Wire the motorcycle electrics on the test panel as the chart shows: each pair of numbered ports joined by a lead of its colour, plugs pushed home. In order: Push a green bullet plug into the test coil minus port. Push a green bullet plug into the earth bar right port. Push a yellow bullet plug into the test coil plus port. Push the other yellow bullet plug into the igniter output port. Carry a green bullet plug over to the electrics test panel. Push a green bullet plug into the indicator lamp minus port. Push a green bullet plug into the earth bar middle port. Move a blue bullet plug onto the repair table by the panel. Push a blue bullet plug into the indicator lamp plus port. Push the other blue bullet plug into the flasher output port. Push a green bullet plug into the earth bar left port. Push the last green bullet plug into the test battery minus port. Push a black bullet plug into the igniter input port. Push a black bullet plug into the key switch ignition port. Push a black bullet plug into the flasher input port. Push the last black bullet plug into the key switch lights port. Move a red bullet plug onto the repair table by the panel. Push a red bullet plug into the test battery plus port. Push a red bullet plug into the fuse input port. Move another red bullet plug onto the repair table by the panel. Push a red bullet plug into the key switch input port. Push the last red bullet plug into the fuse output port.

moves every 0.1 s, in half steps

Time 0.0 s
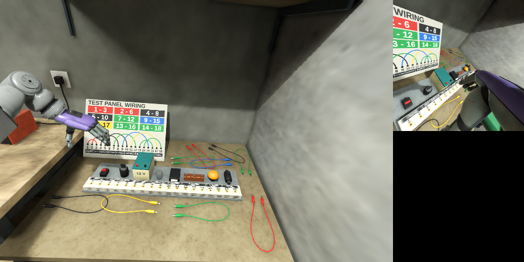C531 R416596376500600500593500536093t515490622i521603619m504605623r487605619l472601598e392552338

R501498498
Rm500499500
Ri498500500m500485501r500493502l500498501
Ri496500500m500461494r500464501l501481507
Ri495500500m501443477r501442485l504457503
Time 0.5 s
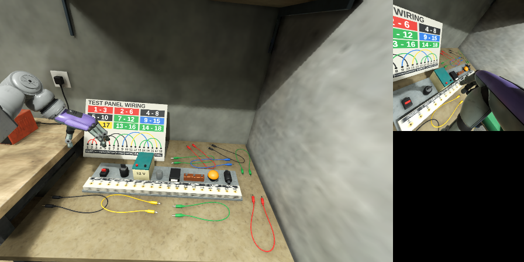C531 R416596376500600500593500536085t515490622i518603619m504576621r487581623l472589604e392552338

Rm502450466r503440464l509440481
Rm502472471r504464462l509453467
Rm501490485r503486473
Rm501497494r501497492l502496488
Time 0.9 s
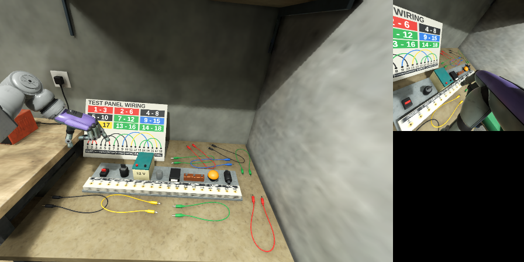C531 R416596376500600500593500536065t515490622i516603619m506537589r491532582l481533574e392552338

Rr500499494l502499494
R510502496502496501500t500504500i500497501l501499497
R523506492504488502500t500508500i499494502r500499497
R552514484504478502500t500510500i499491502
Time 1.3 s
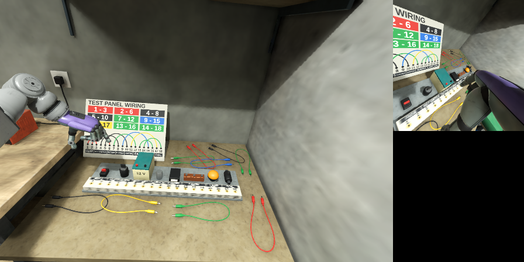C531 R419597375499600501591500541056t515496622i515599620m507536587r491532579l481532571e394553336

R581524477506470502500t500510499i499490502
R603532471507466505500t500509496i500491498
R611536467507466505500t500511489i500491493
R610536469507466503500t500510487i500491487
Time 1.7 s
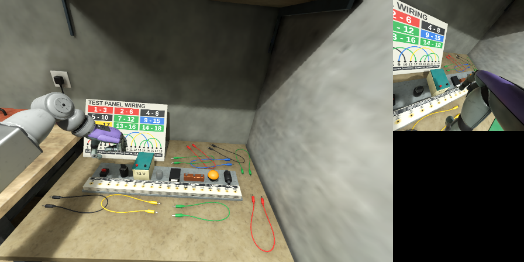C531 R439604370496600504579501561036t515510615i515586617m507536587r491531578l481532571e414559325

R605534472507466503500t501510489i501491486
R583526476507470505500t501509493i502490491
R556516484505478504500t501509495i502490496
R528508490502486501500t501510497i501490499
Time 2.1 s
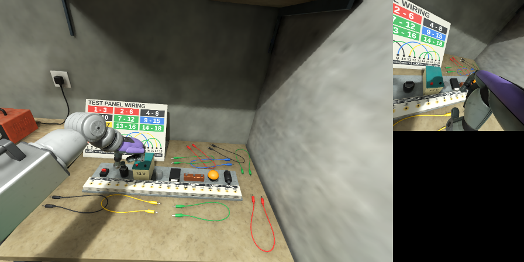C531 R454609367492599507566500575018t517522605i517573605m507536587r491531578l481532571e433564317

Rt501506499i501495500
R502498496t501504500i501495500
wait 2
Rt500502500
Rt500499499i500498499r500500499
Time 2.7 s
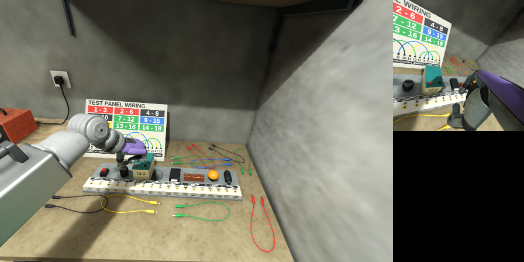C531 R454609366493600506565500576008t518528604i518567605m507536587r491531578l481532571e435564316

Rt500504498i501492497m500499497r500499497l501499498
R500496496t500501500i499500500m500501500r500500499l501500500
hold
hold
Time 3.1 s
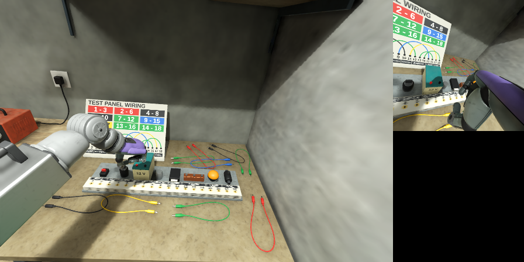C531 R454609366493600506565500576007t518529604i518566605m507537587r491531578l482532570e435564316

Ri500502500
hold
R503496499
R513486495502496501500
R530480491501490503500
R559494483502478505500
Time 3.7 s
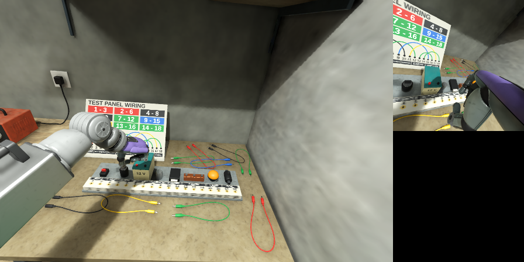C531 R457607366492599507563500577007t518529604i518567605m507537587r491531578l482532570e438563315

R580516479504466506500
R593536473506460507500
R592546475506460507500
R592556475505462509500
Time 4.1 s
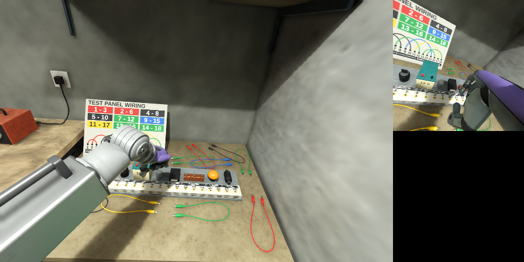C531 R473613362486599506542500591007t518529604i518567605m507537587r491531578l482532570e460568310

R588560475503462508500
R585566477503462508500
R581572477501464507500
R576578479501466507500
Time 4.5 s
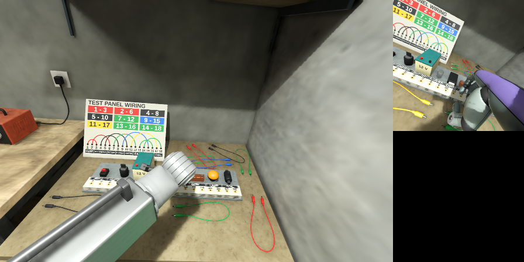C531 R490626357479598504517500599007t518529604i518567605m507537587r491531578l482532570e484580308

R571584479501468507500
R561588484500472506500
R547588485500476504500
R528570490501486503500
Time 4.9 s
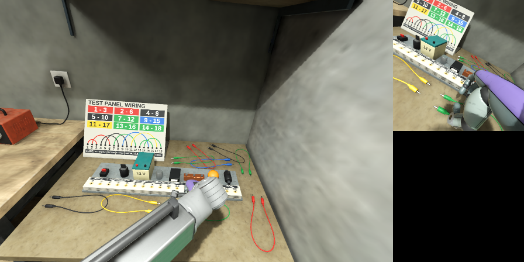C531 R503644354474597499497500600007t518529604i518567605m507537587r491531578l482532570e503596309

R514548493
R503522497
hold
hold
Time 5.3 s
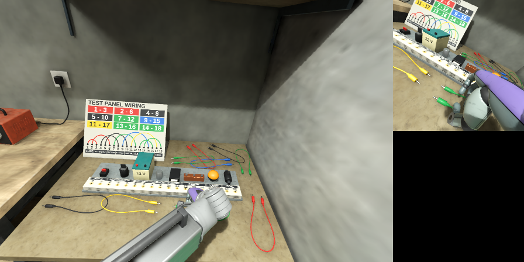C531 R505651354474596499494500600007t518529604i518567605m507537587r491531578l482532570e505602309

hold
hold
R493508497500498500500
R484522496
R480534496500498500500
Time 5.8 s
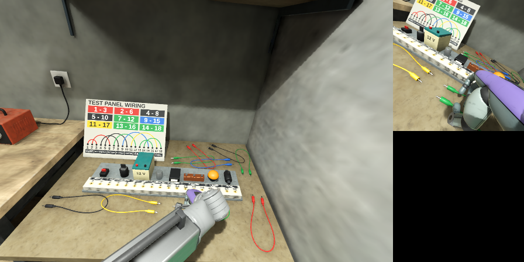C531 R503654353473596498493500600007t518529604i518567605m507537587r491531578l482532570e504604309

R478538495
R482538497
R486530497
R493518497
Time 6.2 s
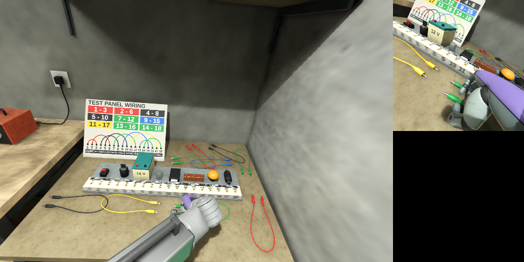C531 R500661353474596498493500600007t518529604i518567605m507537587r491531578l482532570e501610308

R494510498
R496504498
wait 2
Rt500502500i500499500
Rt500505500i500496500
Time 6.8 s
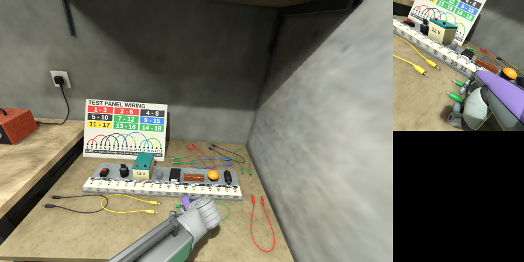C531 R499663353474596498493500600007t518530604i518567605m507537587r491531578l482532570e501612308

hold
Ri501496500
Ri501495499
Rt500501500i501495499
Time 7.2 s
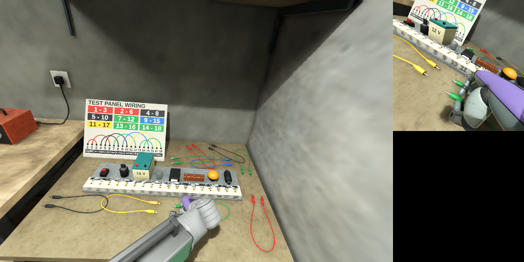C531 R499663353474596498493500600000t518534604i519561604m507537587r491531578l482532570e501612308

Rt500502500i500495499
Rt500503500i501495499
Rt500500499i500499499m500499500
Rt500503497i500497498m500498497r500499497l501500498
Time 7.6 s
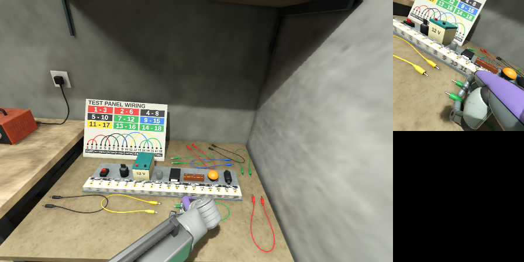C531 R499663353474596498493500600000t518535605i519557604m507537587r491531578l482532570e501612308

Rt501506496i501495497m500498496r500499496l502499496
Rm500498496r500499496
Rt500506497i501493496m500498496r500499496l502499496
Rm500498496r500499496l501499496
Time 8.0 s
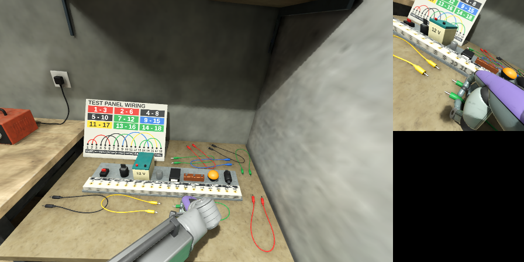C531 R499663353474596498493500600000t518536604i519557603m507534582r492530574l483531565e501612308

Rm500499496r500499496l501499496
Rm500499496r500499496l501499496
Rm500499496r500499496l501500497
Rm500499496r500499496
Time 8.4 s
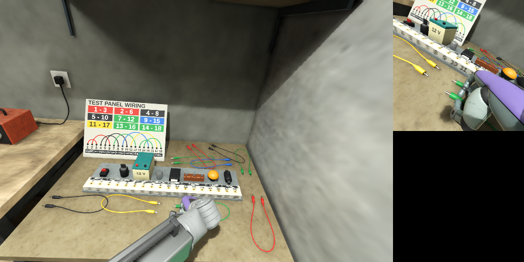C531 R499663353474596498493500600000t518537604i519557603m507533577r492529570l484530560e501612308

Rm500499496r500499496l500501498
hold
Rm500500497r500500496l500501498
hold
R499496497t501508495i502492495m500500497
R499494497i502491495r500501498
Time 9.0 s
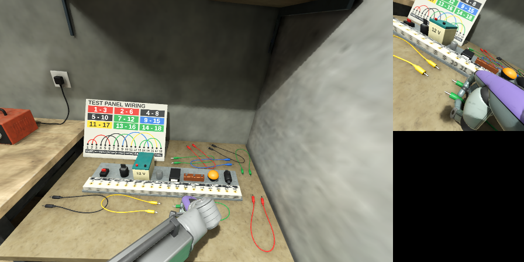C531 R499663353474596498493500600000t518537604i519557603m507532571r492528565l483531556e501612308

R499490497m500500498r500501498
R499486497
R499478497
R499472497
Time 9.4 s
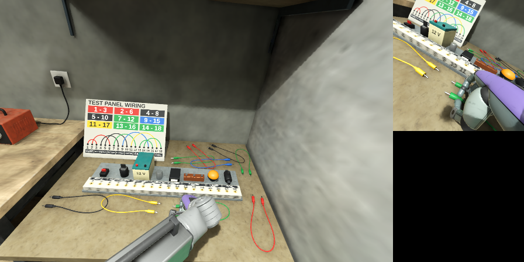C531 R499660353474596498493500600000t518537604i520557603m507532570r492529564l483531556e500610308

R506460502500498496500
R517444507500496489500
R531436513502494479500
R546438521505492467500
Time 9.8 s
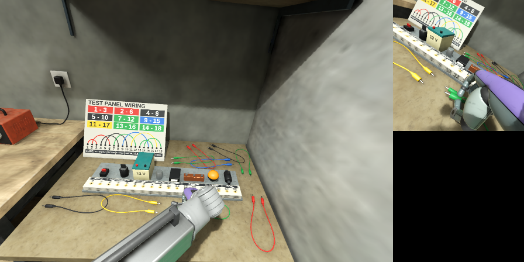C531 R503651354481598498491500600000t518537604i520557603m507532570r492529564l483531556e501600310

R558446526506490459500
R564454528506488453500
R566462529507488451500
R565466531509486452500
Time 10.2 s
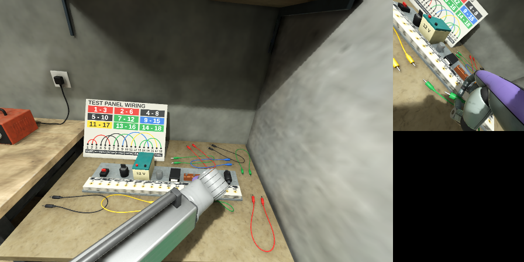C531 R516642361511599502483500599000t518537604i520557603m507532570r492529564l483531556e502591314

R568472530509486452500
R568476530511488453500
R568478530513488451500
R568482528513488451500
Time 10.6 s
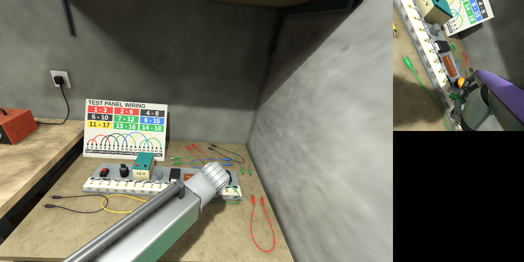C531 R531637368541591511474500597000t518537604i520557603m507532570r492529564l483531556e504589318

R568486528515488452500
R567490527515488452500
R567494527517488453500
R567500527519488454500
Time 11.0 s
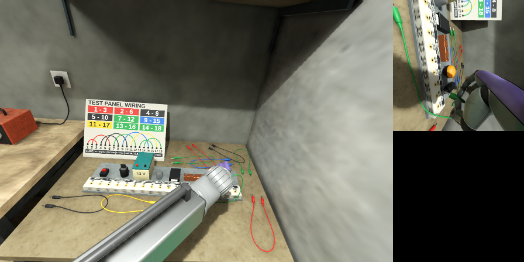C531 R545634375565572524466500594000t518537604i520557603m507532570r492529564l483531556e507594319

R563506526518488456500
R556514523517488457500
R544520518516490466500
R530528510510496480500
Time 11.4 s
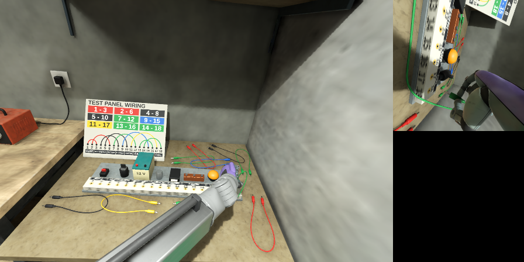C531 R557636381580548537458500591000t518537604i520557603m507532570r492529564l483531556e513606320

R516524502504498491500
R507514499t501509494i500492496
hold
hold
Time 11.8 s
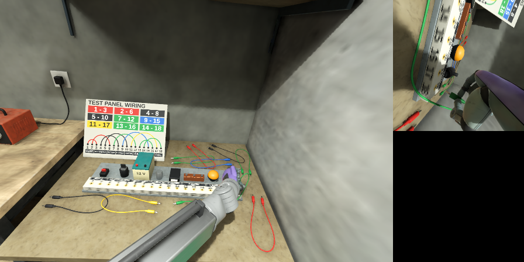C531 R560639381581544538457501590000t518537604i519557604m507532570r492529564l483531556e515610320

hold
R501506498
R501516498
R501522498
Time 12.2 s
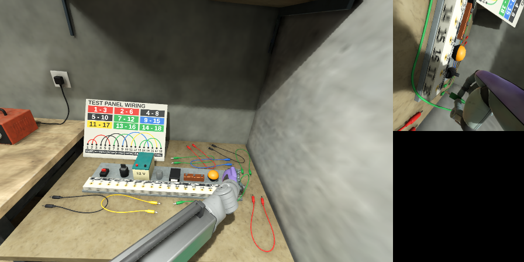C531 R560641381581544538457500591000t518537604i519557604m507532570r492529564l483531556e515612320

R499518497
R497514497
R497510497
R497508497
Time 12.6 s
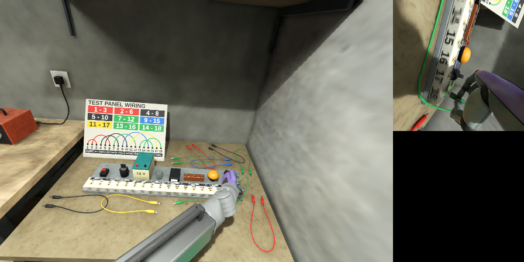C531 R560645381581544538458500591000t518537604i519557604m507532570r492529564l483531556e515615320

R497506497
hold
hold
hold
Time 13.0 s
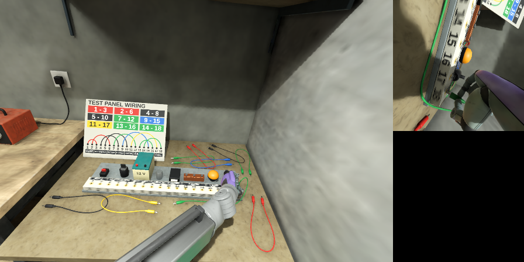C531 R560646381581544538458500591000t517537604i519557604m507532570r492529564l483531556e515616320

R495498496503500499500
R492496494503500497500
R490498494502500494500
R490500492
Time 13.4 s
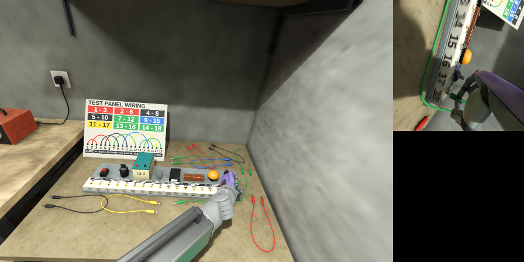C531 R559646380582542538457500591000t517537604i519557604m507532570r492529564l483531556e513617319

R492502493502500496500
R495502496
R499504497
R498506499
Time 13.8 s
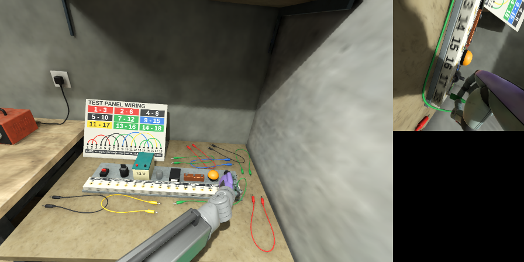C531 R558646380583541539458500591000t517537604i519557604m507532570r492529564l483531556e512618318

hold
hold
hold
hold
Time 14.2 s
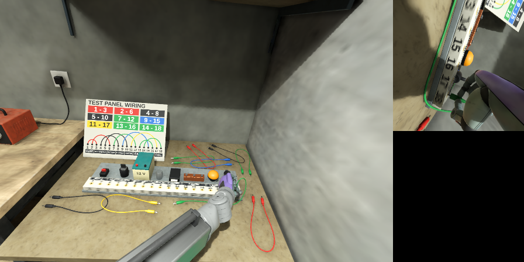C531 R558647380583541539458500591000t517537604i519557604m507532570r492529564l483531556e512619318

R501500498t502511492i502490493m500501501l501500501
R503502497t504518487i504484488m500501502l501500502
R503504497t504522483i504480484
R502508496m500499500
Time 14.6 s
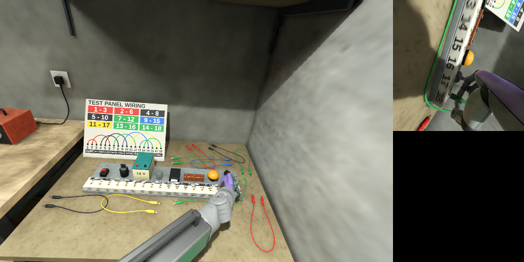C531 R558647380583541539458500591000t517537604i520556603m507533571r492529564l483531557e512619318

R501510498t505523482m500500499l500500501
R500512500
R502514501
R502514501
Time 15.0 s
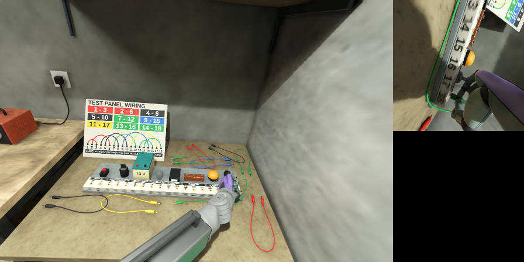C531 R558648380583541539458500591000t516538604i519556603m507533570r492529564l483531557e513620318

hold
R503508499
hold
hold
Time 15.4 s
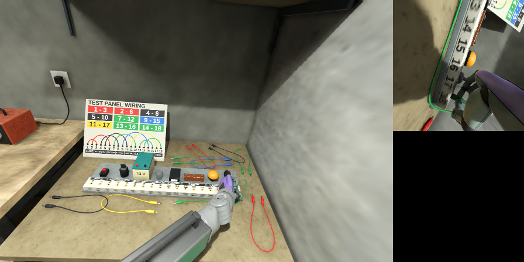C531 R558649380583541539458500591000t516538604i519556603m507533570r492529564l483531557e513621318

R500502500t503513491i502489493r500500499l501500500
R500498500t500499500i500499500r500500501l501500500
Ri500501500r499500500l500500501
Rt500499500r500500499l499500500
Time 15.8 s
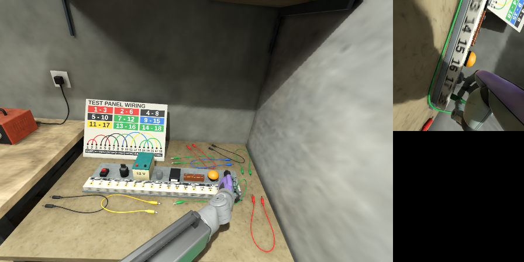C531 R558649380583541539457500591000t516536605i519558603m507533570r492529565l482531557e512620318

Ri500501500r500500499
R501496498t500499500
R501490498t500494501i499505501m500500501r500500501l501500501
R499482497t500490500i498510502m500501508r499501505l501500507
R495470496t501491501i498510502m500502509r499501506l500500505
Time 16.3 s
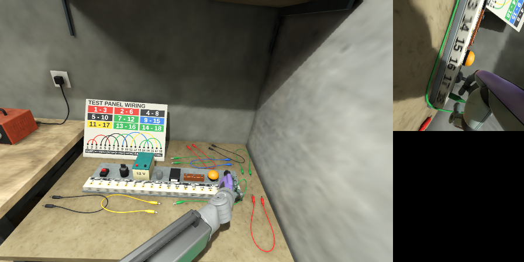C531 R558647380583541539458500591005t516529605i518565605m507533575r492529568l482531560e512619318

R492456494t501498499i499504501m499502509r500500504l500501506
R487440495499502502500m499501504r500500506
R484428496498506504500m500501503l501500506
R477432497496514509500i500499500m500501503r500500504l500500505
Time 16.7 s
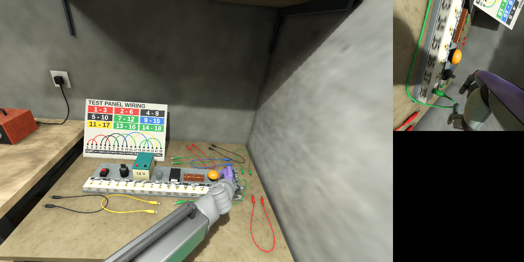C531 R555636379583543536460500592008t517528604i518567605m507535581r492530575l483531566e510610318

R471446497496524516500m500501503r500501503l500500504
R467458495494532519500m500501503
R467464495495536522500m500501503l500501502
R464470494495538524500r499501501l500501502
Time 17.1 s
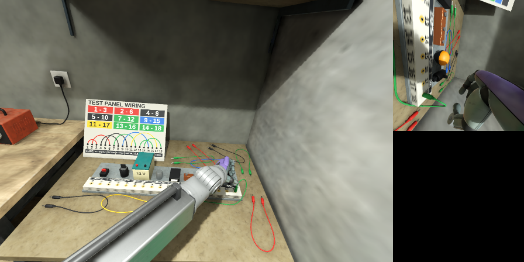C531 R549629378582555517480500598008t517529604i518567605m507536585r492531577l482532569e501598322

R462472493496540526500m500500502
R457476493499544530500
R457478493500546530500
R454482492502548531500
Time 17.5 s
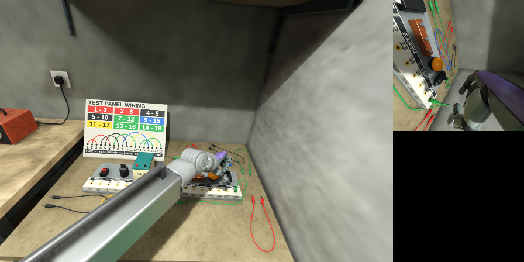C531 R541625376570571494510500600008t517529604i518567605m507536586r491531578l482532570e492588330

R454484492505548530500
R451488493507548531500
R451492493509548532500
R451496493511548531500
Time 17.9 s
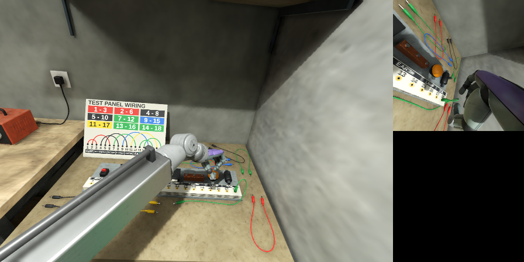C531 R531624374549584478541500591008t517529604i518567605m507536586r491531578l482532570e485581336

R452498491514548529500
R453502494517548527500
R454502492520548525500
R454504492522548524500
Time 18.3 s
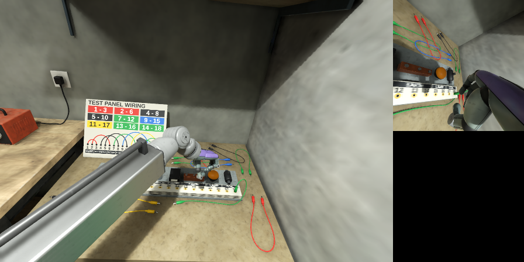C531 R521625373525594477569499572008t517529604i518567605m507536586r491531578l482532570e479578340

R452508491523548522500
R454512492524546521500
R455514493527546518500
R455518493528546516500
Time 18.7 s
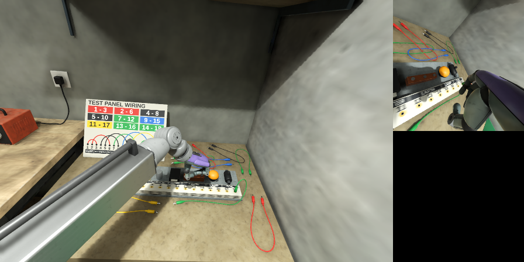C531 R511628372506599490589499546008t517529604i518567605m507536586r491531578l482532570e474579339

R455522493529548514500
R458530491530546512500
R460536492531546508500
R464544494530544506500
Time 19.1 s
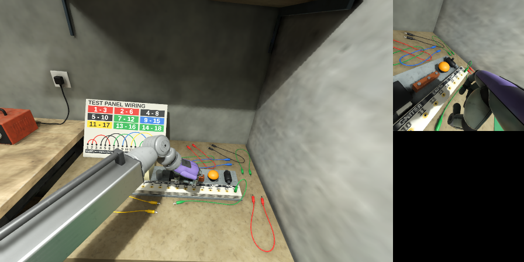C531 R502635372499599511599500516008t517529604i518567605m507536586r491531578l482532570e466585336

R468550493527540502500
R478552495517526501500
R489544495508512501500
R496526498502504501500
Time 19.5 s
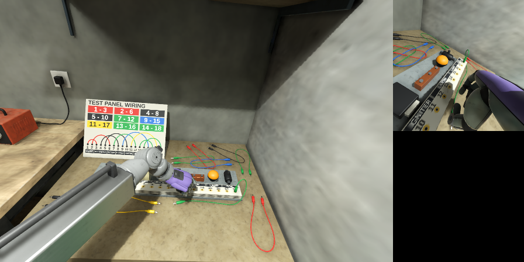C531 R499644372500598521600500500008t517529604i518567605m507536586r491531578l482532570e460595334

hold
hold
hold
R499510497t501503500i501496499
R501522498t501505500i501495499
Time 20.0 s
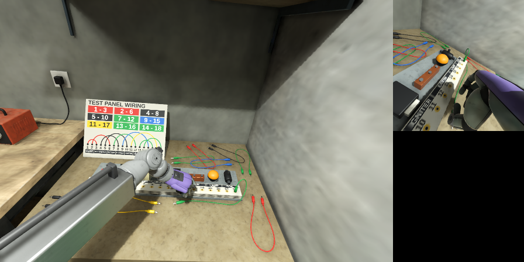C531 R499646372500598521600500499007t517529604i518566605m507536586r491531578l482532570e460596335

R501534498i501495499
R501540498t500503500i500495499
R498544499i501495499
R499542497t500502500i501495499
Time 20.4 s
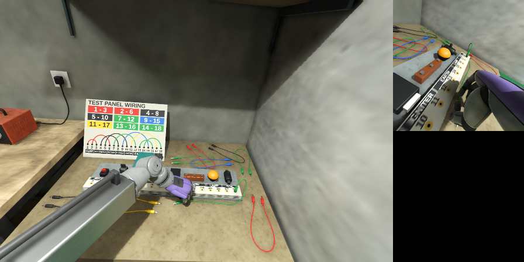C531 R499654372500598521600500499000t518534604i519559604m507536586r491531578l482532570e460603335

R499534497t500503500i501496499
R499526497t500504500i500496499
R499514497t500504500i500496499
Rt500504500
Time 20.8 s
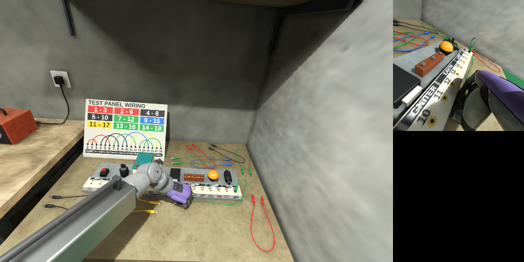C531 R499660372500598521600500499000t518538604i520554603m507536586r491531578l482532570e460608335

Rt500503500i500499500
Rt500503500
Rt500503500
R500502494t500503499
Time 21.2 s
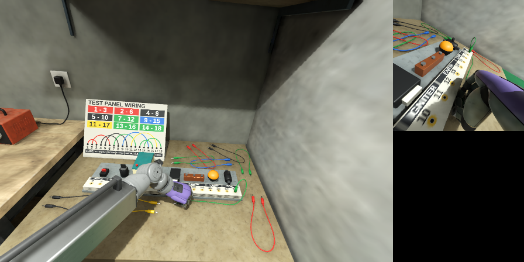C531 R499660372500598521600500499000t517541605i520553603m507536586r491531578l482532570e460608335

R500508485t500503499
R499510471t501500498i501497498m500500499r500500498l501500499
R497508460m500499496r501499496l501500497
R496506453t500500498m500498496l501499496
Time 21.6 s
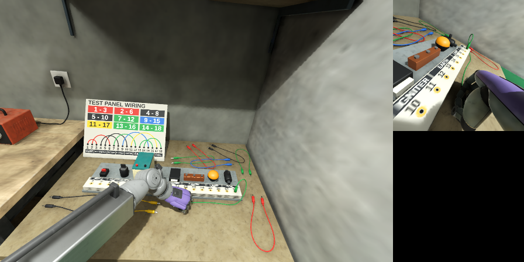C531 R498662366500598521600500499000t518540604i520552602m507535584r492531576l482532568e459610330

R496502451m500498496r500499496l501499496
R498498452t500505497i500496497m500499496r500499496
R498498452t500504498i500497498m500499496r500499496l501500496
R497490460t501505498i501497498m500499496r500499496l501500496
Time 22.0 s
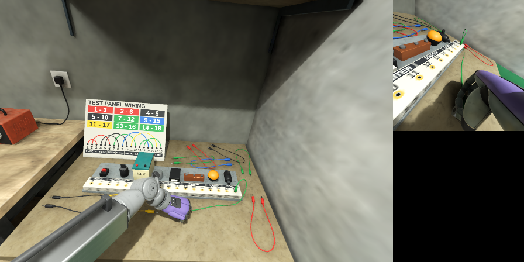C531 R498662356500598521600500499000t517541603i520551601m507533579r492530572l483531563e459611321

R497474475t501505497i501496498m500499496r500499496l501500496
R500460489t501506496i501495497m500499496r500499496l501500496
R500454496t501507496i501494496m500499496r500499496
R501456498t501508496m500499496r500500496l500500498
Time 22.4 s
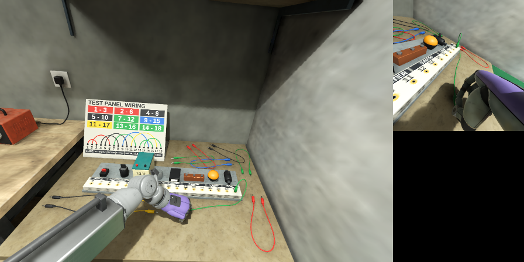C531 R498655354500598521600500499000t517541603i520551601m507532574r492528567l484531558e458605318

R501464498t501509495i501493495m500500496r500500496
R501476498t501504498i501497498m500499496r500500496l500500497
Rt501500500i500500499m500500497l501500499
R499494497m500501502r500501499l501500503
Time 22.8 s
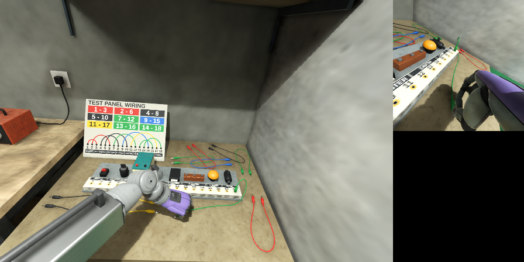C531 R498651354500598521600500499000t517541604i520552601m507532570r492528564l483531556e458601318

Ri500500499m500501505r499501502l500500505
Rt500501499m500501506r499501503l500500506
R501498498500498500500m500501503r499501502l500500502
R503494499500488500500t500498500i499503501m500501505r500500503l500500502
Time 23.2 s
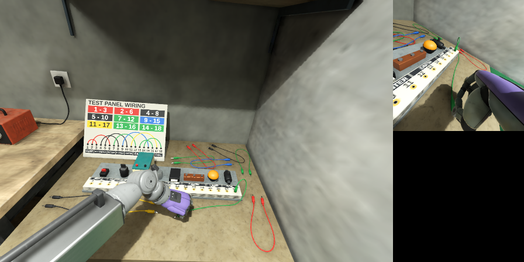C531 R498651354500598521600500501000t517540603i521552601m507533576r492530568l483531560e458601318

R504490500502476501500t500492502i499510503m500502508r500501503l500499506
R508488501502456501500t499491501i498514504m499503510l500501509
R511490500502440501500t500491500i498511503r500501503l500501506
R513492501502430501500r500501503l500502505
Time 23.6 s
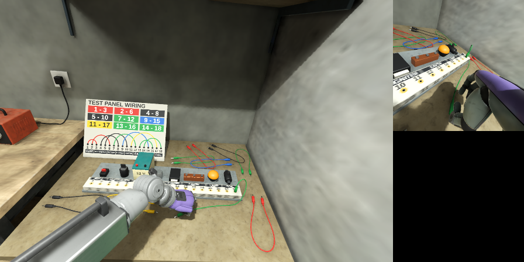C531 R499650355493598520595501533005t517530604i518566605m506536586r492531574l482531567e463599312

R513494501504428502500r500501503l500501502
R513494501504428502500m500500501r499501503l500501502
R513496501504430502500l500501502
R510496502504430502500
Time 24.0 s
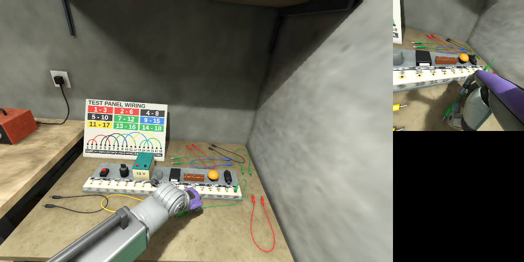C531 R501649355483597515568501573007t518529604i518567605m506536587r491532577l481532570e476599306

R510498502503428503500r500499501
R512498503503424503500l501500501
R512498503503424503500
R511500505503422503500
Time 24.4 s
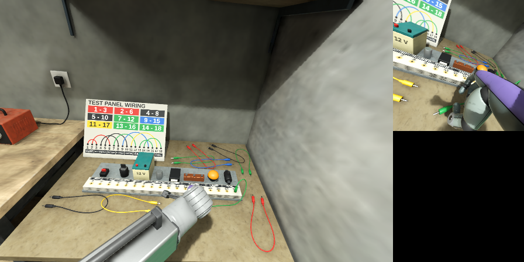C531 R503649356477597506524500597007t518529604i518567605m506536587r491531578l481532571e493599306

R509500504500422504500
R509502504500422504500
R507504503500426504500
R506506500499442502500
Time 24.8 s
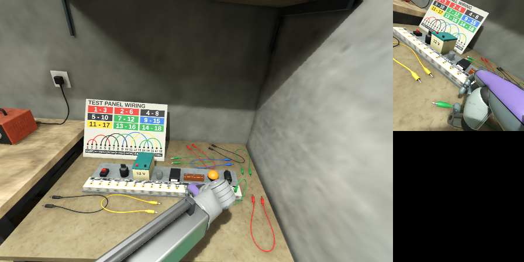C531 R505650357476597493473500596007t518529604i518567605m506536587r491531578l482532571e509601315

R504506500499462502500
R501504498499482502500
hold
hold
hold
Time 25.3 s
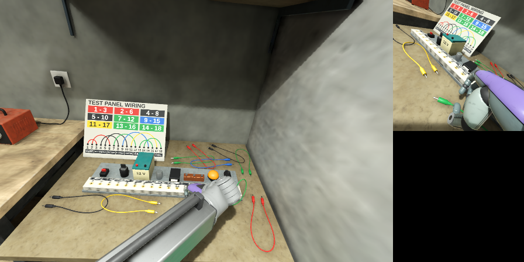C531 R506651357476597490462500592007t518529604i518567605m506536587r491531578l482532571e514602319

R493508497500502500500
R485522494500504500500
R480534492500504500500
R478538491500504500500
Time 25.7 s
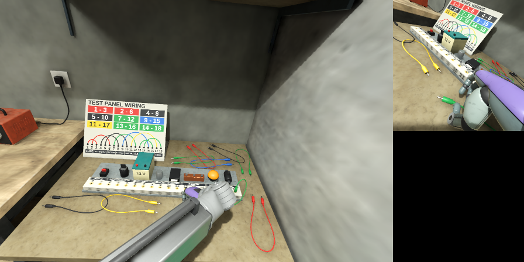C531 R503656356476597490464500593007t518529604i518567605m506536587r491531578l482532571e511606318

R481536492
R485530494
R492518494
R495510496
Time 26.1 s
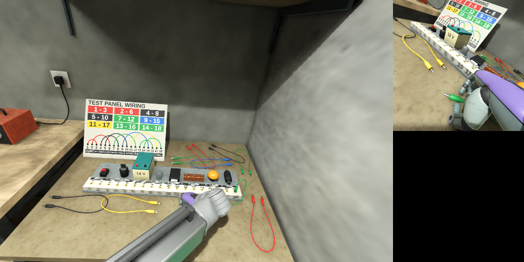C531 R500662355476596490464500593007t518529604i518567605m506536587r491531578l482532571e509611317

R497504497
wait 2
Rt500503500i500497500
Rt500505500i500496499
hold
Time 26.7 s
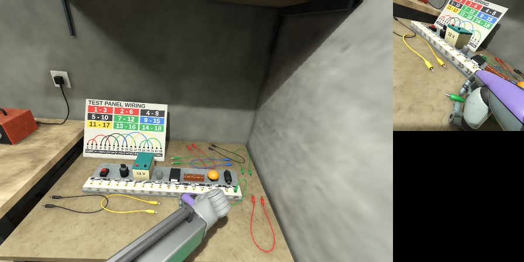C531 R500663355476597490464500593003t518532604i518564604m506536587r491531578l482532571e508612317

Ri501496499
Ri501496500
Rt500502500i501496500
Rt500502500i500496499
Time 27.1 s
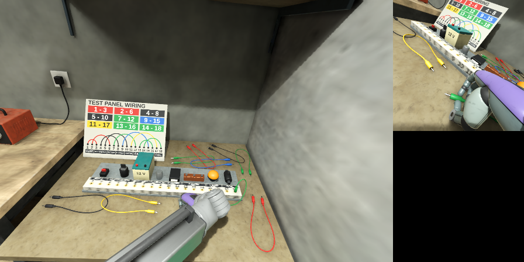C531 R500663355476597490464500593000t518535604i519560604m506536587r491531578l482532571e508612317

Rt500503500i500495499
Rt500500499i500499499
Rt500502498i500497498m500499497r500499497l501500498
Rt501505497i501495497m500498496r500499496l502499496
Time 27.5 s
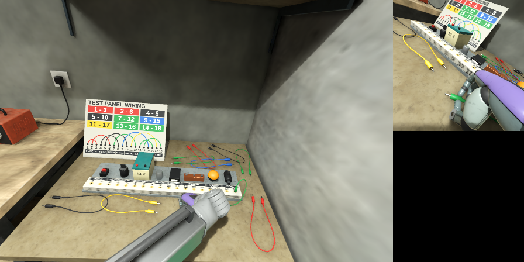C531 R500663355476597490464500593000t518535603i519558603m506535585r491531577l482532569e508612317

Rm500498496r500499496
Rt500506497i501494497m500498496r500499496l502500496
Rt500506497i501494497m501498496r500499496l502500496
Rm501499496r500499496l501499496
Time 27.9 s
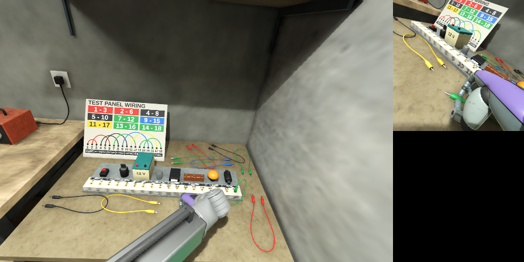C531 R500663355476597490464500593000t518536604i519558603m507533580r491529573l483531564e508612317

Rm500499496r500499496l501499496
Ri501494497m500499496r500499496l501499496
Rm500499496r500499496
Rm500499496r500499496l500500498
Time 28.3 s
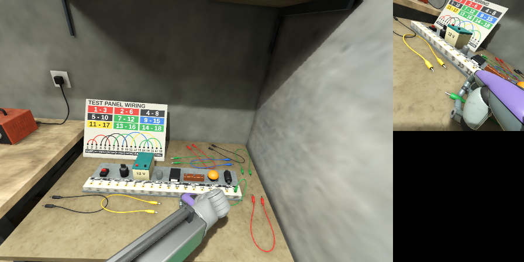C531 R500663355476597490464500593000t518537604i519558603m507532575r492528569l484530559e508612317

Rt500506496m500499496r500500496l500501499
hold
Rt500507495i502493496m500501498r500500497l500501499
R498496499t500508495i502492496m500501498r500500497
R498492499m500501498
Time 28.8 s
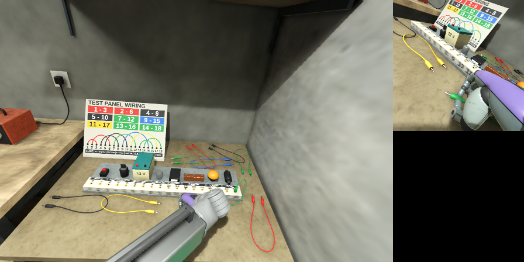C531 R500663355476597490464500593000t518537604i520558603m507532571r492528566l483531557e508612317

R499486497
R499482497r500501498
R501476498
R500468500
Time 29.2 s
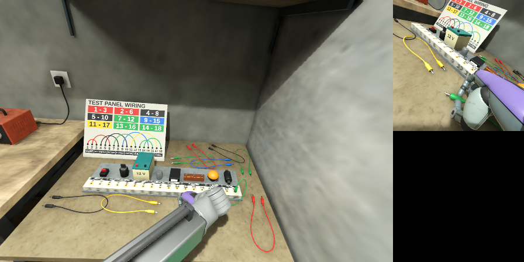C531 R500660355476597490464500593000t518537604i521557603m507532570r492529565l483531556e508609317

R503452503502498494500
R506440507505498487500
R512438513510496476500t501509494
R518442520514494465500
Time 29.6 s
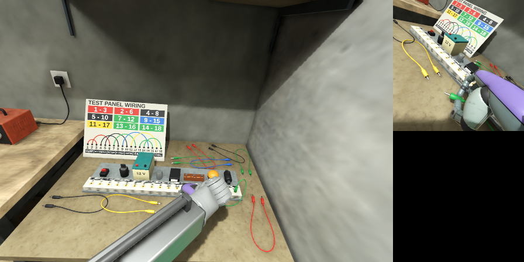C531 R502650357484599493463500593000t518537604i521557603m507532570r492529564l483531556e506599317

R520452525517492457500
R522460526521490454500
R521468528521490454500
R521472528521492454500
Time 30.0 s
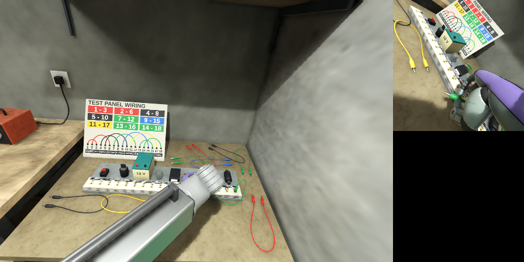C531 R507642363514599506457500590000t518537604i521557603m507532570r492529564l483531556e499591317

R521478528522492457500
R524480527522492457500
R524484527525492456500
R522488526525492456500
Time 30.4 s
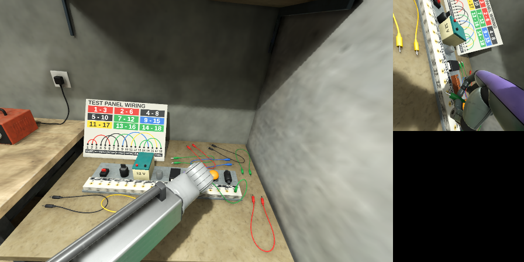C531 R513638370541589522452500588000t518537604i521557603m507532570r492529564l483531556e493591316

R522492526525492456500
R521494528525492456500
R522498526526492459500
R520506525527492461500
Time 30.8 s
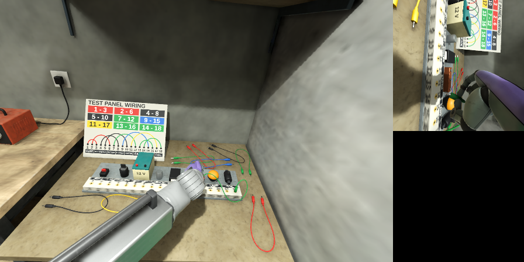C531 R518636376562568538447500585000t518537604i521557603m507532570r492529564l483531556e488597315

R519514523527492461500
R516520519523492464500t501509493i500493497
R513526512516496476500
R508528506509498489500
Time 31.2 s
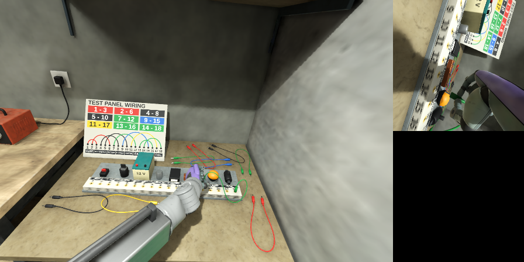C531 R522639381573547550443500582000t519537604i520557604m507532570r492529564l483531556e487609314

R504518502t500506495i500496498r500500498
Rt500504497i500497499
Rm500500501r500500499l501500502
hold
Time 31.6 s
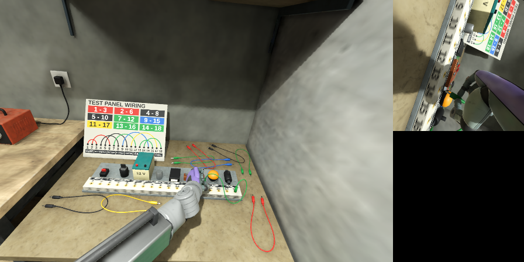C531 R523642382574545551443500582000t519537604i519558605m507532570r492529564l483531556e488612315

Rm500500502
R501502498
R503508497
R504514495
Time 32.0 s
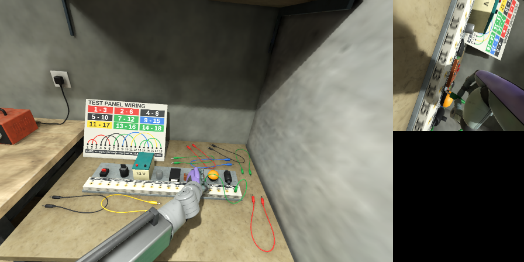C531 R523643382574545551443500582000t518537604i519558605m507532572r492529565l483531557e488613315

R500514496
R498510495
R497508497
hold
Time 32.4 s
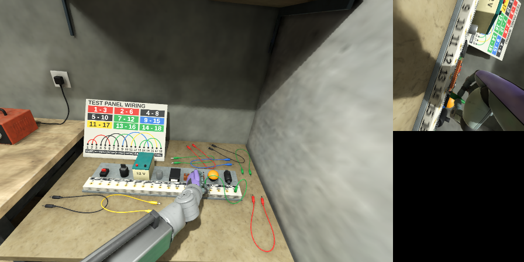C531 R523646381574545551443500582000t518537604i519558605m507532572r492529565l483531557e488616314

R499502497
hold
Rt500504497i501495497r499501499l500500502
Rt500505497m500500499
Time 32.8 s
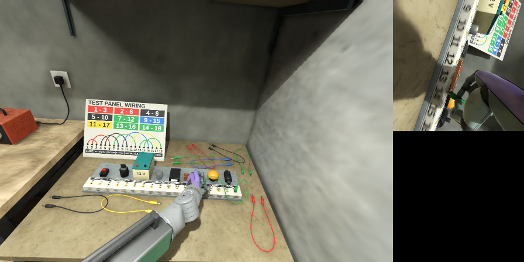C531 R523646381574545551443500582000t518537604i519558605m507532572r492529565l483531557e488616314

Rt501506496i501494496l501500501
Ri501493496m500500498r500500498l501500500
R499498497t501508495i501492496
R495498496501500498500i501492496
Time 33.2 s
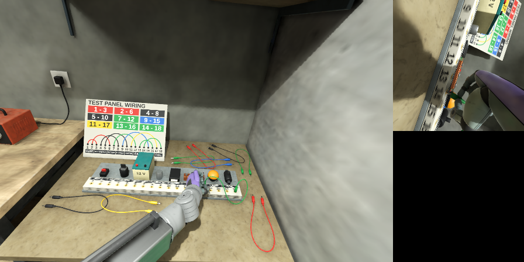C531 R523646381574545551443500582000t518537604i519557604m507532570r492529565l483531557e488616314

R492498494502500496500
R490498492502500494500t501509494
R490500492504500495500
R493500495503500497500
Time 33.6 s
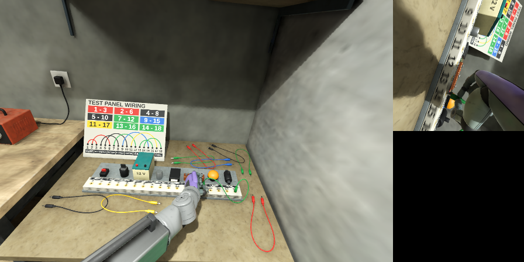C531 R522646380575542552443500582000t517537604i519557604m507532570r492529565l483531557e486617313

R497498497
hold
hold
hold
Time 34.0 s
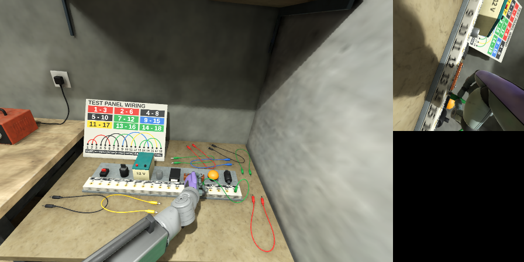C531 R521646380575541552443500582000t517537604i519557604m507532570r492529565l483531557e486617312

R498500499
R497500497
R497502497
R499502497
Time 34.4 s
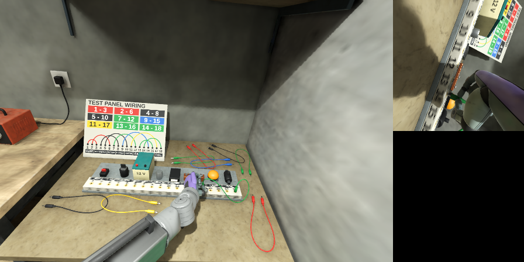C531 R521646380575541552443500582000t517537604i519557604m507532570r492529565l483531557e485618312

hold
R501502498
hold
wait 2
R501498498
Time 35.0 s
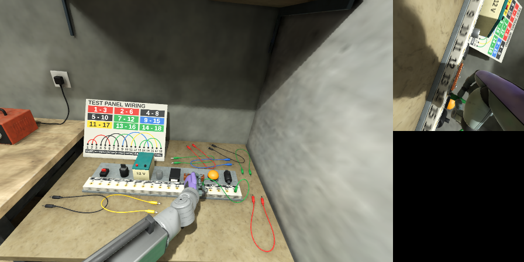C531 R521647380575541552443500582000t517538604i519557604m507532570r492529565l483531557e485618312

R501496498
hold
hold
R499500497
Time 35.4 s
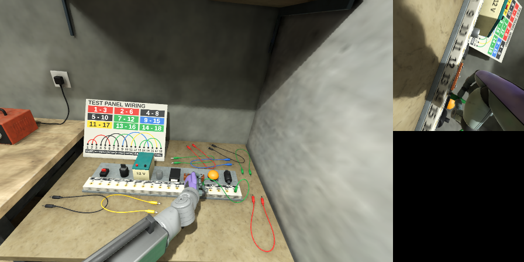C531 R521646380575541552443500582000t517537604i519557604m507532570r492529565l483531557e485618312

hold
R499502497
hold
hold
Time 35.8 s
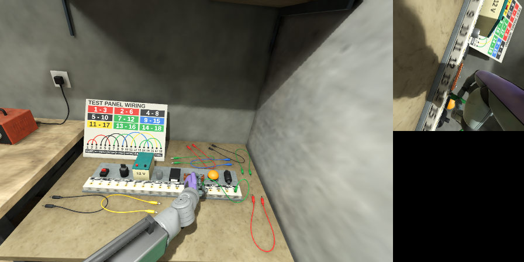C531 R521647380575541552443500582000t517537604i519557604m507532570r492529565l483531557e485618312

R500502500
hold
hold
hold
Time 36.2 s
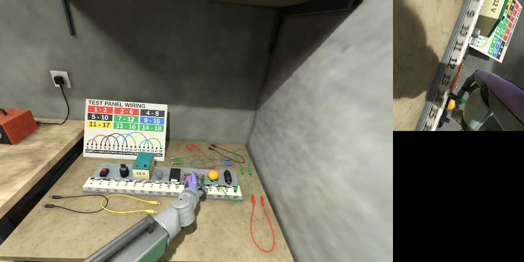C531 R521647380575541552443500582000t517538604i519557604m507532570r492529565l483531557e485618312

hold
hold
R501498498
R501494498
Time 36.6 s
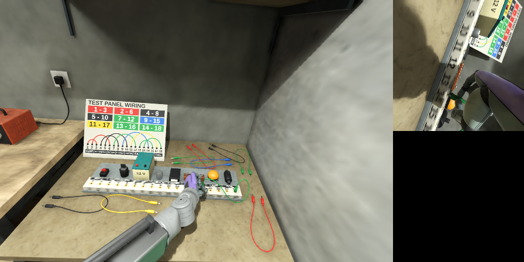C531 R521647380575541552443500582000t517538604i519557604m507532570r492529565l483531557e485618312

R500496496
R498498495
R498500495
R498502495
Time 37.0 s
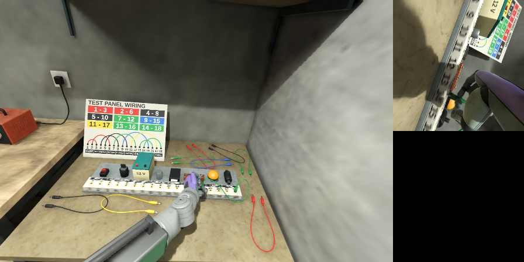C531 R521647379575541552443500582000t517538604i519557604m507532570r492529565l483531557e485618312

R500504496
hold
hold
R500502500
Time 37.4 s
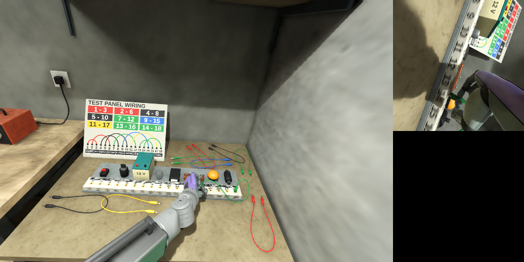C531 R521647379575541552443500582000t517538604i519557604m507532570r492529565l483531557e485618312

hold
hold
hold
R501498498
R503494499t503508493i501493496r500500498
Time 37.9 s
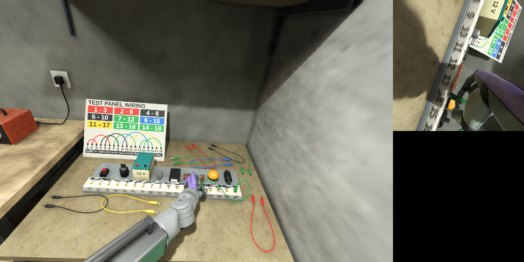C531 R521647379575541552443500582000t517538604i519557604m507532570r492529565l483531557e485618312

R502494501
R501498503t502506495i501496498
R500500500
R499502497i501495498
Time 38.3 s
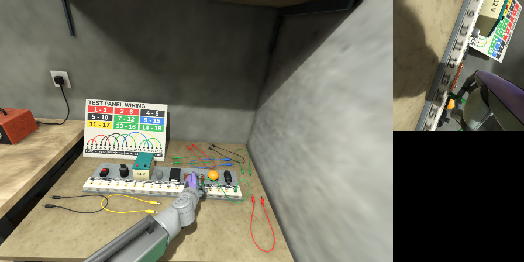C531 R521647380575541552443500582000t518538603i519558604m507532570r492529564l483531557e485618312

R499502497t501507495i501494497
R501504498t501508494i501493496
hold
Rt502508494
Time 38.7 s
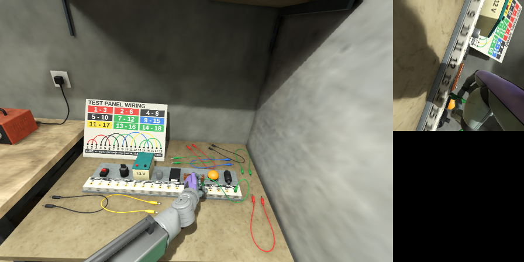C531 R521647380575541552443500582000t518538603i519558604m507532570r492529564l483531557e486618312

hold
hold
hold
R501498498
R501496498
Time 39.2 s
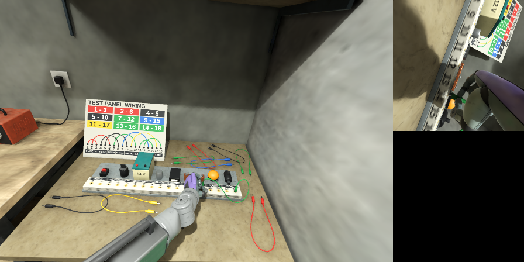C531 R521647380575541552443500582000t518538603i519558604m507532570r492529564l483531557e486618312

hold
Rt501506496
Rt501504497i501496498
Rt500503498i500497499
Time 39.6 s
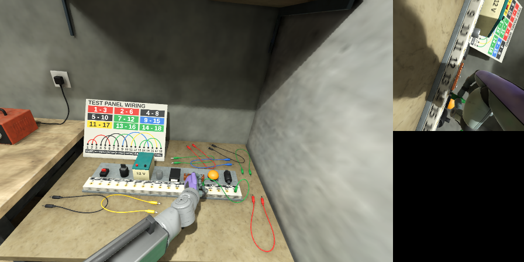C531 R522647380575541552443500582000t518538603i519558604m507532570r492529564l483531557e486618312

Rm500500501r499500499l501500502
Rm500500502
R498498499i501497498
R500500500
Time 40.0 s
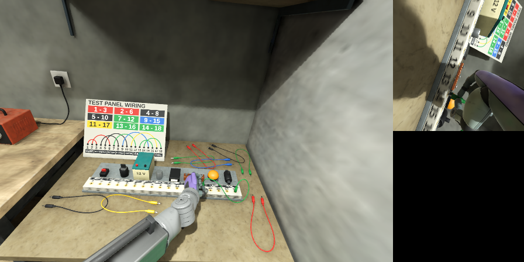C531 R521647380575541552443500582000t518538603i519558604m507532572r492529565l483531557e486618312

hold
R500502500i501496498
R500502500t501504497i501495498m500500499l500500501
Rt501505496i501494497r500500498
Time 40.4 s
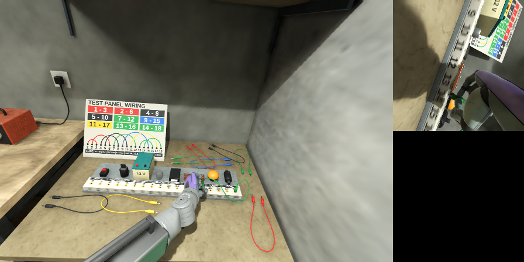C531 R522647380575541552443500582000t518538603i520558604m507532572r492529565l483531557e486618313

Rt501506496i501493496l501500500
Rt501507496i501492496m500500499
Rt501508495i501492495
hold
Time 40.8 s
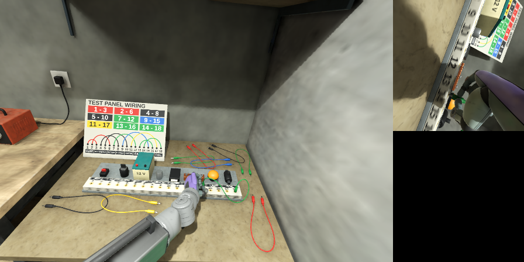C531 R522647380575541552443500582000t518538603i519558604m507532570r492529564l483531557e486618313

Rt501510494i501490494
Rt502517488i503483488m500500501r500501499l501500502
Rt503521485i505480484l501500501
R499500497t503521484i505480483
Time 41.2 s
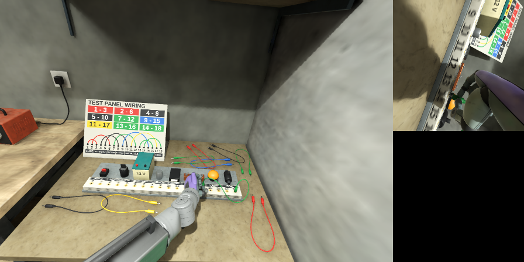C531 R522647380575541552443500582000t518538603i519558604m507532571r492529565l483531557e486618313

R499502497t503522483i505479482m500500499r499500498
R501506498
R501508498
hold
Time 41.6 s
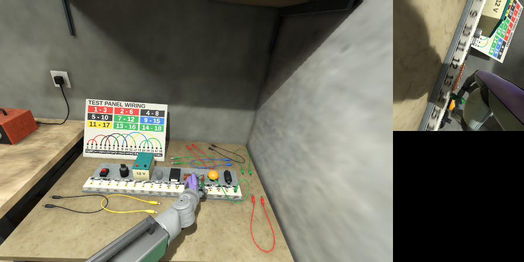C531 R522648380575541552443500582000t518538603i519558604m507532570r492529564l483531557e486619313

hold
hold
R500506500
R500510500
R500512500
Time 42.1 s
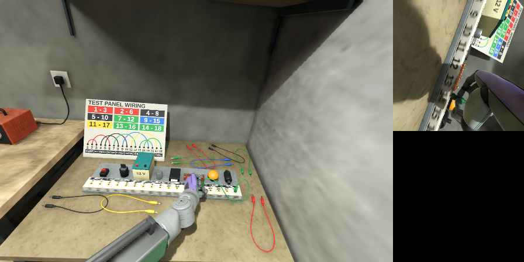C531 R521648380575541552443500582000t517538603i519558604m507532570r492529564l483531557e486620313

R500514500
R500514500
R502514501
hold
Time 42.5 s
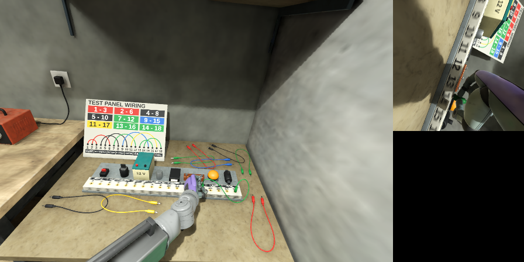C531 R521650380575541552443500582000t515539603i519558604m507532570r492529564l483531557e486621313

R502510501
hold
hold
R500498500t504512492i503488492r500500499l501500500
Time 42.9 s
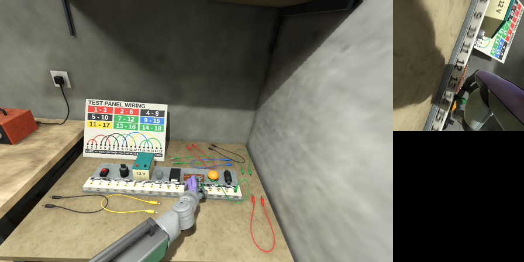C531 R521651380575541552443500582000t515538604i519557604m507532570r492529564l483531557e486621313

R500492500t499500500i499500500r501500500l501500500
R500490500t500499500i500501500r499500500l500500501
R501490498r499500500l500500501
R502482501t499499500i500502501
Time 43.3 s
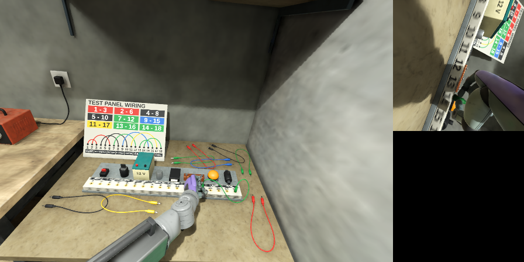C531 R521650380575541552443500582000t515537604i519558604m507532570r492529565l483531557e486621313

R501472503t499498500i500502501
R503466503t499495499i499506501m500500501
R501468503t500491501i498509501m500501508r500501505l500501504
R501478503t502494501i499506500m499502509r500501506l500501506
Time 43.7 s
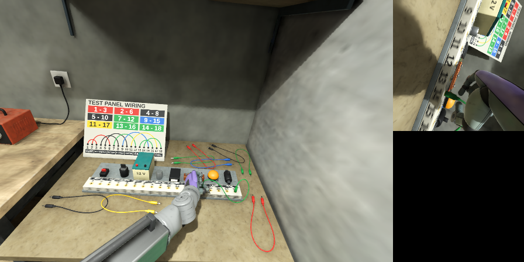C531 R522645381575541552443500582002t514532604i518565605m507532572r492529566l482531558e486616313

Rt503497500i500502500m499502509l500501510
Rm500501503r500501503l500500506
Rm500501503r500501503l500501504
Rm500501503r499501503l500501502
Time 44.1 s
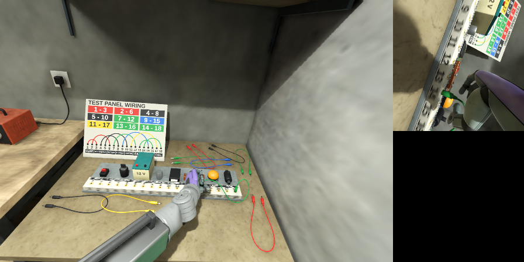C531 R522643381575541552443500582007t517529604i518567605m507534581r492531573l482532567e486615314

Rt500504500i500496499m500502507r499501505l500501505
Rt500505500i500495499
Ri500495499
Ri501495499
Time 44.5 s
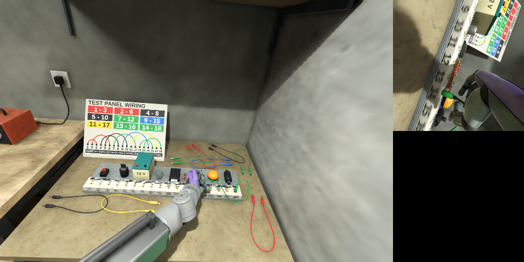C531 R522644381575541552443500582001t517533604i518562604m507536587r491532578l481532571e486615314

Rt500501500i501495499
Rt500502500i501495499
Rt500503500i500496499
Rt500504500i500496499
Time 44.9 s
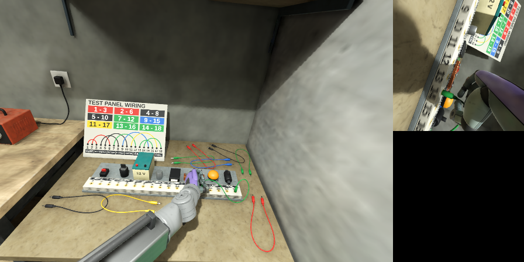C531 R522644381575541552443500582000t517536604i519556603m507536587r491532578l481532571e486615314

Rt500504500i500496499
Rt500504500i500496499
Ri501496499
Rt500504500i500500499
Rt501503497i501496497m500500499l501500500
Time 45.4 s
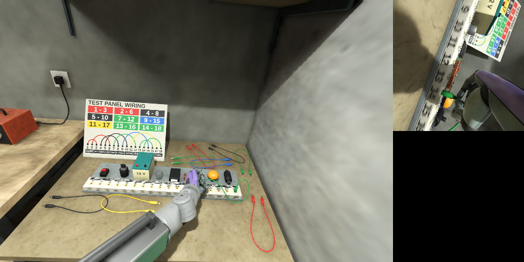C531 R522643381575541552443500582000t517539605i520553603m507536587r491532578l481532571e486615314

Rt501504497i501495497m500499497r500499497l501500498
Rm500499496r500499496l502500497
Rm500498496r500499496l502499497
Rm500499496r500499496l501500497
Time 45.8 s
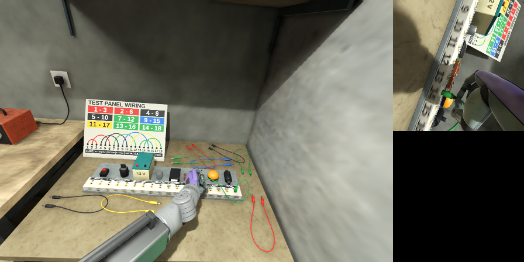C531 R522643381575541552443500582000t517539604i520552602m507535583r491531575l482532568e486615314

R501504498l501500498
R501508498r500499497
R503510499
R503512499r500500499
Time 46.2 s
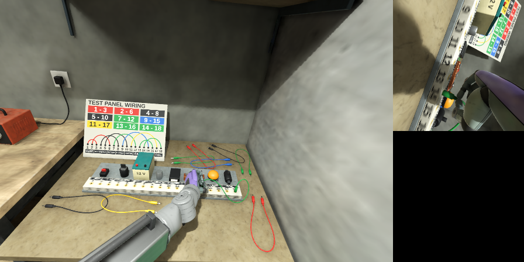C531 R522644381575541552443500582000t516539604i520552602m507534581r491530573l482531565e486616314

R504514502
R504514502
R504512502t504505498
Rt504504498m500500501l501500501
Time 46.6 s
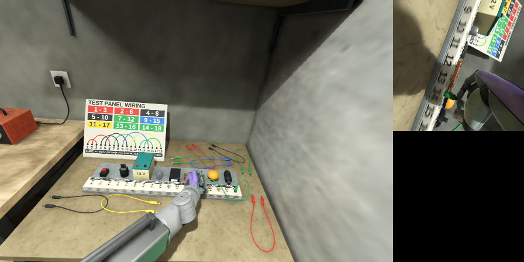C531 R522645381575541552443500582000t513539603i520552602m507534581r492530573l482531565e486617314

Rt505505498i501495497
Ri501494497
Rt505506497i501493496m500500499l501500500
hold
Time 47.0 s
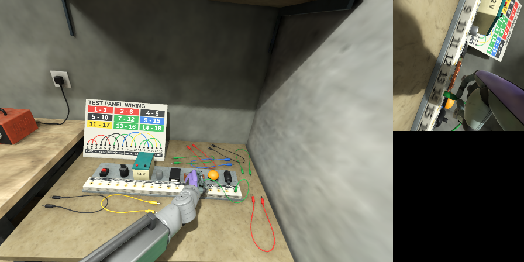C531 R522645381575541552443500582000t513539603i521553603m507534581r492530573l482531566e486617314

Rt505507497r500500499
R504500502t506503499i501498498m500500501r500500501l501501501
R502494501t504496501i499507501m500501503r500501503l500501502
Rt505491502i498513503m500501505
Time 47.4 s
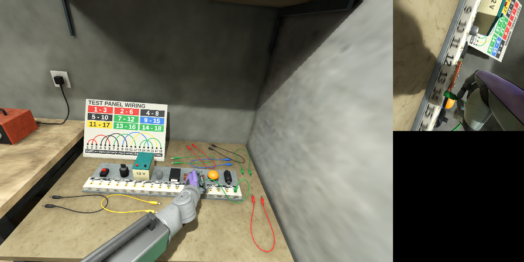C531 R522645381575541552443500582000t514539603i520554602m507535582r492530574l482531566e486616314

Rt503491501i498514504m499502505r500501503l500501502
R501496498t502492501i499508502l500501502
Rt501497500r500500502l500501503
R497488497t500499500
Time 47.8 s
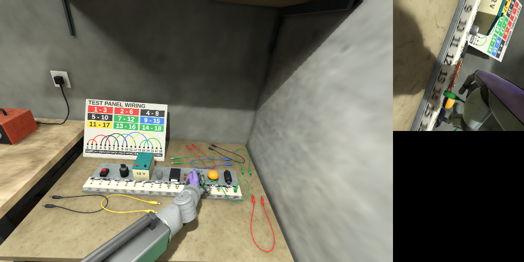C531 R522645381575541552443500582008t518528604i518567605m506536586r492531577l482533569e486616314

R495482496
R495470496
R494460493
R490440494
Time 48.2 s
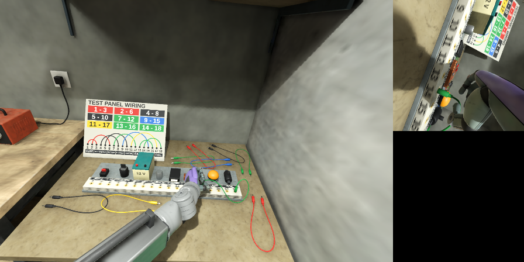C531 R522640381575541552443500582008t517529604i518567605m506537587r492531578l482533570e486612313

R484428491498504504500
R482434491493516512500
R480452490487528521500
R480464490487536527500
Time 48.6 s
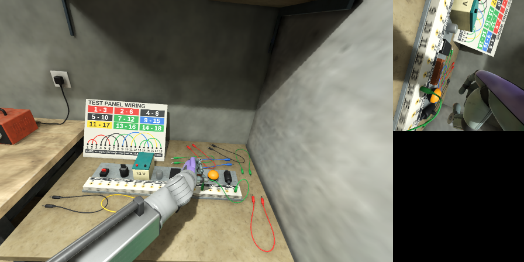C531 R518629379576549543451500587008t517529604i518567605m506537587r492531578l482533570e480599314

R479468489488542530500
R477470488489546532500
R473472487489552537500
R472476484492556540500
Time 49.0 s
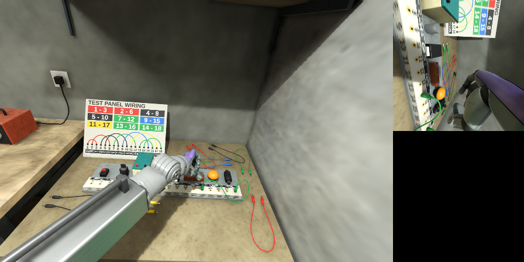C531 R514624376571568515480500598008t517529604i518567605m506537587r492531578l482533570e472587321

R468478483496558542500
R467482480502560542500
R465484481507562542500
R465486481509564541500
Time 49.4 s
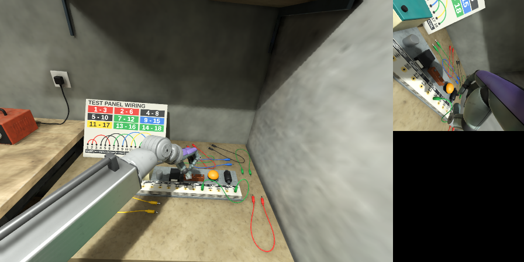C531 R507621372550586491520499598008t517529604i518567605m506537587r492531578l482533570e467578327

R465488481512564539500
R463492480515564537500
R463494480519566532500
R461496480523566529500
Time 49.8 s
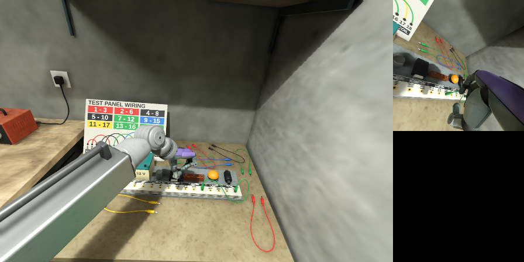C531 R499620368521597485561499579008t517529604i518567605m506537587r492531578l482533570e462573329

R461498480524566525500
R461500480526568521500
R461504480525568517500
R459506479526568511500
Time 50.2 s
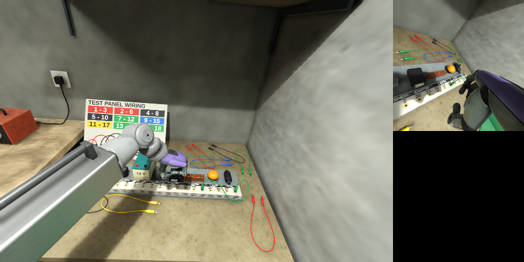C531 R490620365501600498590500543008t517529604i518567605m506537587r492531578l482533570e455573328

R458506481525568508500
R458508481524568504500
R458512481523570501500
R458516481522572498500
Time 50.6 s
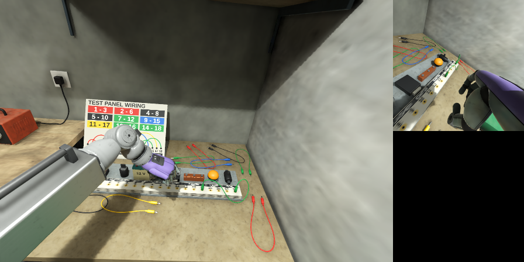C531 R482622362501599515600499496008t517529604i518567605m506537587r492531578l482533570e444576328

R457518483519572497500
R456522482515572495500
R457526483513572495500
R459532483511574494500
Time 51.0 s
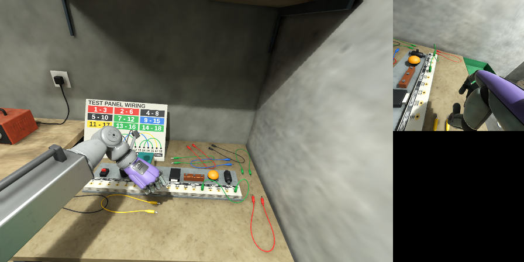C531 R474627358515596524586500449008t517529604i518567605m506537587r492531578l482533570e434581333

R459538483507574494500
R461548484504574495500
R462556487502572496500
R467572486501564498500
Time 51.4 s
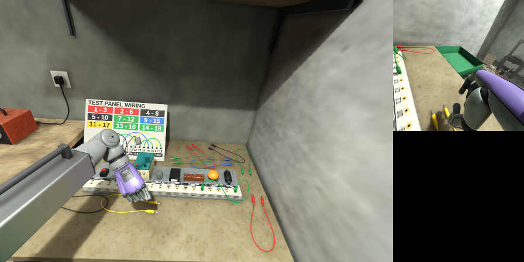C531 R467636355530594517550500413008t517529604i518567605m506537587r492531578l482533570e429590344

R472580489500552500500
R481574492499532502500
R491556496
R497530497
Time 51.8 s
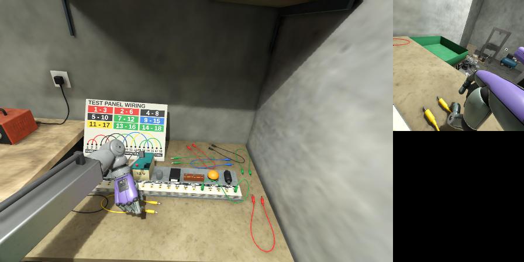C531 R463650354534594509527500404008t517529604i518567605m506537587r492531578l482533570e429602350

R499512497
hold
hold
R506508502500502500500
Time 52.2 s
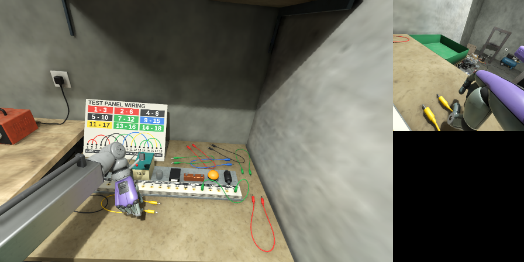C531 R463652353533594509527500404008t517529604i518567605m506537587r492531578l482533570e429604350

R513520505500506500500
R520534508
R523538507500504500500
R520536504
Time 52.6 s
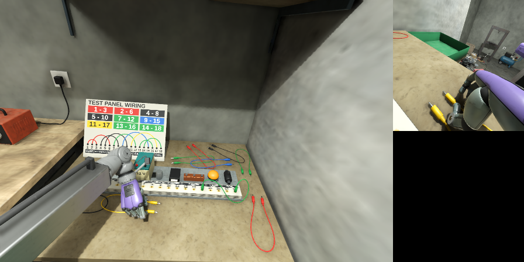C531 R466659355534594508524500403008t517529604i518567605m506537587r492531578l482533570e433609353

R514528502
R508520501
R504512500
R503504499
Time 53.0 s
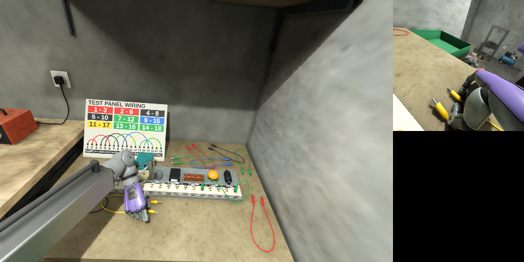C531 R468663356534594508524500403008t517529604i518567605m506537587r492531578l482533570e435613353

hold
Ri499500500
hold
Rt500501499
Rt500504500i500497500
Rt500505500i500495500
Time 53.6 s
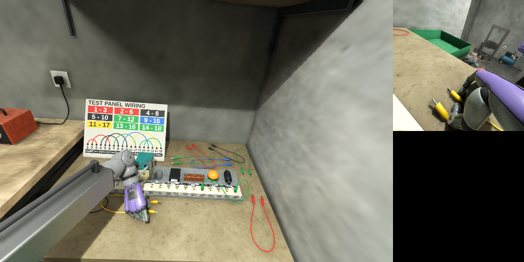C531 R468663356533594508524500403007t517529604i518566605m506537587r492531578l482533570e435613353

Ri501495499
Ri501495499
Rt500502500i501495499
Ri500495499
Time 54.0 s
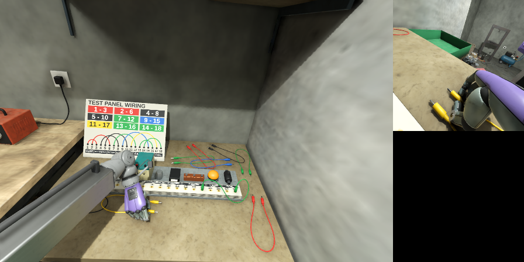C531 R468663356533594508524500403000t517534604i519560604m506536586r492531578l482533570e435613353

Ri499500500
Rt500500499i500498499r500500499
Rt501503498i501496497m501498496r500499496l501499497
Rt501504498i501495497
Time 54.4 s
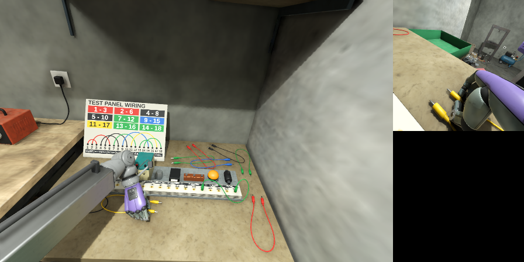C531 R468663356533594508524500403000t518534603i519558604m506536586r492531577l482532569e435613353

Rt500501499i500498499m500498496r500499496l502499496
Rt499501500i500497499m500498496r500499496l501499496
Rm500498496r500499496l501499496
Rm500499496r500499496
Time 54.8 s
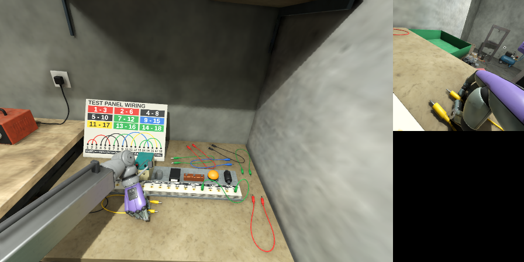C531 R468663356534594508524500403000t518535604i519558604m507533580r492530572l483531564e435613353

Rm500500497r500500496
hold
hold
R501496498t500502498i501496498m500500498r500500497l501500500
R501492498m500500497l501500499
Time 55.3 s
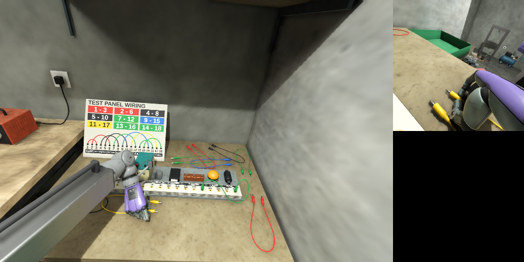C531 R468662356533594508524500403000t518536603i519557604m507533576r492529569l483531562e435613353

R501488498r500500496l501500498
R498484499t500502499m500499498
R498478499m500499498r499500497
R502470496
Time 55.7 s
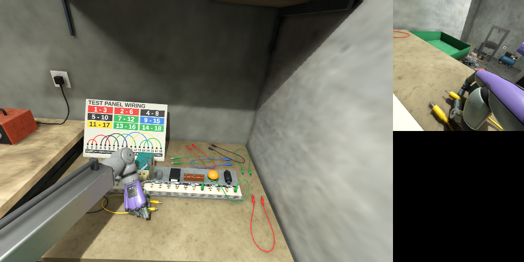C531 R468660356533594508524500403000t518536604i519558604m507533574r492529567l483530559e435611354

R511462489
R521452480500498500500
R538436470499492502500
R553422461500482506500
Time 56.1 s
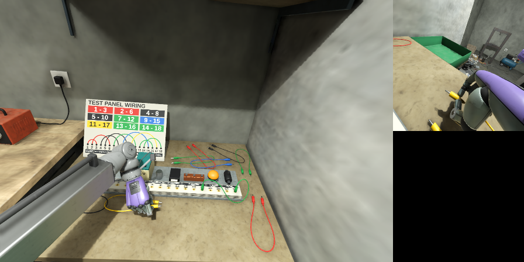C531 R472651353533594508526500403000t518536604i519558604m507532573r492529567l483530559e438603350

R558418459497472512500
R557422461495464513500r500500497l501500500
R556430463492458514500t501503498i501495497m500500498l500500499
R557436465490454513500t501504497i501494496r500500497
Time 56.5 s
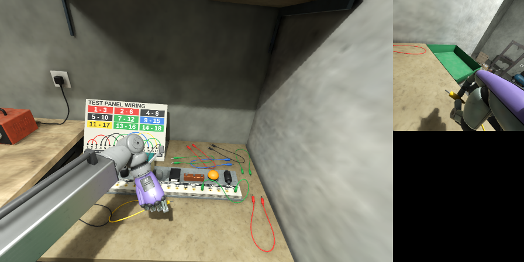C531 R485634344519597512551500414000t518537604i519558604m507532572r492529565l483530558e447588338

R556442469490454513500t501505497i501493496m500500498l501501499
R555446471488452513500i501492496
R554450473488452513500t500506496i501492495m500500499
R554456474487452512500
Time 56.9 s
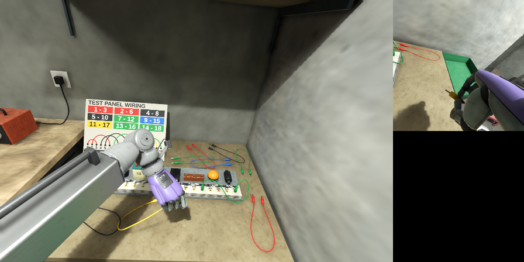C531 R495624339507599508576500435000t518537604i519557603m507532570r492529564l483531557e456578328

R553458476485452511500
R552462478484450508500
R554464479484450508500
R558466479482452506500
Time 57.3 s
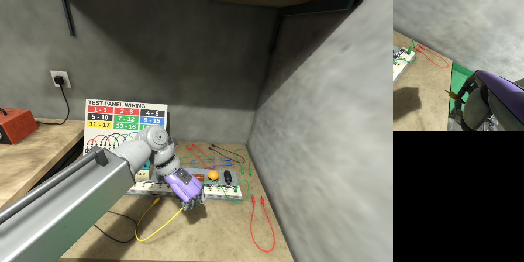C531 R506617335498600497594500465000t518537604i519557603m507532570r492529564l483531557e466570322

R565466479483454504500
R567466480481452503500
R569468479482452501500
R571468479483452499500
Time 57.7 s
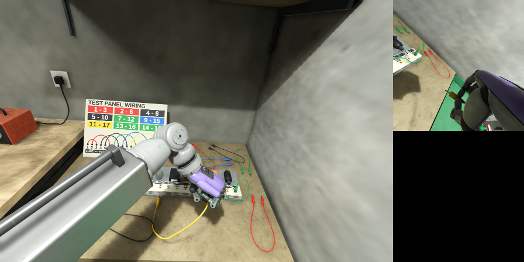C531 R520610331499599484600500497000t518537604i519557603m507532570r492529564l483531557e477565316

R570470481483454499500
R568472482484456498500
R544482488488470497500
hold
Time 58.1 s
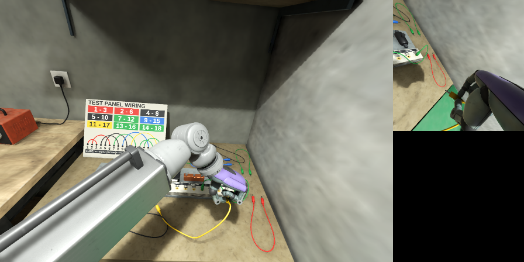C531 R531606328505596474598501522000t518537604i519557603m507532570r492529564l483531557e487561312

hold
Rt501504497i501495498m500500499r500500498
Rt500501498i500498499
Rm500500501r499500499l501500501
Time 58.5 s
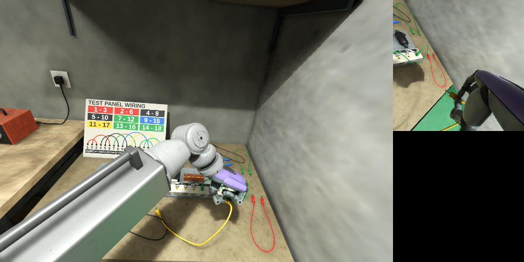C531 R531606328506596474598500522000t518537604i519557604m507532570r492529564l483531557e487561312

Rm500500502r499500500l501500502
hold
R503496497500498500500
R525488491494482498500
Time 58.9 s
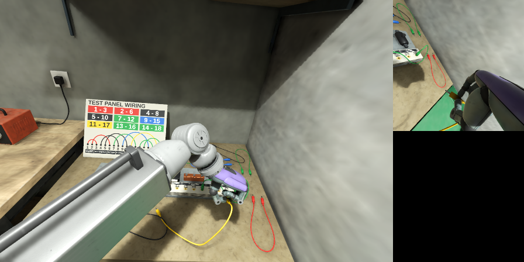C531 R532606328506596474597500524000t518537604i519558604m507532571r492529565l483531558e487561312

R549480486487464495500
R561476484483454493500t500502498i501496498m500500501
R560476486482450491500t500503498i501495498m500501500
R553478487483450489500t500504497i501495497m500500499r500500498l501500500
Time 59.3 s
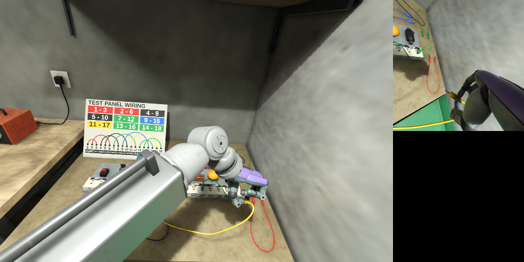C531 R544602325520592467585500553000t518537604i519557604m507533572r492529565l483531558e495559307

R546482488486450488500t500505496i501494497
R533486492486448486500t500506495
R525490493487448484500t500507495i501493496m500500499
R512496498487448484500
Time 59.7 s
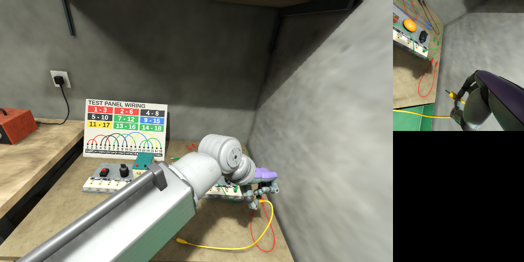C531 R552599324541586469561500579000t518537604i519557603m507532570r492529564l483531557e499559300

R504500506490448483500
R497506518492450482500
R494512530492450482500
R493518545495450481500
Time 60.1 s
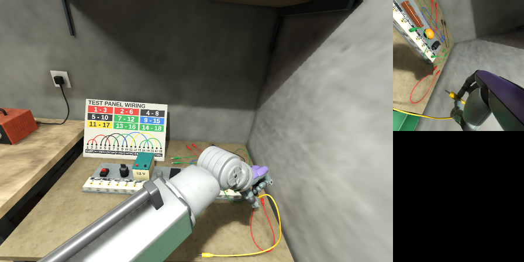C531 R552601330560578481530501595000t518537604i519557603m507533570r492529564l483531557e498563295

R492524555497450481500
R491528563499452482500
R492532568499452482500
R492536572501452483500
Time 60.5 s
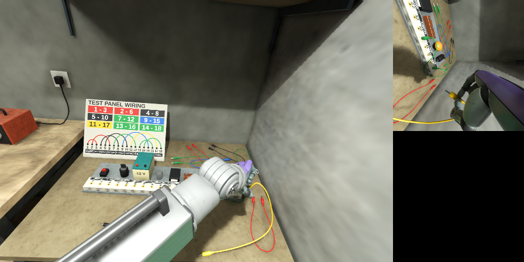C531 R551607344573569502497501600000t518537604i519557603m507533570r492529564l483531557e500571297

R493538575502454484500
R494540573504456484500
R495540571507456483500
R496544568509454484500
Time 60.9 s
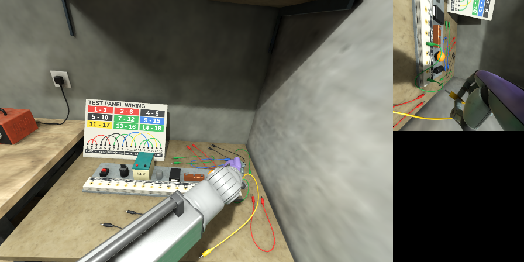C531 R550615360576560526467501595000t518537604i519557603m507533570r492529564l483531557e504581303

R497548566508456486500
R502556568507460488500
R503568571506466490500
R506582565505478493500
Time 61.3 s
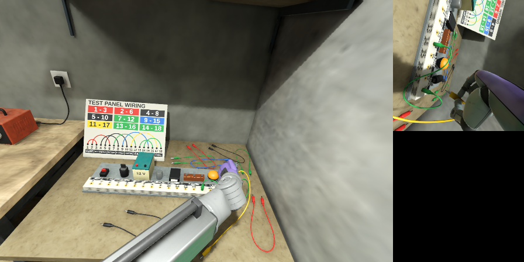C531 R551627374572552547445501584000t518537604i519557603m507533570r492529564l483531557e513594310

R504590554t501507494i501494497
R502578531
R498554510
R496526498
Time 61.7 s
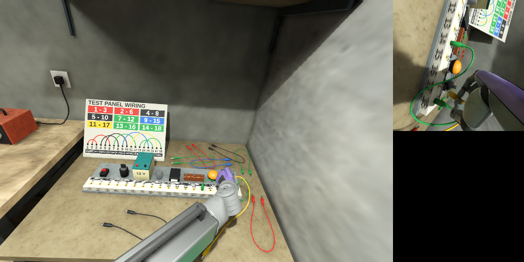C531 R552641380571551548443501582000t518537604i519557603m507533570r492529564l483531557e515608316

Rt500504495i501496499l501500500
Rt499502497i500498500
Rm500500501l501500501
Rt500502497m500500502
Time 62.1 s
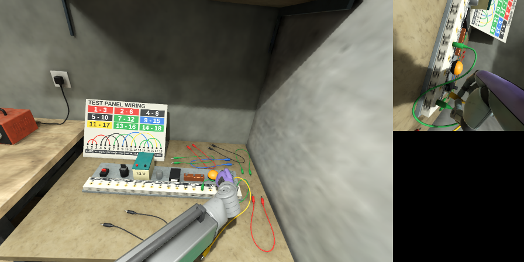C531 R551642380571551548443500582000t518537604i519558604m507533570r492529564l483531557e515610316

Rr499500500l501500502
hold
hold
hold
hold
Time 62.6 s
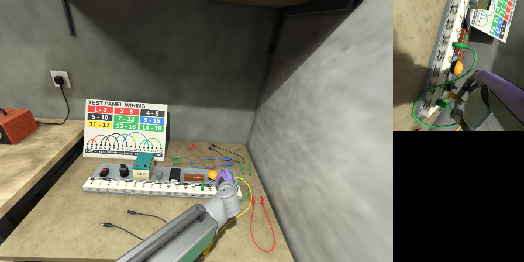C531 R551642380571551548443500582000t518537604i519558604m507532572r492529565l483531558e515610316

R497504501
R497510503
R496514500
R496510498
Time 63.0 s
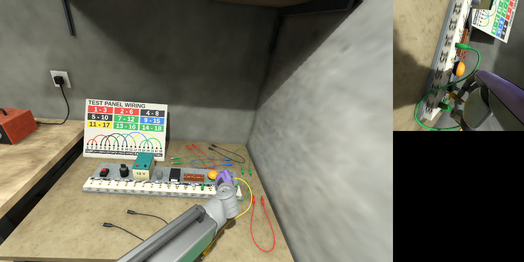C531 R551644381571551549443500582000t518537604i519558604m507532572r492529565l483531558e515611317

R497508497t500503498i501494496m500500501
R497506497
R497504497
hold
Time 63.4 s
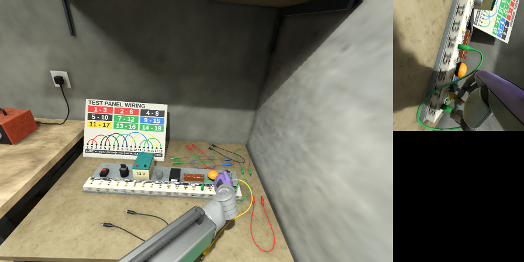C531 R551645380571551549443500582000t518537604i519557603m507532572r492529565l483531558e515613316

Ri501495498
hold
hold
R494498498504500495500t500505497i501494497m500500499
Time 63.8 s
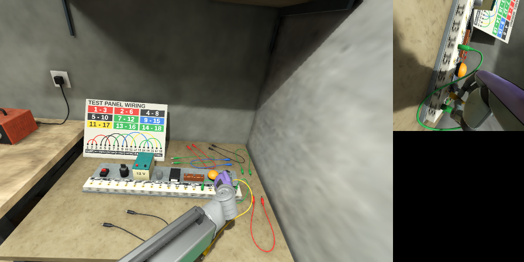C531 R550645380571551549443500582000t518537604i519556603m507532572r492529565l483531558e515613316

R490498498508500490500t500506496i501493496r500500498l501500500
R486498497510500487500t501507495i502492495m500500498
R489498495510500487500t501508495i502491495
R491498496506500490500t502509494i502491494
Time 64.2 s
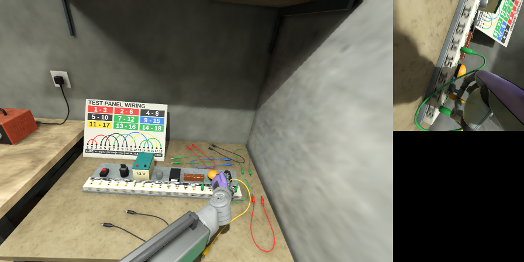C531 R549645380575542551443500582000t517537605i522556603m507532571r492529564l483531557e511616315

R497498497t501509494i500491494m500500499
hold
Rt501507497i498495498l501500500
hold
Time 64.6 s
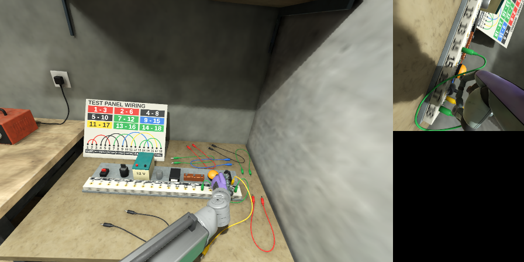C531 R549645380575541552443500582000t517542602i523551601m507532570r492529564l483530557e510617314

hold
Rt501507496i499494496
hold
hold
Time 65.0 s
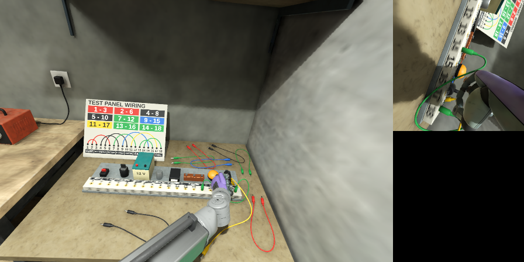C531 R548645380575541552443500582000t517542603i521551601m507532570r492529564l483530557e510617314

Ri501493495
hold
Rt502508496
hold
R497494497t502507496i501494496l500501500
R493486495t501502499i500499499m500500503r499500503l500500502
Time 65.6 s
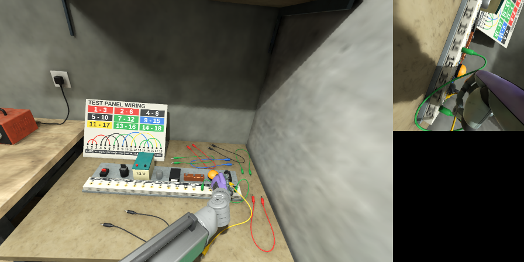C531 R548645380575541552443500582000t517542603i520551601m507532570r492529564l483531557e510617314

R490474492t501494502i499509502m499502511r499501509l500501508
R486460488t500489501i497515503m499504512l500501509
R483448482499498502500t500489502i498513503m499503512l500501506
R482440471494498508500t501492502m500502507r500501503
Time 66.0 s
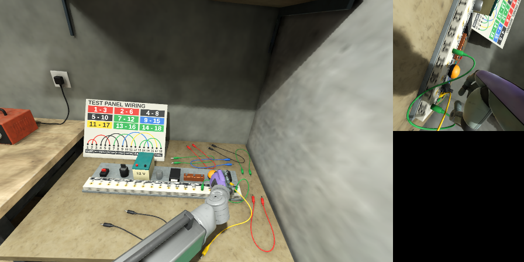C531 R546638378575541552443500582002t517532604i518564604m506535583r491530573l482531565e508611312

R481444456489496517500t501497500m500501504r500501503l500501502
R475452436478490532500r500501503l500501502
R467468417467488543500r500501503l500501505
R465482406461486549500
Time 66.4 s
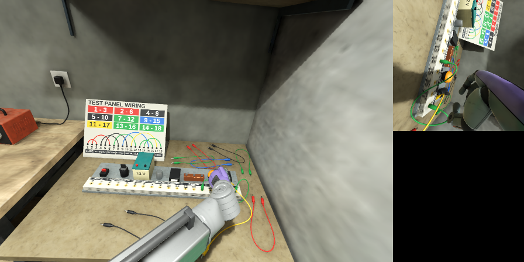C531 R541631369565557550439500579007t518529604i518566605m506536586r491531576l482532567e510596304

R464494403458486550500
R467504402457486552500
R464514403455486551500
R466524404454486548500
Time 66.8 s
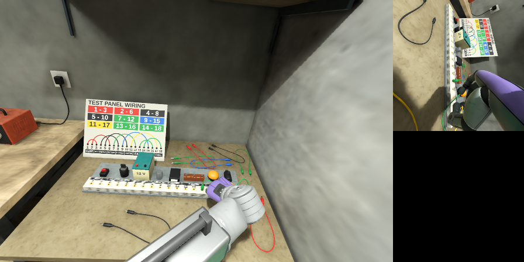C531 R533632347533589532431500573007t518529604i518566605m506536586r491531578l482532570e518586297

R465538410452486548500
R469556418454486544500
R474568431459486537500
R481564456475492524500
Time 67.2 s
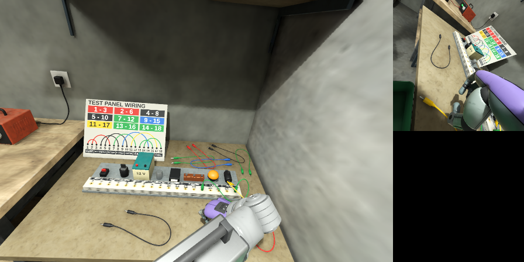C531 R525643330505600505425500566007t518529604i518566605m506536586r491531578l482532570e526592297

R490550477489496511500
R496528490
hold
hold
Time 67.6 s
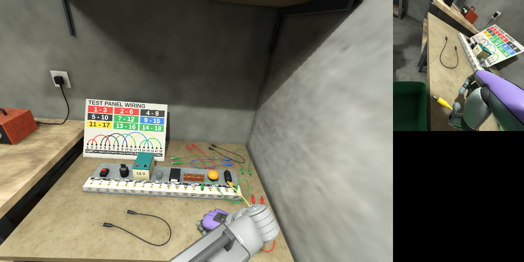C531 R524650327500600500424500565007t518529604i518566605m506536586r491531578l482532570e527598296

hold
R497510497500494500500
R496524494500490500500
R495538491500490500500
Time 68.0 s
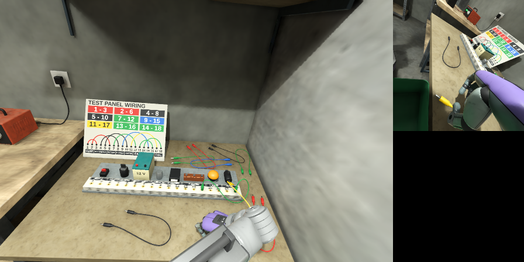C531 R524653326500600500421500561007t518529604i518566605m506536586r491531578l482532570e528600297

R494544489500494500500
R496542490500496500500
R497534492
R498524495
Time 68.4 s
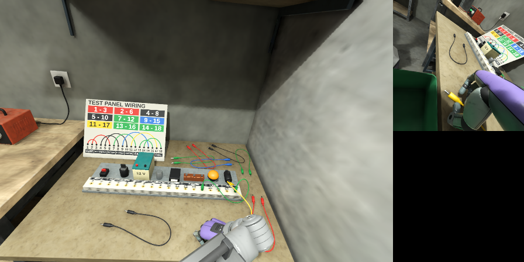C531 R523662325500600500419500559007t518529604i518566605m506536586r491531578l482532570e528608297

R499512497
R499504497
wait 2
Rt500502500i500499501
Rt499505500i500496500
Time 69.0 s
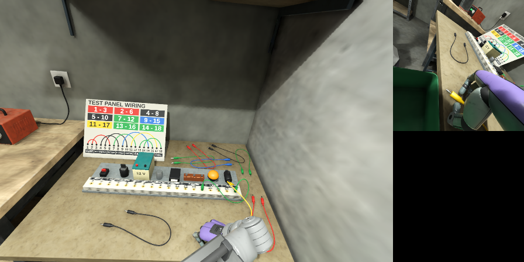C531 R523663325500600500419500559006t518530604i518566604m506536586r491531578l482532570e527610297

hold
Ri501496500
Rt500502500i500496500
R501498498i500496500
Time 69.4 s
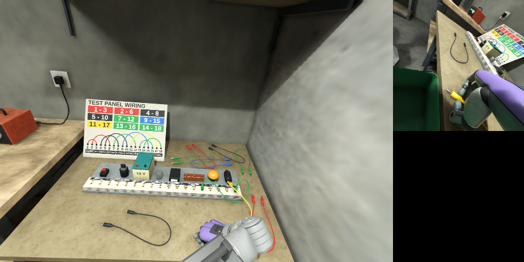C531 R523663325500600500419500559000t517535604i519561604m506536586r491531578l482532570e527610296

Rt500502500i500496500
Rt500499499i500499500
Rt501501498i501498499m500499499r500499498l501500499
Rt501504497i501496497m500498496r500499496l501499496
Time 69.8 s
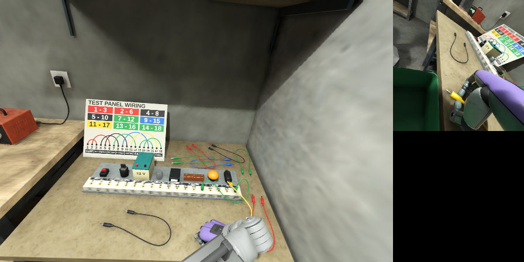C531 R523663325500600500419500559000t517534604i519559604m506536586r491531578l482532570e528610297

Rt501506497i501495497m500498496
Rm500498496r500499496l502499496
Rt500506498i501494497m500498496r500499496l502500496
Rm500499496r500499496l501500496
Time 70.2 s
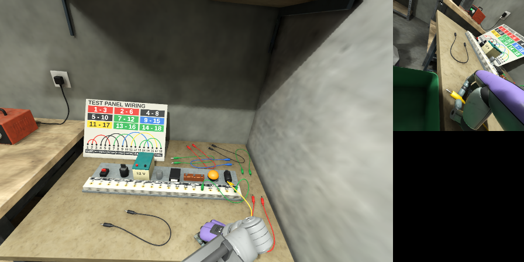C531 R523663325500600500419500559000t518537603i519558603m506534581r492530574l483531564e528610297

Rm500499496r500499496l501499496
Rm500499496r500499496l500499496
Rm500499496r500499496l500500496
Rm501499496r500499496
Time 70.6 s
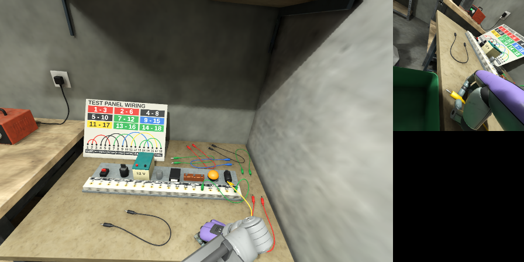C531 R523663325500600500419500559000t517537604i519558604m506532576r492529569l483531559e528610297

Rm501499496r500500496l500500498
hold
Ri501493496m500500497r500500497
hold
R499500497
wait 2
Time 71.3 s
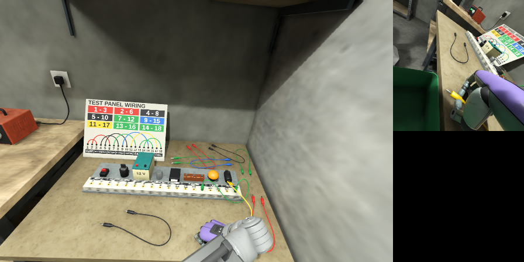C531 R523663325500600500419500559000t517537604i519558603m507532571r492528565l483531557e528610297

R499496497
R499494497
R499488497
R499482497
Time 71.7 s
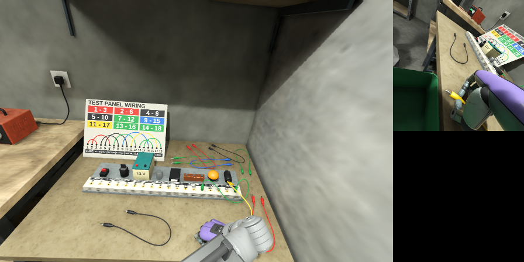C531 R523662325500600500419500559000t517537604i519557603m507532571r492528565l483531557e527609297

R499476497
R498468499500502500500
R495458511500510500500
R489452526499520502500
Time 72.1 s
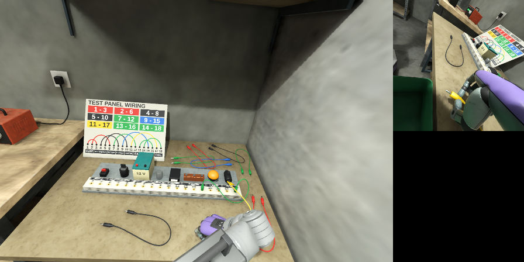C531 R522655326500600499422500563000t517537604i519557603m507532571r492528565l483531557e527604297

R483456541497532503500
R480464550495544507500
R479476556494548510500
R479486556492550514500
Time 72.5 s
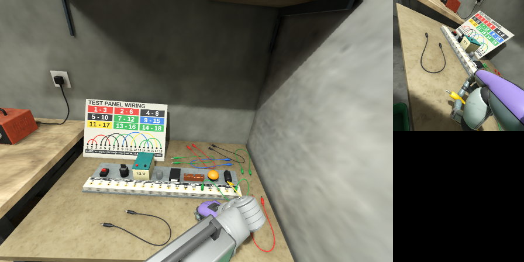C531 R519649337494600496443500582000t517537604i519557603m507532571r492528565l483531557e522598301

R479498556491548518500
R478512554489546521500
R480536550492538520500
R482558544495530517500
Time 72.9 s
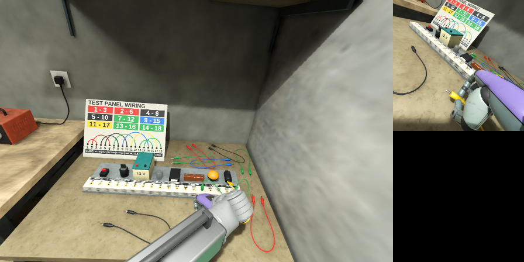C531 R514654348478597492470501595000t517537604i519557603m507532571r492528565l483531557e518602308

R489560528498516510500
R495548511500506504500
R497526501
hold
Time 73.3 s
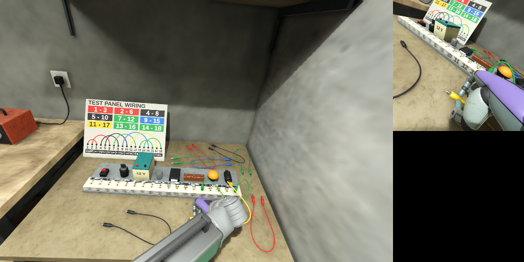C531 R513662351474596493474500597000t517537604i519557603m507532571r492528565l483531557e518612311

hold
hold
Rt501503499i501497499
Rt501500500i500499500r500500501
Rt500499500i500501500r500501500
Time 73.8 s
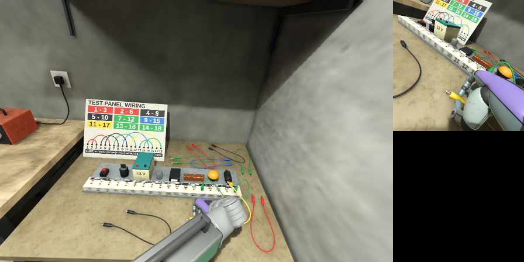C531 R513662351475596493474500597000t518537604i519558604m507532571r492528565l483531557e518612311

Rr500500499
Rt500499500i500501500r500500499
Rt500498500
Rt499494501i499505501m500500501r500500501
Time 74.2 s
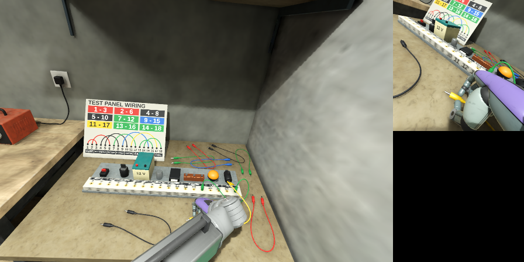C531 R513662351475596493474500597000t518535604i519559604m507532571r492528565l483531557e518612311

Rt500492501i499508501m499502508r500500503l500500502
Rt500495500i499506501m499502510r499502506l500500508
Rt500499499m499502510r499502506l500500506
Rm500502505r499501506l499501509
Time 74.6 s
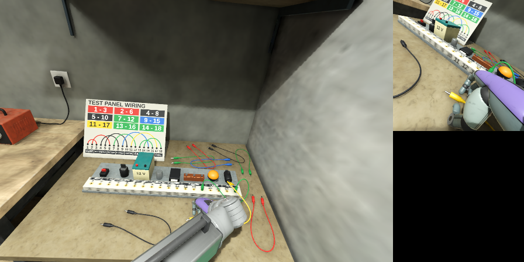C531 R513662351475596493474500597007t517528605i518567605m506534580r492530571l483530562e518612311

Rm500503505r500501503
Rm500501503r500501503l500501505
Rm500501503r500501503
R496494498m500501502l500501502
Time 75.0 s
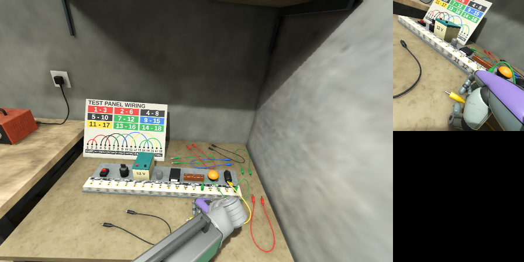C531 R513662351475596493474500597007t517529604i518567605m506536585r491531577l482531569e518612311

R496488498m500501502l500501502
R494476498l500501502
R495464496
R503452499
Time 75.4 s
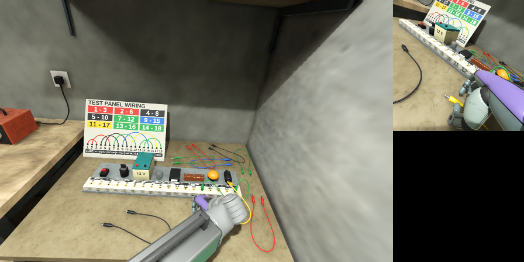C531 R512659350475596493474500597007t517529604i518567605m506536587r491531578l482532570e517608311

R518442503
R528454505
R530478506
R523500503
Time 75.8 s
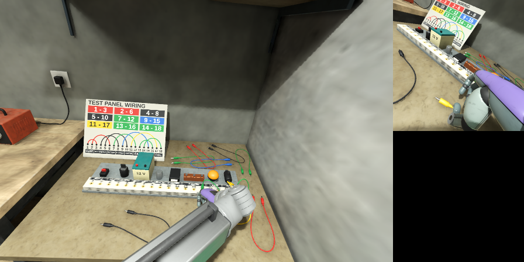C531 R517651352475596493474500597007t517529604i518567605m506536587r491531578l482532570e521601312

hold
hold
hold
R491508496
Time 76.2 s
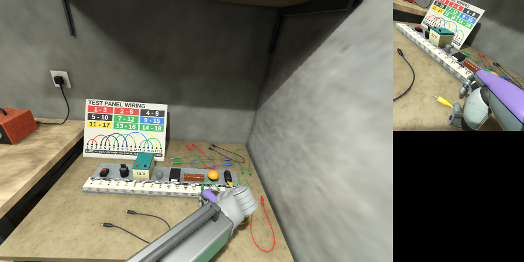C531 R518652352475596493474500597007t517529604i518567605m506536587r491531578l482532570e523602313

R484520496
R479532494
R477536493
R479536494
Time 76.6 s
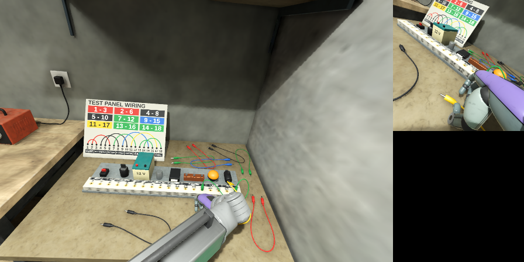C531 R514659351475596493474500597007t517529604i518567605m506536587r491531578l482532570e519607312

R485530494
R491520496
R494510498
hold
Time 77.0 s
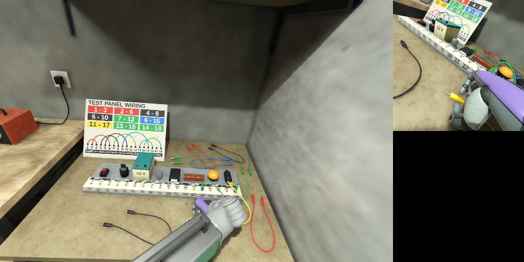C531 R513663351475596493474500597007t517529604i518566605m506536587r491531578l482532570e517612311

hold
Rt500502500i500499500
Rt500505500i500495500
hold
Ri500495499
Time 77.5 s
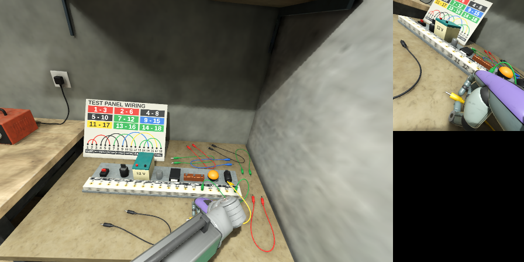C531 R512663351475596493474500597001t517533604i518562605m506536587r491531578l482532570e517612311

Rt500502500i501495499
Ri501495499
R499498497t500502500i501495499
Rt500499499i500499499
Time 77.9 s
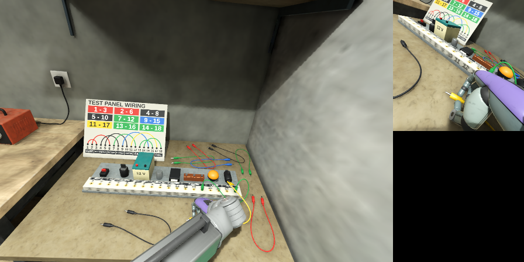C531 R512663351475596493474500597000t517535604i519558604m506536587r491531578l482532570e517612311

Rt500502498i500498498m500499498r500499498l501500499
Rt501504497i501496497m500498496r500499496l501499496
Rt501506497i501495497m500498496l502499496
Ri501494497m500498496r500499496l502499496
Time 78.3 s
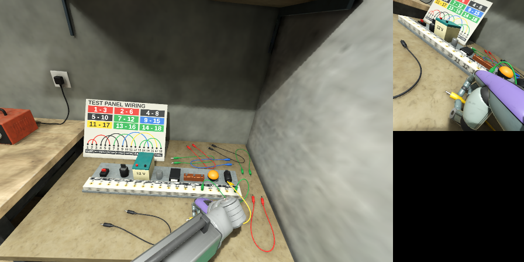C531 R512663351475596493474500597000t518536603i519557603m507534583r491531575l483531566e517612311

Rt500505498i501493497m500498496r500499496l502500496
Rt500503499i501495498m500498496r500499496l501499496
Rt500501500i501497499m500499496r500499496l501499497
Rm500499496r500499496l500500498
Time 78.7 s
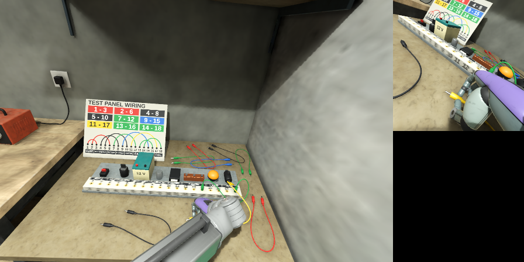C531 R512663351475596493474500597000t518537604i519558604m507533578r492529571l484530561e517612311

Rt499501499m500500497r500500496
Ri500496498m500501498l500501501
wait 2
R499496497t500502498r500500498
R499492497i501495497m500500499r500500497l501500500
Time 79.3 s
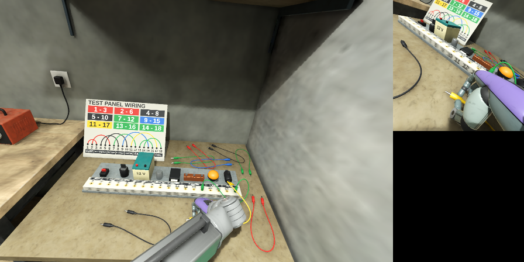C531 R512663351475596493474500597000t518537604i519558604m507533575r492529569l483531561e517612311

R499488497
R501482498m500500498r500500497l500500499
R501474498r500500497
R499468497
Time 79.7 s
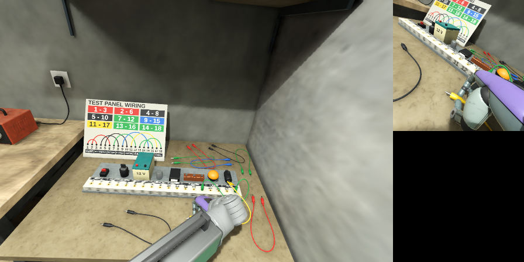C531 R513659351475596493474500597000t518537604i519558604m507533573r492529567l483531559e517609311

R497458490
R498448480
R499424465501500498500
R501400455502500494500
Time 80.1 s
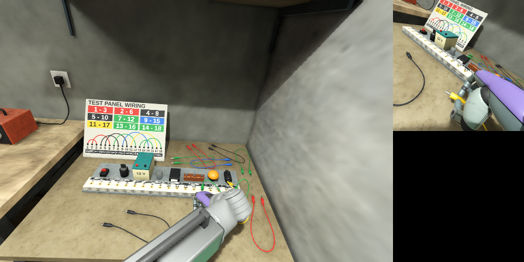C531 R513647346476597493474500597000t518537604i519558604m507533573r492529567l483531559e517600308

R499386450503496486500
R498384452506494479500t500503498i501494497m500499499r500500497l501500500
R498388458507492473500t500504497i501494496m500499498l501500499
R498388462508492469500t500505497i501493496r500500497
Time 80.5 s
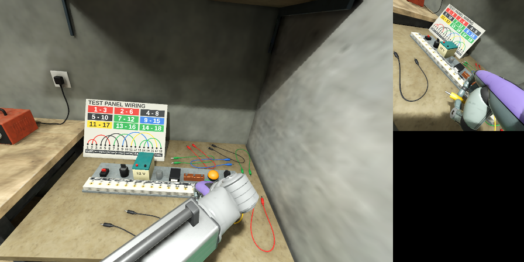C531 R513625337491600497471500596000t518537604i519557604m507532572r492529565l483531558e511579298

R498392469509490467500t500506496i502492495m500500498
R497392471512490466500t500507496i502491495
R498394478513490462500r499500498
R498396484514490460500l501500500
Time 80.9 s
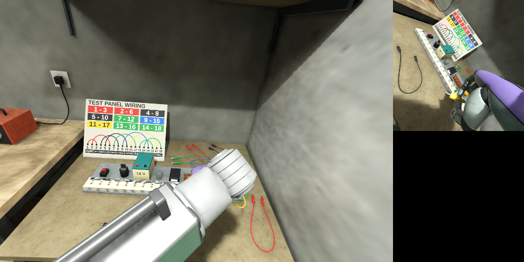C531 R514603333516599506464500593000t517537604i520557604m507533570r492529565l483531557e502561290

R496396490516488461500t501507495
R494396493516488461500
R488396497518490462500
R481396499517490464500
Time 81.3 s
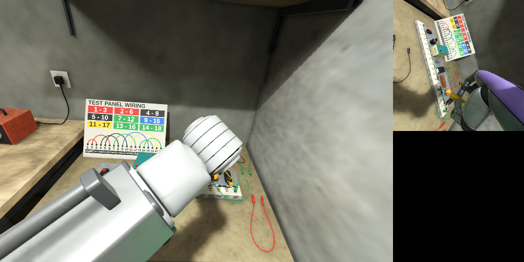C531 R513583333540590519457500591000t518537604i520557604m507533570r492529564l483531557e492546284

R474392500516490466500
R471390501516490466500
R467392502517490468500i501493495m500500499
R467402502518492471500i501492495
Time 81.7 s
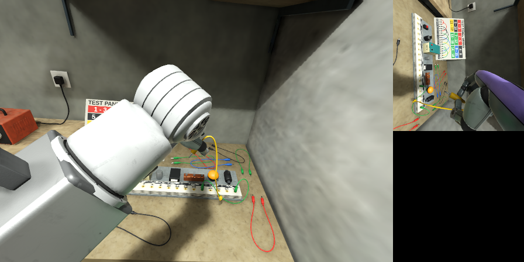C531 R508561334557575532451500587000t518537604i521557603m507533570r492529564l483531557e480533280

R478434500513494479500
hold
hold
Rt501505496i500495497
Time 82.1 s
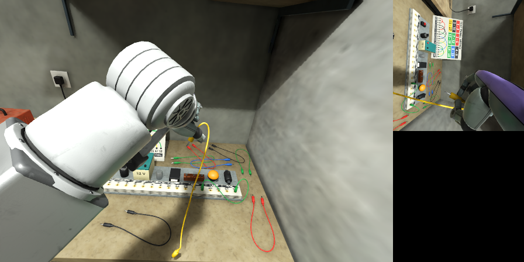C531 R506555334562570536450500586000t518537604i521557603m507533570r492529564l483531557e476529278

R499498497t501502497i499497498
Rm500500501l500500501
Rt500502498m500500502l500500502
Rr500501499
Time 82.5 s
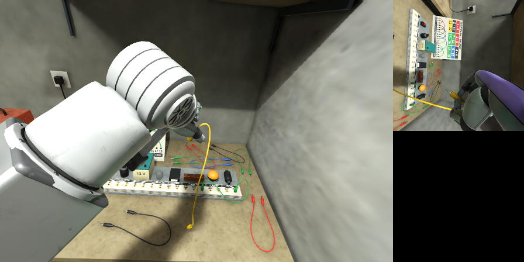C531 R506555334562570536450500586000t519537604i519558604m507532571r492529564l482531557e476529278

R496494498502500496500
R487464501511496485500
R477438504518492473500
R485456511523490464500
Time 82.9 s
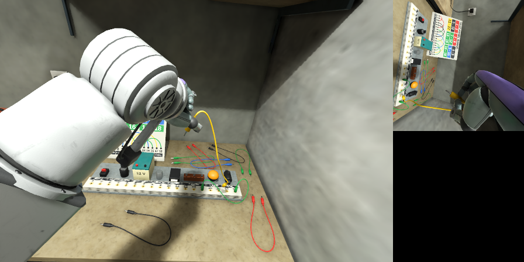C531 R504547336568559543447500585000t518537604i519558604m507532571r492530565l482531558e472527276

R504502517523490464500t500503498i501494498
R531554526517492475500t500504497i501494497l501500500
R549586529t500505497i501493496m500500499r500499498
R556600532t500506496i501492495
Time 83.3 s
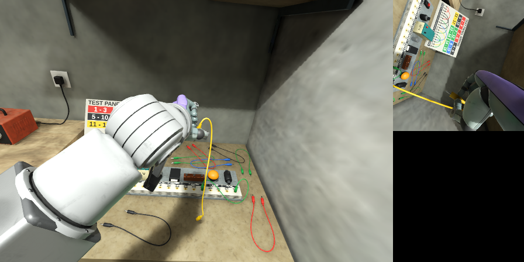C531 R510558342574544551443500582000t518537604i519557604m507532571r492529564l483531557e473540277

R558604532t500507496i502491495l501500500
R560602533t500507495m500500499
R564600533
R569600533
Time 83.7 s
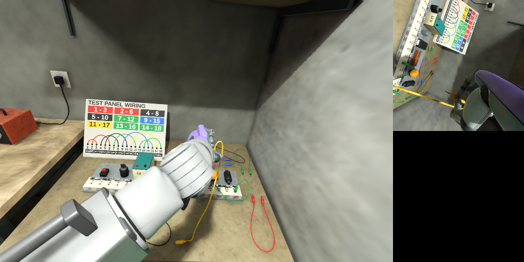C531 R523579349574544551443500582000t518537604i521557604m507532570r492529564l483530557e484557283

R571596531
R571594531
R571594533
R567596536
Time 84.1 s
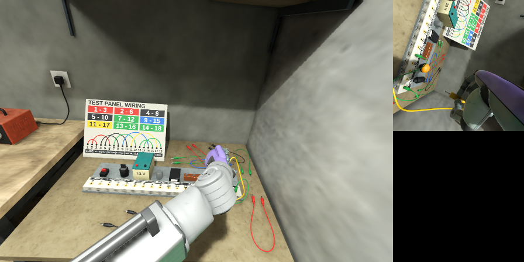C531 R537598356574544551443500582000t518537604i521557604m507532570r492529564l483530557e497573291

R561598540
R551598549
R539596559
R529592572
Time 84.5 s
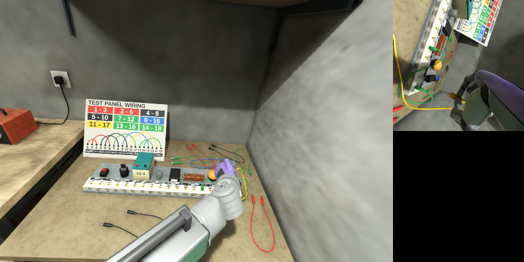C531 R547618367574544551443500582000t518537604i521557604m507532570r492529564l483530557e508590301

R521588580
R515590573
R510590556
R504576532
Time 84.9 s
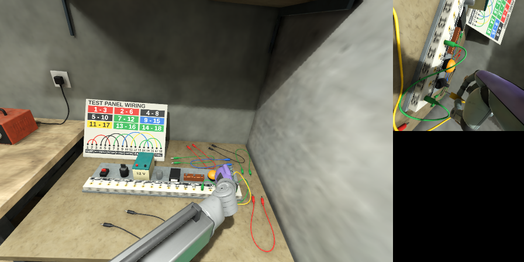C531 R550636381574544551443500582000t518537604i521557604m507532570r492529564l483530557e512606314

R497552512
R498526499t501506496i500493496l501501500
Rt501503497i499495497
Rt501502498i499496498m500500501l501500501
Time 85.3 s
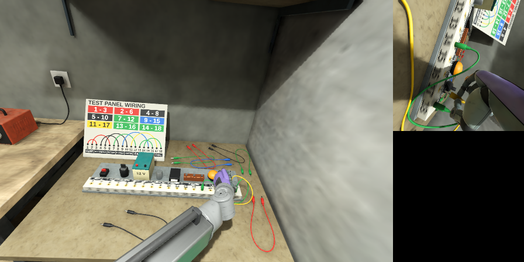C531 R550642381574544551443500582000t519537604i520557604m507532570r492529564l483531556e513613316

Rr499501500l501500502
Rm500500502
hold
R501502498
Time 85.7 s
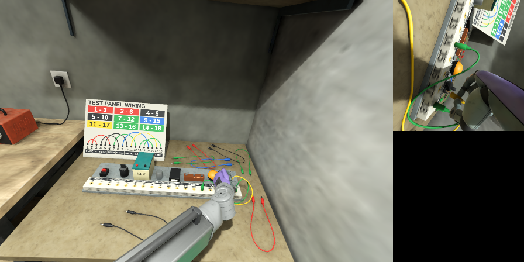C531 R550642381574544551443500582000t519537604i519558604m507532572r492529565l483531558e513613316

R503510497
R503514497
R501512498
R497508497
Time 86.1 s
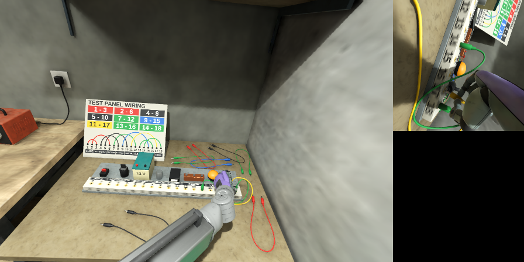C531 R551645381574544551443500582000t519537604i519558604m507532572r492529565l483531558e513615316

R497506497
R497504497
Rt499503498i501494497m500500501l501500502
hold
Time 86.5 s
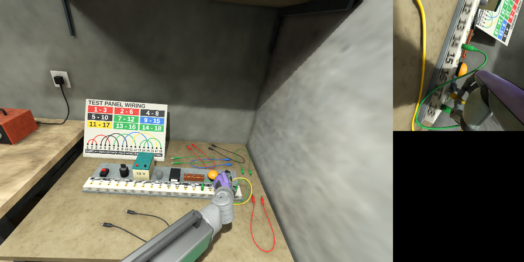C531 R550646381574544551443500582000t518537604i519557604m507532572r492529565l483531558e513616316

Rt499504497i501493496l501500501
Rt500505497m500500499l501500500
R499498497501500498500t501507496i502491495m500500498
R495498496506500492500i502491494l501500499
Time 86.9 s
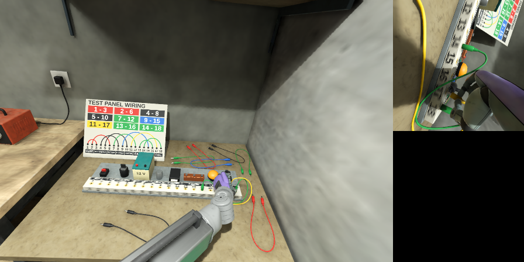C531 R550646381574544551443500582000t518537604i519557604m507532571r492530565l483531558e513616316

R492498494511500485500t501509495i502490494r500499498
R490500494515500480500m500500499
R490500494515500480500
R493500495
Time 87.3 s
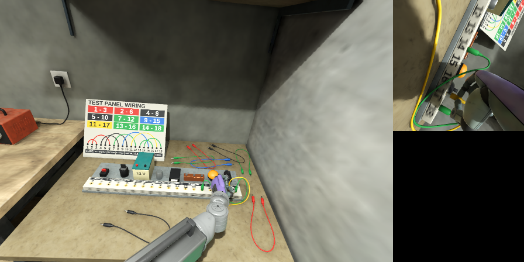C531 R549646380578530554443500582000t517537604i519556604m507532570r492529564l483531557e509621314

R497502497
R499502497501500498500
R500502496
R499502497
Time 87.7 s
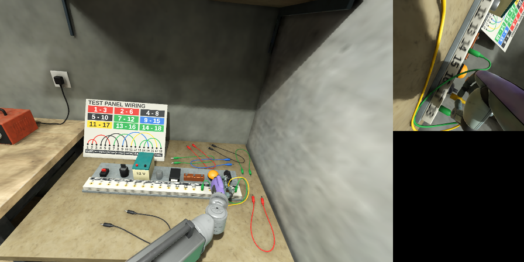C531 R549646380579529555443500582000t517537604i519556604m507532570r492529564l483531557e509623313

R501502498
R501502498
hold
hold
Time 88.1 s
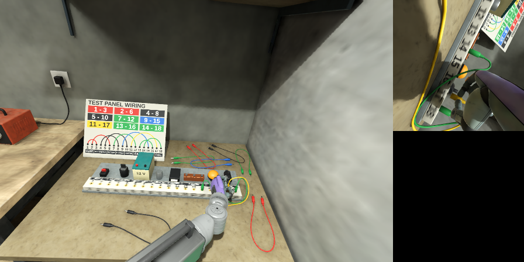C531 R549646380579529555443500582000t517537604i519556604m507532570r492529564l483531557e509623313

R501500498t502515490i503486490m500500502r499501500l501500502
R501498498t504522484i505480483
R503500499t504523483i505479483m500500501l501500501
R503504499m500500499r500500498
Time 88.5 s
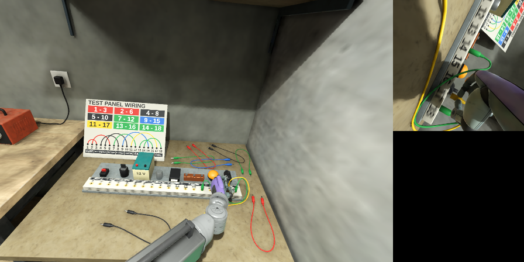C531 R549646380579529555443500582000t517537605i519556603m507532571r492529565l483530558e509623313

R500506500t504523482
R500506500i505480482
R501504498
hold
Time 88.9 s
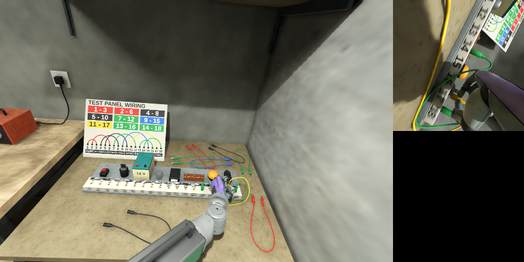C531 R549647380579529555443500582000t517537605i519556603m507532570r492529564l483530557e509624313

hold
hold
R501502498495500507500
R501500498490500513500
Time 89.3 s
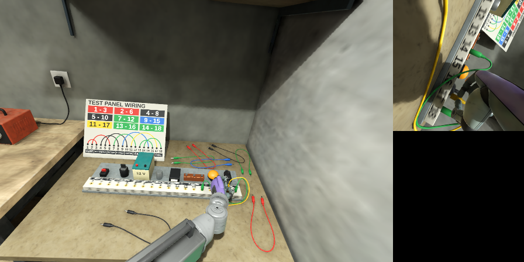C531 R549647380578532554443500582000t517537605i519556603m507532570r492529564l483530557e509623314

R501504498
R501506498
R501510498
R501514498
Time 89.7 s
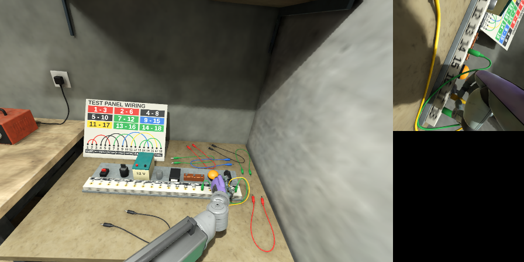C531 R549648380577536553443500582000t516537605i519556603m507532570r492529564l483530557e510621314

R501516498
R501516498
hold
hold
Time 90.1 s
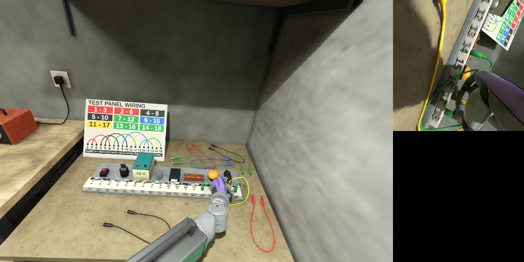C531 R549649380577536553443500582000t515538604i519556603m507532570r492529564l483530557e510623314

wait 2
R501502498t506521485i505481484m500500501r499500500l500500501
R501498498t504510492i502491493m500500505r499500504l500500502
Rt503498499i499505500m500502509r499501510l500501508
R501498498t502492499i499510501m499504514r500501508l500502512
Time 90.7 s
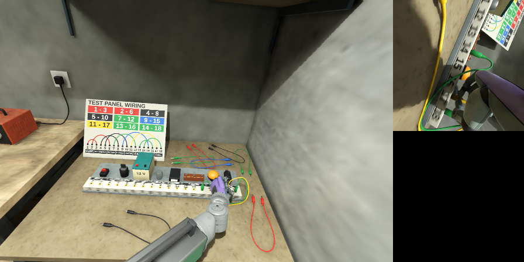C531 R549649380577536553443500582000t516537604i519557603m507532575r492529569l482530560e510622314

Rt500491500i498511502
R499496497t501492501m499502507r500501503
R497490497t500498501i499502501r500501503
R497482497r499501503l500501502
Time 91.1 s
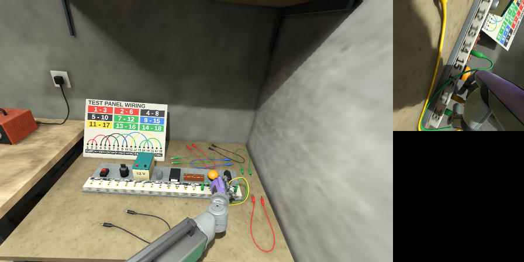C531 R549649380577536553443500582008t518528604i518567605m506536586r492531576l482532569e510622314

R495470496t500501500i500499500
R496456494
R498436499
R505416504
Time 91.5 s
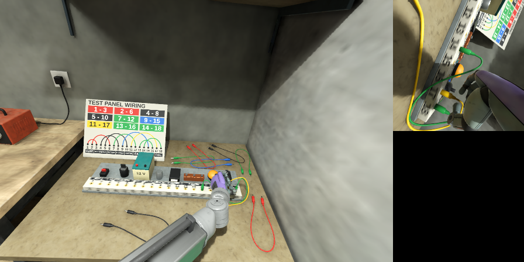C531 R548643380577536553443501582007t518529604i518567605m506536587r491531578l481533570e509615313

R515396517
R521384524
R517392518
R505418504
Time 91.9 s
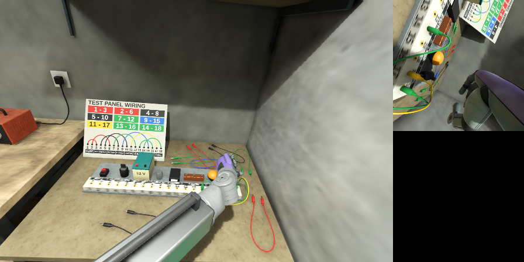C531 R551620384577536553443501582007t518529604i518567605m506536587r491531578l481533570e512597317

R487492484
R475558470
R479578472
R487558484
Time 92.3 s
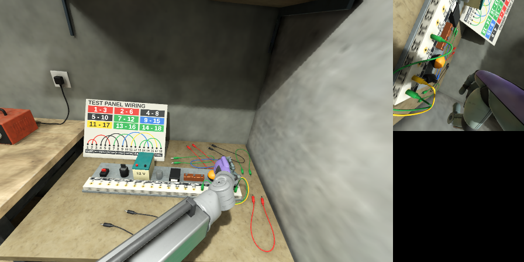C531 R548626380577536553443500582007t518529604i518567605m506536587r491531578l481533570e509602314

R496530494
hold
hold
hold
hold
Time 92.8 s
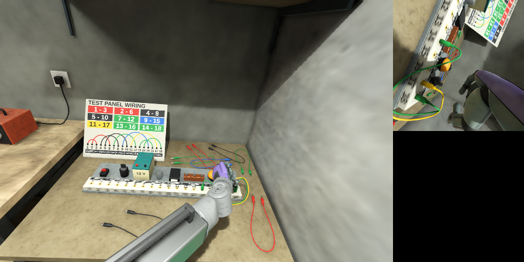C531 R548630380577536553443500582007t518529604i518567605m506536587r491531578l481533570e509606313

B507502500
B519505500
B532507500
B542510500
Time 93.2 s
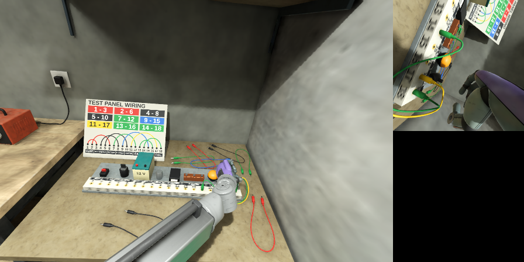C531 R554629384577536553443501582007t518529604i518567605m506536587r491531578l481533570e515606318

B549512501
B553513501
B553512500
B549511500
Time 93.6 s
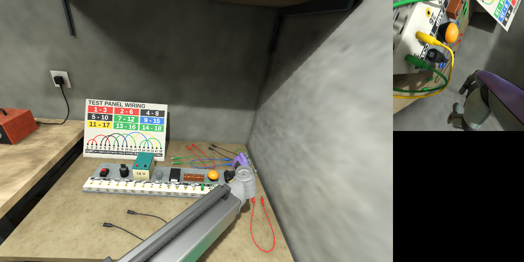C531 R573630398577536553443501582007t518529604i518567605m506536587r491531578l481533570e533606331

B542510500
B532508500
B519505500
hold
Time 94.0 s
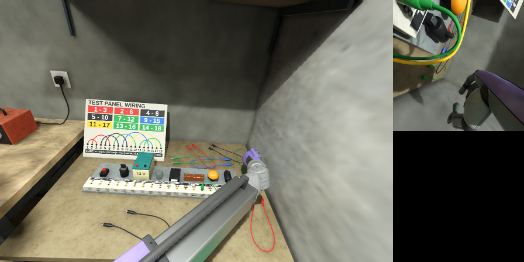C531 R584630406577536553443500582007t518529604i518567605m506536587r491531578l481533570e545605339

hold
hold
hold
R491486490499498502500
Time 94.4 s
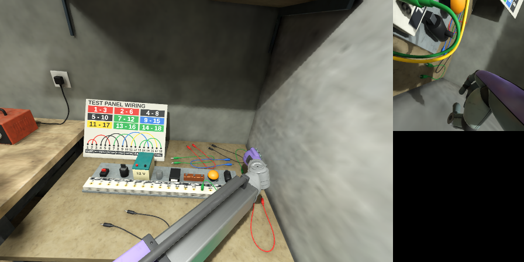C531 R584630406577536553443500582007t518529604i518567605m506536587r491531578l481533570e545606339

R476470479496496505500
R455464462489488517500
R440472447478480528500
R429484436471476534500
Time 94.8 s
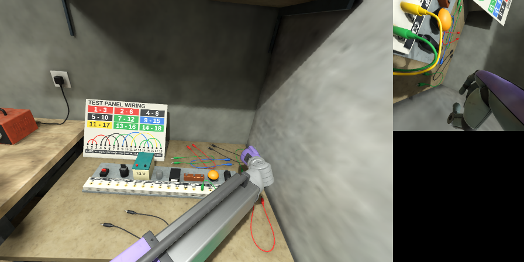C531 R576625399568547556437501577007t518529604i518567605m506536587r491531578l481533570e543597333

R426492433469474535500
R424498432466472536500
R422504431464472535500
R423508434463472532500
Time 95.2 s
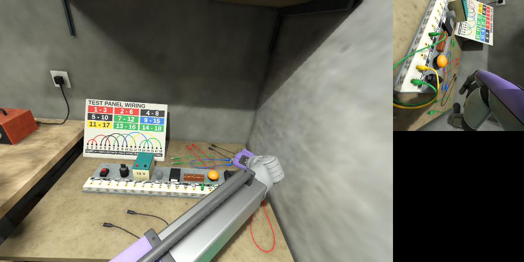C531 R560626386545572552423501564007t518529604i518566605m506536587r491531578l481533570e542587327

R423512436462472530500
R423516436458472528500
R421520435456472527500
R423524436457472526500
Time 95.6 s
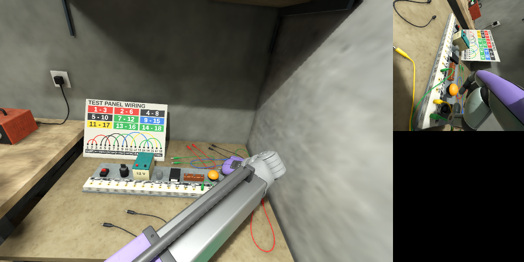C531 R544630373521591536413501549007t518529604i518566605m506536587r491531578l481533570e541584327

R424530437456472523500
R426536437455472520500
R428544438454472518500
R434556445456474517500
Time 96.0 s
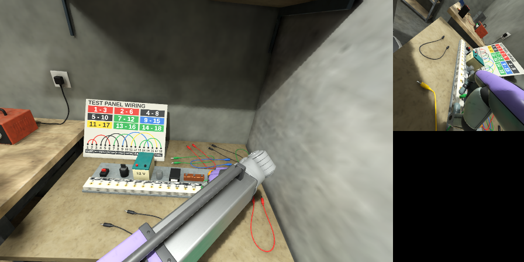C531 R529638359504599510405501532007t518529604i518566605m506536587r491531578l481533570e537588331

R444564453461478512500
R461558469475484509500
R479546483
R492526493
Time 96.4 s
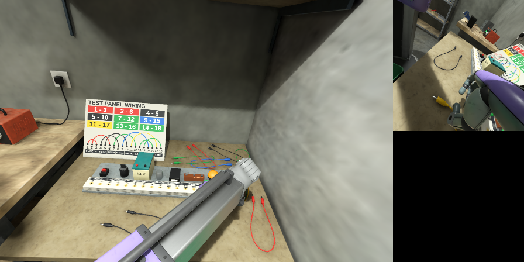C531 R521649352498600492402500521007t518529604i518566605m506536587r491531578l481533570e533598335

R497508497498500499500
hold
hold
R498510495500498500500
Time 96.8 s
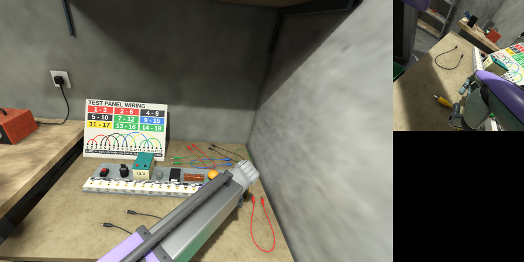C531 R520651352498600491402500521007t518529604i518566605m506536587r491531578l481533570e532599335

R497524490502496501500
R497538486502496501500
R498542484500496500500
R497538486
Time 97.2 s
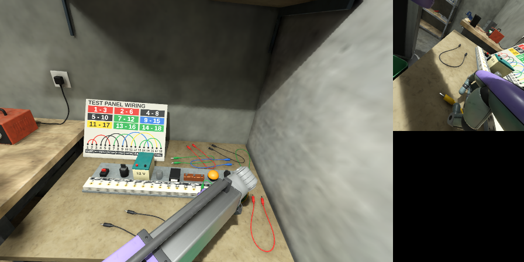C531 R520658350498600492402500518007t518529604i518566605m506536587r491531578l481533570e532605334

R497532490
R498520495
R499512497
hold
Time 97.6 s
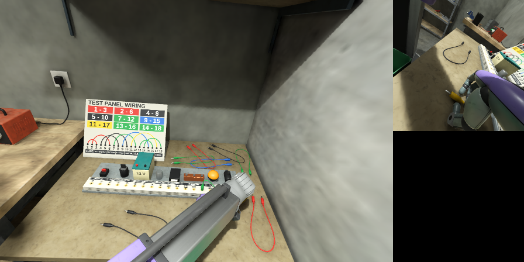C531 R520663349498600491402500518007t518529604i518566605m506536587r491531578l481533570e532610333

hold
Rt500501499i500499500
Rt500504500i501496500
Rt500504500
Rt500504500i500496500
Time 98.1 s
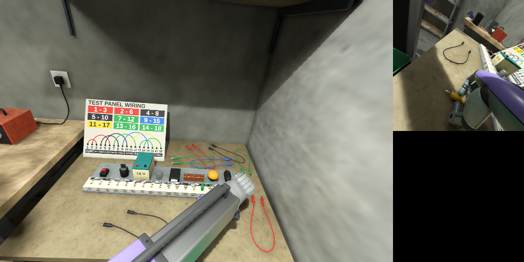C531 R520663349498600491402500518002t518532604i519563605m506536587r491531578l481533570e532610333

Ri500496499
Rt500502500i500495499
Rt500502500
Rt500503500i501496499
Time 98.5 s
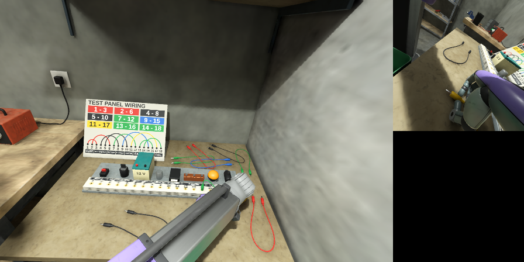C531 R520663349498600491402500518000t518535604i519559604m506536587r491531578l481533570e532610333

Rt500500499i500499499r500500499l501500500
Rt501502498i501497498m500499497r500499497l502499498
Rt501505497i501495497m501498496r501499496l502499496
Rm501498496r501499496
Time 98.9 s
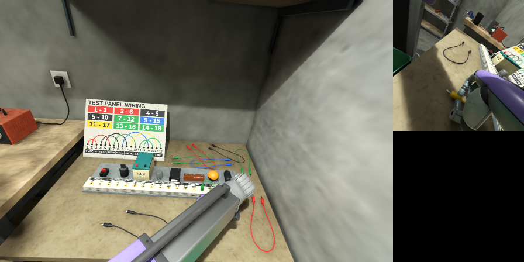C531 R520663349498600491402500518000t518536603i519558603m507534584r492531575l482531567e532610333

Rt500506498i501494497m500498496r500499496l502499496
Rm500498496r500499496l502500496
Rm500499496r500499496l501500496
Rt500506497i501494497m500499496r500499496l501499496
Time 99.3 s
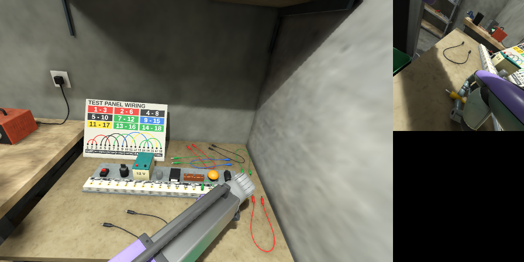C531 R520663349498600491402500518000t518536604i519557603m507533579r492529571l483531562e532610333

Rm500499496r500499496l500499496
Rm500499496r500499496
Rm500499496r500499496l500500498
hold
Rm500500497r500500497l501501499
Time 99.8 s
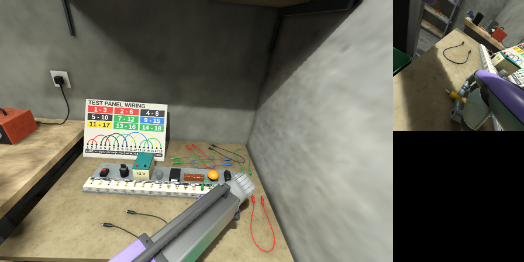C531 R520663349498600491402500518000t518537604i519557603m507531573r492528566l483530558e532610333

hold
R499498497t501507495i501492496m500501498
R499494497t501508495m500501498r500501498
R499490497
R501486498r499501498
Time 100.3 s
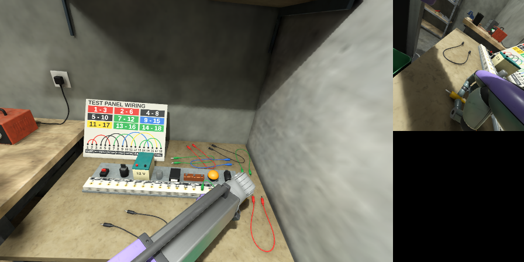C531 R520662349498600491402500518000t518537604i519557603m507532570r492529565l483531557e532609333

R501480498
R499472497
R499458502502502501500
R498442510504504500500
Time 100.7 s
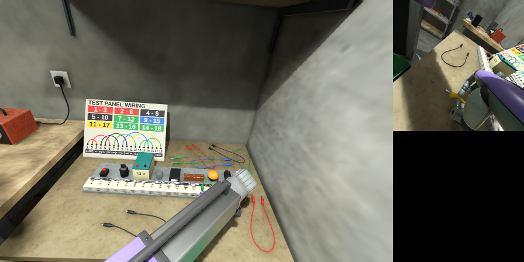C531 R520658349498600491402500518000t518537604i519557603m507532570r492529565l483531557e532605333

R496432520512510498500
R493432532522520494500
R493442538530528491500
R490450541533532488500
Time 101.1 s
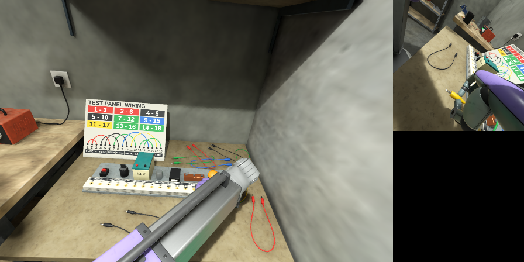C531 R519645356502600504405500530000t518537604i519557603m507532570r492529565l483531557e529594330

R487458542536532487500
R483464541534532486500
R482470538535532484500
R481472535534534479500
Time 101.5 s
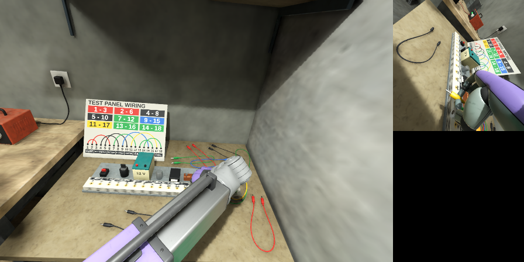C531 R517637365514596525413500550000t518537604i519557603m507532570r492529565l483531557e519588323

R480476533533534477500
R478480532531532476500
R474484531530532475500
R474486526528532473500
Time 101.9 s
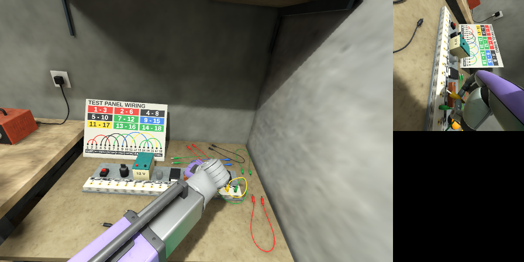C531 R513633372536586538427500568000t518537604i519557603m507532570r492529565l483531557e503588317

R473490524527534470500
R472492521526534469500
R471496518524532469500
R470498516520532467500
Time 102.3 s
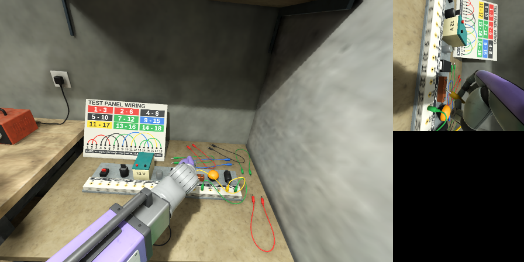C531 R509631377560570539445500583000t518537604i519557603m507532570r492529565l483531557e484593314

R471500514517530468500
R471502512516526472500
R473504508513522473500
R474508505510520476500
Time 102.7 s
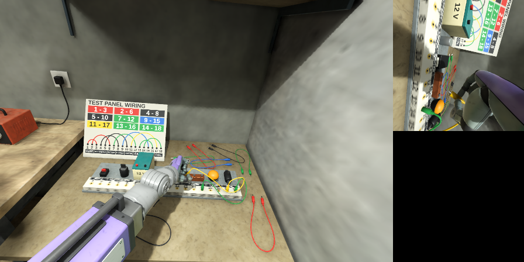C531 R505631379579552533462500592000t518537604i519557603m507532570r492529565l483531557e468599315

R474510505509520478500
R477514504507520477500
R477520504505522476500
R476528501506522474500
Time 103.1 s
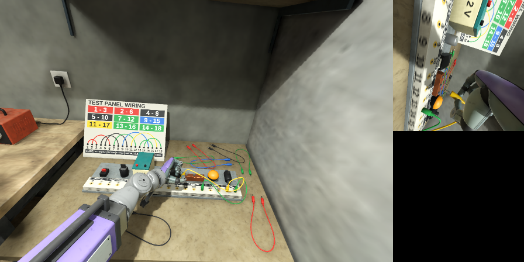C531 R501633380588540525473501596000t518537604i519557603m507532570r492529565l483531557e457607318

R477534499507518477500
R483536499505510487500
R492528499
R499514497
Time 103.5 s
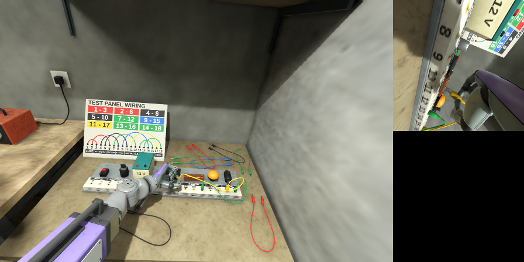C531 R497640380595528516483500599000t518537604i519557603m507532570r492529565l483531557e451616321

hold
Rt500508494r500500498
hold
hold
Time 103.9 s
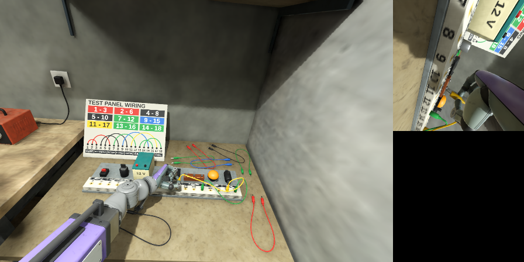C531 R497641380595528516483500599000t518537604i519557604m507532570r492529564l483531557e451617320

hold
hold
R503498499
hold
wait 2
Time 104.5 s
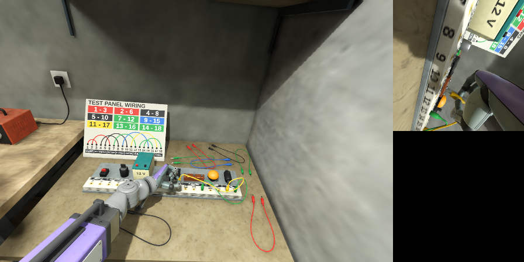C531 R497641380594528516483500599000t518537604i519557604m507532570r492529564l483531557e451617321

R501508498
R501516498
R498516499
R498512499
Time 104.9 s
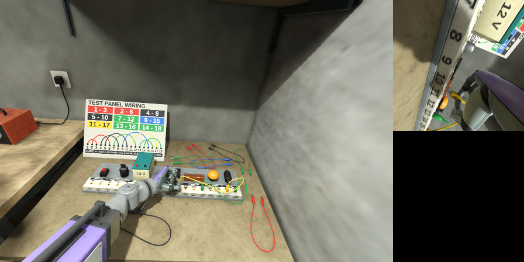C531 R497644380595528516483500599000t518537604i519557604m507532570r492529564l483531557e451619321

R497510497
R499508497
R499504497
hold
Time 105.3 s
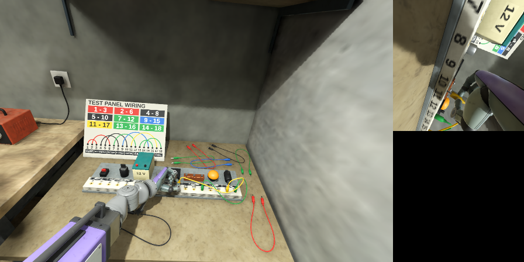C531 R497645380595528516483500599000t517537603i519557604m507532570r492529564l483531557e451620321

hold
R496500498t502509494i502491495
R494500498t502511493i502490494
R493500497i502489494
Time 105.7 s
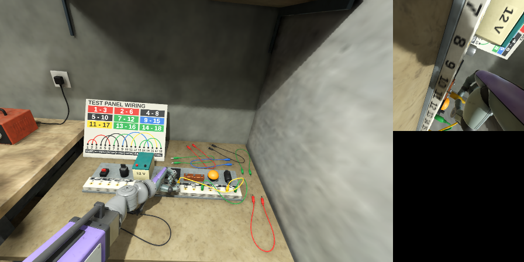C531 R496645380594528516483500599000t517537604i519557604m507532570r492529564l483531557e450620321

R493502497t502511492
R494502498
R497504497
R499506497
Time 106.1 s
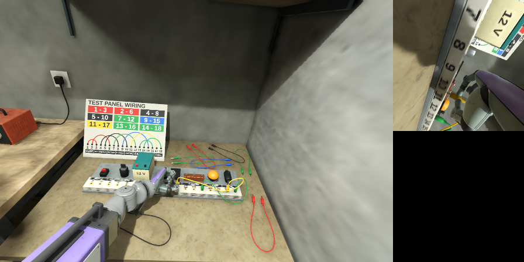C531 R495646380594528516483500599000t518537604i522557604m507532570r492529564l483531557e449621321

R501508498
R501508498
hold
hold
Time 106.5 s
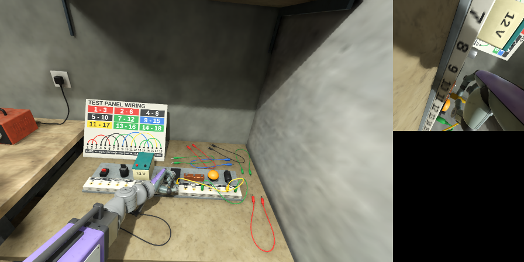C531 R495647380594528516483500599000t517538604i522557604m507532570r492529564l483531557e449622321

R501504498
hold
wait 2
R503502497499500508500t504517488i501484489m500500501l500500501
R505500498496500516500t505521484i502480484
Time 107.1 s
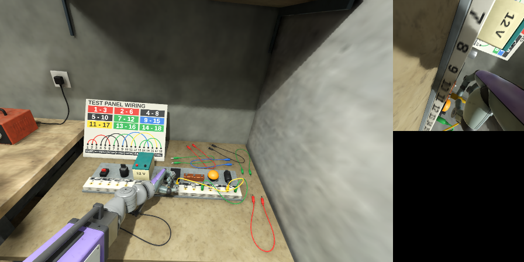C531 R495647380594530516483500599000t517538604i521557604m507532570r492529564l483531557e450621321

R503500497497500514500t505521483
Rt505523482i504480485m500500499
R501504498t505523481l501500500
R503508499
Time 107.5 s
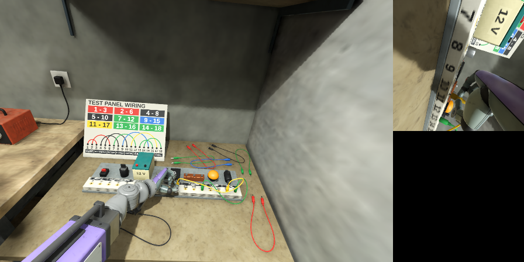C531 R495647379592536516483500599000t517538604i519556603m507532570r492529564l483531557e451619321

R503512499
R503514497
R505514498
R505512498
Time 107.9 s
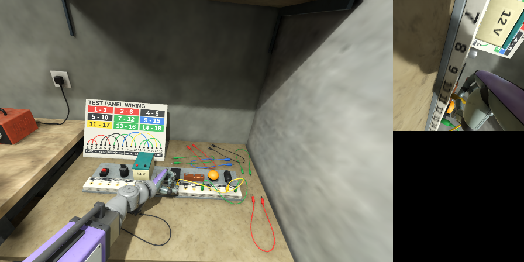C531 R495649379592536516483500599000t516538604i519556603m507532570r492529564l483531556e451620321

hold
R505510498
hold
Rt505522483i505479482
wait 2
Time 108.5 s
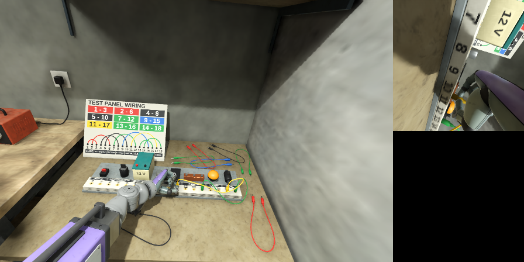C531 R495649379592536516483500599000t515538604i519556603m507532570r492529564l483531556e451620321

R504504500t503512492i503488492r500500499
R503500499t501500500i501500500r500500499l499500500
R503498497t500499500i500501500r499500500l499500500
Rr499500500l501500500
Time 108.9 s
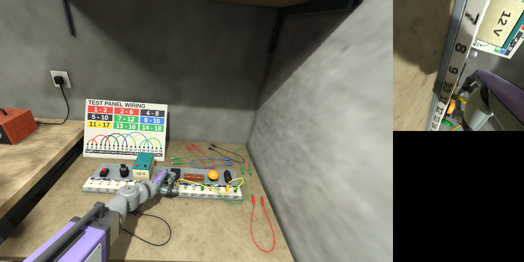C531 R495649379592536516483500599000t515537605i519559604m507532570r492529564l482531556e451620321

Rt500499499i499500500r500500501l501500500
Rr501500500
R501494498t500495500i499504501m500500501r500500501l500500501
R499484497t502490500i499509502m500500503r500500503l500500506
R497472497t502492500i499510501m500502511r499501510l500499507
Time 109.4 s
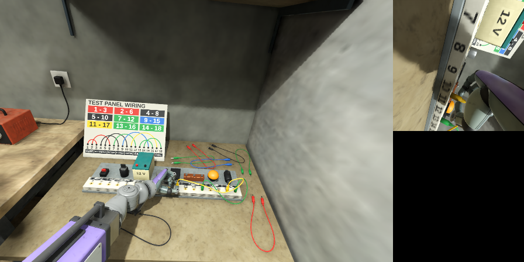C531 R495648379592536516483500599001t516531604i518563605m507532571r492529566l482531558e450619320

R496460498t502497500i500505501m500501508l500500506
R497442501t501501500i499500500m500503509l500501504
R499428502i500498500m499503508r500502505l500502507
R500408506m500501503l500502507
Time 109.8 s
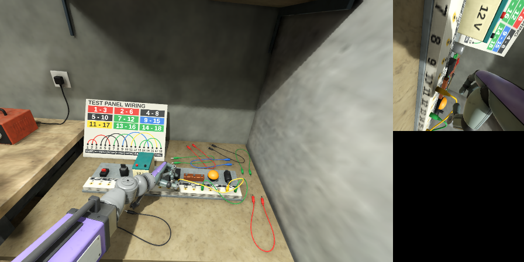C531 R495637380592536516483500599007t518529604i518567605m507535583r491530575l482531566e450611320

R500394511m500501503
R501386520m500501502
R499388528
R501398544m500501502
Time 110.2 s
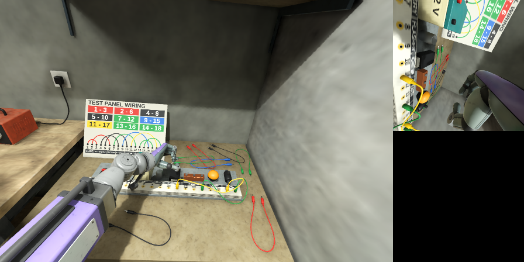C531 R495616383592536516483500599007t518529604i518567605m506536586r492532578l482532570e450593324

R501420555
R503486551
R502548538
R501568518
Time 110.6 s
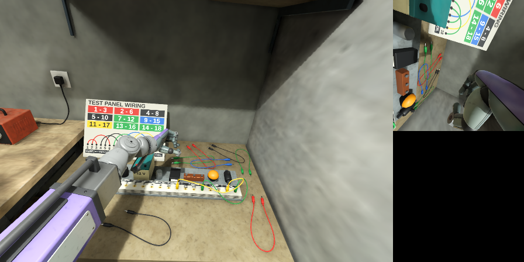C531 R495609393592536515483500599007t518529604i518567605m507537587r492532578l482532570e450590333

R500552504
R501526498
R501510498
hold
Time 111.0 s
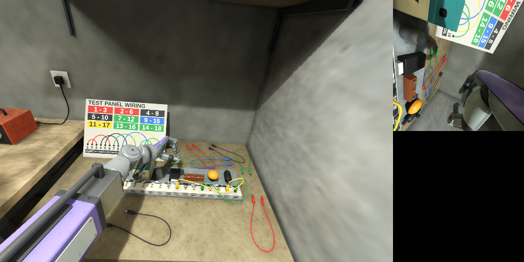C531 R495619394592536516483500599007t518529604i518567605m507537587r492532578l482532570e450596334

hold
B500501500
B500509500
B500524500
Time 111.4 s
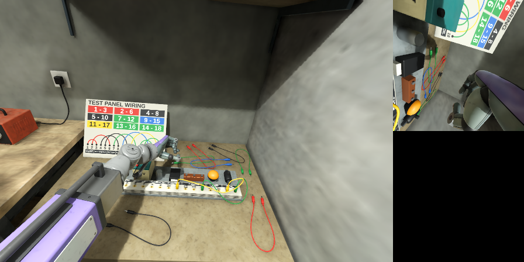C531 R494618396592536516483500599007t518529604i518567605m507537587r492532578l482532570e450596336

B500538500
B501546500
B501546500
B500539500
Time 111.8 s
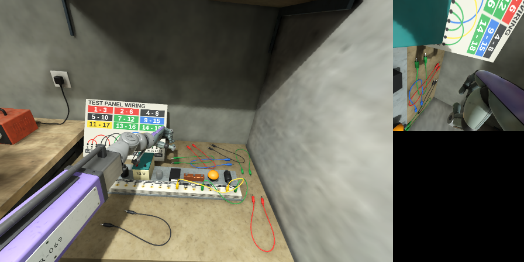C531 R487619415592536516483500599007t518529604i518567605m507537587r492532578l482532570e443596353

B500526500
hold
hold
hold
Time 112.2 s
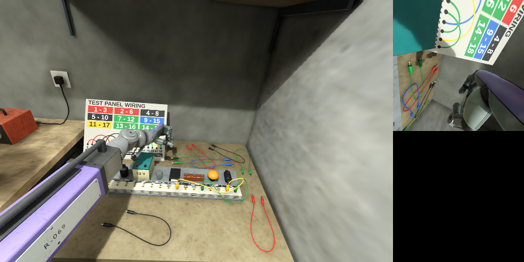C531 R486618418592536516483500599007t518529604i518567605m507537587r492532578l482532570e441596358

hold
R513488501499502502500
R530476495500508506500
R554476494499524519500
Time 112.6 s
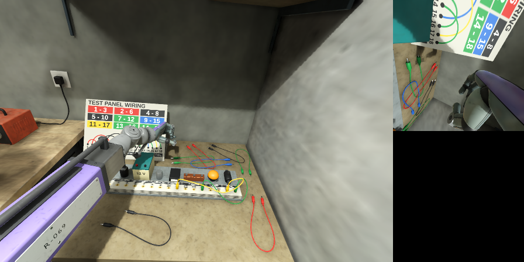C531 R489616418591539512487500599007t518529604i518567605m507537587r492532578l482532570e443593359

R570486494500540532500
R580494494502550542500
R584502491504554543500
R585508492508554544500
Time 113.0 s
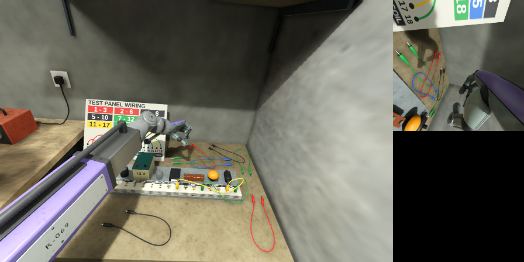C531 R505617416576563484521500598007t518529604i518567605m507537587r492532578l482532570e455585370

R585510492511554541500
R584512491516552539500
R584514491519552538500
R584516491522552535500
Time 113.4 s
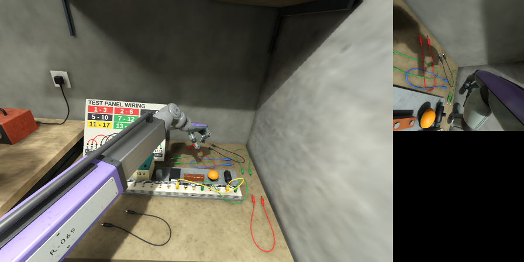C531 R521621414546583470555500584007t518529604i518567605m507537587r492532578l482532570e473579380

R584518489526552532500
R583520488529552529500
R580522490532552528500
R580524490535552525500
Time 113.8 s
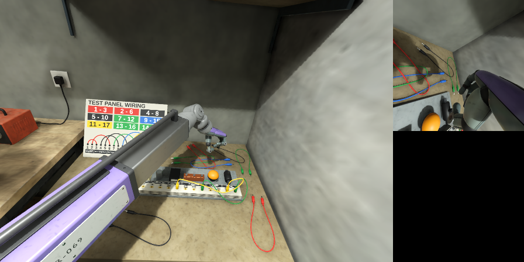C531 R536626413517596476581500558007t518529604i518567605m507537587r492532578l482532570e493578383

R580526490537552521500
R578528489538550518500
R577532491540550514500
R575536490541550510500
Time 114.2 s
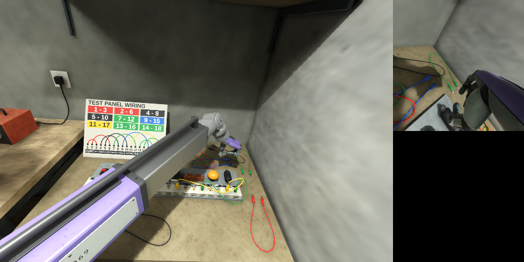C531 R552633412500600500597500526007t518529604i518567605m507537587r492532578l482532570e510582381

R573538491540552508500
R571540490542550504500
R568546491541550500500
R562554491539548494500
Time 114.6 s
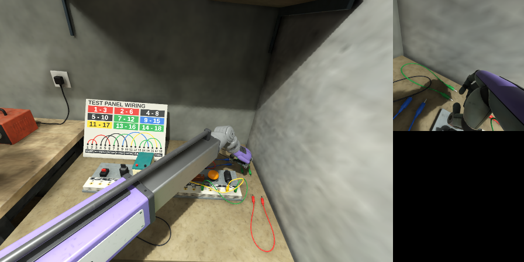C531 R566642412502596528600501491008t518529604i518567605m507537587r492532578l482532570e521592377

R552560493535542493500
R535554495522526494500
R519544497510512497500
R508524497
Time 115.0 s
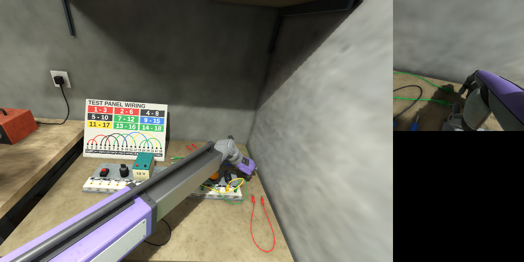C531 R573652412510591539597500475008t518529604i518567605m507537587r492532578l482532570e524605376

hold
R499498497
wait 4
R497496497
hold
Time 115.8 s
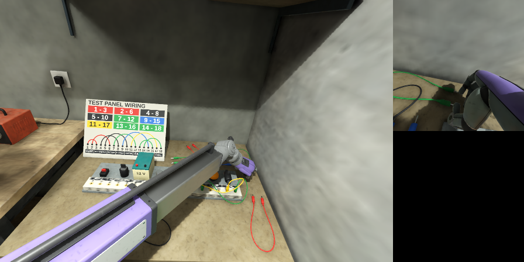C531 R573653412510591539597500475008t518529604i518567605m507537587r492532578l482532570e525606376

hold
hold
R499500502500492500500
R502504505500486500500
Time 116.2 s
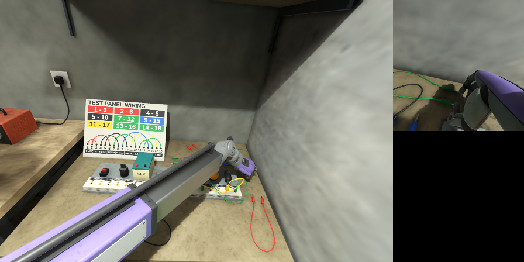C531 R573653412509592539598500478008t518529604i518567605m507537587r492532578l482532570e525606376

R504512510500480500500
R507518516500478500500
R504526521500484500500
R504528523
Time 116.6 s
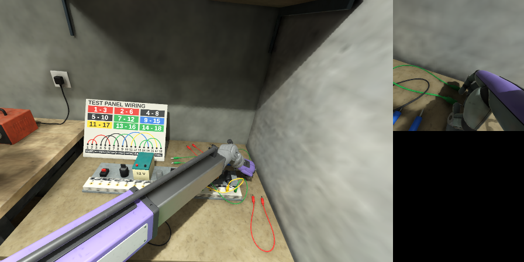C531 R574658416504592540600500490008t518529604i518567605m507537587r492532578l482532570e528609375

R502526520503496499500
R503520514
R500514506
R499512502
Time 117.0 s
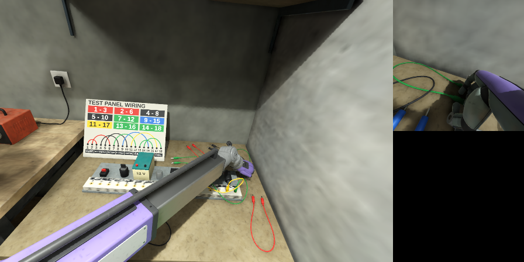C531 R574662419503591541600500491008t519529604i518567605m507537587r492532578l482532570e529614378

R500506500
Rt498500500
hold
Rt497501500
hold
R500500496500500500500t498504500i500497500
Rt499505500i501495499
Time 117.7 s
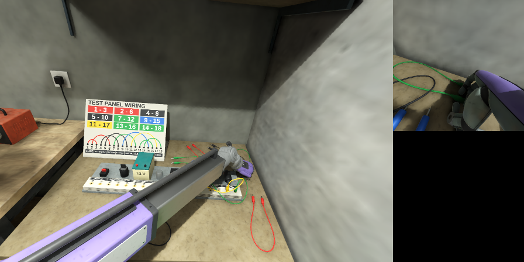C531 R574662419503591540600500491006t519530604i518565605m507537587r492532578l482532570e529614379

hold
Ri501495499
Rt498503499i500495499
Rt498503499i500496499
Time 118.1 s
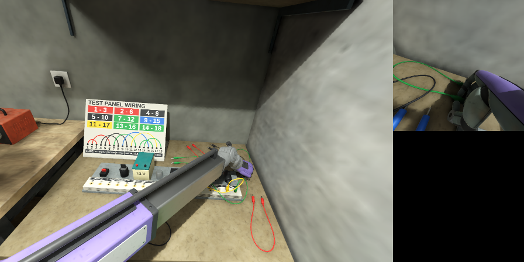C531 R574663419503591540600500491000t519532604i519558604m507537587r492532578l482532570e529614379

Rt498504499i500496499
Rt498505499i501496499
Rt498502499i500499500
Rt498503498i500498499m500499498r500499498l500500499
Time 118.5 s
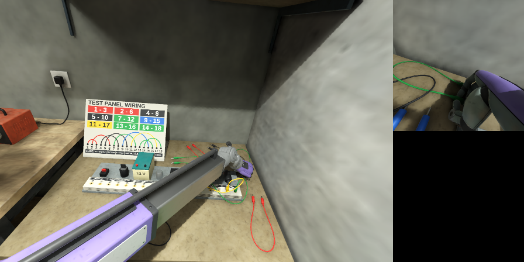C531 R574663419503591540600500491000t519534604i519557604m507537587r492532578l482532570e529615379

Rt499505497i501496497m500498496r500499496l501499496
Rt499506497i501494496m500498496
Rm500498496r500499496l502499496
Rt498506497i501493496m500498496r500499496l502500496
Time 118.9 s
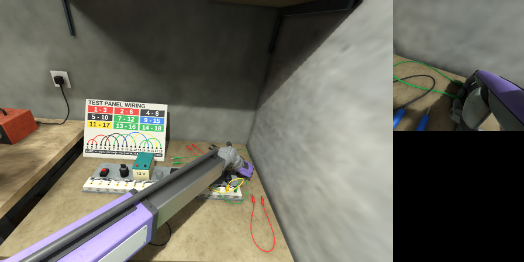C531 R574663419503591540600500491000t520536604i519556603m507534582r492530574l483531565e529615379

Rm500498496r500499496l501500496
Rm500499496r500499496l501499496
Rm500499496r500499496l500499496
Rm500499496r500499496
Rm500499496r500499496l500500498
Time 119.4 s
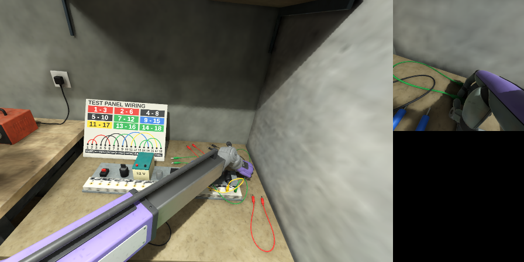C531 R574663419503591540600500491000t520536604i519556603m507533577r492529569l484530560e529615379

Rm500499496r500500496l500501498
hold
Rt498506496i502492496m500500497r500500497
R502494496t498508495i502491495r500500497
R502492496m500501498
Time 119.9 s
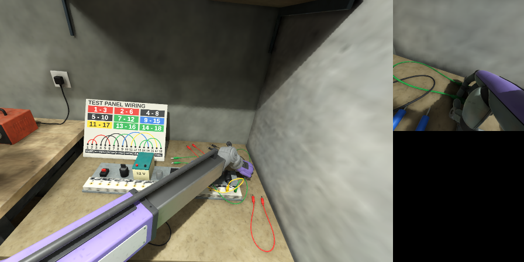C531 R574663419503591540600500491000t520536604i521556603m507532571r492528565l483531557e529614379

R500486496
R499482497
R499474497t500507495i499493496m500500499
R499466497t501504496i499496497
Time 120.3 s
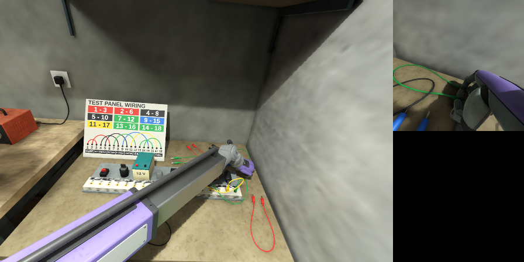C531 R575659419503591540600500491000t518537605i520556603m507532570r492529564l483531556e529612378

R499448497498504499500t500503497i499496498m500500501
R500426496496508500500r500501499l501500502
R499404493493510501500m500500502
R500390489491510501500
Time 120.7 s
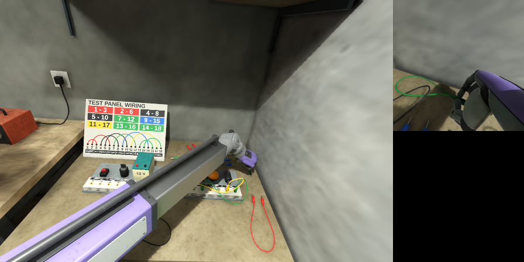C531 R575644418505593537599500486000t518537605i519556604m507532571r492529565l483531557e528600380

R501382487491508501500t500503497i501495497
R500380485496506500500t500504497
R501380483497504501500t500505496i501494496m500500499l500500501
R500380478t500504497i501495497r499500498
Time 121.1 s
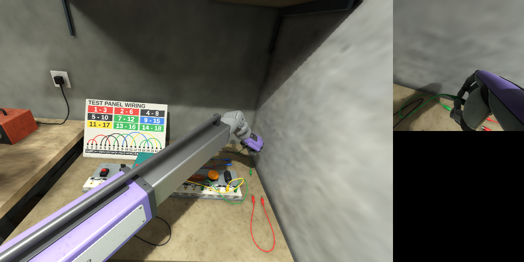C531 R575620415506594534598500482000t518537605i519556603m507532571r492529565l483531557e528579380

R502384475t500505496i501494497l501500500
R501382470t500504496i501495497m500500499l501500500
R500384463t501503497
R500386459i501496498
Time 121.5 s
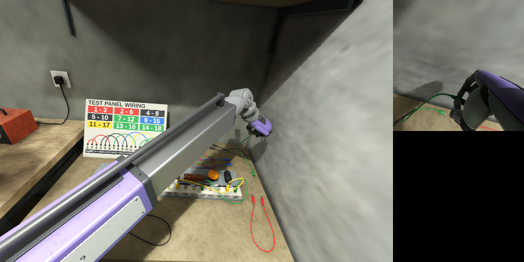C531 R575597409506594534598500482000t519537605i519556603m507532570r492529565l483531557e528559376

R498390452i501495498l500500501
R499392445t500505496i501494497
R496398436t500504496i501495497
R497404429t500505496l501500500
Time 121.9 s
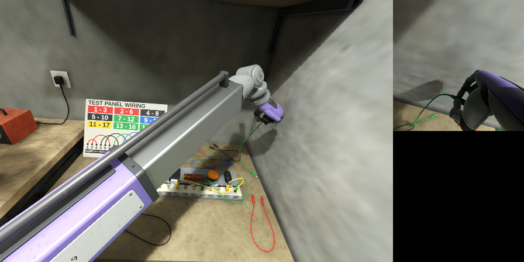C531 R575577398506594534598500482000t519537605i519556604m507532570r492529565l483531557e528540366

R496410425i501494496
R497418423t500507495i501493496
R495438438i501492495
R497460455t500508494i502492495
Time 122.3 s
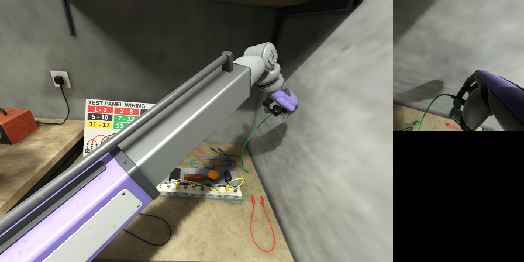C531 R575562385506594534598500482000t519537605i519556603m507532570r492529564l483531556e527527354

R498480478t500507495i501493496
R499492491t500504497i501496498r500500498
Rt500503497m500500501r500500499l501500501
Rl501500502
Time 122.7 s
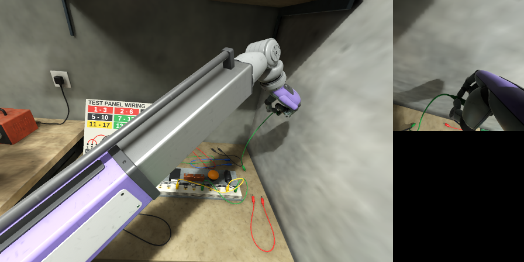C531 R575561384506594533598500482000t519537605i519556604m507532570r492529564l483531557e527525352

Rm500500502
hold
hold
hold
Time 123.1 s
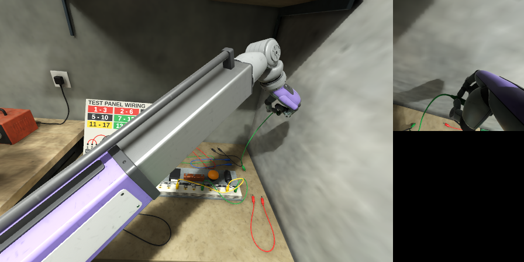C531 R575561384506594533598500482000t519537605i520556604m507532572r492529565l483531557e527525352

hold
R499484493507494499500
R498470488513488499500
R498446478520480498500
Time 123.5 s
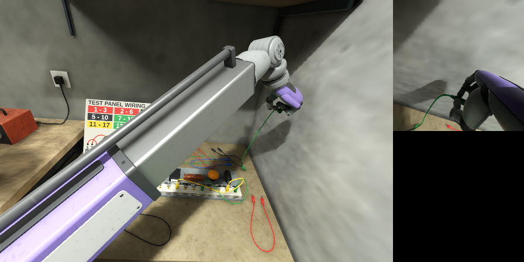C531 R574558383504592539599500488000t519537605i520556604m507532572r492529565l483531557e527524349

R499426465525476497500
R495410448520480498500r500501499l501500502
R491404433513488499500t500504496l501500501
R484412422m500500499r500500498
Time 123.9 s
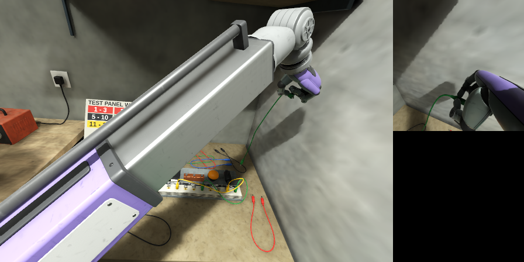C531 R573540373501587550600500499000t519537605i520556604m507532572r492529565l483531558e528513333

R478426411
R470454399497502501500
R462478392493506501500t501505496i501494497m500500499
R453494392487512501500t501506495i501493496
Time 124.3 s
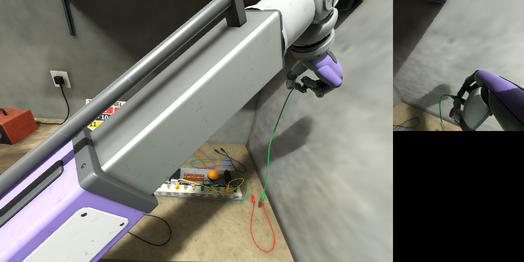C531 R567532353502588548600500497000t519537605i520556604m507532571r492529565l483531557e523505317

R448500394482516501500t500507495l501500500
R441504402480520502500t500508494i501492495
R433506410477524504500
R421512424476526505500
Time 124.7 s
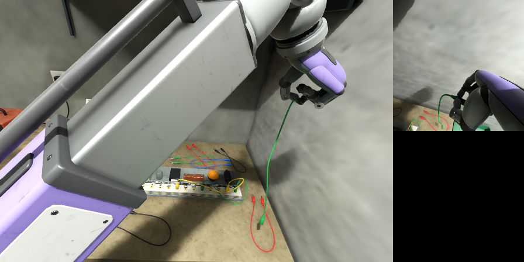C531 R557533336506593537599500485000t519537605i519556604m507532570r492529564l483531557e510504307

R414518437478528506500
R407526447480530507500
R404532454482530508500
R408540460484532507500
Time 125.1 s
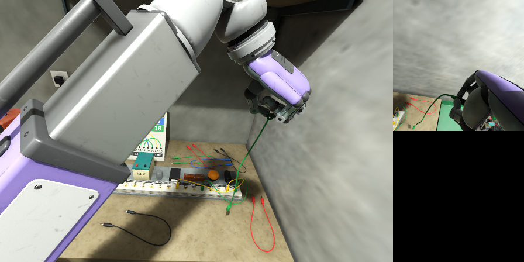C531 R537539324509597522593500463000t519537605i519556603m507532570r493529564l483531557e493507307

R417552464484534507500
R437572470490534504500
R459592474494534504500
R479606483498532504500
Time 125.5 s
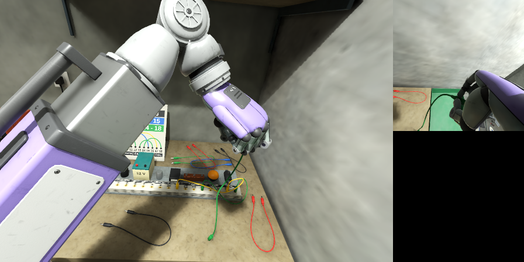C531 R526555318511598515582500443000t519537605i519556603m507532570r493529564l483531557e482519309

R492610488499528502500
R510606496503528497500
R530598506507530494500
R549588513510532491500
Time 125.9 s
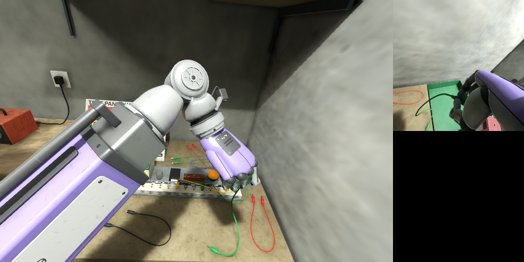C531 R529576318516598515569500427000t519537605i519556603m507532570r493529564l483531557e483538312

R560582518512530487500
R561582521511530485500
R557584525510528487500
R540590534506526490500
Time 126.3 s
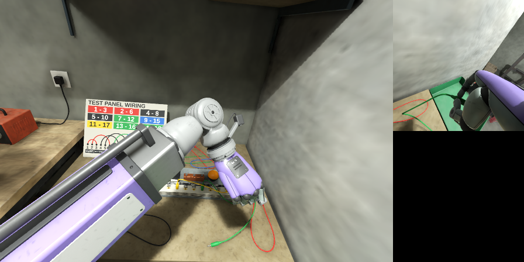C531 R541593324528595517552500415000t519537605i519556603m507532570r493529564l483531557e492553319

R525596540504524495500
R511598548501522498500
R506598554500520500500
R501596556500520500500
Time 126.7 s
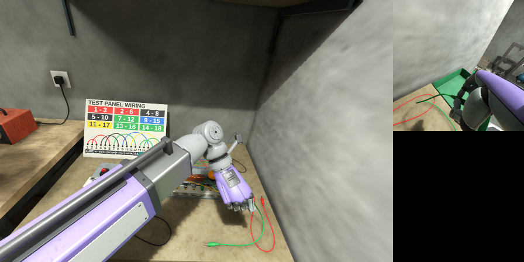C531 R544613334532594512539499408000t519537605i519556603m507532570r493529564l483531557e497570331

R496596552502522501500
R477590547503526499500
R455584540501528498500
R435576536501530498500
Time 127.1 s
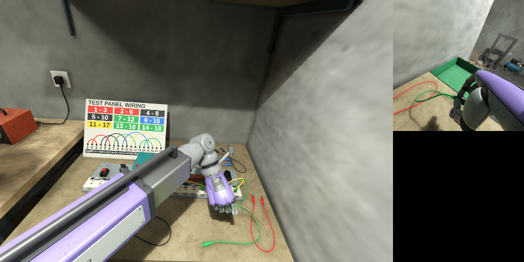C531 R538632343535593507521499402000t519537605i519556603m507532570r493529564l483531557e497585345

R426572532501530498500
R423572529501530498500
R427578524501526498500
R448588516502518501500
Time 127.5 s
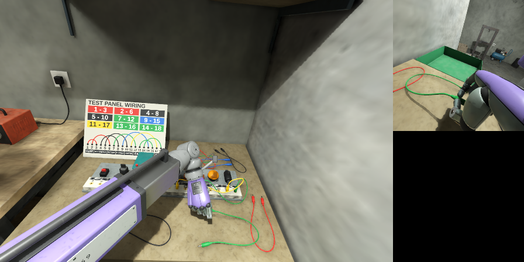C531 R524647349538592500502499400000t519537605i519556603m507532570r493529564l483531557e489598354

R469594507502510501500
R487578501
R494552500
R498524499
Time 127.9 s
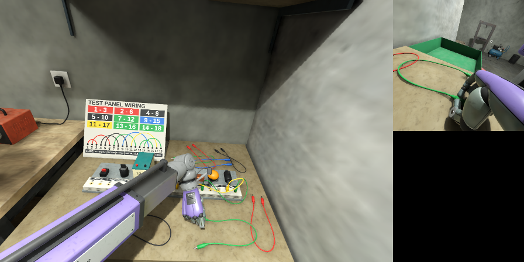C531 R521662349538592499499500400000t519537605i519556603m507532570r493529564l483531557e486612356

R499508497t500507494i501494496m500500499
Rt501504496i501496498
Rt500503497i501497499m500500501l500500501
Rl500500502
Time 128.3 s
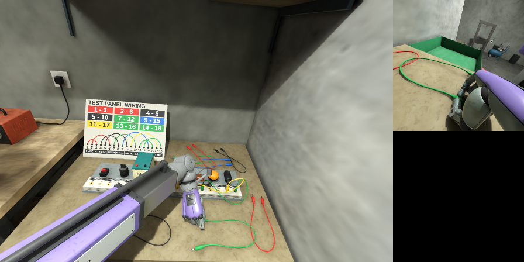C531 R521662349538593500499500400000t520537604i520556604m507532570r492529564l483531557e486613356

Rm500500502r499500499
Ri500496498
hold
R501500498
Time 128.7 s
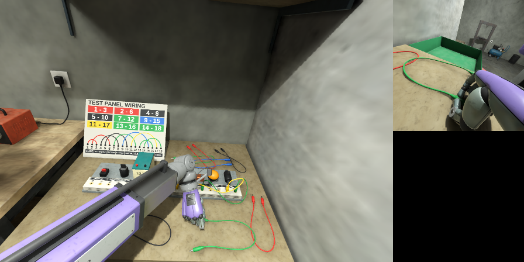C531 R521662349538593500499500400000t520537604i519556604m507532572r492529564l483531557e486613356

hold
hold
Rt500504497
Rt499503497
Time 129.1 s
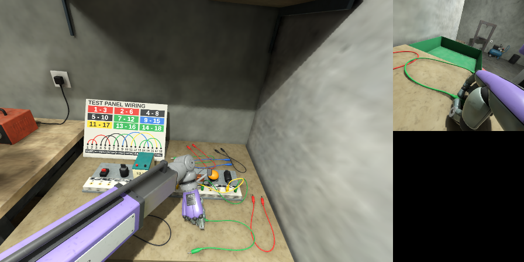C531 R521662349538593500499500400000t520537604i519556603m507532572r492529564l483531557e486613356

Rt500504497
Rt499503497
Rt500504497
Rt500505496i501495497m500500499l501500500
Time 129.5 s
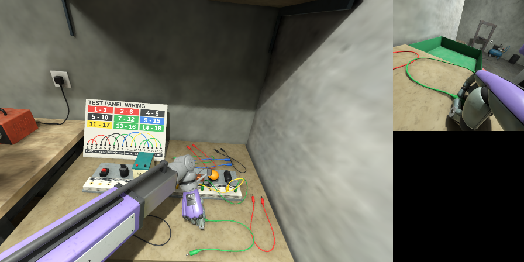C531 R521662349538593500499500400000t520537604i519556603m507532572r492529564l483531557e486613356

Rt499506496i501494497
Rt499505496i501495497
Rt500504496i501496498m500500499
Rt500502498i501497499r500500499
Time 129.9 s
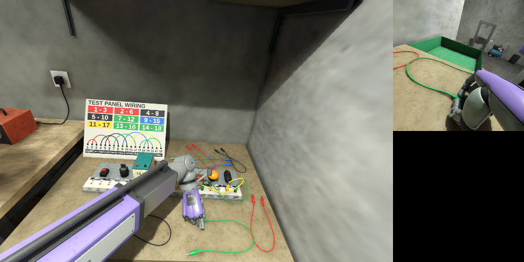C531 R521662349538593500499500400000t520537604i519556603m507532570r492529564l483531557e486613356

Rt500501500i500499500m500500501r500500499l501500500
Rt500499500i499500500m500500501r499500500l500500501
Ri500501500r499500500l500500501
Rt500499500r499500500l500500501
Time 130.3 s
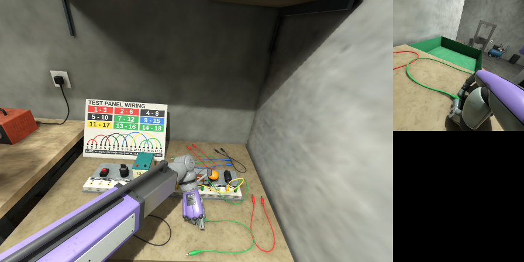C531 R521662349538593500499500400000t520536604i519557603m507532571r492529565l482530557e486613356

Rt500498500i500502500r501500500l501500500
Rt500495501i499505501
Rt499492500i498510502m500501507r500500503l500501504
Rt498494500m499502510l500501506
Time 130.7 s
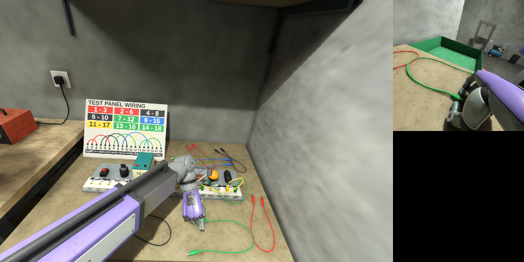C531 R521662349538593500499500400004t519529605i518565605m507533575r492529567l482531559e486613356

Rt498498499i499504501m499502510r499502509l500501510
Rm500501503
Rm500501503r500500505l500501504
Rm500501503r500501503l500501502
Rr500501503l500501502
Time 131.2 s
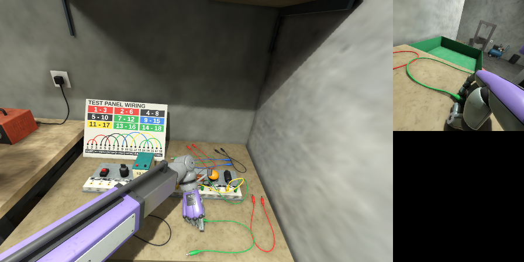C531 R521662349538593500499500400007t518529604i518567606m507535583r492530576l482532568e486613356

Rm500501503l500501503
Rm500501503
R501496498m500501502
R503490499
R503480499
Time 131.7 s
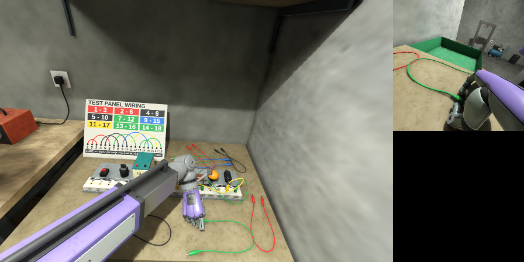C531 R522661349538593500499500400007t518529604i518567606m507536586r492531578l482533570e487612356

R505468498
R508464501500494500500
R515468506499480502500
R519474512499462502500
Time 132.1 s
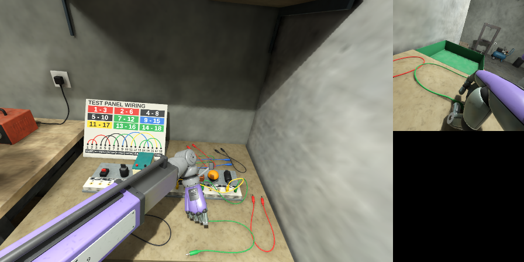C531 R524655351536593503508500400007t518529604i518567606m507536586r492531578l482533570e487607356

R521482511499442502500
R520486510501430503500
R519488508499426502500
R519488508500424500500
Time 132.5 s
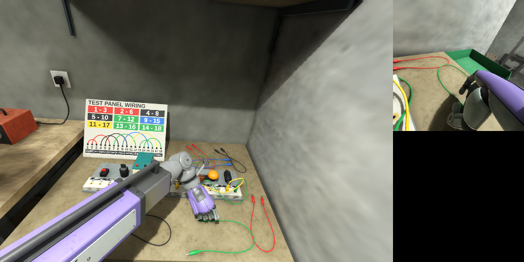C531 R528652354529594518552500415007t518529604i518567605m507536586r492531578l482533570e483604347

R517490507500422500500
R516490504500424500500
R512492503499426502500
R512492503499426502500
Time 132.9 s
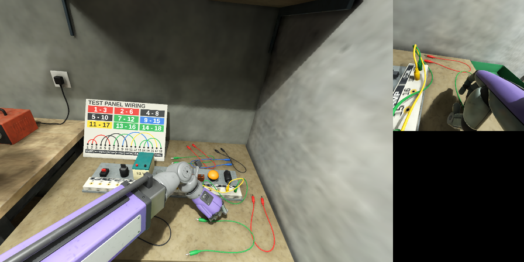C531 R530651356515595528588500452007t518529604i518567605m507536586r492531578l482533570e481602333

R510492502500426500500
R509492499500428500500
R508492497500430500500
R508494497500432500500
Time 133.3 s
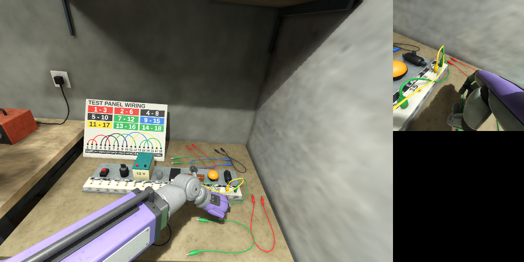C531 R531650356500595531600500499007t518529604i518567605m507536586r492531578l482533570e486601320

R506494496500432500500
R504494495500434500500
R502494494501434498500
R502496494501434498500
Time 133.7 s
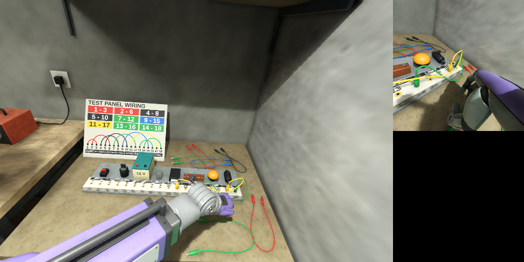C531 R531649355487596527590500543007t518529604i518567605m507536586r492531578l482533570e494600311

R500496494500434500500
R499496493498432499500
R497498490498430499500
R496498490500428500500
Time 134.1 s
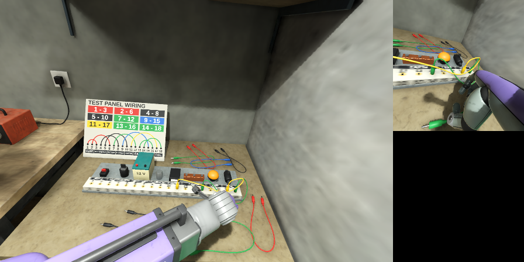C531 R531649354479596518566500575007t518529604i518567605m507536586r492531578l482533570e505600307

R494498489500426500500
R492500488500424500500
R490502487501426498500
R490504487500434500500
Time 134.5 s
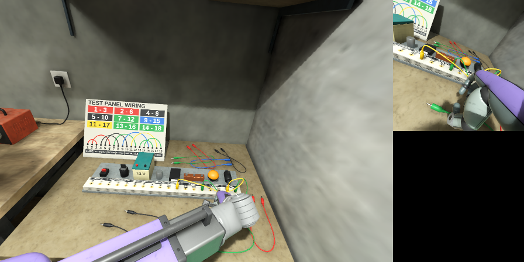C531 R529650351475597504515500599007t518529604i518567605m507536586r492531578l482533570e518600308

R490506487500454500500
R493508491500472500500
R496504494499486502500
hold
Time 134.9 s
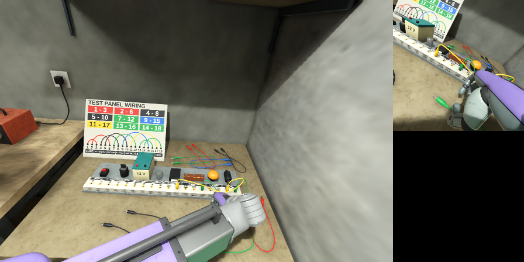C531 R528651350474597499497500600007t518529604i518567605m507536586r492531578l482533570e523601310

hold
hold
R495504496502508501500
R492510494502516501500
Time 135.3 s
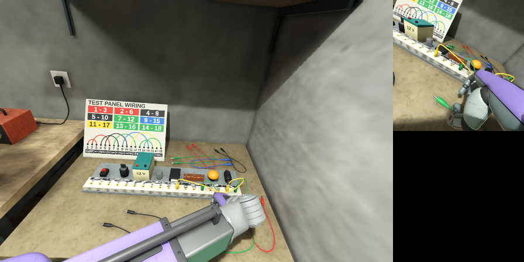C531 R527652350474597500500500600007t518529604i518567605m507536586r492531578l482533570e523602309

R485518494500520500500
R481524494501518498500
R479530494501514498500
R479534494
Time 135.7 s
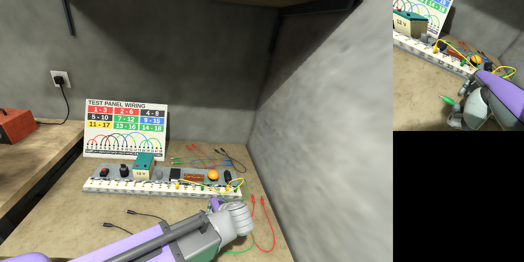C531 R524657349474597503511500599007t518529604i518567605m507536586r492531578l482533570e517606306

R483532495
R486524497
R492518499
R496510500
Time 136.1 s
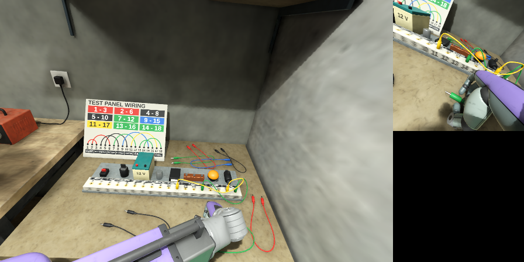C531 R522662349475597503511500599007t518529604i518567605m507536586r492531578l482533570e514610306

R498504499
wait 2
Rt500503500i501497500
Rt500505500i501495499
hold
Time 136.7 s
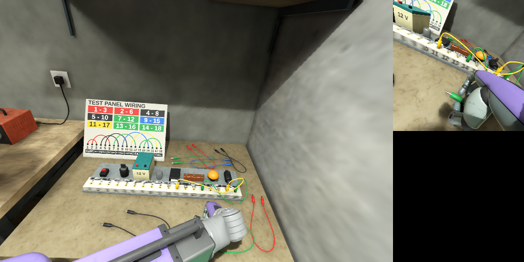C531 R521663349475597503511500599002t518532604i519563604m507536586r492531578l482533570e514611306

Ri500495499
Ri500496499
Rt500502500i501496499
Rt500503500i501496499
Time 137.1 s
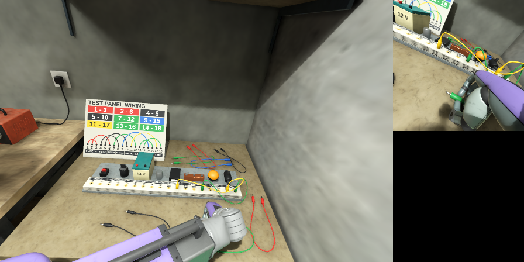C531 R521663349475597503511500599000t518534604i519558603m507536586r492531578l482533570e514611306

Rt500501500i500500501
Rt500502499i500498499m500500499r500500499
Rt500504497i501496497m500499496r500499496l501499497
Rt500505497i501494496m500498496l502499496
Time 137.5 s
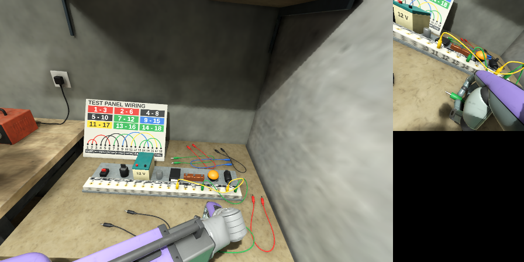C531 R521663349475597503511500599000t518536603i519558603m507535584r492531576l482532568e514611306

Rm500498496r500499496
Rt500505498i501493497m500498496r500499496l502499496
Rm500499496r500499496l501499496
Rm500499496r500499496l501499496
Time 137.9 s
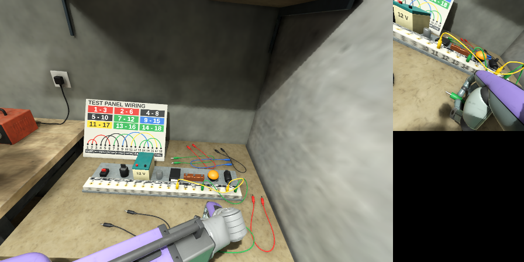C531 R521663349475597503511500599000t518537604i519557603m507533579r492530572l484531563e514611306

Rm500499496r500499496l501499496
Rm500499496r500499496l501500497
Rm500499496r500499496l500500497
Rm500499496r500499496
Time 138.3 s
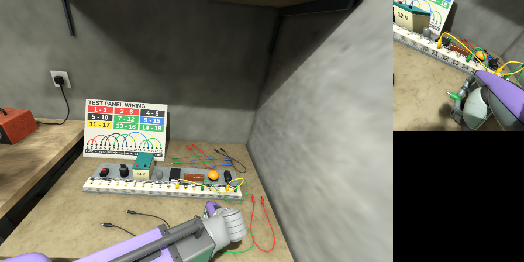C531 R521663349475597503511500599000t518537604i519557604m507532573r492528567l483530558e514611306

hold
Rm500500497r500500497l500501499
Rt500506496i501492495m500501498
R500498500t500507496m500501498
R500494500i502491495r500501498
R498488499
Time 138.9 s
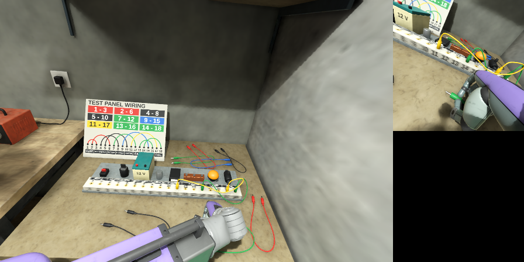C531 R521662349475597503511500599000t518537604i519556603m507532570r492529564l483531557e514610306

R499484497
R499476497i501494496r499500498
R501468498t500504497i500497498
R503454503500496496500t501503497m500500501r499500499l501500501
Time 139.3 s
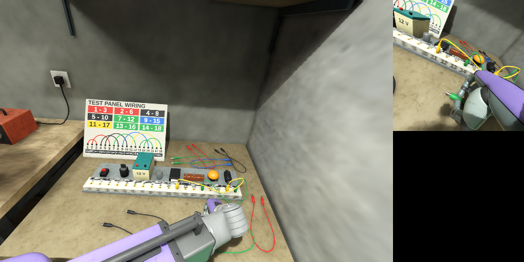C531 R521657349475597503511500599000t518537604i520557603m507532570r492529564l483531556e513607306

R506444511498492488500l501500502
R511442520499484476500m500500502r500501500
R514448525498478467500l501500502
R516456530500474459500
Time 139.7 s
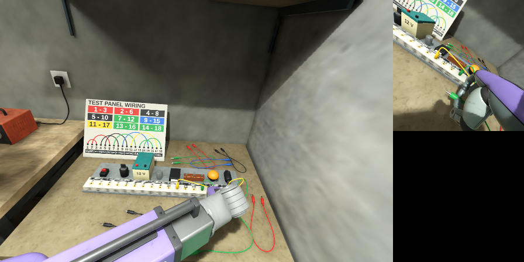C531 R524647353492600500499500600000t519537604i519557603m507532572r492529565l483531558e512597310

R516464530502474458500t499503497
R517468533504474458500t500504497i501496498
R517472533506474459500t500505496i501495497m500500499r500500498
R517476533509472458500t500506496i501494497l501500500
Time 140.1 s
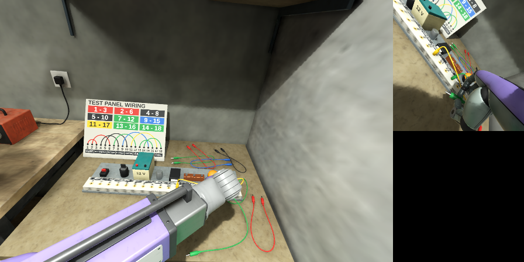C531 R529641361521598504481500598000t518537604i520557603m507532571r492529565l483531558e508591316

R516478530510472459500t500507495i501493496
R516480530512472460500i501492496m500500499
R515482532514474460500
R518486531516474461500
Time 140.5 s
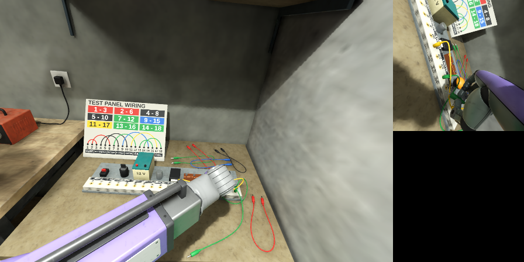C531 R533637368545587518463500593000t518537604i519556603m507532570r492529565l483531557e505591318

R518490529518474462500r499500498
R516492528520474463500
R516494530521474463500
R516496528523474466500
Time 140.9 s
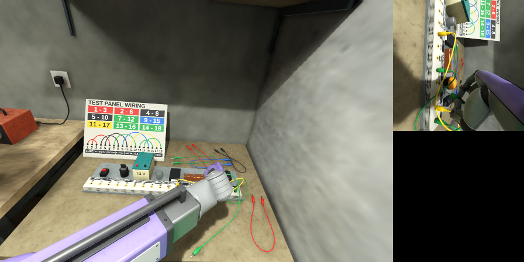C531 R537635375560570538446500584000t518537604i519556603m507532570r492529564l483531557e505595318

R516500528523474466500
R515504526524474467500
R514512525526474469500
R511522520520480478500
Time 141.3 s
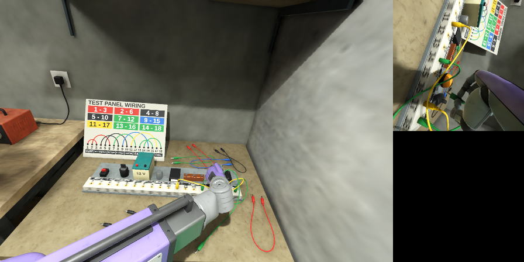C531 R540636382564549559432500574000t518537604i519556603m507532570r492529564l483531557e508603317

R510528513512488486500i501494497r500500498
R504526502507494494500t500504496i500497498m500500499
R499518493t500503497i500498499m500500501l500500501
R496512490r500501499
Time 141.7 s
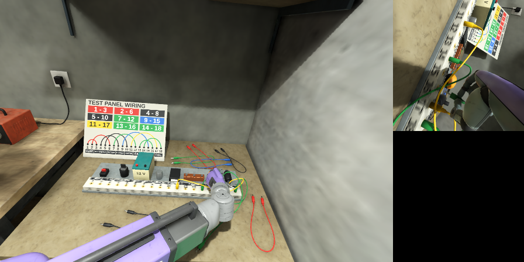C531 R541641383564544563430500571000t518537604i519557604m507532570r492529564l483531557e510611317

R497508490m500500502l501500502
R499504493t500504498i501495498
hold
hold
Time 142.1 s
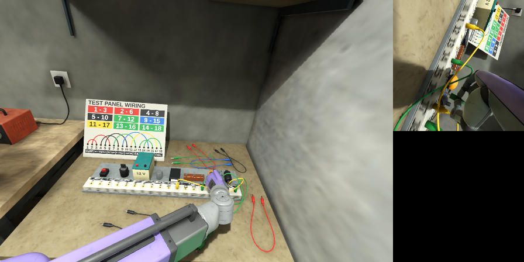C531 R541642382564544563430500571000t518537605i519556604m507532572r493530565l483531558e510612316

hold
R498504499
R497512501
R498514499
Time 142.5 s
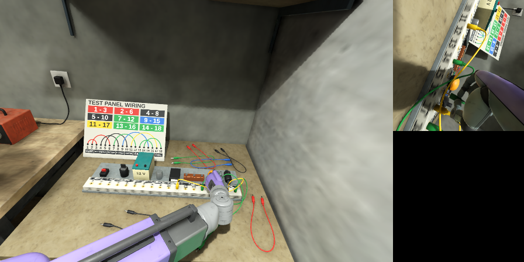C531 R541644382564544563430500571000t518537605i519556604m507532572r493530565l483531558e510613316

R497512497
R497510497t500506496i501494496r499500499
R497508497t500507496i501493496m500500499
Ri502492495r499500498l501500500
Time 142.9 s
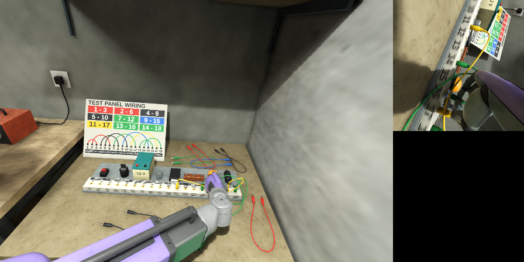C531 R540646382564544563430500571000t517537605i519556604m507532571r492529565l483531558e510615316

Rt501508495
Rt502509494i502491494m500500499
Rt502510494r500500498
Ri500491494
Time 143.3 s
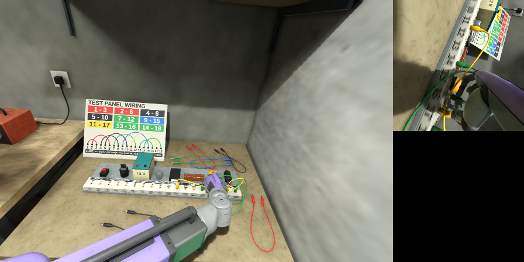C531 R540646382564544563430499571000t516537605i523556603m507532570r492529564l483531557e510615316

hold
hold
Rt501506497i499495497l501500500
Rl501500500
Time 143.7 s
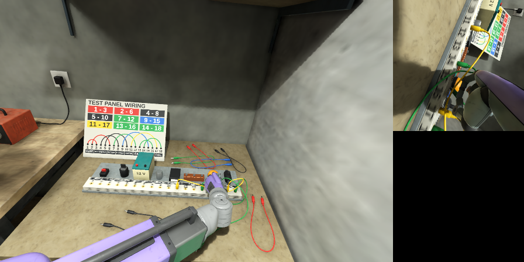C531 R540646382564544563430500571000t517542602i521551601m507532570r492529564l483531557e510615316

Rt502506497l500500501
Rt502507496i500494496l500500501
hold
Rt502507496l501500500
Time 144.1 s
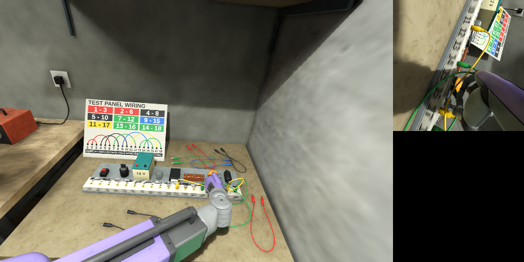C531 R540646382564544563430500571000t517542602i521551601m507532570r492529564l482531557e510615316

hold
hold
R501496498
R501494498
hold
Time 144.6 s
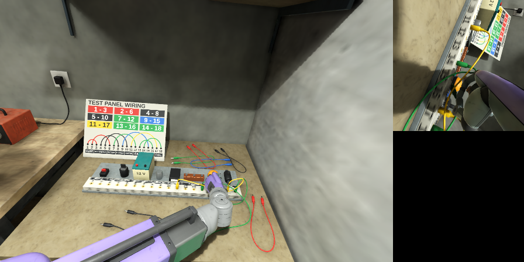C531 R540646382564544563430500571000t517542602i521551601m507532570r492529564l483531557e510615316

R499496497
hold
R498492495t502505497i500495497m500500501r499500501l500500502
R494482493t501497500i499503501m500501508r499499505l500500506
R489468489t500492500i498512504m499502512r499501510l500501511
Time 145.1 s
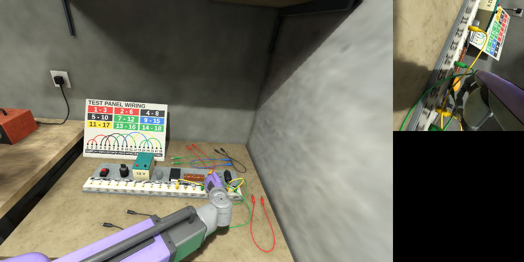C531 R540643381564544563430500571000t517540602i520553602m507533575r492529567l482530560e509614316

R486454486t499488502i497515504m499502509r500501507l500502511
R498446473t501490503m499503509r500501504
R519442458500498500500t501494502r500501503l500501505
R534450432499496502500t501498500m500501503r500501503l500501502
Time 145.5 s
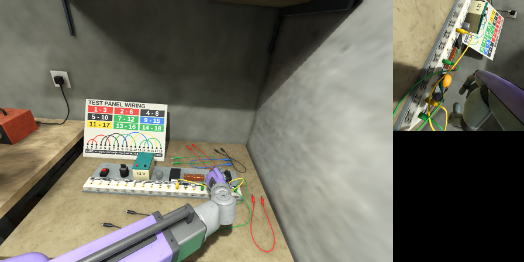C531 R541633375563544564429500571007t518529605i518566605m506536586r492531576l481532569e509606312

R536464400497496503500m500501502r499501503l501501502
R518484382488494513500
R492500382478494523500r500500501
R469514396465494533500
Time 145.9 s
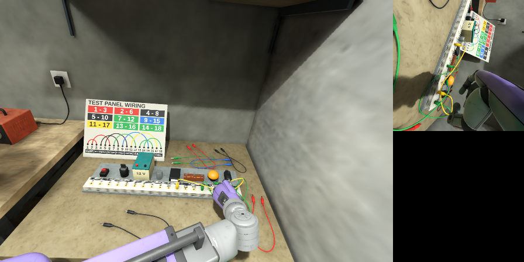C531 R542631353555557561426499567007t518529604i518567605m506536587r491531578l482533570e514599296

R454520416455496540500
R450524436447498545500
R452526448444498548500
R455528458443498550500
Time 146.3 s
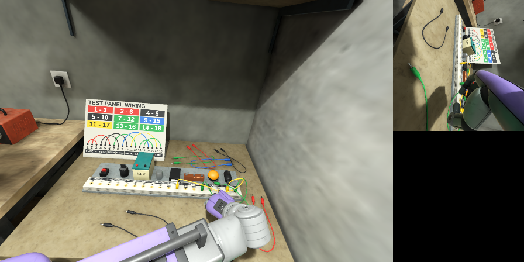C531 R532637340532587536425500566007t518529604i518567605m506536587r492531579l482533570e516592294

R456530465442498552500
R458534472442498552500
R462540478443498550500
R468542483456498538500
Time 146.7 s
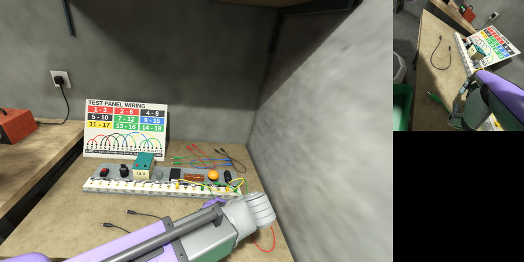C531 R523645333500600500424500565007t518529604i518567605m506536587r492531579l482533570e523593304

R477542488476498521500
R486532492
hold
hold
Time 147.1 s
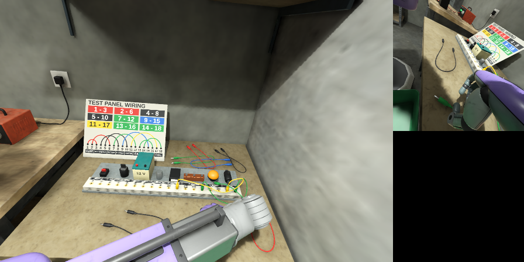C531 R520650332495600494424500565007t518529604i518567605m506536587r492531579l482533570e525599307

R498500499
hold
hold
R499500497
R498510495
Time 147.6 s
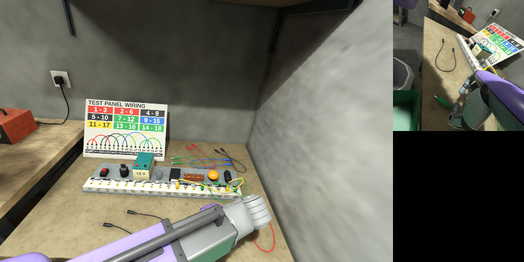C531 R520651332495600494424500565007t518529604i518567605m506536587r492531579l482533570e525599307

R495524491500498500500
R494536489
R492542488
R494540489
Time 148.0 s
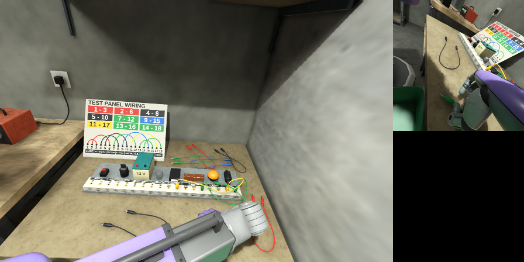C531 R519657330495600494423500564007t518529604i518567605m506536587r492531579l482533570e524605306

R495532491
R498522495
R499512497
hold
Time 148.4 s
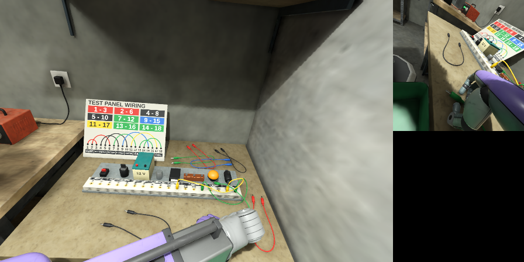C531 R519663329495600494423500564007t518529604i518567605m506536587r492531579l482533570e523609305

hold
Rt499502500i500498500
Rt500505500i501495499
hold
Ri501495499
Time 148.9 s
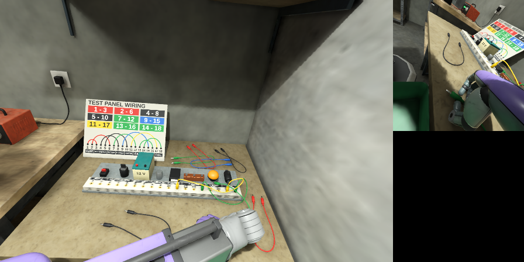C531 R519663329495600494423500564001t518533604i519562604m506536587r492531579l482533570e523609305

Ri501496499
Rt500501500i501496499
Rt500502500i500496500
Ri500498500
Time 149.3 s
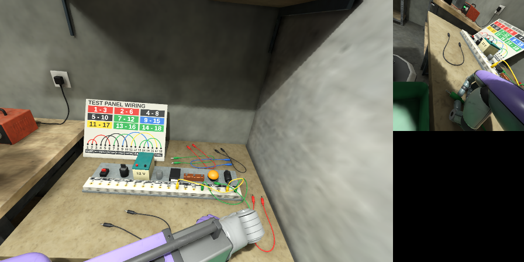C531 R518663329495600494423500564000t518535604i519558604m506536587r492531579l482533570e523609305

Rt500501498i500499499m500500499r500500499
Rt500504497i500497497m500498496r500499496l501499497
Rt501505497i501495497l501499496
Rm500498496r500499496l502499496
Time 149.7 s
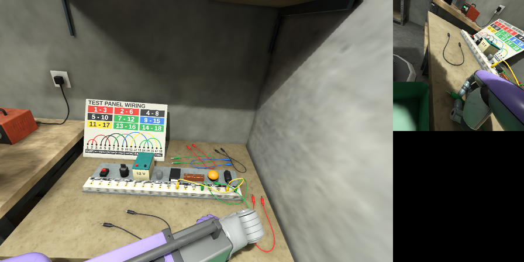C531 R518663329495600494423500564000t518536603i519558603m506535584r492530575l482532567e523609305

Rt500505498i501494497m501498496r500499496l502499496
Ri501493497m501498496r500499496l501499496
Rt500505498m500499496r500499496l501499496
Rm500499496r500499496l501499496
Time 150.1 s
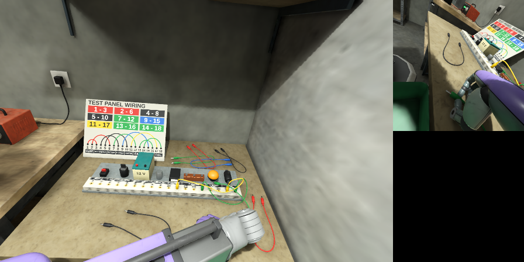C531 R518663329495600494423500564000t518537604i519557604m507533579r492529571l484530562e523609305

Rm500499496r500499496l501500497
Rm500499496r500499496l500500498
Rm500499496r500499496l500501498
hold
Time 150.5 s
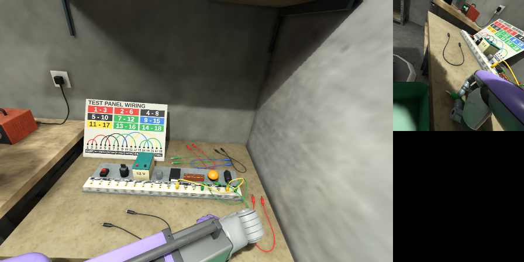C531 R518663329495600494423500564000t518537604i519557604m507532574r492528567l483530558e523609305

Rt501507496i502492495m500500497r500500497l500501499
R499496497
R499492497i501491494m500501498r500501498
R501486498t500508496m500501498r500501498l501500500
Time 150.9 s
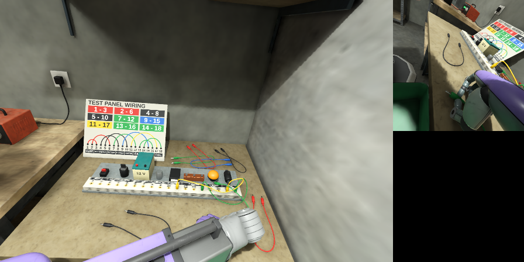C531 R518662329495600494423500564000t518537604i519557603m507532571r492528565l483531557e523609305

R501480498
R501474498t501509495r499500498
R499462497503496497500
R498450499510490491500
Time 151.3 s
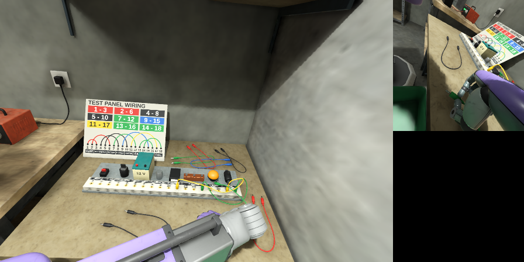C531 R519656329496600495422500563000t518537604i519556603m507533570r492529564l483531557e523604305

R499434497519486486500
R501420498527484481500
R503408497530484480500
R505400498530486480500
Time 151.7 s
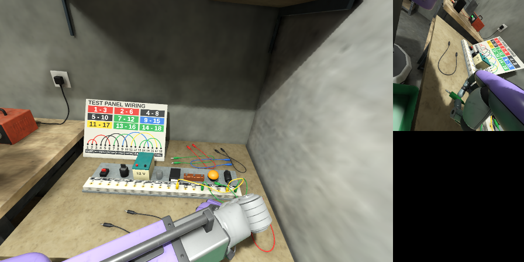C531 R519639330509599513416500554000t518537604i519556603m507533570r492528564l483531557e519591300

R507396499532490481500
R507394499531494482500
R510392497528500484500
R512390498526506485500
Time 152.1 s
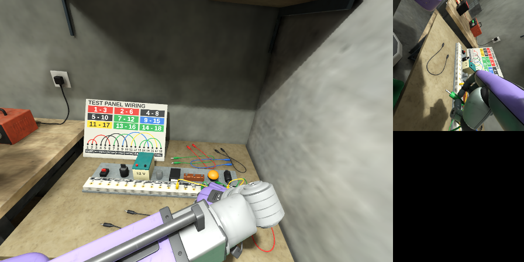C531 R522618331520592533414500552000t518537604i519556603m507533570r492528564l483531557e515576293

R514390497526510485500
R516390498524514484500
R518390499523516486500
R519388497521516485500
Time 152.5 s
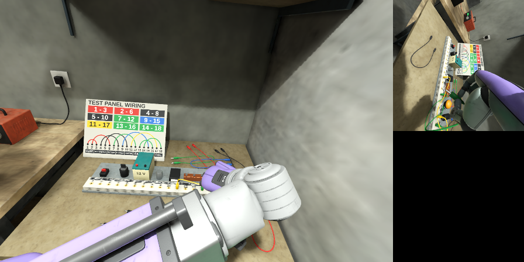C531 R525596331533584544420500560000t518537604i519556603m507533570r492528564l483531557e511561286

R519388497521514487500
R516386498519512486500
R513384495519510486500
R510382491517508485500
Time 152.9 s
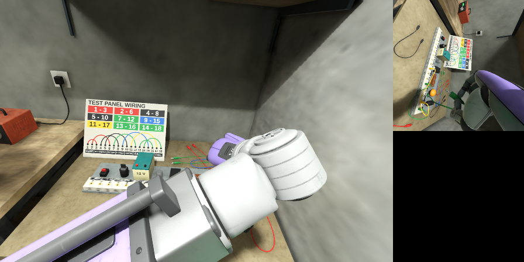C531 R529573330544574551424500565000t518537604i519556603m507533570r492528564l483531557e509546281

R510384487516506487500t500510494i502492496
R509386484516504487500
R509404484513502490500
R505428487509500493500
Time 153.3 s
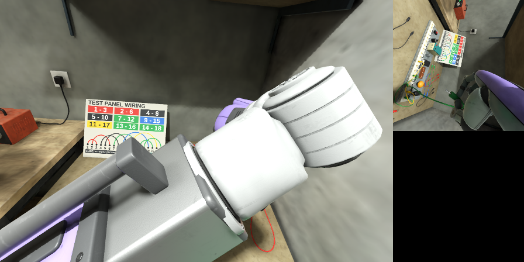C531 R530552328551566556426500567000t517537605i522556603m507533570r492528564l483531557e507531277

R504458491
R502480496
hold
R498498499501502498500
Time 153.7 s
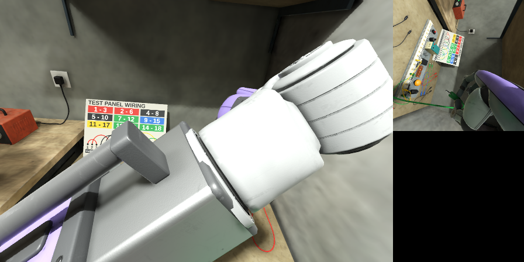C531 R531548327551565557426500567000t517537605i522556603m507533570r492528564l483531557e508527276

R499500497
hold
hold
hold
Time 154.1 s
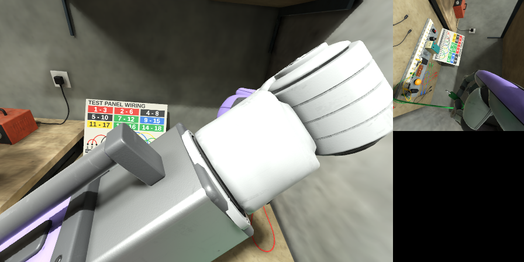C531 R531548327552564556426500568000t517537605i522556603m507533570r492528564l483531557e507527276

Rt502510493
hold
hold
hold
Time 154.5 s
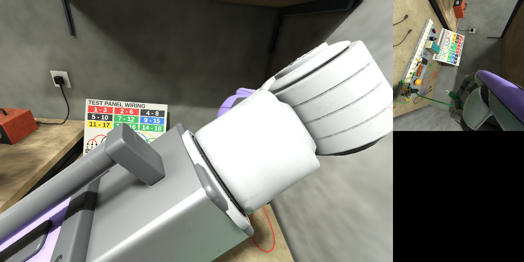C531 R531548327552564556426500568000t518537605i522556603m507533570r492528564l483531557e507527276

hold
hold
hold
hold
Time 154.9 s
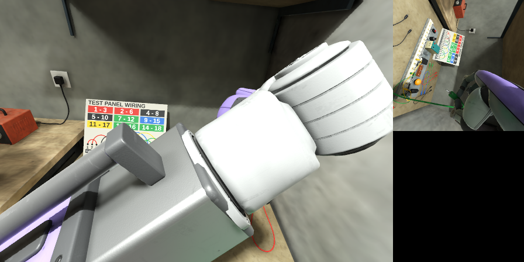C531 R531548327552564556426500568000t518537605i522556603m507533570r492528564l483531557e507527276

hold
hold
hold
hold
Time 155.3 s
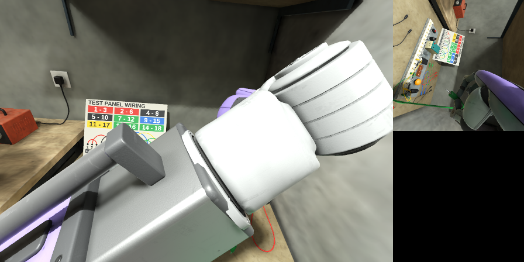C531 R531548327552564556426500568000t518537605i522556603m507533570r492528564l483531557e507527276

hold
hold
hold
hold
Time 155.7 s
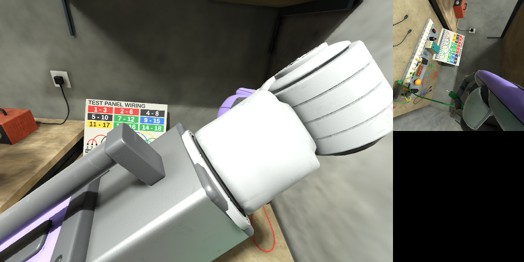C531 R531548327552564556426500568000t518537605i522556603m507533570r492528564l483531557e507527276

hold
hold
Rt503510493
hold
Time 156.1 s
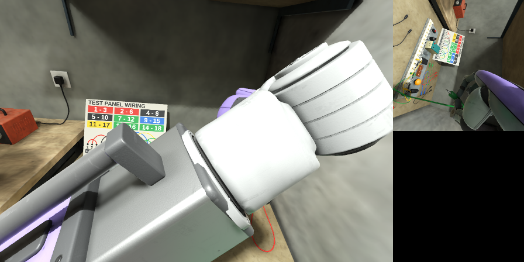C531 R531548327552564556426500568000t519537605i522556603m507533570r492528564l483531557e507527276

hold
hold
hold
hold
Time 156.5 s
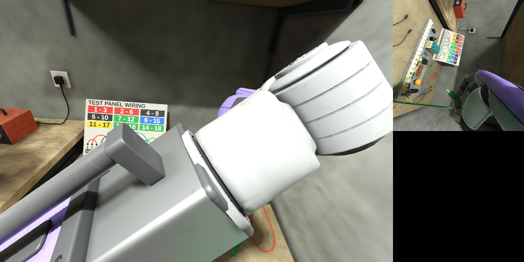C531 R531548327552564556426500568000t519537605i522556604m507533570r492528564l483531557e507527276

hold
hold
R501512503496504505500
R501528507492510510500
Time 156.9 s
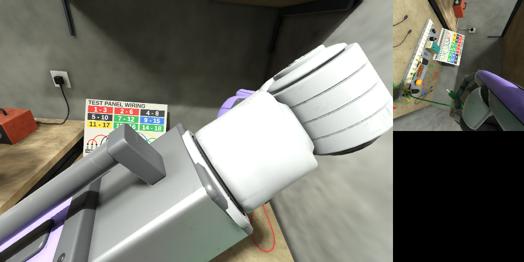C531 R531550328552566554428500569000t519537605i522556604m507533570r492528564l483531557e507528276

R505554515485516515500
R509576519481522520500
R522592520483522521500
R535594514486520518500
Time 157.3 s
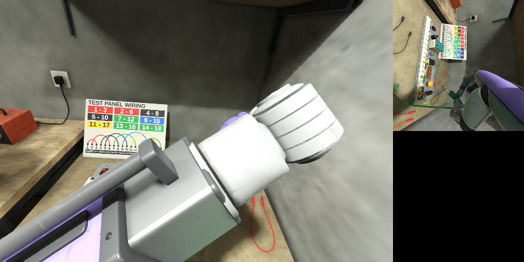C531 R534566331549578539438500578000t519537605i522556604m507533570r492528564l483531557e508535283

R548594509488518514500
R556592506491516511500
R555594508491516511500
R546596508493516512500
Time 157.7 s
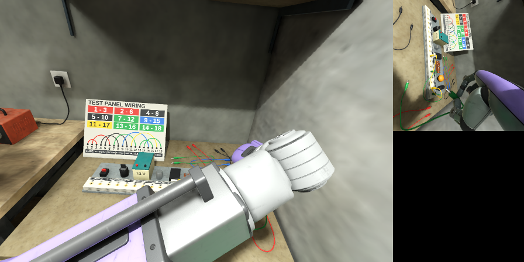C531 R544586333545585528447500585000t519537605i522556604m507533570r492528564l483531557e517548287

R529600514492516514500
R513602521492518514500
R504602528491518516500
R500600532491518516500
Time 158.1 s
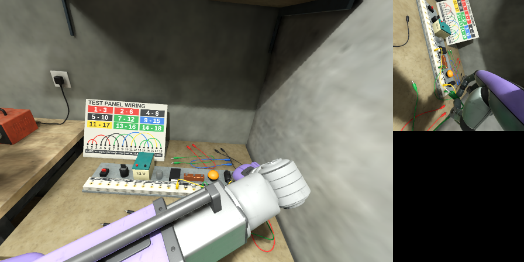C531 R547607338538591518458500591000t519537605i522556604m507533570r492528564l483531557e521563293

R498600532493520517500
R493600532493522517500
R480594528495526517500
R463584528496530516500
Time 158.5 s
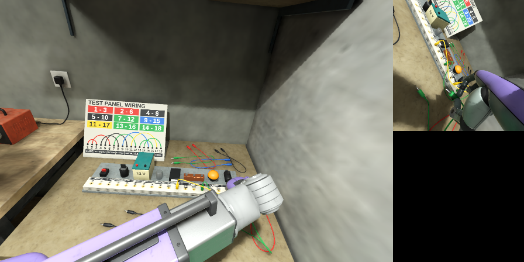C531 R545627344529595508473500596000t519537605i522556604m507533570r492528564l483531557e520579301

R444576525497532514500
R434574523498532514500
R432574518499528513500
R436578515499526513500
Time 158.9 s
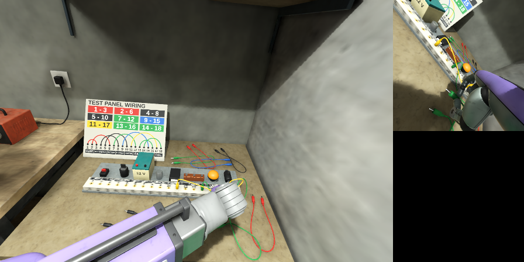C531 R532643348520598501494500600000t519537605i522556604m507533570r492528564l483531557e508591305

R452586511499518508500
R472590506500510504500
R487574501
R494550498
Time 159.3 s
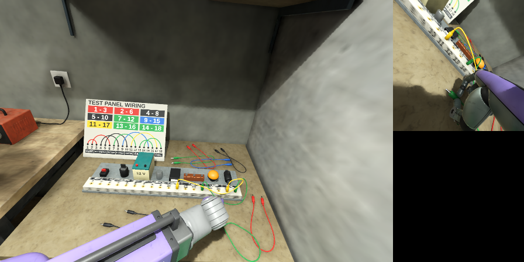C531 R526659350517598499501501600000t519537605i522556604m507533570r492528564l483531557e501604307

R497524497
hold
hold
R501498498
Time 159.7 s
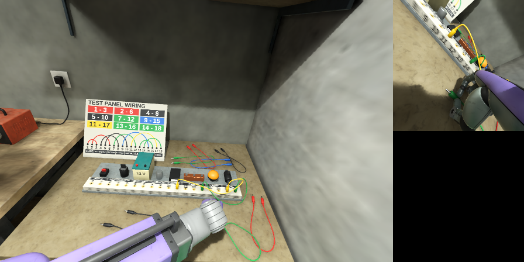C531 R526661349517598500501500600000t519537605i522556604m507533570r492528564l483531557e501607307

hold
hold
hold
Rt501506496i499496497r500500499l500500501
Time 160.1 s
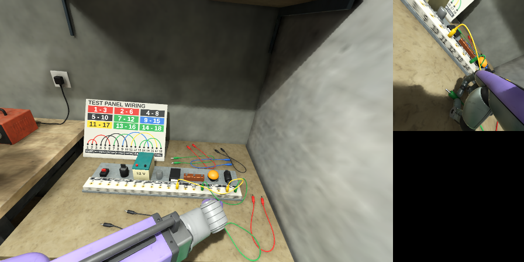C531 R526661349517598499501500600000t519537605i522556604m507533570r492528564l483531557e501607307

Rt500500499i500501500r500500501l499500500
Rt500499500r500500499l501500500
Rr500500499l501500500
Rt500498500i500501500
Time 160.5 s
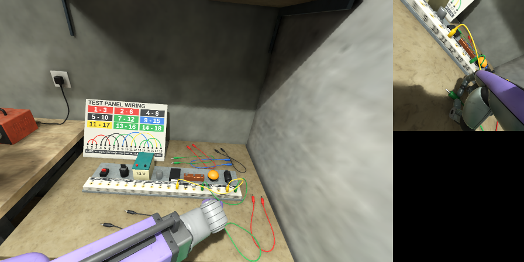C531 R526661349517598499501500600000t519536604i522557604m507533570r492528565l483531556e501607307

Rt500498500
Rt500494500i500505501m500500501r500500501l500500501
Rt499492500i500510502m500501508r499501505l500500506
Rt499494500i498508502m500502509r500501505l500500505
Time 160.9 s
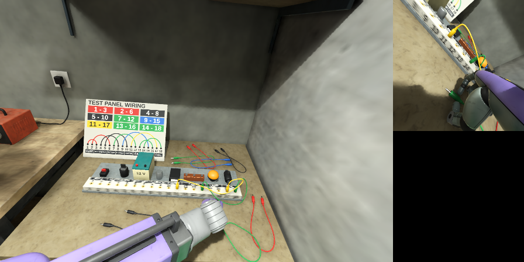C531 R526661349517598499501500600005t519529604i522565605m507533575r492529568l483531560e501607307

Rt499499500i497504500m500502509l500501509
Rt499501500m499502508r500502505l500500504
Ri498499500m499502507r499502505l500500506
Rr499502504l500500505
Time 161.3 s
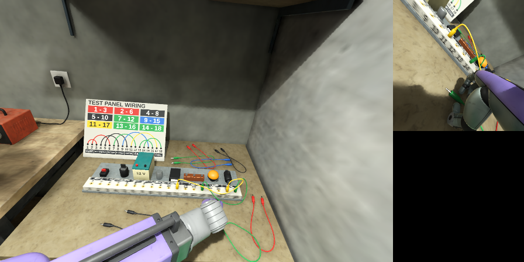C531 R526661349517598499501500600007t518529604i519567605m506535584r492531574l482531565e501607307

Ri499500500m500501503r500501503
Rr500500502
Rl500501502
R499494497r500500501
R496488498
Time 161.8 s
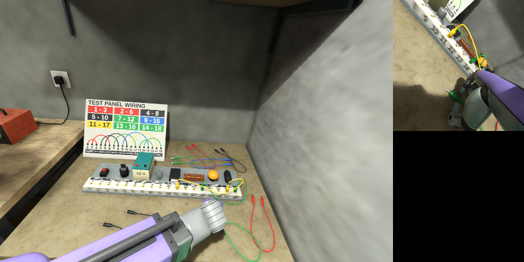C531 R526661349517598499501500600007t518529604i518567605m506536586r491532578l482532570e501607307

R496478498l500501501
R494468498
R501460498501500509500
R509456499502500522500
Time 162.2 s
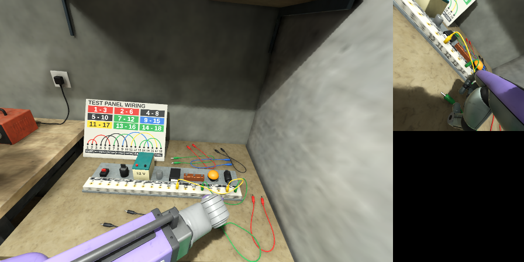C531 R525654349514599500501500600007t518529604i518567605m506536587r492532578l482532570e501602307

R522460498501500539500
R529470497501500555500
R529486497500500554500
R520502498500500541500
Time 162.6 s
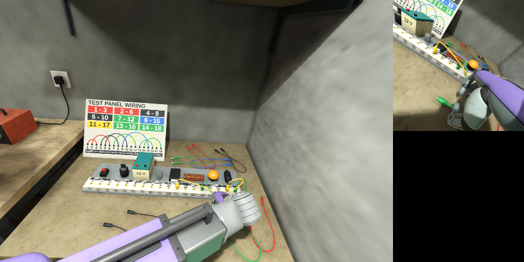C531 R529650349481598500501500600007t518529604i518567605m506536587r492532578l482532570e519599308

R509510499501500524500
hold
R501500498
hold
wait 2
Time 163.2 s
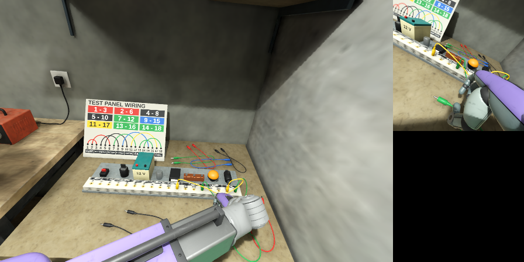C531 R530651349474597500501500600007t518529604i518567605m506536587r492532578l482532570e525601309

Re497502501
Re499502502
Re500504500
Re500504500
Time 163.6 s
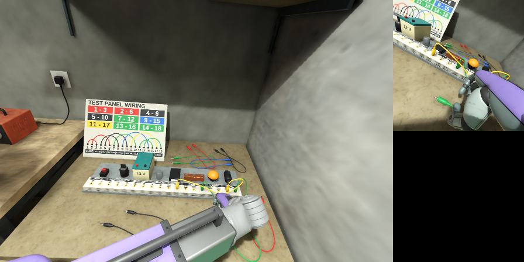C531 R530651349474597500501500600007t518529604i518567605m506536587r492532578l482532570e525602309

Re500506500
Re500506500
Re500506500
Re500506500
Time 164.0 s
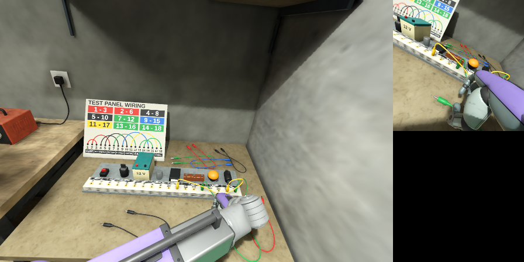C531 R530651349474597500501500600007t518529604i518567605m506536587r492532578l482532570e525603309

Re500506500
hold
hold
hold
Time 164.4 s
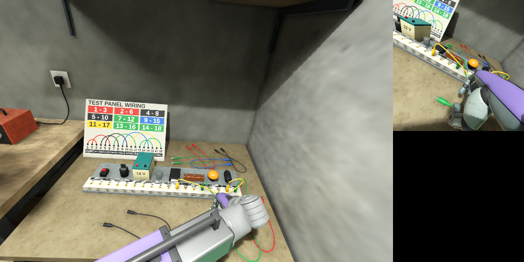C531 R530651349474597500501500600007t518529604i518567605m506536587r492532578l482532570e525604309

hold
hold
R492512499500496500500
R485524500500494500500
R478536500500494500500
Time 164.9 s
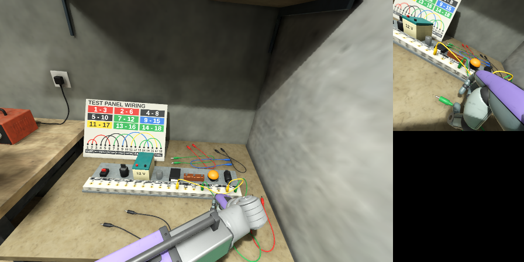C531 R529653350474597499498500600007t518529604i518567605m506536587r492532578l482532570e524606309

R477540499500496500500
R479538498
R486532498
R492522499
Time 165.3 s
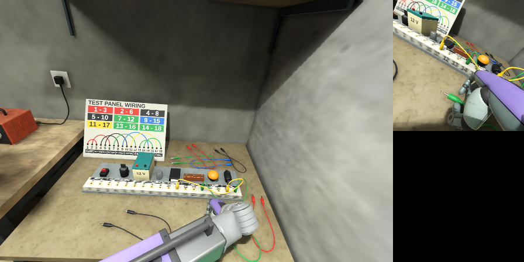C531 R525661350474597499497500600007t518529604i518567605m506536587r492532578l482532570e521612309

R494512498
R496504498
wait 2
Ri500500501
Rt500503500i500497500
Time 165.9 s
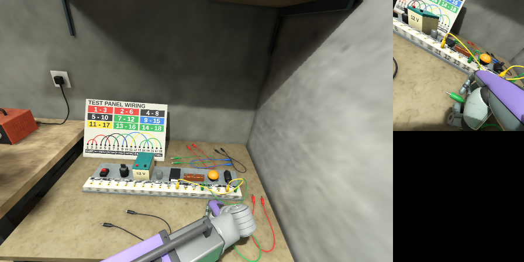C531 R524663350474597499497500600007t518529604i518566605m506536587r492532578l482532570e520613309

Rt500505500i501496500
Ri501496500
Ri501496500
Ri500496499
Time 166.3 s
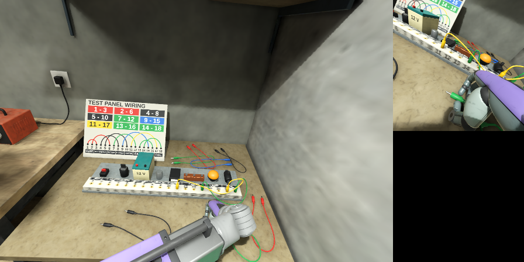C531 R524663350474597499497500600001t518533604i519562604m506536587r492532578l482532570e520613309

Rt500502500i500495499
Rt499503500i500495499
Rt499500500i500499500
Rt500501499i500498499m500500499r500499499l501500499
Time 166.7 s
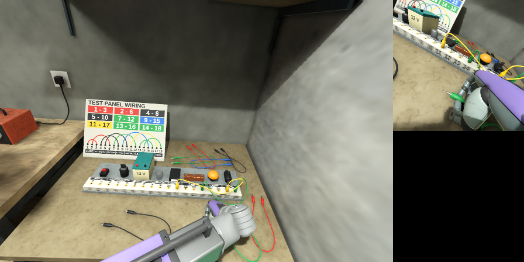C531 R524663350474597499497500600000t518534604i519558604m506536587r492532578l482532570e520613309

Rt500504498i501496497m500498496r500499496l501499497
R501500498t500506497i501495496l502499496
Rt500505498i501495497m500498496r500499496l502499496
Rt500503499i501495498m500498496r500499496l502500496
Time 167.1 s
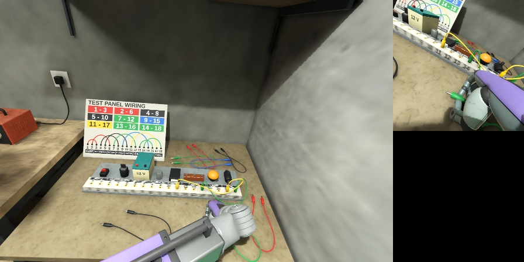C531 R524663350474597499497500600000t518536603i519558603m506534583r492531575l483531566e520614309

Rt500501500i501497499m500498496r500499496l501499496
Rt500502499i501496498m500499496r500499496
Ri501495497m500499496r500499496l500500497
Rt500503499i501494497m501499496r500499496
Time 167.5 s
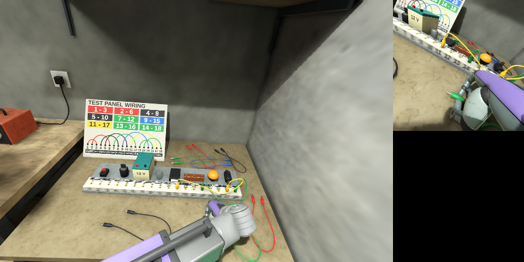C531 R524663350474597499497500600000t518536603i519558604m506533578r492529570l483530562e520613309

Rt500504498m501499496r500499496l501500498
Ri501493496m500500496r500499496l501500497
Rt500505498r500500496
Rm500500497
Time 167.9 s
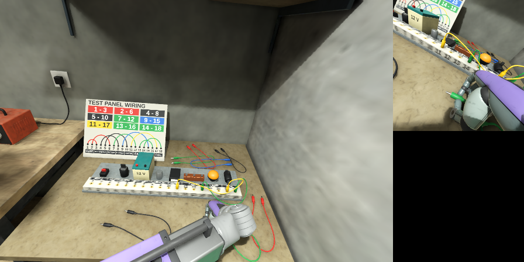C531 R524663350474597499497500600000t518537603i519558604m507532573r492528566l483530557e520613309

Rm500500497r500500497
Rt500506497i501492496
R501496498t501507496i502491495r499501498
R501494498
R498488499t501506496i501492495
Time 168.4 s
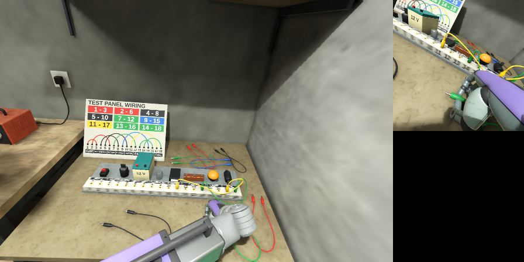C531 R524663350474597499497500600000t518537604i521558604m507532570r492529565l483531557e521613309

R498484499t500503498i499495497r500500498
R499476497t500502499m500500501
R501468498i500496498r500500499l500500502
R503454503500496494500m500501502
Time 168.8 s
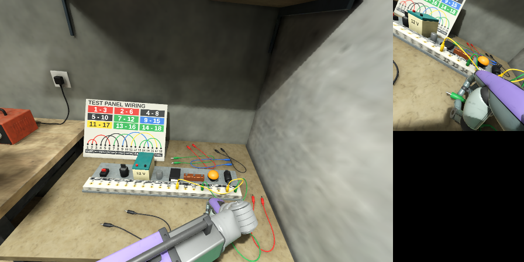C531 R524658350474597499497500600000t518536604i519558604m507532571r492529564l483530557e520610309

R504444510501494487500i501495497
R508444518502488475500
R510448523504484465500
R512456529506482459500
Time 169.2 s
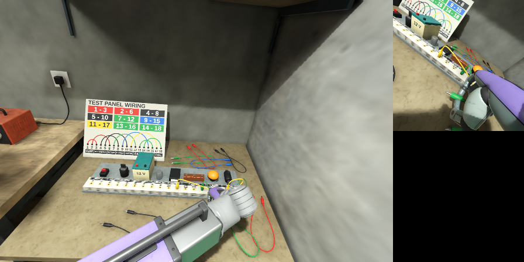C531 R526648353490599499489500599000t518536604i519558604m507533572r492529565l483530558e517599313

R511462531507480457500
R513468531509480456500
R513472531510480454500t501504497i501494496
R514476529512480455500t501505497i501493496m500500499l501501500
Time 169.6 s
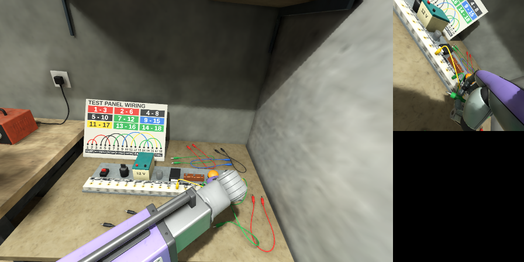C531 R530641360519598505476500597000t518536604i519558604m507533572r492529565l483530558e511594316

R513478531514480456500t501506496
R514480529515480459500t500505497m500500498r500500498
R514484529517480459500t500506496l501500500
R513486531519480458500t500507496i501492495
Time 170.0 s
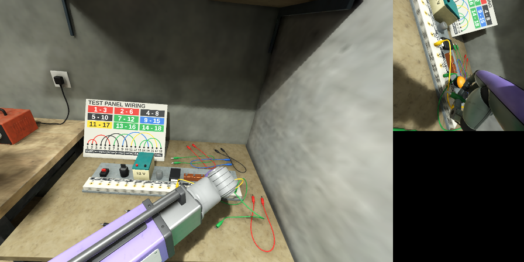C531 R534637367545587518462500593000t518536604i519558604m507533570r492529564l483531557e506594318

R512490529519480458500i502491495
R512492529520480461500
R514494529522482462500
R515496528522482462500
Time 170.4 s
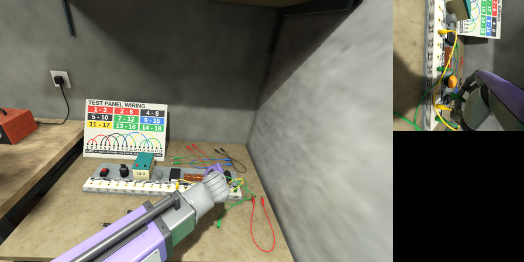C531 R537635374561571534451500587000t518537604i520558604m507533570r493529564l483531557e503599317

R513500527524480462500
R511506526525480465500
R512514524524482467500
R510522517519486475500
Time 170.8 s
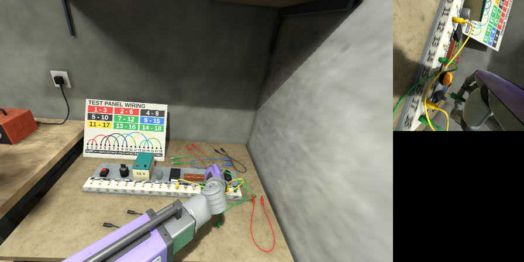C531 R540636381571545554439500579000t518537604i520558604m507533570r493529564l483531557e503609317

R506528511513492484500t501506496i500493496
R501524503t501505497
R498518495t501502498i501496498
R498512488i501496498m500500501
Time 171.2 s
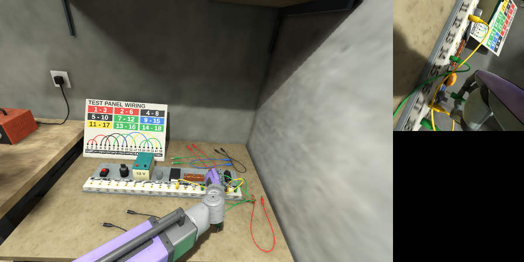C531 R541640383572536559437500577000t519537604i519558604m507533570r493529564l483531557e504616316

R498508488r499500500l501500502
R497502492m500500502r499501500
R497500497
hold
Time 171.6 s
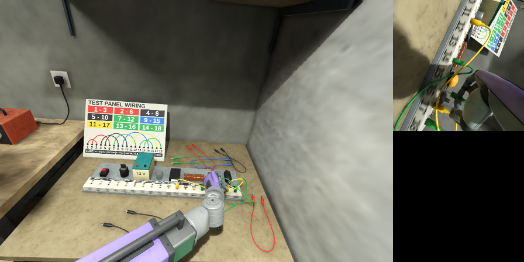C531 R540642382572536559437500577000t519536604i519558604m507533572r492529565l483531558e504617315

hold
hold
R503504497
R505512498
R503514497
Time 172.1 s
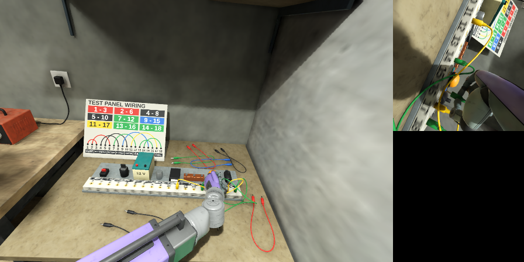C531 R541643382572536559437500577000t519536604i519558604m507533572r492530565l483531558e504618315

R501512498t499503498i501494497l501500502
R499510497t499504498
R499508497i501493496m500500499l501500500
Rt500506497i501492496r500500498
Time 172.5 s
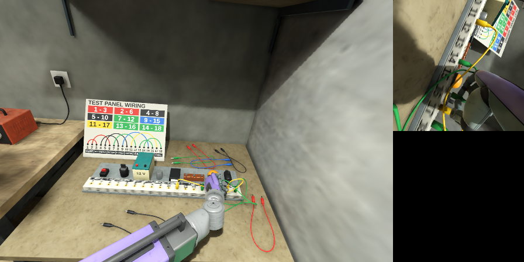C531 R541645381572537559437499577000t518537604i519558604m507533572r492530565l483531558e505620315

Ri502492495
Rt501508496i502491495m500500499
Ri502490494
hold
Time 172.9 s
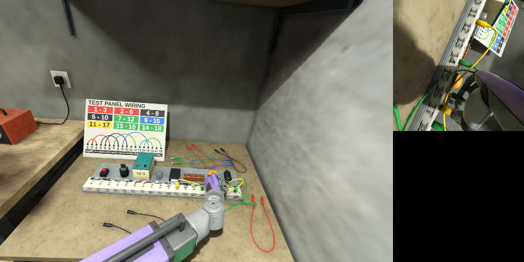C531 R541645381572537559437499577000t517537604i519558604m507533571r492529565l483531557e505620315

R501500498m500500499
R501494498t501509495
R501492498
R499492497
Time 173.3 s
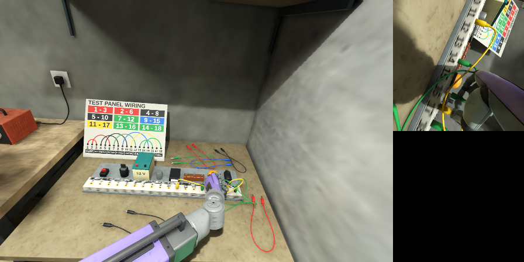C531 R541645381572537559437500577000t517537604i519558604m507533570r492529565l483531557e505620315

R499494497t501506497i502493496r499499498l500500499
Rt501503498i501495497
Rm500500501r500500499l501500501
Rm500500502l501500502
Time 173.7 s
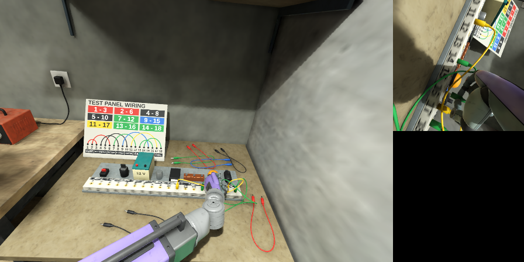C531 R541644381572537559437500577000t518536604i519558604m507533570r492529564l483531557e504619315

Rt500504498r500501500
hold
hold
R498498499
hold
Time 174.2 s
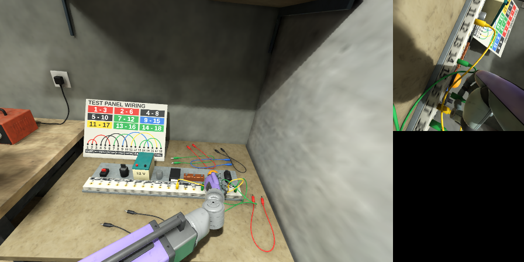C531 R541644382572537559437500577000t518536604i519558604m507533572r492529565l483531558e504619315

hold
R499502497
R499506497
R499508497
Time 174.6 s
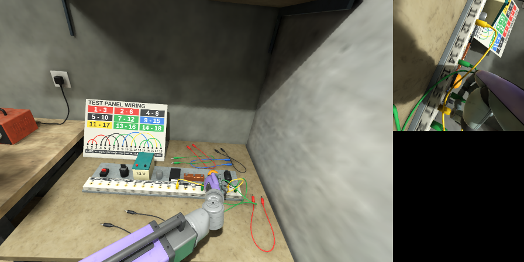C531 R541645381572537559437500577000t518536604i519558604m507533572r492529565l483531558e504620315

Rt500505497i501494497
Ri502493496m500500499
Rt501507496i502492495l501500500
Ri501491495r500500498
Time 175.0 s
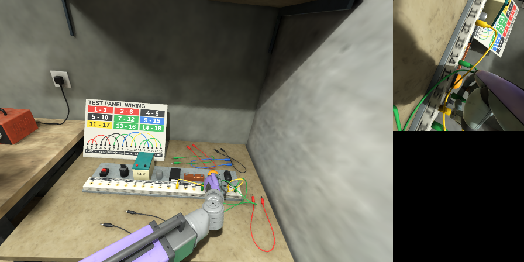C531 R541646381572537559437499577000t517537604i520558604m507533571r492529565l483531557e504620315

Rt501508496i501490495m500500499
R501498498t501509495
R501494498
R501492498i502490494
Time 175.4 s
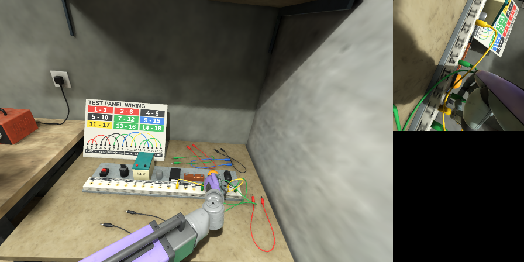C531 R541645381572537559437499577000t517537604i519557604m507533570r493529564l483531557e504620315

R499492497
R499494497t501506497i501493496l501500500
Rt501504498i501495497
Rm500500501r499500499l501500501
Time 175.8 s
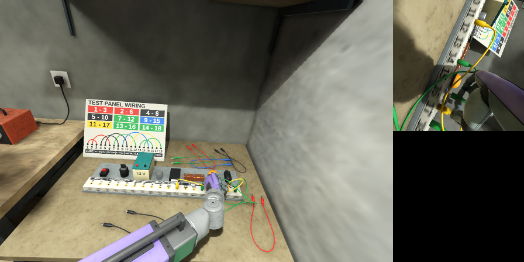C531 R541644381572537559436500577000t517536604i519558604m507533570r493529564l483530557e504619315

Rm500500502r499500500l501500502
hold
R498498499
R499498502
R498498504
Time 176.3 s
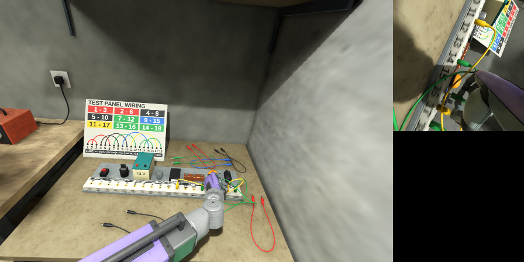C531 R541645382572537559437500577000t517536604i519558604m507533572r492529565l483530558e504619316

R499500502
R500502500
R499504497
R499506497
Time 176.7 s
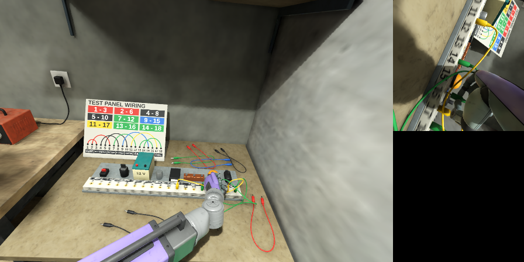C531 R541645382572537559436500577000t517536604i519558604m507533572r492529565l483530558e504620316

R499504497i501494497
Rt501506497i502493496
Rt501507496m500500499r500500498l500501500
Ri501491495
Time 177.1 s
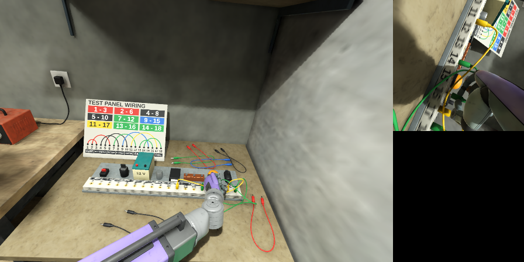C531 R541646382572537559437499577000t517536604i520558604m507533571r492529564l482531557e504620316

Rt502508495i501491494m500500498
R501500498t502509495i502490494l501500500
R501494498
R501492498
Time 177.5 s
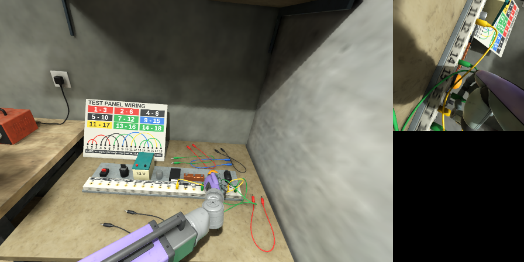C531 R541645382572537559436500577000t517536604i519557604m507533570r492529564l483531557e504620316

R499492497
R499494497t500506496i501493496
Rt501504498i501495498
Rm500500501l501500501
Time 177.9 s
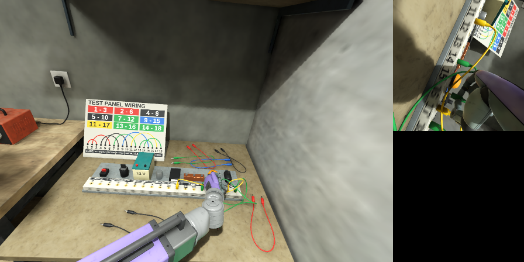C531 R541645382572537559436500577000t518536604i519558604m507533570r492529564l483531557e504619316

Rm500500502r499500500l501500502
hold
hold
R500498496
R499496493
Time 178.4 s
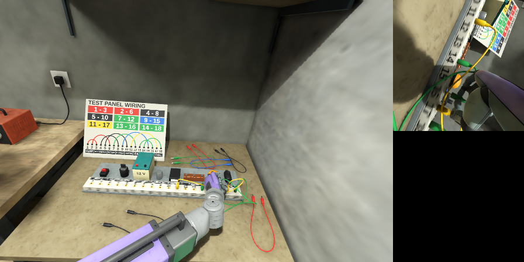C531 R541645382572536559436500577000t518536604i519558605m507533572r492529565l483531558e504619316

R499498493
R499502497
R499506497
R499506497
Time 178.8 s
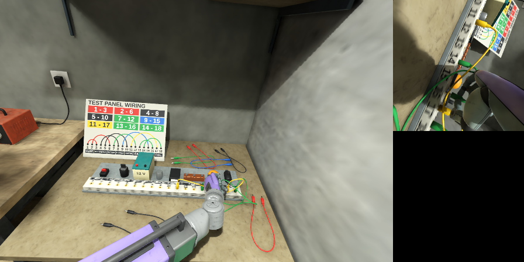C531 R541645382572537559437500577000t518536604i519558605m507533572r492529565l483531558e504620315

R499504497t500505497i501493496
Rt500506496m500500499l501500500
Rt501507496i501492495r500500498
Rt502508496i502491495
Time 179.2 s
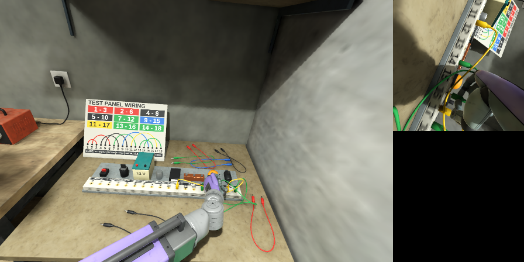C531 R541646381572537559437499577000t517537604i519558604m507533571r492529564l483531557e504620315

Ri502490494m500500499
R499498497t502509495l501500500
R499496497
R501494498
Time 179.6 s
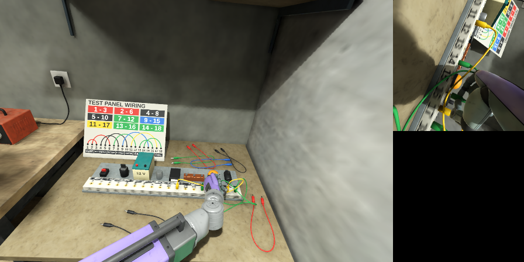C531 R541645381572537559437499577000t518536604i519557604m507533570r492529564l483531557e504620315

R500492500
Rt501508496i502491495
Rt500505497i501494496
Rt500504498i501495497
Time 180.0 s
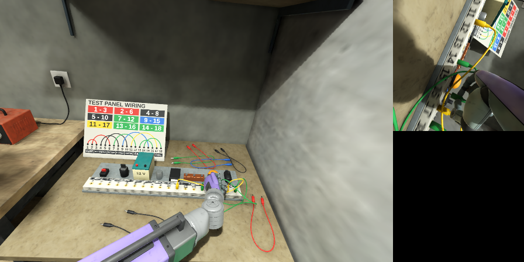C531 R541645382572537559436500577000t518536604i519558604m507533570r492529564l483530557e504619315

Rm500500501l501500501
Rm500500502l501500502
R500498496r500501500
R497496492
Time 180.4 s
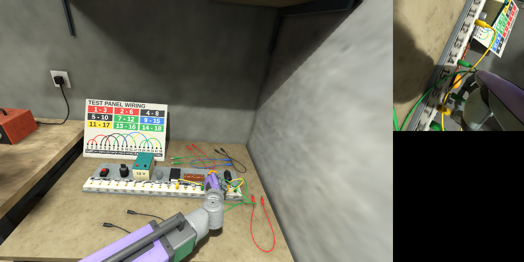C531 R541645381572536559436500577000t517536604i519558604m507532572r492529565l483530558e504619315

R496496490
R495498491
R498502495
R499506497
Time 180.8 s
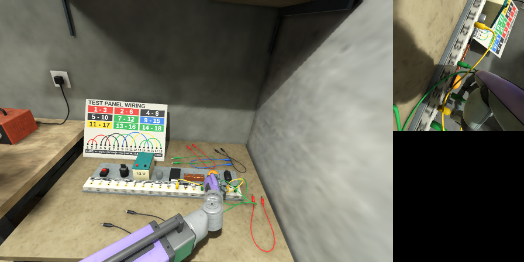C531 R540645380572536559437500577000t517536604i519558604m507532572r492530565l483530558e503620314

R499508497
R499504497t501505497i501493496r499500499
Rt501506497m500500499r499500498l501501500
Rt501507496i502492495
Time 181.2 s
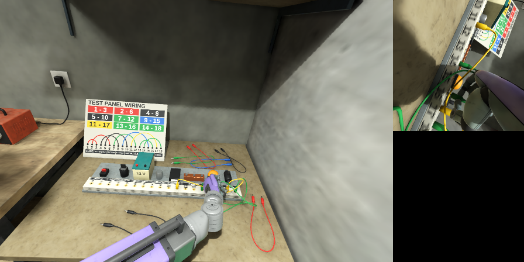C531 R540646380572537559436500577000t518536604i519558604m507532572r492530565l483531558e504620314

Rt501508496i502491495m500500498
Rt501509495i502490494r500499498l501500500
hold
R500500500498500499500t501512493i502488492
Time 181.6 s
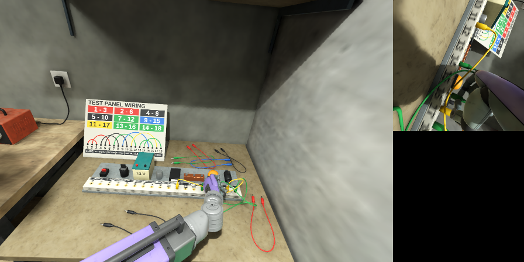C531 R540646380572537559436500577000t518536604i519557604m507532570r492529564l483531557e504620314

R501498503494500504500
R501500503493500506500t501513493
R501502503
R500506500
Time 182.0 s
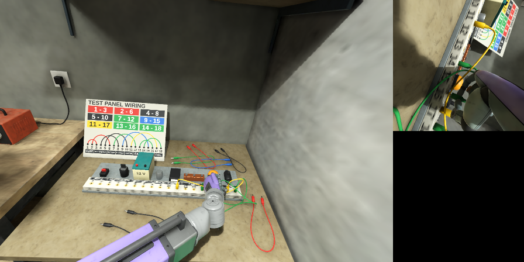C531 R540646381570541558436500577000t517537604i521557604m507532570r492529564l483531557e505619316

R499508497
R500508496
R500508496
hold
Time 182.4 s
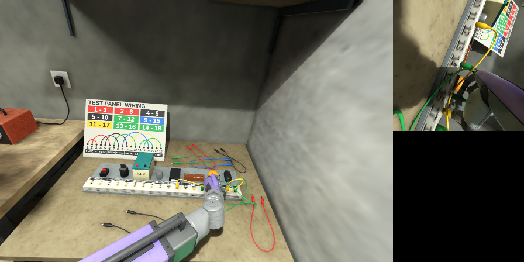C531 R540648381570541558436500577000t516537604i521557604m507532570r492529564l483531557e505620316

hold
hold
R503506499t503518488i502483487m500500501
R504508502t504522484i503479483
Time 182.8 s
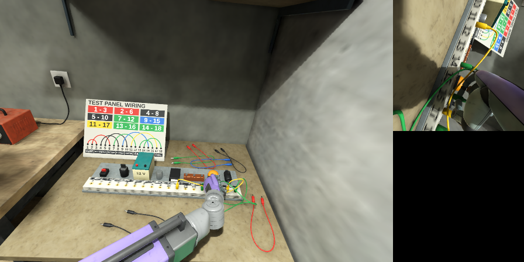C531 R540648381570541558436500577000t516537604i520557603m507532570r492529564l483531557e505620316

R504510500t504522483i504479482
R503512499t505522484m500500499
R503514499
R503514499
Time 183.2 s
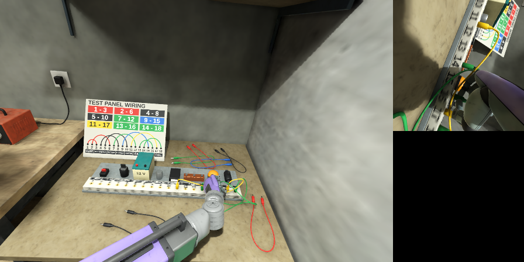C531 R540649381570541558436500577000t515537603i519557603m507532570r492529564l483531557e505621316

hold
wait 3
R503502499t504520487i504482486m500500502r499500500l500500501
R501498498t503510494i502492494m500500503r499501506l500501504
Rt501497499i499505501m499502509r499502512l500501510
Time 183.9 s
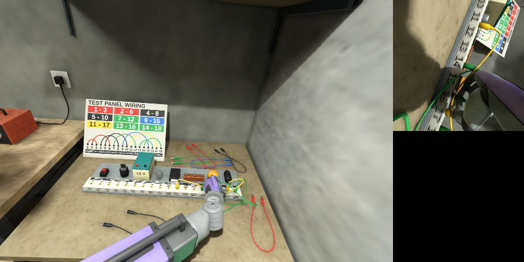C531 R540649381570541558436500577000t516537604i520557603m507532571r492529565l482531558e505621316

Rt501492501i498509502m499502513l500501508
Rt500491502i497509502m499502512r500502505
Rt501493502i498508502m500503508r500501503l500501502
R499490497t501498500i499505501m500501503r500500503l500501505
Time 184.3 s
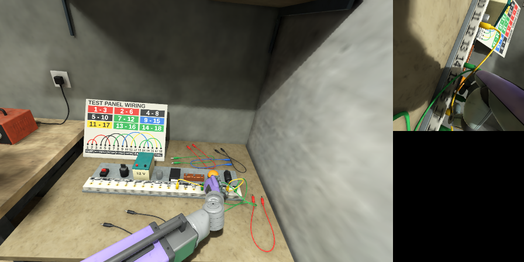C531 R541650381570541558436500577007t517528605i518567605m506535585r491531576l482532566e505622316

R497482497m500502502
R495470496t500501499r500500501
R493464495
R495472496i500499500
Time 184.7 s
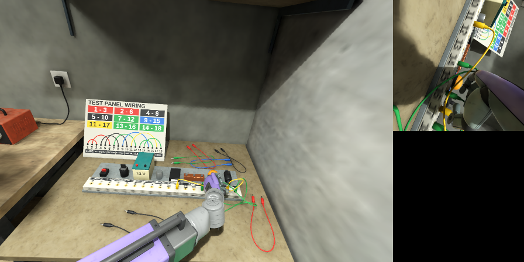C531 R540645381571541558436500577009t518529604i517569606m506537587r491531578l482532570e504618315

hold
Ri500498500
Ri500498500
R500498496
hold
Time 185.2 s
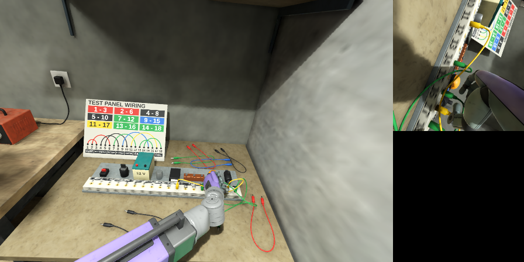C531 R540644381571541558436500577008t517529604i517567606m506537587r491531578l482532570e504617315

hold
Ri500499499
R499498497
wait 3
R499494497e501496498
R499486497e502488496
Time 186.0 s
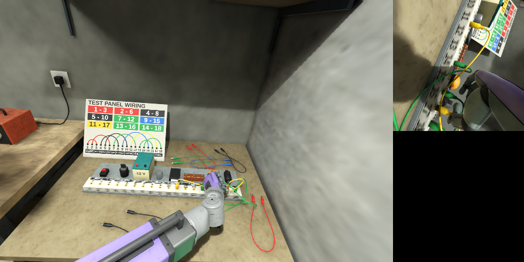C531 R540643380571541558436500577008t517529604i518566605m506537587r491531578l482532570e504616315

R501472498e503474499
R501460498e503462499
R499450497e501452498
R499440497e501444498
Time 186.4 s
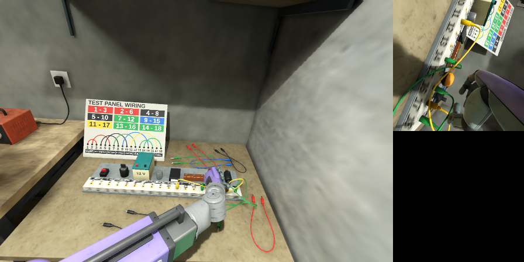C531 R540636380571541558436500577008t517529604i518566605m506537587r491531578l482532570e504609315

R499442497e501446498
R501450498e502452501
R499456497e502456501
R499454497e501456498
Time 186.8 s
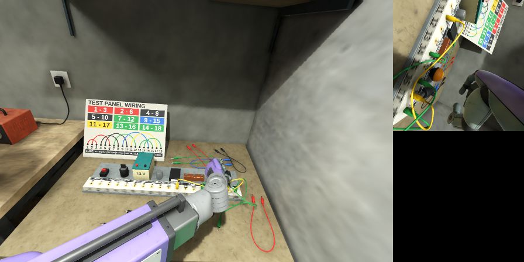C531 R540626380571541558436500577008t517529604i518566605m506537587r491531578l482532570e504599315

R499452497e503454499
R501456498e503458499
R501454498e503456499
R500454496e501456498
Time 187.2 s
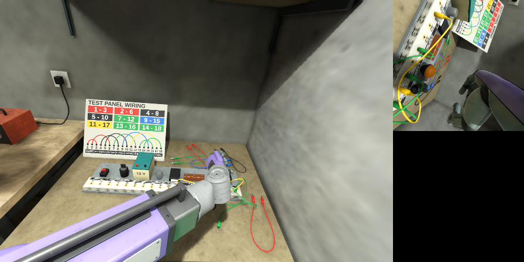C531 R540617381571541558436500577008t517529604i518566605m506537587r491531578l482532570e504590315

R500456496e501458498
R499458497e503460499
R501462498e502464501
R499464497e502464501
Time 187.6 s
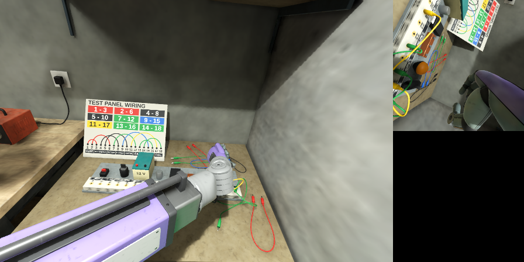C531 R540609380571541558436500577008t517529604i518566605m506537587r491531578l482532570e504582315

R499464497e500464500
R499470497e501470498
R501482498
hold
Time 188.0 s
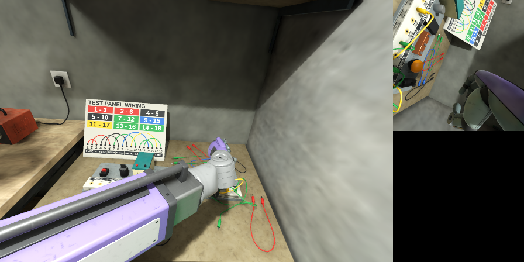C531 R540604380571541558436500577008t517529604i518566605m506537587r491531578l482532570e504577315

hold
R499496497
hold
hold
R499486491498496506500
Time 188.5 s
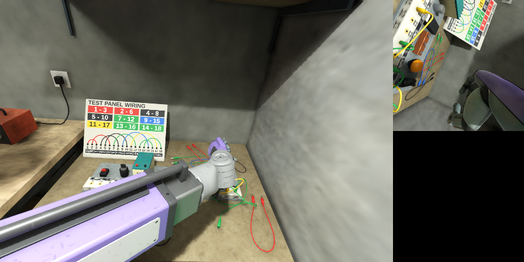C531 R540604380571541558436500577008t517529604i518566605m506537587r491531578l482532570e504577315

R501480483490492513500
R501494472476484527500
R502518464462478541500
R504538458452474548500
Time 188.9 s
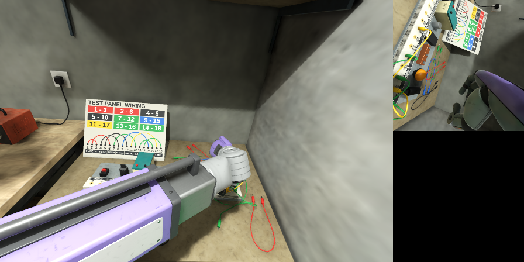C531 R539604376556560557429500570008t517529604i518566605m506537587r491531578l482532570e512570314

R505550457448472548500
R503558456445470544500
R500564457442472541500
R500570457441472539500
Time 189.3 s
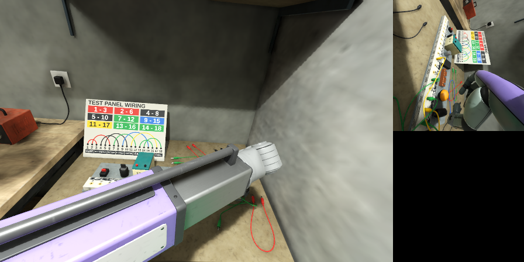C531 R538616367525590537417500555008t517529604i518566605m506537587r491531578l482532570e530569322

R500576459440472536500
R501582461439472533500
R500588463438474529500
R498596467443474524500
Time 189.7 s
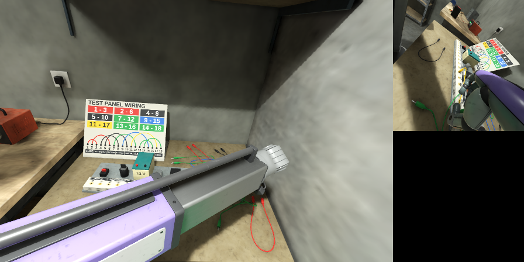C531 R538633358500600500408500539008t517529604i518566605m506537587r491531578l482532570e544580336

R499598471449478518500
R499582480467486512500
R498560488
R498530495
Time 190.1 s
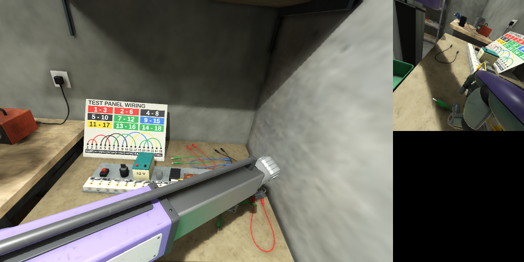C531 R537650353492597476404499529008t517529604i518566605m506537587r491531578l482532570e549597345

hold
hold
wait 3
R498498499
hold
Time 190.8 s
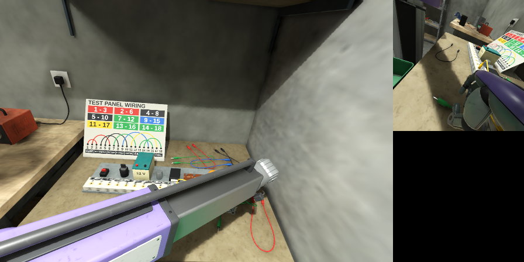C531 R537651353492597476404499529008t517529604i518566605m506537587r491531578l482532570e549599346

R498498499
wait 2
R499508491
R498522484500502500500
R496534477500504500500
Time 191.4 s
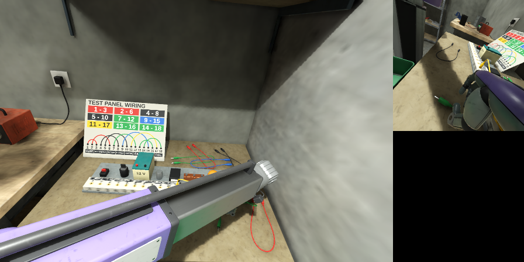C531 R537653352492597476404499529008t517529604i518566605m506537587r491531578l482532570e549601345

R495538476
R496536479
R496530483
R498520488
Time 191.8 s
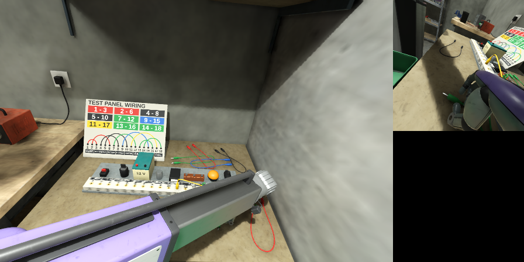C531 R536661348491597476405499531008t517529604i518566605m506537587r491531578l482532570e548607341

R499512493
hold
hold
Rt500501500i500499500
Rt500505500i501496500
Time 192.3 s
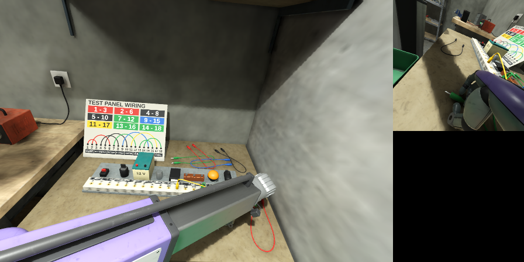C531 R536663348492597476405499531007t517529604i518566605m506537587r491531578l482532570e548608340

hold
Ri500495500
Rt500502500i500495499
Ri501495499
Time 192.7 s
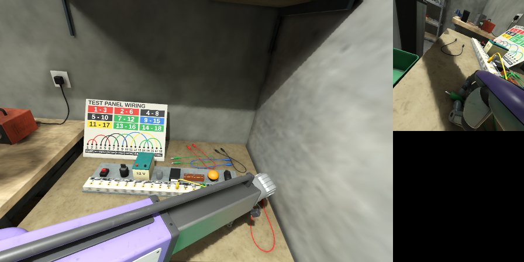C531 R536663348492597476405499531000t518534604i518560605m506537587r491531578l482532570e548609340

Rt500502500i501495499
Ri500499500
Rt500501499i500498499m500499499r500500499
Rt500503497i500496497m500498496r500499496l501499497
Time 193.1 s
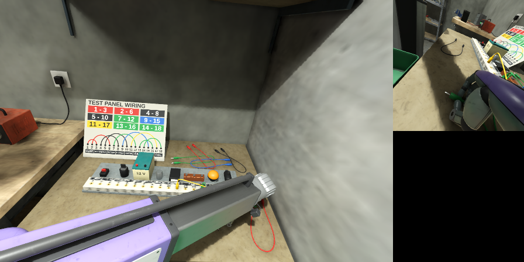C531 R536663348492597476405499531000t518535604i519558604m506536586r491531578l482532570e548608340

Rt500505497i501494496
Rm500498496r500499496l502499496
R499498497t500506498i501493497m500498496r500499496l502500496
Rm500498496r500499496l502500496
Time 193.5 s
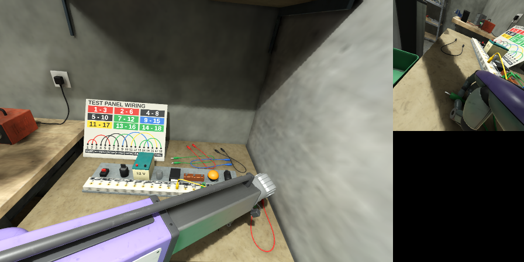C531 R536663348492597476405499531000t518536604i519557603m507534581r492530573l483531564e548609340

Rm500499496r500499496l501499496
Rt501506496m500499496r500499496l500499496
Rm500499496r500499496l500499496
Rm500499496r500499496
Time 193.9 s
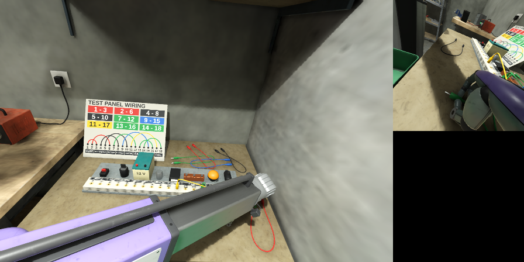C531 R536663348492597476405499531000t518537604i519557604m507532576r492529569l483530559e548608341

Rm500499496r500499496l500500498
hold
R499498497t501507495i502492495m500500497r500500497l500501499
R499494497m500500497
R499490497t501508495r500501497
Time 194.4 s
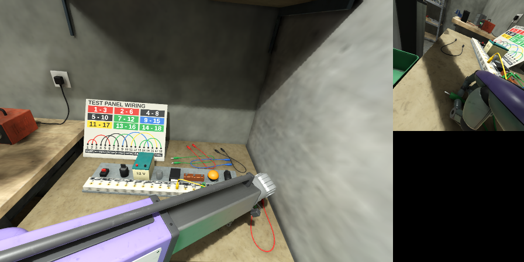C531 R536662348492597476405499531000t518537604i520557604m507532571r492528565l483531557e548608340

R499486497t500506496m500501498
R499480497t500504497i500495497
R499472497t500503498i500496498m500501500l501500501
R497458501503500499500i500496498m500500502l501500502
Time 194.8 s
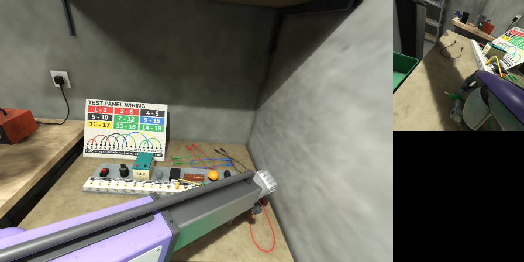C531 R536658348492597476405499531000t518537604i520557604m507533570r492529564l483531556e548605340

R493444506505502498500t500503497
R488430513515502495500m500500502
R483420521527504492500
R479420526535506488500
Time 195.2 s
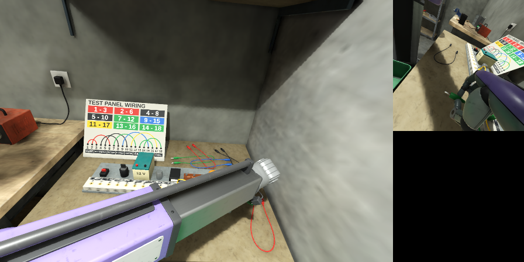C531 R534644352496599488405500532000t518537604i520557604m507533572r492529565l483531557e545593338

R474422531538506485500t500504497i500494497m500500499
R473428530540506486500t501505496i501493496l500500501
R472430532541506484500t500506496m500500498
R474434532541508484500t501507495i502492495
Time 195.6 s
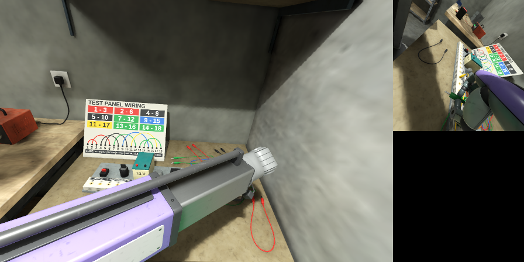C531 R529630360506599515407500536000t518537604i520557604m507533571r492529565l483531557e534579331

R473434534544506483500t500508495i501491495l501500500
R471438534544506483500
R471438534542506483500
R471442534542508483500
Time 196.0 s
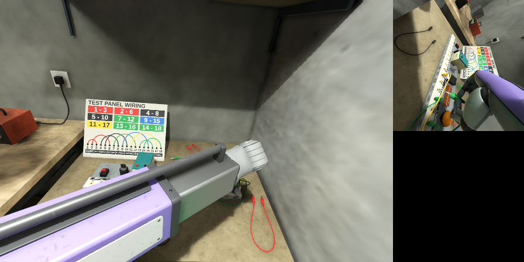C531 R524617368519589542409500541000t518537604i519557604m507533570r492529564l483531557e523571324

R473442534542506483500
R471444534543506481500
R471446534543506479500
R471450534543508479500
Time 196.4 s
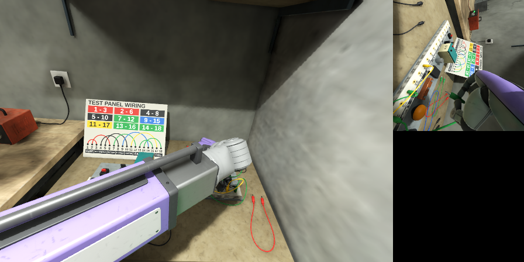C531 R519606376532570564411500545000t518537604i519557604m507533570r492529564l483531557e511567319

R474450532541508478500
R474454531541506478500
R475460529541506478500
R480470522535506482500
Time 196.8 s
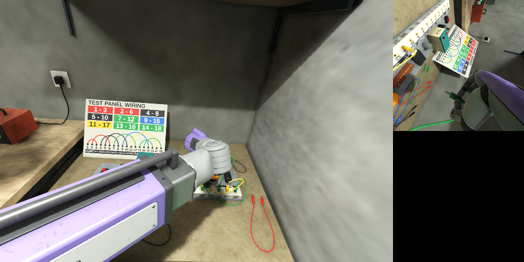C531 R514597383544546578413500549000t518537604i519557604m507533570r492529564l483531557e500569316

R485482515525504486500
R491490507515502491500
Rt500505496i501494497r500500498
Rt500503497i501497498
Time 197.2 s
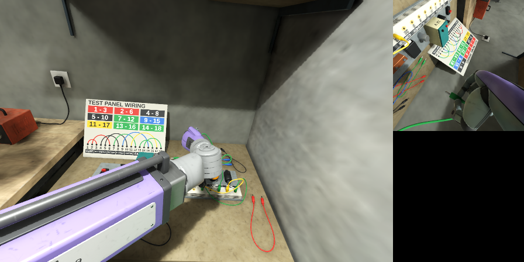C531 R513595385547536580414500551000t518537604i519557604m507533570r492529564l483531557e496571315

Rm500500501r499501499l500500501
Ri501496498m500500502l500500502
hold
R501504498
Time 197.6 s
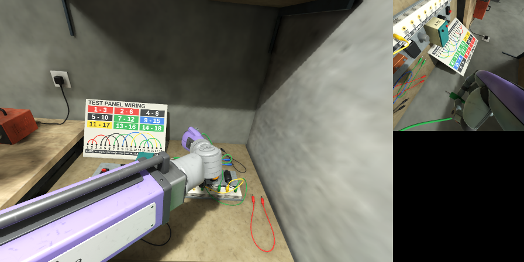C531 R513595385547536581414500550000t518537604i519558604m507533572r492529565l482531557e496571315

R501516498e502520501
R499530497e500532500
R499542497e500546500
R499552497e500554500
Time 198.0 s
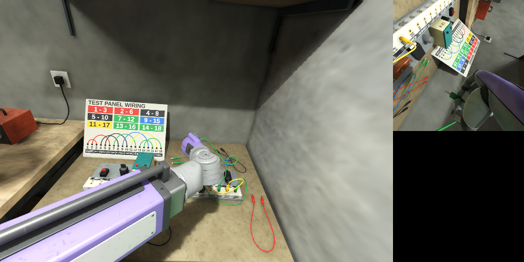C531 R513602385547536581414500550000t518537604i519558604m507533572r492529565l482531557e496577315

R501558498e500560500
R501554498e500556500
R499548497e500550500
R499546497e500550500
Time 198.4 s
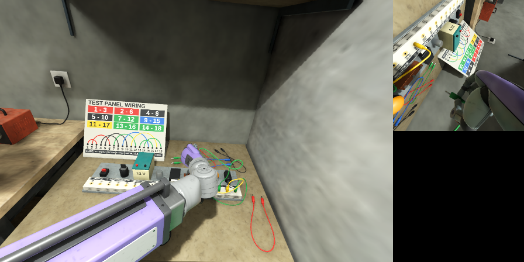C531 R513613385547536581414500550000t518537604i519558604m507533572r492529565l482531557e496588315

R499546497e500548500
R501548498e502550501
R501548498e500550500
R499546497e500548500
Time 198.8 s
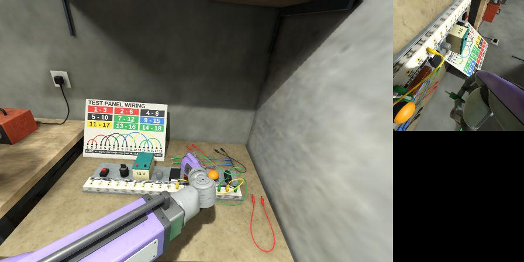C531 R513622385547536581414500550000t518537604i519558604m507533572r492529565l482531557e496598315

R499546497e500548500
R499544497e500548500
R501542498e502546501
R501534498e500540500
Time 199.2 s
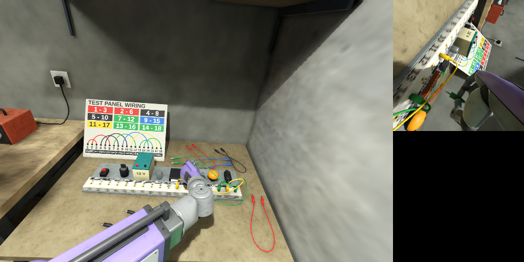C531 R513632385547536581414500550000t518537604i519558604m507533572r492529565l482531557e496608315

R501524498
hold
R499502497
hold
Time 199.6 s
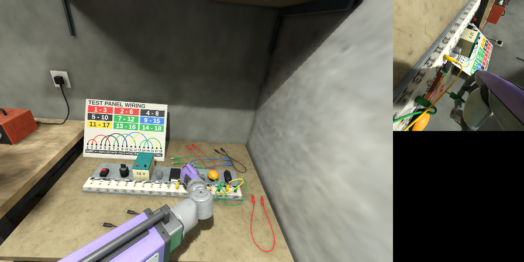C531 R513634385547536581414500550000t518537604i519558604m507533572r492529565l482531557e496611315

hold
hold
hold
hold
R499514493
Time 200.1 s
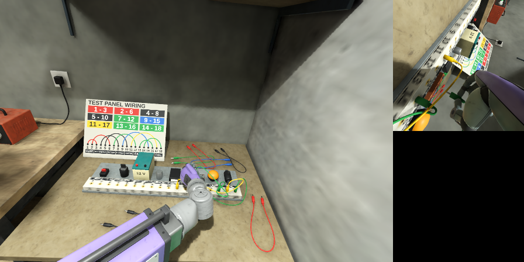C531 R513635385547536581414500550000t518537604i519558604m507533572r492529565l482531557e496611315

R496528488
R496530483
R496524483
R496514488
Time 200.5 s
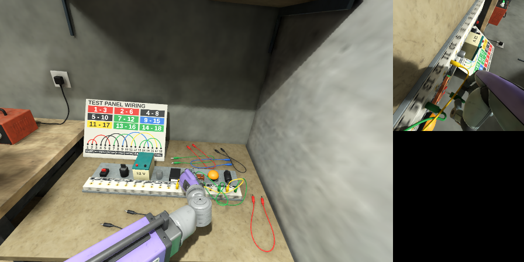C531 R512640383547536581414500550000t518537604i519558604m507533572r492529565l482531557e495615313

R499508493t500503498i501494496m500500501r500500499l501500502
R500504496
hold
hold
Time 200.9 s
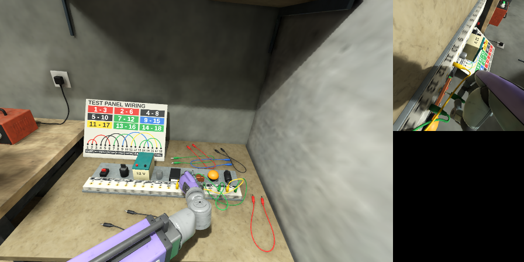C531 R512642382547536581414500550000t518537604i519558604m507533573r492529565l483531558e495617312

hold
R500506500501500498500
R502512501
R501514498
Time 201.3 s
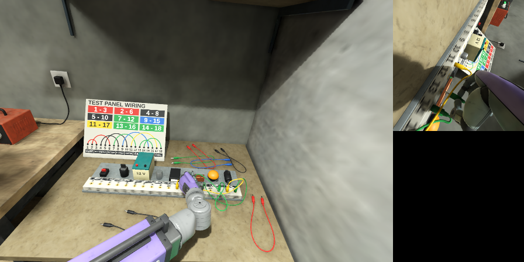C531 R512643382547536581414500550000t518537604i519557604m507533573r492529565l483531558e495618313

R501512498t500504498i501494497m500500499l501500501
R499510497t500505497i501493496r500500498l501500500
R499508497t500506497i501492496m500500498
Rt501507496i502491495l501500500
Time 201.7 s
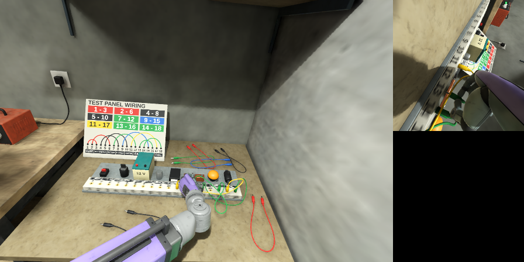C531 R512645382547536581414500550000t518537604i519557604m507533571r492529565l483531557e495620312

Rt501508495i502491494
Rt501509495i502490494m500500499
hold
hold
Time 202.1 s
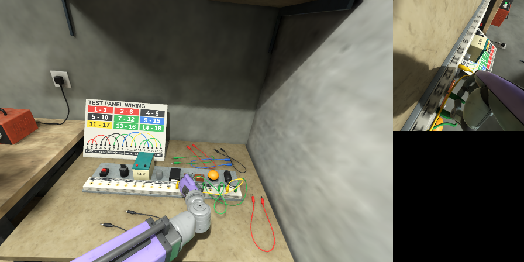C531 R512645382547536581414500550000t518537604i520556603m507533570r492529565l483531557e495620312

hold
hold
hold
R498502495503500499500t501511493i501489493
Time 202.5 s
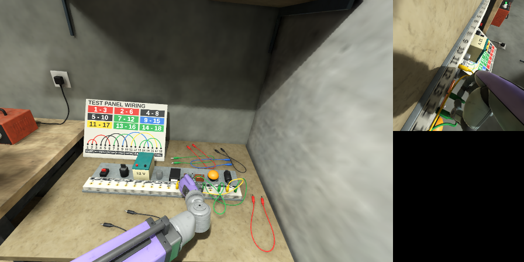C531 R512645382547536581414500550000t518537605i520556603m507533570r492529565l483531557e495620312

R497502490505500498500t501512492i502488492
R497504490
R500504496
R499506497t502513492
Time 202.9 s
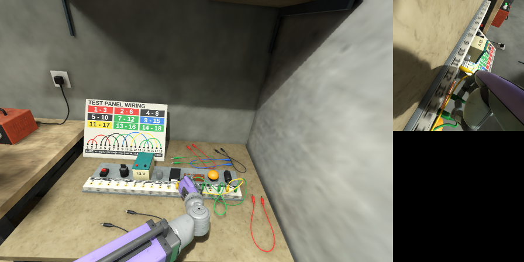C531 R512646381547534581414500550000t517537604i519556603m507533570r492529565l483531557e494621311

R500508500
R500508500501500498500
R500506500
hold
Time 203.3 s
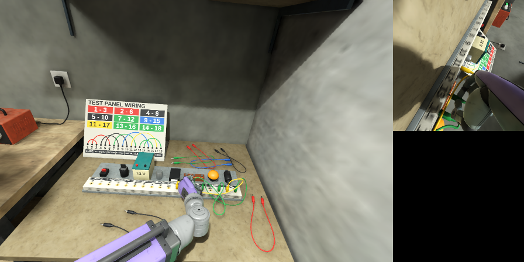C531 R512647381548533581414500550000t516537605i519556603m507533570r492529565l483531557e494622311

R501504498
hold
hold
R503502499t504518487i504483487m500500501
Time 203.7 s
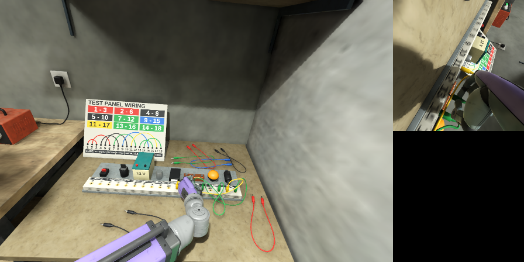C531 R512647381548534581414500550000t516537605i519556603m507533570r492529565l483531557e494622311

Rt504523483i505480483
R503504499
R502508501i505480483m500500499
R502512501
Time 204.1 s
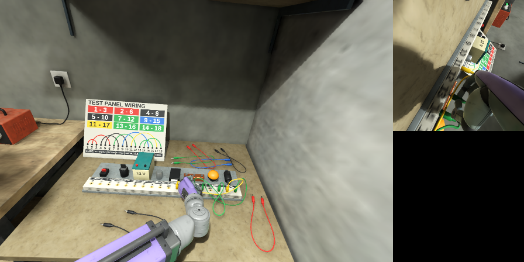C531 R512647381547533581414500550000t516537604i519556603m507532570r492529565l483531557e494622311

R502514501
R503514499
R504514500
R504514502
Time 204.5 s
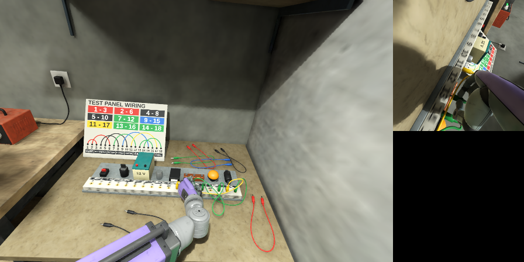C531 R512648381547534581414500550000t514538604i519556603m507532570r492529565l483531557e494623311

hold
hold
hold
hold
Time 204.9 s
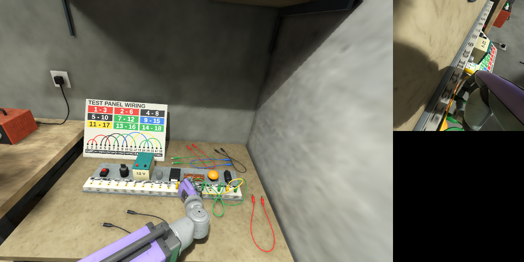C531 R512649381547534581414500550000t514538604i519556603m507532570r492529565l483531557e494624311

hold
hold
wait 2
R502502501t506520487i504482486m500500502r499500500l500500501
R500500500t505508494i502493495m500502505r499500504l500500502
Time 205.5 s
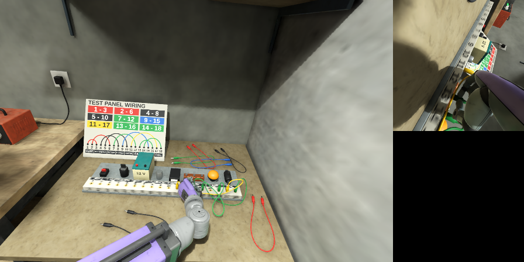C531 R512649381547534581414500550000t514538604i520556603m507532571r492529565l483531557e494624311

Rt503496499i499506501m500502513r499501510l500501508
Rt502492500i498511502m500502510l500502512
Rt502491501i497511503m499503509r500502506
R501496498t501493501i497509502m499502506r500501503
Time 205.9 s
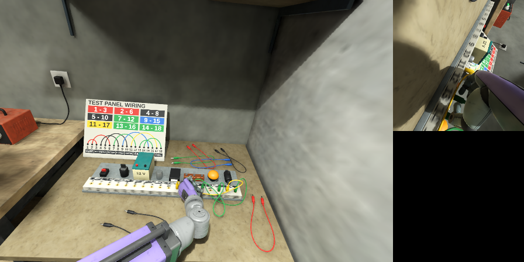C531 R512650382548534581414500550007t517529604i518566605m506536583r491531576l482532568e494624311

R500490496t501498500r500501502l500500503
R498482495i499503500l500500502
R496470494t500501500m500500501
R496458494
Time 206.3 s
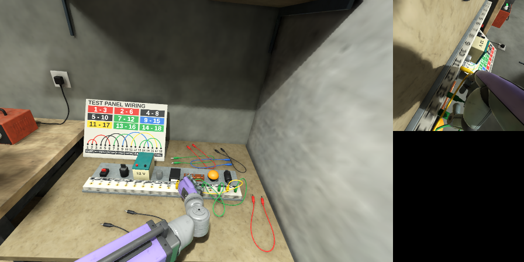C531 R512646381548533581414500550009t518528604i517569606m506536587r491532578l482532570e494622311

R500438496i499500500
R506416502499502502500i500499500
R515398515493506506500i500498500
R524390525485514511500i500497500
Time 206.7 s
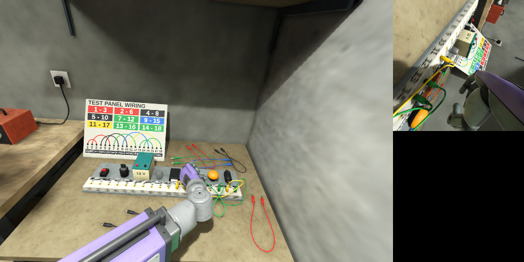C531 R513629383549538579415500553008t518529604i517568606m506536587r491532578l482532570e494608312

R535396536476522516500
R543408542471530523500i500499499
R550428551469534528500
R555444555467538532500
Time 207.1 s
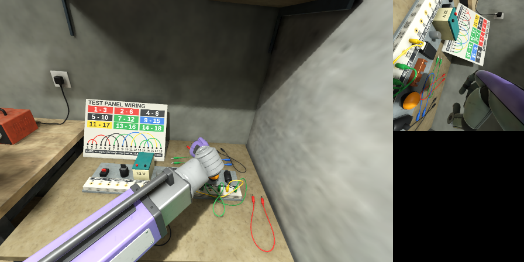C531 R523613391554561558427500569008t518529604i518567605m506536587r491532578l482532570e499586325

R556462558468540537500
R559476557468542541500
R558492558471542544500
R561508557472542547500
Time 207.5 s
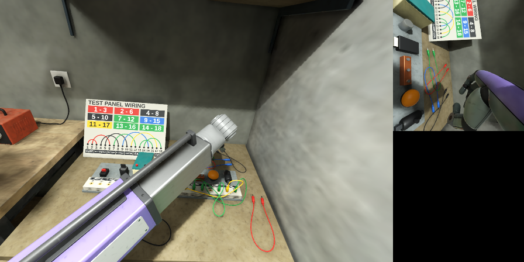C531 R534610402545585527450499586008t518529604i518567605m506536587r491532578l482532570e510572345

R559526557476542548500
R557542556480540548500
R552562552485540548500
R546580545488536545500
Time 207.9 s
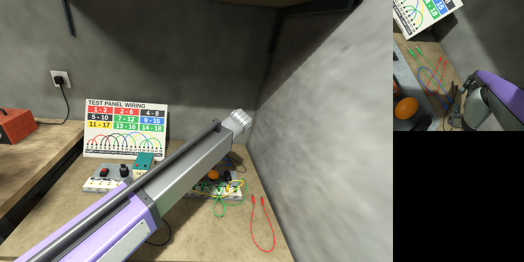C531 R545621413518598504476500597008t518529604i518567605m506536587r491532578l482532570e527574364

R535598531493530538500
R526606521497524529500
R513588510499514517500
R505560504
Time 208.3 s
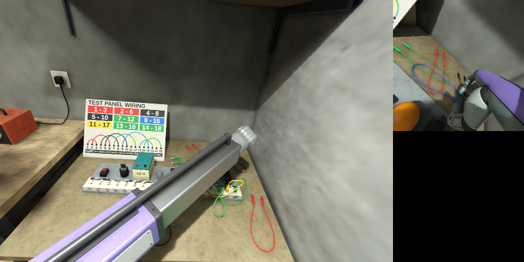C531 R549639417500600500489500599008t518529604i518567605m506536587r491532578l482532570e538590371

R498528499
hold
hold
hold
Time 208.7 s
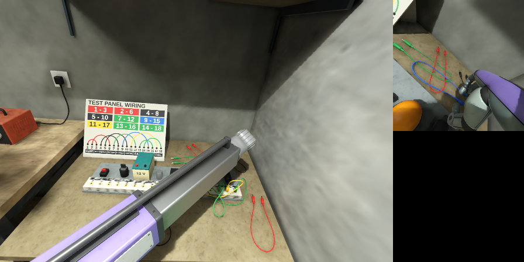C531 R548643417500600500489500599008t518529604i518567605m506536587r491532578l482532570e538594371

B504502500
B515507500
B528512500
B536516500
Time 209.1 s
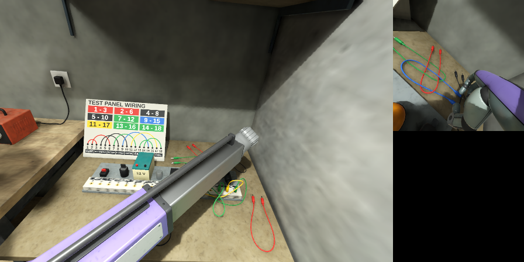C531 R553642422500600501489499599008t518529604i518567605m506536587r491532578l482532570e542594376

B536516500
B527512499
B512505499
hold
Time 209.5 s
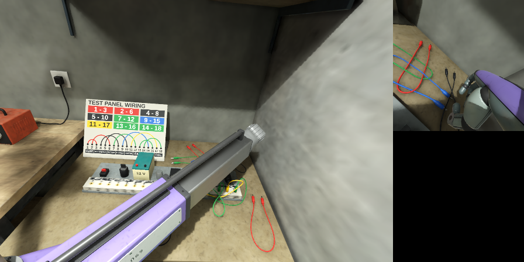C531 R562643430500600500490500599008t518529604i518567605m506536587r491532578l482532570e551594384

hold
hold
hold
hold
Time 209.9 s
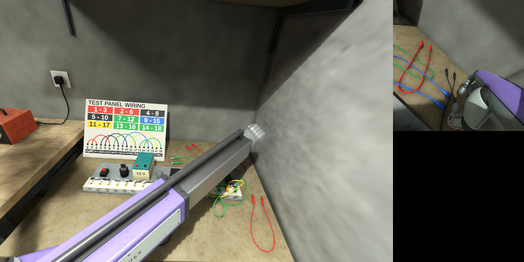C531 R562643430500600500490500599008t518529604i518567605m506536587r491532578l482532570e551594384

hold
R497510497
R496524498
R496534498
R497532497
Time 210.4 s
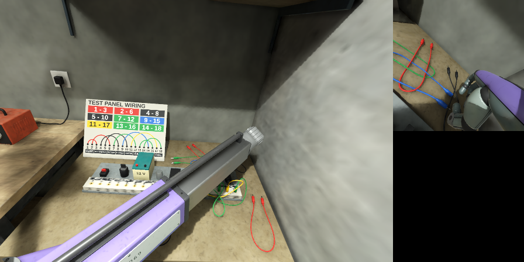C531 R562647430500600500489500599008t518529604i518567605m506536587r491532578l482532570e551598384

R499520497
R499508497
hold
hold
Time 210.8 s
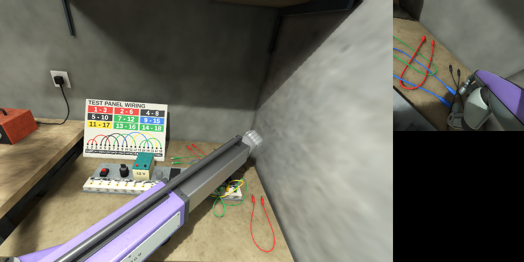C531 R562650430500600500490500599008t518529604i518567605m506536587r491532578l482532570e551601384

hold
R496508498
R492522499
R488538497500502500500
R488542497
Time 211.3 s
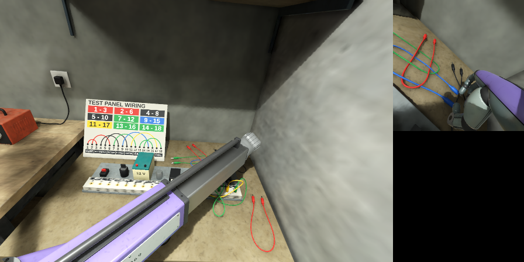C531 R560655430500600500490500599008t518529604i518567605m506536587r491532578l482532570e550604384

R493540497
R496532498
R498520499
R496512498
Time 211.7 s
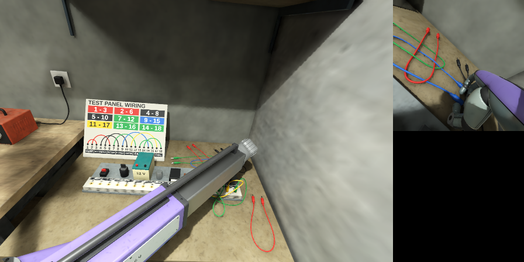C531 R559662430500600500490500600008t518529604i518567605m506536587r491532578l482532570e549611384

hold
R499500497
hold
Ri500499501
hold
Rt500503500i500498501
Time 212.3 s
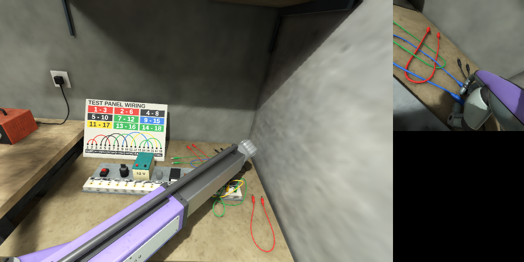C531 R559663431500600501490499600007t518529604i518566605m506536587r491532578l482532570e549611384

Rt500505500i501496500
Ri501495500
Ri501495499
Ri500495499
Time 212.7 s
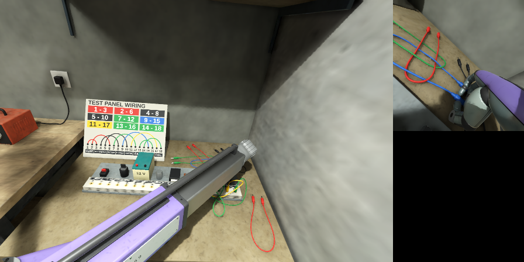C531 R559663430500600500490500600000t518534604i519561604m506536587r491532578l482532570e549611384

Rt500502499i500495499
Rt500502500i500496499
Rt500500499i500499500
Rt500501499i500498499m500500499r500499498
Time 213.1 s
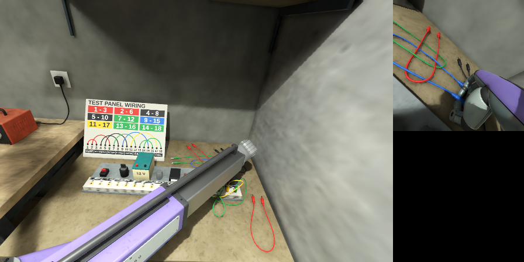C531 R559663430500600500490500600000t518534604i519558604m506536587r491532578l482532570e549611384

Rt501504497i501496497m500498496r500499496l501499497
Rt501506497i501495497l502499496
R499496497t500504498m500498496r500499496
Rt500505498i501494497m500498496r500499496l502500496
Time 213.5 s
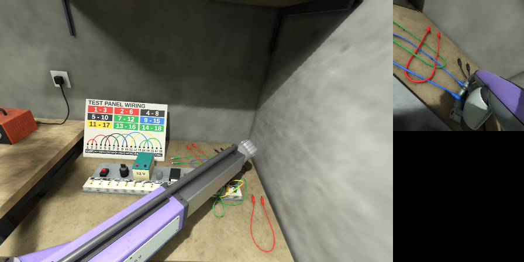C531 R559663430500600500490500600000t518536603i519558603m506534582r492530574l483531566e549611384

Rm500498496r500499496l501499496
Rm500499496r500499496l501499496
Rt500505497m501499496r500499496l500499496
Rm501499496r500499496
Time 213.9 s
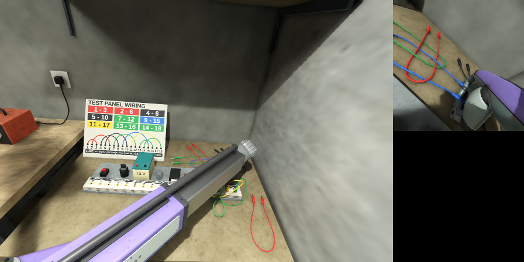C531 R559663430500600500490500600000t518537604i519557603m507532578r492529571l484530561e549611384

Rm500499496r500499496
Ri501493497m500499496r500499496l501501498
hold
Rm500500497r500500497l500501499
Rt500506496i501492495m500501498
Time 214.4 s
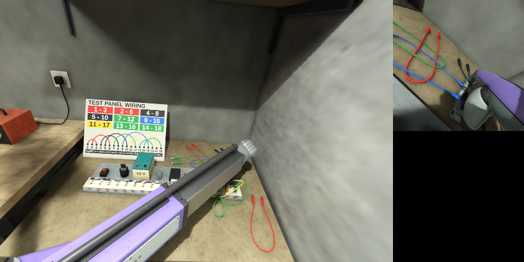C531 R559663430500600500490500600000t518537604i519557604m507531572r492528566l484531557e548611384

R499496497t501508495i502491494r500501497
R499492497m500501498
R496486498
R492480499r500500498
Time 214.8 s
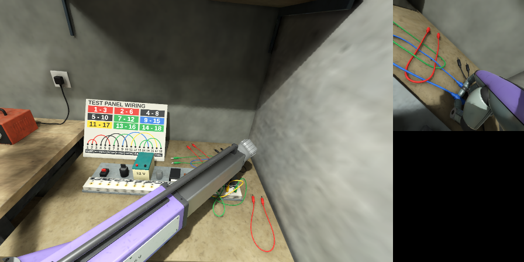C531 R559662430500600500490500600000t518537604i519557603m507532570r492529565l483531557e548610384

R480466496
R470448494
R461426495499502502500
R460412497500504506500
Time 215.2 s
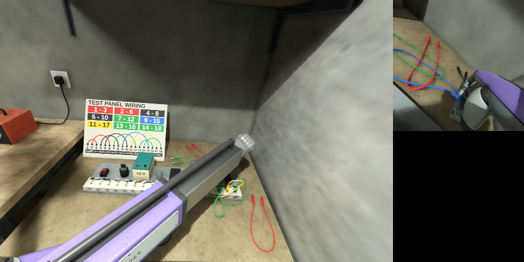C531 R554652430500600500491500600000t518537604i519557603m507533570r492529564l483531557e544602383

R464406498499512513500
R471406497499518519500
R476408496500524526500
R477414497501528529500
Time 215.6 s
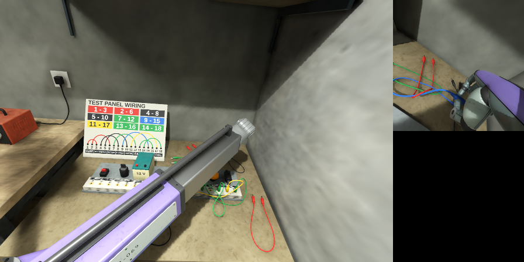C531 R547634430488599500502500600000t518537604i519557603m507533570r492529564l483531557e540587382

R479416498503528529500
R480416496505528530500
R480416496507530531500
R480418496508530529500
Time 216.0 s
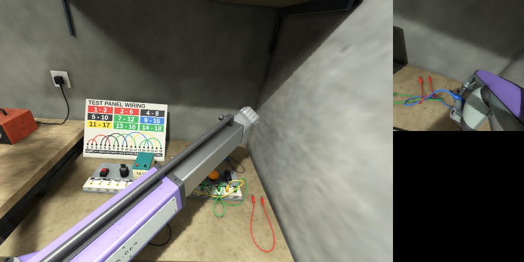C531 R543618430469595507523500597000t518537604i519557603m507533570r492529564l483531557e539576379

R479418498509530530500
R480422496511530531500
R480424496515530532500
R480426496515532532500
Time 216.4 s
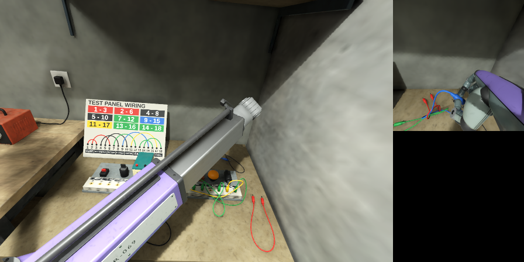C531 R538602430453585522543500590000t518537604i519557603m507533570r492529564l483531557e536567374

R483426495518532531500
R483430495520532530500
R484430496523532529500
R484430496524534527500
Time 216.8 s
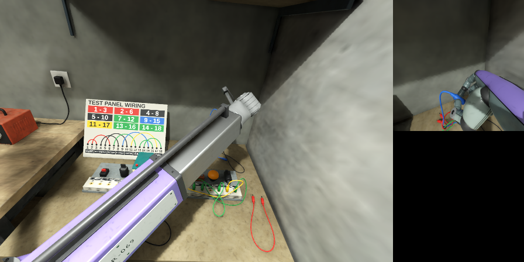C531 R535587431444570544562500579000t518537604i519557603m507533570r492529564l483531557e531562367

R487434495525534528500
R488436493528534527500
R489438491531534526500
R487440490531534524500
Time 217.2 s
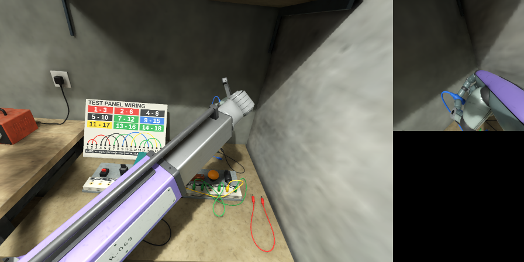C531 R533574431446549568579500562000t518537604i519557603m507533570r492529564l483531557e523560360

R487440488533534520500
R488438487534536518500
R491434481533536515500
R488430476531534513500
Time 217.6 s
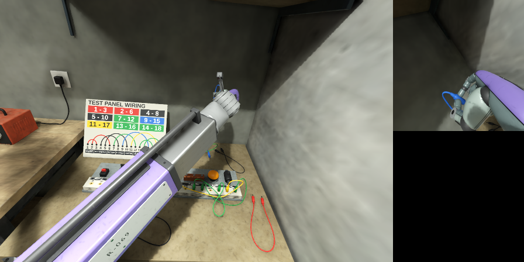C531 R531561429460526588591500541000t518537604i519557603m507533570r492529564l483531557e511560354

R490430461529530510500
R492430447525528508500
R492428436517522505500
R491426432510518502500
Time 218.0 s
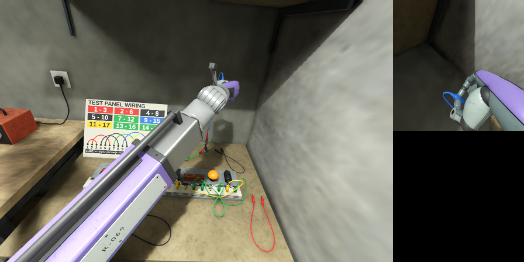C531 R530546420477509597597500523000t518537604i519557603m507533570r492529564l483531557e500556346

R495428429504512500500
R498434432502508501500
R498448447
R499466465
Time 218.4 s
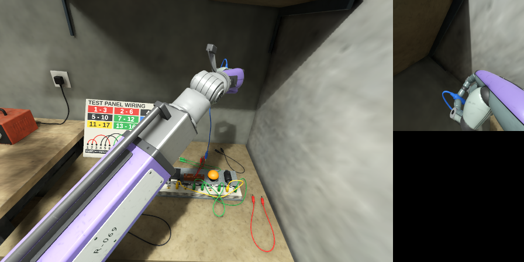C531 R529534407483507598599500517000t518537604i519557603m507533570r492529564l483531557e497546336

R499482480
hold
hold
hold
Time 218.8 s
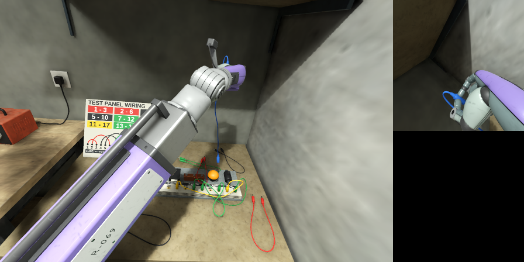C531 R529531405483507598599500517000t518537604i519557603m507533570r492529564l483531557e497545335

hold
hold
hold
hold
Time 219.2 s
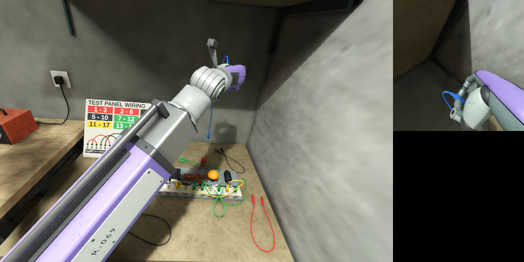C531 R529532405483507598599500517000t518537604i519557603m507533570r492529564l483531557e497545335

hold
hold
hold
hold
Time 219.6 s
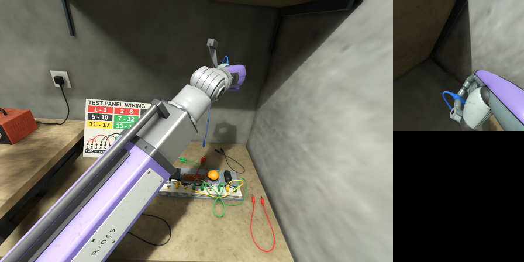C531 R529532405483507598599500517000t518537604i519557603m507533570r492529564l483531557e497545335

hold
hold
hold
hold
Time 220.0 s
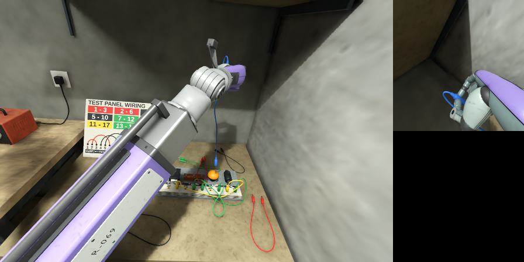C531 R529532405483507598599500517000t518537604i519557603m507533570r492529564l483531557e497545335

hold
hold
hold
hold
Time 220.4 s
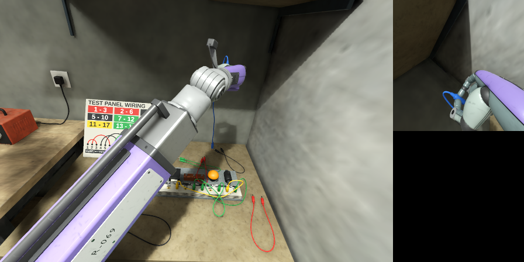C531 R529532405483507598599500517000t518537604i519557603m507533570r492529564l483531557e497545335

hold
hold
hold
hold
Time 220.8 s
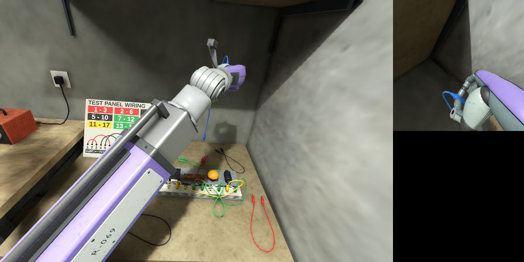C531 R529532405483507598599500517000t518537604i519557603m507533570r492529564l483531557e497545335

hold
hold
Rt501509494i502492496
hold
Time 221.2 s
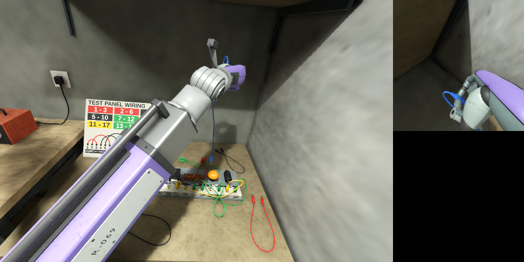C531 R529532405483507598599500517000t518537604i520557603m507533570r492529564l483531557e497545335

hold
hold
hold
hold
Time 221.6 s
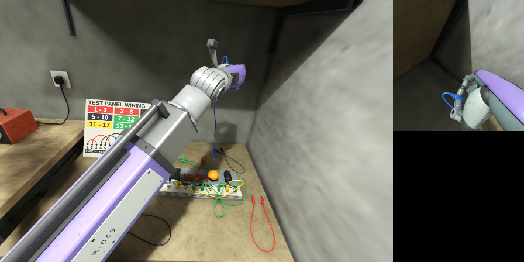C531 R529532405483507598599500517000t518537604i521557604m507533570r492529564l483531557e497545335

hold
Rt501508495i499491495
hold
hold
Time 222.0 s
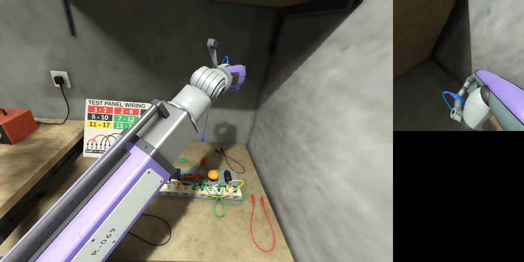C531 R529532405483507598599500517000t518537604i519557604m507533570r492529564l483531557e497545335

hold
hold
hold
hold
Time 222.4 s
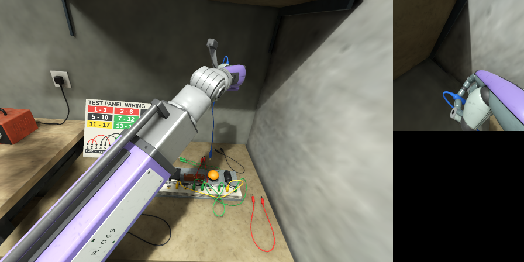C531 R529532405483507598599500517000t518537604i519557604m507533570r492529564l483531557e497545335

hold
hold
hold
hold
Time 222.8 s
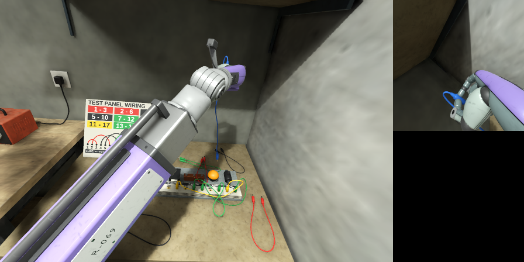C531 R529532405483507598599500517000t518537604i519557604m507533570r492529564l483531557e497545335

hold
hold
hold
hold
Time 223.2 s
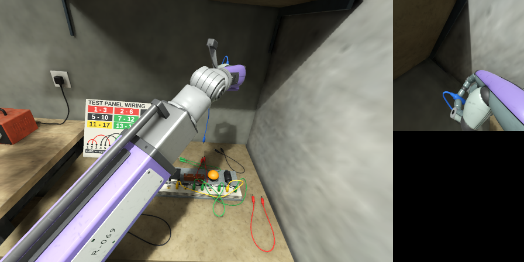C531 R529532405483507598599500517000t518537604i519557604m507533570r492529564l483531557e497545335

hold
hold
hold
hold
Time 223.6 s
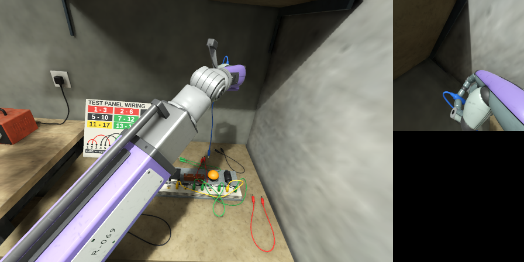C531 R529532405483507598599500517000t518537604i519557604m507533570r492529564l483531557e497545335

hold
hold
hold
hold
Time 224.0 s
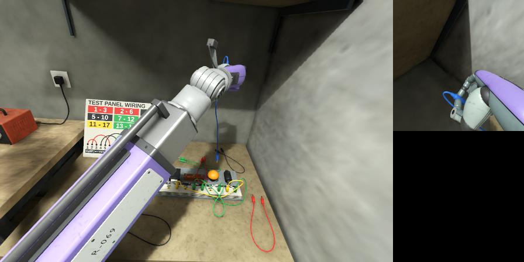C531 R529532405483507598599500517000t518537604i519557604m507533570r492529564l483531557e497545335

hold
Ri502490494
hold
hold
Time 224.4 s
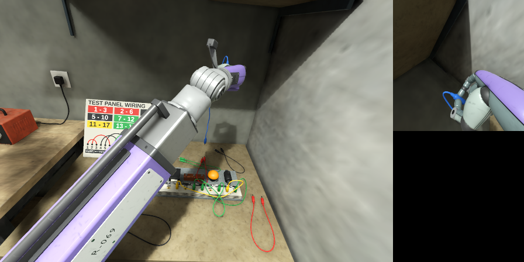C531 R529532405483507598599500517000t518537604i519557604m507533570r492529564l483531557e497545335

hold
hold
hold
hold
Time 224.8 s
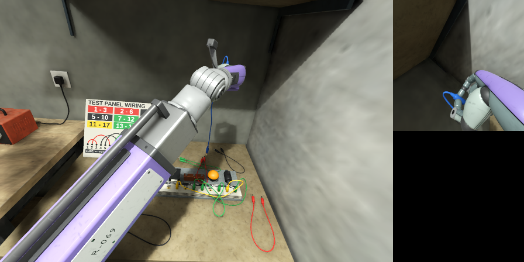C531 R529532405483507598599500517000t518537604i519557604m507533570r492529564l483531557e497545335

hold
hold
hold
hold
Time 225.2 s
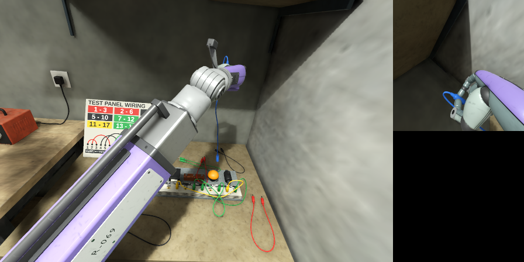C531 R529532405483507598599500517000t518537604i519557604m507533570r492529564l483531557e497545335

hold
hold
hold
hold
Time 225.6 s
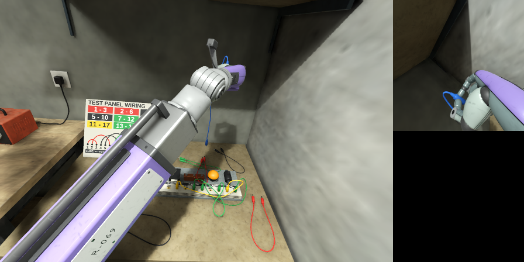C531 R529532405483507598599500517000t518537604i519557604m507533570r492529564l483531557e497545335

hold
hold
hold
Rt502507496
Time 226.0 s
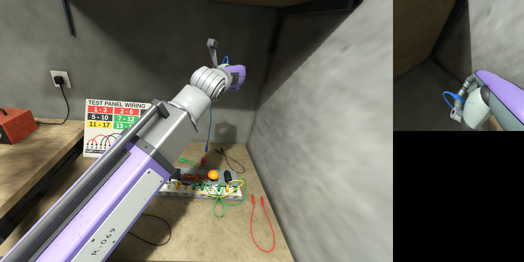C531 R529532405483507598599500517000t518537604i519557604m507533570r492529564l483531557e497545335

hold
hold
hold
hold
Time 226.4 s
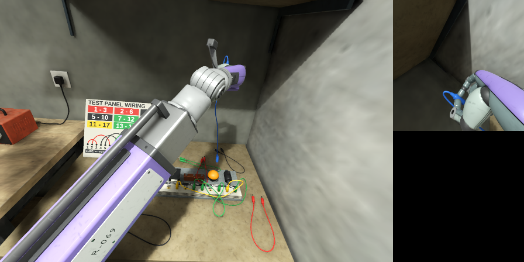C531 R529532405483507598599500517000t518537604i519557604m507533570r492529564l483531557e497545335

hold
hold
hold
hold
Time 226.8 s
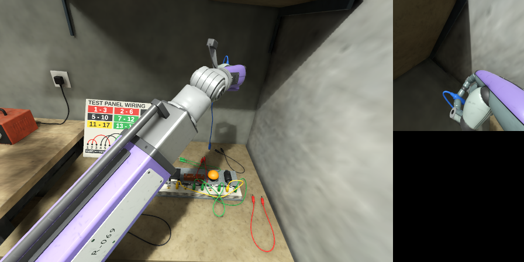C531 R529532405483507598599500517000t518537604i519557604m507533570r492529564l483531557e497545335

hold
hold
hold
hold
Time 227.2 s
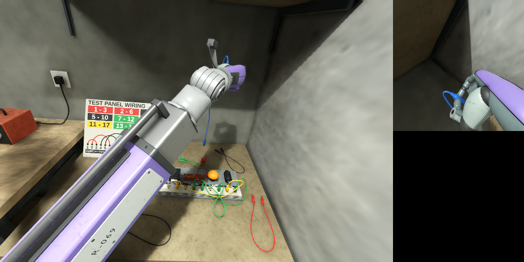C531 R529532405483507598599500517000t518537604i519557604m507533570r492529564l483531557e497545335

hold
hold
hold
hold
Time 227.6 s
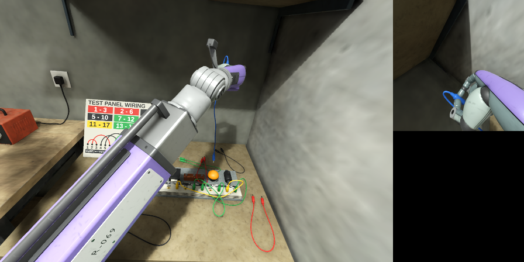C531 R529532405483507598599500517000t518537604i519557604m507533570r492529564l483531557e497545335

hold
hold
hold
hold
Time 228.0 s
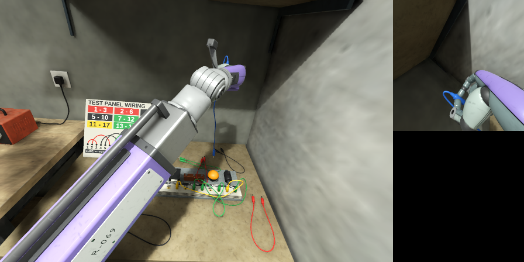C531 R529532405483507598599500517000t518537604i519557604m507533570r492529564l483531557e497545335

hold
hold
hold
hold
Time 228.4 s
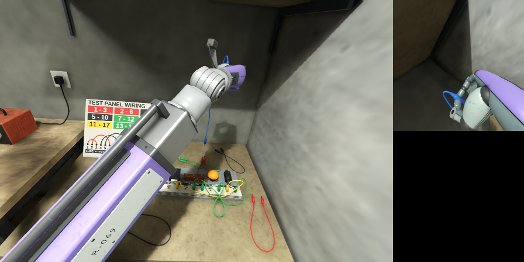C531 R529532405483507598599500517000t518537604i519557604m507533570r492529564l483531557e497545335

hold
hold
hold
hold
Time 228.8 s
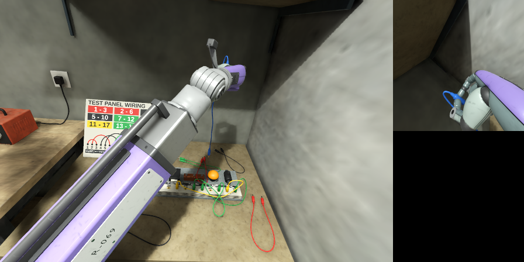C531 R529532405483507598599500517000t518537604i519557604m507533570r492529564l483531557e497545335

hold
hold
hold
hold
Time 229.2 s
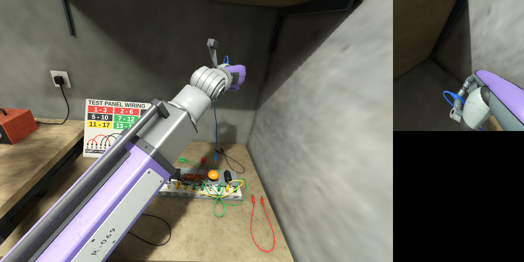C531 R529532405483507598599500517000t518537604i519557604m507533570r492529564l483531557e497545335

hold
hold
hold
hold
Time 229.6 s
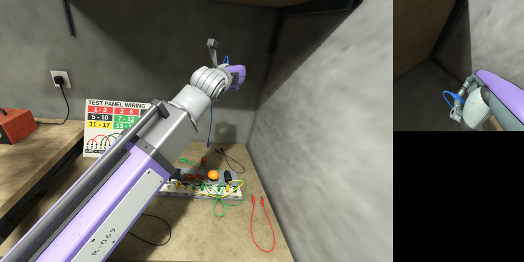C531 R529532405483507598599500517000t518537604i519557604m507533570r492529564l483531557e497545335

hold
hold
hold
hold
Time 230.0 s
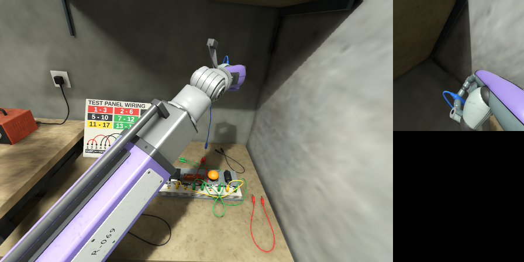C531 R529532405483507598599500517000t518537604i519557604m507533570r492529564l483531557e497545335

hold
hold
hold
hold
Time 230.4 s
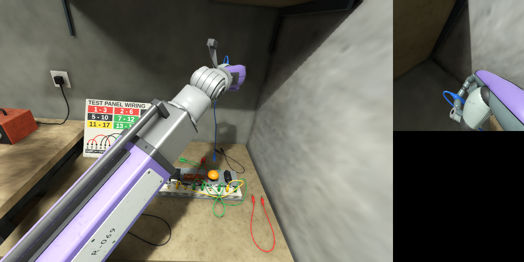C531 R529532405483507598599500517000t518537604i519557604m507533570r492529564l483531557e497545335

hold
hold
hold
hold
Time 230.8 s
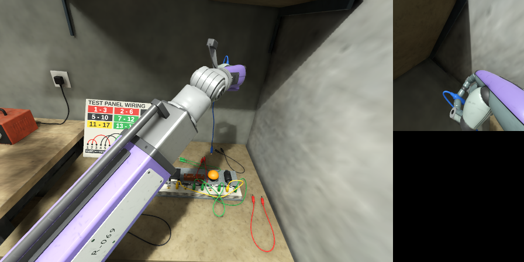C531 R529532405483507598599500517000t518537604i519557604m507533570r492529564l483531557e497545335

hold
hold
hold
hold
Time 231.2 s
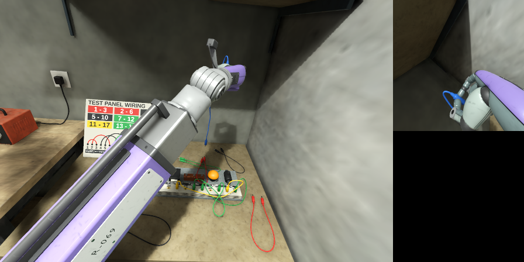C531 R529532405483507598599500517000t518537604i519557604m507533570r492529564l483531557e497545335

hold
hold
hold
hold
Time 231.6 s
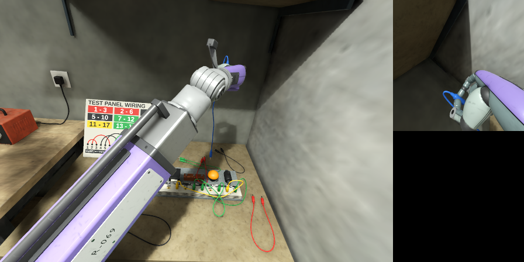C531 R529532405483507598599500517000t518537604i519557604m507533570r492529564l483531557e497545335

hold
hold
hold
Rt500508495i502490493
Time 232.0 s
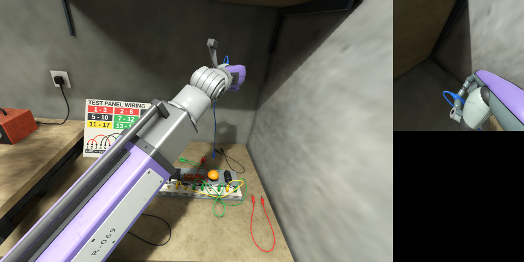C531 R529532405483507598599500517000t518537604i519557604m507533570r492529564l483531557e497545335

hold
hold
hold
hold
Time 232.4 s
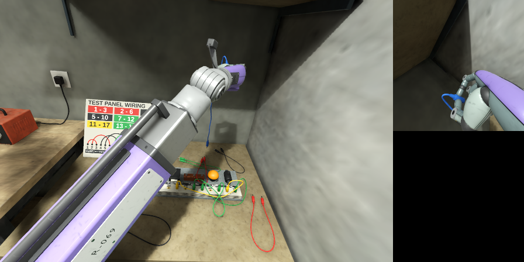C531 R529532405483507598599500517000t517537604i522556603m507533570r492529564l483531557e497545335

hold
hold
hold
hold
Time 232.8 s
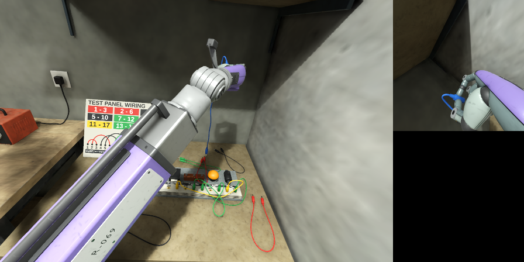C531 R529532405483507598599500517000t517537604i522556603m507533570r492529564l483531557e497545335

hold
hold
Rt503508495i499491494
hold
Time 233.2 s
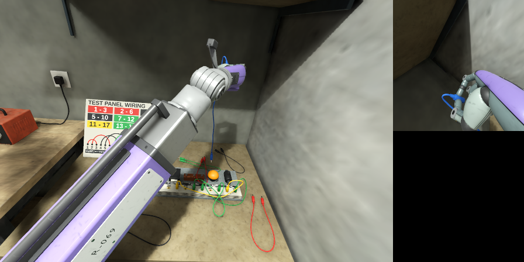C531 R529532405483507598599500517000t517537604i522557603m507533570r492529564l483531557e497545335

hold
hold
hold
hold
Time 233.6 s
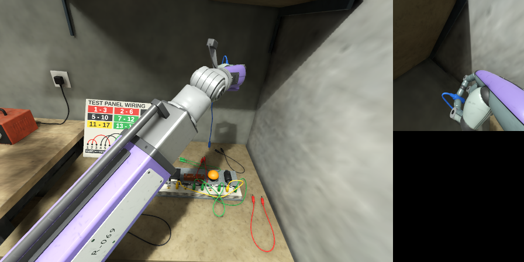C531 R529532405483507598599500517000t518537604i521557603m507533570r492529564l483531557e497545335

hold
hold
hold
hold
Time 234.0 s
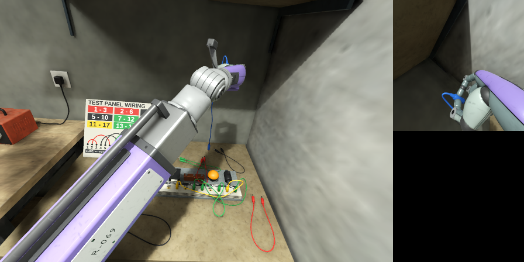C531 R529532405483507598599500517000t518537604i521557603m507533570r492529564l483531557e497545335

hold
hold
hold
hold
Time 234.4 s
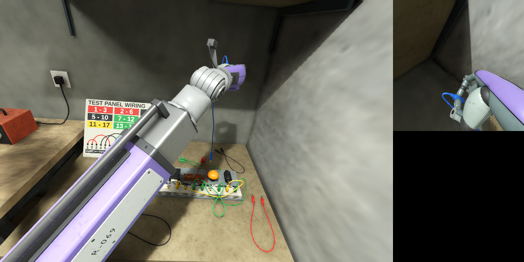C531 R529532405483507598599500517000t518537604i521557603m507533570r492529564l483531557e497545335

hold
Rt503508494
hold
hold
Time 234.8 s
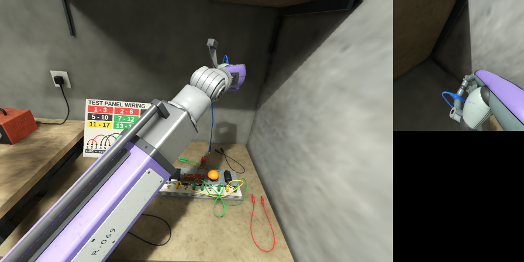C531 R529532405483507598599500517000t519537604i521557603m507533570r492529564l483531557e497545335

hold
hold
hold
hold
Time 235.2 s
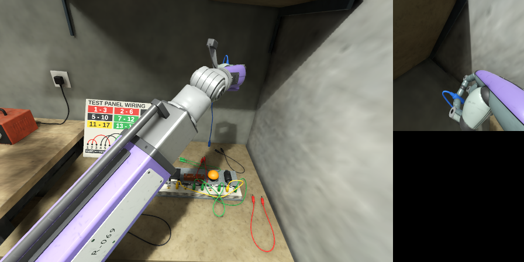C531 R529532405483507598599500517000t520537604i521557603m507533570r492529564l483531557e497545335

hold
hold
hold
hold
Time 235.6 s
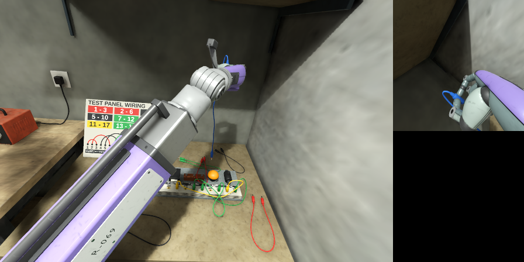C531 R529532405483507598599500517000t520537604i521557603m507533570r492529564l483531557e497545335

hold
hold
hold
hold
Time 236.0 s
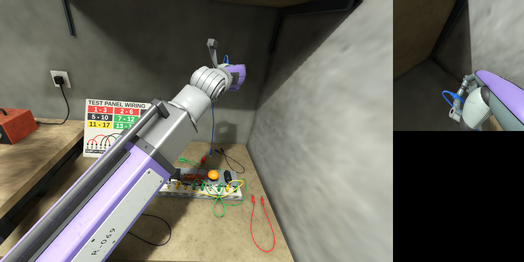C531 R529532405483507598599500517000t520537604i521557603m507533570r492529564l483531557e497545335

hold
hold
hold
hold
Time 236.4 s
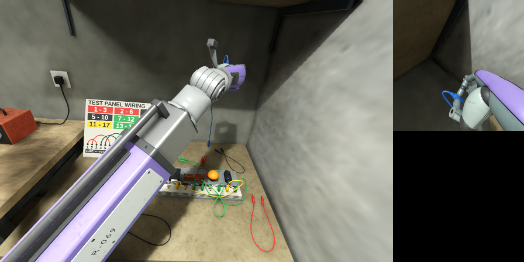C531 R529532405483507598599500517000t520537604i521557603m507533570r492529564l483531557e497545335

hold
hold
hold
R495486487
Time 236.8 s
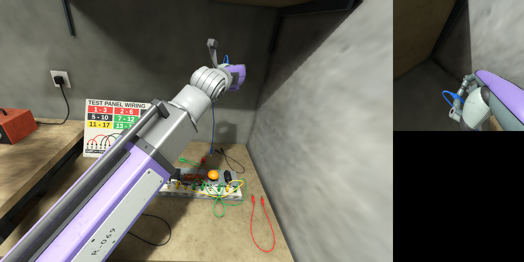C531 R529532405483507598599500517000t520537604i521557603m507533570r492529564l483531557e497545335

R486474475
R476460458
R467450443498500499500
R462448435492504499500
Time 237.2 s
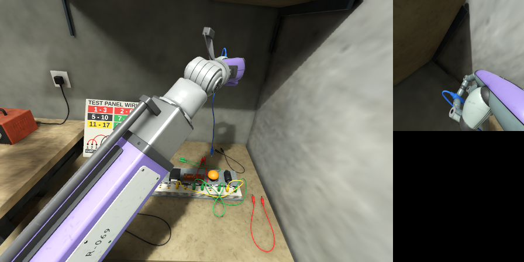C531 R525525398483508598599500517000t520537604i521557603m507533570r492529564l483531557e493539328

R463454437486508497500
R470466451486508497500
R481480468488504497500
R492490484494502500500
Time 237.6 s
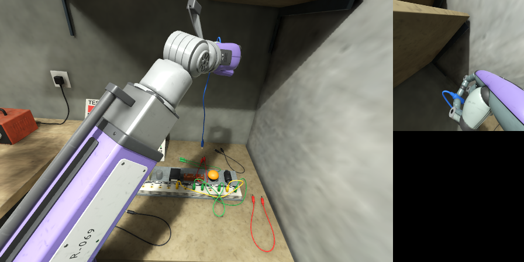C531 R519518389488517598599500512000t520537604i521557603m507533570r492529564l483531557e486531321

R497496492
hold
hold
R502498496
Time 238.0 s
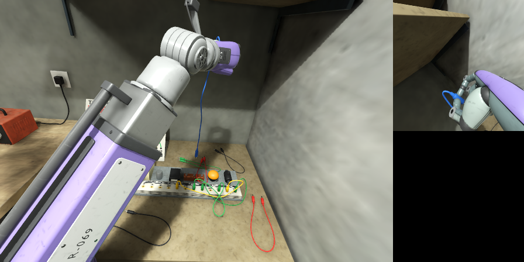C531 R519518388489517598599500512000t520537604i521557603m507533570r492529564l483531557e485530321

hold
hold
R502498494
Rt502509494i500492495
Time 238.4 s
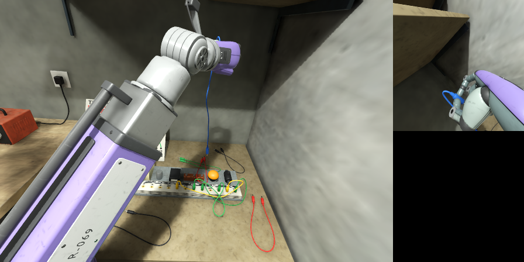C531 R519518388489517598599500512000t520537604i521557603m507533570r492529564l483531557e485530321

hold
hold
hold
Ri498491494
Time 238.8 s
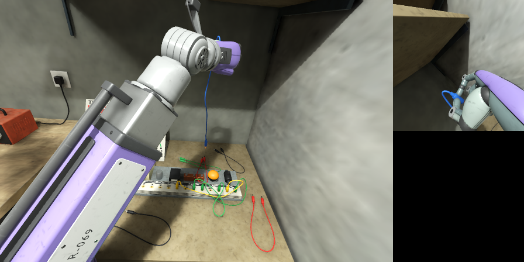C531 R519518388489517598599500512000t520537604i523557603m507533570r492529564l483531557e485530321

hold
hold
Ri501493496 B498497500
B493490500
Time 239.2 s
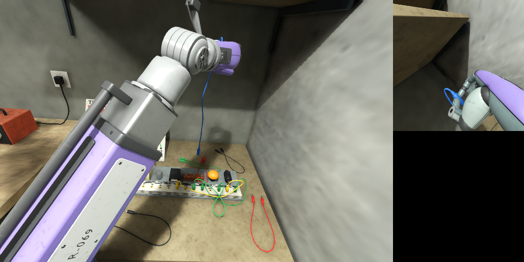C531 R519518388489517598599500512000t521537604i519557603m507533570r492529564l483531557e485530320

B485479500
B477468500
B471460499
B467453499
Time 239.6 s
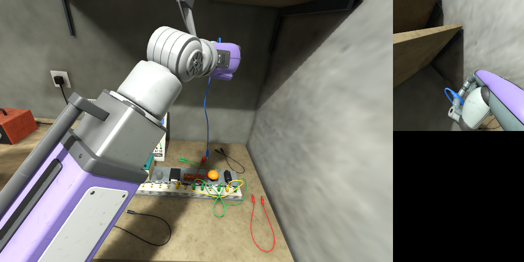C531 R515518372489517598599500511000t521537604i519557603m507533570r492529564l483531557e482530304

R499498497 B465450500
B464450500
Rt499509494 B466453499
B470459499
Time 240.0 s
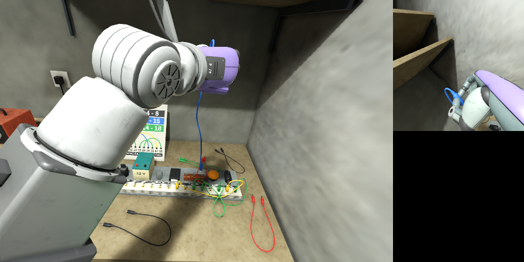C531 R509518346489517598599500511000t521537604i519557603m507533570r492529564l483531557e475530280

B477467500
B483477500
B492488500
hold
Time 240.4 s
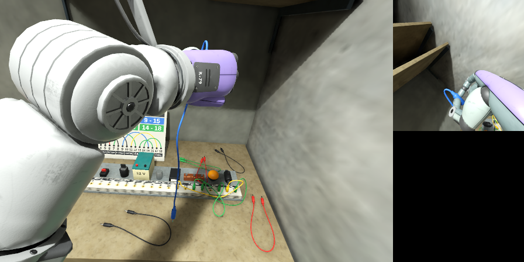C531 R506518334489517598599500511000t520537604i519557603m507533570r492529564l483531557e472530268

hold
hold
hold
hold
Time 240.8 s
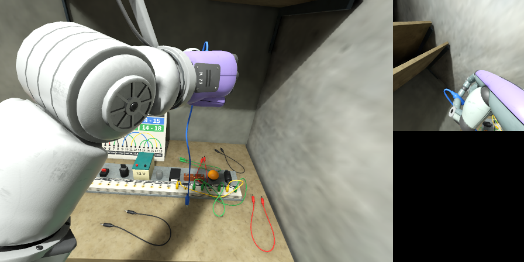C531 R506518334489517598599500511000t520537604i519557603m507533570r492529564l483531557e472530267

hold
hold
hold
Rt499508495i502491495
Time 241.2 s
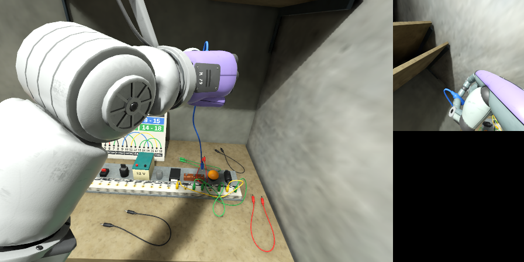C531 R506518334489517598599500511000t520537604i519557603m507533570r492529564l483531557e472530268

hold
hold
hold
hold
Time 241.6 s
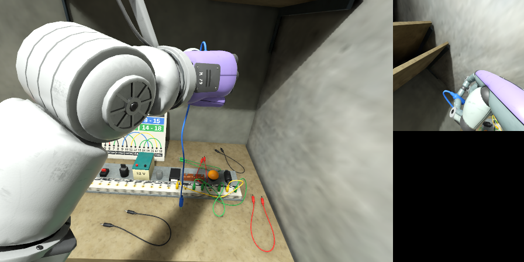C531 R506518335489517598599500511000t519537604i520557604m507533570r492529564l483531557e472530268

hold
hold
hold
hold
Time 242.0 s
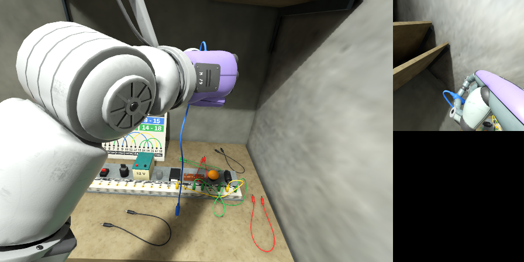C531 R506518335489517598599500511000t519537604i520557604m507533570r492529564l483531557e472530268

hold
hold
hold
hold
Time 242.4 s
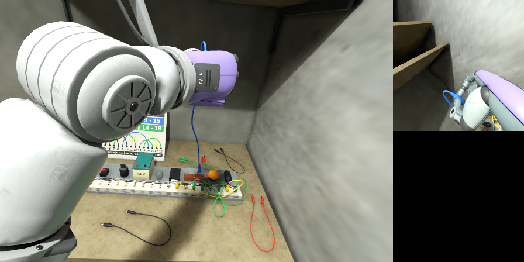C531 R506518335489517598599500511000t519537604i520557604m507533570r492529564l483531557e472530268

hold
hold
hold
hold
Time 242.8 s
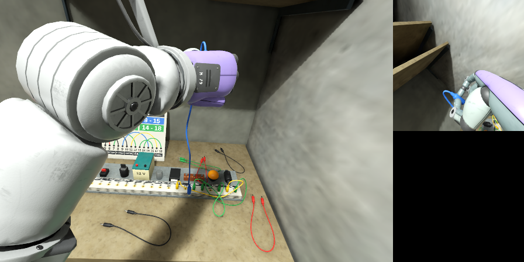C531 R506518335489517598599500511000t519537604i520557604m507533570r492529564l483531557e472530268

hold
hold
hold
hold
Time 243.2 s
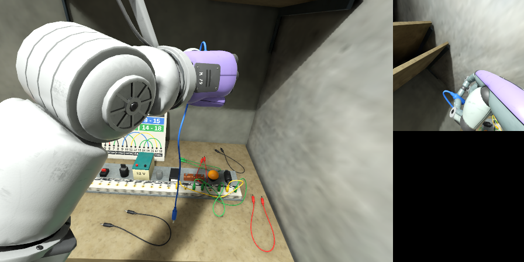C531 R506518335489517598599500511000t519537604i520557604m507533570r492529564l483531557e472530268

hold
hold
hold
hold
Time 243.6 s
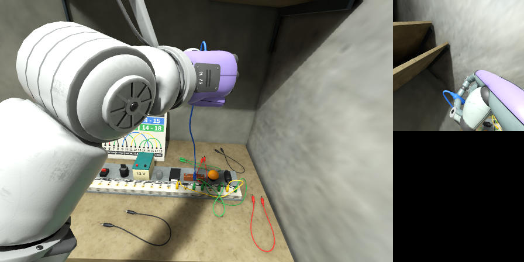C531 R506518335489517598599500511000t519537604i520557604m507533570r492529564l483531557e472530268

hold
hold
hold
hold
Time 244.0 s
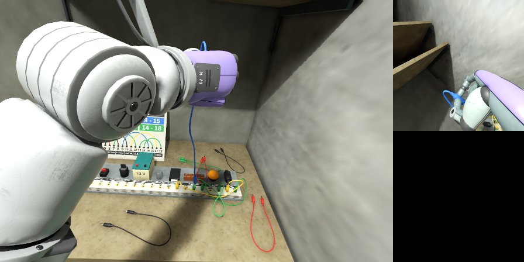C531 R506518335489517598599500511000t519537604i520557604m507533570r492529564l483531557e472530268

hold
hold
hold
hold
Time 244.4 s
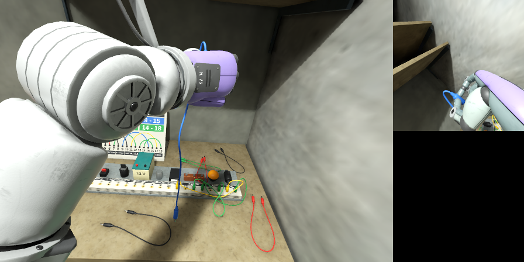C531 R506518335489517598599500511000t519537604i520557604m507533570r492529564l483531557e472530268

hold
hold
hold
hold
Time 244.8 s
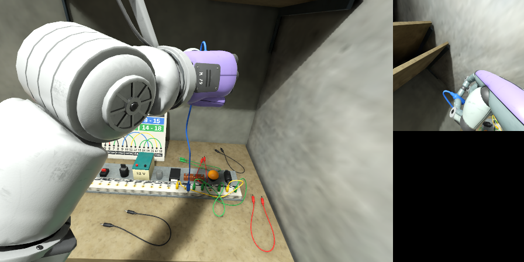C531 R506518335489517598599500511000t519537604i520557604m507533570r492529564l483531557e472530268

hold
hold
hold
hold
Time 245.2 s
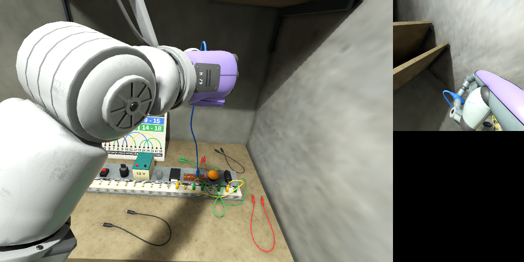C531 R506518335489517598599500511000t519537604i520557604m507533570r492529564l483531557e472530268

hold
hold
hold
hold
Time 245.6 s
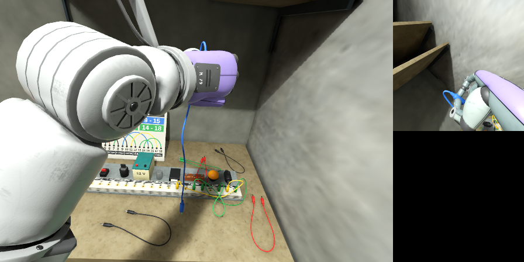C531 R506518335489517598599500511000t519537604i520557604m507533570r492529564l483531557e472530268

hold
hold
hold
hold
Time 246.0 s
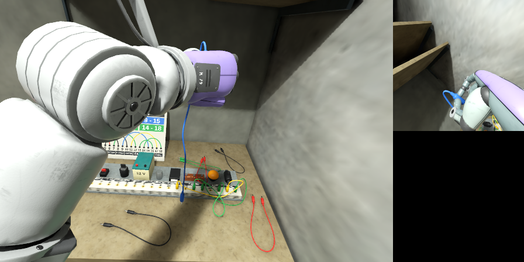C531 R506518335489517598599500511000t519537604i520557604m507533570r492529564l483531557e472530268

hold
hold
hold
hold
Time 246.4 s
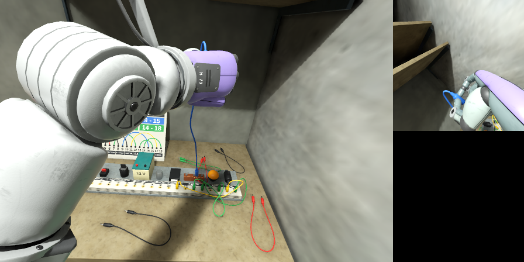C531 R506518335489517598599500511000t519537604i520557604m507533570r492529564l483531557e472530268

R499506497494506500500
R495514496487512499500
R491526496477522499500
R489538495470530500500
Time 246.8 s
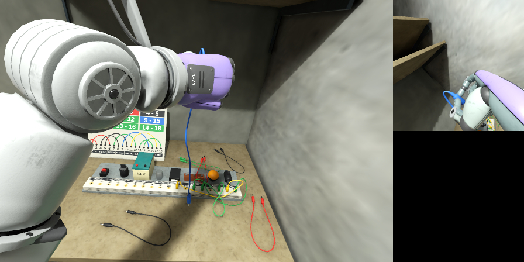C531 R506521334497526597600500503000t519537604i520557604m507533570r492529564l483531557e468529269

R486544497465534501500
R486550497464536503500
R486554498465536507500
R484562498467536508500t500507496i501490494
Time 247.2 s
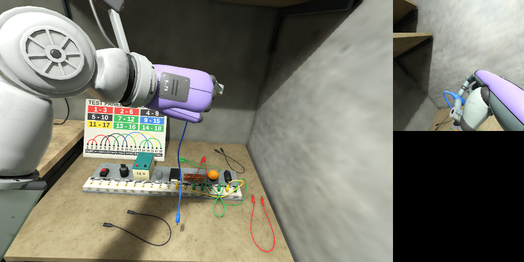C531 R504532334518547586598500480000t519537604i520557604m507533570r492529564l483531557e459529278

R484570498468536509500
R483574499472536510500
R483566499479530509500
R487554499487520505500
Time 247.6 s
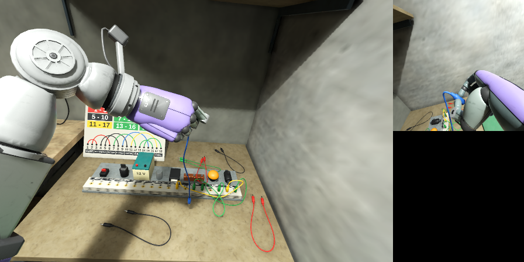C531 R501547333533563570591500458000t518537604i519557604m507533570r492529564l483531557e451534289

R490542498491512505500
R494534500494510504500
R494530500494508504500
R496528500495508502500
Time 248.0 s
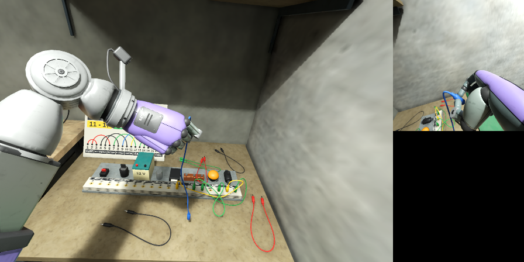C531 R499554333536567565587500451000t518537604i519557604m507533570r492529564l483531557e449539293

R496528498495510502500
R501530498495510502500
R514536497494514504500
R532544496493518506500
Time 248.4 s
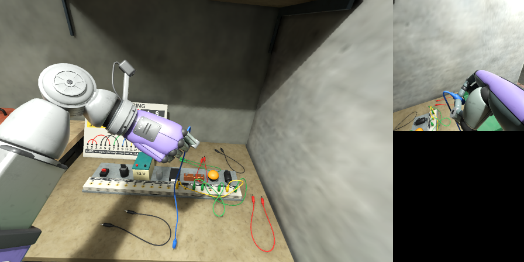C531 R500562333540570559583499445000t518537604i519557604m507533570r492529564l483531557e449543296

R558550496493522506500
R578552493493522506500
R585554492493522506500
R585556492493520508500
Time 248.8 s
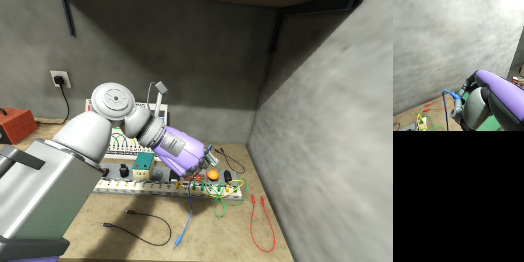C531 R514572332545574549574500433000t518537604i519557604m507533570r492529564l483531557e460549303

R585558492493520508500
R585556492493518506500
R584552489493516506500
R582546490495514507500
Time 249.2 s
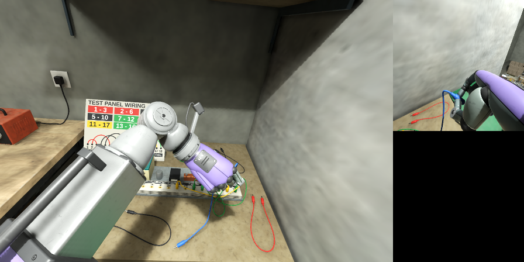C531 R531584331547579540565500424000t518537604i519557604m507533570r492529564l483531557e476557309

R564534492496510505500
R541522495497506503500
R519510497
hold
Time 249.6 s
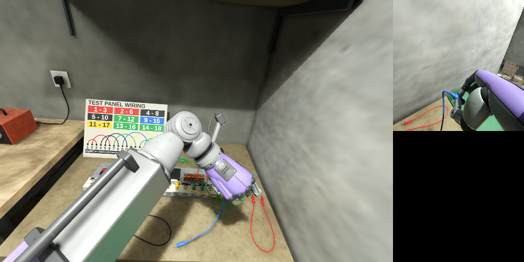C531 R541590330547581536561500421000t518537604i519557604m507533570r492529564l483531557e485560312

hold
hold
hold
hold
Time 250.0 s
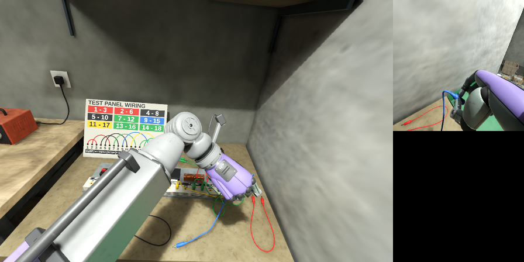C531 R541590330547581536561500421000t518537604i519557604m507533570r492529564l483531557e485560312

hold
R496498498
hold
R499498497
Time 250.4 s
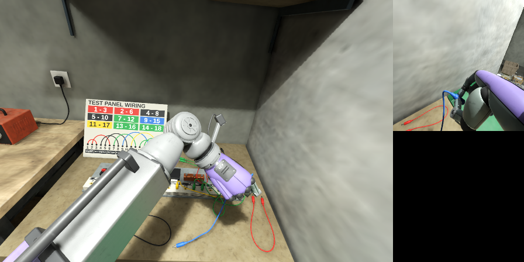C531 R540590330547581536561500421000t518537604i519557604m507533570r492529564l483531557e485560312

hold
hold
hold
hold
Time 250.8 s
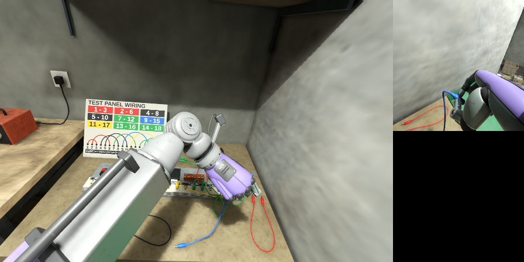C531 R540590330547581536561500421000t518537604i519557604m507533570r492529564l483531557e485560312

hold
hold
hold
hold
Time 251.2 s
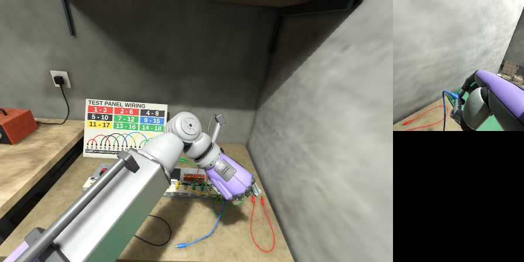C531 R540590330547581536561500421000t518537604i519557604m507533570r492529564l483531557e485560312

R509512499502504501500
R520532504502510501500
R532560511500516500500
R535582519500522500500
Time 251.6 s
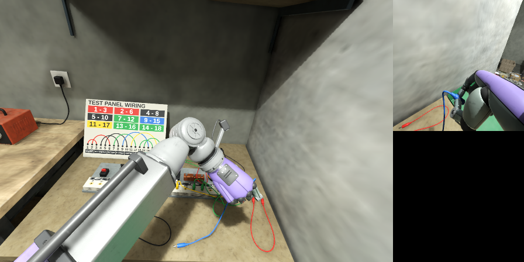C531 R544597331549581533556500417000t518537604i519557604m507533570r492529564l483531557e489565315

R525596528500524500500
R510602534499524502500
R489596543498522506500
R473592550496522509500
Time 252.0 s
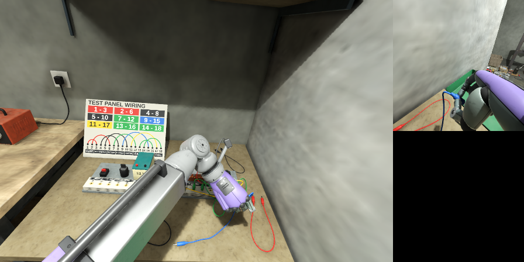C531 R547617338552582524542500409000t518537604i519557604m507533570r492529564l483531557e493582328

R459586552495520513500
R452584549494518515500
R437576543496518516500
R425570536497518514500
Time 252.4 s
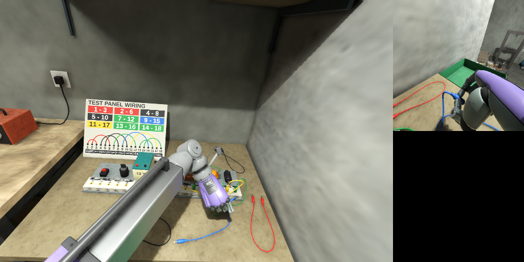C531 R537634348548587514529500404000t518537604i519557604m507533570r492529564l483531557e490594343

R412560531497518514500
R405554526498518514500
R406554520499514513500
R411560516499512513500
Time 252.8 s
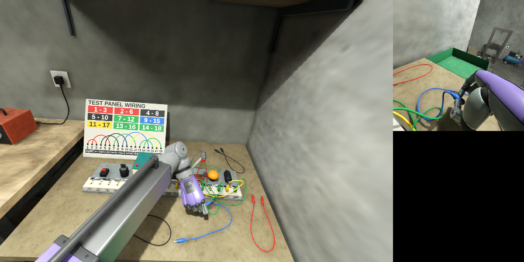C531 R519647353542590507518500402000t518537604i519557603m507533570r492529564l483531557e480603353

R432568509498506510500
R458570502499502508500
R477556499
R490536498
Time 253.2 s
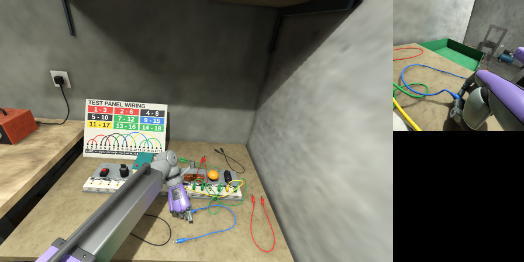C531 R508660354538592505515499401000t518537604i519557603m507533570r492529564l483531557e473613355

R496516498
R499504497501500503500
hold
hold
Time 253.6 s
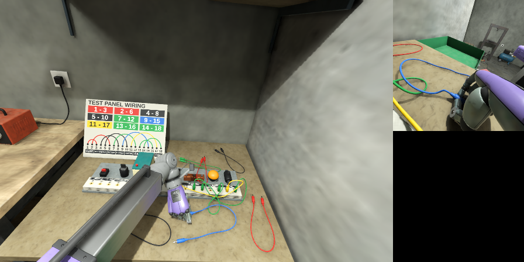C531 R508662354537593506515500401000t519537604i519557603m507533570r492529564l483531557e473615355

hold
hold
R501500498
hold
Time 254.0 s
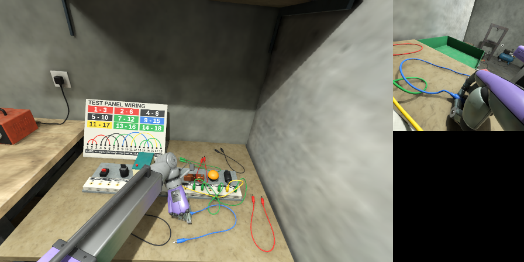C531 R508662355537593506515500401000t519537604i519557603m507533570r492529564l483531557e474615355

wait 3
Ri502492495
Rt500504498i501496498r500500499
Rt500499500i499500500r500499500l499500500
Ri499500500r499500500l499500500
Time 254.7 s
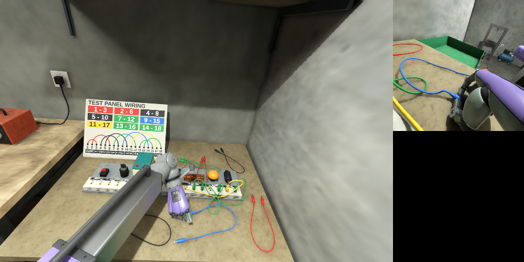C531 R508662355537593506515500401000t519537604i520558604m507533570r492528564l483531557e474615355

Rt500499500i499500500r500501500l501500500
Rt500499500i500501500r500501500l501500500
Rt500498500i500501500
Rt499494501i499505501m500500502r500500501l500500502
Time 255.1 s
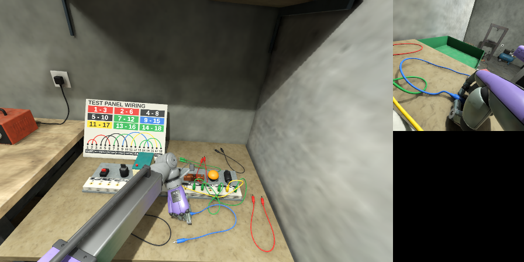C531 R508662354537593506515500401000t519535604i519559604m507533570r492529565l483531556e474615355

Rt499491501i499509501m500501508r500499505l500501505
Rt499494501i499507501m499502511r500499506l500500505
Rt500499499i500503500m500501506r499502508l500501509
Rt500502499m500501504r499502507
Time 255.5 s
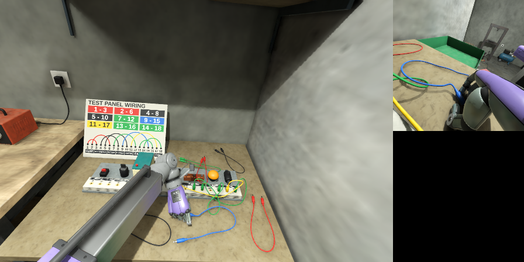C531 R508662354537593506515500401008t518527605i518567605m507534578r492528570l482531561e474615355

Ri500499500m500501503r500501503l500501504
Rm499502507r500501503l500501502
Rm500501503l500501502
Rm500501503l500501502
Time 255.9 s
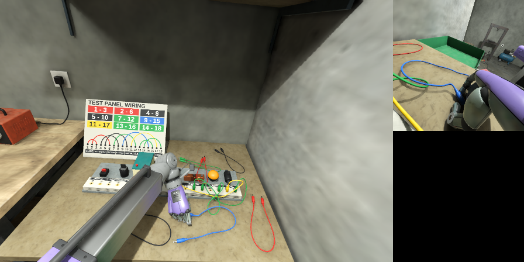C531 R508662354537593506515500401007t518529604i518566605m507535584r492531577l482533568e474615355

Rm500501502r500501501l500500503
R501494498l500500501
R503488499m500501502l500500501
R503476499l500500501
R504466500
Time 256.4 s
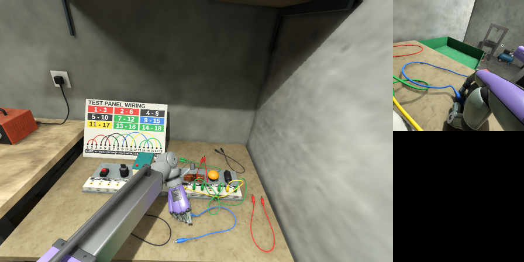C531 R508660355537593506515500401007t518529604i518566605m507536587r492531578l482532570e474613355

R504460495500492500500
R503458488500478500500
R501464483500456500500
R500474478499438502500
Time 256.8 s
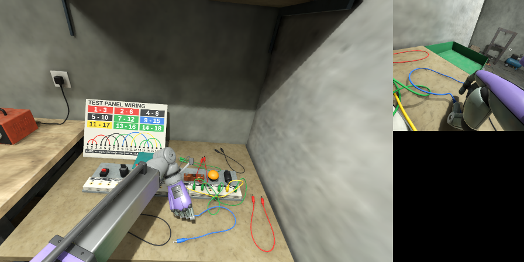C531 R509653353535593511530500404007t518529604i518566605m507536587r492532578l482532570e471607349

R501480477499428502500
R499482476499424502500
R501484477499422502500
R500486478497422501500
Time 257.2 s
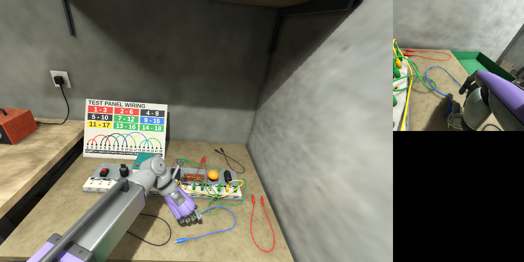C531 R509650350524594525572500431007t518529604i518566605m507536587r492532578l482532570e466604330

R500488478498422499500
R500490478500424500500
R503492477499426502500
R502492479499426502500
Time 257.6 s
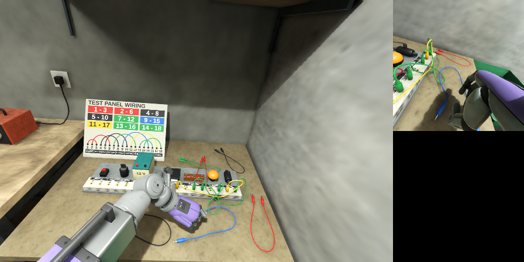C531 R508648346507595532597500477007t518529604i518566605m507536587r492532578l482532570e467602310

R501492481500426500500
R501492481500428500500
R503494482498430499500
R503494482498430499500
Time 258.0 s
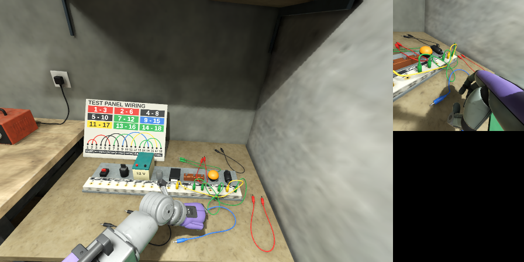C531 R508647343492595529596500527007t518529604i518566605m507536587r492532578l482532570e474601295

R502496484500432500500
R502496484500430500500
R502496484500430500500
R502498484500430500500
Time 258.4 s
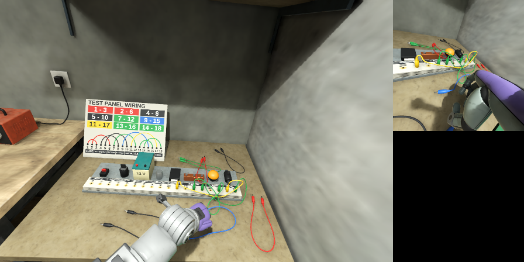C531 R508646339480596521574500568007t518529604i518566605m507536587r492532578l482532570e484600287

R501500483500428500500
R501500483500426500500
R501502483500426500500
R502504486500424500500
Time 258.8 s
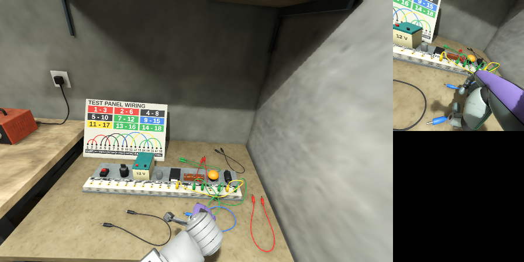C531 R508647336474596509532500595007t518529604i518566605m507536587r492532578l482532570e498600286

R502508486500424500500
R499510487501426498500
R498514488500440500500
R499518491500462500500
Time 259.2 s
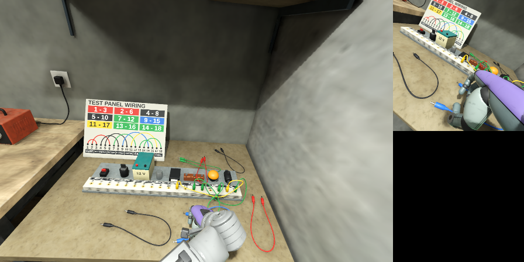C531 R508649333475597496485500599007t518529604i518566605m507536587r492532578l482532570e510602290

R500516494499480502500
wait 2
R499498497500500500500
hold
R497500497
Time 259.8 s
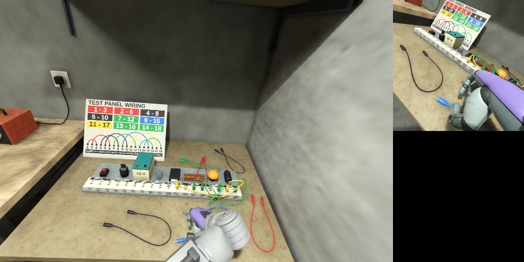C531 R508651332475597494476500597007t518529604i518566605m507536587r492532578l482532570e512604292

R493510497
R485524494
R480534492500502500500
R478538491
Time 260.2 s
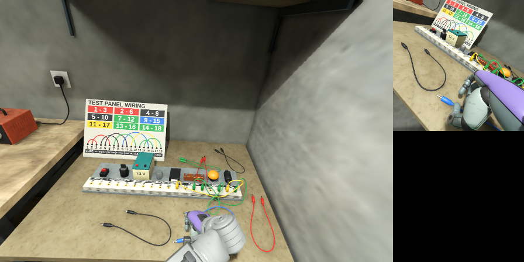C531 R505656331475597494476500597007t518529604i518566605m507536587r492532578l482532570e510607291

R481536492
R487530495
R493520495
R495510496
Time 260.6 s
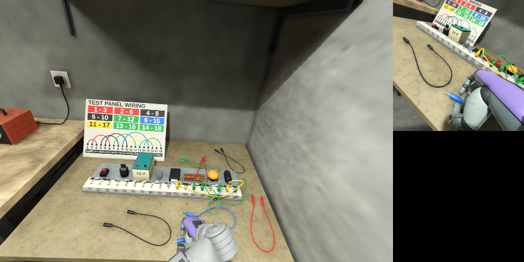C531 R503662330474596494477500597007t518529604i518566605m507536587r492532578l482532570e507613290

R499502497
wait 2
Rt500502500i500498500
Rt499505500i500496500
Ri500496500
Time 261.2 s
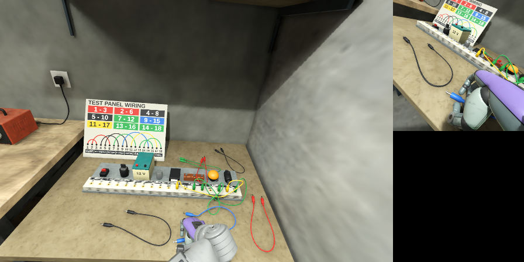C531 R502663330475597494477500597004t518531604i518564605m507536587r492532578l482532570e507613290

Ri501496500
Rt500502500i501495499
Ri501495499
Rt500502500i500495499
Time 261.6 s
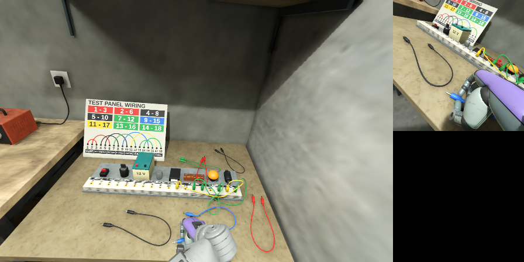C531 R502663330475597494477500597000t518534604i519559604m507536587r492532578l482532570e507613290

Rt500499500i500499500
Rt500502499i500498499m500499498r500499498l501500500
Rt500504498i501496497m500498496r500499496l501499496
Rt500506497i501495496m500498496
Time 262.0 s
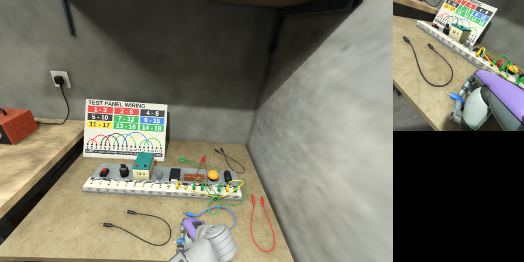C531 R502663330475597494477500597000t518535603i519558604m507536585r492531577l482532569e507613290

Rt500504498m500498496r500499496l502499496
Ri501495498m500498496r500499496l502500496
Rt500501500i501497499m500498496r500499496l501499496
Ri501496499m500499496r500499496l500500497
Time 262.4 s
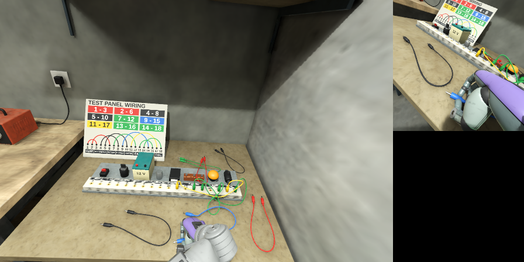C531 R502663330475597494477500597000t518537603i519558604m507533580r492530572l484531563e507613290

Rt500501499r500499496
Ri500496498m500500498r500500497
hold
hold
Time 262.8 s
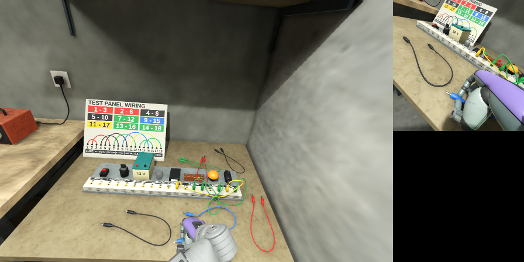C531 R502663330475597494477500597000t518537604i519558604m507533577r492529569l483531561e507613290

R499496497t500502499i501495497m500500499
R499494497m500500498r500500497
R498488499m500500497l501500500
R498484499r500500497l501500499
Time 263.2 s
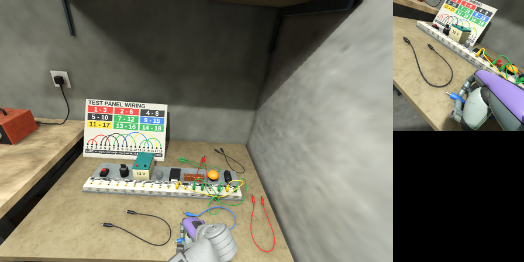C531 R502662330475597494477500597000t518536604i519558604m507533575r492529568l483531561e507612290

R499476497m500500498r499500497
R501468498
R505450504502498496500
R507432514501496492500
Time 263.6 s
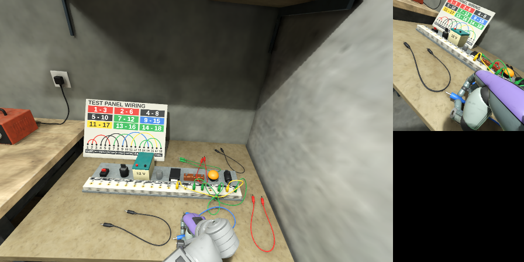C531 R502657330475597494477500597000t518536604i519558604m507533573r492529567l483531559e507607290

R514426525506494481500
R519428538508490469500m500500499r500500497
R522436546512488460500
R526444552514486456500
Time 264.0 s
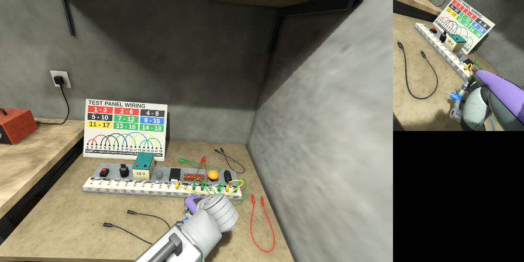C531 R507642338495600498471500596000t518536604i519558604m507533573r492529566l483531559e504594295

R526454552516486457500t500503498i501494497m500500499l501500500
R528460553517486457500t500504497i501493496m500500498r500500497l500500499
R526466552517486457500t500505496i502492495
R528472553518486456500t500506496
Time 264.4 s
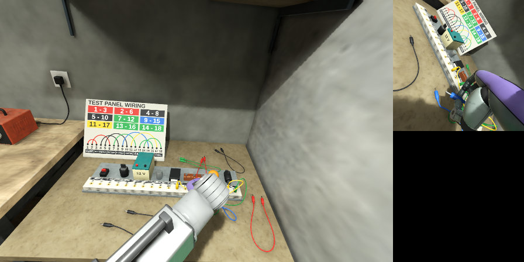C531 R514634349523597510461500592000t518537604i519557604m507533571r492529565l483531557e500587301

R527476554520486456500t500507496i502491495l501500500
R528478553522486457500i501491494m500500499
R528482553524484458500l501500500
R528486553524484458500t501508495
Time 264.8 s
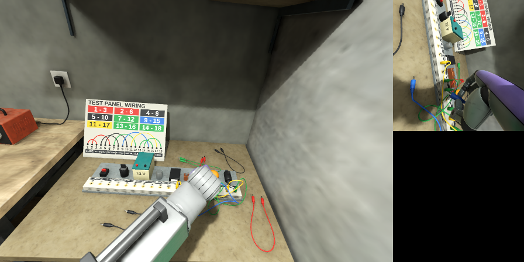C531 R520629361548584526452500588000t517537604i519557604m507533570r492529564l483531557e497588306

R528492553526486459500
R528496553527486461500
R527502550527486461500
R525508549527486461500
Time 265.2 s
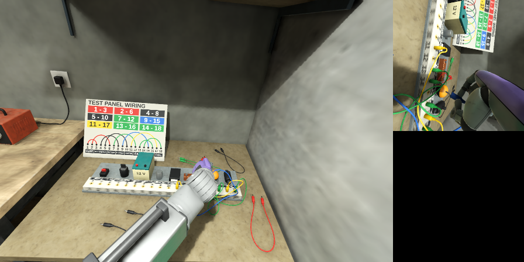C531 R527627373565562544444500583000t518537604i519557604m507533570r492529564l483531557e497594309

R524518547528486464500
R522530541526486468500
R518540529518492477500
R513546516510496487500
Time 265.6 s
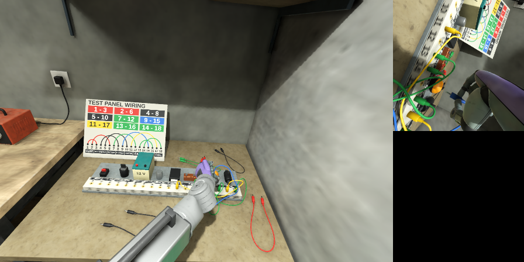C531 R531631382571541557437500578000t518537604i519557604m507533570r492529564l483531557e499607312

R504544502t500506496i501493496
R497538490t500503497i501495497r499500498
R495528487502500501500t500502498i501496498r499500499
R496520488m500500501l501500502
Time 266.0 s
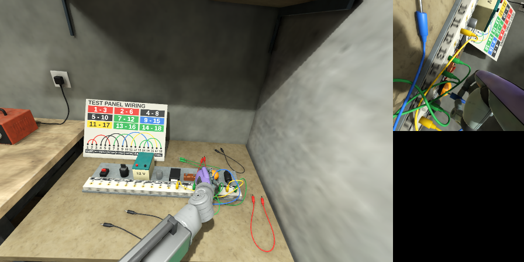C531 R532639382572537559436500577000t518537604i519557604m507533570r492529564l483531557e499615312

R497512490m500500502r500501500
R499506493t500503498i501494497
hold
R499500497t500505497i501493496
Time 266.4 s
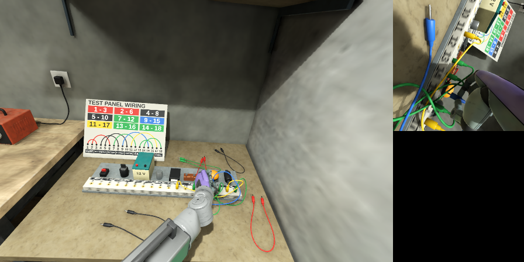C531 R531642381572536559436500577000t518537604i519558604m507533572r492529565l483531558e499617311

Rt500503498i501494497
hold
Rt500504498
R500500500
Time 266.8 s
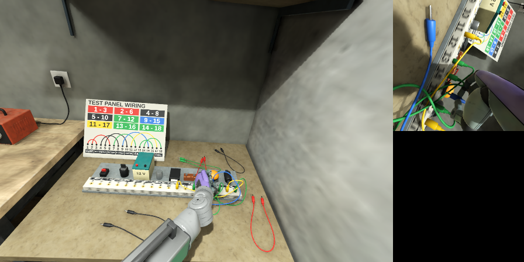C531 R531642381572537559436500577000t517537604i519557604m507533572r492529565l483531558e499617311

R500508500
R500514500
R500514500i501493496
R499512497t501506497m500500499r499500498
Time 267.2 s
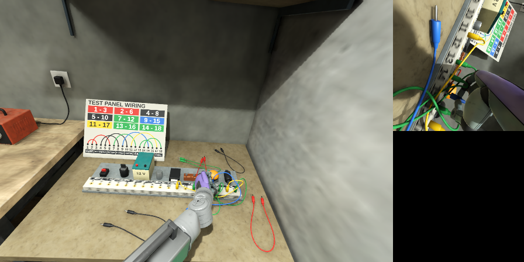C531 R531644382572537559436500577000t517537604i519557604m507533572r492529565l483531558e499619311

R497510497t501507496i502492495l501500500
R497506497i502491494m500500498
R499502497t501509495i502490494r500500498
hold
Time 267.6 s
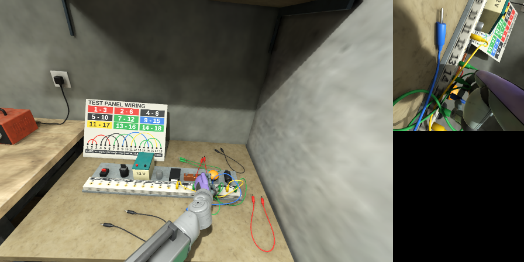C531 R531646381572537559437500577000t517537604i519557604m507533570r492529565l483531557e499621311

hold
hold
R496500494505500493500t502511494i503489493
R495500491506500490500t502512493i503488492
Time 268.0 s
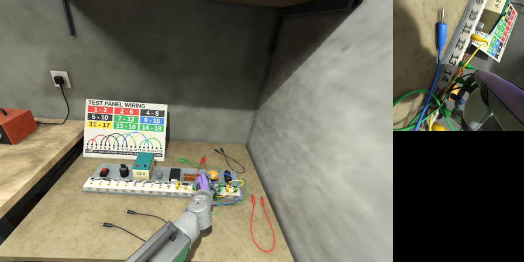C531 R531646381572535559437500577000t517537604i519556604m507533570r492529565l483531557e499621311

R495502491506500492500t502512492
R498504495t502513492i503488492
R499506497
R498508499
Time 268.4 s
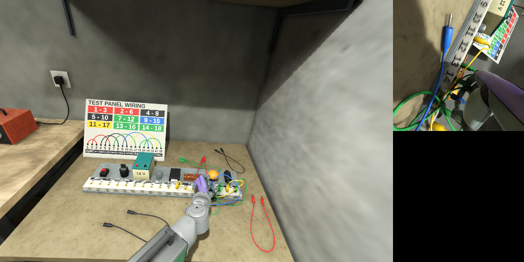C531 R531646380573531560437500577000t517537604i519556604m507533570r492529565l483531557e497623309

R500508500
R500508500
hold
hold
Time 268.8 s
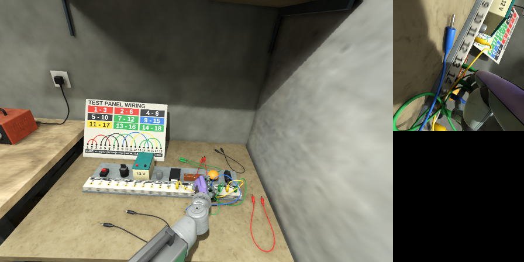C531 R531647381573532560437500577000t517537604i519556603m507533570r492529565l483531557e498624310

hold
R501502498497498503500t503518487i504483487m500500501
R501502498493500506500t504523483i505480483
Ri505480482
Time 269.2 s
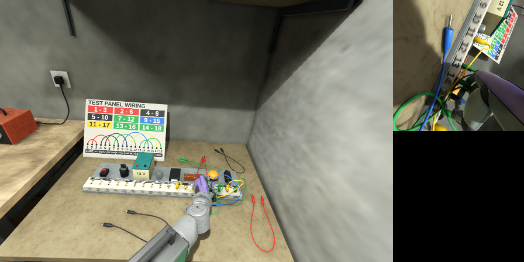C531 R531647381572535560436500577000t516537604i519556603m507532570r492529565l483531557e498623310

R499504497497500501500t504523482
R499506497
R501510498
R501512498
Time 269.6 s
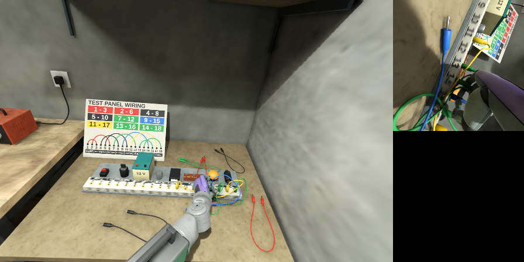C531 R530648380572536559436500577000t516538604i519556603m507532570r492529565l483531557e498622310

R501514498
R501516498
R503516499
hold
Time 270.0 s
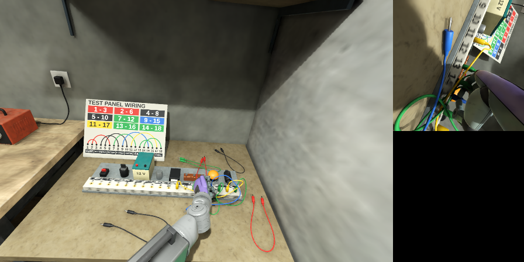C531 R530649380572537559437499577000t515538604i519556603m507532570r492529565l483531557e499623310

hold
R500512500
hold
hold
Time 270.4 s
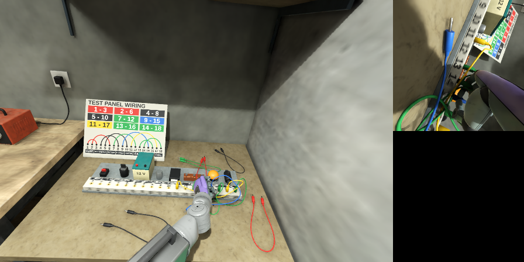C531 R530649380572537559437499577000t515538604i519556603m508532570r492529565l483531557e499623310

R501510498
hold
hold
R498512499
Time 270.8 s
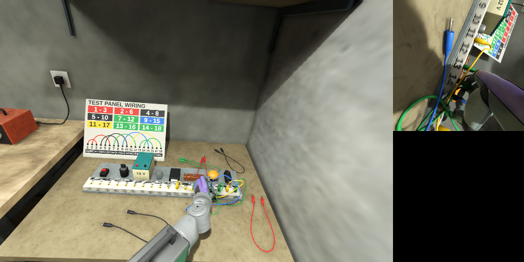C531 R530649380571537559437499577000t515538604i519556603m508532570r492529565l483531557e499623310

hold
R498514499
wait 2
R501506498t506522484m499500499l500501500
R499498497t505516488i503485488m499500503r499500502l500500502
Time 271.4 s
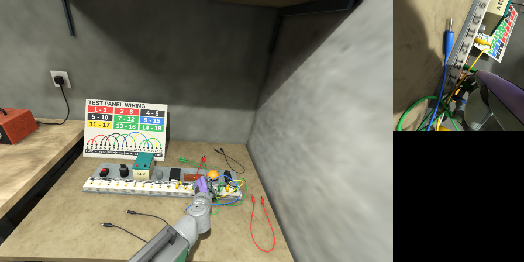C531 R530649380571538559437499577000t515538604i519556603m508532570r492529564l483531557e499623310

Rt503504497i500499498m499502511r500499506l500500508
R498498499t501493499i498509501m499502509r499501510l500501512
R500488500t501492499i498511502m499504512r500501506l500501507
R501476503t500490501i498510502m499504509r500501503
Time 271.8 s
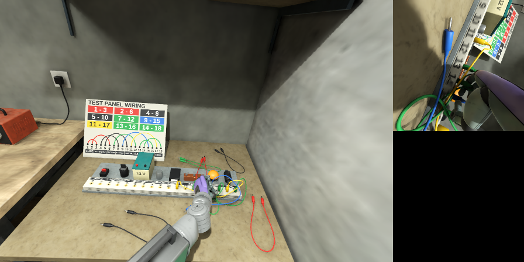C531 R531648380572537559436500577001t517533603i518563604m506534581r492530574l482531567e498622310

R503470503t501496501i499507501m500502507r500501503l500501502
R503468503m500501503
R502478501t500501500m500500501l500501502
Rt500503499i500497499m500500498l500500502
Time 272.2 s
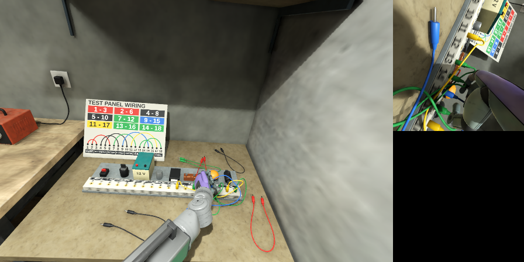C531 R531643381572536559436500577009t518529604i517570605m506537588r492531577l482532568e499618311

Rt500507497i501492497m500498496r500500497l501500499
Rt500499500i500498500m500500499r500501501l500500502
Rt500501500i500498500r500500501l500500501
Rt500499501i500499501l500500502
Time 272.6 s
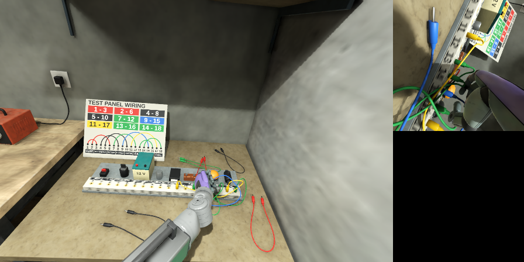C531 R531643381572536559436500577005t518531603i518566604m506536586r492531578l482532570e499618311

Rt500502501i501496500
Rt500503501i501496500
Rt500504500i501495499
Ri500495499
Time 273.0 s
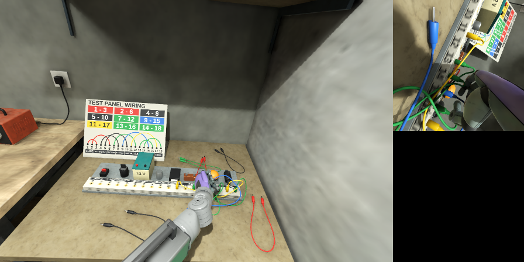C531 R531643381572536559436500577000t518534604i519561604m506536586r492531578l482532570e499618311

Rt500502500i500495499
Rt500502500i501496499
Rt500502500i501496499
Rt500503500i501496499
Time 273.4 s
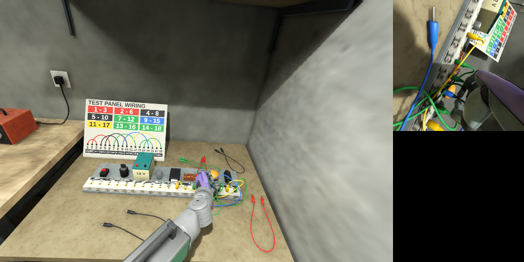C531 R531643381572536559436500577000t518538604i520555603m506537586r492531578l482532570e499618311

Rt500504500i500496499
Ri500496499
Rt500504499i501495498
Rt501503497i501496497
Rt501509494i502491493m500498497r500499497l501500498
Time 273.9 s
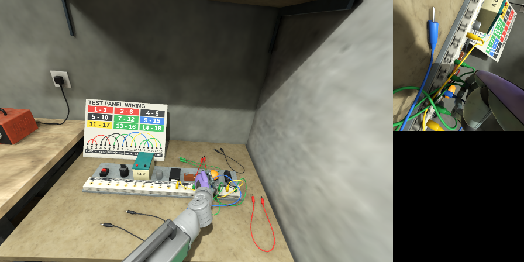C531 R531643381572536559436500577000t518539605i520553604m506537586r492531578l482532570e499618311

Rt501505496i501494495m500498496r500499496l502499496
Rt500504498i501496497m500498496r500499496
R499500497m500499496r500499496l501500497
R501504498
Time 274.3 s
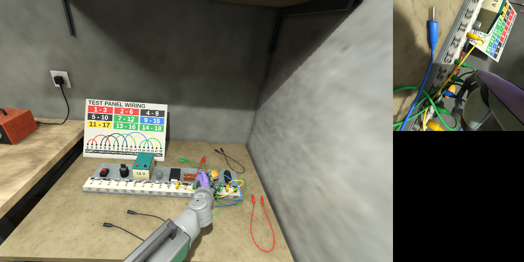C531 R531643381572536559436500577000t518539604i520553603m506534582r492530574l483531566e499618311

R500508500r500500497
R500512500
R500514500l500500501
R503516499m500500501r499500500
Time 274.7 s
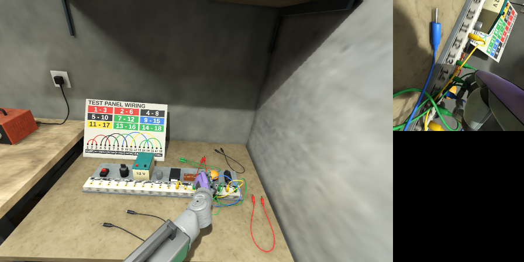C531 R531644381572536559436500577000t515539603i520553602m506534580r492530572l483531564e499619311

R503516499t503504498
Rl501500502
hold
Ri500495498
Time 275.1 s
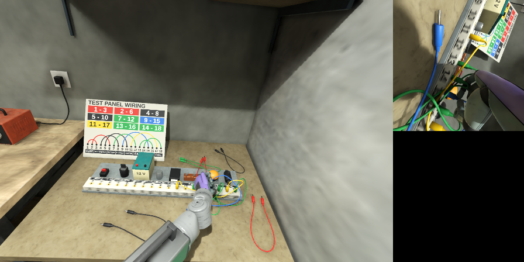C531 R531645381572536559436500577000t513540603i520553602m506534581r491530573l482531566e499620311

Rt505505498i501494497r500500499
hold
Rt505506497m500500499r500500498l501501500
Rt505507497i498493496
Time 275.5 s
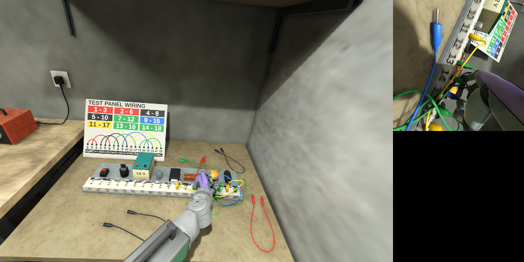C531 R531644382572536559437500577000t514539603i524553602m506534581r492530573l483531566e499620312

hold
Rt505508496i499492495m500500499r500500497l501500499
hold
hold
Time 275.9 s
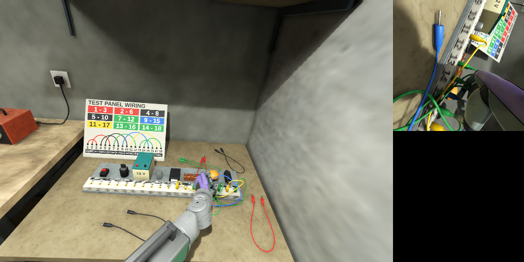C531 R531645381572536559436500577000t512540603i520553602m506534580r492530572l483531564e499620311

R502502501t506504498i501495497
R502498501t506502499i501498498m500500501r499500500l501500502
R502498501t505496501i499505501m500501503r500501503l500500502
R501500498t504492501i498512503m500501505r500500505l500500502
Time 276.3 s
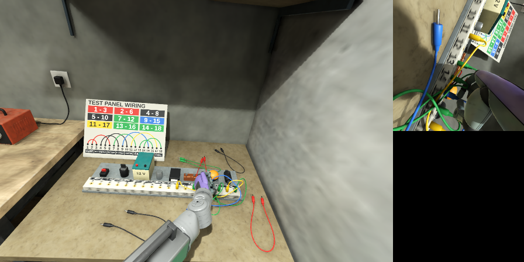C531 R531645381572536559436500577000t514539603i520554602m507534581r492530573l482531565e499620311

R502508496t503492500i498513503m500501505r500501504l500500502
R500512494t502492501m500501503r500501503l500501505
R500510494t501496501i499506501m500501503
hold
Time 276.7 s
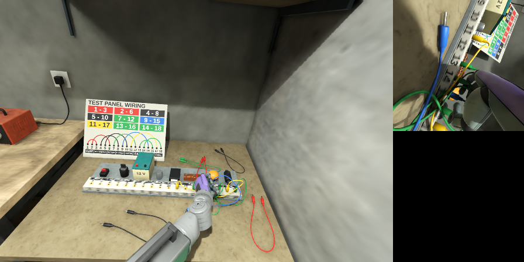C531 R531647381572536559436500577007t518529604i518567605m507536586r492531578l482532569e499621311

hold
hold
R499500497t500502500i500499500
R497502497t500505500i501495500
Ri501495499
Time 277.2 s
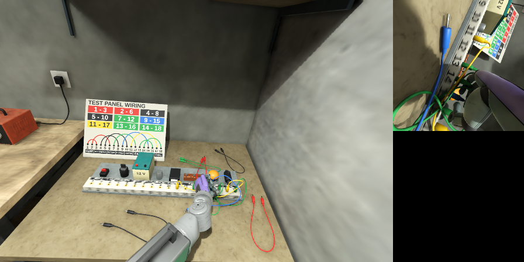C531 R531647381572536559436500577004t518532604i518565605m507536587r492532578l482532570e499622310

Ri501495499
Ri501495499
Ri501495499
Rt500502500i501495499
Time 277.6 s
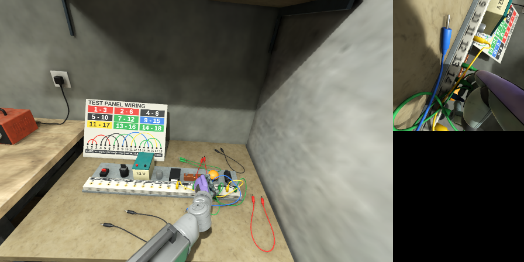C531 R531647381572536559436500577000t518534604i519560604m507536587r492532578l482532570e499622310

Rt500503500i499500500
hold
Rt500502498i500496498m500500499
Rt501506496i502491496m500498496r500499496l501500497
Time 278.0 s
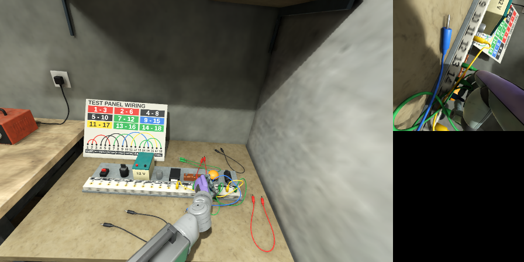C531 R531647381572536559436500577000t518536604i519559604m507536587r492531578l482532570e499622310

Rt501512492i503486491l501499496
Rt503520487i505481485m500498496r500499496
R501500498t503522485i505479483m500498496r500499496l501499496
R501502498t503522485m500498496r500499496l501500496
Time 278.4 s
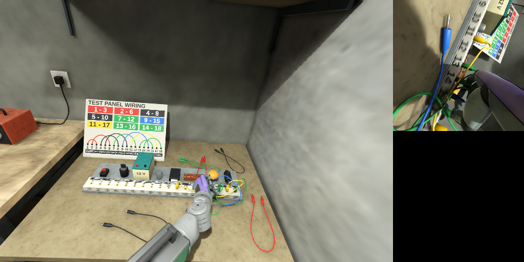C531 R531648381572536559436500577000t517537604i519556602m507533581r492530573l483531564e499622310

R501506498t503523484m500499496r500499496l501500496
R503510499m500499496r500499496l501500496
R503512499t504523483m500499496r500499496l501500496
R504514500m500499496r500499496
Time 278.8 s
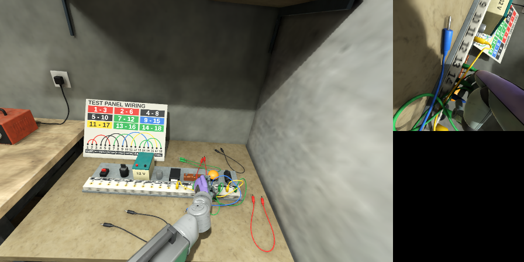C531 R531648381572536559436500577000t516538604i519556602m507532576r492529568l484531559e499623311

R504514500m500499496r500499496l500500498
R504514500
Rm500500497r500500497
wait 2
R503512499m500501498r499501498
hold
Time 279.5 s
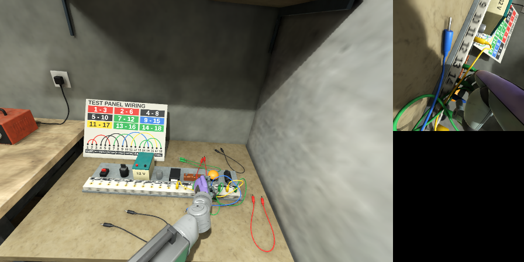C531 R531648381572537559437499577000t515538604i519556603m507532571r492529565l483531557e499623311

hold
R500514500
hold
R501516498
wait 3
R500506500t506520487i504482486m500500501r500500499l500500502
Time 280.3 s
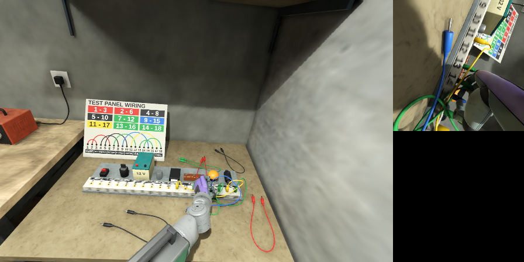C531 R531649380572537559437499577000t514538604i519556603m507532571r492529565l483531557e499623310

R501498498t505510494i502492494m500502505r500500503
Rt503497499i499505500m499500509r500501507l500500507
R501498498t502492500i498510502m499502509r500500508l500501509
R502488501t502491501i498511503m499504510r500500506
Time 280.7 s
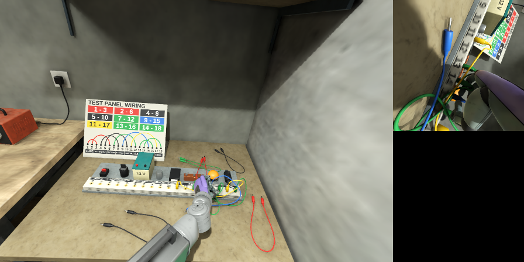C531 R531648380572537559436500577001t517533604i518563604m506534581r492529573l482531564e499623310

R501476503t502493501i498509502m500505510r500500504
R501470503t501498500i498505501m500502506r500501503l500501502
R501470503m500500502l500501502
R502480501m500499499r499502502l500501504
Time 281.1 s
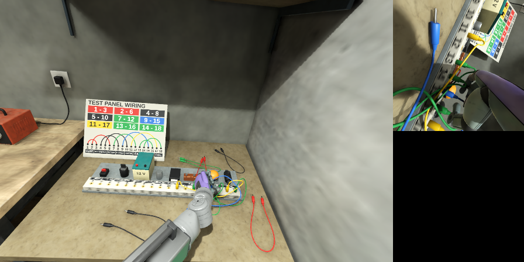C531 R531643381572536559436500577009t518529604i517570606m506537588r492530576l482532567e499619311

R500490500t500504498i501495498m500499497r499501500l500500502
Rt499500500i500498499m500500499r500501501l500500503
Rt500501500i500498499
Rt501504499i501496498m500499498r500500497l501500499
Rt500501500i500497500m500500501r499500500l500501501
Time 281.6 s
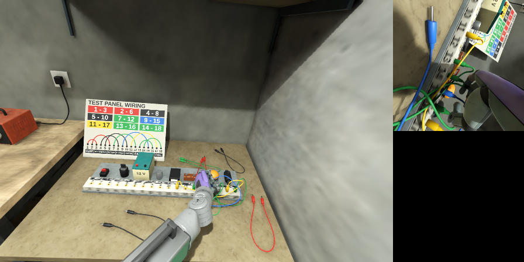C531 R531643382572536559436500577005t518531603i518566604m506536586r492531578l482532570e499618311

Rt500502501i501496501m500500501
Rt499502501i500497501r500500501
Ri501496500
Rt500503500i501495499
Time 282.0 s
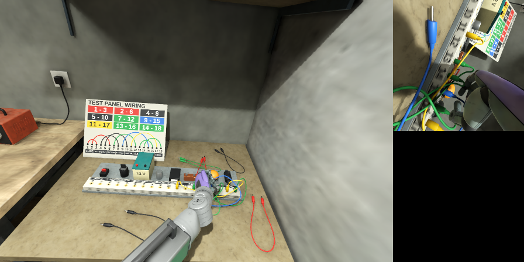C531 R531643382572536559436500577000t517534604i518562605m506536587r491531578l481533570e499618311

Rt500503500i500495499l501500500
Ri500495499
Rt500503500i500495499
Rt500503500i501495499
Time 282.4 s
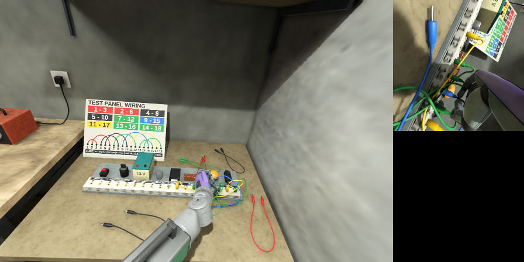C531 R531643382572536559436500577000t517537604i519555603m506536587r491531578l482532570e499618311

Rt500503500i501495498
Rt500503500i501495498
hold
Rt501508495i502491493m500499498r500499498l501500499
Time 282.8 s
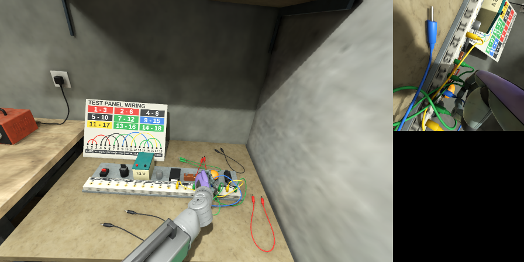C531 R531643382572536559436500577000t517539605i520553604m506536587r491531578l482532570e499618311

Rt503517488i504484486m500498496r500499496l501499496
Rt504522482i506479480m500498496r500499496
Ri505480481m500498496r500499496l502499496
R499500497m500498496r500499496l502500496
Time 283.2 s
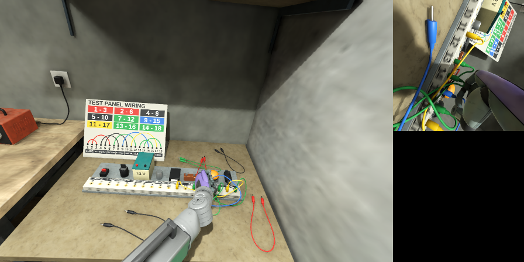C531 R531643382572536559436500577000t519541603i520551602m507534583r491530575l483531566e499618311

R499504497m500498496r500499496l501500496
R499510497t503520485m500499496r500499496l501499496
R501514498m500499496r500499496l500499496
R501518498m500499496r500499496l500500496
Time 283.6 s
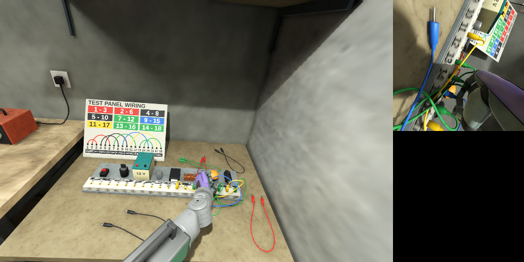C531 R531644382572536559436500577000t516542602i520551602m507532577r492529570l483530560e499619311

R501522498m500499496r500499496
R501522498t505520485m500500496r500500496l500501498
R503522499t506519486i505482484r500500496
Rt508515490i504485487m500501498
Ri504485487m500501498r500501498l501500501
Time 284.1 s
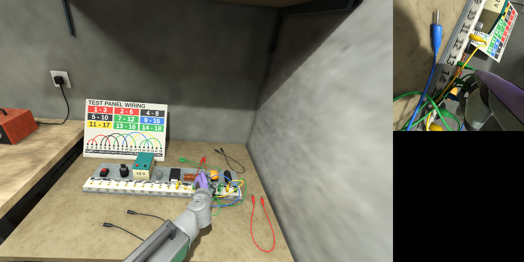C531 R531645382572536559437500577000t512546600i521549600m507532572r492528565l483531557e499620312

Rt508515490i504485486r500501498
Rt509516489
Ri504484485
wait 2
R503504497t508509495i502491492m500501503r500500502l501500503
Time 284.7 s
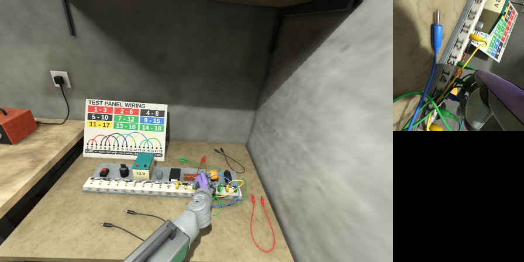C531 R531645382572537559437500577000t511546599i521549600m507533571r492529565l483531557e499620312

R503498497t506496502i499505501m500499507r500499506l500500504
Rt504486504i497516505m500503513r499502510l499501512
R501500498t505484504i497518505r499502507l499500507
Rt506485503i497518505m499503507r499502505
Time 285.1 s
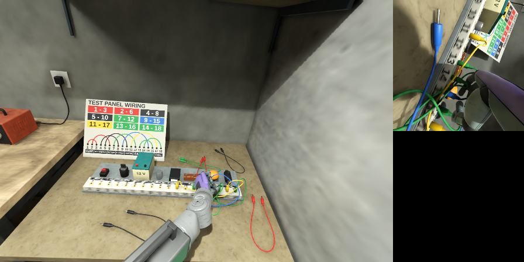C531 R531645382572536559437500577002t515533603i518564605m507535583r491531575l482531566e499620311

R499498497t505490502r500501503l500501502
R497490497t502497501m500501503
R497482497t500501500i500501500l500501504
R495472496t500508498i501492497m500500499r500500498l500500502
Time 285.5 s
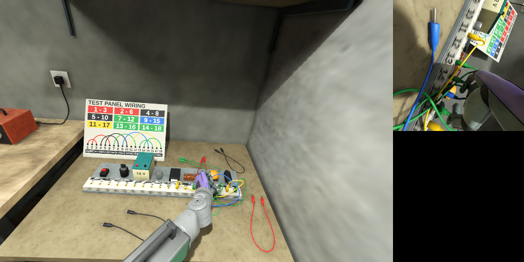C531 R531643382572536559436500577010t518528604i517570606m507536587r491531578l482532569e499619311

R494460493t501513495i503485494m500498496r500499496l501499498
R489446489496500505500t500499500i500499500m500500501r500500501l500500502
R485438485491500511500t500496501i500501501m500501502r500500501
R473444476480498527500t499493503i499506503l500501502
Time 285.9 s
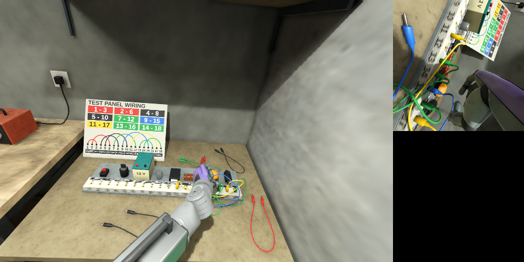C531 R528633380570542558436500577004t518531603i518564604m507536586r491531578l482532570e497609310

R462460467468498541500l500501501
R457482458457498552500
R455500456454500555500l500500501
R454518453451500556500
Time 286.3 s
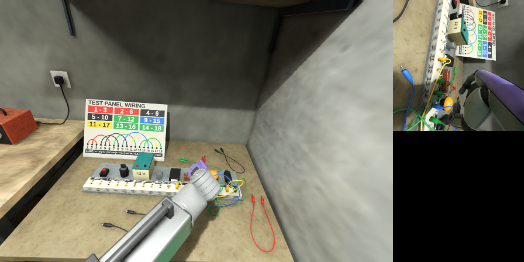C531 R519632371549577541435500576007t517529604i518566605m506536587r491531578l482532570e499594310

R454534455453498556500
R458556461456498553500
R465570469461498547500
R477568478473498530500
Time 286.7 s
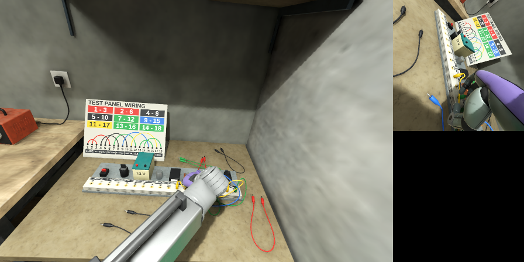C531 R510644363519597517435500576007t517529604i518566605m506536587r491531578l482532570e505595315

R488552487488498514500
R494528493496500505500
R499510497
hold
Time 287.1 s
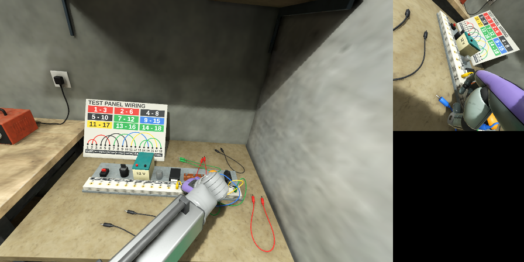C531 R509649362516598513435500576007t517529604i518566605m506536587r491531578l482532570e506600317

hold
hold
R497512497500498500500
R497528497
R497542497500498500500
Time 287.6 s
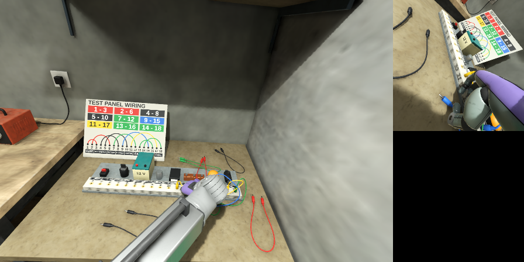C531 R509653362516598513434500575007t517529604i518566605m506536587r491531578l482532570e506602317

R499546497
R500542500
R500532500
R500522500
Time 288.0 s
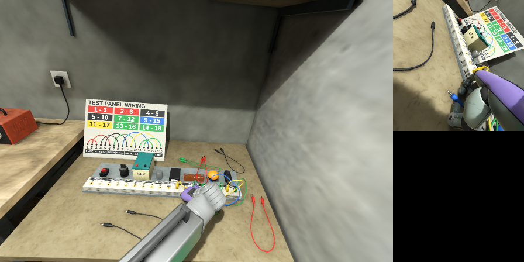C531 R509662362516598513434500575007t517529604i518566605m506536587r491531578l482532570e507610317

R501512498
hold
R501502498
R501502498500498500500i499500501
hold
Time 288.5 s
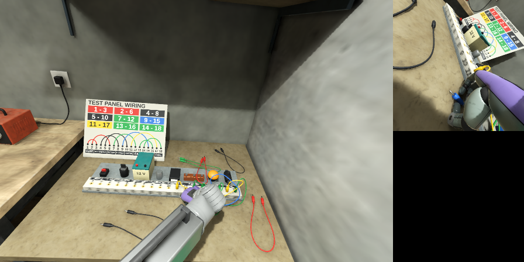C531 R509662362515598514433500575007t517529604i518566604m506536587r491531578l482532570e507611317

hold
Rt500504500i500498501
Rt500505500i500496500
hold
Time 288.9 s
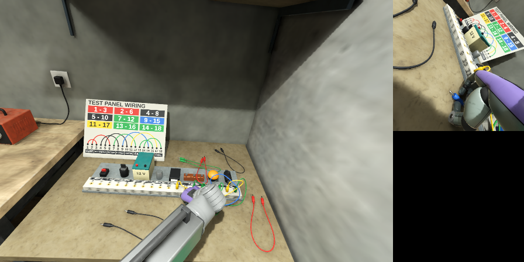C531 R508662362515598514433500574002t518533604i518564604m506536587r491531578l482532570e507611317

Rt500503500i501496500
Ri501496500
Rt500502500i501496500
Rt500502500i500496500
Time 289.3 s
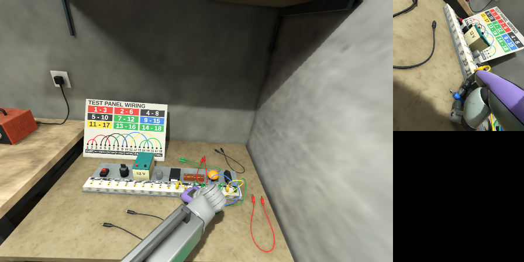C531 R509662362515598514433500574000t517535604i519560604m506536587r491531578l482532570e507611317

Ri499500501
Rt500500498i500499499
Rt501503497i501497498m500498496r500499496l501500497
Rt501505496i501495497l502499496
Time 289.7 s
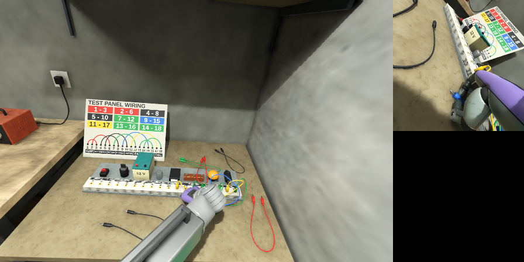C531 R509663362515598514433500574000t518536603i519559603m507535585r492531576l482532568e507611317

Rt501505498i501495498m500498496r500499496
Rt500505498i501494498m500498496r500499496l502499496
Rm500498496r500499496l501499496
Rt500505498m500499496r500499496l501499496
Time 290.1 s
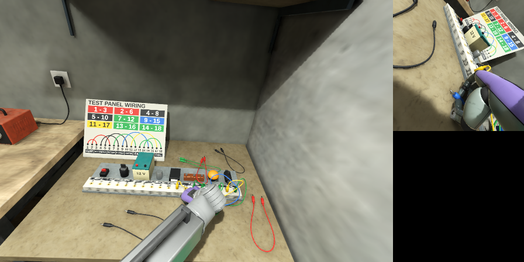C531 R509663362515598514433500574000t518537603i519558603m507533580r492529572l483530563e507611317

Ri501494497m500499496r500499496l501499496
Rm500499496r500499496
Rm500499496r500499496l500500498
Rm500499496r500499496
hold
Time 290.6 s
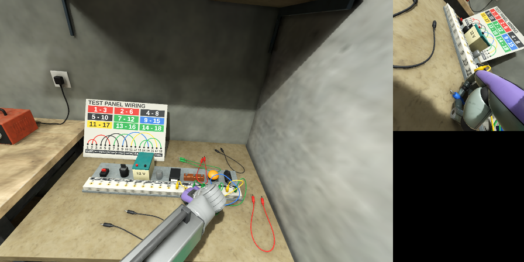C531 R509663362515598514433500574000t518537603i519558603m507532573r492528567l483530559e507611317

Rm500500497r500500497l500501499
Rt501506497i501493496
R501496498t501507497i501492496m500501498l501501499
R501494498m500501498r500501498
R501488498t501506497r500501498
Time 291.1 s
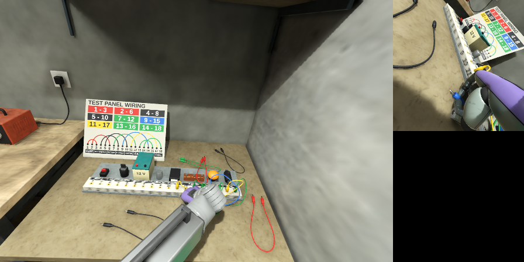C531 R509662362515598513433500574000t518537604i519558603m507532570r492528565l483531557e507611317

R499484497500504500500t501503498i501496498r500501498
R492482494498514504500t500502498m500500501l500500501
R484486491495528507500m500500502l500500502
R477488486494542508500
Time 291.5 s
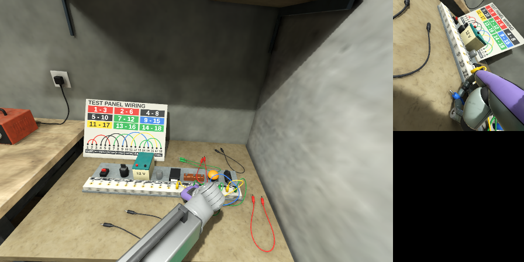C531 R507660361514598511440500580000t518537604i519558604m507533571r492529564l483531557e505609316

R473490482494550510500t500503498
R472494480495552513500i501495497l501500501
R472502480496552516500t500505497i501494496m500500499l501500500
R472510478497552514500i501493496
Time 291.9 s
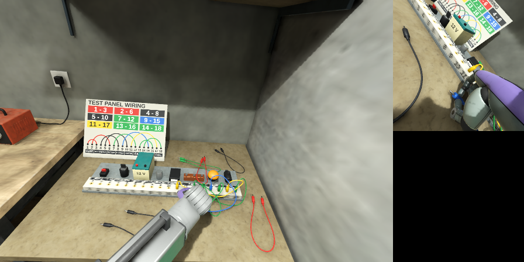C531 R502659358508600502472500596000t518537604i519558603m507533571r493529564l483531557e495608310

R474514479497548514500t501506496i501492495
R479514483498538510500t501507496m500500499
R487510488500526506500
R494504493501512503500
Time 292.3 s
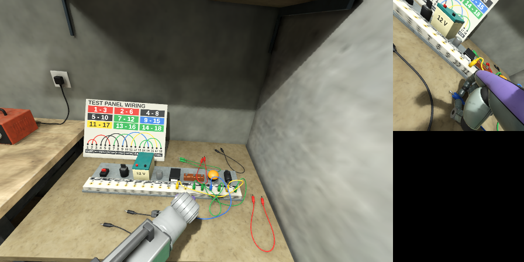C531 R498662355500600500499500600000t517537604i519557603m507532570r493529564l483531557e487610306

Rt501504498i501495497r499500498
Rt501502499i501497498
R499498497500500500500m500500501r499500499
Rm500500502l501500502
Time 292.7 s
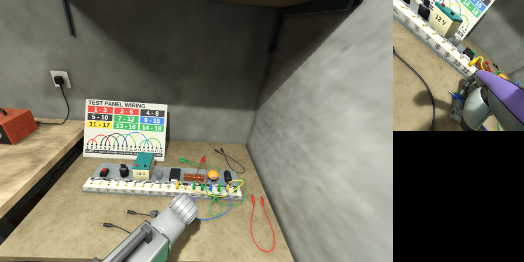C531 R497662354500600500501500600000t518537604i519558603m507532570r492529564l483531557e487610305

hold
hold
hold
Rt500501499i500498499r500500499l500500501
Rt500501500i500500501r500500499l500500499
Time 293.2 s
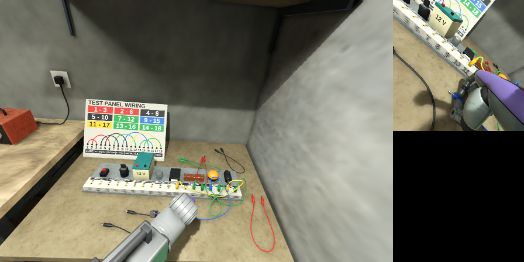C531 R497662354500600500501500600000t518537604i519558603m507532572r492529565l483531558e487610305

Rt500499500i500501500r500500499l500500499
R501500498r499500500l501500500
Rt500498500i500501500r500500501
Ri500501500r500500501
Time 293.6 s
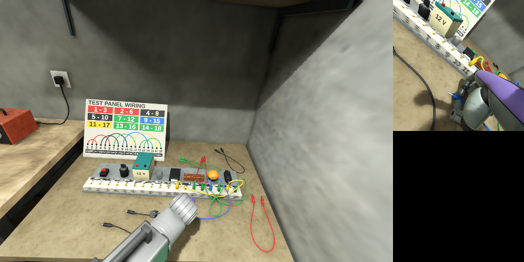C531 R497662354500600500501500600000t518535604i519560604m507532572r492529565l483531557e487611305

Rt500494500i499505501l500500501
Rt500494500i499506501m500501507r500501506l500500502
Ri499505501m500502510r499501507l500501508
Rm500502511r499502509l500501507
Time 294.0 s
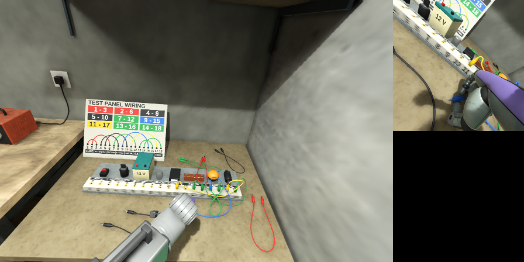C531 R497662354500600500501500600005t518529604i518566605m507533578r492529570l483531560e487611305

Rm499503508r499502507l500501507
Rr500501503l500500503
Rm500501503r500501502l500501505
hold
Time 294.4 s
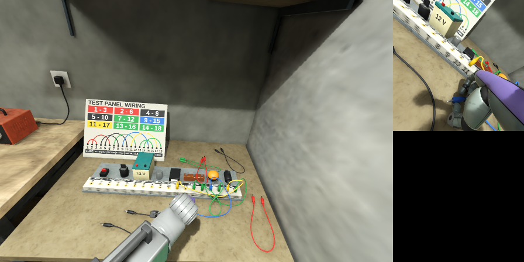C531 R497662354500600500501500600007t518529604i518566605m506536586r491531577l482532568e487611305

R499494497r500500501
R497488497l500500502
R496476498
R494466500m500501500
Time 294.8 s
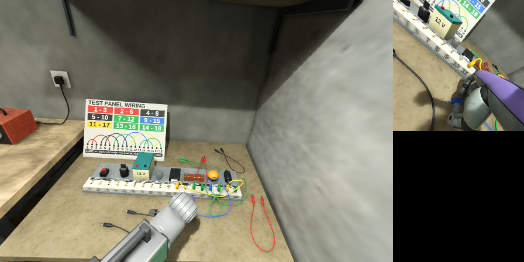C531 R497660354500600500501500600007t518529604i518566605m507536587r491532578l482532570e487609305

R500456500500498504500
R512454498499496513500
R526458500499494523500
R536466502499490534500
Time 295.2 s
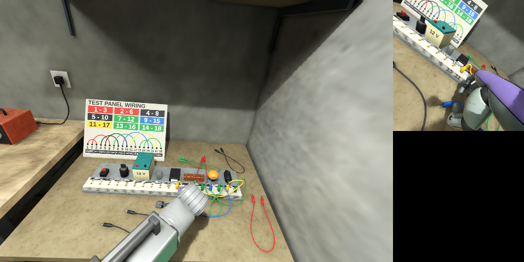C531 R499651354489599499497501600008t518529604i518566605m507537587r491532578l482532570e492602306

R536482502499488534500
R528500501500492526500
R513508499501496513500
R505506498
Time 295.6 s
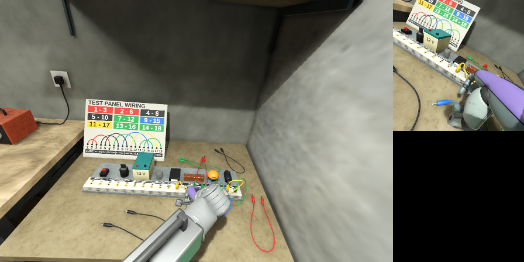C531 R504651355474597498492500600008t518529604i518566605m507537587r491532578l482532570e506603309

hold
hold
hold
R498500499500490500500
R496502500500478500500
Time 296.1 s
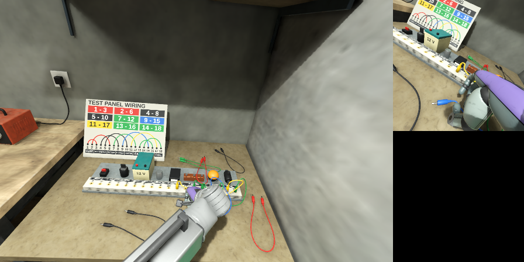C531 R503651355474597498490500599008t518529604i518566605m507537587r491532578l482532570e506604309

R496504500500468500500
R494508500500464500500
R491510501500462500500
R488514502500462500500
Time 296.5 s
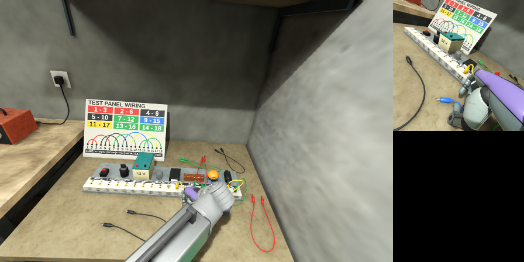C531 R502653355476597492467500594008t518529604i518566605m507537587r491532578l482532570e511605315

R485522500499466502500
R481530499499474502500
R481534499500486500500
R486532498500494500500
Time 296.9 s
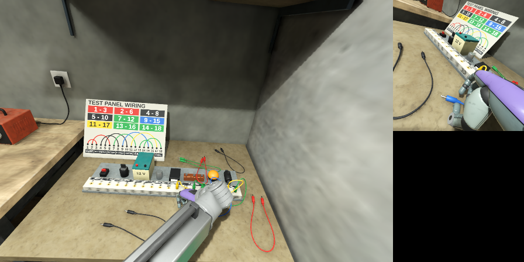C531 R499659355477597487450500587008t518529604i518566605m507537587r491532578l482532570e511610320

R493522497
R495512496
R497504497
hold
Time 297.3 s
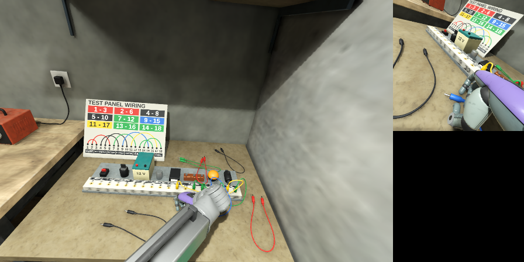C531 R498663355477596487449500586007t518529604i518566605m507537587r491532578l482532570e511613320

Ri499500500
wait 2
Rt500504500i500497500
Rt500505500i501496500
Ri501496500
Rt500503500i501495499
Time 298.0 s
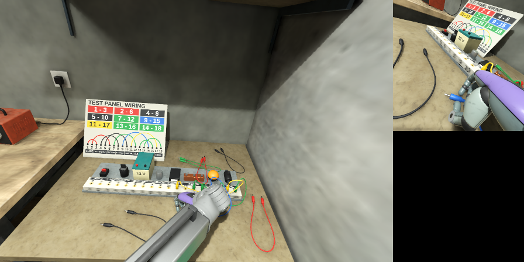C531 R498663355477596487449500586002t518533604i519563605m507537587r491532578l482532570e511613320

Ri501495499
Rt500502500i500495499
Rt500503500i500496499
Rt500500499i500499499
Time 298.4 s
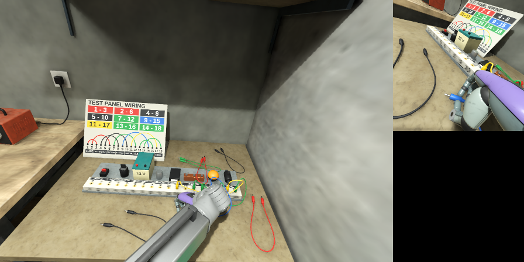C531 R498663355477596487449500586000t518535604i519558604m507537587r491532578l482532570e511613320

Rt500502498i501497498m500498497r500499496l501500498
Rt500505497i501495497m500498496l501499496
Rm500498496r500499496l502499496
Rt500506497i501494497m500498496r500499496l502499496
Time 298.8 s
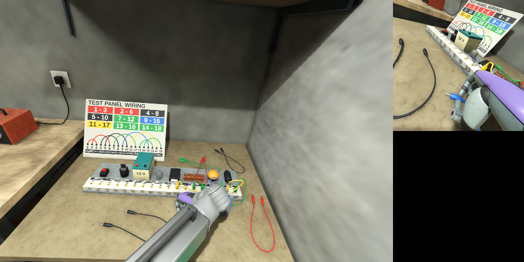C531 R498663355477596487449500586000t518536604i519557603m507535583r491531575l483531566e511614320

Rt500504498i501495498m500498496r500499496l501500496
Rt500502499i501497499m500499496r500499496l501500497
Rm500499496r500499496l500500498
Rr500499496
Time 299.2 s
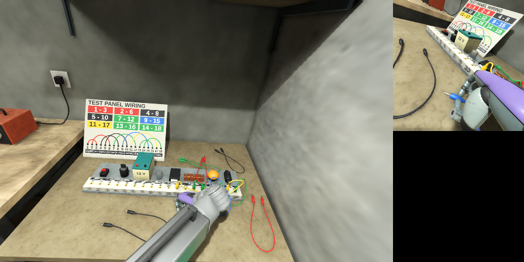C531 R498663355477596487449500586000t518536604i520557604m507533579r492530572l484531562e511613320

Rm500500497r500500497
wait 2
R499496497t500502498i500496498r500500498
R499494497t500503498m500500499r500500497l501501500
R501488498l501501499
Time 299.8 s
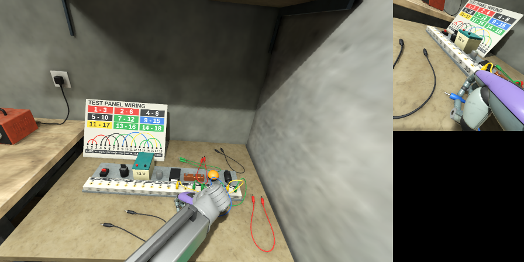C531 R498663355477596487449500586000t518536604i519558604m507533575r492529569l483531561e511613320

R501484498m500500498r500500497
R501476498r500500497
R498468499501500498500
R494452504505500493500
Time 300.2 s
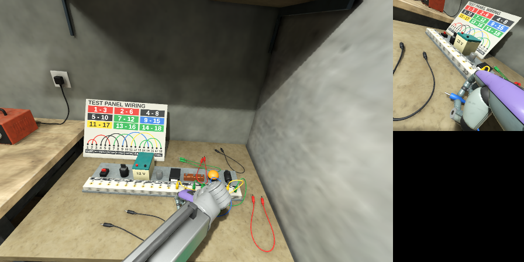C531 R498658355478597487449500586000t518536604i519558604m507533573r492529567l483531559e511610320

R488440508507498488500
R481438516514494476500
R476444522521492463500
R472454525527492459500
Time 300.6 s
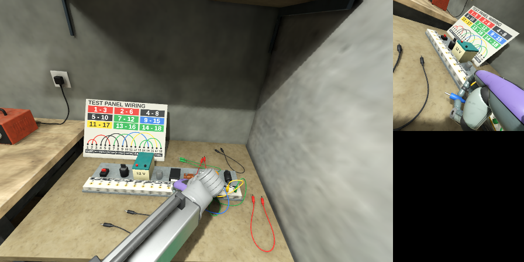C531 R495647359493600495447500585000t518536604i519558604m507533573r492529567l483531559e502598319

R470462526528492458500t500503497i501495497m500500499r500500497
R470468526530492458500t499504497i501494497m500499498l500500499
R470472526531490456500t499503497i501495497r500500496
R470476526530490458500t499504497i501494497m500500498
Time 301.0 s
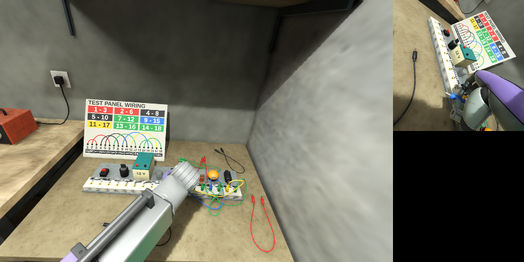C531 R491641365522596516442500581000t518536604i519557604m507532572r492529565l483531558e486593315

R469480528530492458500t500505496
R470484526532492459500t500506496i501493496l501500500
R469488528534492460500t501507495i502492495m500500499
R470492526534492460500i502491495
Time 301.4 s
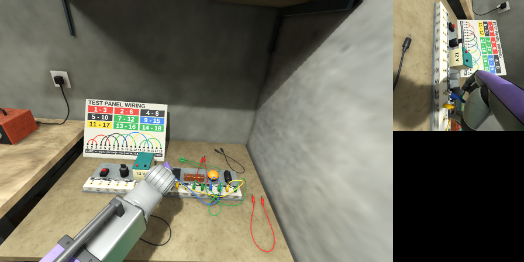C531 R485637372546581537437500578000t518537604i519557603m507533570r492529564l483531557e471596311

R470496526534490460500t500508495
R470502526536490461500
R470506526535490462500
R473514524533492466500
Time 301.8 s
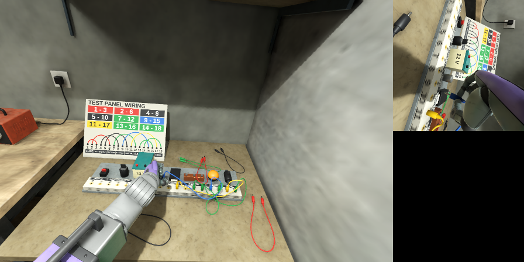C531 R480636379561555556432500574000t518537604i520557603m507533570r492529564l483531557e460605308

R477520519530492469500
R487526512519496480500
R491528507509498489500
R497520503
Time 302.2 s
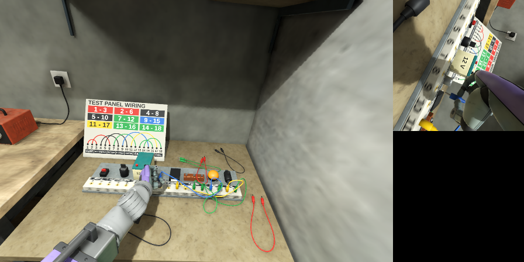C531 R477640382566537565430500572000t518537604i520557603m507533570r492529564l483531557e456615307

Rt500505495i500495497
Rt500503497i500497499
Ri500497499m500500501
Rm500500502r499500499l500500502
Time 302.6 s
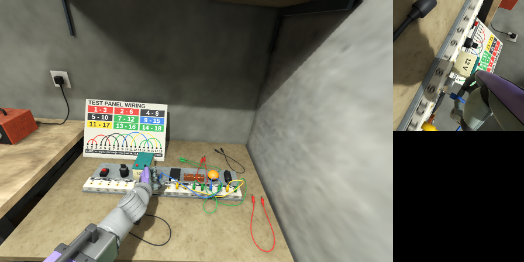C531 R476642382566536565430501571000t518537604i519558604m507533570r492529564l483531557e456616307

hold
hold
hold
hold
hold
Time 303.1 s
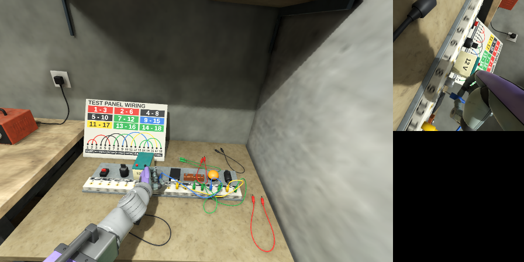C531 R476642382566537565430501571000t518537604i519558604m507533572r492529565l482531558e456616307

R503506497
R506512496
R504514495502500501500
R502512496
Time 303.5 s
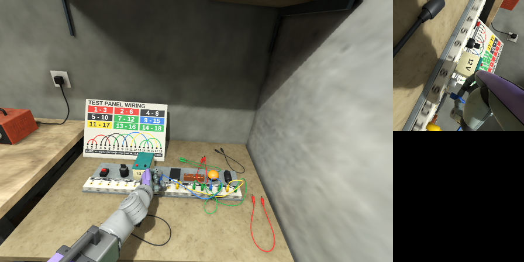C531 R477644382566536566430500571000t518537604i519558604m507533572r492529565l482531558e456618307

R500510496
R501508498
R501504498
Ri501495497r500500499
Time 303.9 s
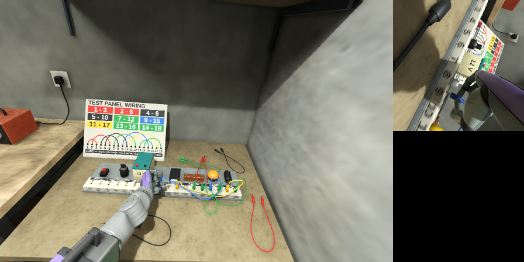C531 R477646382566536566430500571000t518537604i519558604m507533572r492529565l482531558e456620307

Rl501500501
hold
Rt500502498
R497498497503500497500t500503497i501494497
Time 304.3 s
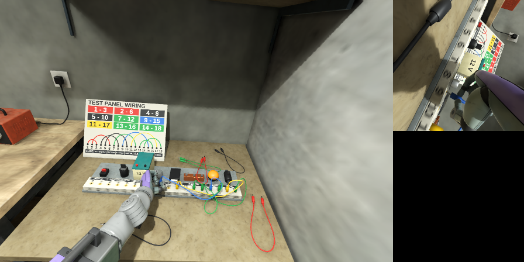C531 R477646382566536566430500571000t518537604i519558604m507533572r492529565l483531558e456620307

R494500493510500491500t500504497m500500499l501500500
R495502491512500487500r500500498
R499504493i501493496
R500506496t500506496i501492495m500500499
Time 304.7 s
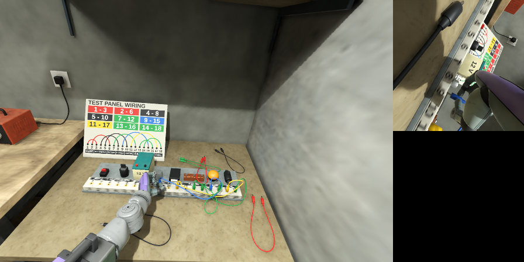C531 R476646381568528567430500571000t518537604i519557604m507533571r492529564l483531557e455623305

R501506498t500507495i501491494
R500506500t501508494i502491494
R500506500t502509494i502490494
R500506500t502510493i502489494
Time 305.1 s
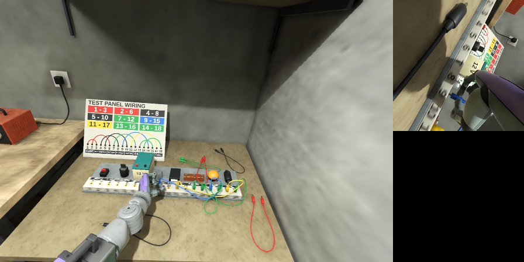C531 R476647381568528567430500571000t517537604i521556603m507533570r492529564l483531557e455624305

Rt502511493
Rl501500500
hold
hold
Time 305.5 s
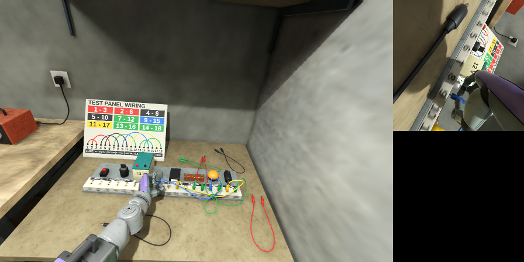C531 R476647381568529567430500571000t517537604i520556603m507533570r492529564l483531557e455624305

R500500500493500506500t503517487i502485489l500500501
R503498499489500511500t504521483i503481485
R503500499492500510500
R501500498496500505500t505523482i504480484
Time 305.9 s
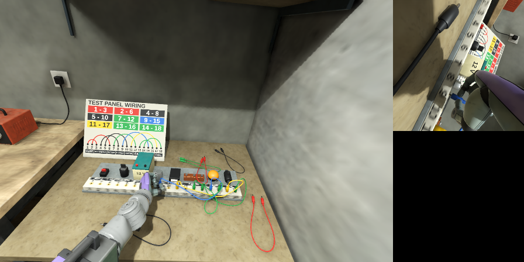C531 R477648381566536566430500571000t516538604i520556603m507533570r492529564l483531557e456622306

R501504498l501500500
R501508498
R501510498
R500512500
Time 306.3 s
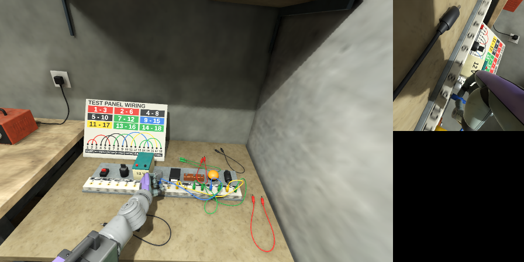C531 R476648381566536566430500571000t516538604i519556603m507533570r492529564l483531557e456622306

R502512501
R502510501
hold
hold
hold
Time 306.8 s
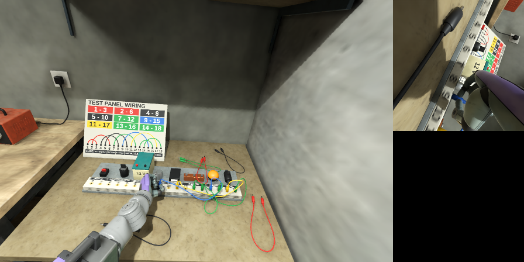C531 R476649381566536566430500571000t516538604i519556603m507533570r492529564l483531557e456623306

R501502498t503513491i502489493
R501498498t501500500i501500500r500500499
Rt500499500i500501500r500500501
Rr499500500
Rt500499499i500501500r500500499
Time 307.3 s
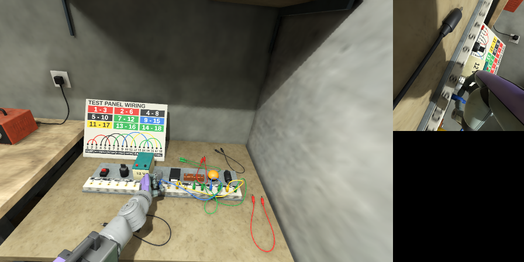C531 R476649381566536566430500571000t516537605i520558604m507533570r493529564l483531557e456623306

Rt500498500i499501501r500500499
R501492498t500495500i499505501m500500501r500500501l500500501
R499482497t501491500i498510502m500501508r499501506l500500502
R497470497t501493500i498509501m500501511l500500508
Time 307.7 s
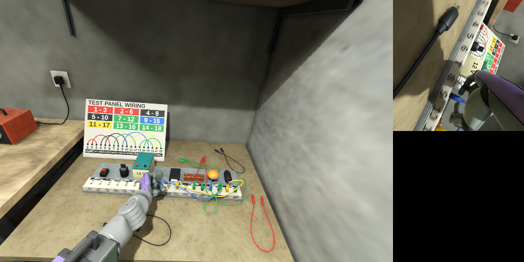C531 R476648381566536566430500571002t516531604i518563605m507533573r492529566l483531557e455622305

R496458494t501498499i499504500m499502511l500500508
R498442495t501501500i500500499m499503508r500501507l500500505
R501426498i500498500m500501503r500501507l500500505
R507406505496496505500m500501503r500501504l500500504
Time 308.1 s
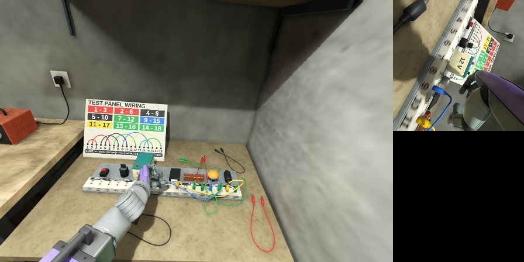C531 R476635380566537566429500571007t517529604i518567605m507535584r492530576l482530566e455613305

R510390508492492510500i500499500m500501503r500501502l500502505
R517386511485488515500
R522392515478484521500r500500501l500501502
R528404522470478525500l500501502
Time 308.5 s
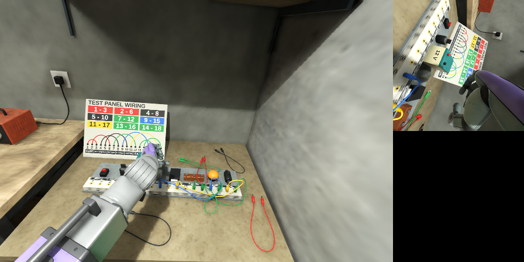C531 R479614383555552565423500564007t517529604i518566605m506536587r492531578l482532570e463591310

R529418525464474529500
R532440526460472529500
R534464527456470529500
R535502530452470528500
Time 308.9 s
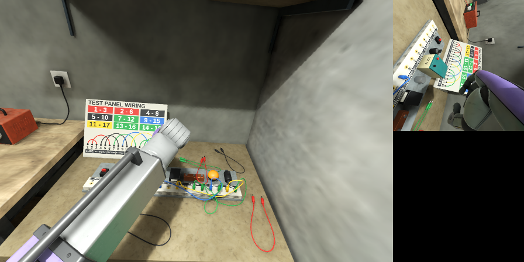C531 R484605388531578555412501548007t517529604i518566605m506536587r492531579l482533571e481570325

R534538527451470525500
R524574521459474520500
R514592512471482514500
R507582505484490507500
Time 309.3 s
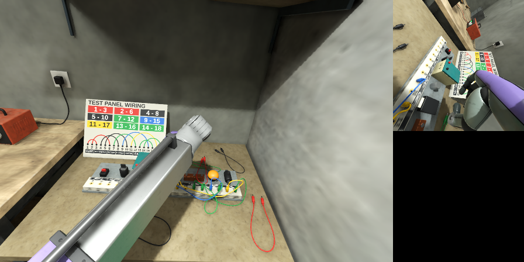C531 R488620391513592536406500534007t517529604i518566605m506536587r492531579l482533571e496574344

R502556501
R499528497499500502500
hold
hold
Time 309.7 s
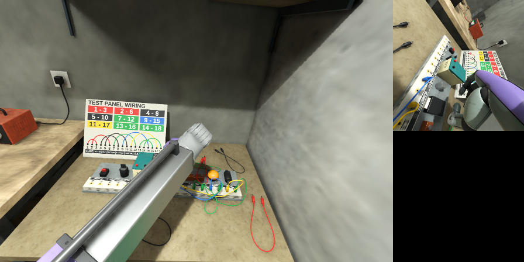C531 R488626391512593535406500533007t517529604i518566605m506536587r492531579l482533571e498581346

R500496500
hold
hold
hold
B504507500
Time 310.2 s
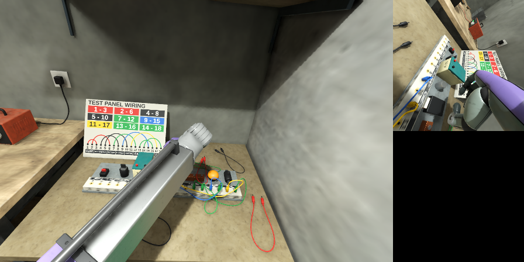C531 R488625392512593535406500533007t517529604i518566605m506536587r492531579l482533571e498581346

B511518500
B519531500
B525541500
B529547500
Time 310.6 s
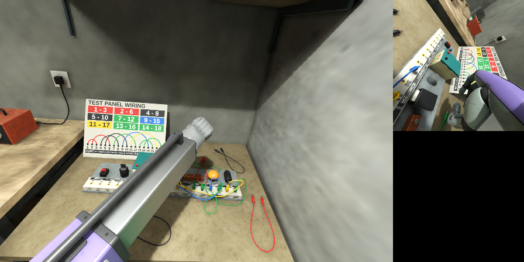C531 R491625405512593535406500533007t517529604i518566605m506536587r492531579l482533571e500581360

B530549500
B530547500
B527542500
B520533500
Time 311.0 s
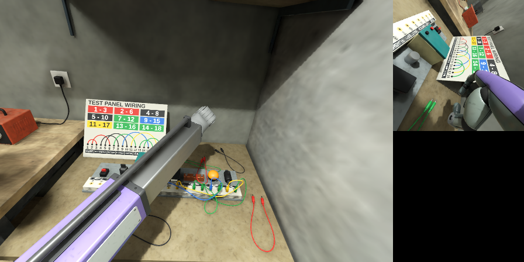C531 R496626429512593535406500533007t517529604i518566605m506536587r492531579l482533571e505581383

B513521499
B506509500
hold
hold
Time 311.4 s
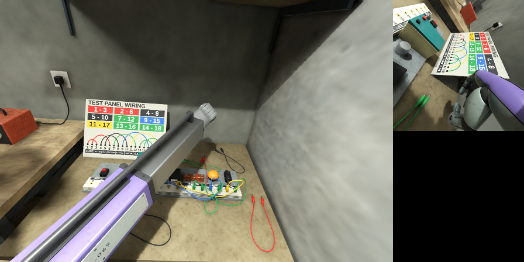C531 R497625435512593535406500533007t517529604i518566605m506536587r492531579l482533571e506581389

hold
R500502500
R499520497t500504500i500496500
R497544497t500505499i500495499
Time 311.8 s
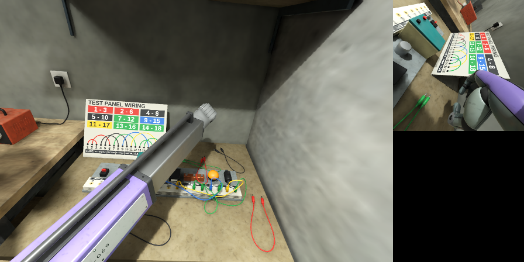C531 R497627435512593535406500533006t517530604i518566605m506536587r492531579l482533571e506582389

R496580498i501495499
R496600500t500502500i501495499
R498588499t500501500i501495499
R499560497t500502500i500495499
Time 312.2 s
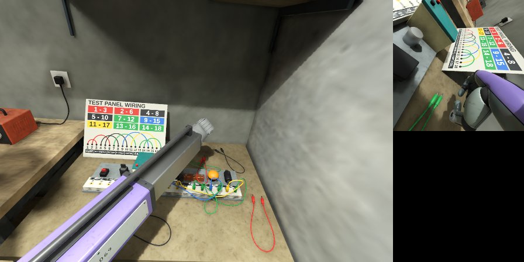C531 R496644435512593535406500533000t517534604i519559604m506536587r492531579l482533571e505597389

R499528497t500503500i500495499
R499510497t500504500i500496499
Rt500504500i500497499
Rt500504500i500498499
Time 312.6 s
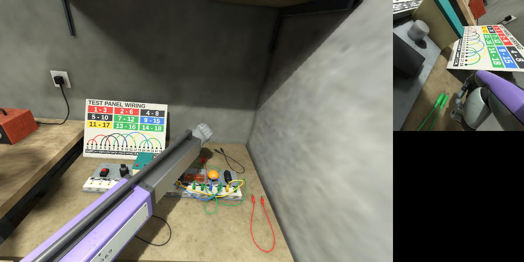C531 R496648435512593535406500533000t517538604i520554603m506536587r492531579l482533571e505601389

hold
Rt500503500
hold
Rt500503500
R500496500
Rt501499498m500500499r500500499l500500499
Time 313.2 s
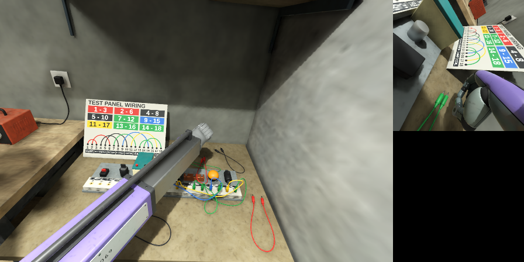C531 R496648435512593535406500533000t517542605i520554603m506536587r492531579l482533571e505601389

Rt501500498i501497499m500499497r500499497l501499497
Ri501497498m500498496r500499496l501499496
Rt501503498i501496498m500498496r500499496l501499496
R499506497t500502499i500498499m500499496r500499496l501500497
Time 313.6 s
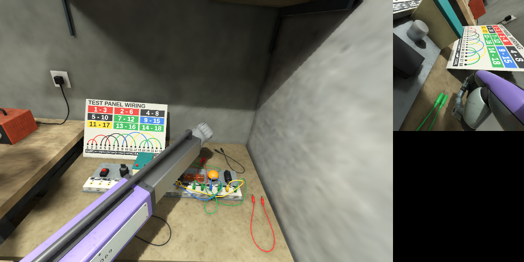C531 R496648435512593535406500533000t518541604i520552602m506534582r492530575l483531566e505601389

R499518497m500499497r500499496l501500498
R498532499m500500497
R497542501r500500497
R497544501
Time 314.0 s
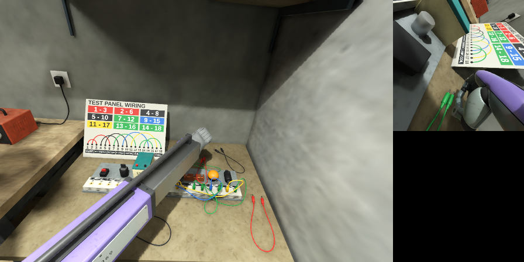C531 R496656436512593535406500533000t517541604i520552602m507534579r492530572l483531564e505606390

R498538499
R501526503
R503520510
R507512520
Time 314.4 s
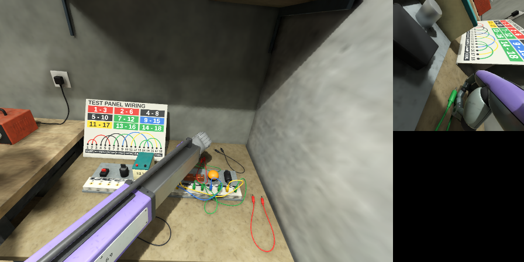C531 R496660437512593535406500533000t517541602i520552602m507534579r492530572l483531564e505611391

R509510530t501505498i501495497
R513508536t502508497i502493495m500499497r500500497l501500498
R512504533i501493496m500499496r500499496l501500496
R509494525m500499496r500499496
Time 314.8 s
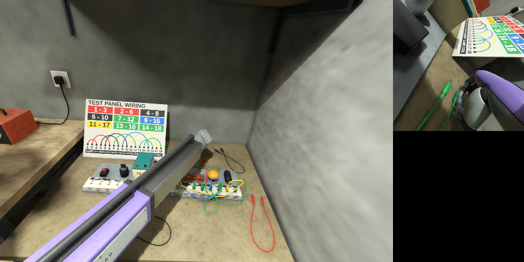C531 R498660443512593535406500533000t517542601i521551600m507533576r492529569l483531561e507611397

R505478513m500499496r500499496l500500497
R503470503t502508497m500499496r500500496l500500497
R501466498i501493495m500500496
R499476497t502509495r499500497
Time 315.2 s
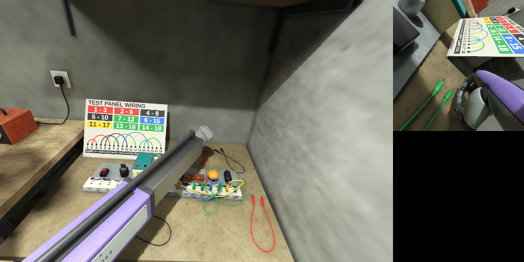C531 R499655444512593535406500533000t517542603i520551601m507533571r492529565l483531557e508607398

hold
hold
hold
R502488494498508499500t502507496i501495496m500500501r500501500l501500501
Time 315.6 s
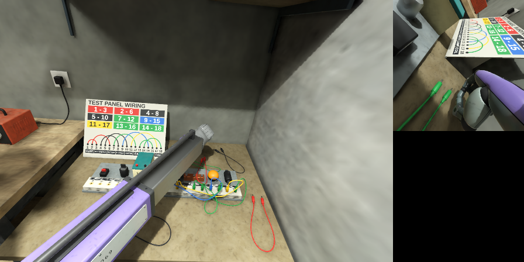C531 R499655444512593535406500534000t517542603i520551602m507533570r492528564l483531557e508606398

R502480490495518502500t502499499i500503500m500502505r500501505l500500502
R503476486489536506500t500490502i498513503m500501513r500501506l500499509
R505480483483552510500t500487502i498515503m500502511r499502511l500501512
R504484480481560514500i498512503m500503508
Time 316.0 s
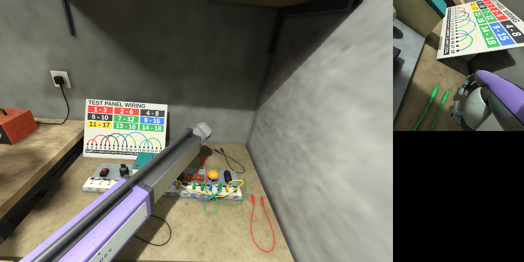C531 R500651441515596522419500558002t517532604i519564604m507535582r492530575l482531566e506602395

R505486478482562517500i499505501m500502506r499502506
R505488478484564517500
R506488479484564517500i499499500l500501502
R504490480487564521500
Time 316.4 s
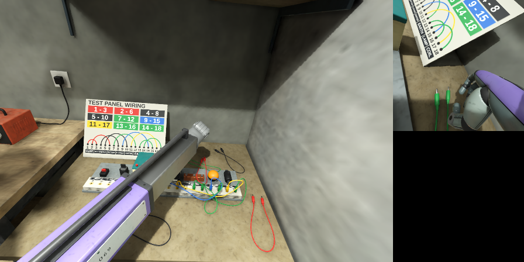C531 R501649437509599505451500587007t517529605i518567605m507536587r491532579l482532570e502600390

R505492478491564522500
R505496478493564523500
R505496478495564524500
R505498478498564525500
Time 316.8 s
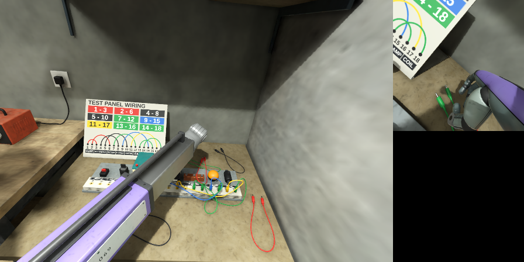C531 R501649433493600500494500600007t517529605i518566605m507536587r491532579l482532570e499599383

R505500478501564524500
R505504478504564523500
R503506482504558521500
R502510486505542515500
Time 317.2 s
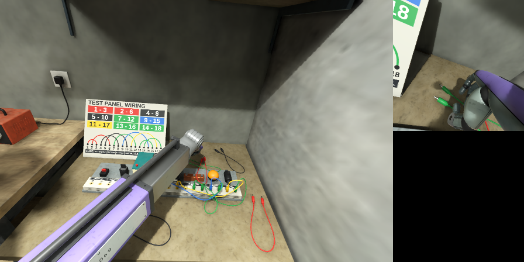C531 R502650429478597508535500594007t517529605i518566605m507536587r491532579l482532570e495602376

R502512490505526509500
R500508494503512503500
hold
hold
hold
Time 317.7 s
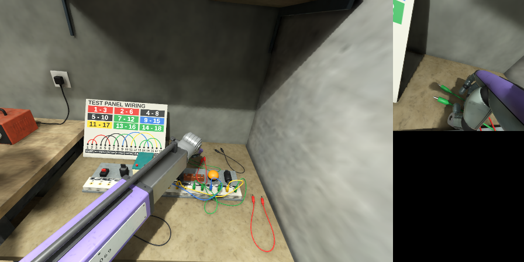C531 R502651429477597511543500590007t517529605i518566605m507536587r491532579l482532570e493604374

R493508501500502500500
R485522505500504500500
R480534507
R480538507500502500500
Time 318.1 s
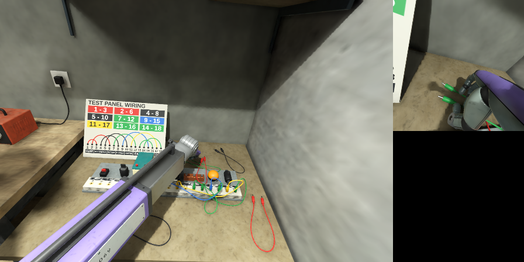C531 R499656430477597511544500590007t517529605i518566605m507536587r491532579l482532570e491607375

R482536506
R487530505
R492520503
R496512500
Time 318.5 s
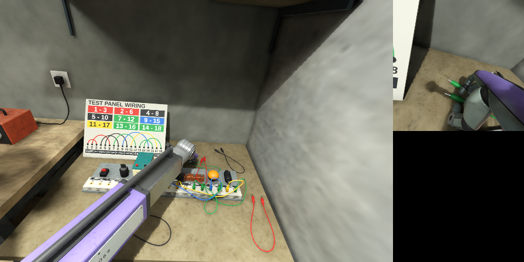C531 R497662431477597511544500590007t517529605i518566605m507536587r491532579l482532570e489613376

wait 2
Rt500502500i500498500
Rt501505499i501495499
hold
R501500498i501495499
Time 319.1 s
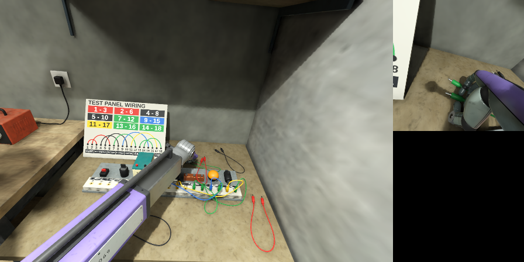C531 R497663431477597511544500590001t518533604i519562604m507536587r491532579l482532570e488613376

Rt500502500i501496499
Ri500496499
Rt499502500i500496499
Rt500499500i500499500r500499499
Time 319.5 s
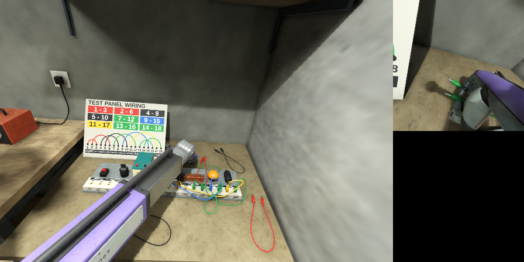C531 R497663431477597511544500590000t518534604i519558604m507536587r491532579l482532570e488613376

Rt500502499i501498499m500500498r501499497l501500499
Rt500505497i501496497m500498496r501499496l501499496
Ri501495497m500498496r500499496
Rt500506498i501493497m500498496r500499496l501499496
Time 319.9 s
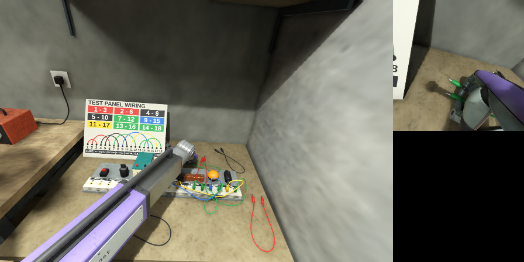C531 R497663431477597511544500590000t518536603i519558603m507534584r492531576l483532567e488613376

Rm500498496r500499496l501500496
Rt500506497i501494497m500498496r500499496l501500496
Rm500499496r500499496l501500496
Rm500499496r500499496l501500496
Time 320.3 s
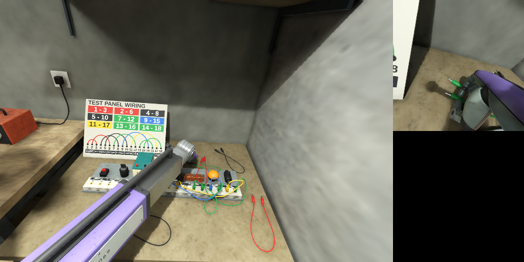C531 R497663431477597511544500590000t518536604i520557603m507532579r492530571l483531562e488613376

Rm500499496r500499496l501500496
Rm500499496r500499496l500500497
Rm500500496r500500496
hold
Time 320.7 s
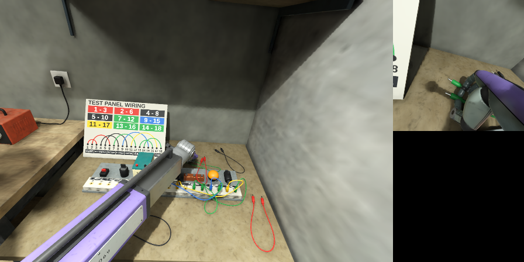C531 R497663431477597511544500590000t518537604i520557603m507532573r492529566l483531557e488613376

R501498498t501507495i501493496m500500497r500500497
R501494498t501508495i501492496m500501498r500500497
R498490499t501507495i501493496m500501498r500500497
R498486499t500504497i501496498
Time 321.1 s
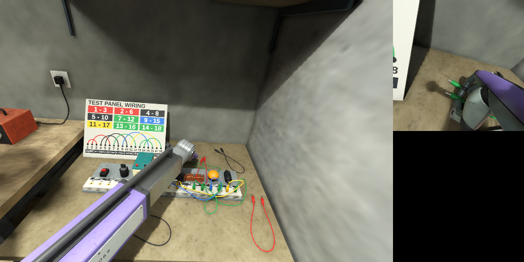C531 R497662431477597511545500590000t518537604i519557603m507532571r492529565l483531556e488613376

R499480497t500503497i501497498
R501472498m500500501r500501499l501500502
R501462498502500505500m500500502
R500452500507502514500i500496498
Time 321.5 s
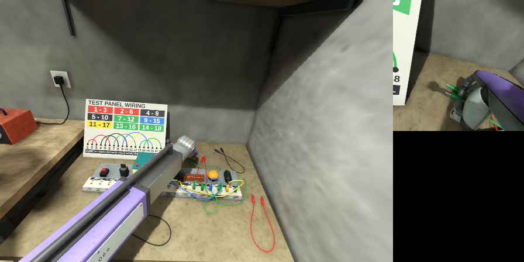C531 R497656431475596512545500589000t518537604i519558604m507533571r492529565l484531557e489609376

R499440502512504522500
R498428504518506531500
R500418506520506536500
R501418507520508536500t500503497i501495498
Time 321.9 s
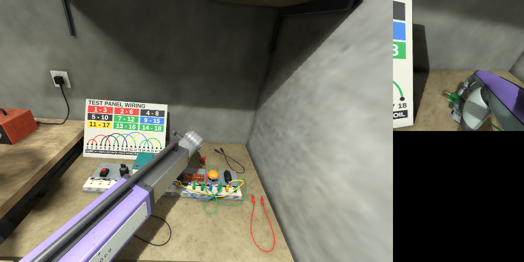C531 R496642433456587524548500588000t518537604i519558604m507533572r492529565l484531557e494601373

R501416509521510534500t500504497i501494497m500500499
R503416510521512534500t500505496i501493496
R502416512522514535500t500506496i502492496l500499500
R502418512523516533500t500507495m500500499r500500498
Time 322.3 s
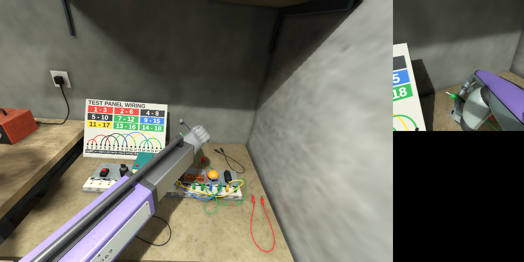C531 R495625436441570540556500583000t518537604i520557603m507533571r492529565l483531557e499594370

R503418510524518531500i502492496
R501416507523518529500t500508495l501500500
R501416507524520527500
R502416505524522527500
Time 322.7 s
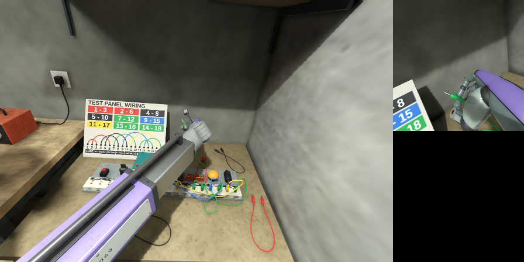C531 R496608439435550557566500575000t518537604i521557604m507533570r493529564l483531556e499589367

R504412502522524524500
R504414500521526522500
R504416500523528518500
R505414498524530516500
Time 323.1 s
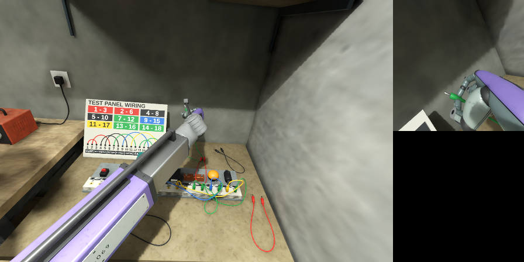C531 R497590440441531575579500562000t518537604i521557604m507533570r493529564l483531556e494582363

R507414499523530514500
R507412499521530513500
R509412493519530512500
R513412484518530509500
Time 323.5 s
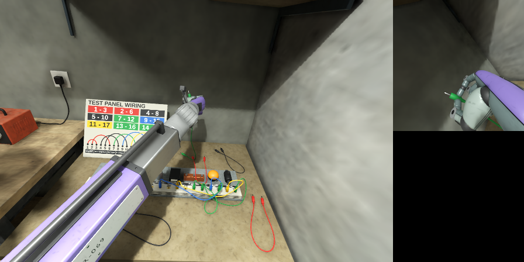C531 R500572440456516588590501544000t518537604i521557604m507533570r493529564l483531556e487574361

R512416475515528506500
R514422465514526503500t501508493
R515434463510520502500
R512452470507514503500
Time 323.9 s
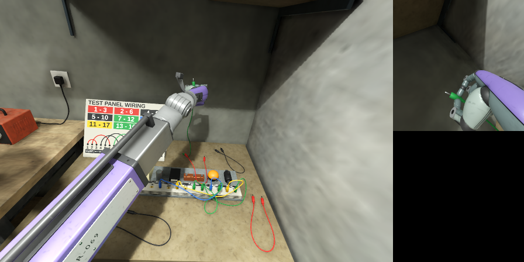C531 R503558434470508595595500530000t519537604i521557604m507533570r493529564l483531556e481566356

R508472481504510502500
Rt501505496i499495498m500500499r499500498
R500496496t500503497i498497499
Rm500500501r499500499l500500502
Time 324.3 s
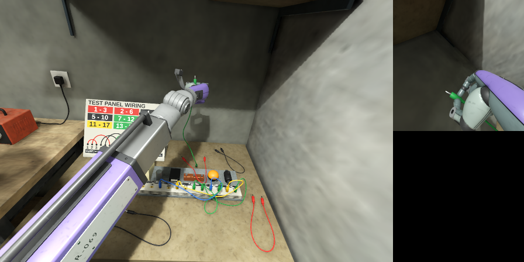C531 R504555432474507596596500527000t519537604i519558604m507533570r492529564l483531556e480564355

Rm500500502
hold
hold
hold
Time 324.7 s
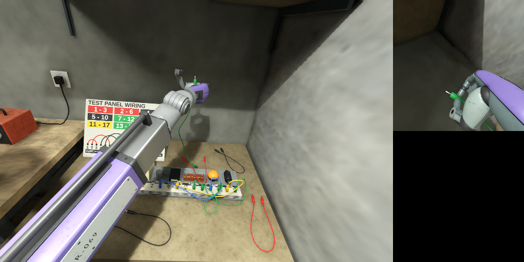C531 R504555432474507596596500527000t519537604i519558604m507532571r492529564l483530557e480564355

hold
hold
hold
hold
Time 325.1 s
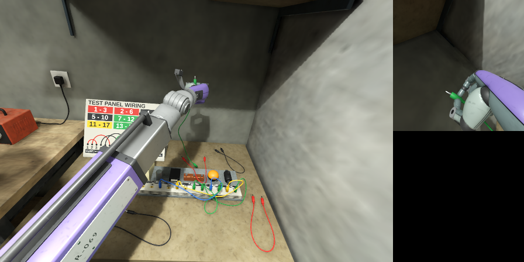C531 R504556432474507596596500527000t519537604i519558604m507532571r492529564l483530557e480564355

hold
hold
R509492482500502500500
R519484469502504501500
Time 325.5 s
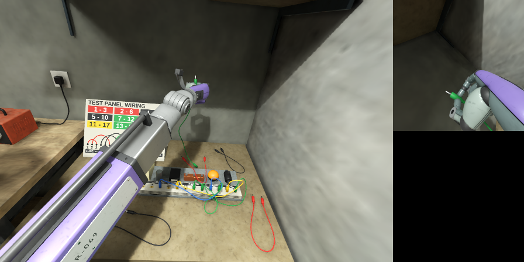C531 R505555431474507596597500526000t519537604i519558604m507532571r492529564l483530557e480563354

R529472451504506502500
R530462443504508502500
R523450438504510502500
R516442440504510500500
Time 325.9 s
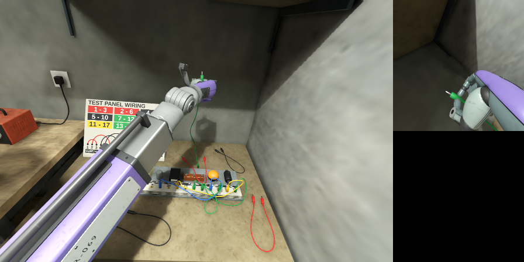C531 R510547420480505598598500520000t519537604i519558604m507532571r492529564l483530557e482559346

R508438443i501495497m500500501l501500502
R506436444502504501500t499504497i501494497m500501500
R503436441t499502498i501496498
R501438440500502500500t499503497i501495497m500500499l501501501
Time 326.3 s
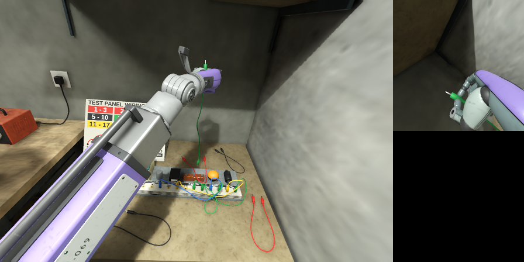C531 R512535409482504598598500518000t518537604i519558604m507533571r492529565l483530557e482550337

R499440439500502500500t500504497i501494497l501501500
R502440438500504500500t500505496i501493496
R500440437498504499500t500506496m500500499
R499444439496504498500t500507495i502492495
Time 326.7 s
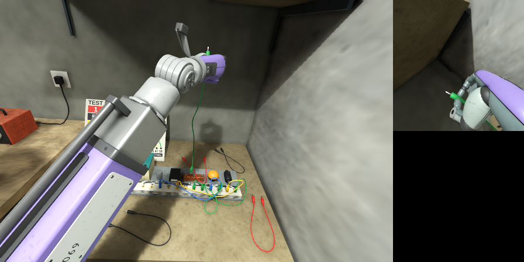C531 R512523397485505599599500515000t518537604i519557604m507533570r492529565l483531557e481540327

R500454448496504498500t500508495r500500498
R500464459498504499500
R499480476t500506495i501493496
Rt500504497i500496498l501500500
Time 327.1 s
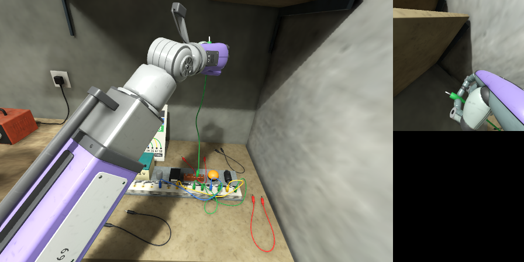C531 R512517390487507599599500513000t518537604i520557603m507533570r492529564l483531557e479533321

R502498496500500500500t500503498i500497499r500500499l501500501
R501498498m500500501l501500502
Rt500503497m500500502
Ri500496498
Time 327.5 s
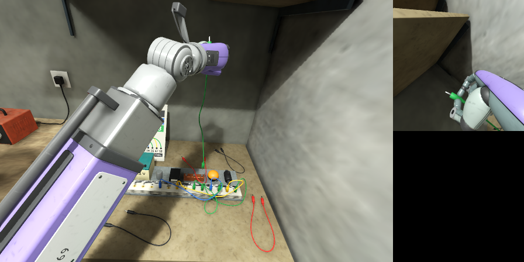C531 R512517390487507599599500513000t518537604i520558604m507533571r492529564l483531557e479533321

hold
hold
B499499500
B495492500
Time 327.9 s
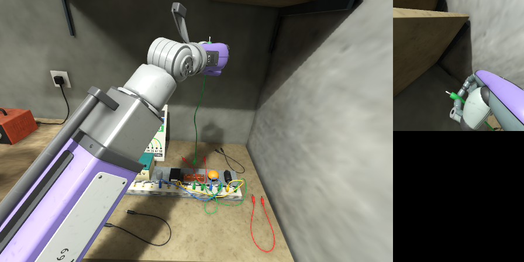C531 R512517390487507599599500513000t518537604i519558604m507533572r492529564l483531557e479533320

R500498496 B488481500
B481469500
B475459500
B471453500
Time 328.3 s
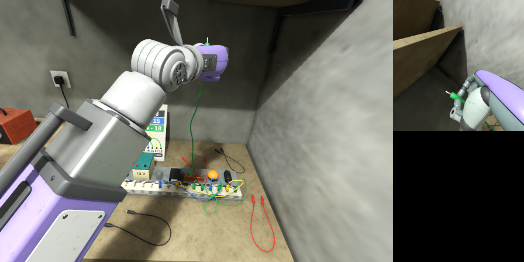C531 R509517372487507599599500513000t518537604i519558604m507533572r492529565l483531557e477533306

B470451500
B471452500
B474457501
B479467501
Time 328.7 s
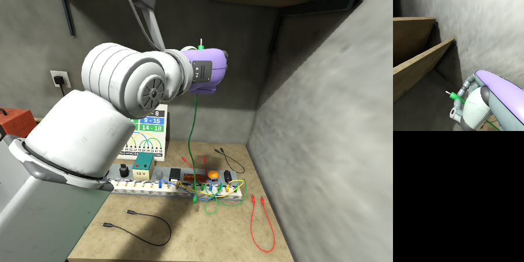C531 R504517350487507599599500513000t518537604i519558604m507533572r492529565l483531557e472533283

B486478500
B494490500
hold
hold
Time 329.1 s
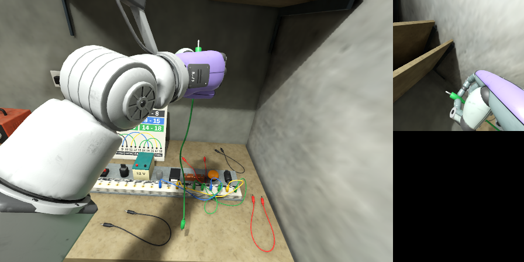C531 R503517346487507599599500513000t518537604i519558604m507533572r492529565l483531557e471533277

hold
hold
hold
hold
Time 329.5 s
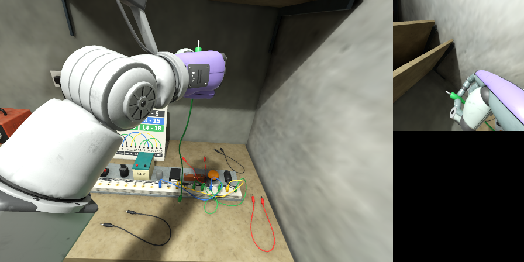C531 R503517346487507599599500513000t518537604i519558604m507533572r492529565l483531557e471533277

hold
hold
hold
hold
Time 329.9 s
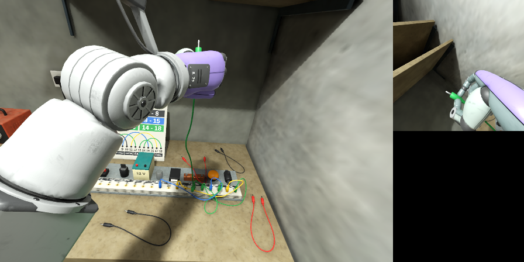C531 R503517346487507599599500513000t518537604i519558604m507533572r492529565l483531557e471533276

hold
hold
hold
hold
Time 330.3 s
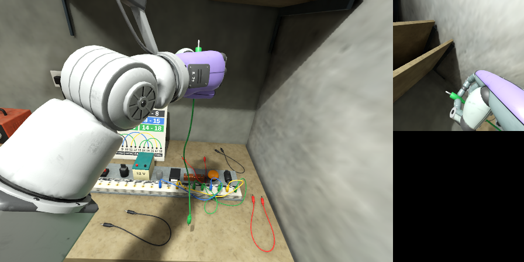C531 R503517346487507599599500513000t518537604i519558604m507533572r492529565l483531557e471533277

hold
hold
hold
hold
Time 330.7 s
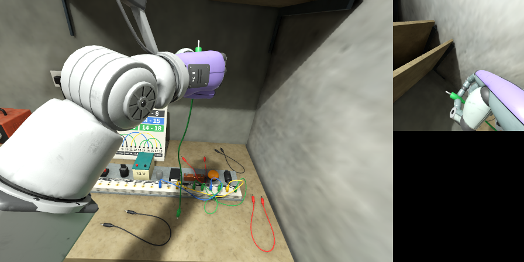C531 R503517346487507599599500513000t518537604i519558604m507533572r492529565l483531557e471533277

hold
hold
hold
hold
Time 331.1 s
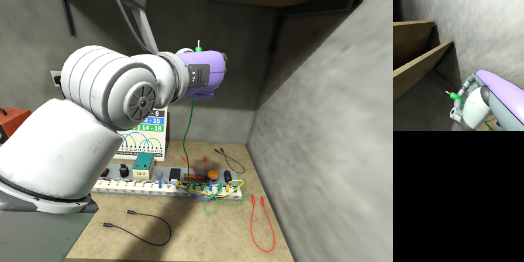C531 R503517346487507599599500513000t518537604i519558604m507533572r492529565l483531557e471533277

Rt499502498m500500501r499500500l501500502
hold
hold
hold
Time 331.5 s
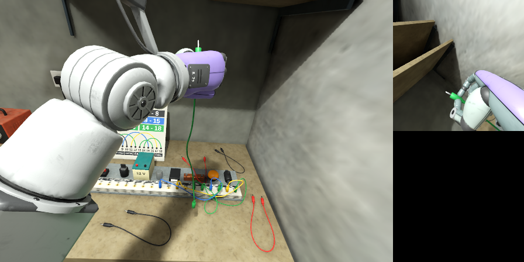C531 R503517346487507599599500513000t518537604i519558604m507533573r492529566l483531558e471533277

hold
hold
hold
hold
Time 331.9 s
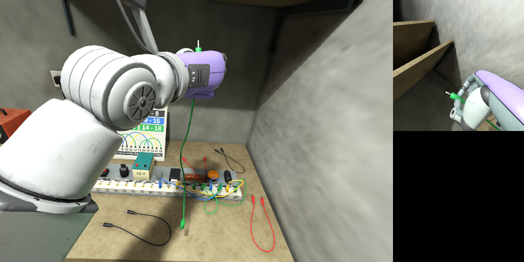C531 R503517346487507599599500513000t518537604i519558604m507533573r492529566l483531558e471533277

hold
hold
hold
hold
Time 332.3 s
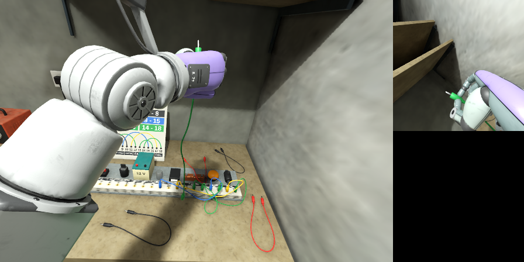C531 R503517346487507599599500513000t518537604i519558604m507533573r492529566l483531558e471533277

hold
hold
hold
hold
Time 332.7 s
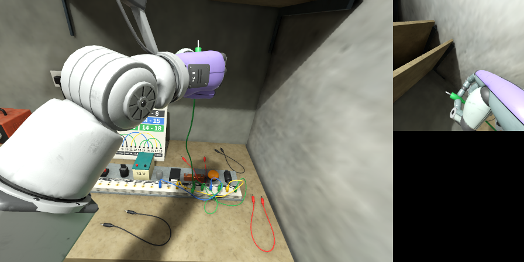C531 R503517346487507599599500513000t518537604i519558604m507533573r492529566l483531558e471533277

hold
hold
hold
hold
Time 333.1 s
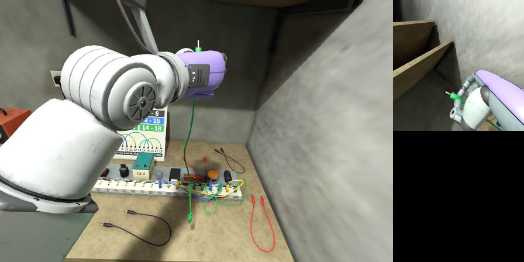C531 R503517346487507599599500513000t518537604i519558604m507533573r492529566l483531558e471533277

hold
hold
hold
hold
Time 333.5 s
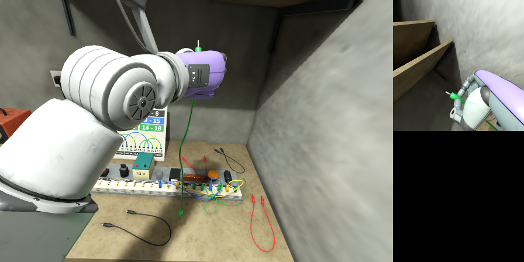C531 R503517346487507599599500513000t518537604i519558604m507533573r492529566l483531558e471533277

hold
hold
hold
hold
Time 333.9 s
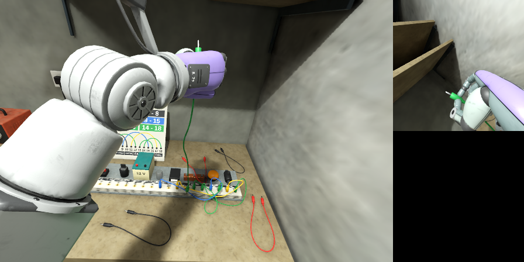C531 R503517346487507599599500513000t518537604i519558604m507533573r492529566l483531558e471533277

hold
hold
hold
hold
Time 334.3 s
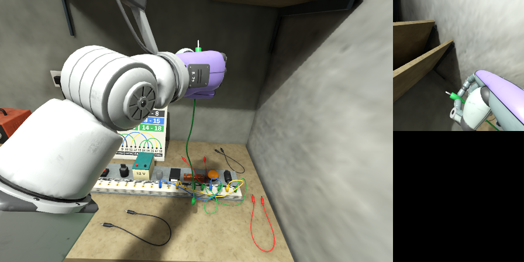C531 R503517346487507599599500513000t518537604i519558604m507533573r492529566l483531558e471533277

hold
hold
hold
hold
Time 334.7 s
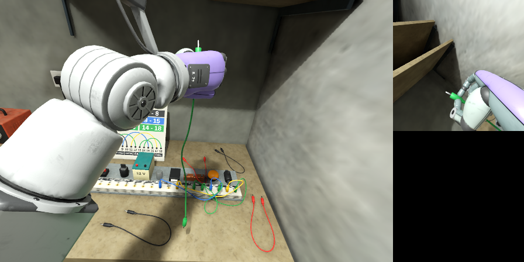C531 R503517346487507599599500513000t518537604i519558604m507533573r492529566l483531558e471533277

hold
hold
hold
hold
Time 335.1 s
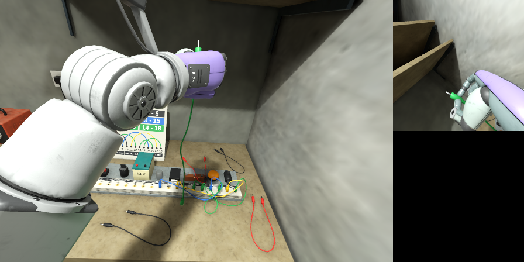C531 R503517346487507599599500513000t518537604i519558604m507533573r492529566l483531558e471533277

hold
hold
hold
R500516504
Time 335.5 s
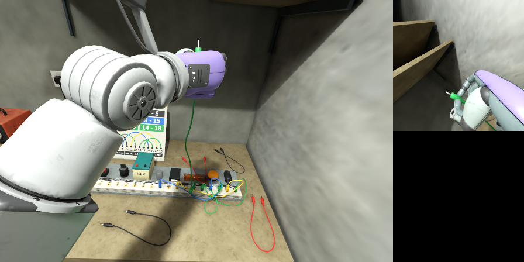C531 R503517346487507599599500513000t518537604i519558604m507533573r492529566l483531558e471533277

R500540511498500499500
R499572519496500498500
R498592521496500500500i501495497
R498592516496500500500r500500498
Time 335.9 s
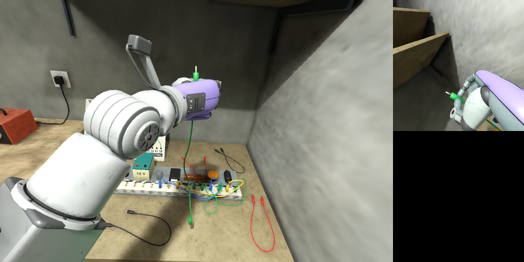C531 R503533350487509599599500513000t518537604i519558604m507533573r492529566l483531558e471544279

R499582508496500500500t500504497i501494497m500500499l501500500
R499558502496500498500i501494496m500500498
R500540500496500498500t500506496i501493496r500500498
R501532498i502492495r500500498
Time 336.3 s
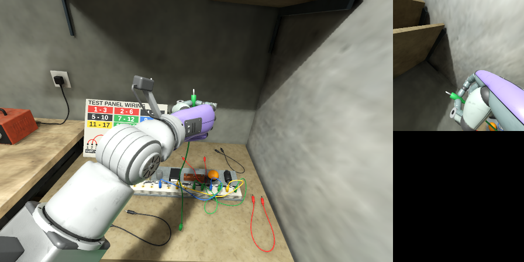C531 R503544351487511598599500513000t518537604i519557603m507533571r492529565l483531558e470554280

R501528498497500501500t500504497i501495498m500500499l500500499
R501528498497500501500t500502498i501497499l501500500
R501528498496500500500m500500501l501500501
R502532496i500496498l501500502
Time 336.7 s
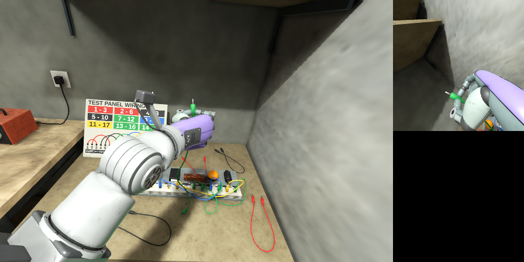C531 R503551352487513598599500513000t518537604i520558604m507533571r492529564l483531557e470558279

R507536494494500500500m500500502
R527544483490496498500
R549548470488492497500t500503497r499501499
R568554461486488498500
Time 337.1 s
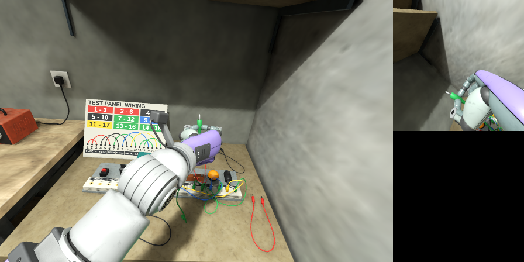C531 R509560348484520597599500517000t518537604i519558604m507533572r492529565l483531558e474564277

R576554458482486497500i501495497
R578558458478484495500t499504497i501494497m500500499r500500498l501500500
R576562462476484495500t500505496i502493496m500500498
R577564465474482494500t500506496
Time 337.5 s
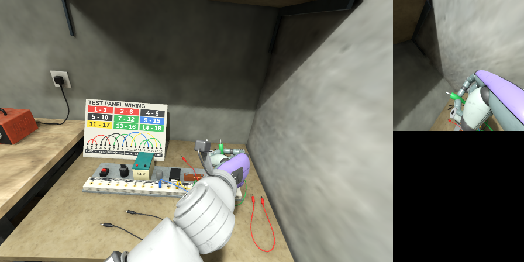C531 R524573340474534590596500528000t518537604i520557604m507533571r492529564l483530557e491568271

R574562468473482491500t500507495i501492495
R571560469471480490500t500508495
R566556471472482489500
R552542478478486491500
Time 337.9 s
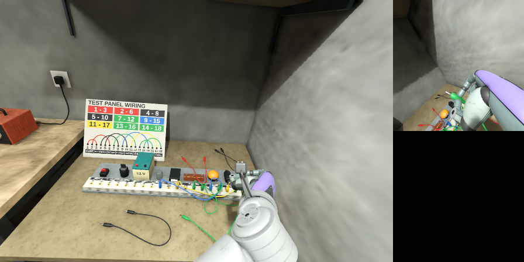C531 R538586334466551579592500540000t518537604i519557603m507533570r492529564l483530557e509570268

R532526485485490494500
R516512492
R504504495496498498500t500505496i501495497m500500499
Rt500503497i501497499
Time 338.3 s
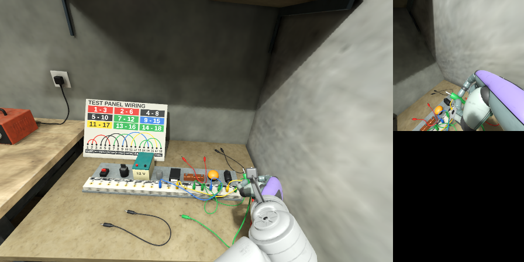C531 R541589333464556575590500543000t518537604i519557603m507533570r492529564l483530557e515571268

Rm500500501
Rm500500502r499500499l501500502
Rt500502497
hold
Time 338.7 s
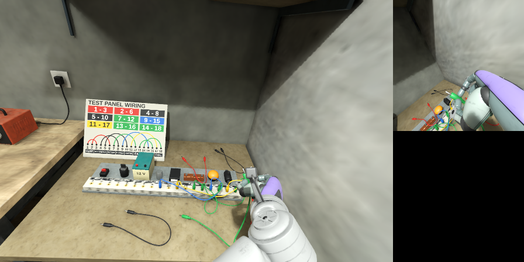C531 R541589333464556575590500543000t518537604i520558604m507533571r492529565l483530558e515571268

hold
hold
hold
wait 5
R504502502495494496500
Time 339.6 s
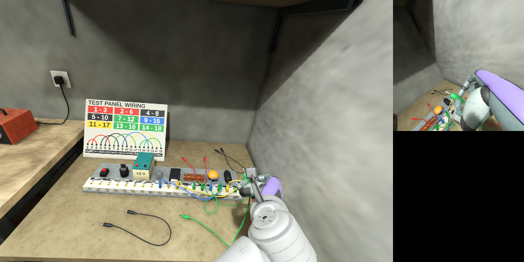C531 R541589333464556575590500543000t518537604i520558604m507533572r492529565l483530558e515571268

R507510505490484494500
R511520509481472488500
R514526514475464483500
R514528519472458480500i501495497m500500501r500500499
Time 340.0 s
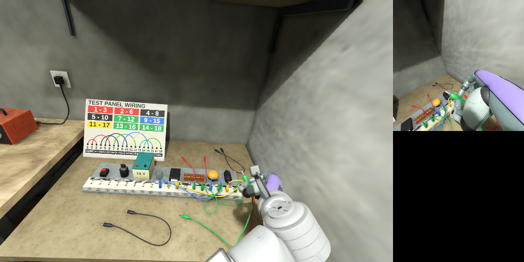C531 R543593335458567561582499558000t518537604i520558604m507533572r492529565l483530558e523569273

R511528522470458477500t500502498i500496497
R508526523472458473500t500503498i500495497m499500500
R505526524474460470500t500504497i501494497m500500499r500500498l500501500
R503524525476460469500t500503497i501495497m500500498
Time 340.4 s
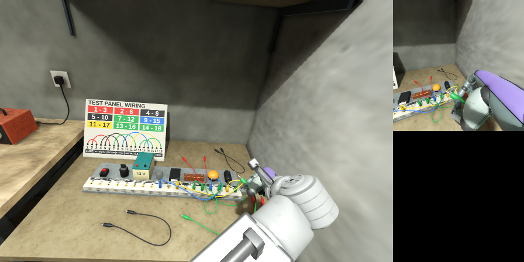C531 R545600339457584533562500579000t518537604i519558604m507533572r492529565l483530558e531566284

R499524528477460467500i501496498m500500499
R496522531480462464500l501500501
R493522532484462461500t500502498m500500501
R488520534484464459500
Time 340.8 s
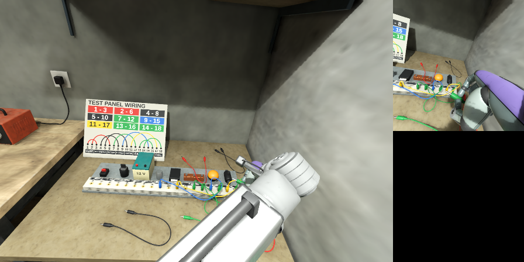C531 R545606345474596511538500592000t518537604i520558604m507533571r492529564l483531557e532565296

R486520535486464460500t500504497i501495497
R483518536489466459500i501494497m500500499l501500500
R480518537492466456500i500495497
R478518538495466455500i501494497
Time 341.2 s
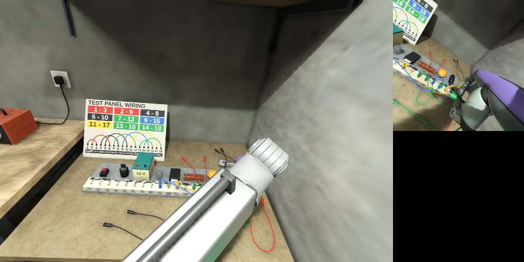C531 R543610352501600500515500599000t518537604i519557604m507533571r492529564l483531557e524566307

R476518538497466455500i501495498m500500499
R473520539500468457500t500505496i501494497
R471520540503468456500t500506496
R469518539505468457500t500507495i501492495
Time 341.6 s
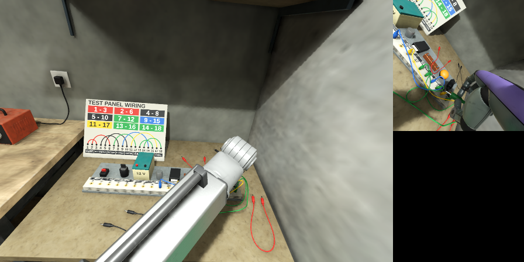C531 R539614361531595503492500600000t518537604i519557604m507533570r492529564l483531557e513571313

R464518539507468455500
R459520542509468456500
R453518541513468458500
R448518542514470460500t500508495
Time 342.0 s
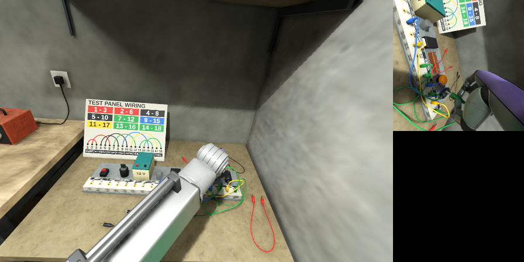C531 R532618370556581518469500595000t518537604i520557603m507533570r492529564l483531557e501579315

R444518542516472461500
R438520540518472462500
R435522536520472463500
R432526528521472463500
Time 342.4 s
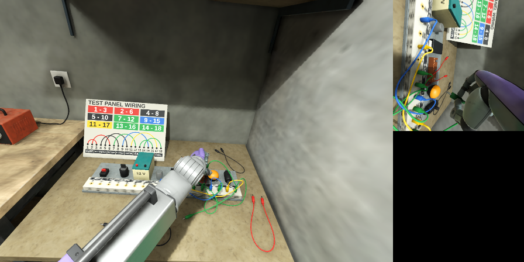C531 R521622379570560538451501587000t518537604i520557603m507533570r492529564l483531557e488591315

R432528519523474466500
R430532512524476469500
R437538507522480472500
R457548500514488482500
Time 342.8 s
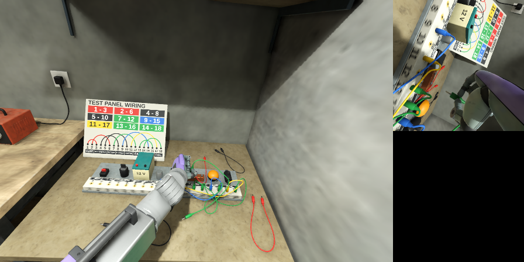C531 R507628383573537558438500579000t518537604i520557603m507533570r492529564l483531557e477605311

R480552496506494492500
R493546495t501507495i501494497l501500500
R499540493t501506495
R499530491t500503497i500497499
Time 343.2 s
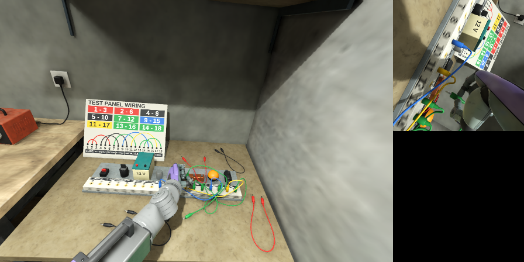C531 R505637383573533560436500577000t518537604i520557603m507533570r492529564l483531557e475615309

R498524488m500500501l501500501
R497516490i500497499l501500502
R497510492m500500502r499500500
hold
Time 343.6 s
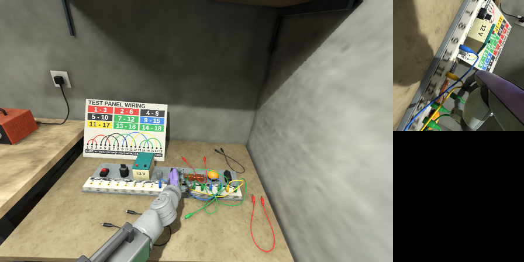C531 R504641381573533560436500577000t518537604i519558604m507532571r492529564l483531557e475618308

hold
R501498498
hold
hold
R503506499
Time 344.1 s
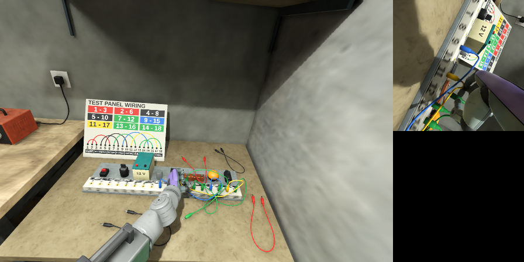C531 R504642381573533560436500577000t518537604i519558604m507532572r492529565l483531558e475618308

R504514500
R504516500
R501512498
R499510497t500503498i501494497m500500501
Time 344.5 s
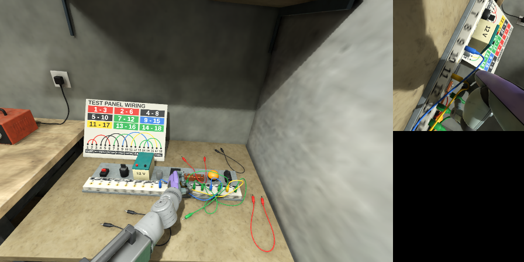C531 R505645381573533560436500577000t518537604i519558604m507532572r492529565l483531558e475621308

R499508497
hold
hold
Rt500504498i501494497
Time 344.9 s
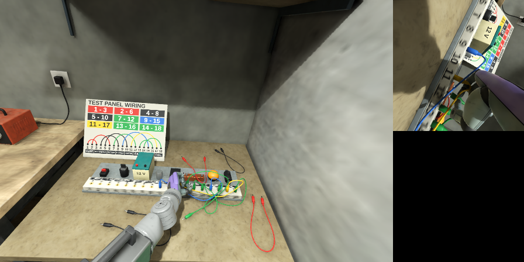C531 R505646381573533560436500577000t518537604i519557604m507532573r492529565l483531558e475622308

Rt500505497i501494496m500500499
Rt500507496i501493495m500500498r500500498l501500500
R497500497503500497500t501508495i502492495
R492500494505500493500t501509495i502491495
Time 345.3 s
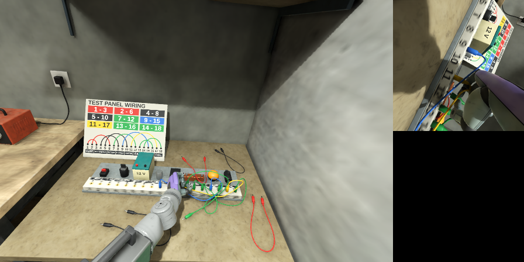C531 R504646381573532560436500577000t518537605i519557603m507532571r492529564l483530557e475622308

R490500492505500493500t501510494i502491494m500500499
Ri501491494
R497500497l500501500
hold
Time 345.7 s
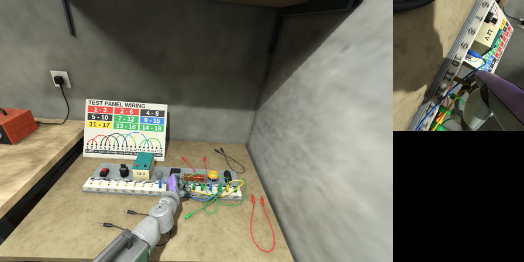C531 R504646380574529561436500577000t518537605i520556603m507532570r492529564l483531557e474623307

hold
hold
hold
R497500497
hold
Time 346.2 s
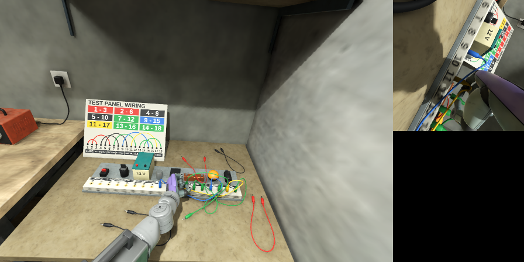C531 R504646380574529561436500577000t518537605i519556603m507532570r492529564l482531557e474623307

R496502498
R496504498
hold
R498504499
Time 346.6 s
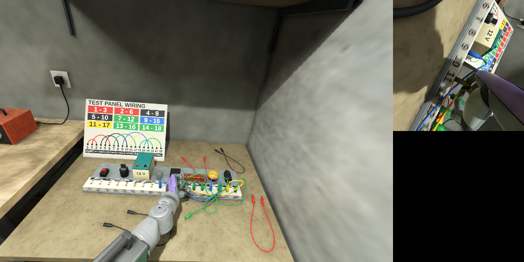C531 R503646380574529561436500577000t517537605i519556603m507532570r492529564l482531557e474624307

R498504499
hold
hold
R497498501492500510500
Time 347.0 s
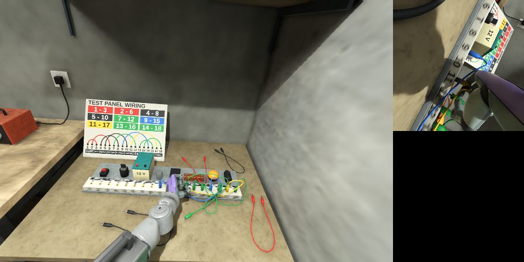C531 R503647380574529561436500577000t517537605i519556603m507532570r492529564l482531557e474624307

R497498501483500519500t501506496i501495497m500500503r499500503l501500502
R498498499487500516500t500499499i499504500m499501507r500499506l501499506
R501498498t499493499i498509502m499503514r499501508l500500510
R506494502t499492500i498510502m499503510r500501506l500501510
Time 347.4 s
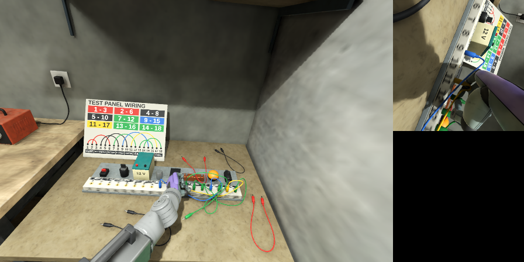C531 R503647380570541558436500577000t517535604i519560604m507533577r492529570l482530562e475620308

R508490506t501494500m500503507r500501504l500502507
R507492505t501498500m500503506r500501503l500502505
Rr499501503l500501502
Rr499501503l500501502
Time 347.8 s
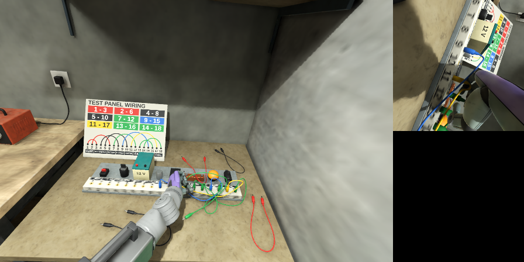C531 R504646381570541558436500577007t518529604i518567605m507536587r492531576l481532569e476619310

Ri500499500
R501498498m500500499
Rt500503500i501497499l501500501
R499498497t500505500i501495499
Ri501495499
Ri500495499
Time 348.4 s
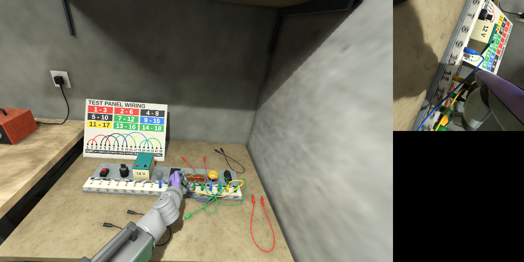C531 R504646381570541558436500577001t518533604i519562604m507536586r491531578l482532571e476619309

Ri500495499m500500501
Rt500502500i501496499
Ri500500501
Rt500503498i500496498m500499499r500500498l501500499
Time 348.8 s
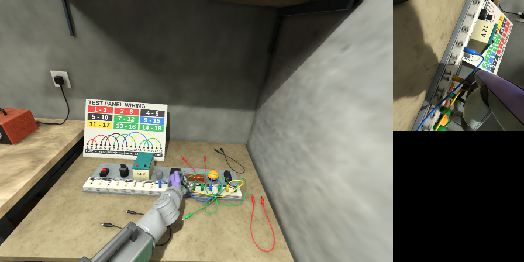C531 R504646381570541558436500577000t517535604i519559604m507536587r491531578l482532571e476619309

Rt501507496i502492495m500498496r501499496l501499496
Rt501510494i502489493l502499496
Rm500498496r500499496l502499496
Rm500498496r500499496l502500496
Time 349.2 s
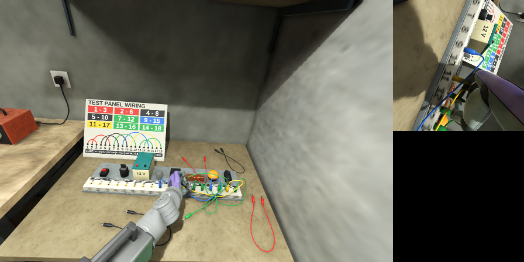C531 R504646381570541558436500577000t518536603i519557603m507534583r492530575l483531566e476619309

Rt501512494i502488493m500498496r500499496l501499496
R500498496t502518488i504482487m500499496r500499496l501499496
R500500496t503522485i505479483m500499496r500499496l501500496
R500504496t503522484m500499496r500499496
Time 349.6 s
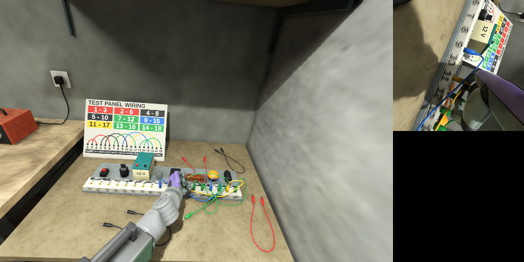C531 R504646381570541558436500577000t518537604i520556603m507533578r492529570l484530561e476619309

R501508498t503523484m500499496r500499496l500500498
R503512499i505480483m500499496r500499496l500500498
R502514501t504523483m500500497r500500496
R503514499
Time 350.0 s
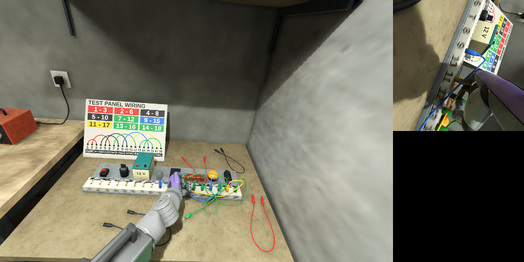C531 R504647381570541558436499577000t515537604i519556602m507531573r492528566l483530558e476620309

R504514500m500501498
R504514500
Rm500501498r500501497
R504508500499500497500
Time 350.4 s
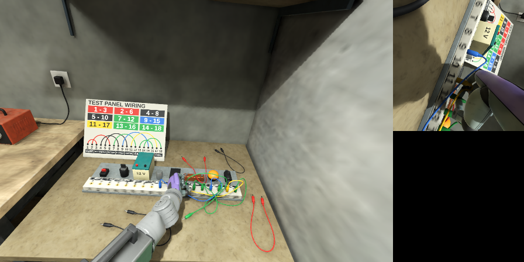C531 R504649381570541558436499577000t515538604i519556602m507532571r492528565l483531557e476621309

hold
hold
hold
R503502499t505520485i504482486m500500501r499500500l500500501
R503500499t504510493i502492495m500502505r499500503l500500505
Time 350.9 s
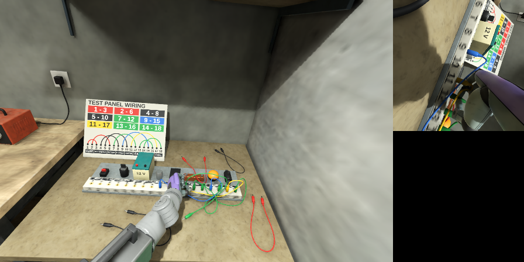C531 R504649381570542558436500577000t515538604i519556603m507533570r492529564l483531557e476621309

R503498499t502498500i499505501m500501510r499501510l500501511
R503500499t501492500i498510502m499502513r499501508l500501508
Rt500491501i496510502m499504513l500501505
Rt501492502i497508502m499504510r500501503l500501502
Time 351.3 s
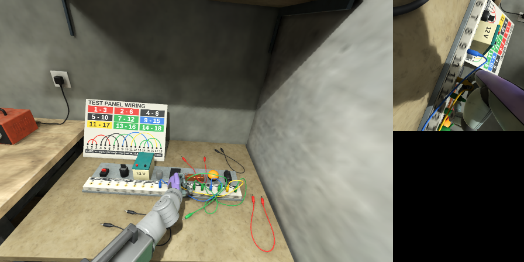C531 R504649381570541558436500577004t517531604i519565604m506535584r491530574l482531565e476621309

R499492497t501498500i499502501m500504507r500501503l500501502
R497482497m500501502r500501503l500501502
R496470494m500499498l500501504
R496458494
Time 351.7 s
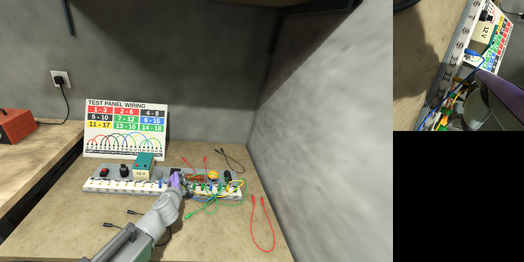C531 R504646381570541558436500577008t518529604i518567605m506537589r491531578l482532568e476618309

R499442493499500502500i500499500m500499497l500500502
R502426490495500507500l500500501
R509424482485504522500l500500501
R515432474472508536500
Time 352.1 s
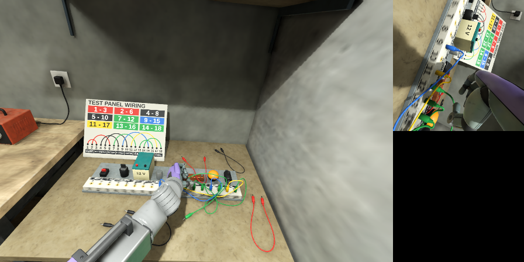C531 R504633379568548556437500577007t518529604i518566605m506537587r491531578l482532570e477605308

R523450466462512549500
R524466462458512554500
R525482460459512559500
R523496460460512561500
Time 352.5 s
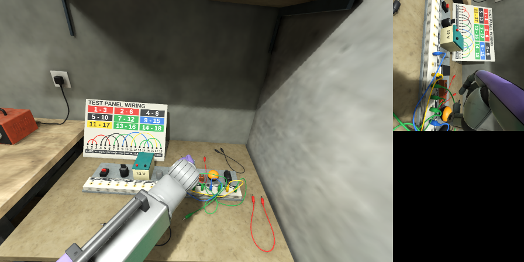C531 R508627371548581534443500582007t518529604i518566605m506537587r491531578l482532570e488587312

R523512460459512563500
R522524462460512566500
R521538463463512565500
R521552463465512564500
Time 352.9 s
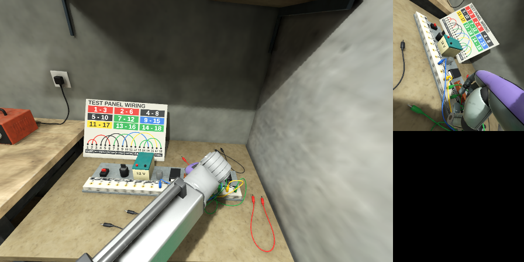C531 R511632362511599506451500587007t518529604i518566605m506537587r491531578l482532570e507585317

R518574466468510558500
R513586473475508550500
R507578483485504531500
R504556491
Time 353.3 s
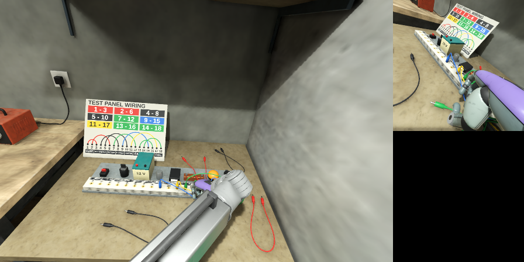C531 R513647356478597489456500590007t518529604i518566605m506537587r491531578l482532570e523600320

R499528497
hold
hold
R499498497
hold
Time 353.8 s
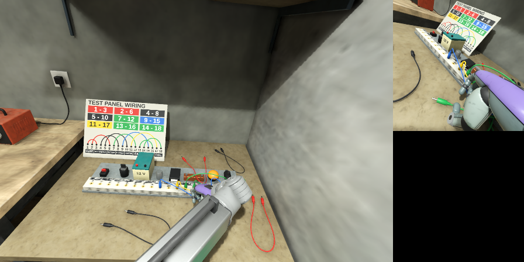C531 R513651356477597488456500590007t518529604i518566605m506537587r491531578l482532570e523604320

R495504496
R490516494500502500500
R482528491
R479536487500502500500
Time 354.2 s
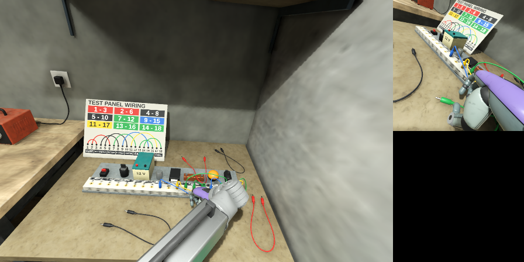C531 R511656355477597489457500590007t518529604i518566605m506537587r491531578l482532570e521606319

R481538488
R485534489
R488524493
R493514495
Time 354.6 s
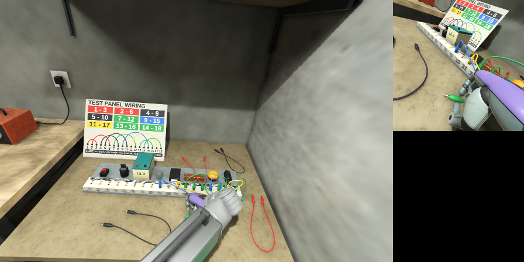C531 R508662354477597489457500590007t518529604i518566605m506537587r491531578l482532570e518613317

R497508497
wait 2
Rt499502500i500499500
Rt500505500i501495500
hold
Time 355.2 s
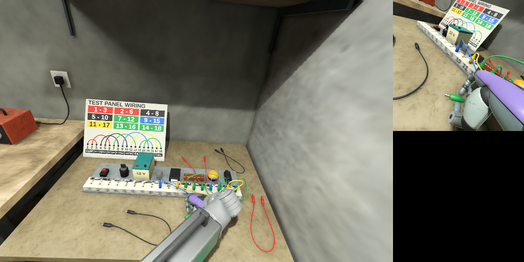C531 R508663354477597489457500590003t518532604i518563605m506536586r491531578l482532570e518613317

Ri501495500
Ri500495499
Rt499502500i500495499
Rt499502500i500495498
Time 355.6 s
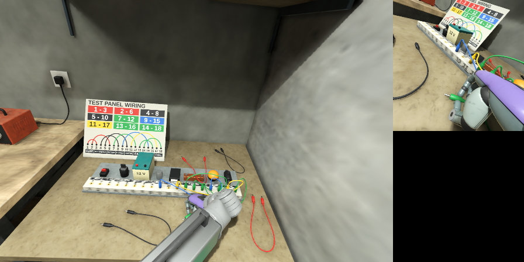C531 R508663354477597489457500590000t518534604i519558604m506536586r491531578l482532570e518613317

Rt499500499i500499499
Rt500502498i501497498m500499498r500499497l501500498
Rt500505497i501495497m500498496r500499496l501499496
Rm500498496r500499496l502499496
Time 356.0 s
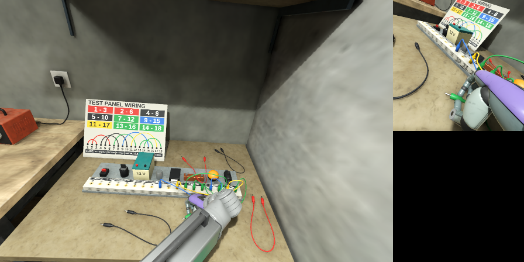C531 R508663354477597489457500590000t518535603i519557604m506535584r491530576l482531567e518614317

Rt500505498i501494497m500498496r500499496l502499496
Rt500502499i501496498m500498496r500499496l501500496
Rt500501499m500499496r500499496l501499497
Rt500502499m500499496r500499496l500500497
Rt500502498i501495497m500499496r500499496
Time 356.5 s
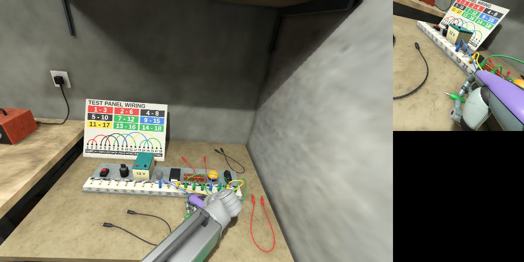C531 R508663354477597489457500590000t518536604i519557604m506533578r492529571l483530562e518613317

Ri500496498m500499496r500500496
Ri500495498l500500499
Rt499501499i500496498m500500498r500500497l501500500
Rm500501500r500500498l501500501
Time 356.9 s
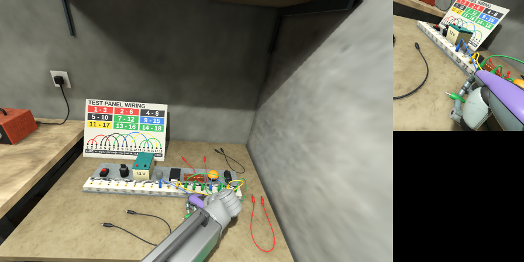C531 R508663354477597489457500590000t519536604i519558604m507532574r492529568l483531560e518613317

Rt499503498i501494497m500501500r500500498l501500501
R499494497t500505497i502493496m500500498r500500497l500500499
R501490498i502492496m500500497
R500486500i501493496m500500497r500500496l500500498
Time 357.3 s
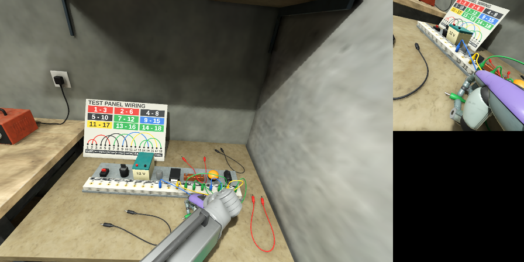C531 R508662354477597489457500590000t518536604i520557604m507533573r492529567l483531559e518613317

R498480499t500502498i500496498
R499472497l501500500
R505458498502500496500m500500501l501500501
R513438501506498492500l501500502
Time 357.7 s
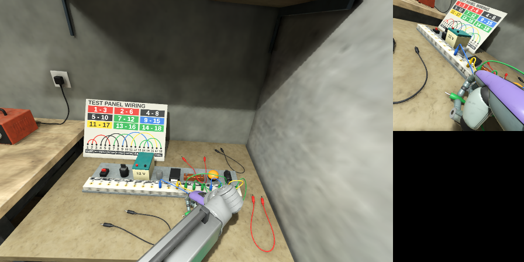C531 R508658354477597489457500590000t519536604i519557604m507533571r492529565l483531557e518608317

R517418505509494484500
R520398510511494479500
R519388517512494475500
R517386522513494473500t499503497i500495497
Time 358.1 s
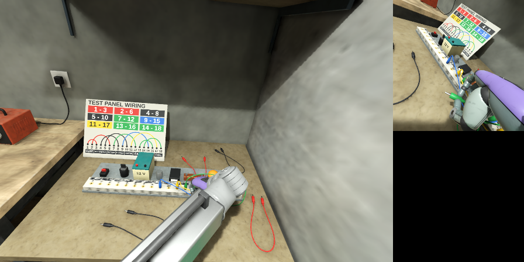C531 R512639356491599495454500589000t519536604i519558604m507533572r492529565l483531558e517591317

R513388527516494472500t500504497i501494497m500500499l501500501
R508390533517496470500i501493496l501500500
R501394539517496468500t500505496m500500498
R496400548517498468500t500506496i502492495r500500498
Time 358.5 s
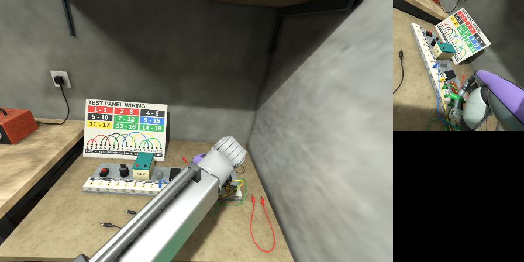C531 R515617364511599506451500587000t519536604i519557604m507533571r492529565l483531557e511572319

R489408558518500471500t500507495i502491494
R482414570518500473500
R472422575516500472500
R461432575517500468500
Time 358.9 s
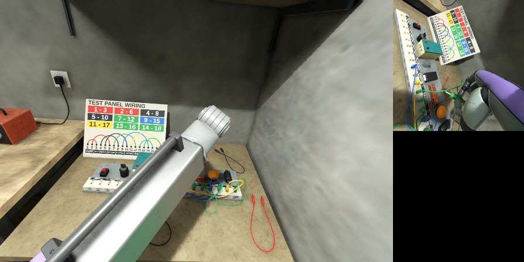C531 R512600378531594517451500587000t519537604i519557604m507533570r493529565l483531557e501558327

R446456558521500465500
R429490531523500464500
R414522510521500463500
R405544500520500467500
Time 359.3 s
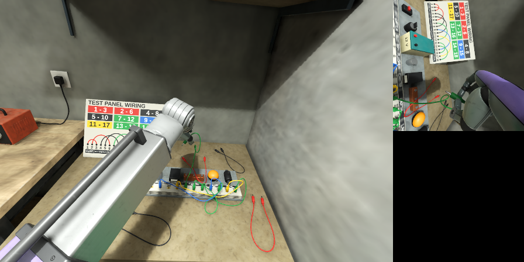C531 R500596387552581529451500587000t519537604i519557604m507533570r493529565l483531557e480560327

R403556499517498468500
R403562499517498470500t499504497i501494497r499500498
R405562495517500470500t499503497i501495497l500501500
R408560488518500471500i501496498
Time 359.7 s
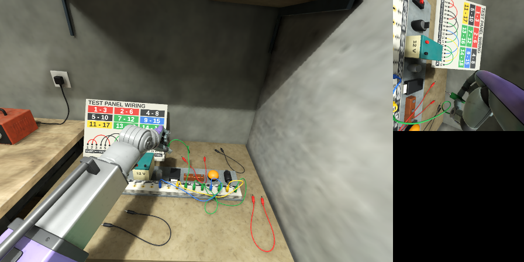C531 R482607387567564538451501587000t518537604i519557604m507533570r492529564l483531557e456577321

R411558481518500471500
R415560476517500470500i501494497l501500501
R422566474516498472500t500504497i501493496
R437576474514498477500t500505496i501492495
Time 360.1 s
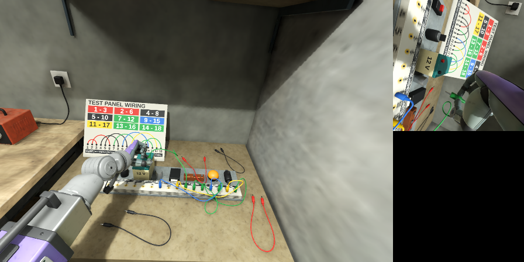C531 R465619383578544544451500587000t518537604i519558604m507533570r492529564l483531557e437595313

R458588481509500484500t500506496i502491495
R480598490t500507495
R494588498
R501562503
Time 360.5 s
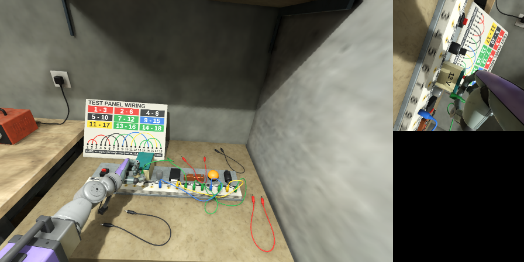C531 R459637381581536546451500587000t519537604i521557604m507533570r492529564l483531557e431613309

R501534503
R502514501t500506496i499492496
R501502498t500503497i499495497l501500500
Rt500502498i500496498l501500501
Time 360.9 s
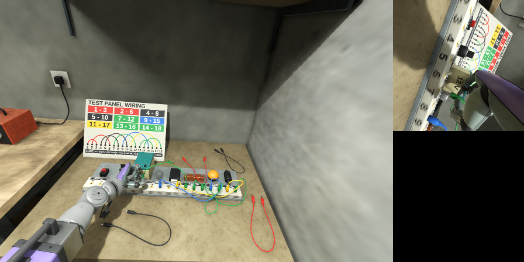C531 R459642382581537546451500587000t519537604i519557604m507533570r492529564l483531556e431616310

Ri501496498m500500501r500501500l501500502
Rm500500502
Rl501500502
hold
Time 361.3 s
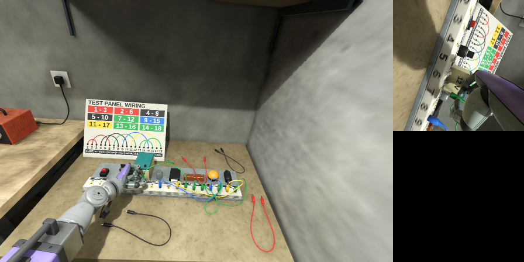C531 R459642382581537546451500587000t519537604i519558604m507533572r492529565l483531557e431616310

hold
R503504497
R505512498
R505514498
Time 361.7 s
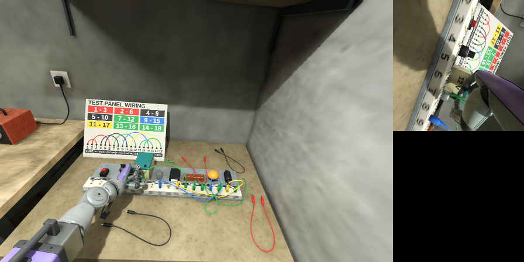C531 R460643381581537546451500587000t519537604i519558604m507533572r492529565l483531558e432617310

R502512496
R500510496
R499508497
R500506500
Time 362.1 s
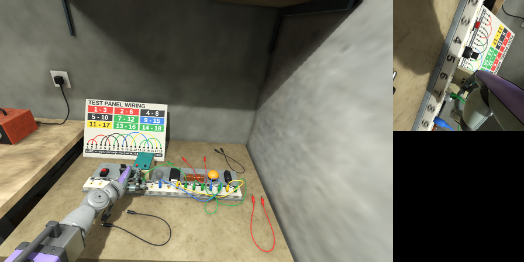C531 R460645381581537546451500587000t519537604i519558604m507533572r492529565l483531558e432619310

Ri501495497l501500502
Rt500503497i501494496l501500501
Rt500502498i501495497m500500499
Rm501500500
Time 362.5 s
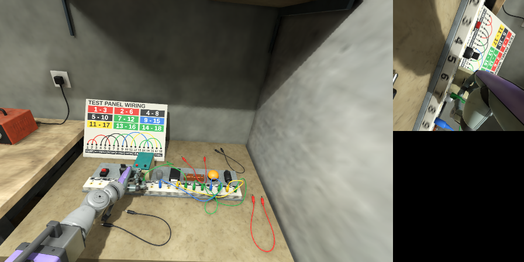C531 R460646381581537546451500587000t519537604i519558604m507533572r492529565l483531558e432620310

hold
R500498496501500498500t500503498i501494497
R496498494502500494500m499500499
R494500493504500495500t500503497r500500498l501500500
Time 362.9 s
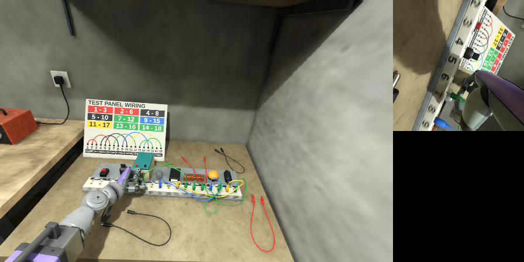C531 R459646381582535546451500587000t519537604i520558604m507533571r492529565l483531558e431620309

R495504496
R499504497501500498500m500500499
R501506498t500505497i501492496
R501506498t501506496i501491495r499500498
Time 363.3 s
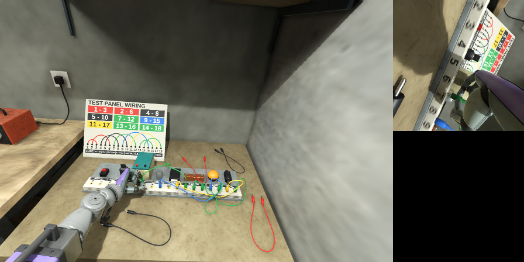C531 R459647381582534546451500587000t518537604i520557604m507533570r492529565l483531557e430621309

R503506499t501507495i501490494
R502506501t501509494i501490493
Rt502510493i502489492
Rt502510493i502489493
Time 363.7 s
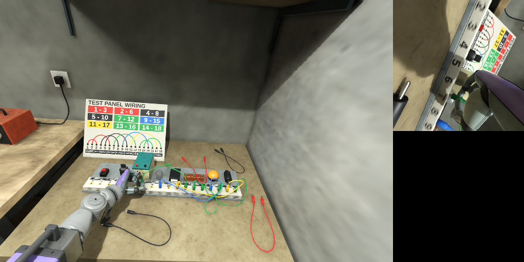C531 R459647381582534546451500587000t517537604i519556603m507533570r492529565l483531557e430622309

R503500499
hold
Rt502511492
R503500499499500502500t503518487i503483488l500500501
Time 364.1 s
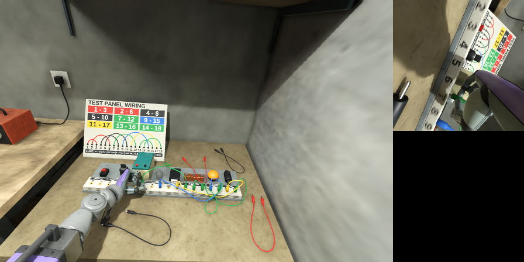C531 R459647381582534546451500587000t517537604i520556603m507533570r492529565l483531557e431622309

R503498499498500504500t504521484i504481485
R503500499498500504500t504523482i504480484
R503504499l501500500
R503508499
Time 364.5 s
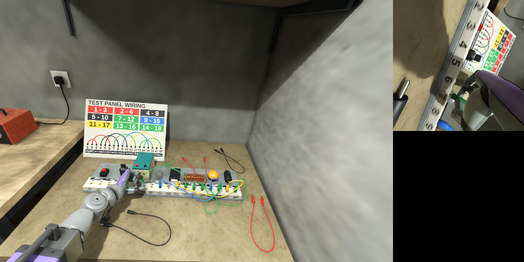C531 R459648381581536546451500587000t517538604i519556603m507533570r492529564l483531557e431622309

R503510499
R503512499
R503512499
R504510500
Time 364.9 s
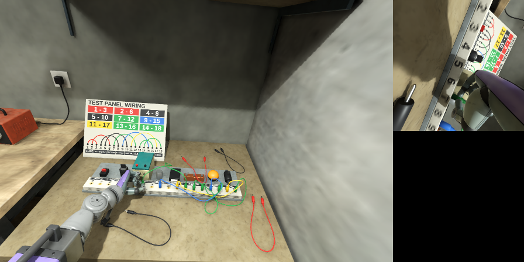C531 R459649381581536546451500587000t516538604i519556603m507533570r492529564l483531557e431623309

R504506500
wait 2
R503502499t504516489i503486491r500500499
R503498499t501504498i501497498r500500499l501500500
Rt500499500i500501500r499500500l499500500
Rr499500500l500500501
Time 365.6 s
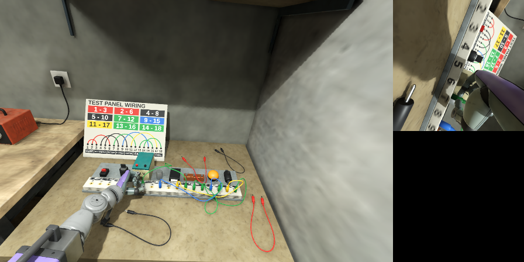C531 R459649380581536546451500587000t516537605i519558604m507533570r492529564l482531556e431623309

Rt500499499r500501500l501500500
R503498499t500499499i500501500r501500500l501500500
R501492498t500496500i500503501
R499484497t500492501i499508502m500500505r500500504l500501504
R497472497t501492500i498510502m500502509r499499506l500501506
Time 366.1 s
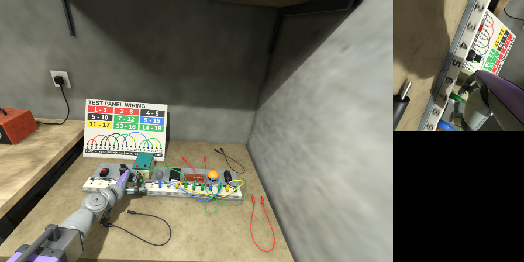C531 R459647380581536546451500587003t516530605i519564605m507533573r492529567l482531559e431622309

R497458497t501497500i499506501m500502509r499501509l500501510
R498440495t501500499i499501500m500503509l500500505
R500424494499500502500m500501503r500502505l500500503
R503410486495506511500m500501503r500501503l500501502
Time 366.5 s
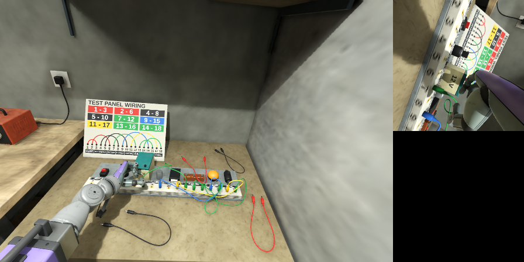C531 R458635380581537545451500587007t518529604i518567605m507535582r492530575l482531565e430613308

R506404481488514523500m499501503r500501503l500501505
R505412472482522538500l500501505
R505430467480526548500m500501502
R506450464479528556500m500500502
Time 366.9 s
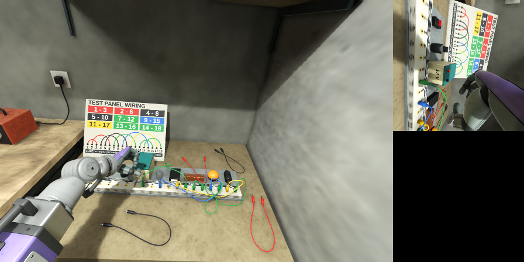C531 R459620373573563528464499593008t518529604i518567605m506536585r492531578l482532570e432592309

R507466462480530559500m500500502
R508482460483532562500
R509496458486532561500
R509510458489534563500
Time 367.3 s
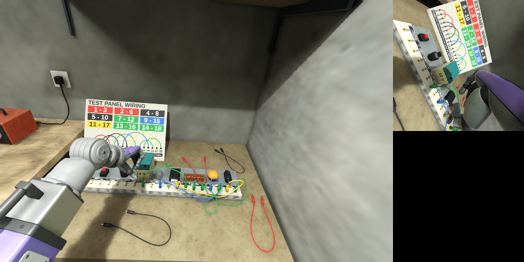C531 R459618365544590507484500599007t518529604i518567605m506536587r492531578l482532570e439578310

R508522460493534564500
R510536461497532566500
R510550461500530563500
R508566464502530557500
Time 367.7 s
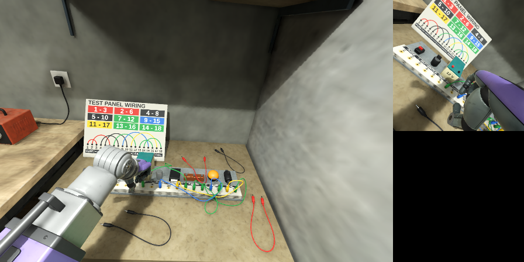C531 R459627357502600501507499600007t518529604i518567605m506536587r492531578l482532570e451581306

R505580467504528554500
R504594474506522544500
R504600480505514530500
R503584488502508516500
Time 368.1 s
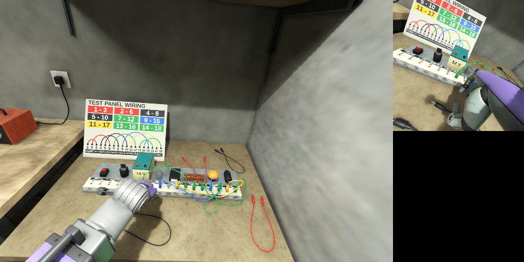C531 R459646353475597505520500598007t518529604i518567605m506536587r492531578l482532570e459597299

R500556494
R500528496
hold
hold
hold
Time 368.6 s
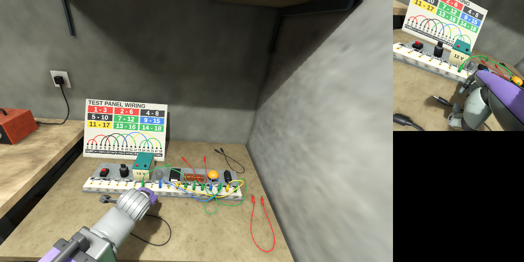C531 R459651352475597505521500598007t518529604i518567605m506536587r492531578l482532570e459604298

R494510500
R487522501
R480534502
R479538504
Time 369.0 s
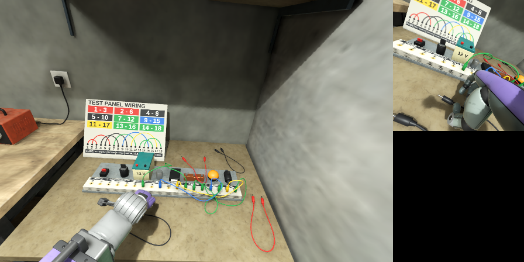C531 R456656353475597505521500598007t518529604i518567605m506536587r492531578l482532570e458607299

R481538503
R487530501
R492520499
R496512500
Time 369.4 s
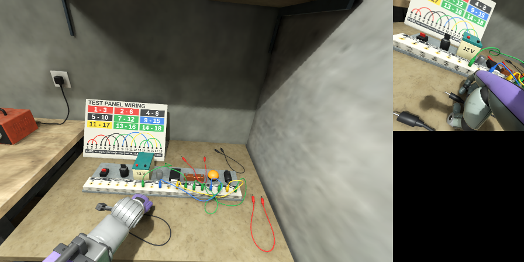C531 R453662353475597505521500598007t518529604i518567605m506536587r492531578l482532570e455612299

R498504499
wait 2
Rt500503500i500497500
Rt500505500i501495499
hold
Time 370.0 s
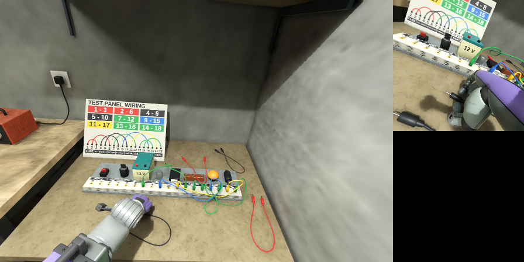C531 R453663354475597505521500598004t518531604i518564605m506536587r492531578l482532570e455613299

Rt500503500i501495499
Ri500496499
Rt500502500i500496499
Rt500503500i501496499
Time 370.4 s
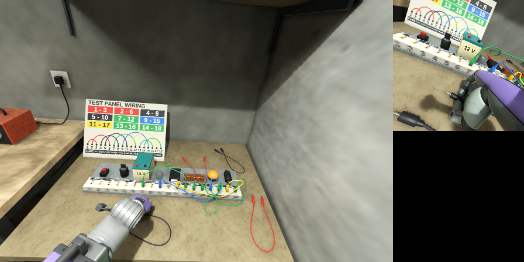C531 R453663354475597505521500598000t518534604i519559603m506536587r492531578l482532570e455613299

Rt500502500i500500501
Rt500501499i500499500m500500499r500500499
Rt500503498i500496498m500499496r500499496l501499497
Rt501505497i501494496m500498496l501499496
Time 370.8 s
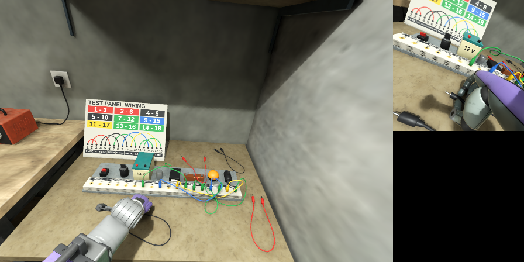C531 R453663354475597505521500598000t518536604i519558604m506536585r492531578l482532569e455613299

Rm500498496r500499496l502499496
Rt500506497i501493496m500498496r500499496l502499496
Rm500499496r500499496l501499496
Rm500499496r500499496l501499496
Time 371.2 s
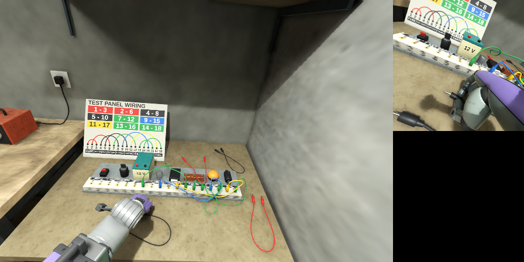C531 R453663354475597505521500598000t518537604i519557603m506534580r492530573l484531563e455613299

Rm500499496r500499496l501499496
Rm500499496r500499496
Rm500499496r500499496l500500498
Rm500499496r500499496
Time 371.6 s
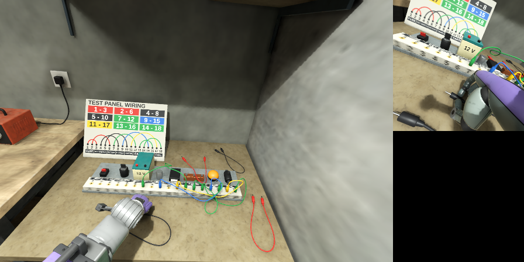C531 R453663354475597505521500598000t518537604i519557603m507532575r492528569l484530559e455613299

hold
Rm500500497r500500497l500501499
Rt501506496i502492496
R501496498t501507496i502491495m500501498l500501499
R501494498r500501498
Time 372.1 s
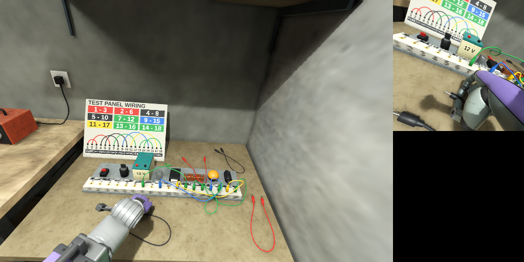C531 R453663354475597505521500598000t518537604i520557603m507532571r492528566l483531557e455613299

R501488498r500501498
R500484500t501508495r500501498
R500476500
R501468498
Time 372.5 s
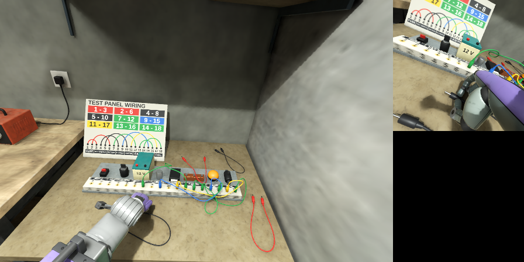C531 R453660354475597505521500598000t518537604i520557603m507533570r492529564l483531556e455610299

R504450502501498498500
R508434506499496493500
R516428513497488481500
R522430520495480470500
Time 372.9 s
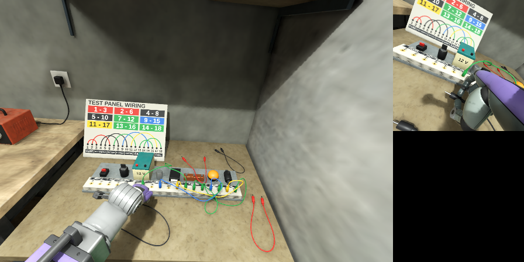C531 R455648355480598503517500598000t518537604i520557603m507533570r492529564l483531556e455601301

R527438524496476462500
R529446525497476460500
R530454527498474458500
R530460527500474457500
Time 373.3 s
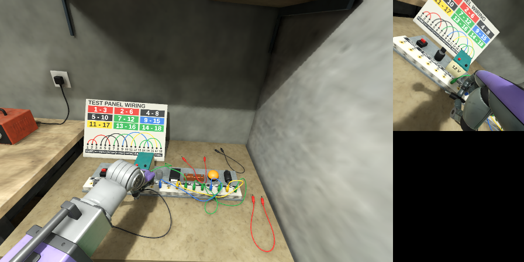C531 R461637360507600500500500600000t518537604i520557603m507533570r492529564l483531556e454590309

R530466527502474458500
R531470526504474458500
R530474527507474457500
R530476527509474458500
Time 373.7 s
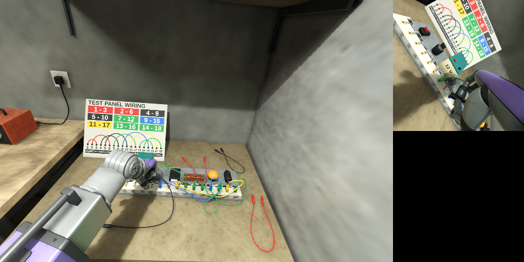C531 R469631366535593506482500598000t518537604i520557603m507533570r492529564l483531556e452587313

R531480526510474459500
R531482526512474460500
R531486526515474459500
R531490526517474459500
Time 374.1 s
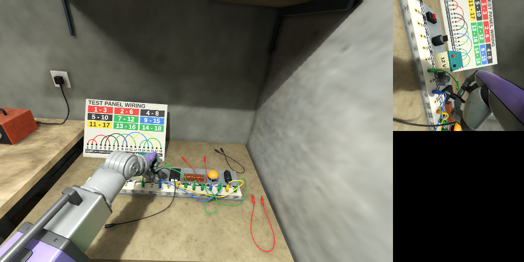C531 R476627373558579521464501593000t518537604i520557603m507533570r492529564l483531556e452588313

R531494526518474462500
R531498526520474463500
R530504523521474463500
R528510522523474466500
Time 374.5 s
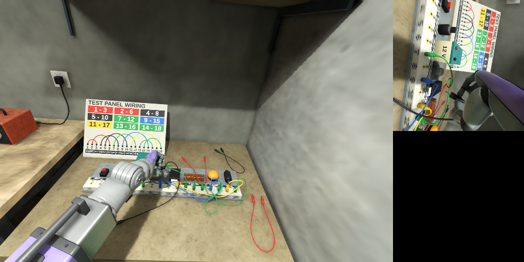C531 R482626379570558542448501586000t518537604i520557603m507533570r492529564l483531556e455596311

R524516521524476469500
R523524518520480472500
R520536510514488482500
R513542505508494490500
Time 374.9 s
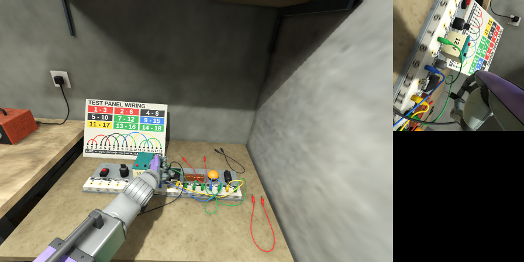C531 R487631384572538558437500578000t518537604i520557603m507533570r492529564l483531556e460607310

R503542497
R499540491501498498500
R496532488
R496524488
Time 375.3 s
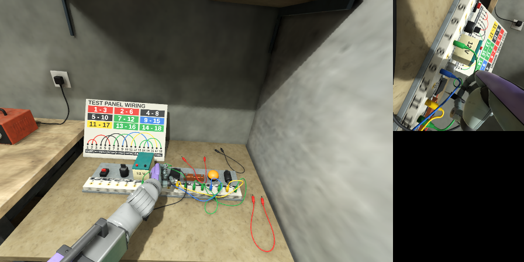C531 R487639383572536560436500577000t518537604i520557603m507533570r492529564l483531556e461615309

R497514490
R499508493
hold
hold
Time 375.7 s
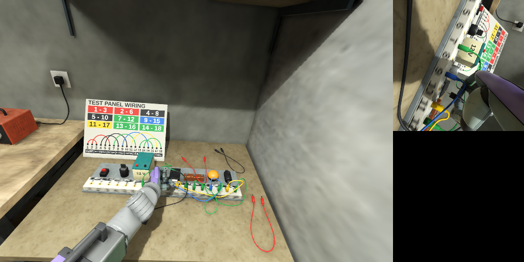C531 R486641382572536560436500577000t518537604i520557603m507533570r492529564l483531556e460616308

hold
R502506501
R504514502
R502516501
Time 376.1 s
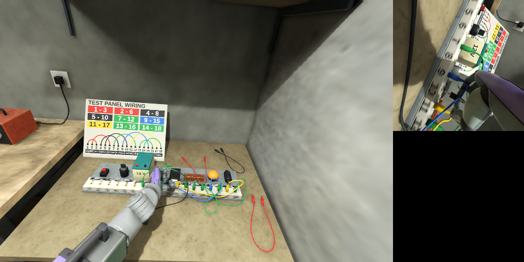C531 R487643382572536560436500577000t518537604i520557603m507533570r492529564l483531556e461618308

R501514498
R499510497
R499508497
hold
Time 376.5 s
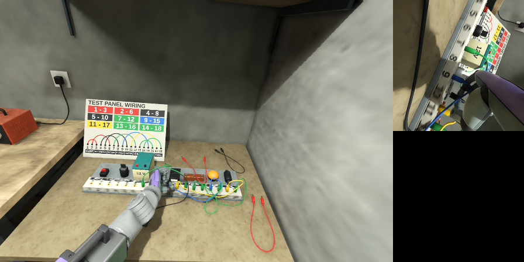C531 R487645382572536560436500577000t518537604i520557603m507533570r492529564l483531556e460620308

hold
hold
R497500497507500492500t501511493i501489493
R494498493512500486500t501512493i502488493
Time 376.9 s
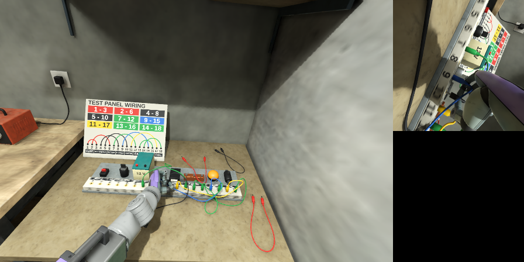C531 R486645382573532561436500577000t518537604i521557603m507533570r492529564l483531556e460621308

R495502491512500486500
R499504493506500492500i502488492
R502506496
R500506500
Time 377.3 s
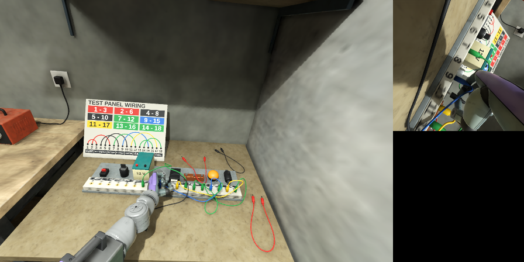C531 R486646381574526562436500577000t517537604i519556603m507533570r492529564l483531556e459624306

R500508500
R500508500
hold
hold
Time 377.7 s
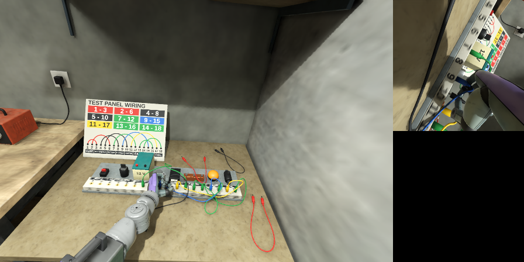C531 R486647381574527562436500577000t517537604i519556603m507533570r492529564l483531556e459625306

hold
R499500502496500505500t503519488i504484488m500500501l501500501
R498500499488500513500t504523483i505480484
R501502498488500513500i505480483
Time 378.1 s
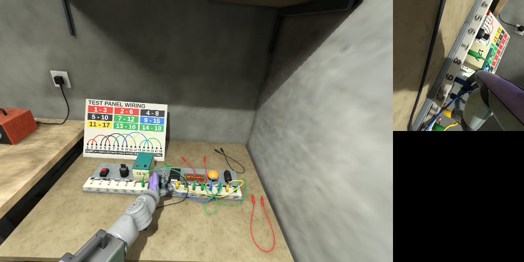C531 R486647381572534560436500577000t517537604i519556603m507532570r492529564l483531556e459623307

R501506498t504523482
R501508498m500500499
R501512498
R500514500498500499500
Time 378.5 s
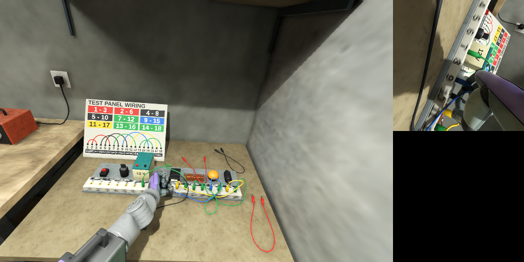C531 R486648381572536560436499577000t516538604i519556603m507532570r492529564l483531556e460622307

R502516501
hold
R502514501
hold
hold
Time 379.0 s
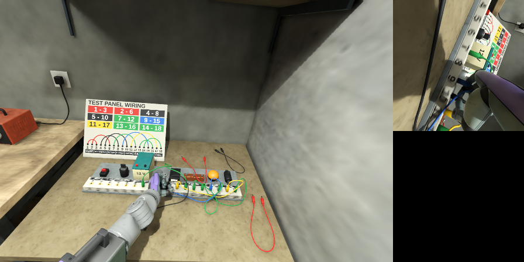C531 R486649381571537559436499577000t516538604i519556603m507532569r492529564l483531556e460623307

hold
R500504500t505521485i505482485m500501502r499500500l500500502
R500500500t503511493i502492494m500500505r499500504l501499505
R500498500t501497498i499505500m499502509r499501510l500500509
Rt500493499i498510502m499503511r500501507l499502512
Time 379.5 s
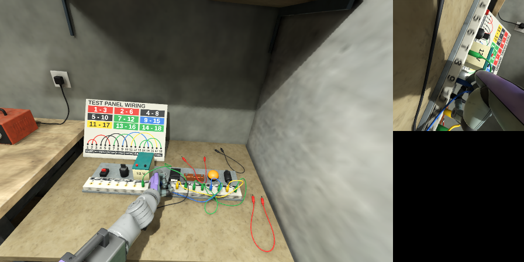C531 R486648381571537559436500577000t517537604i520557603m507532574r492529570l483530561e460622307

Rt500491500i497511502m499503509r500501504l499502509
R501498498501500498500t501493501m500502506r500501503
R499492497t501497501i500502501m500503507r499501503
R499484497i500499500m500504507l500501502
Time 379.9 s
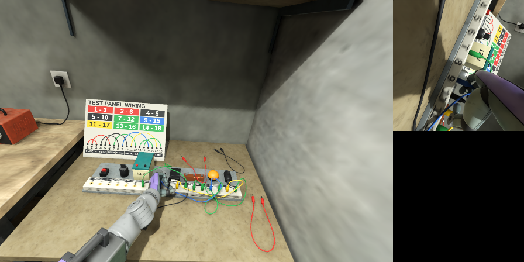C531 R486648381572536560436500577008t518528604i518568605m507536585r492531577l482532569e460622307

R498472495t500501500m499503506
R496460494m500500501
R492442493m500499498
R489424491499500502500m500498497
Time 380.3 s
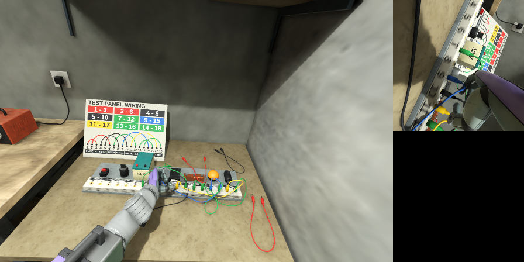C531 R485641380572536560436500577008t518529604i518567605m506537589r491531578l481532570e459616306

R482418482489502515500
R475422472477504530500
R468436463468508541500
R461450458463508548500
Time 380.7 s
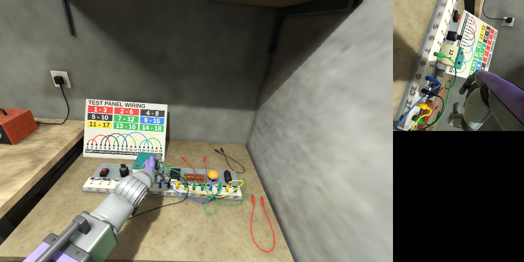C531 R480627375565555552438500578007t518529604i518566605m506536587r491531578l481532570e457597305

R456466454461510553500
R454480453459508557500
R452494452459508559500
R452506452459508559500
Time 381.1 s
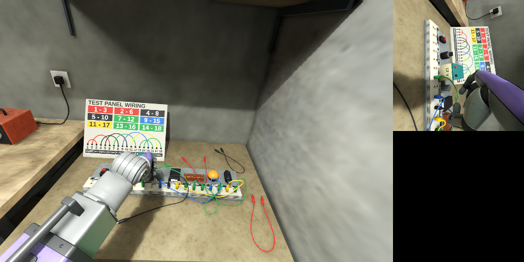C531 R470623365541587529443500582007t518529604i518566605m506536587r491531578l481532570e459583306

R454522453461508559500
R454534453462508560500
R455550456465508559500
R458566459466506557500
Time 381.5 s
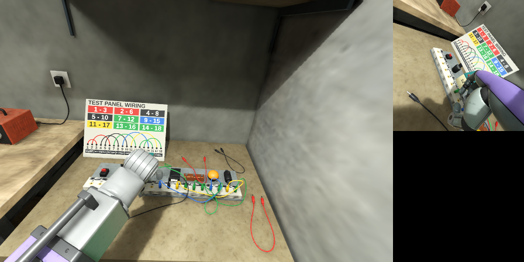C531 R460630355505600503448500586007t518529604i518566605m506536587r491531578l481532570e465584309

R466586467471506549500
R474596474480504539500
R485582483488502523500
R494556493
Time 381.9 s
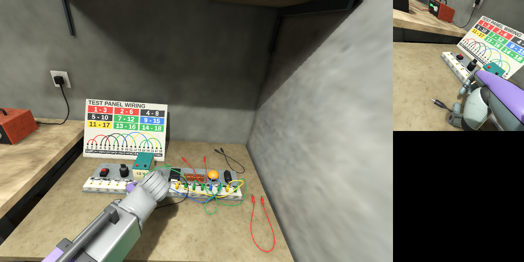C531 R453647349478597488451500587007t518529604i518566605m506536587r491531578l481532570e470600310

R497528497
hold
R499500497
hold
hold
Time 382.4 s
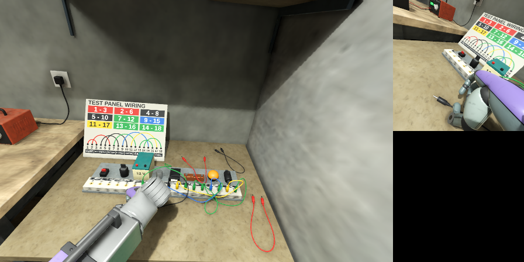C531 R453651349478597487451500587007t518529604i518566605m506536587r491531578l481532570e470604310

R493510495
R487522490
R481534488
R481538488
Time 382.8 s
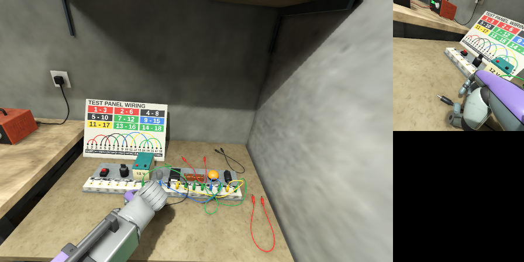C531 R451655348478597487451500587007t518529604i518566605m506536587r491531578l481532570e468607308

R483538489500502500500
R489530491
R492520494
R497512497
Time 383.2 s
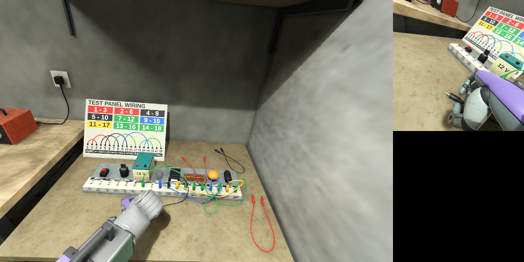C531 R448662346478597487452500588007t518529604i518566605m506536587r491531578l481532570e466612307

R499504497
hold
hold
Rt500503500i500497500
Rt500505500i501496500
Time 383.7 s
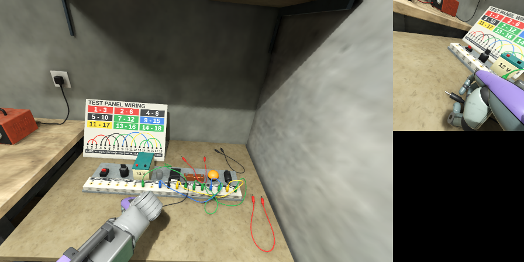C531 R448663346478597487452500588005t518531604i518565604m506536587r491531578l481532570e466613307

Ri501496500
Ri501496500
Ri500496499
Rt500502500i500495499
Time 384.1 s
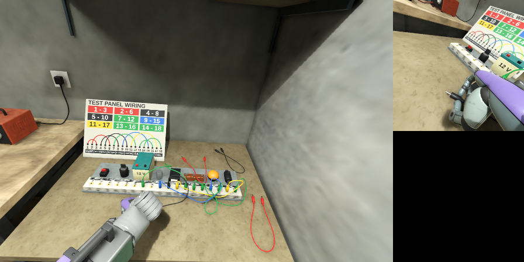C531 R448663346478597487452500587000t518534604i519560604m506536587r491531578l481532570e466613307

Rt500503500i500495499
Rt499500500i500499500
Rt500502499i500498499m500500499r500500499l501500499
Rt501504497i501496497m500498496r501499496l502499496
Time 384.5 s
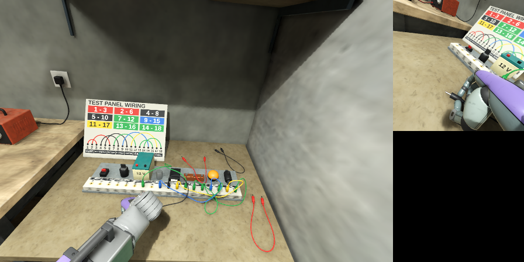C531 R448663346478597487452500587000t518535604i519558604m506536586r491531577l481532570e466613307

Rt501505497i501495497
Ri501495497m500498496r500499496l502500496
Rt500506498i501493497m500498496r500499496l502500496
Rm500498496r500499496l501500496
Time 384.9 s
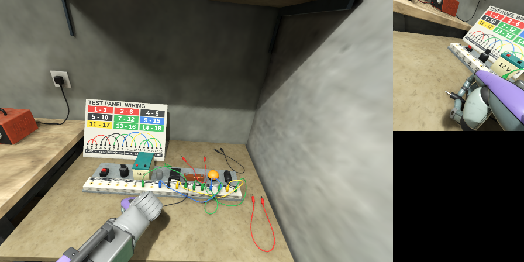C531 R448663346478597487452500587000t518536604i519557604m506533581r492530573l483532564e466613307

Rt500506497m501499496r500499496l501499496
Rm501499496r500499496l501499496
Rm500499496r500499496l501500496
Rm500499496r500499496l500500497
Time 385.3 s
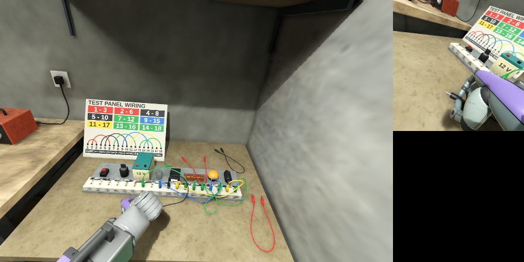C531 R448663346478597487452500587000t518537604i519557604m507532576r492529568l484531559e466613307

Rm500499496r500500496l500500498
hold
Rm500500497r500500497
Rt501507496i502493496m500501498
R501498498t501508495i502492495
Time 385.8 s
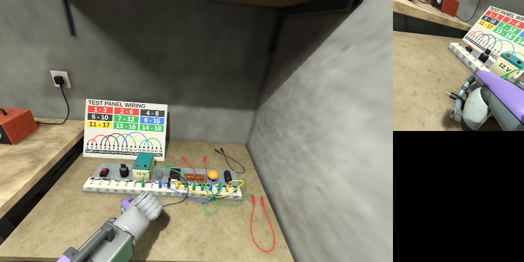C531 R448663346478597487452500587000t518537604i519557604m507531571r492528565l483531557e466613307

R501494498m500501498r500501498
R499488497
R499484497
R500476500
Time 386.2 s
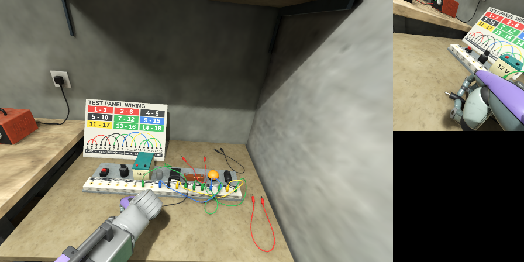C531 R448661346478597487452500587000t518537604i520557604m507532570r492529564l483531557e465612306

R502468501
R509452504504504495500
R519436512508508486500
R527420520511512479500
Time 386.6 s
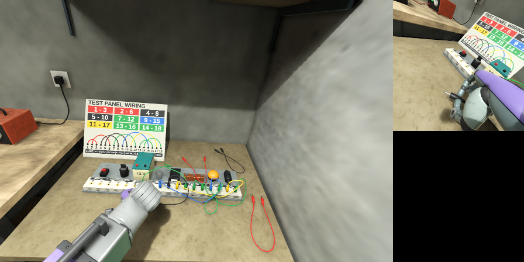C531 R450652347481598490454500589000t518537604i520557604m507532570r493529564l483531557e465604306

R532408528513514473500
R534402533513514473500
R534400538512514470500
R534402544512510470500
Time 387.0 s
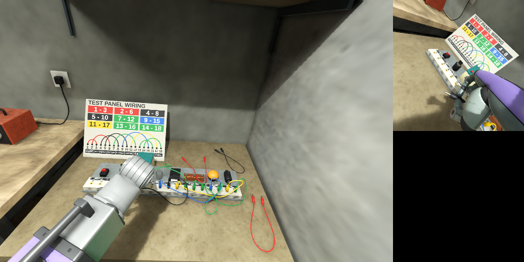C531 R458631355502600500464500593000t518537604i520557604m507532570r493529564l483531557e462587307

R532404548512508470500
R532406554512504470500
R531408560511502472500
R530412569511500474500
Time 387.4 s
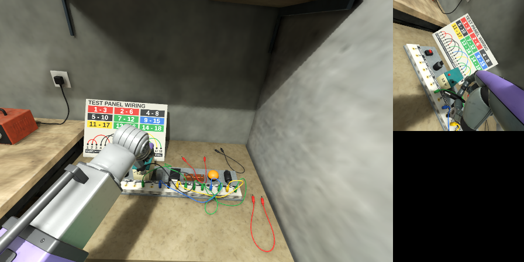C531 R465612367521597508466500594000t518537604i520557604m507532570r493529564l483531557e459571314

R530414575510500476500
R528418579508500475500
R526424578508500475500
R518438566513500469500t501509494
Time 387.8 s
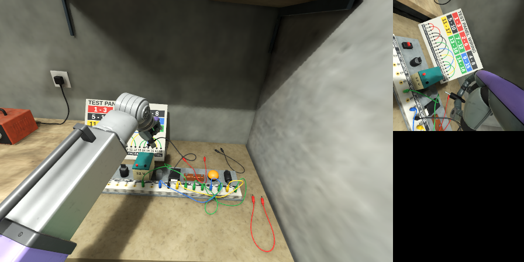C531 R471597384537592513466501594000t518537604i520557604m507532570r493529564l483531557e459558328

R506460550516500461500
R472502525517500459500
R444540505516500461500
R426566491513500462500
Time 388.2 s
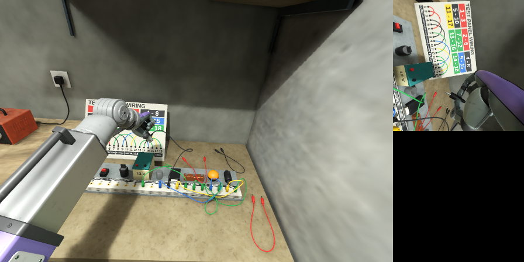C531 R466598389560577521466500594000t518537604i520557604m507532570r493529564l483531557e446562330

R424574486513500464500t502508495i500493497
R427574483513500464500
R432570481513500464500t501509494i500493496
R434566475513500462500
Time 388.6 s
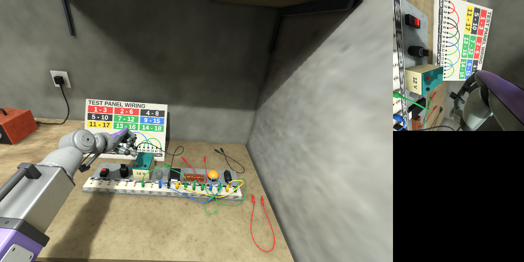C531 R452612386577557527467500594000t519537604i519557604m507532569r493529564l483531557e426582323

R439566469513498462500
R448574468512498466500
R458584472509500473500
R475594483506500485500
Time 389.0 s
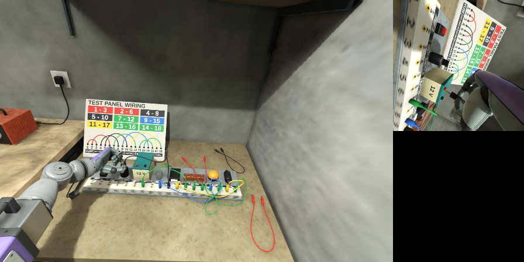C531 R442627381587537531466500594000t519537604i519557604m507532569r493529564l483531557e412602315

R492596493502500494500
R503576499
R502548501
R502522501
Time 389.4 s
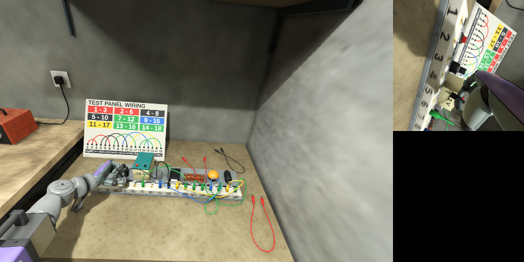C531 R442641381588536531466500594000t519537604i519557604m507532569r493529564l483531557e411616314

Rt500506496i501495497
Rt500503497i500497498
Rm500500502r499500499l501500501
Rl501500502
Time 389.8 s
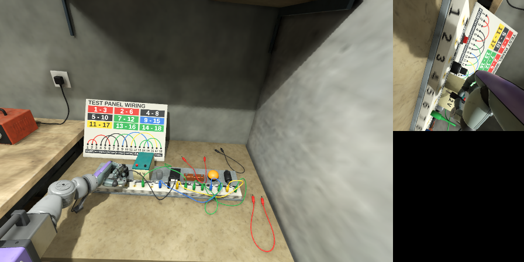C531 R442642381588536531466500594000t519537603i519558604m507532570r492529564l483531557e411617314

Ri501496498m500500502
hold
hold
hold
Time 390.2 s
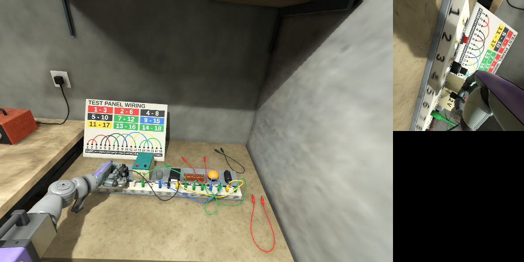C531 R442642381588536531466500594000t519537603i519558604m507532572r492529565l483531557e411617314

hold
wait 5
R503506497
R505514493
R504516495
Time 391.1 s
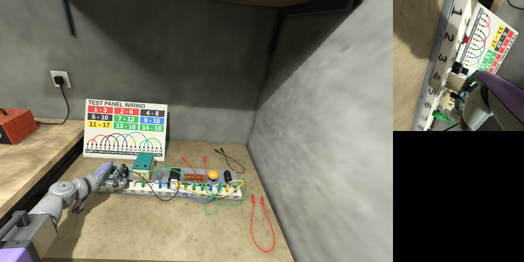C531 R442643381588536531466500594000t519537603i519558604m507532572r492529565l483531557e411618314

R502512496
R500510500
R498508499
hold
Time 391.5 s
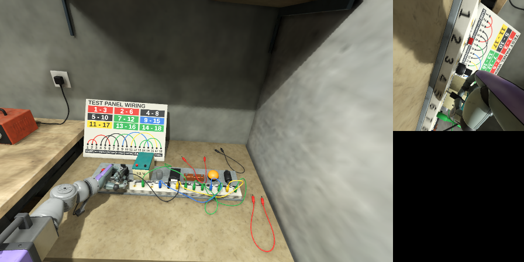C531 R442645380588536531466500594000t519537603i519558604m507532572r492529565l483531557e411620314

hold
hold
hold
R496500498505500489500i501494497
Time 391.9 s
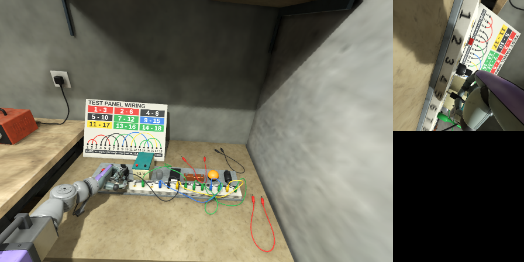C531 R442646380588536531466500594000t519537603i519558604m507532572r492529565l483531557e411620314

R493500497508500481500t500504498m500500499l500500501
R493502497505500483500i501493496
R497504497t500506497i501492496l501500500
R500506500501500498500t501507496i502491495m500500499
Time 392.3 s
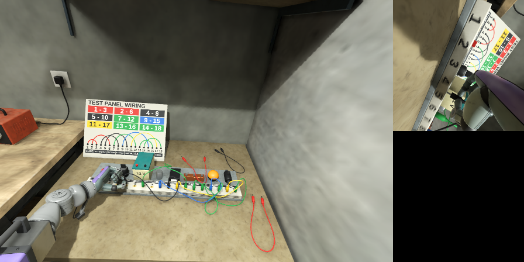C531 R441646380591527532466500594000t518537604i519557604m507532571r492529565l483531557e409624313

R502508501t501509494i502491494
R503508499t502510494i502490494r500500498
R503508499t502511493i502489493
hold
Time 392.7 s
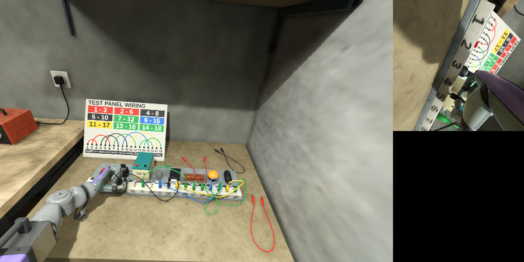C531 R441647380591527532466500594000t517537604i519557603m507532570r492529564l483531557e409625314

Ri502490494
hold
hold
R501502498496500509500t503517488i502485489m500500501
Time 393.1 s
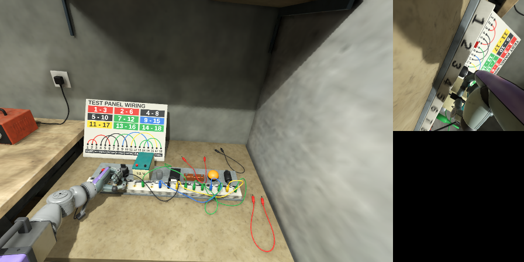C531 R441647380591527532466500594000t517537604i521556603m507532570r492529564l483531557e409625314

R502500496492500519500t504521484i503481485
R503502497495500517500t504522483
R503504499t505523482i505481485m500500499
R501510498
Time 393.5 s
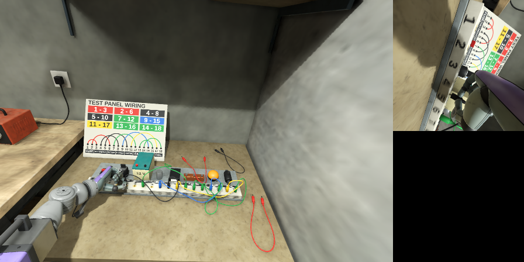C531 R441648380588536531466500594000t517538604i519556603m507532570r492529564l483531557e410622314

R501514498
R502514501
R504512502
R504508500
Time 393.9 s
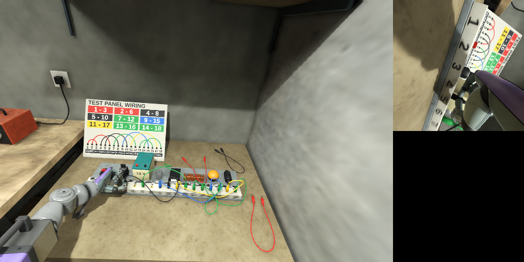C531 R441649380588536532466500594000t516538604i519556603m507532570r492529564l483531557e410623314

R503506499
hold
hold
R503502499t503513491i502489493r500500499
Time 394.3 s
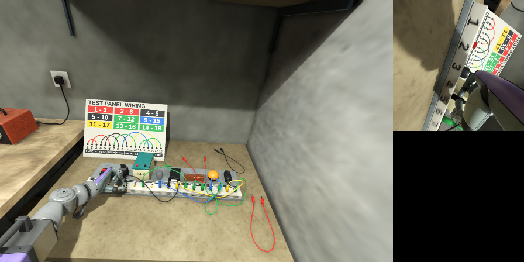C531 R441649380588536532466500594000t516538604i519556603m507532570r492529564l483531557e410623314

R503500499t501500500i500501500r500500499l500500499
R503498499t500499500r499500500l499500500
Rr499500500l500500501
Rt500499499i499501500r500500501l501500501
R503498499t500498500r501500500l501500500
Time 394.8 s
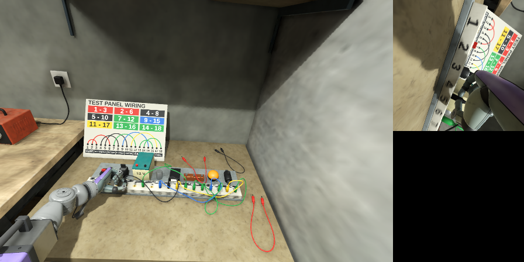C531 R441649380588536531466500594000t516536604i519558603m507532570r492528565l483530557e410623314

R501492498t500495500i499505501m500500501l501500501
R499484497t501490500i499510502m500500503r500500504l500500502
R497472497t501494500m499502511r499502509l500501508
R499460497t501498500i499504501m499502509r499502509l500500506
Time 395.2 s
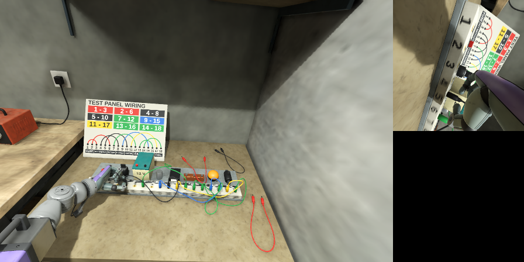C531 R440645380588536531466500594007t517528604i518568605m507533577r492529571l483531562e410621313

R507440499i500499500m499503509r499502508l500501509
R523422503499502502500m500502507l500502507
R550414510495508513500i500499500r500501503
R576414516492516525500m500501503l500501502
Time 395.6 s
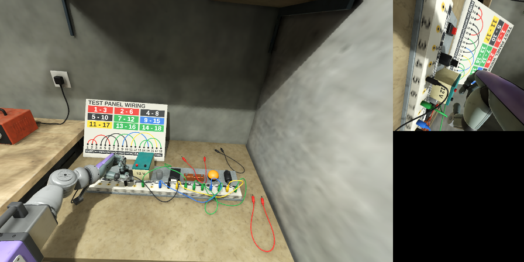C531 R447631381587542527470500595007t517529604i518567605m506535585r492531578l482532569e414608315

R594424519493522534500m500501502l500500502
R606436522493524538500
R612448522492526540500
R616456524493526543500
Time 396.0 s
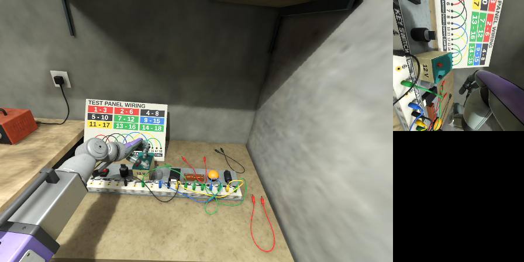C531 R467620385575565510486500599007t517529604i518567605m506536586r492531578l482532570e431589326

R616466524497526544500
R618472523499528545500
R618480523501528546500
R618486523503528545500
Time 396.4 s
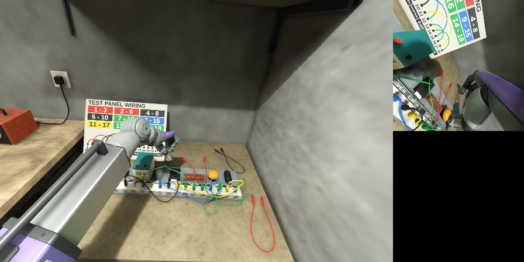C531 R490616390552586497505500600007t517529604i518567605m506536586r492531578l482532570e456577338

R620492523505528545500
R618498523508528544500
R618506523510528545500
R615516519512528546500
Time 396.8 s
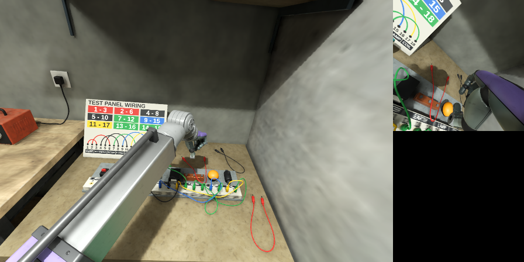C531 R513617395521598494525500597007t517529604i518567605m506536586r492531578l482532570e485572347

R613526520514530545500
R609538519517530544500
R595558517518528540500
R577572512518524535500
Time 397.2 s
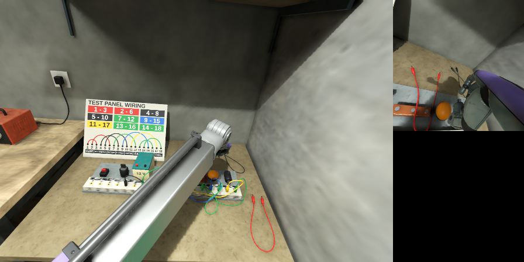C531 R532627399491600503543501590007t517529604i518567605m506536586r492531578l482532570e512578350

R547568506512516522500
R522552500
R503526497
R499510497
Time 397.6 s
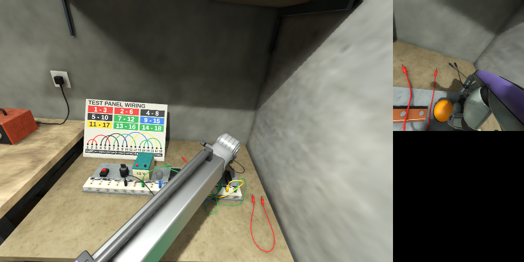C531 R537636400484598508547501588007t517529604i518567605m506536586r492531578l482532570e520589349

hold
hold
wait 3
R498494499
hold
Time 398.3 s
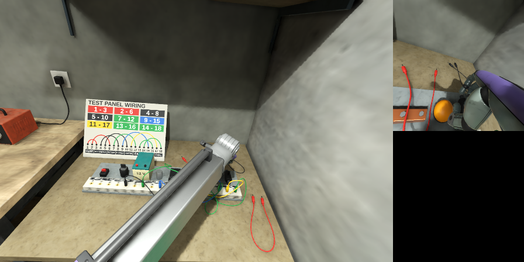C531 R536636401485599508547500588007t517529604i518567605m506536586r492531578l482532570e520589349

hold
hold
B502502500
B507510500
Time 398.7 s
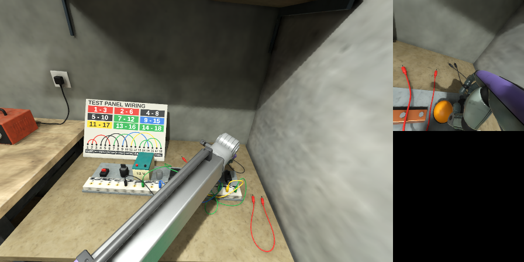C531 R537636401485599508547500588007t517529604i518567605m506536586r492531578l482532570e520589350

B515522500
R499502502 B523533499
B529541499
B533546499
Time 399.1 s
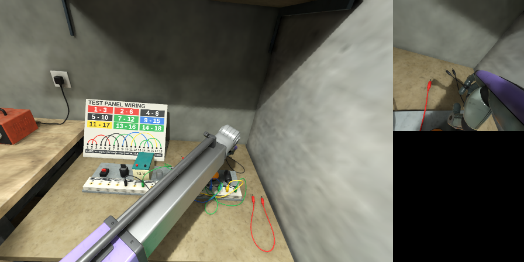C531 R541636419485599508548500588007t517529604i518567605m506536586r492531578l482532570e524589365

B535549499
B535550499
B534548499
B530543499
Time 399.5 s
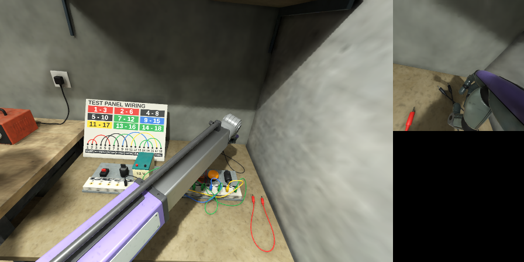C531 R549636444485599508548501588007t517529604i518567605m506536586r492531578l482532570e531589390

B524535500
B517525500
B510514500
hold
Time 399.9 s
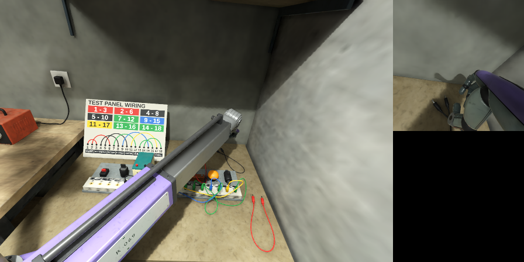C531 R551636454485599508548501588007t517529604i518567605m506536586r492531578l482532570e534588403

hold
hold
hold
R500506500
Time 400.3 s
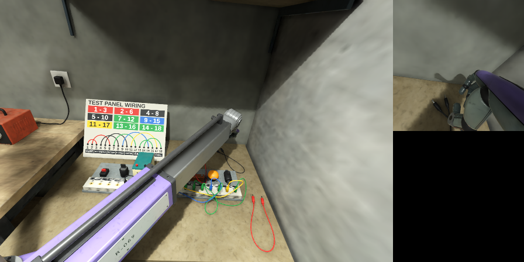C531 R551636454485599508548500588007t517529604i518567605m506536586r492531578l482532570e534589403

R502518496
R502548496
R501570498
R501568498
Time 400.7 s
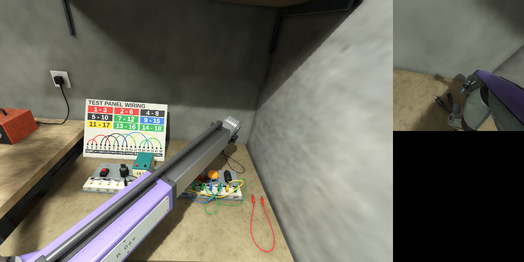C531 R552647454485599508548501588007t517529604i518567605m506536586r492531578l482532570e535597403

R501546498
R499522497
hold
hold
hold
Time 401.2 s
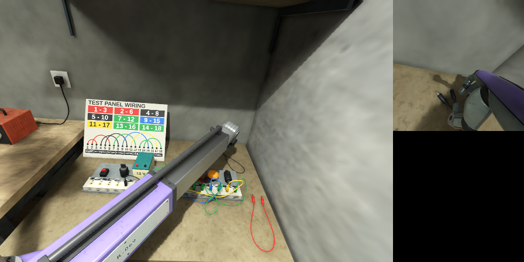C531 R552651454485599508548500588007t517529604i518567605m506536586r492531578l482532570e535602403

R498498499502508501500
R496502498502516501500
R493506501500524500500
R490508503501528498500
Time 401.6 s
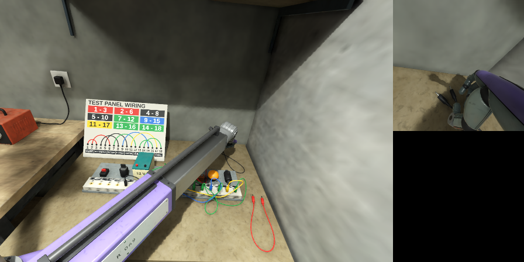C531 R551652454485598510556500583007t517529604i518567605m506536586r492531578l482532570e532603403

R488514504501530498500
R487518505500528500500
R484526508500520500500
R484530508500512500500
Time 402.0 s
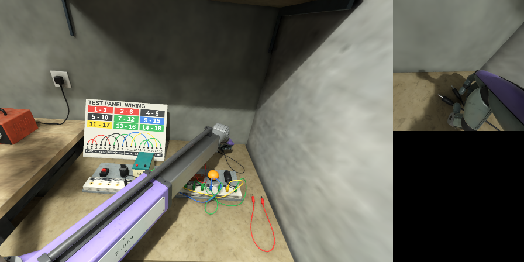C531 R549656456487598512570500571007t517529604i518567605m506536586r492531578l482532570e525607406

R484530507
R489526506
R495518502
R497510501
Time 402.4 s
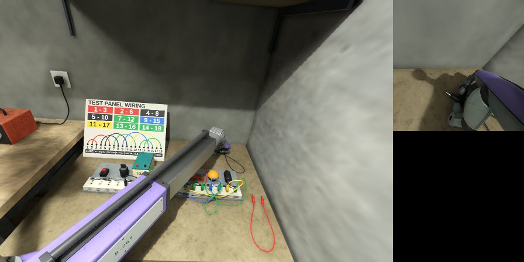C531 R546662458487598513572500570007t517529604i518567605m506536586r492531578l482532570e523612407

hold
hold
hold
Rt500503500i500497500
Rt500505500i500495500
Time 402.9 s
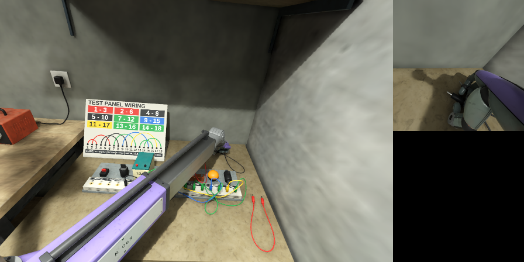C531 R546663458488598513572500570005t517530604i518565605m506536586r492531578l482532570e522612407

hold
Ri501495499
Rt500502500i501495499
Rt500502500i501495499
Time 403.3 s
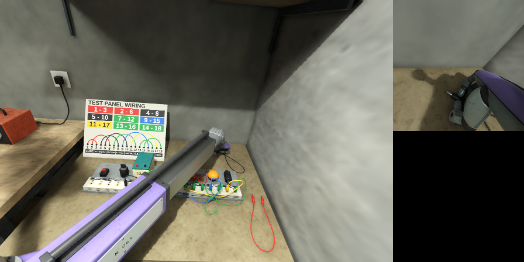C531 R546663458487598513572500570000t517534604i519559604m506536586r492531578l482532570e522612408

Rt500503500i500495499
Rt500500499i500498499
Rt501503497i501497497m500499497r500499496l501500498
Rt501505497i501495496m500498496l501499496
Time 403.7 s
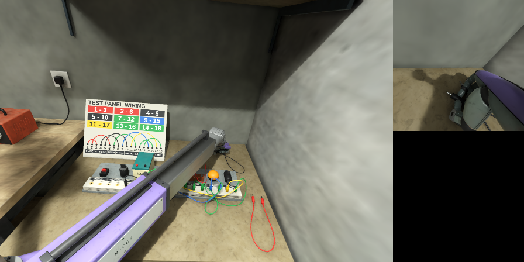C531 R546663458487598513572500570000t518535603i519557604m507536585r492531577l482532569e522612408

Rm500498496r500499496l502499496
Rt500505498i501493496m500498496r500499496l501499496
Rm500498496r500499496l501499496
Rm500499496r500499496l501499496
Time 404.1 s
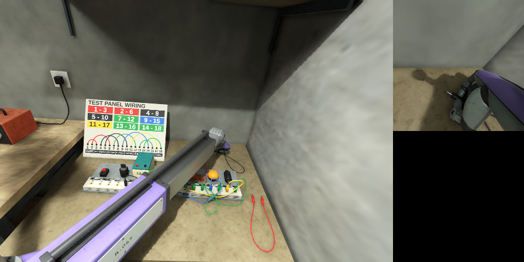C531 R546663458487598513572500570000t518537603i519557603m507533580r492530572l483530563e522612407

Rm500499496r500499496l501500496
R499498497m500499496r500499496l501500497
Rm500499496r500499496l500500498
Rm500499496r500499496l500500498
hold
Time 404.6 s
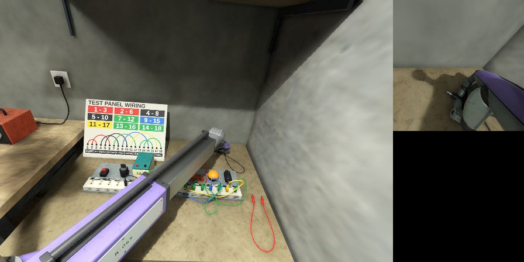C531 R546663458487598513572500570000t518537604i519557604m507532574r492528567l483530558e522612407

Rm500500497r500500496l500501499
hold
hold
R501500498m500501498r499501498l501500500
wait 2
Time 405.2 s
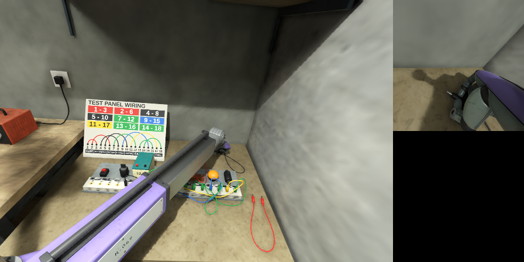C531 R546663458487598513572500570000t518537603i519557604m507533570r492529564l483531557e522613407

R501496498t500505497i502492496
R501492498t500506496i502491495
R501488498t500507496
R498482499
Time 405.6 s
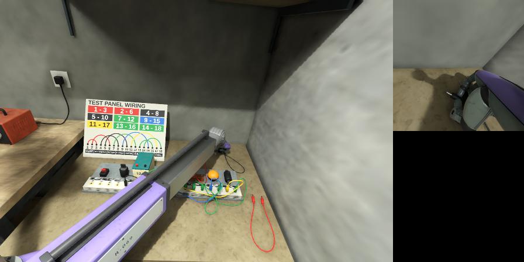C531 R547662458487598513572500570000t518537604i520557604m507533570r492529564l483531556e523612407

R498474499
R499468497
R500458494510502508500
R502450490519504517500
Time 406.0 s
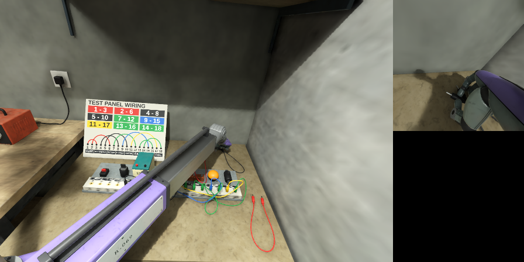C531 R546657458486598514572500569000t518537604i520557604m507533570r492529564l483531556e523607407

R505436489528504527500
R505426487533506531500
R506418485537508532500
R507414483537508532500
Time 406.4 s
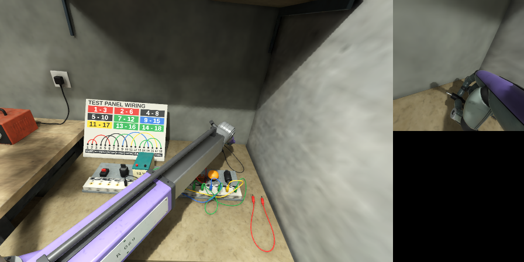C531 R547642456469588535575500566000t517537604i520557604m507533570r492529564l483531556e529600397

R509412484535508530500
R511412485536510528500
R511408483536512528500
R511408483534514527500
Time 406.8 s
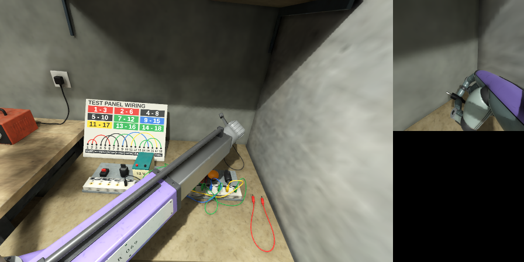C531 R548624454456569557579500561000t517537604i520557604m507533570r492529564l483531556e534594387

R512408481535516525500
R510402480536516523500
R510400476535516521500
R506400474533516520500
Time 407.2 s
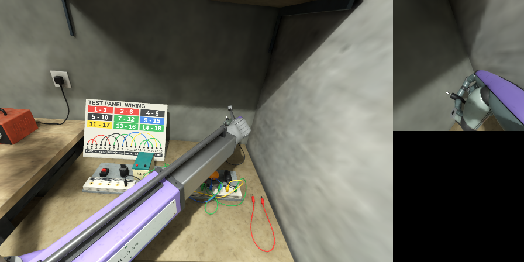C531 R551607452454549574585500553000t517537604i520557604m507533570r492529564l483531556e535587378

R504400474532518517500
R503398471533518515500
R503396467531518513500
R503396462530518512500
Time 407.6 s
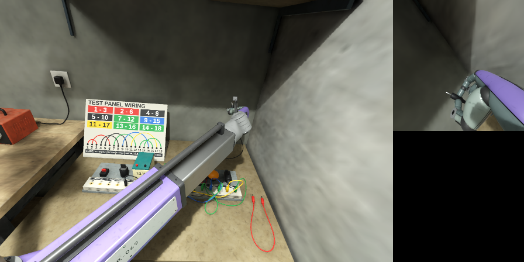C531 R552584447460524588591500541000t517537604i520557604m507533570r492529564l483531556e531579371

R499396454526520511500
R498400447520520508500
R495406439517518505500
R492414436516516504500
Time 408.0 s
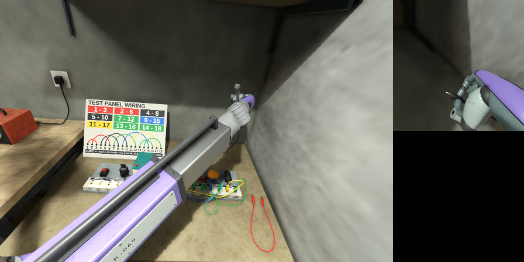C531 R553566439470510595595500530000t517537604i520557604m507533570r492529564l483531556e524569362

R490426435512514503500
R487432436508512501500
R477438441506508500500
R465446449504506500500
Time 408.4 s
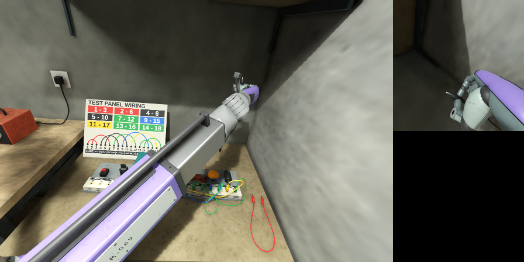C531 R550550425479503598598500521000t517537604i520557604m507533570r492529564l483531556e517560352

R448456459502504501500
R434464466
R428468470500502500500
R428470470
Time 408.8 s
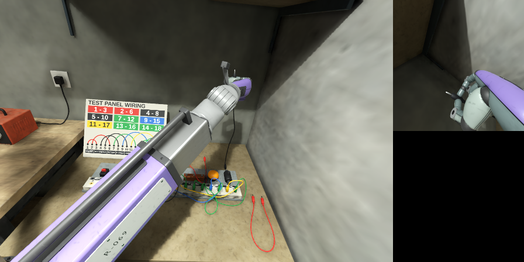C531 R538542418482502598598500518000t517537604i520557604m507533570r492529564l483531556e505555345

R427470472500502500500
R428470470
R429466467
R435464463501502498500t502507495
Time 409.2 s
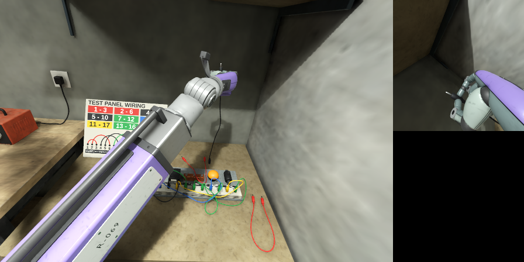C531 R524537412483502599599500517000t517537604i520557604m507533570r492529564l483531556e492551340

R445456456
R453454451500502500500
R462450445497500501500
R469450440496502498500
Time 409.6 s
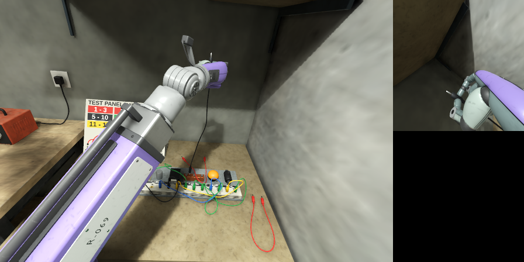C531 R514528403485503599599500515000t519537604i520557604m507533570r492529564l483531556e483544332

R476448436496504498500
R483452437496506498500
R490462446496506500500
R495472459496506500500
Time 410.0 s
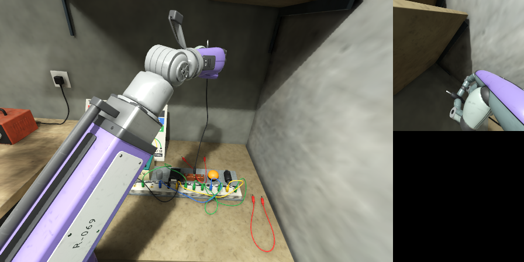C531 R510519391489506599599500511000t519537604i520557604m507533570r492529564l483531556e478536322

R498484478
hold
hold
hold
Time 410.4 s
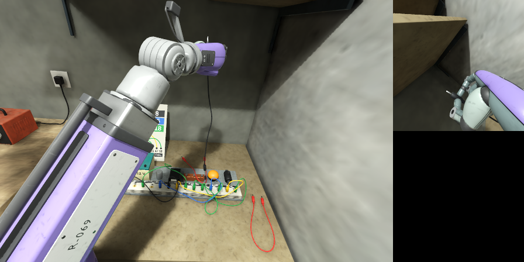C531 R510517388490507599600500510000t519537604i520557604m507533570r492529564l483531556e477534320

R502498496
hold
hold
hold
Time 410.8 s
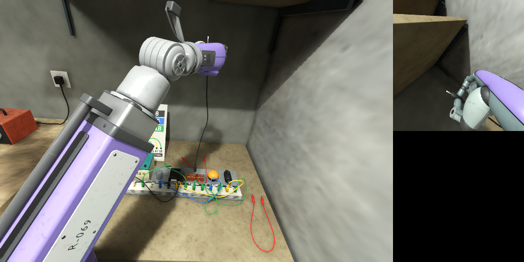C531 R510517388490507599600500510000t519537604i520557604m507533570r492529564l483531556e477534320

B496494500
B489485500
B481474501
B474465501
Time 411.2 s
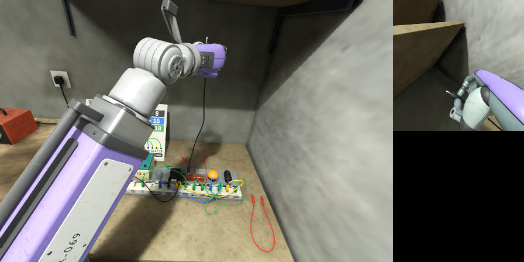C531 R509518381490507599600500510000t519537604i520557604m507533570r492529564l483531556e475534313

B469458501
B465453501
B463450501
B463450500
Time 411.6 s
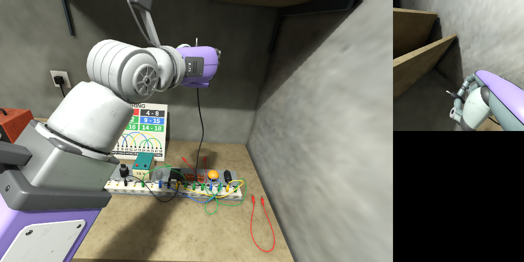C531 R501517357490507599599500510000t519537604i520557604m507533570r492529564l483531556e468534290

B465453500
B470459501
B476466501
B483476501
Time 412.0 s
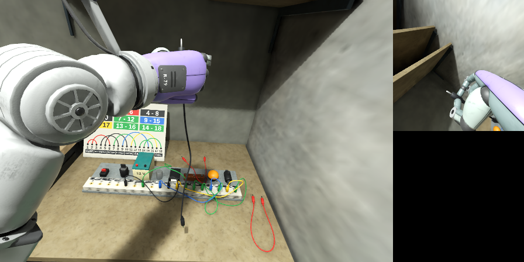C531 R496517338490507599599500510000t519537604i520557604m507533570r492529564l483531556e462534269

B490487500
hold
hold
hold
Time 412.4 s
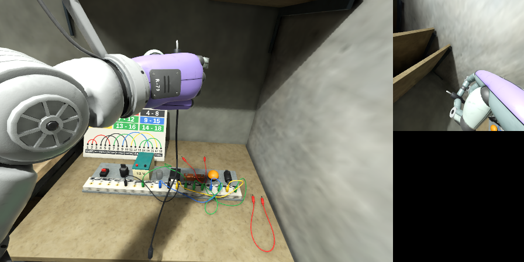C531 R494517332490507599599500510000t519537604i520557604m507533570r492529564l483531556e461534265

hold
hold
hold
hold
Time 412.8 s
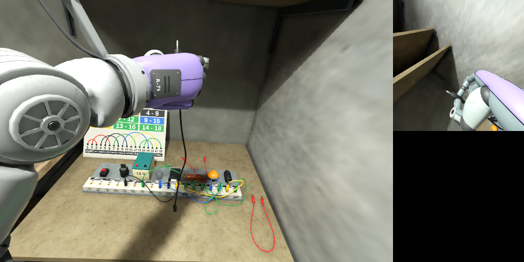C531 R494517333490507599599500510000t519537604i520557604m507533570r492529564l483531556e461534265

hold
hold
hold
hold
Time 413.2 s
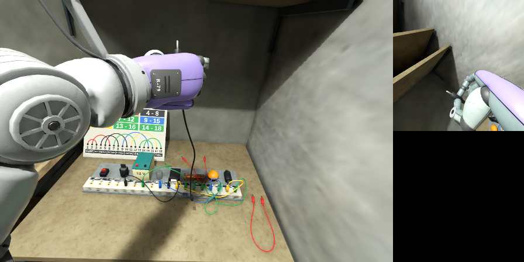C531 R494517333490507599599500510000t519537604i520557604m507533570r492529564l483531556e461534265

hold
hold
hold
hold
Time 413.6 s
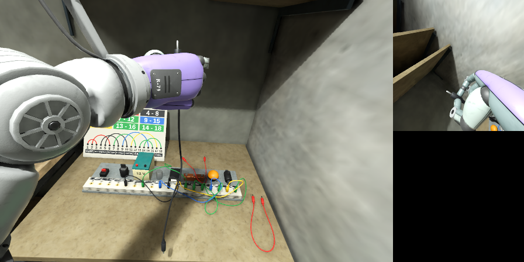C531 R494517333490507599599500510000t519537604i520557604m507533570r492529564l483531556e461534265

hold
hold
hold
hold
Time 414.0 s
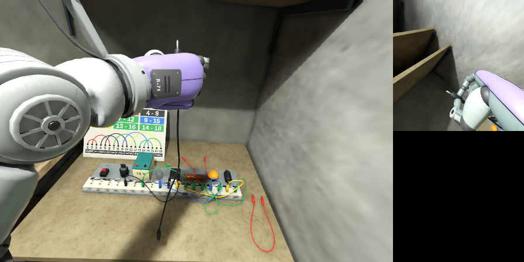C531 R494517333490507599599500510000t519537604i520557604m507533570r492529564l483531556e461534265

hold
hold
hold
hold
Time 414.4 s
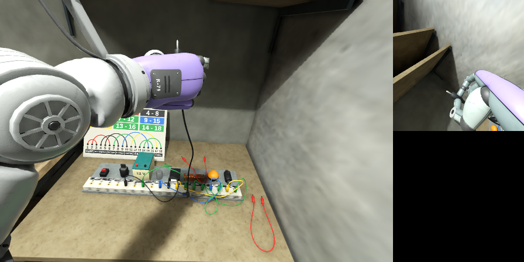C531 R494517333490507599599500510000t519537604i520557604m507533570r492529564l483531556e461534265

hold
hold
hold
hold
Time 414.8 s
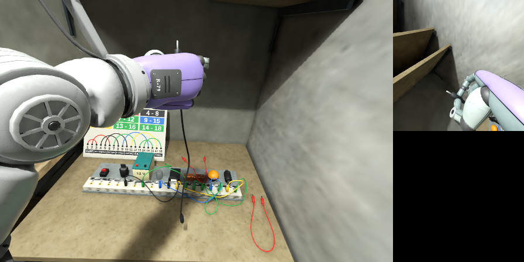C531 R494517333490507599599500510000t519537604i520557604m507533570r492529564l483531556e461534265

hold
hold
hold
hold
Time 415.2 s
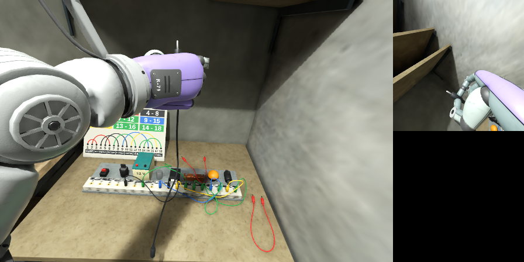C531 R494517333490507599599500510000t519537604i520557604m507533570r492529564l483531556e461534265

hold
hold
hold
hold
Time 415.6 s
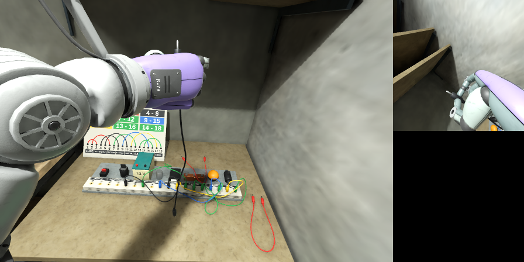C531 R494517333490507599599500510000t519537604i520557604m507533570r492529564l483531556e461534265

hold
hold
hold
hold
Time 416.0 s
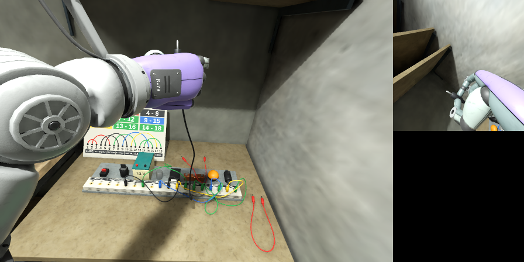C531 R494517333490507599599500510000t519537604i520557604m507533570r492529564l483531556e461534265

hold
hold
hold
hold
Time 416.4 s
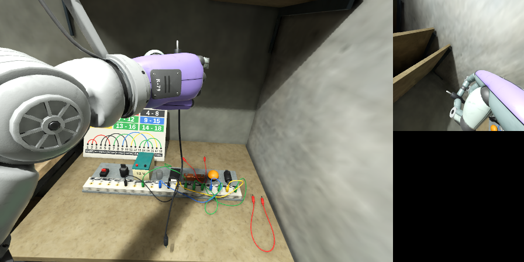C531 R494517333490507599599500510000t519537604i520557604m507533570r492529564l483531556e461534265

hold
hold
hold
hold
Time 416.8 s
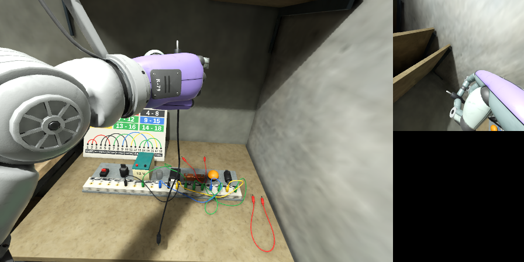C531 R494517333490507599599500510000t519537604i520557604m507533570r492529564l483531556e461534265

Rt500506496i501490494r500500498
hold
hold
hold
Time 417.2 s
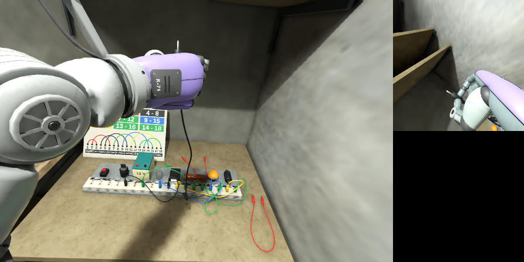C531 R494517333490507599599500510000t518537604i519557604m507533570r492529564l483531556e461534265

hold
hold
hold
hold
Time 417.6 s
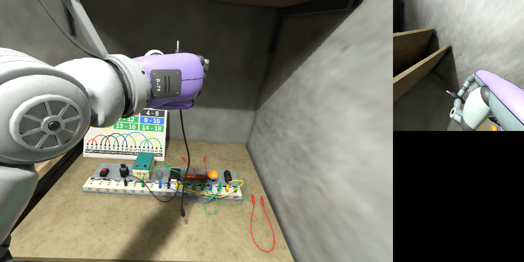C531 R494517333490507599599500510000t518537604i519557604m507533570r492529564l483531556e461534265

hold
hold
hold
hold
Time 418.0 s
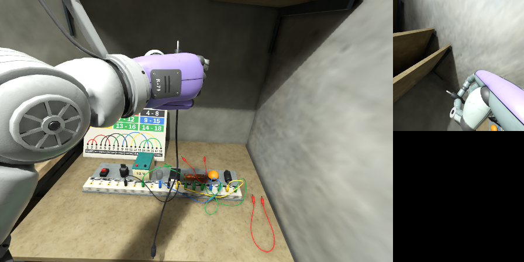C531 R494517333490507599599500510000t518537604i519557604m507533570r492529564l483531556e461534265

hold
hold
hold
hold
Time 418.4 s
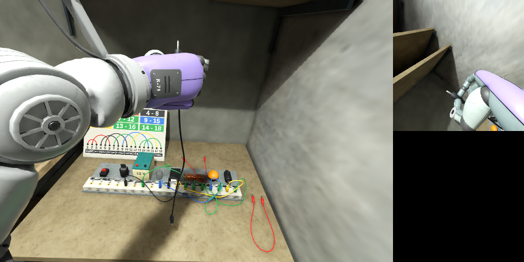C531 R494517333490507599599500510000t518537604i519557604m507533570r492529564l483531556e461534265

hold
hold
hold
hold
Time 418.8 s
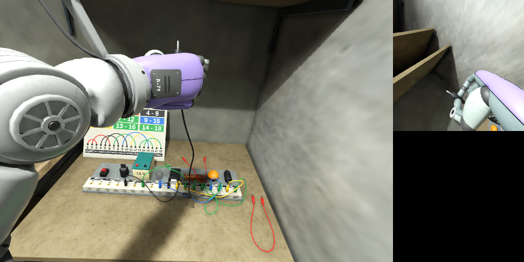C531 R494517333490507599599500510000t518537604i519557604m507533570r492529564l483531556e461534265

R493500501494494500500
R485504509484488498500
R473510517472480495500
R464514524464472492500
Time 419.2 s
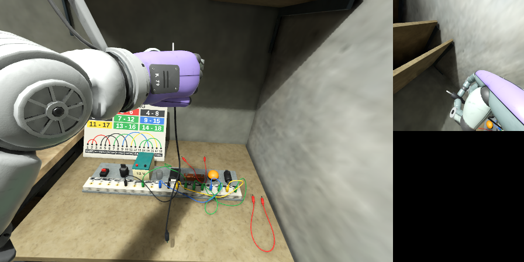C531 R491519335483517597599500517000t518537604i519557604m507533570r492529564l483531556e462531266

R456516527459466490500
R453518530460466488500
R448522533462464487500
R441526534465462486500
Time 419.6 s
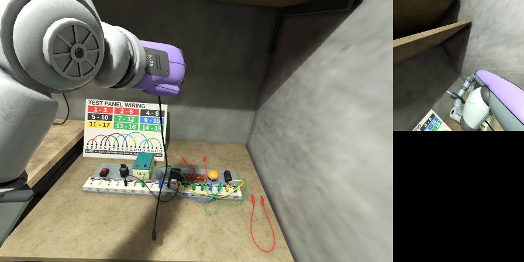C531 R483523340467541585593500536000t518537604i519557604m507533570r492529564l483531556e464523272

R435530536471460486500
R428534540481460488500
R419538540490462494500
R410538541496462498500
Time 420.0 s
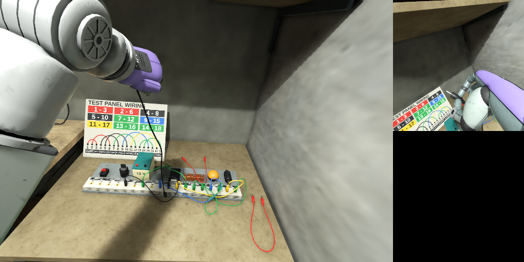C531 R466531348450559564579500562000t518537604i519557604m507533570r492529564l483531556e462522281

R406542539501464503500
R412548535503466503500
R439552523502474501500
R468554511502480501500
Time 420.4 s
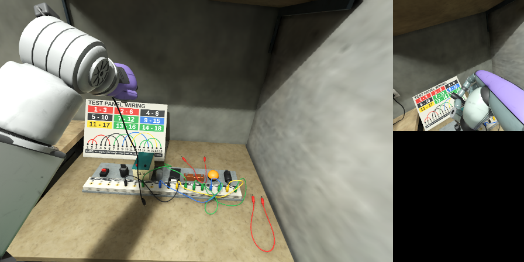C531 R449541355437558551563500578000t518537604i519557604m507533570r492529564l483531556e457531288

R491546501500488500500
R498538499500492500500
R499530497
R499532497498496499500
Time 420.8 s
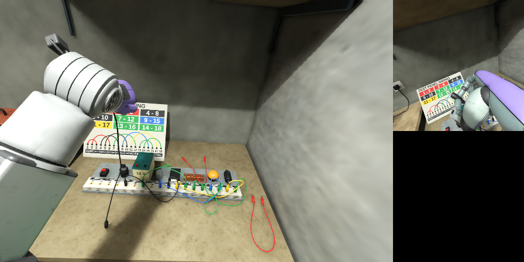C531 R447550355433558547558500582000t518537604i519557604m507533570r492529564l483531556e458538289

R501532498498496499500
R503532497498496499500t499506496l500500501
R515540491499494497500
R530550484498492495500
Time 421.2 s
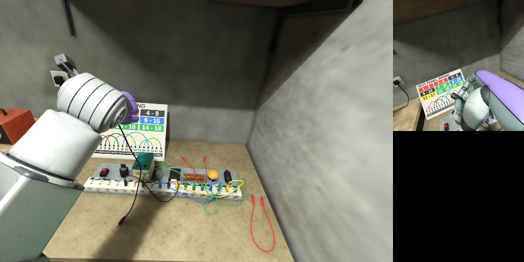C531 R448557355432559544555500584000t518537604i519557604m507533570r492529564l483531556e459544289

R556556475497490492500
R576558468495488491500
R583560465493488491500
R583564465494488489500
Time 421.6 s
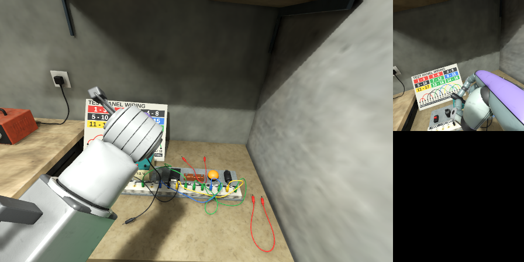C531 R461569349432564537548500588000t517537604i519557604m507533570r492529564l483531557e472552286

R583568467494490489500
R579568470492490488500
R577568471493490486500
R573564474495490487500
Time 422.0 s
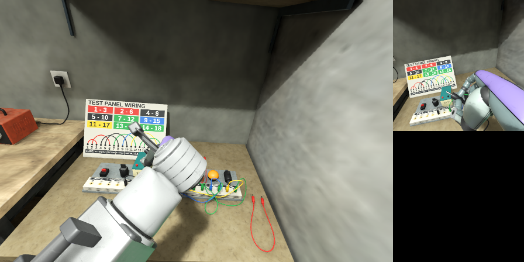C531 R477583343435570529542500591000t517537604i519557604m507533570r492529564l483531557e486560284

R558550479496494490500
R538530485497496492500
R516514492
R506504496
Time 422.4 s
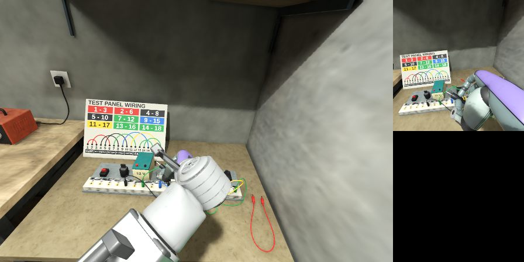C531 R486591340438574526538500592000t517537604i519557604m507533570r492529564l483531557e493565283

hold
hold
hold
hold
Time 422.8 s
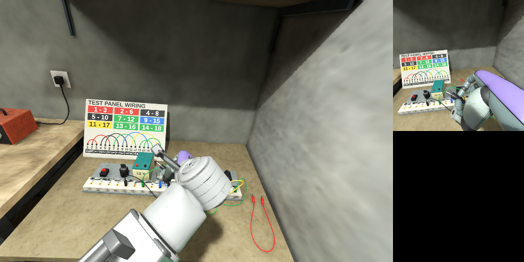C531 R486591340438574526538500592000t517537604i519557604m507533570r492529564l483531557e493565283

hold
hold
R501504503497494492500
R503512508493488484500
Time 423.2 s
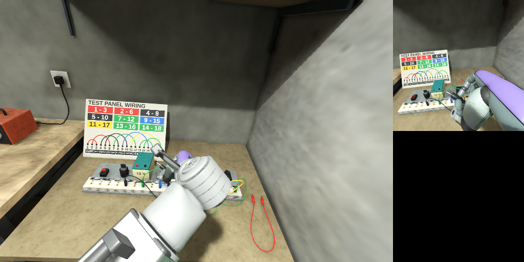C531 R486592340439575525537500593000t517537604i519557604m507533570r492529564l483531557e493565284

R506522518490480472500
R506528522488474461500
R506532528488470454500
R503532529491468453500
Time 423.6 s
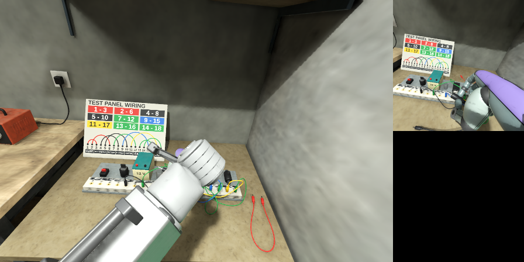C531 R488598345456589509521500598000t517537604i519557604m507533570r492529564l483531557e492563293

R500532530494468452500
R499530530494470450500
R498528532498472447500
R495526534502472449500
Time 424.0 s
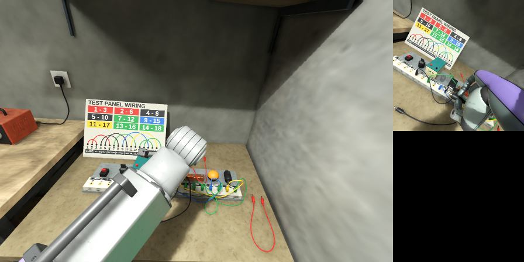C531 R489605351488599500500500600000t517537604i519557604m507533570r492529564l483531557e486563303

R489526537503472450500
R484526534506472448500
R479524535510472450500
R477524536512472449500
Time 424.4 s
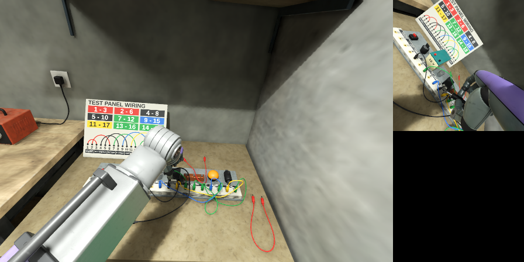C531 R488611359523597504480500598000t517537604i519557604m507533570r492529564l483531557e474568309

R477524536513474451500
R474526537516474450500
R472528536520474452500
R470528535522476453500
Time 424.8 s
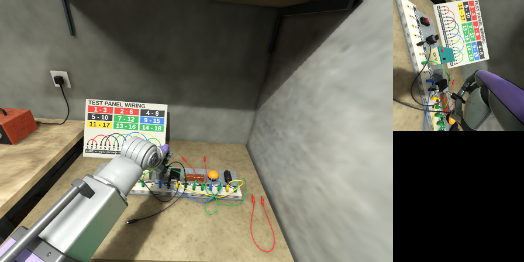C531 R484616367552583521462500593000t517537604i519557604m507533570r492529564l483531557e462577309

R471526534523476453500
R467526534525476454500
R463528532526476457500
R460534533527476459500
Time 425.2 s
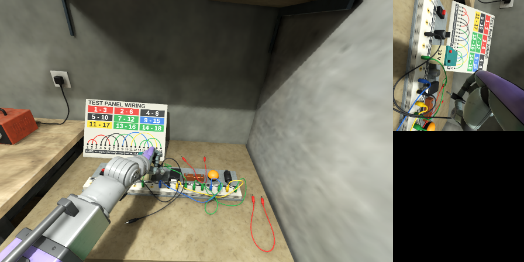C531 R478620375569559542448500585000t517537604i519557604m507533570r492529564l483531557e452591308

R456546534524478467500
R454558533519480475500
R466562521512486486500
R484558508
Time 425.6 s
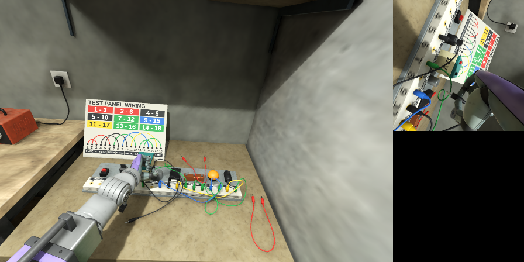C531 R470630382572539558437500578000t517537604i519557604m507533570r492529564l483531557e446606308

R494550500503498499500
R499540497
R500534496t501508496
R500526496
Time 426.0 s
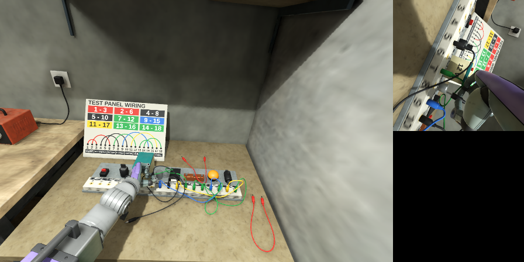C531 R469639383572537559437500577000t517537604i519557604m507533570r492529564l483531557e446614308

R500520496
R500510496
R499504497
hold
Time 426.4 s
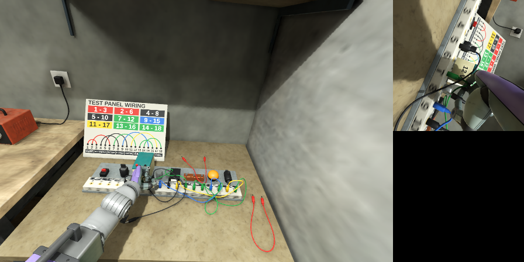C531 R469642382572538559437500577000t517537604i519557604m507533570r492529564l483531557e446617308

hold
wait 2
R503508499
R502516501
R501518498
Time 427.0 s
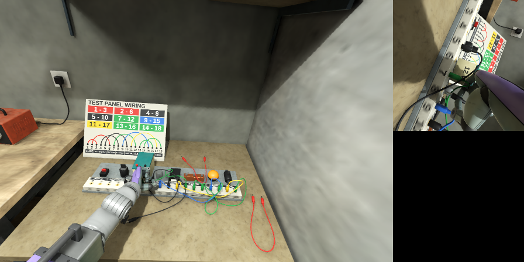C531 R469644382572538559437500577000t517537604i519557604m507533570r492529564l483531557e446618308

R499514497
R499510497
R499508497
hold
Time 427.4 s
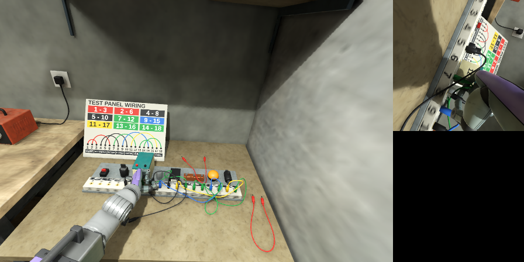C531 R469646382572538559437500577000t517537604i519557604m507533570r492529564l483531557e446620308

hold
hold
R498500495t502511494i503488492
R497500492t502511493i503487491
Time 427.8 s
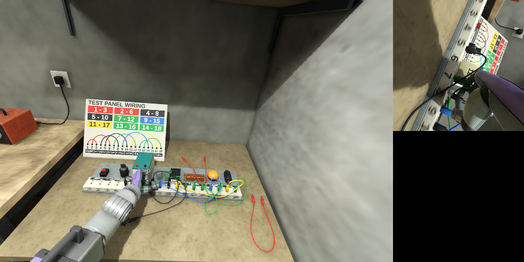C531 R469646382571538559437500577000t517537604i519557604m507533570r492529564l483531557e446620308

R495500491
R495502491498500499500
hold
R496506494
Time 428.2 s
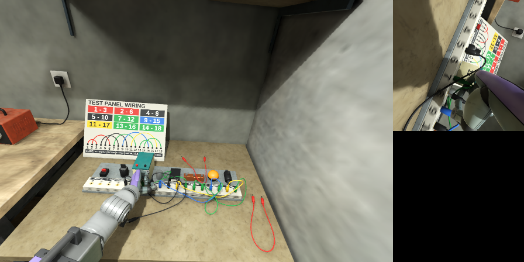C531 R468647381571539558437500577000t517537604i519557604m507533570r492529564l483531557e445620307

R497508497
R499510497
R499510497
R499510497
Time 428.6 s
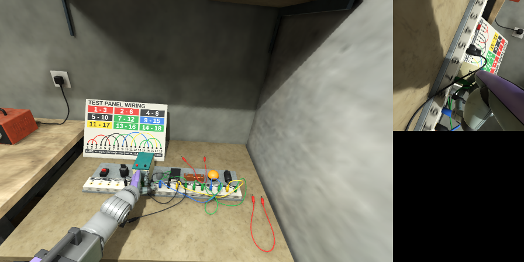C531 R468647381571539558437500578000t517537604i519556603m507533570r492529564l483531557e445621307

hold
hold
R497504497501498498500t503514491i503486491
Rt504521485i505480484m500499500r500500499
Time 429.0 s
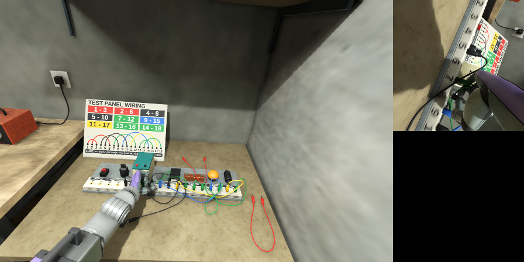C531 R468648381571539558437499577000t517537604i519556603m507533570r492529564l483531557e445621307

R497508497t504522483i505480483
R497512497i505479483
R497514497
R499516497
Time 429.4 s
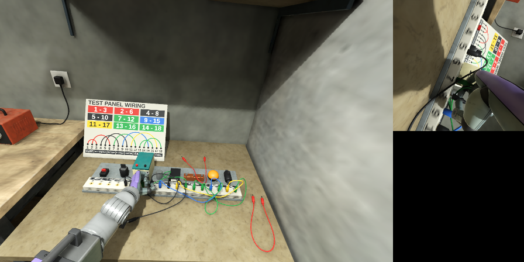C531 R468648381571539559437499577000t516538604i519556603m507532571r492529564l483531557e445621307

R499518497
R499518497
R499518497
hold
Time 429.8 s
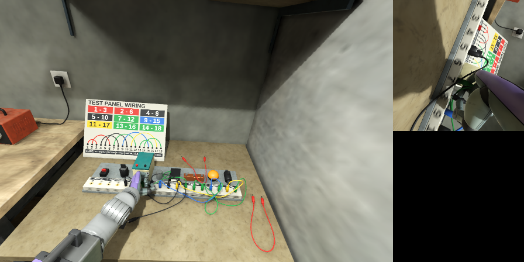C531 R468649381571539559437499577000t514538604i519556603m507532571r492529564l483531557e445622307

hold
hold
hold
R498508499t506520486i505481485m499500500r499500500l501500502
R499500497t504510493i502491493m499502505r499501506
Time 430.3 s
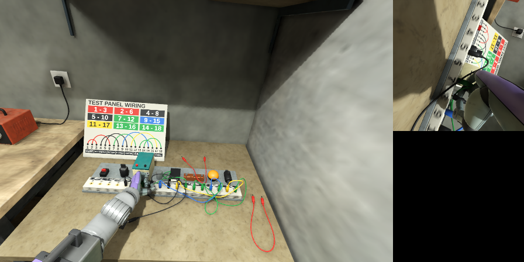C531 R468649381571539559437498578000t514538604i519556603m507532571r492529564l483531557e445622307

Rt503497500i499505500m499500510r499501506l500501508
R501500498t502492501i498510502m499502509r499502511l499502512
R500492500t501491501i497511502m499503510
R501480503t501492502i498508502l500501506
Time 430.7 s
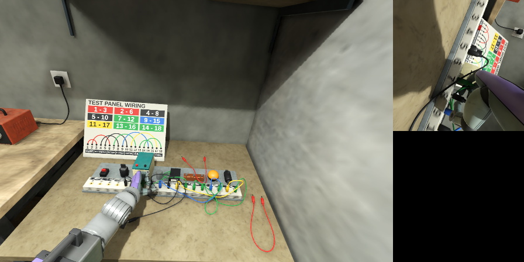C531 R468648381571539558437499577004t517531605i518565605m506535583r491531576l482532568e445621307

R500472504t501497499i500502500m500503506r500501502l501501503
R500472504t500500499i500499500m500502505
Rm500500501
R501492498m500499499l500500501
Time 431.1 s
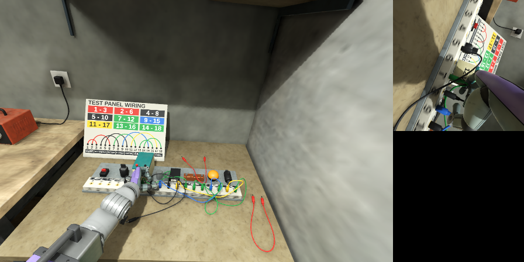C531 R468644382571539559436500577009t517529604i518567605m506538589r491532578l482532570e445618308

Rm500499498
hold
Rm500499499
Rt500503500i500497500
Rt500505500i500495499
Ri500495499
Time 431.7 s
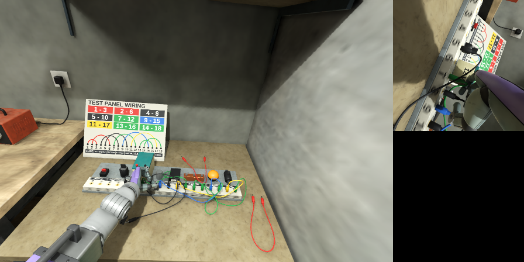C531 R468644382571538559436500577003t517531604i518564605m506536587r491532578l482532570e445618307

Ri501495499
Rt500502500i501495499
Ri500496499
Rt500502500i500496499
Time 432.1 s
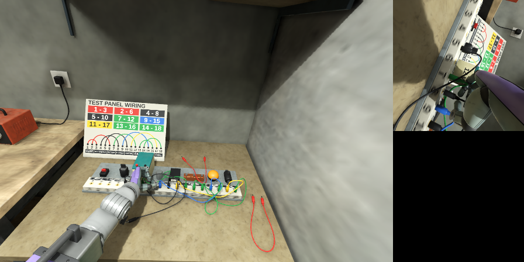C531 R468644382571538559436500577000t517535604i519558604m506536587r491532578l482532570e445618307

Rt500503500i500496499
Rt500504500i500496499
Rt500502500i500499500
Rt502508495i502492495m500500498r500499498l501500499
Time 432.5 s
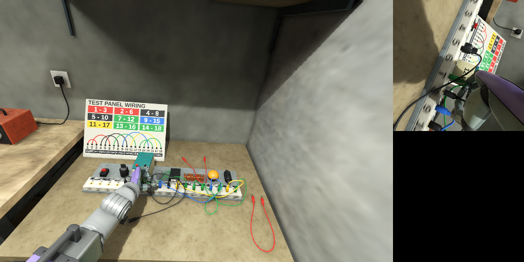C531 R468644382571538559436500577000t517537605i519555603m506536587r491532578l482532570e445618307

Rt503517488i504485488m500498496r500499496l501499496
Rt503523483i504480482m500498496l502499496
Rt503522484m500498496r500499496l502499496
R501498498i504481484m500498496r500499496l502500496
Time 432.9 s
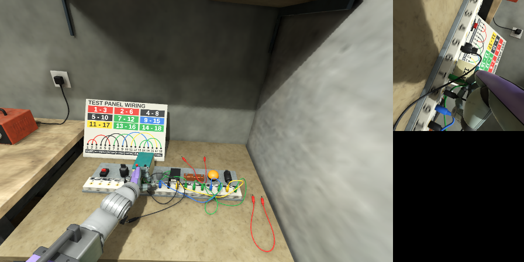C531 R468644382571538559436500577000t517540603i520553602m506534582r491531575l483531566e445618307

Rm500499496r500499496l501499496
Rm500499496r500499496l501499496
Rm500499496r500499496l500499496
Ri505481483m500499496r500499496
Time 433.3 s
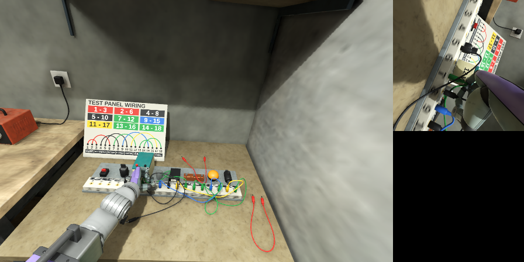C531 R468644382571538559436500577000t517540603i520553602m506533577r491529570l484530560e445617307

Rm500499496r500499496l500501498
R501500498m500499496r500500496
R501504498m500500497r500500496l500501499
R502508501
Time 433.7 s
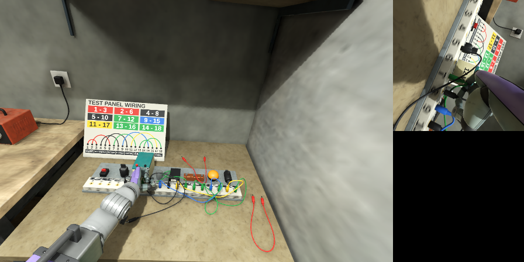C531 R468644382571538559436500577000t517540603i520553602m507532573r492529567l483531557e445618307

R502512501m500501498r500500496
R503514499
R501516498
R503516499
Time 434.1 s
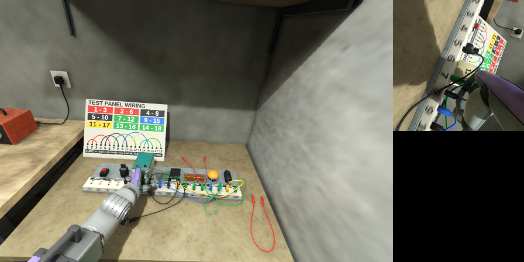C531 R468645382571538559436499577000t516540603i520553602m507533571r492529564l483531557e446619308

hold
hold
hold
R501504498t505519486i504483486m500500501r500500499l500500502
R501500498t504508494i502494495m500501507r500500503l500501504
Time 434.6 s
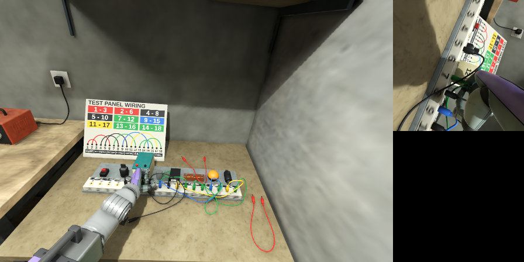C531 R468645382571539559436499577000t515540603i520553602m507533571r492529565l482531557e446619308

Rt502495501i499508502m500500510r500502510l500501510
Rt501491501i498513503m500502508r500501508l500500508
Rt502489502i498513503l500500506
R501496498t501492502m500501503r499501503
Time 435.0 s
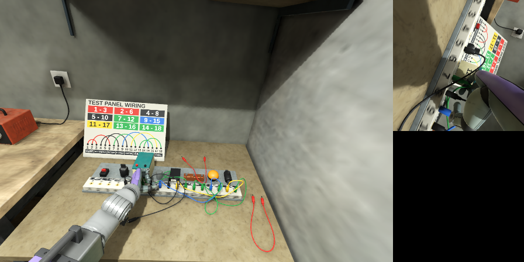C531 R468646382571538559436500577006t517530605i518566605m507534581r492530574l482531566e446619308

R499490497t501498500i500502501m500501503r499501503l500501502
R497482497m500501503r500501503l500501502
R497470497i500499500m500501503r500501502l500501502
R497462492499500502500m499501503l500501503
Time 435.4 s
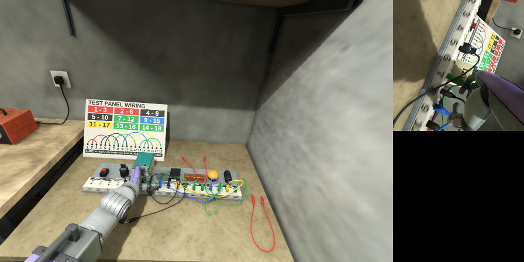C531 R468642382571538559436500577007t518529604i518567605m507535585r491531577l482532568e445617307

R498458484491502511500m499501503l500500503
R497460475483504521500l500500501
R498470462471506538500l500500501
R497484455462508549500
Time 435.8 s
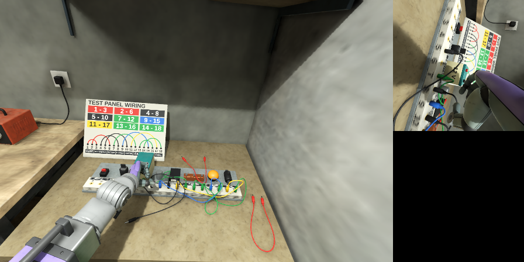C531 R467636376564559550438500579007t518529604i518567605m506536587r491532578l482532570e446605306

R494496450457508558500
R497504449456510560500
R495510448455510562500
R497516449456510564500
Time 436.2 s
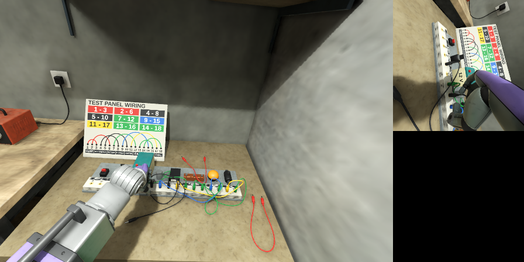C531 R465638365535591524444500583007t518529604i518567605m506536587r491532578l482532570e456594308

R497522449457508567500
R496528451458508565500
R496536453461508564500
R496542457462508560500
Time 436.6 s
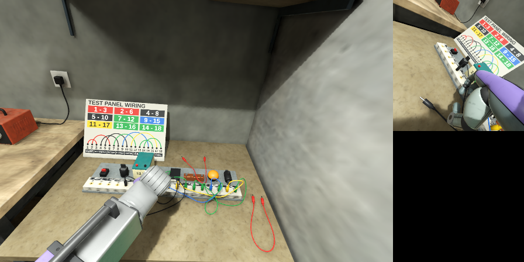C531 R463645354493600496449500586007t518529604i518567605m506536587r491532578l482532570e470596311

R498542469474506543500
R499538482486504524500
R499524491
R499508497498500504500
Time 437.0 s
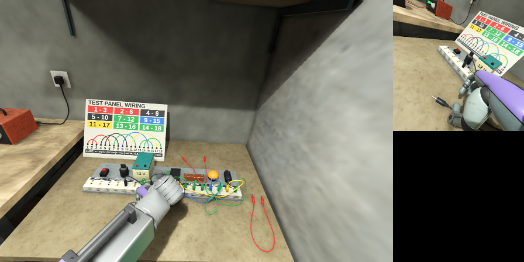C531 R462651351478597487451500587007t518529604i518567605m506536587r491532578l482532570e477603312

hold
R501500498
hold
hold
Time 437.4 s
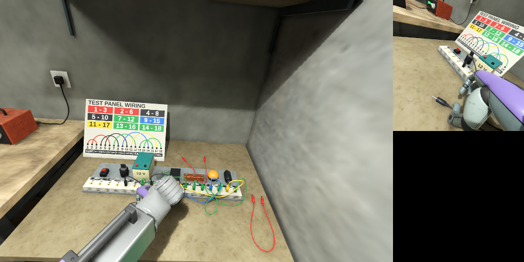C531 R462651351477597487451500587007t518529604i518567605m506536587r491532578l482532570e478604312

R492510493500502500500
R486522488500504500500
R481534483500506500500
R481538483
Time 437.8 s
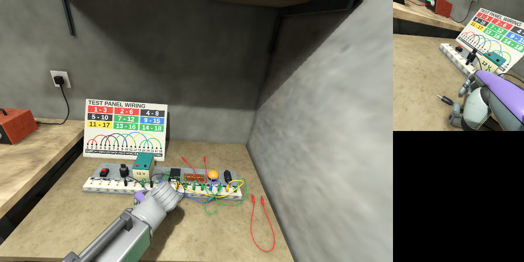C531 R459657349477596488453500588007t518529604i518567605m506536587r491532578l482532570e475607310

R482536486
R487530490
R492520494
R495512496
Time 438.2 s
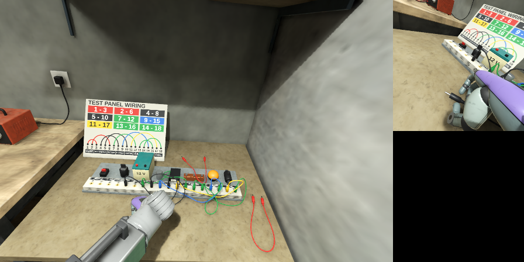C531 R457663347477597488453500589007t518529604i518567605m506536587r491532578l482532570e473613308

R499504497
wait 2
Rt499503500i500497500
Rt499505500i500496500
Ri500496500
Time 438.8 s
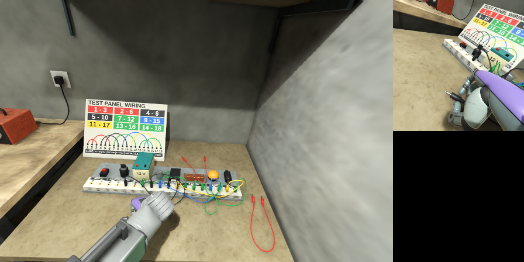C531 R456663347477597488453500589002t517532604i518564605m506536587r491532578l482532570e473613308

Rt500503500i501496500
Ri501496499
Rt500501500i501495499
Rt500502500i500495499
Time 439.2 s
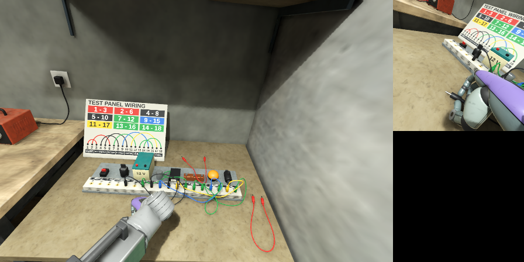C531 R457663347477597488453500589000t518534604i519559604m506536587r491532578l482532570e473613308

Rt500503500i500496499
Rt500500499i500499499
Rt500503498i500497498m500499497r500499497l501500498
Rt500505497i501495497m501498496r500499496l502499496
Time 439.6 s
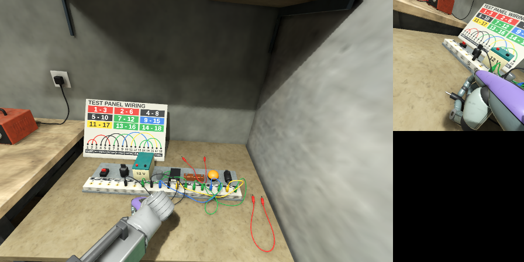C531 R456663347477597488453500589000t518536603i519558603m506535585r491531577l482532569e473613308

Rm501498496r500499496
Ri501494497m500498496r500499496l502499496
Rt500502499i501496498m500498496r500499496l501499496
Rt500501500i501497499m500499496r500499496l501499496
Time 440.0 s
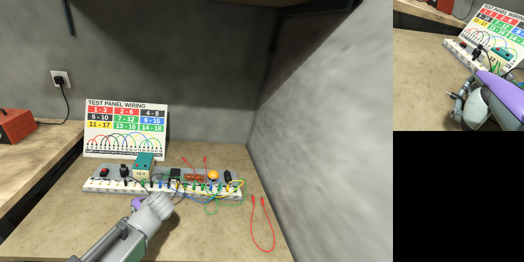C531 R457663347477597488453500589000t518537603i519558604m507533580r492530572l483531563e473613308

Rm500499496r500499496l500500498
Rm500500497r500499496
Rt500502499i500495498m500500498
Ri500495497m500500497r500500497l501501499
Rt500503498i501494497m500500497r500500496l501500498
Rt500504498i501494496m500500496l501500498
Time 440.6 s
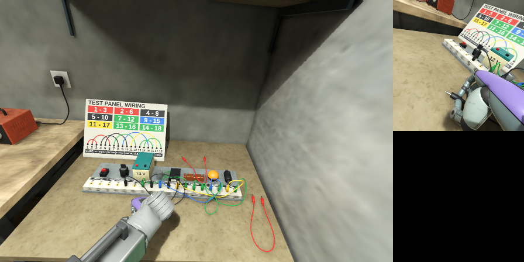C531 R457663347477597488453500589000t518537604i519558604m507533574r492529568l483531559e473613308

Rt500503498i501495497m500500496r500500496l501500498
R499496497t500502499m500500498
R499492497l500500501
R501488498m500500501
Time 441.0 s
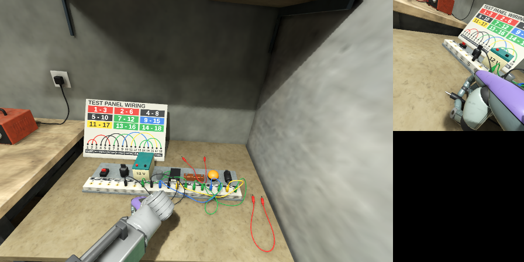C531 R456662347477597488453500588000t518537604i519558604m507533572r492529566l483531558e473613308

R501484498
R501478498
R501468498501500498500
R511450505506500492500
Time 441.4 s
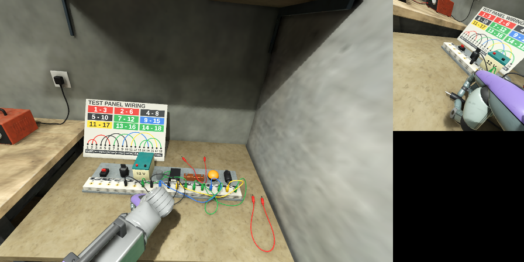C531 R457657347478597488453500589000t518537604i519558604m507533572r492529565l483531558e473609308

R521430513509498484500
R528412520512496477500
R532398528515496474500i501496498
R531392536517498470500t500504497i501495497m500500499
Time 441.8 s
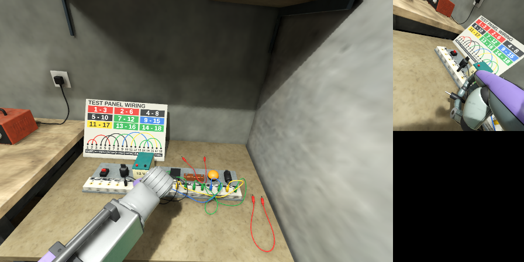C531 R463639352494600497452500588000t518537604i519558604m507533572r492529565l483531558e472594309

R528392542517498470500i501494497r500500498l501500500
R519392549517498468500t500505497i501493496m500500498
R512394555519498469500t500506496i501492495l501500499
R504398564518500471500t501507496i502492495
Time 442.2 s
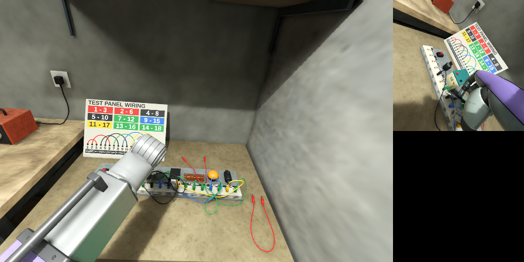C531 R468618363515598509451500587000t518537604i519557604m507533571r492529565l483531557e468576313

R500402574515500474500i502491495r499500498
R496406583514500476500
R495410586514500476500
R492418583517500475500
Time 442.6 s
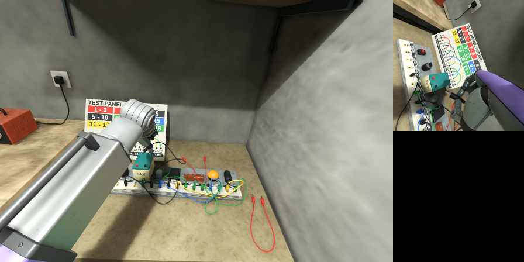C531 R467600380532593517451501587000t518537604i520557604m507533570r492529564l483531557e462561325

R484432576519500469500
R464476546521500463500
R443522513523500460500
R426556491523500460500
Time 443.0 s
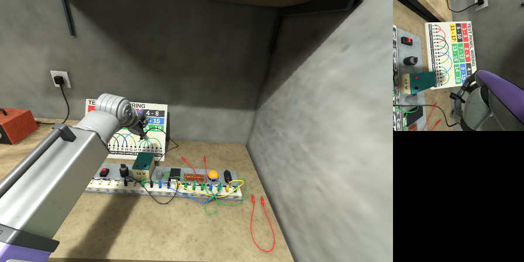C531 R460596389553580529451500587000t518537604i520557604m507533570r492529564l483531557e448560329

R418572484521498463500
R419580482521498465500
R422578479521498465500
R424574475521494463500t500507495i501493495m500500499
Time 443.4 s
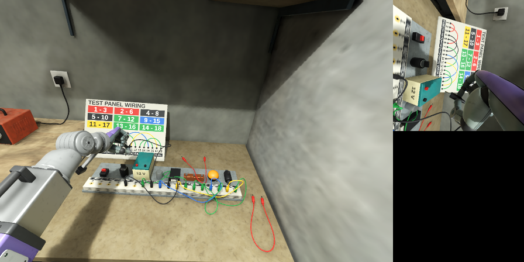C531 R445611386570559540450500587000t518537604i520557604m507533570r492529564l483531557e427580319

R429570473521490463500t500508495i501492495
R438576472520488467500t500506496i501493496
R450586475517488475500t500507495i501492495
R468598483511492485500
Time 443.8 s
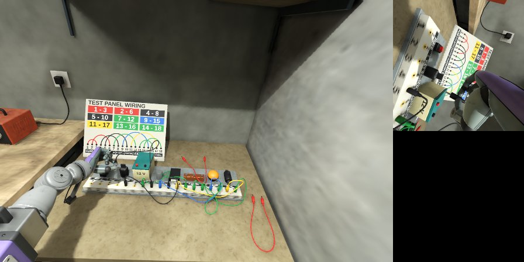C531 R433627382577538552444500583000t518537604i520557604m507533570r492529564l483531557e414601309

R489600491
R499578497
R503552499
R503524499
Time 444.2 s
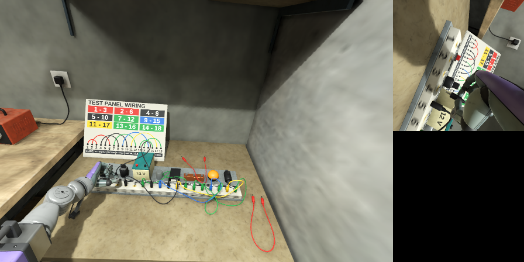C531 R432641382577536553443500582000t518537604i519557604m507533570r492529564l483531557e413616308

Rt500505497i501494497
R501500498t500502498i500497498
Rm500500501l501500501
Rm500500502r500501499l501500502
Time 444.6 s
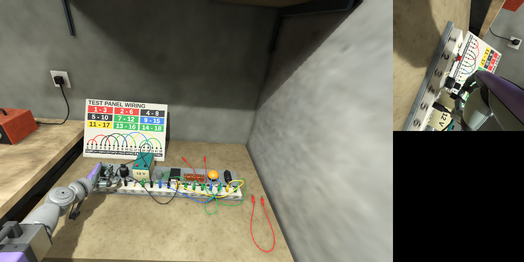C531 R432642382577536553443500582000t518537604i519558604m507533570r492529564l483531557e413617308

Ri501495497r500501500
hold
hold
hold
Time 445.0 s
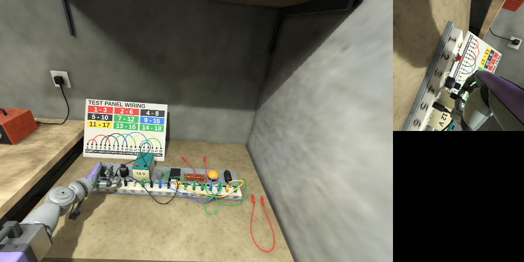C531 R432642382577536553443500582000t518537604i519558604m507533571r492529565l483530558e413617308

R503506499
R504514500
R504516500
R503512499
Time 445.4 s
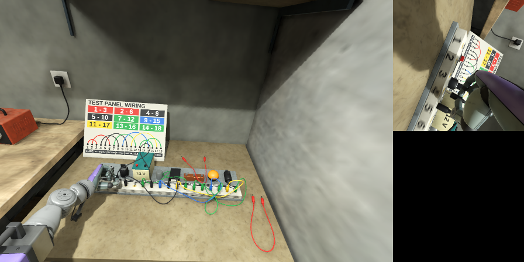C531 R433644382577536553443500582000t518537604i519558604m507533571r492529565l483530558e413618308

R501508498
R499506497
R499504497
hold
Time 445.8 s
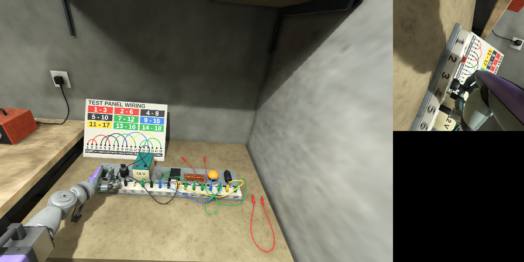C531 R433646382577536553443500582000t518537603i519558604m507533571r492529565l483530558e413620308

hold
hold
R500500496506500492500t500503498i501494497
R496500494511500485500r500500498
R496502494t500504497i501493496m500500499l501500500
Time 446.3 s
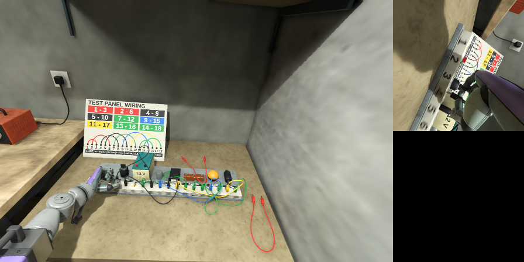C531 R432646381578531554443500582000t518537603i519558604m507533571r492529565l483530558e412622307

R497502497t501505497i502492496
R501504498501500498500t501507496i502491495
R501506498t501508495i502490494m500500499
R503508499t501509494i502489493l500501500
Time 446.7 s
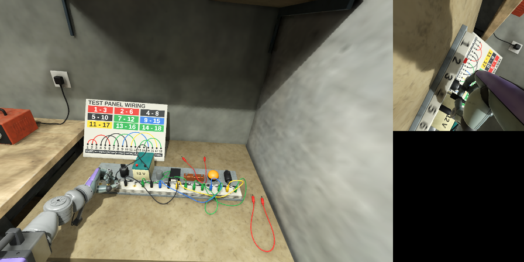C531 R432646381579528554443500582000t517537603i519557604m507533570r492529565l483530557e411623307

R502508501t501510494
hold
Rt502510494l501500500
hold
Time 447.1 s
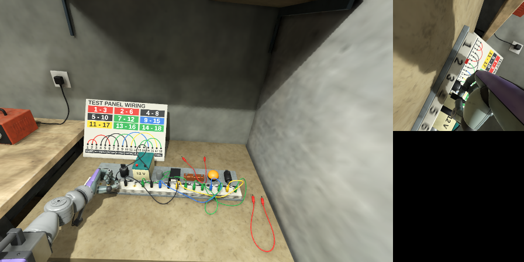C531 R432647381579528554443500582000t517537604i519557603m507532570r492529564l483531557e411624307

hold
hold
hold
R503500499495500507500t503516489i504484488m500500501l501500501
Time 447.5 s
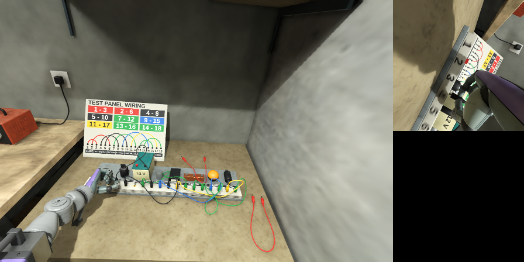C531 R432647381579529554443500582000t517537604i519557603m507532570r492529564l483531556e411624307

R503500499490500513500t504520485i505480484
R503502499493500512500t504521484
R501506498t504523483i505480484
R503510499m500500499
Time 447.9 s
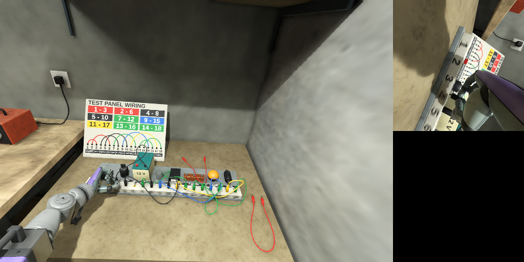C531 R432648381577536553443500582000t516538604i519556603m507532571r492529564l483531557e412622308

R503512499
R505512498
R504512500
R504510500
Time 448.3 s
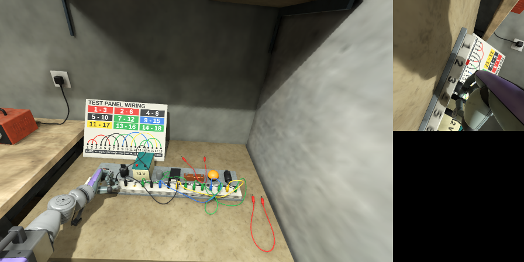C531 R432649381577536553443500582000t515538604i519556603m507532570r492529564l483531557e412623308

hold
hold
hold
R503502499t505518488i503485489
R503498499t502507496i501494497
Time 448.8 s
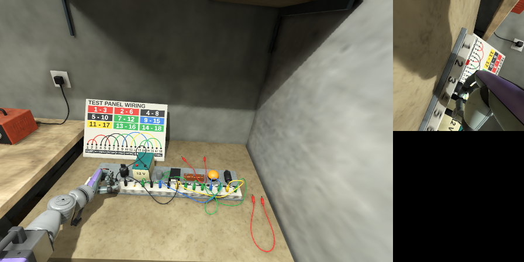C531 R432649381577536553443500582000t515538604i519556603m507532570r492529564l483531557e412623308

Rt500499500i500501500r500501500l500501500
Rr500500499l500500499
Rt500499500r500499500l500499500
R503498499t500499499i500501500r500499500l500499500
R503492499t500497500i500502501
R501484498t500493501i499507502m500500504r500500503l500500505
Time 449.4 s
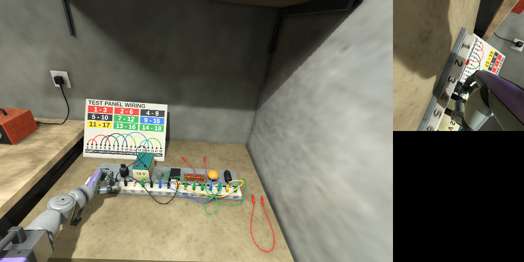C531 R432649381577536553443500582000t515535604i519559603m507532570r493529564l483530556e412623307

R499472497t501491501i498510502m500502509r499501506
R497458497t502495500i498507501m499503510l500501509
R501438498t502499499i499502500m499503509l500501505
R508420501499502502500i500499500r500501503
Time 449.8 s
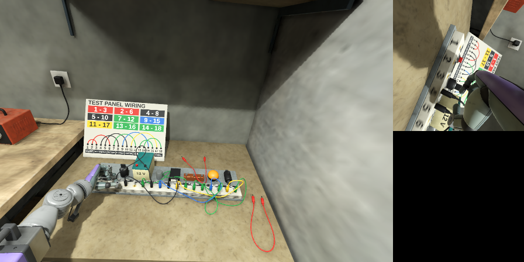C531 R432643381577536553443500582009t517528605i517568605m506534579r492530570l482531563e412616307

R526404511494510508500m500501503r500501503l500501502
R542394519491520516500t500501500m500501503l500501502
R556402527487532527500r499501503l500501502
R565418531484542534500m500501502r499501503l500501502
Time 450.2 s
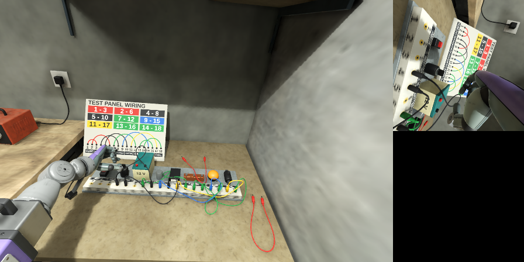C531 R439622384578547540454500589008t517529604i518567605m506536584r492531574l482532566e415597314

R573434534486546540500m500500502l500501502
R576446536488548540500m500500502r500500502l500501502
R580460537491550544500
R580470537494552545500r500500501l501500503
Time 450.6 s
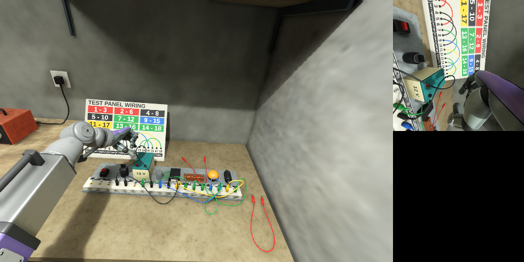C531 R453612390569572510485500599007t517529604i518567605m506536586r491532577l482533568e425578333

R582480538500552548500
R583488536504552547500
R583498536509552547500l500500501
R581506535512552546500
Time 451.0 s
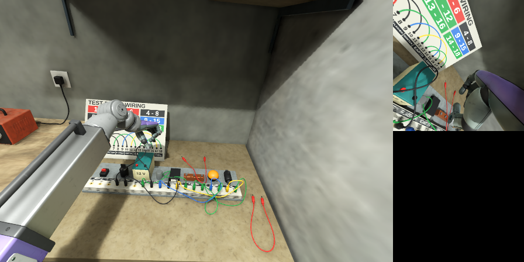C531 R469611397541591491522500598007t517529604i518567605m506536586r491532578l482533570e442569349

R579516534517552544500
R577524534519552543500
R575534533525550540500
R571546531528550537500
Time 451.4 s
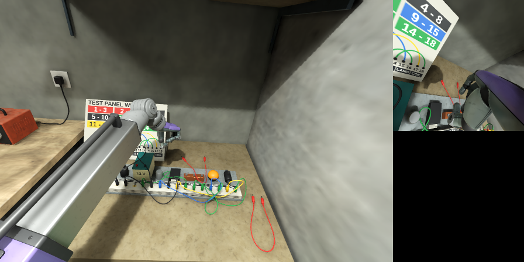C531 R483616405509599494555500584007t517529604i518567605m506536586r491532578l482532570e460570358

R567560527529548534500
R561574525531546530500
R548590520529540525500
R535596514523532518500
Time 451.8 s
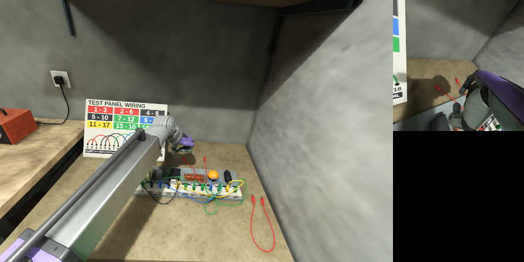C531 R494631411488598514578501562007t517529604i518567605m506536586r491532578l482532570e473584360

R519582508516518509500
R508558501
R501530498
R499510497500500500500
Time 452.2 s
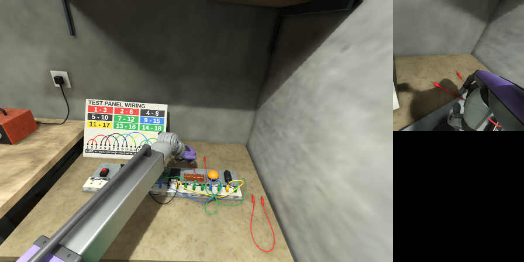C531 R497644413485597522583500556007t517529604i518567605m506536586r491532578l482532570e475597359

R499498497
hold
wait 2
B501501500
B506507500
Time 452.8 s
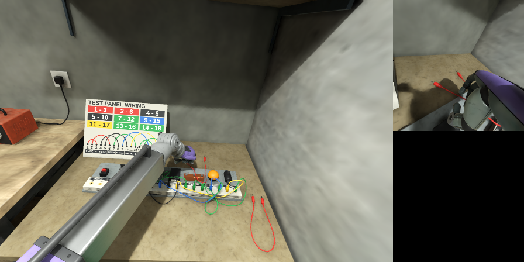C531 R497644413485597522583500556007t517529604i518567605m506536586r491532578l482532570e475597359

B514519500
B522529500
B524530501
B519524501
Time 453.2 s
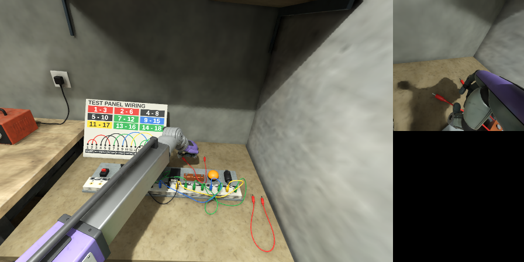C531 R500644426485597521583500556007t517529604i518567605m506536586r491532578l482532570e478597372

B509512500
hold
hold
hold
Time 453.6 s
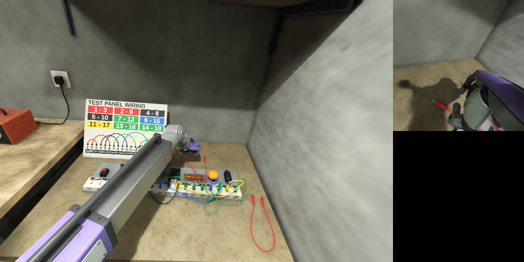C531 R501643429485597522583500556007t517529604i518567605m506536586r491532578l482532570e479597375

hold
R500512500
R501526498
R501536498
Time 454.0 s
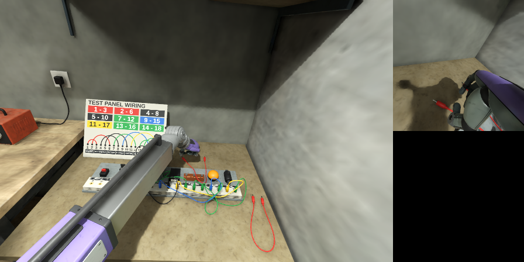C531 R502646429485597521583500556007t517529604i518567605m506536586r491532578l482532570e479599376

R501536498
R499524497
hold
hold
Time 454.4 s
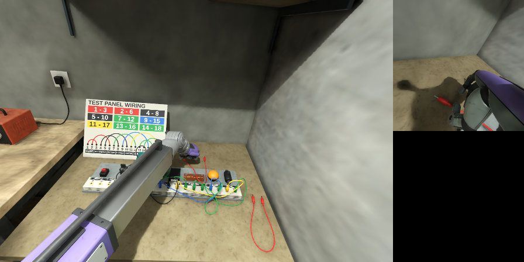C531 R502652429485597522583500556007t517529604i518567605m506536586r491532578l482532570e479604376

hold
R496508505
R494520510
R489532517
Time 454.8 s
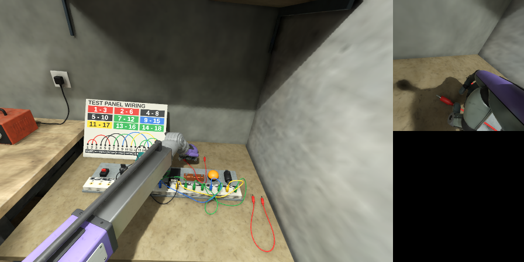C531 R501655431485597521583500556007t517529604i518567605m506536586r491532578l482532570e479606377

R489536517500502500500
R490534513
R492528510
R493518506
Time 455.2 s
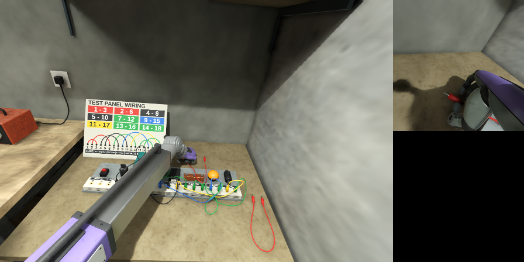C531 R499662434485597521583500555007t517529604i518567605m506536586r491532578l482532570e477612380

R497510503
hold
hold
R499500497
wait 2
Rt500503500i500497500
Rt500505500i501495500
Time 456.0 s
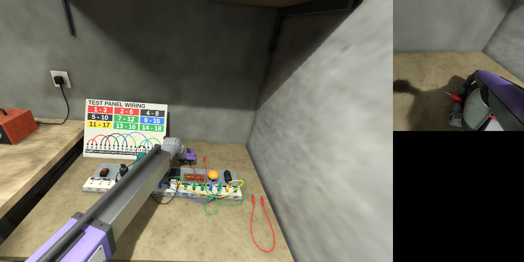C531 R499663434486597522583500555006t517530604i518566605m506536586r491532578l482532570e477613381

hold
Ri501495499
Ri500495499
Rt500501500i500495499
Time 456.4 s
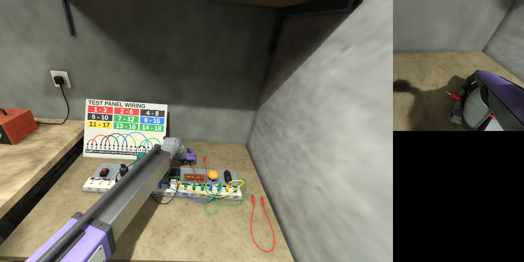C531 R498663434485597521583500555000t517534604i519560604m506536586r491532578l482532570e477613381

Rt500502500i501495499
Rt500500499i500499499
Rt500502498i500498498m500500498r500499498l501500499
Rt501505497i501495497m500498496r500499496l501499496
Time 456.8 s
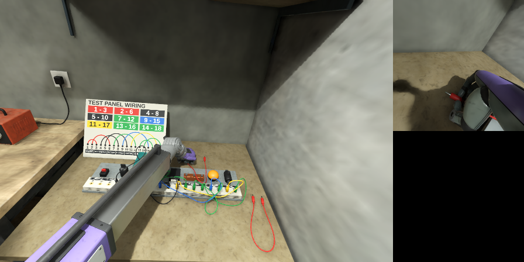C531 R499663434485597521583500555000t518534603i519558604m506536586r491532578l482532570e477613381

Ri501495497m500498496l502499496
Rt500503499i501495498m500498496r500499496l502499496
Rt499501500i500497499m500498496r500499496l501499496
Rm500499496r500499496
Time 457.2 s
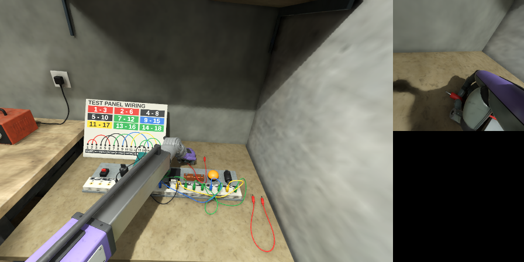C531 R499663434485597522583500555000t518536603i519558604m506534581r491530574l483531564e477613381

Rm500499496r500499496l500500498
Ri501496498r500499496
hold
hold
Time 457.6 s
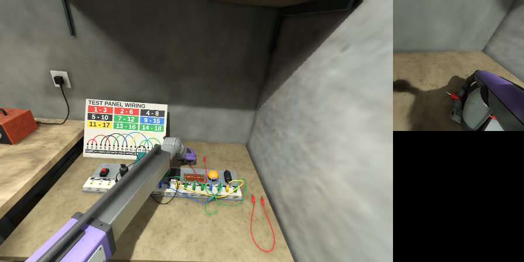C531 R499663434485597522583500555000t518536604i519558604m507533577r492529570l483531562e477613381

R501496498t500502499i501495497m500500499r500500497l501500500
R501492498m500500498l501500499
R501486498m500500497r500500496
R499482497t500502498l501500499
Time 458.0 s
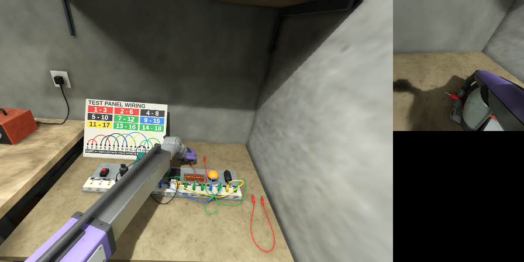C531 R499661434485597521583500555000t518536604i519557604m507533575r492529568l483531560e477613380

R498476499m500500498r500500497
R498466499502500501500
R500454500510500506500
R503442499521500513500
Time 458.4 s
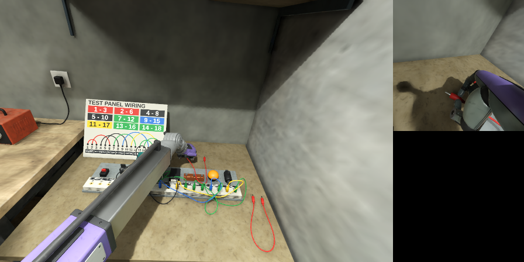C531 R498654434483595526583500555000t518536604i519557604m507533573r492529567l483531559e477608380

R504428500531502519500
R506412500538504524500
R509404499540506525500t500503498m500500499r500500497
R509402499540508525500i501495497m500500498l500500499
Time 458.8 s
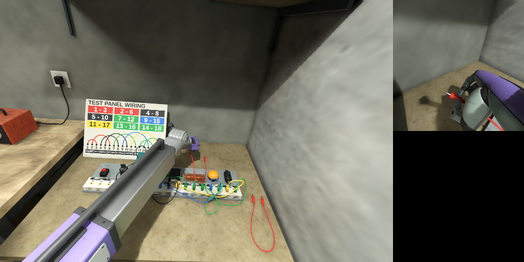C531 R499637436470582548585500553000t518536604i519557604m507533573r492529567l483531559e482599371

R515400500540510523500t500504497i501494496m500500498r500500496
R519400501538510522500t500505496i501493496m500500498
R523398501537510520500t500506496i501492496l501500500
R528398501537512520500t501507495i502492495
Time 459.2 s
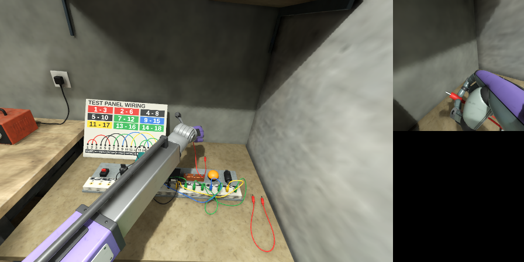C531 R503617437464562569589500546000t518537604i519557604m507533571r492529565l483531557e487591365

R528396501536514517500m500500499l501500500
R529398499536514517500
R531398498535514514500t500507495
R536396497535514514500
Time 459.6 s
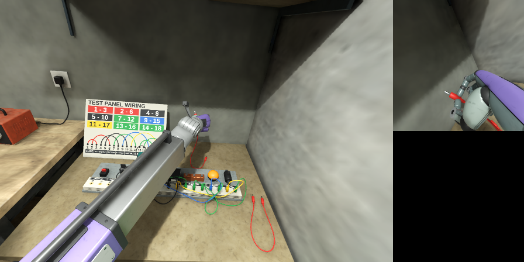C531 R510596438465540585593500538000t518537604i521557603m507533570r492529564l483531557e491583361

R536396497536514513500
R538394496536514513500
R536394495533514509500
R533392492529514508500
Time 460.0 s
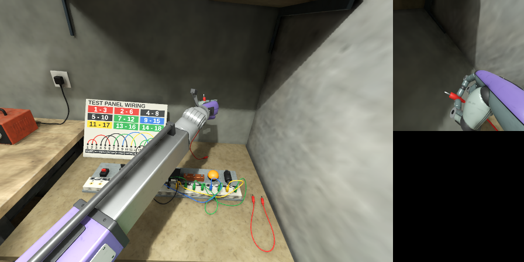C531 R517574438471517594596500529000t518537604i521556603m507533570r492529564l483531557e494575359

R527394476526514506500
R522402462522512505500
R517412449516510504500t501506495i499494497
R508422443512508503500t501507495i499493497
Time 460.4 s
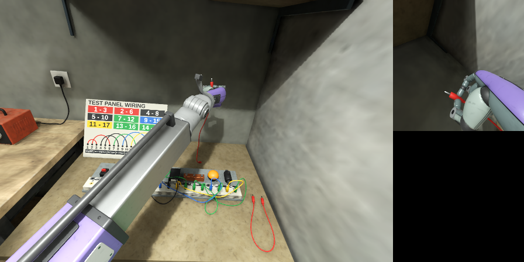C531 R522555431479504598598500521000t518537604i520557603m507533570r492529564l483531557e494564355

R496430440t500504496i499496498
R487436443502504501500t501505496i501495497
R481438440t500504496i501495497
R476442438500504500500t500502498i501497499
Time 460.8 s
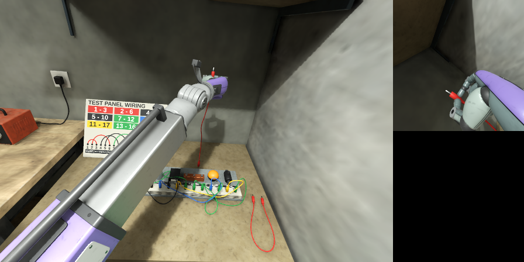C531 R519542419481502598598501519000t519537604i519557604m507533570r492529564l483531557e491554345

R474440437i500497499m500500501l500500501
R475440440501504498500t500502497l500500502
R477442441498504499500t500503496i501495497l501500501
R477442439498504499500t500502497i501496498
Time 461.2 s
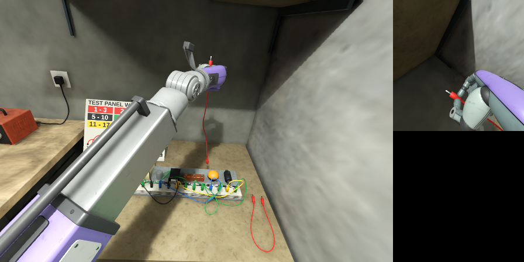C531 R515531407484503599599500516000t519537604i519557604m507533571r492529564l483531557e485545334

R479442435498504499500
R482442434498504499500t499503497
R483446435496502498500
R484450433496502498500i501495497
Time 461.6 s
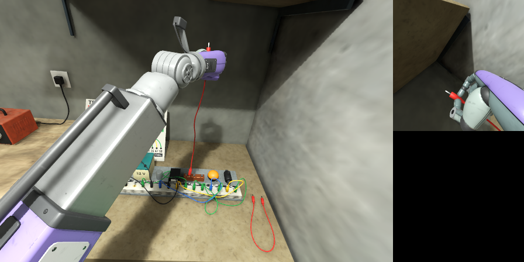C531 R511521394486505599599500514000t518537604i519557604m507533571r492529564l483530557e481536323

R482460428494500500500t500504497i501494497
R475470423492498499500t500505496i501493496m500500499
R469480422490494498500t500506495
R467488428488490497500t500507495i501492496
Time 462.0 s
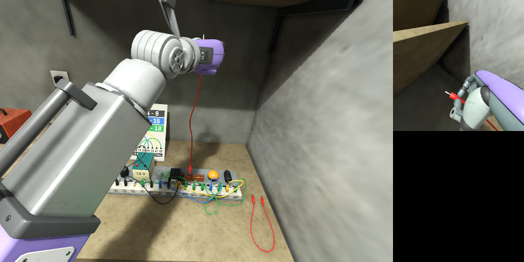C531 R506516380485511598599500515000t518537604i519557604m507533570r492529564l483530557e477529310

R471492445488490497500
R479494461490492498500
R489498480
Rt500506495i501494496
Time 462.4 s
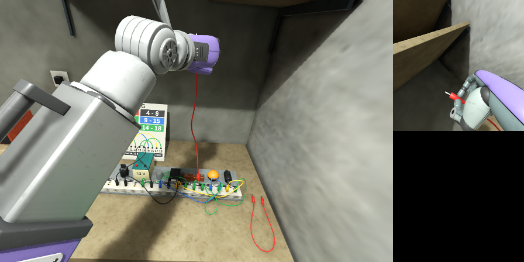C531 R502515373481517597598500520000t518537604i519557604m507533570r492529564l483530557e475526302

Rt500503497i501496498l500501500
R501498498500498500500t500502497i500497498m500500501l500500501
hold
Ri501497498m500500502r499500500l501500502
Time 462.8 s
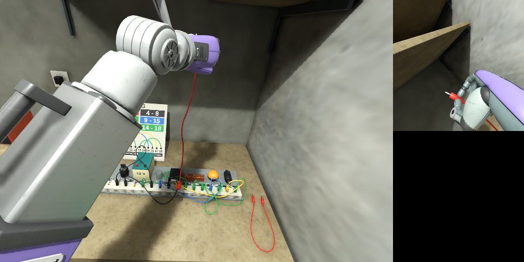C531 R502515373480517596598500520000t518537604i519557604m507533571r492529564l482531557e475526302

Rt500502498
hold
hold
hold
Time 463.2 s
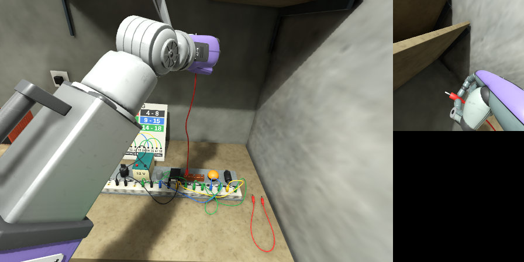C531 R502515373480517596598500521000t518537604i520557604m507533572r492529565l483531558e475526302

hold
hold
hold
hold
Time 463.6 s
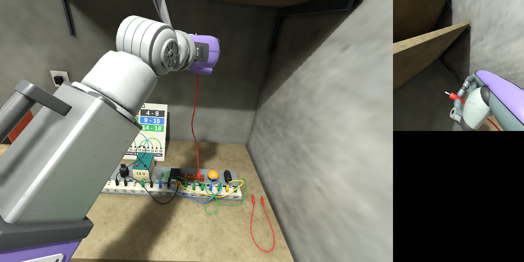C531 R502515373480517596598500521000t518537604i520557604m507533572r492529565l483531558e475526302

hold
hold
hold
hold
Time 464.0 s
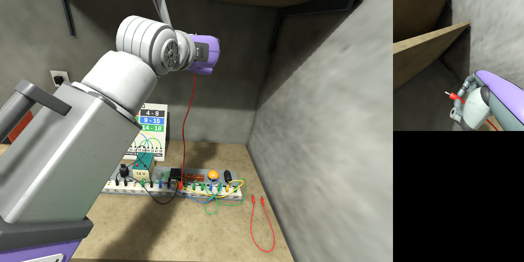C531 R502515373480517596598500521000t518537604i520557604m507533572r492529565l483531558e475526302

hold
hold
hold
hold
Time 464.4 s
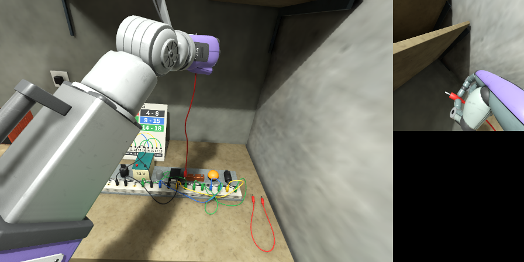C531 R502515373480517596598500521000t518537604i520557604m507533572r492529565l483531558e475526302

hold
hold
hold
hold
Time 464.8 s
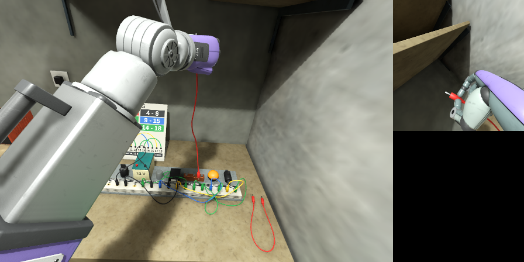C531 R502515373480517596598500521000t518537604i520557604m507533572r492529565l483531558e475526302

hold
hold
hold
hold
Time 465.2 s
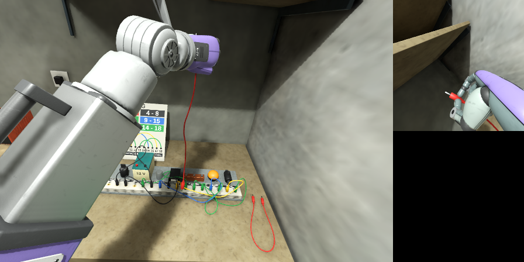C531 R502515373480517596598500521000t518537604i520557604m507533572r492529565l483531558e475526302

hold
hold
hold
B500499500
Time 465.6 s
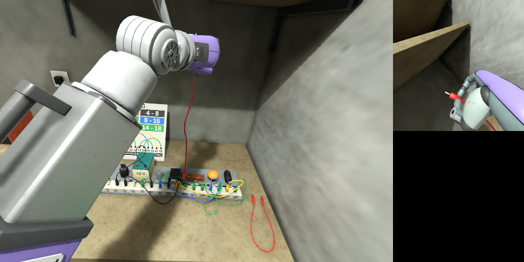C531 R502515373480517596598500521000t518537604i520557604m507533572r492529565l483531558e475526302

B501491500
B502477500
B503464500
B504457500
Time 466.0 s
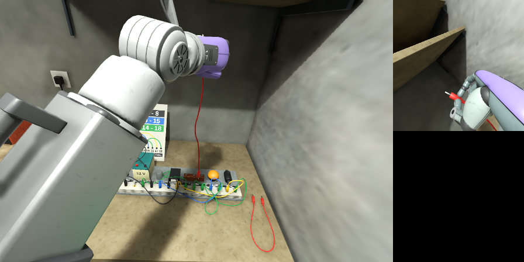C531 R507515363480517596598500520000t518537604i520557604m507533572r492529565l483531558e479526293

B504459500
B503470500
B501486500
hold
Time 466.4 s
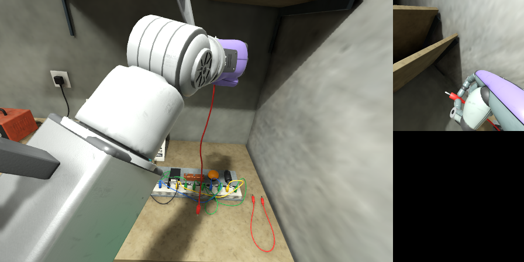C531 R512515353480517596598500521000t518537604i520557604m507533572r492529565l483531558e485526282

hold
hold
hold
hold
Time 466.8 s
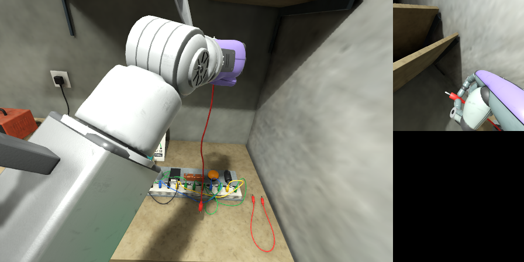C531 R512515354480517596598500521000t518537604i520557604m507533572r492529565l483531558e485526282

hold
hold
hold
hold
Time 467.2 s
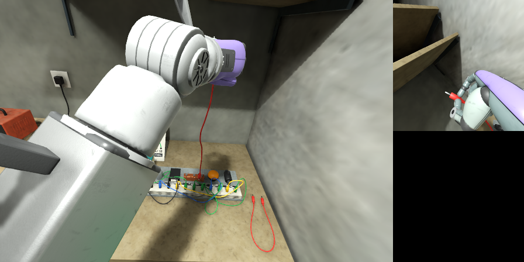C531 R512515354480517596598500521000t518537604i520557604m507533572r492529565l483531558e485526282

hold
R486500497494494500500
R468504498486488497500
R442510498477482493500
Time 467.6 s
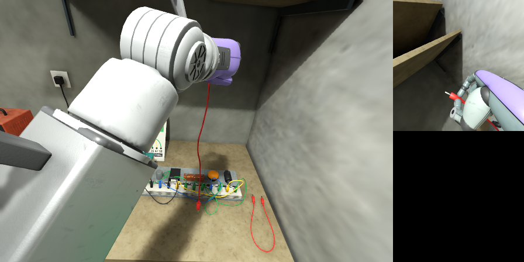C531 R508517354475523594597500525000t518537604i520557604m507533572r492529565l483531558e484525282

R423516499471476490500
R410518498468470489500t500503497
R408520499468468489500t500504496i500495498m500500499r500500498l501500500
R403522499470468488500t501505496
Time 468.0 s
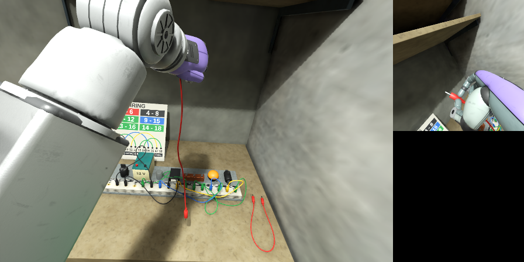C531 R489521354461544581590500543000t518537604i519557604m507533571r492529565l483531558e477520283

R399526498475468488500t501506496i501493497
R395528498483468489500t501507495i502492496m500500499
R390530500488468493500l501500500
R386530503493470497500
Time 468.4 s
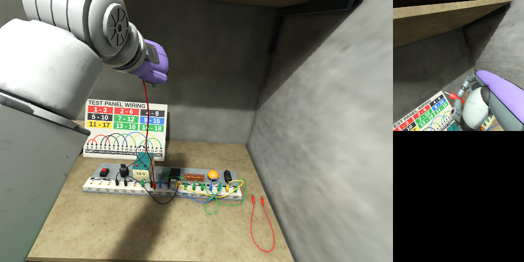C531 R467528353449556566579500561000t519537604i520557604m507533570r492529564l483530557e467520284

R386530505496472498500
R383530506498472499500
R384530509500474500500
R388536510500474500500
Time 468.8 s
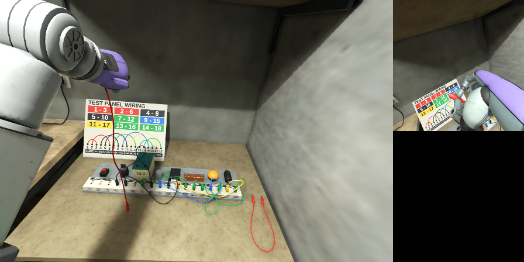C531 R444534355439557555567500574000t519537604i520557604m507533570r492529564l483530557e455525286

R397544510500474500500
R428552507498478499500
R462554502498482499500
R487548499498488499500
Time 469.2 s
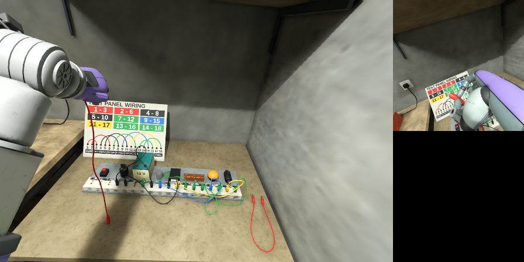C531 R431545356433558546556500583000t519537604i520557604m507533570r492529564l483530557e448533289

R496538498500492500500
R499530497
R501530498500496500500t500504496i500495497m500500499
R501530498498496499500t500502497i499497498
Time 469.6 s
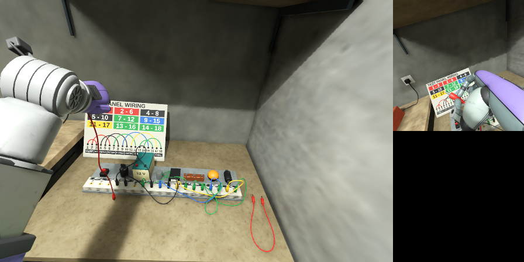C531 R430552356431558544553500585000t519537604i520557604m507533570r492529564l483530557e448540289

R503534497499496497500m500500501l501501501
R514542493497494497500m500500502
R529550486498492495500r500501500l501500502
R556554475496492494500
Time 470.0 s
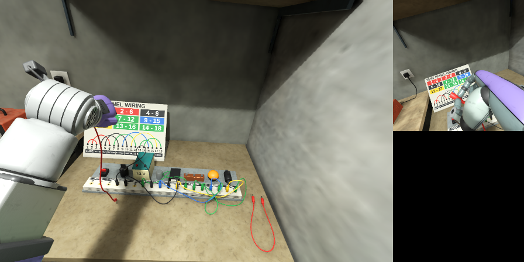C531 R434561354431560539550500587000t519537604i519557604m507533571r492529565l483531558e451546289

R575558466495492491500t500503497i501496498
R586562464494490489500t500504497i501495498r499500498l501500500
R585566468494488489500t500505496i501494497m500500499
R584568469494488489500i501493496
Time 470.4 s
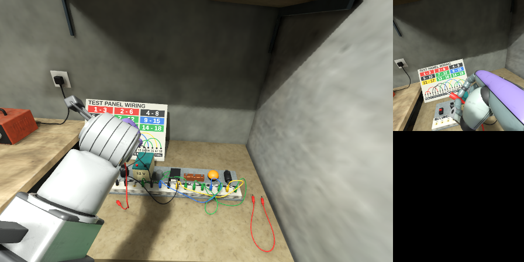C531 R450574348432566532543500590000t519537604i519557604m507533571r492529565l483531557e465554285

R582570469494488489500t500506495i501492495
R579568472495490487500t500507495i502492495m500500499l501500500
R573564474495490487500
R556548480496492490500
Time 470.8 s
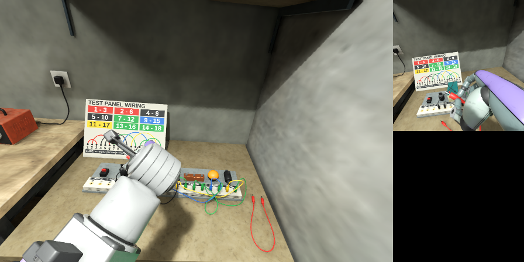C531 R466588342435572525536500593000t519537604i520557604m507533570r492529564l483530557e478563283

R539532484497494492500
R521514491
R508504497
Rt500504497i500495497r500500498
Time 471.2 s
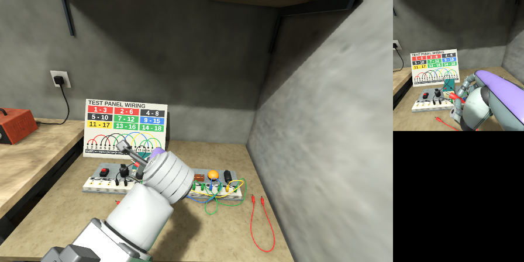C531 R470591341437574523535500594000t519537604i520557604m507533570r492529564l483530557e482566282

Rt499502498i499497498
Rm500500501r500500499l501500501
Rm500500502
Rr499500500l501500502
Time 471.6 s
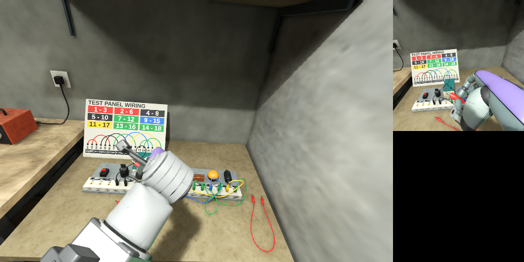C531 R470591341437574523535500594000t518537604i519558604m507532571r492529564l483530557e482566282

hold
hold
R508512490499494497500
R518530482499488497500
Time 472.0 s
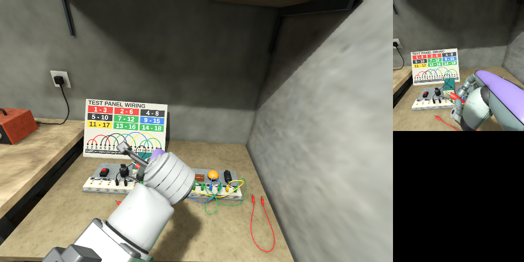C531 R470593340437575521532500595000t518537604i519558604m507532572r492529565l483530558e483566282

R527556470499478497500
R530576465499472497500i501496498
R521590465500466496500t500503497i501495497
R508594471500462496500t500504497i501494497m500500499r500500498l501501500
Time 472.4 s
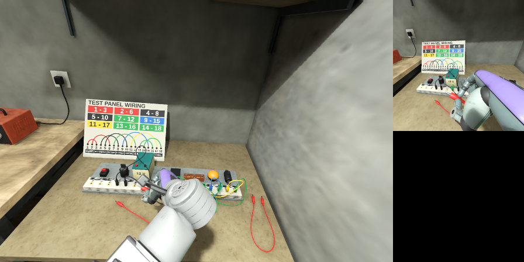C531 R475609334436576508513500599000t518537604i519557604m507532572r492529565l483530558e491577281

R486594477498462495500t500505496i501493496
R466592484498464495500t501506496
R446588489500466496500t501507495i502492495m500500499
R436584493500466494500l501500500
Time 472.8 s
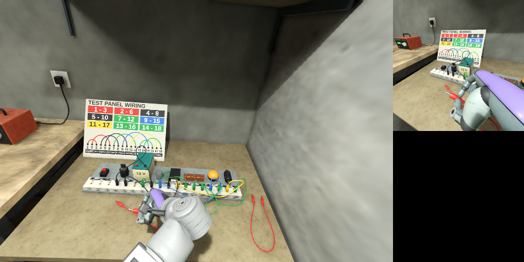C531 R467628330437578492488500599000t519537604i520557604m507532570r492529564l483531557e492592285

R426578500502470490500
R421572509503472486500t500507495
R416562520505476483500
R413558527506478479500
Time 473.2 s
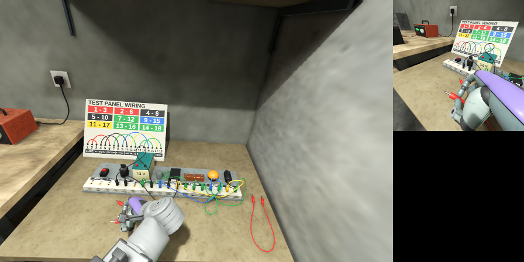C531 R451642333448584483469500595000t519537604i520557604m507532570r492529564l483531557e480602292

R416558531507480477500
R422562533510482476500
R440566530509486478500
R460564523509492482500
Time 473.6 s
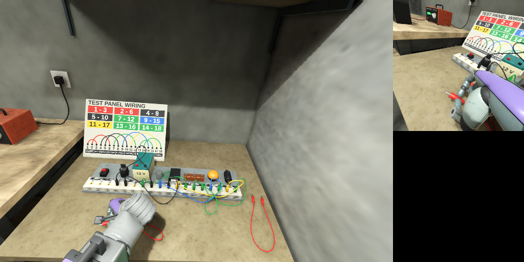C531 R438656339464591482458501591000t519537604i520557604m507532570r492529564l483531557e465609299

R479552513507496488500
R489534506505498493500
R497516503
R500504500t500504496i500495497
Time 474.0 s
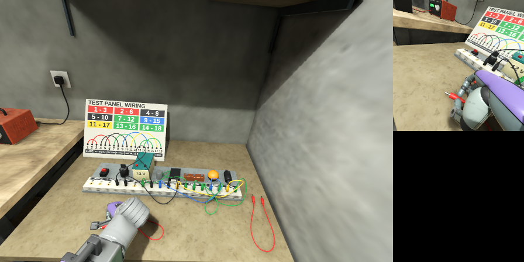C531 R436662340468593484456500590000t519537604i520557603m507532570r492529564l483531557e461614301

Rt499503497i499496499
Rt500504496i500495498
Rt500505496i501494497
Rt500503498i501497498
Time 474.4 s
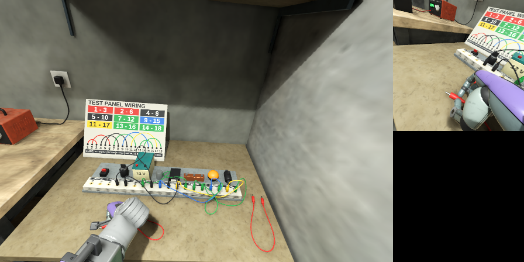C531 R436662340468593484456500590000t519537604i519557603m507532570r492529564l483531557e461614300

Rt499500500i501500500r500500501l499500500
Rt500499500i500501500r500500501l499500500
Rr500500499l501500500
Rt500498500i499501501r500500499l501500500
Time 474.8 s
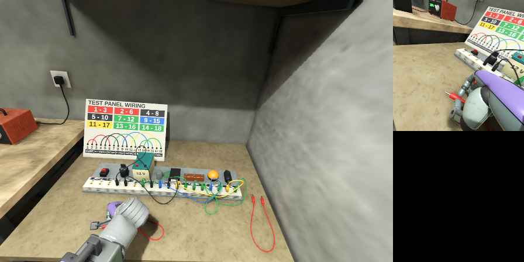C531 R436662340468593484457500590000t519537604i520558603m507532570r492529565l482531557e461614300

Rt500498500i499502501
Rt500494501i499506502m500500501r500500501l500500501
Rt499493502i498510502m500500503r499501507l500499505
Rt499495501i499507501m500502511r499501506l500500509
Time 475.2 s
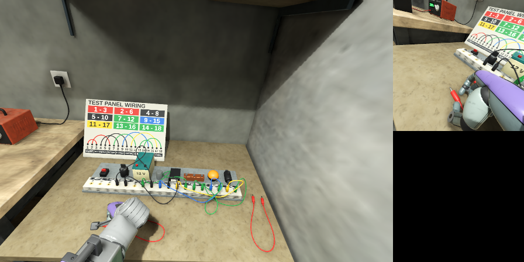C531 R436662340468593484457500590004t518530605i518566605m507532572r492529568l482530560e461614300

Rt499498499i499503500m500502509l500501506
Rm499503509r500501503l500502508
Ri500499500m499502507r500501503
Rr500501503l500501506
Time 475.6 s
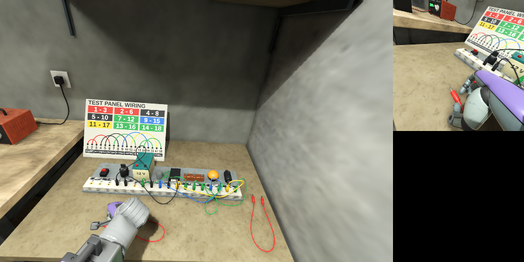C531 R436662340468593484457500590007t518529604i518567605m506535584r492531574l482531568e461614300

Rm500501503r500501503l500501502
Rm500501502l501501502
Rr500500502
R501494498
R499488497
R497478497
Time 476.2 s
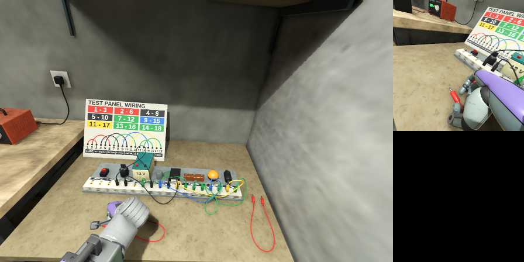C531 R436661340468593484457500590007t518529603i518567605m506536587r492531578l482532570e461613300

R495468496
R499460508500504500500
R504458528501514498500
R510462549501528498500
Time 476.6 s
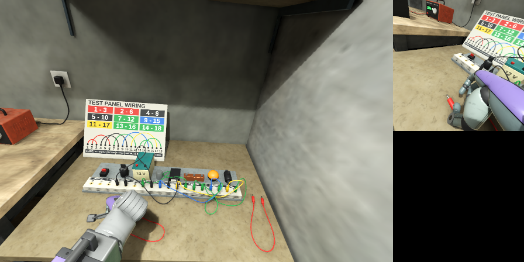C531 R436654343468594486460500592007t518529603i518567605m506536587r492531578l482532570e460608301

R515466563502542496500
R518472561502554494500
R519478553503560493500
R517484537503562493500
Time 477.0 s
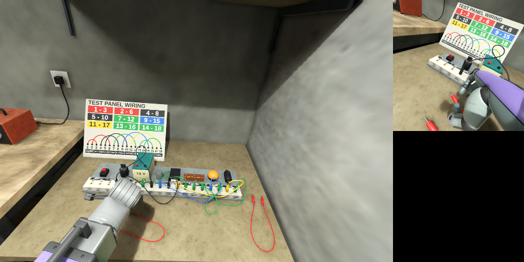C531 R439649355468595497493501600007t518529604i518567605m506536587r492531578l482532570e455603304

R516488524501562492500
R516494509501562492500
R516504493500560494500
R511512483500548494500
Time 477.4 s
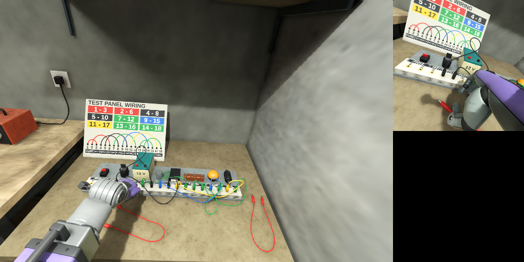C531 R442648358473596509534501594007t518529604i518567605m506536587r492531578l482532570e447601301

R507518483500532496500
R503518486499516497500
R501510492499506497500
R502502496
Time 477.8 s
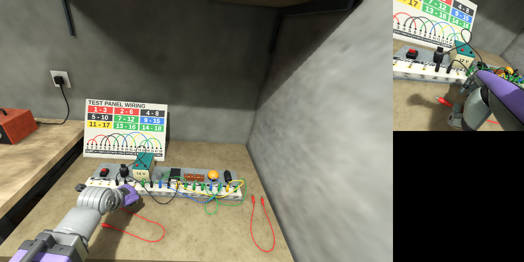C531 R443651356477596512548500588007t518529604i518567605m506536587r492531578l482532570e443604298

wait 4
R501500498
hold
hold
hold
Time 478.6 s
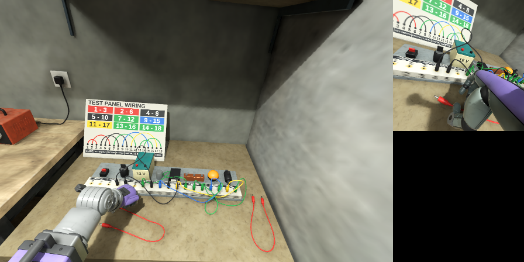C531 R443652356477597512548500588007t518529604i518567605m506536587r492531578l482532570e442604299

R495510502
R489522506
R485534509500498500500
R483538510
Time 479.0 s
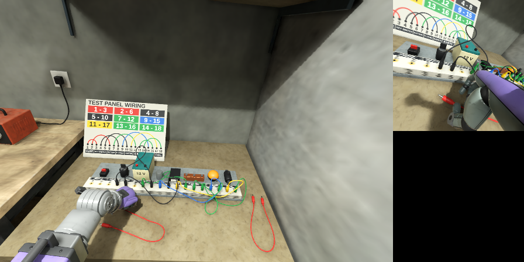C531 R441657358477597512547500588007t518529604i518567605m506536587r492531578l482532570e441607300

R484536508
R489530506
R495520502
R498510499
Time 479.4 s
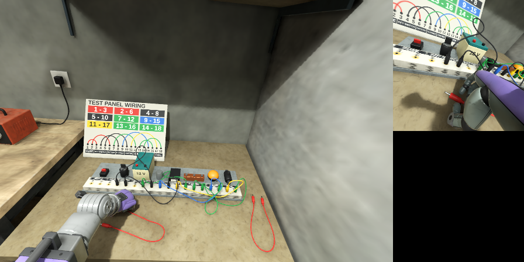C531 R439662359477597512547500588007t518529604i518567605m506536587r492531578l482532570e439612302

R499504497
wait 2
Rt500503501i501497500
Rt500505500i501495499
Rt500504500
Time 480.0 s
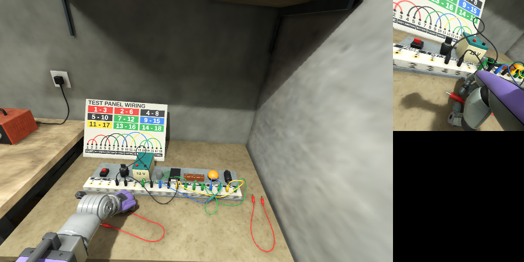C531 R439663359477597512547500588004t518531604i518564605m506536587r492531578l482532570e439613301

Rt500503500i500495499
Ri500496499
Rt500502500i501496499
Rt500502500i501496499
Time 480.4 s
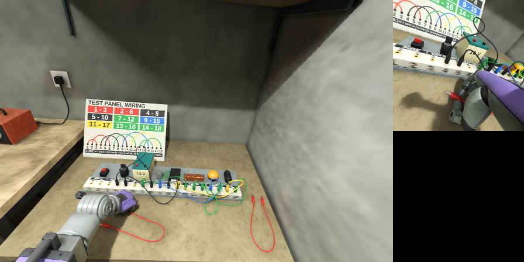C531 R439663359477597512547500588000t518534604i519559604m506536587r492531578l482532570e439613301

Rt500502500i500498500
Rt500501499m500500499
Rt500503498i500497498m500499496r500499496l501500497
Rt500505497i501495497m500498496l501499496
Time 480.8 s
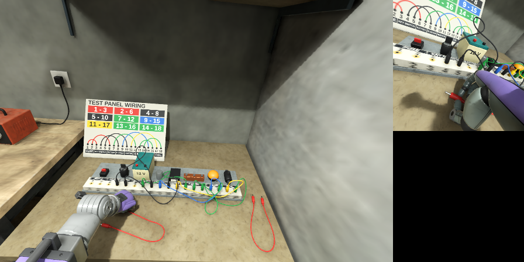C531 R439663359477597512547500588000t518535603i519558604m506536585r492531577l482532569e439613302

Rm500498496r500499496l502499496
Rt500503499m500498496r500499496l502499496
Rt500501500i501497499m500498496r500499496l501500496
Rm500499496r500499496l501500497
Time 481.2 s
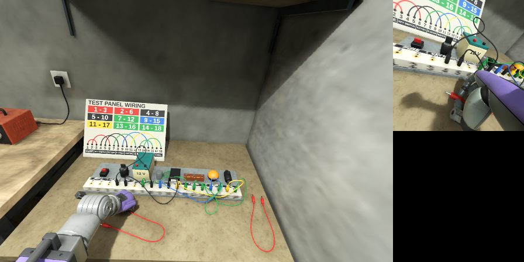C531 R439663359477597512547500588000t518536604i519558603m506533580r492530572l483531564e439613301

Rm500499496r500499496l500500498
Rt500502499i500496498r500500496
Rt500503498i500495497m500500497l500500499
Rt500504498m500500497r500500496l501500498
Ri501494497m500500496r500499496l501500498
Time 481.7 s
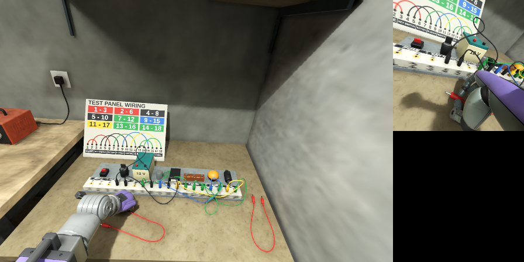C531 R439663359477597512547500588000t518537604i519558603m507533574r492529567l483531560e439613301

Rt500502498i501496498
Rm500500499r499500498l501500501
R500496500t500503498i501495498l501500501
R500494500i501496498
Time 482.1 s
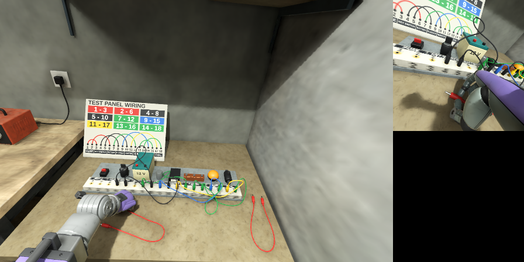C531 R439663359477597512547500588000t518537604i519558604m507533572r492529566l483531559e439613302

R501488498
R501484498
R501476498i500495497
R503468499
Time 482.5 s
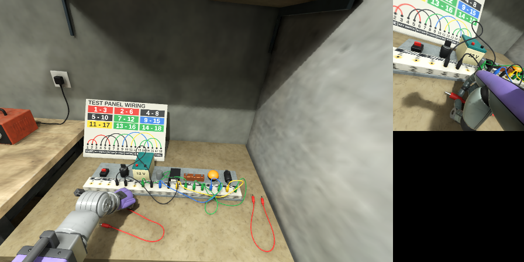C531 R439659359477597512547500588000t518537604i519558604m507533572r492529566l483531559e439610302

R511456500497492492500
R519448501492484484500
R526438506487478473500
R527432509486472466500
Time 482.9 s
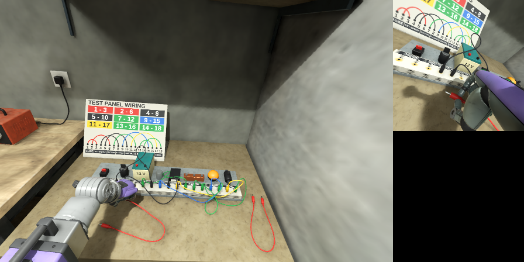C531 R442650359486599506539500592000t518537604i519558604m507533572r492529566l483531559e440602304

R525434512487468462500i501495497r500501498
R523440514490466461500t500504498i501494497m500500499l501500500
R522444515491466459500t500503498i501495497r500500497
R520448515493466458500t500502498
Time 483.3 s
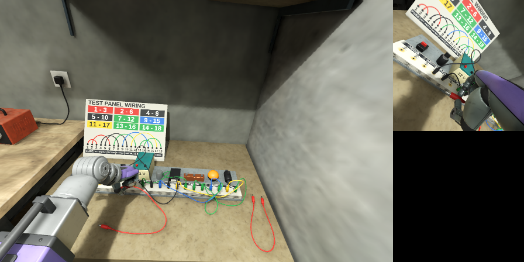C531 R448637362517599497514500599000t518537604i519558604m507533572r492529565l483531558e439591310

R517452516496466457500t500503498
R515456517500464459500t500504498i501494497
R513458521502464458500t500505497i501493496m500500499l500501500
R513464521504464458500t500506497
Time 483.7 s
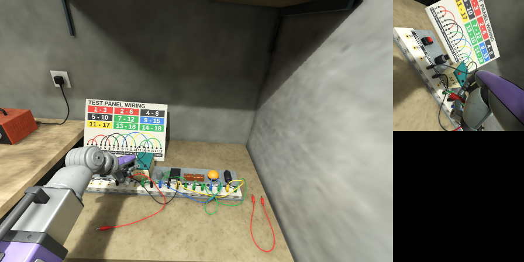C531 R452628367544589505489500599000t518537604i519557604m507533571r492529564l483531557e436586312

R512466522506464459500t501507496i502492495
R511472522508464460500t501508495m500500499l501500500
R505478524512464460500
R503486525517464459500i501492495
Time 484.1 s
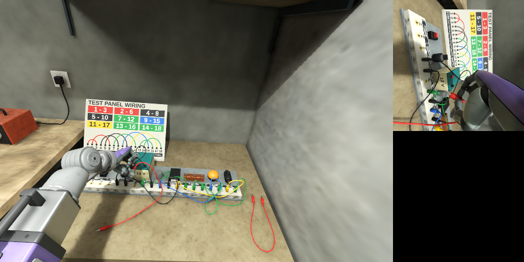C531 R454623372562576521468501595000t518537604i520557603m507533570r492529564l483531557e435586311

R498496527519466460500
R492504529520466461500
R485510533522466462500
R482518534523466464500
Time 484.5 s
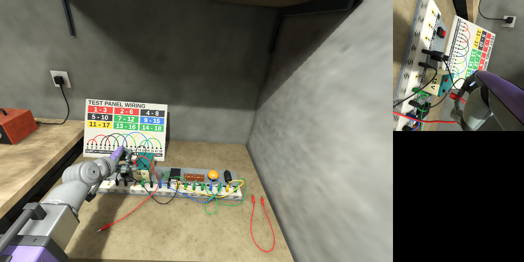C531 R453623380572549549444501583000t518537604i520557603m507533570r492529564l483531557e434595308

R484536528520474473500
R489550521516482483500
R494554510510490491500
R497550501t501506496i501493496
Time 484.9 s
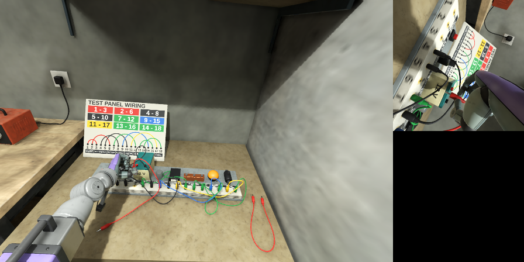C531 R450632384571535561435500576000t518537604i520557603m507533570r492529564l483531557e434608308

R501542498t500503498i500496498l501500500
R502534496t500504498i500495498l501500501
R500528494m500500501
R499522491
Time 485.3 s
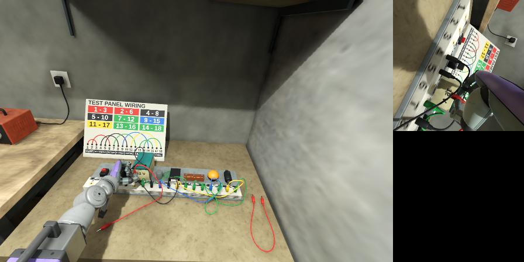C531 R450639384571535561435500576000t518537604i519557604m507533570r492529564l483531557e434614308

R500516489i501494497
R501512487t500506497i501493496
R500508489t500507496
R501506492t501508495i502492495m500500499
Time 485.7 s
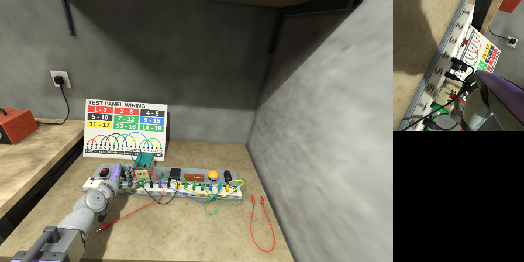C531 R450641382571536561435500576000t517537604i519557604m507533571r492529564l483531557e434616306

Rt501509495i502491495
Rt501510494i502491494l501500500
Ri501491494
hold
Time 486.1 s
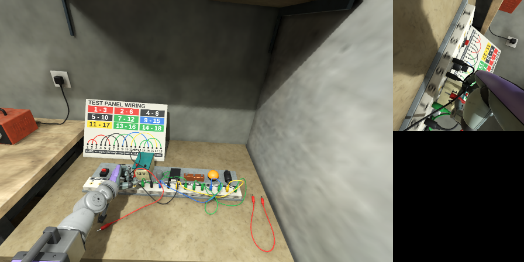C531 R451642382571536561435500576000t517537604i519556603m507533570r492529564l483531557e434617306

hold
Rt501508495i502492495
R500502500t501504497i501495497
R500510500m500500501l501500501
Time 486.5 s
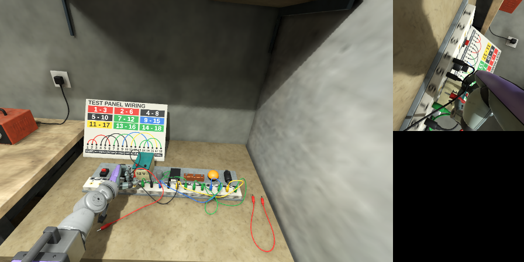C531 R450642382571536561435500576000t518537604i519557604m507533570r492529564l483531557e434617306

R498514499t500505497l501500502
R498514499t500506497i501494497l501500501
R498512499t500507496i501493496
R499510497t501508495i502492495
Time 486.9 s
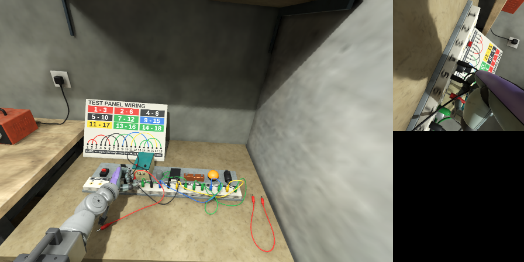C531 R450645382571536561435500576000t517537604i519557604m507532571r492529564l483531557e434619306

R499506497t501509495i502491495m500500499
Rt501510494i502491494
Ri501491494
hold
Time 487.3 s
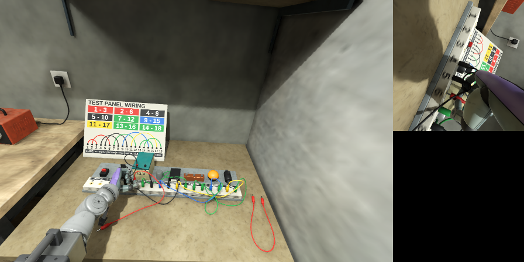C531 R450646382571536561435499576000t517537604i519556603m507532570r492529564l483531557e434620306

hold
hold
R498500495502500496500t502512493i503489493
R497500490502500494500t502513492
R497502492502500494500
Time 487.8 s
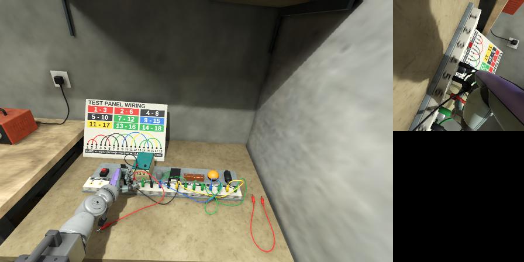C531 R450646381571535561435499576000t517537604i519556603m507532569r492529564l483531557e434620305

R498504495i503489492
R499506497
R501508498
hold
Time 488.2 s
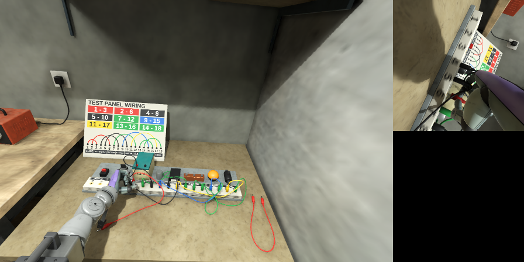C531 R449646381571534561435499576000t517537604i519556603m507532569r492529564l483531557e433621305

R502508501
hold
hold
hold
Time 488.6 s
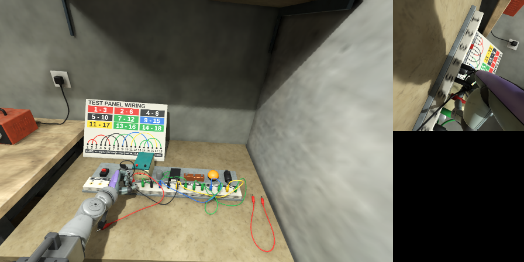C531 R449647381571535562435499576000t517537604i519556603m507532569r492529564l483531557e433622305

hold
hold
hold
R503502499498502499500t503519487i504484488m500501502
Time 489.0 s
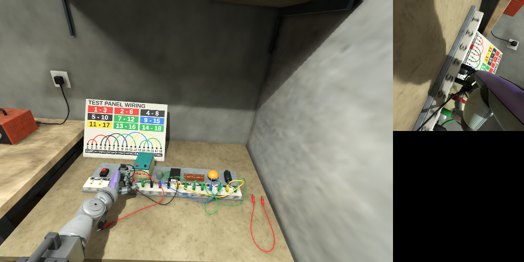C531 R449647381571535562435499576000t517537604i519556603m507532569r492529564l483531557e433622305

R504500500497502501500t504523483i505480484
Rt504523482m500501501
R503500499499500497500i505480483
R503504499
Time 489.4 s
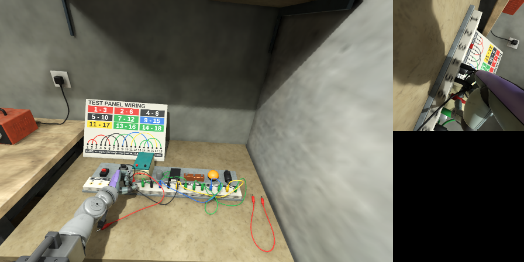C531 R450647381570537561435499576000t517537604i519556603m507532570r492529564l483531557e434621305

R503508499
R503512499
R504514502
R504514502
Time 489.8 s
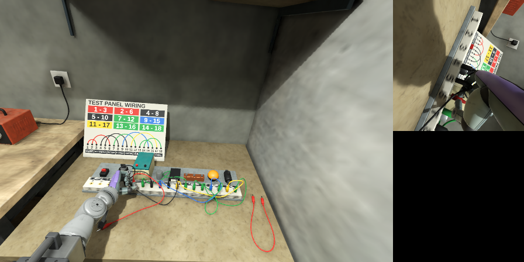C531 R449648381570537561435499576000t516538604i519556603m507532569r492529564l483531557e434622305

R504516502
hold
hold
hold
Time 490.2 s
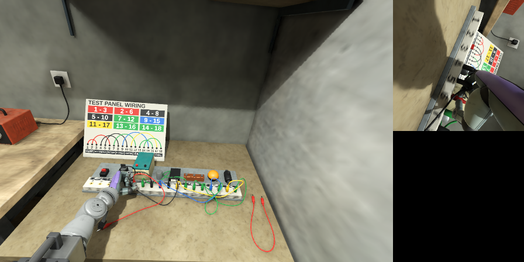C531 R449649381570538561435498576000t515538604i519556603m507532569r492529564l483531557e434623305

hold
R504510500
R504512500
hold
R504514502
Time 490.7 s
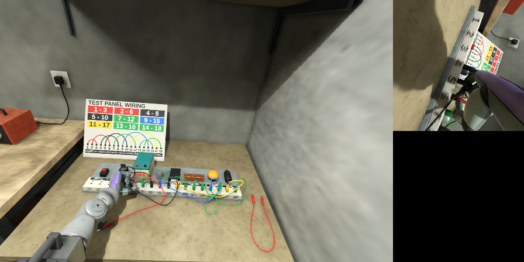C531 R449649381570538561435498576000t515538604i519556603m508532569r492529564l483531557e434623305

hold
hold
R504512500
Rt505523483m499500501
R503504499t504516488i503485489m499500503r499500502l500500502
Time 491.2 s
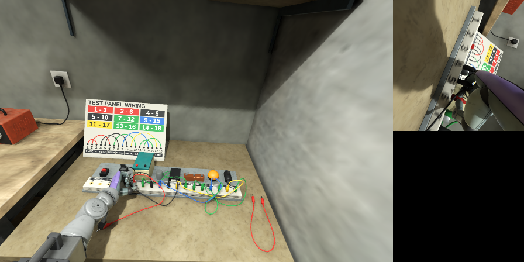C531 R449649381570538561435497576000t515538604i519556604m508532570r492529564l483531557e434623305

R503500499t503504496i501498497m499501507r499499506l500501508
R503498499t501493499i498509501m499504514r499501509l500501512
Rt501492499i498511502m499503511l500501510
R500500500t500490501i498510502m499503509r500501504
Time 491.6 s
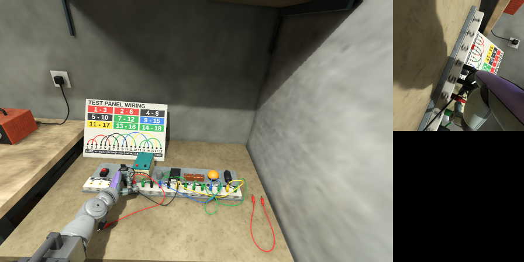C531 R450649381570537561435499576003t517531603i518565605m507534582r491530575l482531568e434622305

R500498500t501496501i499506501m499503507r500501503
R501492498i499504501m499503507l500501502
R499484497m499503507r500501502l500501502
R498472495i500501500
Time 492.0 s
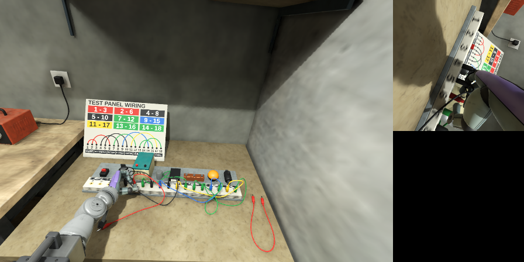C531 R449648381571537561435500576010t518529604i517570606m506538590r492531578l481532570e434622305

R496458494i500499500m500501501
R496446494i500499499m500499498
R500442496i500498499
R501438492i500498500m500499497
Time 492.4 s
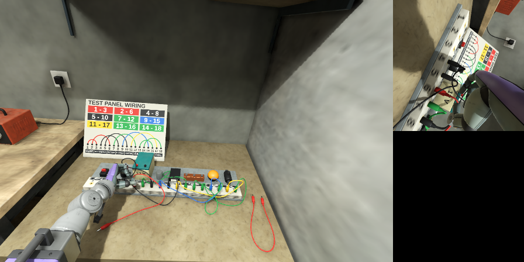C531 R449637380571536561435500576009t518529604i517568605m506537589r492531578l482532570e433614304

R502440486i500498500
R504450480
R508464480
R510478487
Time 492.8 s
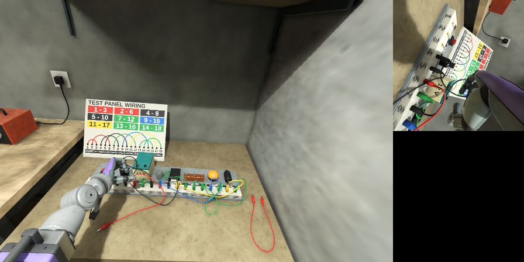C531 R449628376571536561435500576008t518529604i518567605m506537587r492531578l482532570e433606301

hold
hold
hold
hold
R499486493497500503500
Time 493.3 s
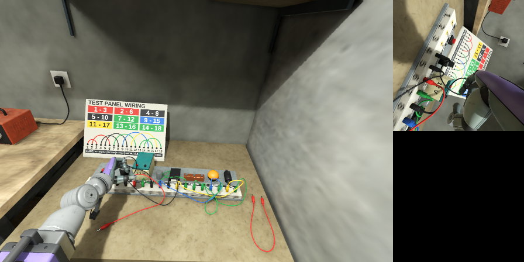C531 R450628376571536561435500576008t518529604i518567605m506537587r492531578l482532570e434606300

R497474486493500508500
R496474472482502523500
R494488463469502539500
R488500454458500550500
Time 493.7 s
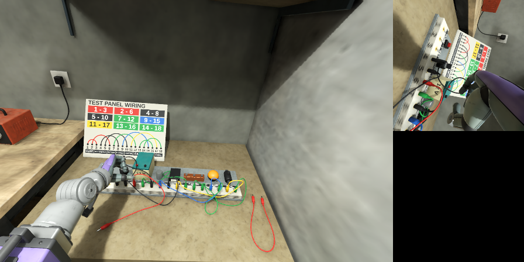C531 R449625371565553555436500577008t518529604i518567605m506537587r492531578l482532570e435597299

R487510452455498553500
R487520452454500555500
R487526452454500555500
R487530452454502555500
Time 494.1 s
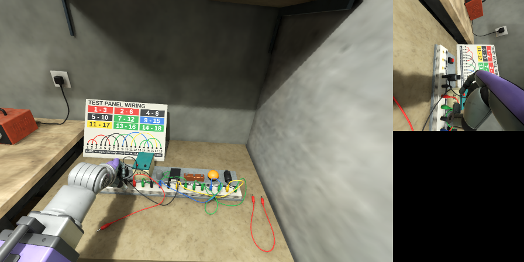C531 R445630361539586533435500576008t518529604i518567605m506537587r492531578l482532570e443588300

R490536451453502556500
R490544451453502556500
R491552453454500555500
R492560456455500553500
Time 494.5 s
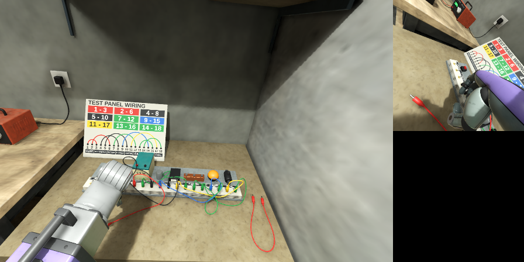C531 R441638351505600504435500576008t518529604i518567605m506537587r492531578l482532570e455591305

R493564460459500548500
R496558472471502534500
R498548484484502517500
R499528493
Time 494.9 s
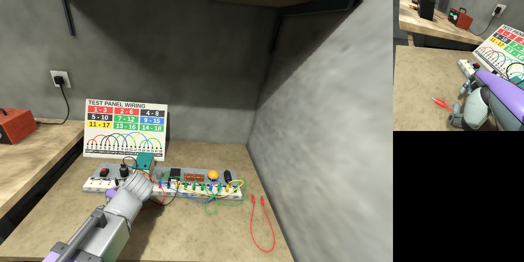C531 R439650344481597484436500577008t518529604i518567605m506537587r492531578l482532570e463602309

hold
hold
hold
R496512494500498500500
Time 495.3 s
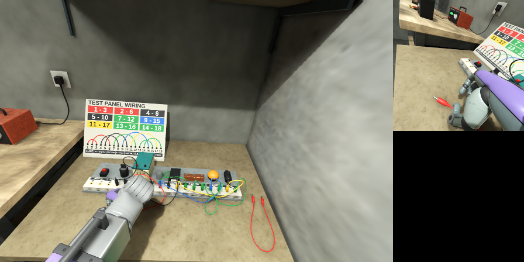C531 R439651344480597483436500577008t518529604i518567605m506537587r492531578l482532570e463603309

R490524487500496500500
R485536483
R485540483
R486538486
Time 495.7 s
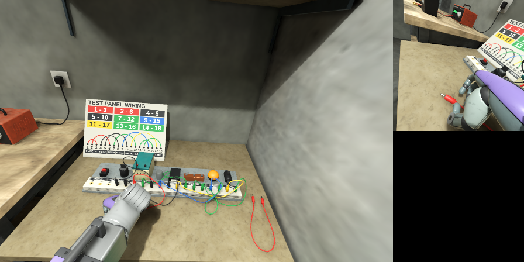C531 R436659341481597483434500576008t518529604i518567605m506537587r492531578l482532570e461609307

R489532489
R494520493
R498512495
hold
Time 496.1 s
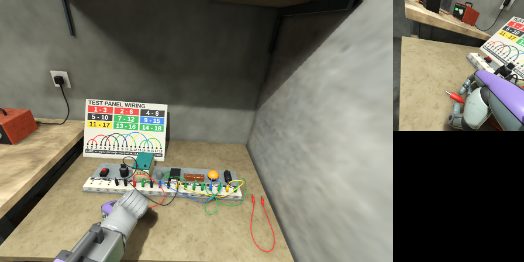C531 R435663340480597483435500576008t518529604i518567605m506537587r492531578l482532570e460613306

R501502498i500499500
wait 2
Rt500503499i500497499m500499498r500500498l501500499
Rt500505498i501494498m501498496r500499496l501499496
Rt500506498i501493498m501498496r500499496l502499496
Rt500505498m500498496r500499496l502499496
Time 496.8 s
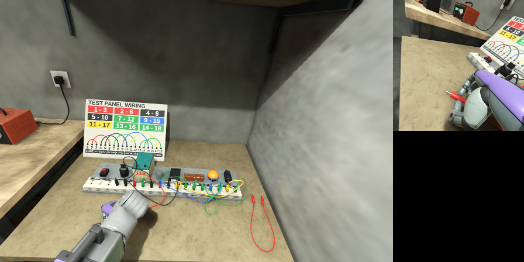C531 R435663340481597483434500576000t518534602i519560603m507535583r492530575l483531566e460613306

Rt500505499i500496499m500498496r500499496l502500496
Rm500498496r500499496l501500496
Rt500501501i500499500m500499496r500499496l501499496
Rm500499496r500499496l500500497
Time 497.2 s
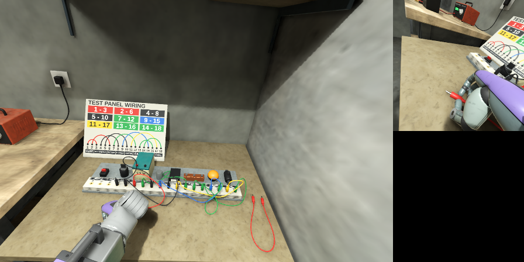C531 R435663340481597483435500576000t518536602i519559603m507533578r492529570l484530561e460613306

Rt500502501i500498500m500500497r500500496l500500499
Rt500502500l500501501
hold
Rt500503499i500497499m500500499
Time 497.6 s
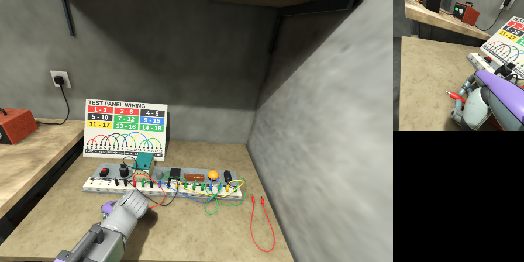C531 R435663340481597483435500576000t518537603i519559604m507533576r492529568l483531561e460613306

Ri501496498m500500498r500500497l501500500
Rt501505498i501495497m500500497l501500499
R501496498t501507497i502493496m500500497r500500496l501500498
R501494498t501508496m500500497l500500498
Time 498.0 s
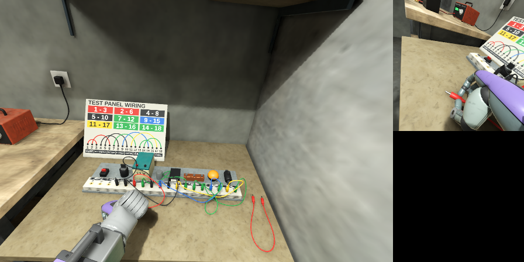C531 R435663340481597483435500576000t518537603i519558603m507533573r492529567l483531559e460613306

R501490498m500500497r499500496
R501484498t500505498i499496499l500500499
R501476498t500504498i499497499l501500500
R500468500501500498500m500500501r500500499l501500501
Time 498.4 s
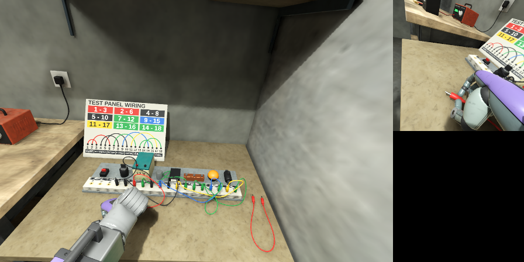C531 R435659340481597483435500576000t517537604i519558604m507533570r492529564l483531557e460611305

R506458507507500492500m500500502l501500502
R513446516516500483500
R517430527524502473500
R518420535526502468500
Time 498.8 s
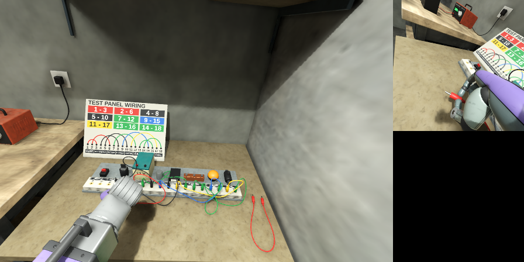C531 R437650344491599492435500576000t517537604i519558604m507533572r492529565l483531557e457601304

R516414541529502466500t501505497i501496498
R514412545529502466500t501506496i501495497m500500499l501500501
R510412545529500466500t501507496i501494497l501500500
R506412548529500466500t501508495i501493496
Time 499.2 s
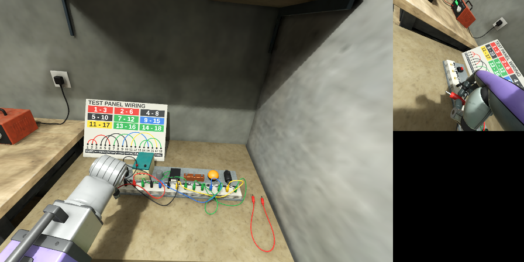C531 R441630355517598514436500577000t517537603i519558604m507533571r492529565l483531557e451586304

R500410554528500468500t501509495m500500499r500500498
R495408559526502469500i501493496
R489408563522500472500t502510495i502492496
R483410567521500474500t502510494
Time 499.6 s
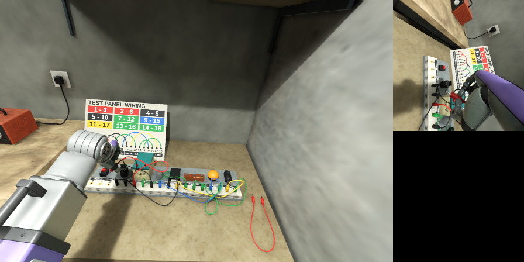C531 R441614366534590527436501577000t518538604i519558603m507533570r492529564l483531557e442574308

R475418567524500473500
R466434562527500470500
R454472548530500465500
R443514533530500463500
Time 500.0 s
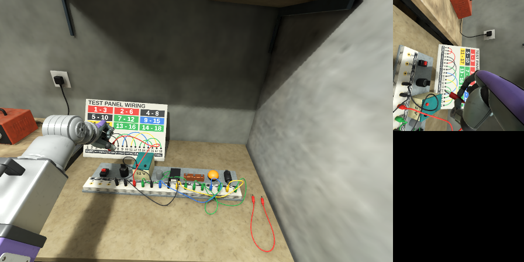C531 R434602380554573543437501577000t518538604i521557603m507533570r492529564l483531557e430568314

R434548518530500465500
R431564511529500466500
R435574501528502468500
R441580495525504471500
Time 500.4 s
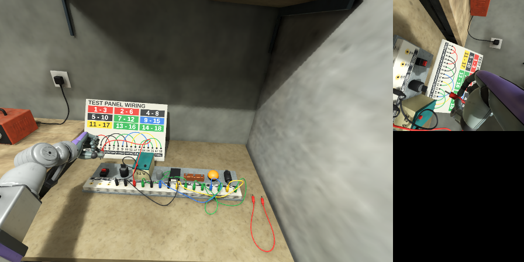C531 R421613383568549554438500578000t518538604i521557603m507533570r492529564l483531557e413586311

R450588490519508475500t501511493i500493496
R463594491515512480500
R479598494510510487500
R493598497
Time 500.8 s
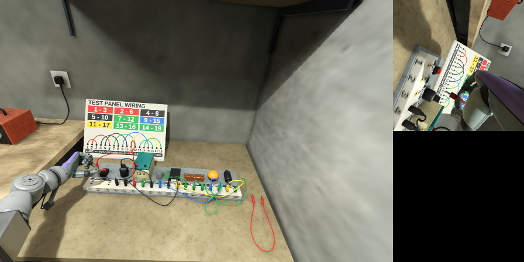C531 R415632381577535553443500582000t518538604i519557603m507533570r492529564l483531557e401607308

R501576498
R502550496
R502524496
Rt502508494i501496498m500500499
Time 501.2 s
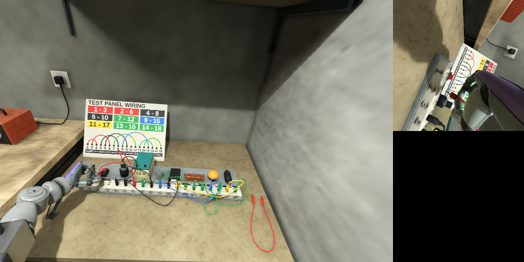C531 R415642381577535553443500582000t518538604i519557603m507533570r492529564l483531557e401617308

Rt501506496i500498499
Rm500500501
Ri500497499m500500502r499501499l501500502
hold
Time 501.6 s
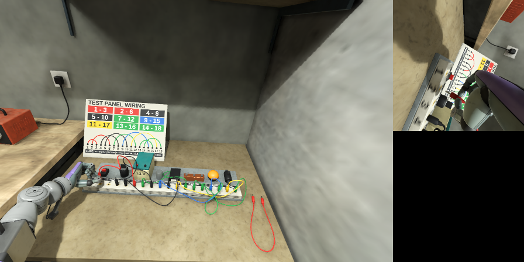C531 R415642381577535553443500582000t518538604i519558604m507532571r492529565l483531557e401617308

hold
hold
hold
hold
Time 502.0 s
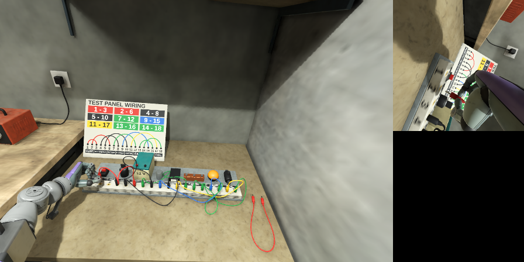C531 R415641381577536553443500582000t518538604i519558604m507532571r492529565l483531558e401617308

hold
hold
hold
hold
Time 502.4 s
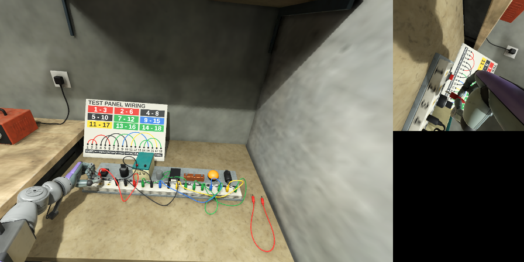C531 R415641381577536553443500582000t518538604i519558604m507532571r492529565l483531558e401617308

hold
hold
hold
hold
hold
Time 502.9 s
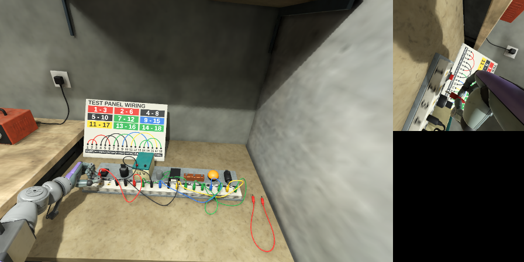C531 R415641381577536553443500582000t518538604i519558604m507532571r492529565l483531558e401617308

R501506503
R502514505
R503516503
R503512499
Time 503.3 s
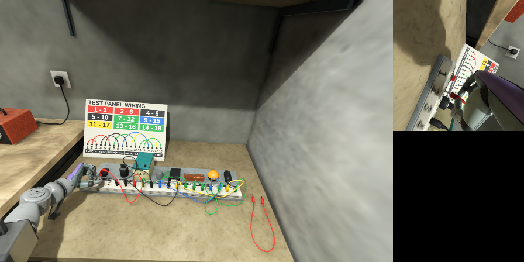C531 R415644382577535553443500582000t518538604i519558604m507532571r492529565l483531558e401619309

R501508498
R501506498
R501504498
Rt501506496i501495498
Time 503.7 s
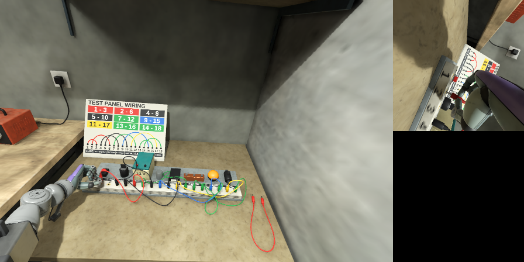C531 R415645382577535553443500582000t518538603i519559604m507532571r492529565l483531558e401620309

Rt501507495i501494497
Rt501508495i501493496m500500499r500500498l501500500
Rt501509495
Rt502510494i502492495
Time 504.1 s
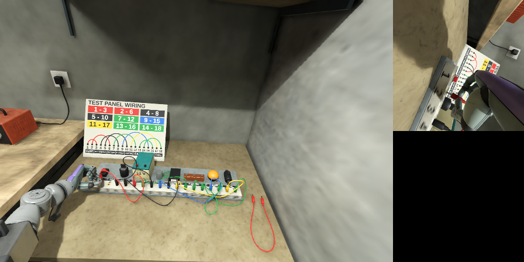C531 R415645382577536553443500582000t517539603i519559604m507532571r492529564l483531557e401620309

R501498498i502491495m500500499
R501496498
R503494499
R503492499t501508495i501492496
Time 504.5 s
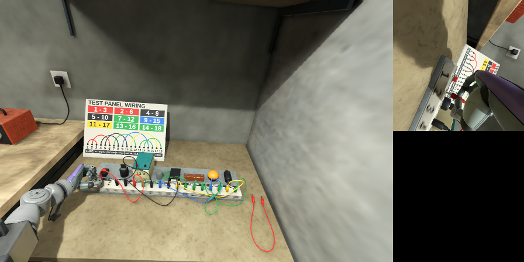C531 R415645382577536553443500582000t518539603i519558604m507533570r492529564l483531557e401620309

Rt500506496i500495497
Rt500505497i500496498m500500501l500500501
hold
Rm500500502r499500499l501500502
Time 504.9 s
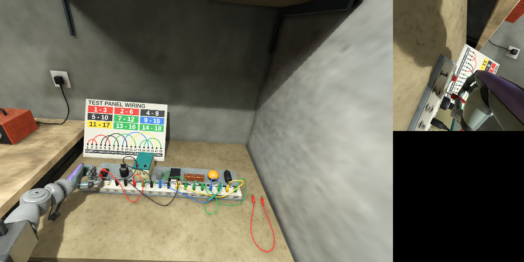C531 R415645382577536553443500582000t518538603i519559605m507532571r492529564l483531557e401619309

hold
R501498498
R499498493
R496498490
R496500490
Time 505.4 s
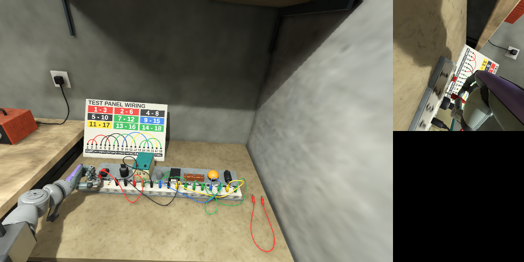C531 R414644381577535553443500582000t518538604i519559604m507532572r492529565l483530558e400619308

R498502495
R501506498
R501508498
hold
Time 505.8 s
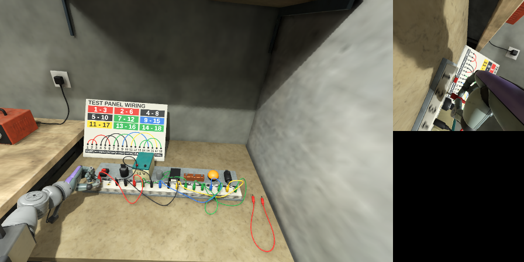C531 R414646380577535553443500582000t518538604i519559605m507532572r492529565l483530558e400620308

hold
hold
hold
R500500500
R498500499499500502500
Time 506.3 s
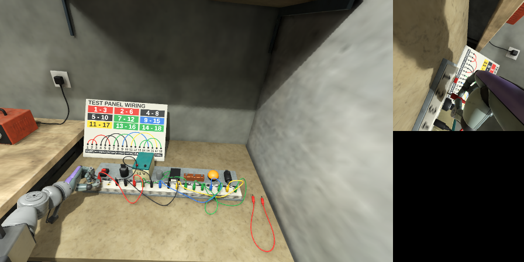C531 R414646380577536553443500582000t517538603i519559605m507532572r492529565l483530558e400621308

hold
hold
hold
R503500499
R503502499
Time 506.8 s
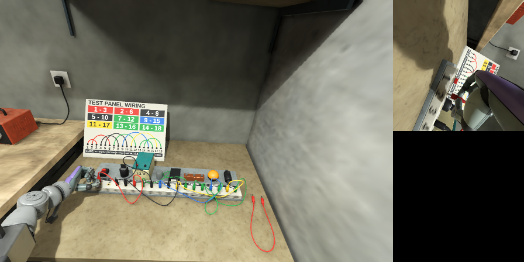C531 R413646380577536553443500582000t517539603i519559605m507532572r492529565l483530558e400620308

R501504498
Rt502506496i501494497l501500501
R501502498t502507495m500500499l501500500
R503502499t502508495i502493496
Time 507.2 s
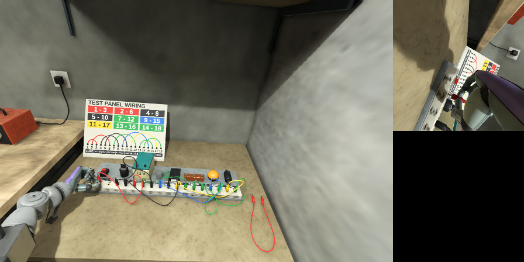C531 R413647380577536553443500582000t518539603i519559605m507532571r492529565l483530558e400621308

Rt502509494i502492495r500500498
R503502499t502510494i502491494m500500499
Ri501491495
Rl501501500
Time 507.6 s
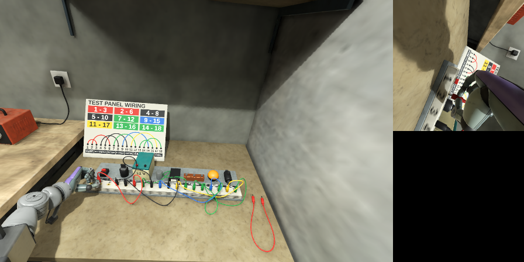C531 R413647380577536553443500582000t517539603i519558604m507532570r492529564l483530557e400621308

hold
R503500499t503515490i503486490m500500501r500500499l501500501
R504498500t504522484i505480484
R506500502t504523483i505479483
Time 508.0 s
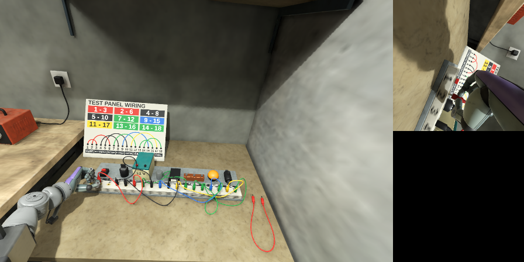C531 R414647380577536553443500582000t517539603i519558604m507532571r492529564l483531557e400621308

R504502502t504521484i505480485m500500499l501500500
R502506501t504517488i504484489m500500498r499500498l500500499
R503508499t503516489i503485490
R503508499t504518487i504483488
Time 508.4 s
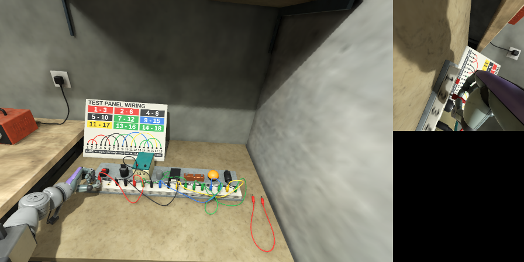C531 R414648381577536553443500582000t517539603i519558604m507532569r492529563l482530556e400622308

Rt504520485i504481486
Rt504522483i505480484l501501501
Rt504523482i505479483
hold
Rt505523482l501500501
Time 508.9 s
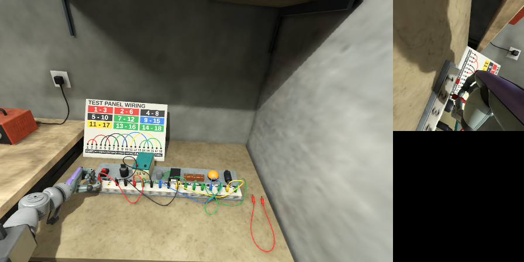C531 R414648380577536553443500582000t517539604i519558604m507532569r492529563l482531556e400622308

R504506500
R504508500
R504512500
R504514500
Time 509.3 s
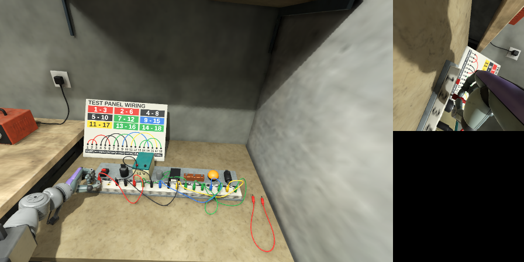C531 R414648380577536553443500582000t517539604i519558604m507532569r492529563l482531556e400622308

R504516500
R504514500
R504512500t505522483i505479482m500500501
hold
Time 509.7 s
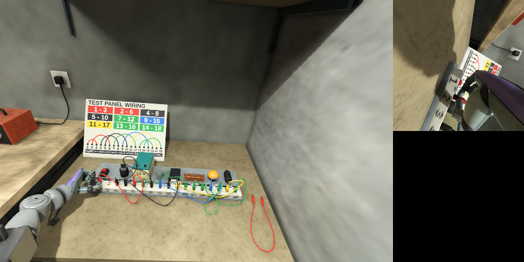C531 R414650380577536553443500582000t516539604i519558604m507532569r492529563l482531556e400624308

hold
R504506500
hold
R504508500
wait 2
R504502500t502512492i502489493r500500499
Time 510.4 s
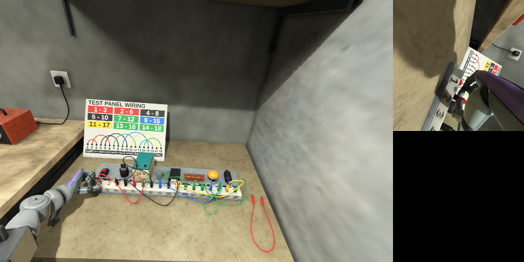C531 R414650380577536553443500582000t516539604i519558604m507532570r492529563l482531556e400624308

R503500499t501500500i501500500r499500500l499500500
R503498499t500499500i499501500r499500500l499500500
Rt500499500r500500499l501500500
R504498500t500499500i499502500r501500500l501500500
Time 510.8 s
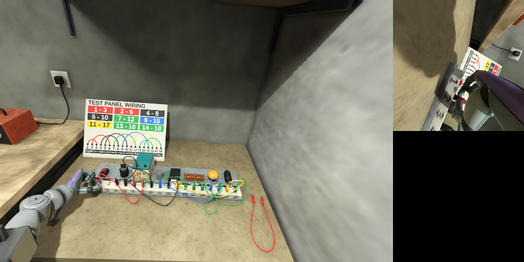C531 R414650380577536553443500582000t516538604i519559603m507532570r492529563l482531556e400624308

R504496500t500498501i499502501
R503492499t500494500i499505501m500500501r500500501l501500501
R499484497t501491501i498509502m500501508r500500503l501500505
R497472497t502493501m499502509r499501509l500500509
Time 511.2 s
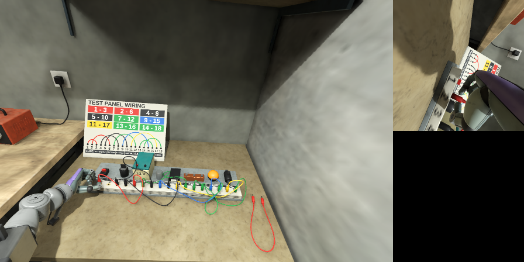C531 R414648380577536553443500582004t516530605i518566605m507533575r492529566l482531559e400623308

R500458496t501497500i499503501m499502509r499501507l500501510
R515442495t501500499i500499500m499502508
R536430495499502502500m500502507r500501503l500502504
R570428494494516508500m500501504r500501503l500501502
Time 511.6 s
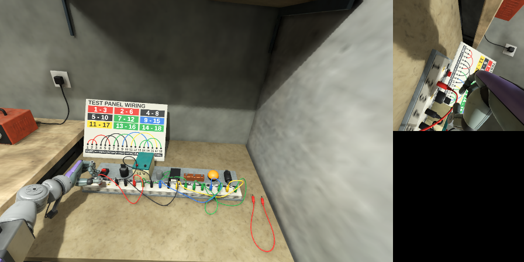C531 R418637380577538552444500583007t518529604i518567606m506535585r492530574l481532567e402614307

R596434494491532518500m500501503r500501503l500501502
R611446493488542525500m500501502r500501503l501501502
R618456492489546528500
R620466491490548529500
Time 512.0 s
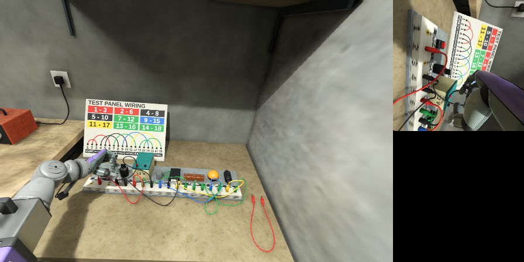C531 R440627378580555526469500595007t518529604i518567606m506536587r492532577l482533569e413599313

R622470492492548529500l500500501
R622476492494548530500
R625478491499548530500
R625484491500548530500l500500501
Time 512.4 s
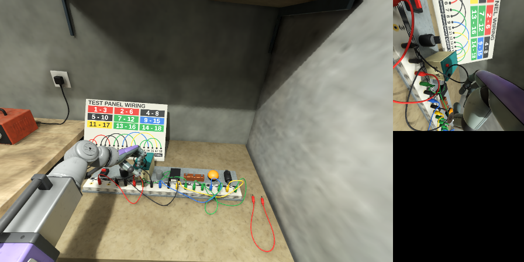C531 R464623375570571499501500600007t518529604i518567606m506536587r492532578l482533569e429589321

R625486491503548529500
R625488491505548530500
R623492490508546529500
R623496490510546528500
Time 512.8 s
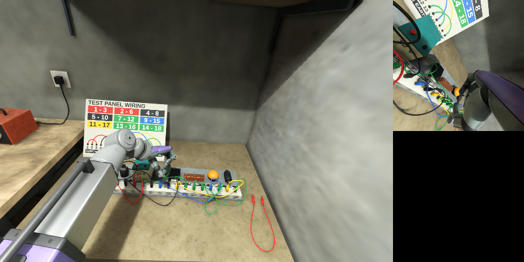C531 R488622373550585482533500594007t518529604i518567606m506536587r492532578l482532570e450582329

R624496488513548527500
R621498489515548526500
R623502490517548527500
R623506490518546525500
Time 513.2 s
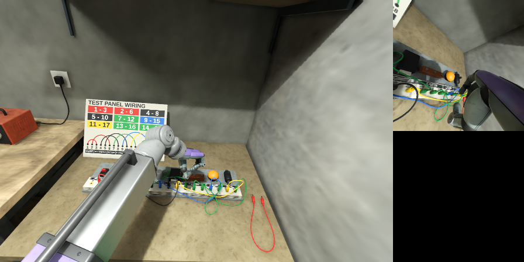C531 R512623371526594479562501578007t518529604i518567606m506536587r492532578l482532570e474579333

R621506489521546522500
R619510488522546520500
R620512487525548519500
R619518488526548515500
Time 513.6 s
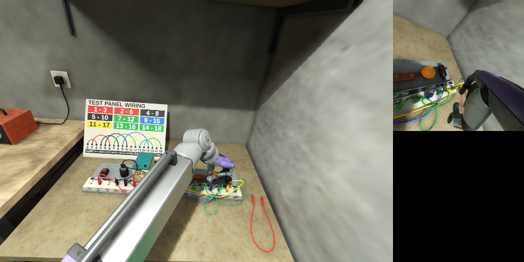C531 R535626370506599489584501554007t518529604i518567606m506536587r492532578l482532570e497579335

R617522488529546514500
R613528488530546510500
R610532489531546508500
R608540490530548506500
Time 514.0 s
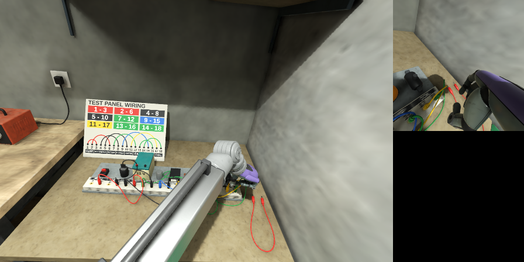C531 R558632369497600509597501525007t518529604i518567606m506536587r492532578l482532570e517584333

R603552490531546504500
R593568490527540502500
R577578492522532500500
R548570494514520497500
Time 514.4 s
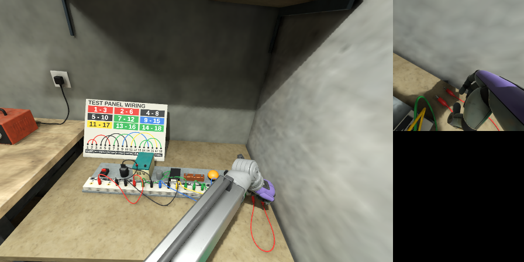C531 R576646368499597526600501499007t518529604i518567606m506536587r492532578l482532570e532597331

R521552496
R503528497
hold
R498500499500500500500
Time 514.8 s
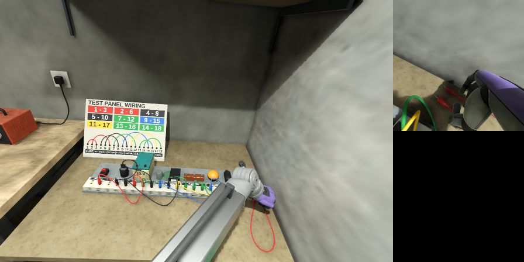C531 R577652368500596528600500497007t518529604i518567606m506536587r492532578l482532570e534604331

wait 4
R497494497
hold
hold
R498498499
hold
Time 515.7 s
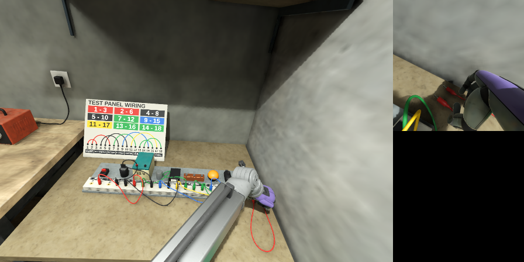C531 R577651368500596528600500497007t518529604i518567606m506536587r492532578l482532570e533604331

hold
R498508504
R499520513500502500500
R499534519
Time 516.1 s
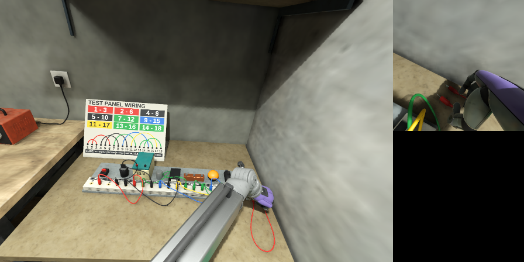C531 R577654370501596527600500497007t518529604i518567606m506536587r492532578l482532570e533606333

R500538522
R499536517
R499530513
R499518508
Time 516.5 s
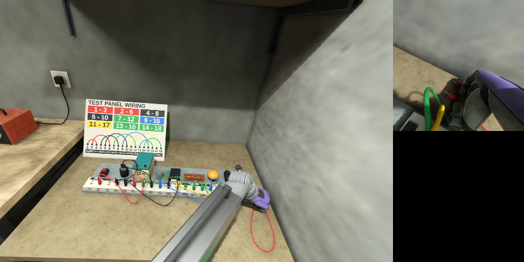C531 R577662374501596527600500496007t518529604i518567606m506536587r492532578l482532570e534612336

R498508504
R498502499
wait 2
Rt500503500i501496499
Rt500505500i501495499
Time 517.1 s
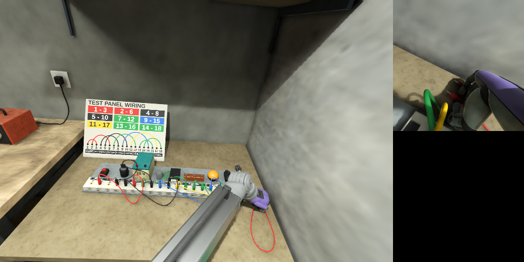C531 R577663374501596528600500496006t518530604i518566605m506536587r492532578l482532570e534614337

hold
Ri500496499
Ri500496499
R501498498t500502500i501496499
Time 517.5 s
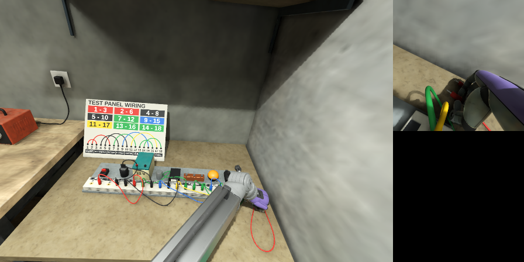C531 R577663374501596528600500496000t518534604i519560604m506536587r492532578l482532570e534614337

Rt500503500i501496499
Rt500501499i500499499
Rt500503498i500497498m500499497r500499497l501499499
Rt501505497i501495497m500498496r500499496l502499496
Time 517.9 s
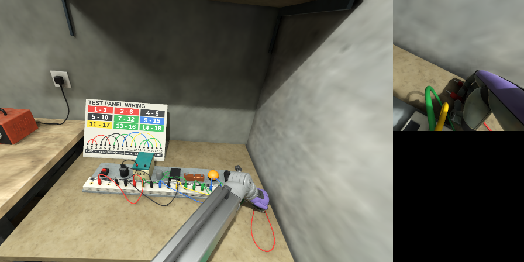C531 R577663374501596528600500496000t518535604i519558603m506536586r492531577l482532570e534614337

Rm500498496r500499496
Rt500506497i501494497m500498496r500499496l502499496
Rm500498496r500499496l501499496
Ri501494497m500499496r500499496l501499496
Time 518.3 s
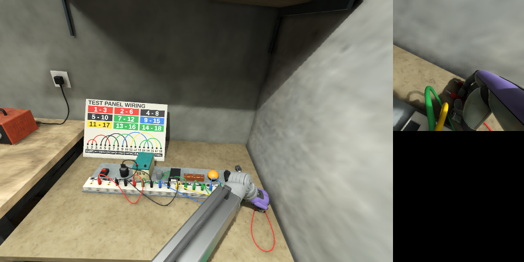C531 R577663374501596528600500496000t518537603i519558603m507533581r492530573l483531564e534614337

Rm500499496r500499496l501500496
Rm500499496r500499496l501500497
Rm500499496r500499496l501500497
Rm500499496r500499496l500500498
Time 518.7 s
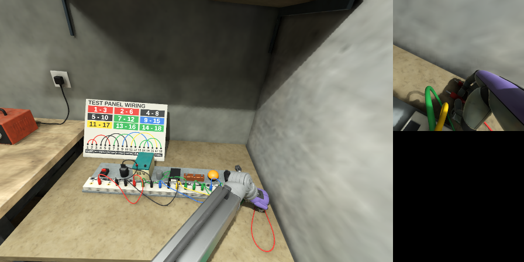C531 R577663374501596528600500496000t518537603i519558603m507532577r492529569l484530560e534614337

Rm500500496r500500496
Rt500506496i501492496l500501499
R499496497t501507496m500500497r500500497
R499492497i502491496m500501497
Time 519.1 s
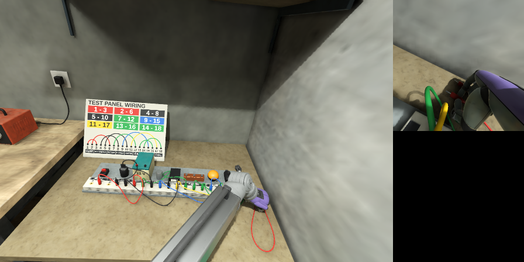C531 R577663374501596527600500496000t518537604i519557603m507532571r492529565l483531557e534614337

R498488499
R498482499r499500498
R498474499t501509494i501492495
R500466496503500499500
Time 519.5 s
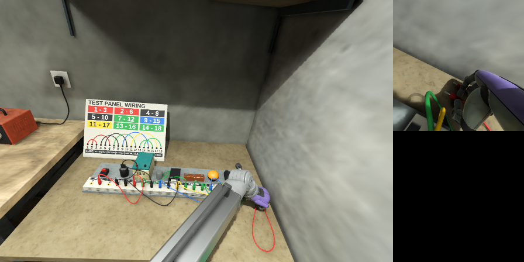C531 R577659374501596528600500496000t518537604i521556603m507533570r492528564l483531557e534611337

R499452480512498498500
R501440461522498498500t500507496i499494497l501500500
R499420450532496500500t500504497i499496498
R500404448539494501500m500500501r500501499l501500501
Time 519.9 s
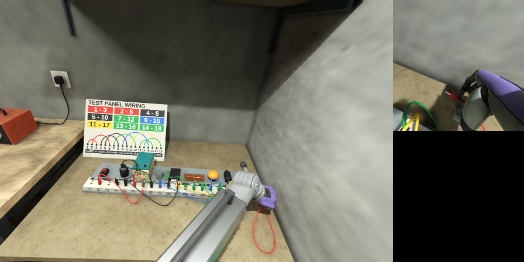C531 R577646368500590543600500498000t518537605i520556604m507533570r492528564l483531556e533604326

R498394452543492500500m500500502l501500502
R498392458543492500500t501505496
R495390465543492500500t501506496i501495497m501500500
R493386469541492500500t501507495i501494496m500500499
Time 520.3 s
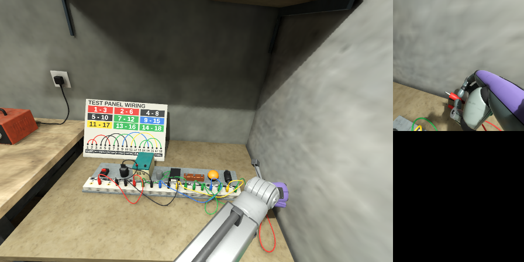C531 R576624361497574567600500504000t518537604i520556603m507533571r492529565l483531557e533593307

R492382471540492501500t501508495i501493496l501500500
R494380474536490502500t501509494i501492495
R493374475532488502500t501510494m500500499
R491368479527488502500r500500498
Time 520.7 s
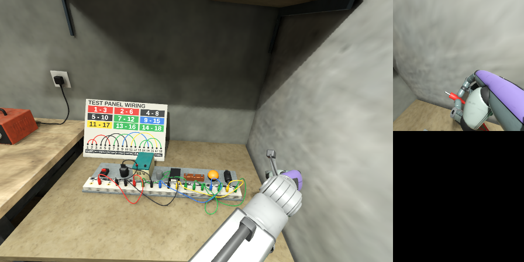C531 R575602357492559581600500510000t518537604i520556603m507533570r492529565l483531557e533580295

R491368481524486504500
R490366483522484505500
R488366482516484502500
R483364484512484503500
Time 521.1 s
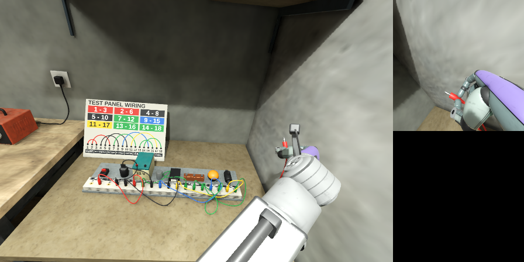C531 R572572354482546587598500520000t518537605i520556603m507533570r492529564l483531556e536563288

R472368484506482500500
R460372486504482502500
R440382488502480501500
R421392492502476501500
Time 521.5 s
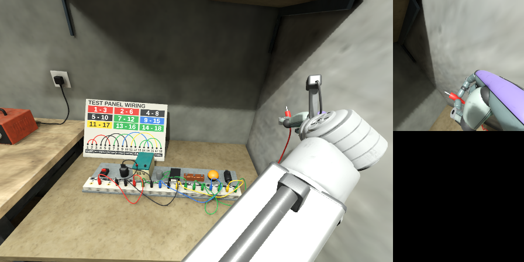C531 R562548352471544585595500533000t518537605i520556603m507533570r492529564l483531556e535542284

R399418493500472500500
R384444498496470498500
R373464500495470496500
R370474501495472496500
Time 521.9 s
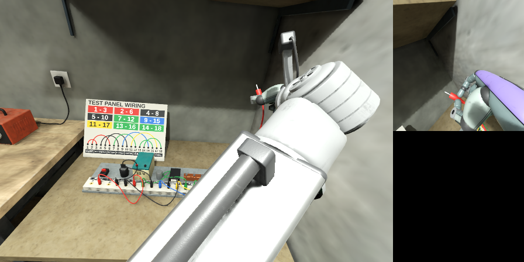C531 R539537351456547577587500550000t518537605i520556603m507533570r492529564l483531556e524531283

R366484499494472498500
R367490502494474498500
R367494504495474496500
R367498504495476496500
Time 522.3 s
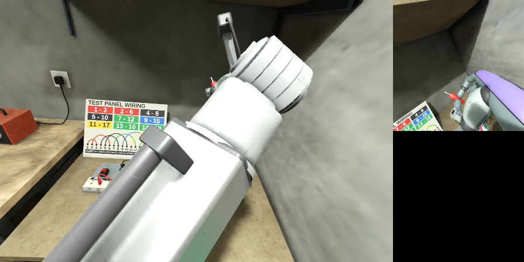C531 R512535352445551566577500564000t518537605i520556603m507533570r492529564l483531556e508528283

R365500503495476496500
R366500506494478498500
R368500506496478498500
R374500507497480497500
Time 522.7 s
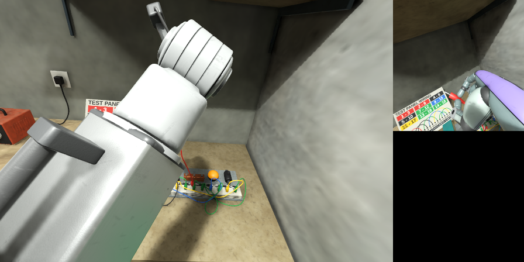C531 R485535353437554556567500574000t518537605i520556603m507533570r492529564l483531556e491527285

R417500503
R465500501498494499500
Rt502510493i501493496
Rt501508495i500495498
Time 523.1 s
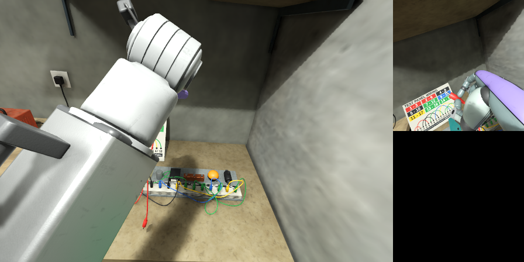C531 R477536353436555553564500577000t518537604i520556603m507533570r492529564l483531556e483527286

Rt501505496i500497499l500500501
Rm500500501r499500499
Rm500500502l500500502
R502500496l501500502
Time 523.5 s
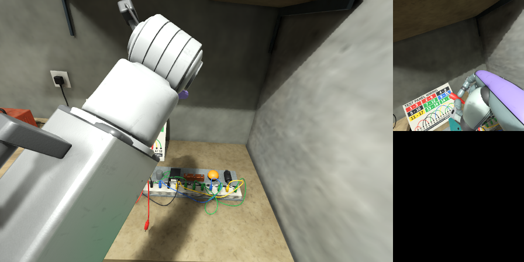C531 R477536353435555553564500577000t518537604i519557604m507533571r492529564l483531557e484527286

hold
hold
hold
hold
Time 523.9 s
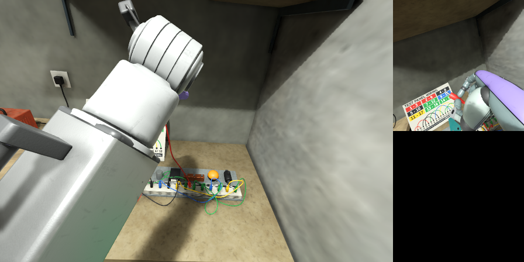C531 R477536353435555553564500577000t518537604i519557604m507533572r492529565l483531557e484527286

R501498498
hold
R492498499
R448498500500494500500
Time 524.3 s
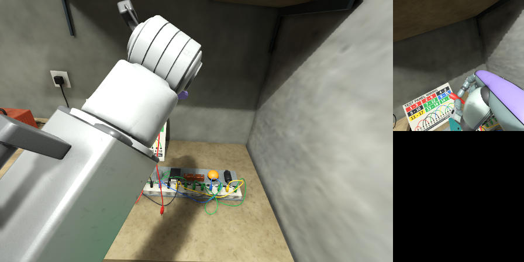C531 R476536353435555553563500577000t518537604i519557604m507533572r492529565l483531557e483527286

R400498502499488497500m500500501r500501500l501500502
R371500503497486497500
R368500504497486497500t501506496i501495497r500500499l501500501
R376502503499488497500m500500499r500500498
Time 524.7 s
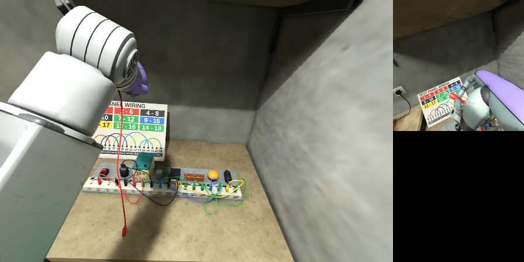C531 R451537354432557546556500583000t519537604i520557604m507533572r492529566l483531558e467527288

R383504502499488497500t501507495i501494496m500500498r500500497l501500499
R392506501498490499500t501508495i501493496
R400506502498492499500t501509494i501492495
R410506502500492500500t501510494m500500499
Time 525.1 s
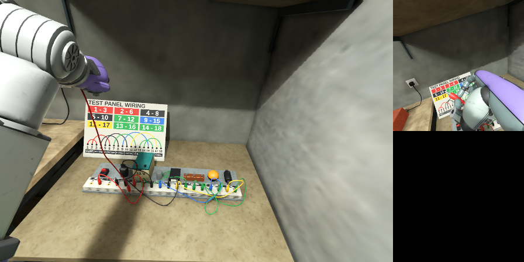C531 R429538355430559541551500586000t519537604i520557604m507533571r492529564l483531557e451528290

R416506500500492500500
R426508500500492500500t501509494i501493496
R432508498500494500500t501508494i501494496
R438510498500494500500t501507495i501494497
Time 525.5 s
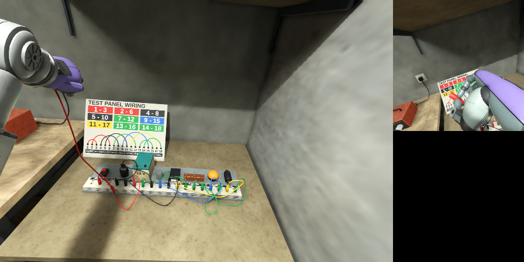C531 R414540355429559538547500588000t519537604i520557604m507533570r492529564l483531557e439529291

R442510498t500505496i500497498
R451512499500496500500t500505497m500500501l500500501
R458514498500496500500m500500502r499500499l500500502
R464516498r499500500l501500502
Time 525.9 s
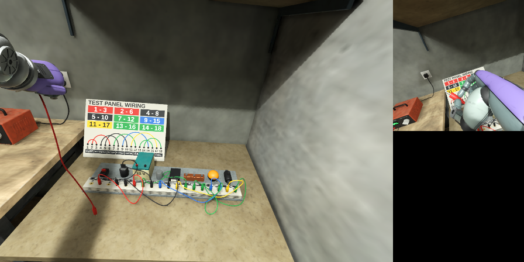C531 R404543355428559536545500589000t518537604i519557604m507533571r492529564l482531557e431532291

R468516498502496501500
R479520498502496501500
R486526497500494500500
R494532498498494499500
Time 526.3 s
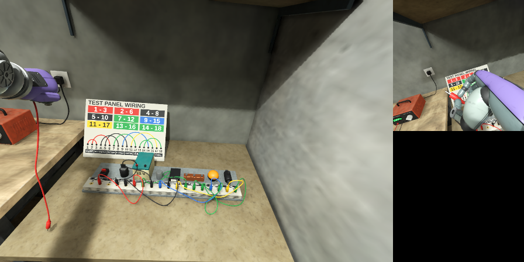C531 R400548355427559534542500591000t518537604i519557604m507532572r492529565l483531558e428536291

R499532497498494499500
R502532496500494500500
R504534495501494498500
R510540491499492497500
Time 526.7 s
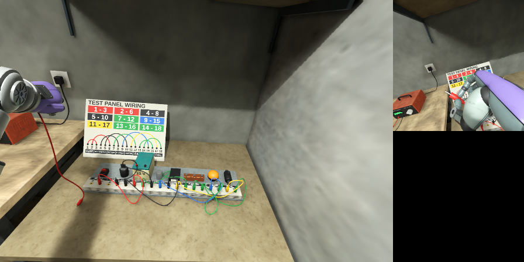C531 R400555355426560531538500592000t518537604i519557604m507532572r492529565l483531558e429542292

R522546488498490495500
R550552479498488495500
R574556472496488494500i501496498m500500501
R586560468497486492500t501506496i501495497m500500499r500500498
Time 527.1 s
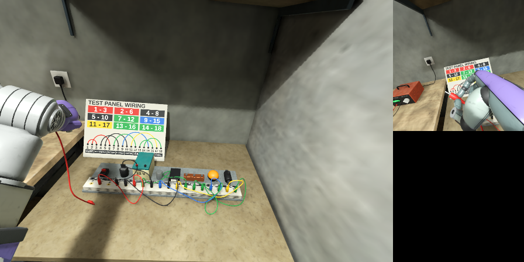C531 R410566350426563523531500595000t518537604i519557604m507532572r492529565l483531558e438549290

R588562471497484490500t501507495i501494497l501500500
R586566475496482488500t501508495i501493496
R584568478496482488500t501509494m500500499
R582568480497484486500i502492495
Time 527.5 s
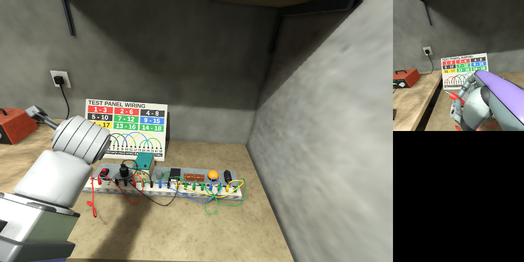C531 R427580345429569514519500598000t518537604i519557604m507532571r492529565l483530557e453558288

R579562481497484486500
R560546486496488488500l500501500
R541532491497492490500
R519516495499496493500
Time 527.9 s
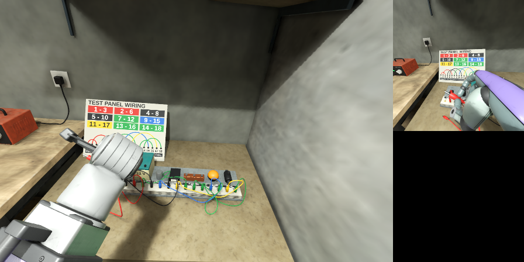C531 R438589343432573508512500599000t519537604i521557604m507532570r492529564l482531557e464564289

R508504497t500508495i500493496l501500500
Rt500505496i500495498m500500499
Rt500504497i500496499m500500501l501500501
Ri500496498l501500502
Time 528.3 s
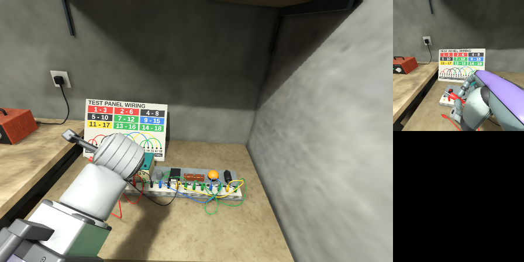C531 R439590343434574507511500599000t518537604i520557604m507532570r492529564l483531557e464564289

Rm500500502
Rl501500502
hold
hold
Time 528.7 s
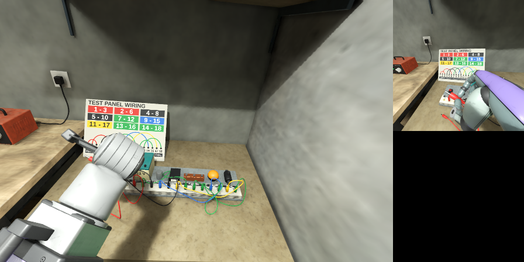C531 R439590343434574507511500599000t518537604i519557604m507532572r492529564l483531558e464564289

hold
hold
hold
hold
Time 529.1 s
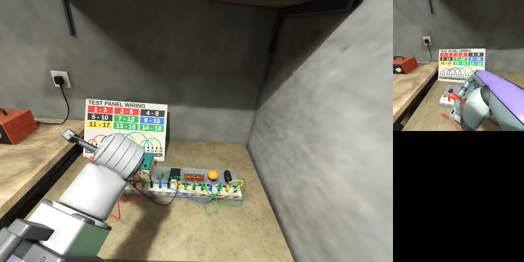C531 R439590343434574507511500599000t518537604i519557604m507532572r492529564l483531558e464564289

hold
hold
R511514494500496500500
R522532488500490500500
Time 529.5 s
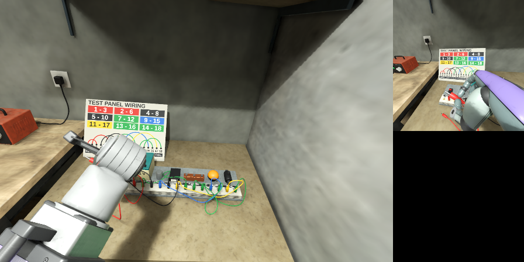C531 R440592342434574506509501600000t518537604i519557604m507532572r492529564l483531558e465565289

R532558479502484501500
R534578475502478501500t500505496i501495497
R527594472500472500500t500506496i501494497m500500499l501500501
R512600475499470497500t500507495i501493496l501500500
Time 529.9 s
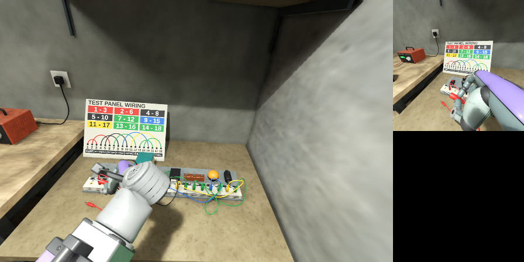C531 R446608337433574495493500600000t518537604i519557604m507532571r492529564l483531557e473577289

R490598477500468496500t501508495
R472594480500468494500t501509494i502492495m500500499
R453590483501470492500i502491495
R442584489502474490500
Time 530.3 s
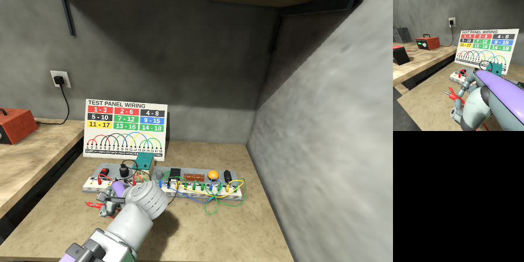C531 R439627333438577482472500596000t518537604i520557604m507532570r492529564l483531557e472592292

R432578498503476486500
R424572506505478483500
R417566513508482480500
R416558520511486479500
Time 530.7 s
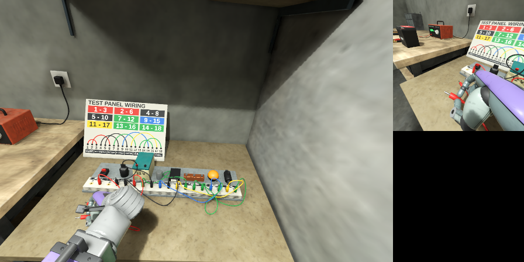C531 R424643335451584477459500591000t519537604i520557604m507532570r492529564l483531557e459602297

R418558525512488477500
R426562528512490477500
R442566526510492480500
R461564521509496484500
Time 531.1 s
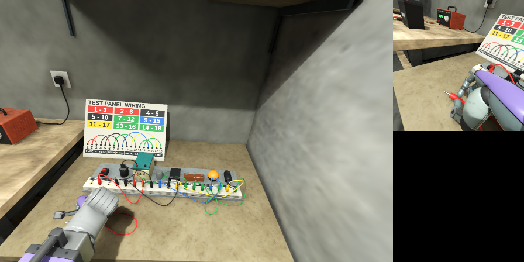C531 R411656340465591480452501588000t519537604i520557604m507532570r492529564l483531557e444609302

R479550513506498490500
R491534507505500493500
R497514503
Rt500507495i500494496m500500499l501500500
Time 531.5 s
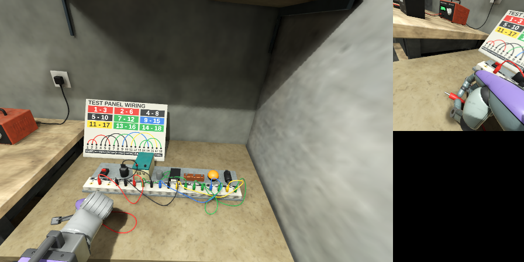C531 R409662342469593482452501588000t519537604i520556604m507532570r492529564l483531557e440614303

Rt500506496i500495497
Rt500507496
Rt500508495i501493496
Rt500504497i501497498
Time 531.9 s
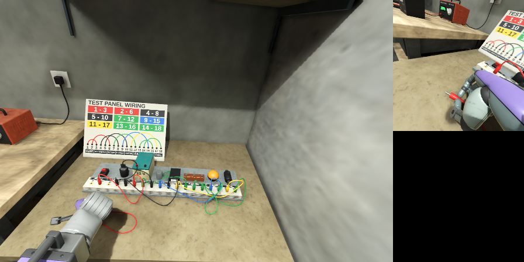C531 R409662342469593482452501588000t518537604i519557603m507532569r492529564l483531557e439614303

Rt501500500i500501500r500500501l500500501
Rt500499500r500500501l500500501
Rr500500499l501500500
R503500499t500498500i500501501r500500499l500500499
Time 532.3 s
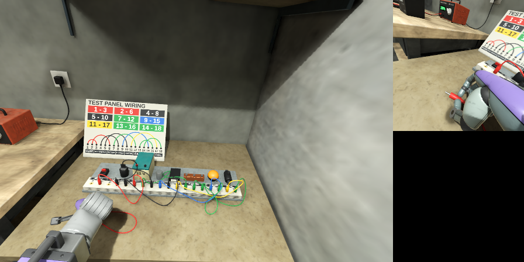C531 R409662342469593482452501588000t519536604i519558603m507532569r492529565l483530557e439614303

Rt500498500
Rt500494500i499506501m500500501r500500501l500500501
Rt499491501i498510501m500501508r499501507l500501505
Rt499494501m499502509r499501506l501500507
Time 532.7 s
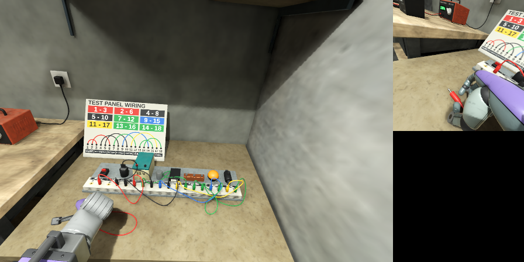C531 R409662342469593482452501588006t518528605i518566605m507533574r492529568l482531560e440614303

Rt499499500i499503501m499502509l500501507
Rm500501503r500501503
Ri500499500m500501503r500501503
Rm500501503r500501503l500501502
Rr500501503l500501502
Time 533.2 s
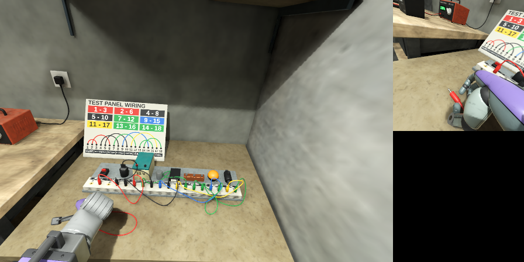C531 R409662342469593482452501588007t517529604i518567605m507535581r492531574l482532565e440614303

R501494498m500501503r500501503l500501502
R499488497m500501503r500500503l500500505
R497478497m500501503l500500504
R495466496m500501503l500500503
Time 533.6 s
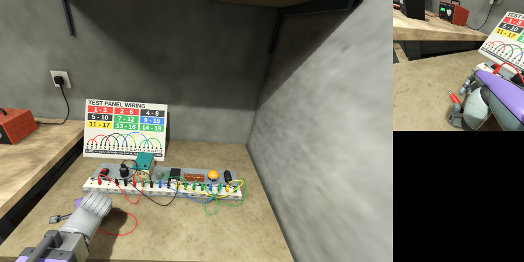C531 R408659342469593482452501588007t517529604i518567605m507536585r492531578l482532570e439612303

R499458508502504501500
R502458531503512499500
R508462553502524496500
R513464564503538493500
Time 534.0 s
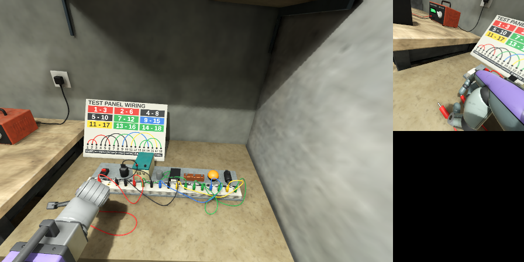C531 R409652349469594487462501593007t517529604i518567605m507536586r492531578l482532570e438606305

R519470560505550489500
R525476545503556486500
R530486523503558486500
R530496500503558486500
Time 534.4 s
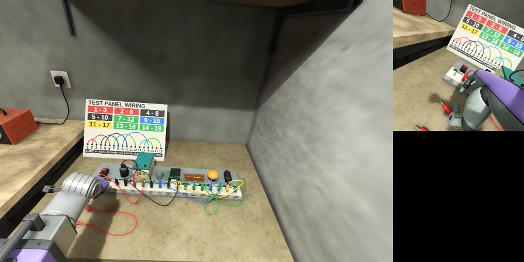C531 R414648358474597499499501600007t517529604i518567605m507536586r492531578l482532570e433601306

R527506483503548488500
R517516479501530492500
R511518483500516496500
hold
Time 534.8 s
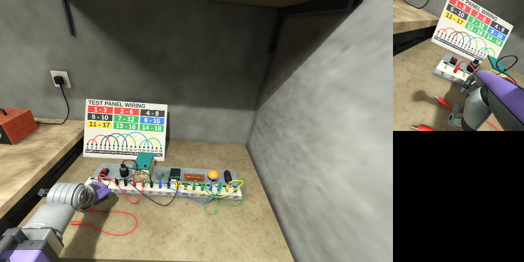C531 R418651355479598504519500598007t517529604i518567605m507536586r492531578l482532570e428603300

hold
hold
R494510500500496500500
R487524499500494500500
R480536501500494500500
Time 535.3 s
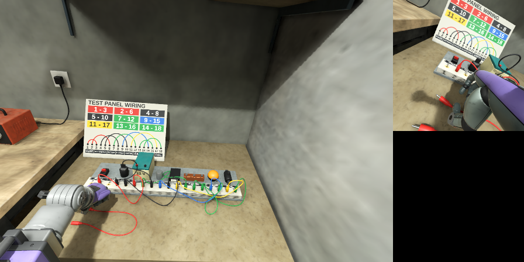C531 R416653355479598503517500599007t517529604i518567605m507536586r492531578l482532570e428605300

R480542501
R484538502500498500500
R489532500
R494522500
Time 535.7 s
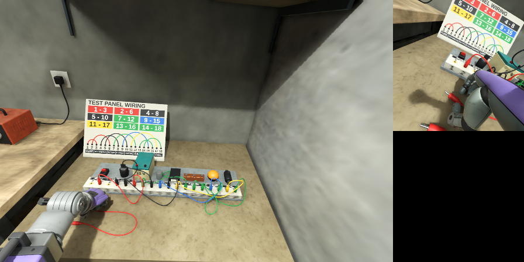C531 R413661355479598503515500599007t517529604i518567605m507536586r492531578l482532570e425611300

R496512498
R500504500
hold
R501500498
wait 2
Rt500503500i500497500
Rt500505500i501496500
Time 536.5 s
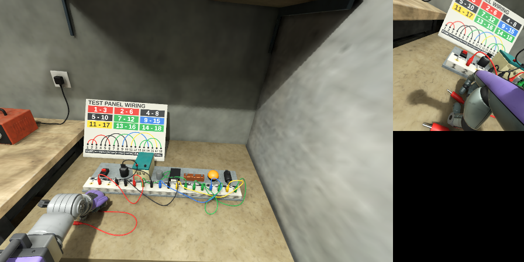C531 R412663355479598503515500599006t517530604i518566605m507536586r492531578l482532570e425612300

Ri501496500
Ri501495499
Ri500495499
Rt500502500i500495499
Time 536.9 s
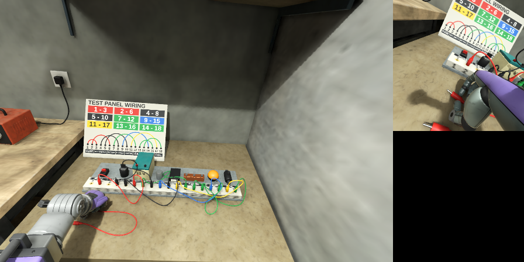C531 R412663355479598503515500599000t518534604i519560604m507536586r492531578l482532570e425612300

Rt500503500i501496499
Rt500500499i500499499
Rt500502498i500497498m500499499r500500498l501500499
Rt501504497i501495497m500498496r500499496l501499496
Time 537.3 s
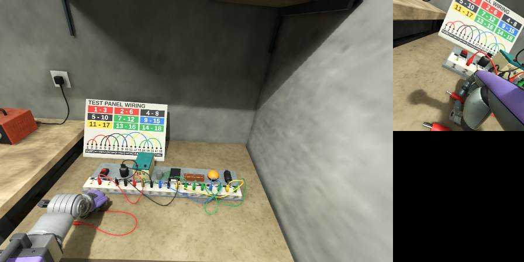C531 R412663355479598503515500599000t518534603i519558604m507536586r492531578l482532570e425612300

Rt501505498l502499496
Rt500505498i501493497m500498496r500499496l502499496
Rt500505498m500498496r500499496l502500496
Ri501493496m500499496r500499496l501499496
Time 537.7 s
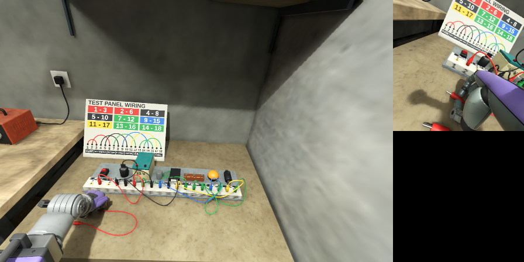C531 R412663355479598503515500599000t518537603i519557604m507534581r492530573l484531564e425612300

Rm500499496r500499496l501499496
Rm500499496r500499496l500499496
Rm500499496r500499496
Rm500499496r500499496
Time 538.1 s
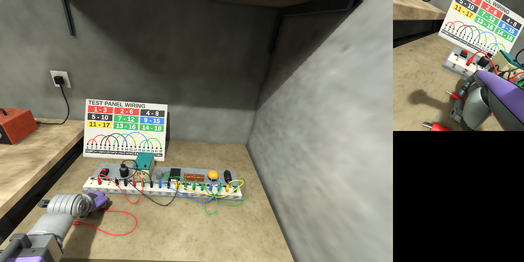C531 R412663355479598503515500599000t518537603i519557604m507532576r492529569l484530559e425612300

Rm500499496r500499496l500501499
Rt500506497i502492495m500500497
R501498498t500507496i502491494m500500497r500500497l500501499
R501494498m500501498
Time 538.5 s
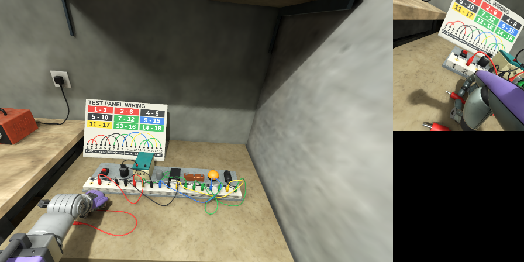C531 R412663355479598503515500599000t518537604i520557604m507532572r492528566l483531557e425612300

R501488498m500501498
R501484498t501507496r499501498
R503476499
R502474501
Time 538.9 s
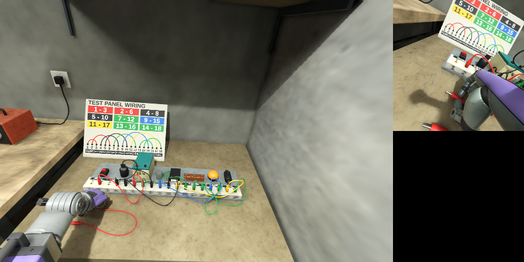C531 R413660355479598503515500599000t518537604i519557604m507533570r492529565l483531557e425610300

R500488500
R500504500501498498500
R502492501499496493500
R503468503498492484500
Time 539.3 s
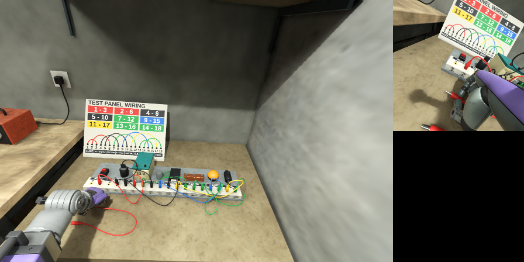C531 R413659355481598502514500599000t518537604i519557604m507533570r492529564l483531557e424609301

R504442510498484473500
R507430516497478464500
R509428521498476458500
R509434525499476454500
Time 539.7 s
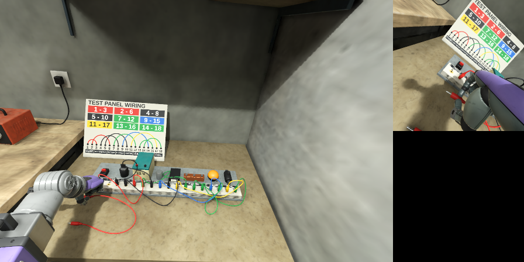C531 R414646358503600500501500600000t518537604i519557603m507533570r492529564l483531557e420597305

R510440528502474453500
R508446529504472454500
R509452530506474453500
R511458531509476452500
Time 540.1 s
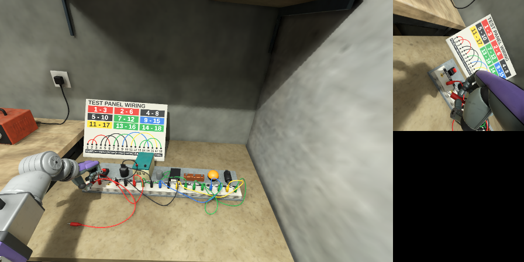C531 R417635365535594506483501598000t518537604i519557603m507533570r492529564l483531557e413590310

R514464529512476451500
R513466531513478451500
R513470531515478452500
R512476533518478451500
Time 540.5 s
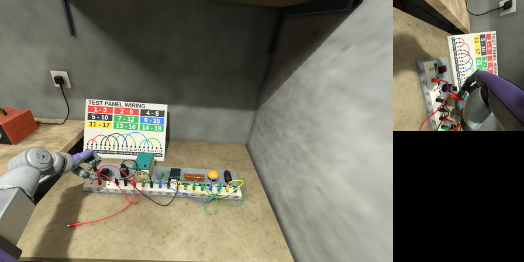C531 R420628371559579518469501595000t518537604i519557603m507533570r492529564l483531557e408590312

R513484531520480452500
R511494531522482453500
R509506530523484453500
R508518529525484456500
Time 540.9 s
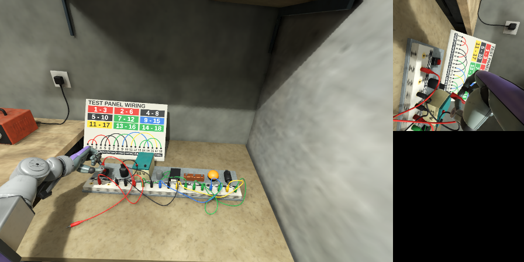C531 R423625379579549538456501590000t518537604i519557603m507533570r492529564l483531557e405598311

R504536521518488466500
R502548512510492480500
R500548504506496492500
R503544499
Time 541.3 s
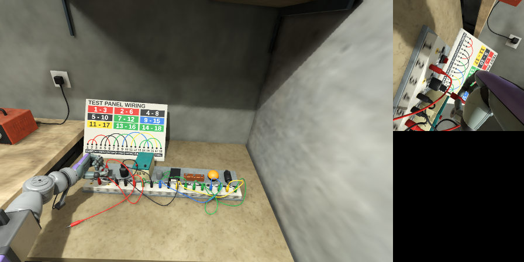C531 R424633383583531547450500587000t518537604i519557603m507533570r492529564l483531557e404612311

R502536496
R500528494
R501522492
R501516492t501508495i502490494r500500498
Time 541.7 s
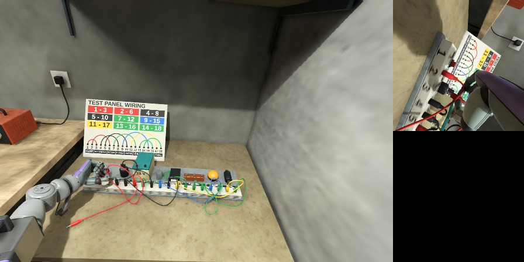C531 R424639382583531547450500587000t518537604i519557603m507533570r492529564l483531557e404617310

R501512492
R500508494
hold
hold
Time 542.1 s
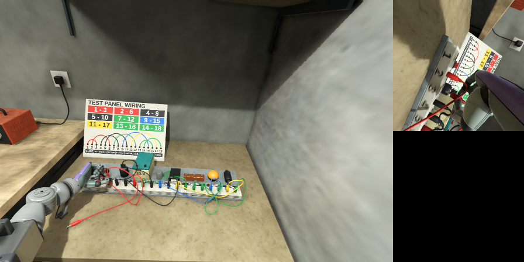C531 R424642381583531547450500587000t518537604i519557603m507533570r492528564l483531556e404619310

hold
R501506498
R501514498
R501516498
R501512498
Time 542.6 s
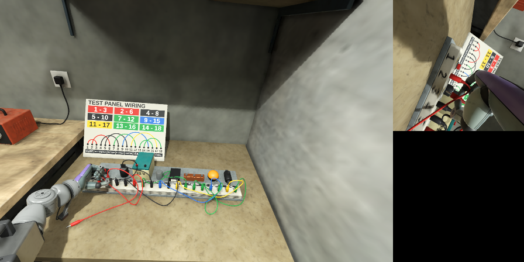C531 R424644381583531547450500587000t518537604i519557603m507533570r492528564l483531556e404621310

R501510498
R501508498
hold
hold
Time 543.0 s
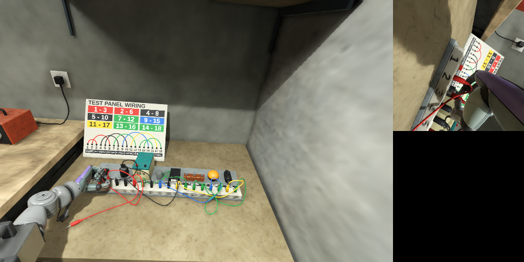C531 R424646381582531547450500587000t518537604i519557603m507533570r492528564l483531556e404622310

hold
R497500497t501511494i502488493
R495502496t501511493i503488492
R497504497t501512493
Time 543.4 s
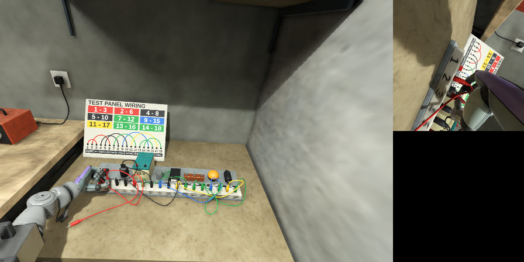C531 R423646381582531547450500587000t518537604i519556603m507533570r492528564l483531556e404622309

R499506497i502488492
R498506499
R500508500
R500508500t502510494i502490494
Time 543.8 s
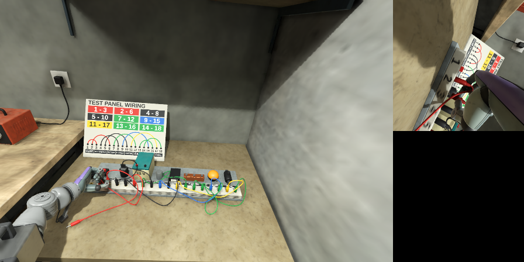C531 R423647381582531547450500587000t517537604i519556603m507533570r492528564l483531556e404623309

R500508500m500500501r500501499l501500502
Rt502511493i502489493
hold
Rt503512492i502488492l501500501
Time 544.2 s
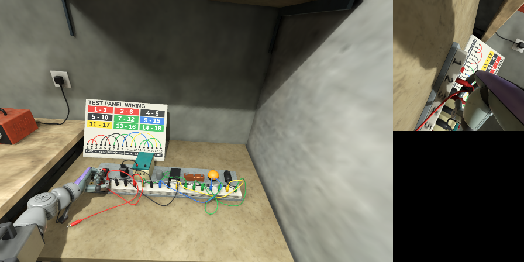C531 R423647381582532547450500587000t516537604i520556603m507532571r492529565l483531557e403623310

hold
hold
R501502498497502503500t503514491i503486491m500500501
R499500497494502508500t503515490i503486490m500501502r499500500l500500502
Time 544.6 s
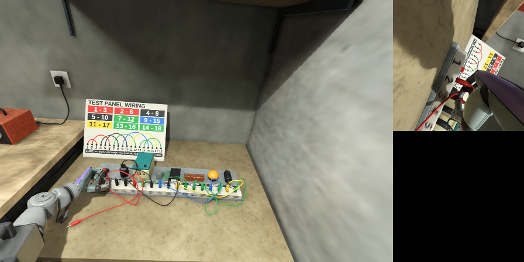C531 R423647381582534546451500587000t516537604i519556603m507532571r492529565l483531557e403623310

Rm500501503l500500503
Rt503516489i503485489r500500501
R501504498t503517488i503484488
R501508498
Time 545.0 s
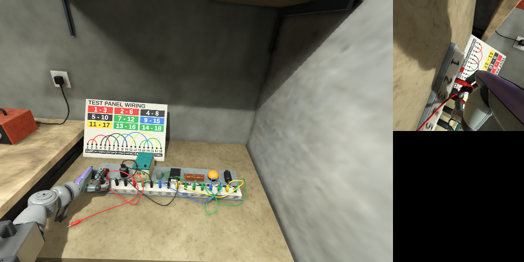C531 R423648381581536546451500587000t516537605i520556603m507533574r492529567l483531559e404622310

R501512498t503518487l501500501
R501514498t504519487i504483487r499500498
R500514500
R502514501t505519486i504482486m500500499l501500500
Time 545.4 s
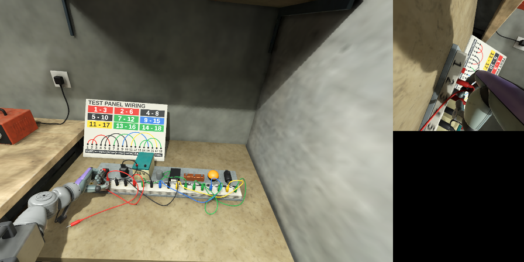C531 R423649380581536546451500587000t514537604i519556604m507533574r492529567l483531559e404623310

Rt506520485i505481485
R503510499
R503510499t507521484i505480483m500500498r500500497l501500500
hold
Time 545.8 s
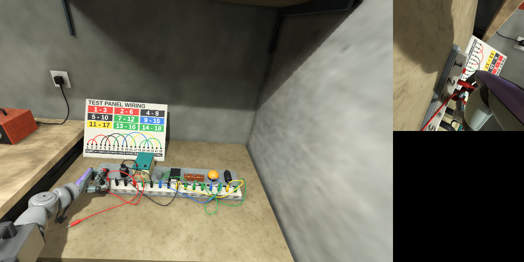C531 R423649380581536546451500587000t514538604i519556604m507533572r492529566l483531558e404623310

hold
Rt507522483i505479482l501500500
hold
R503510499
Rt507523482m500500498r500500498l500500499
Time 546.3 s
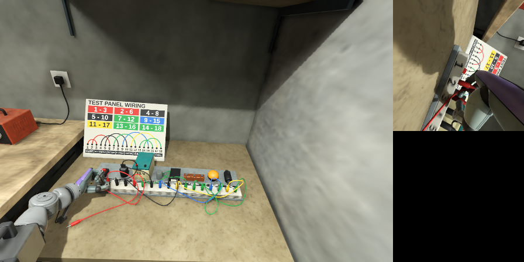C531 R423650380581536546451500587000t514538604i519556604m507533572r492529565l483530557e404623310

R503512499
hold
hold
hold
R503504499l501500501
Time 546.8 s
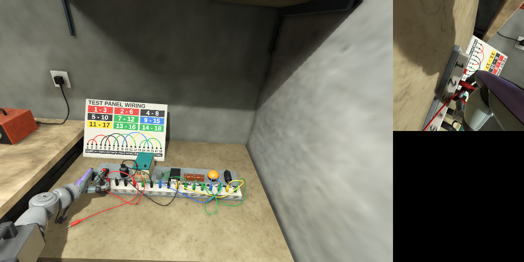C531 R423650380581537545451500587000t514538605i519556604m507533571r492529564l482530556e404624310

R503500499t506517489i504485488m500500503r499500503l501500502
R503498499501498498500t504504496i501498497m499501510r499501509l500501509
Rt503493500i499509501m499503510r499501508l500500510
Rt503491501i499511502m499502507l500502510
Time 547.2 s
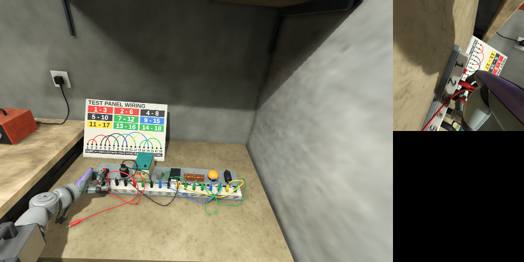C531 R423650380581537546451500587000t517535604i519561604m506534581r491530573l482530565e404623310

Rt502490502i498511502m500502505r500501503
R499492497t501496500i499504501m500502506r500501503l500502504
R497484497i499500500m500503506r500501503
R495470496m499503506r500501502
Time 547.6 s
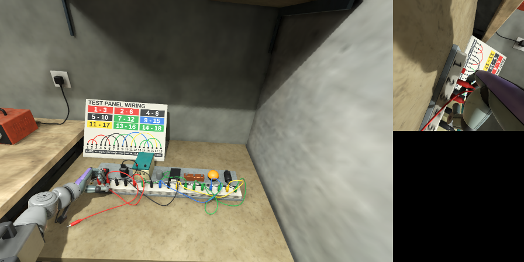C531 R422648380581536546450500587009t518528604i518567605m506537588r491531577l482532569e404623310

R495458496i500499500l501500502
R496440500t499501500
R499420508499500502500m500499498
R496404520493500512500
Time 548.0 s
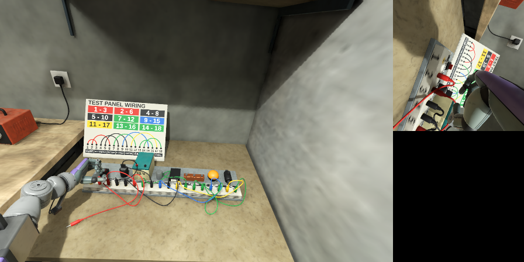C531 R421635381581537546450500587008t517529604i518567605m506537589r492532578l482532571e403613310

R492398529486498523500m501499497
R490406530479496537500
R489424526474494548500
R489442511469494554500
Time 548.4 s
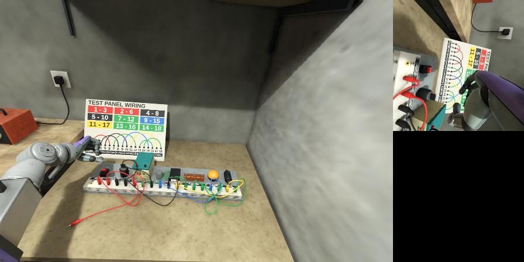C531 R418619387566564540448501585007t517529604i518567605m507537587r492532578l482532571e407590318

R488462493465492559500
R488482471462492560500
R493498454460492561500
R494516435461492559500
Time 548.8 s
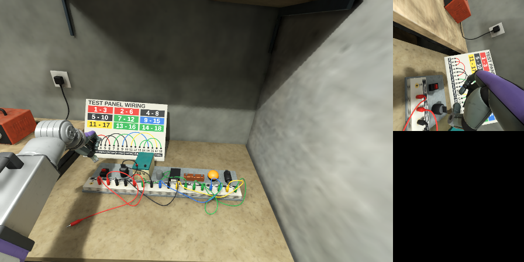C531 R415617380532592522443501582007t517529604i518567605m507537587r492532578l482532571e418575323

R498530421461492558500
R500546411464494552500
R502558406463494548500
R502574406465496542500
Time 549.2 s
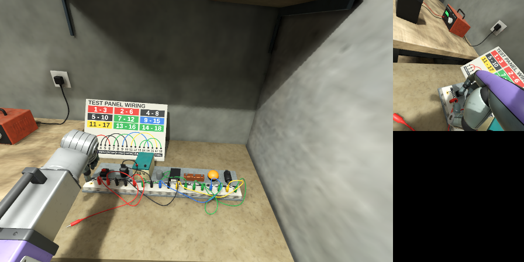C531 R413627362499600500439500579007t517529604i518567605m507537587r492532578l482532571e432580319

R503584408470496537500
R503598419475498529500
R503602434480498522500
R503586460
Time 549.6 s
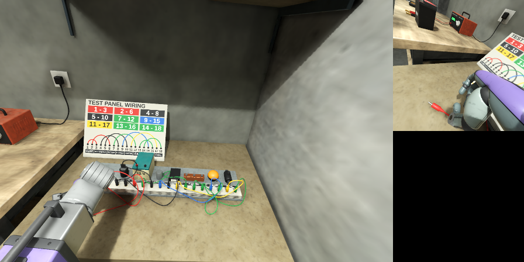C531 R412645347480597485437500578007t517529604i518567605m507537587r492532578l482532571e441597311

R504560480
R501530492
hold
hold
R501500498
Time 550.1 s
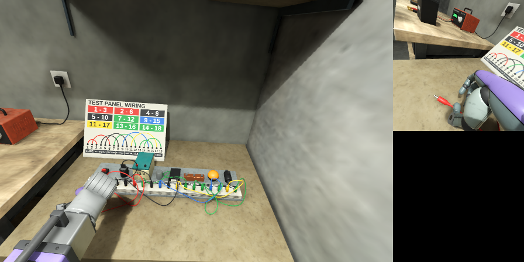C531 R413651346480597484437500578007t517529604i518567605m507537587r492532578l482532571e441603309

hold
R497506497
R492516493500502500500
R486528488
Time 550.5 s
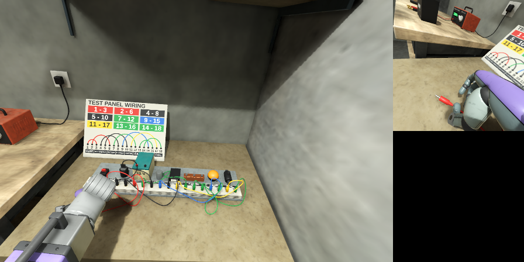C531 R412654345480597484438500578007t517529604i518567605m507537587r492532578l482532571e441605309

R483538484
R484540487
R487536488
R492524493
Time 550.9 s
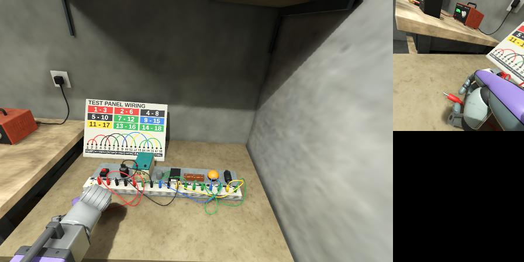C531 R408661343480597484438500578007t517529604i518567605m507537587r492532578l482532571e438611306

R496516494
R499508497
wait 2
Rt500503500i500497500
Rt500504500i500496500
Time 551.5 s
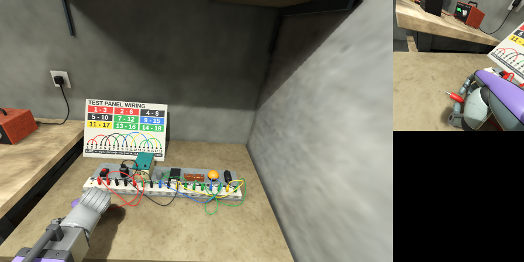C531 R408663343480597484438500578007t517530604i518566605m507537587r492532578l482532571e437613306

Rt500504500i500496500
Rt500503500i501495500
Ri501495499
Rt500502500i501495499
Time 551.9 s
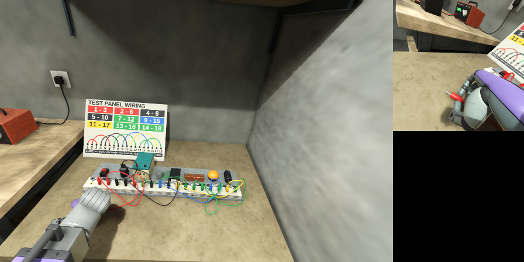C531 R408663342480597484438500578000t518534604i519560604m507537587r492532578l482532571e437613306

Rt500503500i501495499
Rt500499500i500499500
Rt500501499i500498499m500499499r500499498l500500499
Rt500504498i500496497m500498496r500499496l501499497
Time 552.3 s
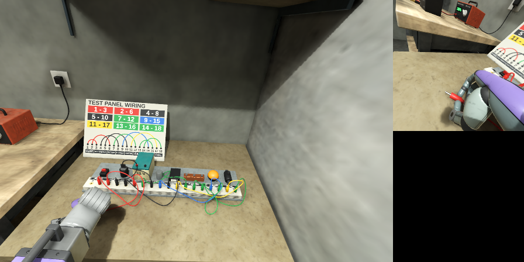C531 R408663342480597484438500578000t518534603i519558604m507537587r492532578l482532570e437613306

Rt500506497i501495496l502499496
Rm500498496r500499496l502500496
Rt500505498i501494497m500498496r500499496l502500496
Rt500502499i501496498m500498496r500499496l501499496
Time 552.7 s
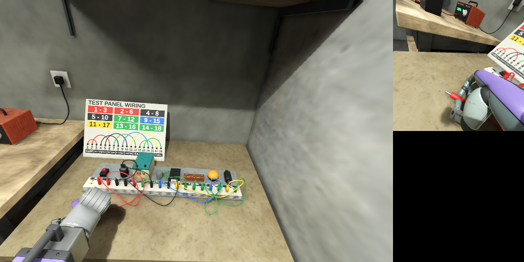C531 R408663342480597484438500578000t518537603i519557603m507534582r492530573l483531565e437613306

Rm500499496r500499496l501499496
Ri501495498m500499496r500499496
Rt500503498i501494497m500499496r500499496l501500498
Rm500499496r500499496l500501498
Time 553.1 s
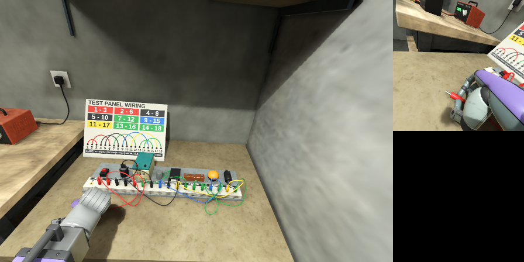C531 R408663342480597484438500578000t518537603i519558604m507533576r492529569l483530561e437613306

Rt500504497i501493496m500499496r500499496
Rm500500497r500500496l500501498
Rm500500497
Rt500502499i501495498r500500497
R501496498t500503498i501493497m500500498r500500497
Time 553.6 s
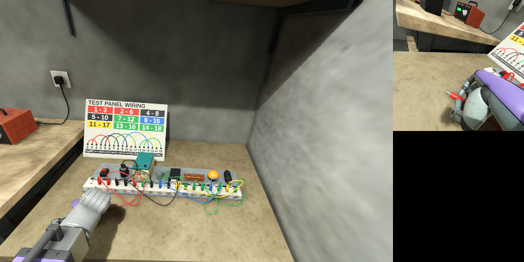C531 R408663342480597484438500578000t518537603i519558604m507532571r492529565l483531557e437613306

R501494498t500505497i501492496l501500500
R501490498t500504497i501493496
R501484498t500502498i501495497
R501476498m500501501r499501499l501500501
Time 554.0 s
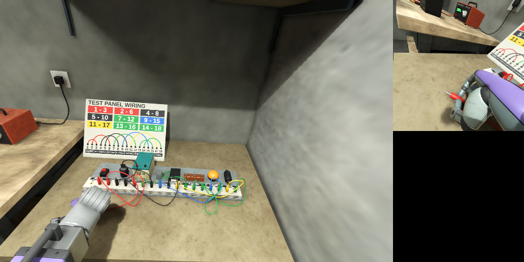C531 R408661342480597484438500578000t518537604i519557604m507532570r493528564l483531557e437612306

R500474500r499501500l501500502
R500488500m500500502
R500502500
R504492502507500494500
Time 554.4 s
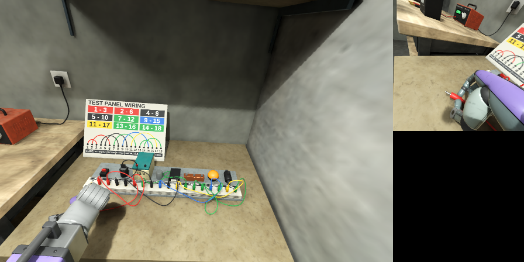C531 R408659343480597484438500578000t518537604i519558604m507532572r492529565l483531558e437610306

R505466504513500484500
R506438511522500472500
R506424518527500466500
R505422524531498461500
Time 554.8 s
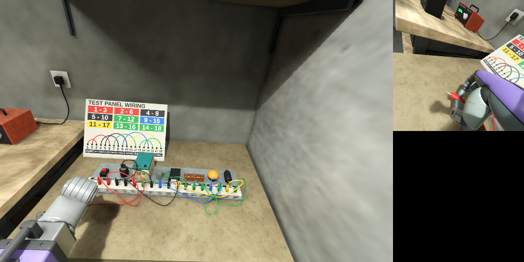C531 R410649345496600497438500578000t518537604i519558604m507532572r492529565l483531558e432600302

R505424530532498459500t500503497i502493496m500500499l500500501
R503428534534496460500t500504497m500500498r500500498l501500500
R502432538534496460500t500505497i501492495
R502436542534494460500t500506496i501491494
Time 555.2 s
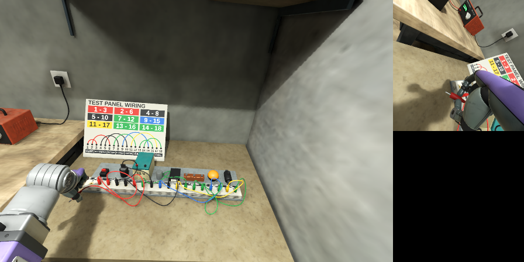C531 R411635353523595519436500577000t518537604i520557604m507532571r492529565l483531557e423589299

R501436546534494460500t500507495i501490494m500500499
R499438549535492462500
R498440551535492462500
R499450556535492462500
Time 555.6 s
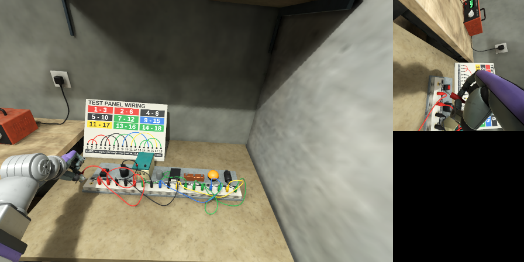C531 R412623362543582538433500574000t518537604i519557604m507532570r492529565l483531557e415584300

R497462559535492462500
R491486563537496463500
R483514562536498465500
R474544552532498470500
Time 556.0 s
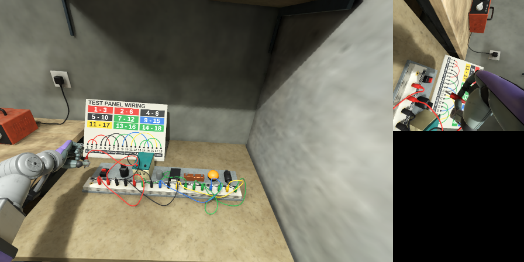C531 R411617377561554559430500572000t518537604i519557604m507532570r492529565l483531557e407590305

R470566537526498474500
R475578518518498482500
R484580502511500489500
R493568495
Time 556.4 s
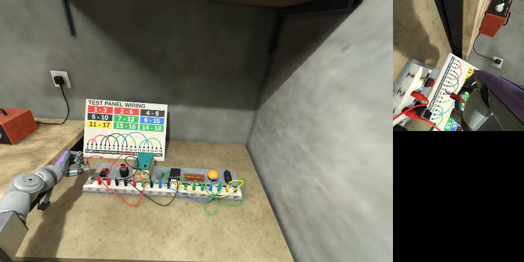C531 R406631383566537565430500571000t518537604i519557604m507532570r492529565l483531557e401607307

R497556497
R499540497
R501530498t501506496i502493496r499500498
R501520498t500505496i501493496
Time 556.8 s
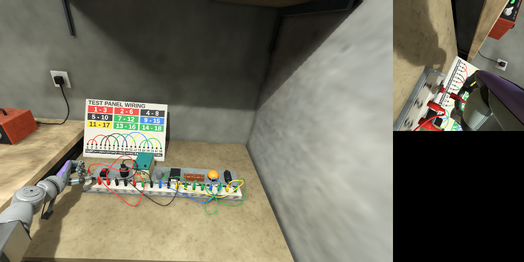C531 R405640382567536565430500571000t518537604i520557604m507532570r492529565l483531557e400615306

R503512499t500502498i500496498
Rm500500501r500500499l500500501
Rm500500502
Ri501495497l501500502
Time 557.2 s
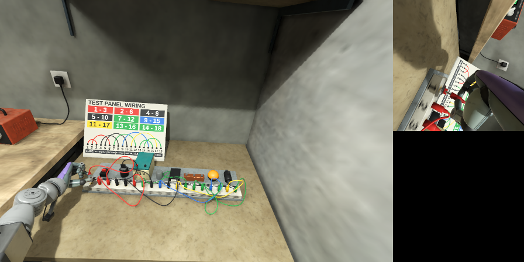C531 R405642382567536565430500571000t518537604i519558604m507532571r492529564l483531557e400617307

hold
hold
R503506499
R503514499
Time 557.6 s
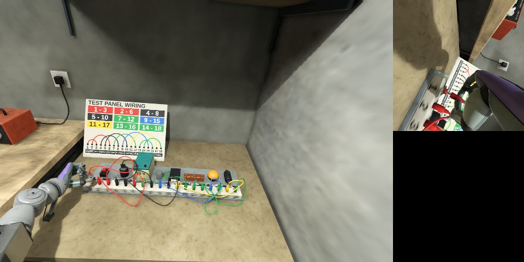C531 R405643382567536565430500571000t518537604i519558604m507532572r492529565l483531558e400617307

R501516498
R501512498
R501508498
R501506498
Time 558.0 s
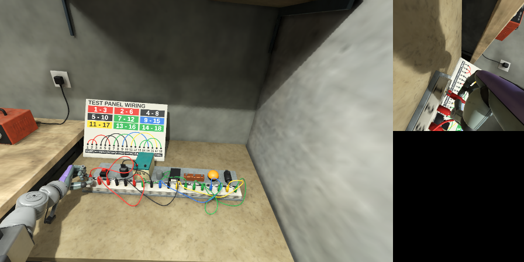C531 R405645382567536565430500571000t518537604i519558604m507532572r492529565l483531558e400619307

R501504498
hold
hold
hold
R500500496507500494500t500503497i501494497
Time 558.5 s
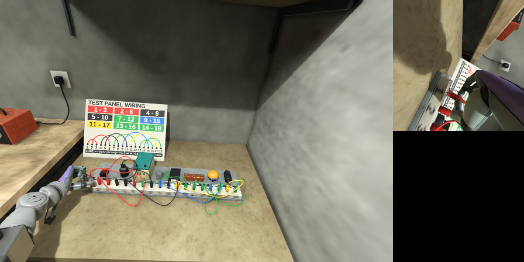C531 R405646382567536565430500571000t518537604i519558604m507532572r492529565l483531558e400620307

R497502492512500487500t500504497m500500499l501500500
R497504492i501493496
R500504496504500495500t501506496i502492495
R501506498t501507495i502491494m500500499r499500498
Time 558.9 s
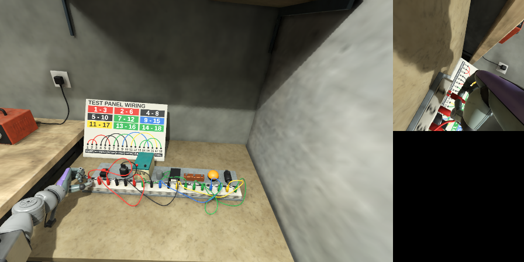C531 R405646381568529567430500571000t517537604i519557604m507532571r492529565l483531557e399623305

R503506499t501508495i502490494
R503508499t501509494i502489494
R502506501t501510493i502488493
hold
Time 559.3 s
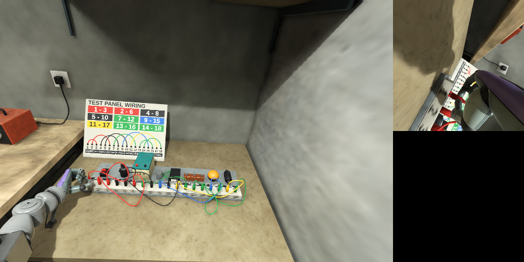C531 R404647381569529567430500571000t517537603i519557604m507532570r492529564l483531557e399624305

hold
hold
R505502498495500507500t502513491i500487491
R507500499489500511500t504520485i502481485m500500501l500500501
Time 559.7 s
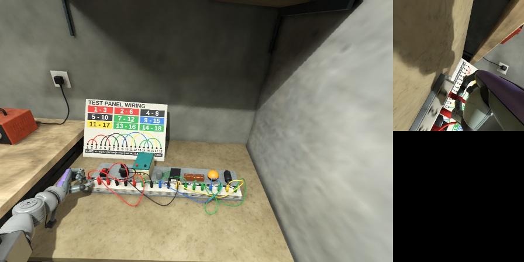C531 R404647381568530567430500571000t517537604i521557603m507532570r492529564l483531557e399624305

R507500499490500509500t504521484i503480484
R504500500t504522483i504479484m500501500l501500500
R503504499499500502500m500500499
R503506499
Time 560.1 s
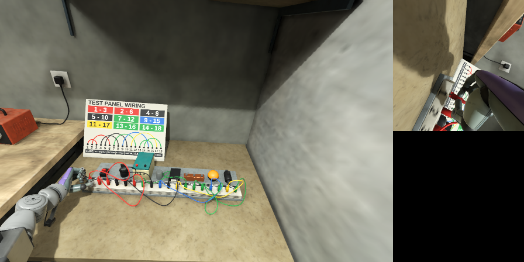C531 R405648381567536565430500571000t517538604i519556603m507533570r492529564l483531557e400622306

R504510500
R504514500
R504514500
R504514500
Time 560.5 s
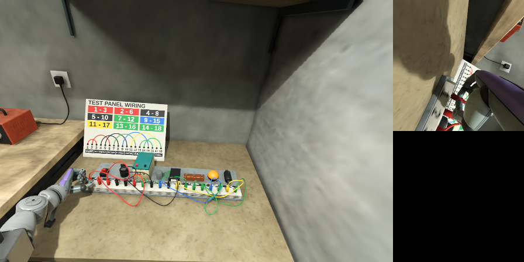C531 R405649381566536565430500571000t516538604i519556603m507532570r492529564l483531557e400623306

Rt506522481i505480484
hold
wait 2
R506508500
R506504500t503512492i502489493r500500499
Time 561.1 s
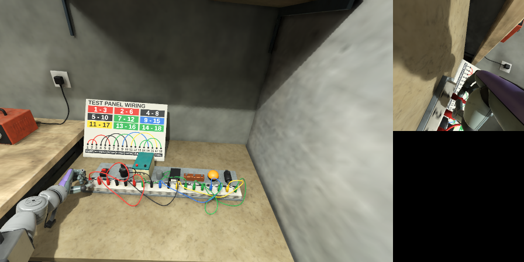C531 R404649381566536565430500571000t515538604i519556603m507532570r492529564l483531557e400623306

R504500500t500499500i500499500r500499500l500500501
Ri499500500r499500500l499500500
R504500500t500499500i499501500r500501500l501500500
R504498500t500499500r500501500l501500500
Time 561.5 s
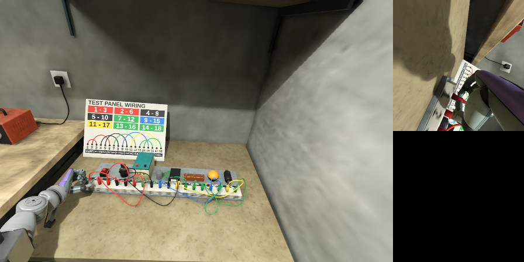C531 R405649381567536565430500571000t515536605i519559604m507532570r492529565l482531557e400623306

Ri500501500
R503494499t500495501i499504501m500500501l500500501
R503488499t501491500i499509502m500500503r500500506l500500502
R500478496t502492500i498510501m499502511r500501507l500501508
R498466495t502497499i499505500m499502509r499502509l500500510
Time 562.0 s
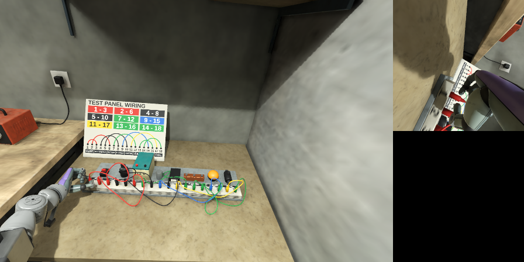C531 R405647381567536565430500571006t516528605i518567605m507532574r492529569l482531560e400621306

R498452495t501501499i500500499m499503509r499502507l500501509
R500436496i500498500m500503505r500500504l500501506
R500416496m500501503r500501503l500501502
R500400494499500502500m500501503l500501502
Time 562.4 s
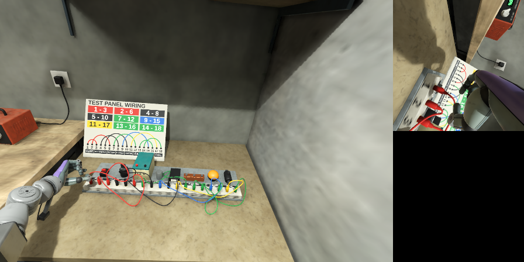C531 R404635380567536565430500571007t517529604i518567605m506536583r492531577l482531569e399611305

R500388489495500507500l500501502
R501386483492500510500m500501503
R501388477488500513500
R500394470484500517500
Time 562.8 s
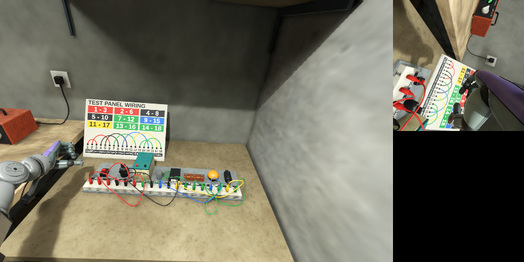C531 R404613377564544563430500571007t517529604i518567605m506536586r491532578l482532570e400591303

R500414463478500521500
R499446456473500528500
R498498458473500528500
R499552465478500523500
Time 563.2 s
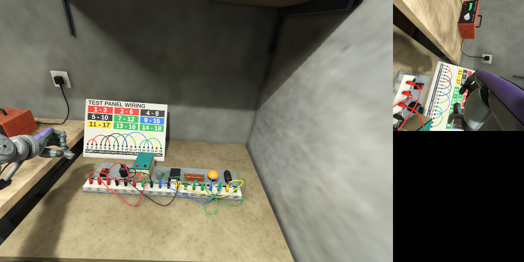C531 R403603369555564554429500571007t517529604i518567605m506536586r491532578l482532570e404575300

R500574478485500515500
R502566490
R502540496
hold
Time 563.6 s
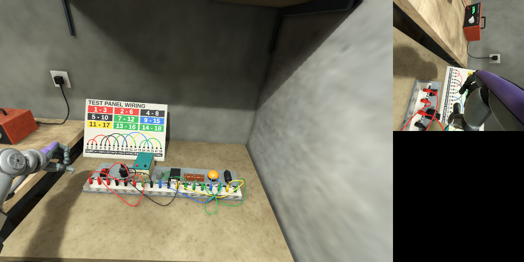C531 R402616366550571550429500571007t517529604i518567605m506536586r491532578l482532570e406583299

R502502496
hold
R501498498
hold
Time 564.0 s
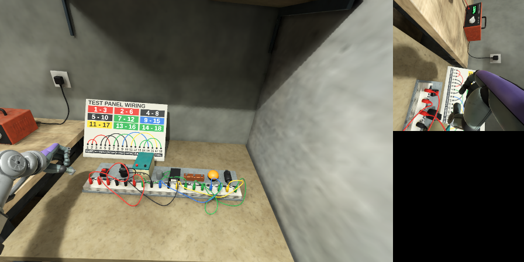C531 R402617366550571550429500571007t517529604i518567605m506536586r491532578l482532570e406583299

hold
hold
hold
hold
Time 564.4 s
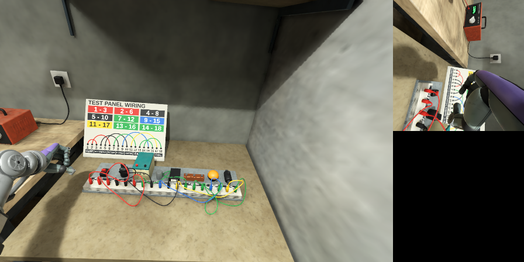C531 R402616366550571550429500571007t517529604i518567605m506536586r491532578l482532570e406583299

hold
hold
hold
hold
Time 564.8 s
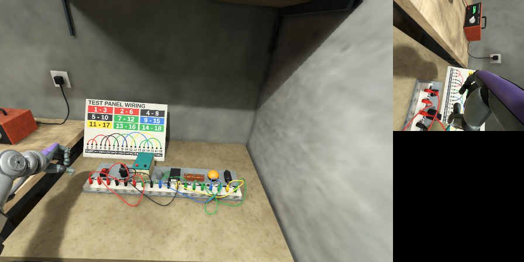C531 R402616366550571550429500571007t517529604i518567605m506536586r491532578l482532570e406583299

done
